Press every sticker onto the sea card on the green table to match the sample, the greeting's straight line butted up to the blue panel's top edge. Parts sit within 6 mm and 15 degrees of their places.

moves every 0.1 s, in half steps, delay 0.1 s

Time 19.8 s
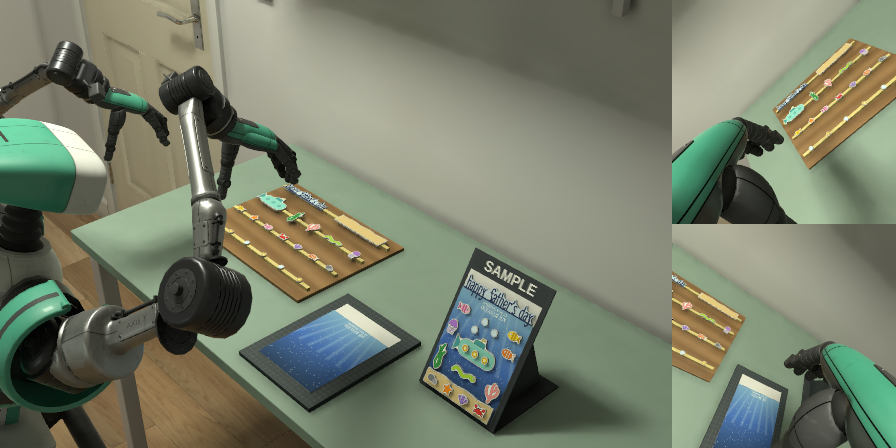C532 R460683580500600500583500555096t515488623i521606624m504606625r487607622l472604602e451677493 L395702654500600500416500445096t515512623i521394624m504394625r487393622l472396602e308699673

hold
Lm500502500
Li498500500m500519499r500511501l500502501
Li496500500m500544485r500542494l502524507
Li495500500m501555462r502563467l506554496
Lm502541456r503551448l507561468
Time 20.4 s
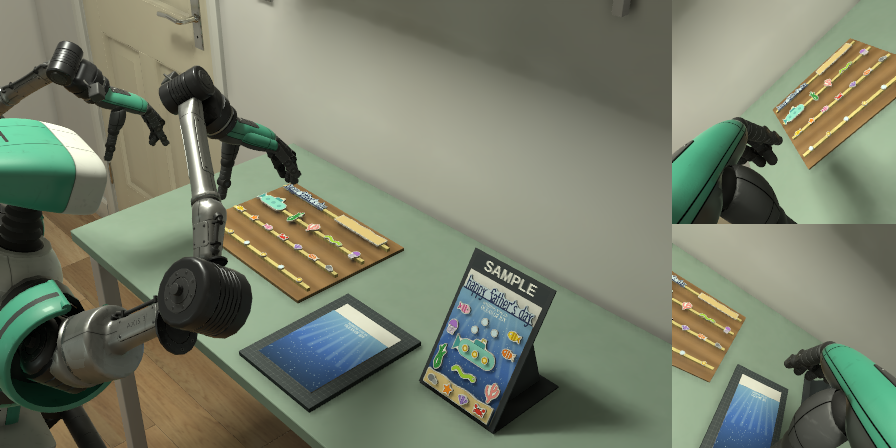C532 R460683580500600500583500555096t515488623i521606624m504606625r487607622l472604602e451677493 L395702654500600500416500445086t515512623i518395624m504427618r487422620l473410608e308699673

Li498500500m502518469l504538454
Lm501504487l502511463
Lm500501494l500500484
Lm500500495r500500495l501500494
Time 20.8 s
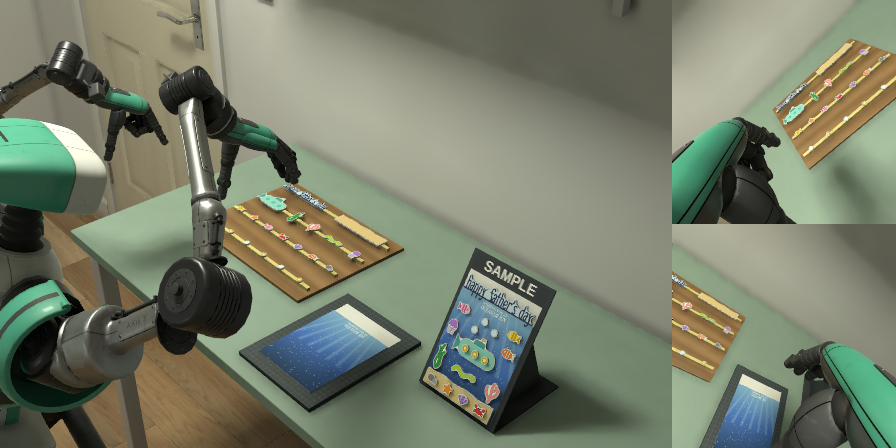C532 R460683580500600500583500555096t515488623i521606624m504606625r487607622l472604602e451677493 L395702654500600500416500445072t515512623i516395624m506456579r490460571l479461563e308699673

R498492498 L498492500l500500498
R496476498e511498511 L496476498r500499497e508492503
R495458495502500498500e512488518 L495458495502500498500e512478504
R494446497e508476517 L496446498e514468504
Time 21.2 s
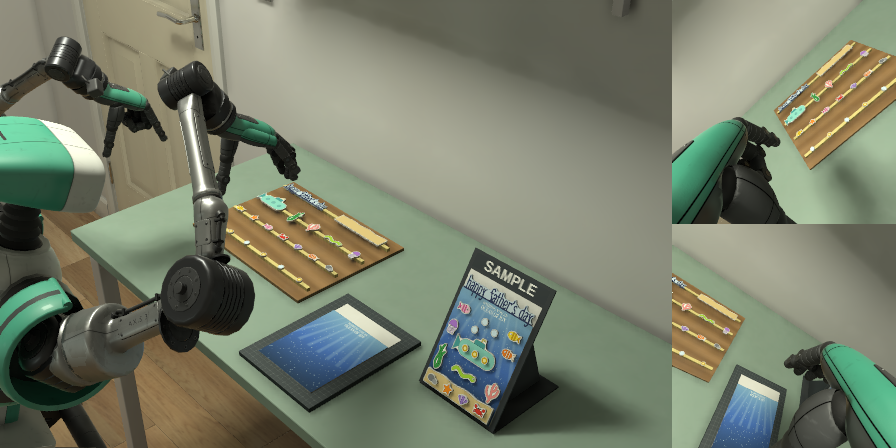C532 R460680580500600500583500555096t515488623i521606624m504606625r487607622l472604602e452677494 L395699654500600499416500446072t515512623i515394624m506456574r490460567l479461560e309698673

R494448497e502470514 L496448498e514466502
R498452500e498466512 L498452500e510464499
R502458500e495464507 L500456500e506464497
R502464500e496468503 L502462500e502466496
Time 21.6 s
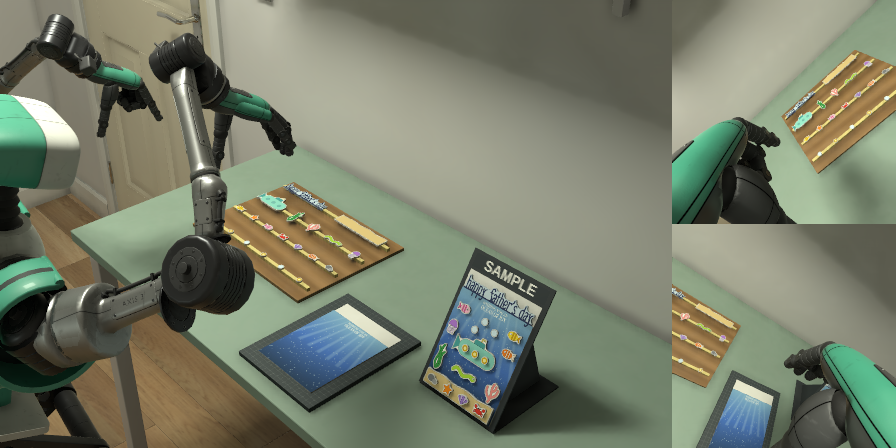C532 R459669579501600501583498555096t515488623i521606624m504606625r487607622l472604602e452671497 L394688653501600500416501446072t515512623i515394624m506456574r490459567l479461560e312691674

R502466500e496468503 L502466500e504470497
R502464502e496466503 L502464502e506470497
R504466502500500502500e496466503 L502466502e506470497
R504478502498500502500e498474502 L504476502500500502500e506478497
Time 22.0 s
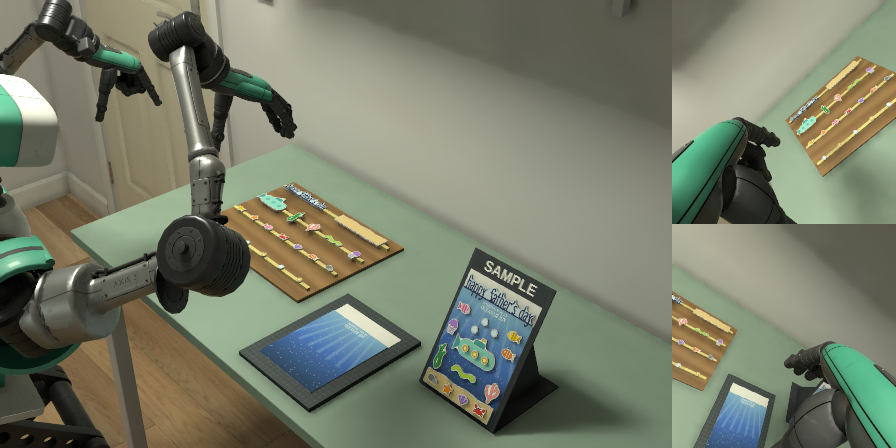C532 R459661579501600501583499555096t515488623i521606624m504606625r487607622l472604602e451664498 L394680653501600500416501446072t515512623i515394624m506456574r490459567l479461560e313684673

R506496503e501494504 L504492502e512498500
Le510506501
L502504500
hold
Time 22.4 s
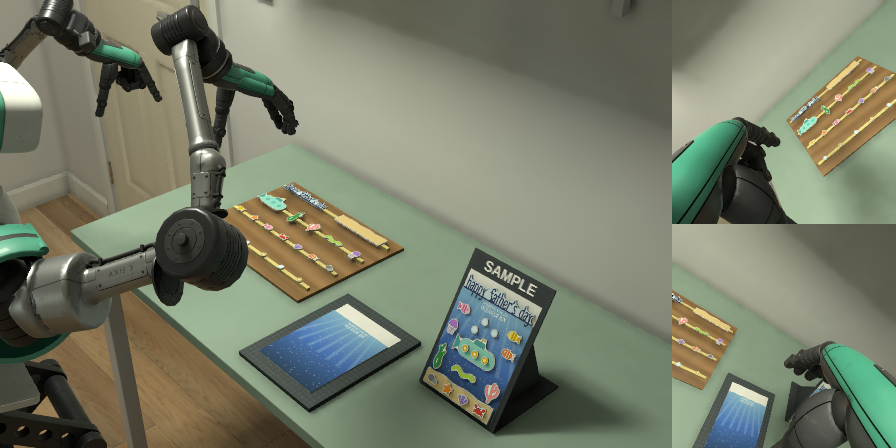C532 R460660580500600500583500555096t515488623i521606624m504606625r487607622l472604602e451662499 L395679654500600499416499446072t515512623i515394624m506456574r490459567l479461560e314683673

hold
B500500499
B500500491
B501499477
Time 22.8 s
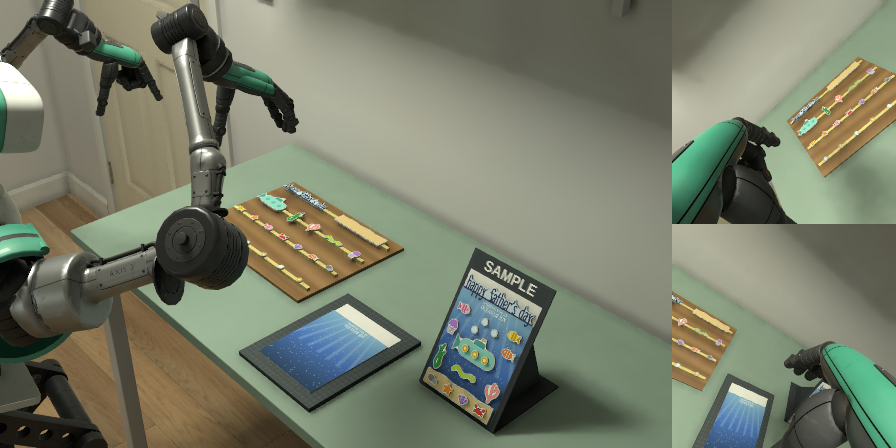C532 R460660579500600500584500555096t515488623i521606624m504606625r487607622l472604602e451661499 L395679654500600499416500446072t515512623i515394624m506456574r490459567l479461560e315683673

B502498461
B503498447
B503498436
B503497430
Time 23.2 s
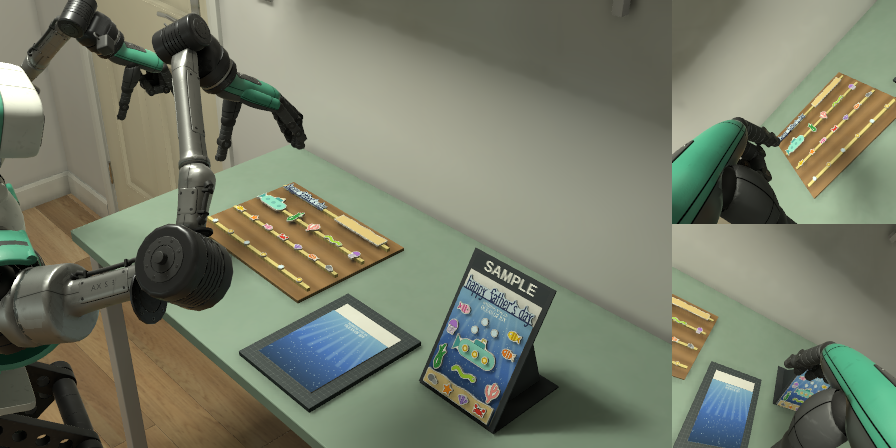C532 R465660564500600500590500544096t515488623i521606624m504606625r487607622l472604602e447661488 L409679646500600499410500457072t515512623i515394624m506456574r490459567l479461560e329683675

B503497429
B503497432
B503498439
B503498451
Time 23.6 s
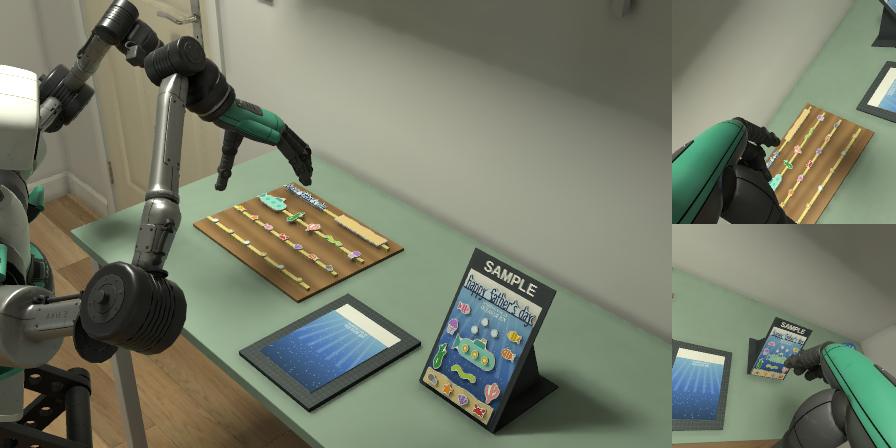C532 R468660539500600500597500525096t515488623i521606624m504606625r487607622l472604602e435661467 L430679630500600500403500475072t515512623i515394624m506456574r490459567l479461560e357683674

B502499466
B501499483
hold
R498498504500500500500
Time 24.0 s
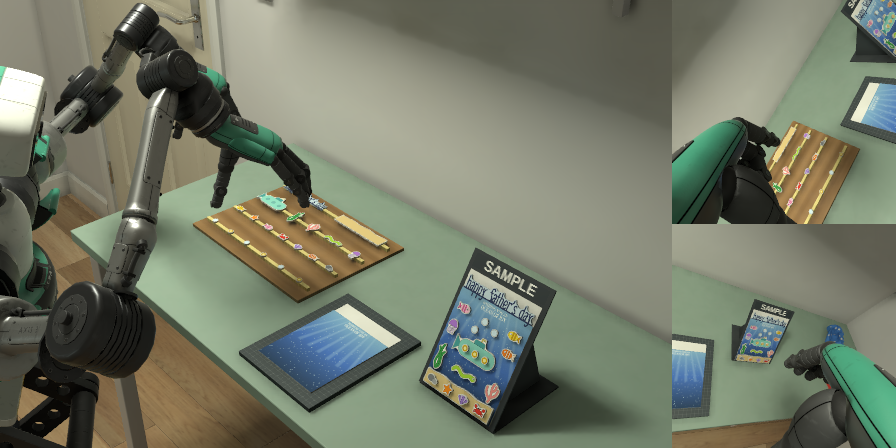C532 R467660528500600500598500517096t515488623i521606624m504606625r487607622l472604602e427661458 L437679622499600500401499483072t515512623i515394624m506456574r490459567l479461560e371683671

hold
L500500500
hold
hold
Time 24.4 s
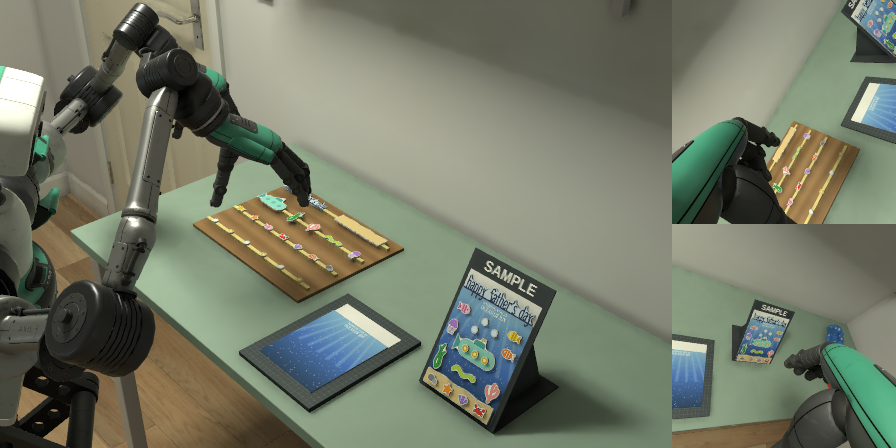C532 R467660529500600500598500517096t515488623i521606624m504606625r487607622l472604602e427661458 L437679622500600500401500483072t515512623i515394624m506456574r490459567l479461560e371683671

hold
L504504513t500496501i500504501
L511512528500498500500t500490501i500509501
L518532547500494500500t500489501i500511501
L526552562500488500500t500489500i500513497
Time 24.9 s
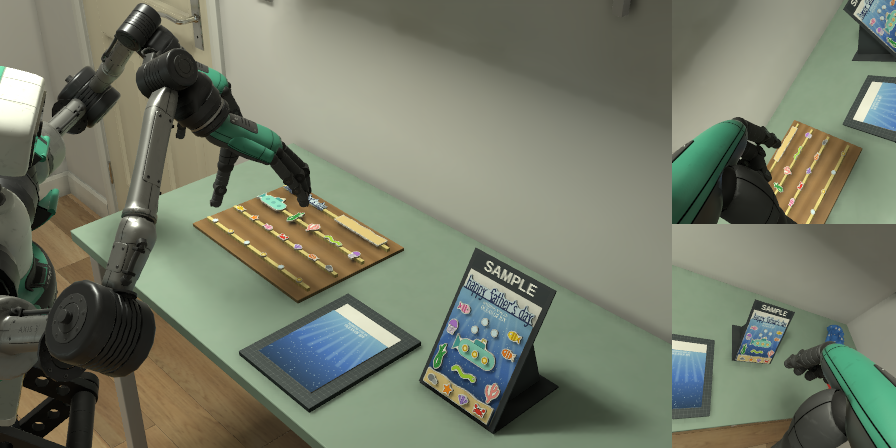C532 R467660529500600500598500517096t515488623i521606624m504606625r487607622l472604602e428661458 L438680625499600500401499483065t515508624i516399625m506456574r490459567l479461560e369683672

L532574579500484500500t500490495i500513489
L537586589502482498500t499488488i500514483
L540592598502482498500t501488483i501511486
L541590600500482498500t501491487i501510493
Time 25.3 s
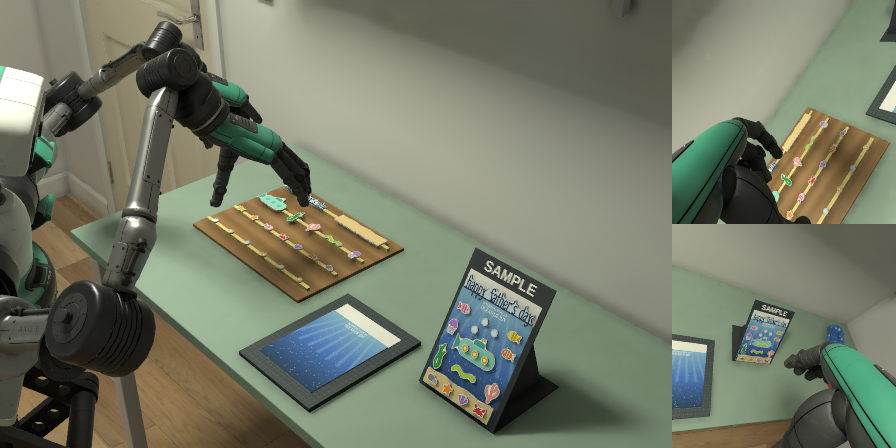C532 R467660529500600500598500517096t515488623i521606624m504606625r487607622l472604602e428661458 L445694640499600500404499473040t515492620i516418615m506456574r490459567l479461560e358687674

L541590600500482498500t501489492i500503498
L541590600502482498500t500491498i500505500
L541590600502480498500t500498499i501504499r500500499
L543590602500480498500t500496499i501509497m500500498r500500497l500499498
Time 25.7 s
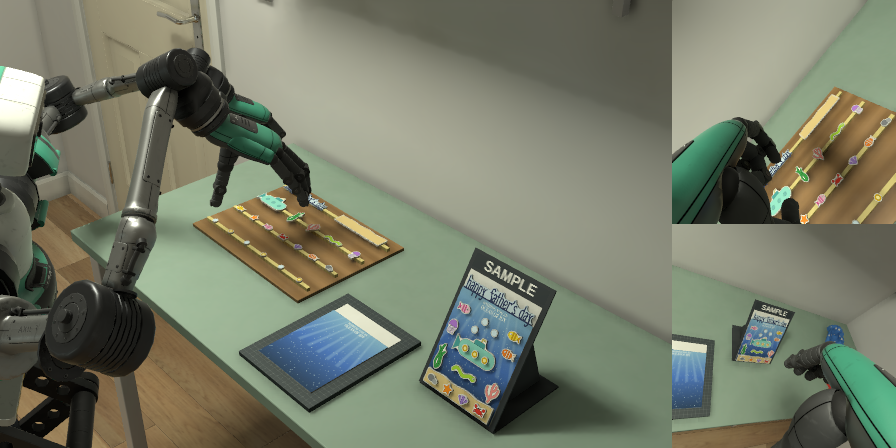C532 R467660529500600500598500517096t515488623i521606624m504606625r487607622l472604602e427661458 L454713661499600500408499461023t516479606i516427608m506456574r490459567l479461560e352689675

L543590600500482498500t500499500i500501500m500501500r500501500l501500500
L543590600502482498500m500500501r500500501
L543588600502480498500t500499500i500501501m500500501r500500501l500500501
L544586598502480498500i500499501e545526492
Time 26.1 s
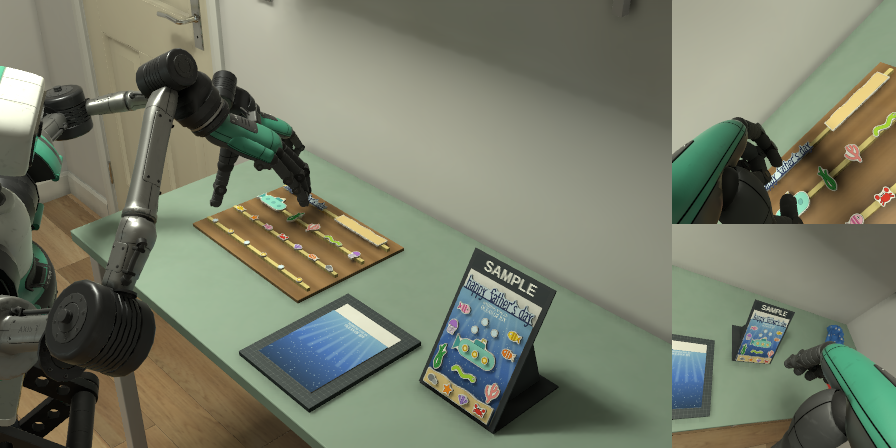C532 R467660529500600500598500517096t515488623i521606624m504606625r487607622l472604602e427661458 L463732682499600499414499449018t516477606i517431607m506457574r490460566l479461559e357693674

L539576588502484498500e550526488
L533560571502486498500e546524488
L522544549500490498500
L514528532502494498500
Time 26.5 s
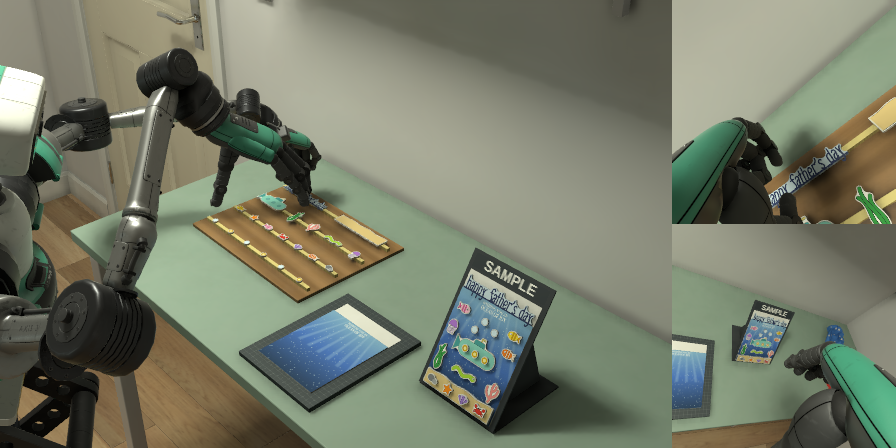C532 R467659529500600500598500517096t515488623i521606624m504606625r487607622l472604602e427661458 L471748700499600500421499439018t516476606i517430608m506456574r490460566l478461560e367699672

L508512515502496498500
hold
hold
hold
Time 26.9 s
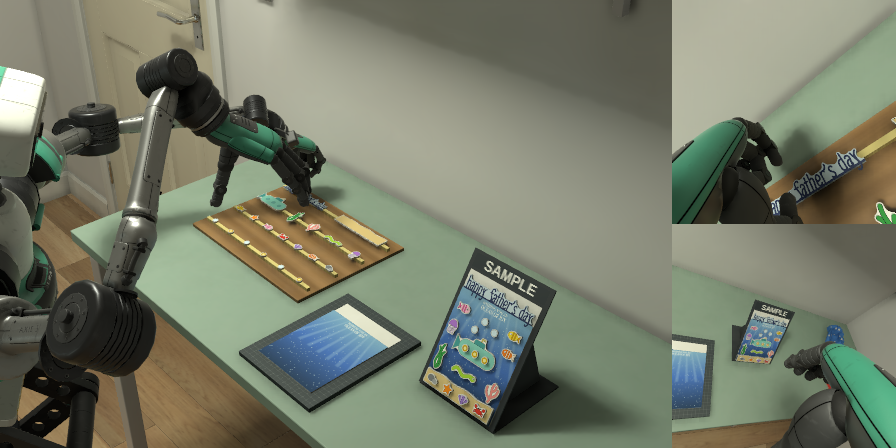C532 R467660529500600500598500517096t515488623i521606624m504606625r487607622l472604602e428661458 L473752704500600500423500436018t516476606i517430608m506456574r490460566l478461560e370701671

hold
L502518500
L502536500
L504540499
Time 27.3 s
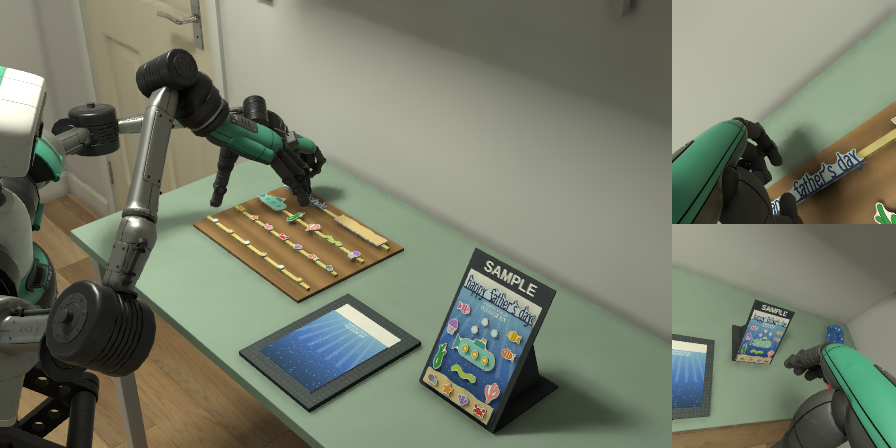C532 R467660529500600500598500517096t515488623i521606624m504606625r487607622l472604602e428661458 L473753704500600500423500436018t516476606i517430608m506456574r490460566l478461560e370701671

L504532497
L502526498
L500522500
L500514500
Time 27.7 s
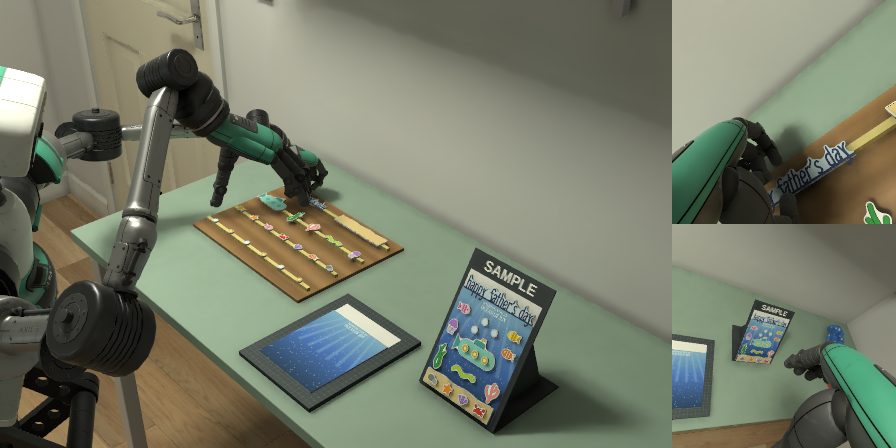C532 R467660529500600500598500517096t515488623i521606624m504606625r487607622l472604602e428661458 L474761704500600500423500436018t516476606i517430608m506456574r490460566l478461560e371703670

hold
L500502500
hold
hold
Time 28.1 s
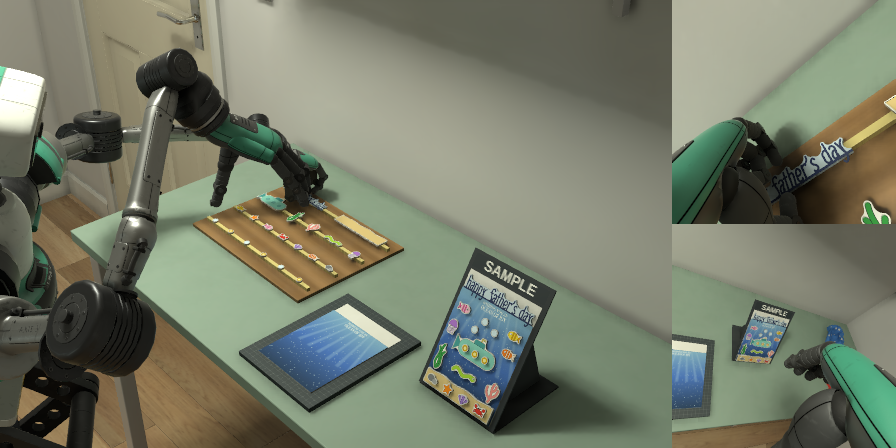C532 R467660529500600500598500517096t515488623i521606624m504606625r487607622l472604602e428661458 L474763704500600500423500436018t516476606i517430608m506456574r490460566l478461560e371704670

hold
L498500500t501496501i500505500
hold
Lt501496500i501505500
L498498500i501505500
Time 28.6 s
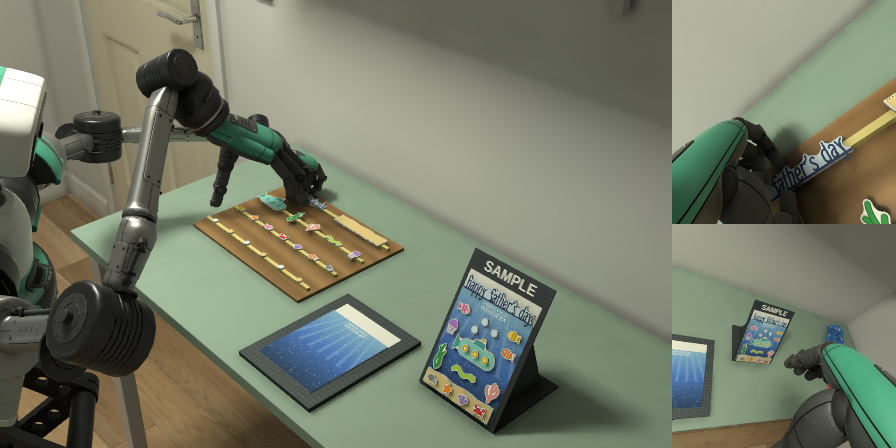C532 R467660529500600500598500517096t515488623i521606624m504606625r487607622l472604602e428661458 L474763704500600500423500436012t517472607i517434608m506456574r490460566l478461560e371704670

Lt500498500
Lt500502500i500502499
Lt500500499i500503498m500500497r500500497l501500498
hold
Lt501497499i501505498m500500497r500500497l501500497
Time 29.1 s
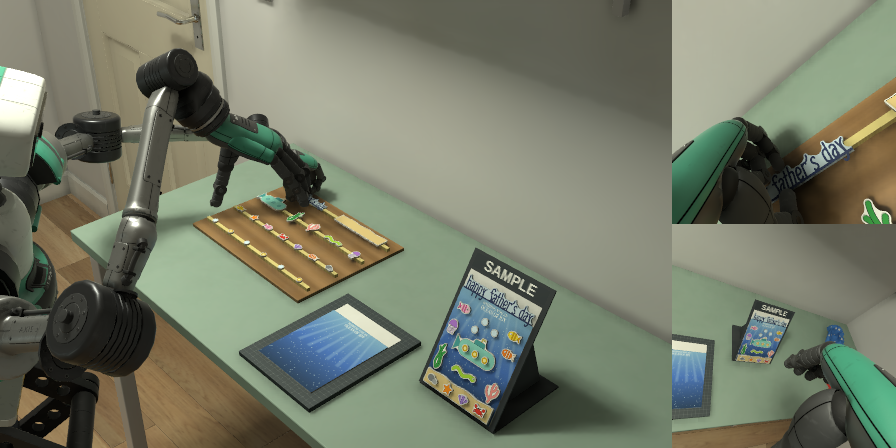C532 R467660529500600500598500517096t515488623i521606624m504606625r487607622l472604602e428661458 L473763704500600500423500436010t517472606i518437608m506456572r490460564l479461559e371704670

Lt500497499m500500497r500500497
L500496498t500496499m500500497l500500498
L500490500t500497499m500500497r500500497l500500498
L500478500i501505498m500500497r500500497l500500498
L498468500m500500497l500499498
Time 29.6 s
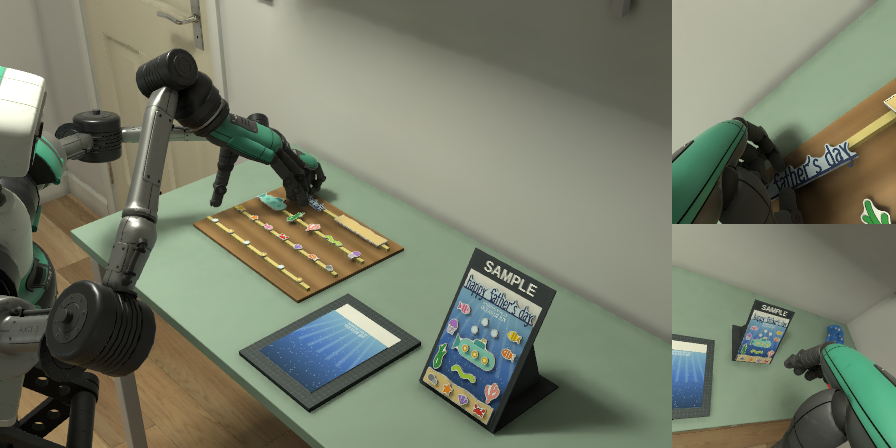C532 R467660529500600500598500517096t515488623i521606624m504606625r487607622l472604602e428661458 L473762703500600500423500436009t517471606i518437608m506456568r491460561l479461555e371704670

L498476500t500499499i500504499m500499498r499499499
Lm500499500r499498500
L502498500m500500501
Lm500500502r500499501l500500501
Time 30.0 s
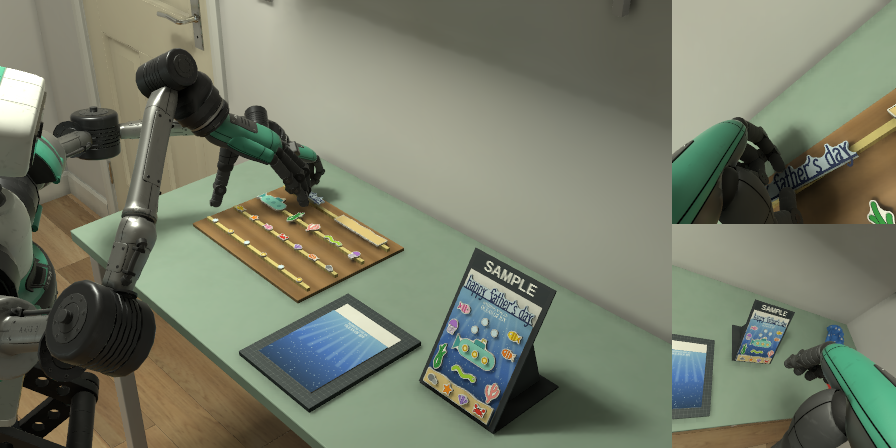C532 R467660529500600500598500517096t515488623i521606624m504606625r487607622l472604602e428661458 L473758704500600500423500436009t517471607i518438608m506456565r490459559l479460554e370703670

L500496498
L501486490
L505474480
L512468455
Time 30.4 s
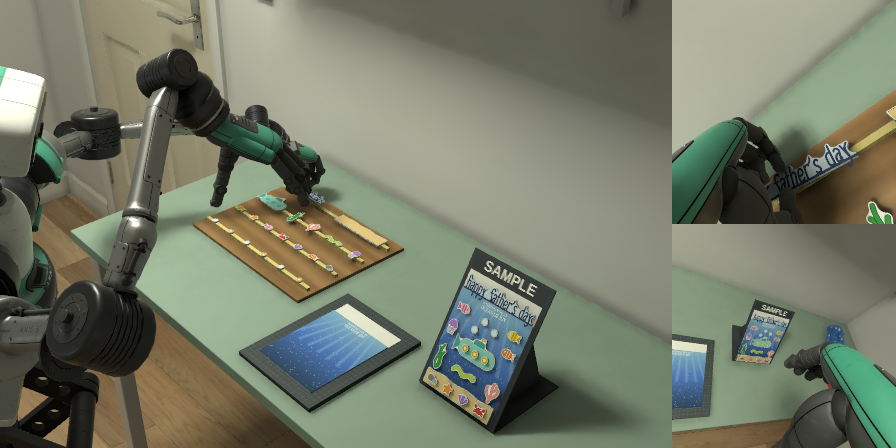C532 R467660529500600500598500517096t515488623i521606624m504606625r487607622l472604602e428661458 L473757703500600500423500436009t517471607i518438608m506456567r490458560l478460554e370702670

L519470432500498500500
L526474409
L530478395500498500500e525500491
L532482389500498500500t500498498e532502488
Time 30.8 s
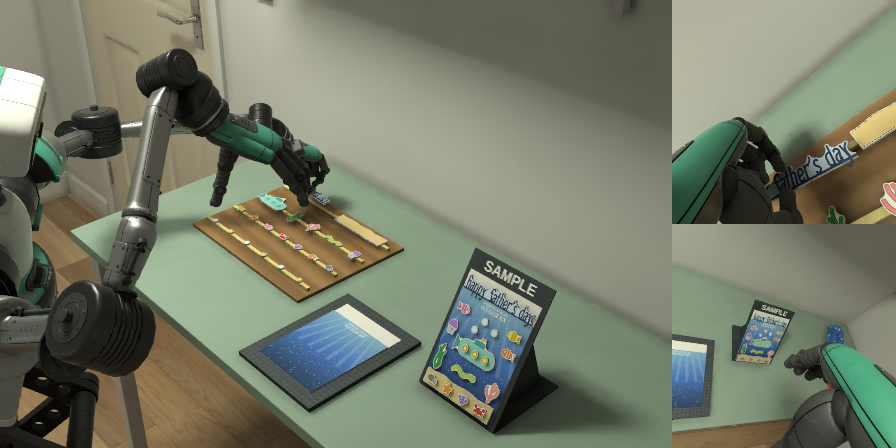C532 R467660529500600500598500517096t515488623i521606624m504606625r487607622l472604602e428661458 L477751690500600500424500436009t517471607i518438608m506456567r490458560l478459554e372702670

L533486387498496500500t500497498e541506483
L533492387i501505498m500500499r500500499l501500499
L535492388500498500500m500500498r500500498
L533494387500498500500t500497498i501506497m500500497l500499498
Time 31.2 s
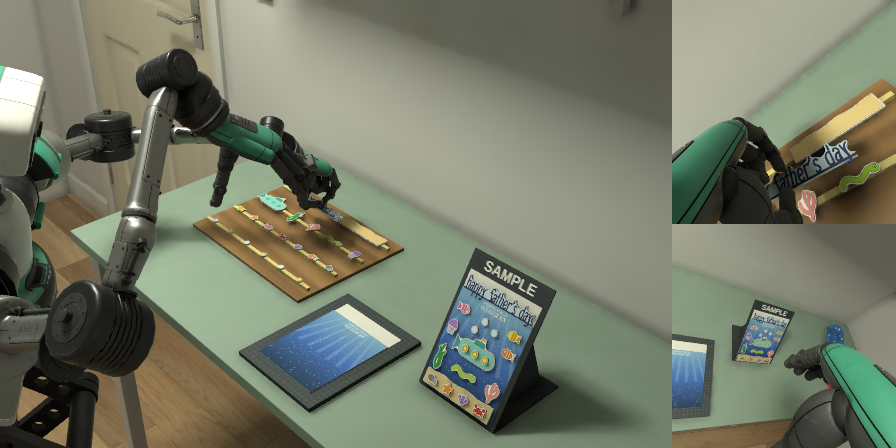C532 R467660529500600500598500517096t515488623i521606624m504606625r487607622l472604602e427661458 L483748667501600500425500434009t517470606i518437609m506456567r490458560l478460554e379703667

L533496387i501505497
L533500387500498500500i501506497r500499499e560508459
L532504389t500498499i501504498
L534506390500498500500i501505498m500500501
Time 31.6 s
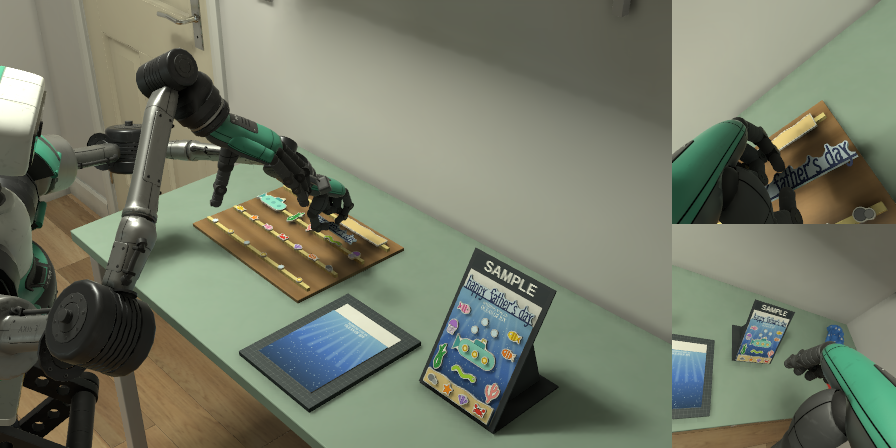C532 R467660529500600500598500517096t515488623i521606624m504606625r487607622l472604602e428661458 L490747643501600500426500433009t517470607i518437608m506456564r490458558l478459552e391706659

L532512389500498502500
L532516389500496500500t500499498i500504498m500500502r500501501l501501501
L532518389r500501502l501501502e558506429
L532520389m500500502e554502424
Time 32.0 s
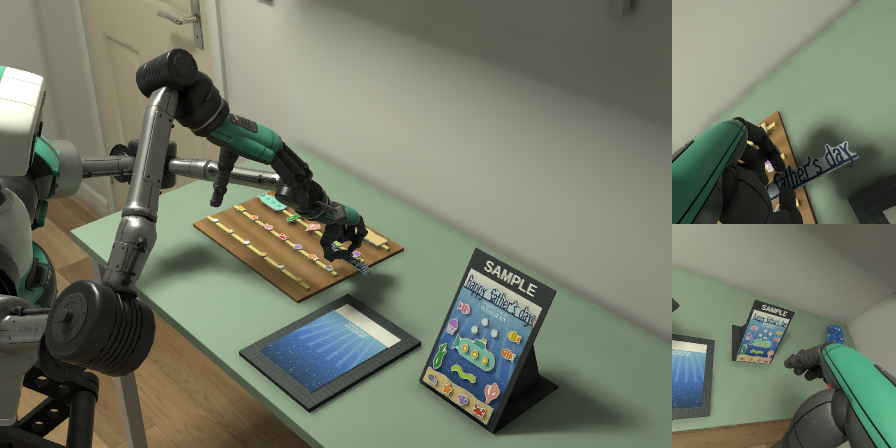C532 R467660529500600500598500517096t515488623i521606624m504606625r487607622l472604602e428661458 L496750620500600500427500431009t517470607i518437608m506456565r490458558l478459553e404709646

L532520393500498500500e549504420
L528520405e540506423
L524518420500498498500e531502431
L518512442
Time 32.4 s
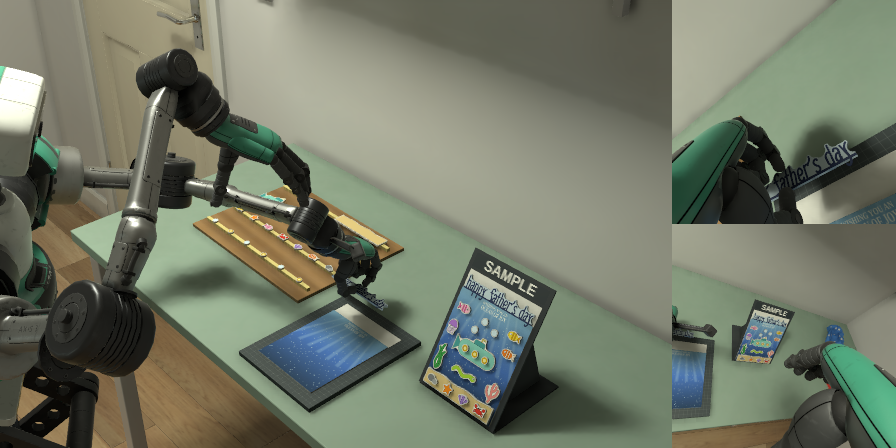C532 R467660529500600500598500517096t515488623i521606624m504606625r487607622l472604602e428661458 L502754598499600500428499430009t517471606i518437608m506456567r490458560l479460554e414710630

L509508461
L504504482
L501502494
hold
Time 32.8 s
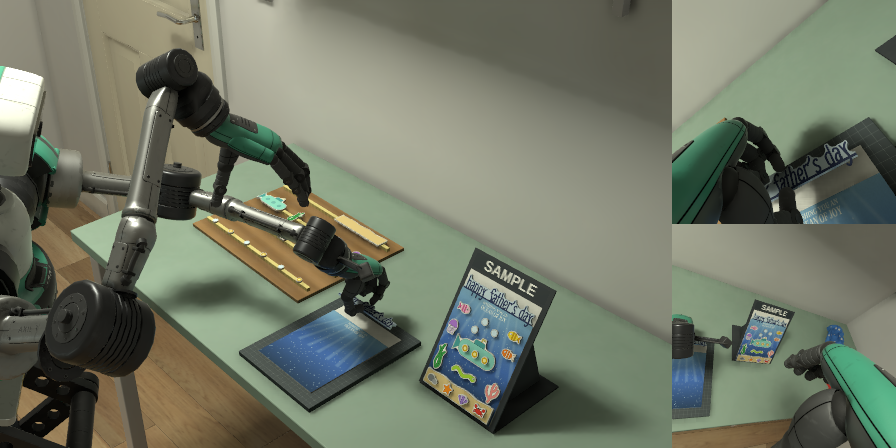C532 R467660529500600500598500517096t515488623i521606624m504606625r487607622l472604602e427661458 L505756589500600500429500430009t517471606i518437608m506456567r490458560l479460554e417710622

L500500500
hold
L498502500
L495514493500498500500
L492528487
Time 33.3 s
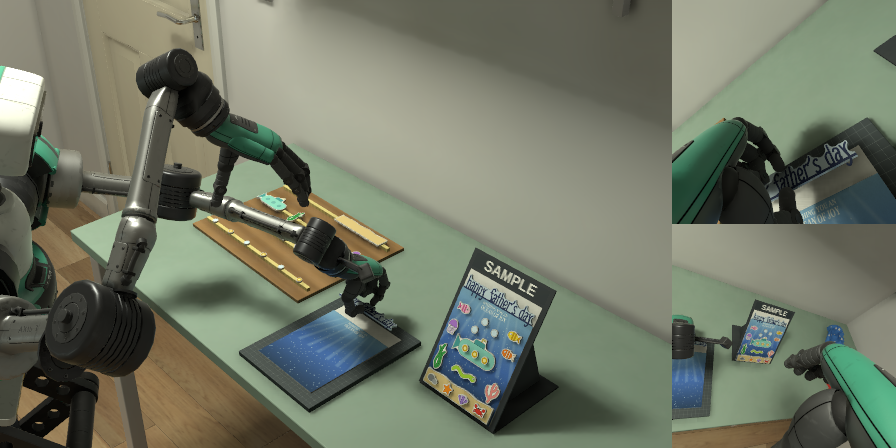C532 R467660529500600500598500517096t515488623i521606624m504606625r487607622l472604602e427661458 L505756589500600500429500430009t517471606i518437608m506456567r490458560l479460554e417710622

L493532489
L497526496
L500516500
L500508500
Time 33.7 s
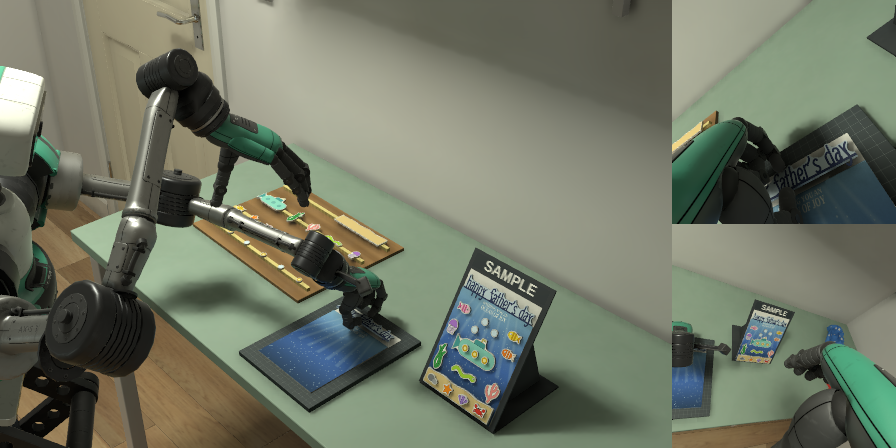C532 R467660529500600500598500517096t515488623i521606624m504606625r487607622l472604602e427661458 L504762587500600500429500429009t517471606i518437608m506456567r490458560l479460554e416713620

hold
hold
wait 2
L498500500
L494500497
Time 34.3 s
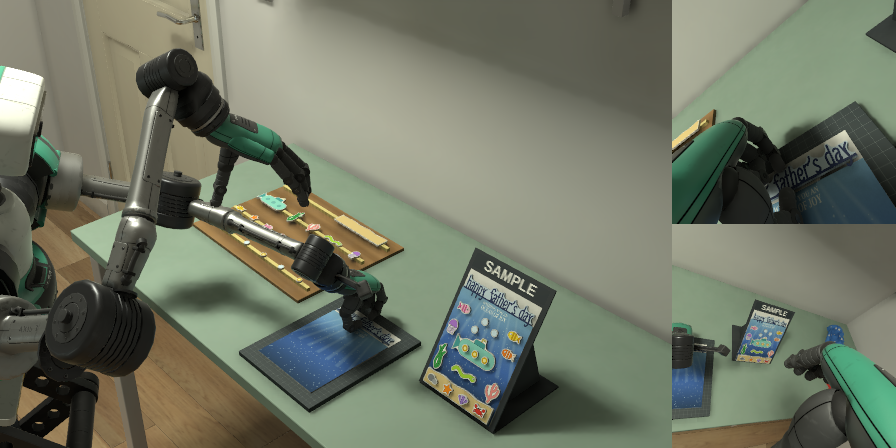C532 R467660529500600500598500517096t515488623i521606624m504606625r487607622l472604602e427661458 L504763587500600500429500429009t517471606i518437608m506456567r490458560l479460554e416713620

hold
hold
hold
Lt500499500i500503499r500500501
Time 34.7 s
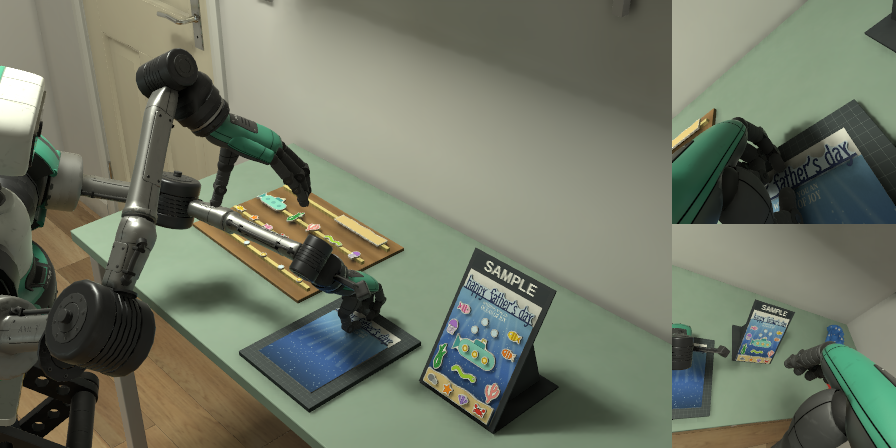C532 R467660529500600500598500517096t515488623i521606624m504606625r487607622l472604602e427661458 L503763586500600500429500429009t517471606i518437608m506456567r490458560l479460554e416713620

L500502500i500501500r500500501
L500500500t500501500i500499500r500500499
L500498500t500502500i500498500r500500499
L500492500t500503501i500497500
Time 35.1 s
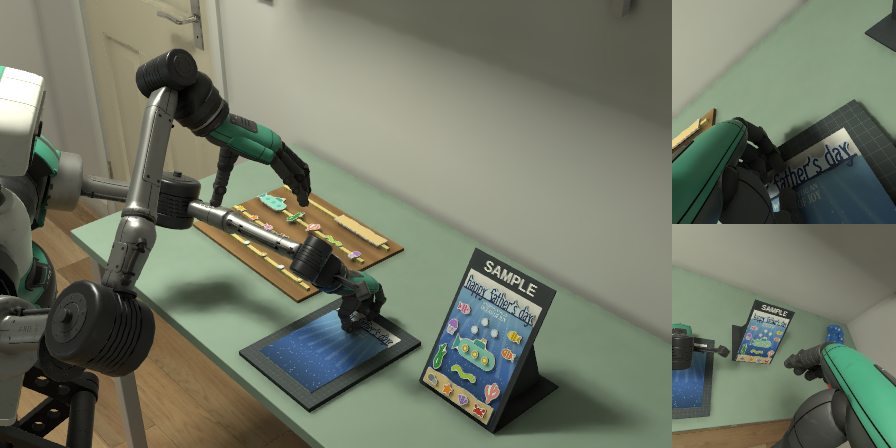C532 R467660529500600500598500517096t515488623i521606624m504606625r487607622l472604602e427661458 L503764586500600500429500429010t517471606i518437608m506456567r490458560l479460554e416713620

L500486500t500501500i500497500m500500502r500500502l500500502
L500480500m500501504r500500503l500501503
L498478500m500501505r499500503l500502503
L500484500m500500504l500501503
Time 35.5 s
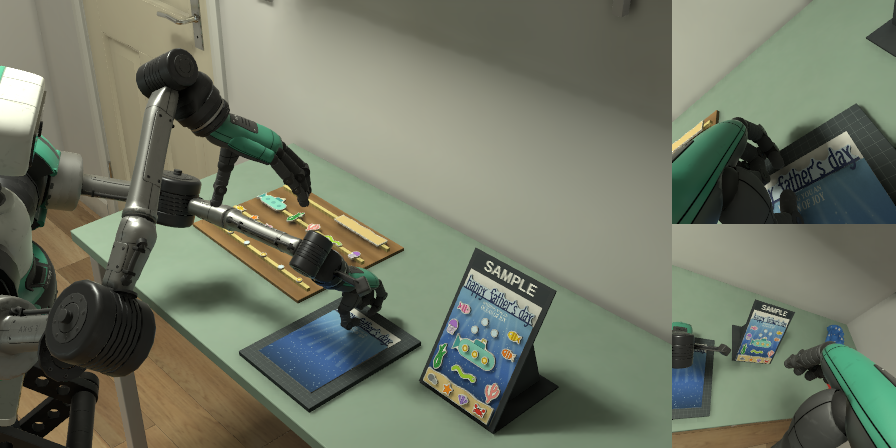C532 R467660529500600500598500517096t515488623i521606624m504606625r487607622l472604602e427661458 L503761586500600500429500429013t517473607i518434608m506456570r490458562l479460557e416713621

Lm500500503r500500502
Lr500500502
Ll501500501
L498500502t500497500i500503500r500501502
L491502509t500495500i500506500
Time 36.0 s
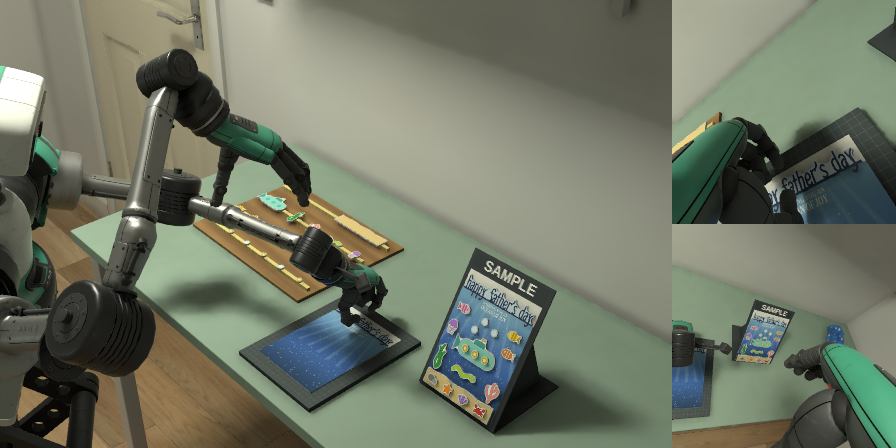C532 R467660529500600500598500517096t515488623i521606624m504606625r487607622l472604602e427661458 L503759586500600500429500429013t517473607i518434608m506457574r490459565l479461559e416712621

L482506518
L477508523t500497500i501506500
L477508523i501506500
L479508521t500498500i501506500
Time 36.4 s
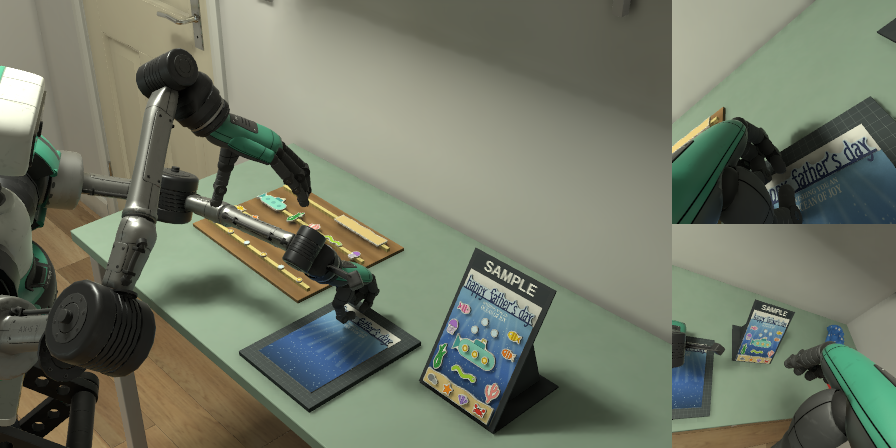C532 R467660529500600500598500517096t515488623i521606624m504606625r487607622l472604602e427661458 L500761590501600500429501429004t517468607i518440609m506457574r490460566l479461559e414713625

L481508520t500498500i500506500e488500529
L486508514t500497500i500506499
L495510505t500497500
L500514500t500496500
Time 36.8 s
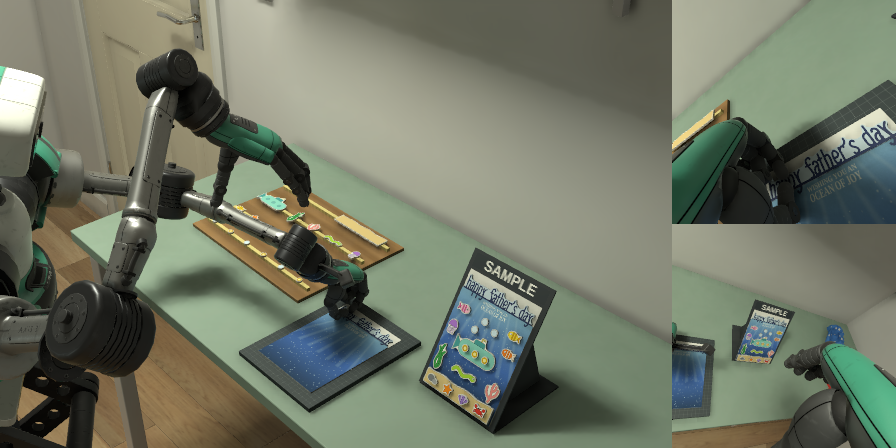C532 R467660529500600500598500517096t515488623i521606624m504606625r487607622l472604602e428661458 L497763594501600500429501429000t517465607i519448608m506457574r490460566l479461559e412714631

L500516498t500496500i500501500
L498516500500500502500t500496500
Lt500496500
Lt500496500
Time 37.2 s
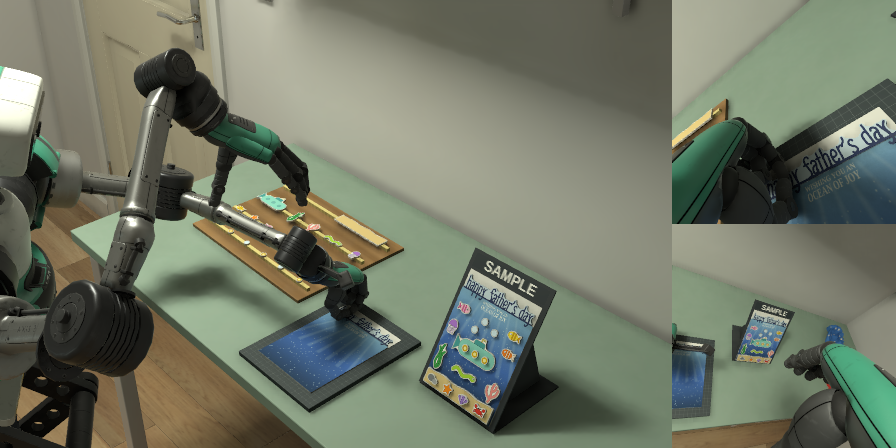C532 R467659529500600500598500517096t515488623i521606624m504606625r487607622l472604602e428661458 L497763594501600500429501429000t517461606i519449607m506457574r490460566l479461559e411715630

Lt501500500
L498512500t501494497i501506497m500500499r500500499l500500499
L500500500t502488493i502511493m500500497r500500497l500500497
L505488495t503484490i503515490
L528484467m500500497r500500497
L548488444m500500497r500500497l501499497
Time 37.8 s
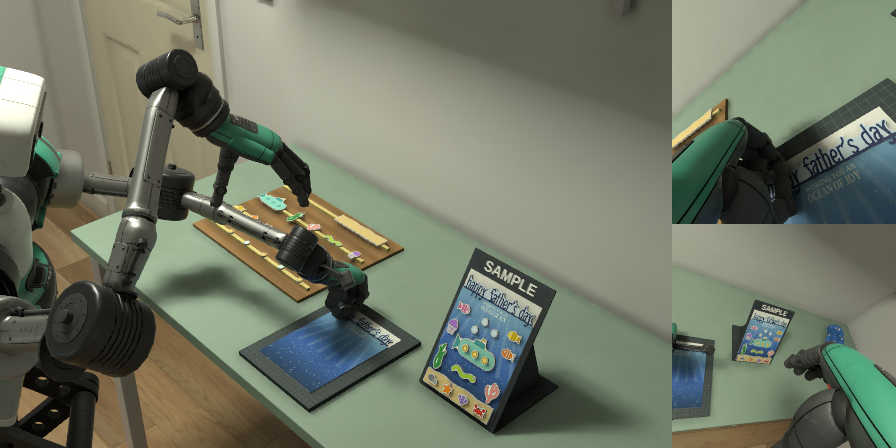C532 R468660529500600500598500517096t515488623i521606624m504606625r487607622l472604602e428661458 L497763593500600500429500429000t517459606i520450607m506457571r490460563l479461557e412715630

L538500453t503484490m500500497
L517508480m500500497r500500497
L502514498t503484489m500500497r500499497l500500498
L498516504m500500497l500500498
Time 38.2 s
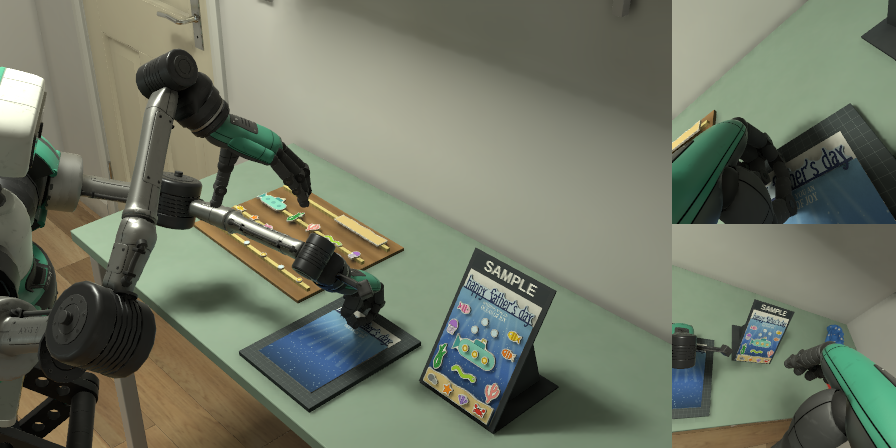C532 R468660528500600500598500517096t515488623i521606624m504606625r487607622l472604602e428661458 L504762585499600500429500429000t517459606i520450607m506457568r490460560l479460554e417713619

L500510502m500500497r500499497l500499498
Lt502488493i502510493m500500497l500499498
Lm500500497r500499497l500499498
Lt503484490i503514490m500499498
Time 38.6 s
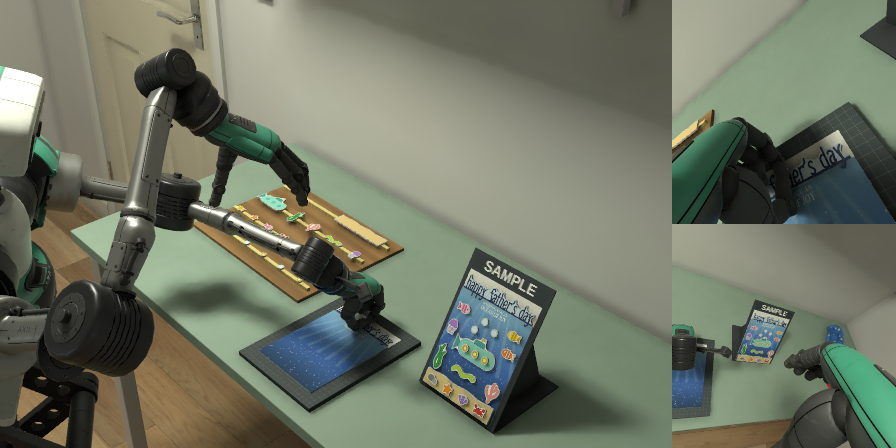C532 R467659528500600500598500517096t515488623i521606624m504606625r487607622l472604602e428661458 L504763585500600500429500429000t517459606i520450607m506456564r490459557l479459552e416713619

Lr499499499l500499499
L500498502m500499500r499499500l500499500
L505488495
L528484469r500499500
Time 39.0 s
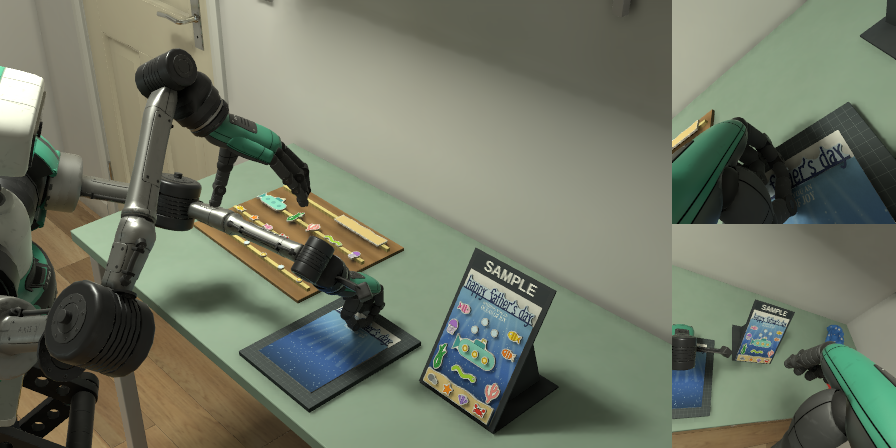C532 R467660529500600500598500517096t515488623i521606624m504606625r487607622l472604602e428661458 L504763585500600500429500429000t517459606i519450607m507455562r490457555l478458550e416713619

L549488446
L538500453
L515508478
L502516498
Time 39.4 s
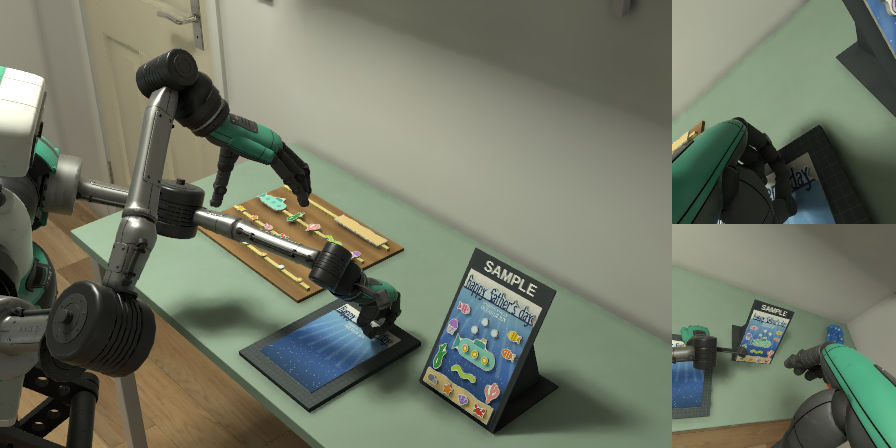C532 R467660528500600500598500517096t515488623i521606624m504606625r487607622l472604602e428661458 L511762577499600500429499429000t517459606i519450607m507455562r490457556l478458551e420709605

L500516502
L500512502t502486491i503513491m500499499r500499499
Lt502491494i502508494m500499498r500499498l500499498
Lt501496497i501504498m500499497
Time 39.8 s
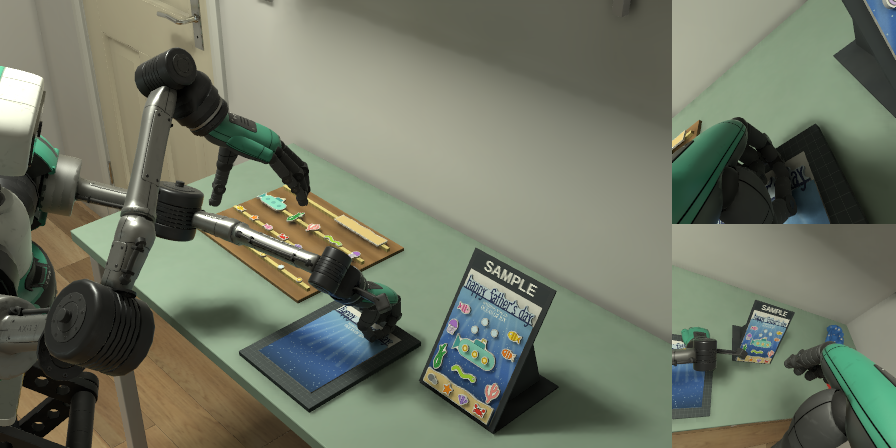C532 R467659529500600500598500517096t515488623i521606624m504606625r487607622l472604602e428661458 L511763577500600500429500429000t517459606i519450607m507455562r490456555l478458550e420710604

Lt502490494i502508495m500500499r499500500l500500499
L498506500t502487492i503511493m500500502r500500501l500501501
L500494500t501493495i501505496m500501505r500500503
L500480500t500504500i499493500m500501508r500502507l502503505
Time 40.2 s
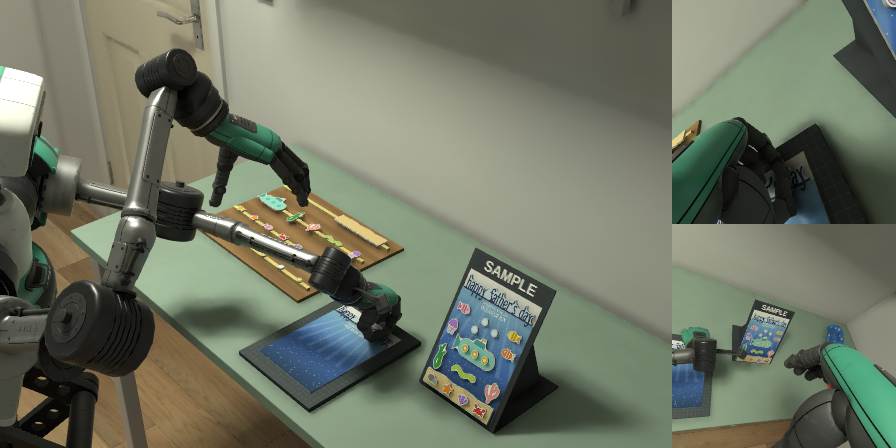C532 R467660529500600500598500517096t515488623i521606624m504606625r487607622l472604602e428661458 L511764577500600500429500429000t517460605i519450606m507454561r490456555l477458550e420710604

L498468504t500511501i498485501m500502510r500503507l501502506e504484515
L491462511t500510500i498485502m500501506r500503508l501502508e500484528
L478456533t500509501r500501505
L463454556500502500500m500500504r500501503l501501504
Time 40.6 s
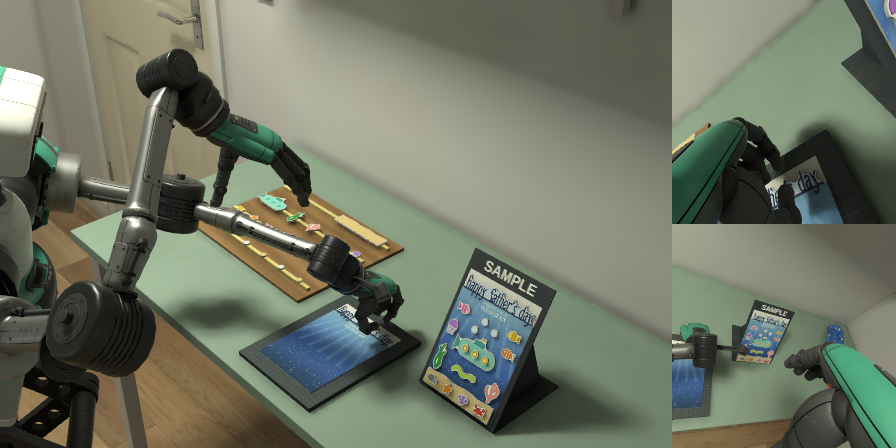C532 R467660529500600500598500517096t515488623i521606624m504606625r487607622l472604602e428661458 L510757578500600500429500429008t517469605i518435608m507457571r490460564l478461557e420708607

L447462584r500500502
L434470604500504502500r500500501l500500501
L429478616500504502500e439506627
L424486617500504502500e428500620
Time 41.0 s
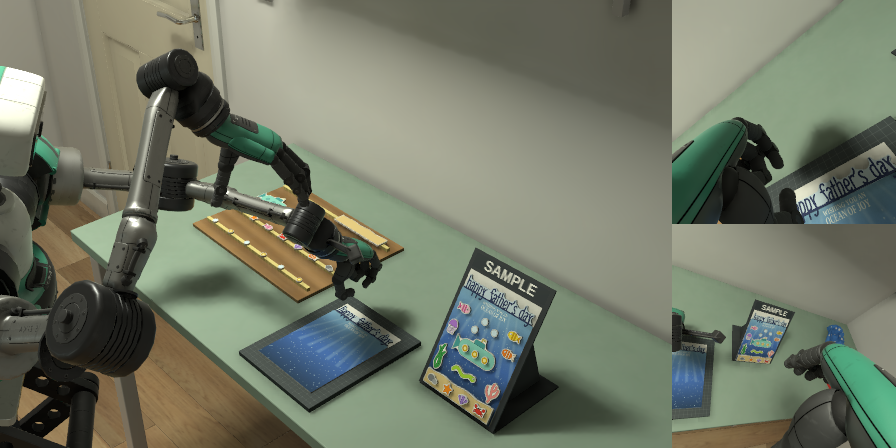C532 R468660529500600500598500517096t515488623i521606624m504606625r487607622l472604602e427661458 L499750596501600500428501431012t517472606i517434608m507457575r490460566l479461560e414709629

L424492617e419498611
L424494617500504502500e410496599
L426498619e404492590
L426500619500504502500e399482580
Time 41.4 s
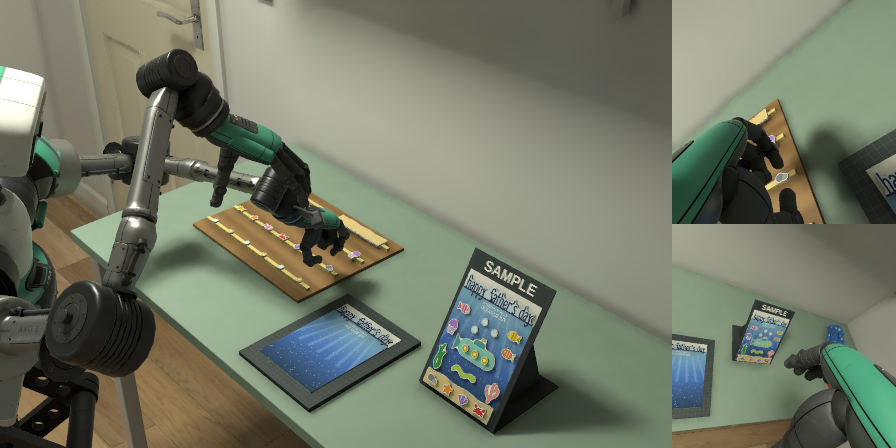C532 R467660529500600500598500517096t515488623i521606624m504606625r487607622l472604602e428661458 L485748621501600500426501433012t517472606i517434608m507457575r490460566l478461560e398709652

L424506617
L426506618500504502500
L427510616
L427514614500504502500
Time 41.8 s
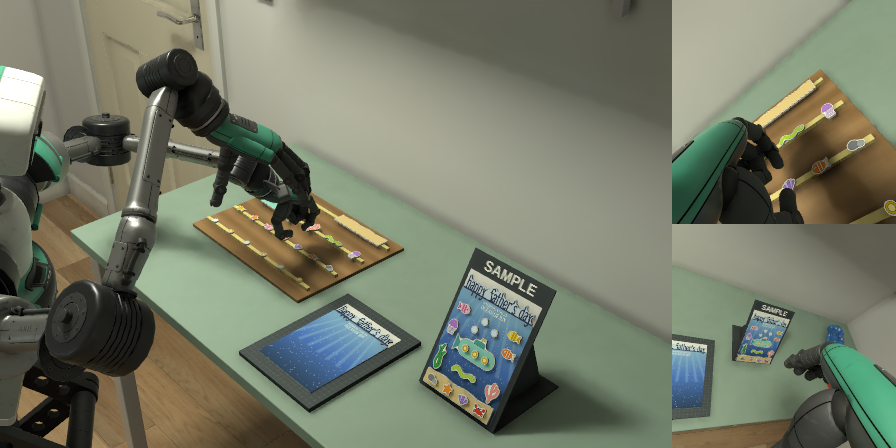C532 R467660529500600500598500517096t515488623i521606624m504606625r487607622l472604602e427661458 L470749646500600500424500434012t517472606i517434608m507457575r490460566l478461560e376705668

L432524606
L442532593500502500500
L459538565
L477538537
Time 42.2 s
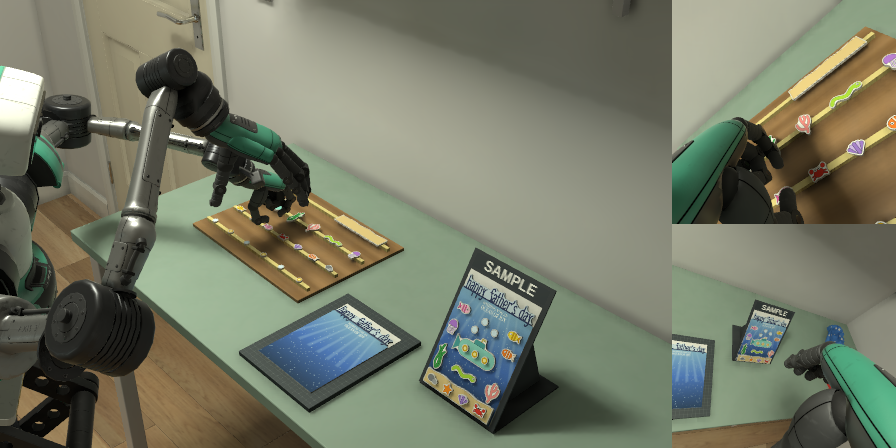C532 R467660529500600500598500517096t515488623i521606624m504606625r487607622l472604602e427661458 L457754667500600500423500436012t517472606i517434608m507457575r490460566l478461560e356697674

L490530517
L497520506
L498512502
hold
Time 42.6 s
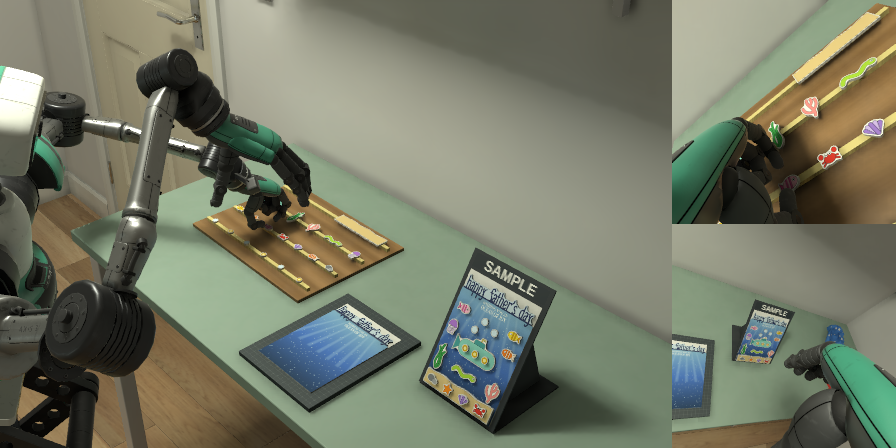C532 R467660529500600500598500517096t515488623i521606624m504606625r487607622l472604602e427661458 L455760670500600500423500436012t517472606i517434608m507457575r490460566l478461560e353696674

hold
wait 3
L502498498
hold
hold
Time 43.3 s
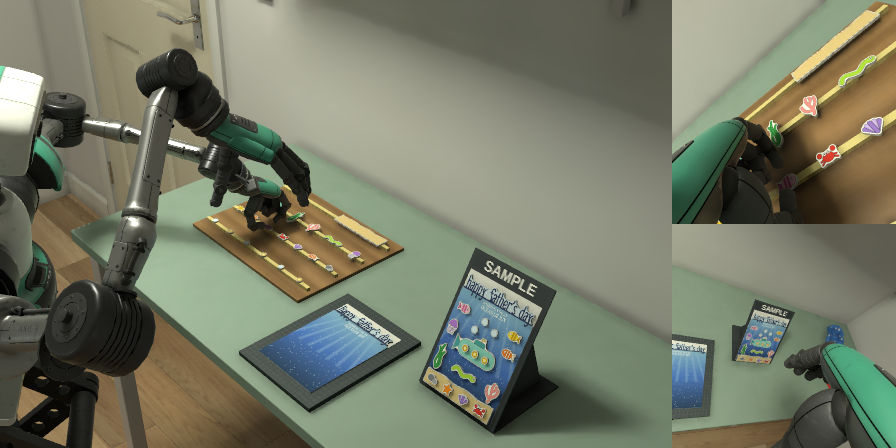C532 R467660529500600500598500517096t515488623i521606624m504606625r487607622l472604602e427661458 L455760670500600500423500436012t517472606i517434608m507457575r490460566l478461560e353696674

hold
L500506502
L500512502
L500512502
L500506502
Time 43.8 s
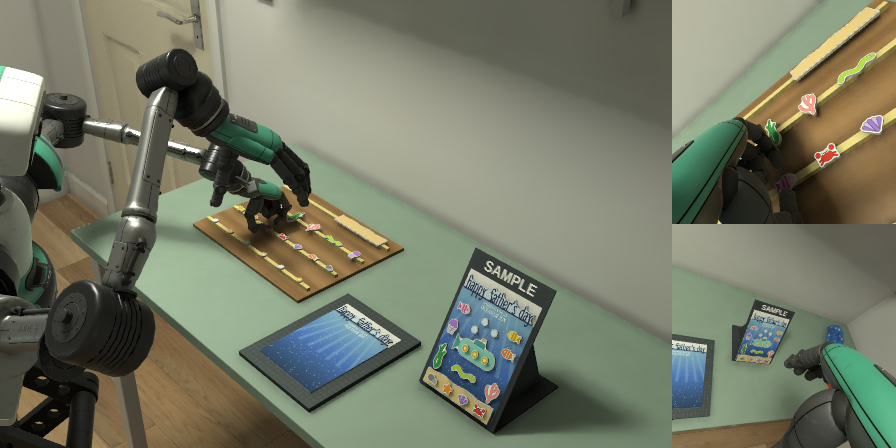C532 R467660529500600500598500517096t515488623i521606624m504606625r487607622l472604602e427661458 L455762670500600500423500436012t517472606i517434608m507457575r490460566l478461560e353697674

hold
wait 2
Lt500495500i500505500
L498500498
Li501505500
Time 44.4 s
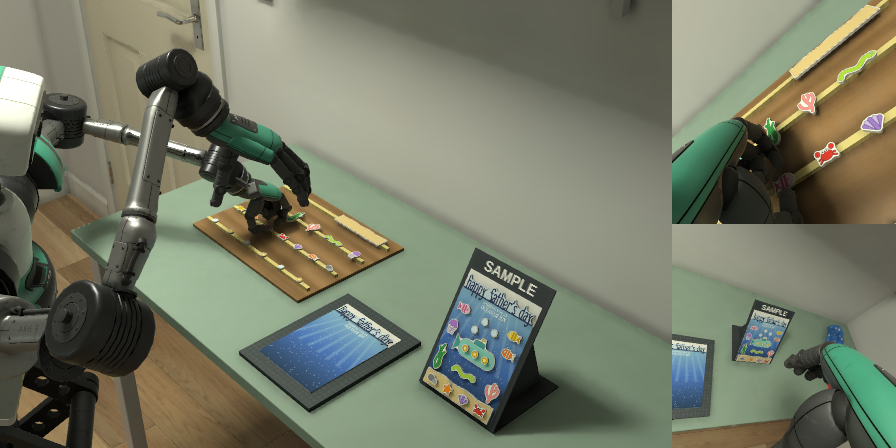C532 R467660529500600500598500517096t515488623i521606624m504606625r487607622l472604602e427661458 L455763671500600500423500436011t517471606i517434608m507457575r490460566l478461560e353697674

Li501505500
hold
Lt500502500i500501499m500500499r500500499l500500499
Lt500502499i500501498m500500497r500500497l501499498
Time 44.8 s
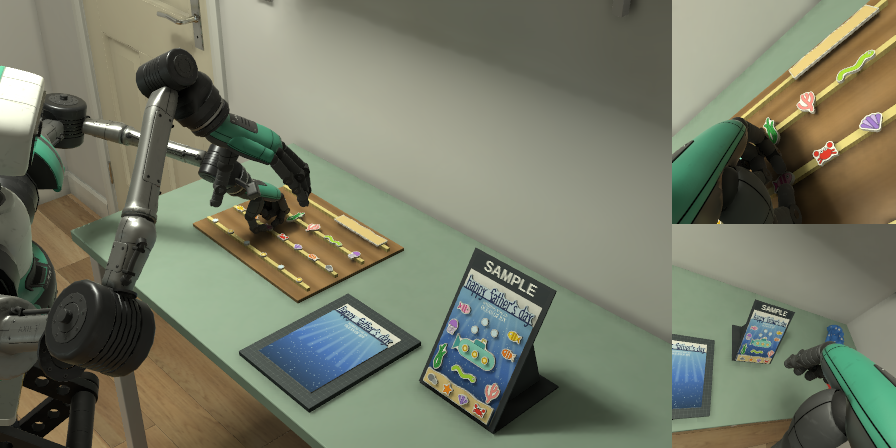C532 R467660529500600500598500517096t515488623i521606624m504606625r487607622l472604602e427661458 L455763670500600500423500436004t517467606i518441608m507457575r490460566l478461560e353697674

L500500500t500499499i500503498l501500497
Li500503500m500500497r500500497l501500497
Li500502500m500500497r500499497l500500498
L500496500
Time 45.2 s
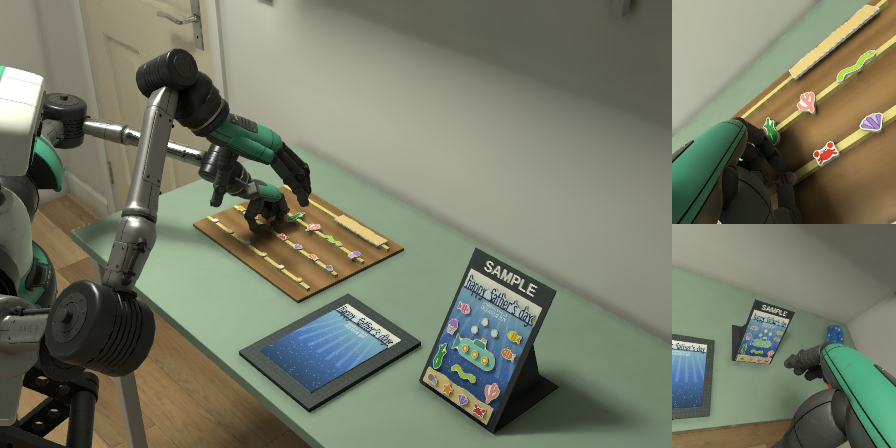C532 R467660529500600500598500517096t515488623i521606624m504606625r487607622l472604602e427661458 L455763670500600500423500436003t517467606i518442607m507456571r490460563l479461557e353697674

L500490500m500500498l500499499
L500478500
L500470500
L500476500
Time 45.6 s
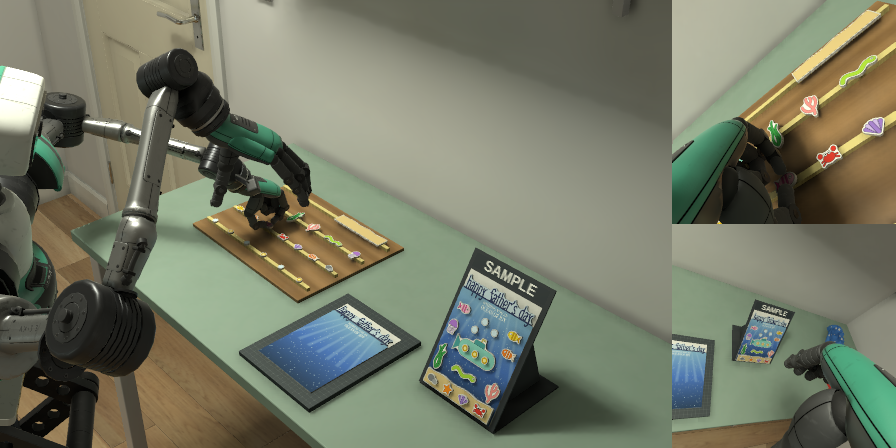C532 R467660529500600500598500517096t515488623i521606624m504606625r487607622l472604602e427661458 L455760670500600500423500436003t517467606i518442608m507456569r490459561l479460555e353696674

hold
hold
hold
hold
L503486492
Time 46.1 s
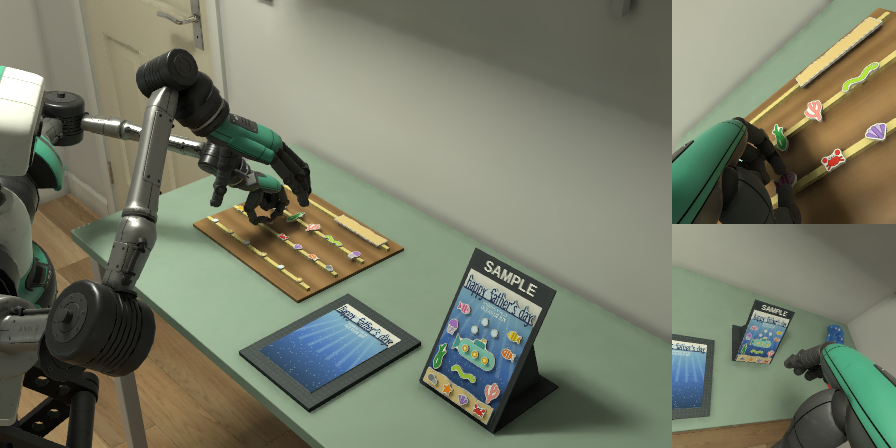C532 R467660529500600500598500517096t515488623i521606624m504606625r487607622l472604602e427661458 L455758670500600500423500436003t517467606i518442608m507456569r490459561l479460555e352696674

L509474481
L518468456
L529470431e543514495
L541476404500498500500
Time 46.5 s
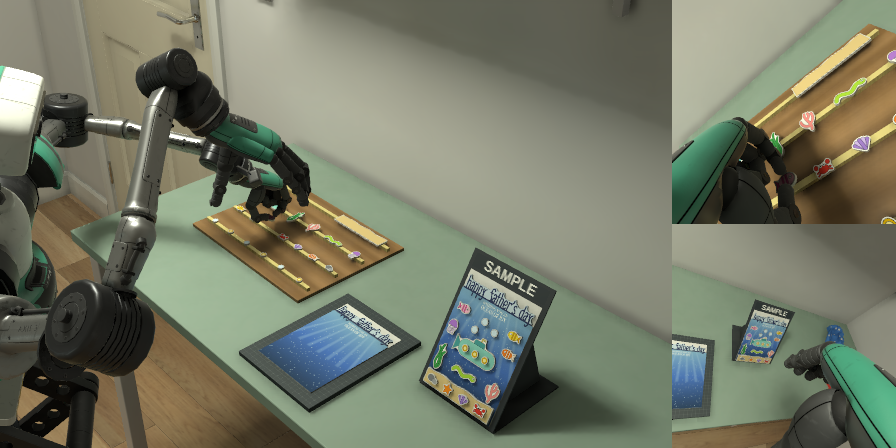C532 R467660529500600500598500517096t515488623i521606624m504606625r487607622l472604602e427661458 L457753664500600500423500436003t517467606i518442608m507456569r490459561l479460555e355696674

L549480385
L552488376500498502500
L555490374500496500500
L553496374
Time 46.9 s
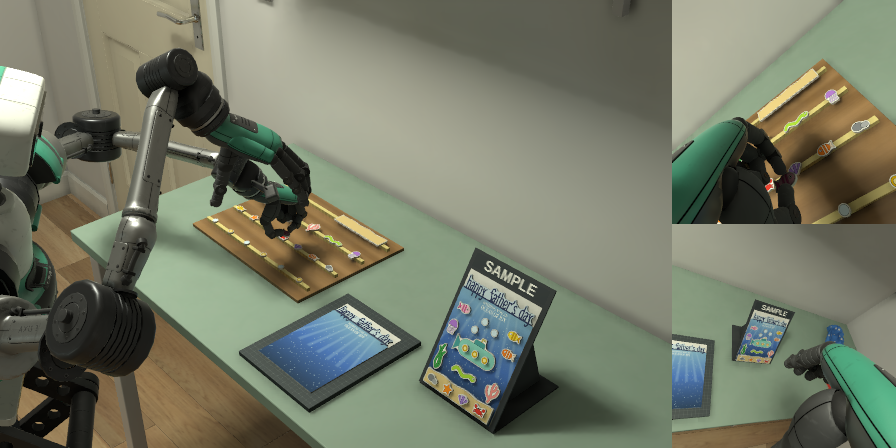C532 R467660529500600500598500517096t515488623i521606624m504606625r487607622l472604602e428661458 L467749641500600500424500435003t517467606i518442608m507456569r490459561l479460555e371704670

L553498374i501503499e603528437
L553504374500498500500e600520428
L554506376e595518420
L552516378500498500500e586518412
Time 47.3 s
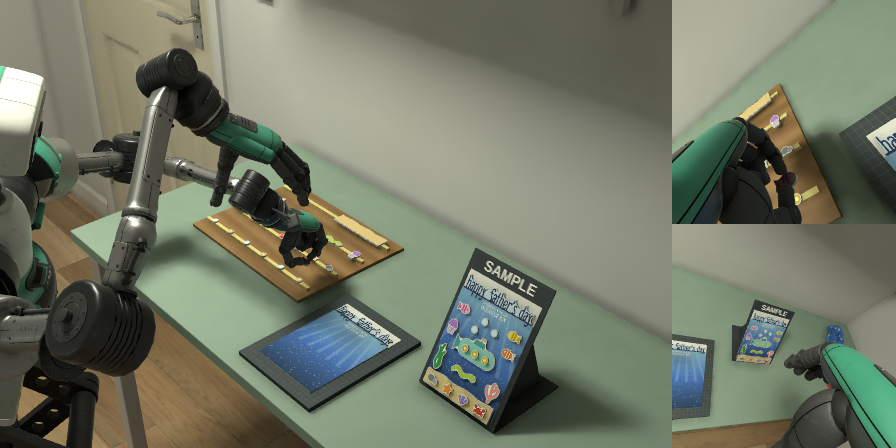C532 R467660529500600500598500517096t515488623i521606624m504606625r487607622l472604602e428661458 L478749614500600500426500433003t518467606i519442608m507456569r490459561l479460555e392710657

L549524383e572516409
L538538406500498498500e550516422
L527552433
L515550466
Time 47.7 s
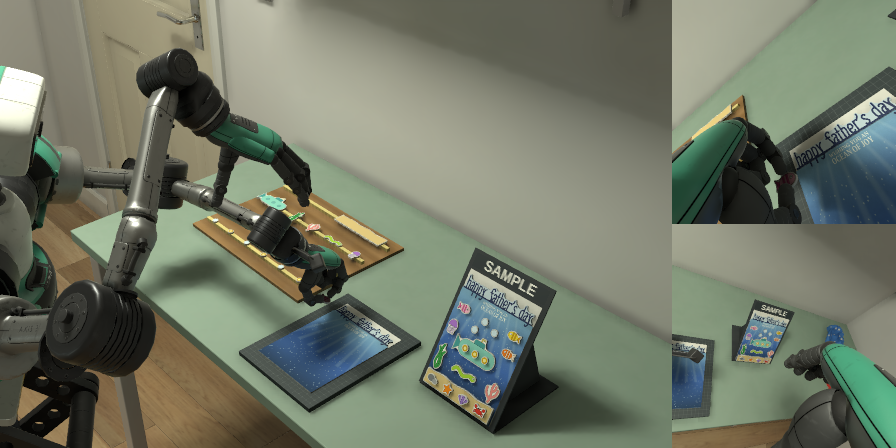C532 R467660528500600500598500517096t515488623i521606624m504606625r487607622l472604602e427661458 L487756592500600500427500432003t518467606i519442608m507456569r490459561l479460555e408713638

L506536487
L500522498
L500514500
L500506500
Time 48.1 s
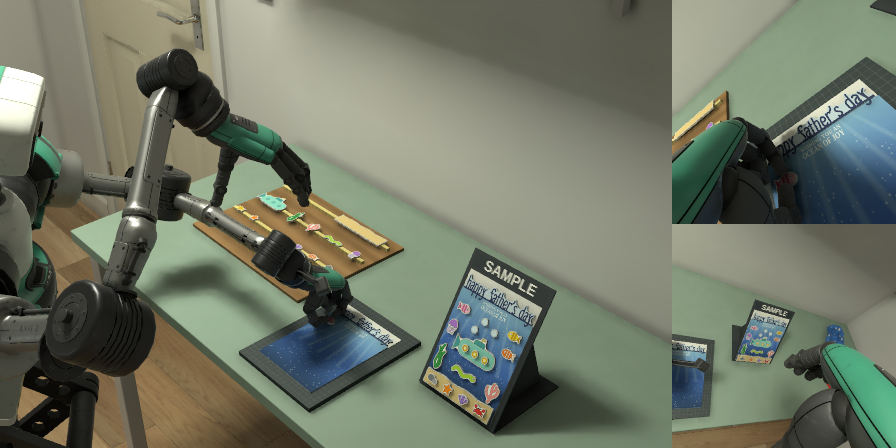C532 R467660529500600500598500517096t515488623i521606624m504606625r487607622l472604602e427661458 L488763589500600500427500432003t518467606i519442608m507456569r490459561l479460555e409717634

L500502500
hold
Lt500498500
hold
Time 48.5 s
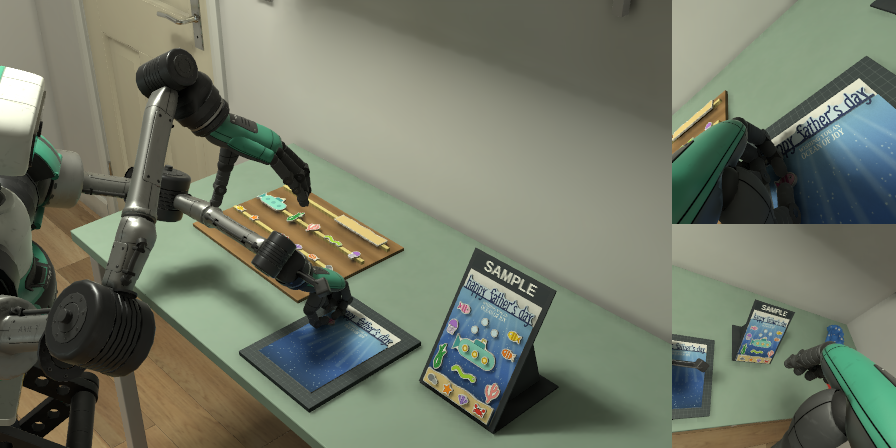C532 R467660529500600500598500517096t515488623i521606624m504606625r487607622l472604602e427661458 L488763589500600500427500432000t518466605i519444607m507456569r490459561l479460555e409717633

Lt500501501i499498501m500500501r500500501l500500501
L500502502t500505503i499493501m500500504r500500502l500500502
Lt500506502i498490501m499500505l500500503
L500498502t500507502i499490501m500501503r500500502l500500502
L500490502t500507502i499495500m500500502r500500502
L497478506t500506501i500499500r500500502l500501501
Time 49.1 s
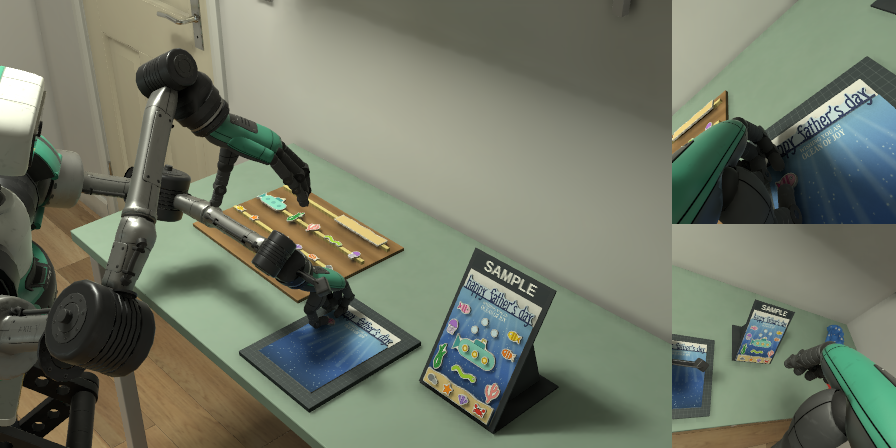C532 R467660529500600500598500517096t515488623i521606624m504606625r487607622l472604602e427661458 L488763589500600500427500432008t518469606i518435608m506457573r490459563l478460558e409717634

L487458523t500501499
L474444547t500499499r500501501
L457446581r500501501l501500501e458476575
L444458608500502502500e435474594
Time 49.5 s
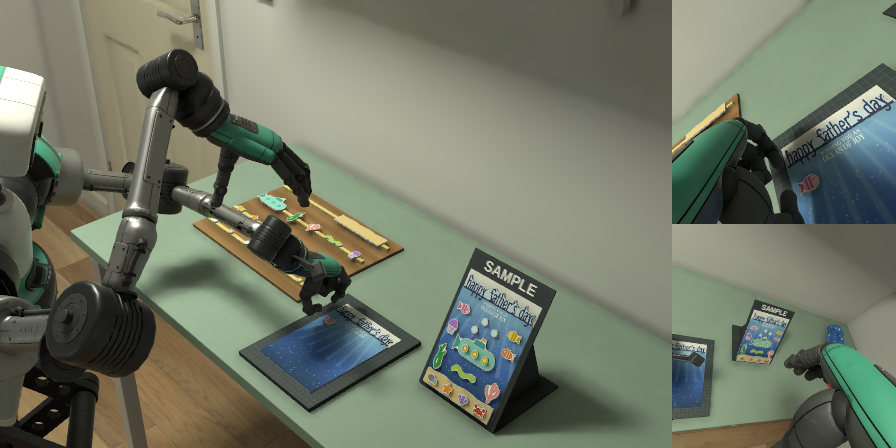C532 R467660528500600500598500517096t515488623i521606624m504606625r487607622l472604602e427661458 L486755594500600500427500432013t518473606i518434608m507457574r490459565l478461559e407715639

L436470623
L433478628500502502500
L433486630500502502500
L433492630
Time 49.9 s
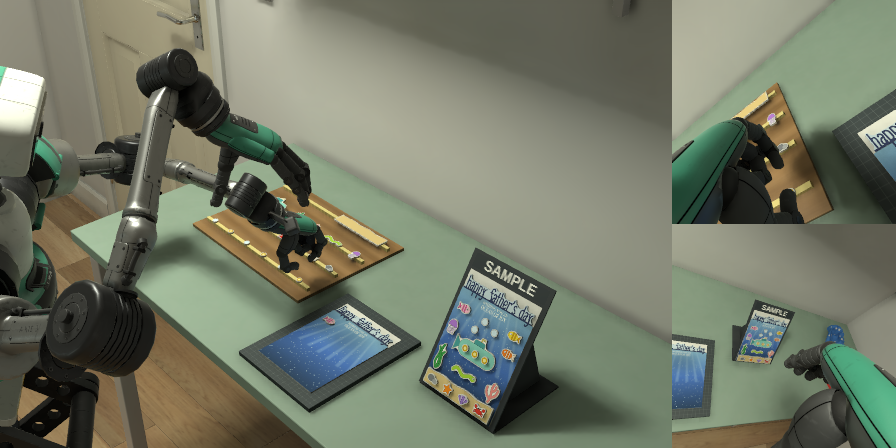C532 R467660529500600500598500517096t515488623i521606624m504606625r487607622l472604602e428661458 L474749618500600500426500433012t518472606i518434608m507457574r490460566l479461560e391710658

L433496630500502502500e381452561
L433500628e381442549
L431502628500502500500
L431506628500502500500
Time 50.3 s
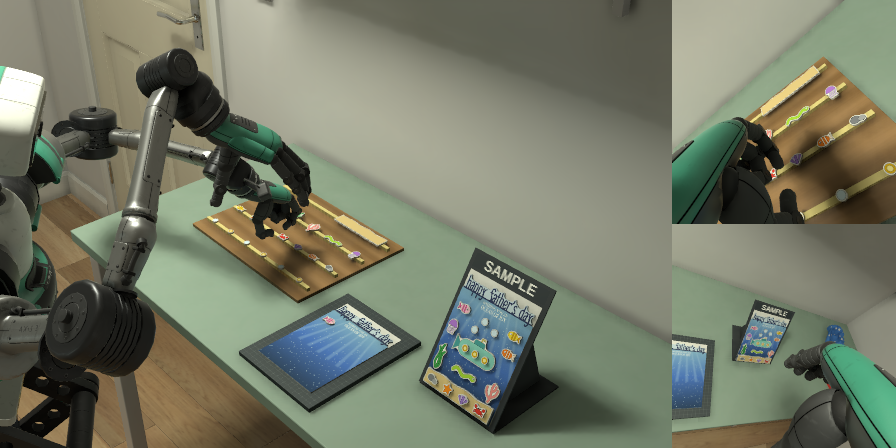C532 R467660529500600500598500517096t515488623i521606624m504606625r487607622l472604602e427661458 L461748645500600500425500434012t518472606i518434608m507457574r490460566l479461560e366701672

L433508628500502500500
L435514629500502500500
L438524621500502500500
L443532610
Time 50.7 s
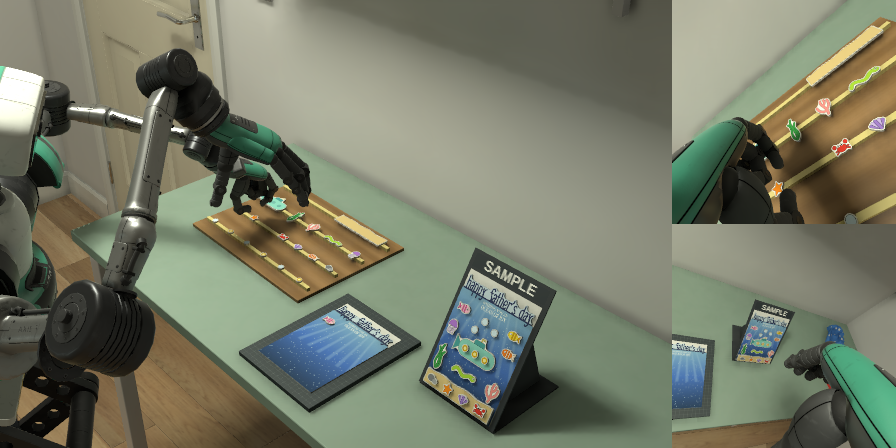C532 R467660529500600500598500517096t515488623i521606624m504606625r487607622l472604602e427661458 L447750672500600500424500435012t518472606i518434608m507457574r490460566l479461560e344688675

R500500500 L457540579
L473540549500500500500
L489534523
L497524508
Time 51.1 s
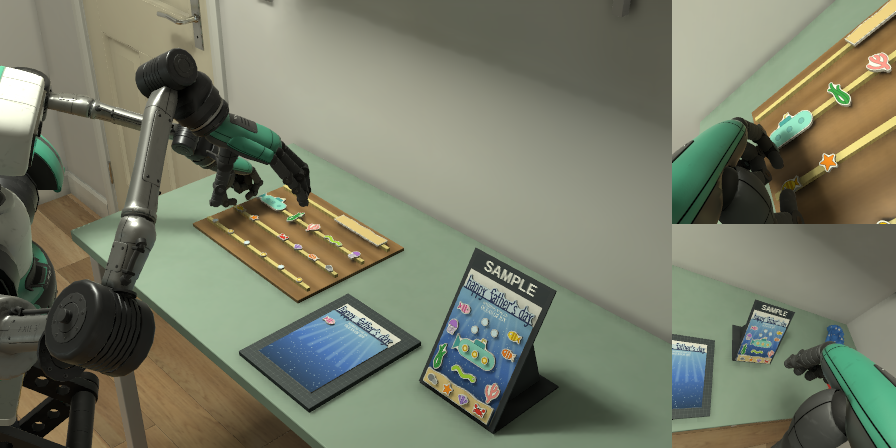C532 R467660529500600500598500517096t515488623i521606624m504606625r487607622l472604602e427661458 L438757690500600500423500436012t518472606i518434608m507457574r490460566l479461560e337683673

L500512500
hold
hold
L500504500500502500500
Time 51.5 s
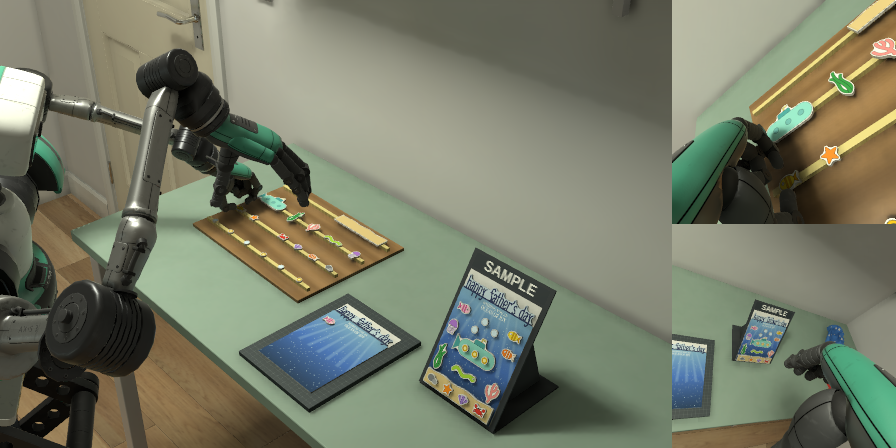C532 R467660529500600500598500517096t515488623i521606624m504606625r487607622l472604602e428661458 L438761691500600500423500436012t518472606i518434608m507457574r490460566l479461560e337683674

L500510500
L500510500
L500506500
hold
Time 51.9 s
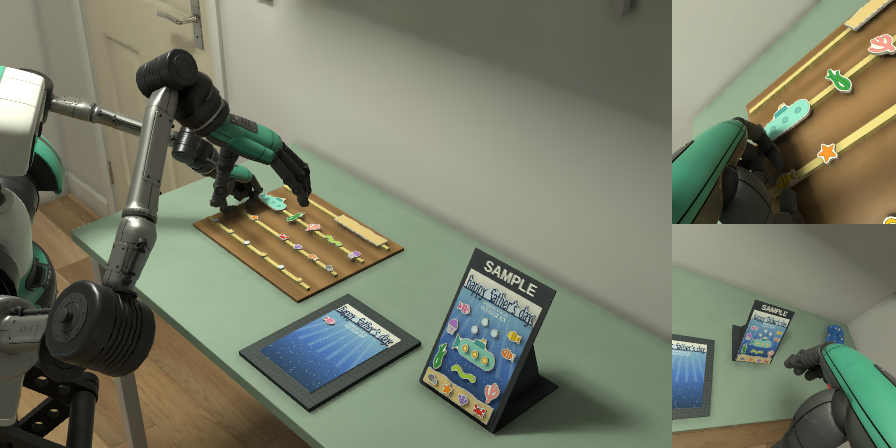C532 R467660529500600500598500517096t515488623i521606624m504606625r487607622l472604602e428661458 L438762691500600500423500437012t518472606i518434608m507457574r490460566l479461560e338684674

hold
L500500500
hold
Lt500498500i500502500
Lt500495500i500505500
hold
Li501505500
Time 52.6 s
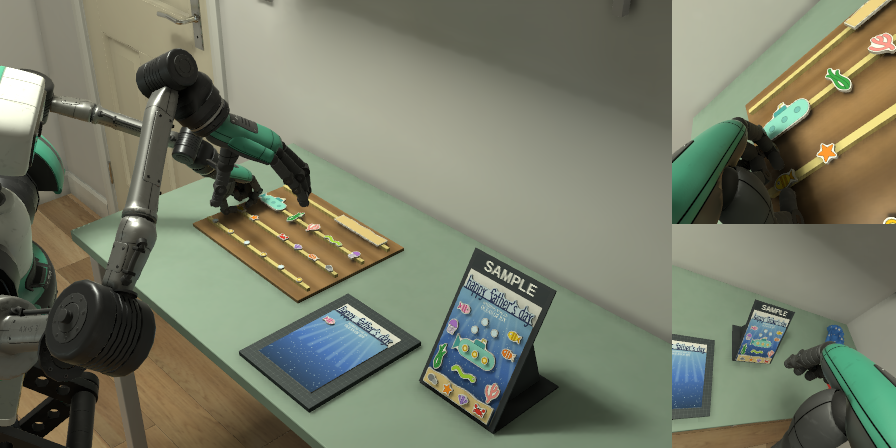C532 R467660529500600500598500517096t515488623i521606624m504606625r487607622l472604602e428661458 L438763691500600500423500437009t518471606i518436608m507457574r490460566l479461560e338684674

Lt500498500i501504500
Li500503500
Lt500502500i500501500
Lt500501499i500501499m500500498r500500498l500500498
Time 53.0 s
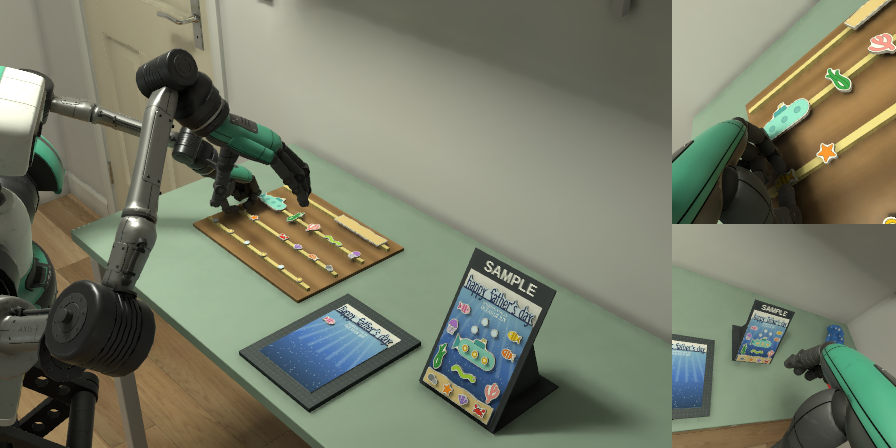C532 R467660529500600500598500517096t515488623i521606624m504606625r487607622l472604602e428661458 L438763691500600500423500437004t518467607i518441608m507457574r490460566l479461560e338684674

Lt500499499i500503499m500500497r500500497
Li500503499m500500497r500500497l500500497
Lm500500497r500500497
Lm500500497r500499498l500499498
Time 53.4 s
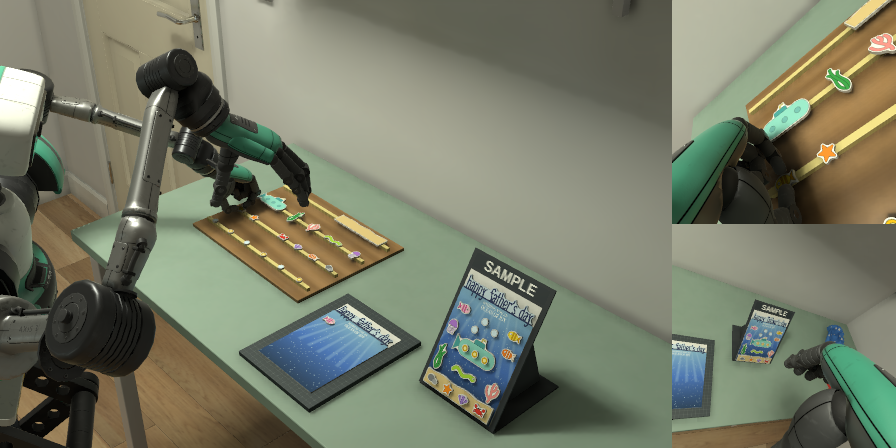C532 R467660529500600500598500517096t515488623i521606624m504606625r487607622l472604602e428661458 L438763691500600500423500437004t517468606i518442608m507457571r490460563l479461557e338684674

Lr500499498
hold
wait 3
L500496500
L500490500
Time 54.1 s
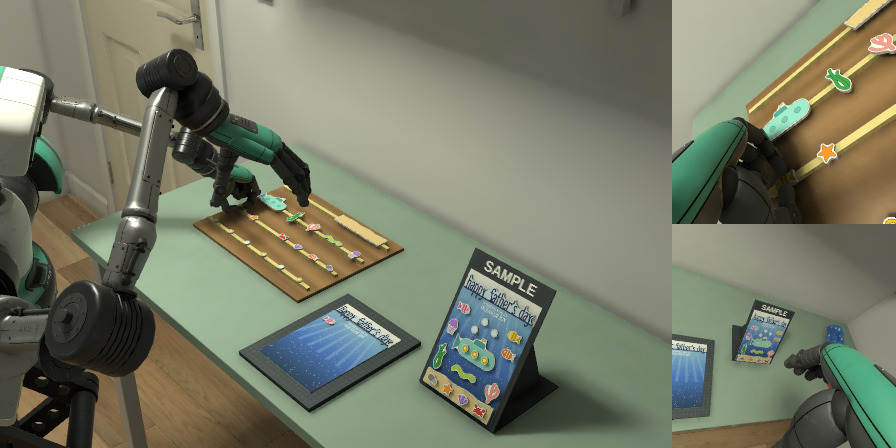C532 R467660529500600500598500517096t515488623i521606624m504606625r487607622l472604602e428661458 L438763691500600500423500437004t518467606i518441608m507457568r490459561l479460556e338684674

L500478500
L498470500
L498476500
L500490500
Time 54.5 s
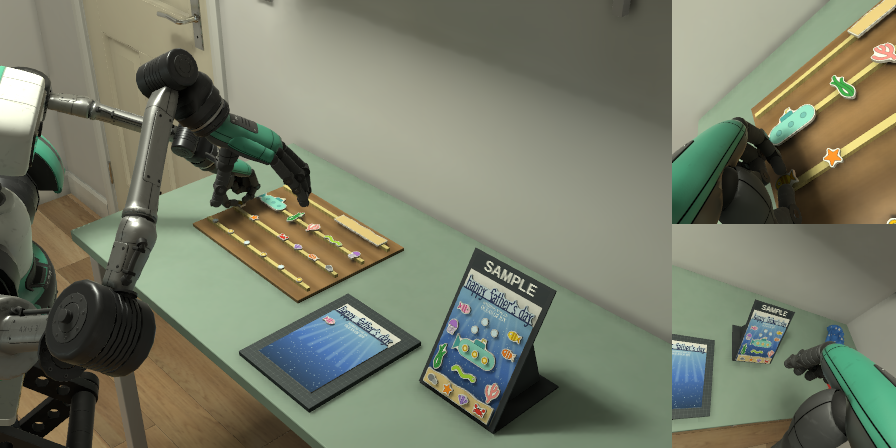C532 R467660529500600500598500517096t515488623i521606624m504606625r487607622l472604602e428661458 L438758691500600500423500437004t518468606i518441608m507457568r490459561l479460556e337683673

hold
hold
hold
hold
L505486491
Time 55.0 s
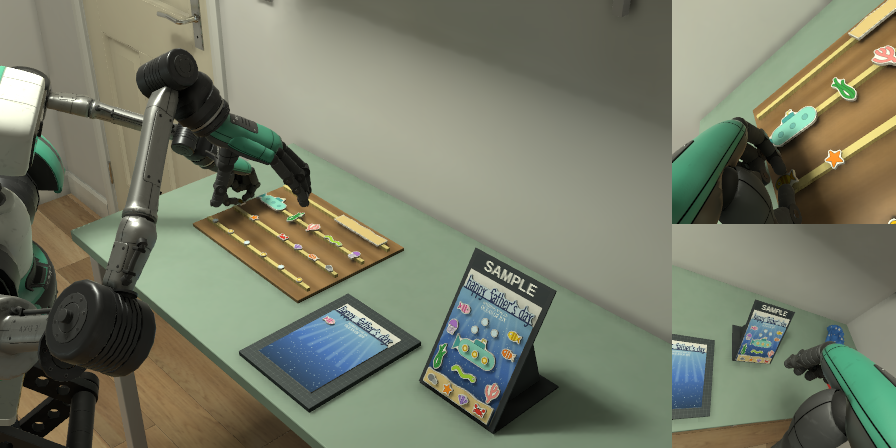C532 R467660529500600500598500517096t515488623i521606624m504606625r487607622l472604602e428661458 L438758691500600500423500437004t518468606i518441608m507457568r490459561l479460556e337683673

L513476477
L527470451
L540470427
L557472403
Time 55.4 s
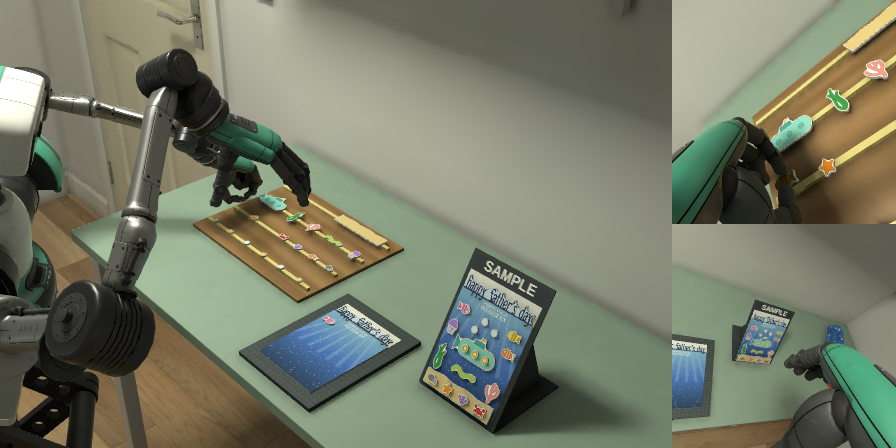C532 R467660529500600500598500517096t515488623i521606624m504606625r487607622l472604602e428661458 L441754686500600500423500436004t518468606i518441608m507457568r490459561l479460556e338683674

L567476390
L570482380
L570486378500498500500e602560491
L570488378e611556480
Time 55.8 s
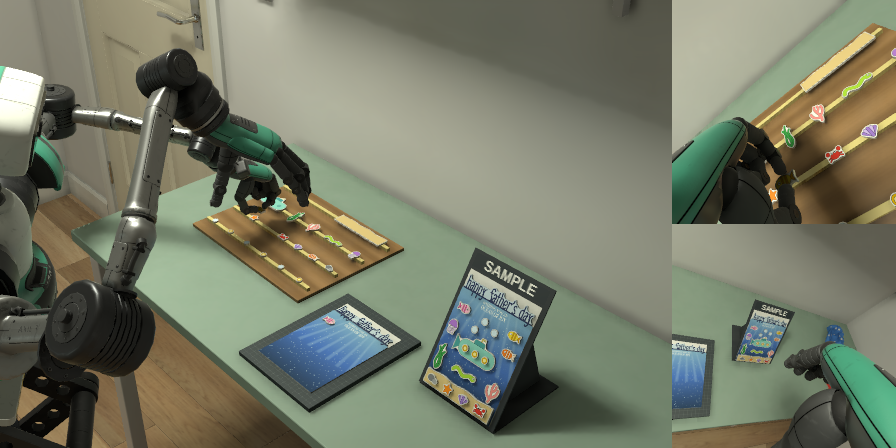C532 R467660529500600500598500517096t515488623i521606624m504606625r487607622l472604602e428661458 L453749664500600500423500436004t518468606i518442608m507457568r490459561l479460556e351694674

L572490378e617552469
L570496378e619548457
L572498378e616540444
L571500376e614534432
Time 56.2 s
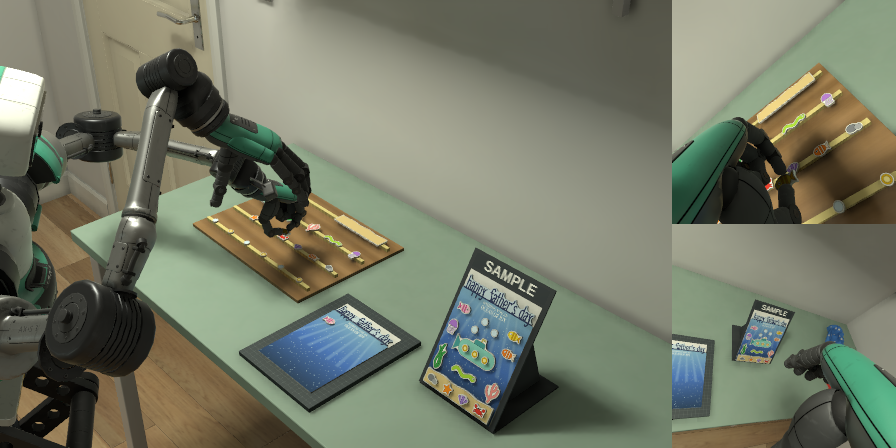C532 R467660529500600500598500517096t515488623i521606624m504606625r487607622l472604602e428661458 L467747638500600500423500436004t518468606i518442608m507457568r490459561l479460556e375705668

L571500376e609526423
L570504378e602518414
L572506378500498498500e595510405
L570508378e586504396
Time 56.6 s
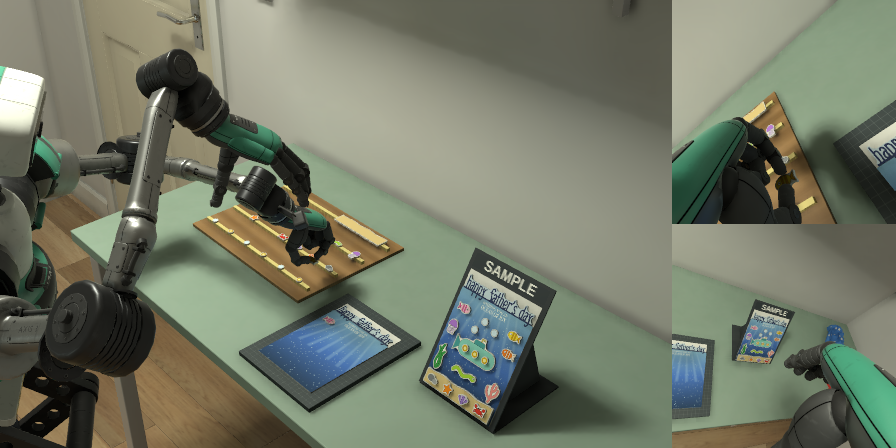C532 R467660529500600500598500517096t515488623i521606624m504606625r487607622l472604602e428661458 L482748613499600500423499436004t518468606i518442608m507457568r490459561l479460556e397710652

L568514378e577502389
L570518378e566496381
L567526384e556494376
L557538403
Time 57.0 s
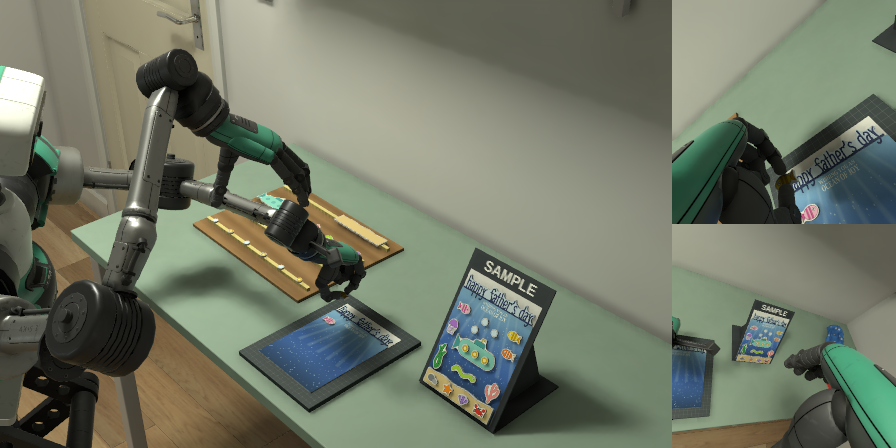C532 R467660529500600500598500517096t515488623i521606624m504606625r487607622l472604602e428661458 L496750587499600500424499435004t518468606i518442608m507457568r490459561l479460556e414710629

L544550425
L528548455
L512538481
L504524497
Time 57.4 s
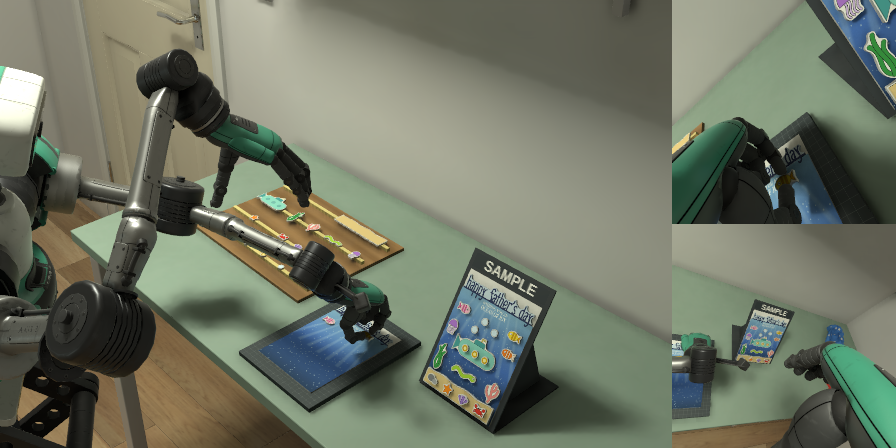C532 R467660528500600500598500517096t515488623i521606624m504606625r487607622l472604602e428661458 L505759570499600500424499435004t518468606i518442608m507457568r490459561l479460555e419710609

L502516500
hold
hold
hold
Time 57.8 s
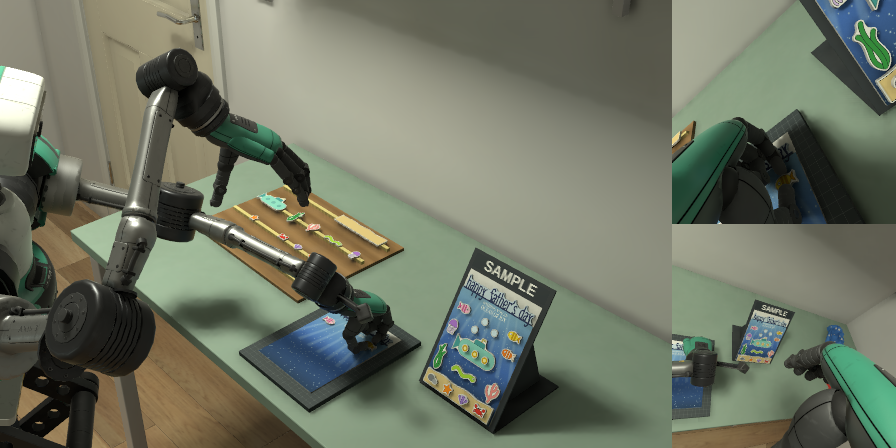C532 R467660529500600500598500517096t515488623i521606624m504606625r487607622l472604602e428661458 L506763569500600500424500435004t518468606i518442608m507457568r490459561l479460555e419712607

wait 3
L498500502
hold
hold
L500500500
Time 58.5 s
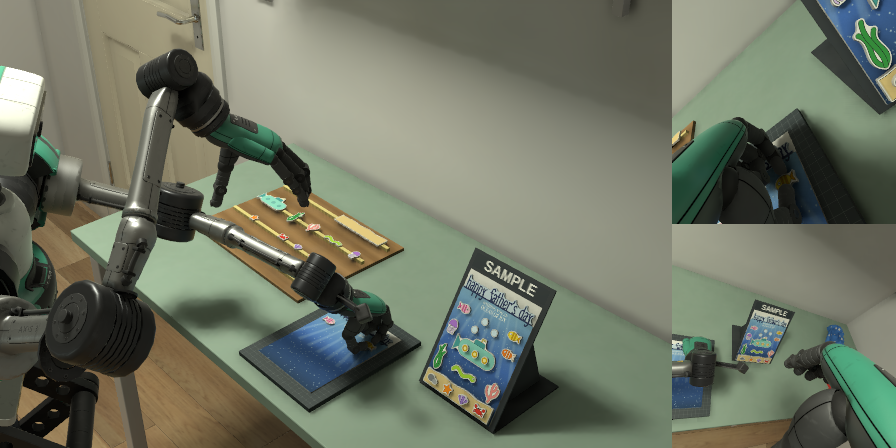C532 R467660529500600500598500517096t515488623i521606624m504606625r487607622l472604602e427661458 L505763570500600500424500435004t518468606i518442608m507457568r490459561l479460555e419712608

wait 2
L498496500
L498492500
L498492498500498500500
L497496494
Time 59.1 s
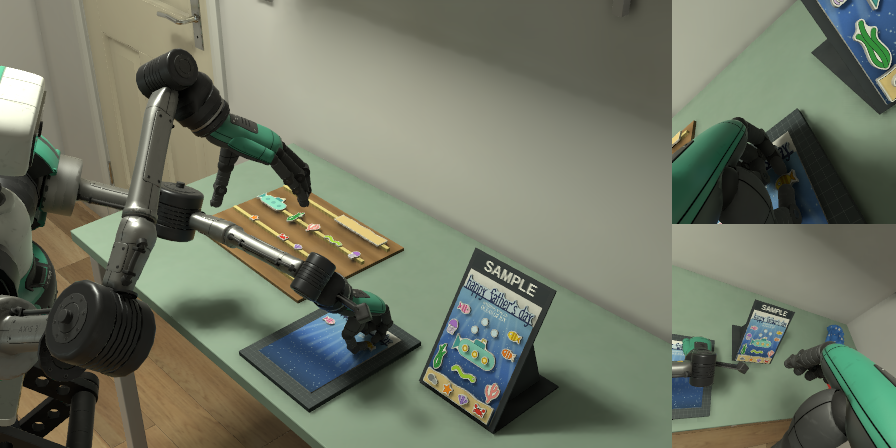C532 R467660529500600500598500517096t515488623i521606624m504606625r487607622l472604602e427661458 L505762570500600500424500435004t518468606i518442608m507457568r490459561l479460555e419712608

L499502494
L498504498
L500504500
hold
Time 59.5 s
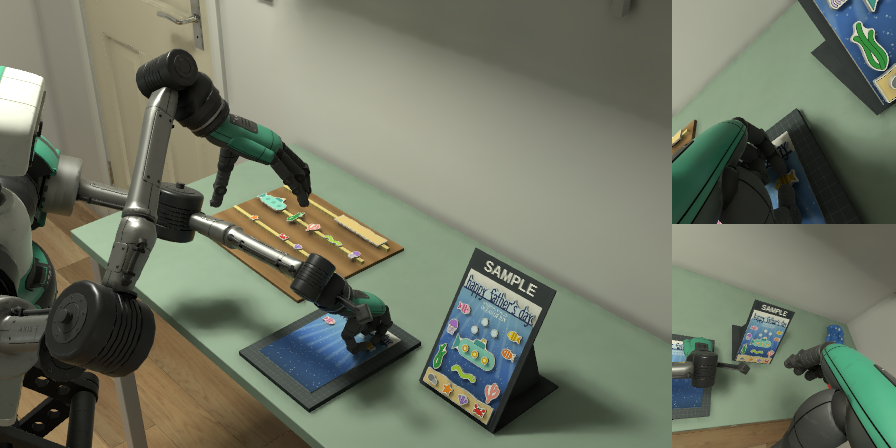C532 R467660529500600500598500517096t515488623i521606624m504606625r487607622l472604602e427661458 L505762569500600500424500435004t518468606i518442608m507457568r490459561l479460555e419712607

hold
L498500500
hold
hold
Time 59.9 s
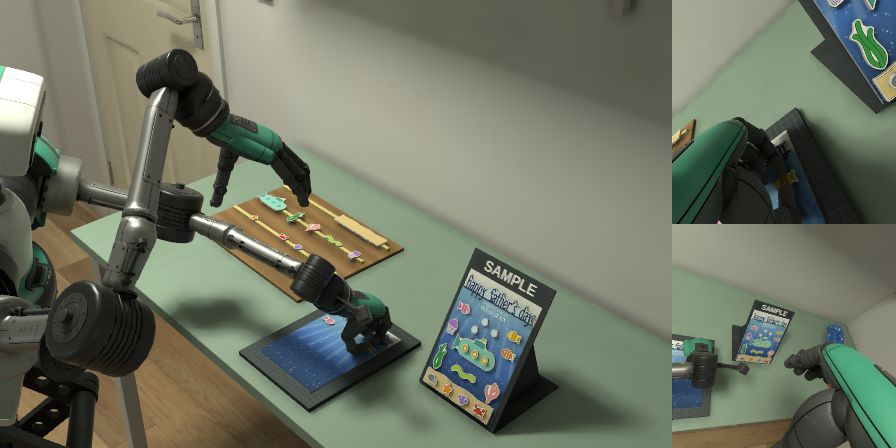C532 R467660529500600500598500517096t515488623i521606624m504606625r487607622l472604602e427661458 L505763569500600500424500435004t518468606i518442608m507457568r490459561l479460555e419712607

hold
Li500501500
Lt500501500i500499500
L500496500t500502500i500498500
L498488502t500503500
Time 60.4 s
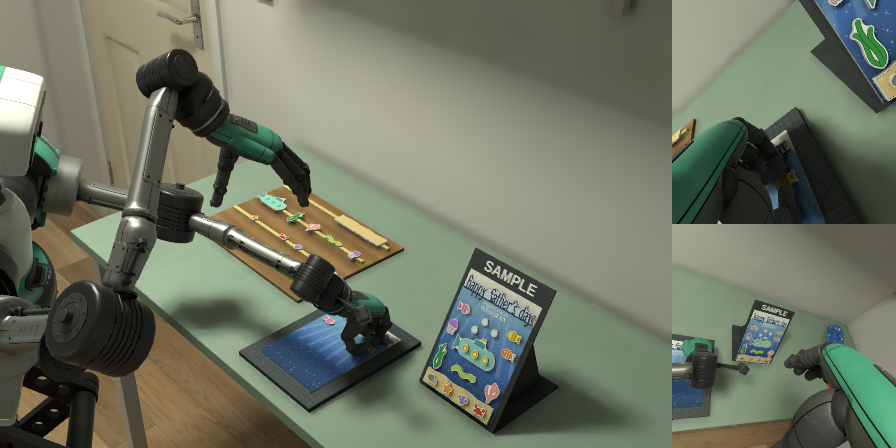C532 R467660529500600500598500517096t515488623i521606624m504606625r487607622l472604602e427661458 L505763569500600500424500435004t518468606i518441608m507457568r490459561l479460555e419712607

L496478503t500502500i499496500m500500502r500500502l500500501
L490460515t500501500m500500504l500500502
L478448531t500499500m500500504r500501503
L458450561t500499500i500499500m500500503r500500502l500500502e485494587
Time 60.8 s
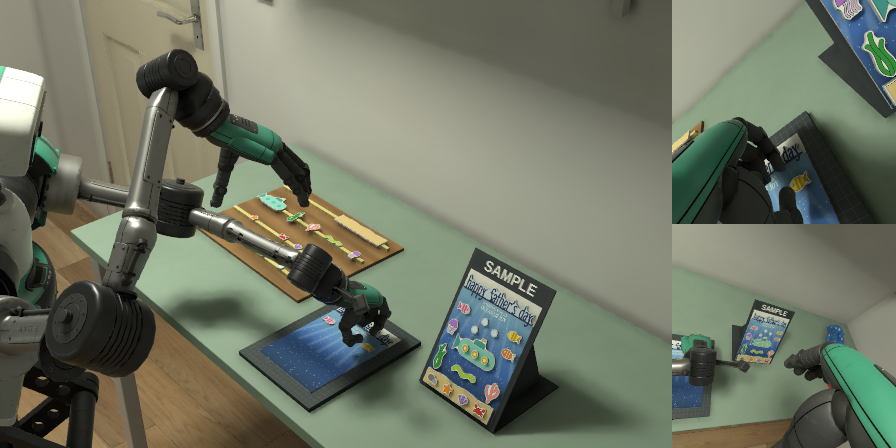C532 R467660529500600500598500517096t515488623i521606624m504606625r487607622l472604602e427661458 L504757571500600500424500435008t518470606i518437608m507457571r490459563l478460557e419711610

L440464589500502500500m500500502r500500502e467500613
L427478610r500500502e450508625
L421486615l500501501e436508621
L418496616e425506615
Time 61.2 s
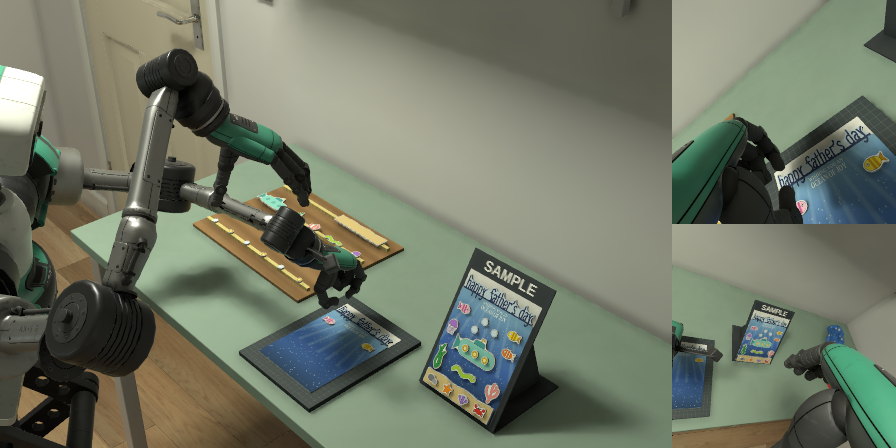C532 R467660529500600500598500517096t515488623i521606624m504606625r487607622l472604602e427661458 L492750590501600500424501435008t518469606i518436608m507457574r490460565l478460558e413711631

L420498617l501501501
L420502617499502504500
L421506615
L425514609
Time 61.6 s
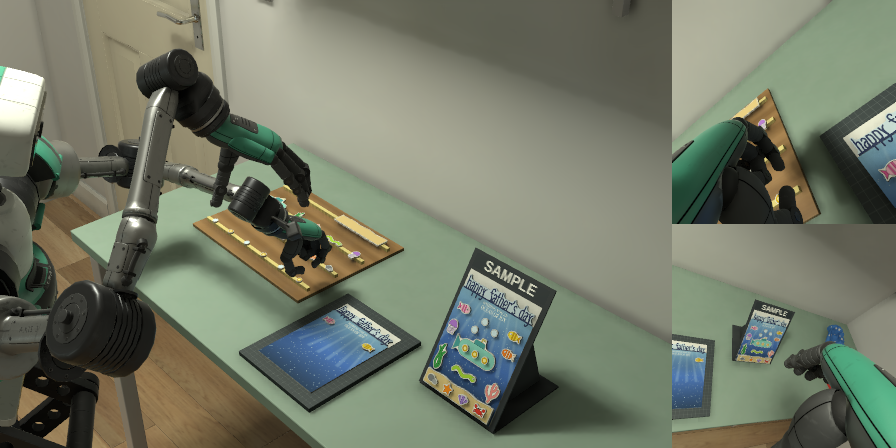C532 R467660529500600500598500517096t515488623i521606624m504606625r487607622l472604602e428661458 L476750614501600500423500436008t518469606i518436608m507457574r490460566l479461559e395712654

L435522594e405474560
L455532567
L473538537
L490534515
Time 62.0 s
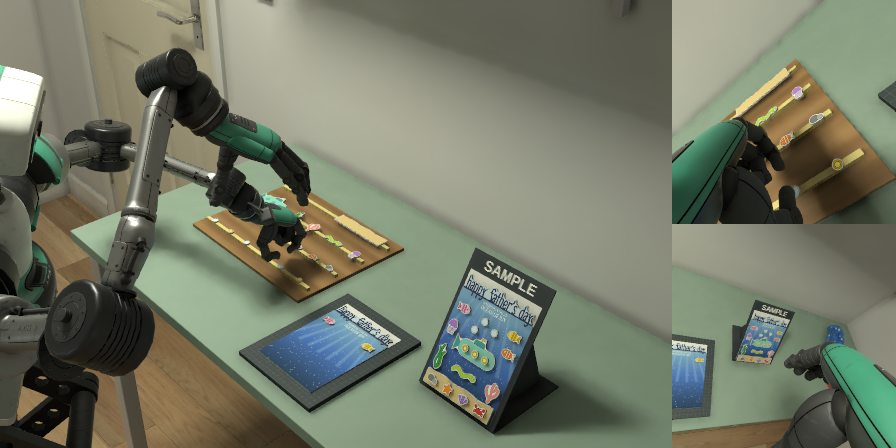C532 R467660529500600500598500517096t515488623i521606624m504606625r487607622l472604602e427661458 L464755631500600499423500436008t518469606i518436608m507457574r490460566l479461560e376708667

L497524506502502500500
hold
L498504500500500500500
hold
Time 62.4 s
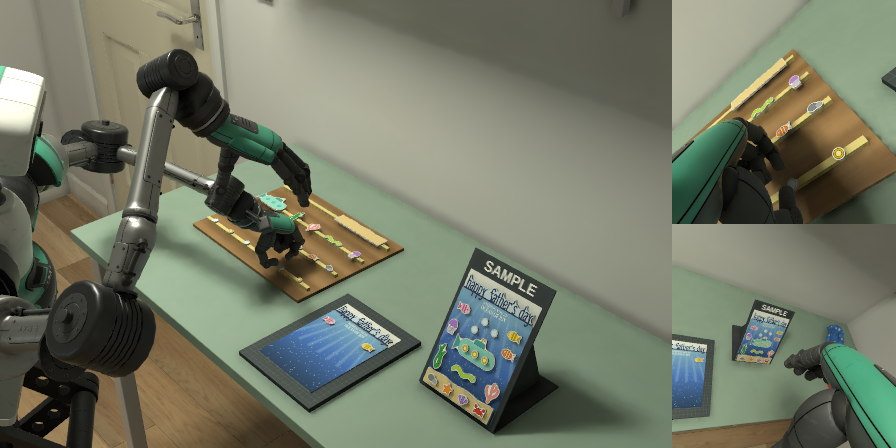C532 R467660529500600500598500517096t515488623i521606624m504606625r487607622l472604602e428661458 L464759633500600500423500436008t518469606i518436608m507457574r490460566l479461560e374709667

hold
L500510500
L500522498
L498520498
L500510500
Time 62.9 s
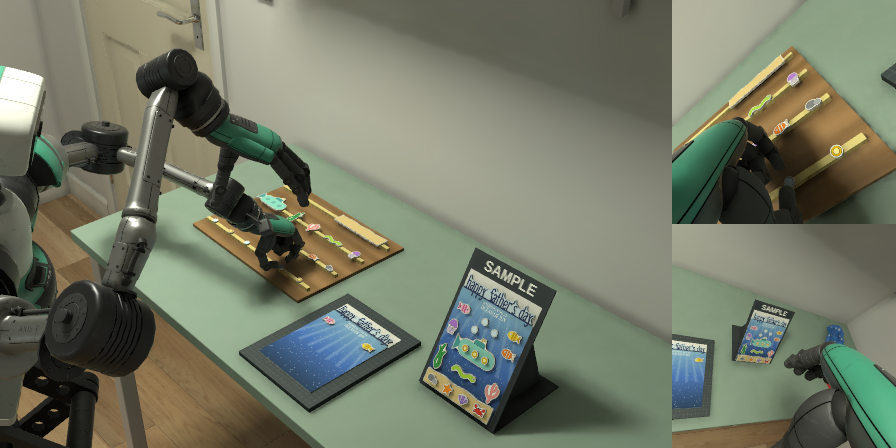C532 R467660529500600500598500517096t515488623i521606624m504606625r487607622l472604602e427661458 L464762633500600500423500436008t518469606i518436608m507457574r490460566l479461560e374709667

hold
L500500500
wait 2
Lt500495500i501505500
hold
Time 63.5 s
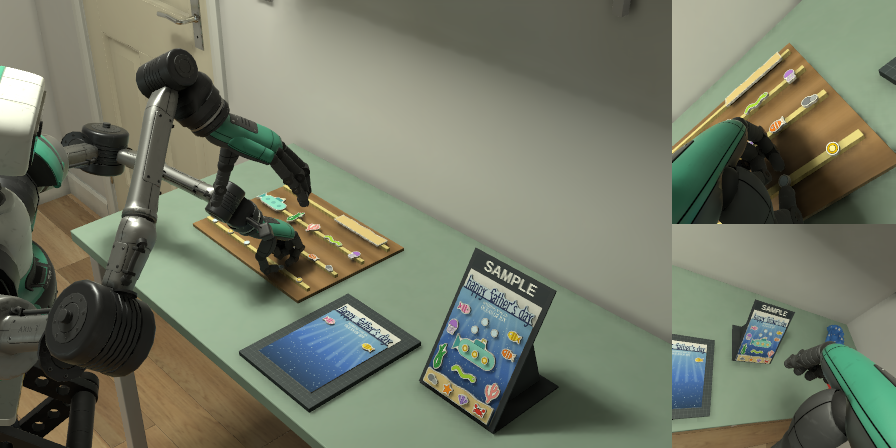C532 R467660529500600500598500517096t515488623i521606624m504606625r487607622l472604602e427661458 L464763632500600500423500436008t518469606i518436608m507457574r490460566l479461560e374710667

Li501505500
Lt500501499i500501499
L500500502t500500499i500501499m500500498r500500498l500500498
Lm500500497r500500497
Lt500498499i500502499l500500497
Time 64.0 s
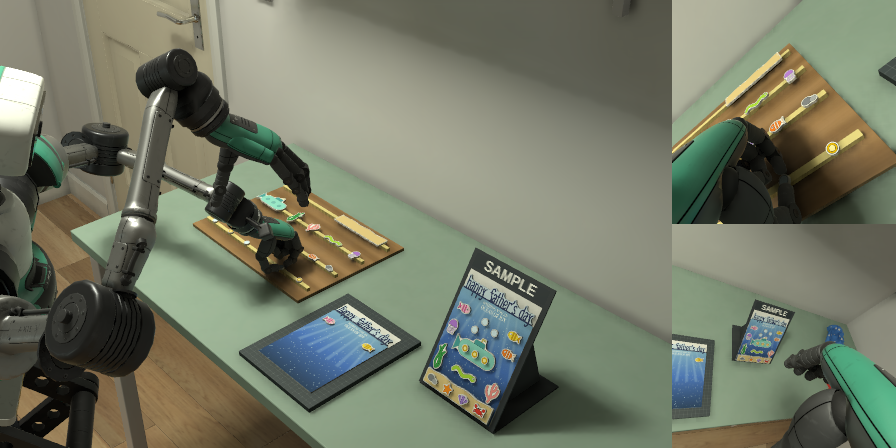C532 R467660529500600500598500517096t515488623i521606624m504606625r487607622l472604602e427661458 L464763632500600500423500436003t518467606i519441607m507457573r490460566l479461559e374710667

Lt500498500m500500497r500500497
Lr500499498l500499498
hold
L500496500m500499499r499499499
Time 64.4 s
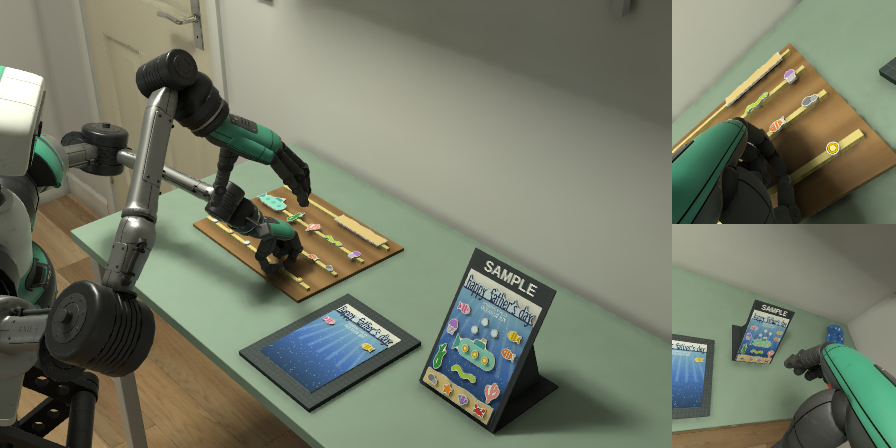C532 R467660529500600500598500517096t515488623i521606624m504606625r487607622l472604602e427661458 L463763632500600500423500436002t518466606i519442607m507457569r491460562l479460556e374710667

L500490500
L500478500t500498499i500502500
L500470500
L498478498
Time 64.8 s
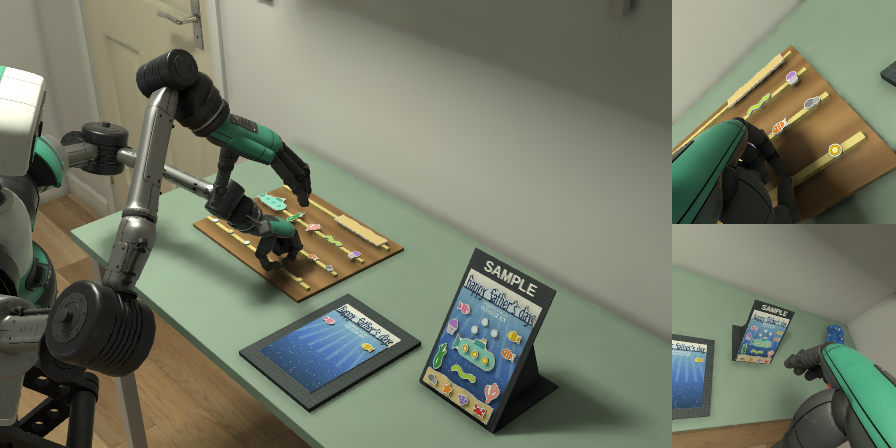C532 R467660529500600500598500517096t515488623i521606624m504606625r487607622l472604602e428661458 L464761633500600500423500436001t518465606i519443607m507456568r490459561l478460555e374709667

L498490498t500499501i500499501m499501506r500501505l500501504
L500498500t500499500i500501500m499501505
Lt500499500m500500502r500500501l501501501
Lt500503500i500496500m500499502r500500501l501500501
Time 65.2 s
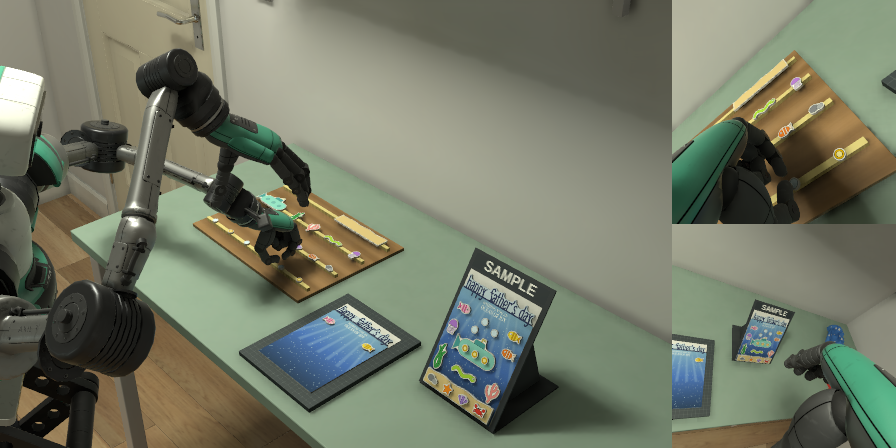C532 R467660529500600500598500517096t515488623i521606624m504606625r487607622l472604602e427661458 L463758632500600500423500436000t518464606i519443608m506457573r490460565l478461558e374709667

L500504500t500508501i499491500
L500510500m500500502
L500514500
L500514500
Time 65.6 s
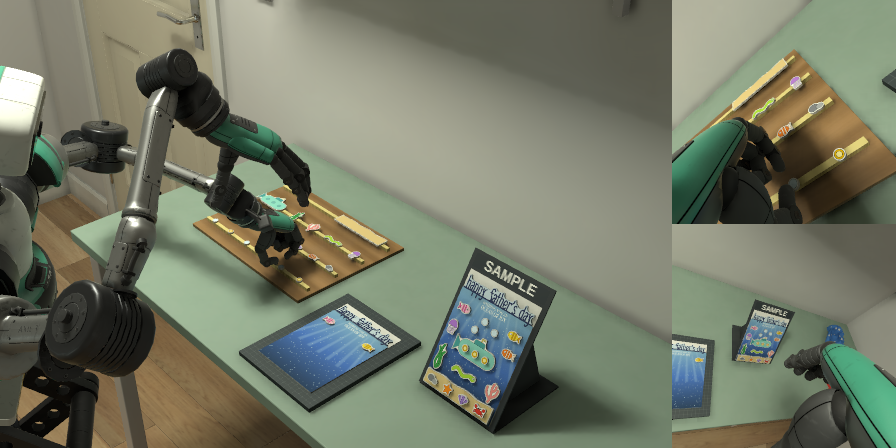C532 R467660529500600500598500517096t515488623i521606624m504606625r487607622l472604602e427661458 L464759633500600500423500436008t518470606i518437607m506456574r490460566l479461559e374709667

L500514500
L500514500
L500510500
L500506500
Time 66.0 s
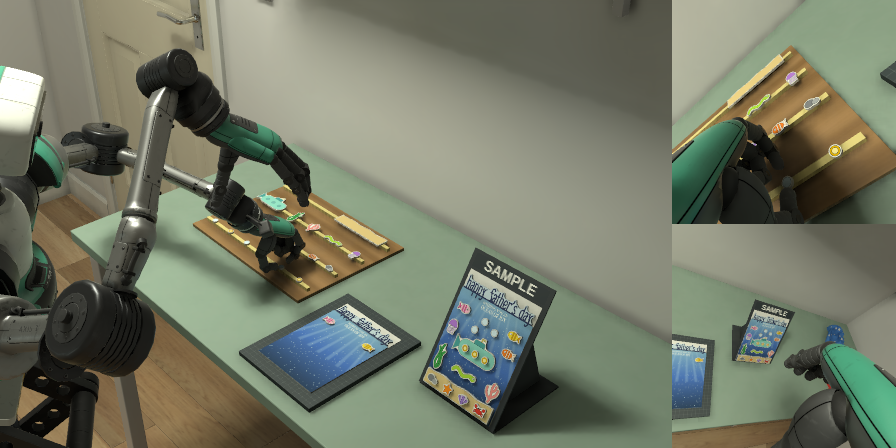C532 R467660529500600500598500517096t515488623i521606624m504606625r487607622l472604602e427661458 L464762633500600500423500436011t518471606i518435607m506456574r490460566l479461559e374710667

hold
hold
hold
Lt499495500i500505500
L498500500
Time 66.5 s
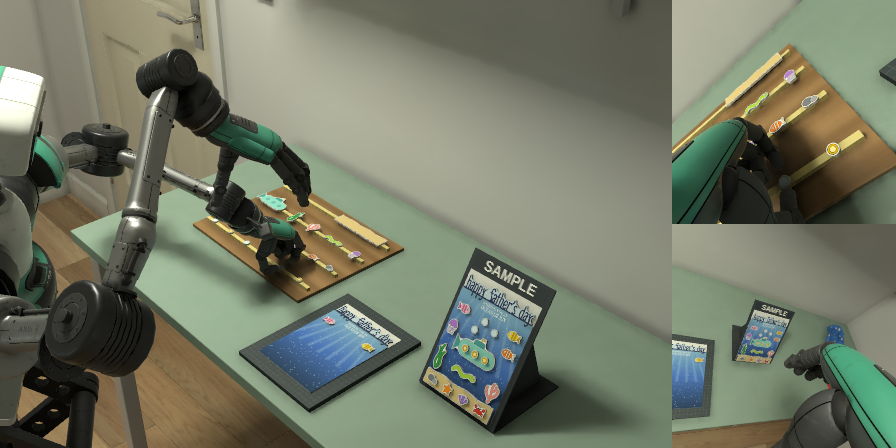C532 R467660529500600500598500517096t515488623i521606624m504606625r487607622l472604602e427661458 L464763633500600500423500436010t518471607i518435607m506456574r490460566l479461559e374710667

Lt500496500
Lt501498500i501505500
hold
Lt500498500
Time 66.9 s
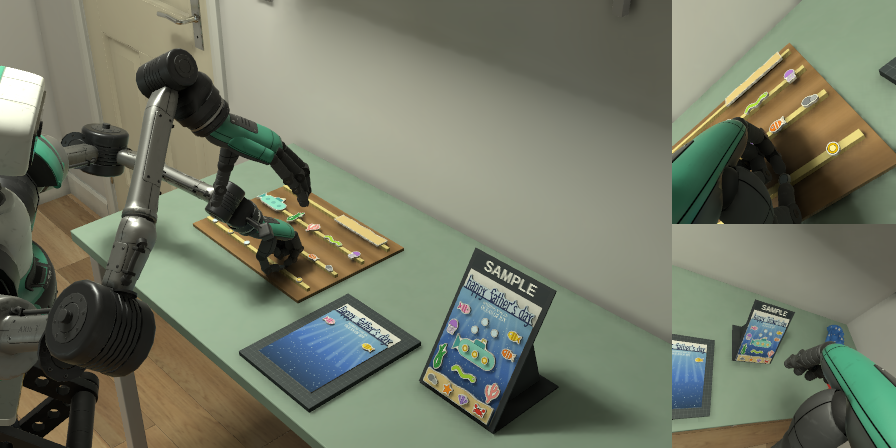C532 R467660529500600500598500517096t515488623i521606624m504606625r487607622l472604602e427661458 L464763633500600500423500436003t518466607i518441608m506457574r490460566l479461559e374710667

Lt500501499i500501499
Lt500500499i500501499m500500497r500499498l500500498
Lt500499499i500503499r500500497
Lm500500497l500500497
L500496500m500500497r500500497
L500490500m500500497l500499498
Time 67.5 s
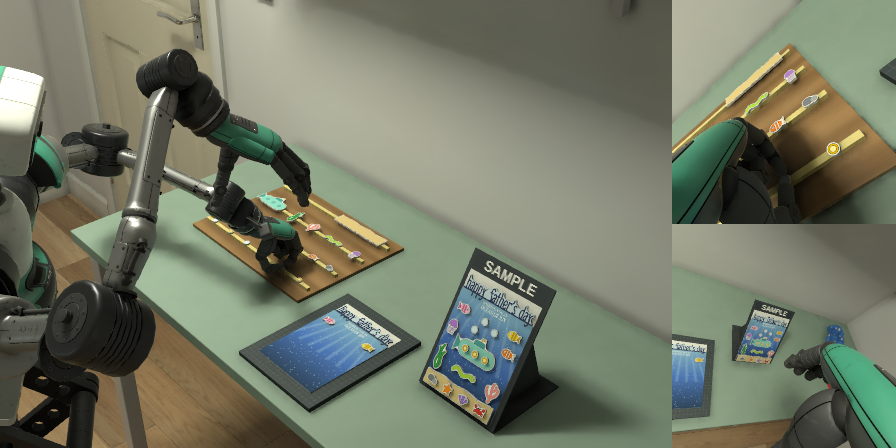C532 R467660529500600500598500517096t515488623i521606624m504606625r487607622l472604602e427661458 L464763633500600500423500436002t518466606i518443608m506456571r490460563l479461557e374710667

L500478500t500498499i500503499r500499498
L498468500t500497499
L498476500
hold
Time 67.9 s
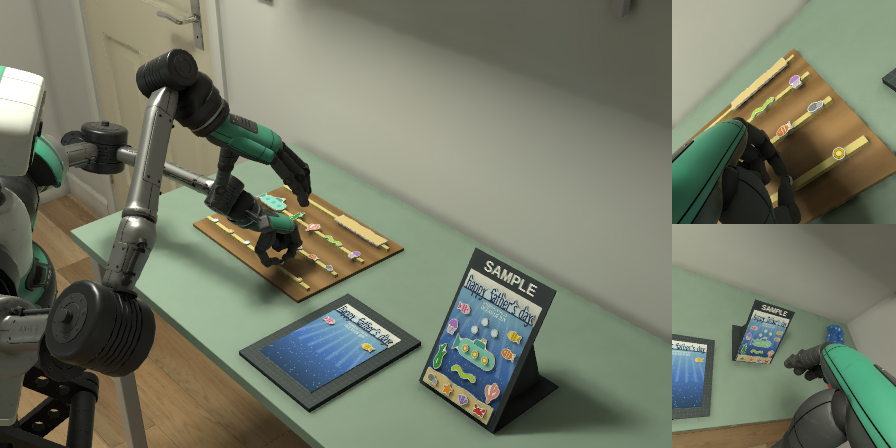C532 R467660529500600500598500517096t515488623i521606624m504606625r487607622l472604602e427661458 L463758633500600500423500436001t518466607i518443608m507456569r490459561l478460555e374709667

hold
hold
L503486492
L508472483
L522466456e542500483
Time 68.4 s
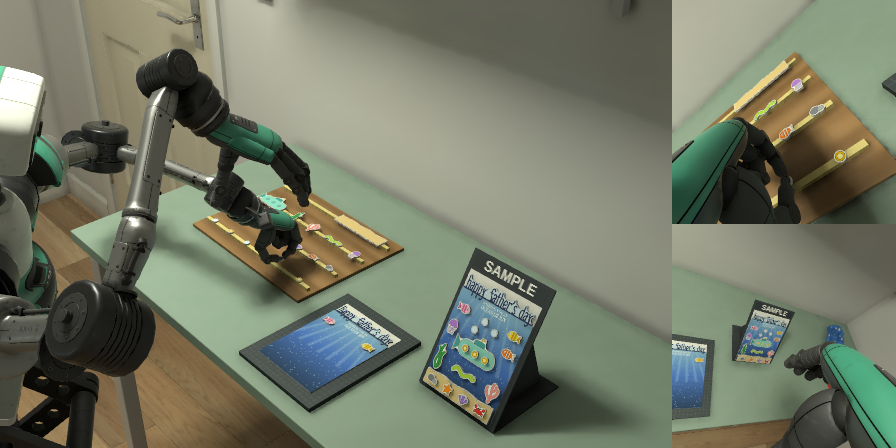C532 R467660529500600500598500517096t515488623i521606624m504606625r487607622l472604602e427661458 L464756632500600500423500436001t518466607i518443608m507456569r490459561l478460555e374709667

L533472430
L549478401500498500500
L559488385
L563494375e604516411
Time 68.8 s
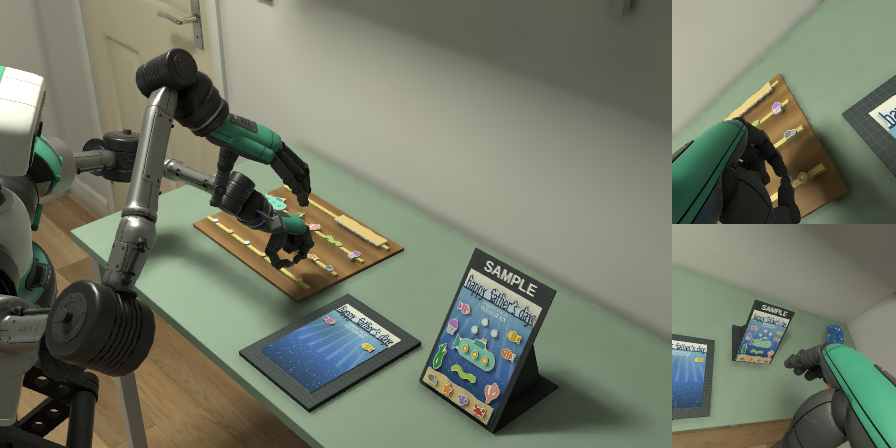C532 R467660529500600500598500517096t515488623i521606624m504606625r487607622l472604602e428661458 L472751616500600499424500436001t518466607i518443608m507456569r490459561l478460555e387711660

L561500373e595508403
L560504379500498498500e582504400
L555514390e567504400
L543532415500498498500
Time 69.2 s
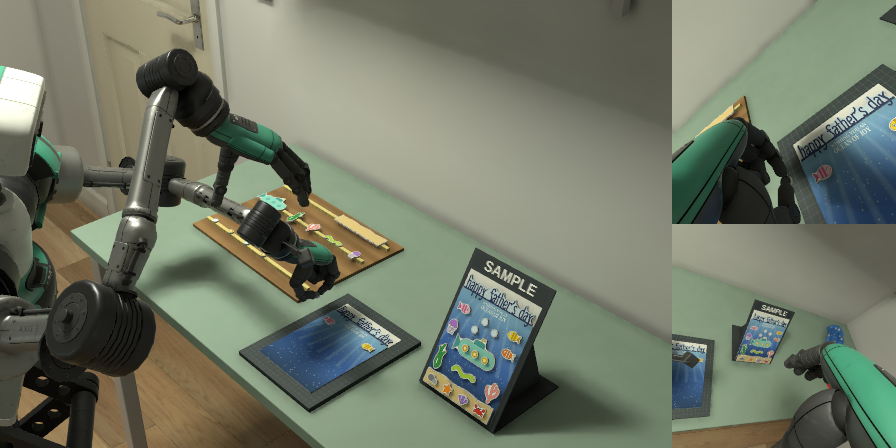C532 R467660529500600500598500517096t515488623i521606624m504606625r487607622l472604602e428661458 L484751590499600500424499435001t518466607i518443608m507456569r490459561l478460555e406713640

L528550441
L516550470
L505540491
L500524500
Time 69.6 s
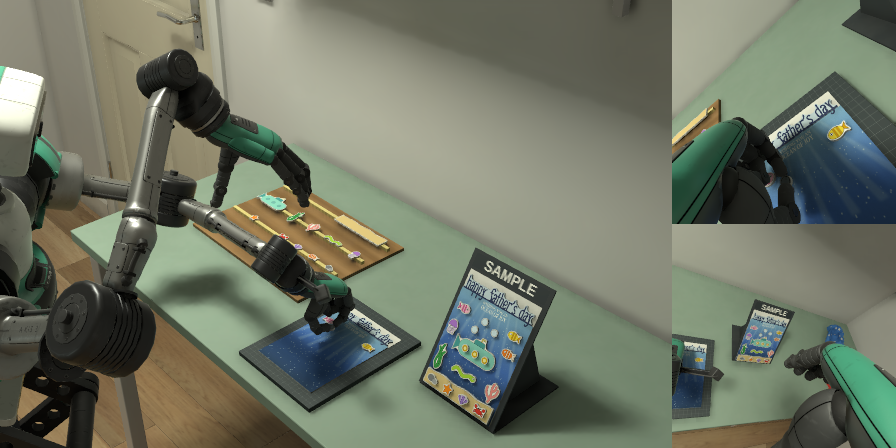C532 R467660529500600500598500517096t515488623i521606624m504606625r487607622l472604602e428661458 L489760579499600500425500434001t518466607i518443608m507456569r490459561l478460555e413716627

L500514500
L500508500
hold
hold
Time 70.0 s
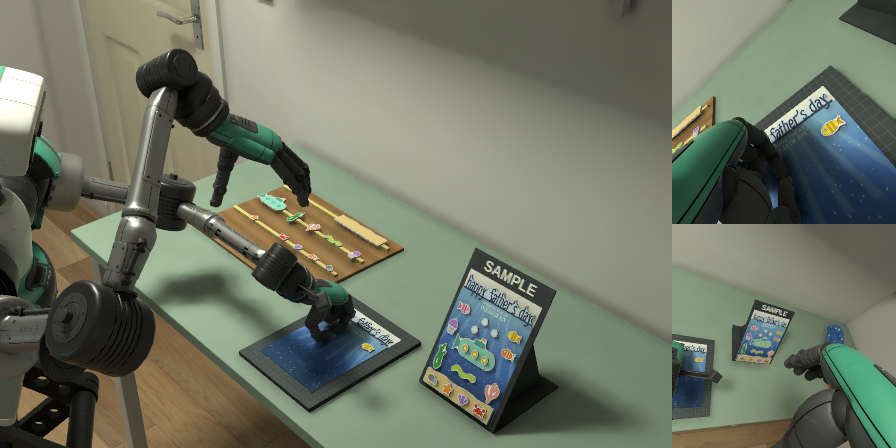C532 R467660529500600500598500517096t515488623i521606624m504606625r487607622l472604602e428661458 L489763579500600500425500434001t517466607i518443608m507456569r490459561l478460555e412718626

Lt500498499i500502499
L500502502t500499500i500501500
L500500502t500501500i500499500
L500498502t500502500
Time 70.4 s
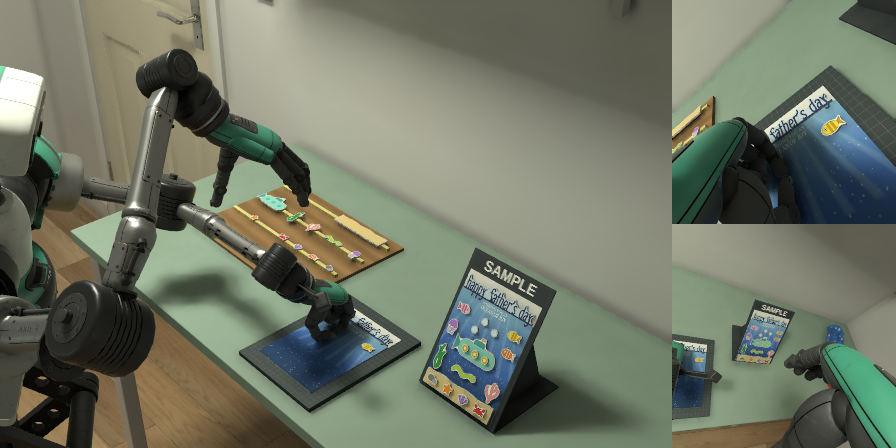C532 R467660529500600500598500517096t515488623i521606624m504606625r487607622l472604602e427661458 L489763579500600500424500434001t518466606i518443608m507456569r490459561l478460555e412718626

L500488502t500503501i500497500
L498474504t500505500i499493500m500500501r500500501l500500501
L487456521t500504500i499493499m500500502r500500502l500500502
L472444543t500502499m500500504r500500503e486480549
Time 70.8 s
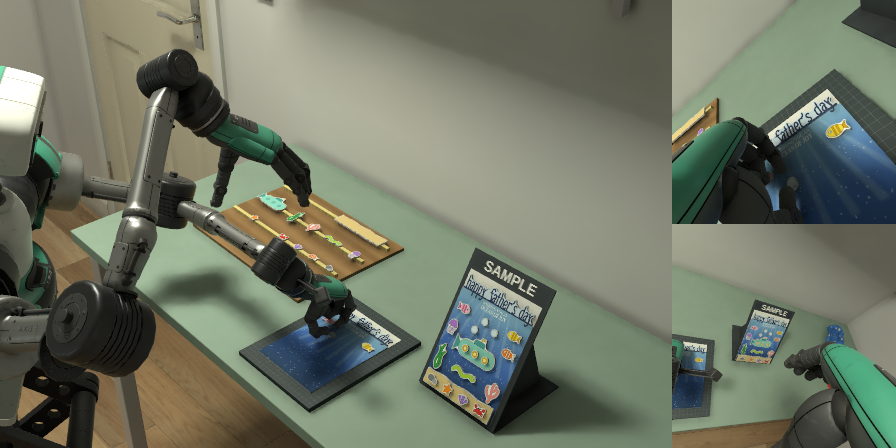C532 R467660529500600500598500517096t515488623i521606624m504606625r487607622l472604602e428661458 L489760580500600500425500434008t517470607i518438608m507456569r490459561l478460556e412717627

L454448575i500498500m500500504l500500502e466480578
L439462601r500500502e443486599
L426478618500502502500m500500502r500500502e422490607
L424486623e406488605
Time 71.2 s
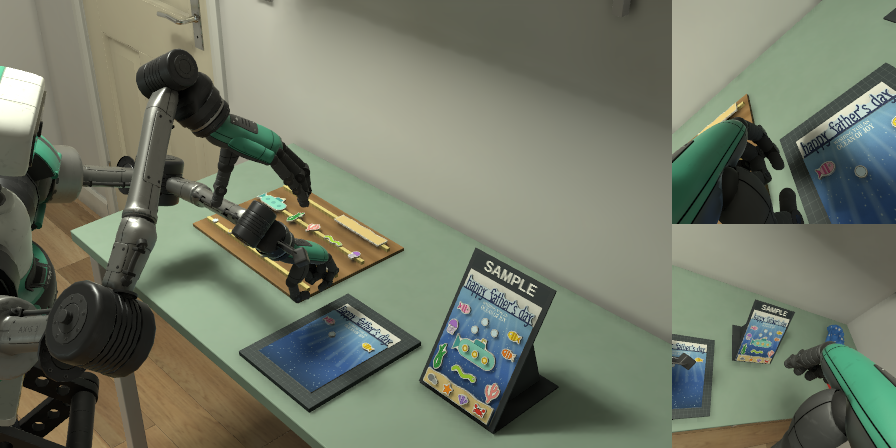C532 R467660529500600500598500517096t515488623i521606624m504606625r487607622l472604602e428661458 L479750596501600500424501435011t518472606i518435608m507457573r490459564l478460558e405714642

L424490623l501501501e395480597
L424496623r500501501e386472588
L424502623500502502500e377462577
L424506623l500501501e371450564
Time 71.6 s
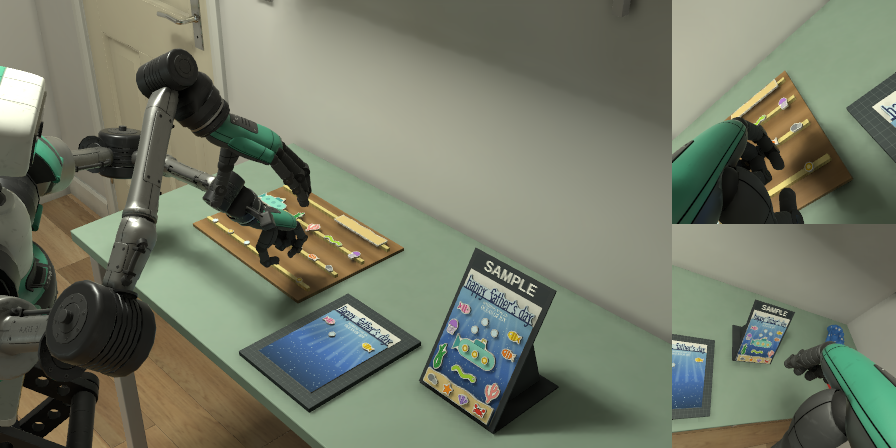C532 R467660529500600500598500517096t515488623i521606624m504606625r487607622l472604602e428661458 L464749622501600500424500435011t518472606i518435608m507457574r490460566l479461559e384710662

L424512623
L426520618
L439536599500502502500
L454550575
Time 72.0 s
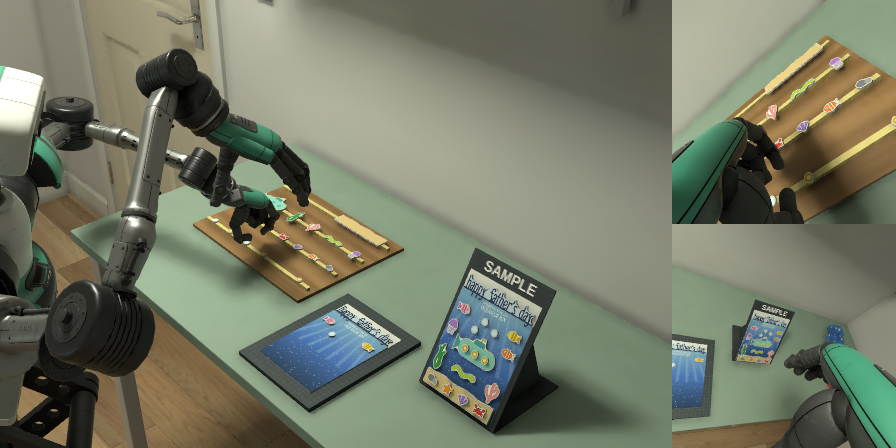C532 R467660529500600500598500517096t515488623i521606624m504606625r487607622l472604602e427661458 L449752647500600500423500436011t518472606i518435608m507457574r490460566l478461560e357698674

L474550543
L489540519
L497524506
L498514502
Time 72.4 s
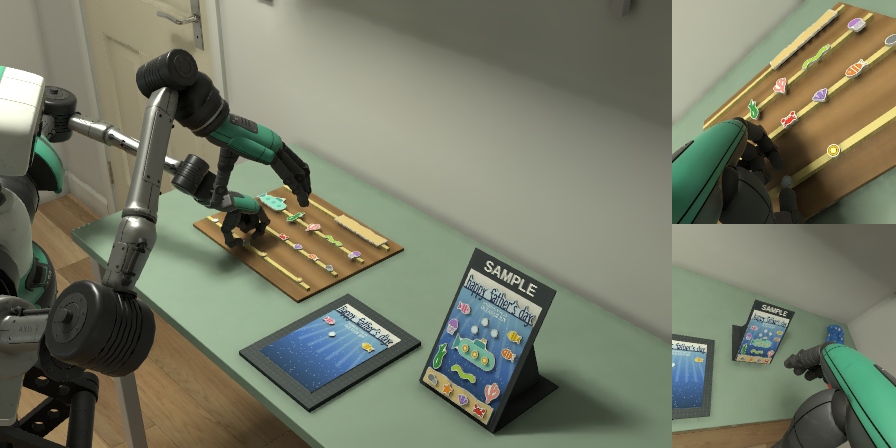C532 R467660529500600500598500517096t515488623i521606624m504606625r487607622l472604602e427661458 L444762655500600499423499437011t517472606i518435608m507457574r490460566l478461560e348693674

L498506500
hold
hold
L502500500t500497500i500503500
Lt500495500i500505500
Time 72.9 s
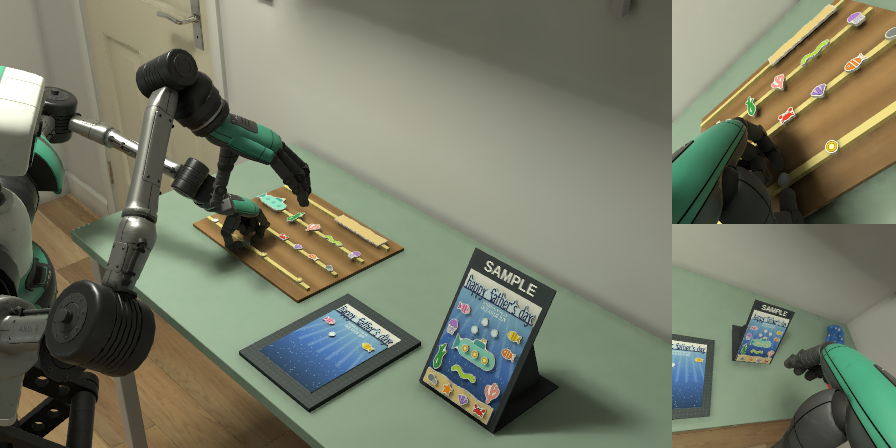C532 R467660529500600500598500517096t515488623i521606624m504606625r487607622l472604602e428661458 L444763656500600500423500436011t517471606i518435608m507457574r490460566l478461560e348694674

L500498502i500505500
Li501505500
Lt500498500i501504500
Lt500499500
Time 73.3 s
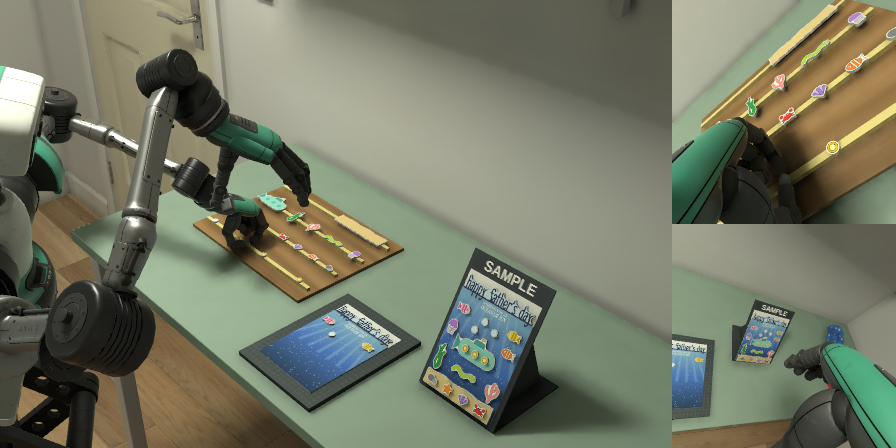C532 R467660529500600500598500517096t515488623i521606624m504606625r487607622l472604602e428661458 L444763656500600500423500436003t518467606i518441608m507457574r490460566l478461560e348694674

L500500500t500501499i500502498m500500499r500499499l501499499
Lm500500497r500500497l501499498
Lt500498499i500503499l501500497
Lm500500497r500500497l500500497
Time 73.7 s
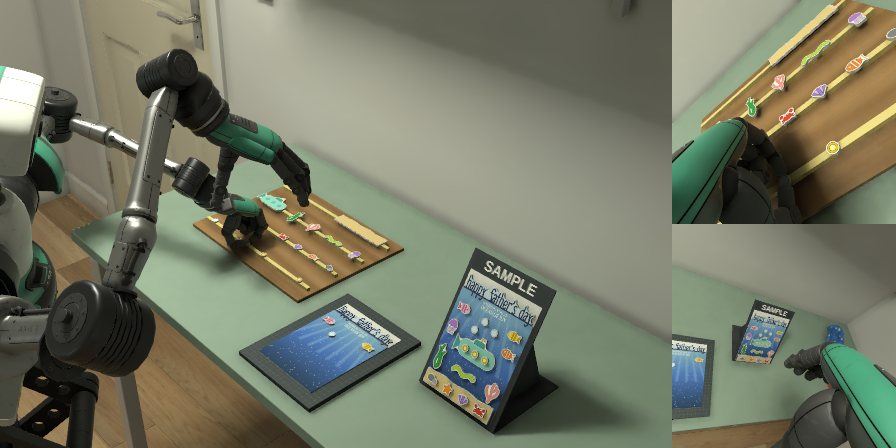C532 R467660529500600500598500517096t515488623i521606624m504606625r487607622l472604602e428661458 L444763656500600500423500436003t517468606i519443607m507457572r490460564l479461558e348694674

L500496500m500500497
L500490500r500499498
L500478500t500499500l500499499
L500470500
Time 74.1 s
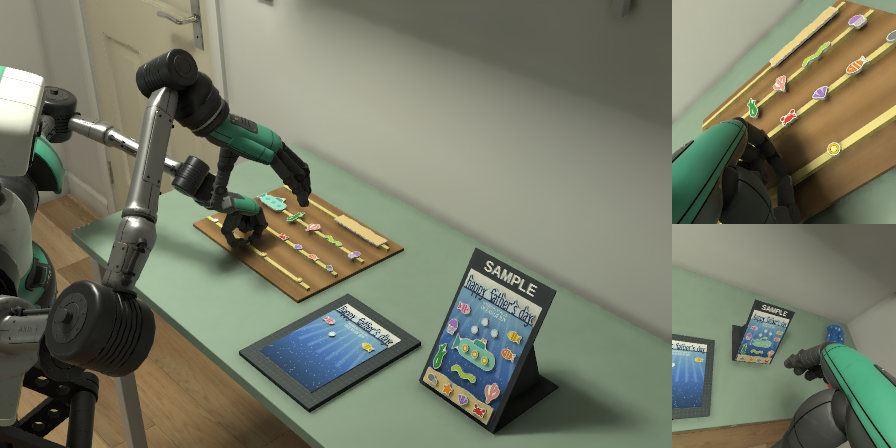C532 R467660529500600500598500517096t515488623i521606624m504606625r487607622l472604602e428661458 L444762656500600500423500436001t517466606i518443608m507457569r490459562l479461556e348693674

L500476500
hold
hold
Lt500498499i500503499r500500499
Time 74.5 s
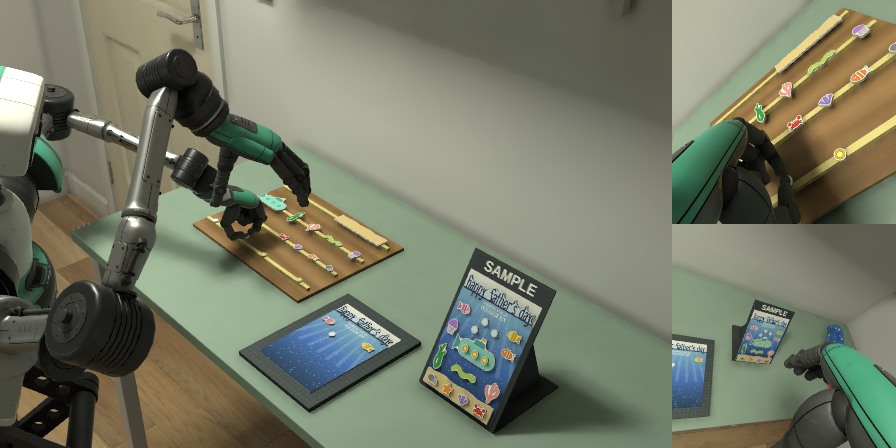C532 R467660529500600500598500517096t515488623i521606624m504606625r487607622l472604602e428661458 L444758656500600500423500436001t517466606i518443608m507457569r490459561l478460555e347692675

L500498498
L505486491
L513474479
L528468455
L547468430
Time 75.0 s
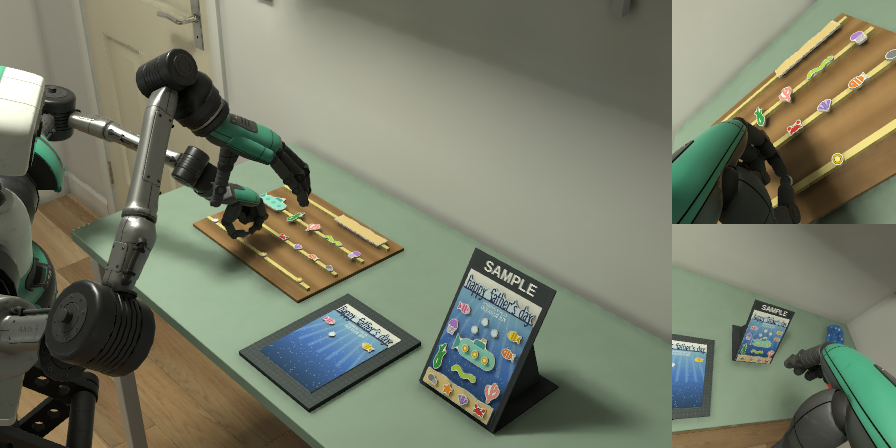C532 R467660529500600500598500517096t515488623i521606624m504606625r487607622l472604602e428661458 L446755654500600500423500436001t517466607i518444608m507457569r490459561l478460555e349693675

L565472404e605558481
L575480389502498500500e625560466
L580486381
L580490377
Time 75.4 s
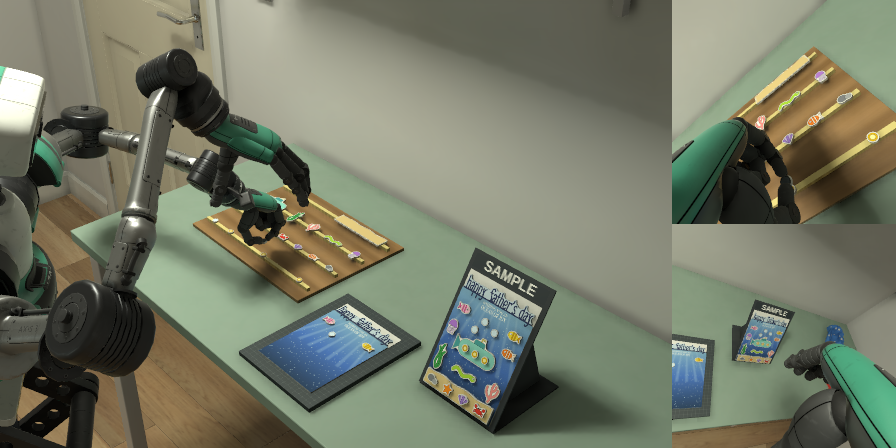C532 R467660529500600500598500517096t515488623i521606624m504606625r487607622l472604602e428661458 L457750636500600500423500436001t517466607i518444608m507457569r490459561l478460555e368704671

L580496377
L580498379500500498500e616524412
L580502379e605512405
L580506379e596506395
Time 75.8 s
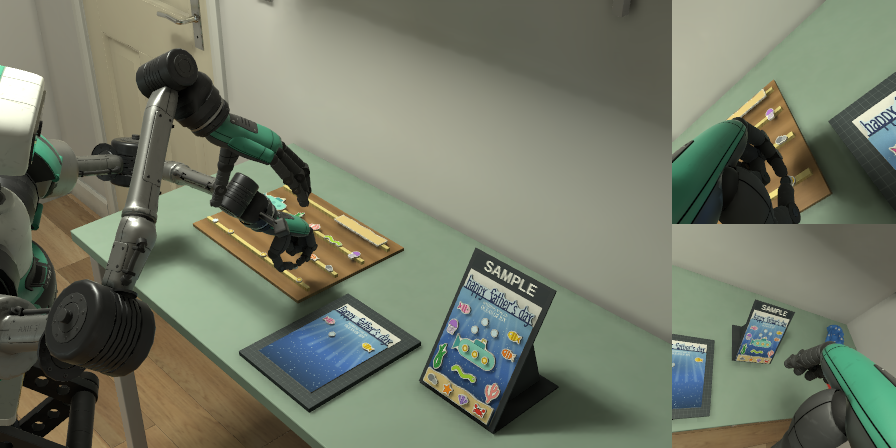C532 R467660529500600500598500517096t515488623i521606624m504606625r487607622l472604602e427661458 L474749610499600500424499436001t517466607i518444608m507457569r490459561l478460555e394712654

L580512377498498498500e585502386
L578520383e572498382
L567536400e550502394
L552550424e531508413
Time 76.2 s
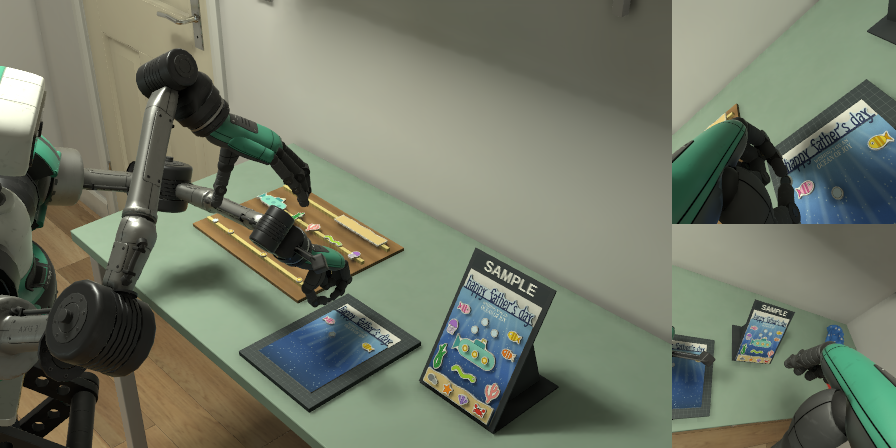C532 R467660529500600500598500517096t515488623i521606624m504606625r487607622l472604602e428661458 L490751585499600500424499435001t517466607i518444608m507457569r490459561l478460555e412713631

L530552455e513512447
L512542481
L504528499
L500518500
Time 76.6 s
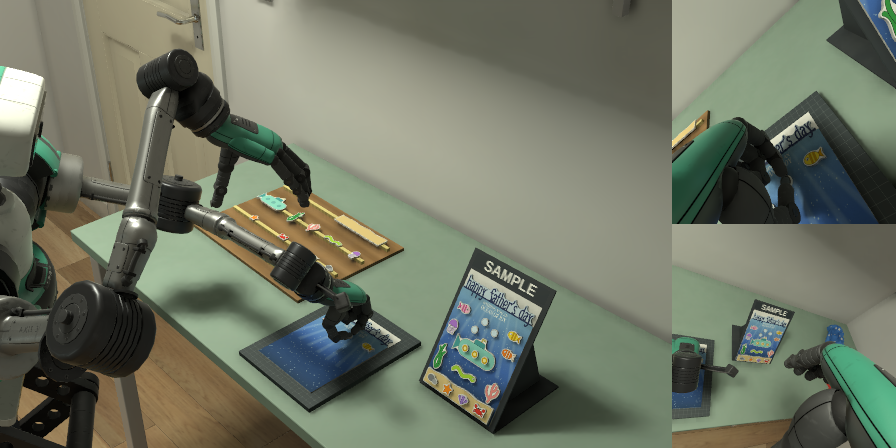C532 R468660529500600500598500517096t515488623i521606624m504606625r487607622l472604602e428661458 L497761573499600500424500435001t517466607i518444608m507457569r490459561l478460555e416714618

hold
hold
hold
hold
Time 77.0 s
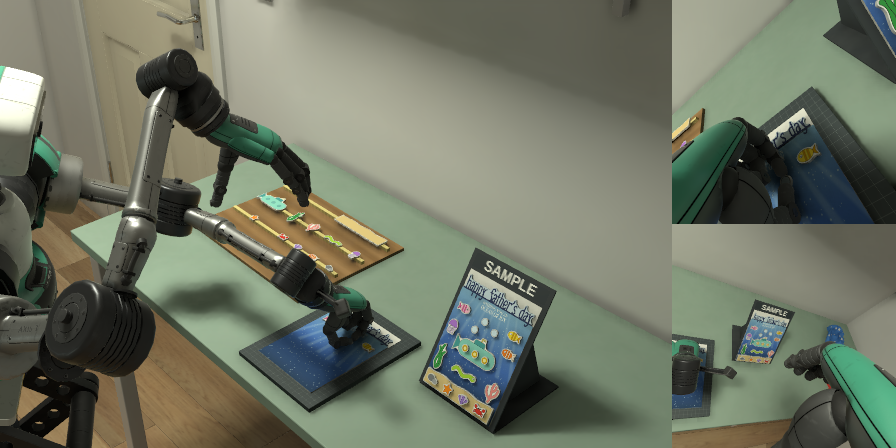C532 R467660529500600500598500517096t515488623i521606624m504606625r487607622l472604602e427661458 L497763573500600500424500435001t517466607i518444608m507457569r490459561l478460555e416715617

L500496500
L500492500
L502492502
L501498506
L499502506
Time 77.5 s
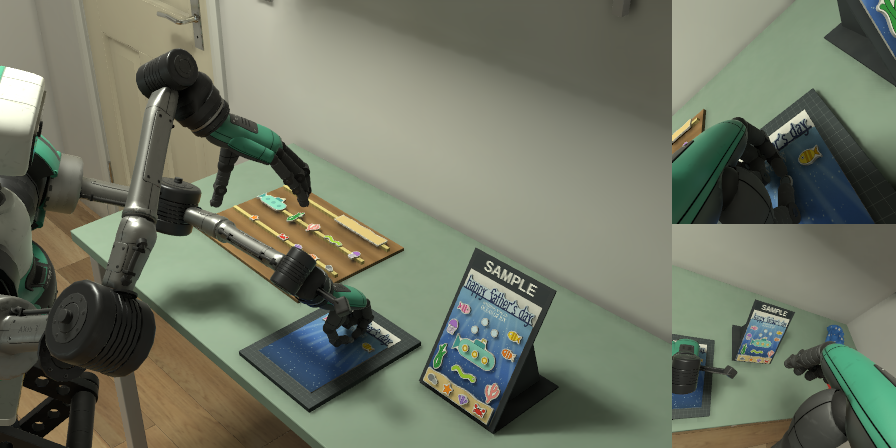C532 R467660529500600500598500517096t515488623i521606624m504606625r487607622l472604602e427661458 L497762574500600500424500435001t517466607i518444608m507457569r490459561l478460555e416715618

L500504502
L500504500
L500504500
hold
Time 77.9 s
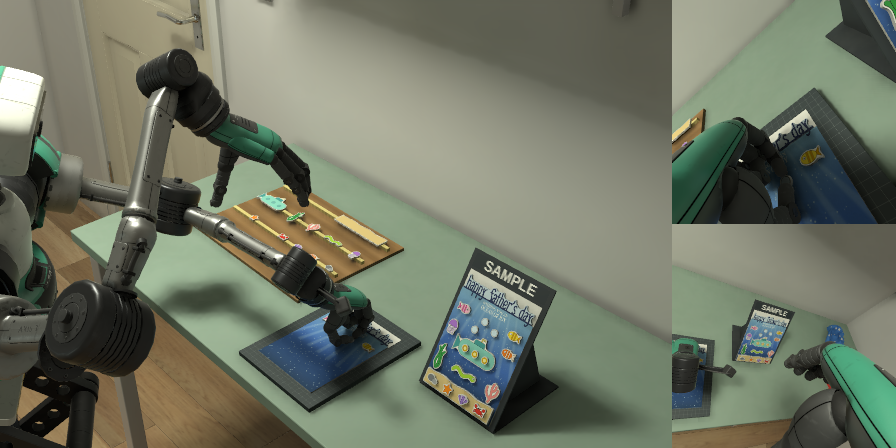C532 R467660529500600500598500517096t515488623i521606624m504606625r487607622l472604602e427661458 L498763574500600500424500435001t517466607i518444608m507457569r490459561l478460555e416715618

hold
hold
hold
hold
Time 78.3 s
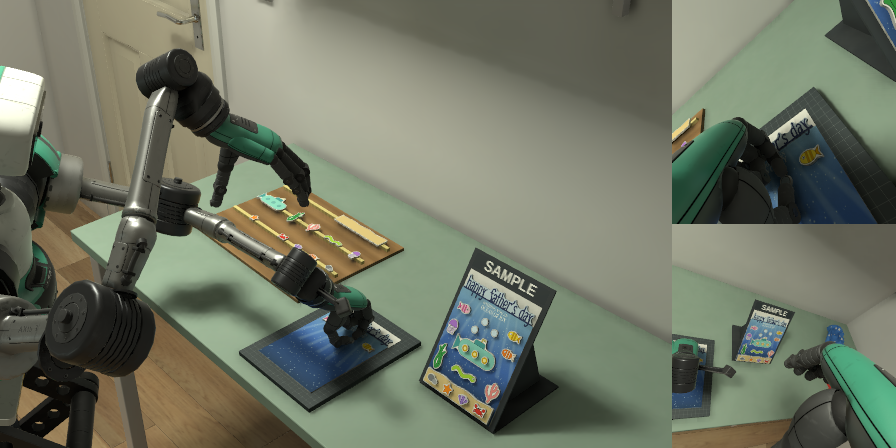C532 R467660529500600500598500517096t515488623i521606624m504606625r487607622l472604602e427661458 L498763574500600500424500435001t517466607i518444608m507457569r490459561l478460555e416715618

L500502500
Lt500499500i500501500
Lt500501500i500499500
L500498500t500502500i500498500
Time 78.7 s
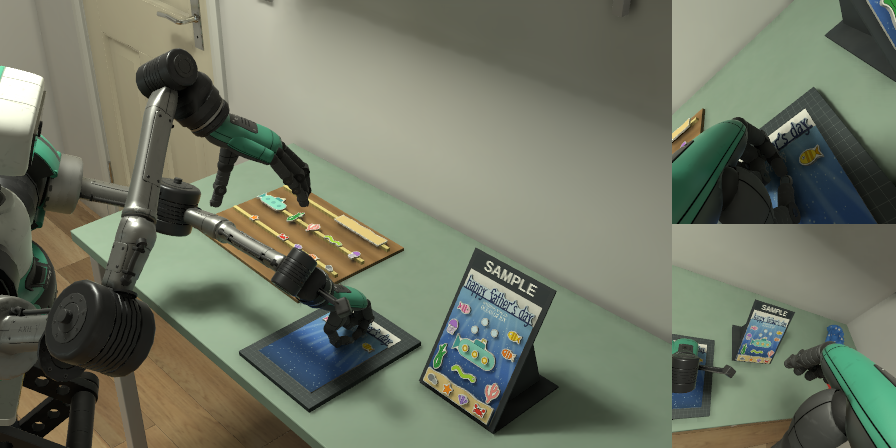C532 R467660529500600500598500517096t515488623i521606624m504606625r487607622l472604602e427661458 L498763574500600500424500435001t517466606i518443609m507457569r490459561l478460555e416715618

L498488502t500503500i500497500
L495474505t500504500i499495500m500500501r500500501
L487458524500498500500t500505501i499493500m500500503r500500502l500500502
L475448549500494500500t500502500i499495499m500500504l500501503
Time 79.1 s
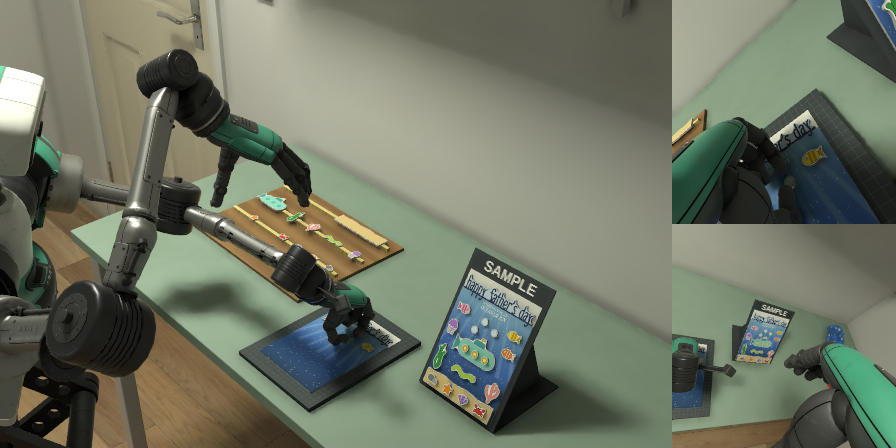C532 R468660529500600500598500517096t515488623i521606624m504606625r487607622l472604602e427661458 L497761575500600500424500435006t517469606i518440609m507457569r490459561l478460555e416715619

L457448579500490500500m500500504r500500502
L444458606500488500500r500500502l501501503e459492596
L434470621500486502500r500500502e446492604
L429476626500484502500r500500502e435492600
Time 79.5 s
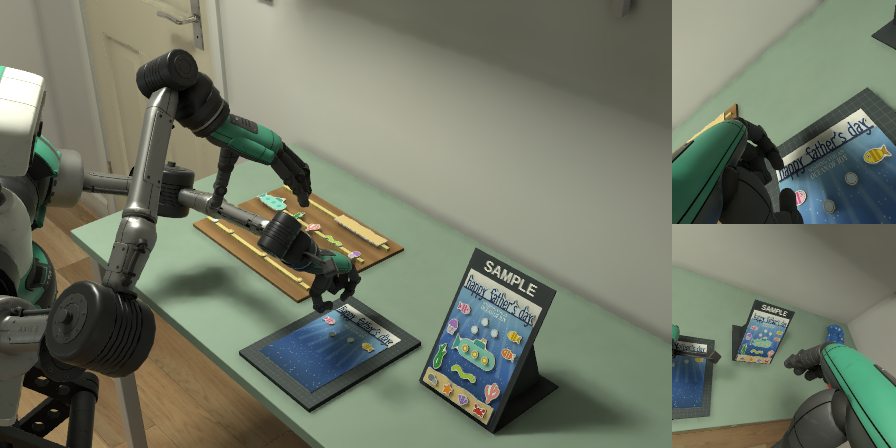C532 R467660529500600500598500517096t515488623i521606624m504606625r487607622l472604602e428661458 L490751590501600500428500431011t517471607i517435608m507457573r490459563l478461558e411713633

L425484625500484502500r500500502e423494595
L424488623502484502500e414490588
L418494620502484502500e407486581
L414496618500484502500e399480576
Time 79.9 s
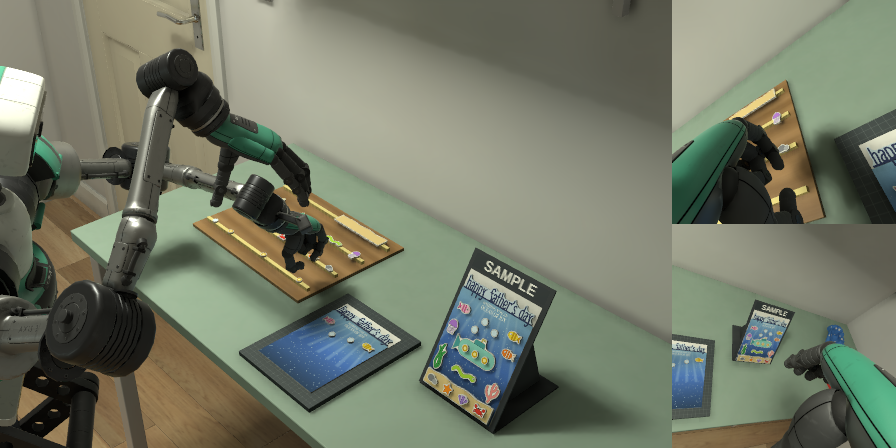C532 R467660529500600500598500517096t515488623i521606624m504606625r487607622l472604602e428661458 L475747616501600500436500423011t517471606i517435608m507457574r490459566l479461560e395712654

L412502618500484502500e392474569
L410506615500484502500e387464560
L407508613500482502500e383452549
L405512611500482502500e380440539
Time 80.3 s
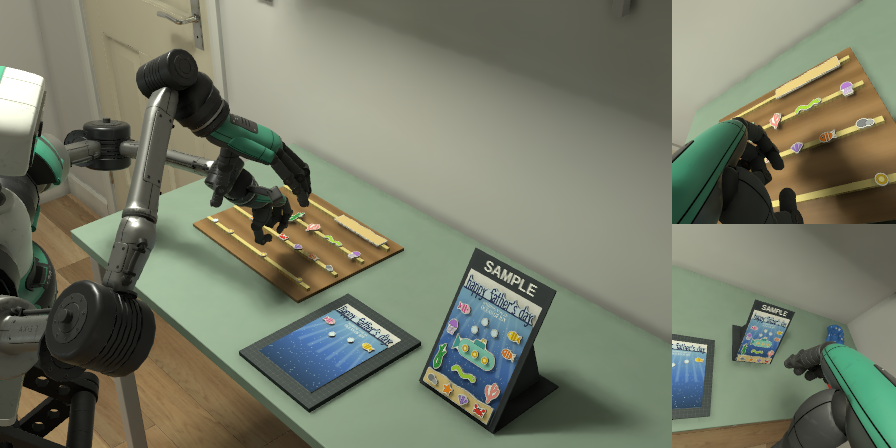C532 R467660529500600500598500517096t515488623i521606624m504606625r487607622l472604602e428661458 L458747640501600500445500416011t517471606i517435608m507457574r490459566l479461560e373706668

L405514609500482502500
L404520605500482502500
L409526597500482500500
L418532588500484500500
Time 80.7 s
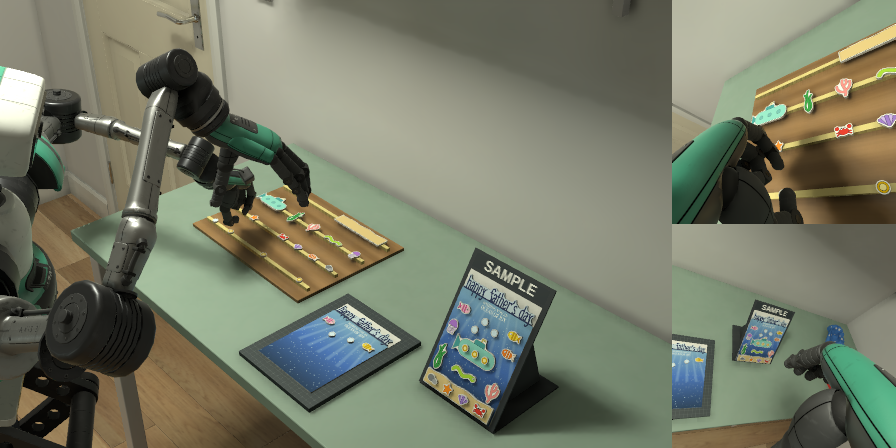C532 R467660529500600500598500517096t515488623i521606624m504606625r487607622l472604602e428661458 L439751663500600500457500410011t517471606i517435608m507457574r490459566l479461560e349692675

L439536567500488502500
L462536542500492502500
L483532520
L493522509
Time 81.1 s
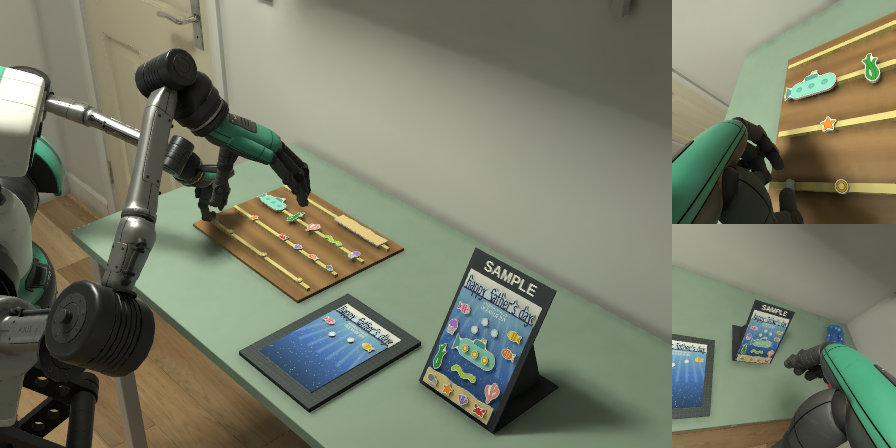C532 R467660529500600500598500517096t515488623i521606624m504606625r487607622l472604602e428661458 L426758678500600500465500406011t517471606i517435608m507457574r490459566l479461560e337682673

L498510502
hold
hold
hold
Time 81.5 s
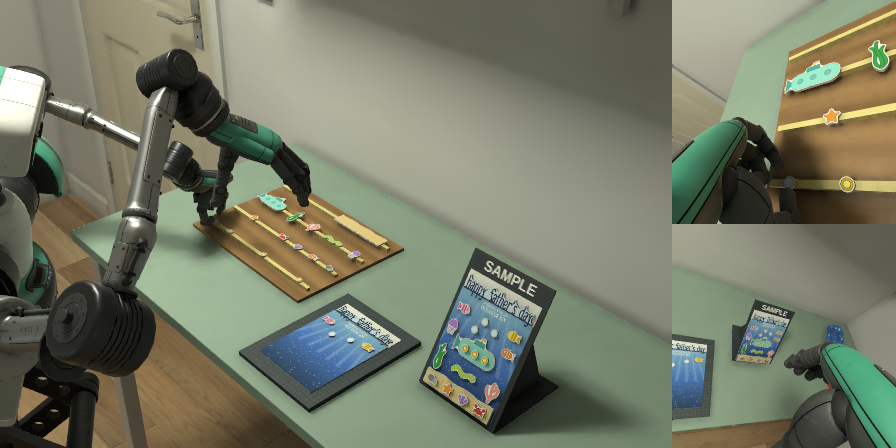C532 R467660529500600500598500517096t515488623i521606624m504606625r487607622l472604602e428661458 L425761679500600500465500406011t517471606i517435608m507457574r490459566l479461560e337682673

L500504498
L500510498
L500510498
L500506500
hold
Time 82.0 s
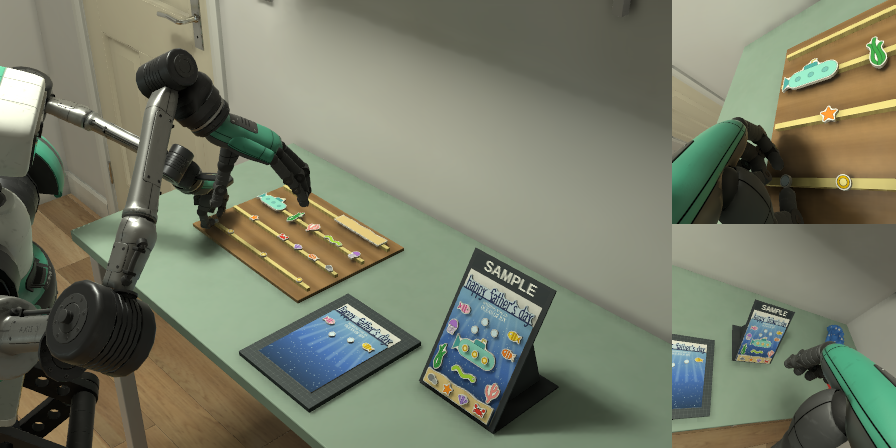C532 R467660529500600500598500517096t515488623i521606624m504606625r487607622l472604602e428661458 L425762679500600500465500406011t517471606i517435608m507457574r490459566l479461560e338683674

hold
hold
Lt500495500i500505500
hold
L500500500i500505500
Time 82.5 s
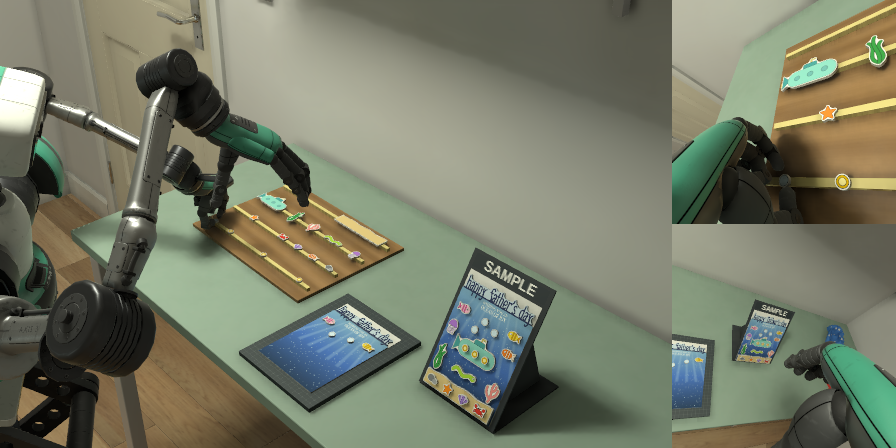C532 R467660529500600500598500517096t515488623i521606624m504606625r487607622l472604602e428661458 L425763679500600500465500406007t517469607i518437608m507457574r490459566l479461560e338683674

Lt500498500i500505500
hold
Lt500501500i500501500
Lt500501499i500501499m499500499r500500499l500500499
Lm500500497r500500497l500500498
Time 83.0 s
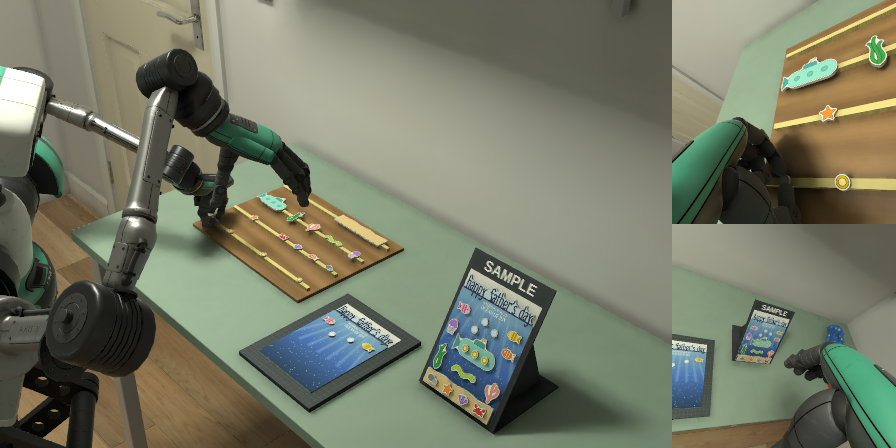C532 R467660529500600500598500517096t515488623i521606624m504606625r487607622l472604602e428661458 L425763679500600500465500406003t517467606i518442608m507457574r490459566l479461560e338683674

Lt500498499i500503499l500500497
Lm500500497r500500497
Lm500500497r500500497l500499498
Ll500499498
Lr499499499
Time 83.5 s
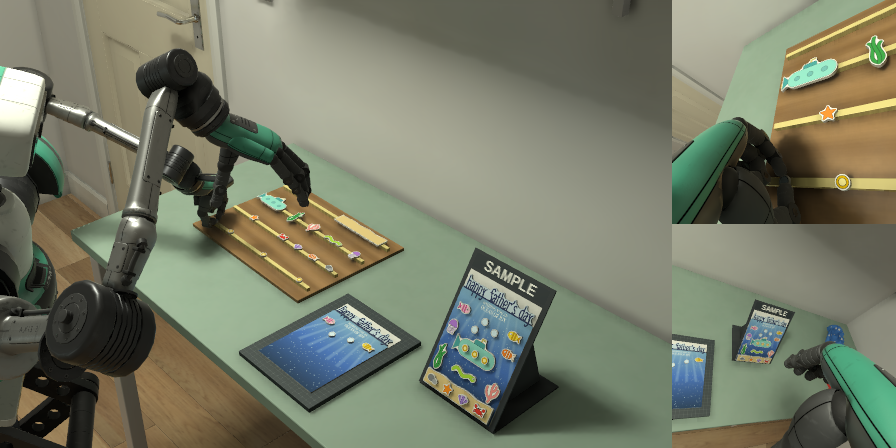C532 R467660529500600500598500517096t515488623i521606624m504606625r487607622l472604602e428661458 L425763679500600500465500406002t517466606i518443608m506457570r491459562l479461557e338683674

hold
Li501503499
hold
L500498500
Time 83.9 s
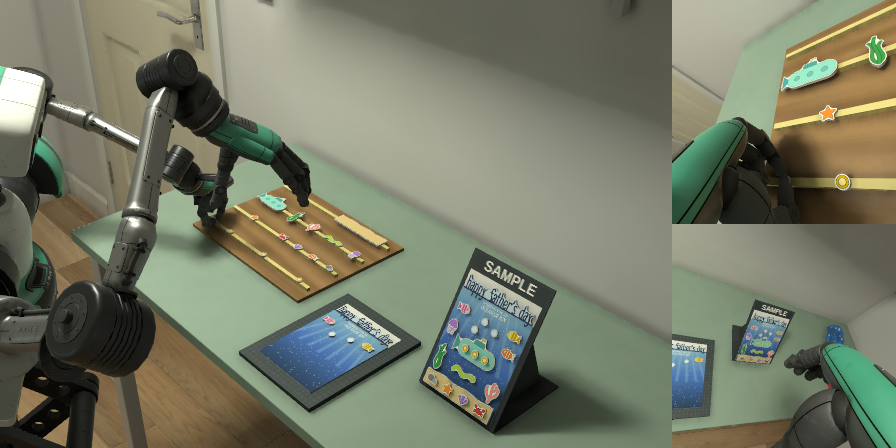C532 R467660529500600500598500517096t515488623i521606624m504606625r487607622l472604602e428661458 L425763679500600500465500406001t517466606i519443608m507457568r490459561l478460555e338683674

L500494500
L500484500
L498472500
L498472500
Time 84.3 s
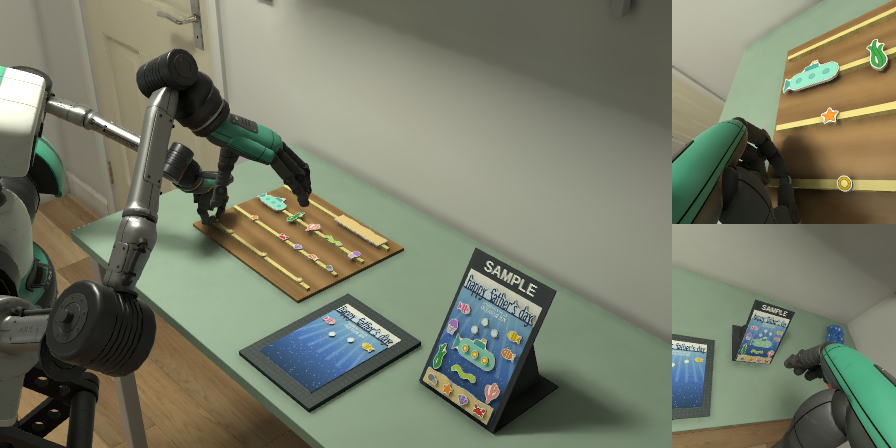C532 R467660529500600500598500517096t515488623i521606624m504606625r487607622l472604602e428661458 L425761679500600500465500406001t517466606i519443608m507457568r490459561l478460555e337683673

L500484500
hold
hold
hold
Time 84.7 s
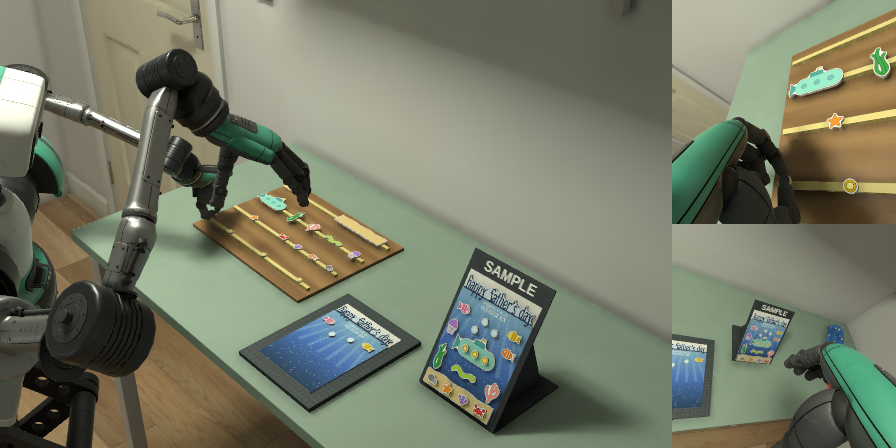C532 R467660529500600500598500517096t515488623i521606624m504606625r487607622l472604602e428661458 L425758679500600500465500406001t517466606i519443608m507457568r490459561l478460555e336681673

L509488495
L522476489
L547470476
L575472463
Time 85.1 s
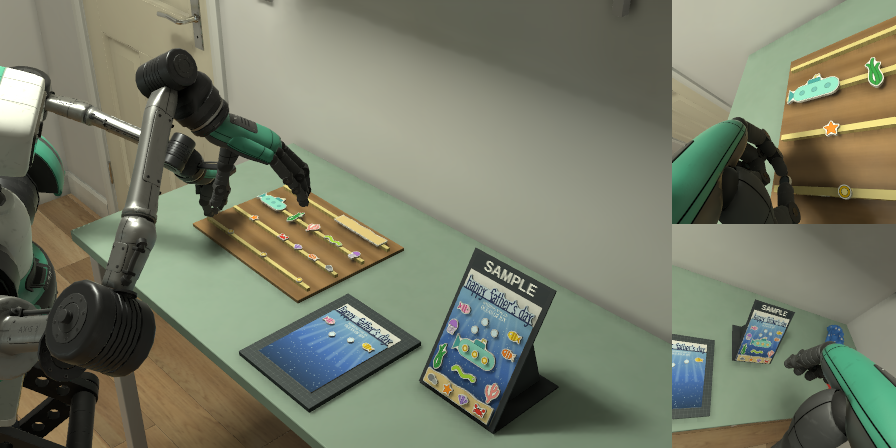C532 R467660529500600500598500517096t515488623i521606624m504606625r487607622l472604602e428661458 L428755677500600500465500406001t517466606i519443608m507457568r490459561l478460555e337682673

L601474451
L618476443e622588492
L623480435502498498500e634578475
L624484431e638562459
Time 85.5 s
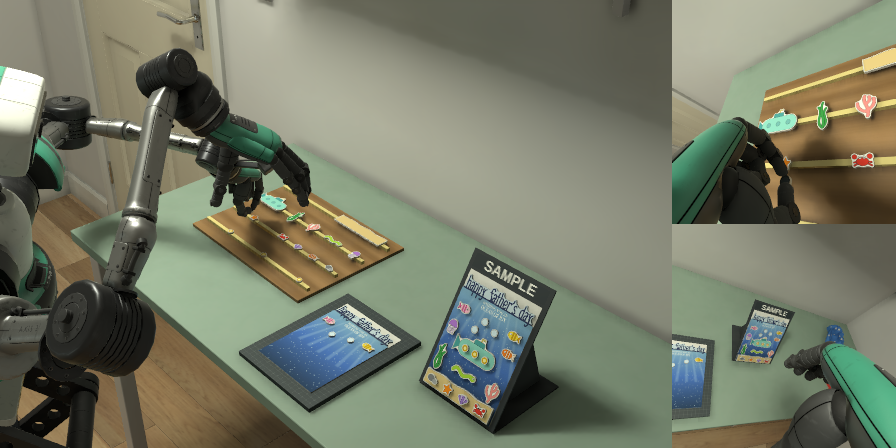C532 R467660529500600500598500517096t515488623i521606624m504606625r487607622l472604602e428661458 L449750666499600499465499406001t517466606i519443608m507457568r490459561l478460555e356698674

L621490425
L619492421
L616494416
L612496414
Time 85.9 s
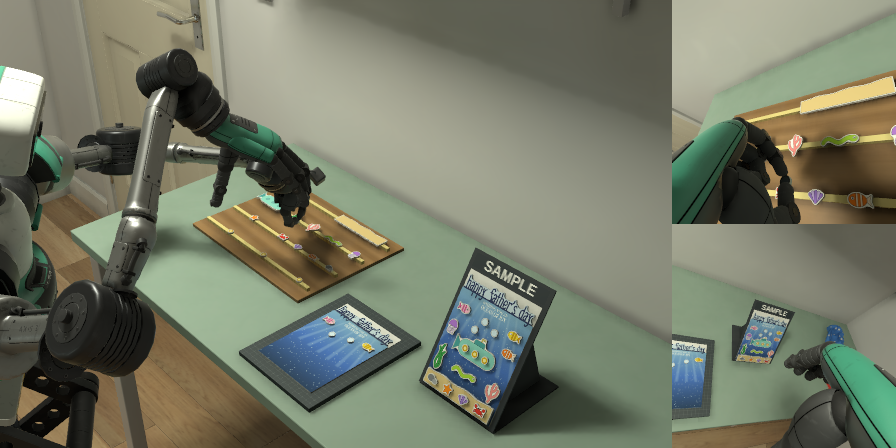C532 R467660529500600500598500517096t515488623i521606624m504606625r487607622l472604602e428661458 L474747650499600500466500406001t517466606i519443608m507457568r490459561l478460555e384709663

L607498407500500498500e605496409
L602500400e596486399
L587502390e584486396
L566508379e568490394
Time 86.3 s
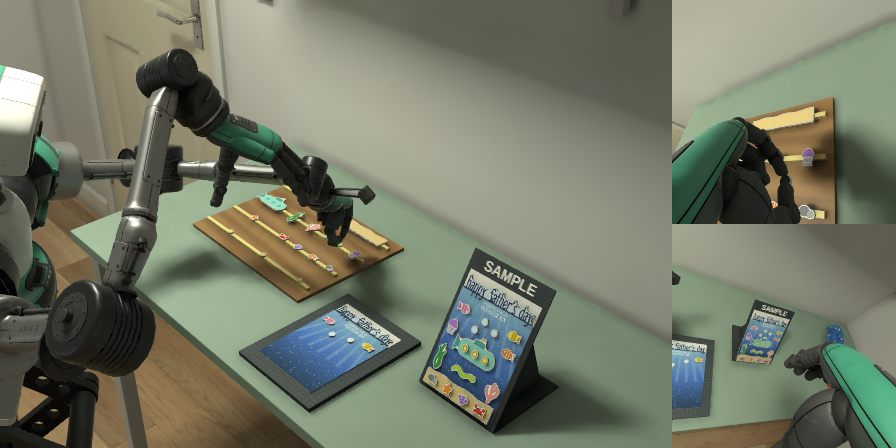C532 R467660529500600500598500517096t515488623i521606624m504606625r487607622l472604602e427661458 L495747630499600500466499406001t517466606i519443608m507457568r490459561l478460555e406708643

L537512370e549498403
L512514362e531504413
L485520363e519514428
L471530369e510520437
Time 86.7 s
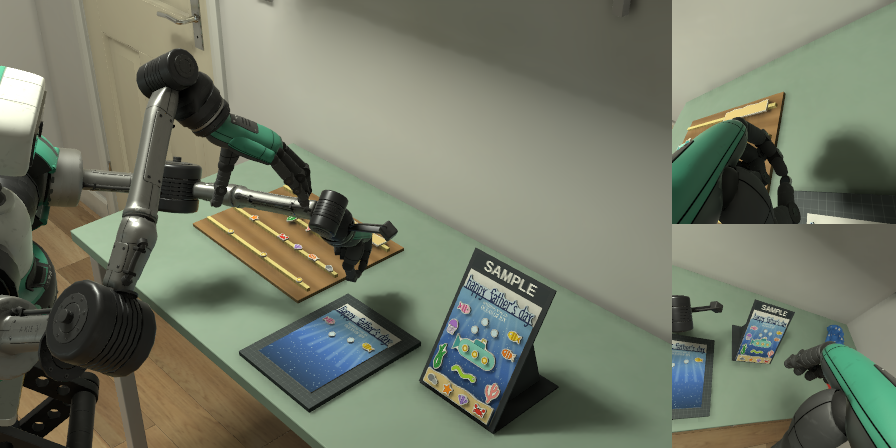C532 R467660529500600500598500517096t515488623i521606624m504606625r487607622l472604602e428661458 L501750602499600500466500406001t517466606i519443608m507457568r490459561l478460555e417707623

L470542389e505524446
L477550414
L484548450
L493536477
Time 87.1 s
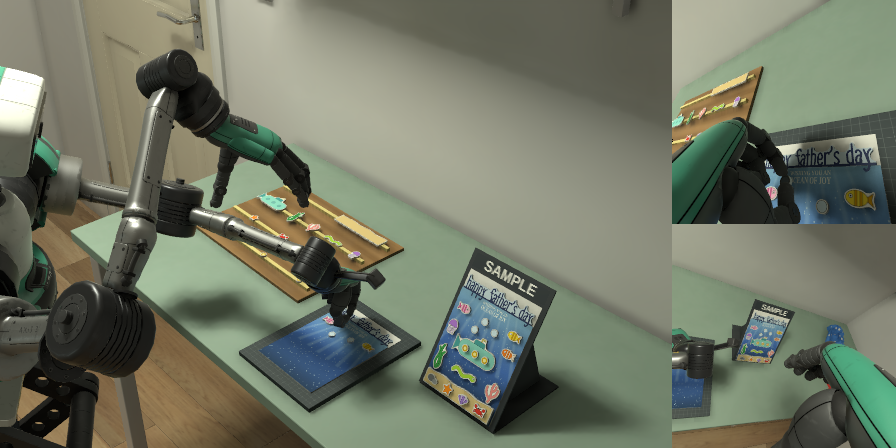C532 R467660529500600500598500517096t515488623i521606624m504606625r487607622l472604602e428661458 L495758581500600500466500406001t517466606i519443608m507457568r490459561l478460555e419712611

L497524494
L498514498
hold
L500502500
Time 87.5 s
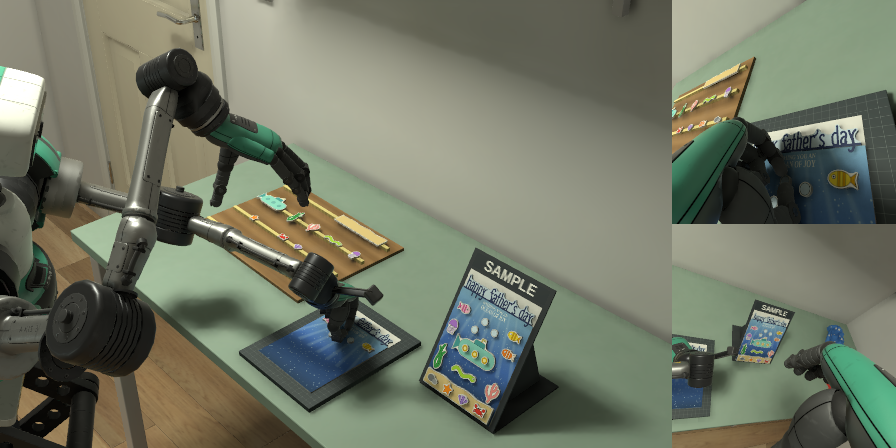C532 R467660529500600500598500517096t515488623i521606624m504606625r487607622l472604602e428661458 L495763579500600500466500406001t517466606i519443608m507457568r490459561l478460555e418714608

L500500500
hold
Lt501499500i500502499
L500500502t501500500i500501500
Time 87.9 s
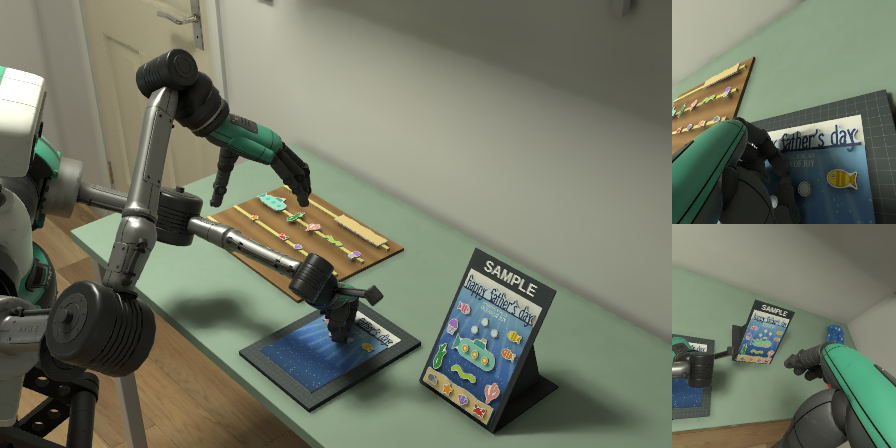C532 R467660529500600500598500517096t515488623i521606624m504606625r487607622l472604602e428661458 L495763579500600500466500406001t517466606i519443608m507457568r490459561l478460555e418715608

L500502502t500501500i500499500
L500500502t499501500i500498500
L500498502t499503500i500497500
L500488502t500503501i500497500
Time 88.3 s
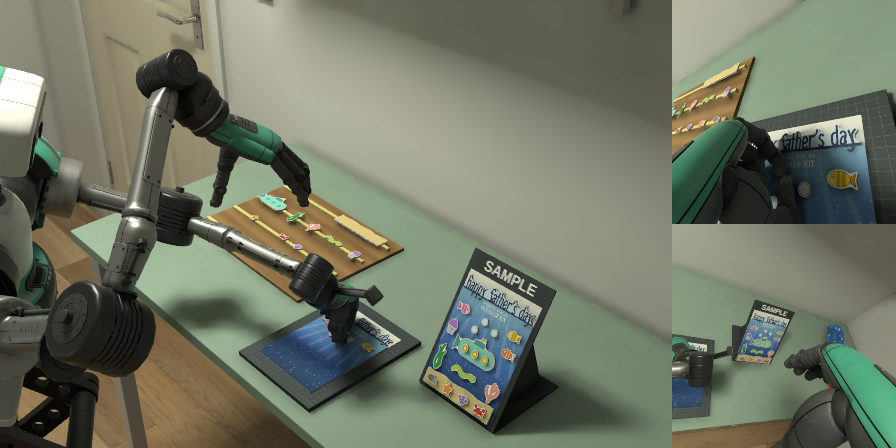C532 R467660529500600500598500517096t515488623i521606624m504606625r487607622l472604602e428661458 L495763580500600500466500406003t518467606i519442608m507457568r490459561l478460555e418715608

L500478502t500506500i499493500m500500501r500500501l500500501
L498462512500506500500t500504500i499493500m500500503r500500502l500500502
L498454528500512500500t500502500m500500504
L500454561500524500500m500500504r500500502l500500502
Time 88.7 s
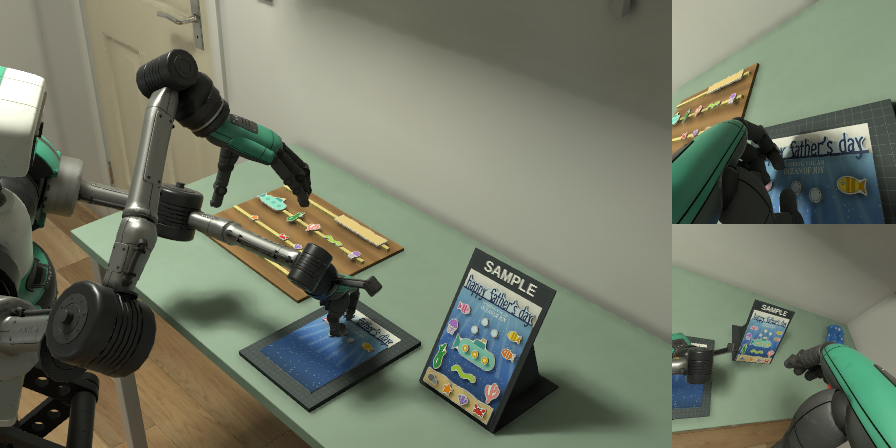C532 R467660528500600500598500517096t515488623i521606624m504606625r487607622l472604602e428661458 L495758581500600500463500407012t517473607i518435608m507457570r490459562l478460557e418714610

L501460589500532500500r500500502
L493472616500538500500m500500502r500500502e458490622
L481482629500538500500l501500501e439492629
L463492632500534502500r500501501e421496627
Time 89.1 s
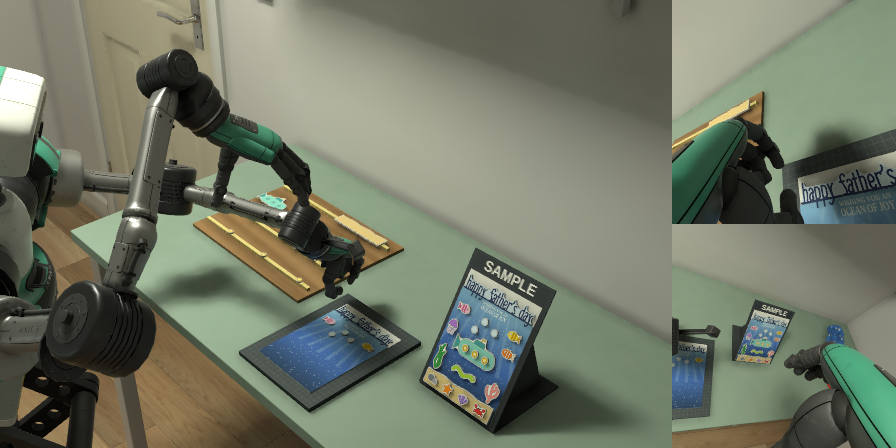C532 R468660529500600500598500517096t515488623i521606624m504606625r487607622l472604602e428661458 L495751601500600500443500418012t517472607i518434608m507457574r490459565l478460558e413712629

L449502629500530502500r500501501e410498615
L445508626500524502500l500501501e404494603
L448512618500520500500e404490584
L457528597500514500500e420492560
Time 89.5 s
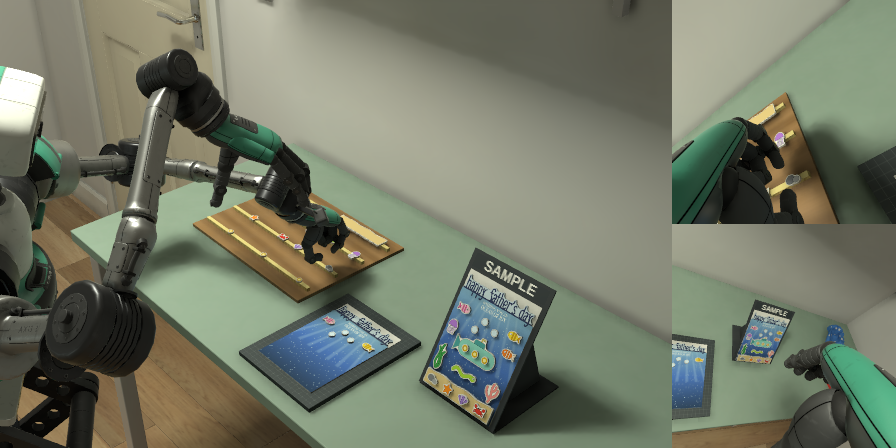C532 R467660529500600500598500517096t515488623i521606624m504606625r487607622l472604602e428661458 L485751628500600500427500431012t517472607i518434608m507457574r490460566l478461559e396711654

L468542573500510500500
L482546542
L494536517
L498524504
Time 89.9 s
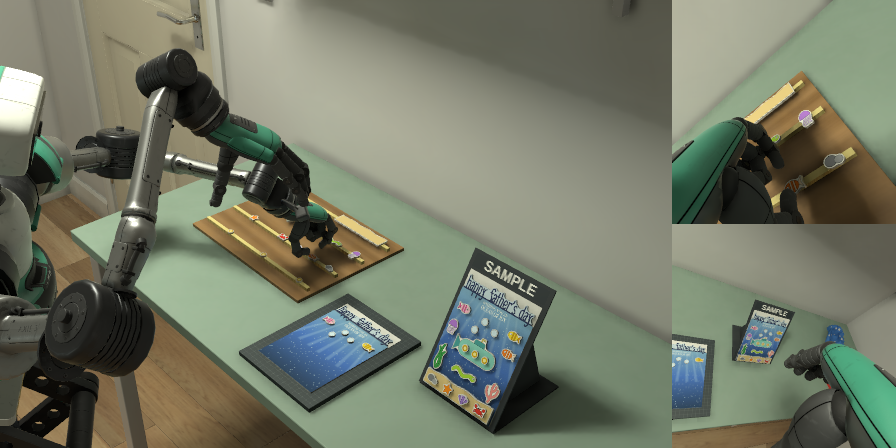C532 R467660529500600500598500517096t515488623i521606624m504606625r487607622l472604602e428661458 L480759641500600500423500436012t517472607i518434608m507457574r490460566l478461560e383710663

L500512500
L500504500
hold
hold
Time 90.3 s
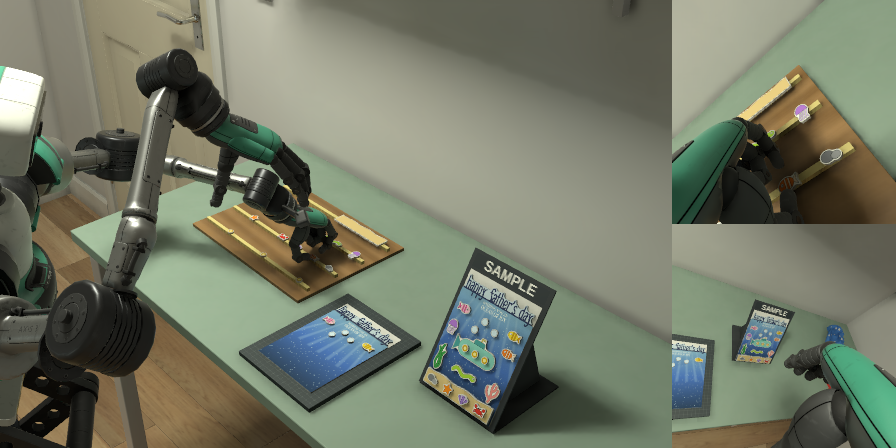C532 R467660529500600500598500517096t515488623i521606624m504606625r487607622l472604602e428661458 L480762641500600500423500436012t517472607i518434608m507457574r490460566l478461560e382711663

hold
L498504498
L496506498
hold
L498502500
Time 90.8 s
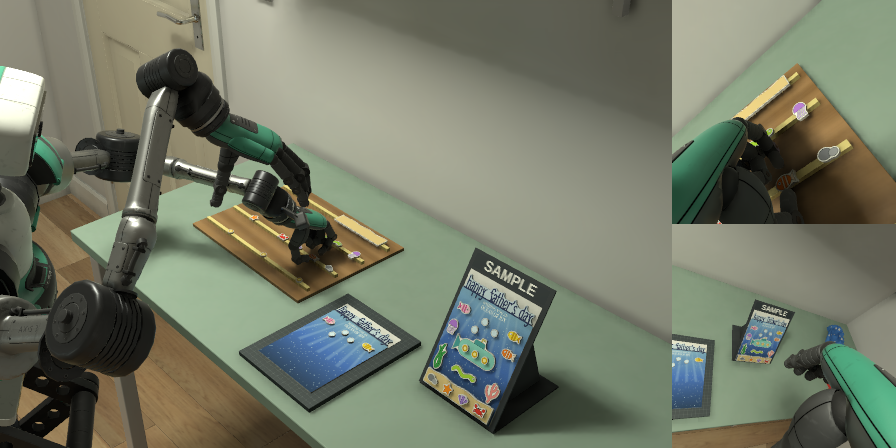C532 R467660529500600500598500517096t515488623i521606624m504606625r487607622l472604602e428661458 L479763641500600500423500436012t517472607i518434608m507457574r490460566l478461560e382712663

hold
L500500500
Lt500497500i500503500
Lt500495500i500506500
hold
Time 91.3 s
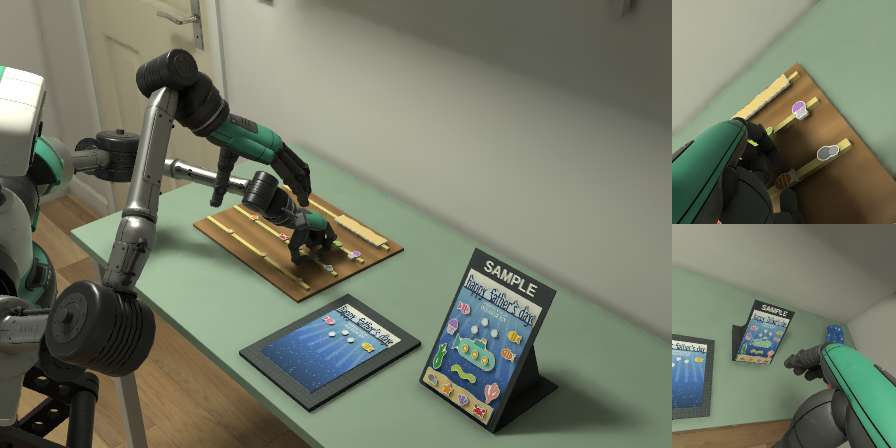C532 R467660529500600500598500517096t515488623i521606624m504606625r487607622l472604602e428661458 L479763641500600500423500436012t517472607i518434608m507457574r490460566l478461560e382712663

Li500506500
Lt500501499i500501499
L500500500i500502498m500500499r500500499l501500499
Lm500500497r500500497l501500497
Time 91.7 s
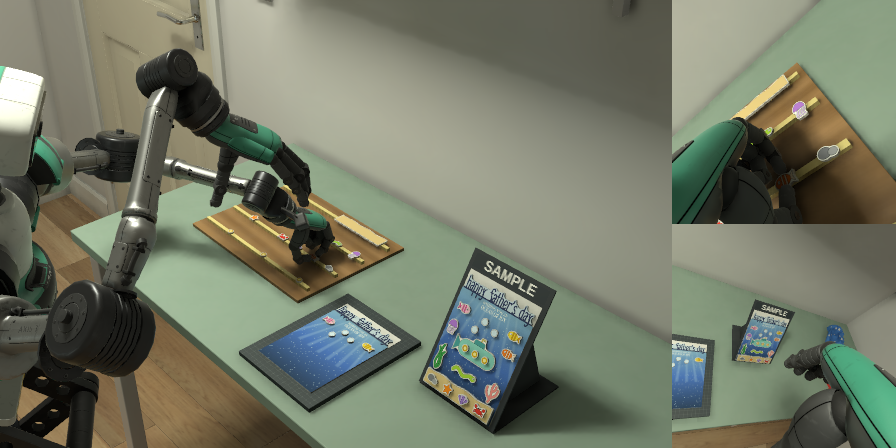C532 R467660529500600500598500517096t515488623i521606624m504606625r487607622l472604602e428661458 L479763641500600500423500436005t517469607i518440608m507457574r490460566l478461560e382712663

Lt500498499i500503499
Li500502500m500500497r500500497
Lt500496500i500499501m500500503r500500503l500500502
Lt500499500i500501500m500500503r500500503
Lm499500500r500499500l500500501
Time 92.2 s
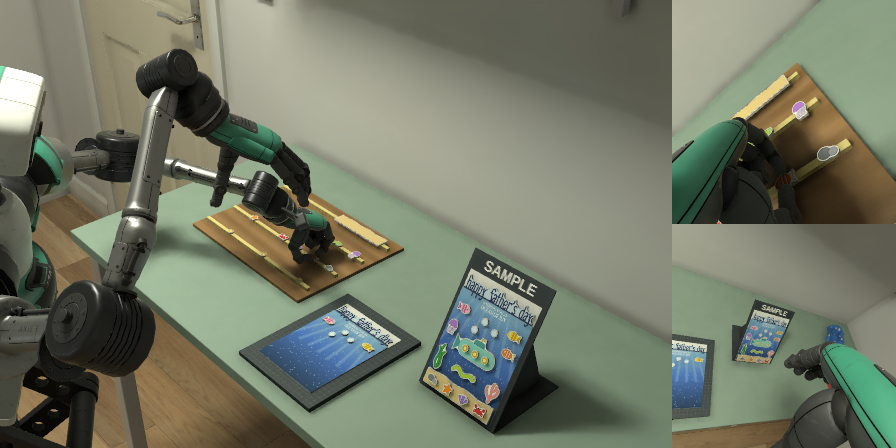C532 R467660529500600500598500517096t515488623i521606624m504606625r487607622l472604602e428661458 L479763641500600500423500436004t517468606i518441607m507457571r490460563l479461557e382712663

Lt500498499i500503499m500500497l500499498
Lr500500497
Lm500500497r500500497l501499498
Lr500499498l501500498
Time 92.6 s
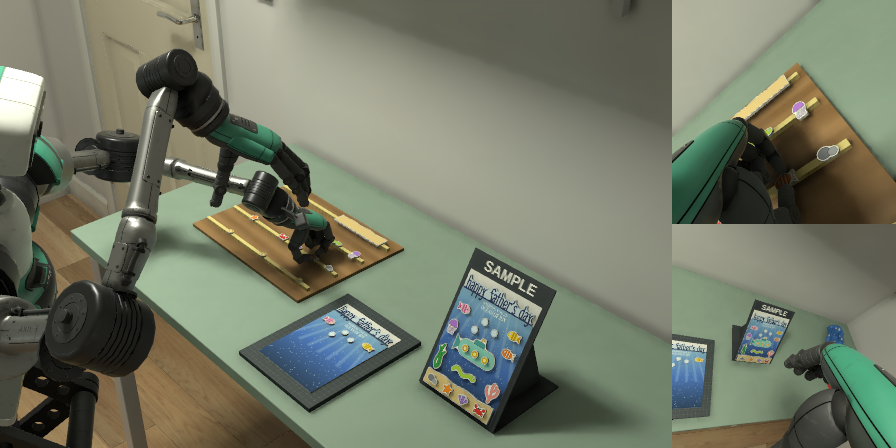C532 R467660529500600500598500517096t515488623i521606624m504606625r487607622l472604602e428661458 L479763641500600500423500436003t517467606i518441608m507457571r490459563l478460557e382712663

Lm500499498
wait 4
L500498500
L500492500
L500478500
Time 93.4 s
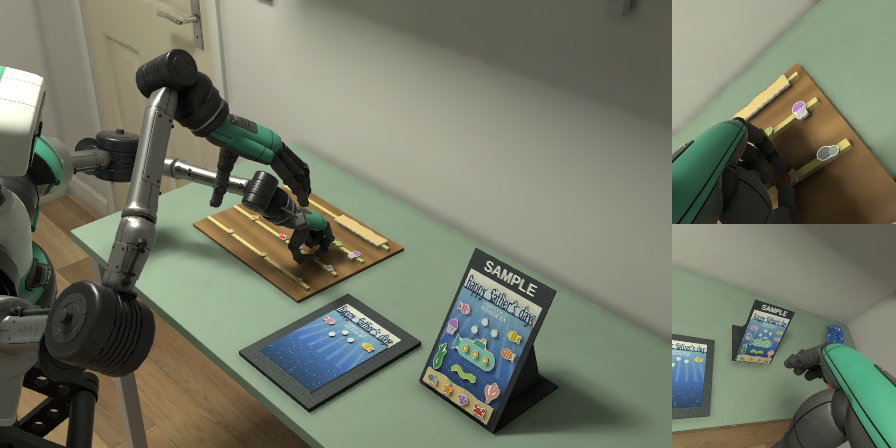C532 R467660529500600500598500517096t515488623i521606624m504606625r487607622l472604602e428661458 L479763641500600500423500436004t517467606i518441608m507456568r490459561l479460555e382712663

L500468500
L500476500
L498490500
hold
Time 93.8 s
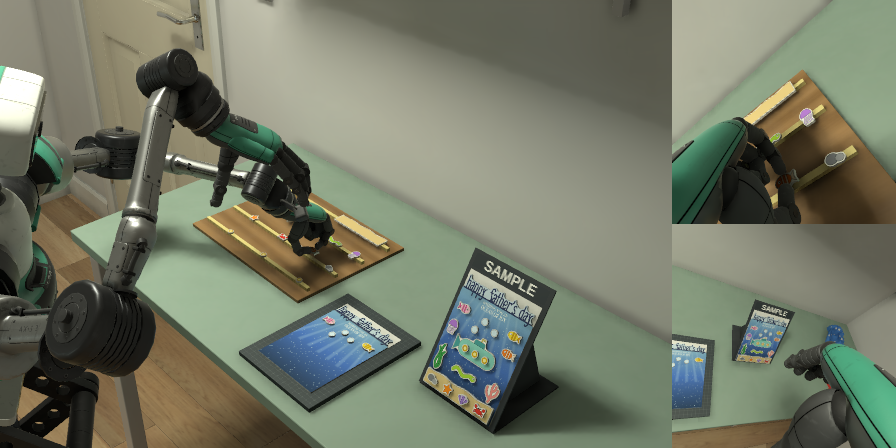C532 R467660529500600500598500517096t515488623i521606624m504606625r487607622l472604602e428661458 L479758641500600500424500436004t517467606i518441608m507456568r490459561l479460555e382710663

hold
L503486490
L505472478
L513464449
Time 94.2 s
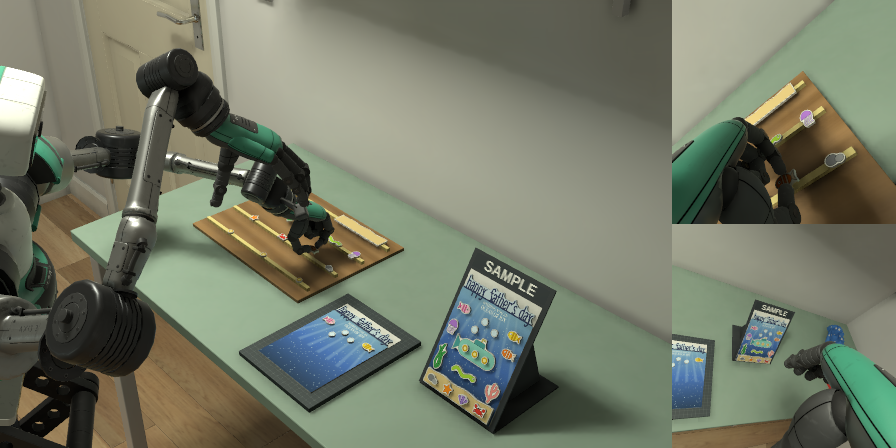C532 R467660529500600500598500517096t515488623i521606624m504606625r487607622l472604602e428661458 L480756640500600500423500436004t517467606i518441608m507456568r490459561l479460555e382710663

L522468420500498500500
L532474389e573506447
L537484370500496500500e583504432
L538488362
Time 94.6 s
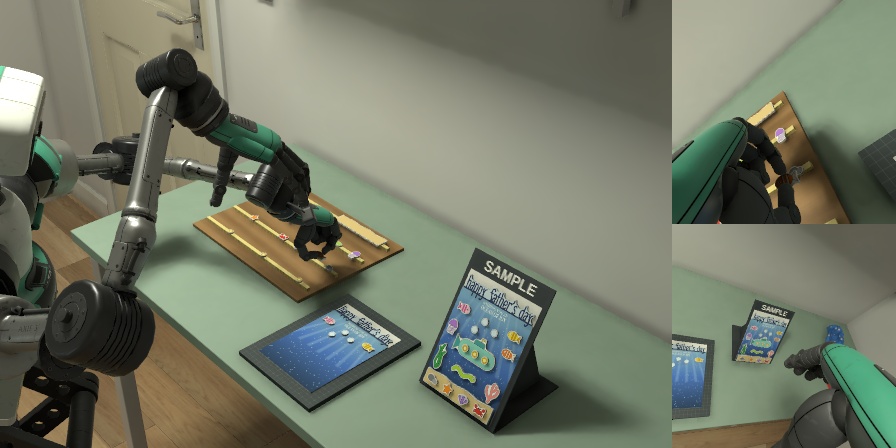C532 R467660529500600500598500517096t515488623i521606624m504606625r487607622l472604602e428661458 L484750622500600500424500435003t517467606i518441608m507456568r490459561l479460555e392711656

L538494360500498500500
L538498362500498500500
L538504362500496500500e569496390
L540508362e560490383
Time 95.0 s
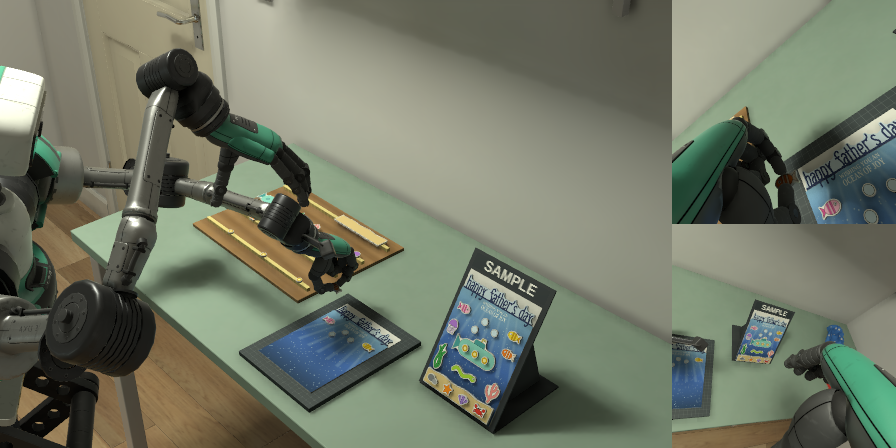C532 R467660529500600500598500517096t515488623i521606624m504606625r487607622l472604602e428661458 L492750592499600500426499433003t517467606i518441608m507456568r490459561l479460555e409713637

L537516368500498498500e546490379
L530532391500498498500e528498395
L522548420
L512550455
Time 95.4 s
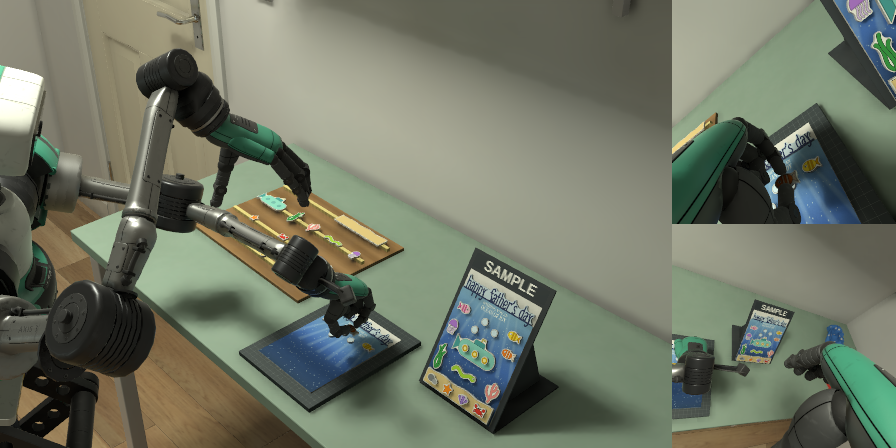C532 R467660528500600500598500517096t515488623i521606624m504606625r487607622l472604602e427661458 L498755567499600501427500432003t517467606i518441608m507456568r490459561l479460555e418711613

L506540483
L502528498
L500518500
hold
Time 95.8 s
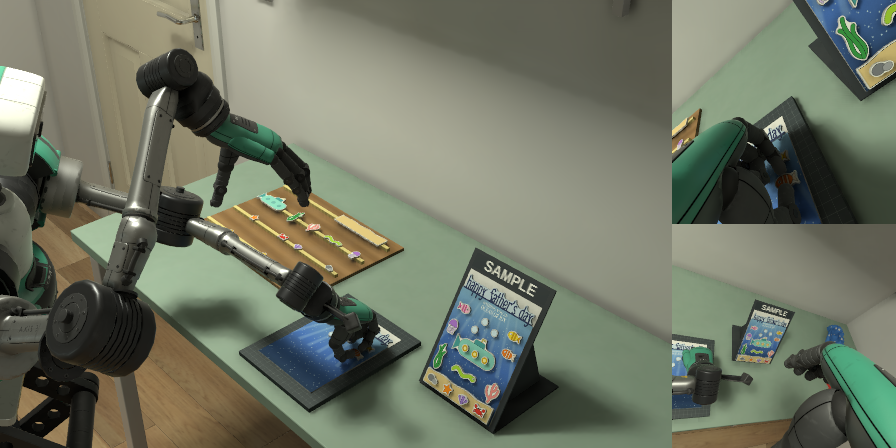C532 R467660529500600500598500517096t515488623i521606624m504606625r487607622l472604602e428661458 L500762563500600500427500432003t517467606i518441608m507456568r490459561l479460555e418713605

hold
hold
Lt500499500
Lt500499500i500501500
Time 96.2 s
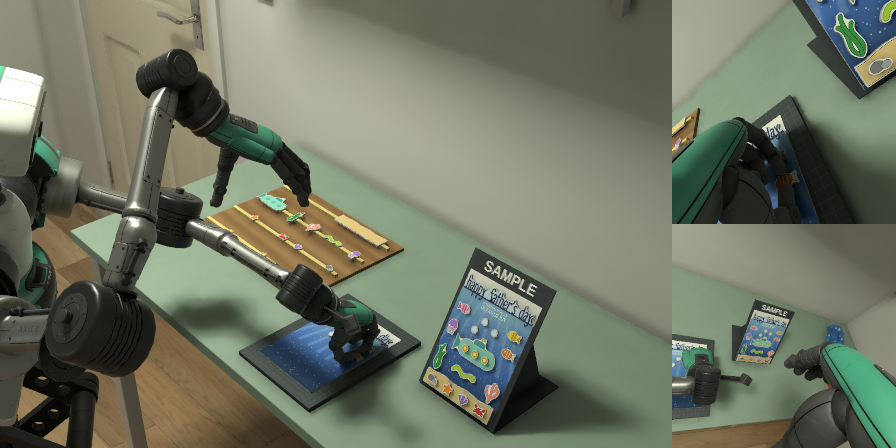C532 R467660529500600500598500517096t515488623i521606624m504606625r487607622l472604602e428661458 L500763563500600500427500432003t517467606i518441608m507456568r490459561l479460555e418714605

Lt500501500i500499500
L498498500i500498500
L498490500t500502500i500497500
L499478504t500501500m500500503r500500502l500500502
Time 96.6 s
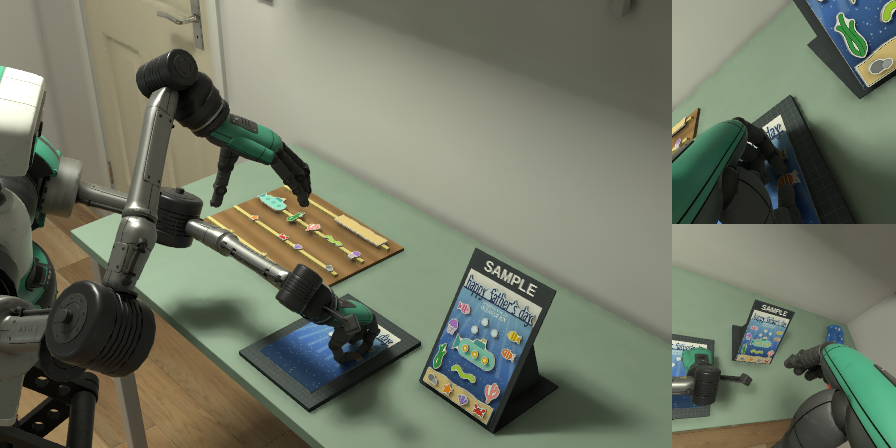C532 R467660529500600500598500517096t515488623i521606624m504606625r487607622l472604602e428661458 L499763563500600500427500432005t517468606i518440608m507456568r490459561l479460555e418714606

L499458520m500500504r500501503l500501502
L501446542m500500504l500501503
L500448581500502500500m500500503r500500502l500500502
L499462613500504500500r500500502l500500502e482488594
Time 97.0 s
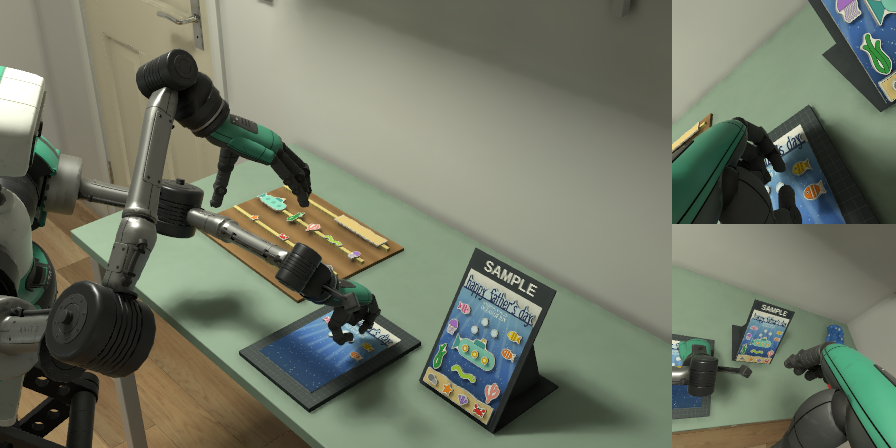C532 R467660528500600500598500517096t515488623i521606624m504606625r487607622l472604602e428661458 L500754569500600500427500432007t517469606i518438608m507456572r490460564l479461558e419712610

L499478635500504502500e472492603
L498486641e465494598
L498494643500504502500e458498591
L500496643500504500500m500500501e453496583
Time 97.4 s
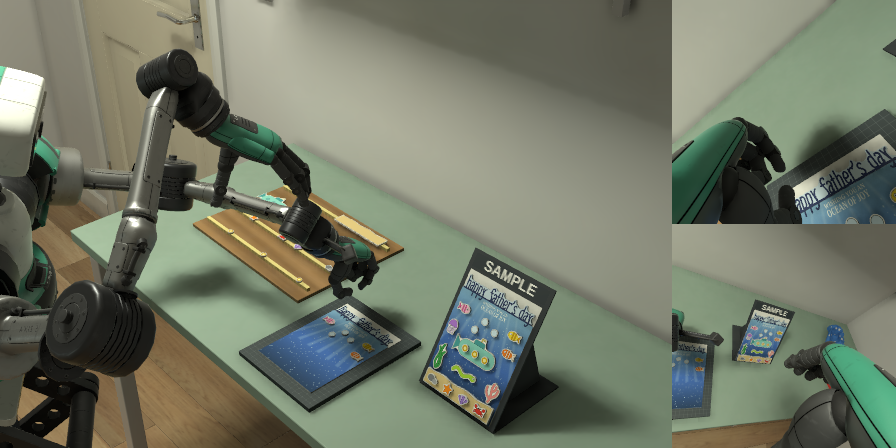C532 R467660529500600500598500517096t515488623i521606624m504606625r487607622l472604602e428661458 L500750597500600500425500434007t517469606i518438608m507456573r490460566l478461559e414710630

L500504641e452494572
L498508639500502500500
L499518633500504500500
L500526621
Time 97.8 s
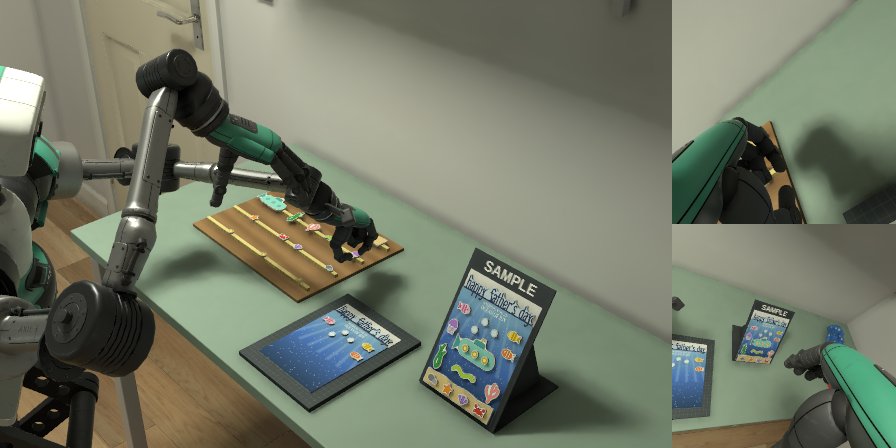C532 R467660529500600500598500517096t515488623i521606624m504606625r487607622l472604602e428661458 L500751626500600500423500436006t517469606i518438608m507456574r490460566l478461559e404709646

L499536585500502500500
L500540548
L500534518
L499522506
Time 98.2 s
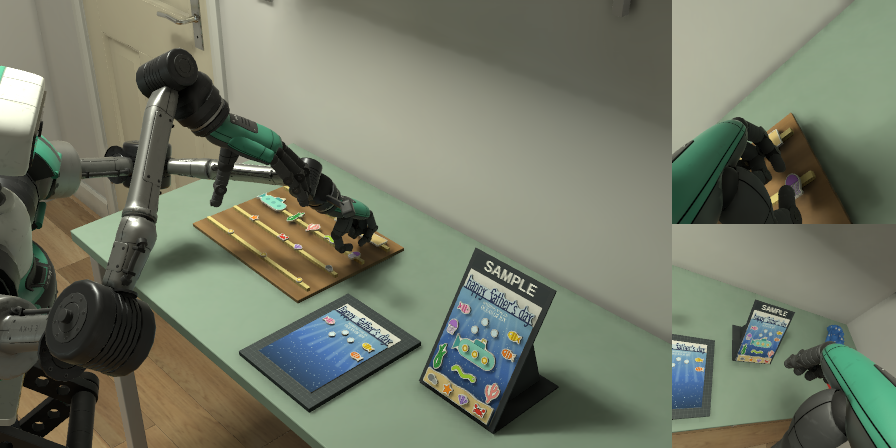C532 R467660529500600500598500517096t515488623i521606624m504606625r487607622l472604602e428661458 L501759642499600500422499437006t517469606i518438608m507456574r490460566l478461559e399711651

L500510502
hold
hold
hold
hold
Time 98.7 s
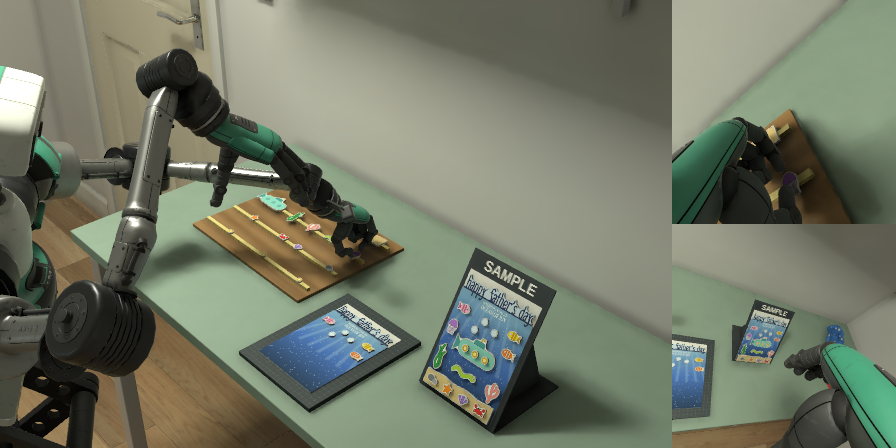C532 R467660529500600500598500517096t515488623i521606624m504606625r487607622l472604602e428661458 L501761642500600500422500437006t517469606i518438608m507456574r490460566l478461559e398712651

L500502498500498500500t500502500i499497500
L500504500t500508500i499492500
L498506500500496500500i499491500
L498506500t499507501
L500506498500496500500t499503500
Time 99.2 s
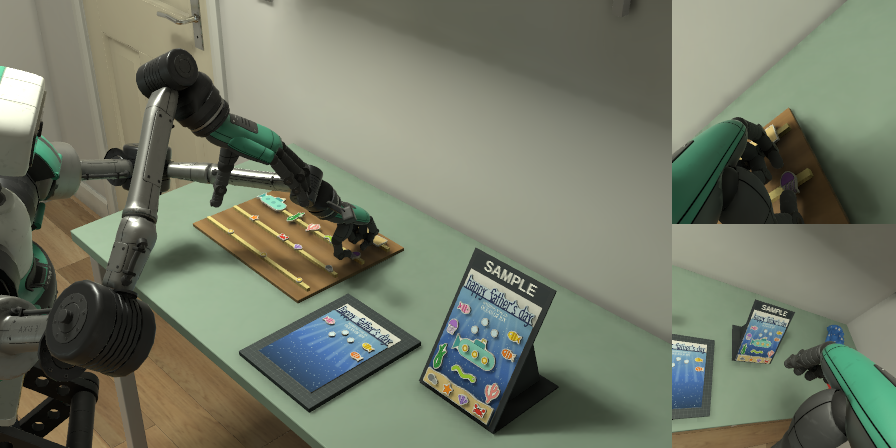C532 R467660529500600500598500517096t515488623i521606624m504606625r487607622l472604602e428661458 L501761642500600500424500435016t517475606i517431608m507456574r490460566l478461559e399712650

L500506498500496500500
L500504498
L498504500
hold
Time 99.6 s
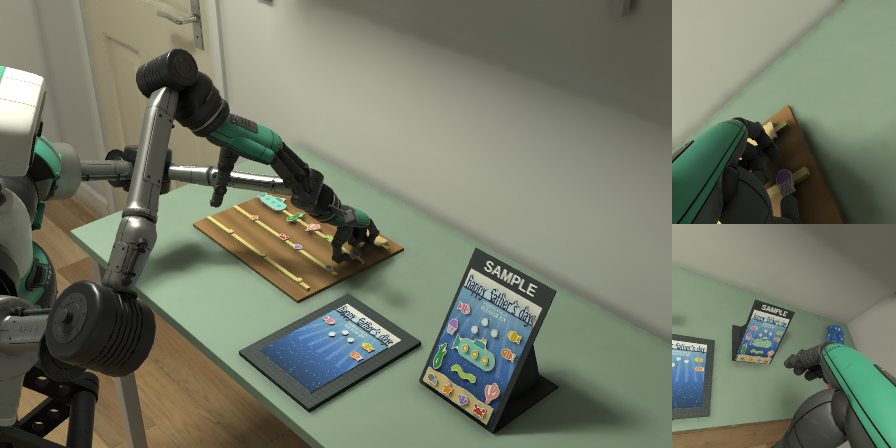C532 R467660529500600500598500517096t515488623i521606624m504606625r487607622l472604602e428661458 L501763642500600500425500434020t516478606i517429608m507456574r490460566l478461559e399713650

hold
hold
L500498500500502500500t501495500i500505500
L500500500500504500500
Li501505500
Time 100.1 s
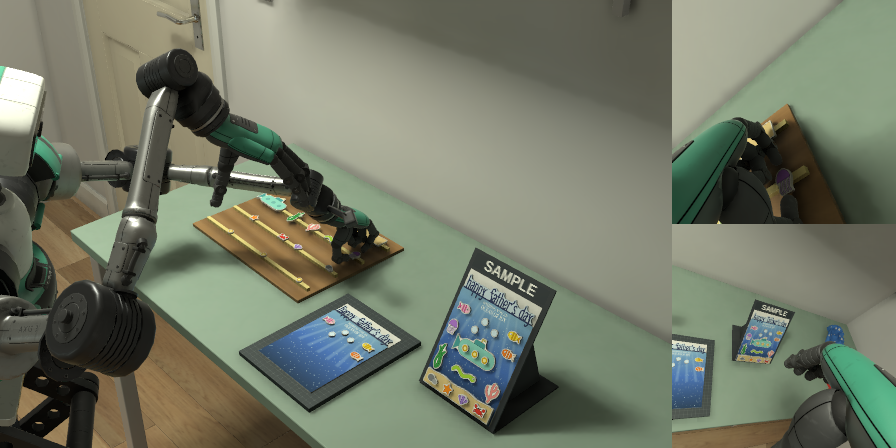C532 R467660529500600500598500517096t515488623i521606624m504606625r487607622l472604602e428661458 L500763642500600500425500434019t517477606i517430608m507456574r490460566l478461559e399713650

Lt500498500i500504500
Lt499502499i500501499
Lt500499499i500503498m500500497r500500498l501500498
Lr500500497
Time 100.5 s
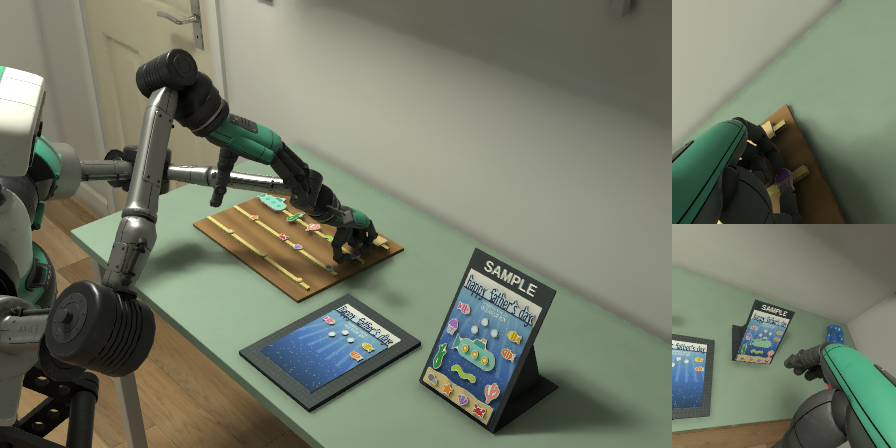C532 R467660529500600500598500517096t515488623i521606624m504606625r487607622l472604602e428661458 L500763642500600500424500435014t517474606i517435608m507456574r490460566l478461559e399713650

Lt501496499i501504499m500500497l501500497
Lm500500497r500500497
L500498500i500504499m500500497r500500497l500500498
L500496500i500504499m500500497l500500498
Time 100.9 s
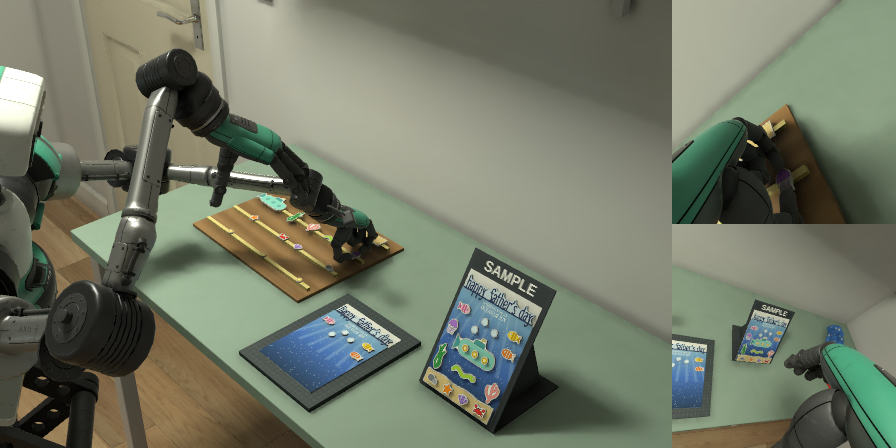C532 R467660529500600500598500517096t515488623i521606624m504606625r487607622l472604602e428661458 L500763642500600500424500435012t517473606i518436607m507456570r490460562l479461556e399713650

L502490500m500500497r500500497l500499498
L500478500m500500497r500499498l500499498e501486506
L500468500
L498476500t499498499i501505498m500500497r499499498l500499498
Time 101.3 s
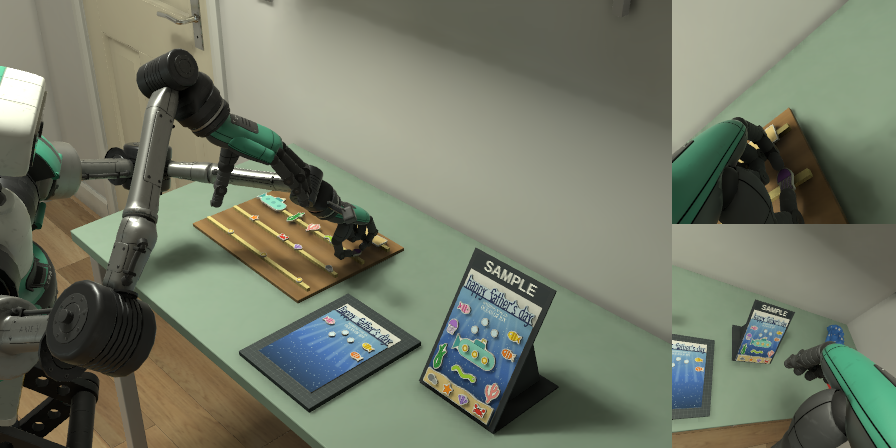C532 R468660529500600500598500517096t515488623i521606624m504606625r487607622l472604602e428661458 L501760642500600500424500435011t518472606i518436608m507456566r490459559l479460554e399712651

hold
hold
Lm500499499r500499499l500499499
L500498500
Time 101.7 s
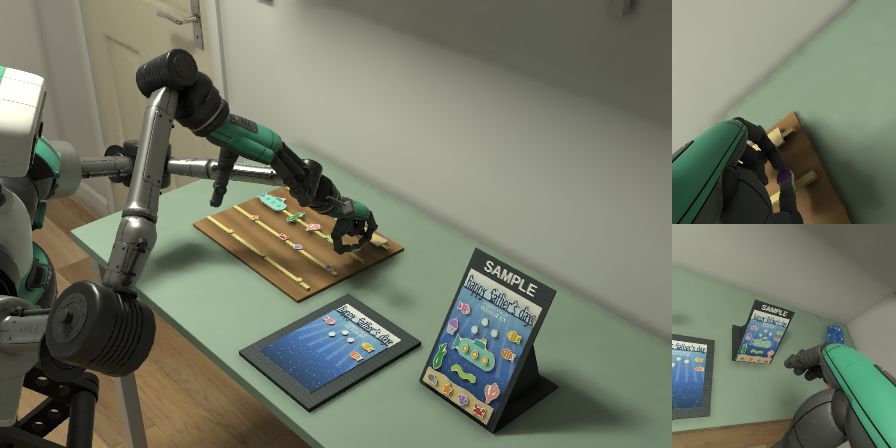C532 R467660529500600500598500517096t515488623i521606624m504606625r487607622l472604602e428661458 L501758642500600500424500435011t517472607i518436608m507456564r490459557l478459552e399710651

L497486494
L494472481
L485466458
L476470434
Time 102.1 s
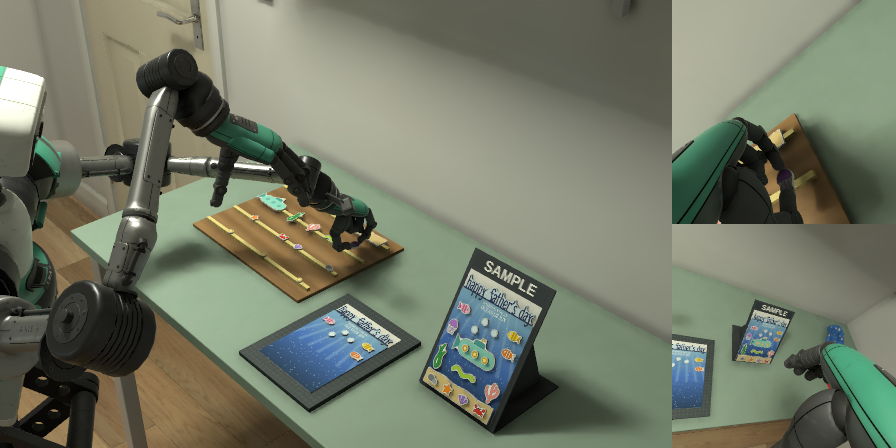C532 R467660529500600500598500517096t515488623i521606624m504606625r487607622l472604602e428661458 L500755639500600500424500435011t517472607i518436608m507455563r490458557l478458551e399710651

L469478413500498500500
L466486401
L464494392500498500500e517506480
L462498390500498500500
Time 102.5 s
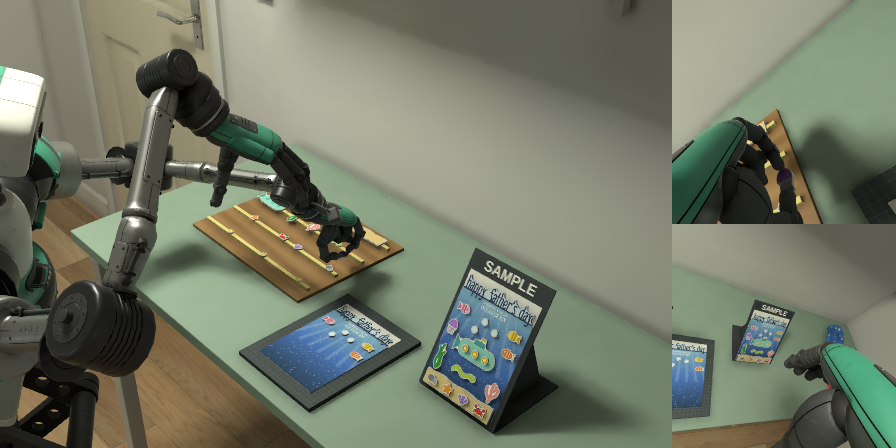C532 R467660529500600500598500517096t515488623i521606624m504606625r487607622l472604602e428661458 L493750621500600500425500434011t517472607i518436608m507455563r490458557l478458551e400711650

L462500392
L462506392500498502500
L465512397
L468518403500498502500e526514455
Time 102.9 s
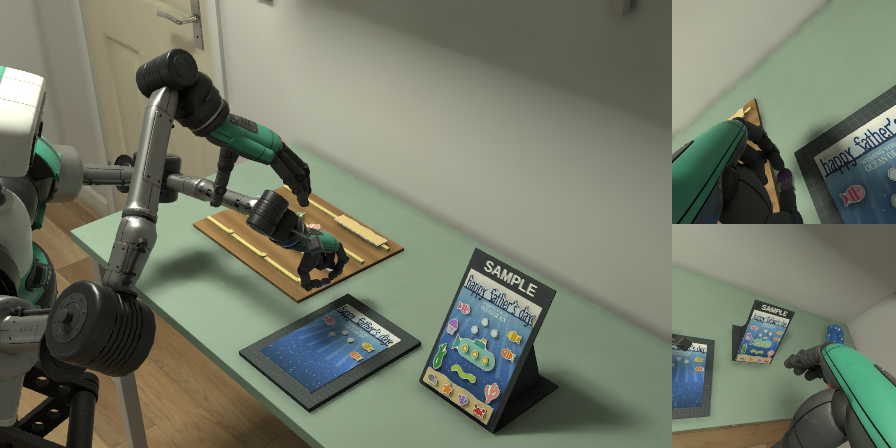C532 R467660529500600500598500517096t515488623i521606624m504606625r487607622l472604602e428661458 L485751599500600500426500433011t517472607i518436608m507455563r490458557l478458551e404713644

L474534424
L482548449500498500500
L489548472
L496536487
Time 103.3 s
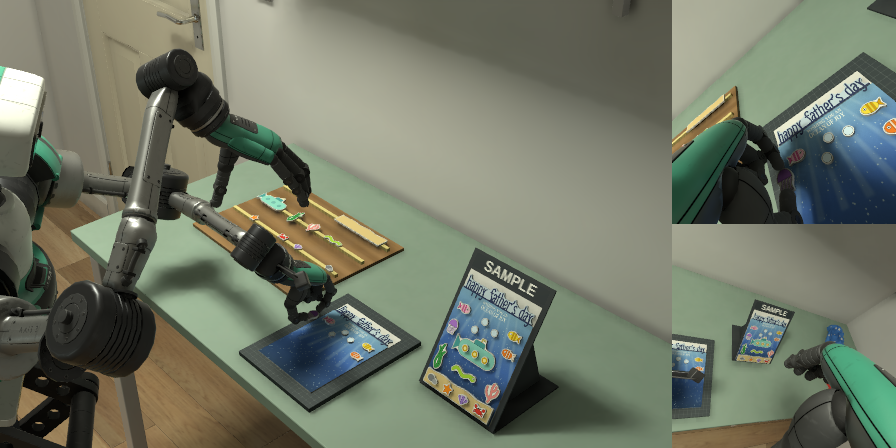C532 R467660529500600500598500517096t515488623i521606624m504606625r487607622l472604602e428661458 L480759585500600500427500432011t517472607i518436608m507455563r490458557l478458551e407718636

L498524498
L500514500
hold
hold
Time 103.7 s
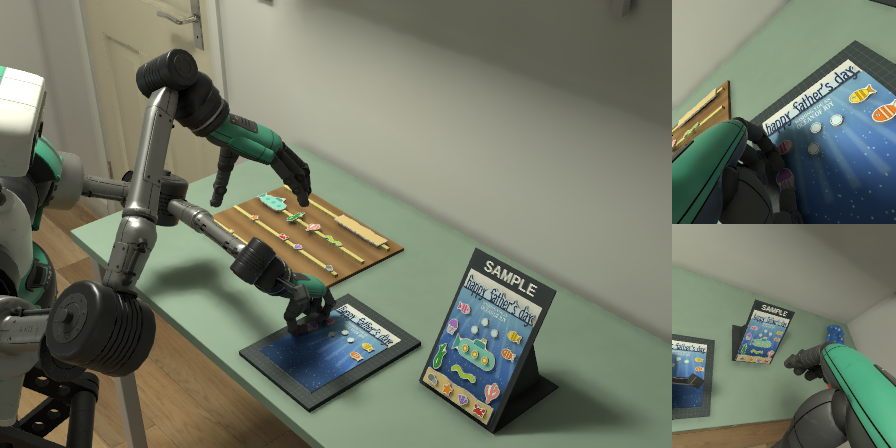C532 R467660529500600500598500517096t515488623i521606624m504606625r487607622l472604602e428661458 L480763584500600500427500432011t517472607i518436608m507455563r490458557l478458551e407720634

hold
Lt500498499i501504498
L500502500t500499499i500502499
L500500500t500501500i500499500
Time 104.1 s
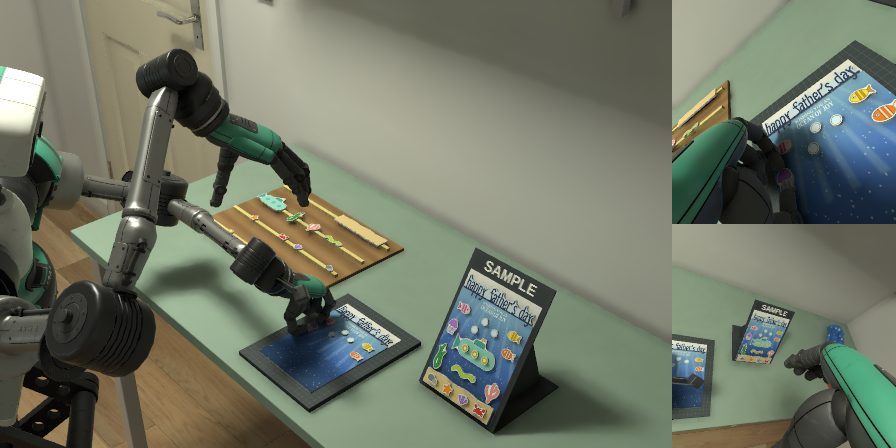C532 R467660529500600500598500517096t515488623i521606624m504606625r487607622l472604602e428661458 L480763584500600500427500432011t517472607i518436608m507455563r490458557l478458551e407720634

L500498500
L500488502t500503500i500498500
L499474506t500502500i500497500m500500501r500500501l500500501
L499454526m500501505r500502503
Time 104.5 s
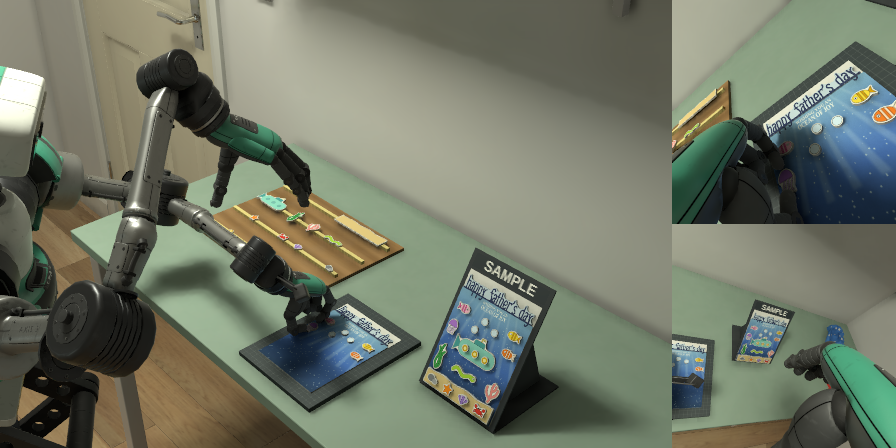C532 R467660529500600500598500517096t515488623i521606624m504606625r487607622l472604602e428661458 L480762584500600500427500432014t517474607i518434608m507455563r490458557l478458551e407720635

L497442552m500502507r500502506l501503503
L496448592500502500500m500501507l500501503e469468565
L496464625i499500500m500500506l501502505e449468582
L496476643500504502500r500500502e435472584
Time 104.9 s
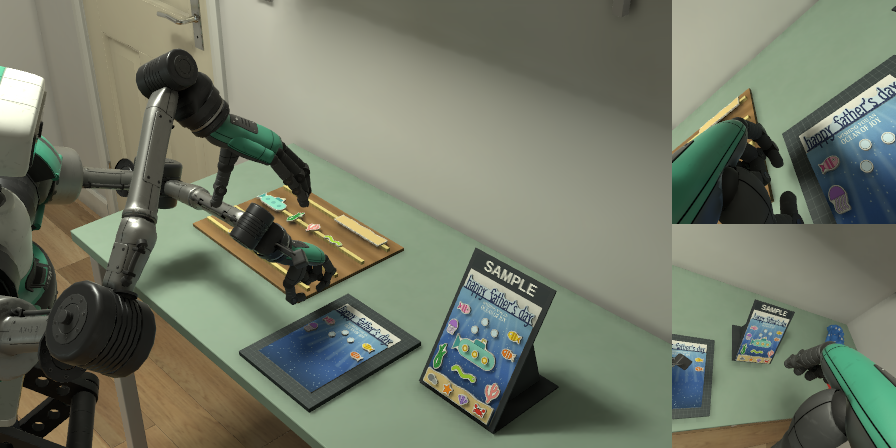C532 R467660528500600500598500517096t515488623i521606624m504606625r487607622l472604602e428661458 L479752598500600500426501433015t517474607i518432608m507457571r490460562l478460555e404716642

L493486646r500500502l501501504e430476576
L493492648500502500500r500500502l500500502e427476567
L495498647500502500500r500500502e428476557
L495504647500504500500l500500501
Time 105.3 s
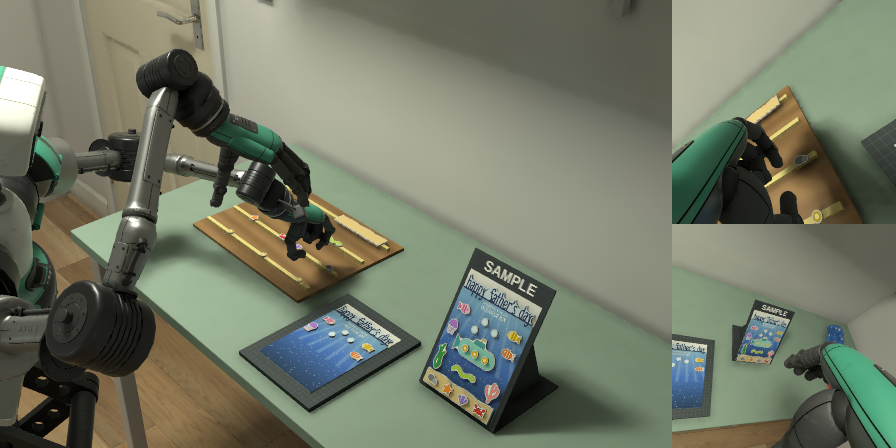C532 R467660529500600500598500517096t515488623i521606624m504606625r487607622l472604602e428661458 L479749629500600500425500434015t517474607i517432608m507456574r490460565l479461559e390710659

L495510647m499500501
L496518641500502500500
L496530626500502500500
L496538590
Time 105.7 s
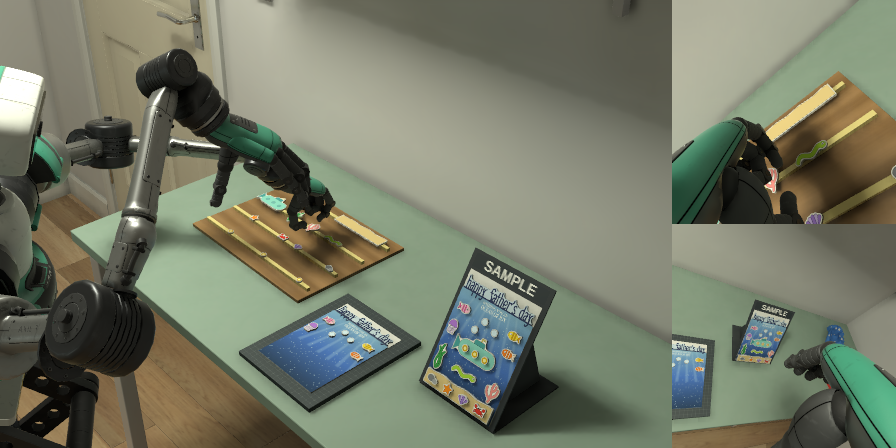C532 R467660529500600500598500517096t515488623i521606624m504606625r487607622l472604602e428661458 L479752659499600499423499436015t517474607i517432608m506456574r490460566l479461560e378706667

L497544554
L499536522
L499526508
hold
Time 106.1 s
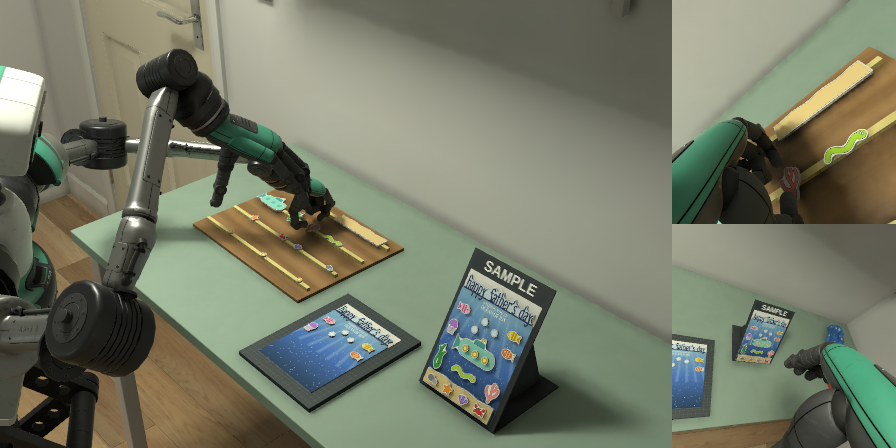C532 R467660529500600500598500517096t515488623i521606624m504606625r487607622l472604602e428661458 L478760669499600499423499436015t517474607i517432608m506456574r490460566l479461560e374707668

hold
L500500498
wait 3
L500500500t499505500i499494500
L500502500t499509501i499491500
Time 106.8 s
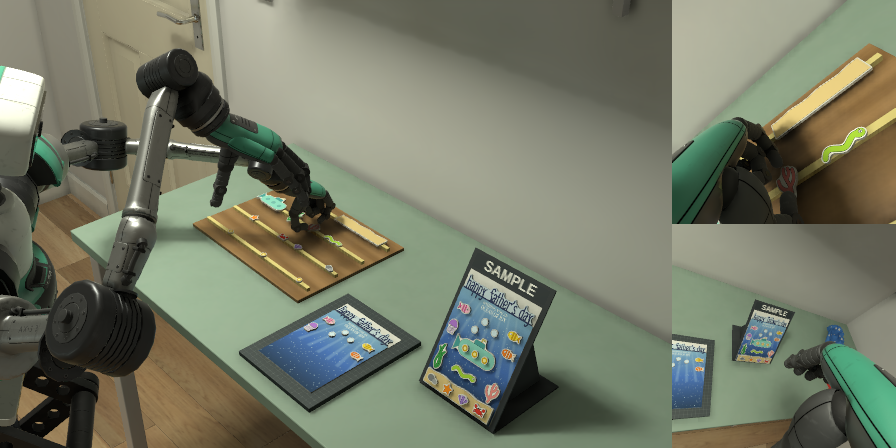C532 R467660529500600500598500517096t515488623i521606624m504606625r487607622l472604602e428661458 L478761669500600500423500436015t517475607i517432608m506456574r490460566l479461560e374708668

L500504500
L500504500t500504500
L500504500
L500504500
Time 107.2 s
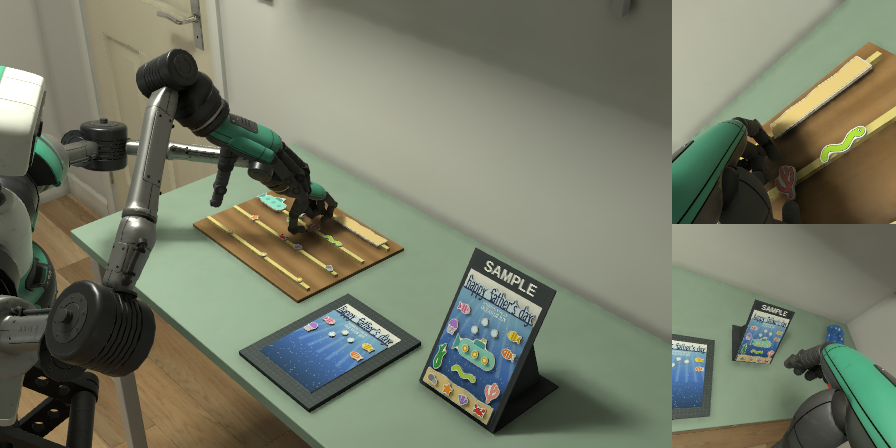C532 R467660529500600500598500517096t515488623i521606624m504606625r487607622l472604602e428661458 L478762669500600500423500436028t516483607i516423608m506456574r490460566l479461560e374708668

L500504500
L500504500
hold
hold
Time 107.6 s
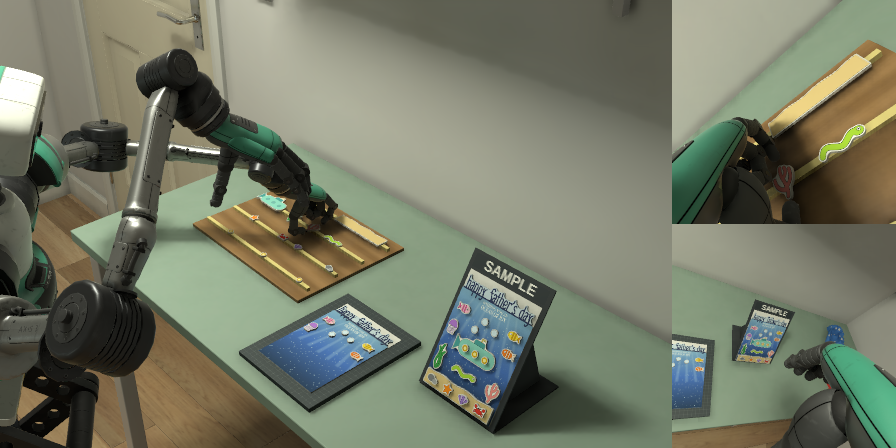C532 R467660529500600500598500517096t515488623i521606624m504606625r487607622l472604602e428661458 L479763669500600500423500436028t516483607i516423608m506456574r490460566l479461560e374708667

hold
Lt501494500i501505500
hold
Li500505500
Li500504500
Lt499501499i500501499m500500499l500500499
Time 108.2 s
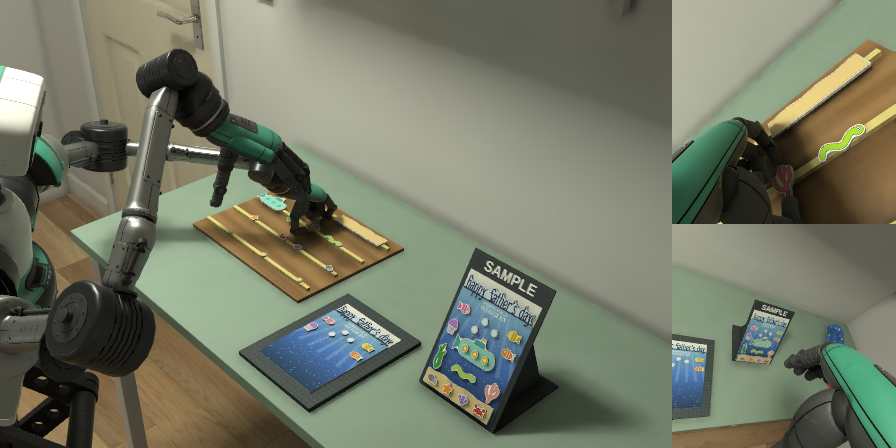C532 R467660529500600500598500517096t515488623i521606624m504606625r487607622l472604602e428661458 L479763669500600500423500436021t517478607i517428608m506456574r490460566l479461560e374708667

L500500502t499499499i500502499m501500497r500500497l501500498
Ll501500497
Lt500497499i500504499m500500497r500500497
Lt500496499m500500497r500500497l501500497
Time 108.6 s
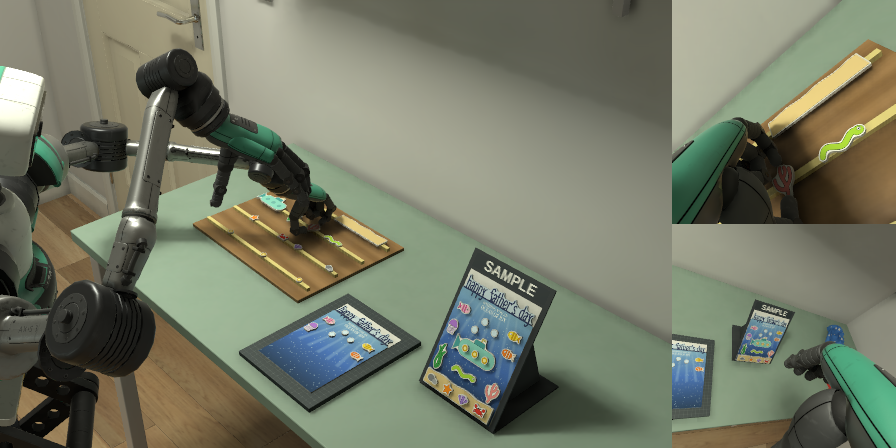C532 R467660529500600500598500517096t515488623i521606624m504606625r487607622l472604602e428661458 L478763669500600500423500436020t516478606i517431607m507456572r490460563l479461557e374708667

Li500504499m500500497r500500497
L500496500m500500497r500500497l500500498
L500490500m500500497r500499498l500499498
L500478500m500500497r500499498e499486504
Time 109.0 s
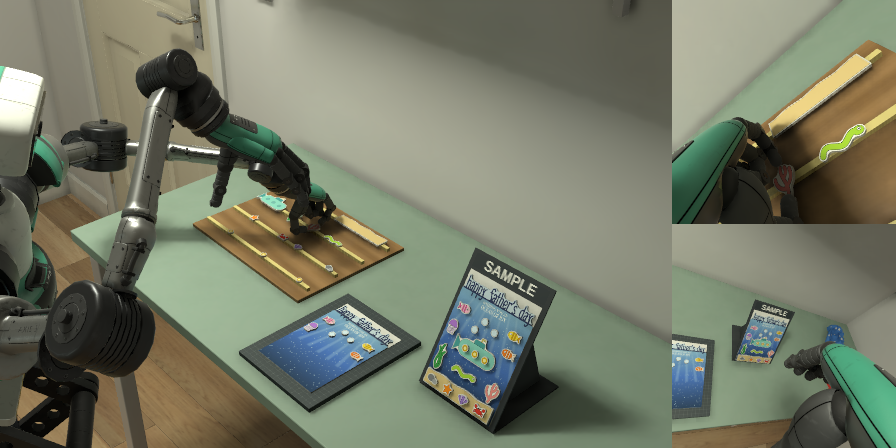C532 R467660529500600500598500517096t515488623i521606624m504606625r487607622l472604602e427661458 L478762669500600500423500436019t517477607i517431607m506456568r490460560l479461555e374708667

L500470500i501505499m500500497
L498476500m500499498r500499498l500499499
hold
L500498500
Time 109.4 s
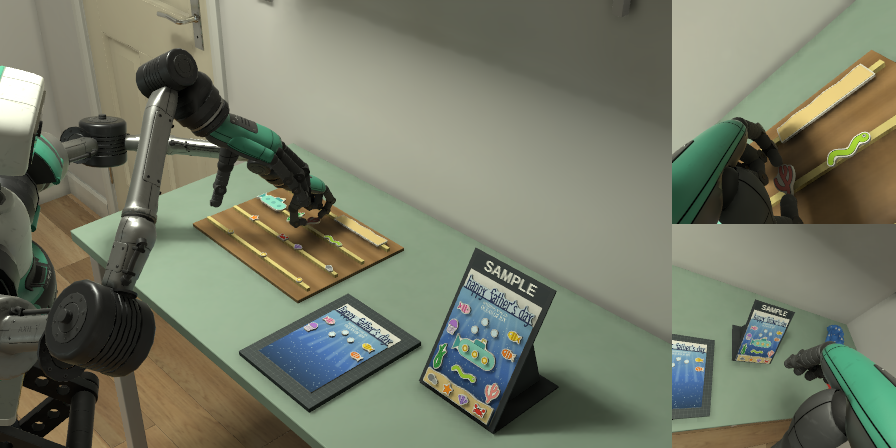C532 R467660529500600500598500517096t515488623i521606624m504606625r487607622l472604602e428661458 L478758669500600500423500436019t517477607i517431608m506456565r490459558l479460553e374706668

Lm500500499r499499499l500499499
hold
hold
L501486490
L501474476
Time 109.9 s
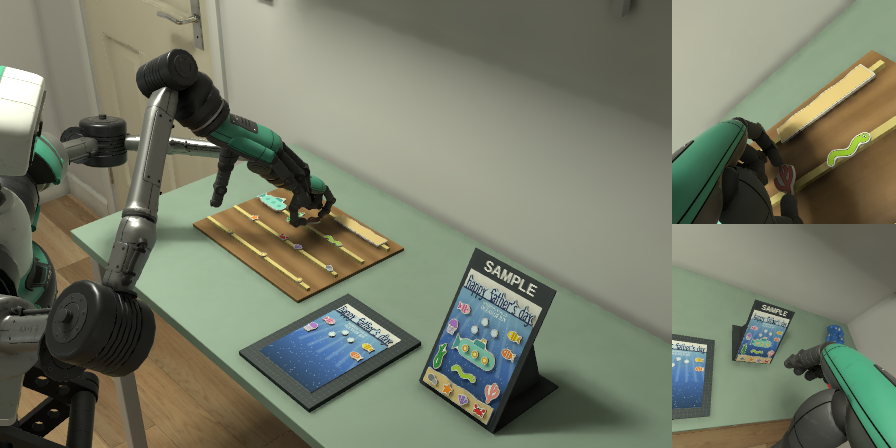C532 R467660529500600500598500517096t515488623i521606624m504606625r487607622l472604602e427661458 L478758669500600500423500436019t517477607i517431608m506456564r490458557l478458552e374706668

L504468452
L505470428
L508474404500498500500
L510478390
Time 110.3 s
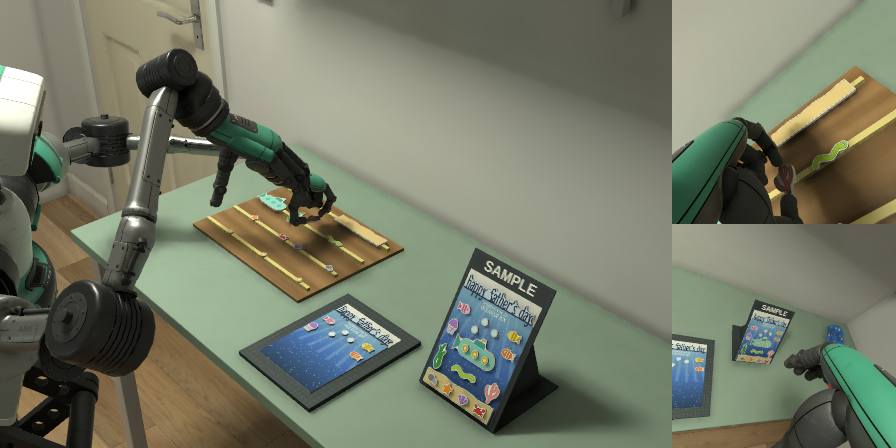C532 R467660529500600500598500517096t515488623i521606624m504606625r487607622l472604602e427661458 L479752660500600500423500436019t517477607i517431608m506456564r490458557l478458552e376706667

L513482383e552510472
L513486383e557508467
L513488385500498500500e559512461
L515492383e562514454
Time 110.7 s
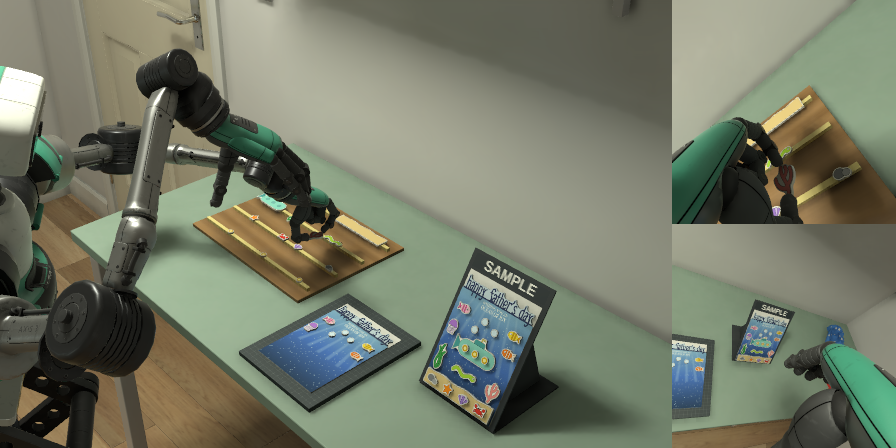C532 R467660529500600500598500517096t515488623i521606624m504606625r487607622l472604602e428661458 L481749637500600500424500435019t517477607i517431608m506456564r490458557l478458552e386708662

L517496383e564514446
L517496383e562512440
L515500385e561510433
L513504383500498500500e558510429
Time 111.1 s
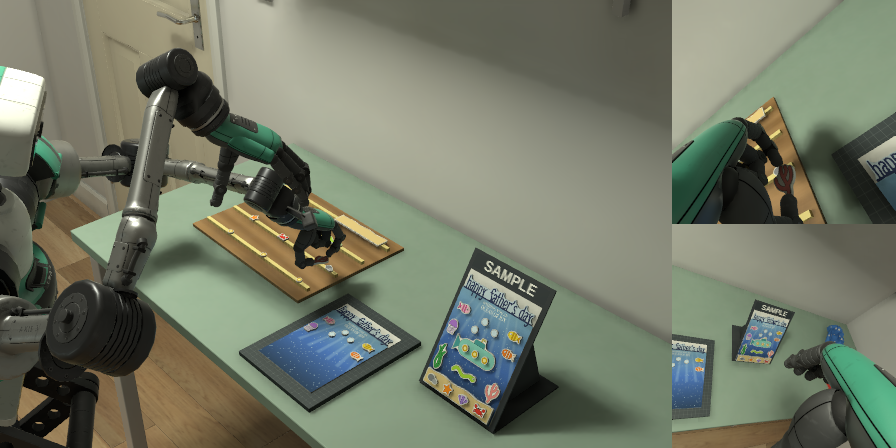C532 R467660529500600500598500517096t515488623i521606624m504606625r487607622l472604602e428661458 L484747612500600500424500435019t517477607i517431608m506456564r490458557l478458552e399711651

L511506382e554508424
L509506382e549506420
L507506384e543504417
L505510384e540504412
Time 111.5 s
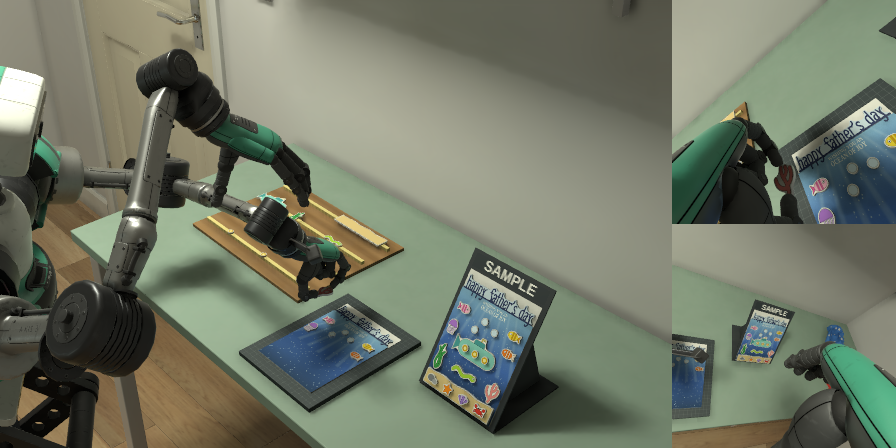C532 R467660529500600500598500517096t515488623i521606624m504606625r487607622l472604602e428661458 L486748588500600500425500434019t517477607i517431608m506456564r490458557l478458552e410713635

L503518383500498500500e534506410
L501524387e526506409
L501534401e515508417
L502544422e505512430
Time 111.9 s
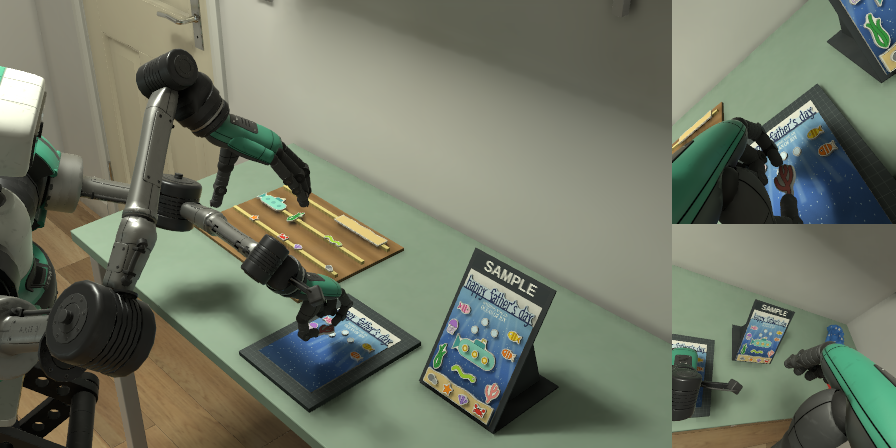C532 R467660529500600500598500517096t515488623i521606624m504606625r487607622l472604602e428661458 L486752564499600500426500433019t517477607i517431608m506456564r490458557l478458552e417714616

L500544450498500498500e500514454
L499536476
L499524492
L500516500500500500500
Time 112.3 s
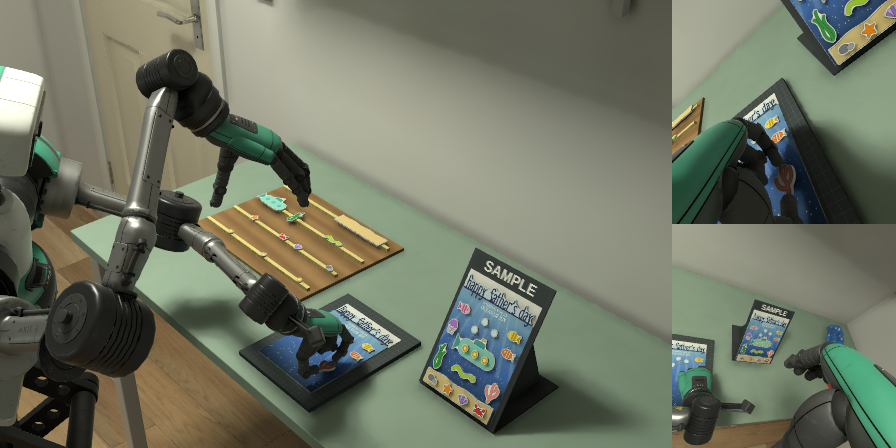C532 R467660528500600500598500517096t515488623i521606624m504606625r487607622l472604602e428661458 L486760552500600500426500433019t517477607i517431608m506456564r490458557l478458552e417716605

L500506500
L500502500
hold
hold
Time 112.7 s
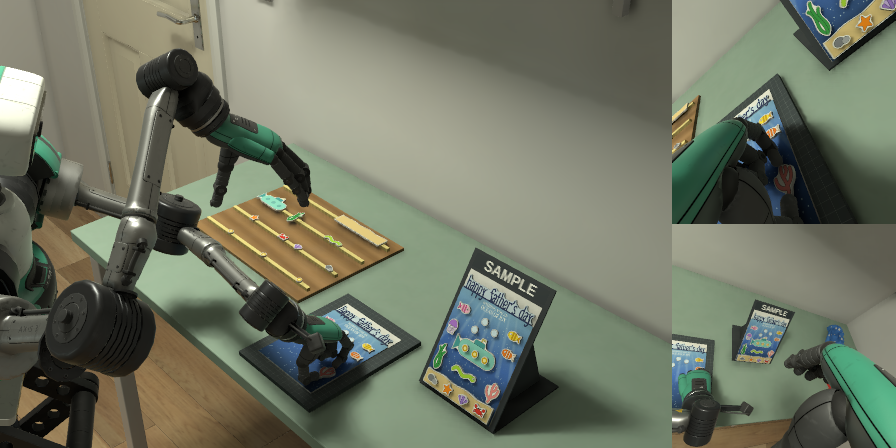C532 R467660529500600500598500517096t515488623i521606624m504606625r487607622l472604602e428661458 L486762552500600500426500433019t517477607i517431608m506456564r490458557l478458552e417717605

L500494500
L500492500
L502492502
L501498506
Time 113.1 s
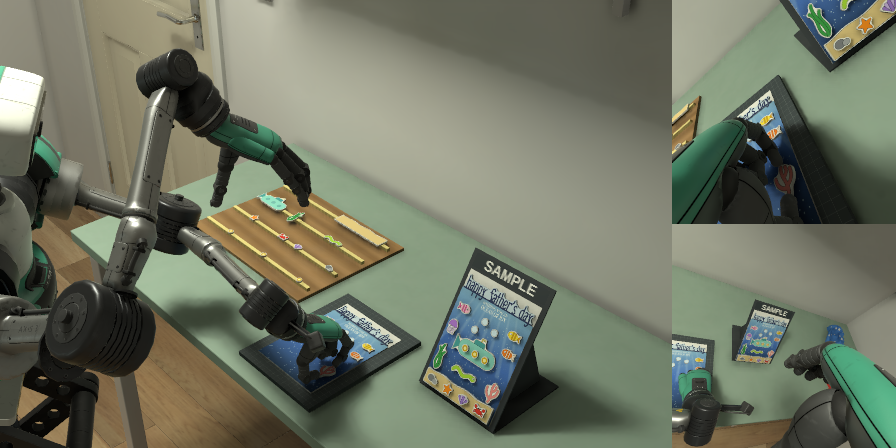C532 R467660529500600500598500517096t515488623i521606624m504606625r487607622l472604602e427661458 L486762552500600500426500433019t517477607i517431608m506456564r490458557l478458552e417717605

L501504506
L500510502
L500510500
hold
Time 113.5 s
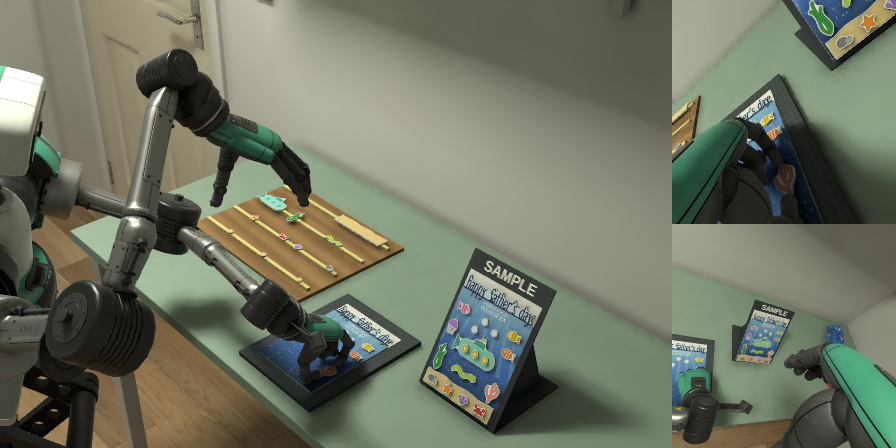C532 R467660529500600500598500517096t515488623i521606624m504606625r487607622l472604602e427661458 L487763553500600500426500433019t517477607i517431608m506456564r490458557l478458552e417717606

L500502500
hold
hold
hold
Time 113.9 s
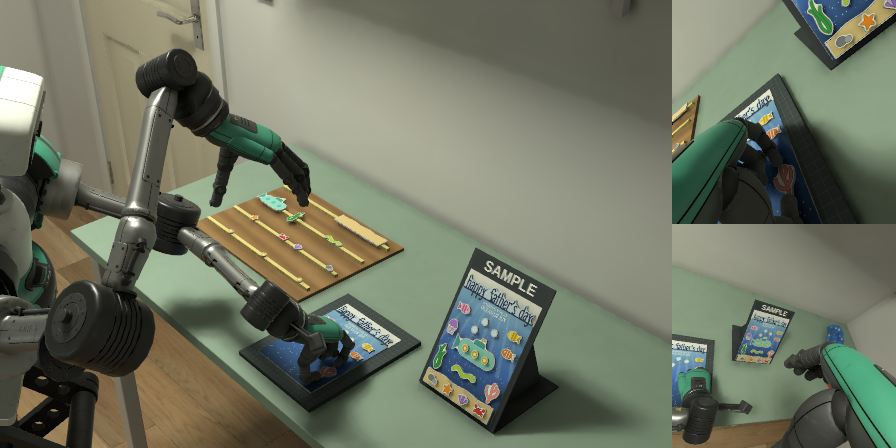C532 R467660529500600500598500517096t515488623i521606624m504606625r487607622l472604602e427661458 L487763553500600500426500433019t517477607i517431608m506456564r490458557l478458552e417717605

L500502500t500498499
Lt500499500i500502500
Lt500501500i500499500
L500500500
L500492502t500502500i500498500
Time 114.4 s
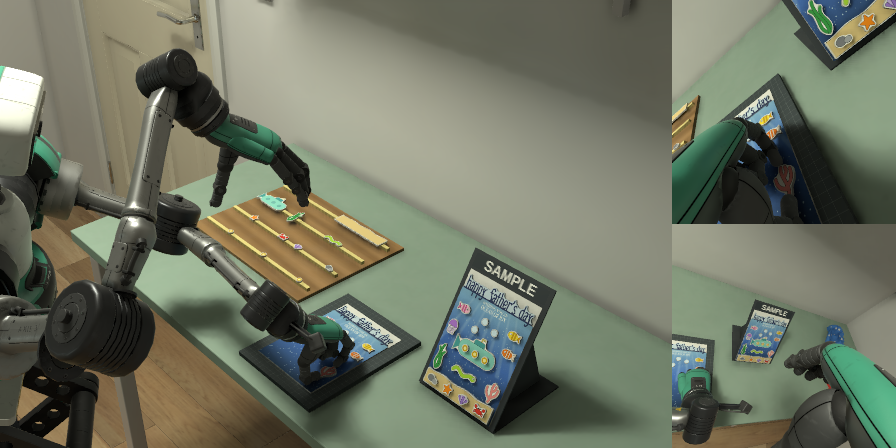C532 R467660529500600500598500517096t515488623i521606624m504606625r487607622l472604602e427661458 L487763553500600500426500433019t517477607i517431607m506456564r490458557l478458552e417717605

L499478506t500503500i500497500
L499460524t499506500i499494500m500501503r500500502l500501502
L500450548500498500500t499506500i499492500m500500506r501503503l500500503
L501450583500496500500i499494500m500501507r500501506l500502505e497482570
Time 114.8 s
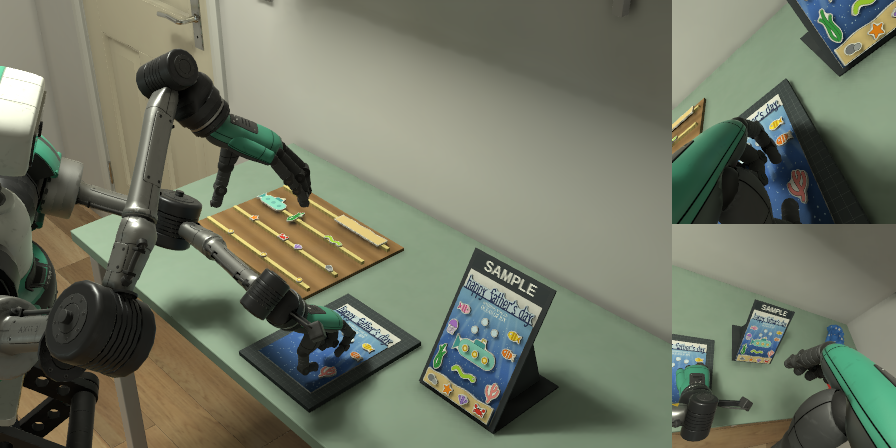C532 R467660528500600500598500517096t515488623i521606624m504606625r487607622l472604602e428661458 L487758556500600500426500433026t516482607i517426608m506456565r490458558l478459553e417716607

L502456609500496500500m500500506r500500504l500500503e487482587
L499466629500496500500m500500505r500501503e475488598
L497474635500496502500r500500502l501500502e465492598
L488484638500496502500r500500502e457496595
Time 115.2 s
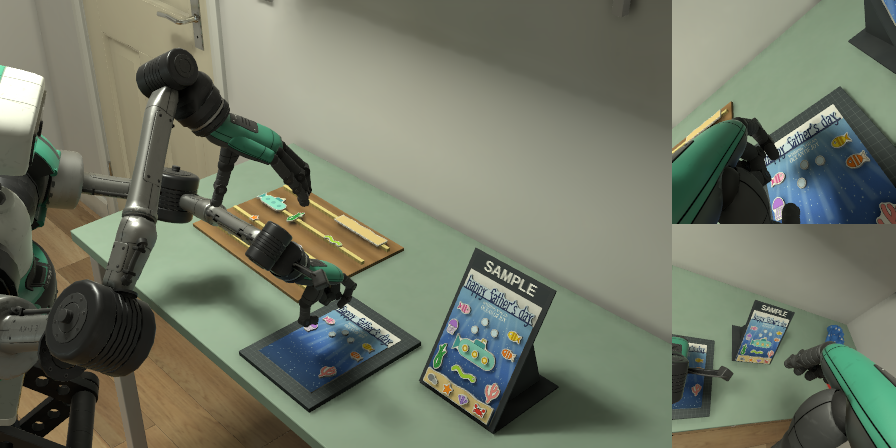C532 R467660529500600500598500517096t515488623i521606624m504606625r487607622l472604602e427661458 L488749579501600500428500431031t516485607i516421608m506456573r490460563l478459557e415713624

L482486637500496502500r500500502l500500501e448494592
L476490636500494500500r500500502l500501501e440492589
L471492633e435490584
L465496633502496500500e429490580
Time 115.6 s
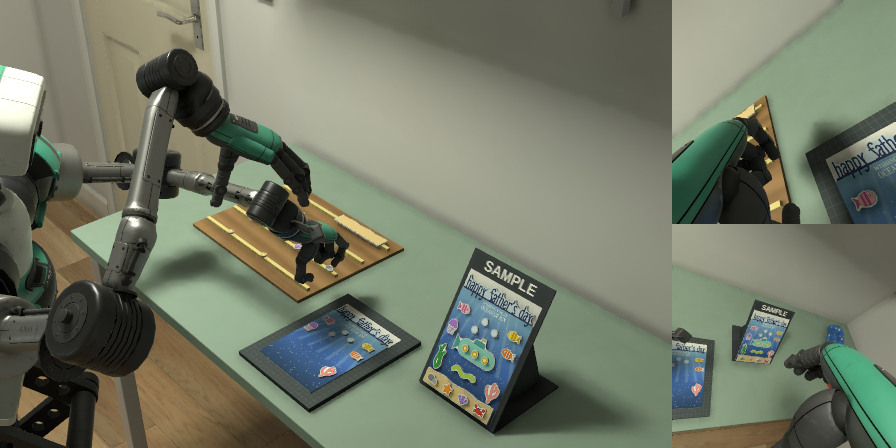C532 R467660529500600500598500517096t515488623i521606624m504606625r487607622l472604602e427661458 L484747607500600499430500428031t516485607i516421608m506456574r490460566l478460559e404712644

L463498632502496502500l501500501e424486573
L461500632500494502500e419482566
L459502632
L457504632500496500500
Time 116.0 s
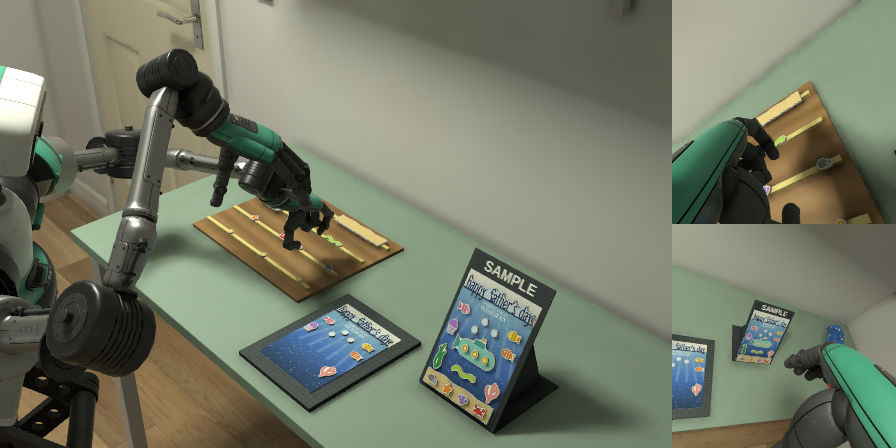C532 R467660529500600500598500517096t515488623i521606624m504606625r487607622l472604602e428661458 L477747635500600500432500426031t516485607i516421608m506456574r490460566l479461560e389709660

L455508629500494500500
L455510629500494500500
L455512629500496500500
L455514629502496500500
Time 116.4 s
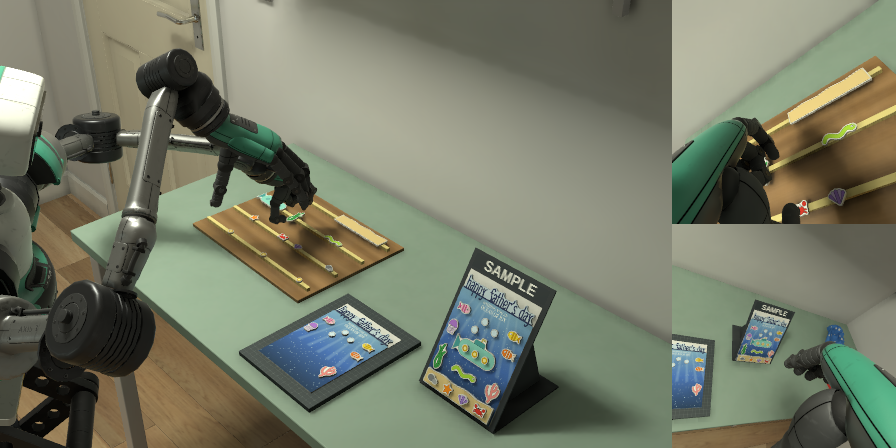C532 R467660529500600500598500517096t515488623i521606624m504606625r487607622l472604602e427661458 L468749663500600499435500424031t516485607i516421608m506456574r490460566l479461560e371704669

L455518627502494500500
L456528619
L462534604500496500500
L472536575
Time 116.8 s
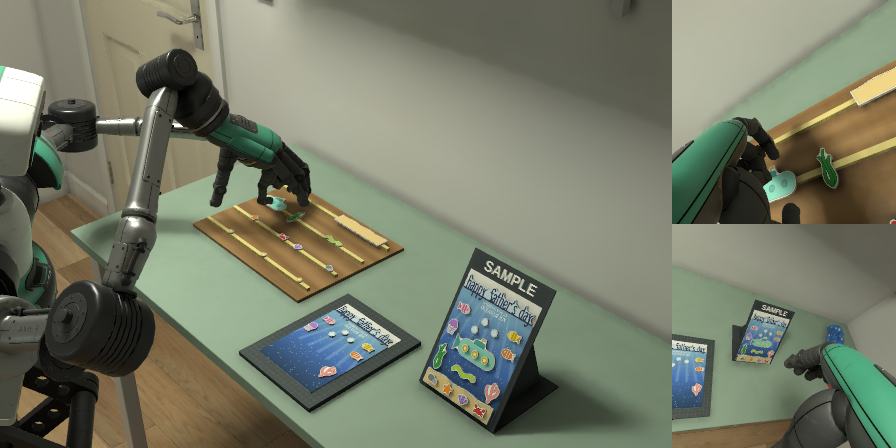C532 R467660529500600500598500517096t515488623i521606624m504606625r487607622l472604602e428661458 L460754688500600500437500422031t516485607i516421608m506456574r490460566l479461560e359699673

L484534546
L491528521
L497520508
hold
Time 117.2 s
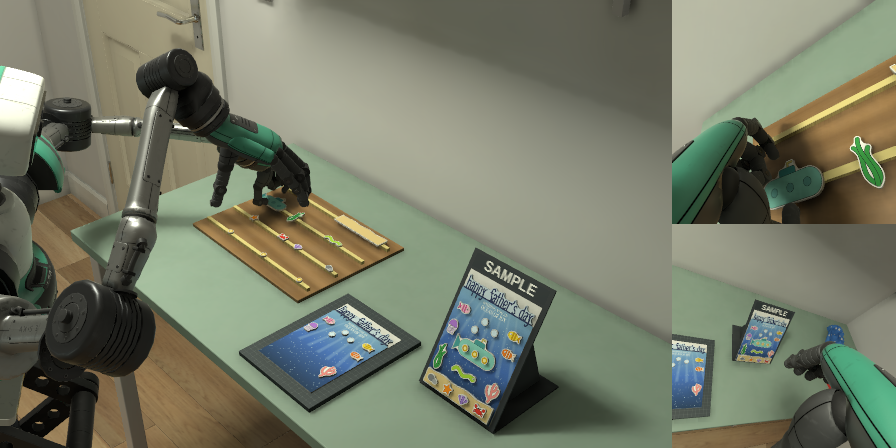C532 R467660529500600500598500517096t515488623i521606624m504606625r487607622l472604602e427661458 L457760697500600500438500422031t516485607i516421608m506456574r490460566l479461560e356699674

L500502500
hold
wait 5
L500504500
L500508500
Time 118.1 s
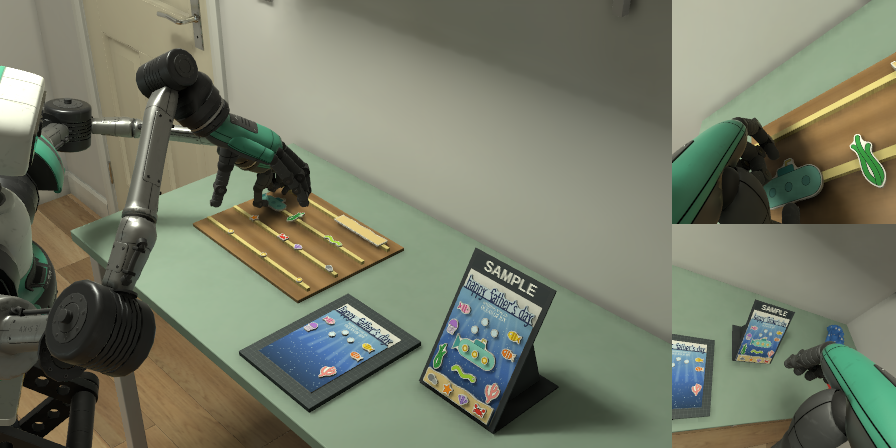C532 R467660529500600500598500517096t515488623i521606624m504606625r487607622l472604602e428661458 L457761697500600500438500422031t516485607i516421608m506456574r490460566l479461560e356699674

L500510500
hold
L500502500
hold
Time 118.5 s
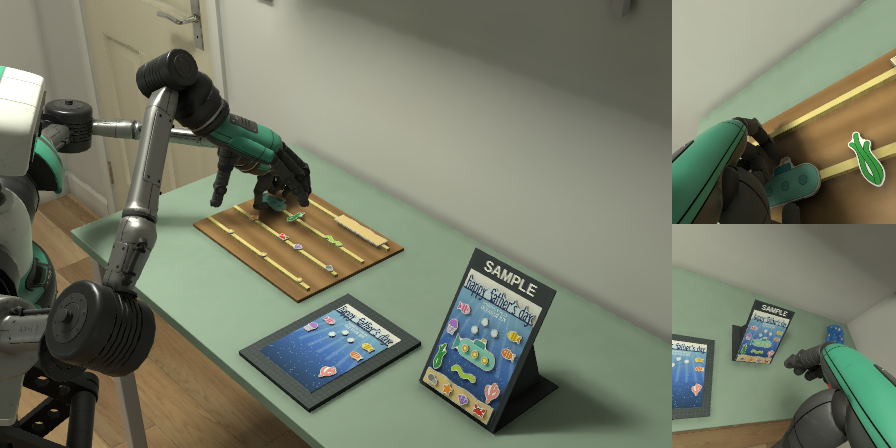C532 R467660529500600500598500517096t515488623i521606624m504606625r487607622l472604602e428661458 L457763698500600500438500422031t516485607i516421608m506456574r490460566l479461560e356700673

hold
Lt501495499i500505500
hold
Li501505500
L500500500t501496500i501505500
Lt500501500i500503500
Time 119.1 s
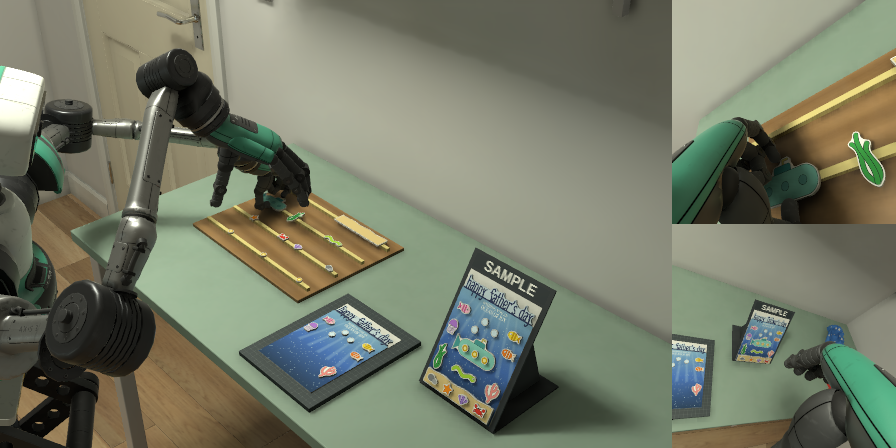C532 R467660529500600500598500517096t515488623i521606624m504606625r487607622l472604602e428661458 L457763697500600500438500422025t516481606i516426608m506456574r490460566l479461560e356700673

Lt500499499i500502499r500500499l500500499
Lt500497499i500503499m500500497r500500497l500500497
hold
Lt500495499i500504499m500500497r500500497
Lt500496499i501504499m500500497r500500497l501500498
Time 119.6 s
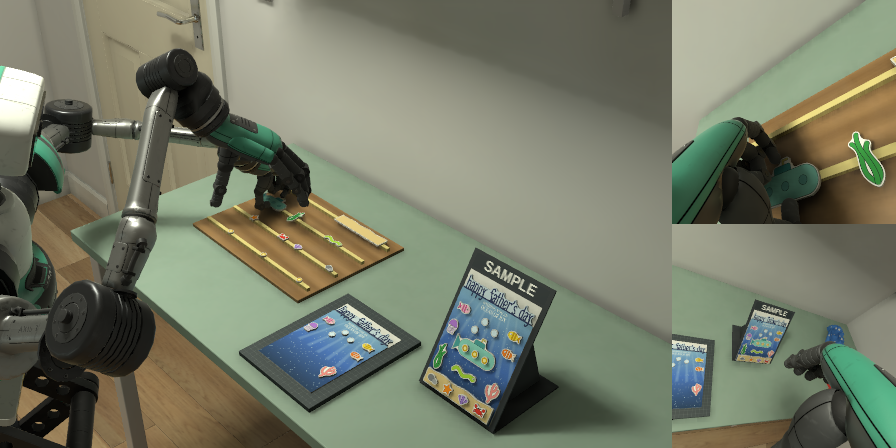C532 R467660529500600500598500517096t515488623i521606624m504606625r487607622l472604602e428661458 L457763697500600500438500422024t516481606i517427608m506456572r490460564l479460557e356700673

L500498500m500500497l501499498
L500492500m500500497r500500497l501499498
L500478500m500500497r500500497l500500498
L500468500
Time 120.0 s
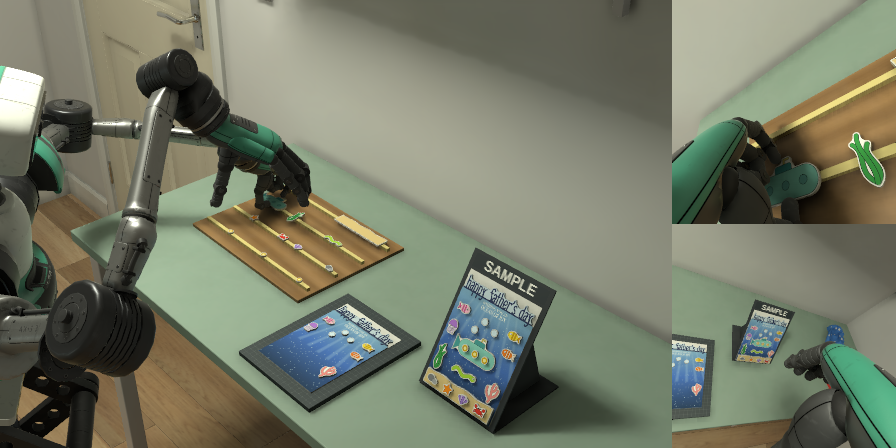C532 R467660529500600500598500517096t515488623i521606624m504606625r487607622l472604602e428661458 L457762697500600500438500422024t516480607i517427608m506456568r490460560l479460555e356699674

L498474500m500500497r500499498l500500498
hold
hold
Lm500499499r500499499l500499499
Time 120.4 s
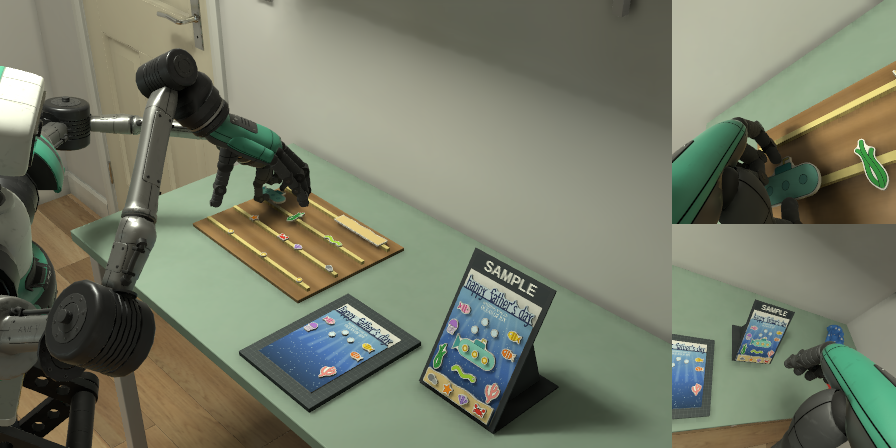C532 R467660529500600500598500517096t515488623i521606624m504606625r487607622l472604602e428661458 L456758697500600500438500422024t516480607i517427608m506456564r490459558l479460552e355698674

L502498498
L505488491e504492501
L511476479r499499499
L519470460
L528474439
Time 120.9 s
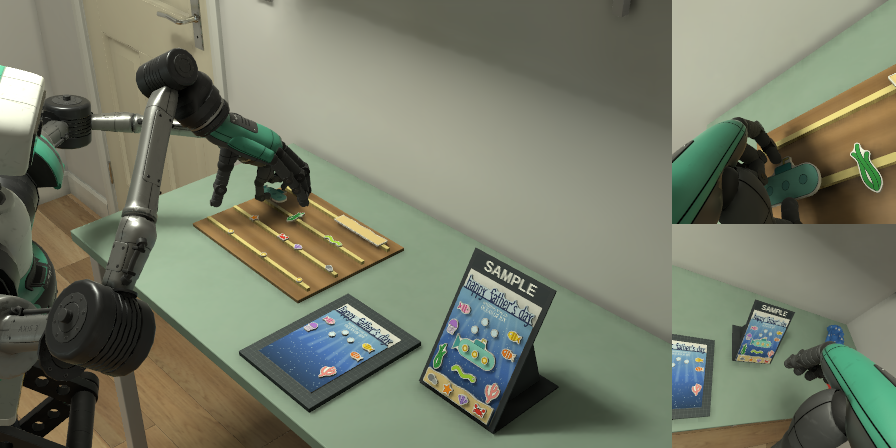C532 R467660529500600500598500517096t515488623i521606624m504606625r487607622l472604602e427661458 L458756696500600500438500422024t516480607i517427608m506455564r490458557l478459552e356697674

L538478422
L544480413
L544482407500498500500
L544484407
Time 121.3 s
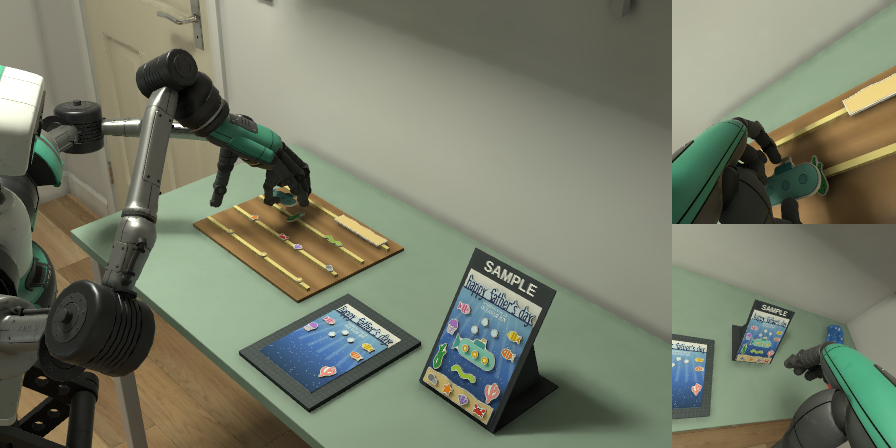C532 R467660529500600500598500517096t515488623i521606624m504606625r487607622l472604602e427661458 L465751681500600500438500422024t516480607i517427608m506455564r490458557l478459552e363701672

L546488407
L546488409e566516474
L546490407e566512470
L546490407
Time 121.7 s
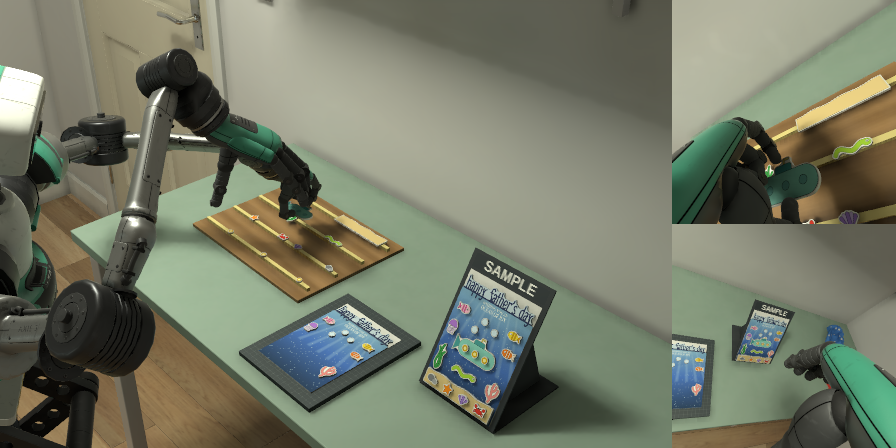C532 R467660529500600500598500517096t515488623i521606624m504606625r487607622l472604602e427661458 L474748661500600500438500421024t516480607i517427608m506455564r490458557l478459552e376705668

L546494407
L546496409500498500500
L546498407
L544498407e565504446
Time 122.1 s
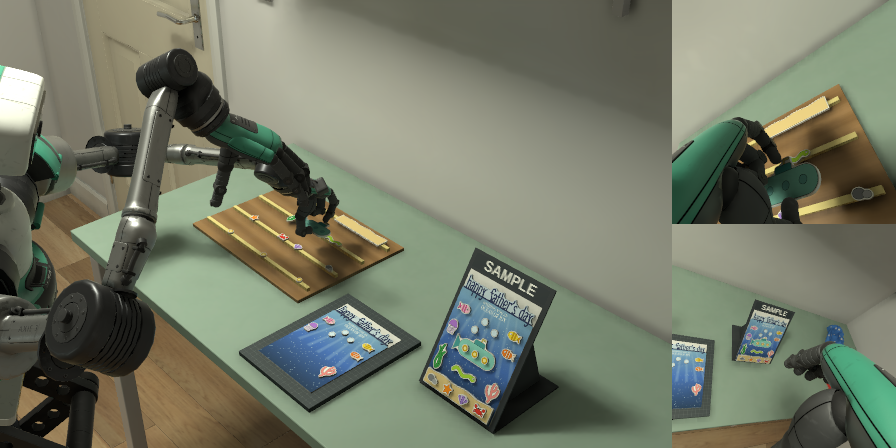C532 R467660529500600500598500517096t515488623i521606624m504606625r487607622l472604602e427661458 L483747642499600500439500421024t516480607i517427608m506455564r490458557l478459552e390709659

L539500404500500498500e560502445
L535500404e556504443
L525506400e550506440
L515508399
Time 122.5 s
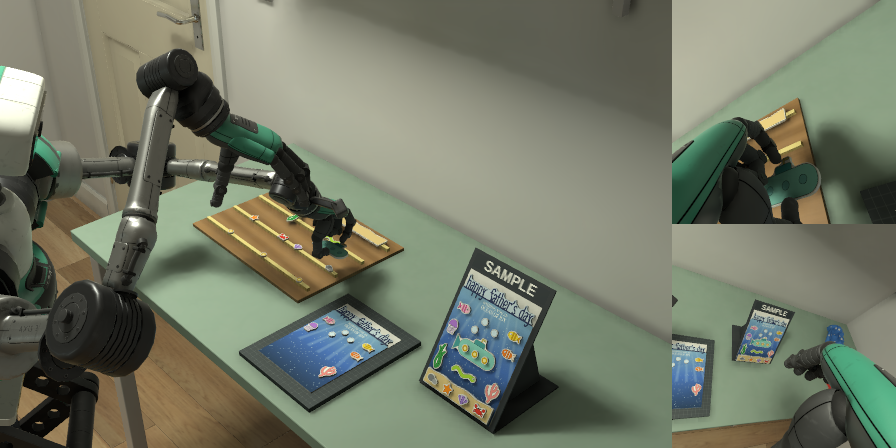C532 R467660529500600500598500517096t515488623i521606624m504606625r487607622l472604602e428661458 L491747622500600500439500421024t516480607i517427608m506455564r490458557l478459552e403710647

L505508398
L497510397498498500500
L489512398
L483516399e523508445
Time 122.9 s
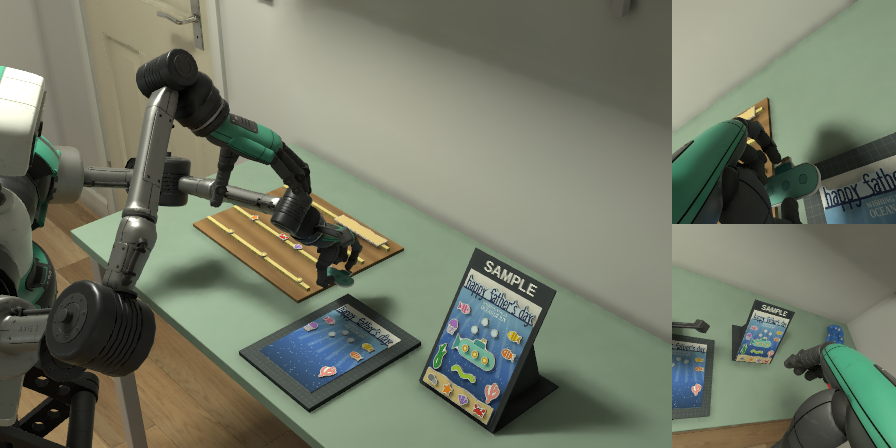C532 R467660529500600500598500517096t515488623i521606624m504606625r487607622l472604602e428661458 L493748600500600500440500420024t516480607i517427608m506455564r490458557l478459552e411712634

L481522401e521508444
L480526405
L480538419
L486544436
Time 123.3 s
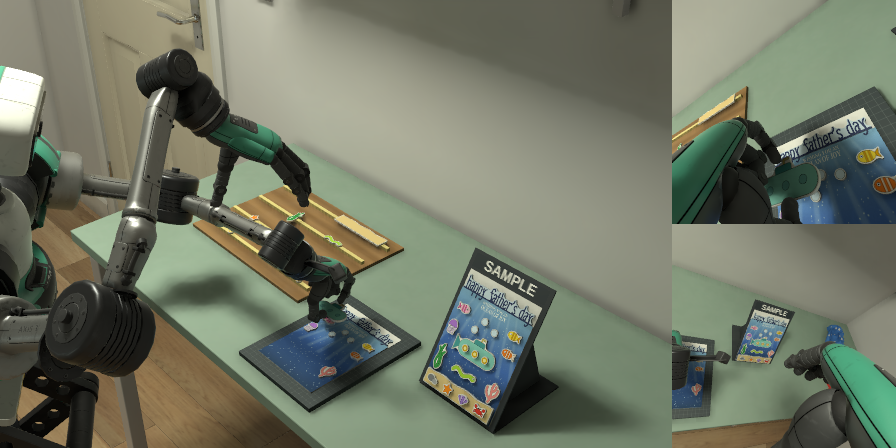C532 R467660529500600500598500517096t515488623i521606624m504606625r487607622l472604602e428661458 L489753580500600500440500420024t516480607i517427608m506455564r490458557l478459552e415714622

L491542461
L494534481
L499522496
L500514498
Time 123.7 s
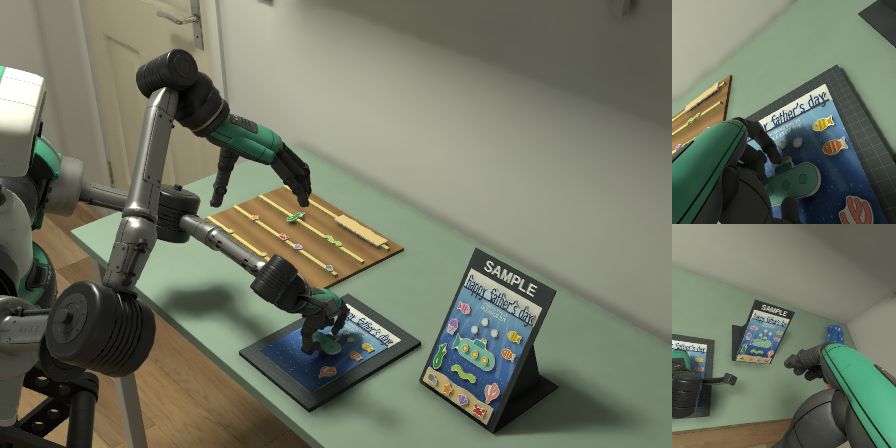C532 R467660529500600500598500517096t515488623i521606624m504606625r487607622l472604602e428661458 L486761570500600500440500420024t516480607i517427608m506455564r490458557l478459552e415718616

hold
L498500500500498500500
hold
L500500500
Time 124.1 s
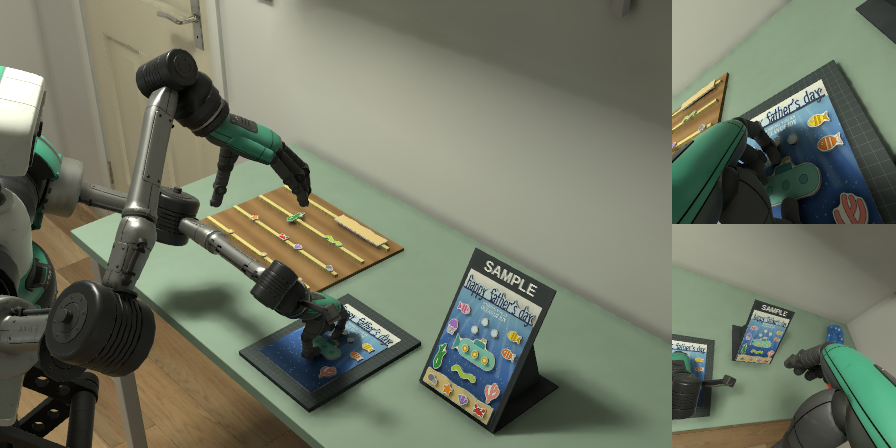C532 R467660529500600500598500517096t515488623i521606624m504606625r487607622l472604602e428661458 L486763570500600500440500420024t516480607i517427608m506455564r490458557l478459552e415719615

hold
hold
hold
Lt500498499i500503499
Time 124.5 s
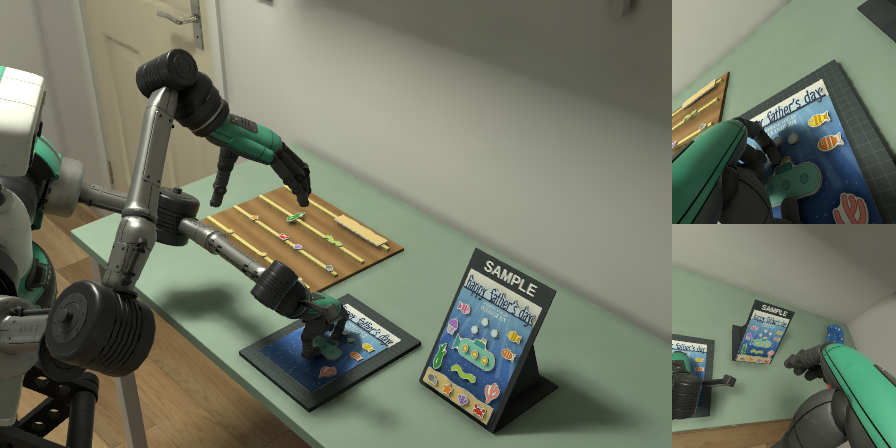C532 R467660529500600500598500517096t515488623i521606624m504606625r487607622l472604602e428661458 L486763570500600500441500419024t516480606i517427608m506455564r490458557l478459552e415719615

L502502500t500499500i500501500
Lt500501500i500499500
L500498500t500502500i500498500
L500488502t500503500i500497500
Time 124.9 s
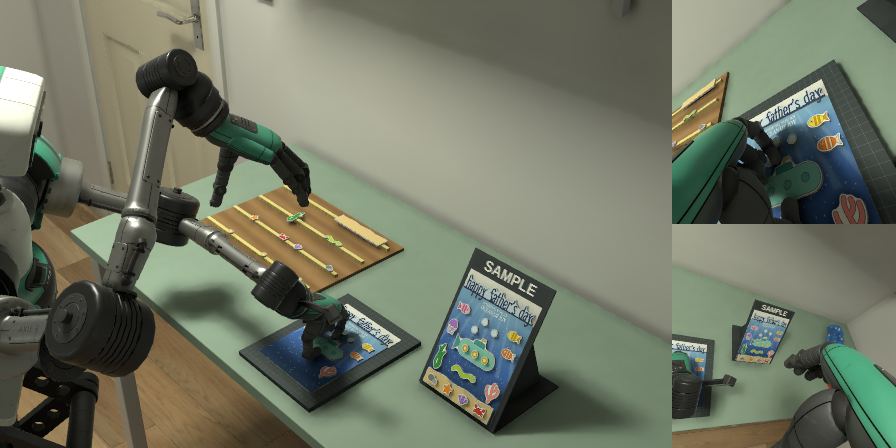C532 R467660529500600500598500517096t515488623i521606624m504606625r487607622l472604602e428661458 L486763570500600500441500420024t516480606i517427608m506455564r490458557l478459552e415719615

L501476506t500502500m500501502r500501502l500501501
L502458529500502500500m500501505r500503503l500500503
L505448555500504500500m500500506r500501506l500501503e498476550
L508448592500508500500m500500506e486474577
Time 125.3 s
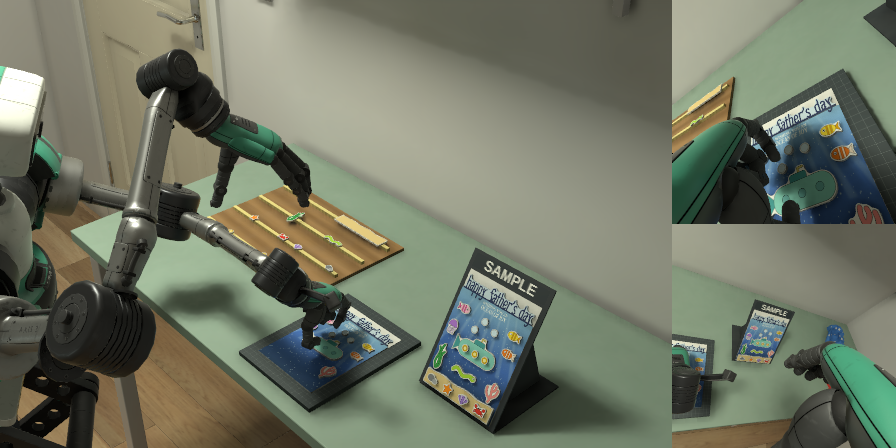C532 R467660528500600500598500517096t515488623i521606624m504606625r487607622l472604602e428661458 L487757574500600500440500420027t516483606i517424608m506456567r490460559l478459554e415717617

L511458620500510500500m500500505r500500503l501502503e472478591
L510470638500512500500t500499500m500501504r500500502l501501503e459482598
L504478644500510500500r500500502l501501503e451484595
L493484644500510502500r500500502e442486591
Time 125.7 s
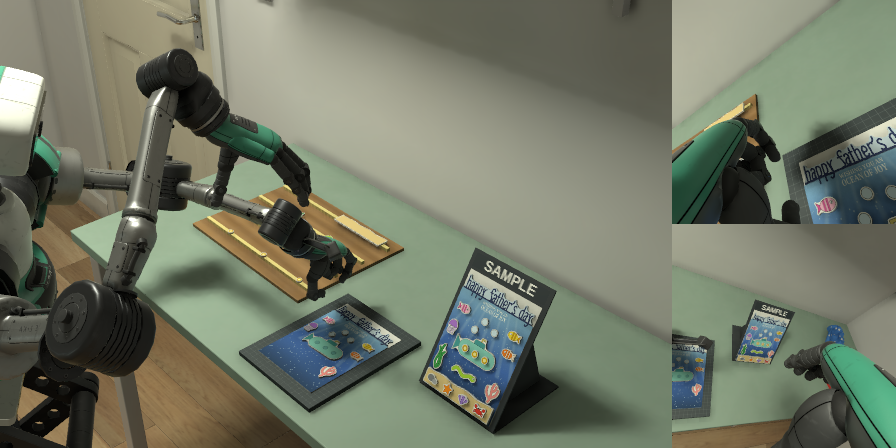C532 R467660529500600500598500517096t515488623i521606624m504606625r487607622l472604602e427661458 L490749599500600500434500425027t516482606i517424608m506457573r490460564l479461557e410713635

L485488643500510500500r500500502l500500502e434486586
L474494642502510500500e425486583
L462500640502508500500e417486578
L456504637500508500500e412484569
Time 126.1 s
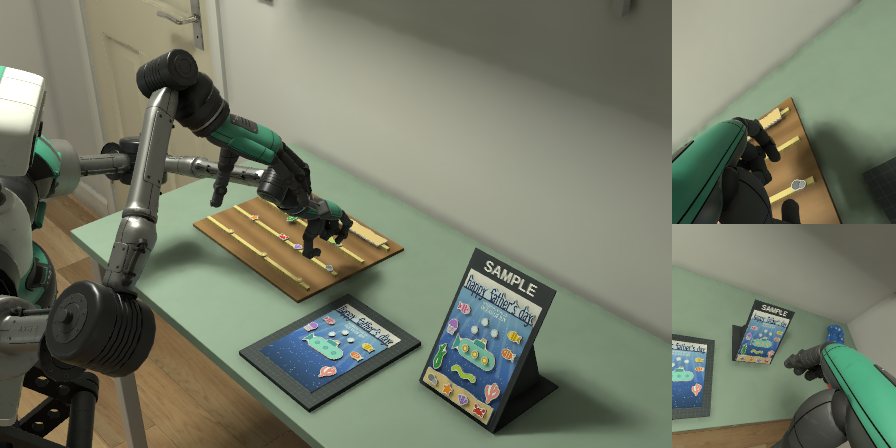C532 R467660529500600500598500517096t515488623i521606624m504606625r487607622l472604602e428661458 L486748629500600500429500430026t516482606i517424608m506457574r490460566l478461559e397710653

L454506637500508500500e409480561
L452510637500508500500
L452514635500508500500
L453520627500506500500
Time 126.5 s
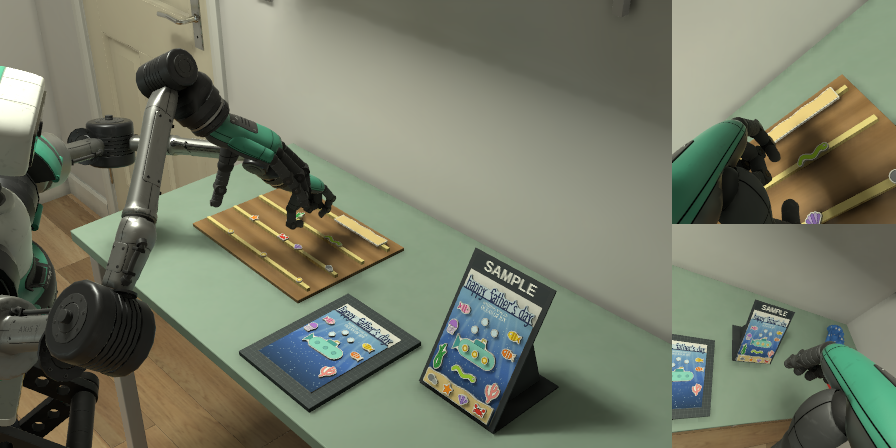C532 R467660529500600500598500517096t515488623i521606624m504606625r487607622l472604602e428661458 L477750658500600500425500434026t516482606i517424608m506457574r490460566l478461559e378706666

L457530615500504500500
L469538585500504500500
L481538554
L491532525
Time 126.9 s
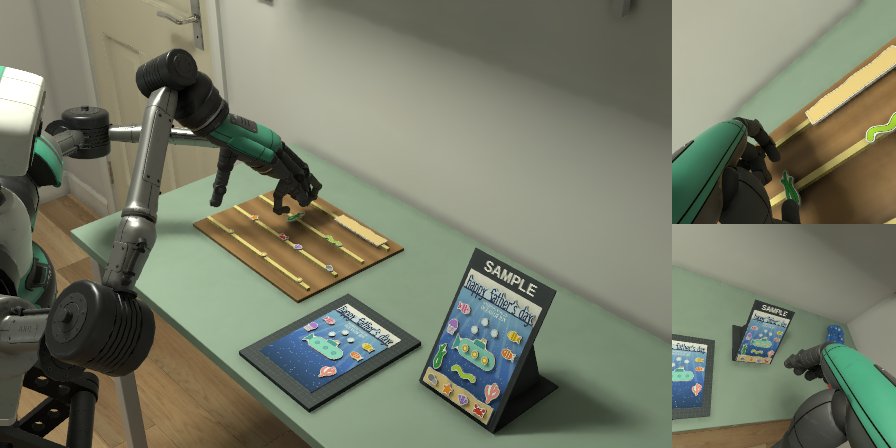C532 R467660529500600500598500517096t515488623i521606624m504606625r487607622l472604602e428661458 L470756679500600500423500437026t516482606i517424608m506457574r490460566l478461559e365703672

L497522508
L500512500
L500504500
hold
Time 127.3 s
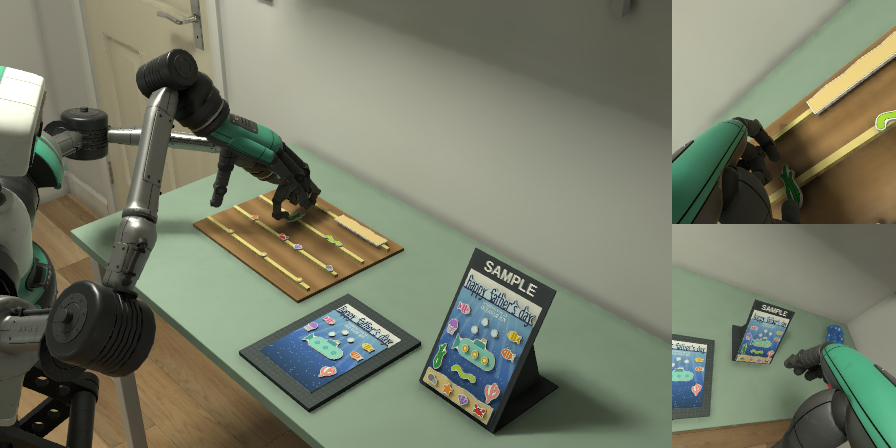C532 R467660529500600500598500517096t515488623i521606624m504606625r487607622l472604602e428661458 L469760681500600500423500437026t516482606i517424608m506457574r490460566l478461559e364703672

hold
L500504500t499503501i499497500
L500506498
L500510498
L500510498t500501500
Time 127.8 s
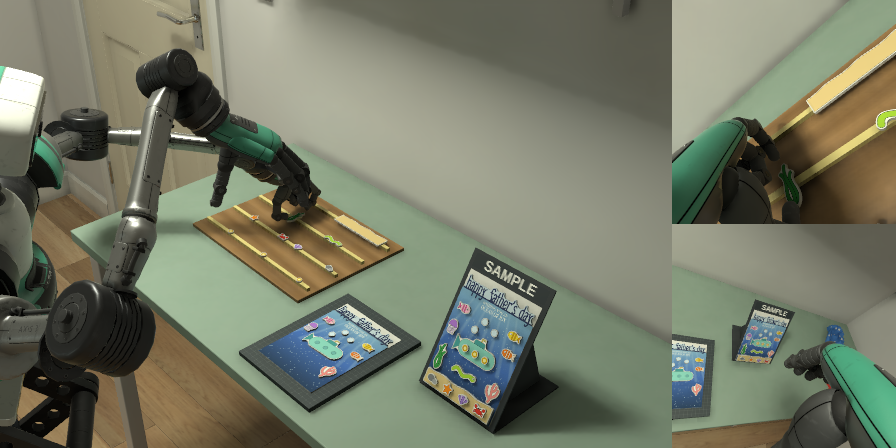C532 R467660529500600500598500517096t515488623i521606624m504606625r487607622l472604602e428661458 L469761681500600500423500436029t516484607i516422608m506457574r490460566l478461559e364704672

L498508500
L498504500
L500502500
hold
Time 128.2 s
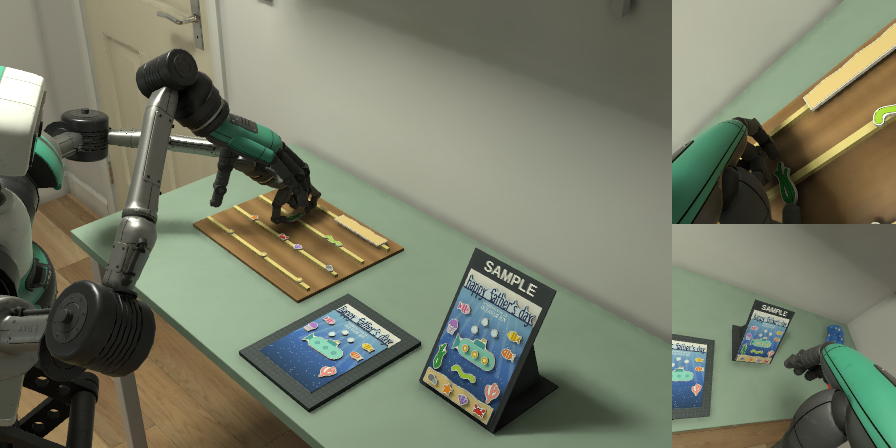C532 R467660529500600500598500517096t515488623i521606624m504606625r487607622l472604602e428661458 L469763681500600500423500436031t516485607i516422608m506457574r490460566l478461559e364704671

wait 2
L500500500i501505500
hold
Li500502500
Lt500497500m500500499r500500499
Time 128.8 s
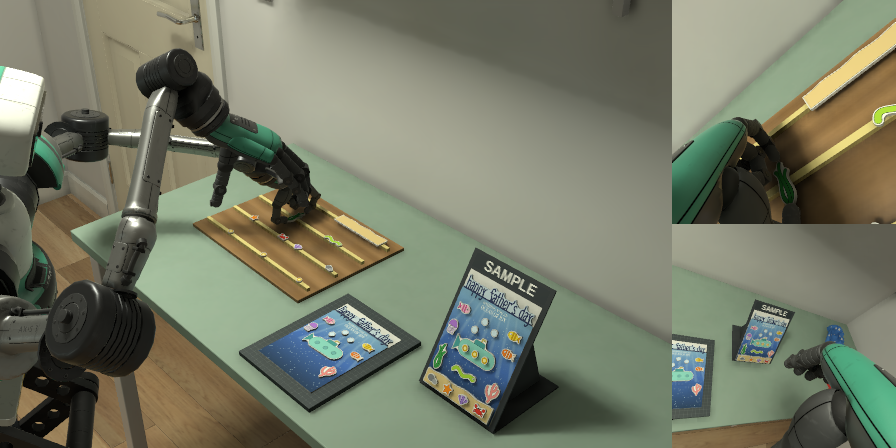C532 R467660529500600500598500517096t515488623i521606624m504606625r487607622l472604602e428661458 L469763681500600500423500436029t516485607i517425608m506457574r490460566l478461559e364704671

Lt500495499i500501499m500500497r500500497l501500497
hold
Lt501494498i501504499m500500497r500500497
Lt501495499m500500497r500500497l500500498
L500498502m500500497l500500498
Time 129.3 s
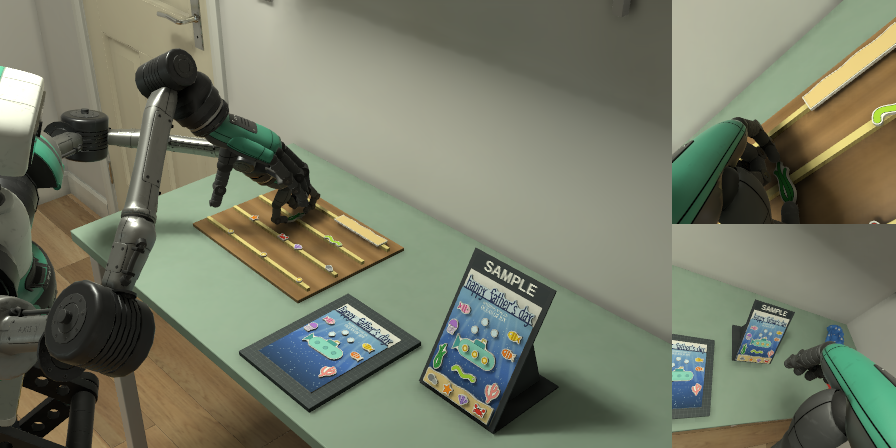C532 R467660529500600500598500517096t515488623i521606624m504606625r487607622l472604602e428661458 L469763681500600500423500436027t515483607i516425607m506457571r490460563l479461557e364704671

L502492502m500500497r500500497l500499498
L502478502m500500497r500499498l501499498
L500470500t501497499i500503500r500499498
L498476498t500501500i499498501m500500507r500500506l500501506
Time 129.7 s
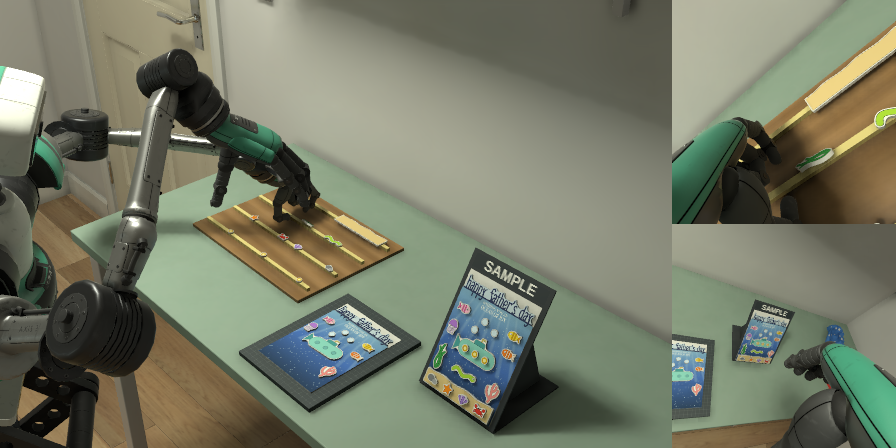C532 R468660529500600500598500517096t515488623i521606624m504606625r487607622l472604602e428661458 L469761681500600500423500437021t516478606i517429606m506457567r490460560l479460554e364704672

Li499498501m500500506r500500504l500501504
Lm500500506r500500503
Lm500499503r500500502l500500502
hold
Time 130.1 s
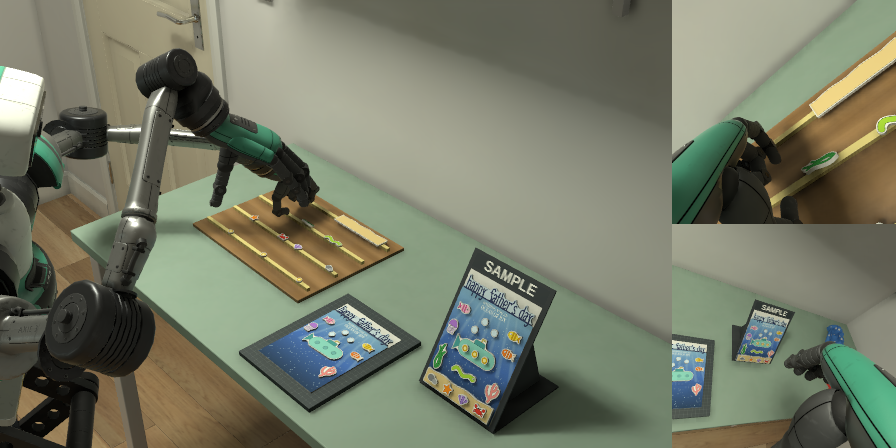C532 R467660529500600500598500517096t515488623i521606624m504606625r487607622l472604602e428661458 L469758681500600500423500436022t516479606i517427607m506457572r490460564l479461558e364703672

Lr500500502
L500500500498502502500t501497500i501503500
L508502497491506509500t501495500i501505500
L515502494482512516500
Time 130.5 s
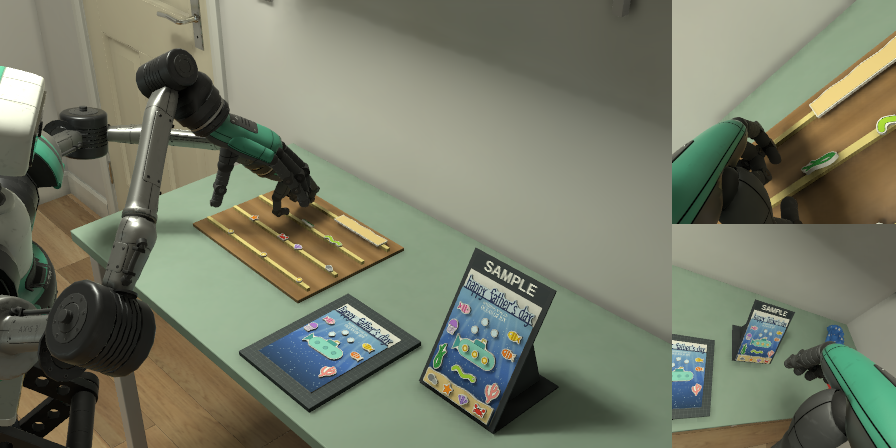C532 R467660529500600500598500517096t515488623i521606624m504606625r487607622l472604602e428661458 L469758681500600500423499437022t516479606i517428607m506456574r490460566l479461560e364703672

L519504492478514517500i500505500
L519504492478514517500t500498500i500504500
L517504492479516520500
L517502492479516520500t500498500
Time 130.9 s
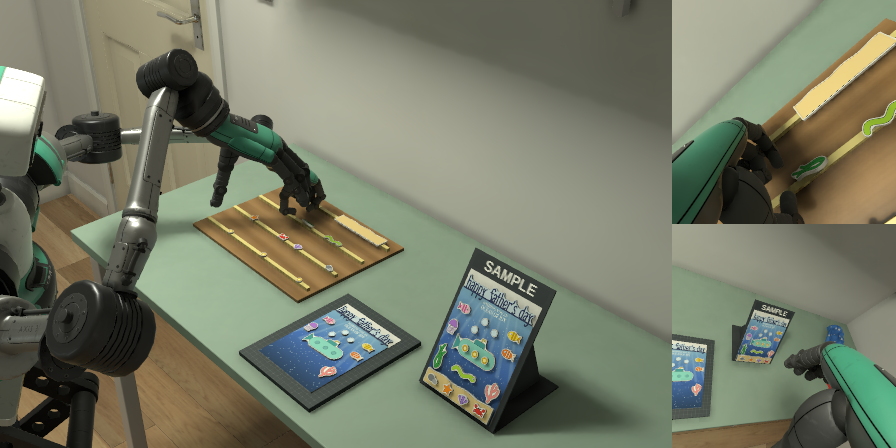C532 R467660529500600500598500517096t515488623i521606624m504606625r487607622l472604602e428661458 L472759679487598486418482445014t517474606i517434607m506456574r490460566l479461560e372705669

L519502492478514517500t500501500
L519504492478514517500t500497499i500504499m500500498r500500499l500500499
L519506494478516517500t500498500i500500501m500501500r499500500l501500500
L517504492482514518500t500497499i500502499r500500499
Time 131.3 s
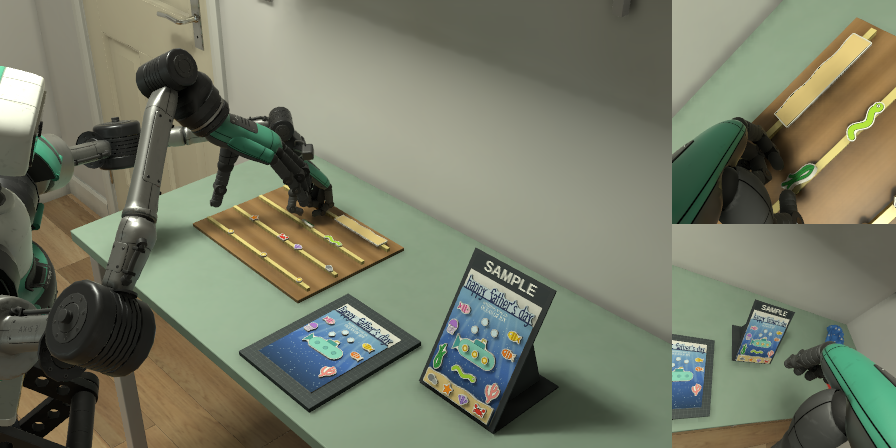C532 R467660529500600500598500517096t515488623i521606624m504606625r487607622l472604602e428661458 L475760676472592473417462459012t517473606i518436607m506456574r490460566l478461560e385706663

L511502493489508511500t501499501i500498501m500500501r500500501
Li500499500
Lt500501501
hold
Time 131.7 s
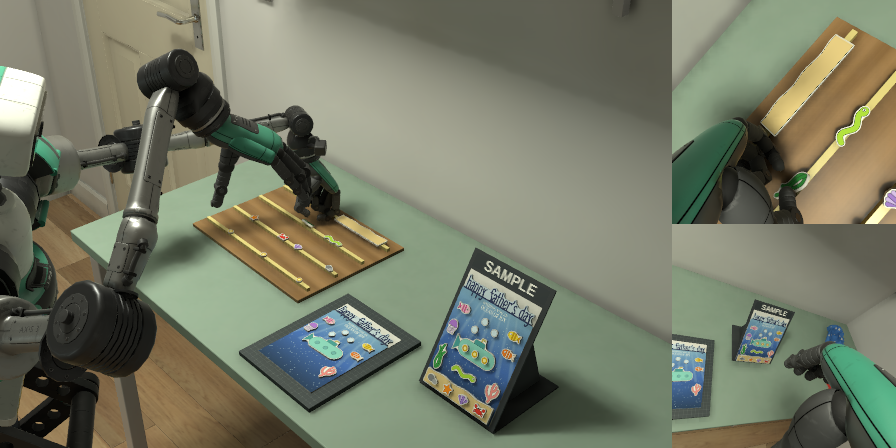C532 R468660529500600500598500517096t515488623i521606624m504606625r487607622l472604602e428661458 L477760675462586467418452469009t518470606i518436608m507457574r490460566l479461560e396704656

L498500502
hold
L498502498
L495508493502498500500
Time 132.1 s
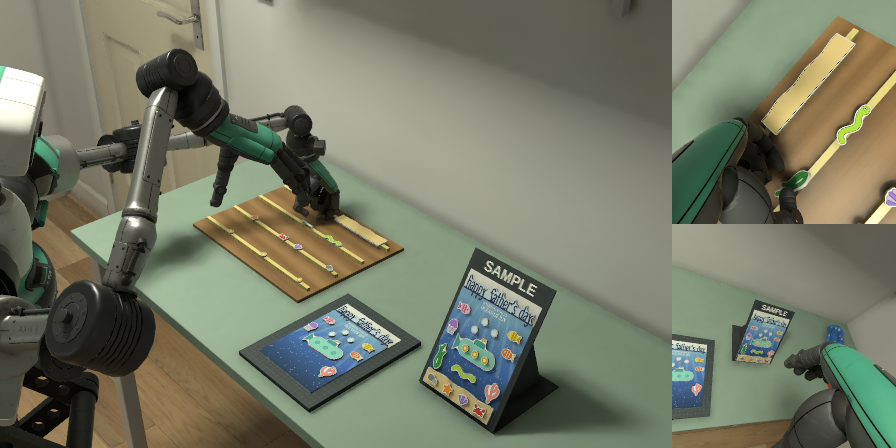C532 R467660529500600500598500517096t515488623i521606624m504606625r487607622l472604602e428661458 L477760675463587467418453469010t517471607i518436608m507456574r490460566l479461560e395704657

L491512493
L493512493
L497510496500500502500
L496510498
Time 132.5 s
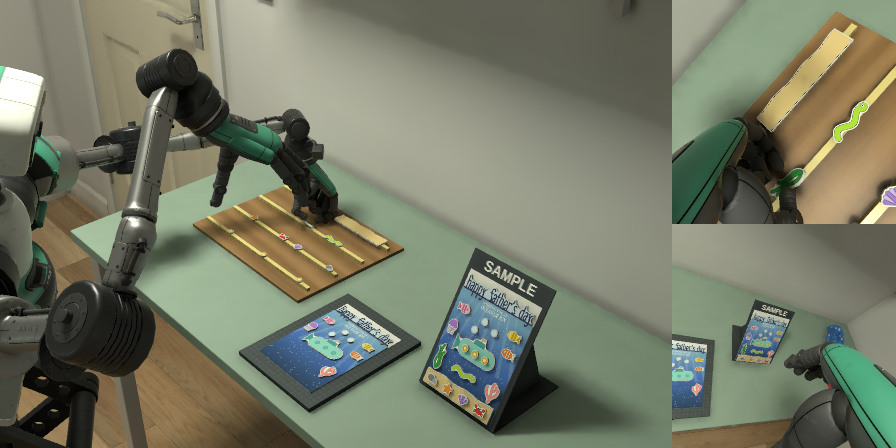C532 R467660529500600500598500517096t515488623i521606624m504606625r487607622l472604602e428661458 L476762674463587468418453467010t517471607i518435607m507456574r490460566l479461560e393706658

L494510497
Li500500501
hold
hold
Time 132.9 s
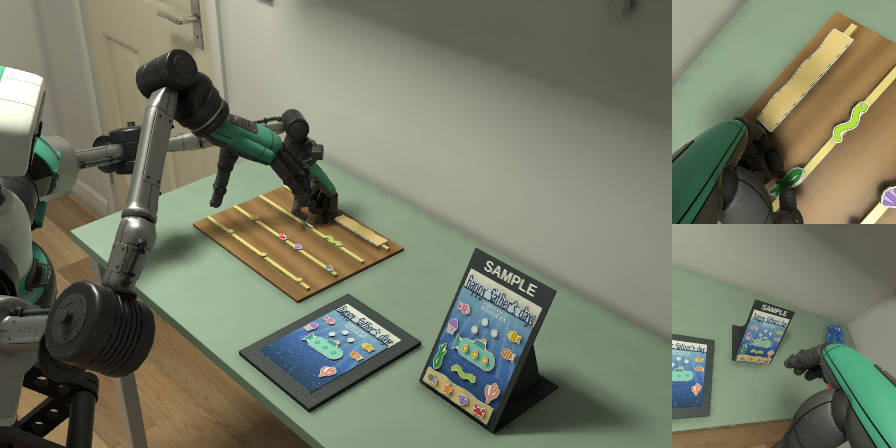C532 R467660529500600500598500517096t515488623i521606624m504606625r487607622l472604602e428661458 L476762674464587468418454467010t517471607i518435607m507456574r490460566l479461560e393706658

L494504497504498499500
L495500495511498493500
L494500497516500486500
L496502498516500482500
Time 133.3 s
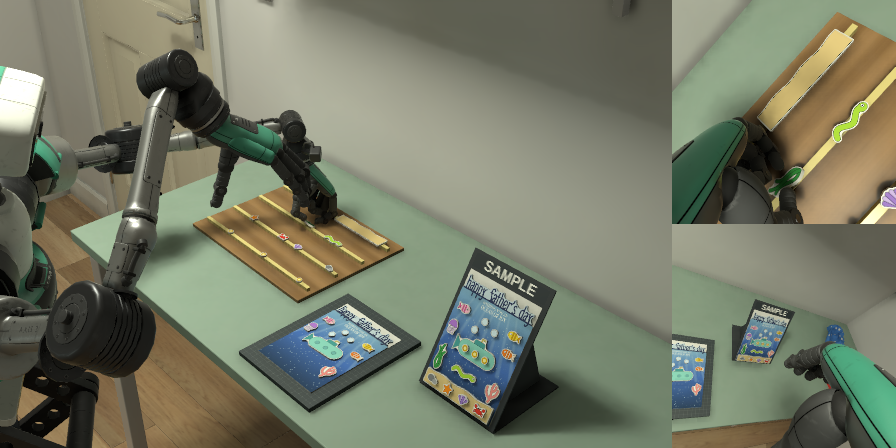C532 R468660529500600500598500517096t515488623i521606624m504606625r487607622l472604602e428661458 L476762674466590471417457465010t517471607i518435608m507456574r490460566l479461560e389707660

L496504498514500484500
L499504496510500487500
L498506498
hold
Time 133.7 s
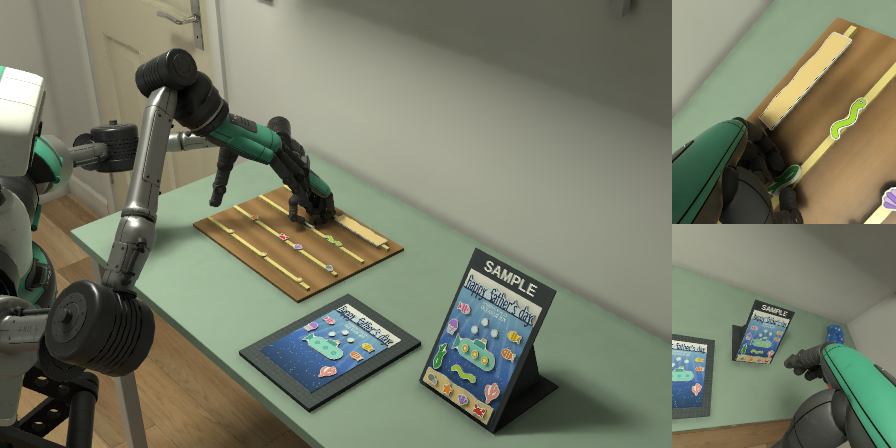C532 R467660529500600500598500517096t515488623i521606624m504606625r487607622l472604602e428661458 L476763674477595480413471461010t517471607i518435608m507456574r490460566l479461560e381708665

L500502500500500500500
hold
hold
hold
hold
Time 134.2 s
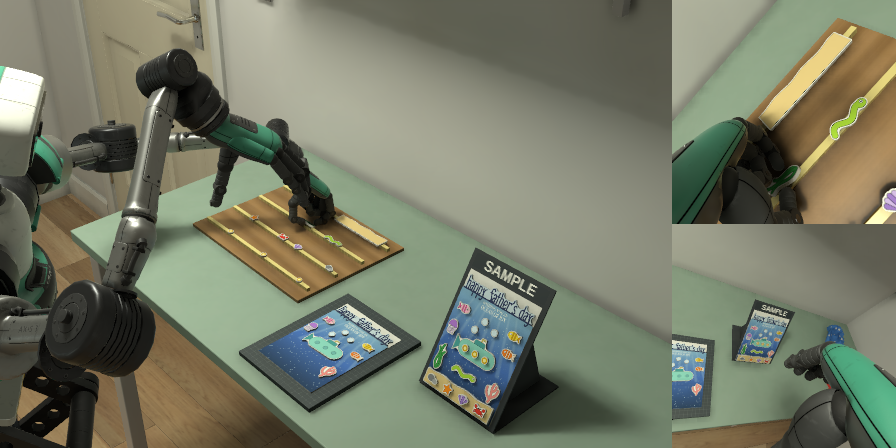C532 R467660529500600500598500517096t515488623i521606624m504606625r487607622l472604602e428661458 L476763674478596481412472461010t517471607i518436608m507456574r490460566l479461560e380708665

hold
L498502502
Li500499500
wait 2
L500502500t500495500i500505500
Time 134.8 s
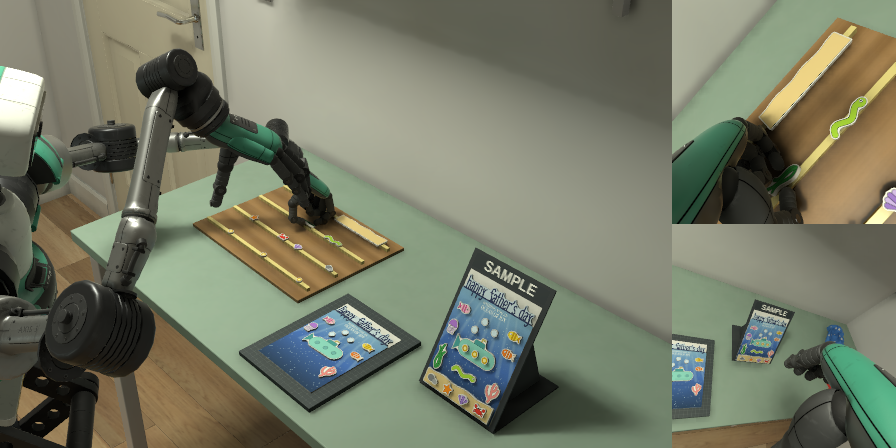C532 R467660529500600500598500517096t515488623i521606624m504606625r487607622l472604602e428661458 L476764674478596481412472461010t517471607i518436608m507456574r490460566l479461560e380708665

hold
hold
L500502500t500498500
Li500501500
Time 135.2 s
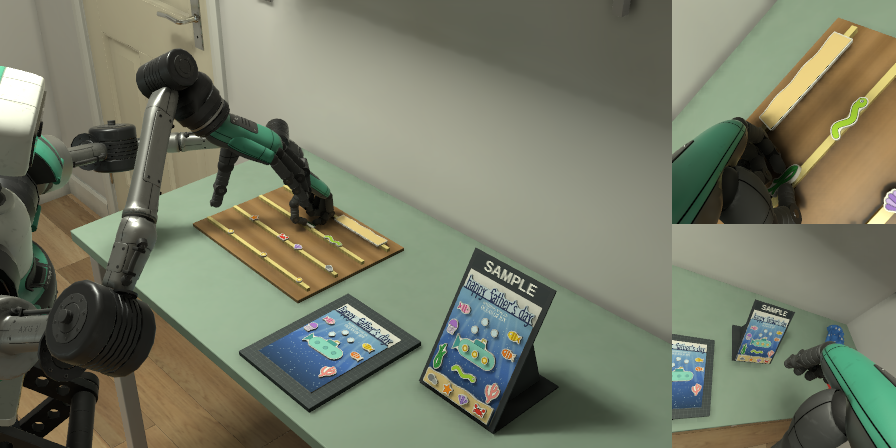C532 R467660529500600500598500517096t515488623i521606624m504606625r487607622l472604602e428661458 L476764674478596481412472461004t517467607i518439608m507456574r490460566l479461560e380708665

Lt500501499i500503499m500500499r500500499l500500499
Lm500500497r500500497l500500498
Lt500500499i501504499l500500497
Lm500500497r500500497
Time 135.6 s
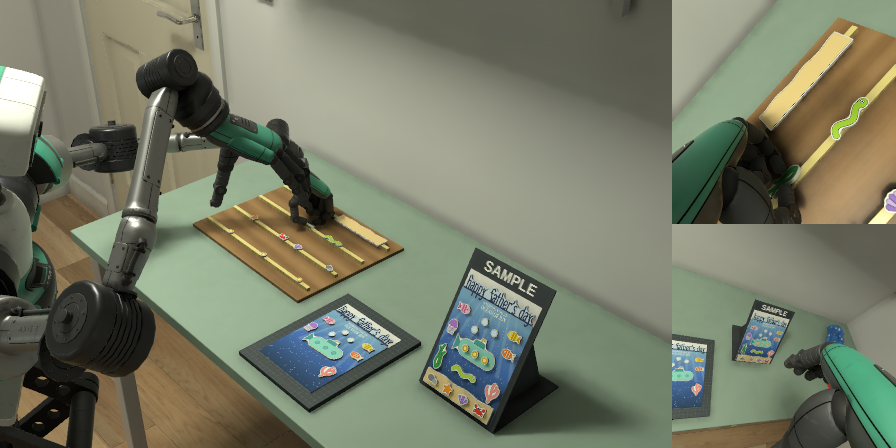C532 R467660529500600500598500517096t515488623i521606624m504606625r487607622l472604602e428661458 L476764674478596481412472461004t517468606i518440608m507456572r490460565l479461558e380708665

Lt500498499m500500497r500500497l500499498
Lr500499498
Lt500498500i500503499m500500498r500499498l500499498
hold
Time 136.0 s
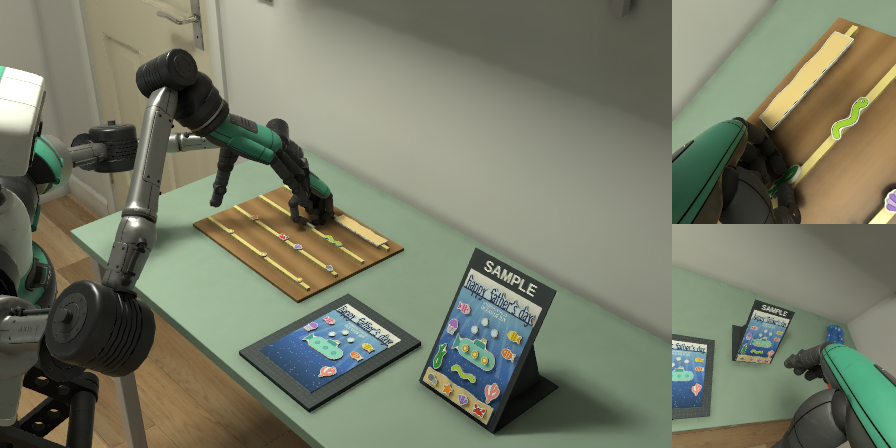C532 R467660529500600500598500517096t515488623i521606624m504606625r487607622l472604602e428661458 L476764674478596481412472461003t518466605i518440608m507456569r490459561l479460556e380708665

hold
L498500500
L498496500
L498490500
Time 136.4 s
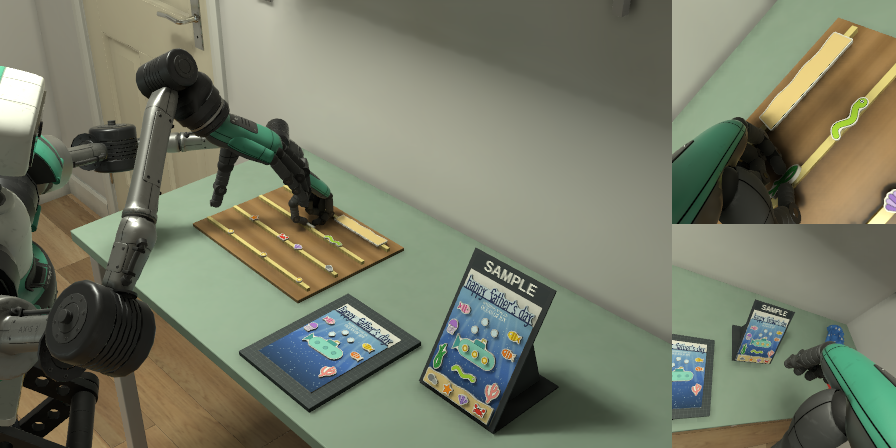C532 R467660529500600500598500517096t515488623i521606624m504606625r487607622l472604602e428661458 L476764674478596481412472461003t518466606i518440609m507456568r490459561l478460555e380708665

L500482500
L500480500505500495500
L498484498512500487500
L496488498516500482500
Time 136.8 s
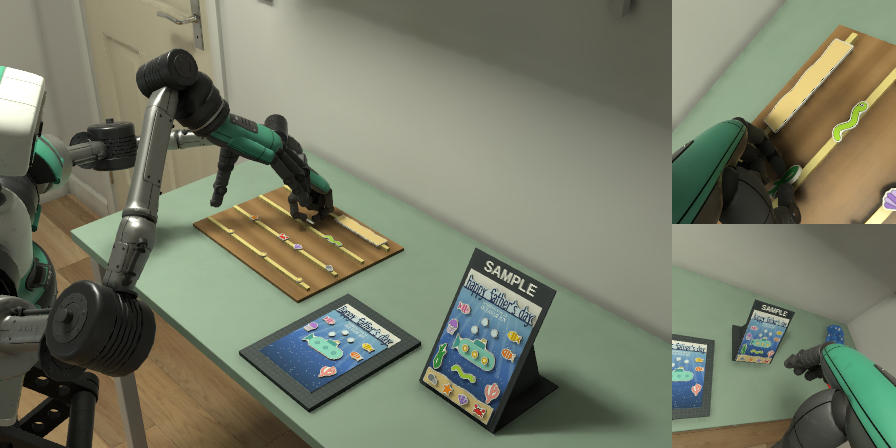C532 R467660529500600500598500517096t515488623i521606624m504606625r487607622l472604602e428661458 L476761674480597483412475460003t518467606i518441609m507456568r490459561l478460555e379707666

L496488498517500480500
L496490498517500480500
L499490496517500480500t500499500i501504498e464486513
L499492496514502484500
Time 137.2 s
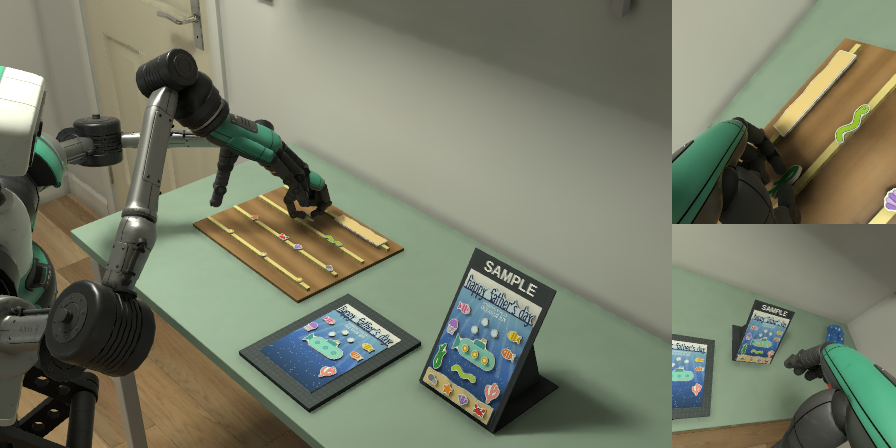C532 R467660529500600500598500517096t515488623i521606624m504606625r487607622l472604602e428661458 L476758674494600495410493458003t518467606i518441609m507456568r490459561l478460555e371706669

hold
hold
hold
L501490496i500503498
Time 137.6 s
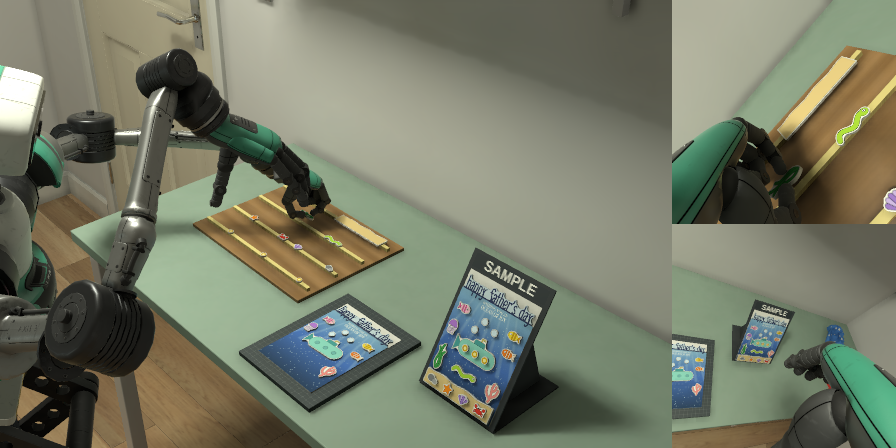C532 R467660529500600500598500517096t515488623i521606624m504606625r487607622l472604602e427661458 L476758674500600500409500458003t518467607i518441609m507456568r490459561l478460555e368705670

L497482490
L497478479500504500500
L498480471500508500500
L499482460500514500500
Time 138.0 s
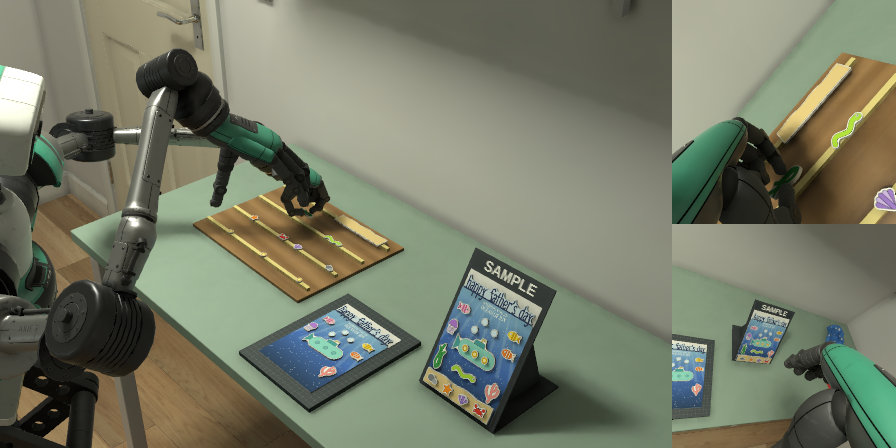C532 R467660529500600500598500517096t515488623i521606624m504606625r487607622l472604602e427661458 L476754671500600500408500460003t518467607i518441608m507456568r490459561l478460555e368704671

L498482449500522500500
L498484435500528500500
L497486427500532500500
L496488419500534500500
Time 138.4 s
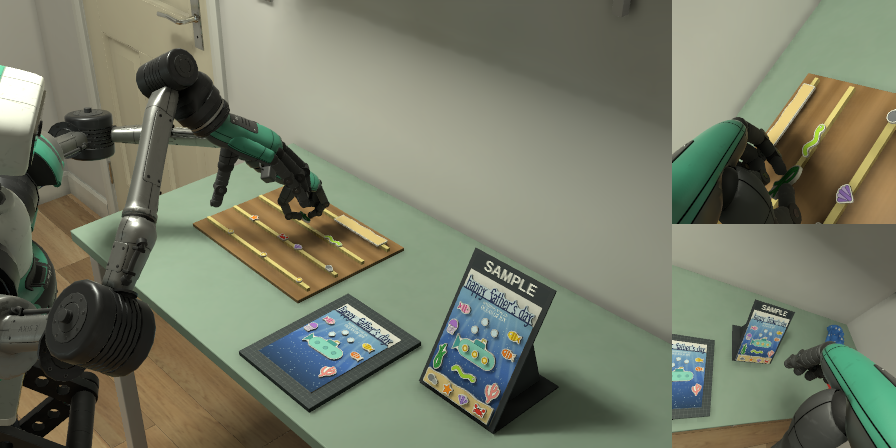C532 R467660529500600500598500517096t515488623i521606624m504606625r487607622l472604602e427661458 L475751660500600500403500475003t518467607i518441608m507456568r490459561l478460555e367703671

L496490419500536500500
L496492419500536502500
L496494419498536502500
L497496417498536500500
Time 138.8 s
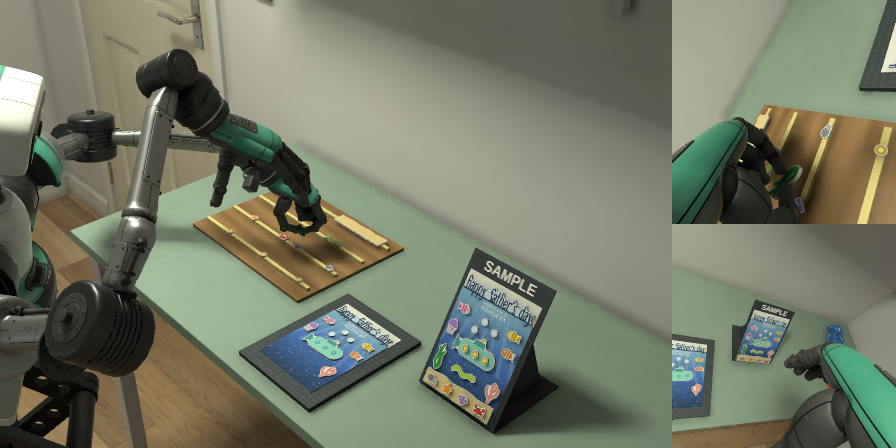C532 R467660529500600500598500517096t515488623i521606624m504606625r487607622l472604602e427661458 L474749643500600501400500501003t518467607i518441608m507456568r490459561l478460555e368704670

L497498417500536500500e519504494
L496498419500534500500
L498498419500534500500
L498500419500534502500
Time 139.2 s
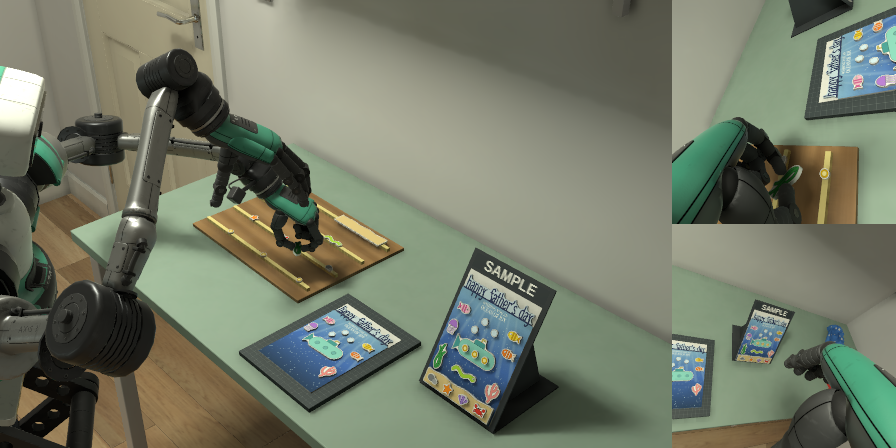C532 R467660529500600500598500517096t515488623i521606624m504606625r487607622l472604602e428661458 L473749626500600501403500526003t518467607i518441608m507456568r490459561l478460555e372706669

L497502417498536502500
L497502417498536500500
L497504417500536500500
L496504419500536500500
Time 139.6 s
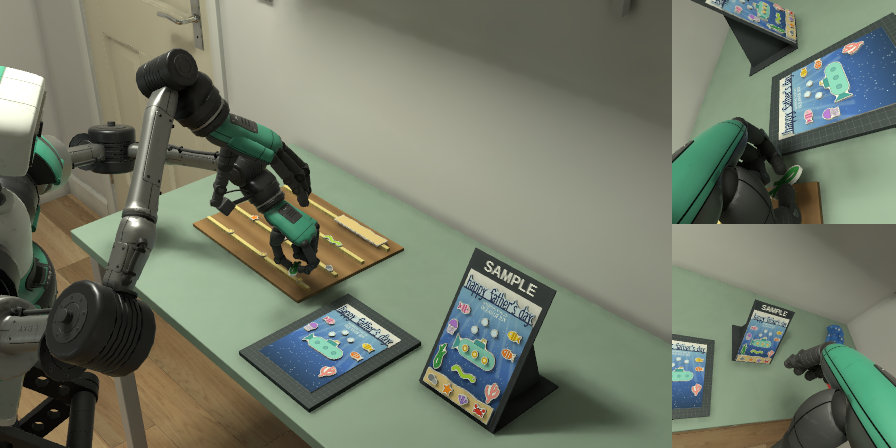C532 R467660529500600500598500517096t515488623i521606624m504606625r487607622l472604602e428661458 L473749608500600500413500550003t518467607i518441608m507456568r490459561l478460555e379709665

L496506419500534500500
L496508419500534500500e540510473
L496510419500534500500
L498514423498534500500
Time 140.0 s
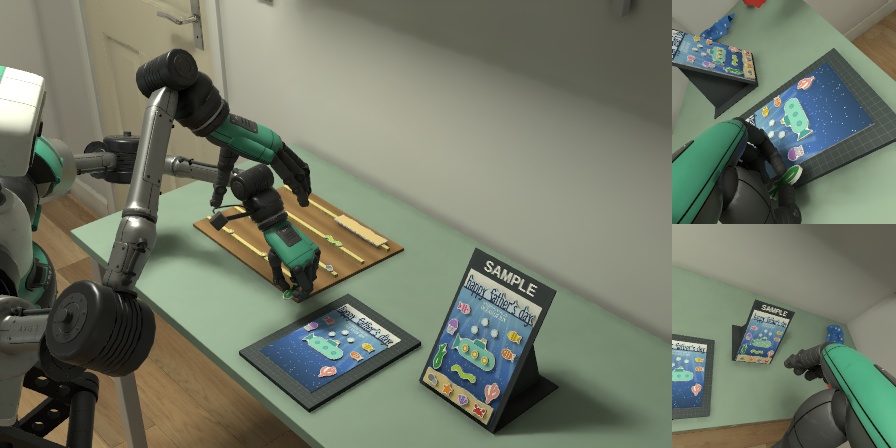C532 R467660529500600500598500517096t515488623i521606624m504606625r487607622l472604602e428661458 L472751591500600501428500570003t518467607i518441608m507456568r490459561l478460555e387712660

L497520429498532500500
L497524443500526500500
L497524457500520500500
L498526471500514500500
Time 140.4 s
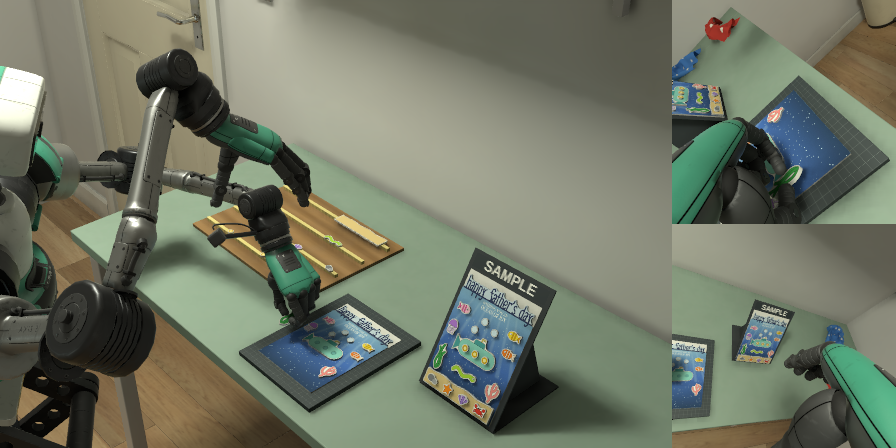C532 R467660529500600500598500517096t515488623i521606624m504606625r487607622l472604602e428661458 L471755578500600500445500583003t518467607i518441608m507456568r490459561l478460555e394715653

L498526482
L499522490
L500518498
L500510500
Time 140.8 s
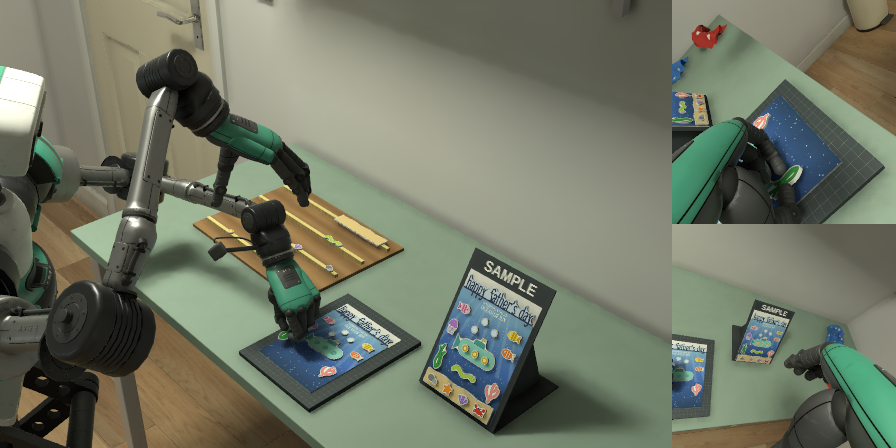C532 R467660529500600500598500517096t515488623i521606624m504606625r487607622l472604602e428661458 L471760574500600500449500586003t518467607i518441608m507456568r490459561l478460555e396718650

hold
hold
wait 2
L498506500500498500500
L496510498500496500500
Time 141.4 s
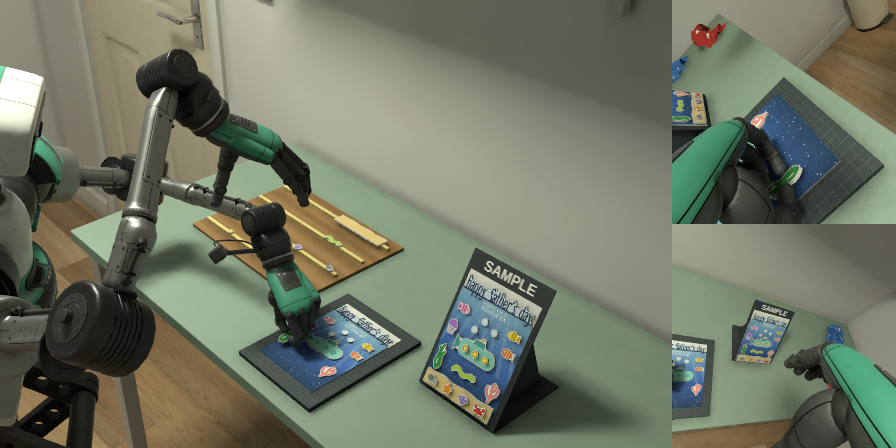C532 R467660529500600500598500517096t515488623i521606624m504606625r487607622l472604602e428661458 L471761574500600500448500586003t518467607i518441608m507456568r490459561l478460555e396718650

L496510498
L498506500
L500506500
L500506500
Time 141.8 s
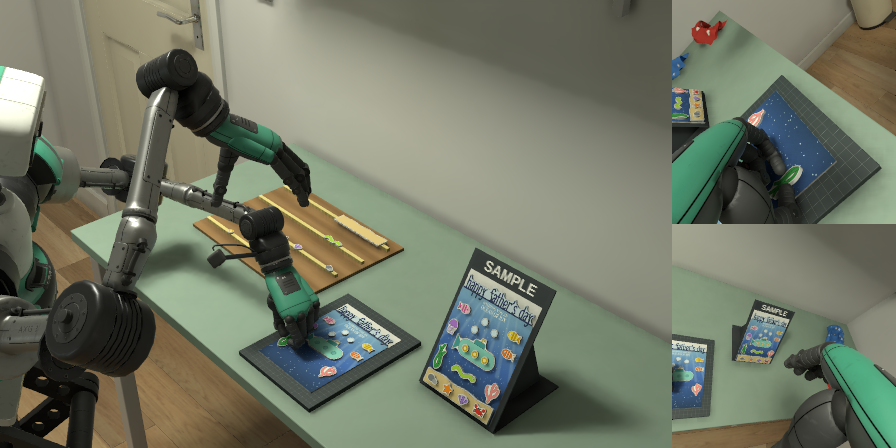C532 R467660529500600500598500517096t515488623i521606624m504606625r487607622l472604602e428661458 L470763574500600500447500585003t518467607i518441608m507456568r490459561l478460555e395719650

hold
hold
hold
hold
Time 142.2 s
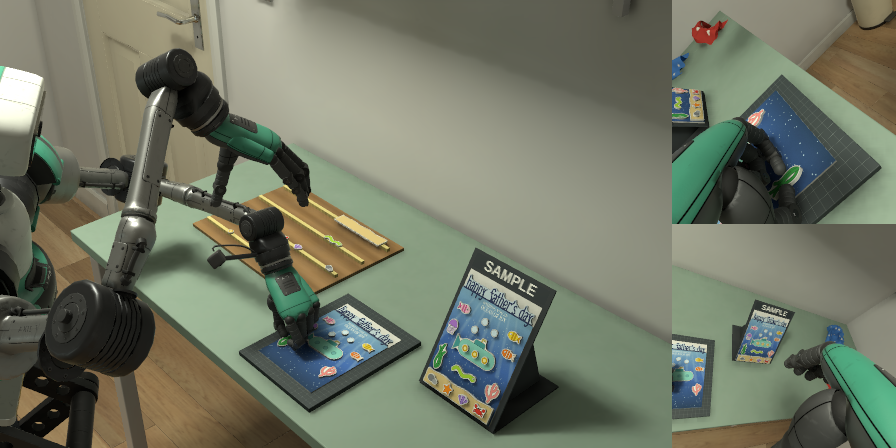C532 R467660529500600500598500517096t515488623i521606624m504606625r487607622l472604602e428661458 L470763574500600500447500585004t518468607i518441608m507456568r490459561l478460555e395719650

hold
L500504500t500499499i500502499
L500506500t500499500i500501500
Lt500501500i500499500
Lt500502500i500498500
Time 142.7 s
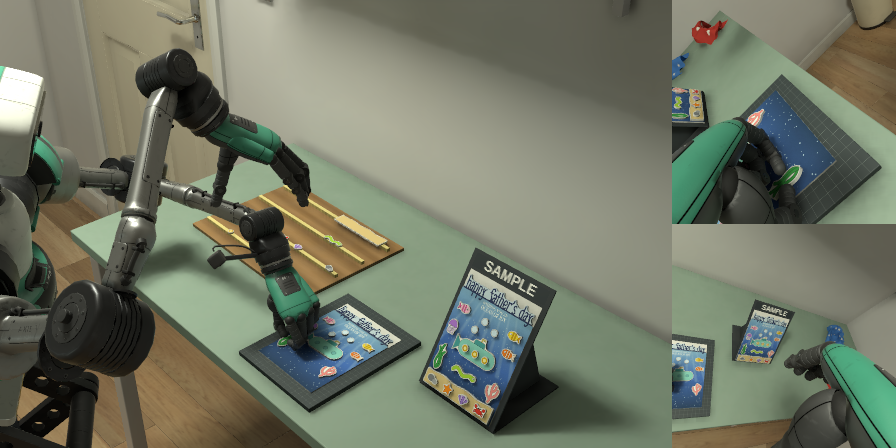C532 R467660529500600500598500517096t515488623i521606624m504606625r487607622l472604602e428661458 L470763574500600500447500585004t518468607i518441607m507456568r490459561l478460555e395719650

Lt500502500i500497501
L500498498t500503500i500497500
L500488500i499497501
L500478502
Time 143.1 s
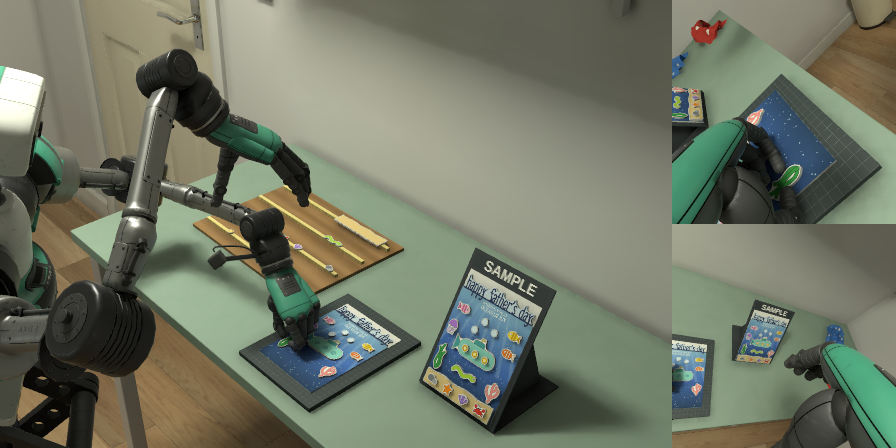C532 R467660529500600500598500517096t515488623i521606624m504606625r487607622l472604602e428661458 L470763574500600500447500585008t518471607i518439607m507456568r490459561l478460555e395719650

L501470508500496500500t499499500i499498500m500500503r500500502l500500502
L502466514500490500500i500499500m500500504l500501503
L507464527500480500500m500500505r500500503l500501504
L509464539500472500500e487478524
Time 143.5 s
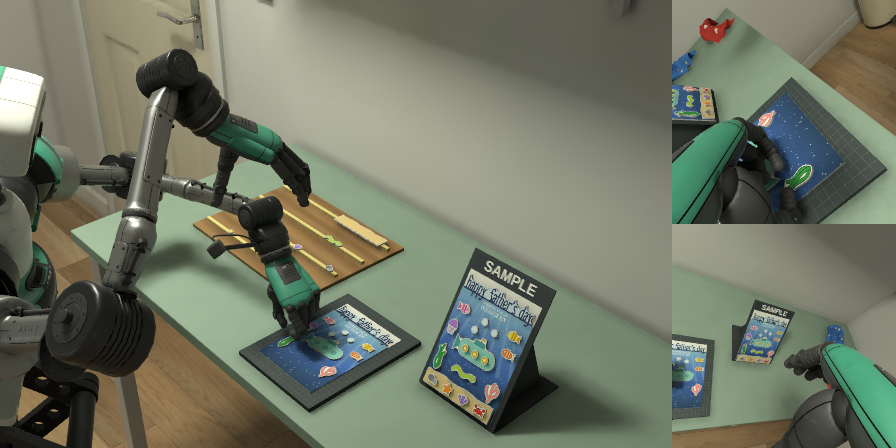C532 R467660529500600500598500517096t515488623i521606624m504606625r487607622l472604602e428661458 L471757576500600500443500582009t517470607i518436608m507457571r490459562l478460557e395717651

L511470556500464500500r500500502e478476529
L515476571500456500500r500500502
L516482579500452500500l501500501
L516488581500452500500r500501501
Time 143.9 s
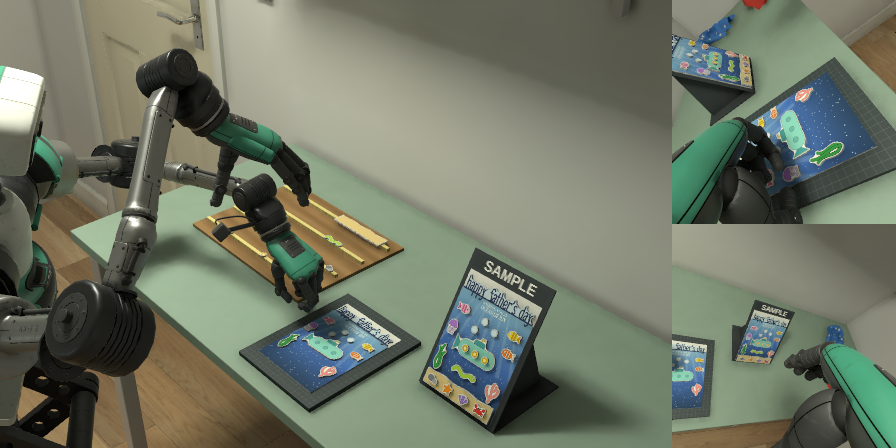C532 R467660529500600500598500517096t515488623i521606624m504606625r487607622l472604602e428661458 L474751588500600500422500563009t517470607i518436608m507457574r490459565l478461559e391713656

L517490583500452498500
L517492583500452498500
L517494583500452500500
L518496581500452500500
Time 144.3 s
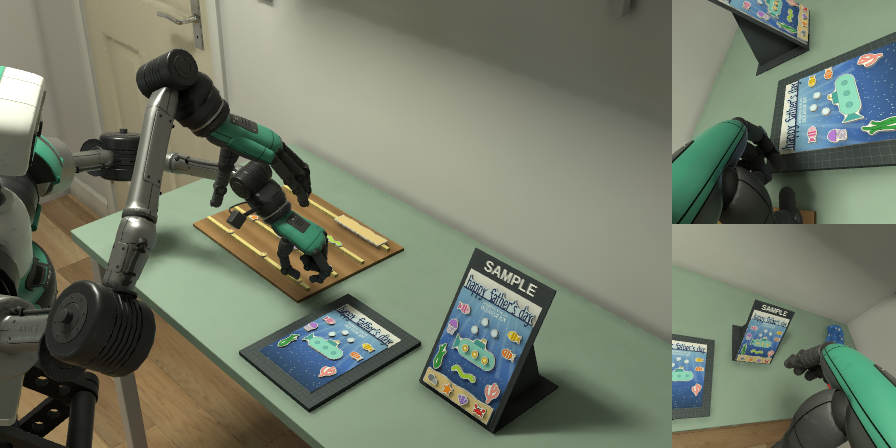C532 R467660529500600500598500517096t515488623i521606624m504606625r487607622l472604602e427661458 L478749606500600500406500533009t517470607i518436608m507457574r490460566l479461560e385711661

L518500581502452500500
L518500581502452500500
L517500583500452500500
L516500581500452498500e497492506
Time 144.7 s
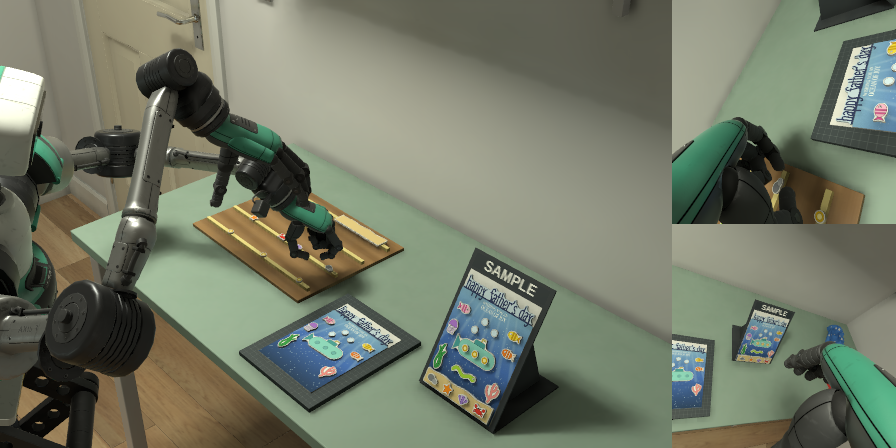C532 R467660529500600500598500517096t515488623i521606624m504606625r487607622l472604602e427661458 L482749623500600500400500499009t517470607i518436608m507457574r490460566l479461560e382710663

L516504581502452498500e502492502
L518504581502452500500
L518506581500452500500
L516512577500454498500
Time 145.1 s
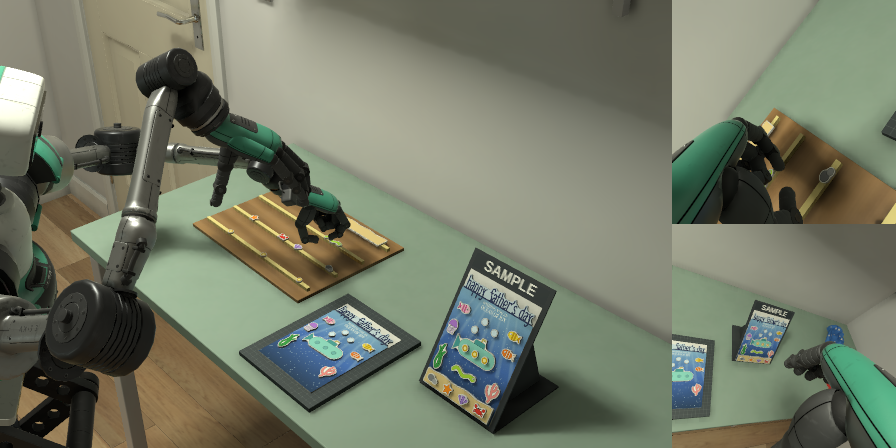C532 R467660529500600500598500517096t515488623i521606624m504606625r487607622l472604602e428661458 L486750640500600500407499464009t517470607i518436608m507457574r490460566l479461560e383709663

L514520566502458498500
L509526552502466500500
L508530535502476500500
L505530523502484500500
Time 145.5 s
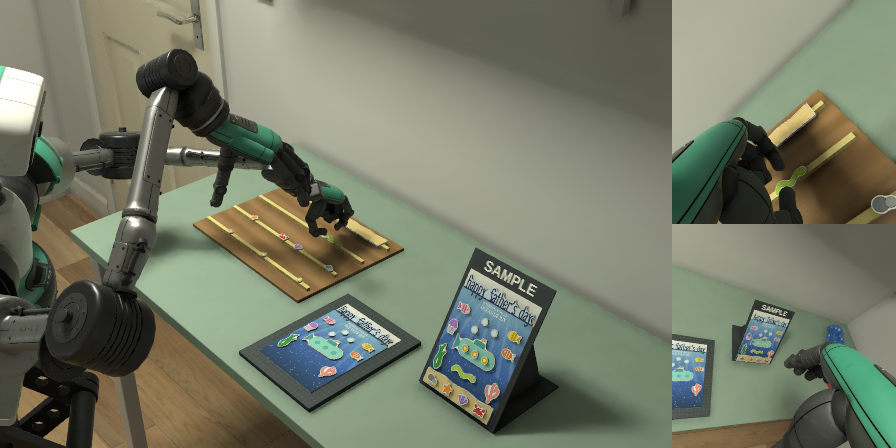C532 R467660529500600500598500517096t515488623i521606624m504606625r487607622l472604602e428661458 L488755652500600500420500440009t517470607i518436608m507457574r490460566l479461560e385710662

L502530512
L501530506
L499522504
L500514502
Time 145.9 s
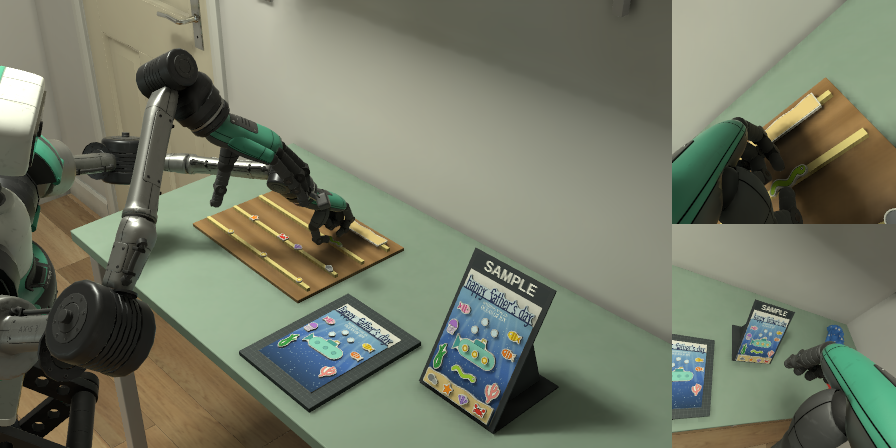C532 R467660529500600500598500517096t515488623i521606624m504606625r487607622l472604602e428661458 L489761655500600500423500436009t517470607i518436608m507457574r490460566l479461560e386713660

L500506500
hold
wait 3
L500502502t500497500i500503500
L500504502t500495500i500505500
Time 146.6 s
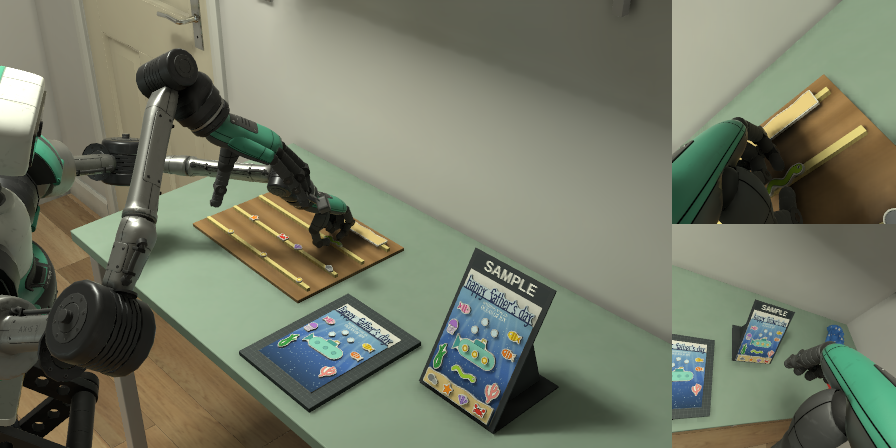C532 R467660529500600500598500517096t515488623i521606624m504606625r487607622l472604602e428661458 L489763655500600500423500436009t517470607i518436608m507457574r490460566l479461560e386713660

hold
Li500505500
Li501505500
Lt500503500i501505500
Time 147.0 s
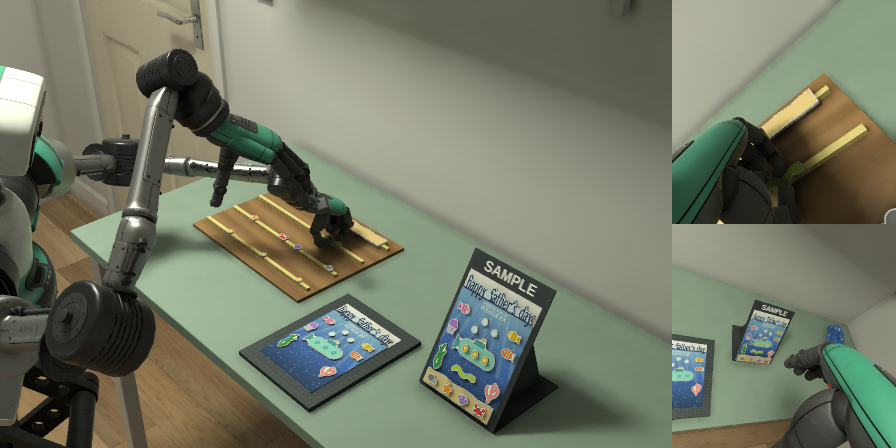C532 R467660529500600500598500517096t515488623i521606624m504606625r487607622l472604602e428661458 L489763655500600500423500436002t517466607i518441608m507457574r490460566l479461560e386713660

Lt500502499i500501499
Lt500499498i500502498m500500499r500500499l500500498
Lm500500497r500500497
Li501503499l500500497
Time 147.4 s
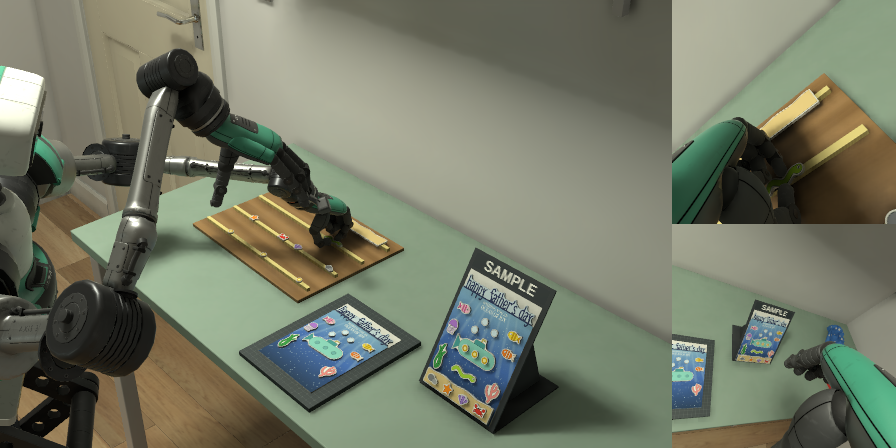C532 R467660529500600500598500517096t515488623i521606624m504606625r487607622l472604602e428661458 L489763656500600500423500436002t517467606i519444608m507456573r490460565l479461559e386713660

L498494500m500500497r500500497
L498490500m500500497r500499498l500499498
L498478500
L500470500t501498500r500499499l500499499
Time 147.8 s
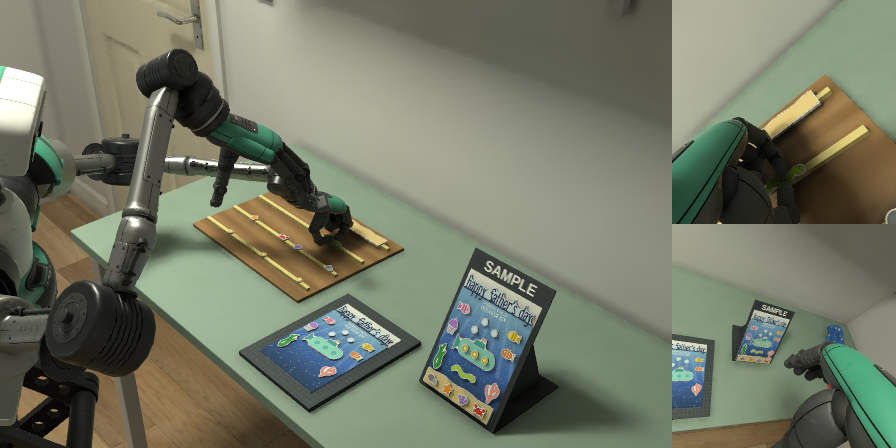C532 R467660529500600500598500517096t515488623i521606624m504606625r487607622l472604602e428661458 L489762655500600500423500436001t517466605i519444608m507456569r490460562l479460556e386713660

L500476500
hold
hold
hold
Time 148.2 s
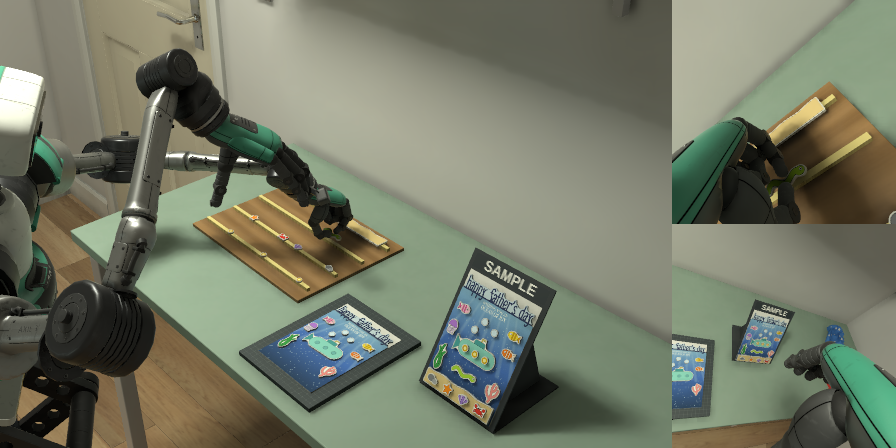C532 R467660529500600500598500517096t515488623i521606624m504606625r487607622l472604602e428661458 L489758655500600500423500436001t518466606i519444608m507456568r490459561l478460555e386712660

Le499482506
Le500466512
L500498500498500500500e502458514
L498500500e502458512
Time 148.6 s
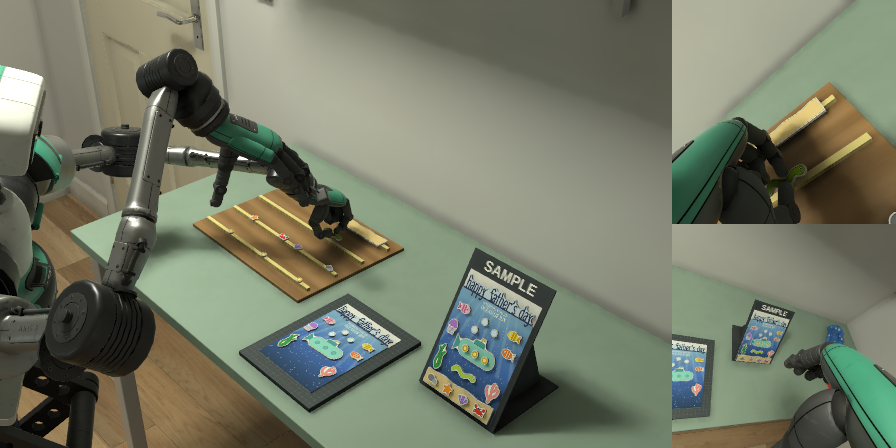C532 R467660529500600500598500517096t515488623i521606624m504606625r487607622l472604602e427661458 L489758655500600501423500436001t518466606i519444608m507456568r490459561l478460555e386709661

Le503456508
Le503456506
L498500500e505458505
Le506460503
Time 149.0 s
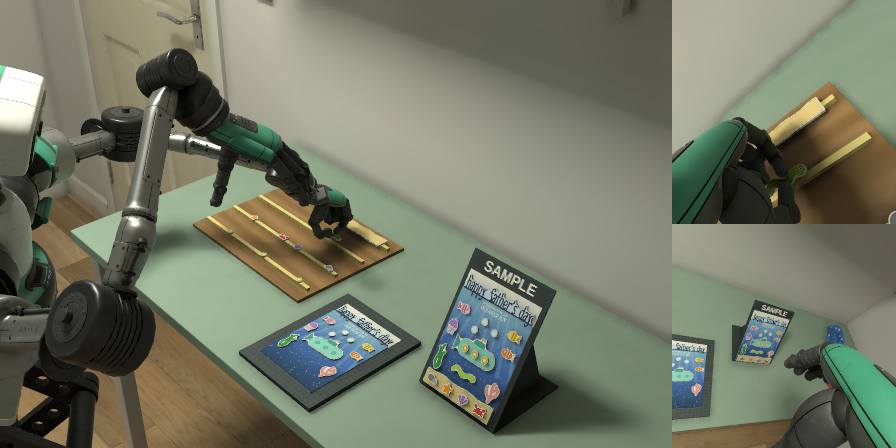C532 R467660529500600500598500517096t515488623i521606624m504606625r487607622l472604602e428661458 L489758655500600500423500436001t518466606i519444608m507456568r490459561l478460555e387700663

L500500500e508458501
Le508458499
Le508458497
L500498498e511458493
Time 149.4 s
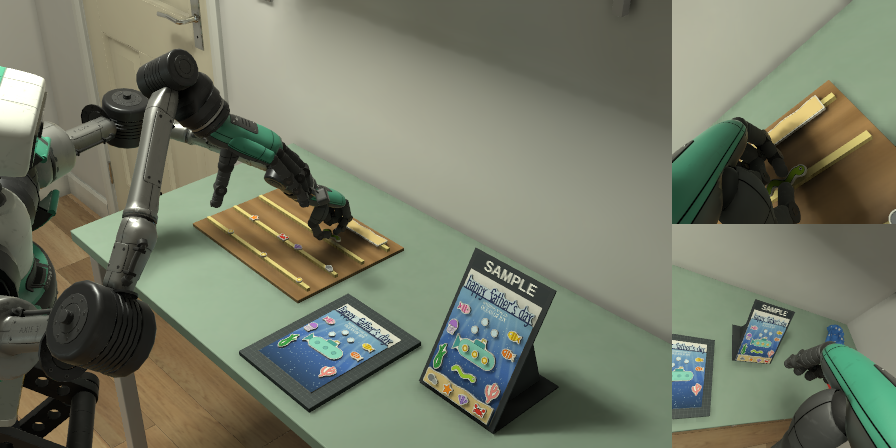C532 R467660529500600500598500517096t515488623i521606624m504606625r487607622l472604602e428661458 L489758656500600500423500436001t518466606i519444608m507456568r490459561l478460555e388691664

Le511458491
hold
hold
hold
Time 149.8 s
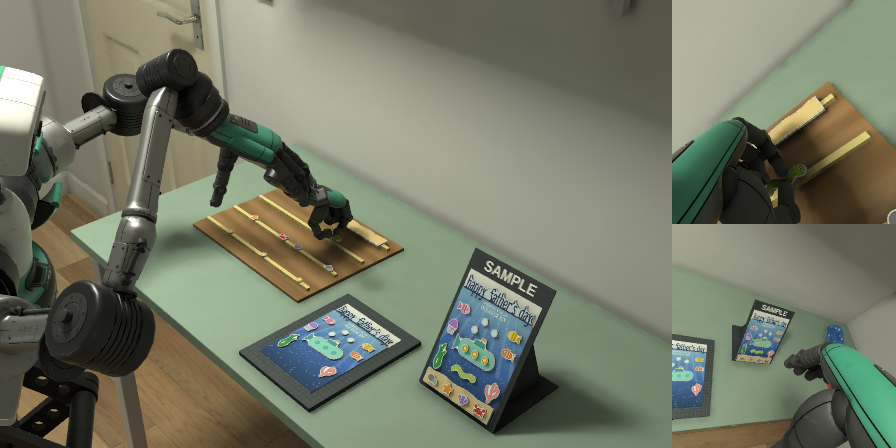C532 R467660529500600500598500517096t515488623i521606624m504606625r487607622l472604602e427661458 L489758655500600500423500437001t518466606i519444608m507456568r490459561l478460555e390684662

hold
hold
L497486492
L497472479
L494464451498498500500
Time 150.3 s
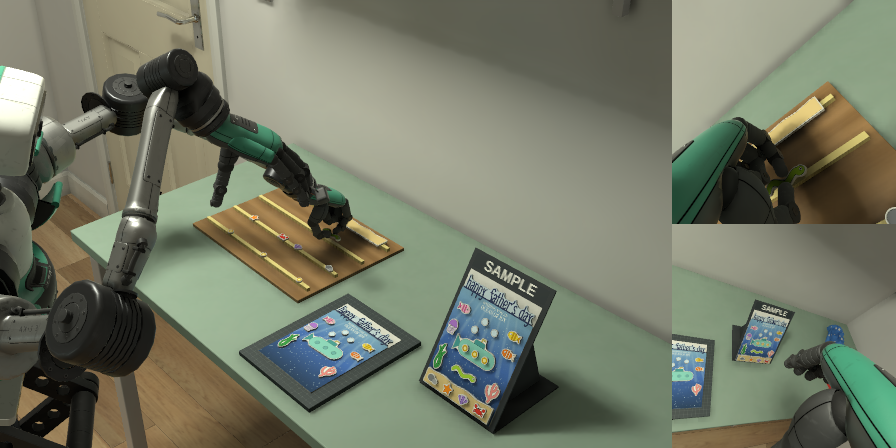C532 R467660529500600500598500517096t515488623i521606624m504606625r487607622l472604602e427661458 L489757654500600500423500436001t518466606i519444608m507456568r490459561l478460555e390684663

L490466422e513478490
L488472392500498500500e525476481
L486478373500496502500e538484471
L486484361500496502500e547490462
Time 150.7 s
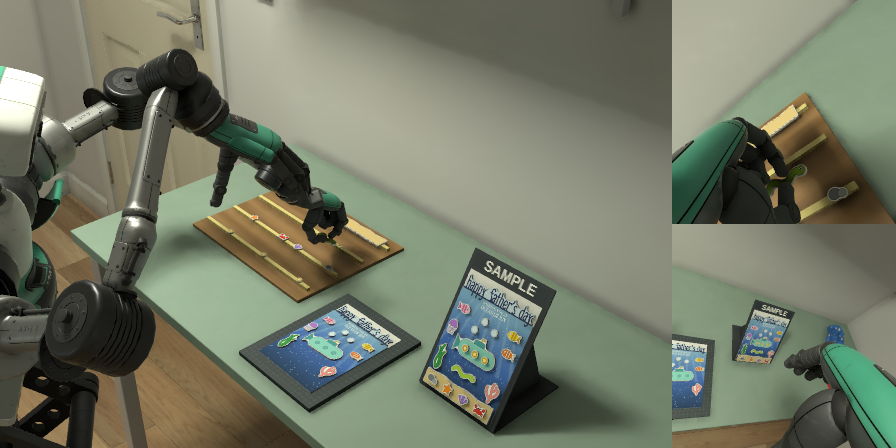C532 R467660529500600500598500517096t515488623i521606624m504606625r487607622l472604602e428661458 L487750637500600500424500435001t518466606i519444608m507456568r490459561l478460555e392680661

L484490361500496502500e553486452
L484494361500496500500e558488443
L484498361500496500500e559496437
L484504361e560504429
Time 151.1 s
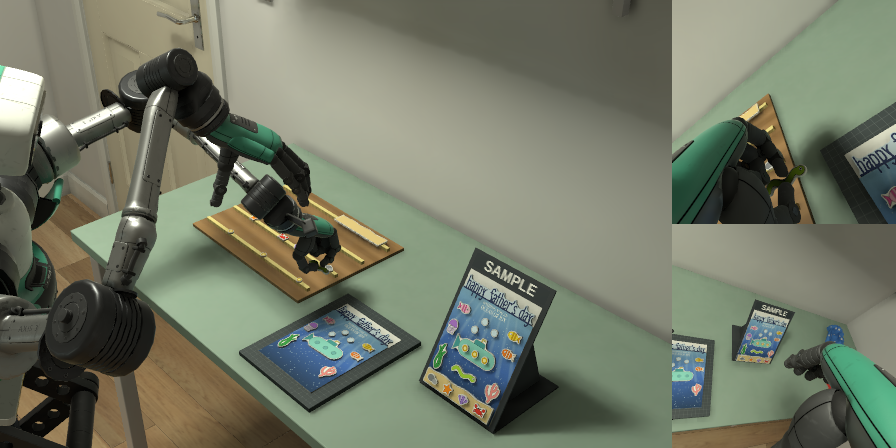C532 R467660529500600500598500517096t515488623i521606624m504606625r487607622l472604602e428661458 L483748608500600500426500433001t518466606i519444608m507456568r490459561l478460555e403677651

L486506361500496500500e559504417
L485514363e556508408
L485522367500496500500e551516404
L486540391e539528416
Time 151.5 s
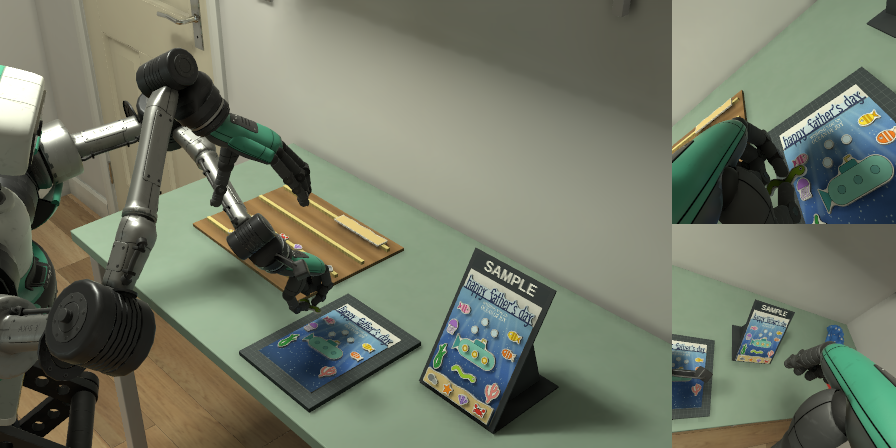C532 R467660529500600500598500517096t515488623i521606624m504606625r487607622l472604602e427661458 L479751579500600500428500431001t518466606i519444608m507456568r490459561l478460555e415678634

L490552420e527532435
L495548457
L498538482498500500500
L501522496
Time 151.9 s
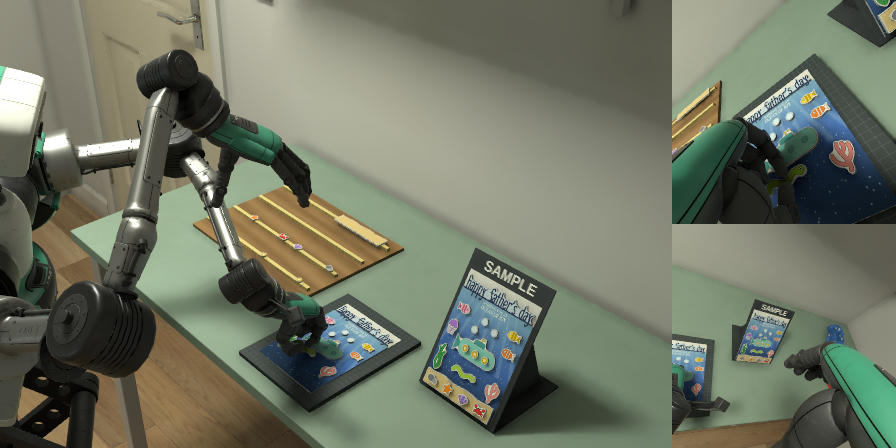C532 R468660529500600500598500517096t515488623i521606624m504606625r487607622l472604602e428661458 L477760564500600500428500430001t518466606i519444608m507456568r490459561l478460555e421684620

L498514500
hold
L500502500
hold
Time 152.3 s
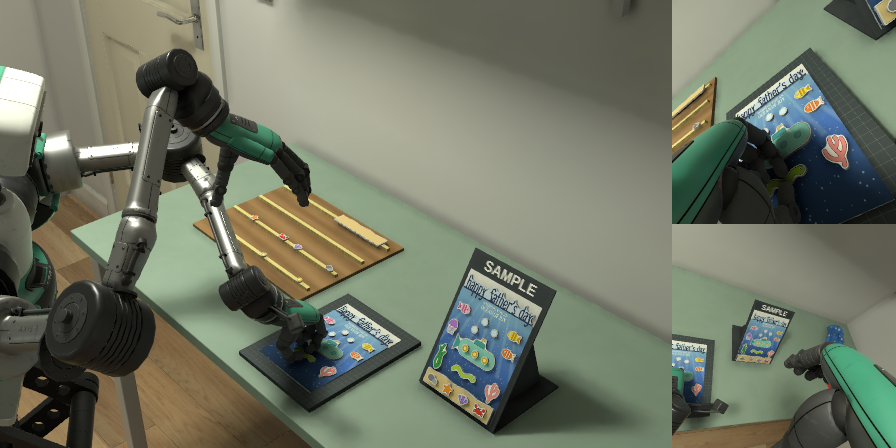C532 R467660529500600500598500517096t515488623i521606624m504606625r487607622l472604602e428661458 L477763564500600499428500430001t518466606i519444608m507456568r490459561l478460555e421686619

hold
hold
hold
hold
hold
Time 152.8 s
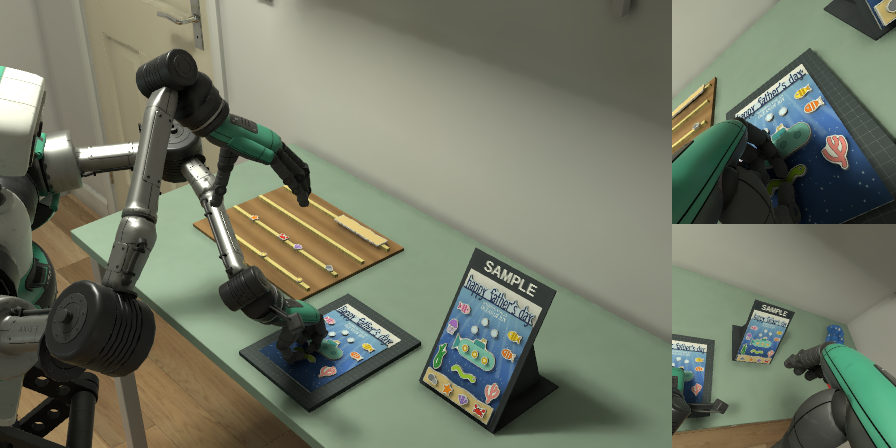C532 R467660529500600500598500517096t515488623i521606624m504606625r487607622l472604602e428661458 L477763564500600499428500430001t518466606i519444608m507456568r490459561l478460555e421686619

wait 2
Lt500499499i500501499
Lt500499500i500501500
Lt500501500i500499500
L500498500t500502500i500498500
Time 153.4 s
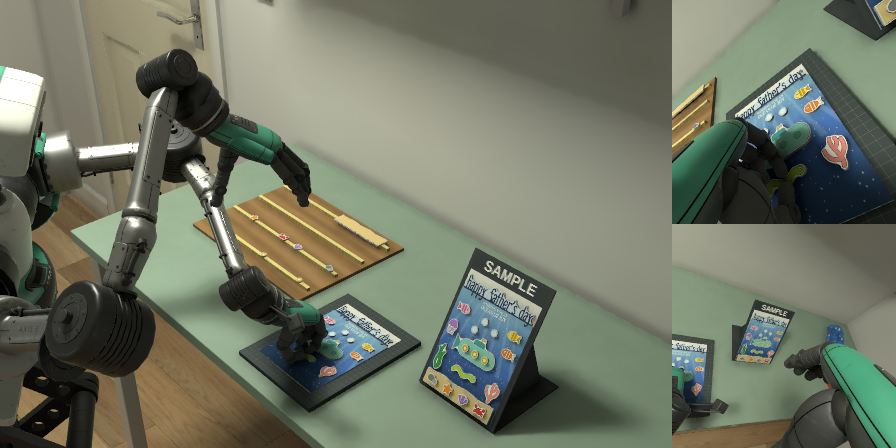C532 R467660529500600500598500517096t515488623i521606624m504606625r487607622l472604602e428661458 L477763564500600499428500430001t518466607i519444608m507456568r490459561l478460555e421686619

L502490500t500503500i500497500
L501478504t500503500i500496500
L505460521502500500500t500501500i499495500m500500503r500500502l500500501
L510446544t500499500m500500504l500500502
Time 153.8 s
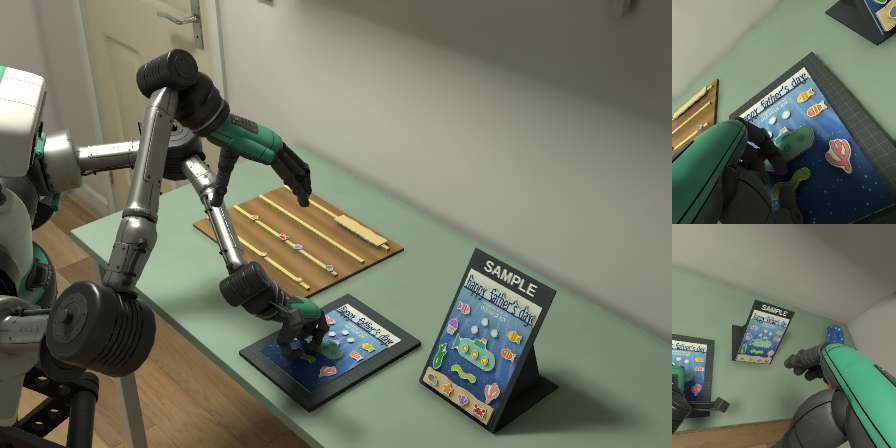C532 R467660529500600500598500517096t515488623i521606624m504606625r487607622l472604602e428661458 L477760565500600499428500430006t518469606i519441608m507456568r490459561l478460555e421685620

L518448577500502500500i499498500m500500504e476466559
L524460608m499500503r500500502l500500502e466468576
L528472627500502500500e459478581
L529482633500504502500r500500502e455490579
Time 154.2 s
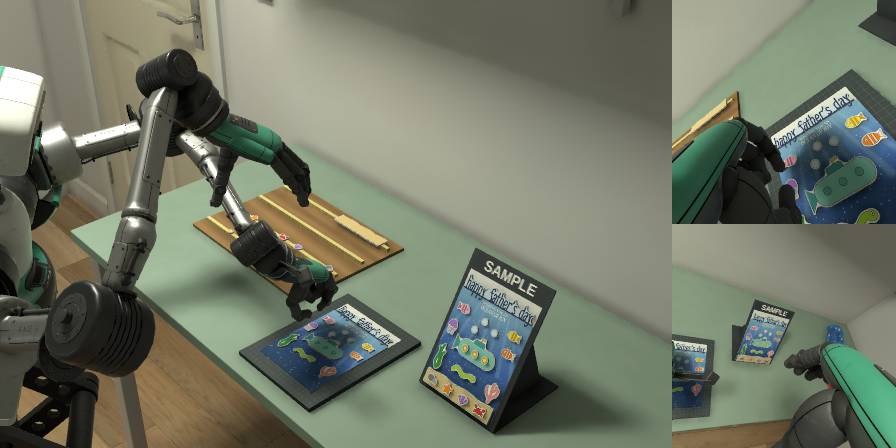C532 R467660529500600500598500517096t515488623i521606624m504606625r487607622l472604602e427661458 L482750582500600500428500431006t518468606i518438608m506457573r490459564l478460558e416679631

L531488633m500500501l500501501e455496571
L531492633500502500500r500501502l501501501e456498561
L531496633500502498500
L531498635500504498500
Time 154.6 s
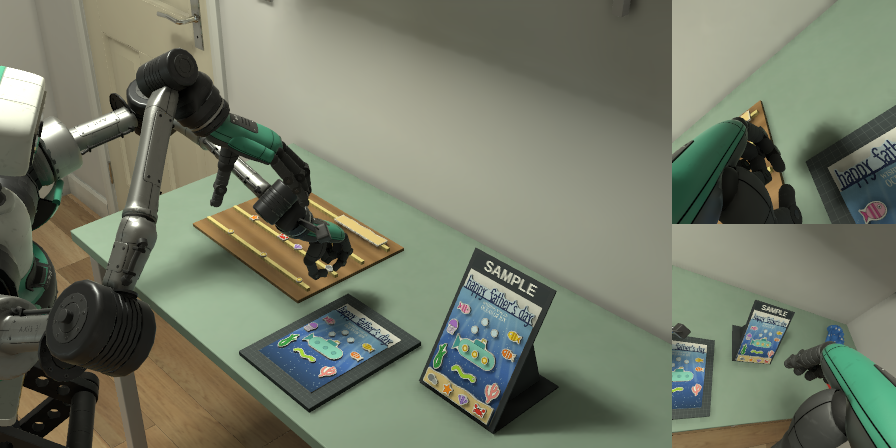C532 R467660529500600500598500517096t515488623i521606624m504606625r487607622l472604602e428661458 L489748610499600500426499433006t518468606i518438608m506457574r491460566l479461559e407677646

L531502635500504500500
L531506633e474510527
L531510633500502500500e479510520
L531514631e491516511
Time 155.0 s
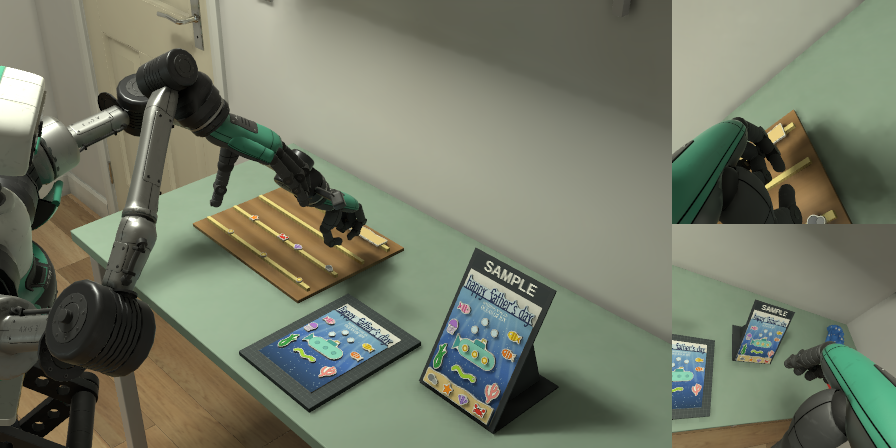C532 R467660529500600500598500517096t515488623i521606624m504606625r487607622l472604602e428661458 L496749638499600499425499434006t518468606i518438608m506457574r491460566l479461559e400680654

L528524623502502498500e499524504
L527534606502504498500e507528495
L519538575
L511538542
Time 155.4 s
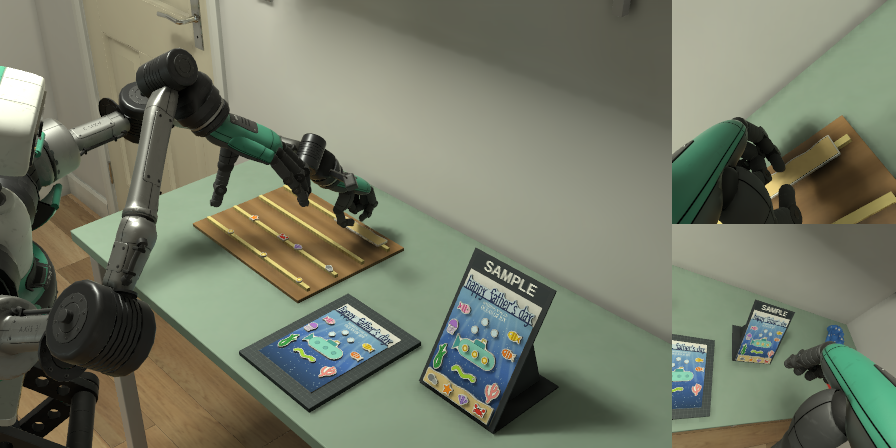C532 R467660529500600500598500517096t515488623i521606624m504606625r487607622l472604602e428661458 L502755662499600500423499436006t518468606i518438608m506457574r491460566l479461559e400685655

L506532517
L503522504
hold
L500504498
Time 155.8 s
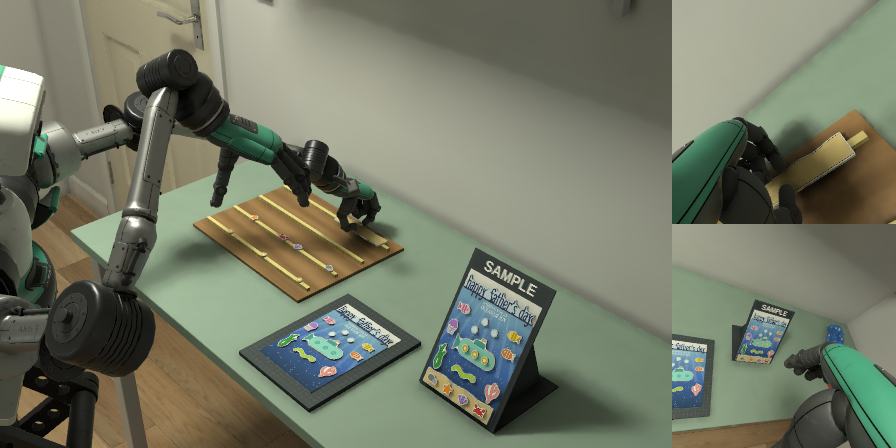C532 R467660529500600500598500517096t515488623i521606624m504606625r487607622l472604602e427661458 L503761666499600500423500436006t518468606i518438608m506457574r491460566l479461559e401689653

hold
hold
Lt500503500i500497500
L500502500t499508501i499492500
L500504498t499508500i499491500
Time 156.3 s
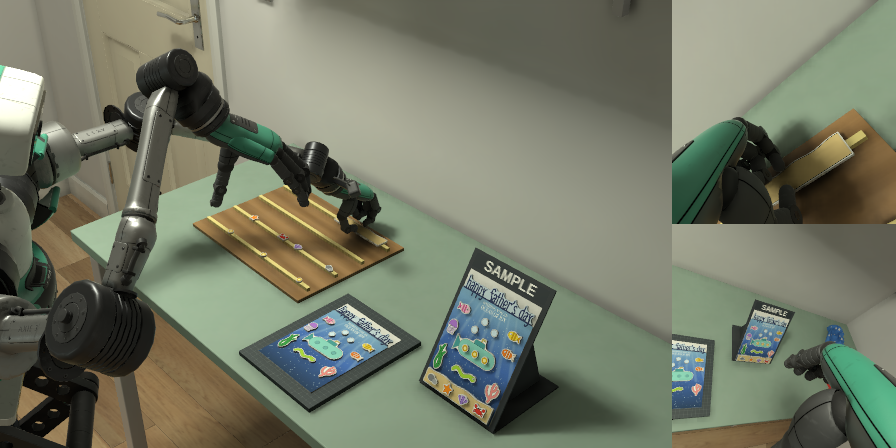C532 R467660529500600500598500517096t515488623i521606624m504606625r487607622l472604602e427661458 L504761666500600500423500436008t518469606i518436608m506457574r491460566l479461559e402689653

L500504498t499507500
L502502498
L502502500
L500504500
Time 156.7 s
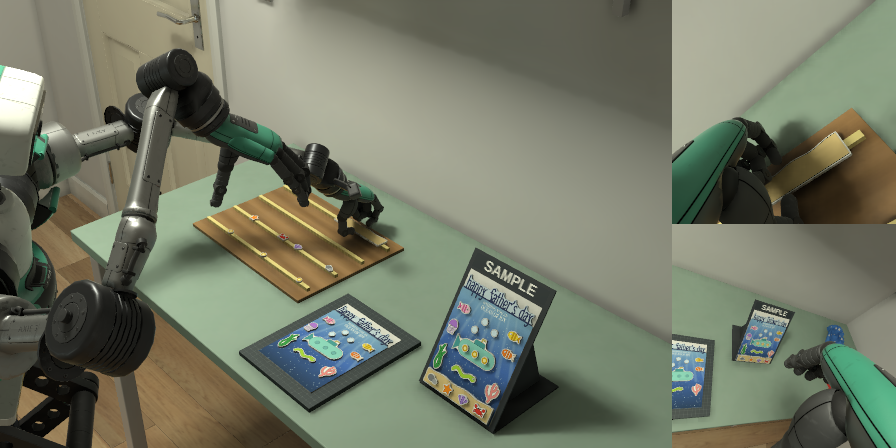C532 R467660529500600500598500517096t515488623i521606624m504606625r487607622l472604602e427661458 L504762666500600500423500436020t517478607i517428608m506457574r491460566l479461559e402689653

L500504500
hold
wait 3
Lt500497500i500503500
Lt500495500i500505500
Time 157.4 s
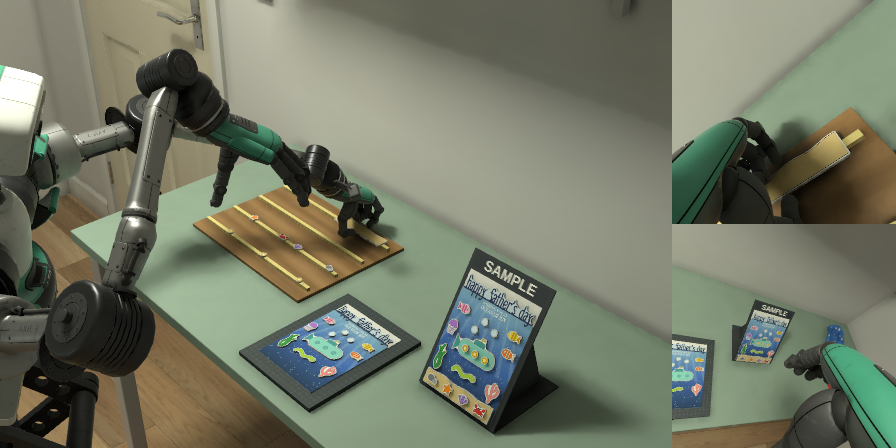C532 R467660529500600500598500517096t515488623i521606624m504606625r487607622l472604602e427661458 L504763666500600500423500436020t517478607i517428608m506457574r491460566l479461559e402690653

Li500505500
Li501505500
hold
Lt500503499i500501499
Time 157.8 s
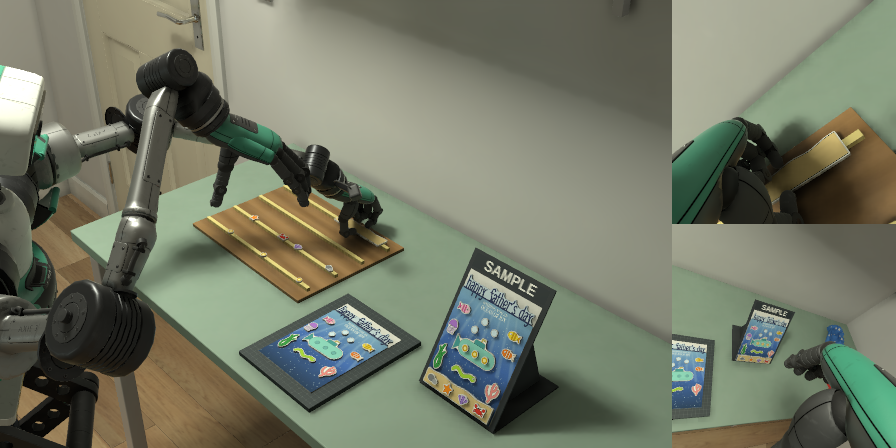C532 R467660529500600500598500517096t515488623i521606624m504606625r487607622l472604602e427661458 L504763666500600500423500436013t517473607i517434608m506457574r491460566l479461559e402690653

Lt500500499i500503499m500500499r500499498l500500499
Lt500499499i500504498m500500497r500500497l500500497
Lt501497499
Lt501497499i501505498m500500497r499500497
L500496498m500500497r499500497l500500498
L500490498t500497499m500500497r500500497l501499498
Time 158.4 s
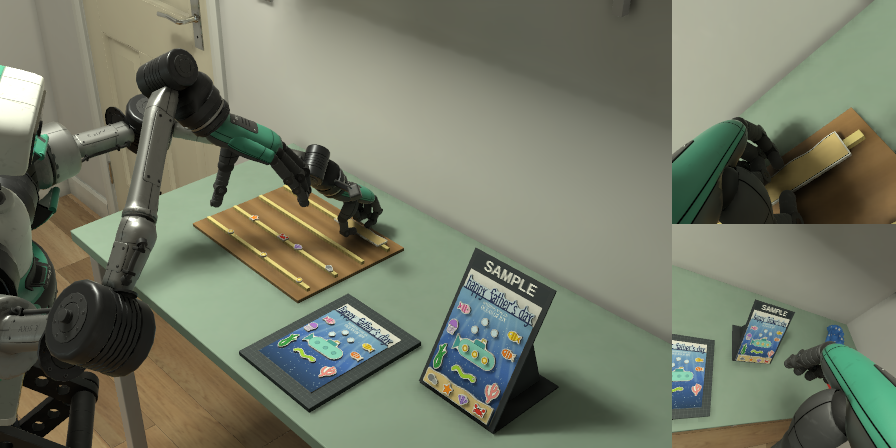C532 R467660529500600500598500517096t515488623i521606624m504606625r487607622l472604602e427661458 L504762666500600500423500436013t517473606i517434608m506457571r490460563l479461557e402690653

L500478500i501506498m500500497r500500497l501499498
L498470502m500500497r500499497l500499498
L498476500
Lm500500497r500499498l500500498
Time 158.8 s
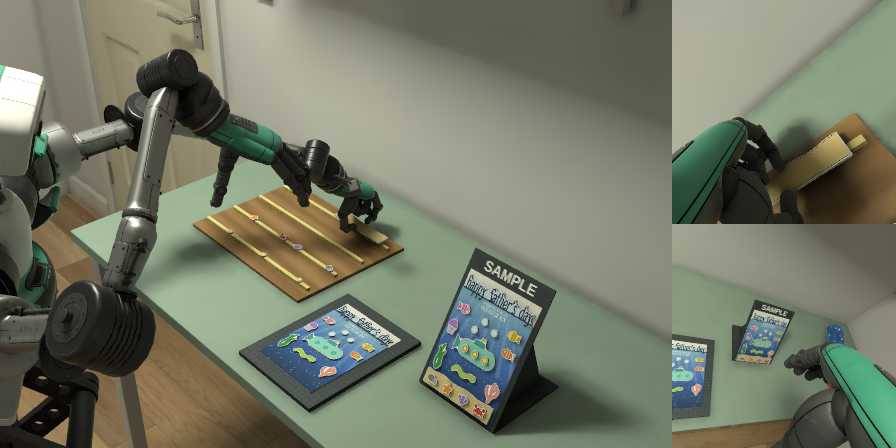C532 R467660529500600500598500517096t515488623i521606624m504606625r487607622l472604602e427661458 L504759666500600500423500436013t517473607i518435608m506457567r490460560l479459554e402688653

hold
hold
L497486492m500499499r500499499l500499499
L493474477
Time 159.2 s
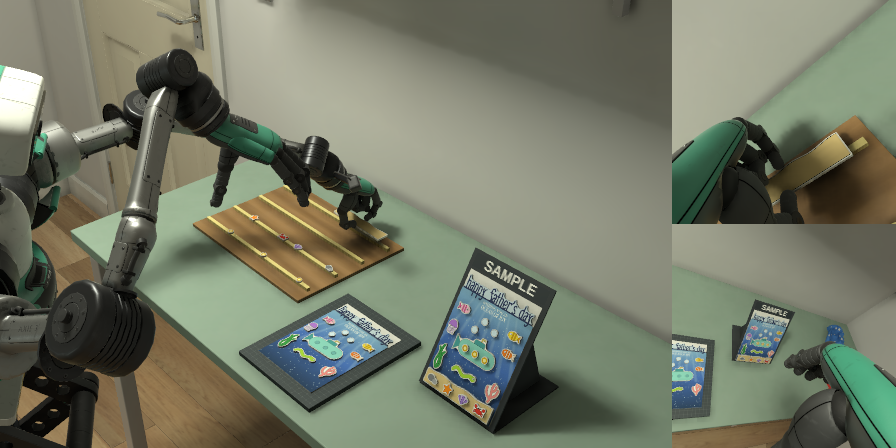C532 R467660529500600500598500517096t515488623i521606624m504606625r487607622l472604602e427661458 L504758666500600500423500436013t517473607i518435608m506457564r490459558l479459552e401688653

L486468454
L479472431e487472510
L473476412e491470507
L471480399e496476501
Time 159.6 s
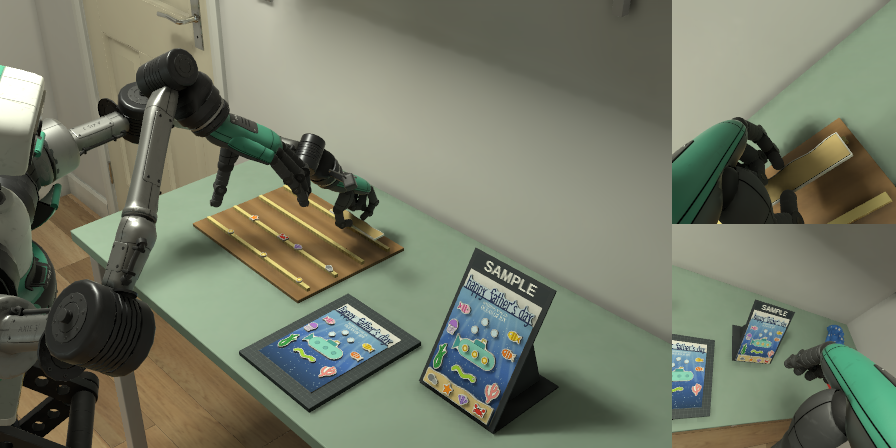C532 R467660529500600500598500517096t515488623i521606624m504606625r487607622l472604602e427661458 L501752657500600500423500436013t517473607i518435608m506456564r490458557l478458551e399684656

L470484391e501480496
L468486389498498500500e507482491
L468492389
L468492389
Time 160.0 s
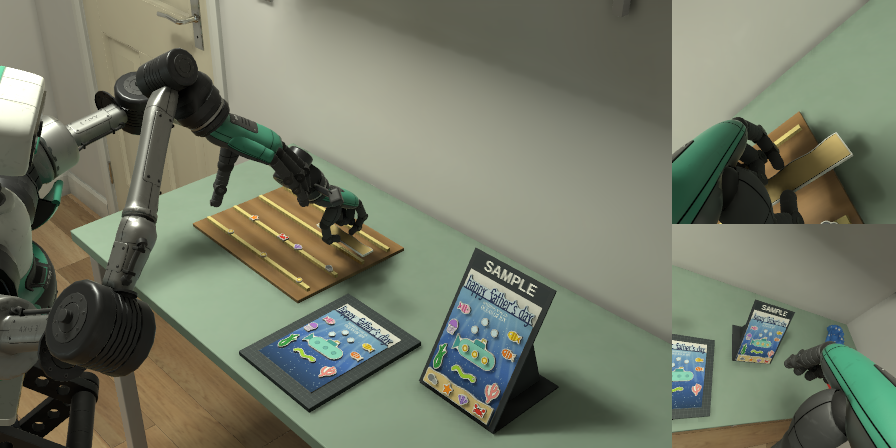C532 R467660529500600500598500517096t515488623i521606624m504606625r487607622l472604602e428661458 L495749635501600500423501436013t517473607i518435608m506456564r490458557l478458551e399679655

L468496389
L468498389e530492468
L470500389e533490462
L470502391e536494456
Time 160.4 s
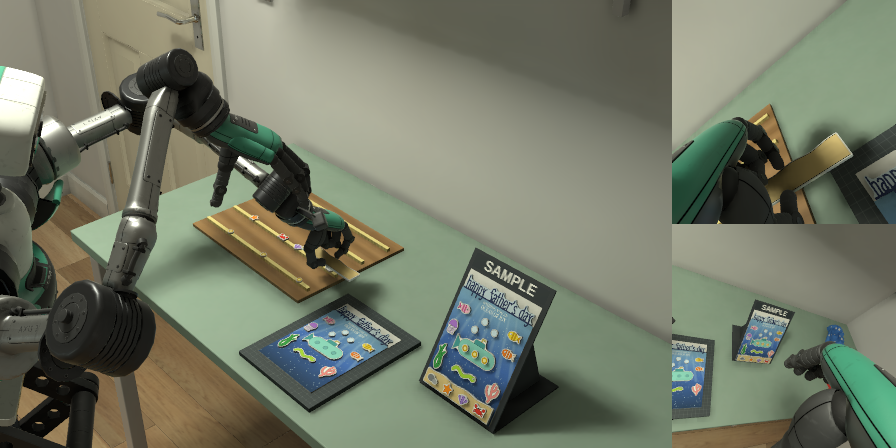C532 R467660529500600500598500517096t515488623i521606624m504606625r487607622l472604602e428661458 L488748613501600500424500435013t517473607i518435608m506456564r490458557l478458551e403678650

L468504389e539496449
L468506391
L468508391
L470510391
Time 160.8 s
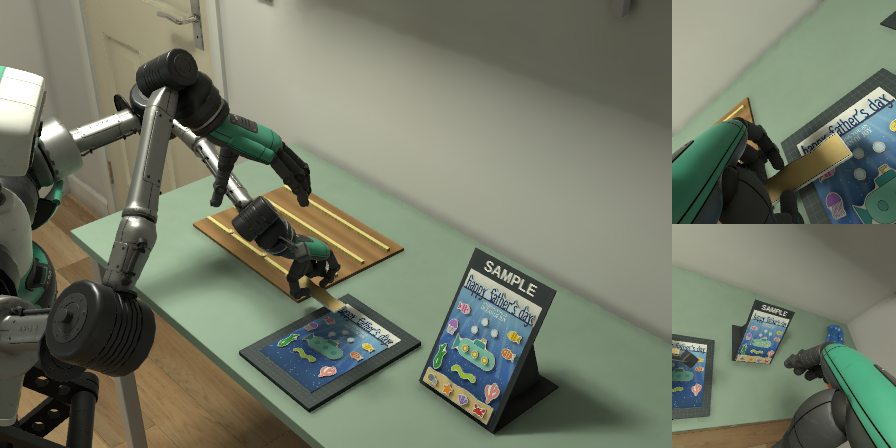C532 R467660529500600500598500517096t515488623i521606624m504606625r487607622l472604602e428661458 L481748590500600500424500435013t517473607i518435608m506456564r490458557l478458551e411677640

L469518393500498500500e538508426
L471526397
L475538412
L481548431
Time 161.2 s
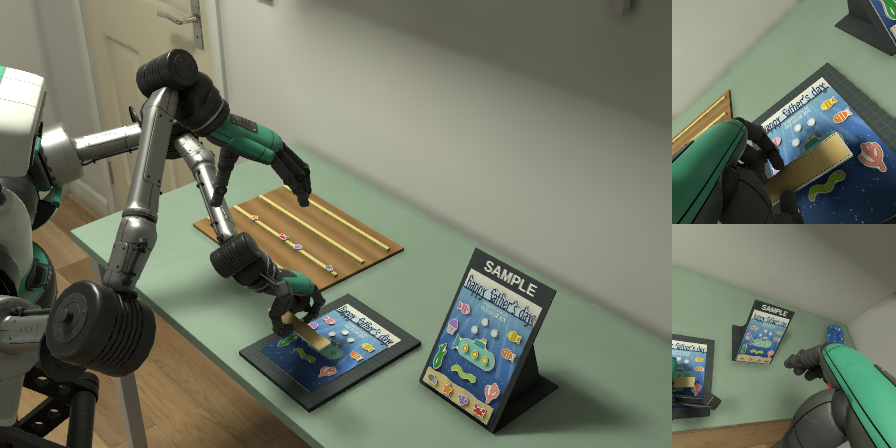C532 R467660529500600500598500517096t515488623i521606624m504606625r487607622l472604602e428661458 L474752568500600500424500435013t517473607i518435608m506456564r490458557l478458551e419679626

L489546460
L494536483
L499522496
L498514500
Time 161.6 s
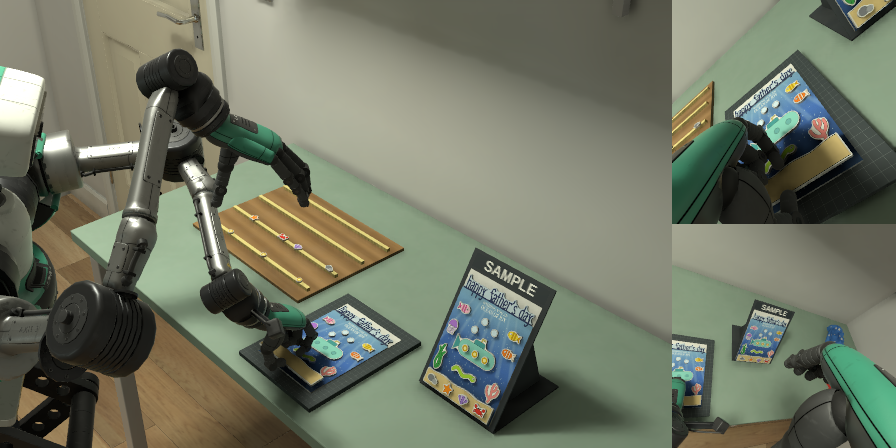C532 R467660529500600500598500517096t515488623i521606624m504606625r487607622l472604602e428661458 L471761558500600500424500435013t517473607i518435608m506456564r490458557l478458551e421685617

L500506500
hold
hold
hold
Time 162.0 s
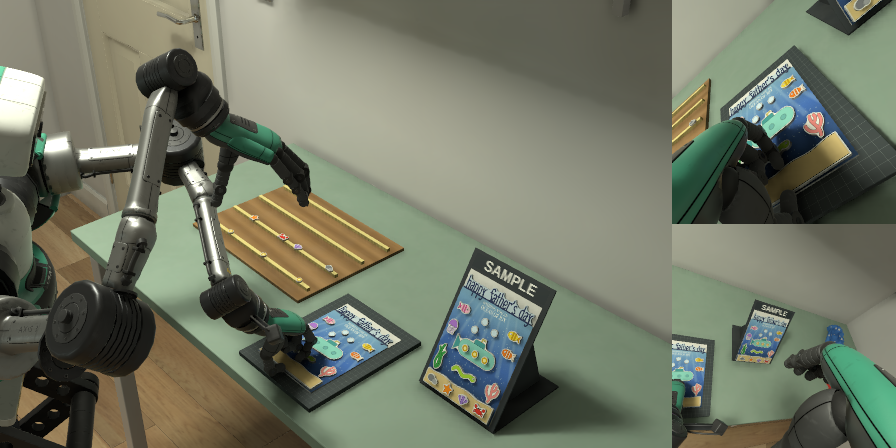C532 R467660529500600500598500517096t515488623i521606624m504606625r487607622l472604602e428661458 L471763558500600500424500435013t517473607i518435608m506456564r490458557l478458551e421686617

hold
hold
hold
hold
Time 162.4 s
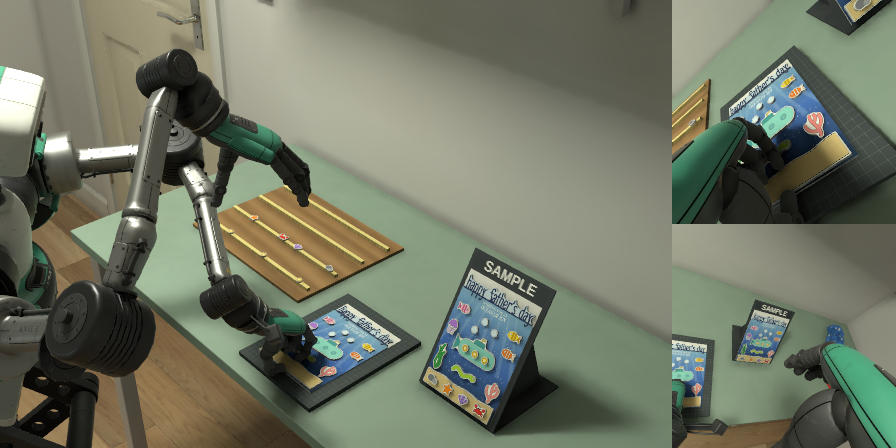C532 R467660529500600500598500517096t515488623i521606624m504606625r487607622l472604602e428661458 L471763558500600500424500435013t517473607i518435608m506456564r490458557l478458551e422686617

hold
Li500504498r500499500
L498500498t499499499i500502499
Lt500501500i500499500r500501500
L498496500i500499500r500501500
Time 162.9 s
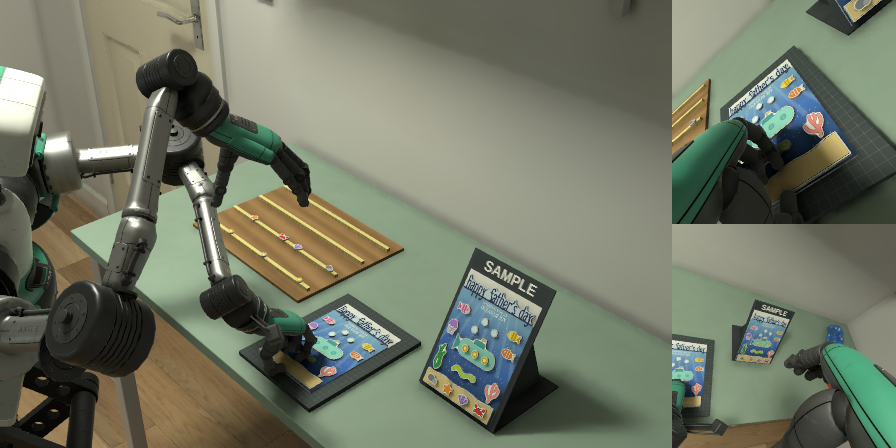C532 R467660529500600500598500517096t515488623i521606624m504606625r487607622l472604602e428661458 L471763557500600500424500435013t517473607i517434608m506456564r490458557l478458551e422686617

L500488500t500503500i500498500e500488498
L500480500t500501500i500497500m500500502r500500501l500501501
L500472500i500498500m500501505r500500503l500502504
L500470500m500501507r500501503l500501503
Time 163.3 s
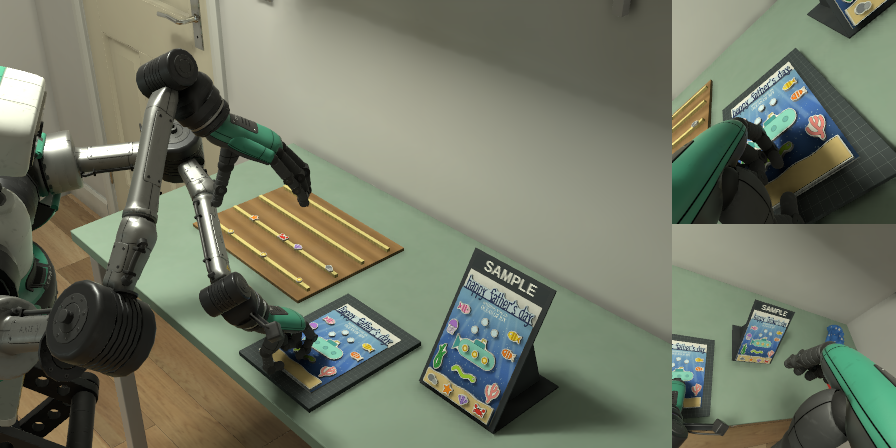C532 R467660529500600500598500517096t515488623i521606624m504606625r487607622l472604602e428661458 L471761557500600500424500435016t517475607i517432608m506456564r490459557l478459552e421685617

L500478500m500501507r500501507l501502503
Lm500500505l501501504
hold
Lm500499502r500500502l500499503
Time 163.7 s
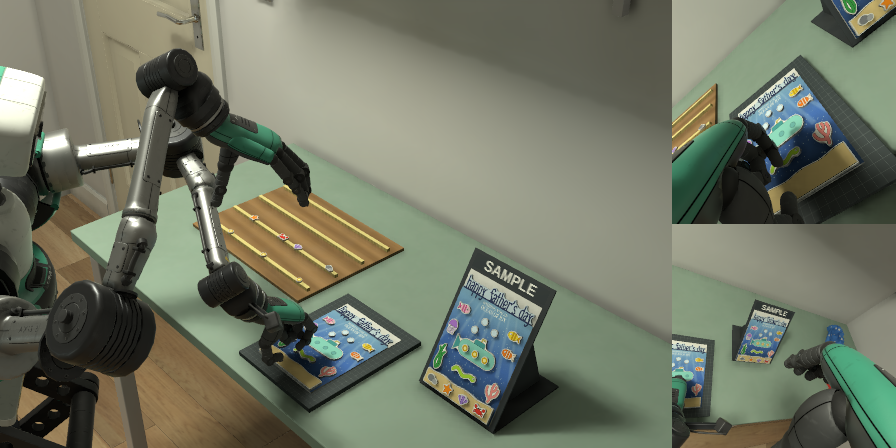C532 R467660529500600500598500517096t515488623i521606624m504606625r487607622l472604602e428661458 L471757557500600500424500435016t517475607i517431608m506457572r491460564l479461556e421683618

Lt500497500i500503500l500500502
L500504500t500495500i500505500m500500501
L500508500i500505500
L500510500i500506500
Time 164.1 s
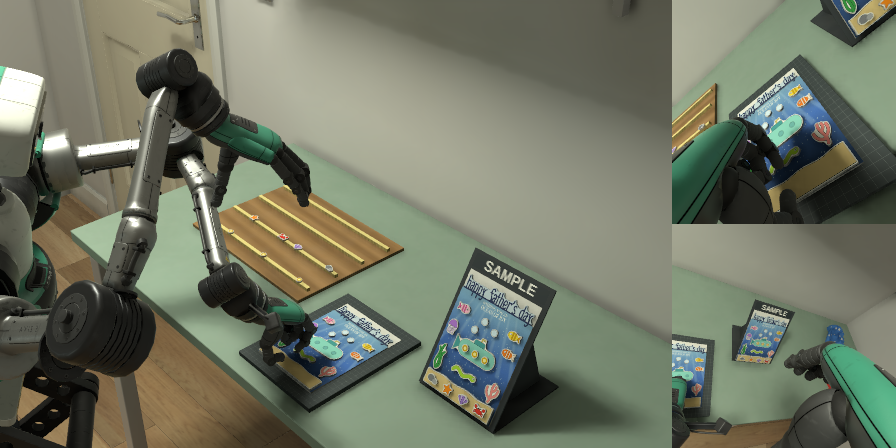C532 R467660529500600500598500517096t515488623i521606624m504606625r487607622l472604602e428661458 L471757557500600500424500435011t517472607i517435608m506456574r491460566l479461559e421683618

L500508500i501506500
L500508500t500498500i501506500
L500510500t501498500i501506500
L500510500t500497500i500506500
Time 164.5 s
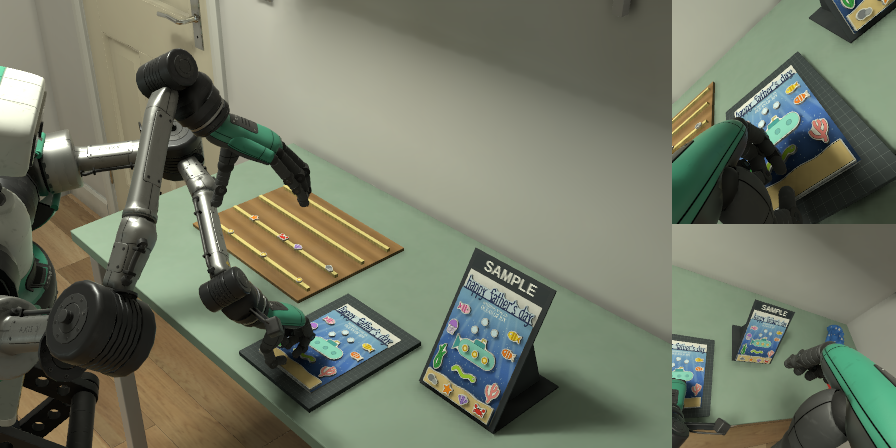C532 R467660529500600500598500517096t515488623i521606624m504606625r487607622l472604602e428661458 L471759557500600500424500435005t517469607i518441608m506457574r491460566l479461559e421684617

L500510500t500496500i500506500
L498510500t500496500i501505499
L498512500t500496500
L500516500t500497499
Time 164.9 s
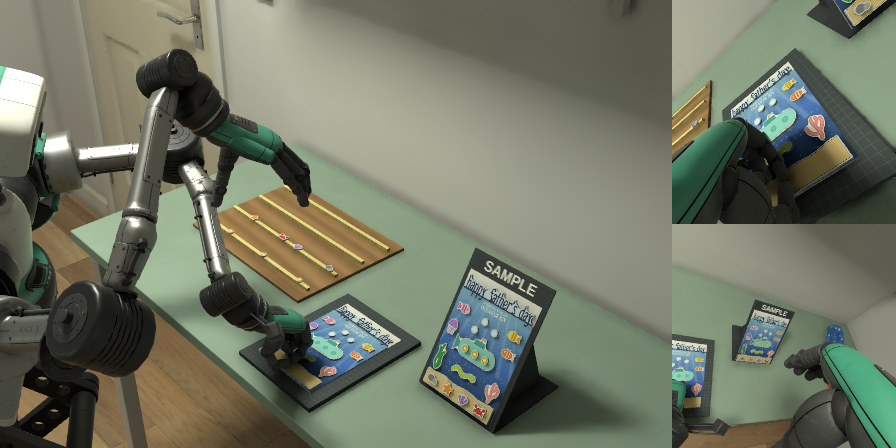C532 R467660529500600500598500517096t515488623i521606624m504606625r487607622l472604602e428661458 L471762557500600500424500435000t518464607i519448608m506457574r491460566l479461559e422685617

L500516500t500497500
L500514500t500496500
hold
Lt500496500
hold
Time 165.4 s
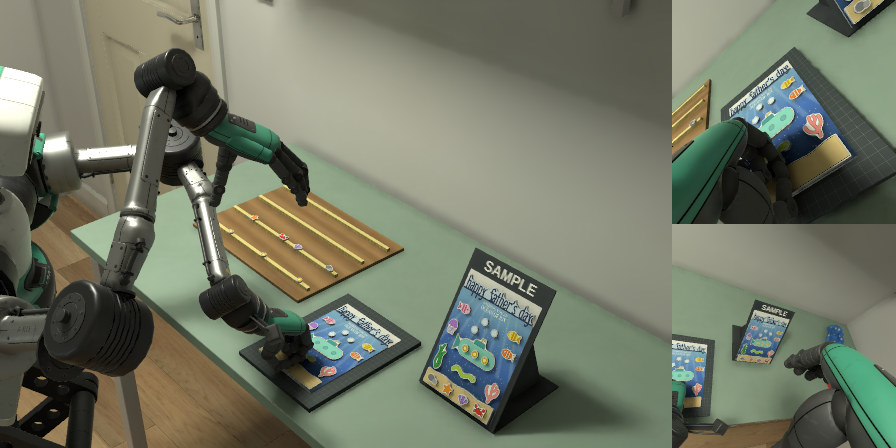C532 R467660529500600500598500517096t515488623i521606624m504606625r487607622l472604602e428661458 L471763557501600499424500435000t517461606i520449607m506457574r491460566l479461559e422686617

L500512500
L500500500502500502500t501498499i500502500e501492496
L503490504t501492495i501507496m500500497r499500498l500499498
L523486525t502486491i502513491r500500497l501500497
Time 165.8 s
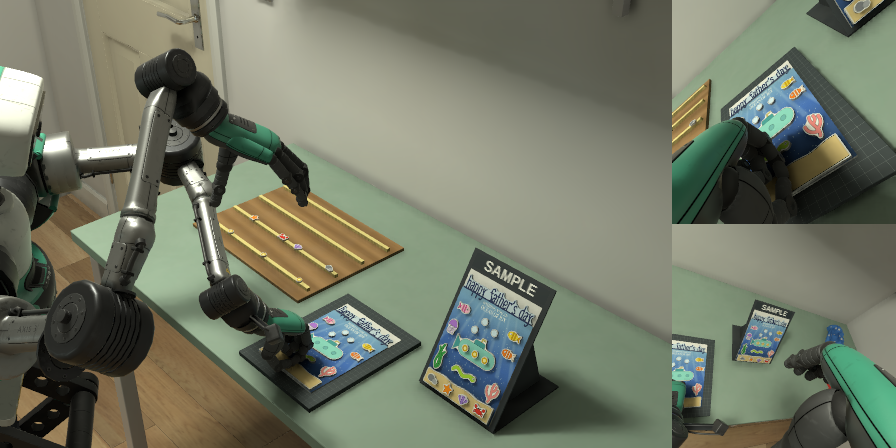C532 R467660529500600500598500517096t515488623i521606624m504606625r487607622l472604602e428661458 L471762557500600500424500435000t517460606i520449607m506457574r491460566l479461559e422686617

L538490545t503484490i503515490m500500497r500500497l501500497
L531500538i503514490m500500497r500500497l501499497
L512510516i503514490m500500497r500500497l501500498
L502514500t503484490i503514490m500500497r500500497l500500498
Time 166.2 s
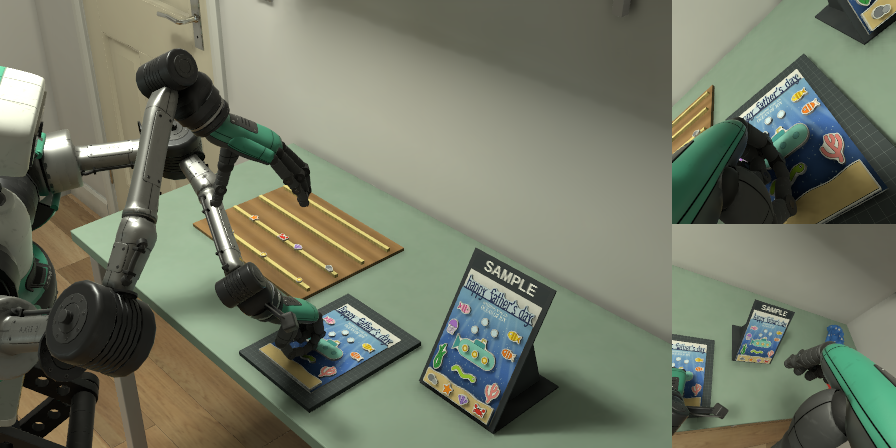C532 R467660529500600500598500517096t515488623i521606624m504606625r487607622l472604602e428661458 L477761564500600500424500434000t517459606i520450607m506456571r490460562l479461556e421685620

L498516498m500500497r500500497l500500498
L498512500m500500497l500500498
Lm500500497r500499497l500499498
Lm500500497l500499498
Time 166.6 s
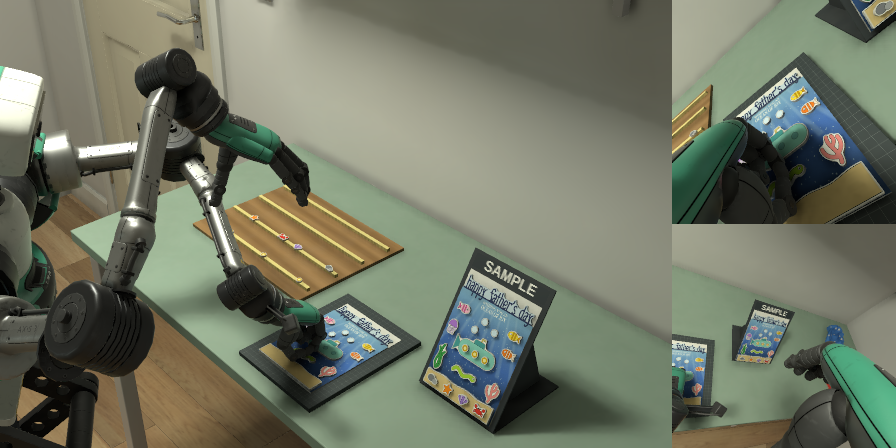C532 R467659529500600500598500517096t515488623i521606624m504606625r487607622l472604602e428661458 L477763564501600500424501434000t517459606i520450607m506456567r491460559l479460553e421686620

Lm500500497
Lm500499498r499499499l500499499
hold
L498504500r499499499l500499499
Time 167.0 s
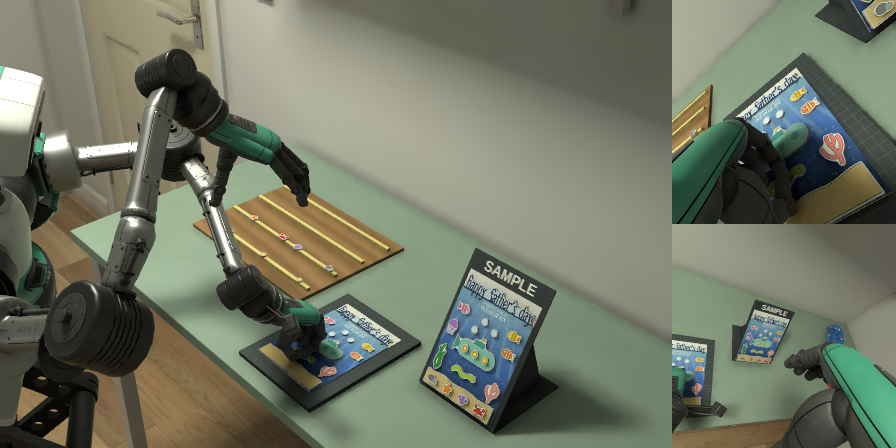C532 R467660529500600500598500517096t515488623i521606624m504606625r487607622l472604602e428661458 L477763564501600500424501434000t517459606i520450607m506456563r490459557l479459551e421686620

L500492500r500498499
L520486515e497488506
L552486535e497490506
L552496537t503484489e500500502
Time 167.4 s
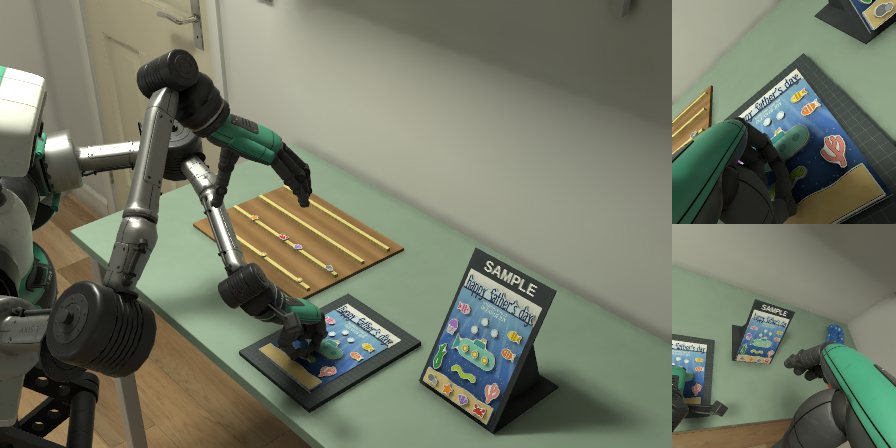C532 R468660529500600500598500517096t515488623i521606624m504606625r487607622l472604602e428661458 L479761565500600500424500435000t517459606i519450607m506455563r490457556l478458551e421685620

L528508520e500506500
L506514503
L500516498
L498514500
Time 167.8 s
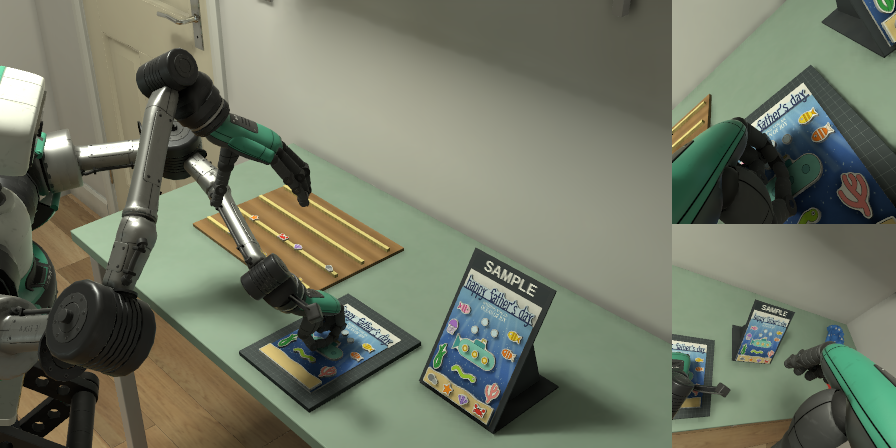C532 R467660529500600500598500517096t515488623i521606624m504606625r487607622l472604602e428661458 L486762569500600500424500435000t517459606i519450607m506455563r490457556l478458550e421686621

Lt502488493i502511493m500499498r500499498l500499499
Lt501493496i501506496m500499497l500499498
Lt500499499i500501499
Lt502492495i502507496m500500501r500500501l500501501
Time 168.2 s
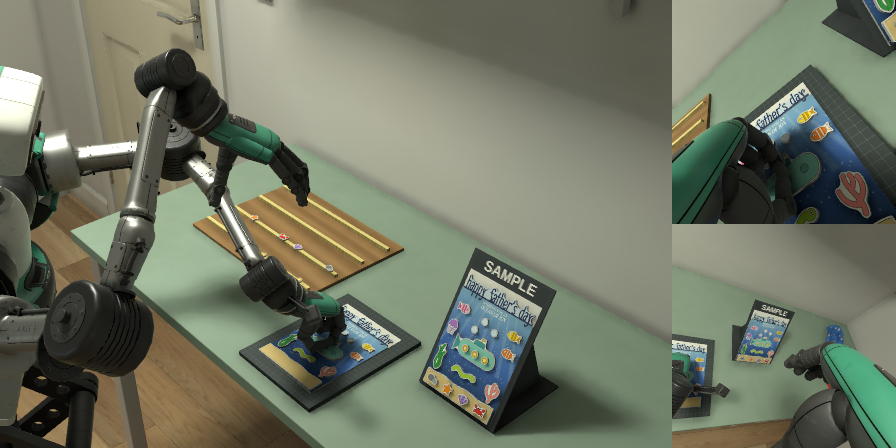C532 R467660529500600500598500517096t515488623i521606624m504606625r487607622l472604602e427661458 L486763569501600500424501434000t517459606i520450607m506455561r490456554l478457549e421686621

L500504500t503486491i503512492m500501503r500501502l501501502
L500490500t503484490i503514491
L503486478m500500501
L507488442t503483490i503515490
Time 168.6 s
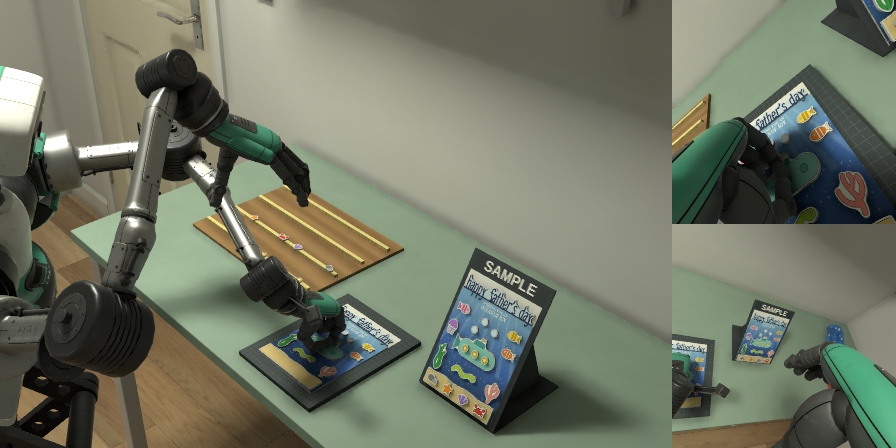C532 R467660529500600500598500517096t515488623i521606624m504606625r487607622l472604602e428661458 L486762569500600500424500435000t517460605i519450606m506455563r490457556l478458551e421686621

L508494420e515506429
L508498422e511506429
L507502446
L501508476
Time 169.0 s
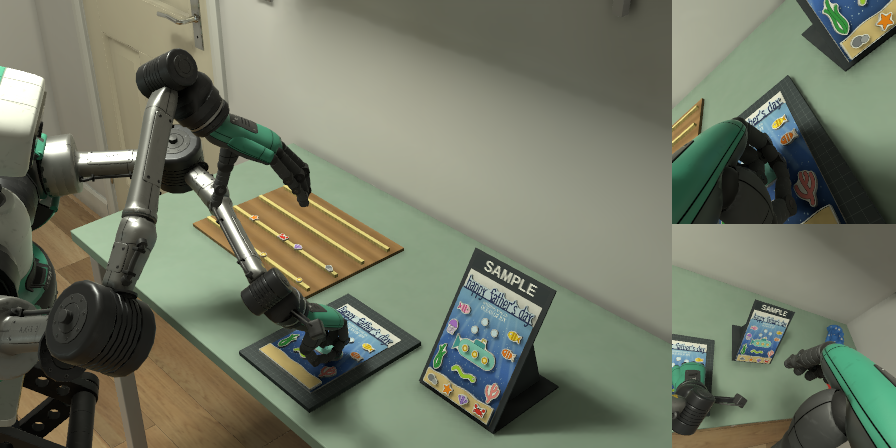C532 R467660528500600500598500517096t515488623i521606624m504606625r487607622l472604602e428661458 L487761556500600500424500435000t517459606i520450607m506455563r490457556l478458551e423687609

L499514496t502488493i502510493m500499498r499499498l500499499
L500516502t501493496i501506496m500499497l500499498
L500514500t501498498i501501499
Lt500500499i501500500m500501501r500500501l500501501
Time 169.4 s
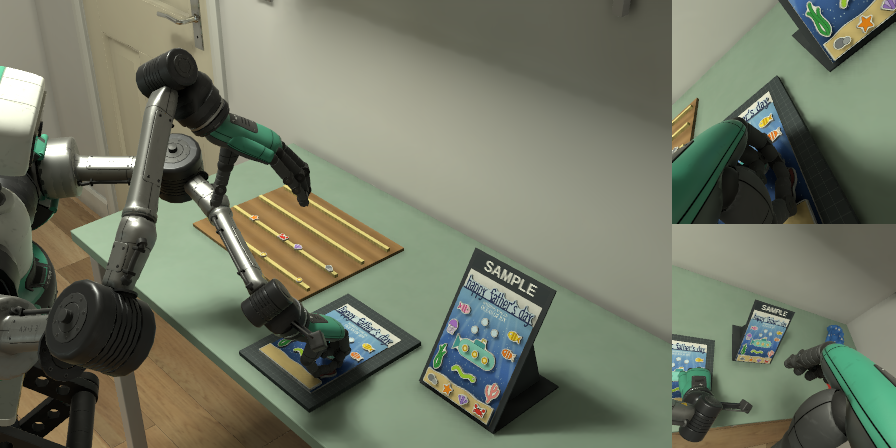C532 R467660529500600500598500517096t515488623i521606624m504606625r487607622l472604602e428661458 L487762553500600500424500434000t517459606i519450607m506454561r490456555l478457550e423689605

Lt501493495i501506496m500501505r500501503l501502503
Lt502486492i502512493
Lt503484490i503514491m500500502l501500501
L498502502m500500499r500500499
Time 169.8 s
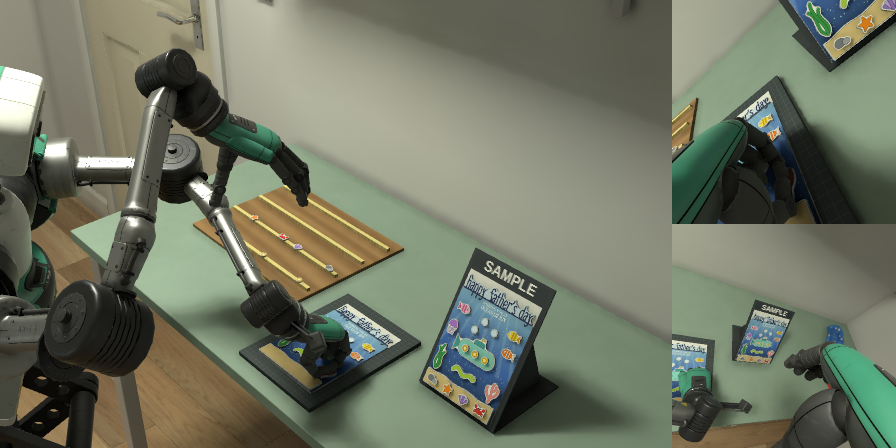C532 R467660529500600500598500517096t515488623i521606624m504606625r487607622l472604602e428661458 L488763553501600500424500434000t517460605i520449606m506455564r490457557l478459552e423689605

L498490502i503514491l500499499
L516484516t503483491i503515491
L544486536t503483490
L558494548
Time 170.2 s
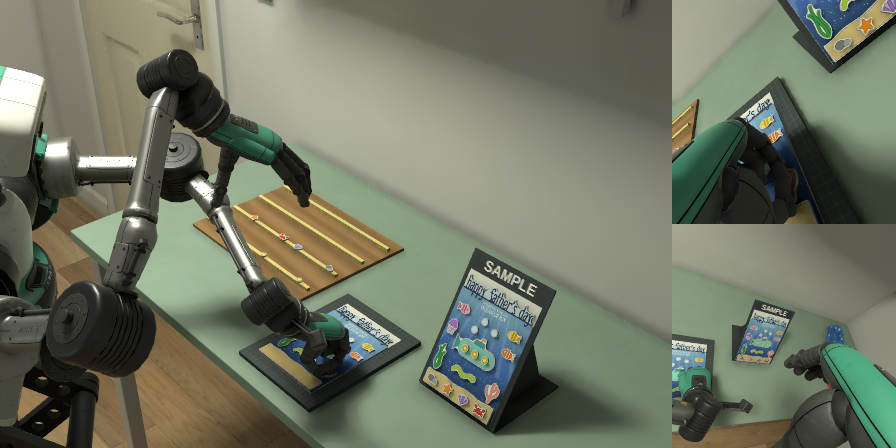C532 R468660529500600500598500517096t515488623i521606624m504606625r487607622l472604602e428661458 L489761554500600500424500435000t517460606i520450607m507455563r490457556l478458551e423688606

L555498545i503514490e500502500
L538502531t503487492i503511492m500499498r500499498l500499499
L516506514t502491494i502507495m500499497l500499498
L502514502t501496497i501503498r500499498
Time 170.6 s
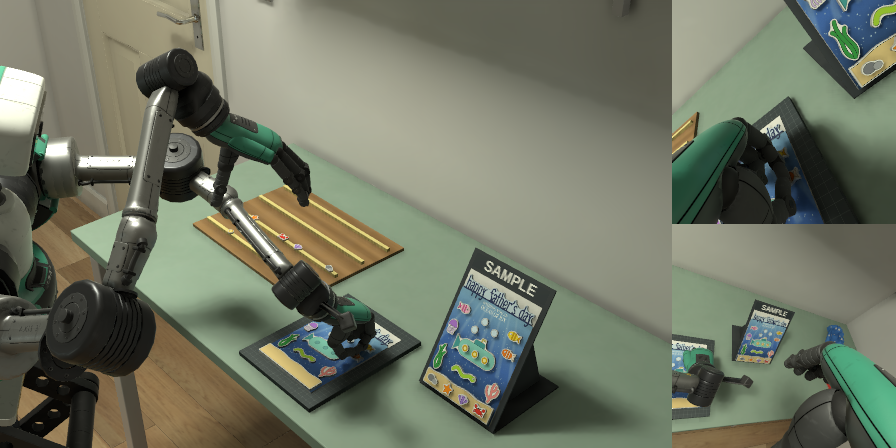C532 R467660529500600500598500517096t515488623i521606624m504606625r487607622l472604602e428661458 L499761562500600500424500435000t517459606i519450608m507455563r490457556l478458551e423689606

L500516500t501499498i501500499m500500499
L500514500i501500499m500501503r500501502l501501502
Lt501495497i501503498m500502505r500502504l501502504
Lt502489494i502509495m500501505
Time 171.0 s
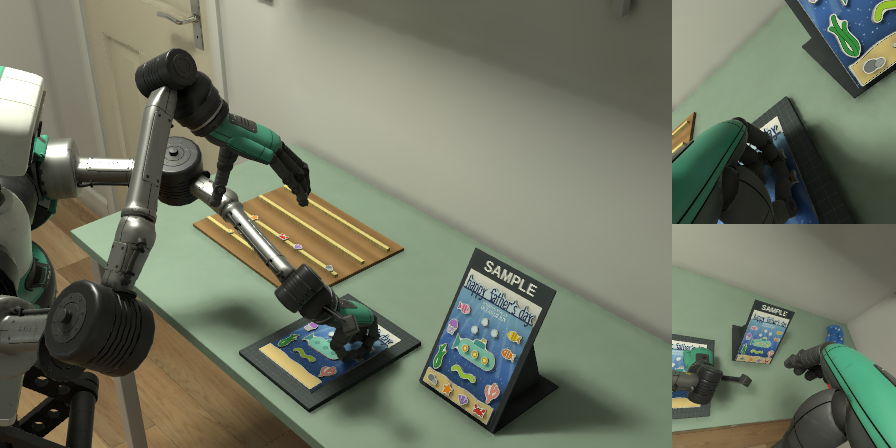C532 R467660529500600500598500517096t515488623i521606624m504606625r487607622l472604602e428661458 L500763563500600500424500434000t517460605i520449606m507455561r490457554l478457549e423690606

Lt503484490i503514491m500500502
Li503514491m500499499r500499499l500499500
Lt503484490l500499499
L498504500m500500498r500499498
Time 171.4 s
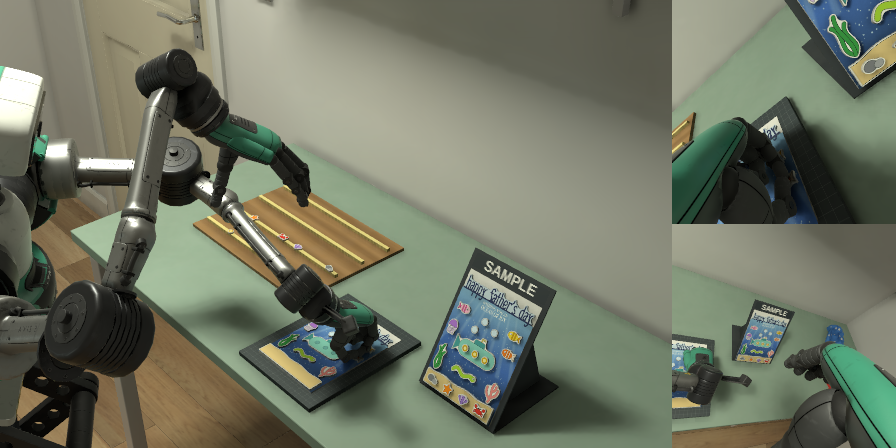C532 R467660529500600500598500517096t515488623i521606624m504606625r487607622l472604602e428661458 L500763562500600500424500435000t517459605i519449606m507455565r490458558l478459553e423691606

L498492500t503483491i503515491m500500499l500500499
L507486509m500500499
L526486530t503483490
L533494539i503514489
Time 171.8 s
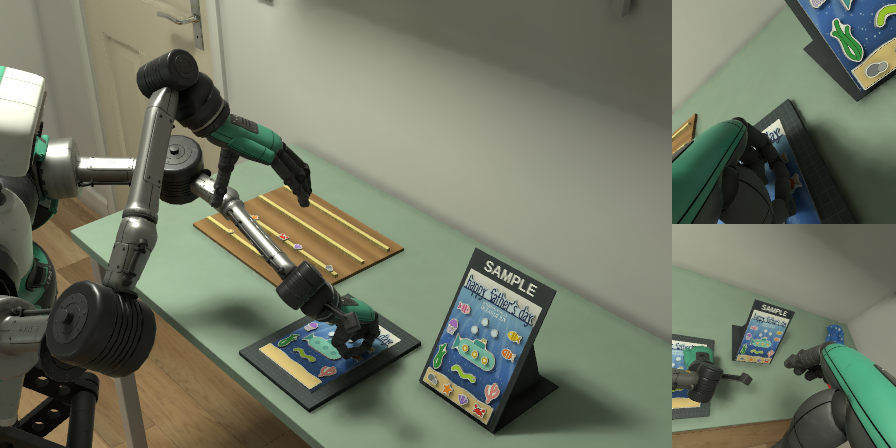C532 R468660529500600500598500517096t515488623i521606624m504606625r487607622l472604602e428661458 L501761564500600500424500435000t517459606i519450608m507455563r490457556l478458551e423690606

L523504525t503488492i503510492m500499498r500499498l500499498
L507510507t502493495i501506495m500499497
L500516500t501498497i501502498r500499498
L498516500t501500499i501500500m499500500r499500500l501500500
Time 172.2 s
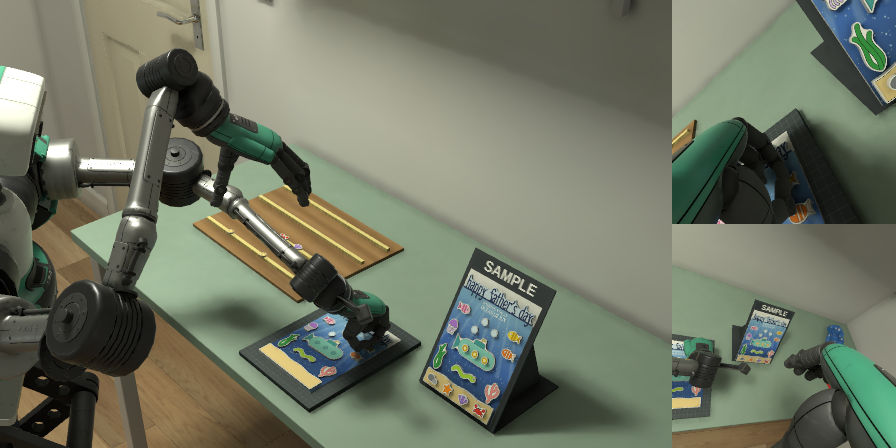C532 R467660529500600500598500517096t515488623i521606624m504606625r487607622l472604602e428661458 L505762568500600500424500435000t517459606i519449607m507454561r490456554l477457549e423691607

Lt501498498i501501499m500501504r500501503l501501503
Lt502491495i501507496m500502505r500502504l501502504
Lt503485491i503513492r500501503l501501503
Lt503484491i503514492m500500501r499500500l501500500
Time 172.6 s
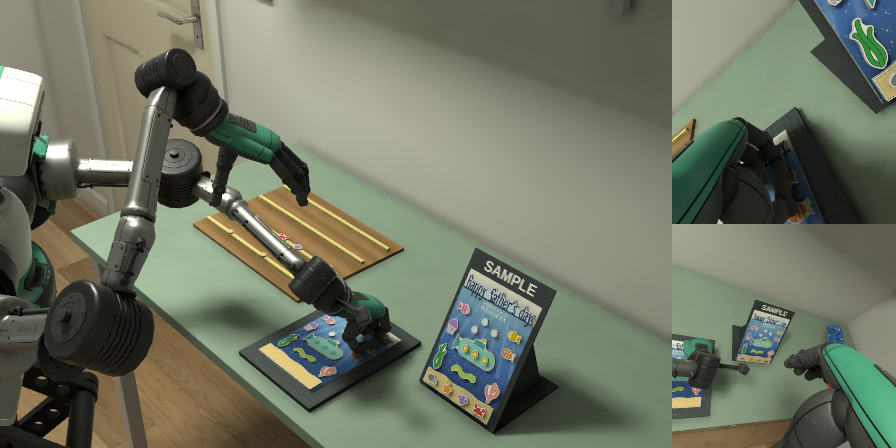C532 R467660529500600500598500517096t515488623i521606624m504606625r487607622l472604602e428661458 L505763568501600500424500434000t517459605i520449606m506456564r490458558l478459552e423692607

L498504500m500499499l500499499
L498494502i503514491m500499498r500499498
L487486508t503484490l500500499
L462486525t503483490i503515490e493472554
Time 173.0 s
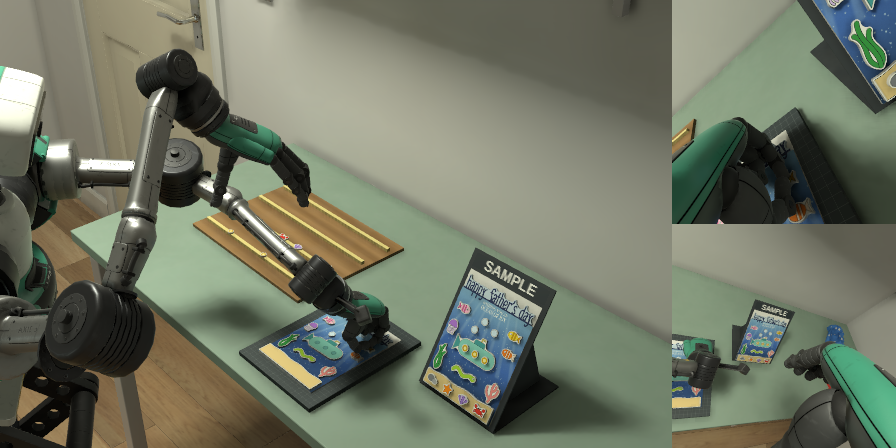C532 R467660529500600500598500517096t515488623i521606624m504606625r487607622l472604602e428661458 L505762568500600500424500435000t517459606i519449607m506455563r490457557l478458552e423692607

L447494535e489470567
L462504525
L487512508t503485490i503514490m500500499r500500499l500499499
L500516500t502490493i502509493m500499497r500499498l500499498
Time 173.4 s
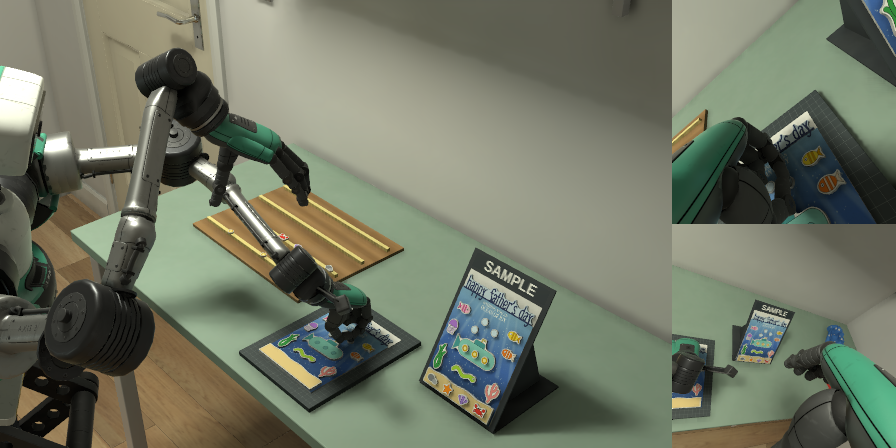C532 R467660529500600500598500517096t515488623i521606624m504606625r487607622l472604602e428661458 L497762574501600500424500435000t517458606i520449608m506455563r490457556l478459551e421687617

L502516498t501495496i501505496r500499498
L500512500t501497498i501503498r500499498l500499499
Lt502490495i502509495m500501502r500500501l501501501
Lt503485491i503514491m500501503r500501502l501501502
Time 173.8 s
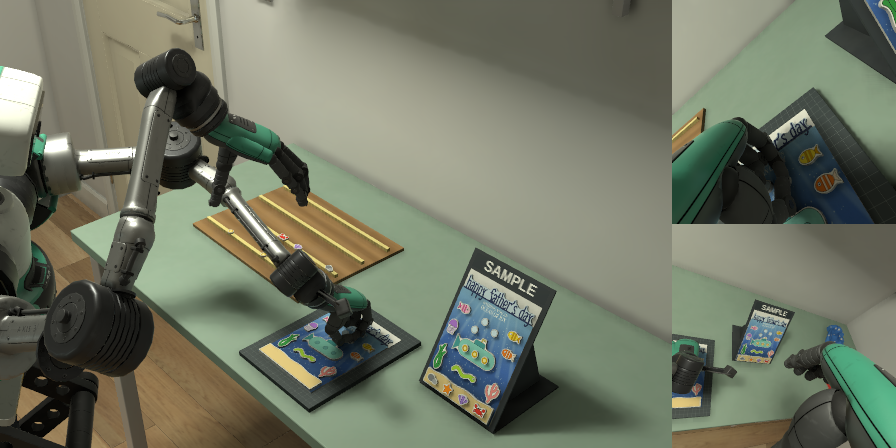C532 R467659529500600500598500517096t515488623i521606624m504606625r487607622l472604602e428661458 L498763574501600500424501435000t517459605i520449606m507454560r490456554l477457549e421688617

Lt503484490
L498510500
L498502500i503515490
L498492500
L492486513t503484490
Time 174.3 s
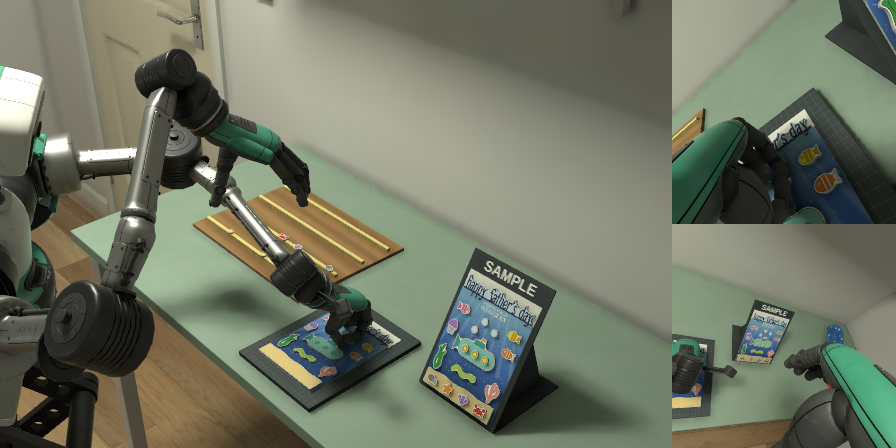C532 R467660529500600500598500517096t515488623i521606624m504606625r487607622l472604602e428661458 L498763574500600500424500435000t517459605i519449607m507455563r490457556l478458551e421688617

L484486532
L481496534
L489508519
L499514504
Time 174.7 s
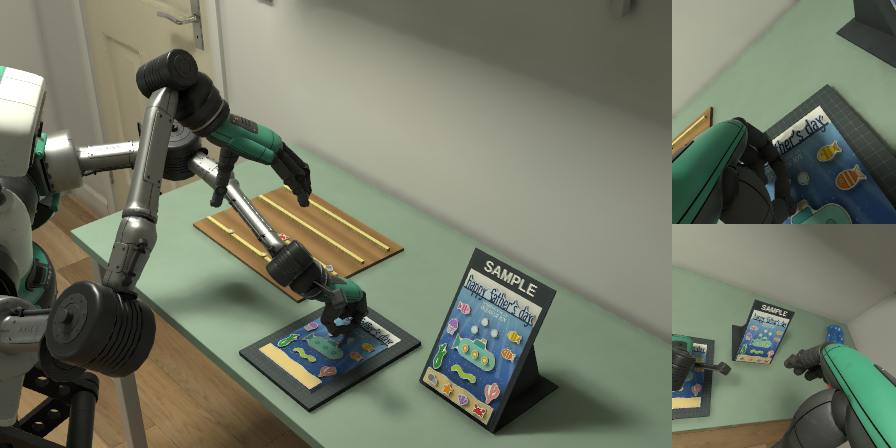C532 R467660529500600500598500517096t515488623i521606624m504606625r487607622l472604602e428661458 L495761578500600500424500435000t517459606i520449607m507455563r490457556l478458551e420687623

L502518498
L500514498
L498512500m500499499r499499499l500499499
hold
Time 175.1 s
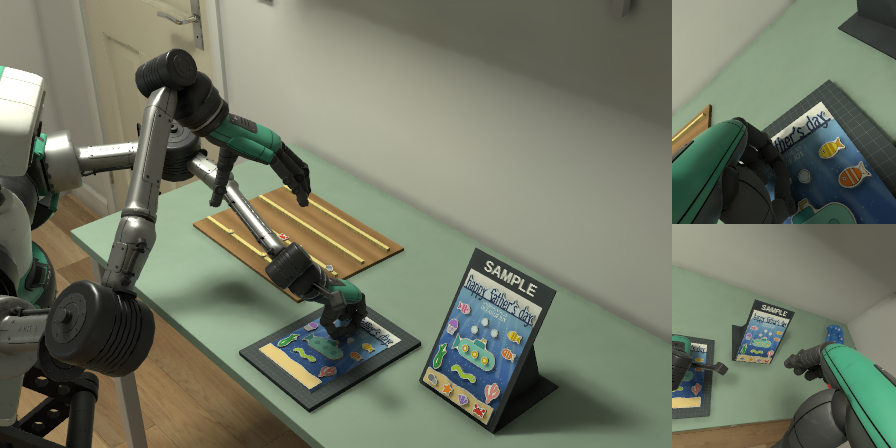C532 R467660529500600500598500517096t515488623i521606624m504606625r487607622l472604602e428661458 L495763579501600500424501434000t517459606i520449607m507455563r490457556l478458551e420688623

Lm500500499
hold
L498504500l501501500
L498492500m500500501
L484486498e497482508
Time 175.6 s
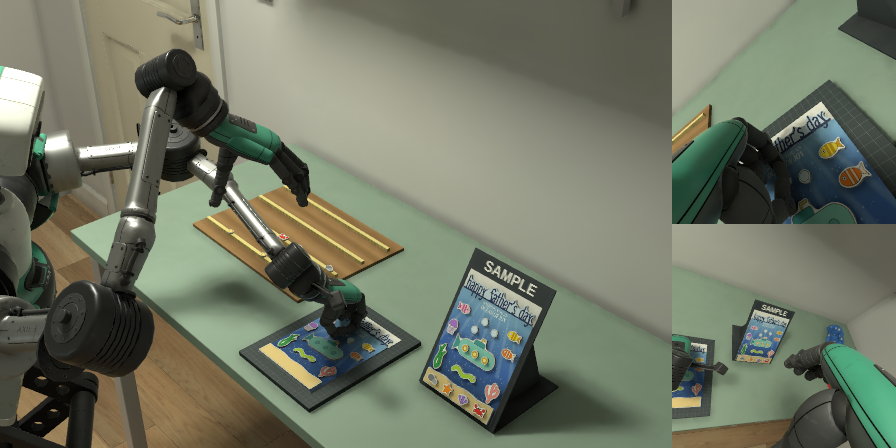C532 R467660529500600500598500517096t515488623i521606624m504606625r487607622l472604602e428661458 L495763579501600500424501435000t517459606i520449607m507455562r489456555l478458550e420688623

L463486493
L461496493
L478508497
L496514499
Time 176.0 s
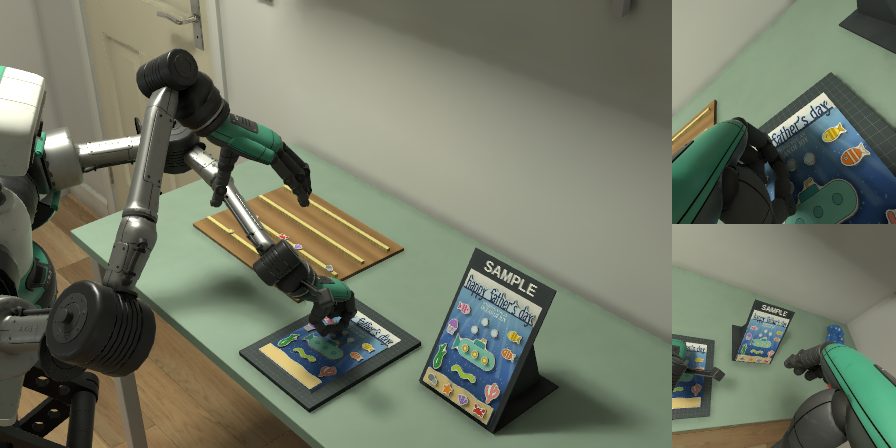C532 R467660529500600500598500517096t515488623i521606624m504606625r487607622l472604602e428661458 L490761578500600500424500435000t517459606i520449607m507455563r489456555l478458550e419685626

L500518500
L500514500
hold
hold
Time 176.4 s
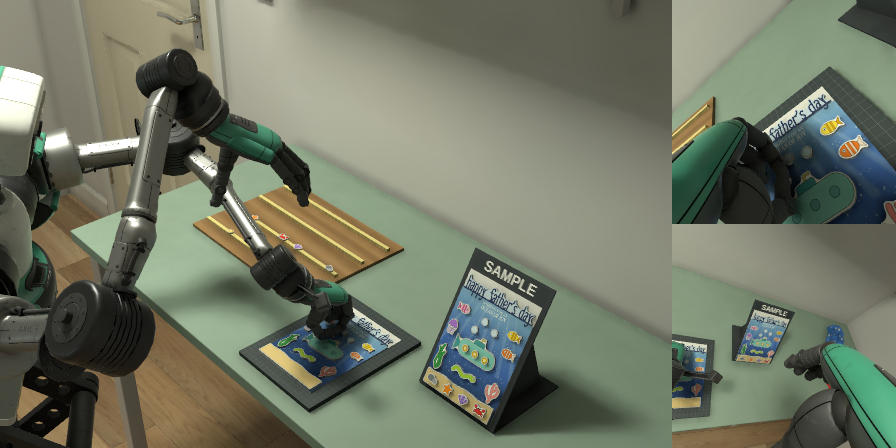C532 R467660529500600500598500517096t515488623i521606624m504606625r487607622l472604602e428661458 L489763578501600500424501434000t517459606i520449607m507455563r489456555l478458550e419686626

hold
hold
L498500500
L497488506
L493486539
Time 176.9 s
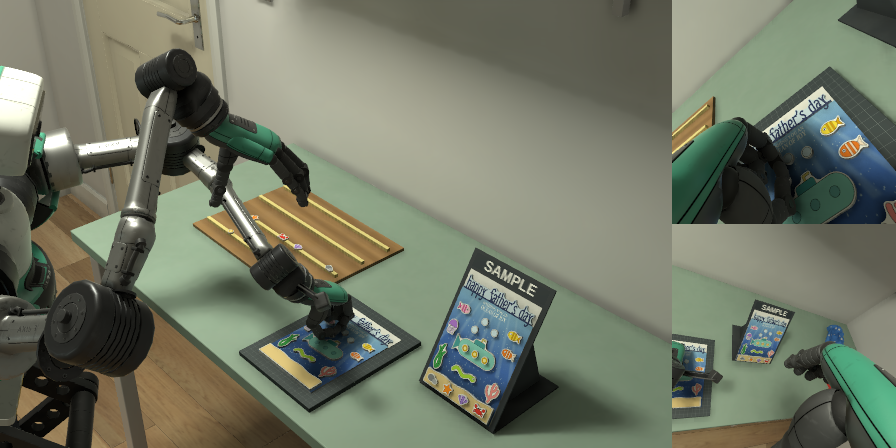C532 R467660529500600500598500517096t515488623i521606624m504606625r487607622l472604602e428661458 L489763578500600500424500435000t517459606i520449607m507455563r489456555l478458550e419686626

L491490569e477484553
L491502555e481490540
L495510524
L500514502
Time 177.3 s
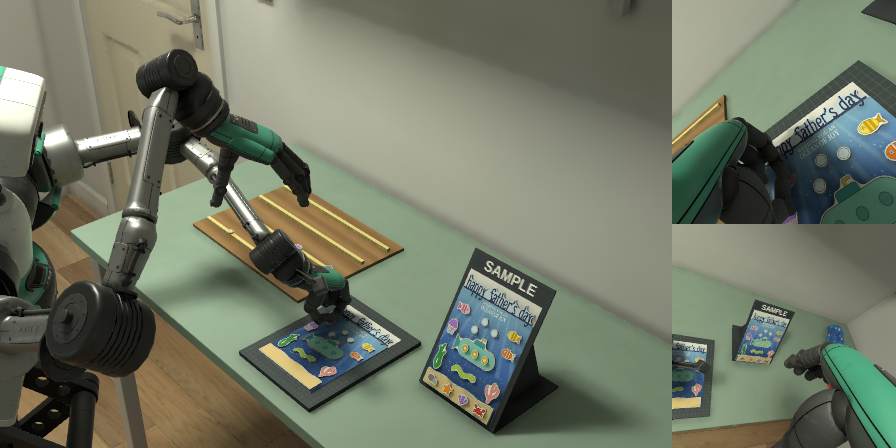C532 R467660529500600500598500517096t515488623i521606624m504606625r487607622l472604602e428661458 L488761588500600500424500435000t517459606i520449607m507455563r489456555l478458550e416684633

L500518498
Lt503485491i503513491m500500499r500500499l500499500
Lt502490494i502509494m500499497r500499498l500499499
Lt501496497i501504497l500499498
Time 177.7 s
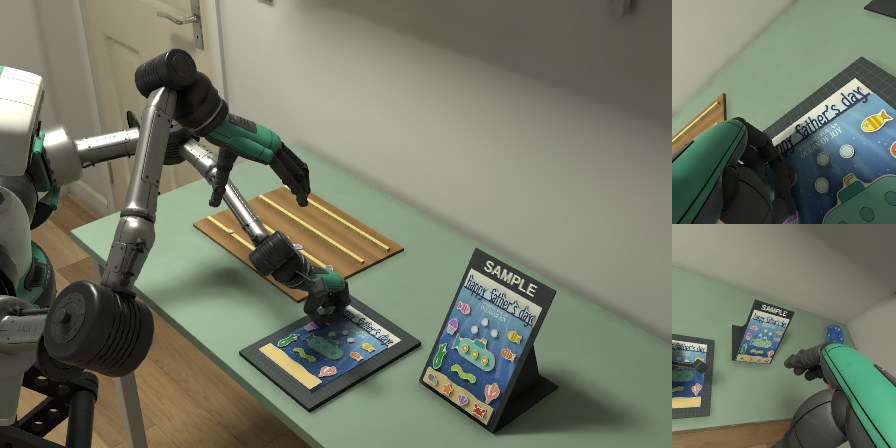C532 R467660528500600500598500517096t515488623i521606624m504606625r487607622l472604602e427661458 L488763588501600500424501434000t517459606i520449607m507455563r489456555l478458550e416685634

Lt501500499i501500500l500500499
Lm500501503r500501502l501501502
L500498498t501496498i500503499m500502505r500502504l501502504
L495486495t502490495i501509496m500502506r500502504
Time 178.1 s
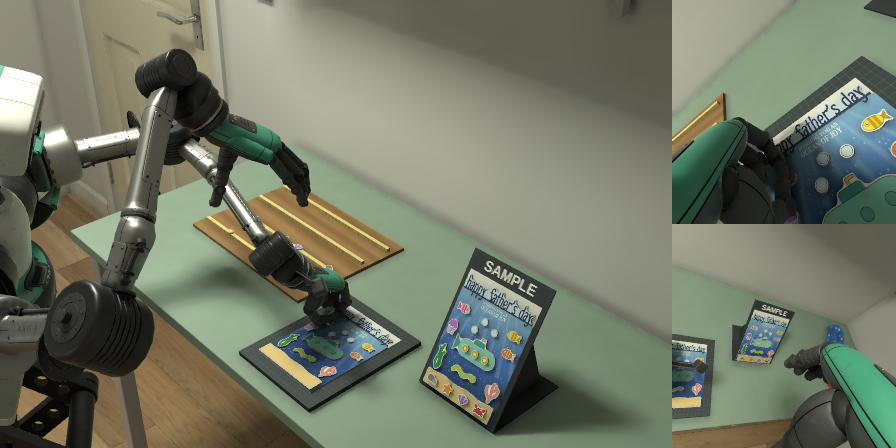C532 R467660529500600500598500517096t515488623i521606624m504606625r487607622l472604602e427661458 L488763588501600500424501434000t517460605i520449606m507454561r490456554l478458549e416685634

L468486482t503484490i503514490m500501502
L444490468t503483490i503514490m500500499r500499499l501500500e495486507
L453500476m500499498l500499499
L481508489r500499498
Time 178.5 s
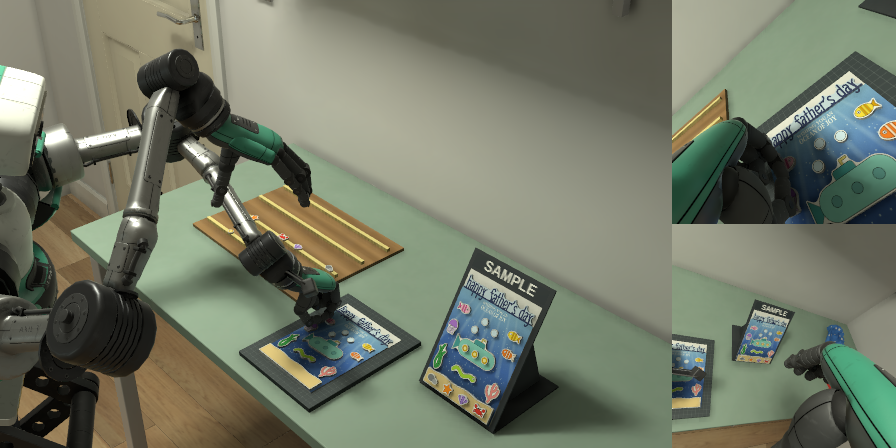C532 R468660529500600500598500517096t515488623i521606624m504606625r487607622l472604602e427661458 L482761585500600500424500435000t517459605i519449607m507456565r490458558l478459553e415683635

L498518500i503515490m500499499l500499499
L502518500
L500512500t503488493i503511493m500499497r500499498l500499498
Lt502493496i501506496r500499498
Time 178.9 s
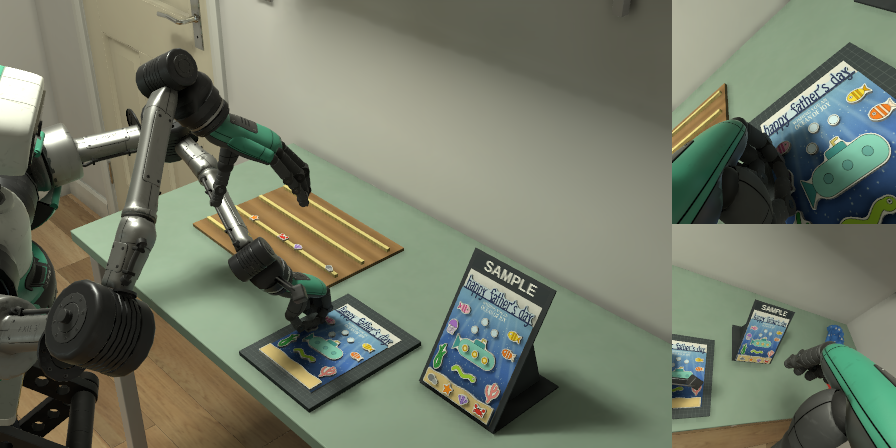C532 R467660529500600500598500517096t515488623i521606624m504606625r487607622l472604602e427661458 L480763584501600500424501435000t517459606i520449607m507455563r490457556l478458551e415684634

Lt501498498i501502499r500499498l500499498
Lt501500499i501500500m500501501r499500500l501500500
Lt502493496i502506497m500501504r500501503l501502503
Lt502486492i502511493m500501504
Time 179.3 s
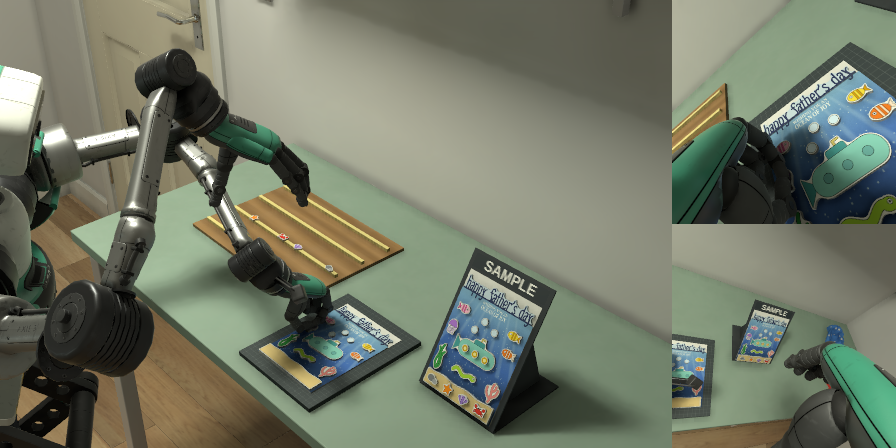C532 R467660529500600500598500517096t515488623i521606624m504606625r487607622l472604602e427661458 L480763584501600500425501434000t517460605i520449606m507454561r490456554l478457549e415684634

L500502498t503484491i501513492m500500502l501501502
L498490498m500500499r500500499
L483486488t504484491i502514491l500499499
L464486467
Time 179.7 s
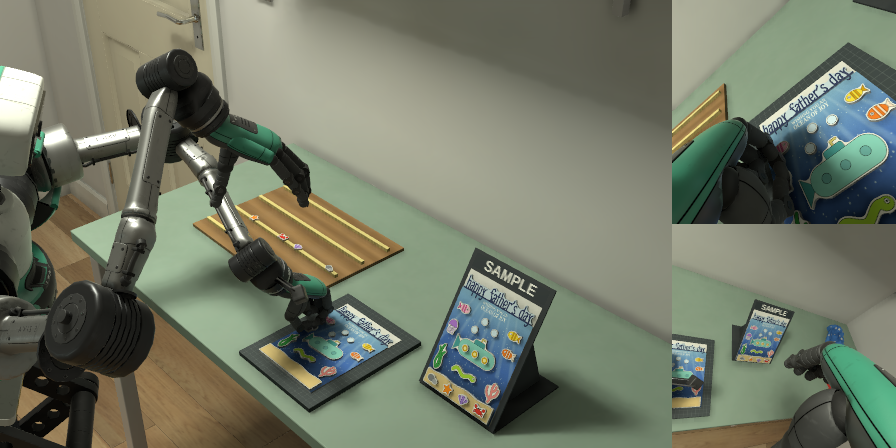C532 R467660528500600500598500517096t515488623i521606624m504606625r487607622l472604602e427661458 L480762583500600500424500435000t515459605i520450607m507455564r490457557l478459552e415684634

L452494453t505484490e508492485
L452498453e508492483
L466502467t505485490
L486506486
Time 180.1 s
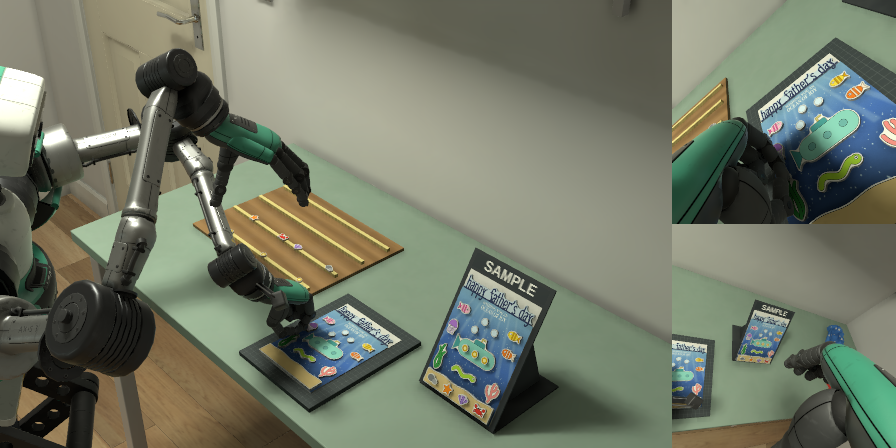C532 R467660529500600500598500517096t515488623i521606624m504606625r487607622l472604602e428661458 L471761576500600500424500435000t515458606i520450607m507455563r490457556l478458551e416683632

L496516498t504489493i502510493m500499498r500499498l500499498
L500518500t503494496i501505496m500499497
L500514500t503499499i501501499r500499498
L500512500t503500500i501500500m500501501r500500501l501501501
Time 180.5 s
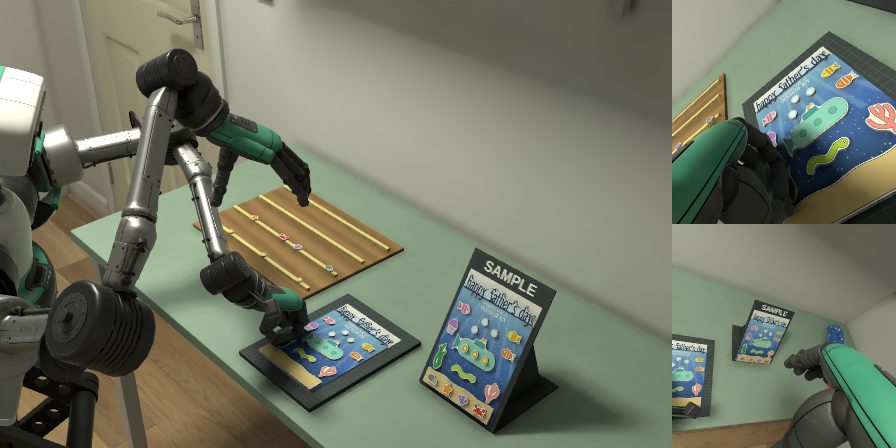C532 R467660529500600500598500517096t515488623i521606624m504606625r487607622l472604602e428661458 L469762574500600500424501434000t515459605i520450607m507454561r490456555l478457550e417684631

Lm500501504r500501503l501502503
Li500500501m500501505r500502504l501502504
Lt502492496i501506497m500501505r500502504
Lt503486492i502511493m500501502r500501502
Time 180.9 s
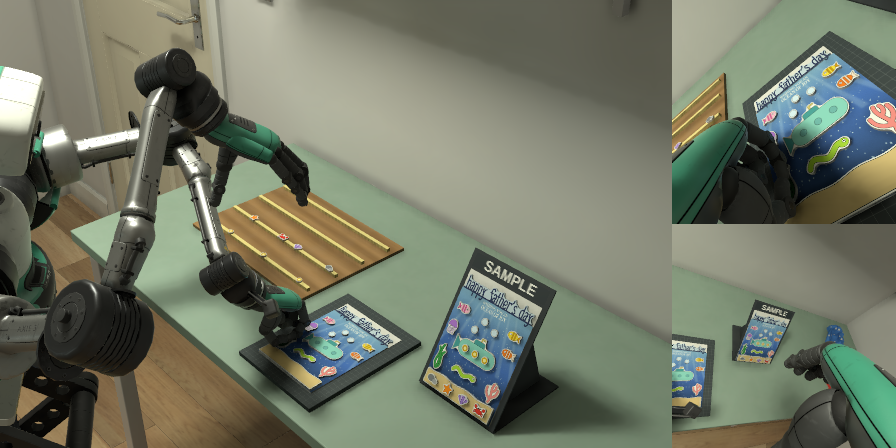C532 R467660529500600500598500517096t515488623i521606624m504606625r487607622l472604602e428661458 L469763574501600500425501434000t516460605i521450606m507455564r490457557l478459552e417684631

L500508500t504484490i501513491r499500500
L498494500t503492495i499507495m500500501r500500501l501500501
L495482505t503505501i499494500m500500505r500501504l501501504
L497468510t502515502i498484501m500500507r500500504l500501503
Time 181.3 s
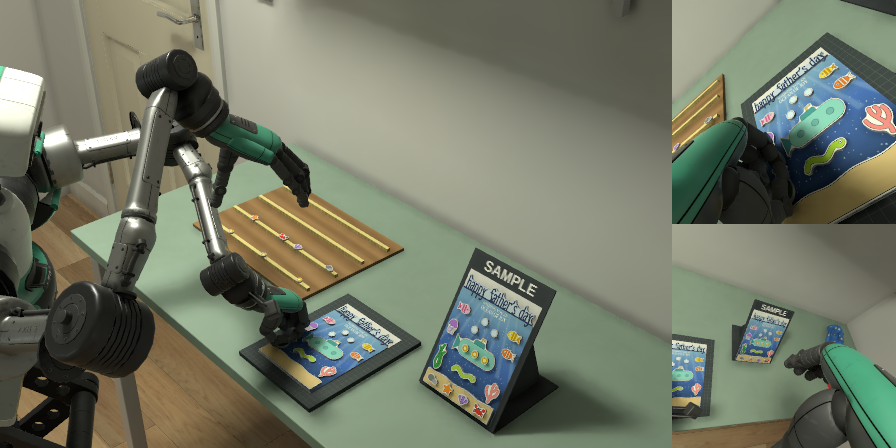C532 R467660528500600500598500517096t515488623i521606624m504606625r487607622l472604602e428661458 L469763574500600500424500435000t514458605i519450606m507456566r490458559l478459554e417684631

L496460518r500500504
L490458543t501511502i498488502m499500503r500500502l500500502e475470541
L483456572t501504500m499500502r500500502e457468565
L474462606e436472587
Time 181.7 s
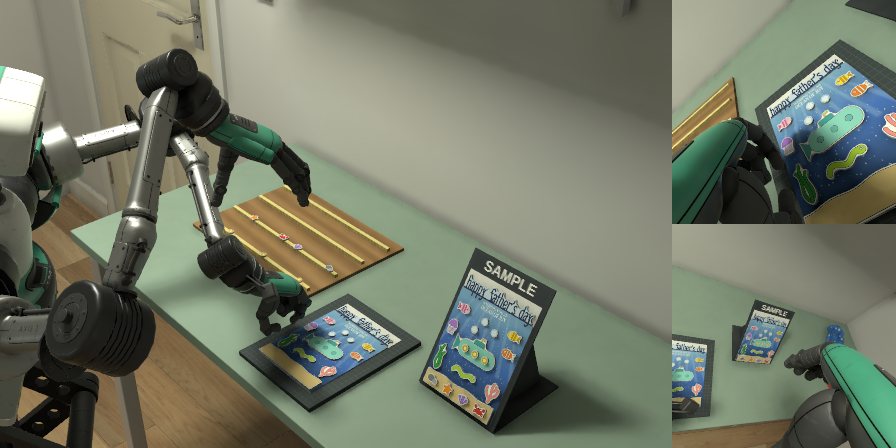C532 R467660529500600500598500517096t515488623i521606624m504606625r487607622l472604602e428661458 L468755578500600500424500435012t516473607i518434607m507456573r490459564l478461557e414680636

L469474627r500501501l500500502e416484600
L468482635r500501501e400494602
L468488637500502502500e391502591
L468490637e383510582
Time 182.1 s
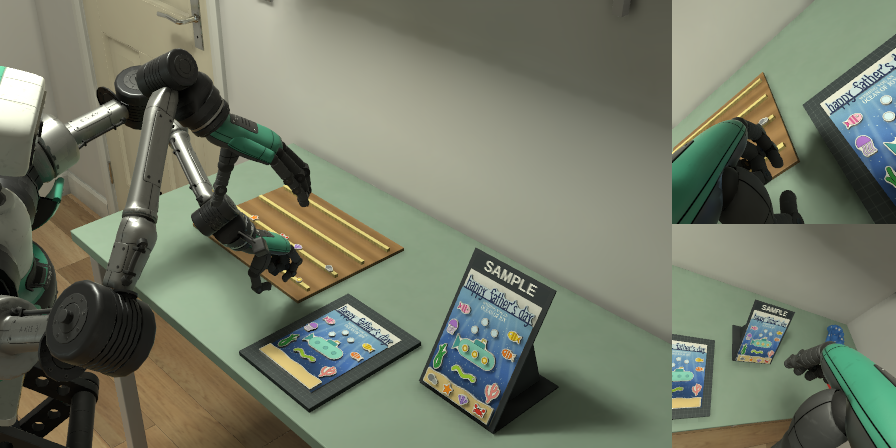C532 R467660529500600500598500517096t515488623i521606624m504606625r487607622l472604602e428661458 L463749603500600500424500435014t517474606i517432608m506456574r490460566l478461559e398676656

L468496637e383516565
L468500637500500500500e378524555
L468502637e382526541
L466508637
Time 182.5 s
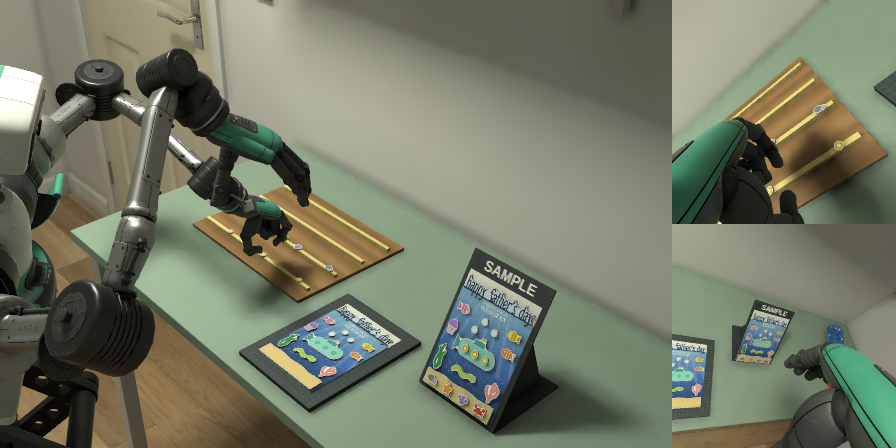C532 R467659529500600500598500517096t515488623i521606624m504606625r487607622l472604602e427661457 L457748632500600500423500436014t517474606i517432608m506456574r490460566l478461560e373679670

L470510637500502500500
L470514637
L469524633
L473538612
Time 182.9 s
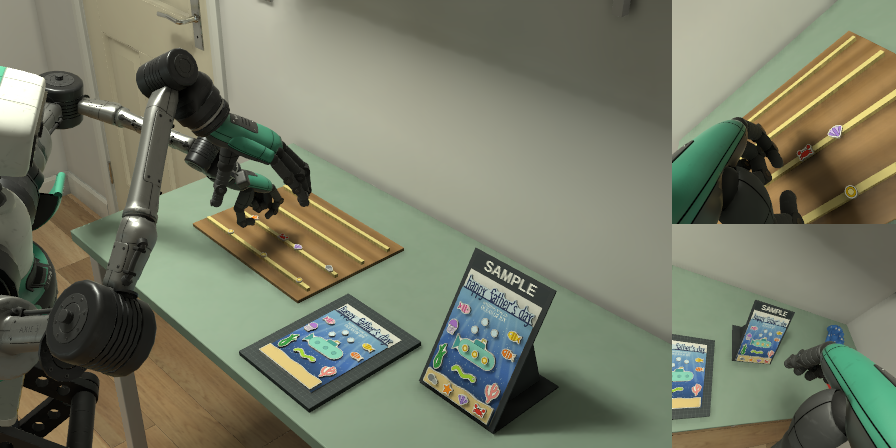C532 R467660529500600500598500517096t515488623i521606624m504606625r487607622l472604602e428661458 L451750661500600500423500436014t517474606i517432608m506456574r490460566l478461560e351686675

L481552586
L489550551
L495538524
L499524506
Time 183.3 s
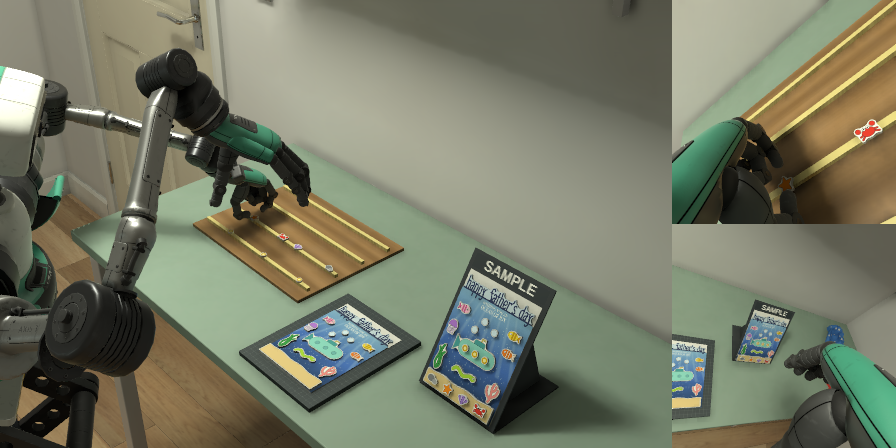C532 R467660529500600500598500517096t515488623i521606624m504606625r487607622l472604602e428661458 L447759680500600500423500436014t517474606i517432608m506456574r490460566l478461560e345690675

L500514500
hold
hold
hold
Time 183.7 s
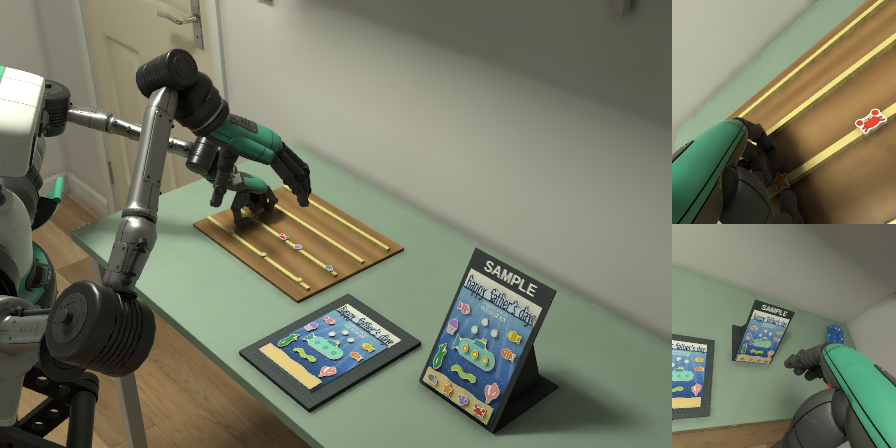C532 R467660529500600500598500517096t515488623i521606624m504606625r487607622l472604602e428661458 L447763681500600500423500436014t517474606i517432608m506456574r490460566l478461560e345690675

L498496504
L497494506
hold
hold
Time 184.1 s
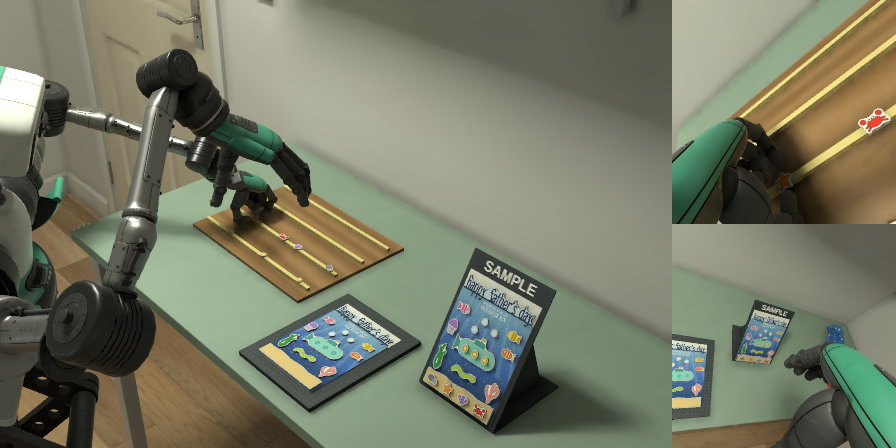C532 R467660529500600500598500517096t515488623i521606624m504606625r487607622l472604602e428661458 L447762681500600500423500436014t517474606i517432608m506456574r490460566l478461560e345690675

hold
Lt500495500i500505500
hold
Li500505500
Li500505500
Lt500502500i500502499
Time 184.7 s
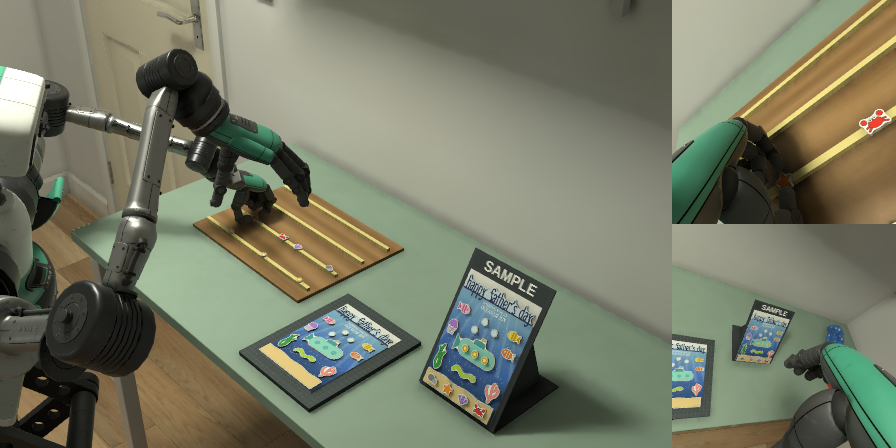C532 R467660529500600500598500517096t515488623i521606624m504606625r487607622l472604602e428661458 L447762681500600500423500436008t517470606i518436608m506457574r490460566l478461560e345690675

Lt500501499m500500498r500500498l501500498
Lt500500499i500503498m501500497r500500497
Lt500498499m500500497r500500497l501500497
Lm500500497r500500497
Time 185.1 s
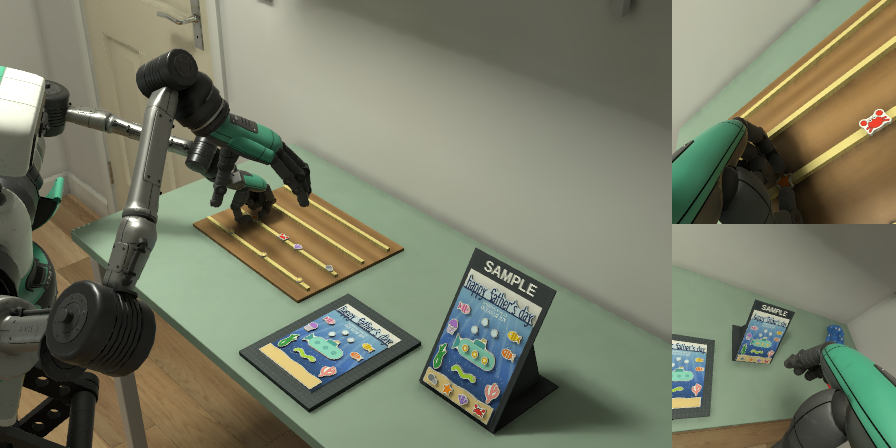C532 R467660529500600500598500517096t515488623i521606624m504606625r487607622l472604602e428661458 L447762681500600500423500436007t517470606i518439607m506457572r490460564l479461558e345690675

L500498500i500502500m500500497r500499498l500500498
L500496500r500499498l500499498
L500490500
L500478500
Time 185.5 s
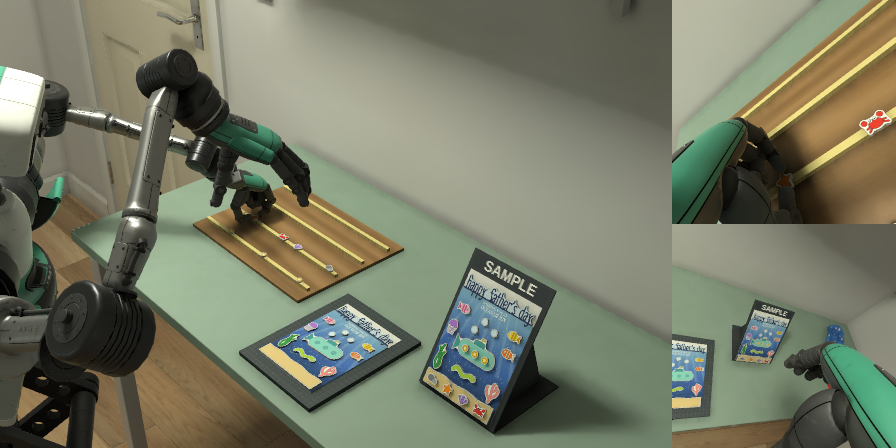C532 R467660529500600500598500517096t515488623i521606624m504606625r487607622l472604602e428661458 L447762681500600500423500436007t517470606i518439608m506457569r490459561l479460555e345690675

L500470500
L500478500
hold
L500498500500502500500
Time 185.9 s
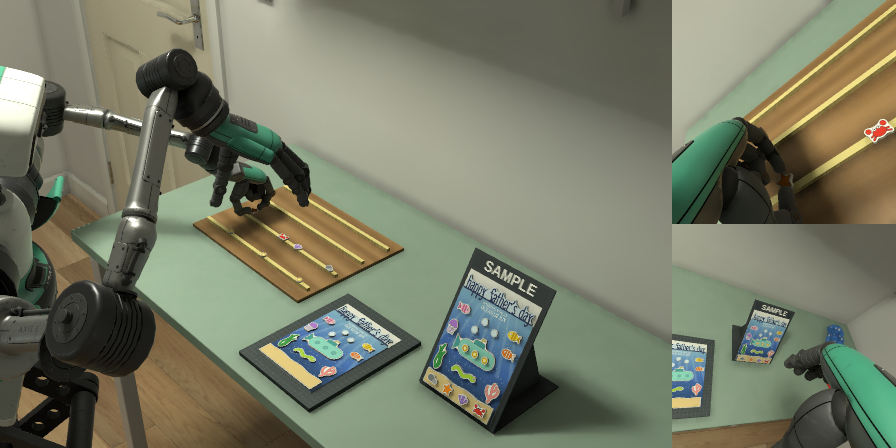C532 R467660529500600500598500517096t515488623i521606624m504606625r487607622l472604602e428661458 L447757681500600500423500436007t517469606i518439608m506457569r490459561l479460555e344690674

hold
hold
L501488490
L505476476
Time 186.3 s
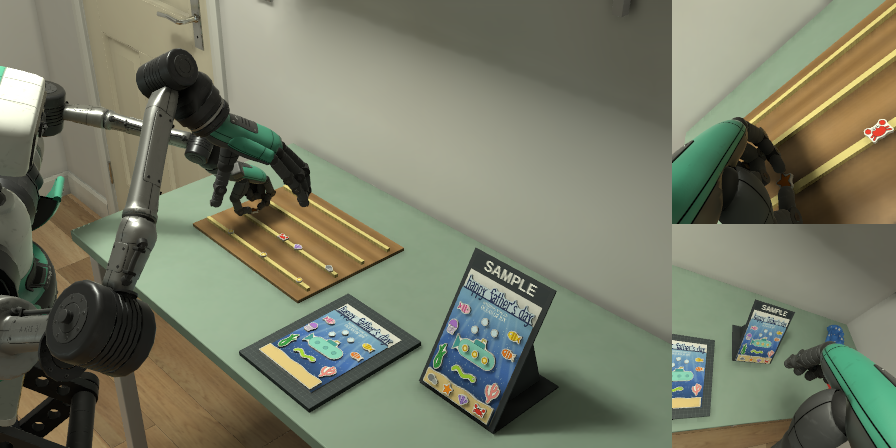C532 R467660529500600500598500517096t515488623i521606624m504606625r487607622l472604602e428661458 L447757681500600500422500437007t517469606i518439608m506457569r490459561l479460555e343690674

L511470449
L514472421t501498500i501503499
L520474392
L524476374
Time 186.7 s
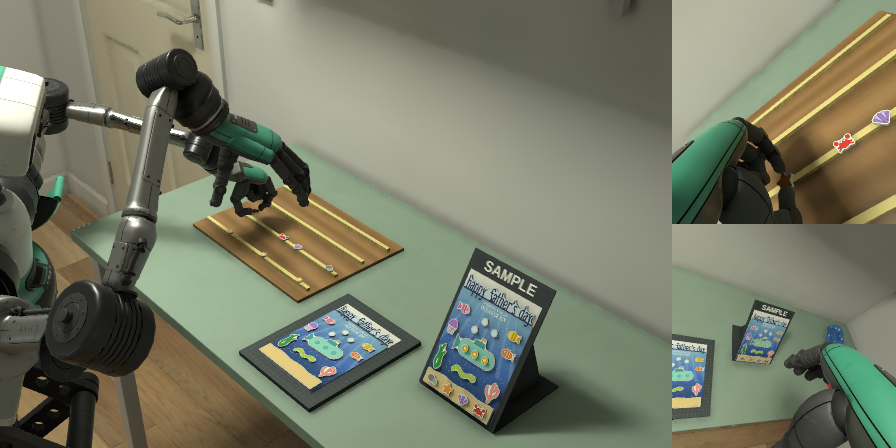C532 R467660529500600500598500517096t515488623i521606624m504606625r487607622l472604602e428661458 L449751669500600500422500437006t518469606i518439608m506457569r490459561l479460555e346689675

L528480364e583472497
L526486364500498502500e598468489
L526488364e608466480
L526494364e615468467
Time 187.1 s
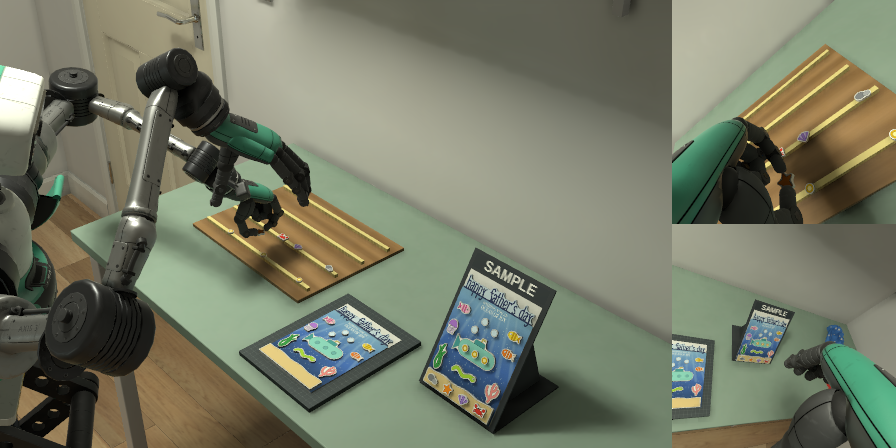C532 R467660529500600500598500517096t515488623i521606624m504606625r487607622l472604602e427661458 L454748641500600500423500436006t518469607i519439608m506457569r490459561l479460555e362684674

L528496364500500500500
L528498362
L526502362e616488432
L528502364e612488418
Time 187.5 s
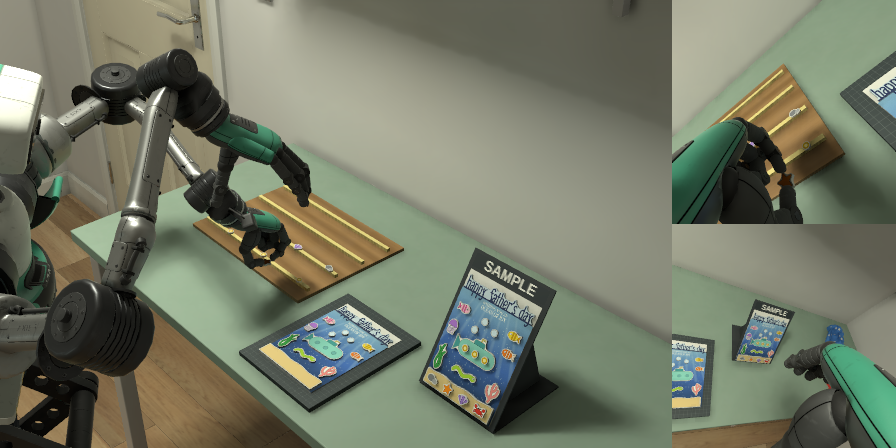C532 R467660529500600500598500517096t515488623i521606624m504606625r487607622l472604602e427661457 L459747612500600500423500436006t518469607i519439608m506457569r490459561l479460555e386679665

L528506364e605494405
L528508362e596506395
L526514364e585514388
L523524370500498498500e571522388
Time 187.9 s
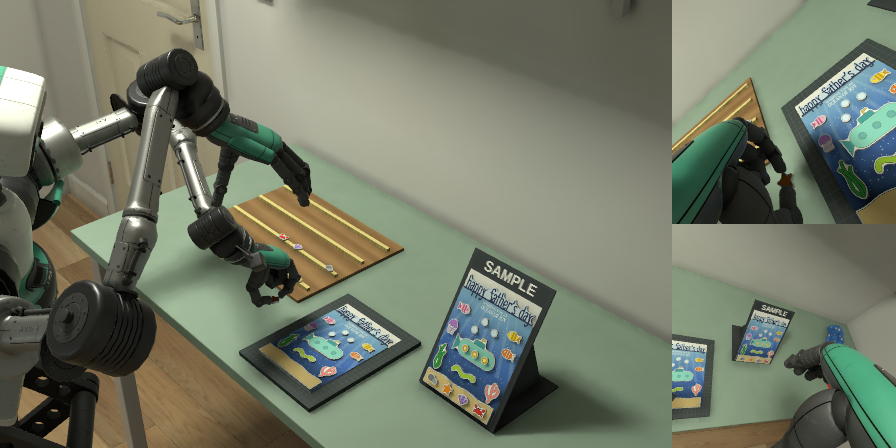C532 R467660529500600500598500517096t515488623i521606624m504606625r487607622l472604602e428661458 L464749583499600500423500436006t518469607i519439608m506457569r490459561l479460555e408677645

L520538392e553528400
L517548417
L510546453
L505536480
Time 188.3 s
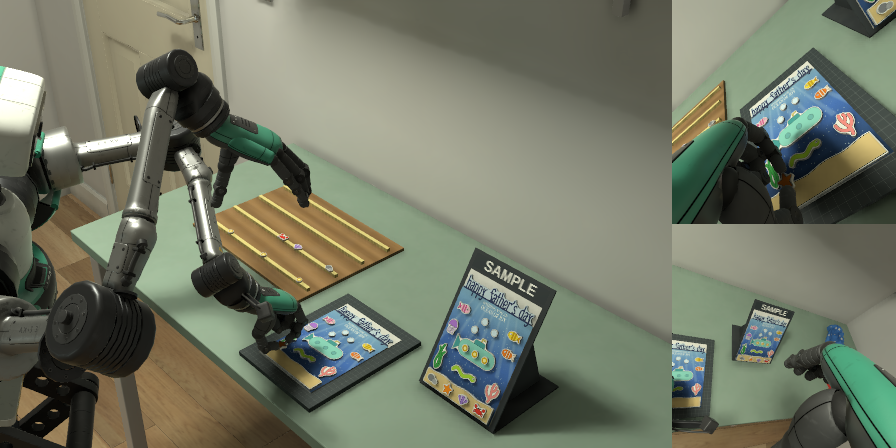C532 R467660528500600500598500517096t515488623i521606624m504606625r487607622l472604602e428661458 L468757562500600501424500435006t518469607i519439608m506457569r490459561l479460555e419683624

L501524496
L500514500
hold
hold
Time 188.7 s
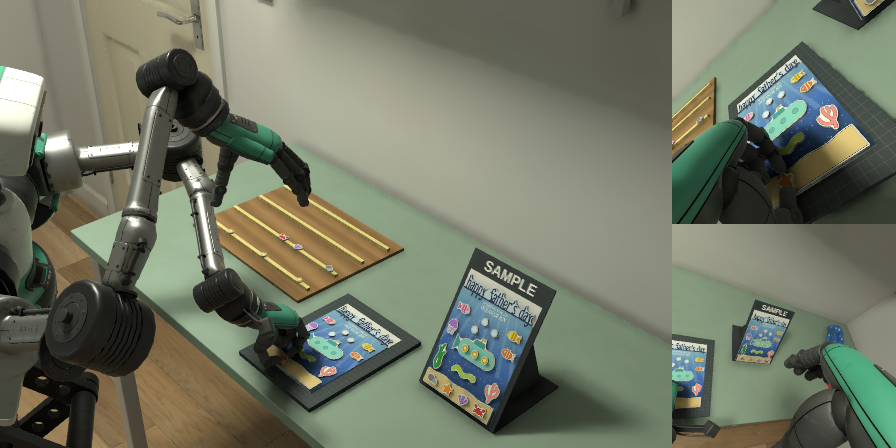C532 R467660529500600500598500517096t515488623i521606624m504606625r487607622l472604602e428661458 L468762561500600500424500435006t518469607i519439608m506457569r490459561l479460555e420687621

hold
L500502500t499499499
L500502502t500499499i500501499
Lt500501500i500499500
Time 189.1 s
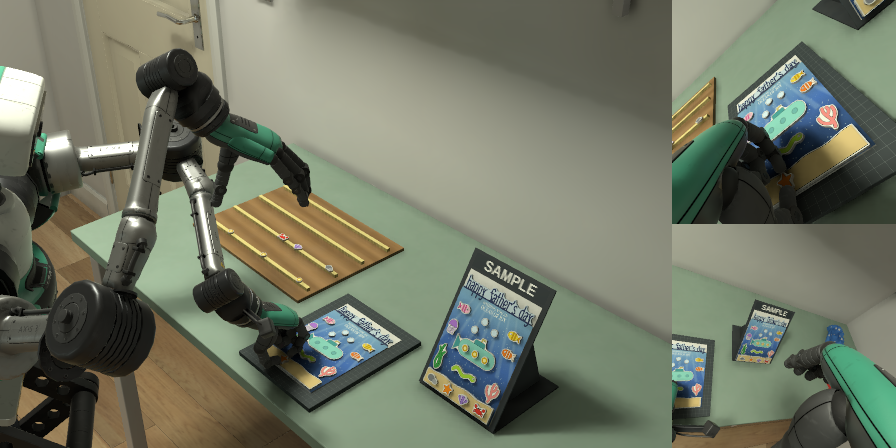C532 R467660529500600500598500517096t515488623i521606624m504606625r487607622l472604602e428661458 L468762561500600500424500435006t518469607i519439608m506457569r490459561l479460555e420687621

L500498502
L500490502t500503500i500498500
L501476506t500503500i500497500
L501460526t499504500i499494500m500500503r500500502l500500502
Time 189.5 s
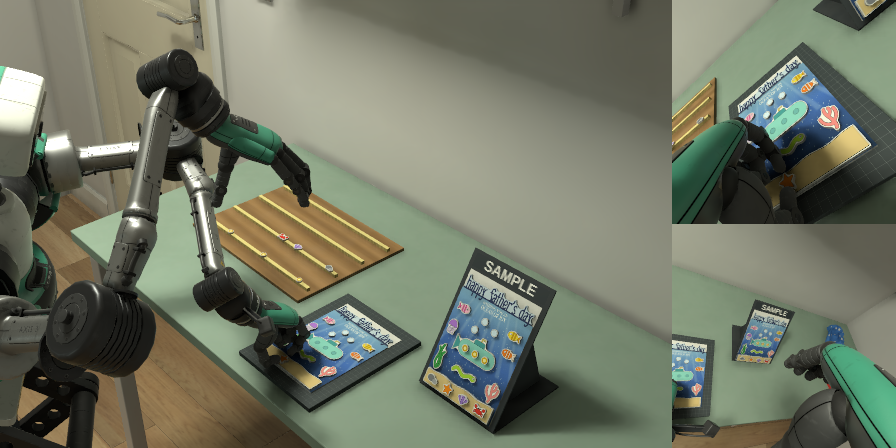C532 R467660529500600500598500517096t515488623i521606624m504606625r487607622l472604602e428661458 L468761561500600500424500435009t518471607i519438608m506457569r490459561l479460555e420687622

L499448552t499502500m500500504e479464550
L499452589m500500504e464462578
L501464619m500500503r500500502l500500502e447468600
L500478639500500502500e434482606
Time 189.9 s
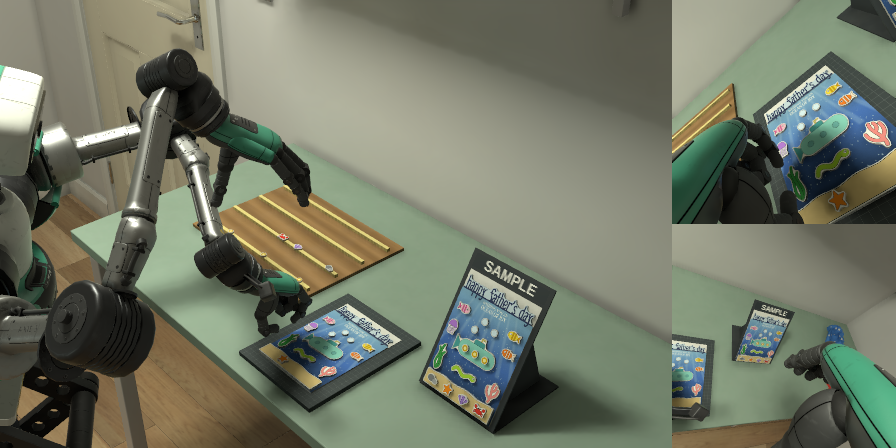C532 R467660528500600500598500517096t515488623i521606624m504606625r487607622l472604602e427661458 L469751575501600500424501435014t517474607i518432608m506457573r490459563l478460557e416680632

L502486643r500500502e424492603
L502492643r500500502l500501501e420494590
L500498643e415500582
L500498643r500501501e414504570
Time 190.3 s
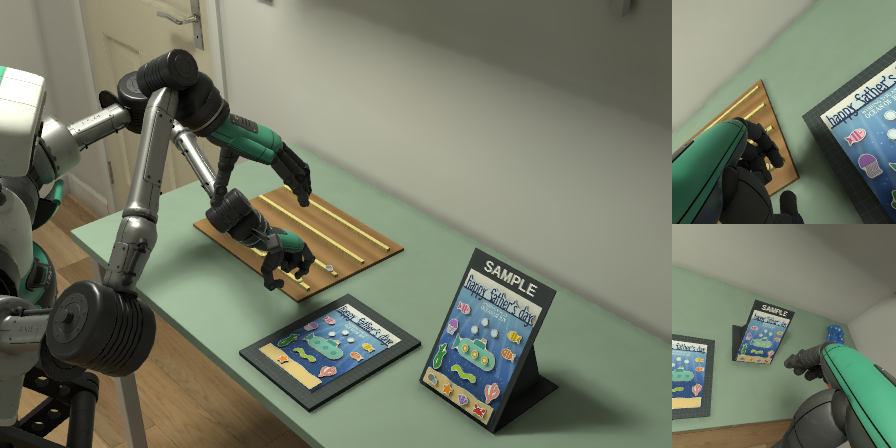C532 R467660529500600500598500517096t515488623i521606624m504606625r487607622l472604602e428661458 L470749605500600500424500435014t517474607i518432608m506457574r490459565l478460559e401678653

L500504643500500500500l501501501e416510560
L502508643e419514550
L500516637e428518539
L503530615e448518526
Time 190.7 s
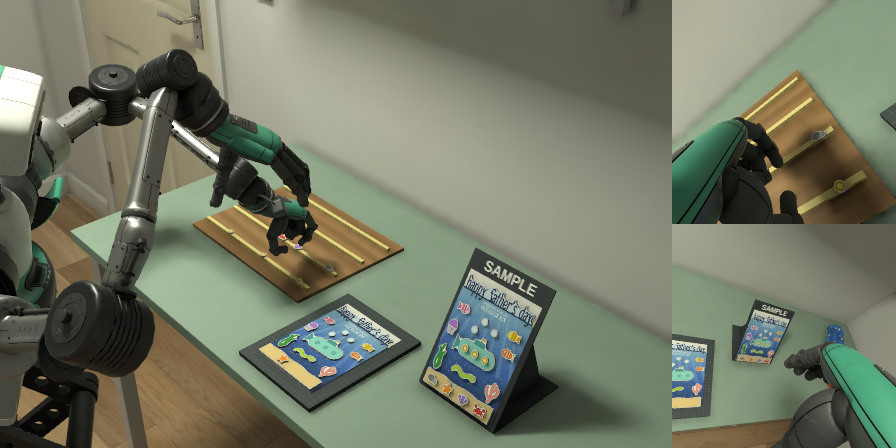C532 R467660529500600500598500517096t515488623i521606624m504606625r487607622l472604602e427661458 L470750635500600500424500436014t517474607i518432608m506457574r490460566l479461560e384680666

L501546589e470518514
L499548552
L501538522500502500500
L501524506
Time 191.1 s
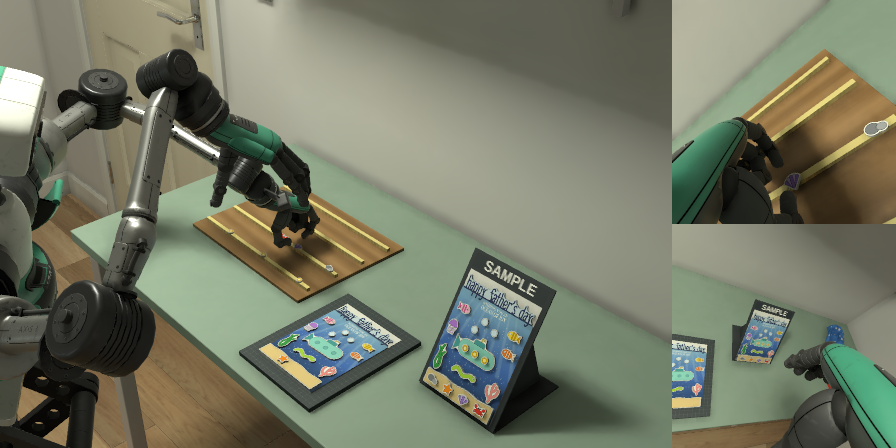C532 R467660529500600500598500517096t515488623i521606624m504606625r487607622l472604602e428661458 L471759651500600500423500436014t517474607i518432608m506457574r490460566l479461560e377684670

L500514500
L498506498
hold
L500500500
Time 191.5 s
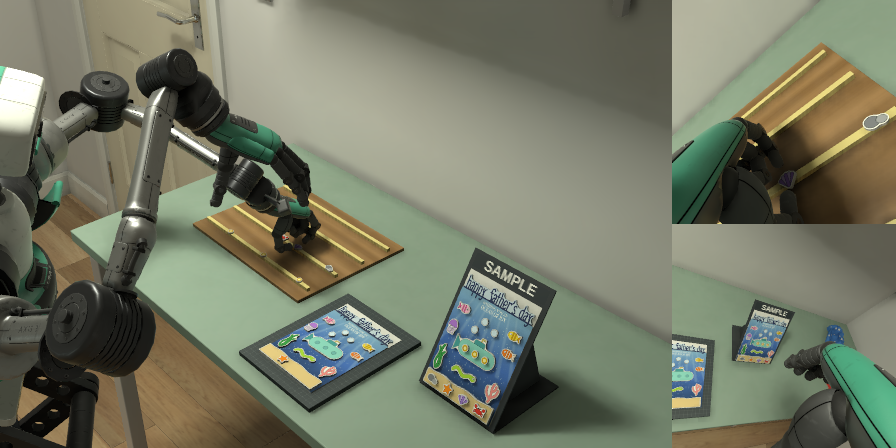C532 R467660529500600500598500517096t515488623i521606624m504606625r487607622l472604602e428661458 L471762651500600500423500436014t517474607i518432608m506457574r490460566l479461560e377685669

hold
hold
L500502498500498500500
L502504496
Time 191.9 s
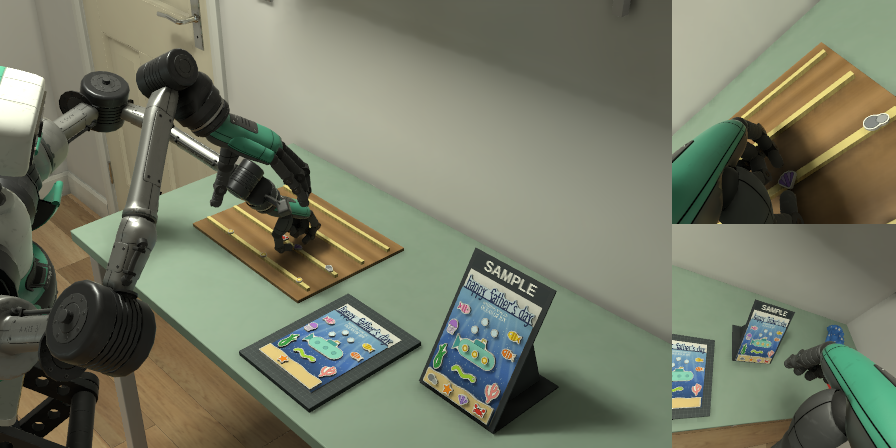C532 R467660529500600500598500517096t515488623i521606624m504606625r487607622l472604602e428661458 L471762651500600500423500436014t517474607i518432608m506457574r490460566l479461560e377685669

hold
hold
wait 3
L498500500t500495500i500505500
hold
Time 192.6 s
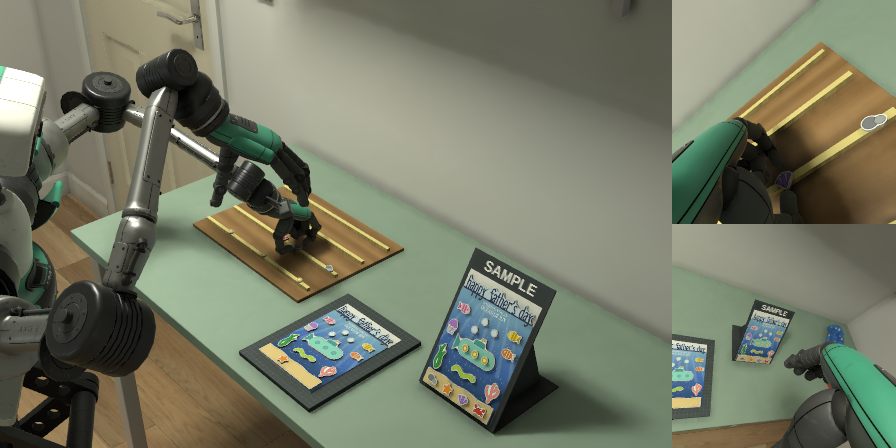C532 R467660529500600500598500517096t515488623i521606624m504606625r487607622l472604602e428661458 L471762651500600500424500436014t517474607i518432608m506457574r490460566l479461560e378685669

Li500505500
Li501505500
Lt500499500
Lt500498500
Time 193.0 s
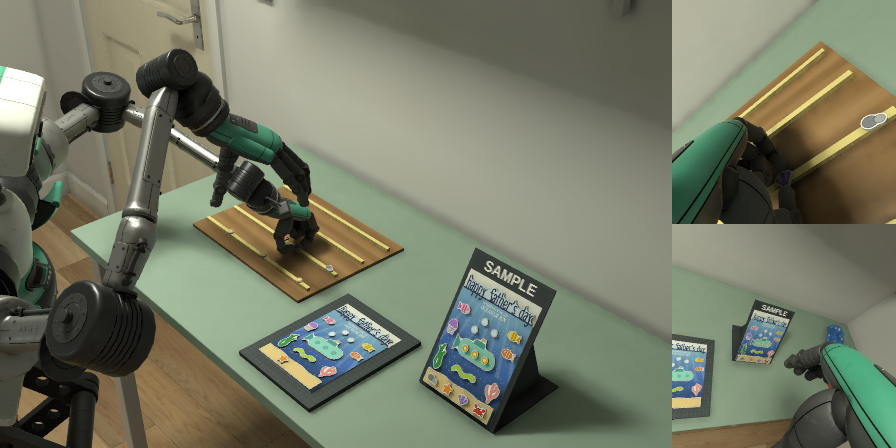C532 R467660529500600500598500517096t515488623i521606624m504606625r487607622l472604602e428661458 L471762651500600500424500436006t517469607i518439608m506457574r490460566l479461560e378685669

Lt501497500i500500499
Lt501500499i500503498m500500499r500500499l500499499
Lm500500497r500500498l500500498
Lt500500499i500504499r500500497l500500497
L500496500m500500497r500500497l500500497
L498490498m500500497
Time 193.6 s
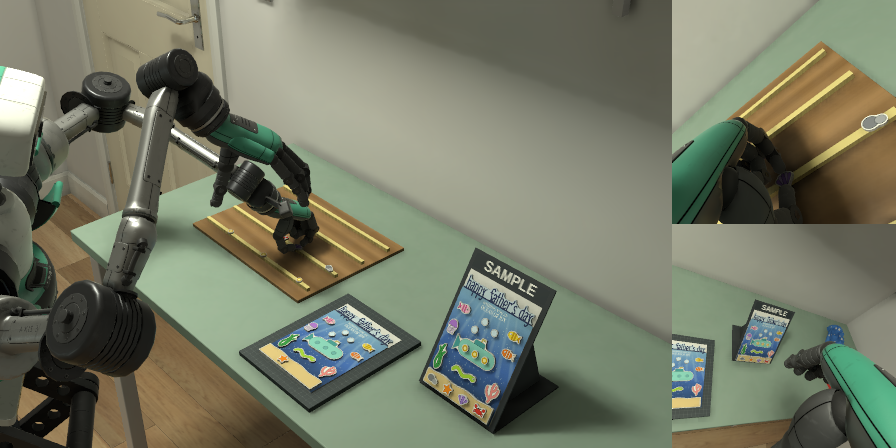C532 R467660529500600500598500517096t515488623i521606624m504606625r487607622l472604602e428661458 L471762651500600500424500436005t518468606i518440608m506457572r490460564l479461558e378685669

L498478498r500499498l500499498
L500470500t500499499
L500476500
hold
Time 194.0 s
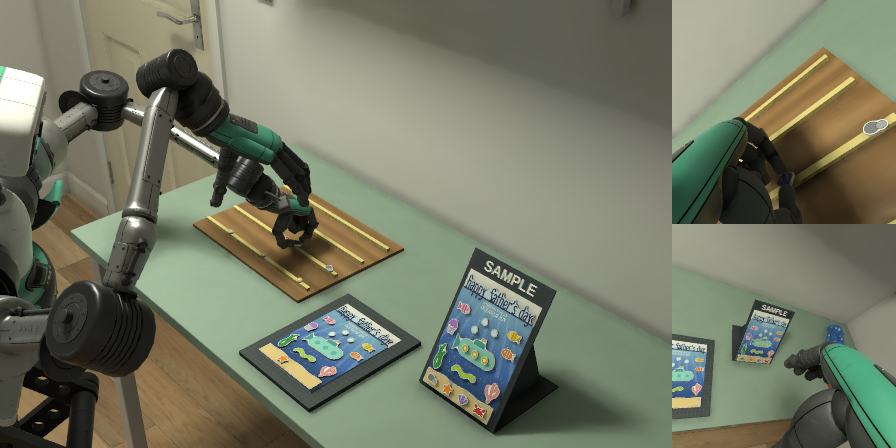C532 R467660529500600500598500517096t515488623i521606624m504606625r487607622l472604602e428661458 L471759650500600500424500436005t518468606i518441608m507457569r490459561l478460555e377684669

hold
hold
L499488490
L501474476
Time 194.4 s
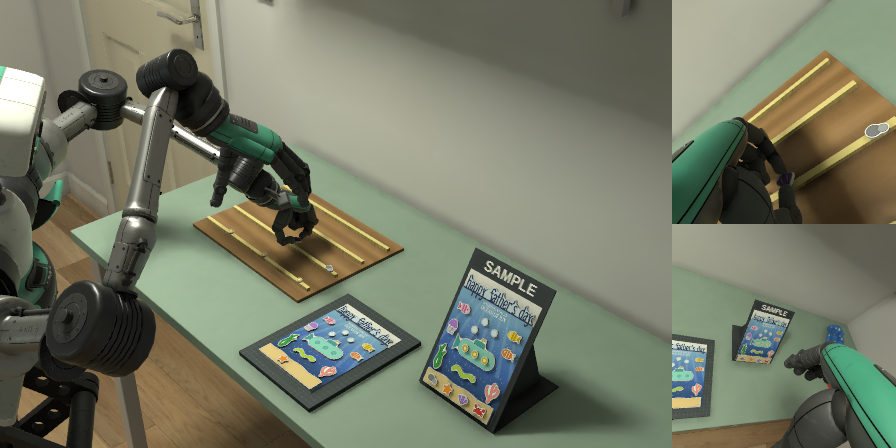C532 R467660529500600500598500517096t515488623i521606624m504606625r487607622l472604602e428661458 L471757650500600500424500436005t518468606i518440608m507457569r490459561l478460555e377684670

L503468446e517484492
L503470416e537480483
L505476386e556478471
L507480368502500500500e572484461
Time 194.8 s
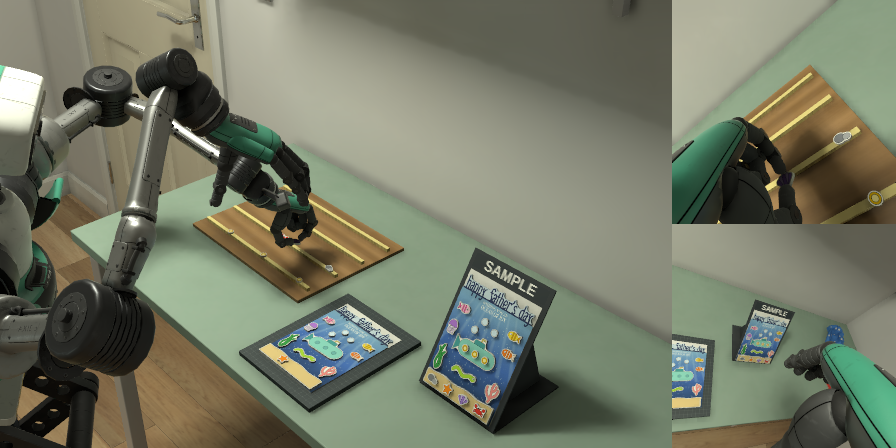C532 R467660529500600500598500517096t515488623i521606624m504606625r487607622l472604602e427661458 L471751637500600500424500436005t518468606i518440608m507457569r490459561l478460555e380681668

L506486360e581488448
L507492356e585490438
L507492356e584490428
L504500357e583498418
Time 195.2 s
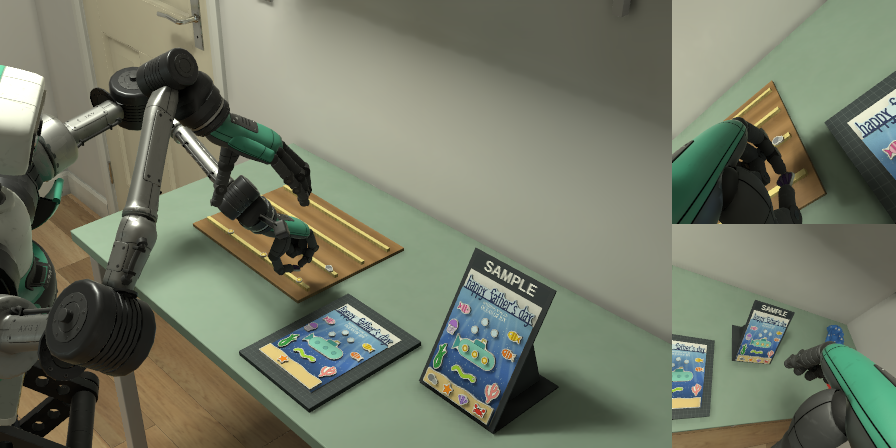C532 R467660529500600500598500517096t515488623i521606624m504606625r487607622l472604602e427661458 L472749608500600500424500436005t518468606i518440608m507457569r490459561l478460555e396678657

L506500358e579502407
L508504358e571506400
L506508358e564512391
L506518364e555520388
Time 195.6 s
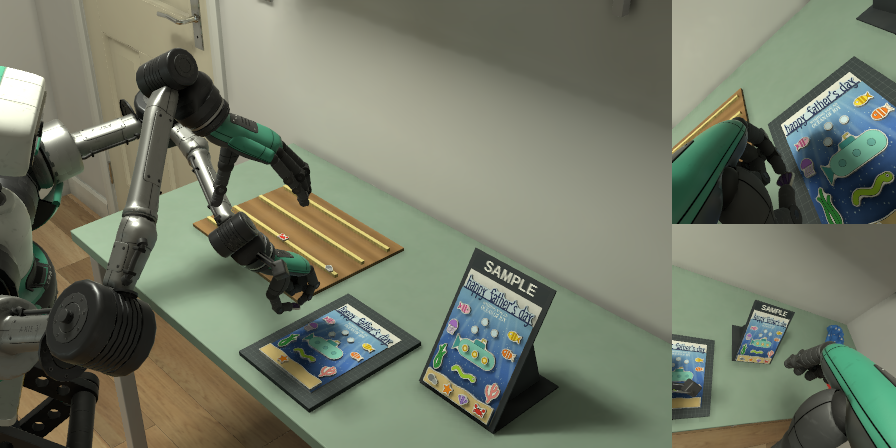C532 R467660529500600500598500517096t515488623i521606624m504606625r487607622l472604602e428661458 L473749578500600500424500435005t518468606i518440608m507457569r490459561l478460555e413678638

L505534386e539526402
L503546412
L502546450
L501538478
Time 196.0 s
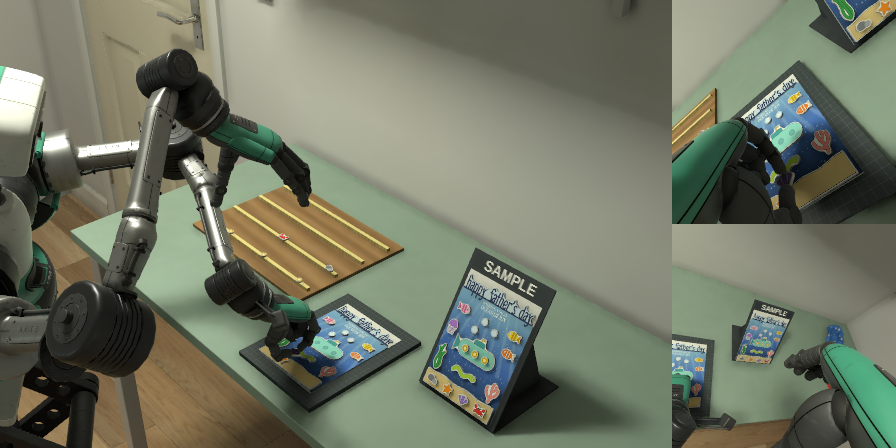C532 R467660528500600500598500517096t515488623i521606624m504606625r487607622l472604602e428661458 L473757556499600500424500435005t518468606i518440608m507457569r490459561l479460555e421684617

L501526496
L500516500
hold
hold
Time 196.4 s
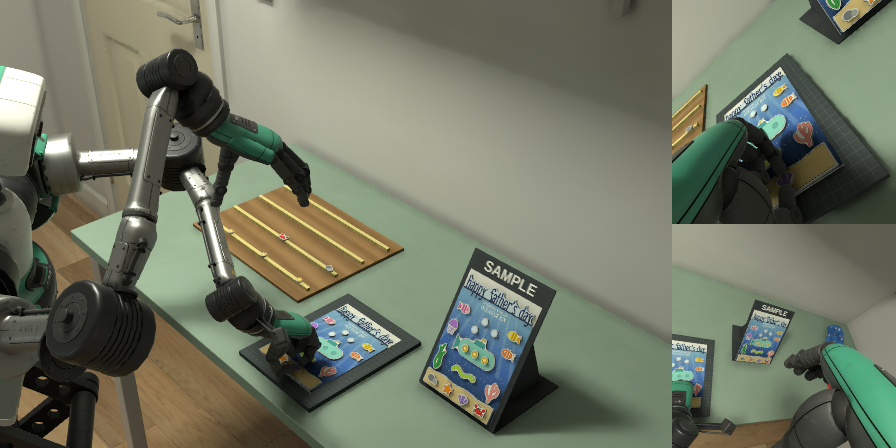C532 R467660529500600500598500517096t515488623i521606624m504606625r487607622l472604602e428661458 L474762554499600500424500435005t518468606i518440608m507457569r490459561l478460555e422687614

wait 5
Li500501499
Lt500499500i500501500
Lt500501500i500499500
L500496500t500503501i500498500
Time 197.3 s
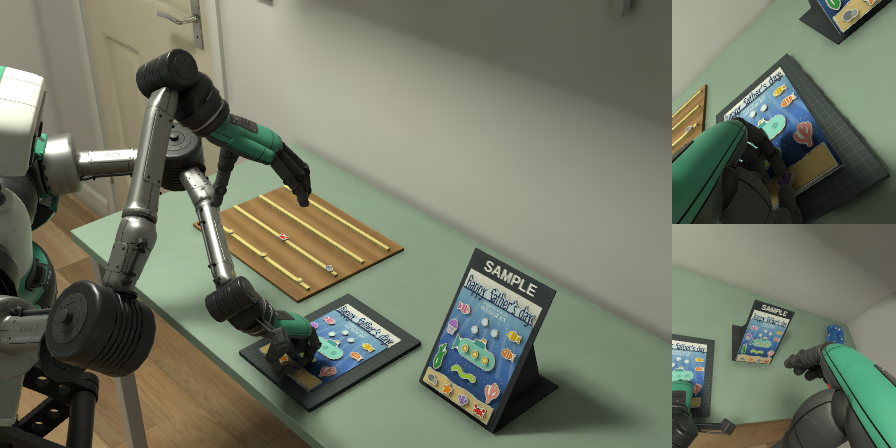C532 R467660529500600500598500517096t515488623i521606624m504606625r487607622l472604602e428661458 L474762554500600500424500436005t518468606i518440608m507457569r490459561l478460555e422688614

L500488502i500497500
L499478506t500503500i499495500m500500502r500500502l500500502
L499462522t500501500m500500504
L499450542t500500499m500500504r500501503e488466543
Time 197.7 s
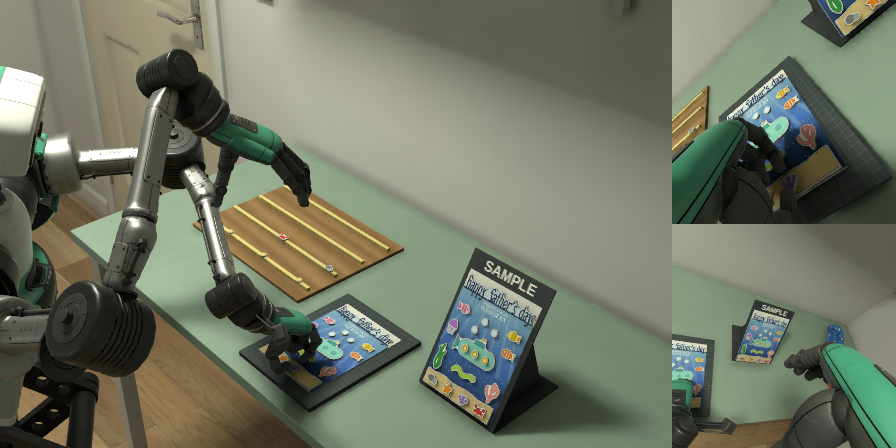C532 R467660529500600500598500517096t515488623i521606624m504606625r487607622l472604602e428661458 L474760555500600500423500436009t518471607i518437608m507457569r490459561l478460555e422686615

L498454578m500500503r500500502l500500502e477464572
L496468610r500500502e464472594
L495482630m500500501r500500502e452482605
L494490636500502500500l500500501e442486603
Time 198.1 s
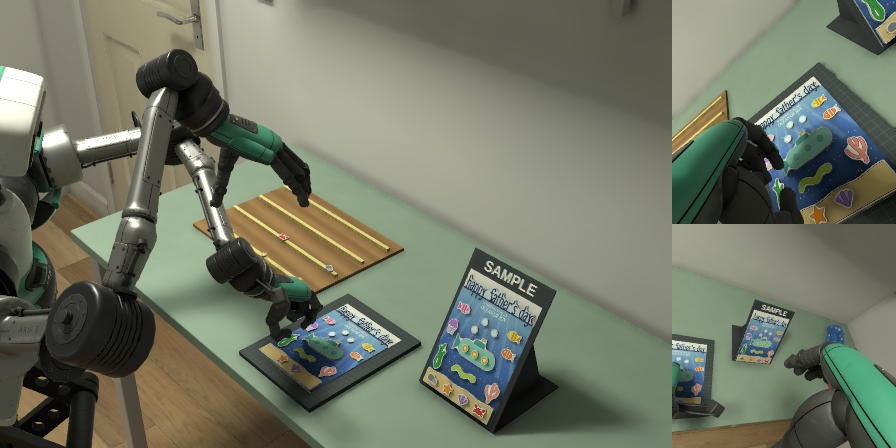C532 R467660528500600500598500517096t515488623i521606624m504606625r487607622l472604602e427661458 L474751570500600500424500436011t518471606i517435608m507457573r490460564l478460558e417680629

L494498636e435494598
L496500637l501501501e428498591
L495506632e427504579
L496512623e431506566
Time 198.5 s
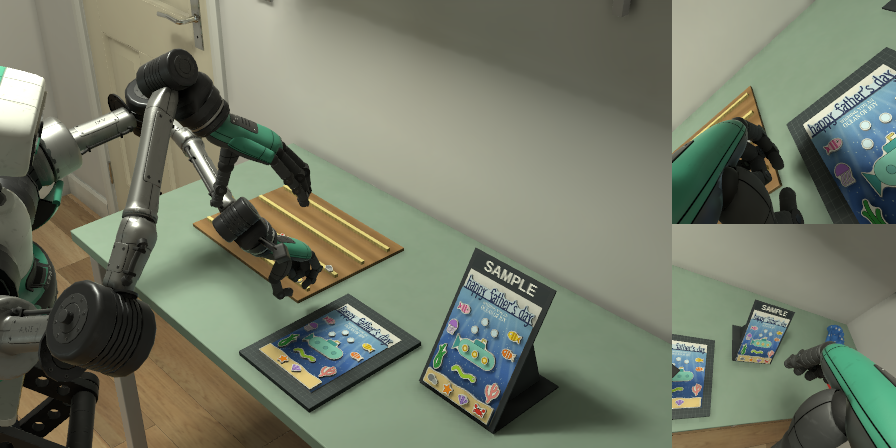C532 R467660529500600500598500517096t515488623i521606624m504606625r487607622l472604602e428661458 L473750598500600500423500436011t518471606i517434608m507457574r491460566l478460559e404679650

L496532596e450514544
L497546568e471518524
L499546536
L500534516
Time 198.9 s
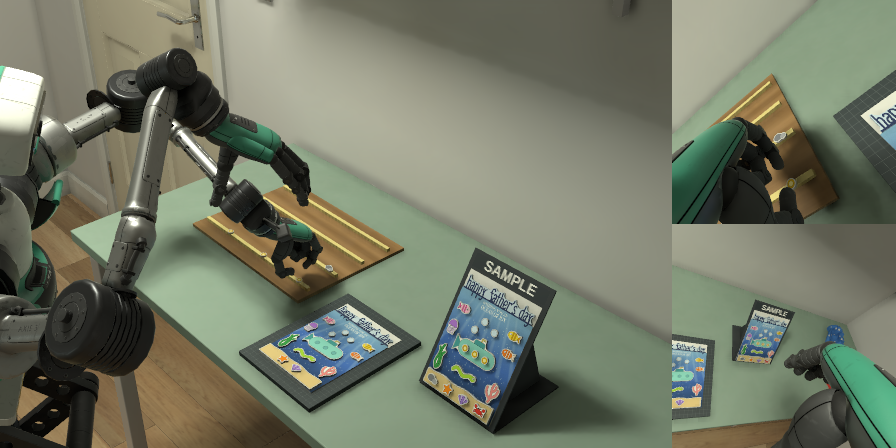C532 R467660529500600500598500517096t515488623i521606624m504606625r487607622l472604602e427661458 L473756619500600500423500436011t518471606i517434608m507457574r491460566l479461559e393681660

L499522504
L500514500500500500500
hold
hold
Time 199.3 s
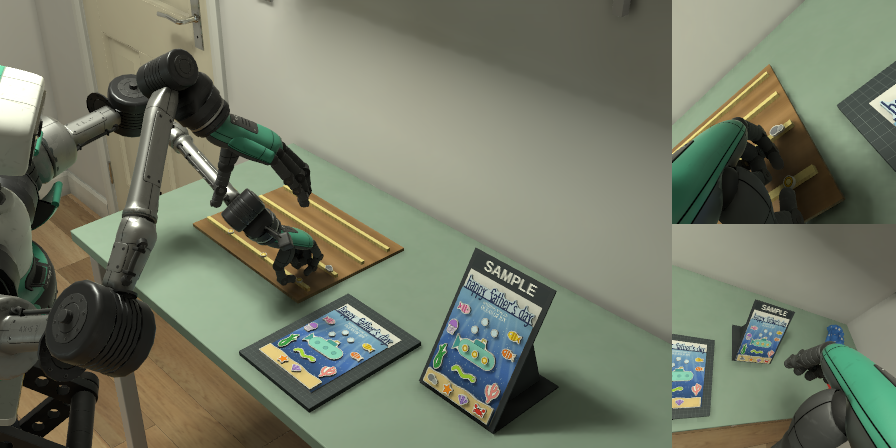C532 R467660529500600500598500517096t515488623i521606624m504606625r487607622l472604602e427661458 L473761621500600500423500436011t518471606i517434608m507457574r491460566l479461559e393683660

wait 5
L500502498t500495500i501506499
L501502496
Li501505500
L500500500i501504500
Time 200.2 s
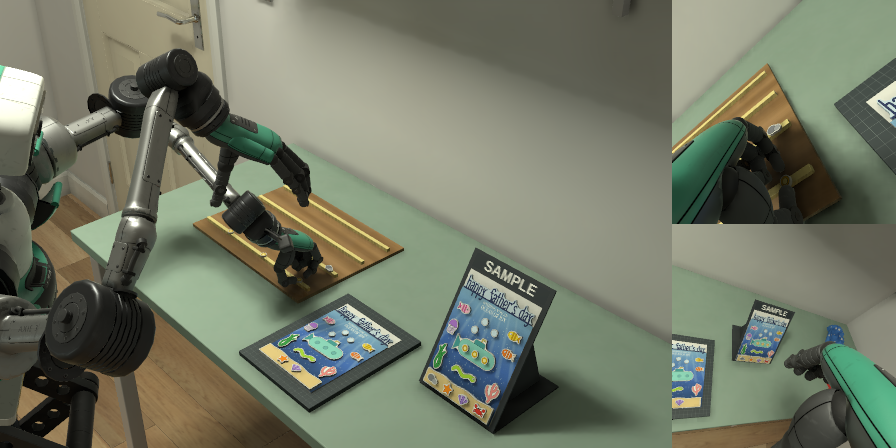C532 R467660529500600500598500517096t515488623i521606624m504606625r487607622l472604602e427661458 L473762621500600500423500436005t518468606i518439608m507457574r491460566l479461559e394684660

Li500503500
Lt500499500
Lt500497500
Lt500500499i500501500
Lt500499499i500502499m500500498r499500498l500500498
L500498500i500503499m500500497r500500497
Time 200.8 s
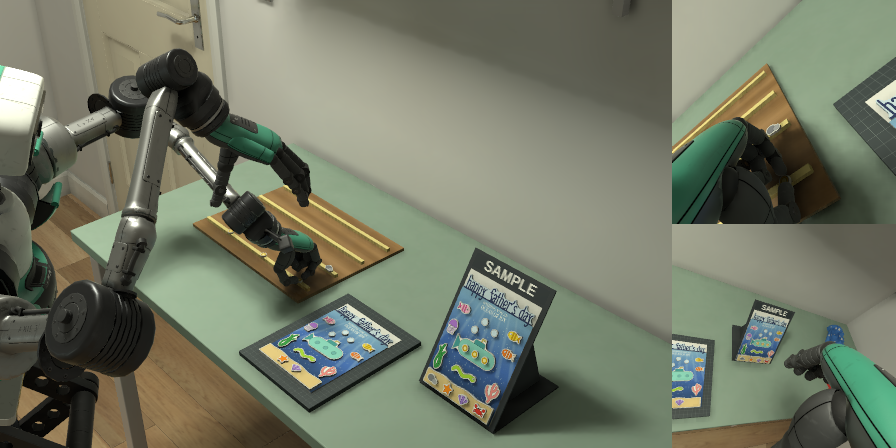C532 R467660529500600500598500517096t515488623i521606624m504606625r487607622l472604602e427661458 L473762621500600500423500436001t518466606i518442608m507457574r491460566l479461559e394684660

L500496500m500500497l500500497
L500490500t500498499m500500497r500500497
L500478500r500499498l500499498
L498468500m500499498
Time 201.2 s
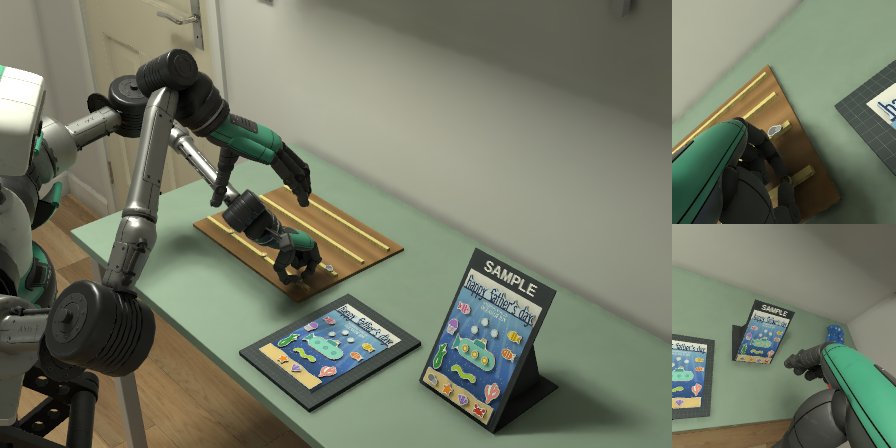C532 R467660529500600500598500517096t515488623i521606624m504606625r487607622l472604602e428661458 L473761621500600500423500436001t518466606i518443608m507457570r490460562l479461556e394683660

L498476500r500499499
hold
hold
hold
L503486492
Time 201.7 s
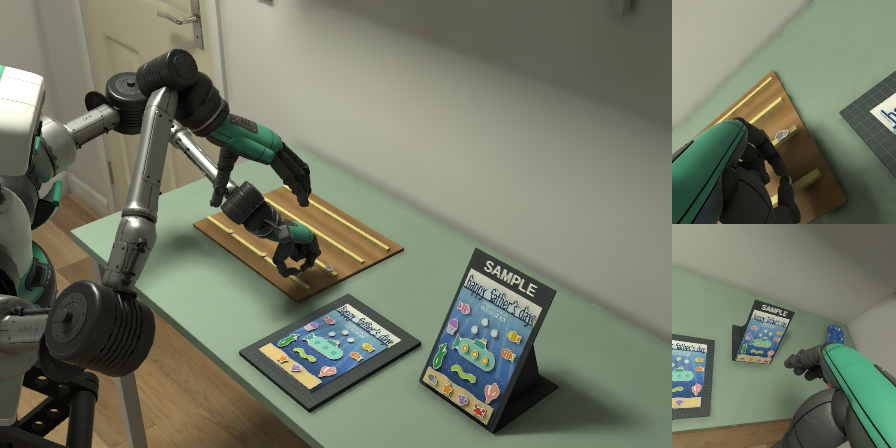C532 R467660529500600500598500517096t515488623i521606624m504606625r487607622l472604602e427661458 L473757621500600500423500436002t518466606i518443608m507456568r490459561l479460555e393682661

L507474479
L514468451e532484474
L524474424500498500500e555484453
L533480397e571490433
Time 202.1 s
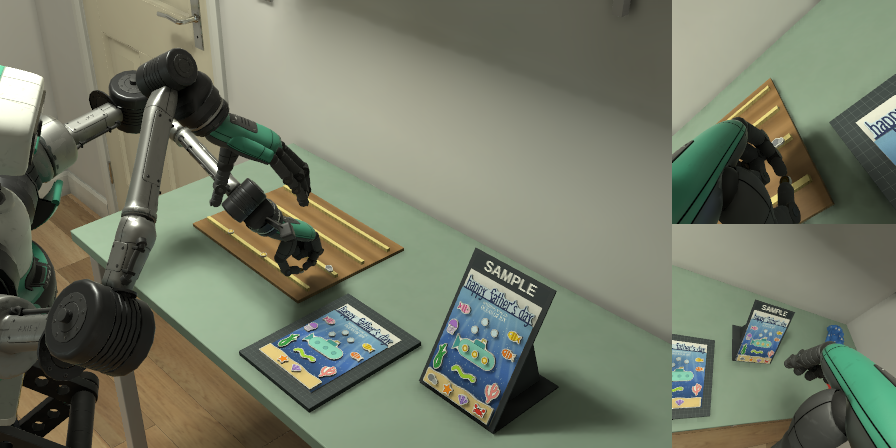C532 R467660529500600500598500517096t515488623i521606624m504606625r487607622l472604602e428661458 L475752614500600500423500436002t518466606i518443608m507456568r490459561l479460555e396680658

L540488378e580498414
L541494368e577504403
L541498370e570508394
L538504378e558512395
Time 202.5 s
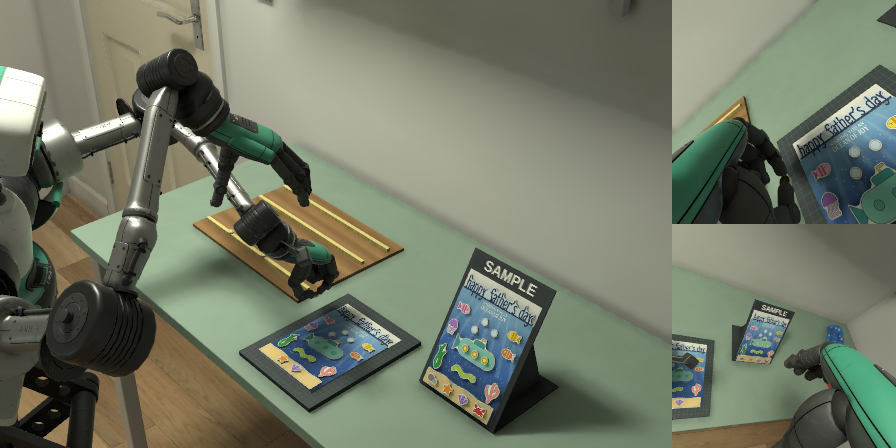C532 R467660529500600500598500517096t515488623i521606624m504606625r487607622l472604602e428661458 L483750589500600500423500436002t518466606i518443608m507456568r490459561l479460555e411679642

L537508388500498498500
L527528415
L519544444
L510546471
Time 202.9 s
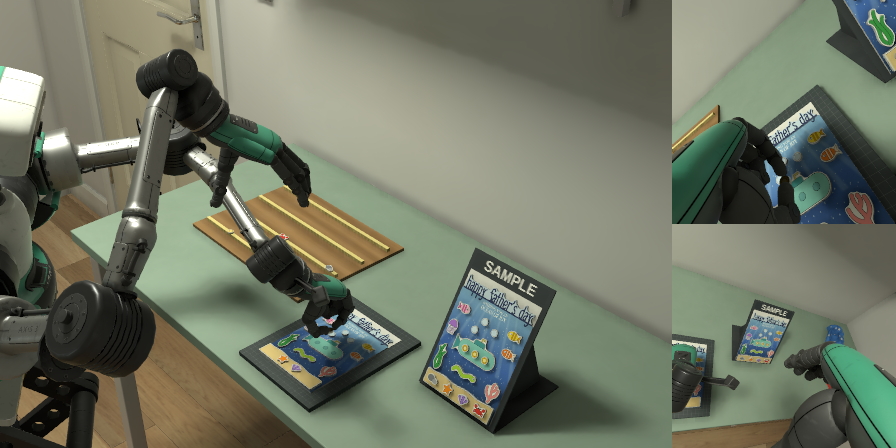C532 R467660528500600500598500517096t515488623i521606624m504606625r487607622l472604602e428661458 L489754568499600500424500435002t518466606i518443608m507456568r490459561l479460555e420683621

L504536488
L500524500
L500514502
hold
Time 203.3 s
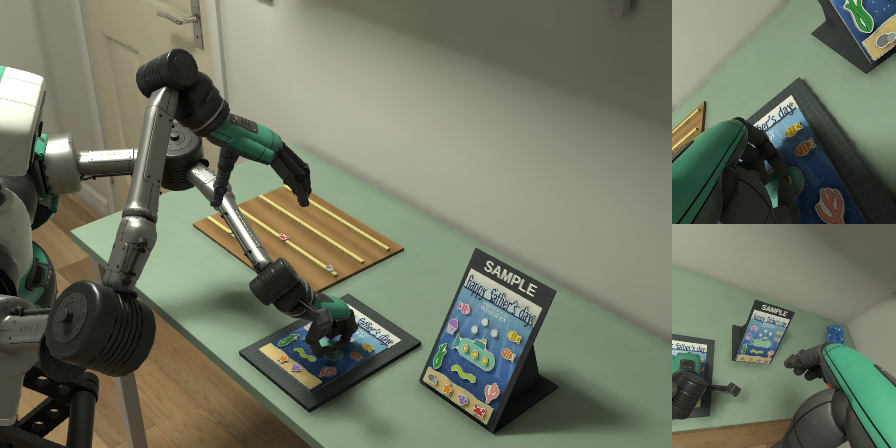C532 R467660529500600500598500517096t515488623i521606624m504606625r487607622l472604602e428661458 L490761565500600500424500435002t518466606i518443608m507456568r490459561l479460555e422688616

L500502500
hold
hold
L500500500t500499500
L500502500i500501500
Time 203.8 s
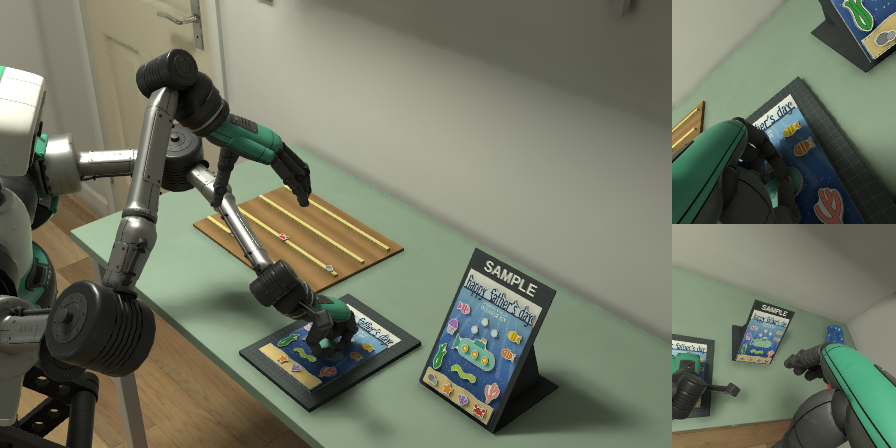C532 R467660529500600500598500517096t515488623i521606624m504606625r487607622l472604602e428661458 L490762565500600500424500435002t518466606i518443608m507456568r490459561l479460555e422689616

Lt500501500i500499500
L500498500i500498500
L498490502t500503500i500497500
L495478505t500505500i499494500m500500501r500500501l500500501e499480508
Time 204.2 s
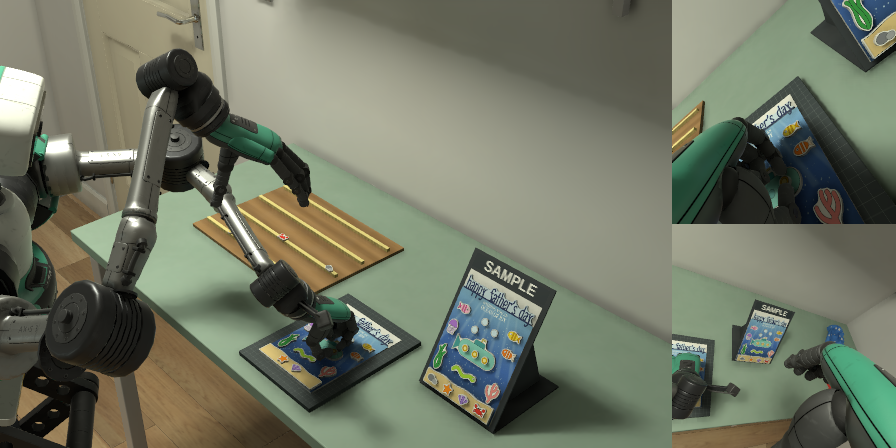C532 R467660529500600500598500517096t515488623i521606624m504606625r487607622l472604602e428661458 L490762565500600500424500435003t518467606i518442608m507456568r490459561l479460555e422689616

L487462523t500504501i499494500m500500503r500500502l500500502
L476450543t500502500m500501505
L458450573r500500502l500500502
L443460599r500500502e454464603
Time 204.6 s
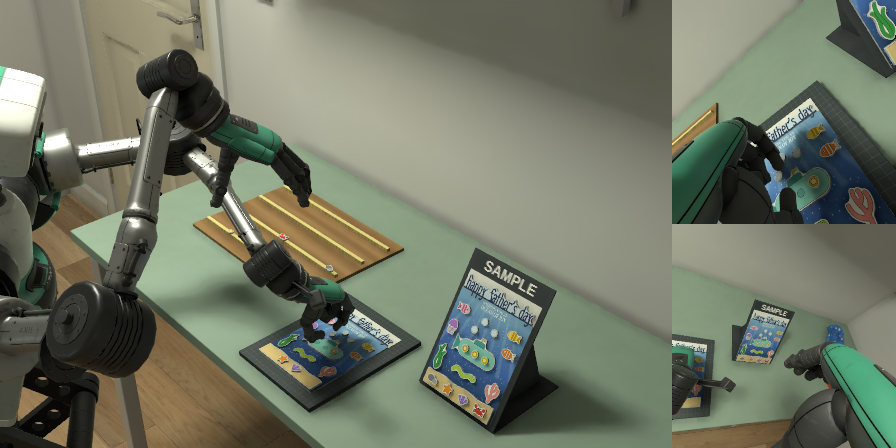C532 R467660528500600500598500517096t515488623i521606624m504606625r487607622l472604602e428661458 L487754571501600500424501435010t518471607i518436608m507457572r490459563l478460557e420684622

L433472616m500500501e436472617
L430480620r500500502l500500501e422482617
L430488622500502502500r500501501e411488609
L430492622e403492598
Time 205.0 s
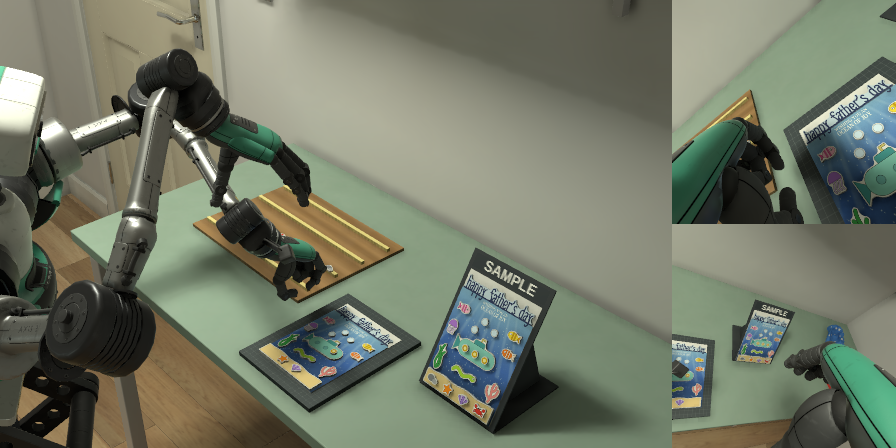C532 R467660529500600500598500517096t515488623i521606624m504606625r487607622l472604602e428661458 L474748595501600500424501435010t518471606i517435608m507457573r490459565l478460558e408678645

L428496624l501501501e391504591
L428498622e381508581
L430502622500500502500m499500501
L432504620
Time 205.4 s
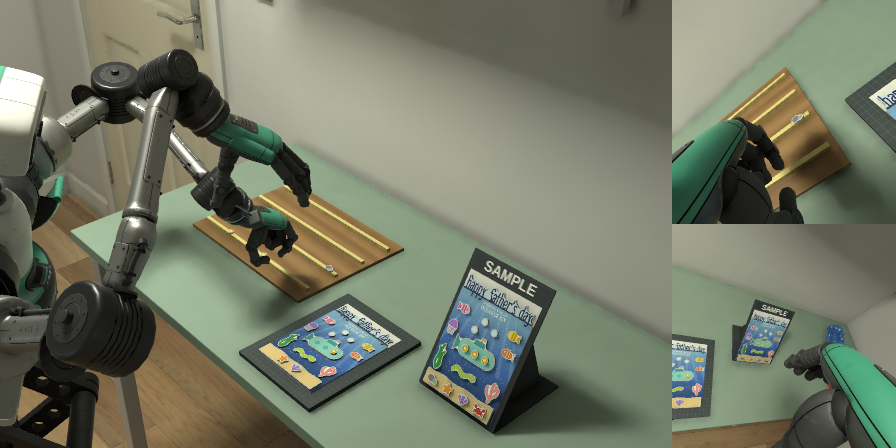C532 R467660529500600500598500517096t515488623i521606624m504606625r487607622l472604602e428661458 L460747621501600500423501436010t518471606i517435608m507457574r490460566l479461560e386678665

L430510622
L432510620
L432518620
L435526615
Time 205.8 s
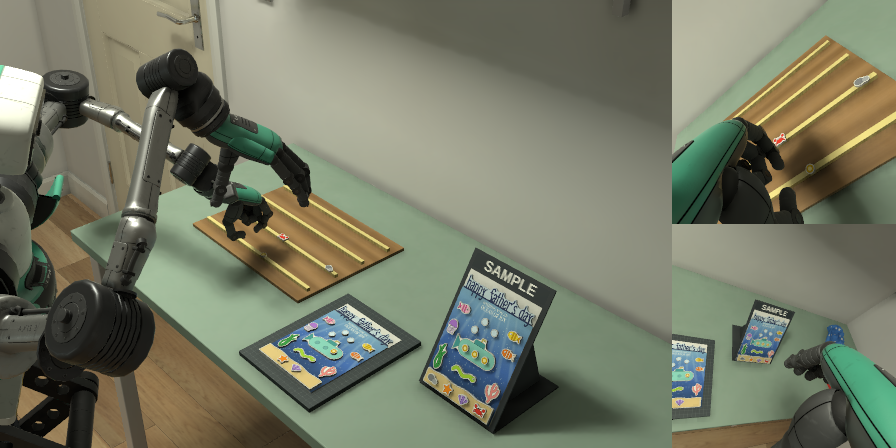C532 R467660529500600500598500517096t515488623i521606624m504606625r487607622l472604602e427661457 L446749647500600500423500436010t518471606i518435608m506457574r491460566l479461560e357685674

L443540597500500500500e401536487
L458550575e431528487
L476548543
L489534519
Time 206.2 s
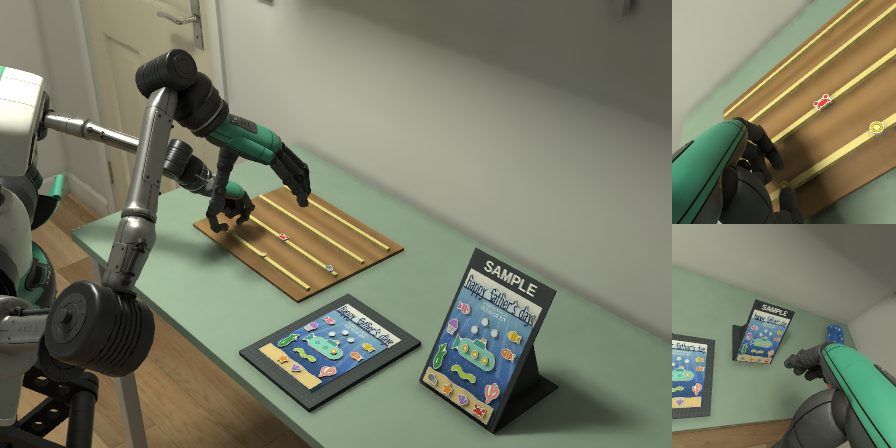C532 R467660529500600500598500517096t515488623i521606624m504606625r487607622l472604602e428661458 L436758666500600500423500436010t518471606i518435608m506457574r491460566l479461560e336692673

L495524505
L498514502
hold
L500502500
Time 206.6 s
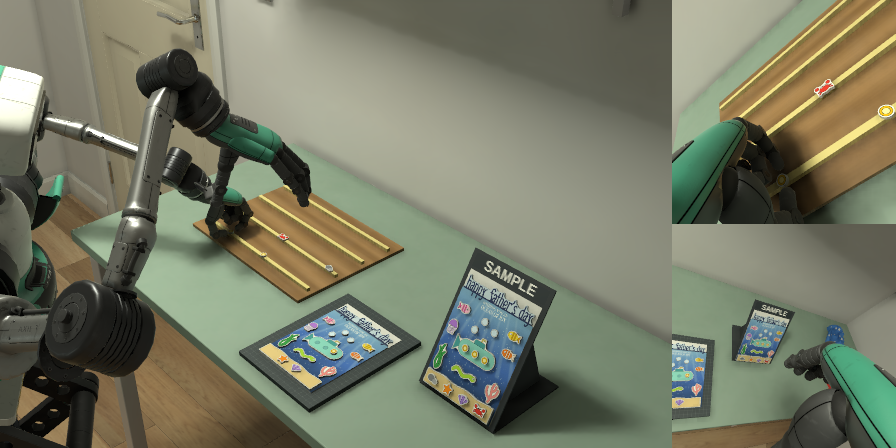C532 R467660529500600500598500517096t515488623i521606624m504606625r487607622l472604602e427661458 L435763667500600500423500436010t518471606i518435608m506457574r491460566l479461560e334693673

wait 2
L500496502
L501496504
L501496504
L500498502
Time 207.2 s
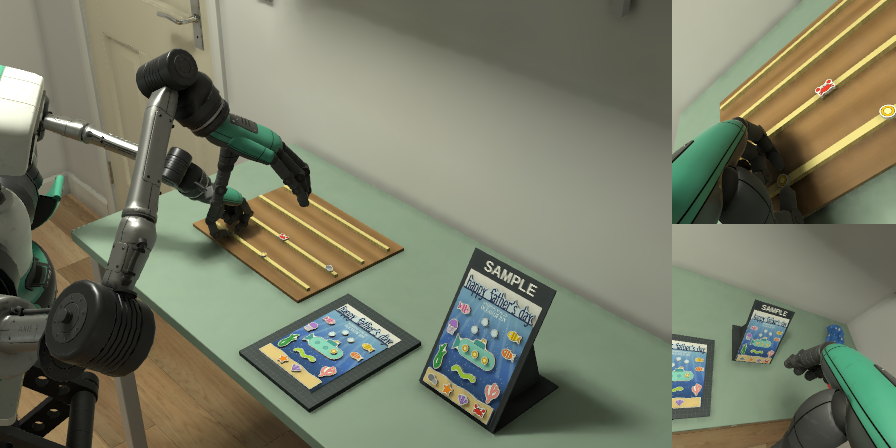C532 R467660529500600500598500517096t515488623i521606624m504606625r487607622l472604602e427661458 L435762668500600500423500436010t518471606i518435608m506457574r491460566l479461560e334693673

hold
hold
L500500500500502500500t500497500i500503500
Lt500495500i501505500
Li501505500
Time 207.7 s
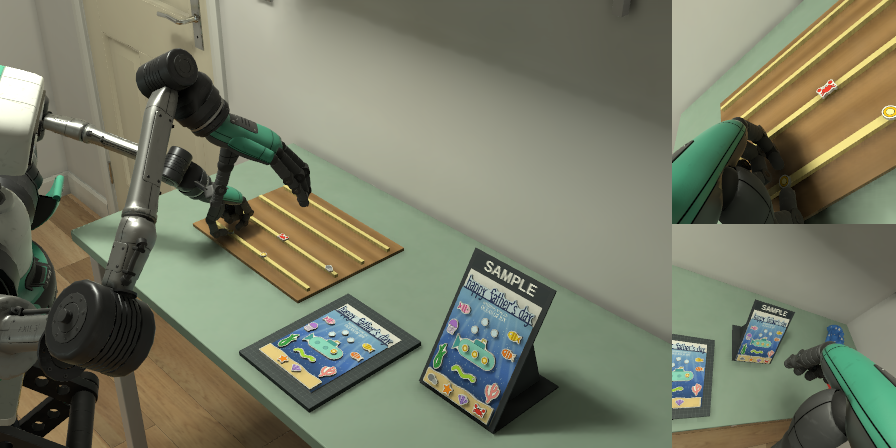C532 R467660529500600500598500517096t515488623i521606624m504606625r487607622l472604602e427661458 L435762668500600500423500436009t518471606i518436608m506457574r491460566l479461560e334693673

Li501506500
Lt500501500i500502499
Lt500501499i500502498m500499499r500500499l500500499
Lm501500497r500500498l500500498
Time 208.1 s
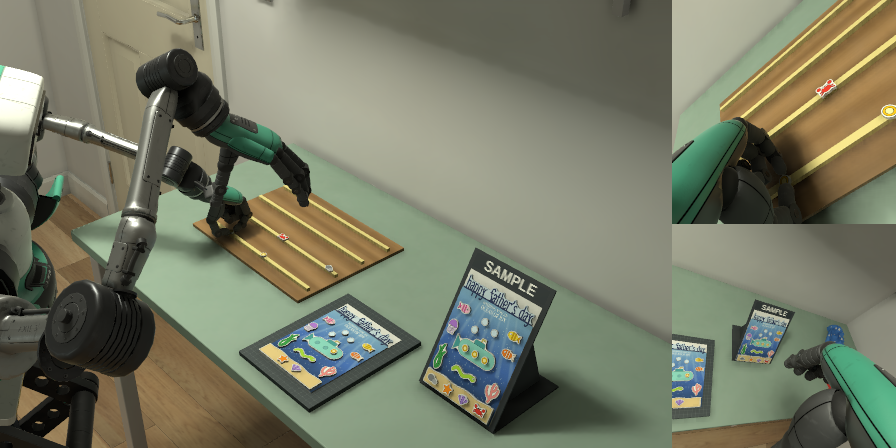C532 R467660529500600500598500517096t515488623i521606624m504606625r487607622l472604602e427661458 L435762668500600500423500437003t518467606i519441608m506457574r491460566l479461560e334693673

Lt500498499i500502499r500500497l500500497
Lt500499501i500501501m500500501r500500501l500500501
Lt500496501
L498496500t500499500
L500490500t500499499i500501499m500500498r499499499l500500499
L500478500t500498499i500503499m500500497r500500497l500500497
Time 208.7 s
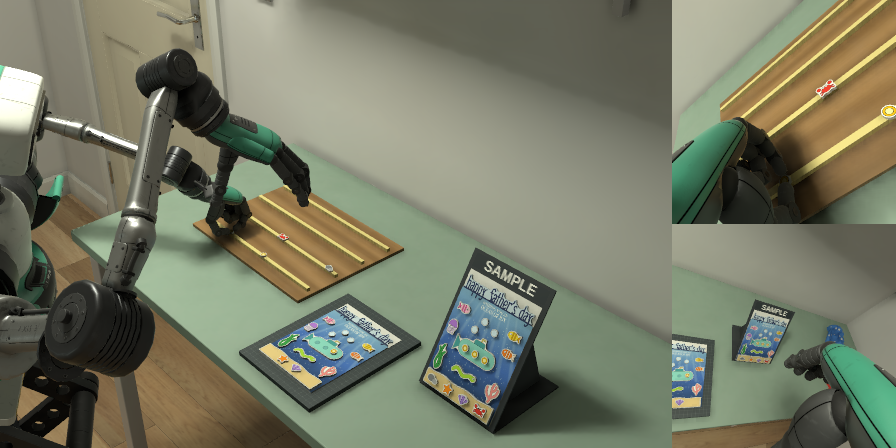C532 R467660529500600500598500517096t515488623i521606624m504606625r487607622l472604602e427661458 L435762668500600500423500437001t518466607i519442608m506457574r491460566l479461559e334693673

L500470500m500500497
L500476500m500500497r500500497l501499498
Lt500499501i500499501m500500504r500500503l500500503
Lt500499500i500500501m500500504r500500503l500500503
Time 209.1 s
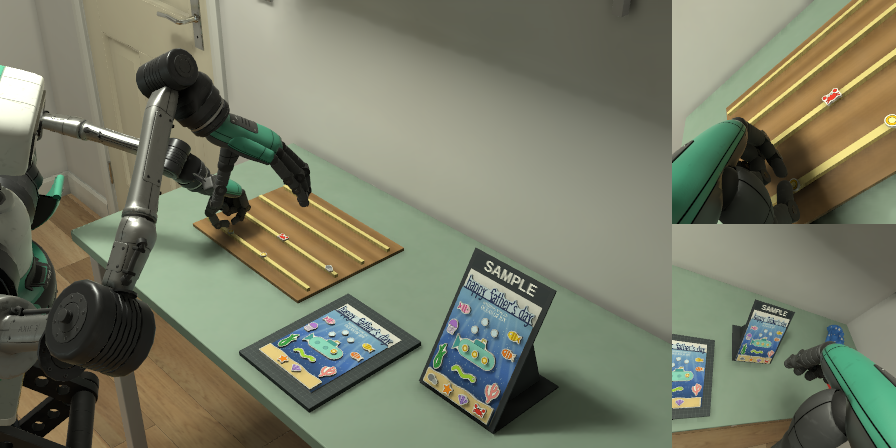C532 R467660529500600500598500517096t515488623i521606624m504606625r487607622l472604602e427661458 L435757668500600500423500437000t518464606i519445607m506457570r490460562l479461557e333693673

Lt500499501i500498501m500500502r500500502l500500502
Lm500499501r500500501l500500501
hold
L500502498t500506500i499494499
L500508498t500509501i499492500
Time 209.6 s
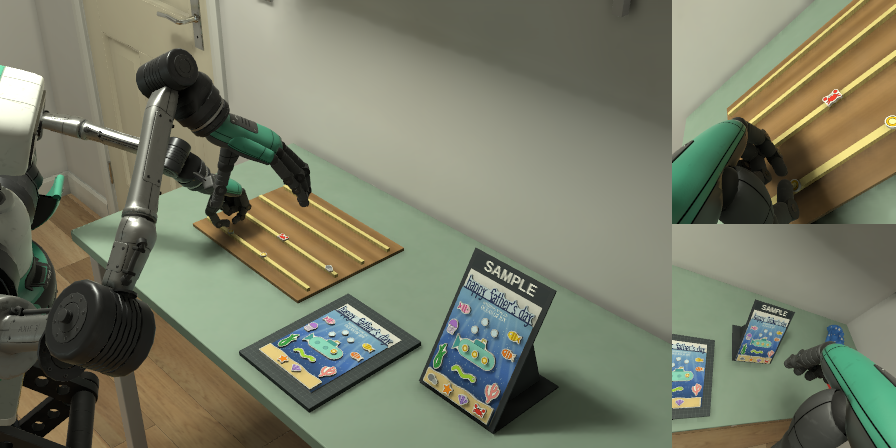C532 R467660529500600500598500517096t515488623i521606624m504606625r487607622l472604602e427661458 L435757668500600500423500437000t518463607i519443608m506456574r490460566l478461560e333693673

L500512500i499493500
L500514500t500504499
L500514500t500501499
L498516500
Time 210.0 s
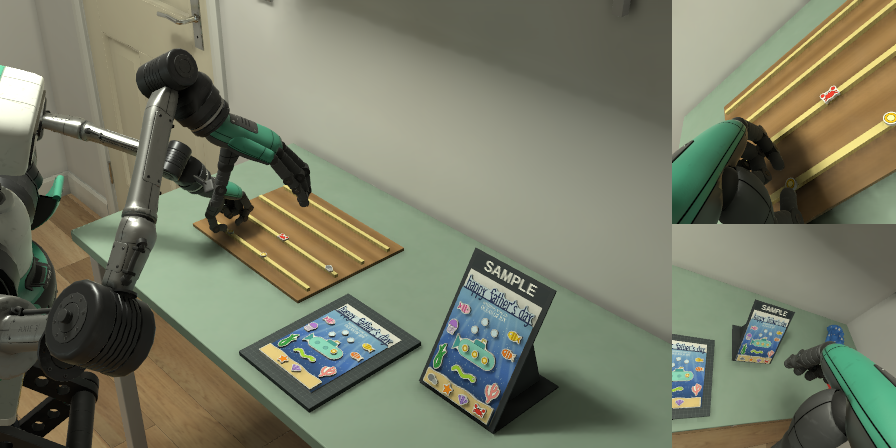C532 R467660529500600500598500517096t515488623i521606624m504606625r487607622l472604602e427661458 L435759668500600500423500437011t518471607i518435608m506456574r490460566l478461560e334693673

L498514500
L500510500
L500504500
hold
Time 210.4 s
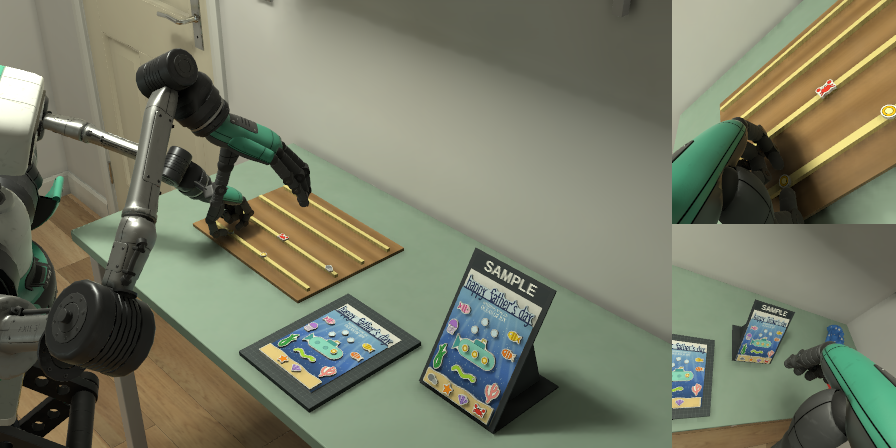C532 R467660529500600500598500517096t515488623i521606624m504606625r487607622l472604602e427661458 L435762668500600500423500437011t518471606i518435608m506456574r490460566l478461560e334692673

hold
hold
Lt500495500i500505500
hold
Li501505500
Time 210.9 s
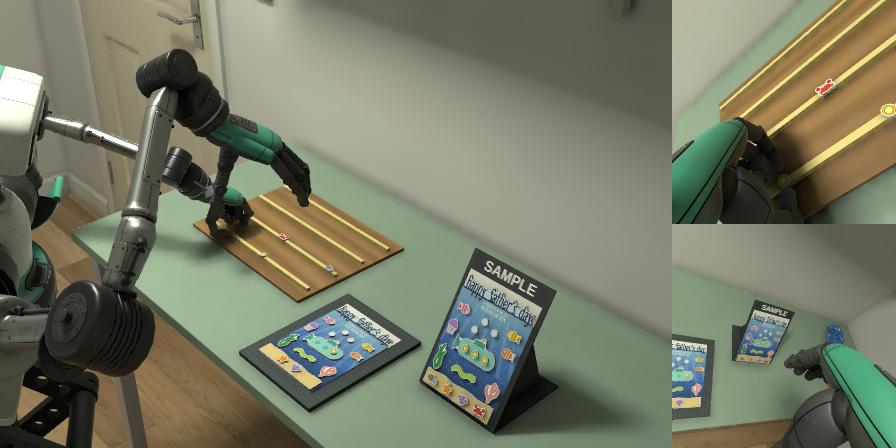C532 R467660529500600500598500517096t515488623i521606624m504606625r487607622l472604602e427661458 L435762668500600500423500437008t518469607i518437608m506456574r490460566l478461560e334692673

Lt500498500i501505500
hold
Lt500502499i500501499
Lt500501499i500501499m500500498r500499498l501500498
Lm500500497r500500497
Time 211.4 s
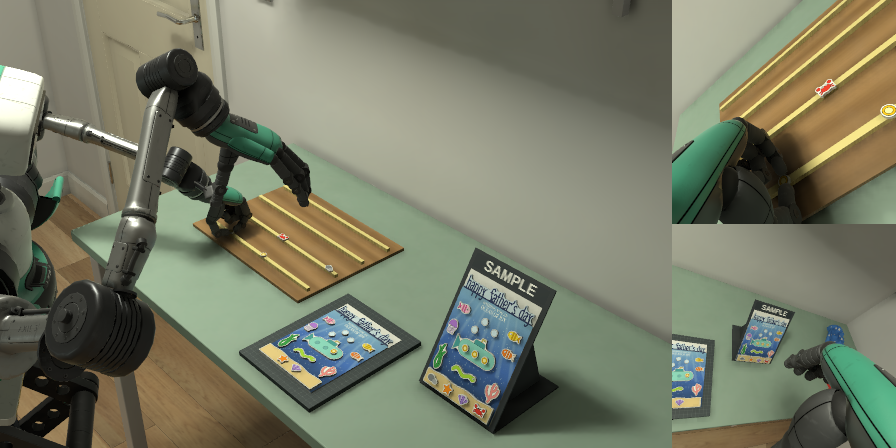C532 R467660529500600500598500517096t515488623i521606624m504606625r487607622l472604602e427661458 L435762668500600500423500437003t518467606i519442608m506456574r490460566l478461560e334692673

Lt500498499i500503499m500500497l501500497
Lt500498500m500500497r500500497
Lm500500497l500500498
Ll500499498
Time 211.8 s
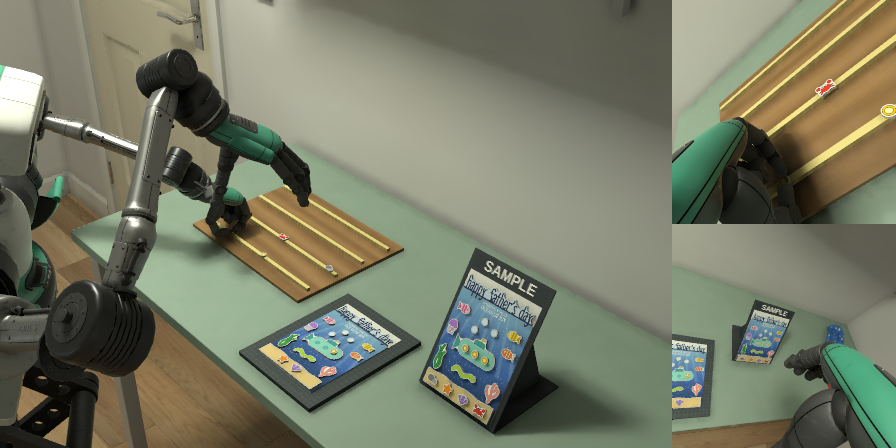C532 R467660529500600500598500517096t515488623i521606624m504606625r487607622l472604602e427661458 L435762668500600500423500437002t518467606i518443607m506456570r491460562l479461557e334692673

Lr499499499
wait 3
L500500500
L500496500
L500484500
L500472500
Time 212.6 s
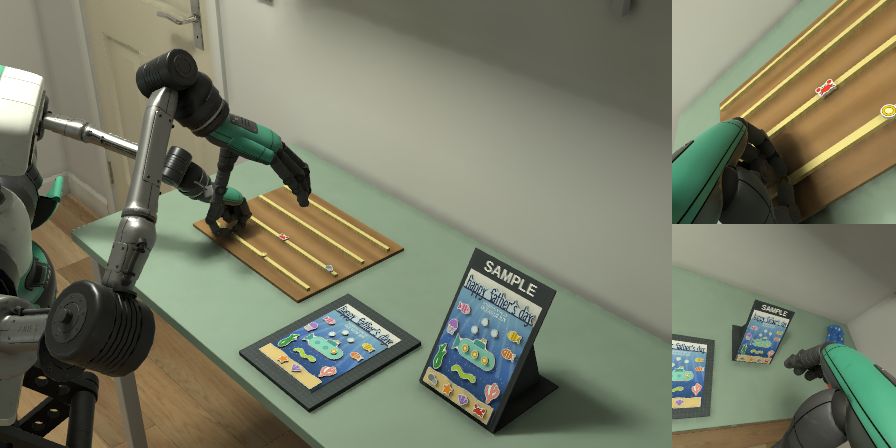C532 R467660529500600500598500517096t515488623i521606624m504606625r487607622l472604602e427661458 L435762668500600500423500437002t518466606i518443608m506456568r490459561l479460555e334692673

L498472500t500498499i500503499
L498484500
hold
hold
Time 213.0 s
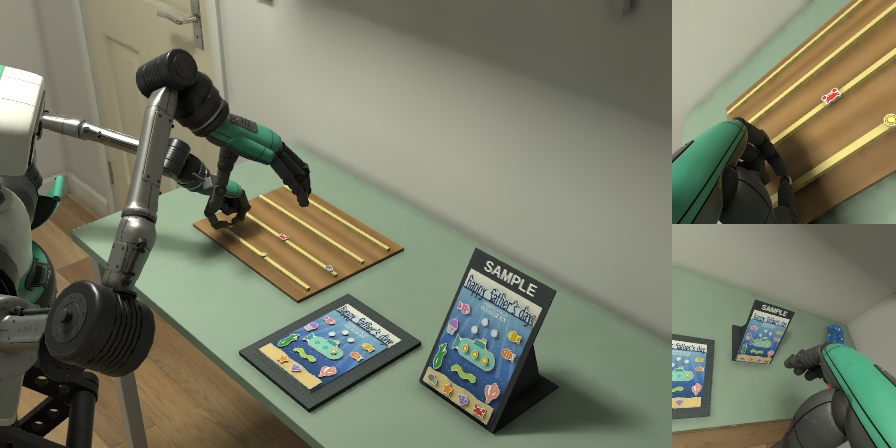C532 R467660529500600500598500517096t515488623i521606624m504606625r487607622l472604602e427661458 L435758668500600500423500437002t518466606i518443608m506456568r490459561l479460555e333693673

hold
hold
L505486491
L511474479
L524468455
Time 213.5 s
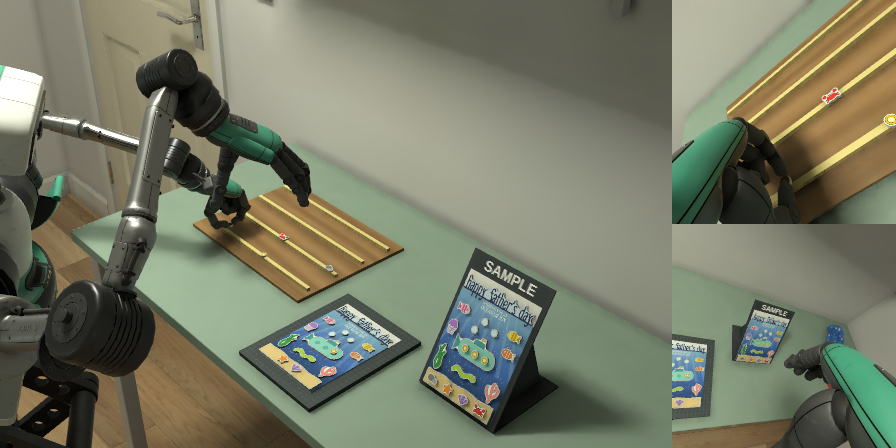C532 R467660529500600500598500517096t515488623i521606624m504606625r487607622l472604602e427661458 L435757667500600500423500437002t518466606i518443608m506456568r490459561l479460555e333692673

L537470430
L551474404
L559478389
L564484381e640456492
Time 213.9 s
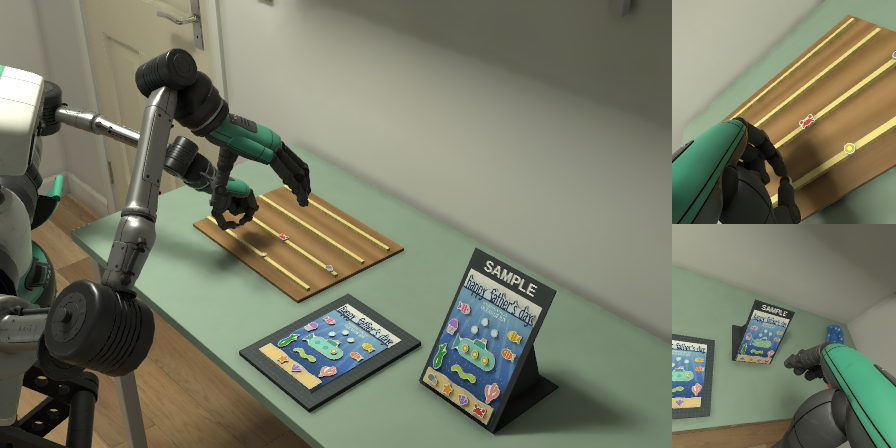C532 R467660529500600500598500517096t515488623i521606624m504606625r487607622l472604602e427661458 L442751654500600500423500437002t518466606i518443608m506456568r490459561l479460555e345689675

L566486379
L566490381502498500500
L564494377
L564498377e632478432
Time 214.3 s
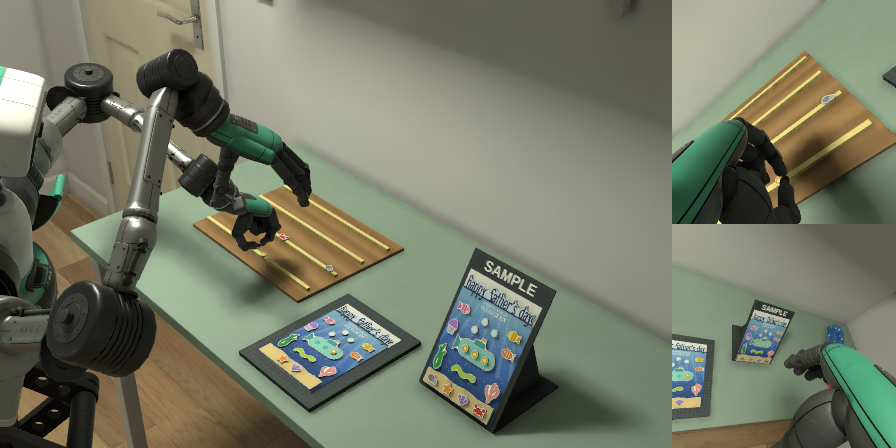C532 R467660529500600500598500517096t515488623i521606624m504606625r487607622l472604602e428661458 L455748628500600500423500436002t518466606i518443608m506456568r490459561l479460555e374680670

L564500377e621484421
L566504378e613494410
L566508379e601504402
L566514379e588510398
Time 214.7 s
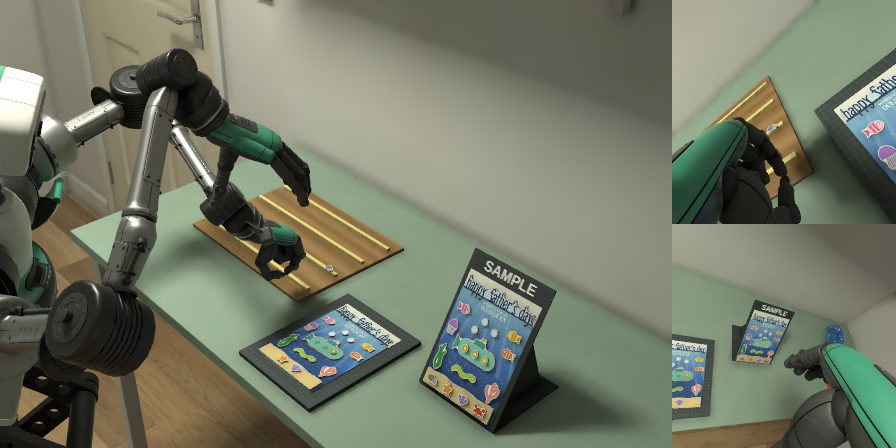C532 R467660529500600500598500517096t515488623i521606624m504606625r487607622l472604602e428661458 L468748603500600501423500436002t518466606i518443608m506456568r490459561l479460555e400677654

L561520385e576520395
L551536404e559530405
L537550430500498498500e540536425
L523546461e522530452
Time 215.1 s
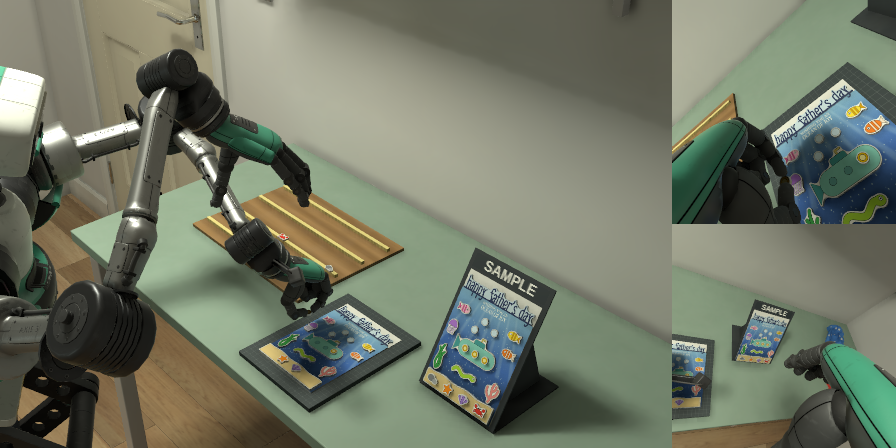C532 R467660529500600500598500517096t515488623i521606624m504606625r487607622l472604602e428661458 L480753579499600500423500436002t518466606i518443608m506456568r490459561l479460555e416681632

L510536485e509520479
L502522498
L500514502
hold
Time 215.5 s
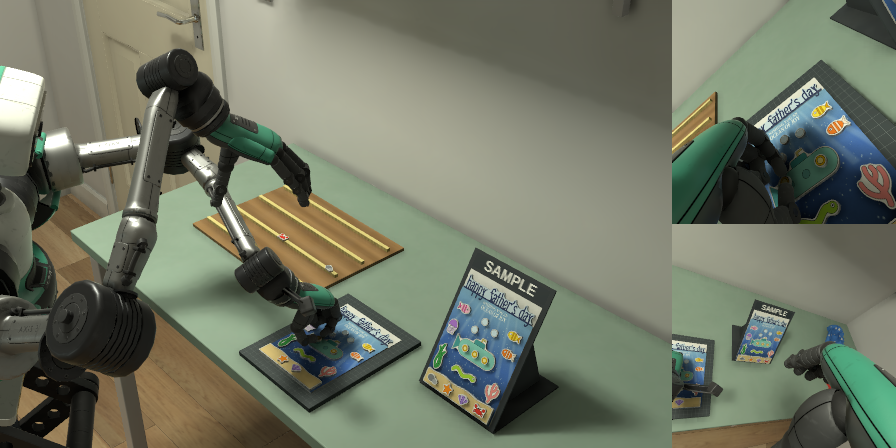C532 R467660529500600500598500517096t515488623i521606624m504606625r487607622l472604602e428661458 L483761573500600500424500435002t518466606i518443608m506456568r490459561l479460555e419685625

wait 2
L500500500i500502499
Lt500499500i500501500
Lt500501500i500499500
L500498500t500502500i500498500
L500488500t500503501i500497500
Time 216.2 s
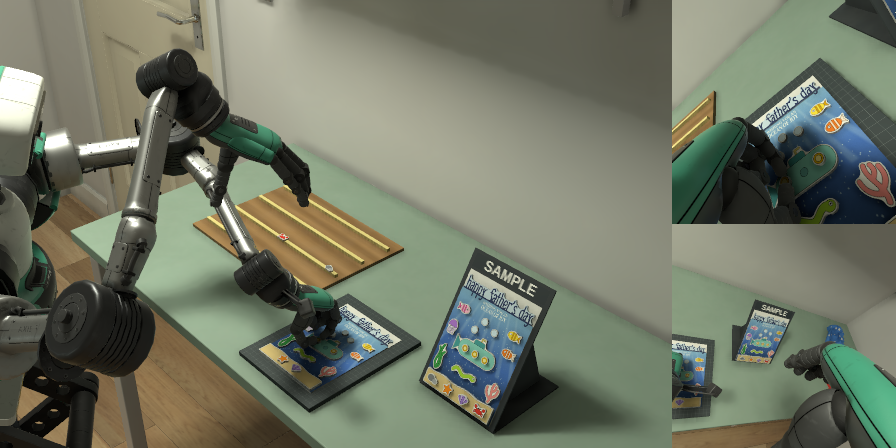C532 R467660529500600500598500517096t515488623i521606624m504606625r487607622l472604602e428661458 L483762573500600500424500435002t518467606i518443608m506456568r490459561l479460555e419686625

L497474506t500506501i499492500m500500502r500500502l500500502
L489458525t500503500r500501503
L477448551m500500505
L463452586r500500502l500500502e455464583
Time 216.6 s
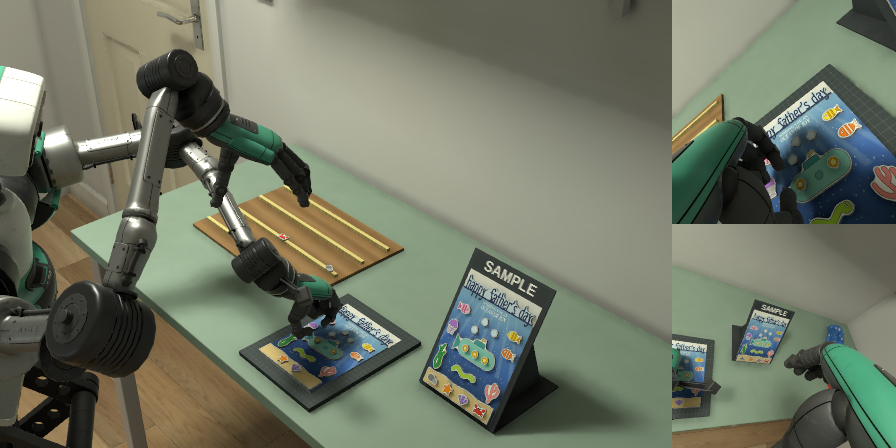C532 R467660528500600500598500517096t515488623i521606624m504606625r487607622l472604602e428661458 L482756576500600500424501435011t518472607i518435608m506456570r490460563l478460557e418684628

L449468614r500500502e434472604
L441482631r500500502e415480612
L440492637500502502500m500500501l500501501e401492608
L440496635e390500599
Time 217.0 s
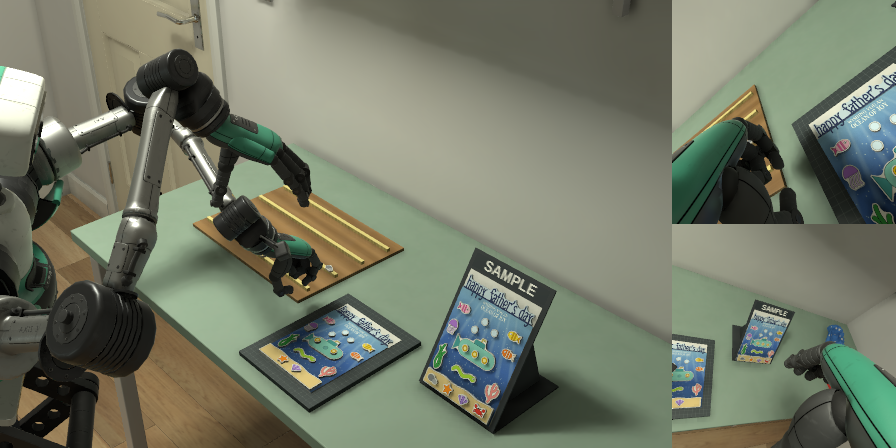C532 R467660529500600500598500517096t515488623i521606624m504606625r487607622l472604602e428661458 L472749600501600500424501435011t518471607i518434608m506456574r490460565l478460558e405678648

L438502635l501501501e382512588
L440506633e375518575
L443514630e373522560
L452532609500502502500e394526541
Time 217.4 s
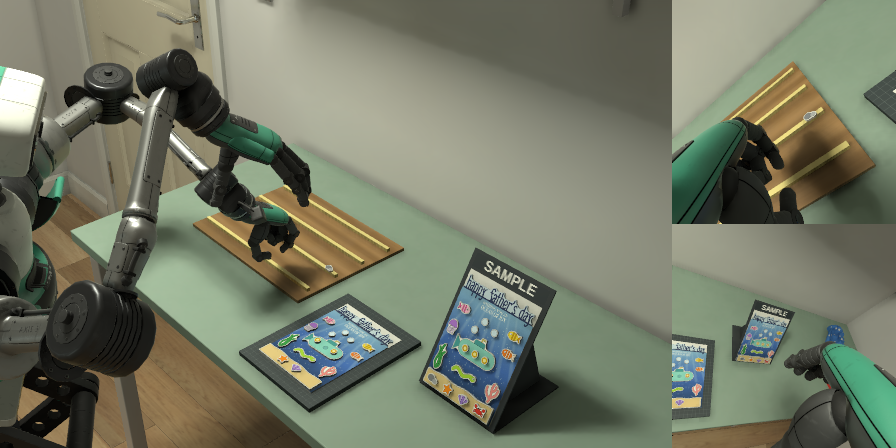C532 R467660529500600500598500517096t515488623i521606624m504606625r487607622l472604602e428661458 L460750629500600500423500436011t518471607i518434608m506456574r490460566l479461560e381679667

L465544582e426522523
L480550548
L491540521
L497526506
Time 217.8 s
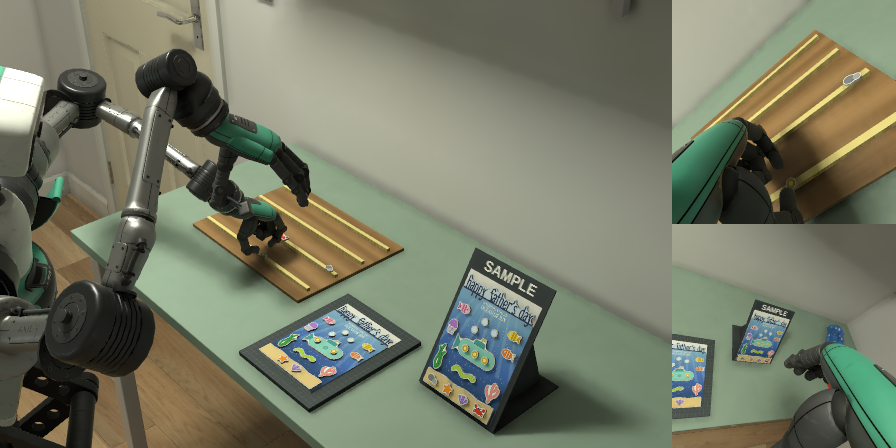C532 R467660529500600500598500517096t515488623i521606624m504606625r487607622l472604602e428661458 L454759644500600500422500437011t518471607i518434608m506456574r490460566l479461560e365684673

L500516502
hold
L498502500
hold
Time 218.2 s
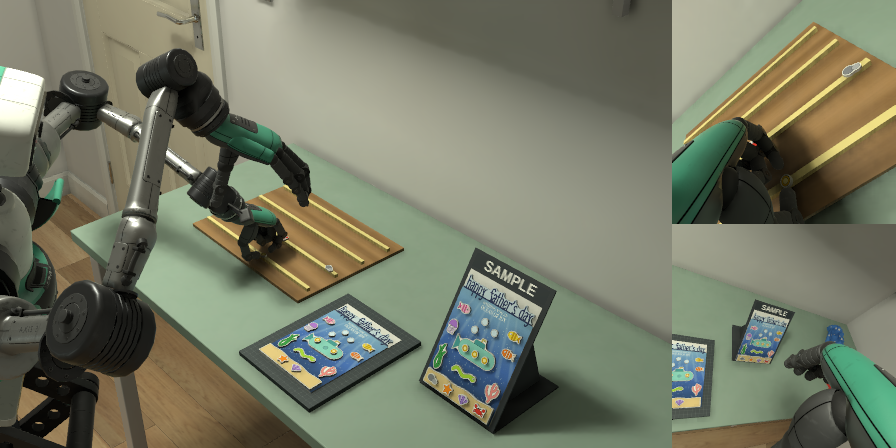C532 R467660529500600500598500517096t515488623i521606624m504606625r487607622l472604602e428661458 L454762645500600500423500437011t518471607i518434608m506456574r490460566l479461560e366685673

hold
L500502500t500497500i500503500
L502504498t500495500i501505500
Li501505500
Li501505500
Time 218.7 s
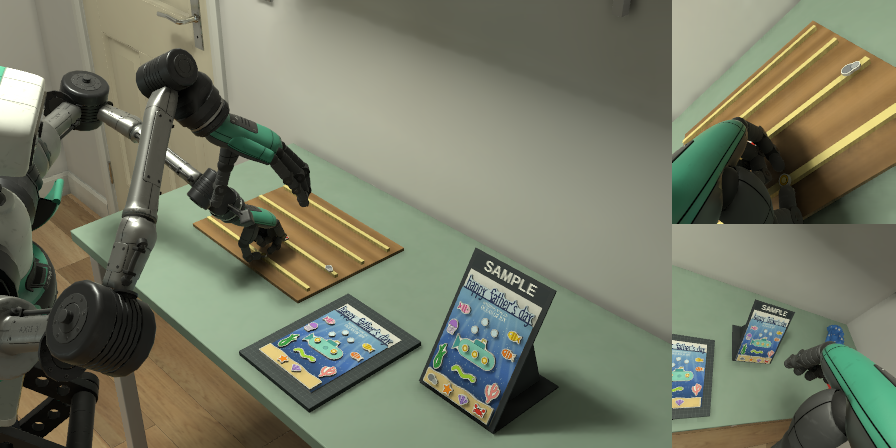C532 R467660529500600500598500517096t515488623i521606624m504606625r487607622l472604602e428661458 L454763644500600500423500437006t518468607i518438608m506456574r490460566l479461560e366686673

Li500505500
Lt500503499i500501499
Lt500501499i500501499m500500498r500499498l500500498
Lm500500497r500500497
Lt500498499i500503499m500500497r500500497l500500497
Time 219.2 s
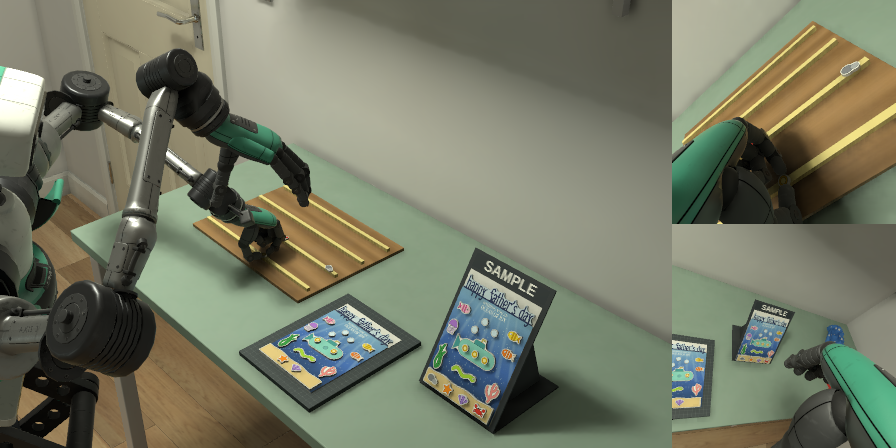C532 R467660529500600500598500517096t515488623i521606624m504606625r487607622l472604602e428661458 L454763644500600500423500437004t518468606i518441607m507456574r490460565l479461559e366686673

Lm500500497r500500497
L500494500m500500497r500499498l500499498
L500490500t500498500
L500478500r500499499
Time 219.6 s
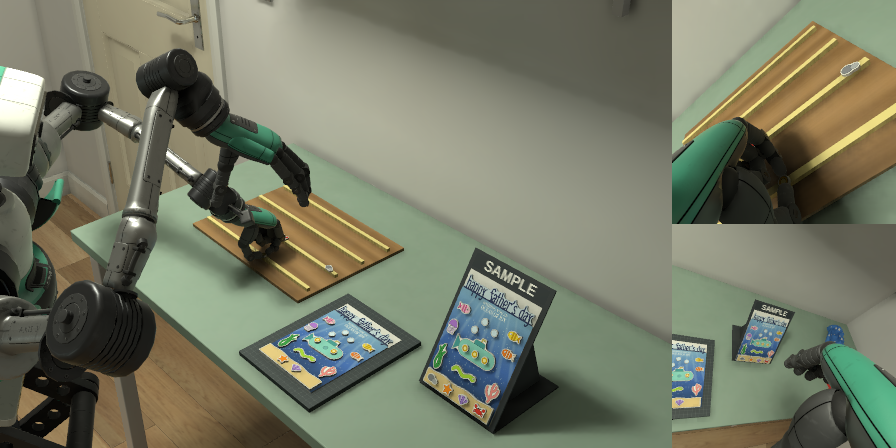C532 R467660529500600500598500517096t515488623i521606624m504606625r487607622l472604602e428661458 L454762644500600500423500437002t518467605i519443607m507456570r490460562l478461556e366685673

L498470500
L498476500i500502499
hold
hold
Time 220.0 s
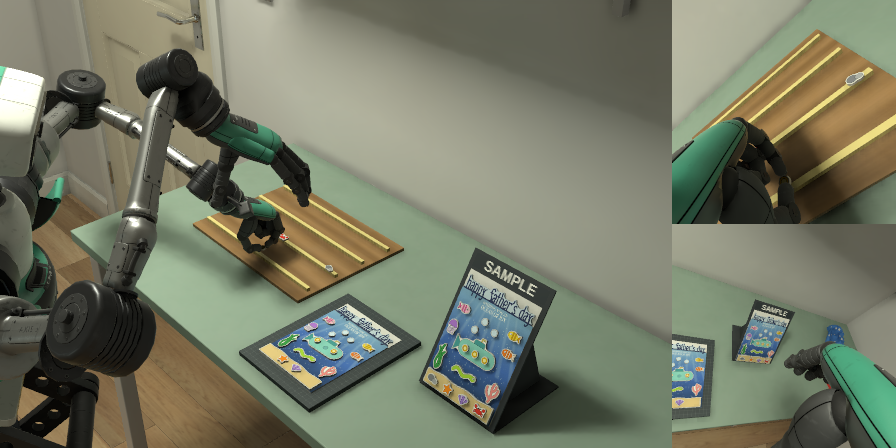C532 R467660529500600500598500517096t515488623i521606624m504606625r487607622l472604602e428661458 L454758644500600500423500437002t517466606i518443607m507456569r490459561l478460555e364685673

hold
hold
L503486490
L509472477
L523466449
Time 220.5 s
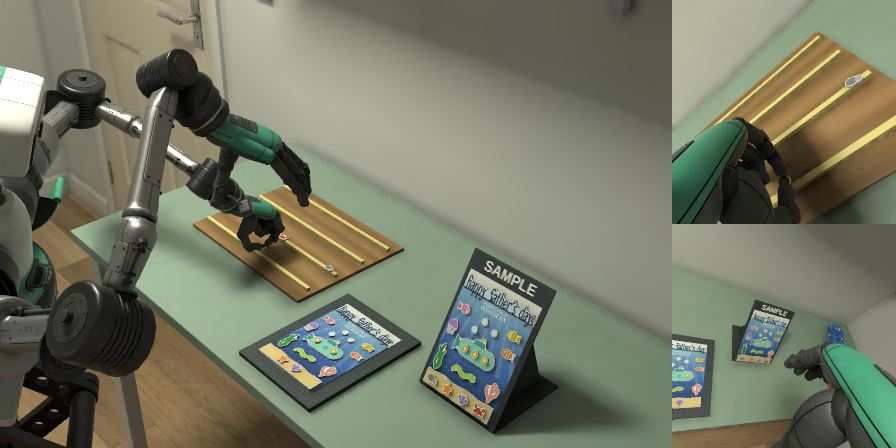C532 R467660529500600500598500517096t515488623i521606624m504606625r487607622l472604602e428661458 L454756643500600500423500437002t517466606i518443607m507456569r490459561l478460555e365685673

L536470422e571474479
L550476396e604470461
L556480378500498500500e621468441
L559490369e622484429
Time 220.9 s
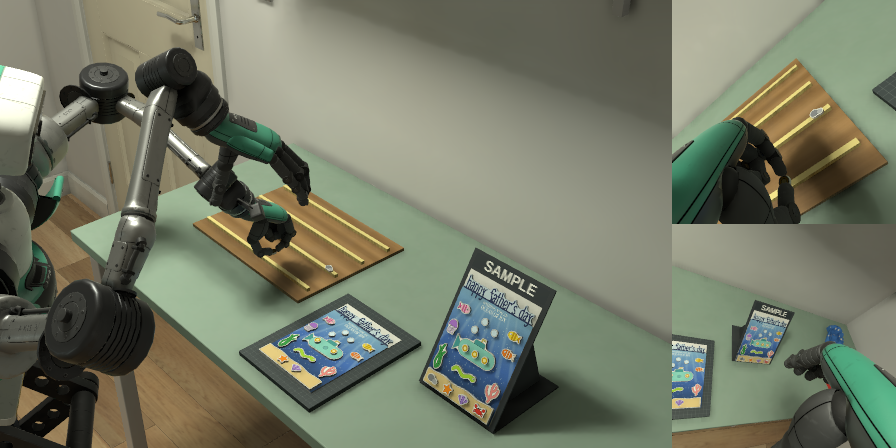C532 R467660529500600500598500517096t515488623i521606624m504606625r487607622l472604602e427661458 L462750625500600500423500437002t517466606i519443607m507456569r490459561l478460555e379680668

L562490367e616488414
L557502368e607498405
L561500369500500498500e596502395
L561506369e585512390
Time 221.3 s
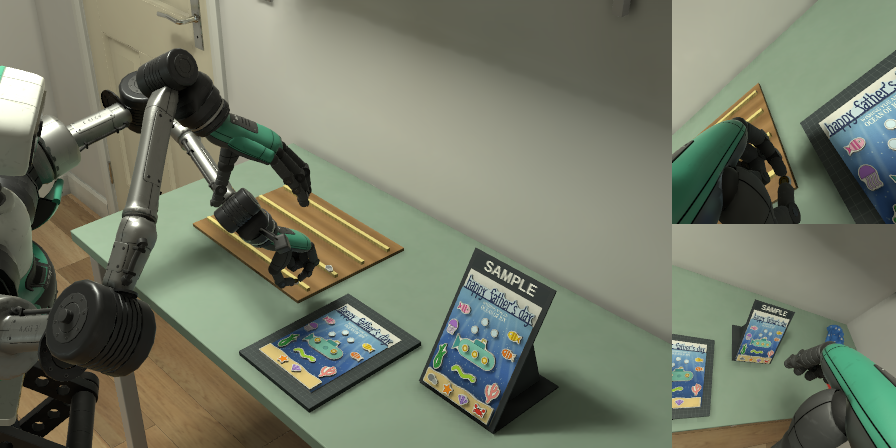C532 R467660529500600500598500517096t515488623i521606624m504606625r487607622l472604602e428661458 L474749598499600500423500436002t517466606i519443607m507456569r490459561l478460555e403677651

L557514372e573520384
L548530395500498498500e554528398
L536546422e537534416
L520548456
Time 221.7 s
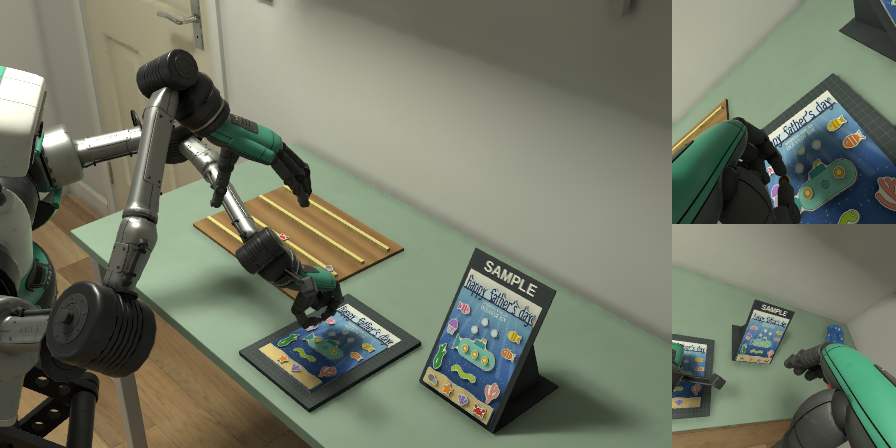C532 R468660528500600500598500517096t515488623i521606624m504606625r487607622l472604602e428661458 L485754573499600501424500435002t517466606i519443607m507456569r490459561l478460555e418681628

L508538483
L504526499
L502516500
L500508500
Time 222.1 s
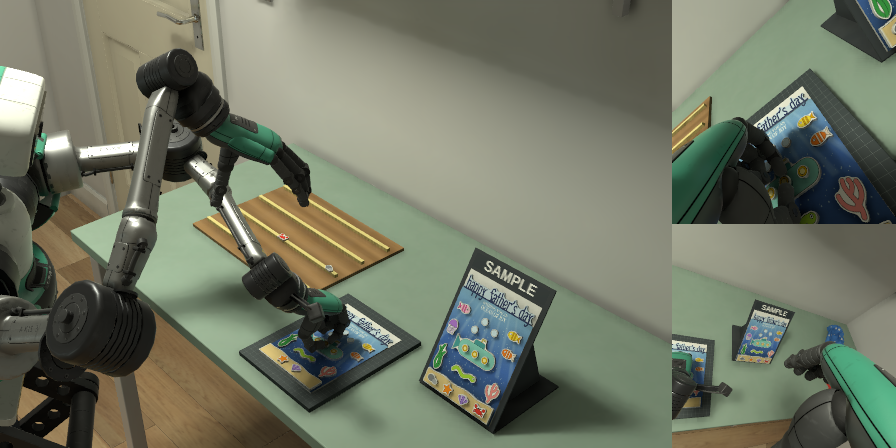C532 R467660529500600500598500517096t515488623i521606624m504606625r487607622l472604602e428661458 L487761569500600500424500435002t517466606i519443607m507456569r490459561l478460555e421686620

hold
hold
hold
hold
hold
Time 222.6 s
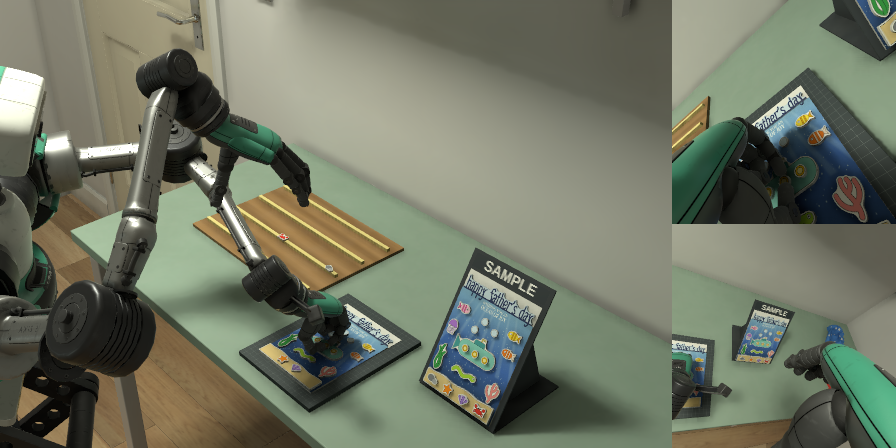C532 R467660529500600500598500517096t515488623i521606624m504606625r487607622l472604602e428661458 L487762569500600500424500435002t518466606i518443607m507456569r490459561l478460555e421687620

L498500502
hold
hold
L500500502
hold
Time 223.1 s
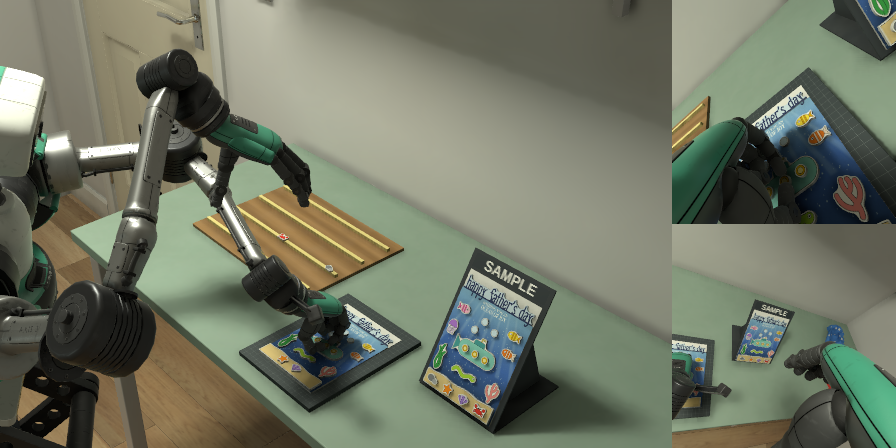C532 R467660529500600500598500517096t515488623i521606624m504606625r487607622l472604602e428661458 L487762569500600500424500435002t518466606i518443607m507456569r490459561l478460555e421687620

hold
hold
hold
hold
L500502502i500501500
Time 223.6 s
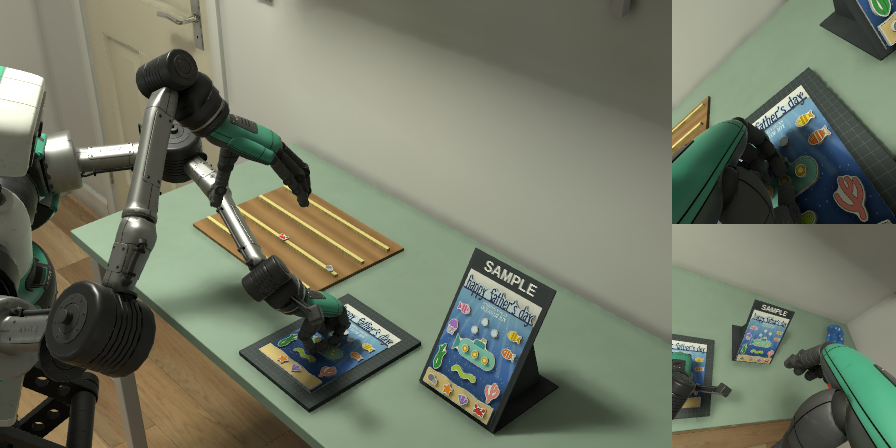C532 R467660529500600500598500517096t515488623i521606624m504606625r487607622l472604602e428661458 L487762569500600500424500435002t518466606i519443607m507456569r490459561l478460555e421687620

Lt500499500
Lt500501500i500499500
L500500502t500502500i500498500
L500490502t500503500i500497500
L499478504t500503500i500497500
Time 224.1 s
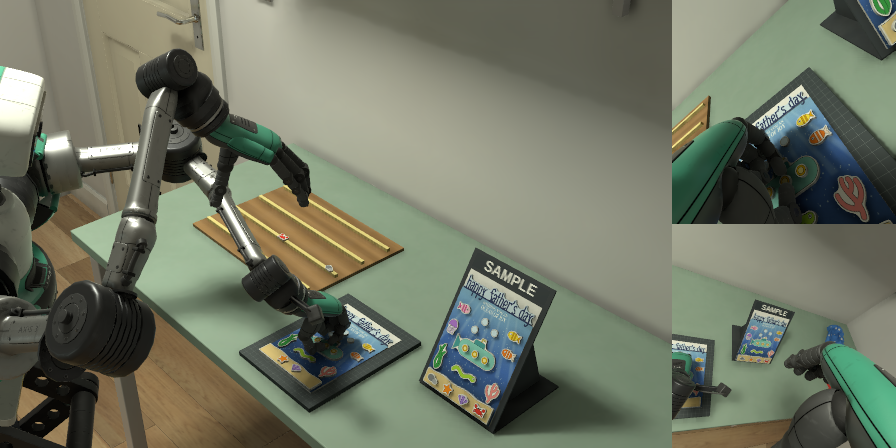C532 R467660529500600500598500517096t515488623i521606624m504606625r487607622l472604602e428661458 L487762569500600500424501435003t518467606i519442607m507456569r490459561l478460555e421687620

L498460516500502500500t499504500i499494500m500500502r500500502l500500501
L500450534500504500500t499502500m500500503l500501502
L501454569498508500500m500500504l501501503e474466563
L499468599498510502500m500500503r500500502e461470582
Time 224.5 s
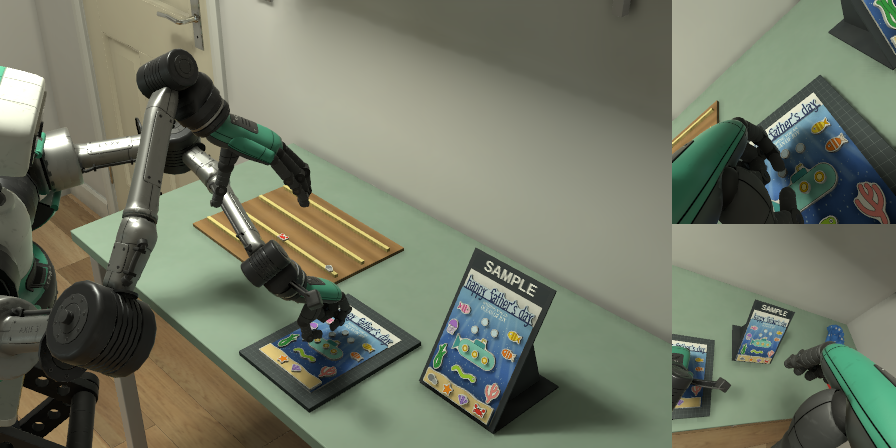C532 R467660529500600500598500517096t515488623i521606624m504606625r487607622l472604602e428661458 L487755573500600501423501436010t518471606i518436607m507456570r490459562l478460556e419683625

L498480623500512502500m500500502r500500502e450482592
L499490631500512500500r500500502l500500501e442492591
L501496635500512500500m500500501l500500501e436496587
L501500633500512500500r500501501e436502576
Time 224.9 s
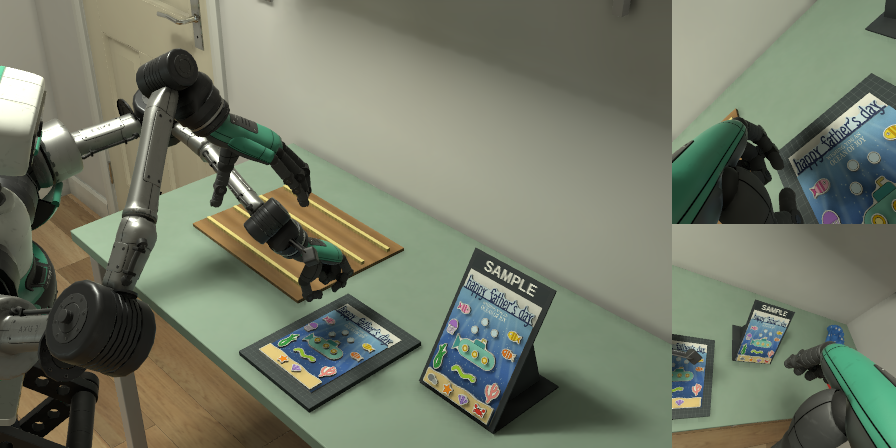C532 R467660529500600500598500517096t515488623i521606624m504606625r487607622l472604602e428661458 L487751596500600500418500442011t517471606i518435607m507456573r490459565l479461559e410679643

L500508627500512500500r500501501e437510566
L501512615500510500500e445510551
L499532589500508500500e464512532
L498546558500506500500e480518518
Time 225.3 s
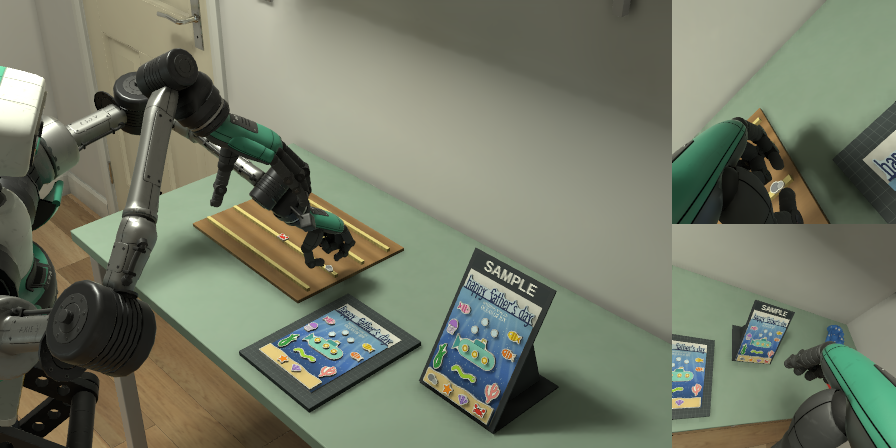C532 R467660529500600500598500517096t515488623i521606624m504606625r487607622l472604602e428661458 L488752623500600500414500449011t517471606i518435607m507456574r490460566l479461559e397680657

L500544530
L500536512
L499522504
L500512502
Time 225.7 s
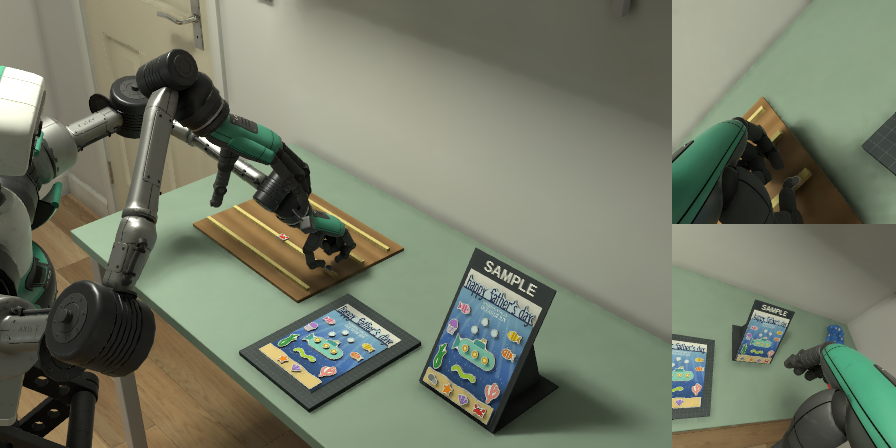C532 R467660529500600500598500517096t515488623i521606624m504606625r487607622l472604602e428661458 L488760631500600500412500452011t517471606i518435607m507456574r490460566l479461559e395684659

L500504500
hold
hold
hold
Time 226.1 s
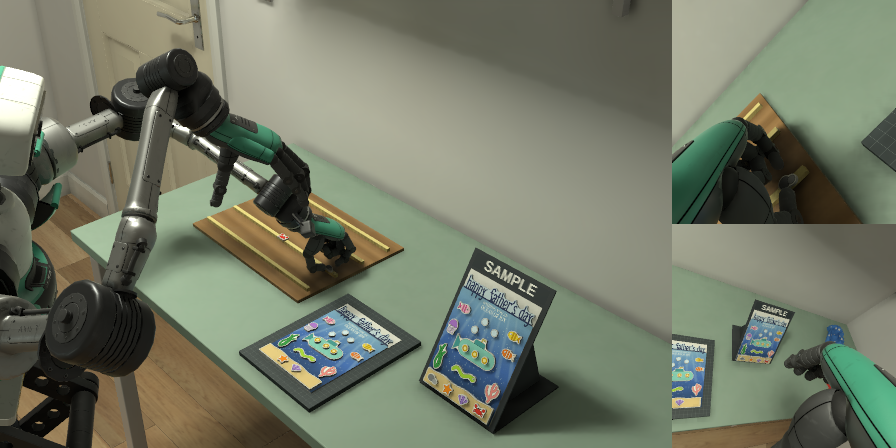C532 R467660529500600500598500517096t515488623i521606624m504606625r487607622l472604602e428661458 L488762631500600500412500452011t517471606i518435607m507456574r490460566l479461559e395685659

hold
hold
hold
L500498498
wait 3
L500502500t500495500i500505500
L500504498
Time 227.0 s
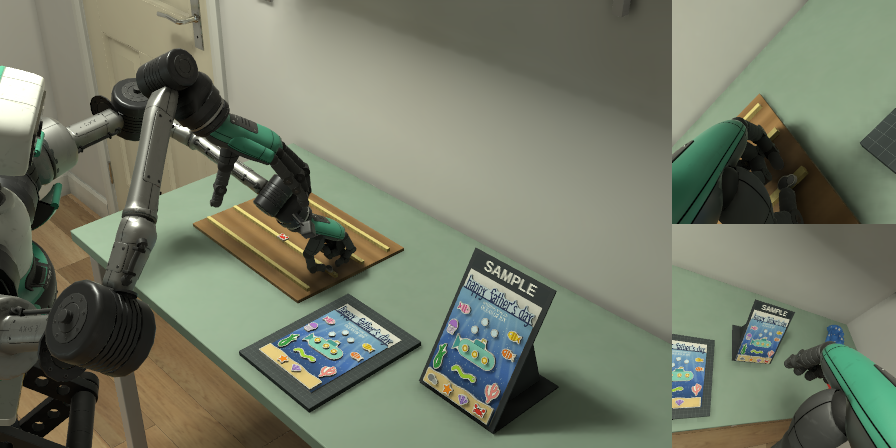C532 R467660529500600500598500517096t515488623i521606624m504606625r487607622l472604602e428661458 L488762631500600500412500452010t517471606i518435607m507456574r490460566l479461559e395685659

hold
Lt500499500i500504500
Lt500501499i500501499m500500499r500500499l500500499
Lm500500497r500500497l500500498
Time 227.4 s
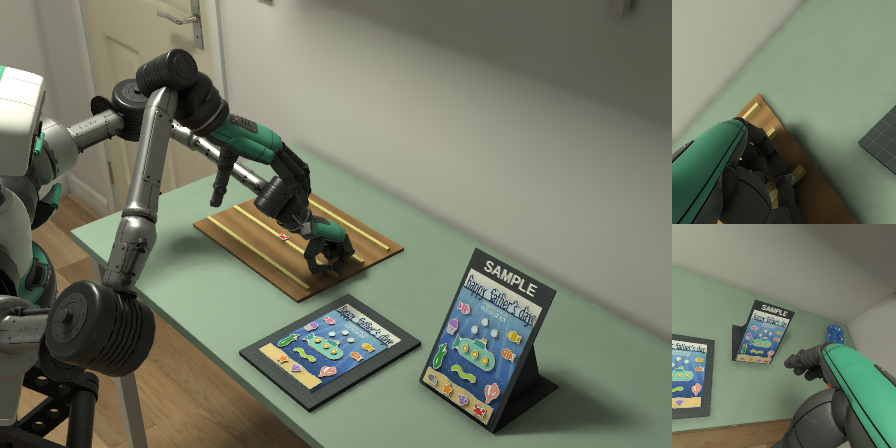C532 R467660529500600500598500517096t515488623i521606624m504606625r487607622l472604602e428661458 L488763631500600500412500452004t517467606i518441608m507456574r490460566l479461559e395685659

Lt500499499i500502499l500500497
Lm500500497r500500497
Lt500501501i500501501m499500503r500500503l500500502
Lt501499500m499500503r500500503
L500496500t500498500i500501500m500500501r500499501l501500501
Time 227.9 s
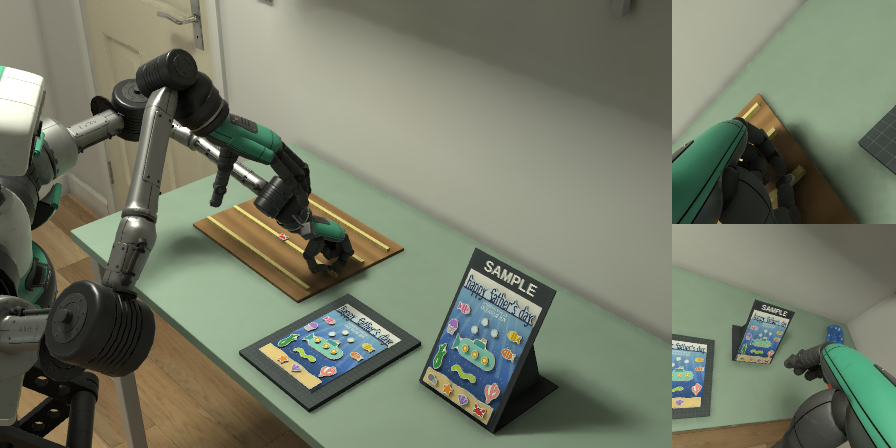C532 R467660529500600500598500517096t515488623i521606624m504606625r487607622l472604602e428661458 L488763631500600500412500452003t517468606i518442607m506457572r490460564l478461558e395685659

L500490500m500500497r500500498l501499498
L500476500t500497499i500502499r500500497
L498470500m500500497r500500497l500500498
L498476500l500500498
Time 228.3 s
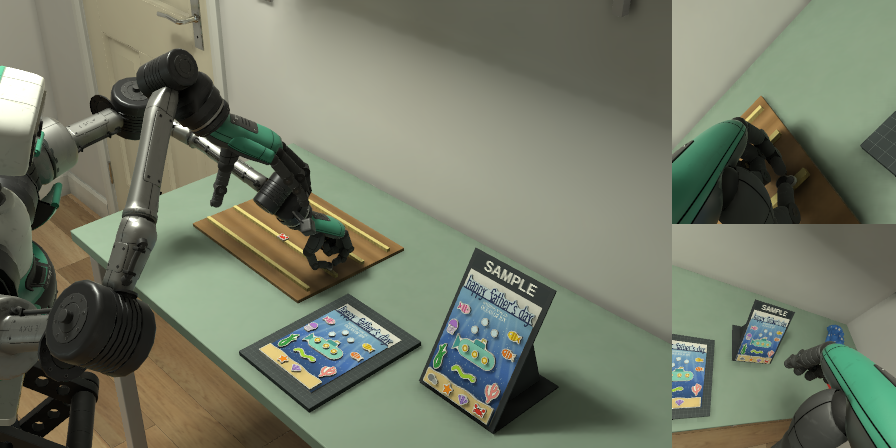C532 R467660529500600500598500517096t515488623i521606624m504606625r487607622l472604602e428661458 L488760631500600500412500452002t517466606i518442608m506457570r490460563l479460557e395684659

hold
Lm500500499r499499499
hold
L500498498
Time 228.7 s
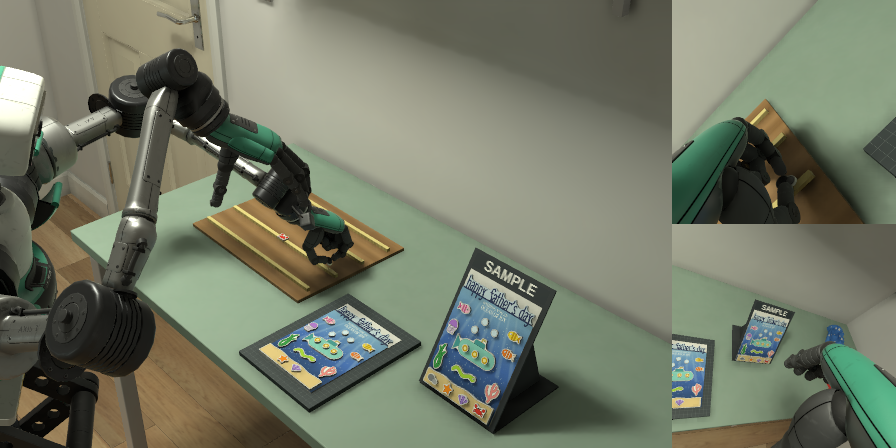C532 R467660529500600500598500517096t515488623i521606624m504606625r487607622l472604602e428661458 L488758631500600500412500452002t517466606i518442608m506457569r490459561l479460555e394683660

L497486492
L491472479
L479466447500496500500e507480493
L467470415500490500500e518480484
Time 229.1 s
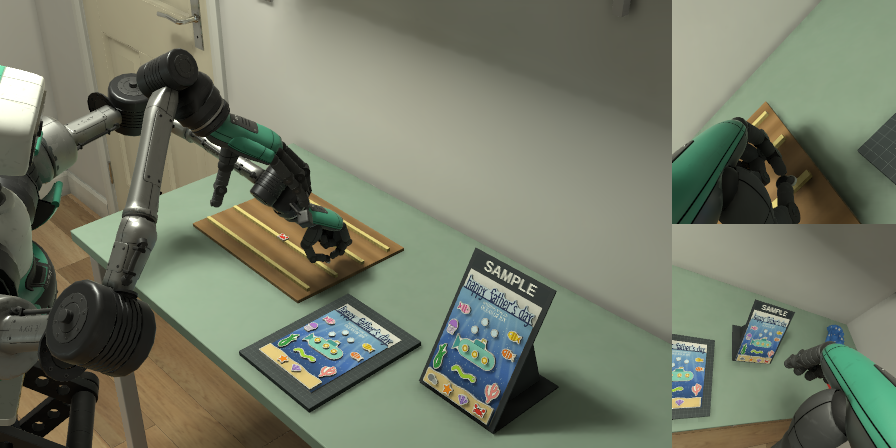C532 R467660529500600500598500517096t515488623i521606624m504606625r487607622l472604602e428661458 L487754628500600500413500451002t517466606i518442608m506457568r490459561l479460555e394682660

L456478385500486500500e534482470
L450486369500484500500e548486456
L448492360502484500500e558486441
L446498358500484502500e564496430
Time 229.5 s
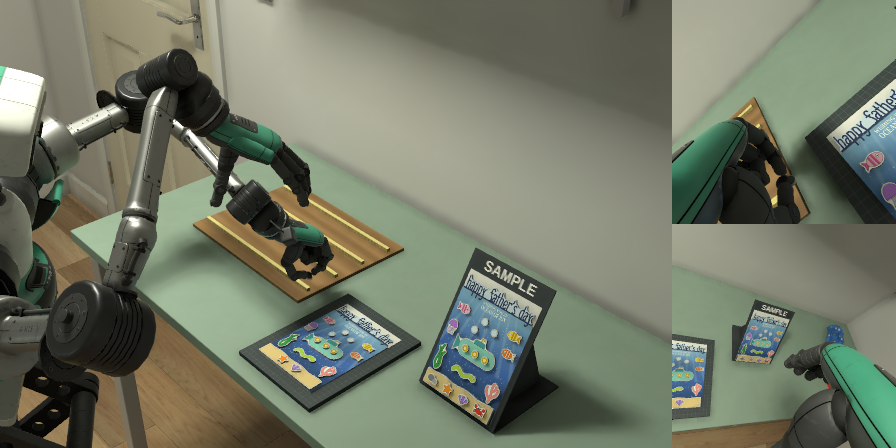C532 R467660529500600500598500517096t515488623i521606624m504606625r487607622l472604602e428661458 L477750604501600500418501443002t517466606i518442608m506457568r490459561l479460555e400678654

L448502360500484502500e565502418
L448512368500484502500e562510413
L460526390500488500500e551516418
L470546419500490500500
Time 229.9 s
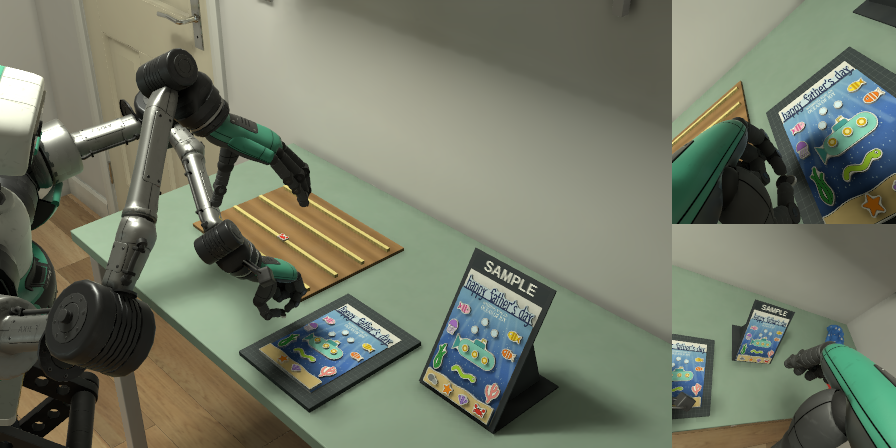C532 R467660529500600500598500517096t515488623i521606624m504606625r487607622l472604602e428661458 L466751576500600500425500434002t517466606i518442608m506457568r490459561l479460555e413678638

L482548453
L490542481
L499528496
L500516500
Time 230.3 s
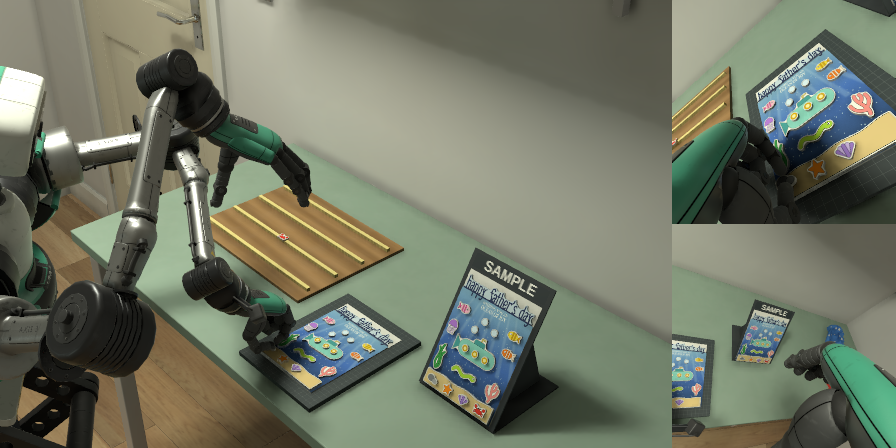C532 R467660529500600500598500517096t515488623i521606624m504606625r487607622l472604602e428661458 L463761567500600500427500431002t517466606i518442608m506457568r490459561l479460555e418684628

hold
hold
L500500500
hold
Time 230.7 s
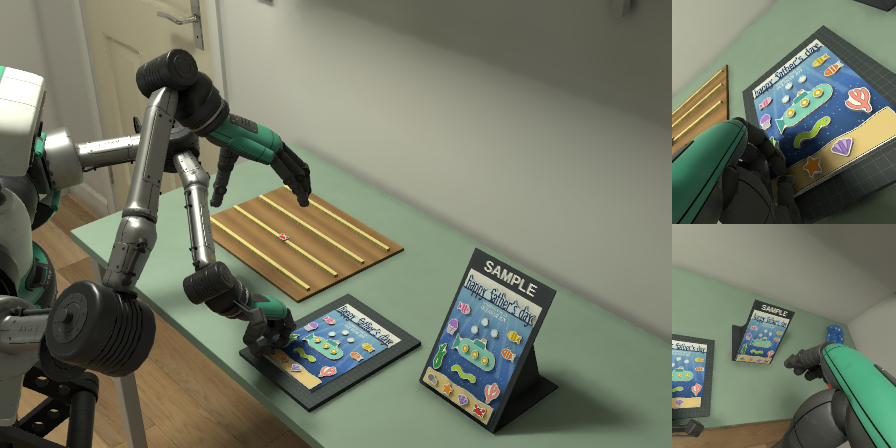C532 R467660529500600500598500517096t515488623i521606624m504606625r487607622l472604602e428661458 L463762567500600500427500432002t517466606i518442608m506457568r490459561l479460555e418685627

hold
hold
Lt500499500
L500502500t500500501i500501500
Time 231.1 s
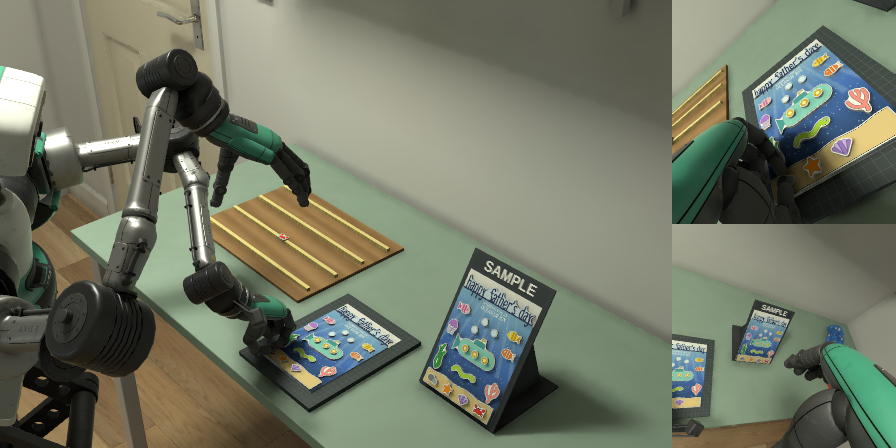C532 R467660529500600500598500517096t515488623i521606624m504606625r487607622l472604602e428661458 L463762567500600500427500432002t517466606i518442608m506457568r490459561l479460555e418685627

Lt500501500i500499500
L500498500t500502500i500498500
L500488502t500503501i500497500
L499476506t500504500i499495500m500500501r500500501l500500501
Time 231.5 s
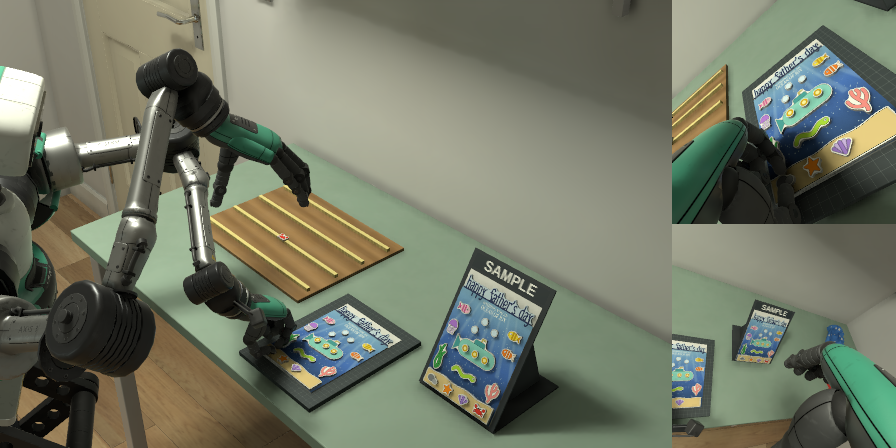C532 R467660529500600500598500517096t515488623i521606624m504606625r487607622l472604602e428661458 L463762567500600500427500432004t517467606i518441608m506457568r490459561l479460555e418686627

L498460528t500505501i499493500m500500503r500500502l500500502
L499448554t500504500m500500504r500501503e473464551
L498450593500502500500t500502500m500500504r500501503l500500502e453462581
L498462623500504502500m500500503r500500502e433472600
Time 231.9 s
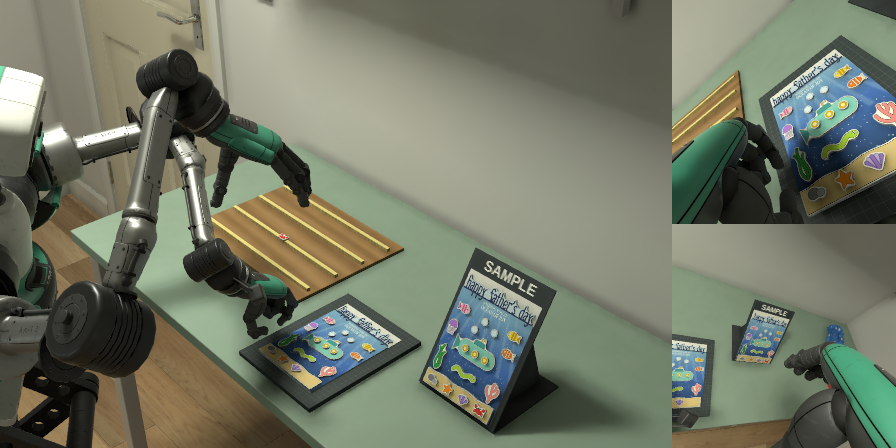C532 R467660529500600500598500517096t515488623i521606624m504606625r487607622l472604602e428661458 L463753575501600500427500432012t517473607i517434608m506457572r490460563l478460557e416681633

L496478643r500500502l500500502e415486608
L497484647500502500500e407492599
L495494647500504500500e402502586
L497496645l501501501e397510577
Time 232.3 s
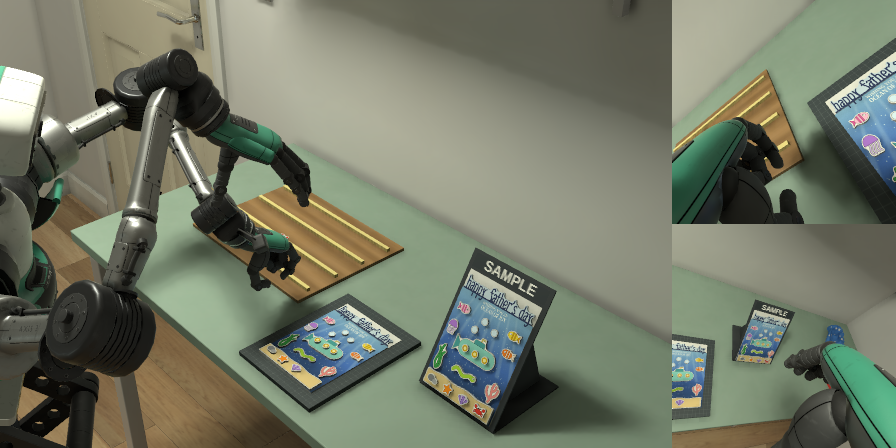C532 R467660529500600500598500517096t515488623i521606624m504606625r487607622l472604602e428661458 L463749605500600500425500434013t517473606i517433608m506457574r490460566l478460559e399677654

L497502645500502500500e399514564
L497506645500502500500e403514550
L499510647502504500500
L498518643
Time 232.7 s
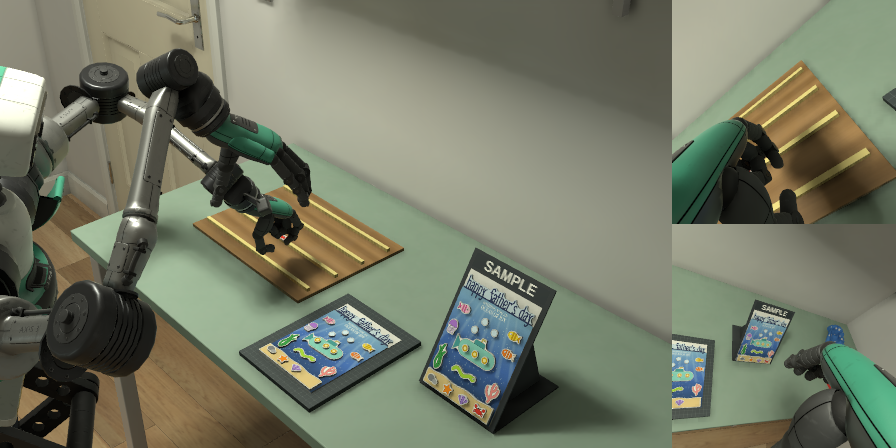C532 R468659529500600500598500517096t515488623i521606624m504606625r487607622l472604602e428661458 L464749635500600499424500435013t517473606i517433608m506457574r490460566l479461560e379680668

L496540623500502500500
L500552597
L500552559
L499540526
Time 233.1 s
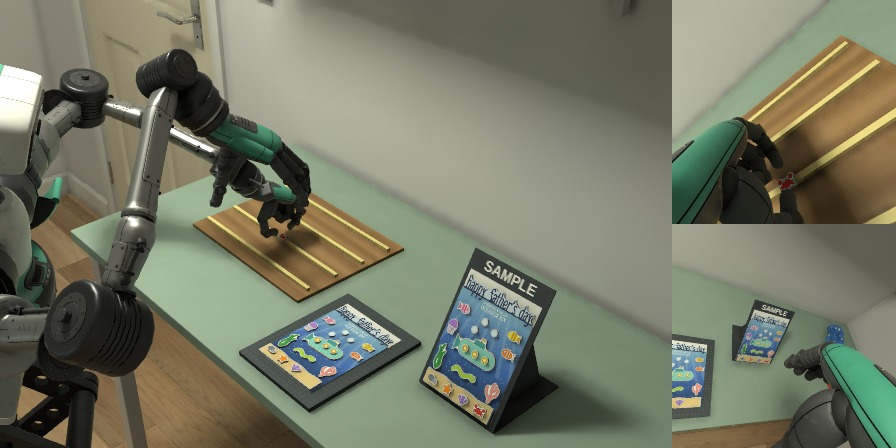C532 R467660529500600500598500517096t515488623i521606624m504606625r487607622l472604602e427661457 L463758659500600499423499437013t517473606i517433608m506457574r490460566l479461560e367684673

L499526504
L500516498
hold
hold
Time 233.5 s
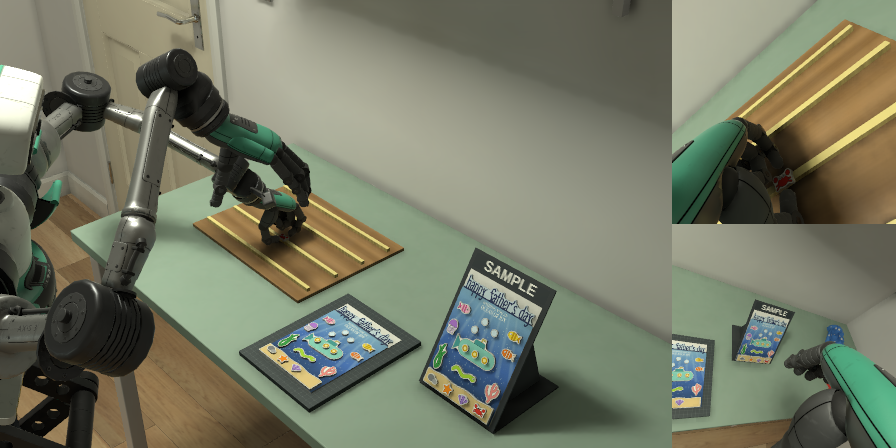C532 R467660529500600500598500517096t515488623i521606624m504606625r487607622l472604602e427661457 L463763661500600500423500437013t517473606i517433608m506457574r490460566l479461560e367686673

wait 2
L500496500t500495500i500505500
hold
Li500505500
L500498500i500505500
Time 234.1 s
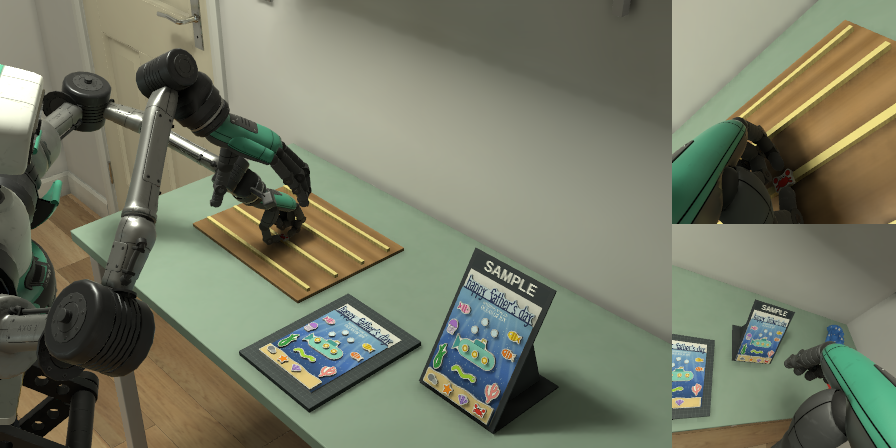C532 R467660529500600500598500517096t515488623i521606624m504606625r487607622l472604602e427661457 L463763661500600500423500437008t517469606i518437608m506457574r490460566l479461560e367686673

Lt500499500
Lt500502499i500501499l500500499
Lt500501499i500500499m500500498r500500498l500500498
Lt500498499i500503499m500500497r500500497l501500497
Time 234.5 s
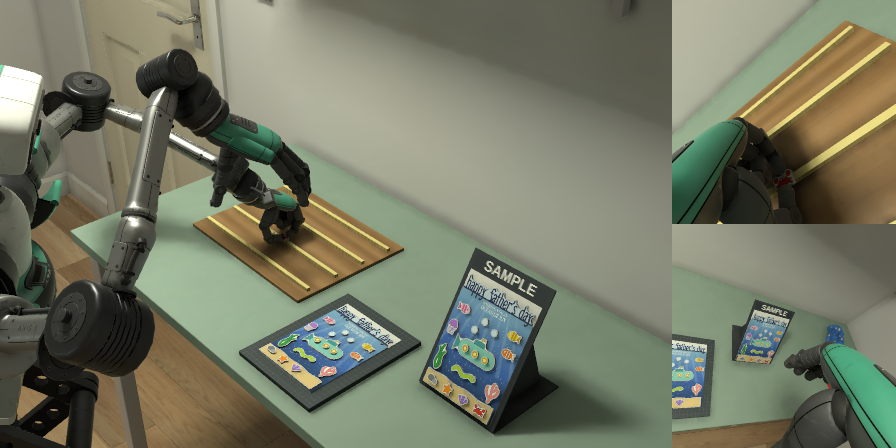C532 R467660529500600500598500517096t515488623i521606624m504606625r487607622l472604602e427661457 L463762661500600500423500437005t517469606i518440608m506457574r490460566l479461559e367686673

Lm500500497r500500497
Lt500499501i500501501m500500502r500500502l500500502
L500496500t500499500i500501500r500500502l500500502
L500490500i500502499m500499500r500499500l500499500
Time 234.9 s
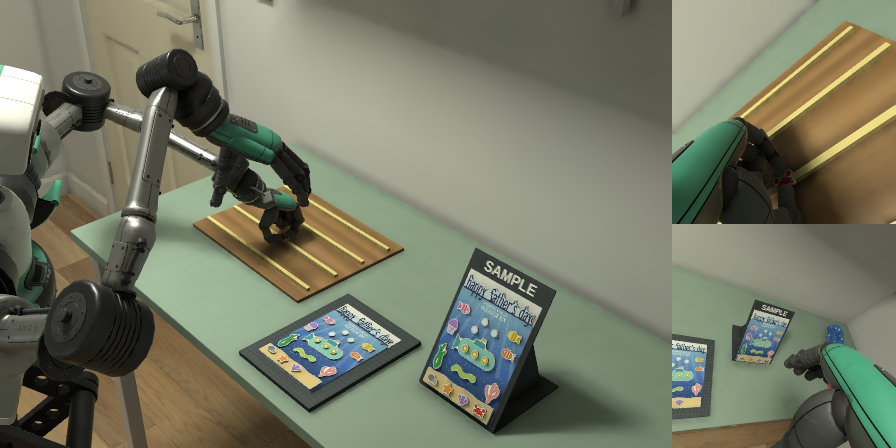C532 R467660529500600500598500517096t515488623i521606624m504606625r487607622l472604602e427661457 L463762661500600500423500437003t517468606i518442608m506457572r490460565l479461558e367686673

L500478500t501497499m500500497r500499498l501499498
L500470500i500502499r500500497l501500497
L500478500m500500497r500500497l500500498
hold
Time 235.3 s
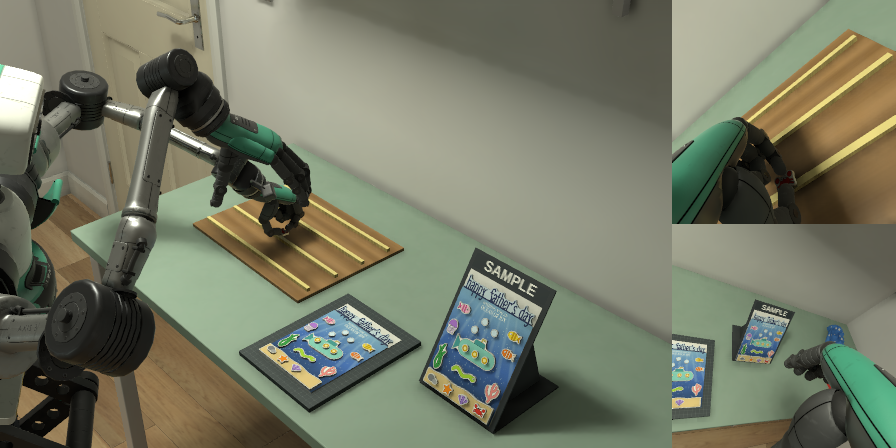C532 R467660529500600500598500517096t515488623i521606624m504606625r487607622l472604602e427661457 L464758661500600500423500437003t517467607i518442608m507457570r490460563l479461557e366685673

L500498500t500498499r500499498l500499499
Lm500500499
L500496498
L501486490
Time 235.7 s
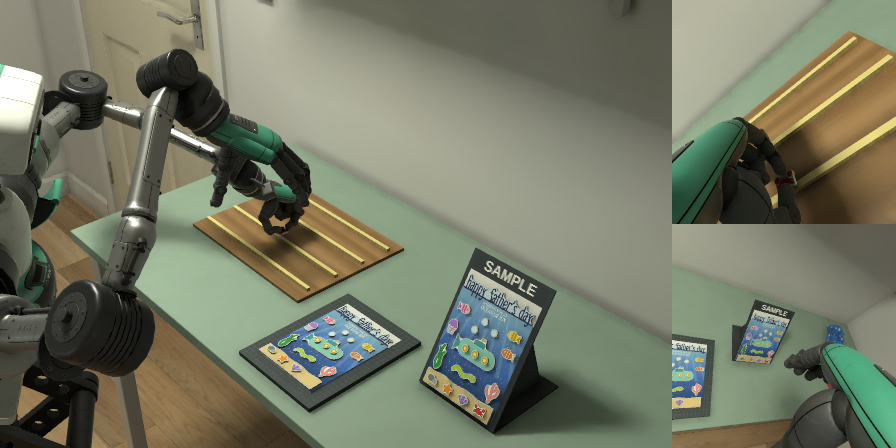C532 R467660529500600500598500517096t515488623i521606624m504606625r487607622l472604602e427661457 L464758661500600500423500437003t517467607i518442608m507456569r490459561l479460555e366685673

L503476474e510486497
L509470445
L513470413
L519472385502498500500
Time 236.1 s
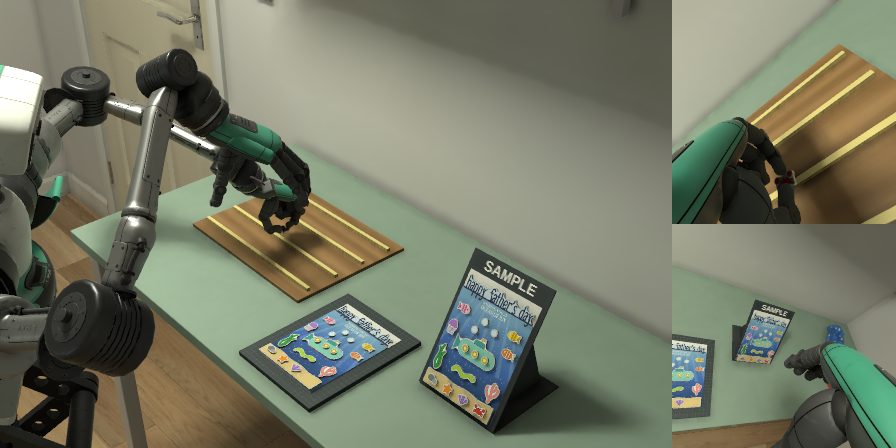C532 R467660529500600500598500517096t515488623i521606624m504606625r487607622l472604602e427661458 L465753653500600500423500436003t517467607i518442608m507456568r490459561l479460555e368683672

L521476368e585474467
L522482358500498500500e597472454
L522486358e600478442
L523492356500498502500e599486434
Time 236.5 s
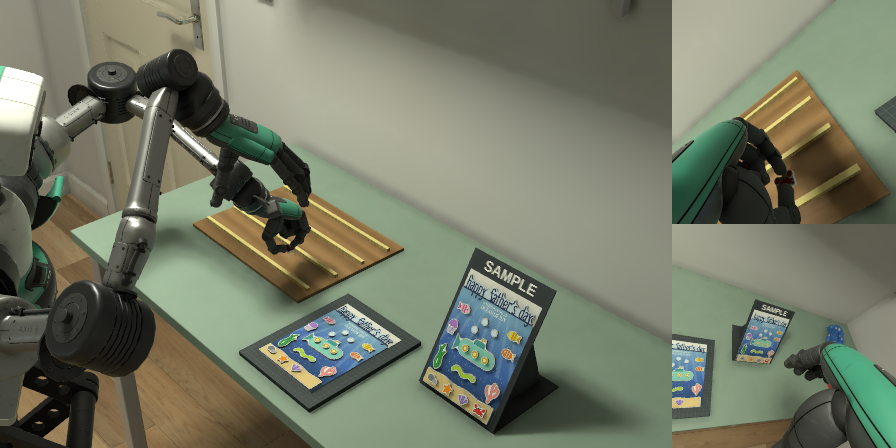C532 R467660529500600500598500517096t515488623i521606624m504606625r487607622l472604602e428661458 L469748625500600500424501435003t517467607i518442608m507456568r490459561l479460555e384679666

L520496357500498502500e599490420
L523498356500498500500e594494409
L523500356e588502400
L523504356500498500500e578512395
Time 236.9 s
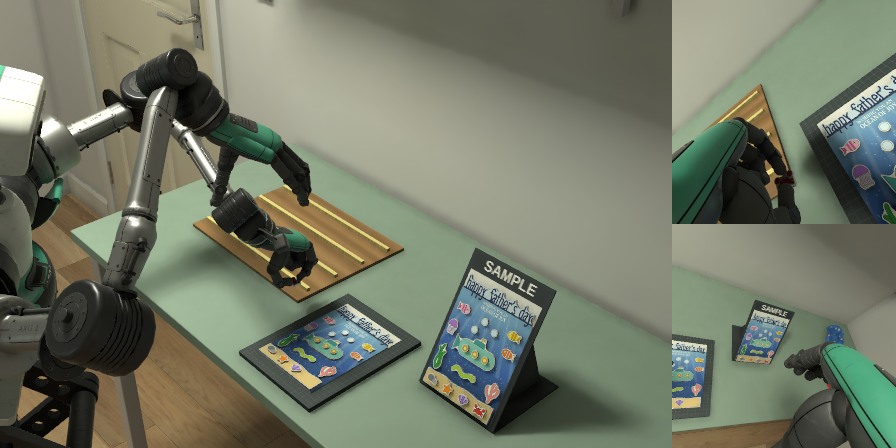C532 R467660529500600500598500517096t515488623i521606624m504606625r487607622l472604602e428661458 L473748595500600501425500434003t517467607i518442608m507456568r490459561l479460555e404676649

L522506358e569514384
L522510358498498498500e558516378
L522518362e546524375
L520534380e533534385
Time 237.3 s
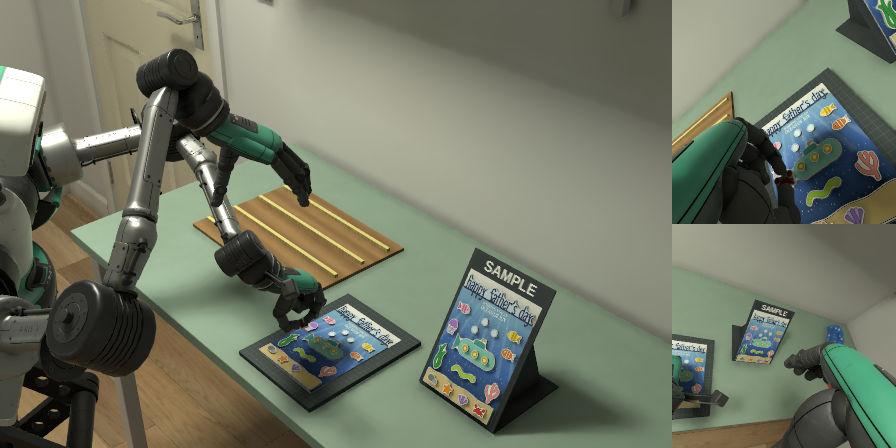C532 R467660529500600500598500517096t515488623i521606624m504606625r487607622l472604602e428661458 L477750565500600500426500433003t517467607i518442608m507456568r490459561l479460555e419679626

L514548405500500500500e518536406
L509550445e510536439
L505538476e503534474
L502526496e501532496
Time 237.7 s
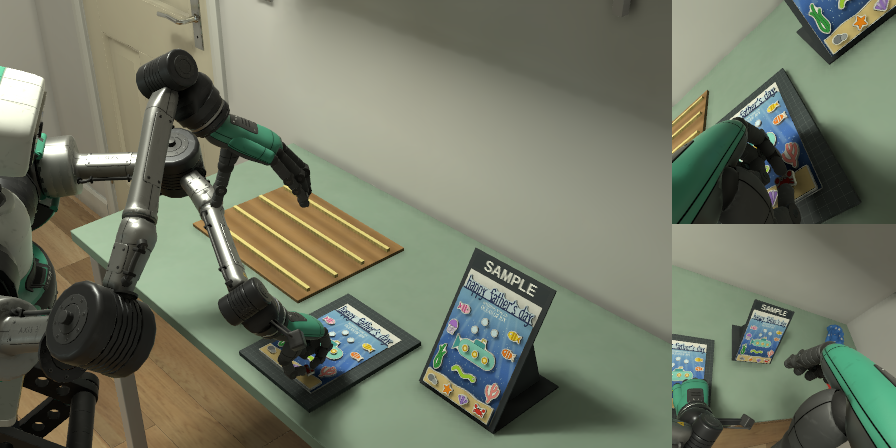C532 R467660528500600500598500517096t515488623i521606624m504606625r487607622l472604602e428661458 L479759548499600501426500433003t517467607i518442608m507456568r490459561l479460555e423686605

L500516500e500524502
Le500514502
hold
hold
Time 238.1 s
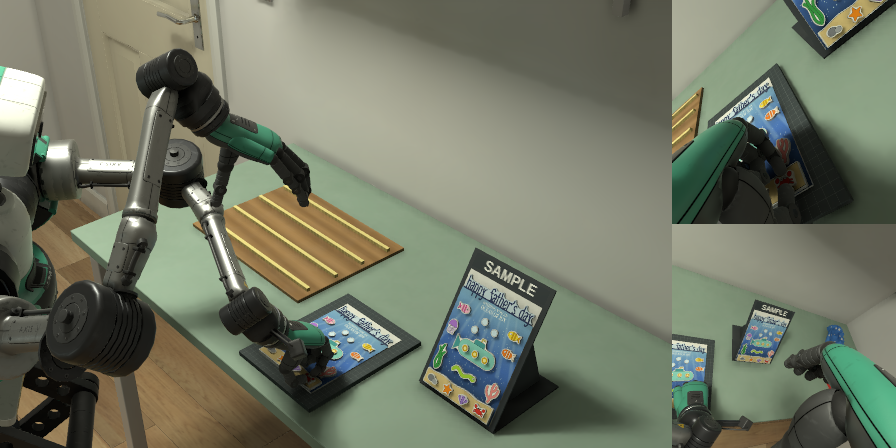C532 R467660529500600500598500517096t515488623i521606624m504606625r487607622l472604602e428661458 L479762547500600500426500433003t517467607i518442608m507456568r490459561l479460555e423691605

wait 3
L500500500t500499499i500501499
L500500498t500501500i500501500
Li500499500
L498498498t500502500i500498500
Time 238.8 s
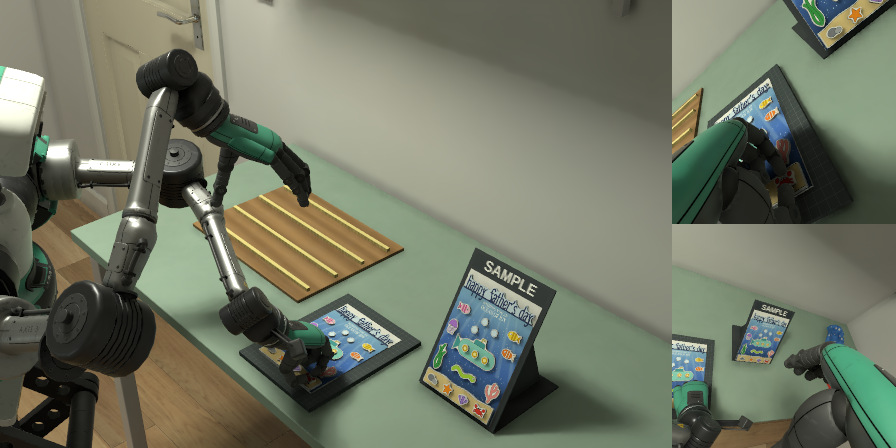C532 R467660529500600500598500517096t515488623i521606624m504606625r487607622l472604602e428661458 L479762547500600500426500433003t517467606i518442608m507456568r490459561l479460555e423691605

L498492500t500503500i499495500m500500501r500500501l500500501
L500486500t500501500m500500502r500500502l500500502
L500480500m500500504
L500478500m500500504r500500502l500500502
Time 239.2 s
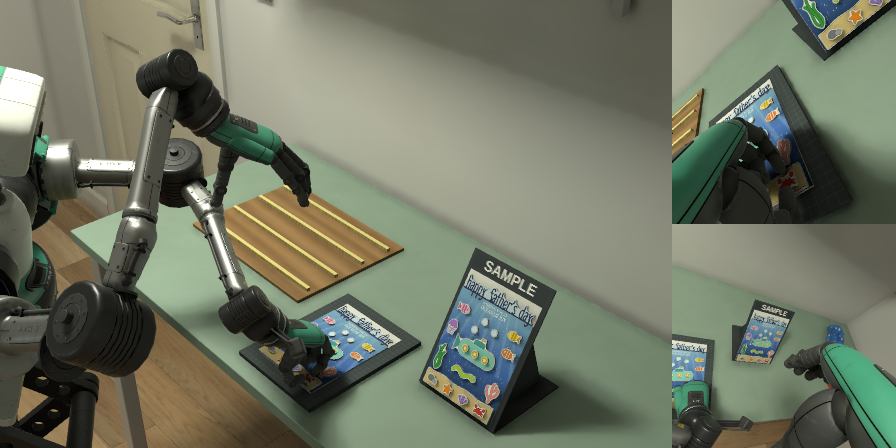C532 R467660529500600500598500517096t515488623i521606624m504606625r487607622l472604602e428661458 L479760547500600500426500433008t517470607i518438608m507456569r490459562l478460556e423690605

L500484502m500500502r500500502
L500494502m500500502r500500502
Lr500500502l500501501
hold
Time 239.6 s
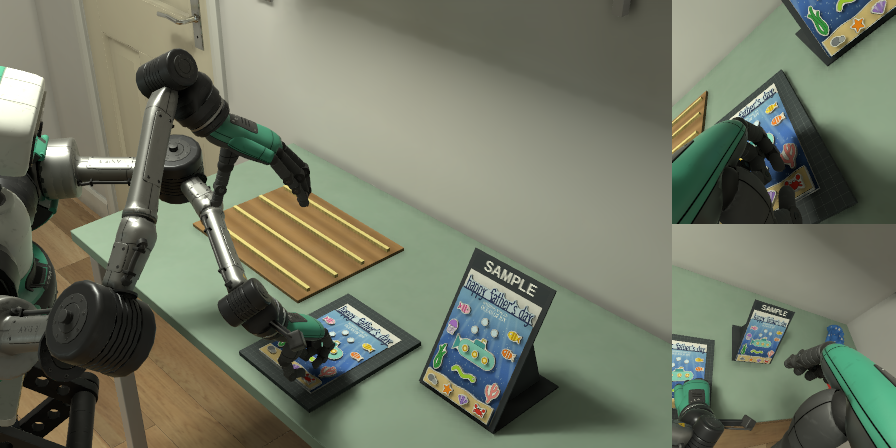C532 R467660529500600500598500517096t515488623i521606624m504606625r487607622l472604602e428661458 L479758547500600500426500433007t517469607i518437608m507457573r490459565l478460558e423689606

Lt500497500i500503500r500501501l501501501
L500504500t500495500i501505500r500501501
L500506498i501505500
L500508498i501505500
L500508498i500505500
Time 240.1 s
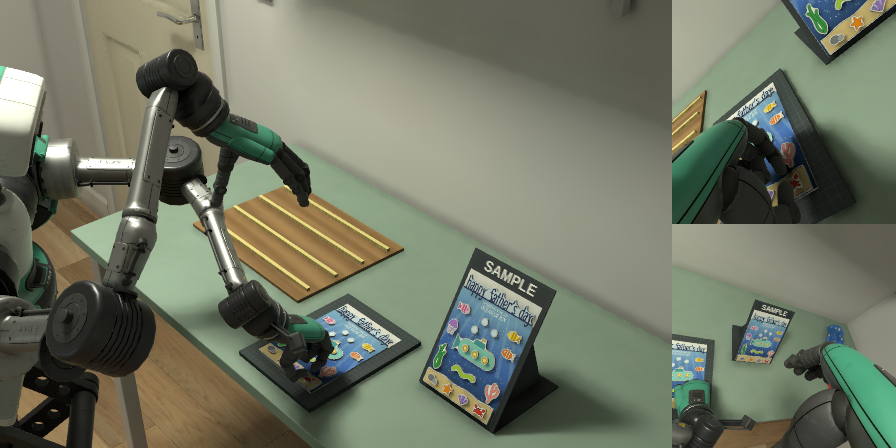C532 R467660529500600500598500517096t515488623i521606624m504606625r487607622l472604602e428661458 L479758547500600500426500433001t517465607i519442608m507457574r490460566l479461559e423690605

L500510500t500499500i500505500
L500512500t500498500i500505500
L500516500t500497500
L498518500t500497500
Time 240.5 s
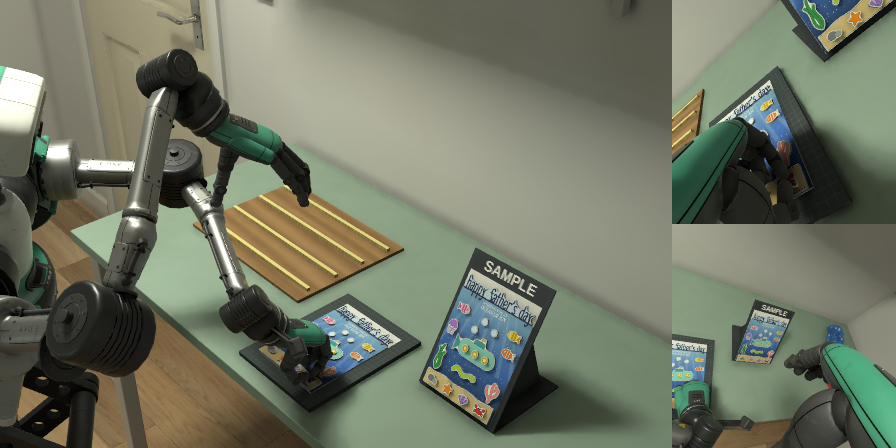C532 R467660529500600500598500517096t515488623i521606624m504606625r487607622l472604602e428661458 L480761547500600500426500433000t517463607i519447608m507457574r490460566l479461559e423691605

Lt500496500i500501500
L498512500t500496500
L498512500t500496500
Lt501495497i501505498m500500499r500500499
Lt502490493i502511494m500500497r500500497l500500498
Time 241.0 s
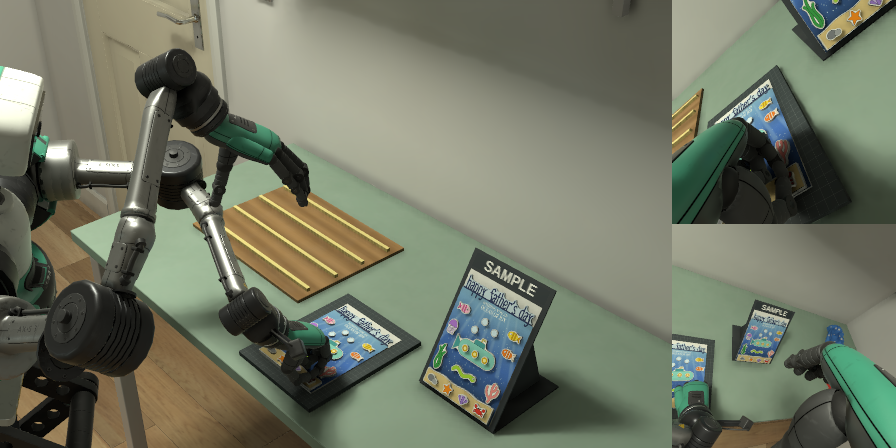C532 R467660529500600500598500517096t515488623i521606624m504606625r487607622l472604602e428661458 L480761547501600500426500433000t517459606i519448607m507457574r490460566l479461559e423692605

Lt503485490i504515490
L498502498i503515491m500500497r500500497l501500497
L498490498i503514491m500500497r500500497
L484484514m500500497r500500497l501499498
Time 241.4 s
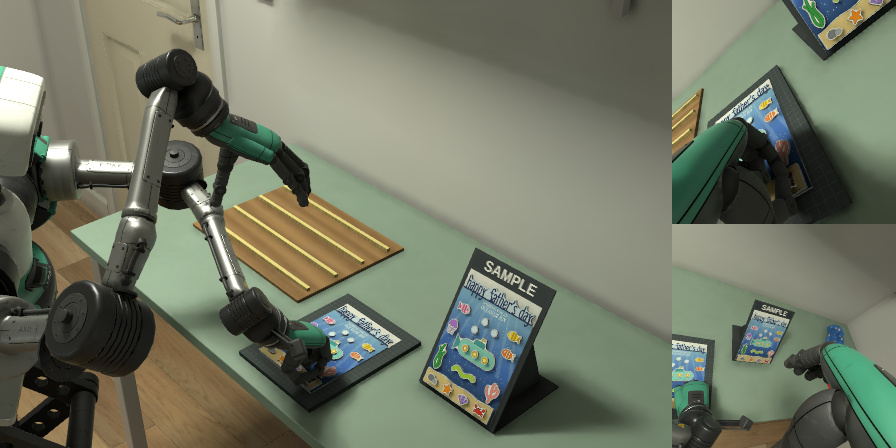C532 R467660529500600500598500517096t515488623i521606624m504606625r487607622l472604602e428661458 L480761547500600500426500433000t517459606i519449607m507456570r490460563l479461557e423692605

L462486543t502484490i503515490m500500497r500500497l500500498
L460498547m500500497r500500497l500500498
L478506527t503484489m500500497l500500498
L495514505t503483489m500500497r500499497l500499498
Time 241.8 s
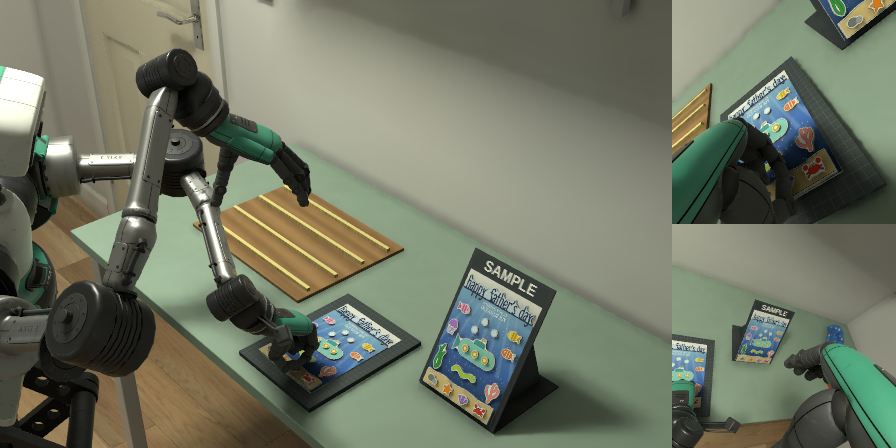C532 R467660529500600500598500517096t515488623i521606624m504606625r487607622l472604602e428661458 L474760554500600500426500433000t517459606i520450607m507456566r491460559l479461554e422690613

L500518498l500499498
L500514498t502485491i502512491m500500497r500499498l500499498
L498512500t503484490i503513490m500499498r499499498l500499498
Lt503483489i503515489
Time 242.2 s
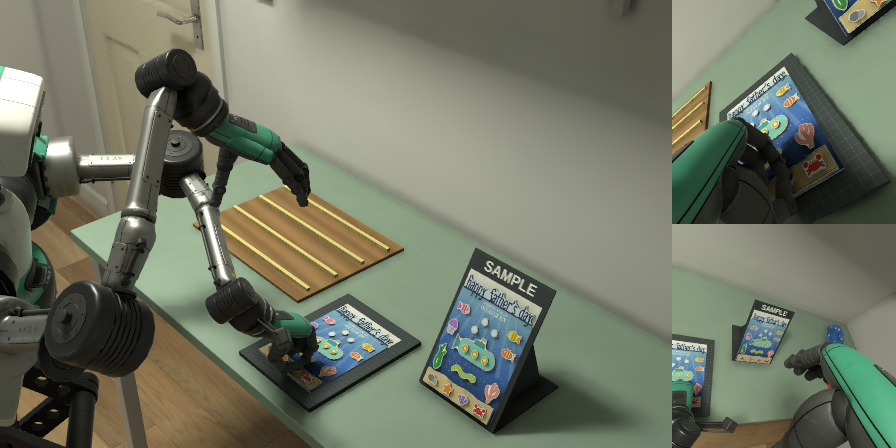C532 R467660529500600500598500517096t515488623i521606624m504606625r487607622l472604602e428661458 L474761554501600500426500433000t517459606i520450607m507456563r491459557l479459551e422691614

Lm500499500r499498499l500499499
Ll500499500
hold
L500506500
L500494500
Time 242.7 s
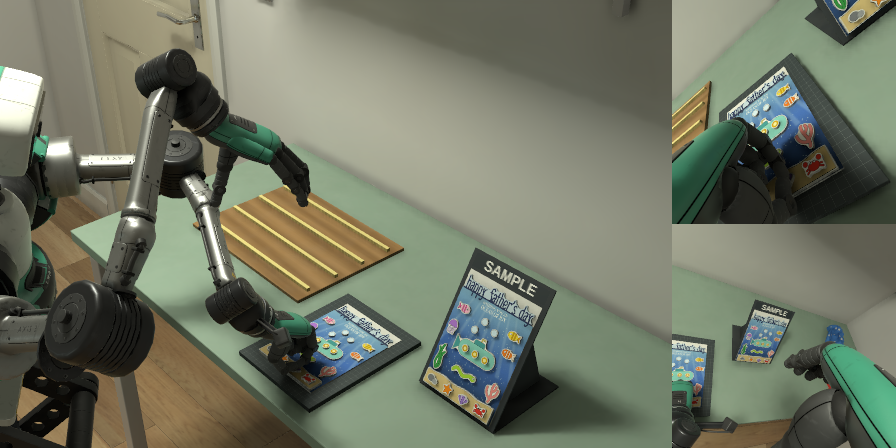C532 R467660529500600500598500517096t515488623i521606624m504606625r487607622l472604602e428661458 L474762554501600500426500433000t517459606i520450607m507455562r490457555l478458551e422691614

L491486509
L472486533
L460494543
L472504531
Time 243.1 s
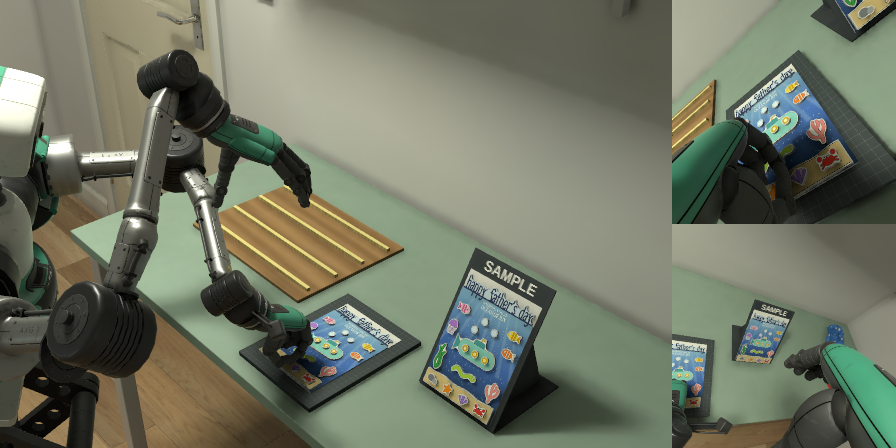C532 R468660528500600500598500517096t515488623i521606624m504606625r487607622l472604602e428661458 L470760558500600500426500433000t517459606i520450607m507455562r490457556l478458551e421690618

L491512511
L500518500
L502516498
L500512498t503484490i503514490m500499499r500499499
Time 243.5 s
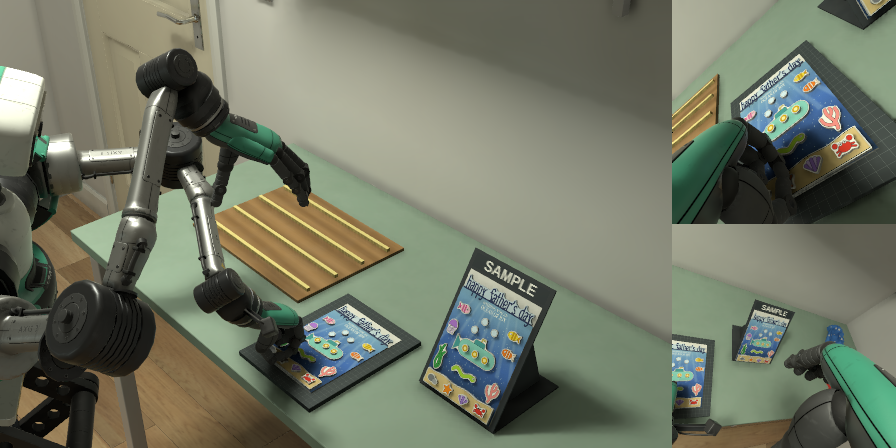C532 R467660529500600500598500517096t515488623i521606624m504606625r487607622l472604602e428661458 L468761561500600500426500433000t517459606i520450607m507455562r490457556l478458551e420691622

Lt503483489
Lr500499500
Li503515490m500500501
L500508500
L500496500e500490498
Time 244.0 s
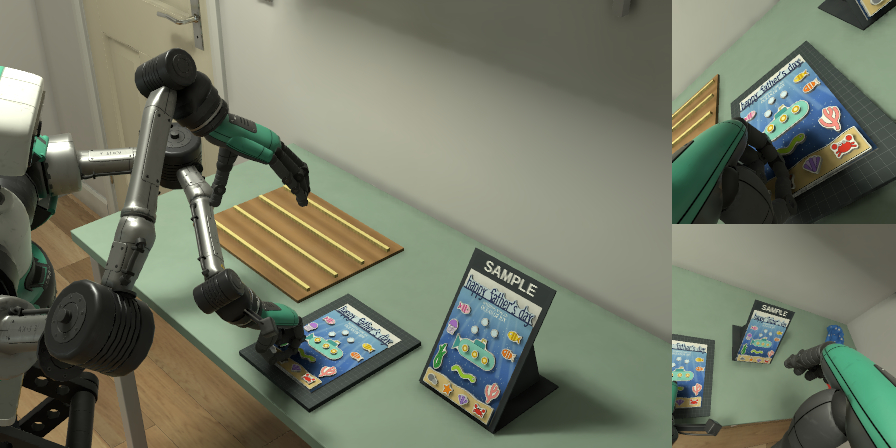C532 R467660529500600500598500517096t515488623i521606624m504606625r487607622l472604602e428661458 L468761561501600500426501433000t517459606i520450607m507454562r490457555l478458551e420691622

L493488509
L472486533
L460494545t503484489
L474504531
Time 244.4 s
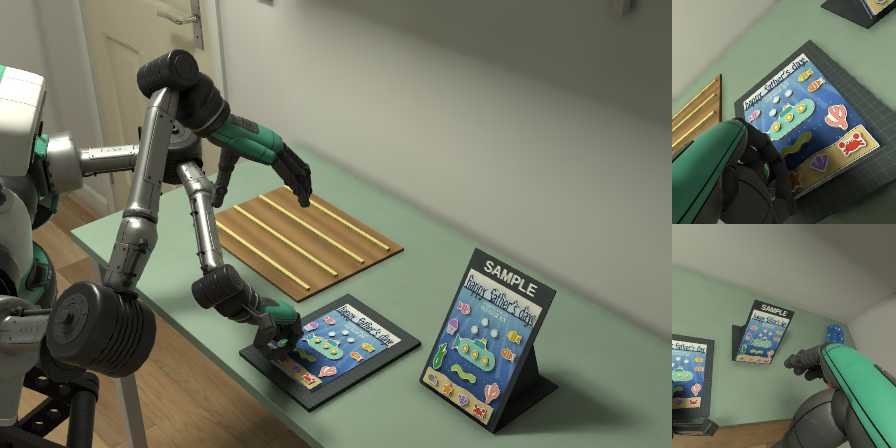C532 R468660528500600500598500517096t515488623i521606624m504606625r487607622l472604602e428661458 L466760563500600500426500433000t517459606i520450607m507454563r490456556l478458551e419689625

L493512511m500501500
L500518500
L500516498i503514489
Lt503484490i503514490m500499499r500500499
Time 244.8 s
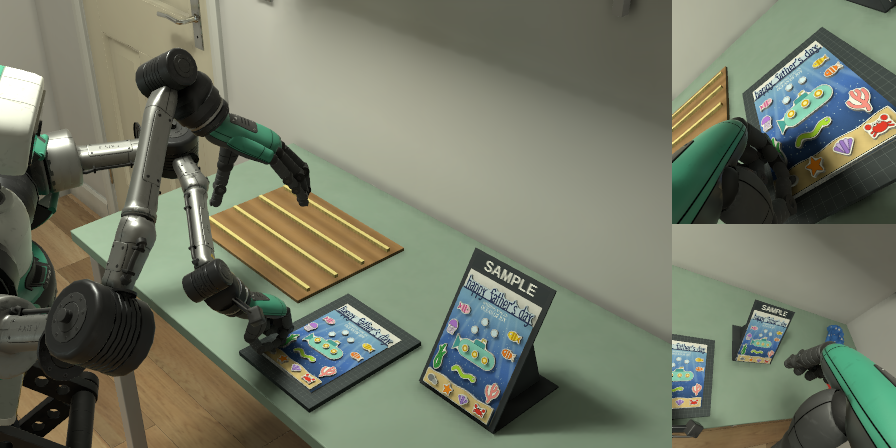C532 R467660529500600500598500517096t515488623i521606624m504606625r487607622l472604602e427661458 L463761568500600500426500433000t517459606i520450607m507455563r490456556l478458551e418690629

Lt503483489
Li503515490
Lr500500501
Lm500501501
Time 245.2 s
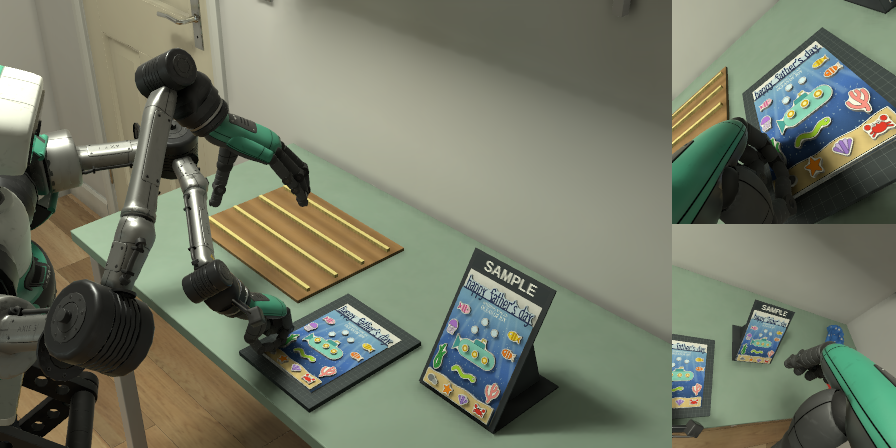C532 R467660529500600500598500517096t515488623i521606624m504606625r487607622l472604602e427661458 L463762568501600500426500433000t517459606i520450607m507454562r490457555l478458550e418690629

hold
L500500500
L504488501
L521486507
L543490514i503515489e502488496
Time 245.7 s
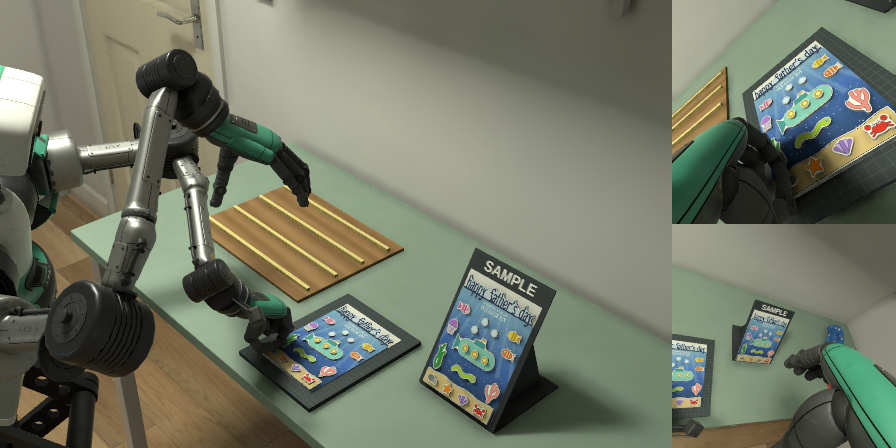C532 R467660529500600500598500517096t515488623i521606624m504606625r487607622l472604602e427661458 L463761568500600500426500433000t517459606i520450607m507455563r490457556l478458551e418690629

L564496518e503492492
L576498522e506498489
L572498521e503500490
L556500517
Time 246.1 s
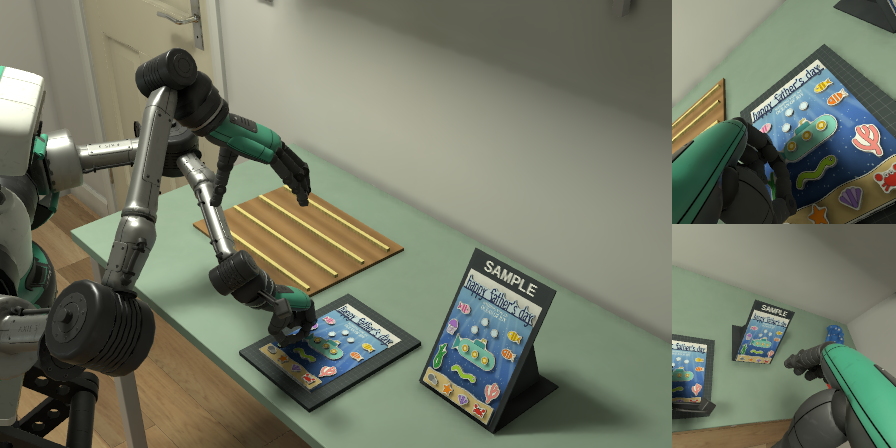C532 R467659529500600500598500517096t515488623i521606624m504606625r487607622l472604602e428661458 L475759571500600500426500433000t517459606i520450607m507455563r490457556l478458551e418688628

L533502510
L512510504t502487492i502511492m500499498r500499498l500499499
L500516500t501493495i501506495m500499497l500499498
L498518500t500498498i500502499
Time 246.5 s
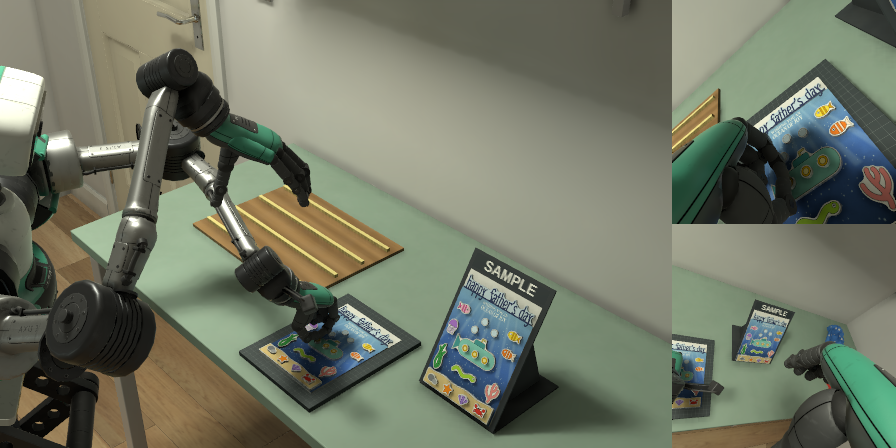C532 R467660529500600500598500517096t515488623i521606624m504606625r487607622l472604602e428661458 L483761573499600500426500433000t517459606i520450607m507455562r490456556l478458550e419689626

L500512500t500500499i500500499m500500501r500501500l501501501
Lt501494496i501506497m500501504r500502503l501502503
Lt502487492i502511493m500501505
Lt503484490i503514491m500501502r500500502
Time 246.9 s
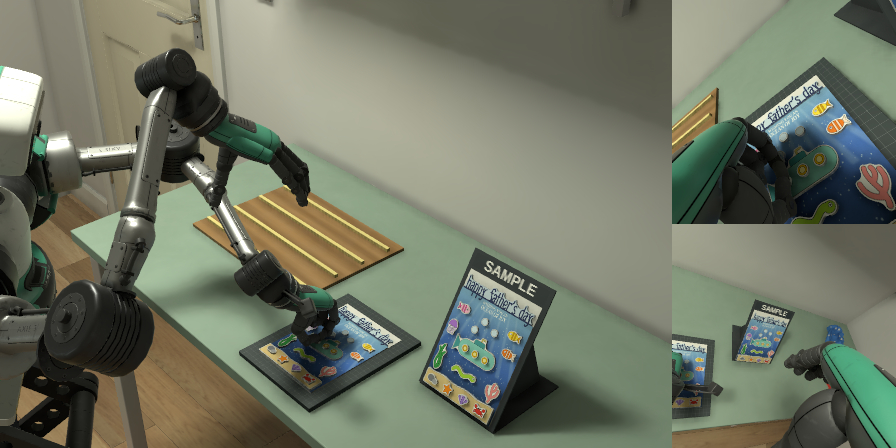C532 R467660529500600500598500517096t515488623i521606624m504606625r487607622l472604602e428661458 L483762573500600500426500433000t517460605i520449606m507455562r490457555l478458550e419690626

Lt503484491r500499500
Lm500500499r500499499l500499499
L498502504i503514491
L498490502t504483491
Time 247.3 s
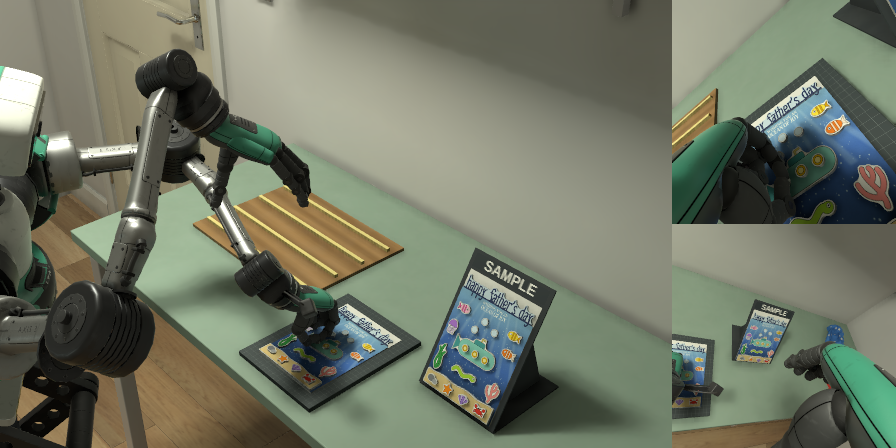C532 R467660528500600500598500517096t515488623i521606624m504606625r487607622l472604602e428661458 L483762573501600500426500433000t516459605i519449606m507455564r490457557l478459552e419690626

L507484491m500500499
L523486475t504484490i503515490
L524496473t504484489r499500499
L512506485i503515489
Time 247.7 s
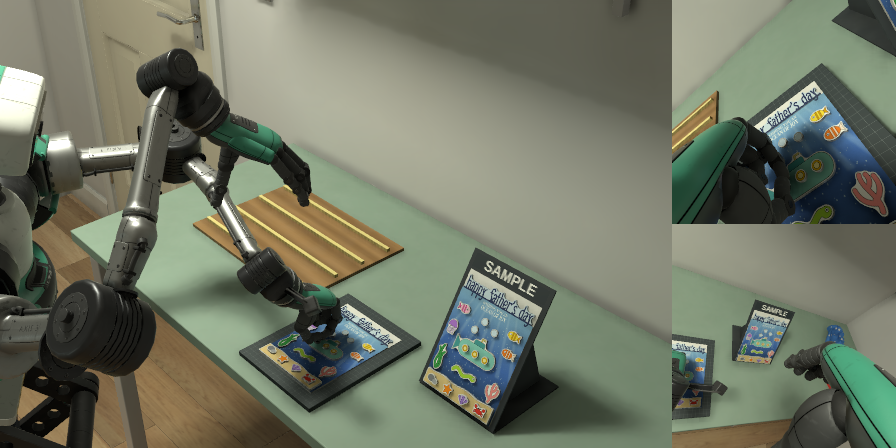C532 R467660529500600500598500517096t515488623i521606624m504606625r487607622l472604602e428661458 L485760571500600500426500433000t516458606i519449607m507455563r490457556l478458551e420690624

L502514496t504484489
L500518502
L500516502
Lm500499499r500499499l500500499
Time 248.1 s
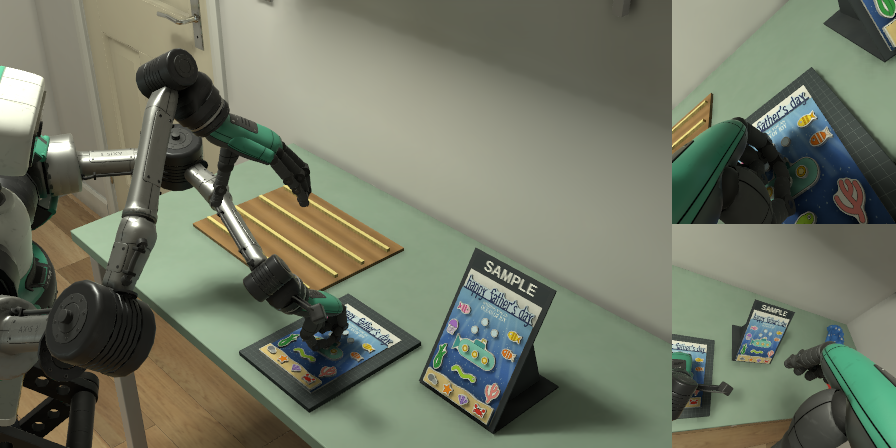C532 R467660529500600500598500517096t515488623i521606624m504606625r487607622l472604602e428661458 L487762569500600500426500433000t516458606i520449607m507455563r489457556l478458551e420691621

hold
hold
Ll501500501
Lm500500501r500500501
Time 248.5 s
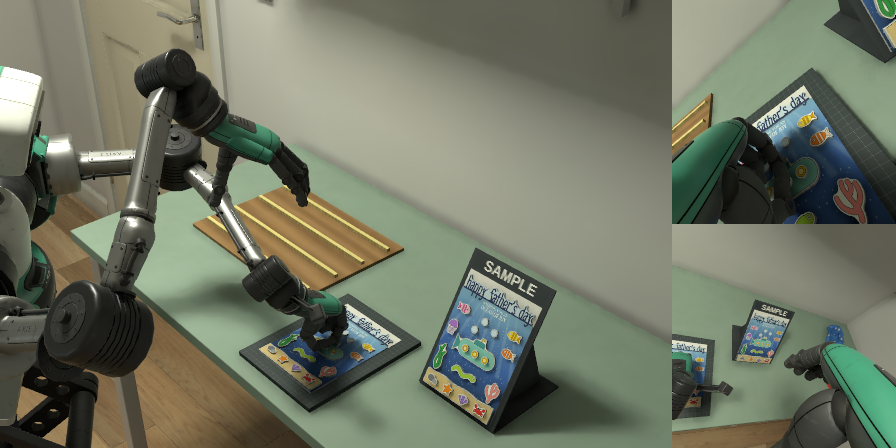C532 R467660529500600500598500517096t515488623i521606624m504606625r487607622l472604602e428661458 L487762569501600500426500433000t516459606i520450607m507454562r490456555l477458550e420691621

L500506500e500494498
L500494500
L505486495
L517486480
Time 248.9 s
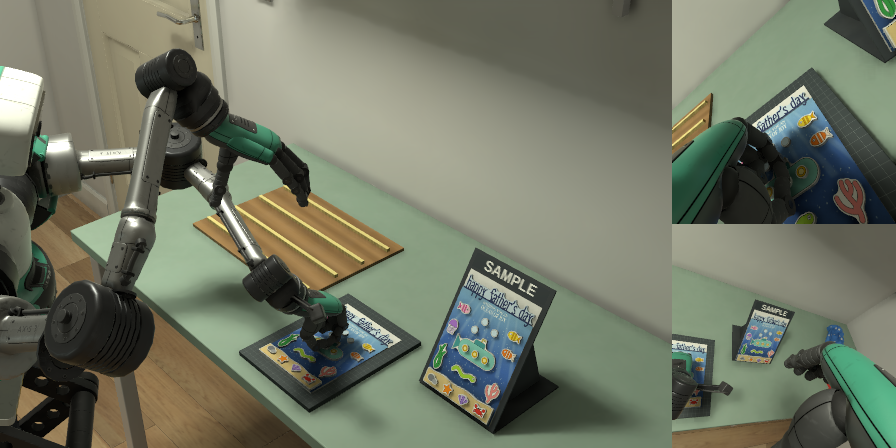C532 R467660529500600500598500517096t515488623i521606624m504606625r487607622l472604602e428661458 L487761569500600500426500433000t516459606i520449607m507454563r490456556l478458551e420690621

L522492473
L512504481
L505512495
L500518502
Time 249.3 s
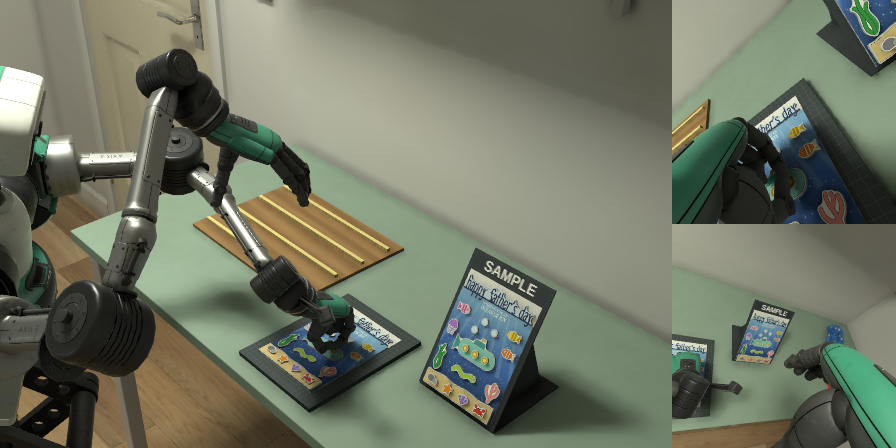C532 R467660528500600500598500517096t515488623i521606624m504606625r487607622l472604602e428661458 L490760565500600500426500433000t516459606i520449607m507454563r490456556l478458551e422691616

L500516502
L498512502t504485490i503514490m500500499r500500499l500500499
Lt504484489i503515489
hold
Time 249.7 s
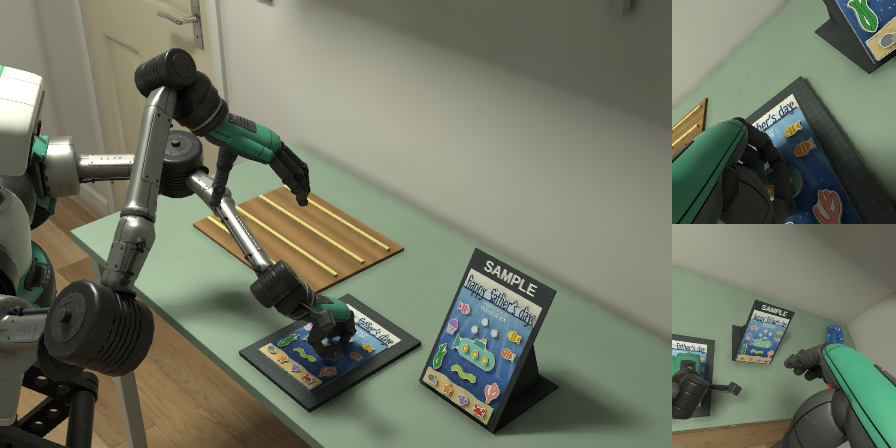C532 R467659529500600500598500517096t515488623i521606624m504606625r487607622l472604602e427661458 L490762565501600500426500433000t516459606i520449607m507454563r490456556l478458551e422692615

hold
L500498500m500500501l501500501
L506488499
L538484491
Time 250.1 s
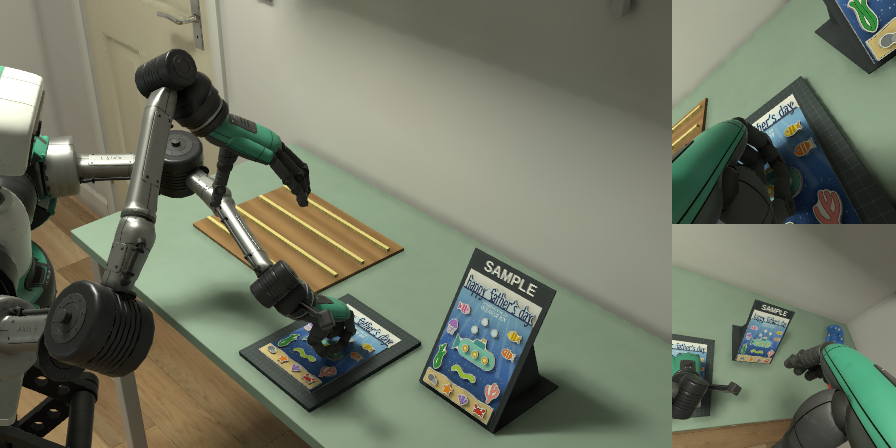C532 R467660529500600500598500517096t515488623i521606624m504606625r487607622l472604602e428661458 L490762565500600500426500433000t516459606i520450607m507454562r490456555l478458550e422692615

L564490486
L550504488
L521516495e503506476
L502522500e501504492
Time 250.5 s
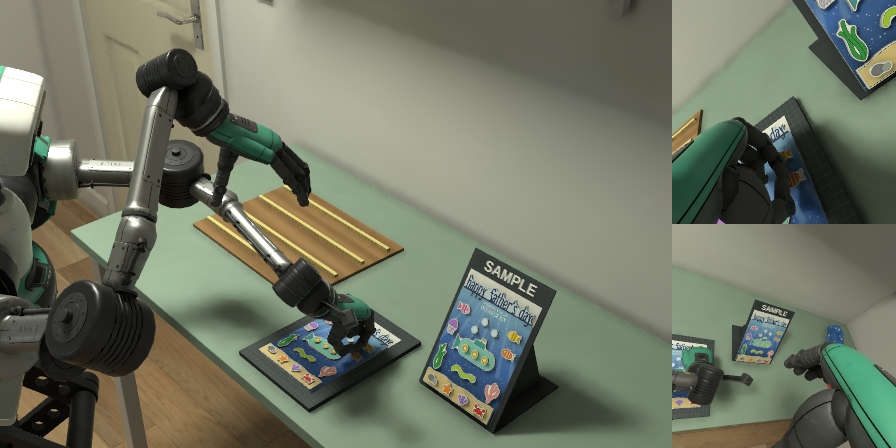C532 R467660529500600500598500517096t515488623i521606624m504606625r487607622l472604602e428661458 L499760563499600500426499433000t516459606i520450607m507454563r490456556l478458551e423693607

L500520500
L500512500t504485491i503513491m500500499r500500499l500500499
Lt503491494i502508494m500499497r500499498l499499498
L500512502t502496497i501504497
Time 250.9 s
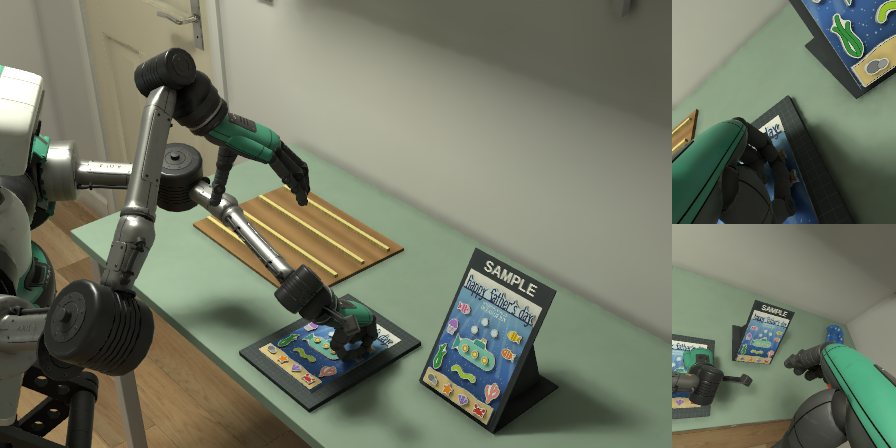C532 R467659529500600500598500517096t515488623i521606624m504606625r487607622l472604602e428661458 L500763562501600500426500433000t516459606i520450607m507454563r490456555l478458550e423694606

Lt501500499i500500499
L498512502m499502503r500501502l501501502
Li500499501m499502505r500502504l502502504
L500498500t501495498i501504499m500502506r500502505l502502505
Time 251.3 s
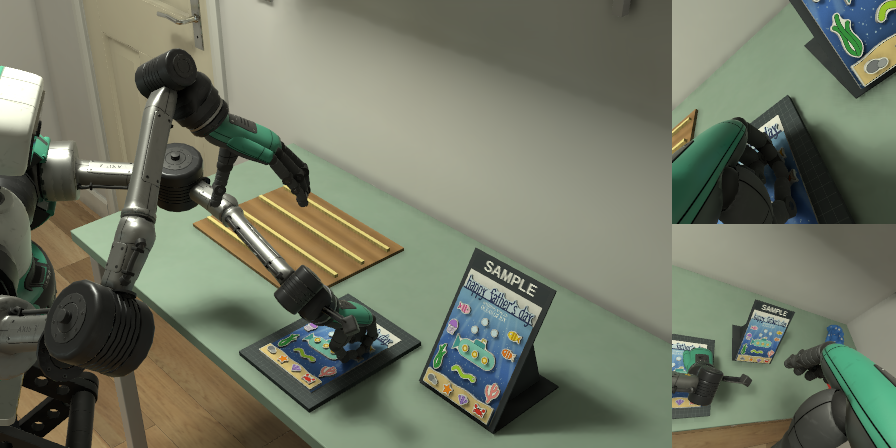C532 R467660529500600500598500517096t515488623i521606624m504606625r487607622l472604602e428661458 L500763562501600500426501433000t517460605i520449606m507454560r490456554l477457549e423694606

L502480500t502488494i502509495
L516476516t503484491i503514491m500500501r499500500l500500501
L531482540t503484490m500499498r500499498l500499498
L529500540
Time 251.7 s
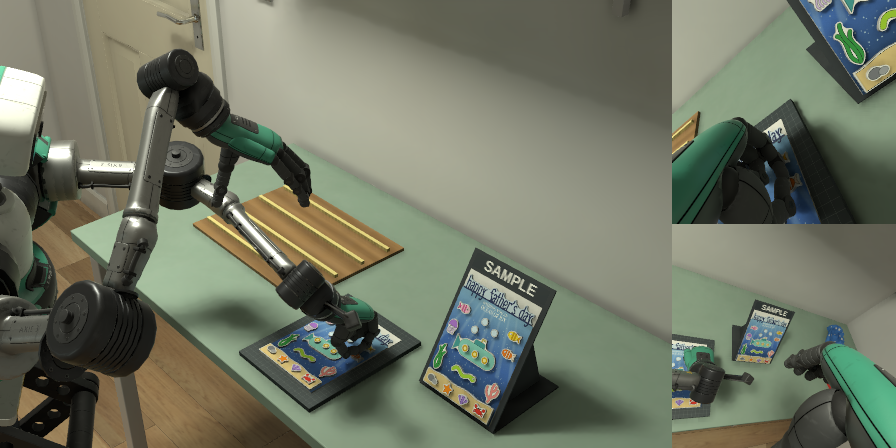C532 R468660529500600500598500517096t515488623i521606624m504606625r487607622l472604602e428661458 L501760563500600500426500433000t516459605i519449606m507456566r490458559l479459554e423693607

L516514520t504484490m500499498r500499498
L504522502t504483490i503515490l500500499
L500522498m500500499
L498514498t503487492i503512492m500500497r500499498l500499498
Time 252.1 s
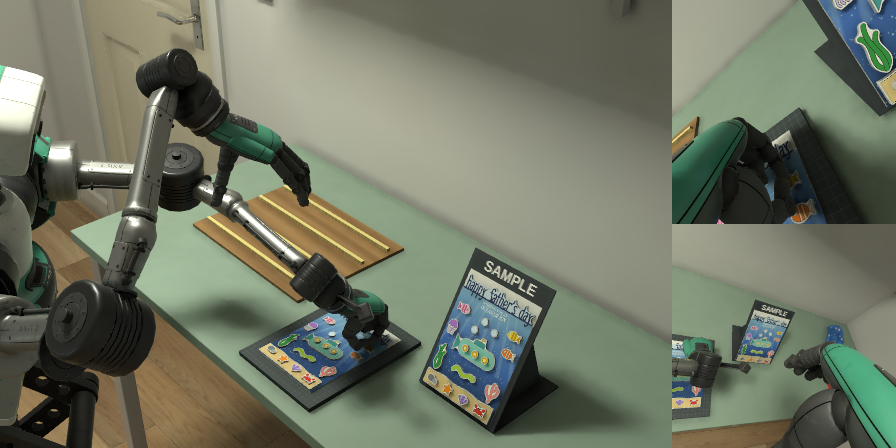C532 R467660529500600500598500517096t515488623i521606624m504606625r487607622l472604602e428661458 L505762569500600500426500433000t516459606i519449607m507455564r490457557l478458552e423694607

L498512500t502492495i502508495r500499498
Lt502497498i501503498r500499498l500499498
Lt501500499i501500500l500500499
Lt502498499i501502500m500501503r500501502l501501502
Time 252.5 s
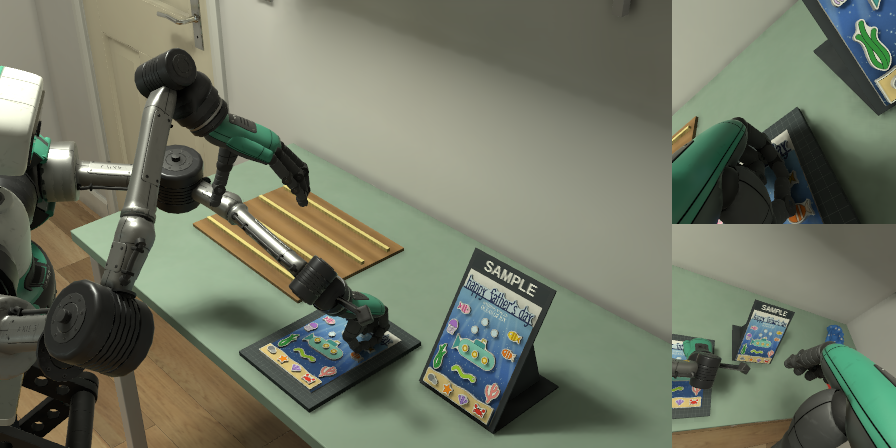C532 R467660529500600500598500517096t515488623i521606624m504606625r487607622l472604602e427661458 L505763568501600500426500433000t516459605i519449607m507455561r490456555l478457550e423695607

L498508498t502494497i501505498m500501504r500501502l500501501
L500496498t501499500i499500500m500501506l501502505
L500480498t500507501i498490501m500502507r500501504l501503504
L500466498t499515502i497482502m500501509r500502508l500501505
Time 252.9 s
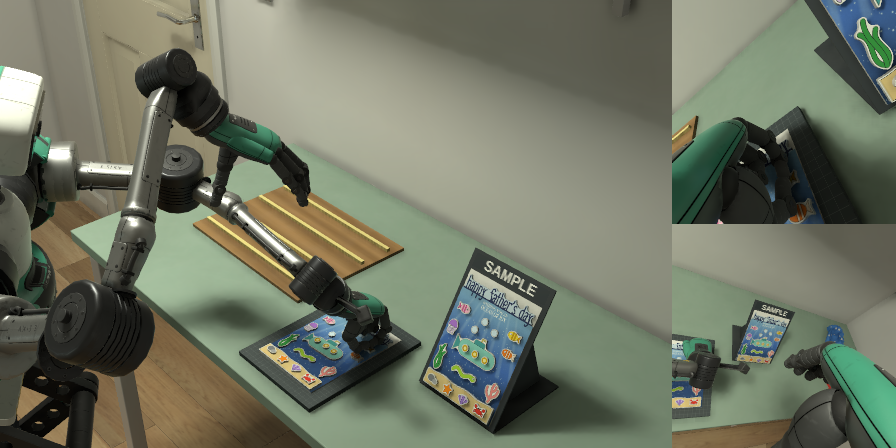C532 R467660529500600500598500517096t515488623i521606624m504606625r487607622l472604602e428661458 L505763569500600500426500433000t517460605i521449606m507456565r490457556l478459551e423695607

L496460499t499514502i497483501m500500506r500502505l500501503e501474506
L490452499t500510501m500499504e500468512
L484444498t500504500r500500502l501500502
L469440494r500500502
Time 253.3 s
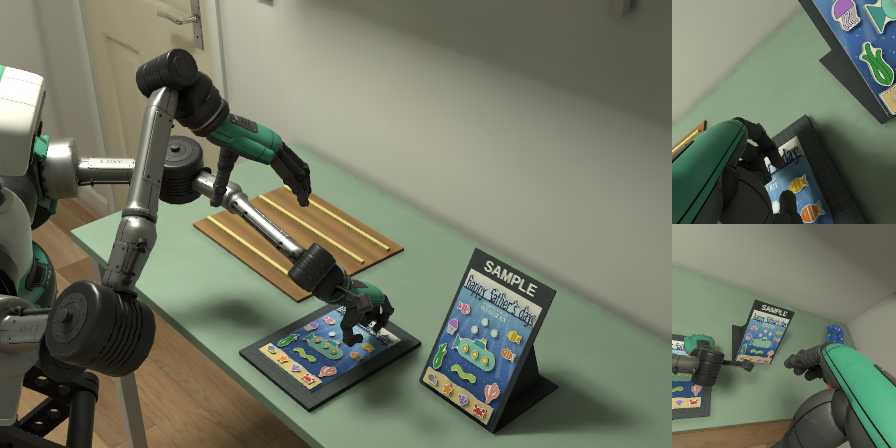C532 R467660529500600500598500517096t515488623i521606624m504606625r487607622l472604602e428661458 L504755568500600500426500433015t517474607i517431608m507457573r490459563l478461556e423690609

L456438494r500500502
L450448494r500500502l500500502
L452462494
L461476493e493480519
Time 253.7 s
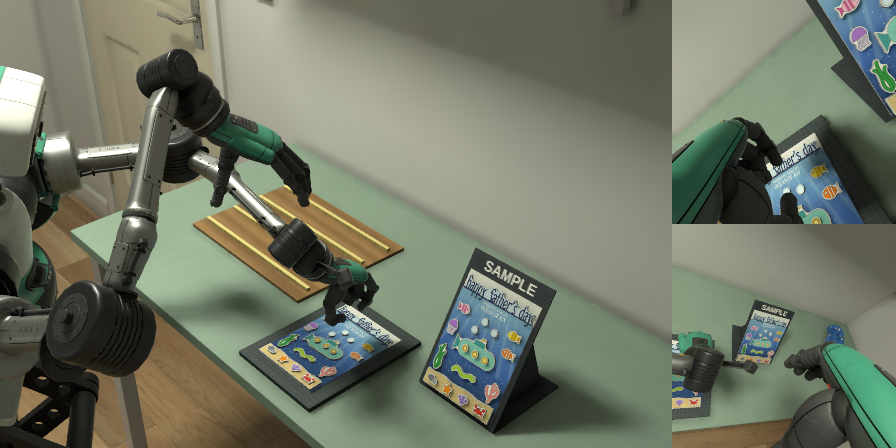C532 R467660529500600500598500517096t515488623i521606624m504606625r487607622l472604602e428661458 L497743567501600500426500433018t517476607i517430608m507456574r490459565l479460558e422684616

L472484494
L484492496
hold
hold
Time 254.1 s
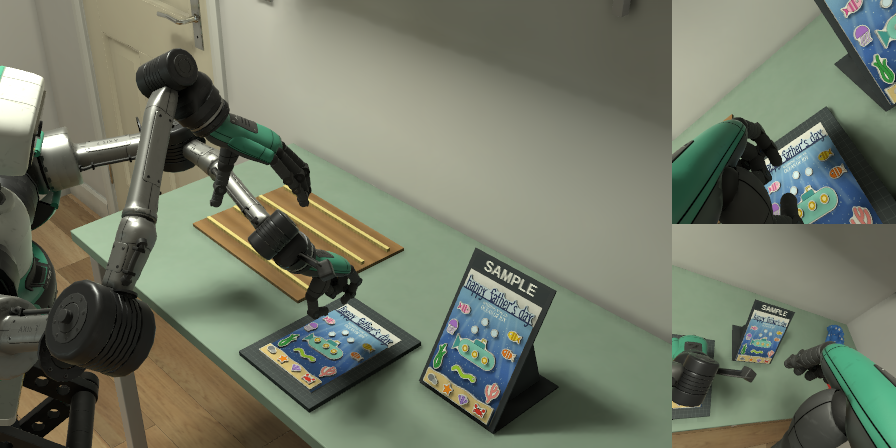C532 R467660529500600500598500517096t515488623i521606624m504606625r487607622l472604602e428661458 L491739566500600500426500433018t517476607i517430608m507456574r490459566l478460559e421681619

hold
hold
hold
hold
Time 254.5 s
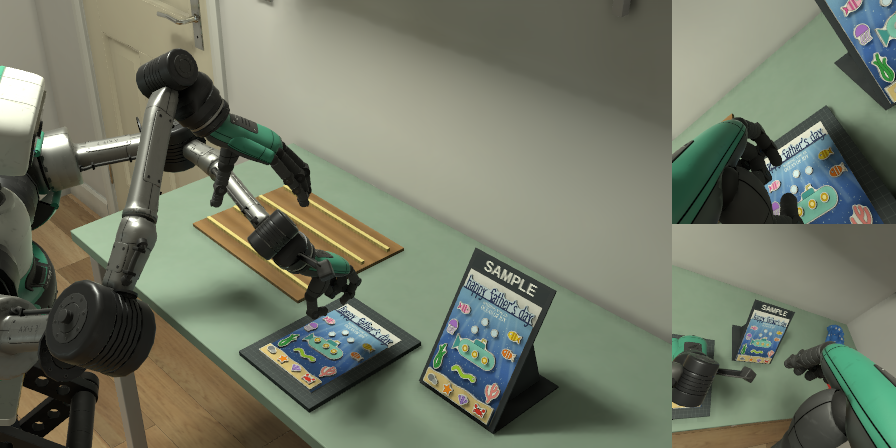C532 R467660529500600500598500517096t515488623i521606624m504606625r487607622l472604602e428661458 L490739566500600500426500433018t517476607i517430608m507456574r490459566l478460559e421681619

hold
hold
hold
hold
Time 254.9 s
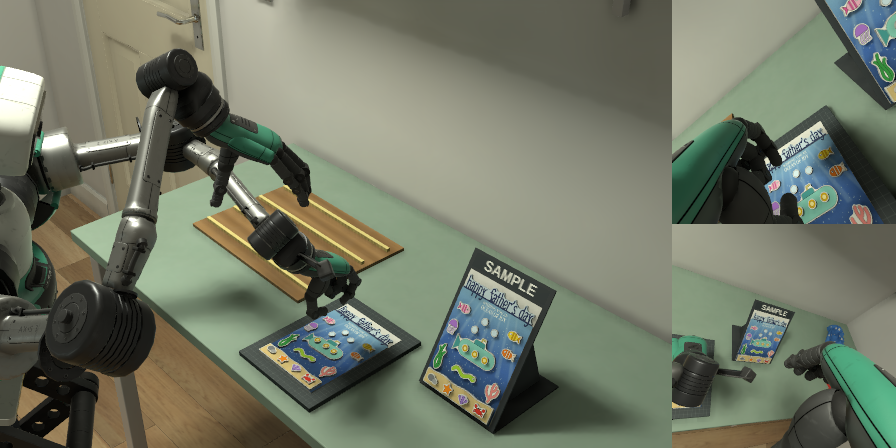C532 R467660529500600500598500517096t515488623i521606624m504606625r487607622l472604602e428661458 L490739566500600500426500433018t517476607i517430608m507456574r490459566l478460559e421681619

done
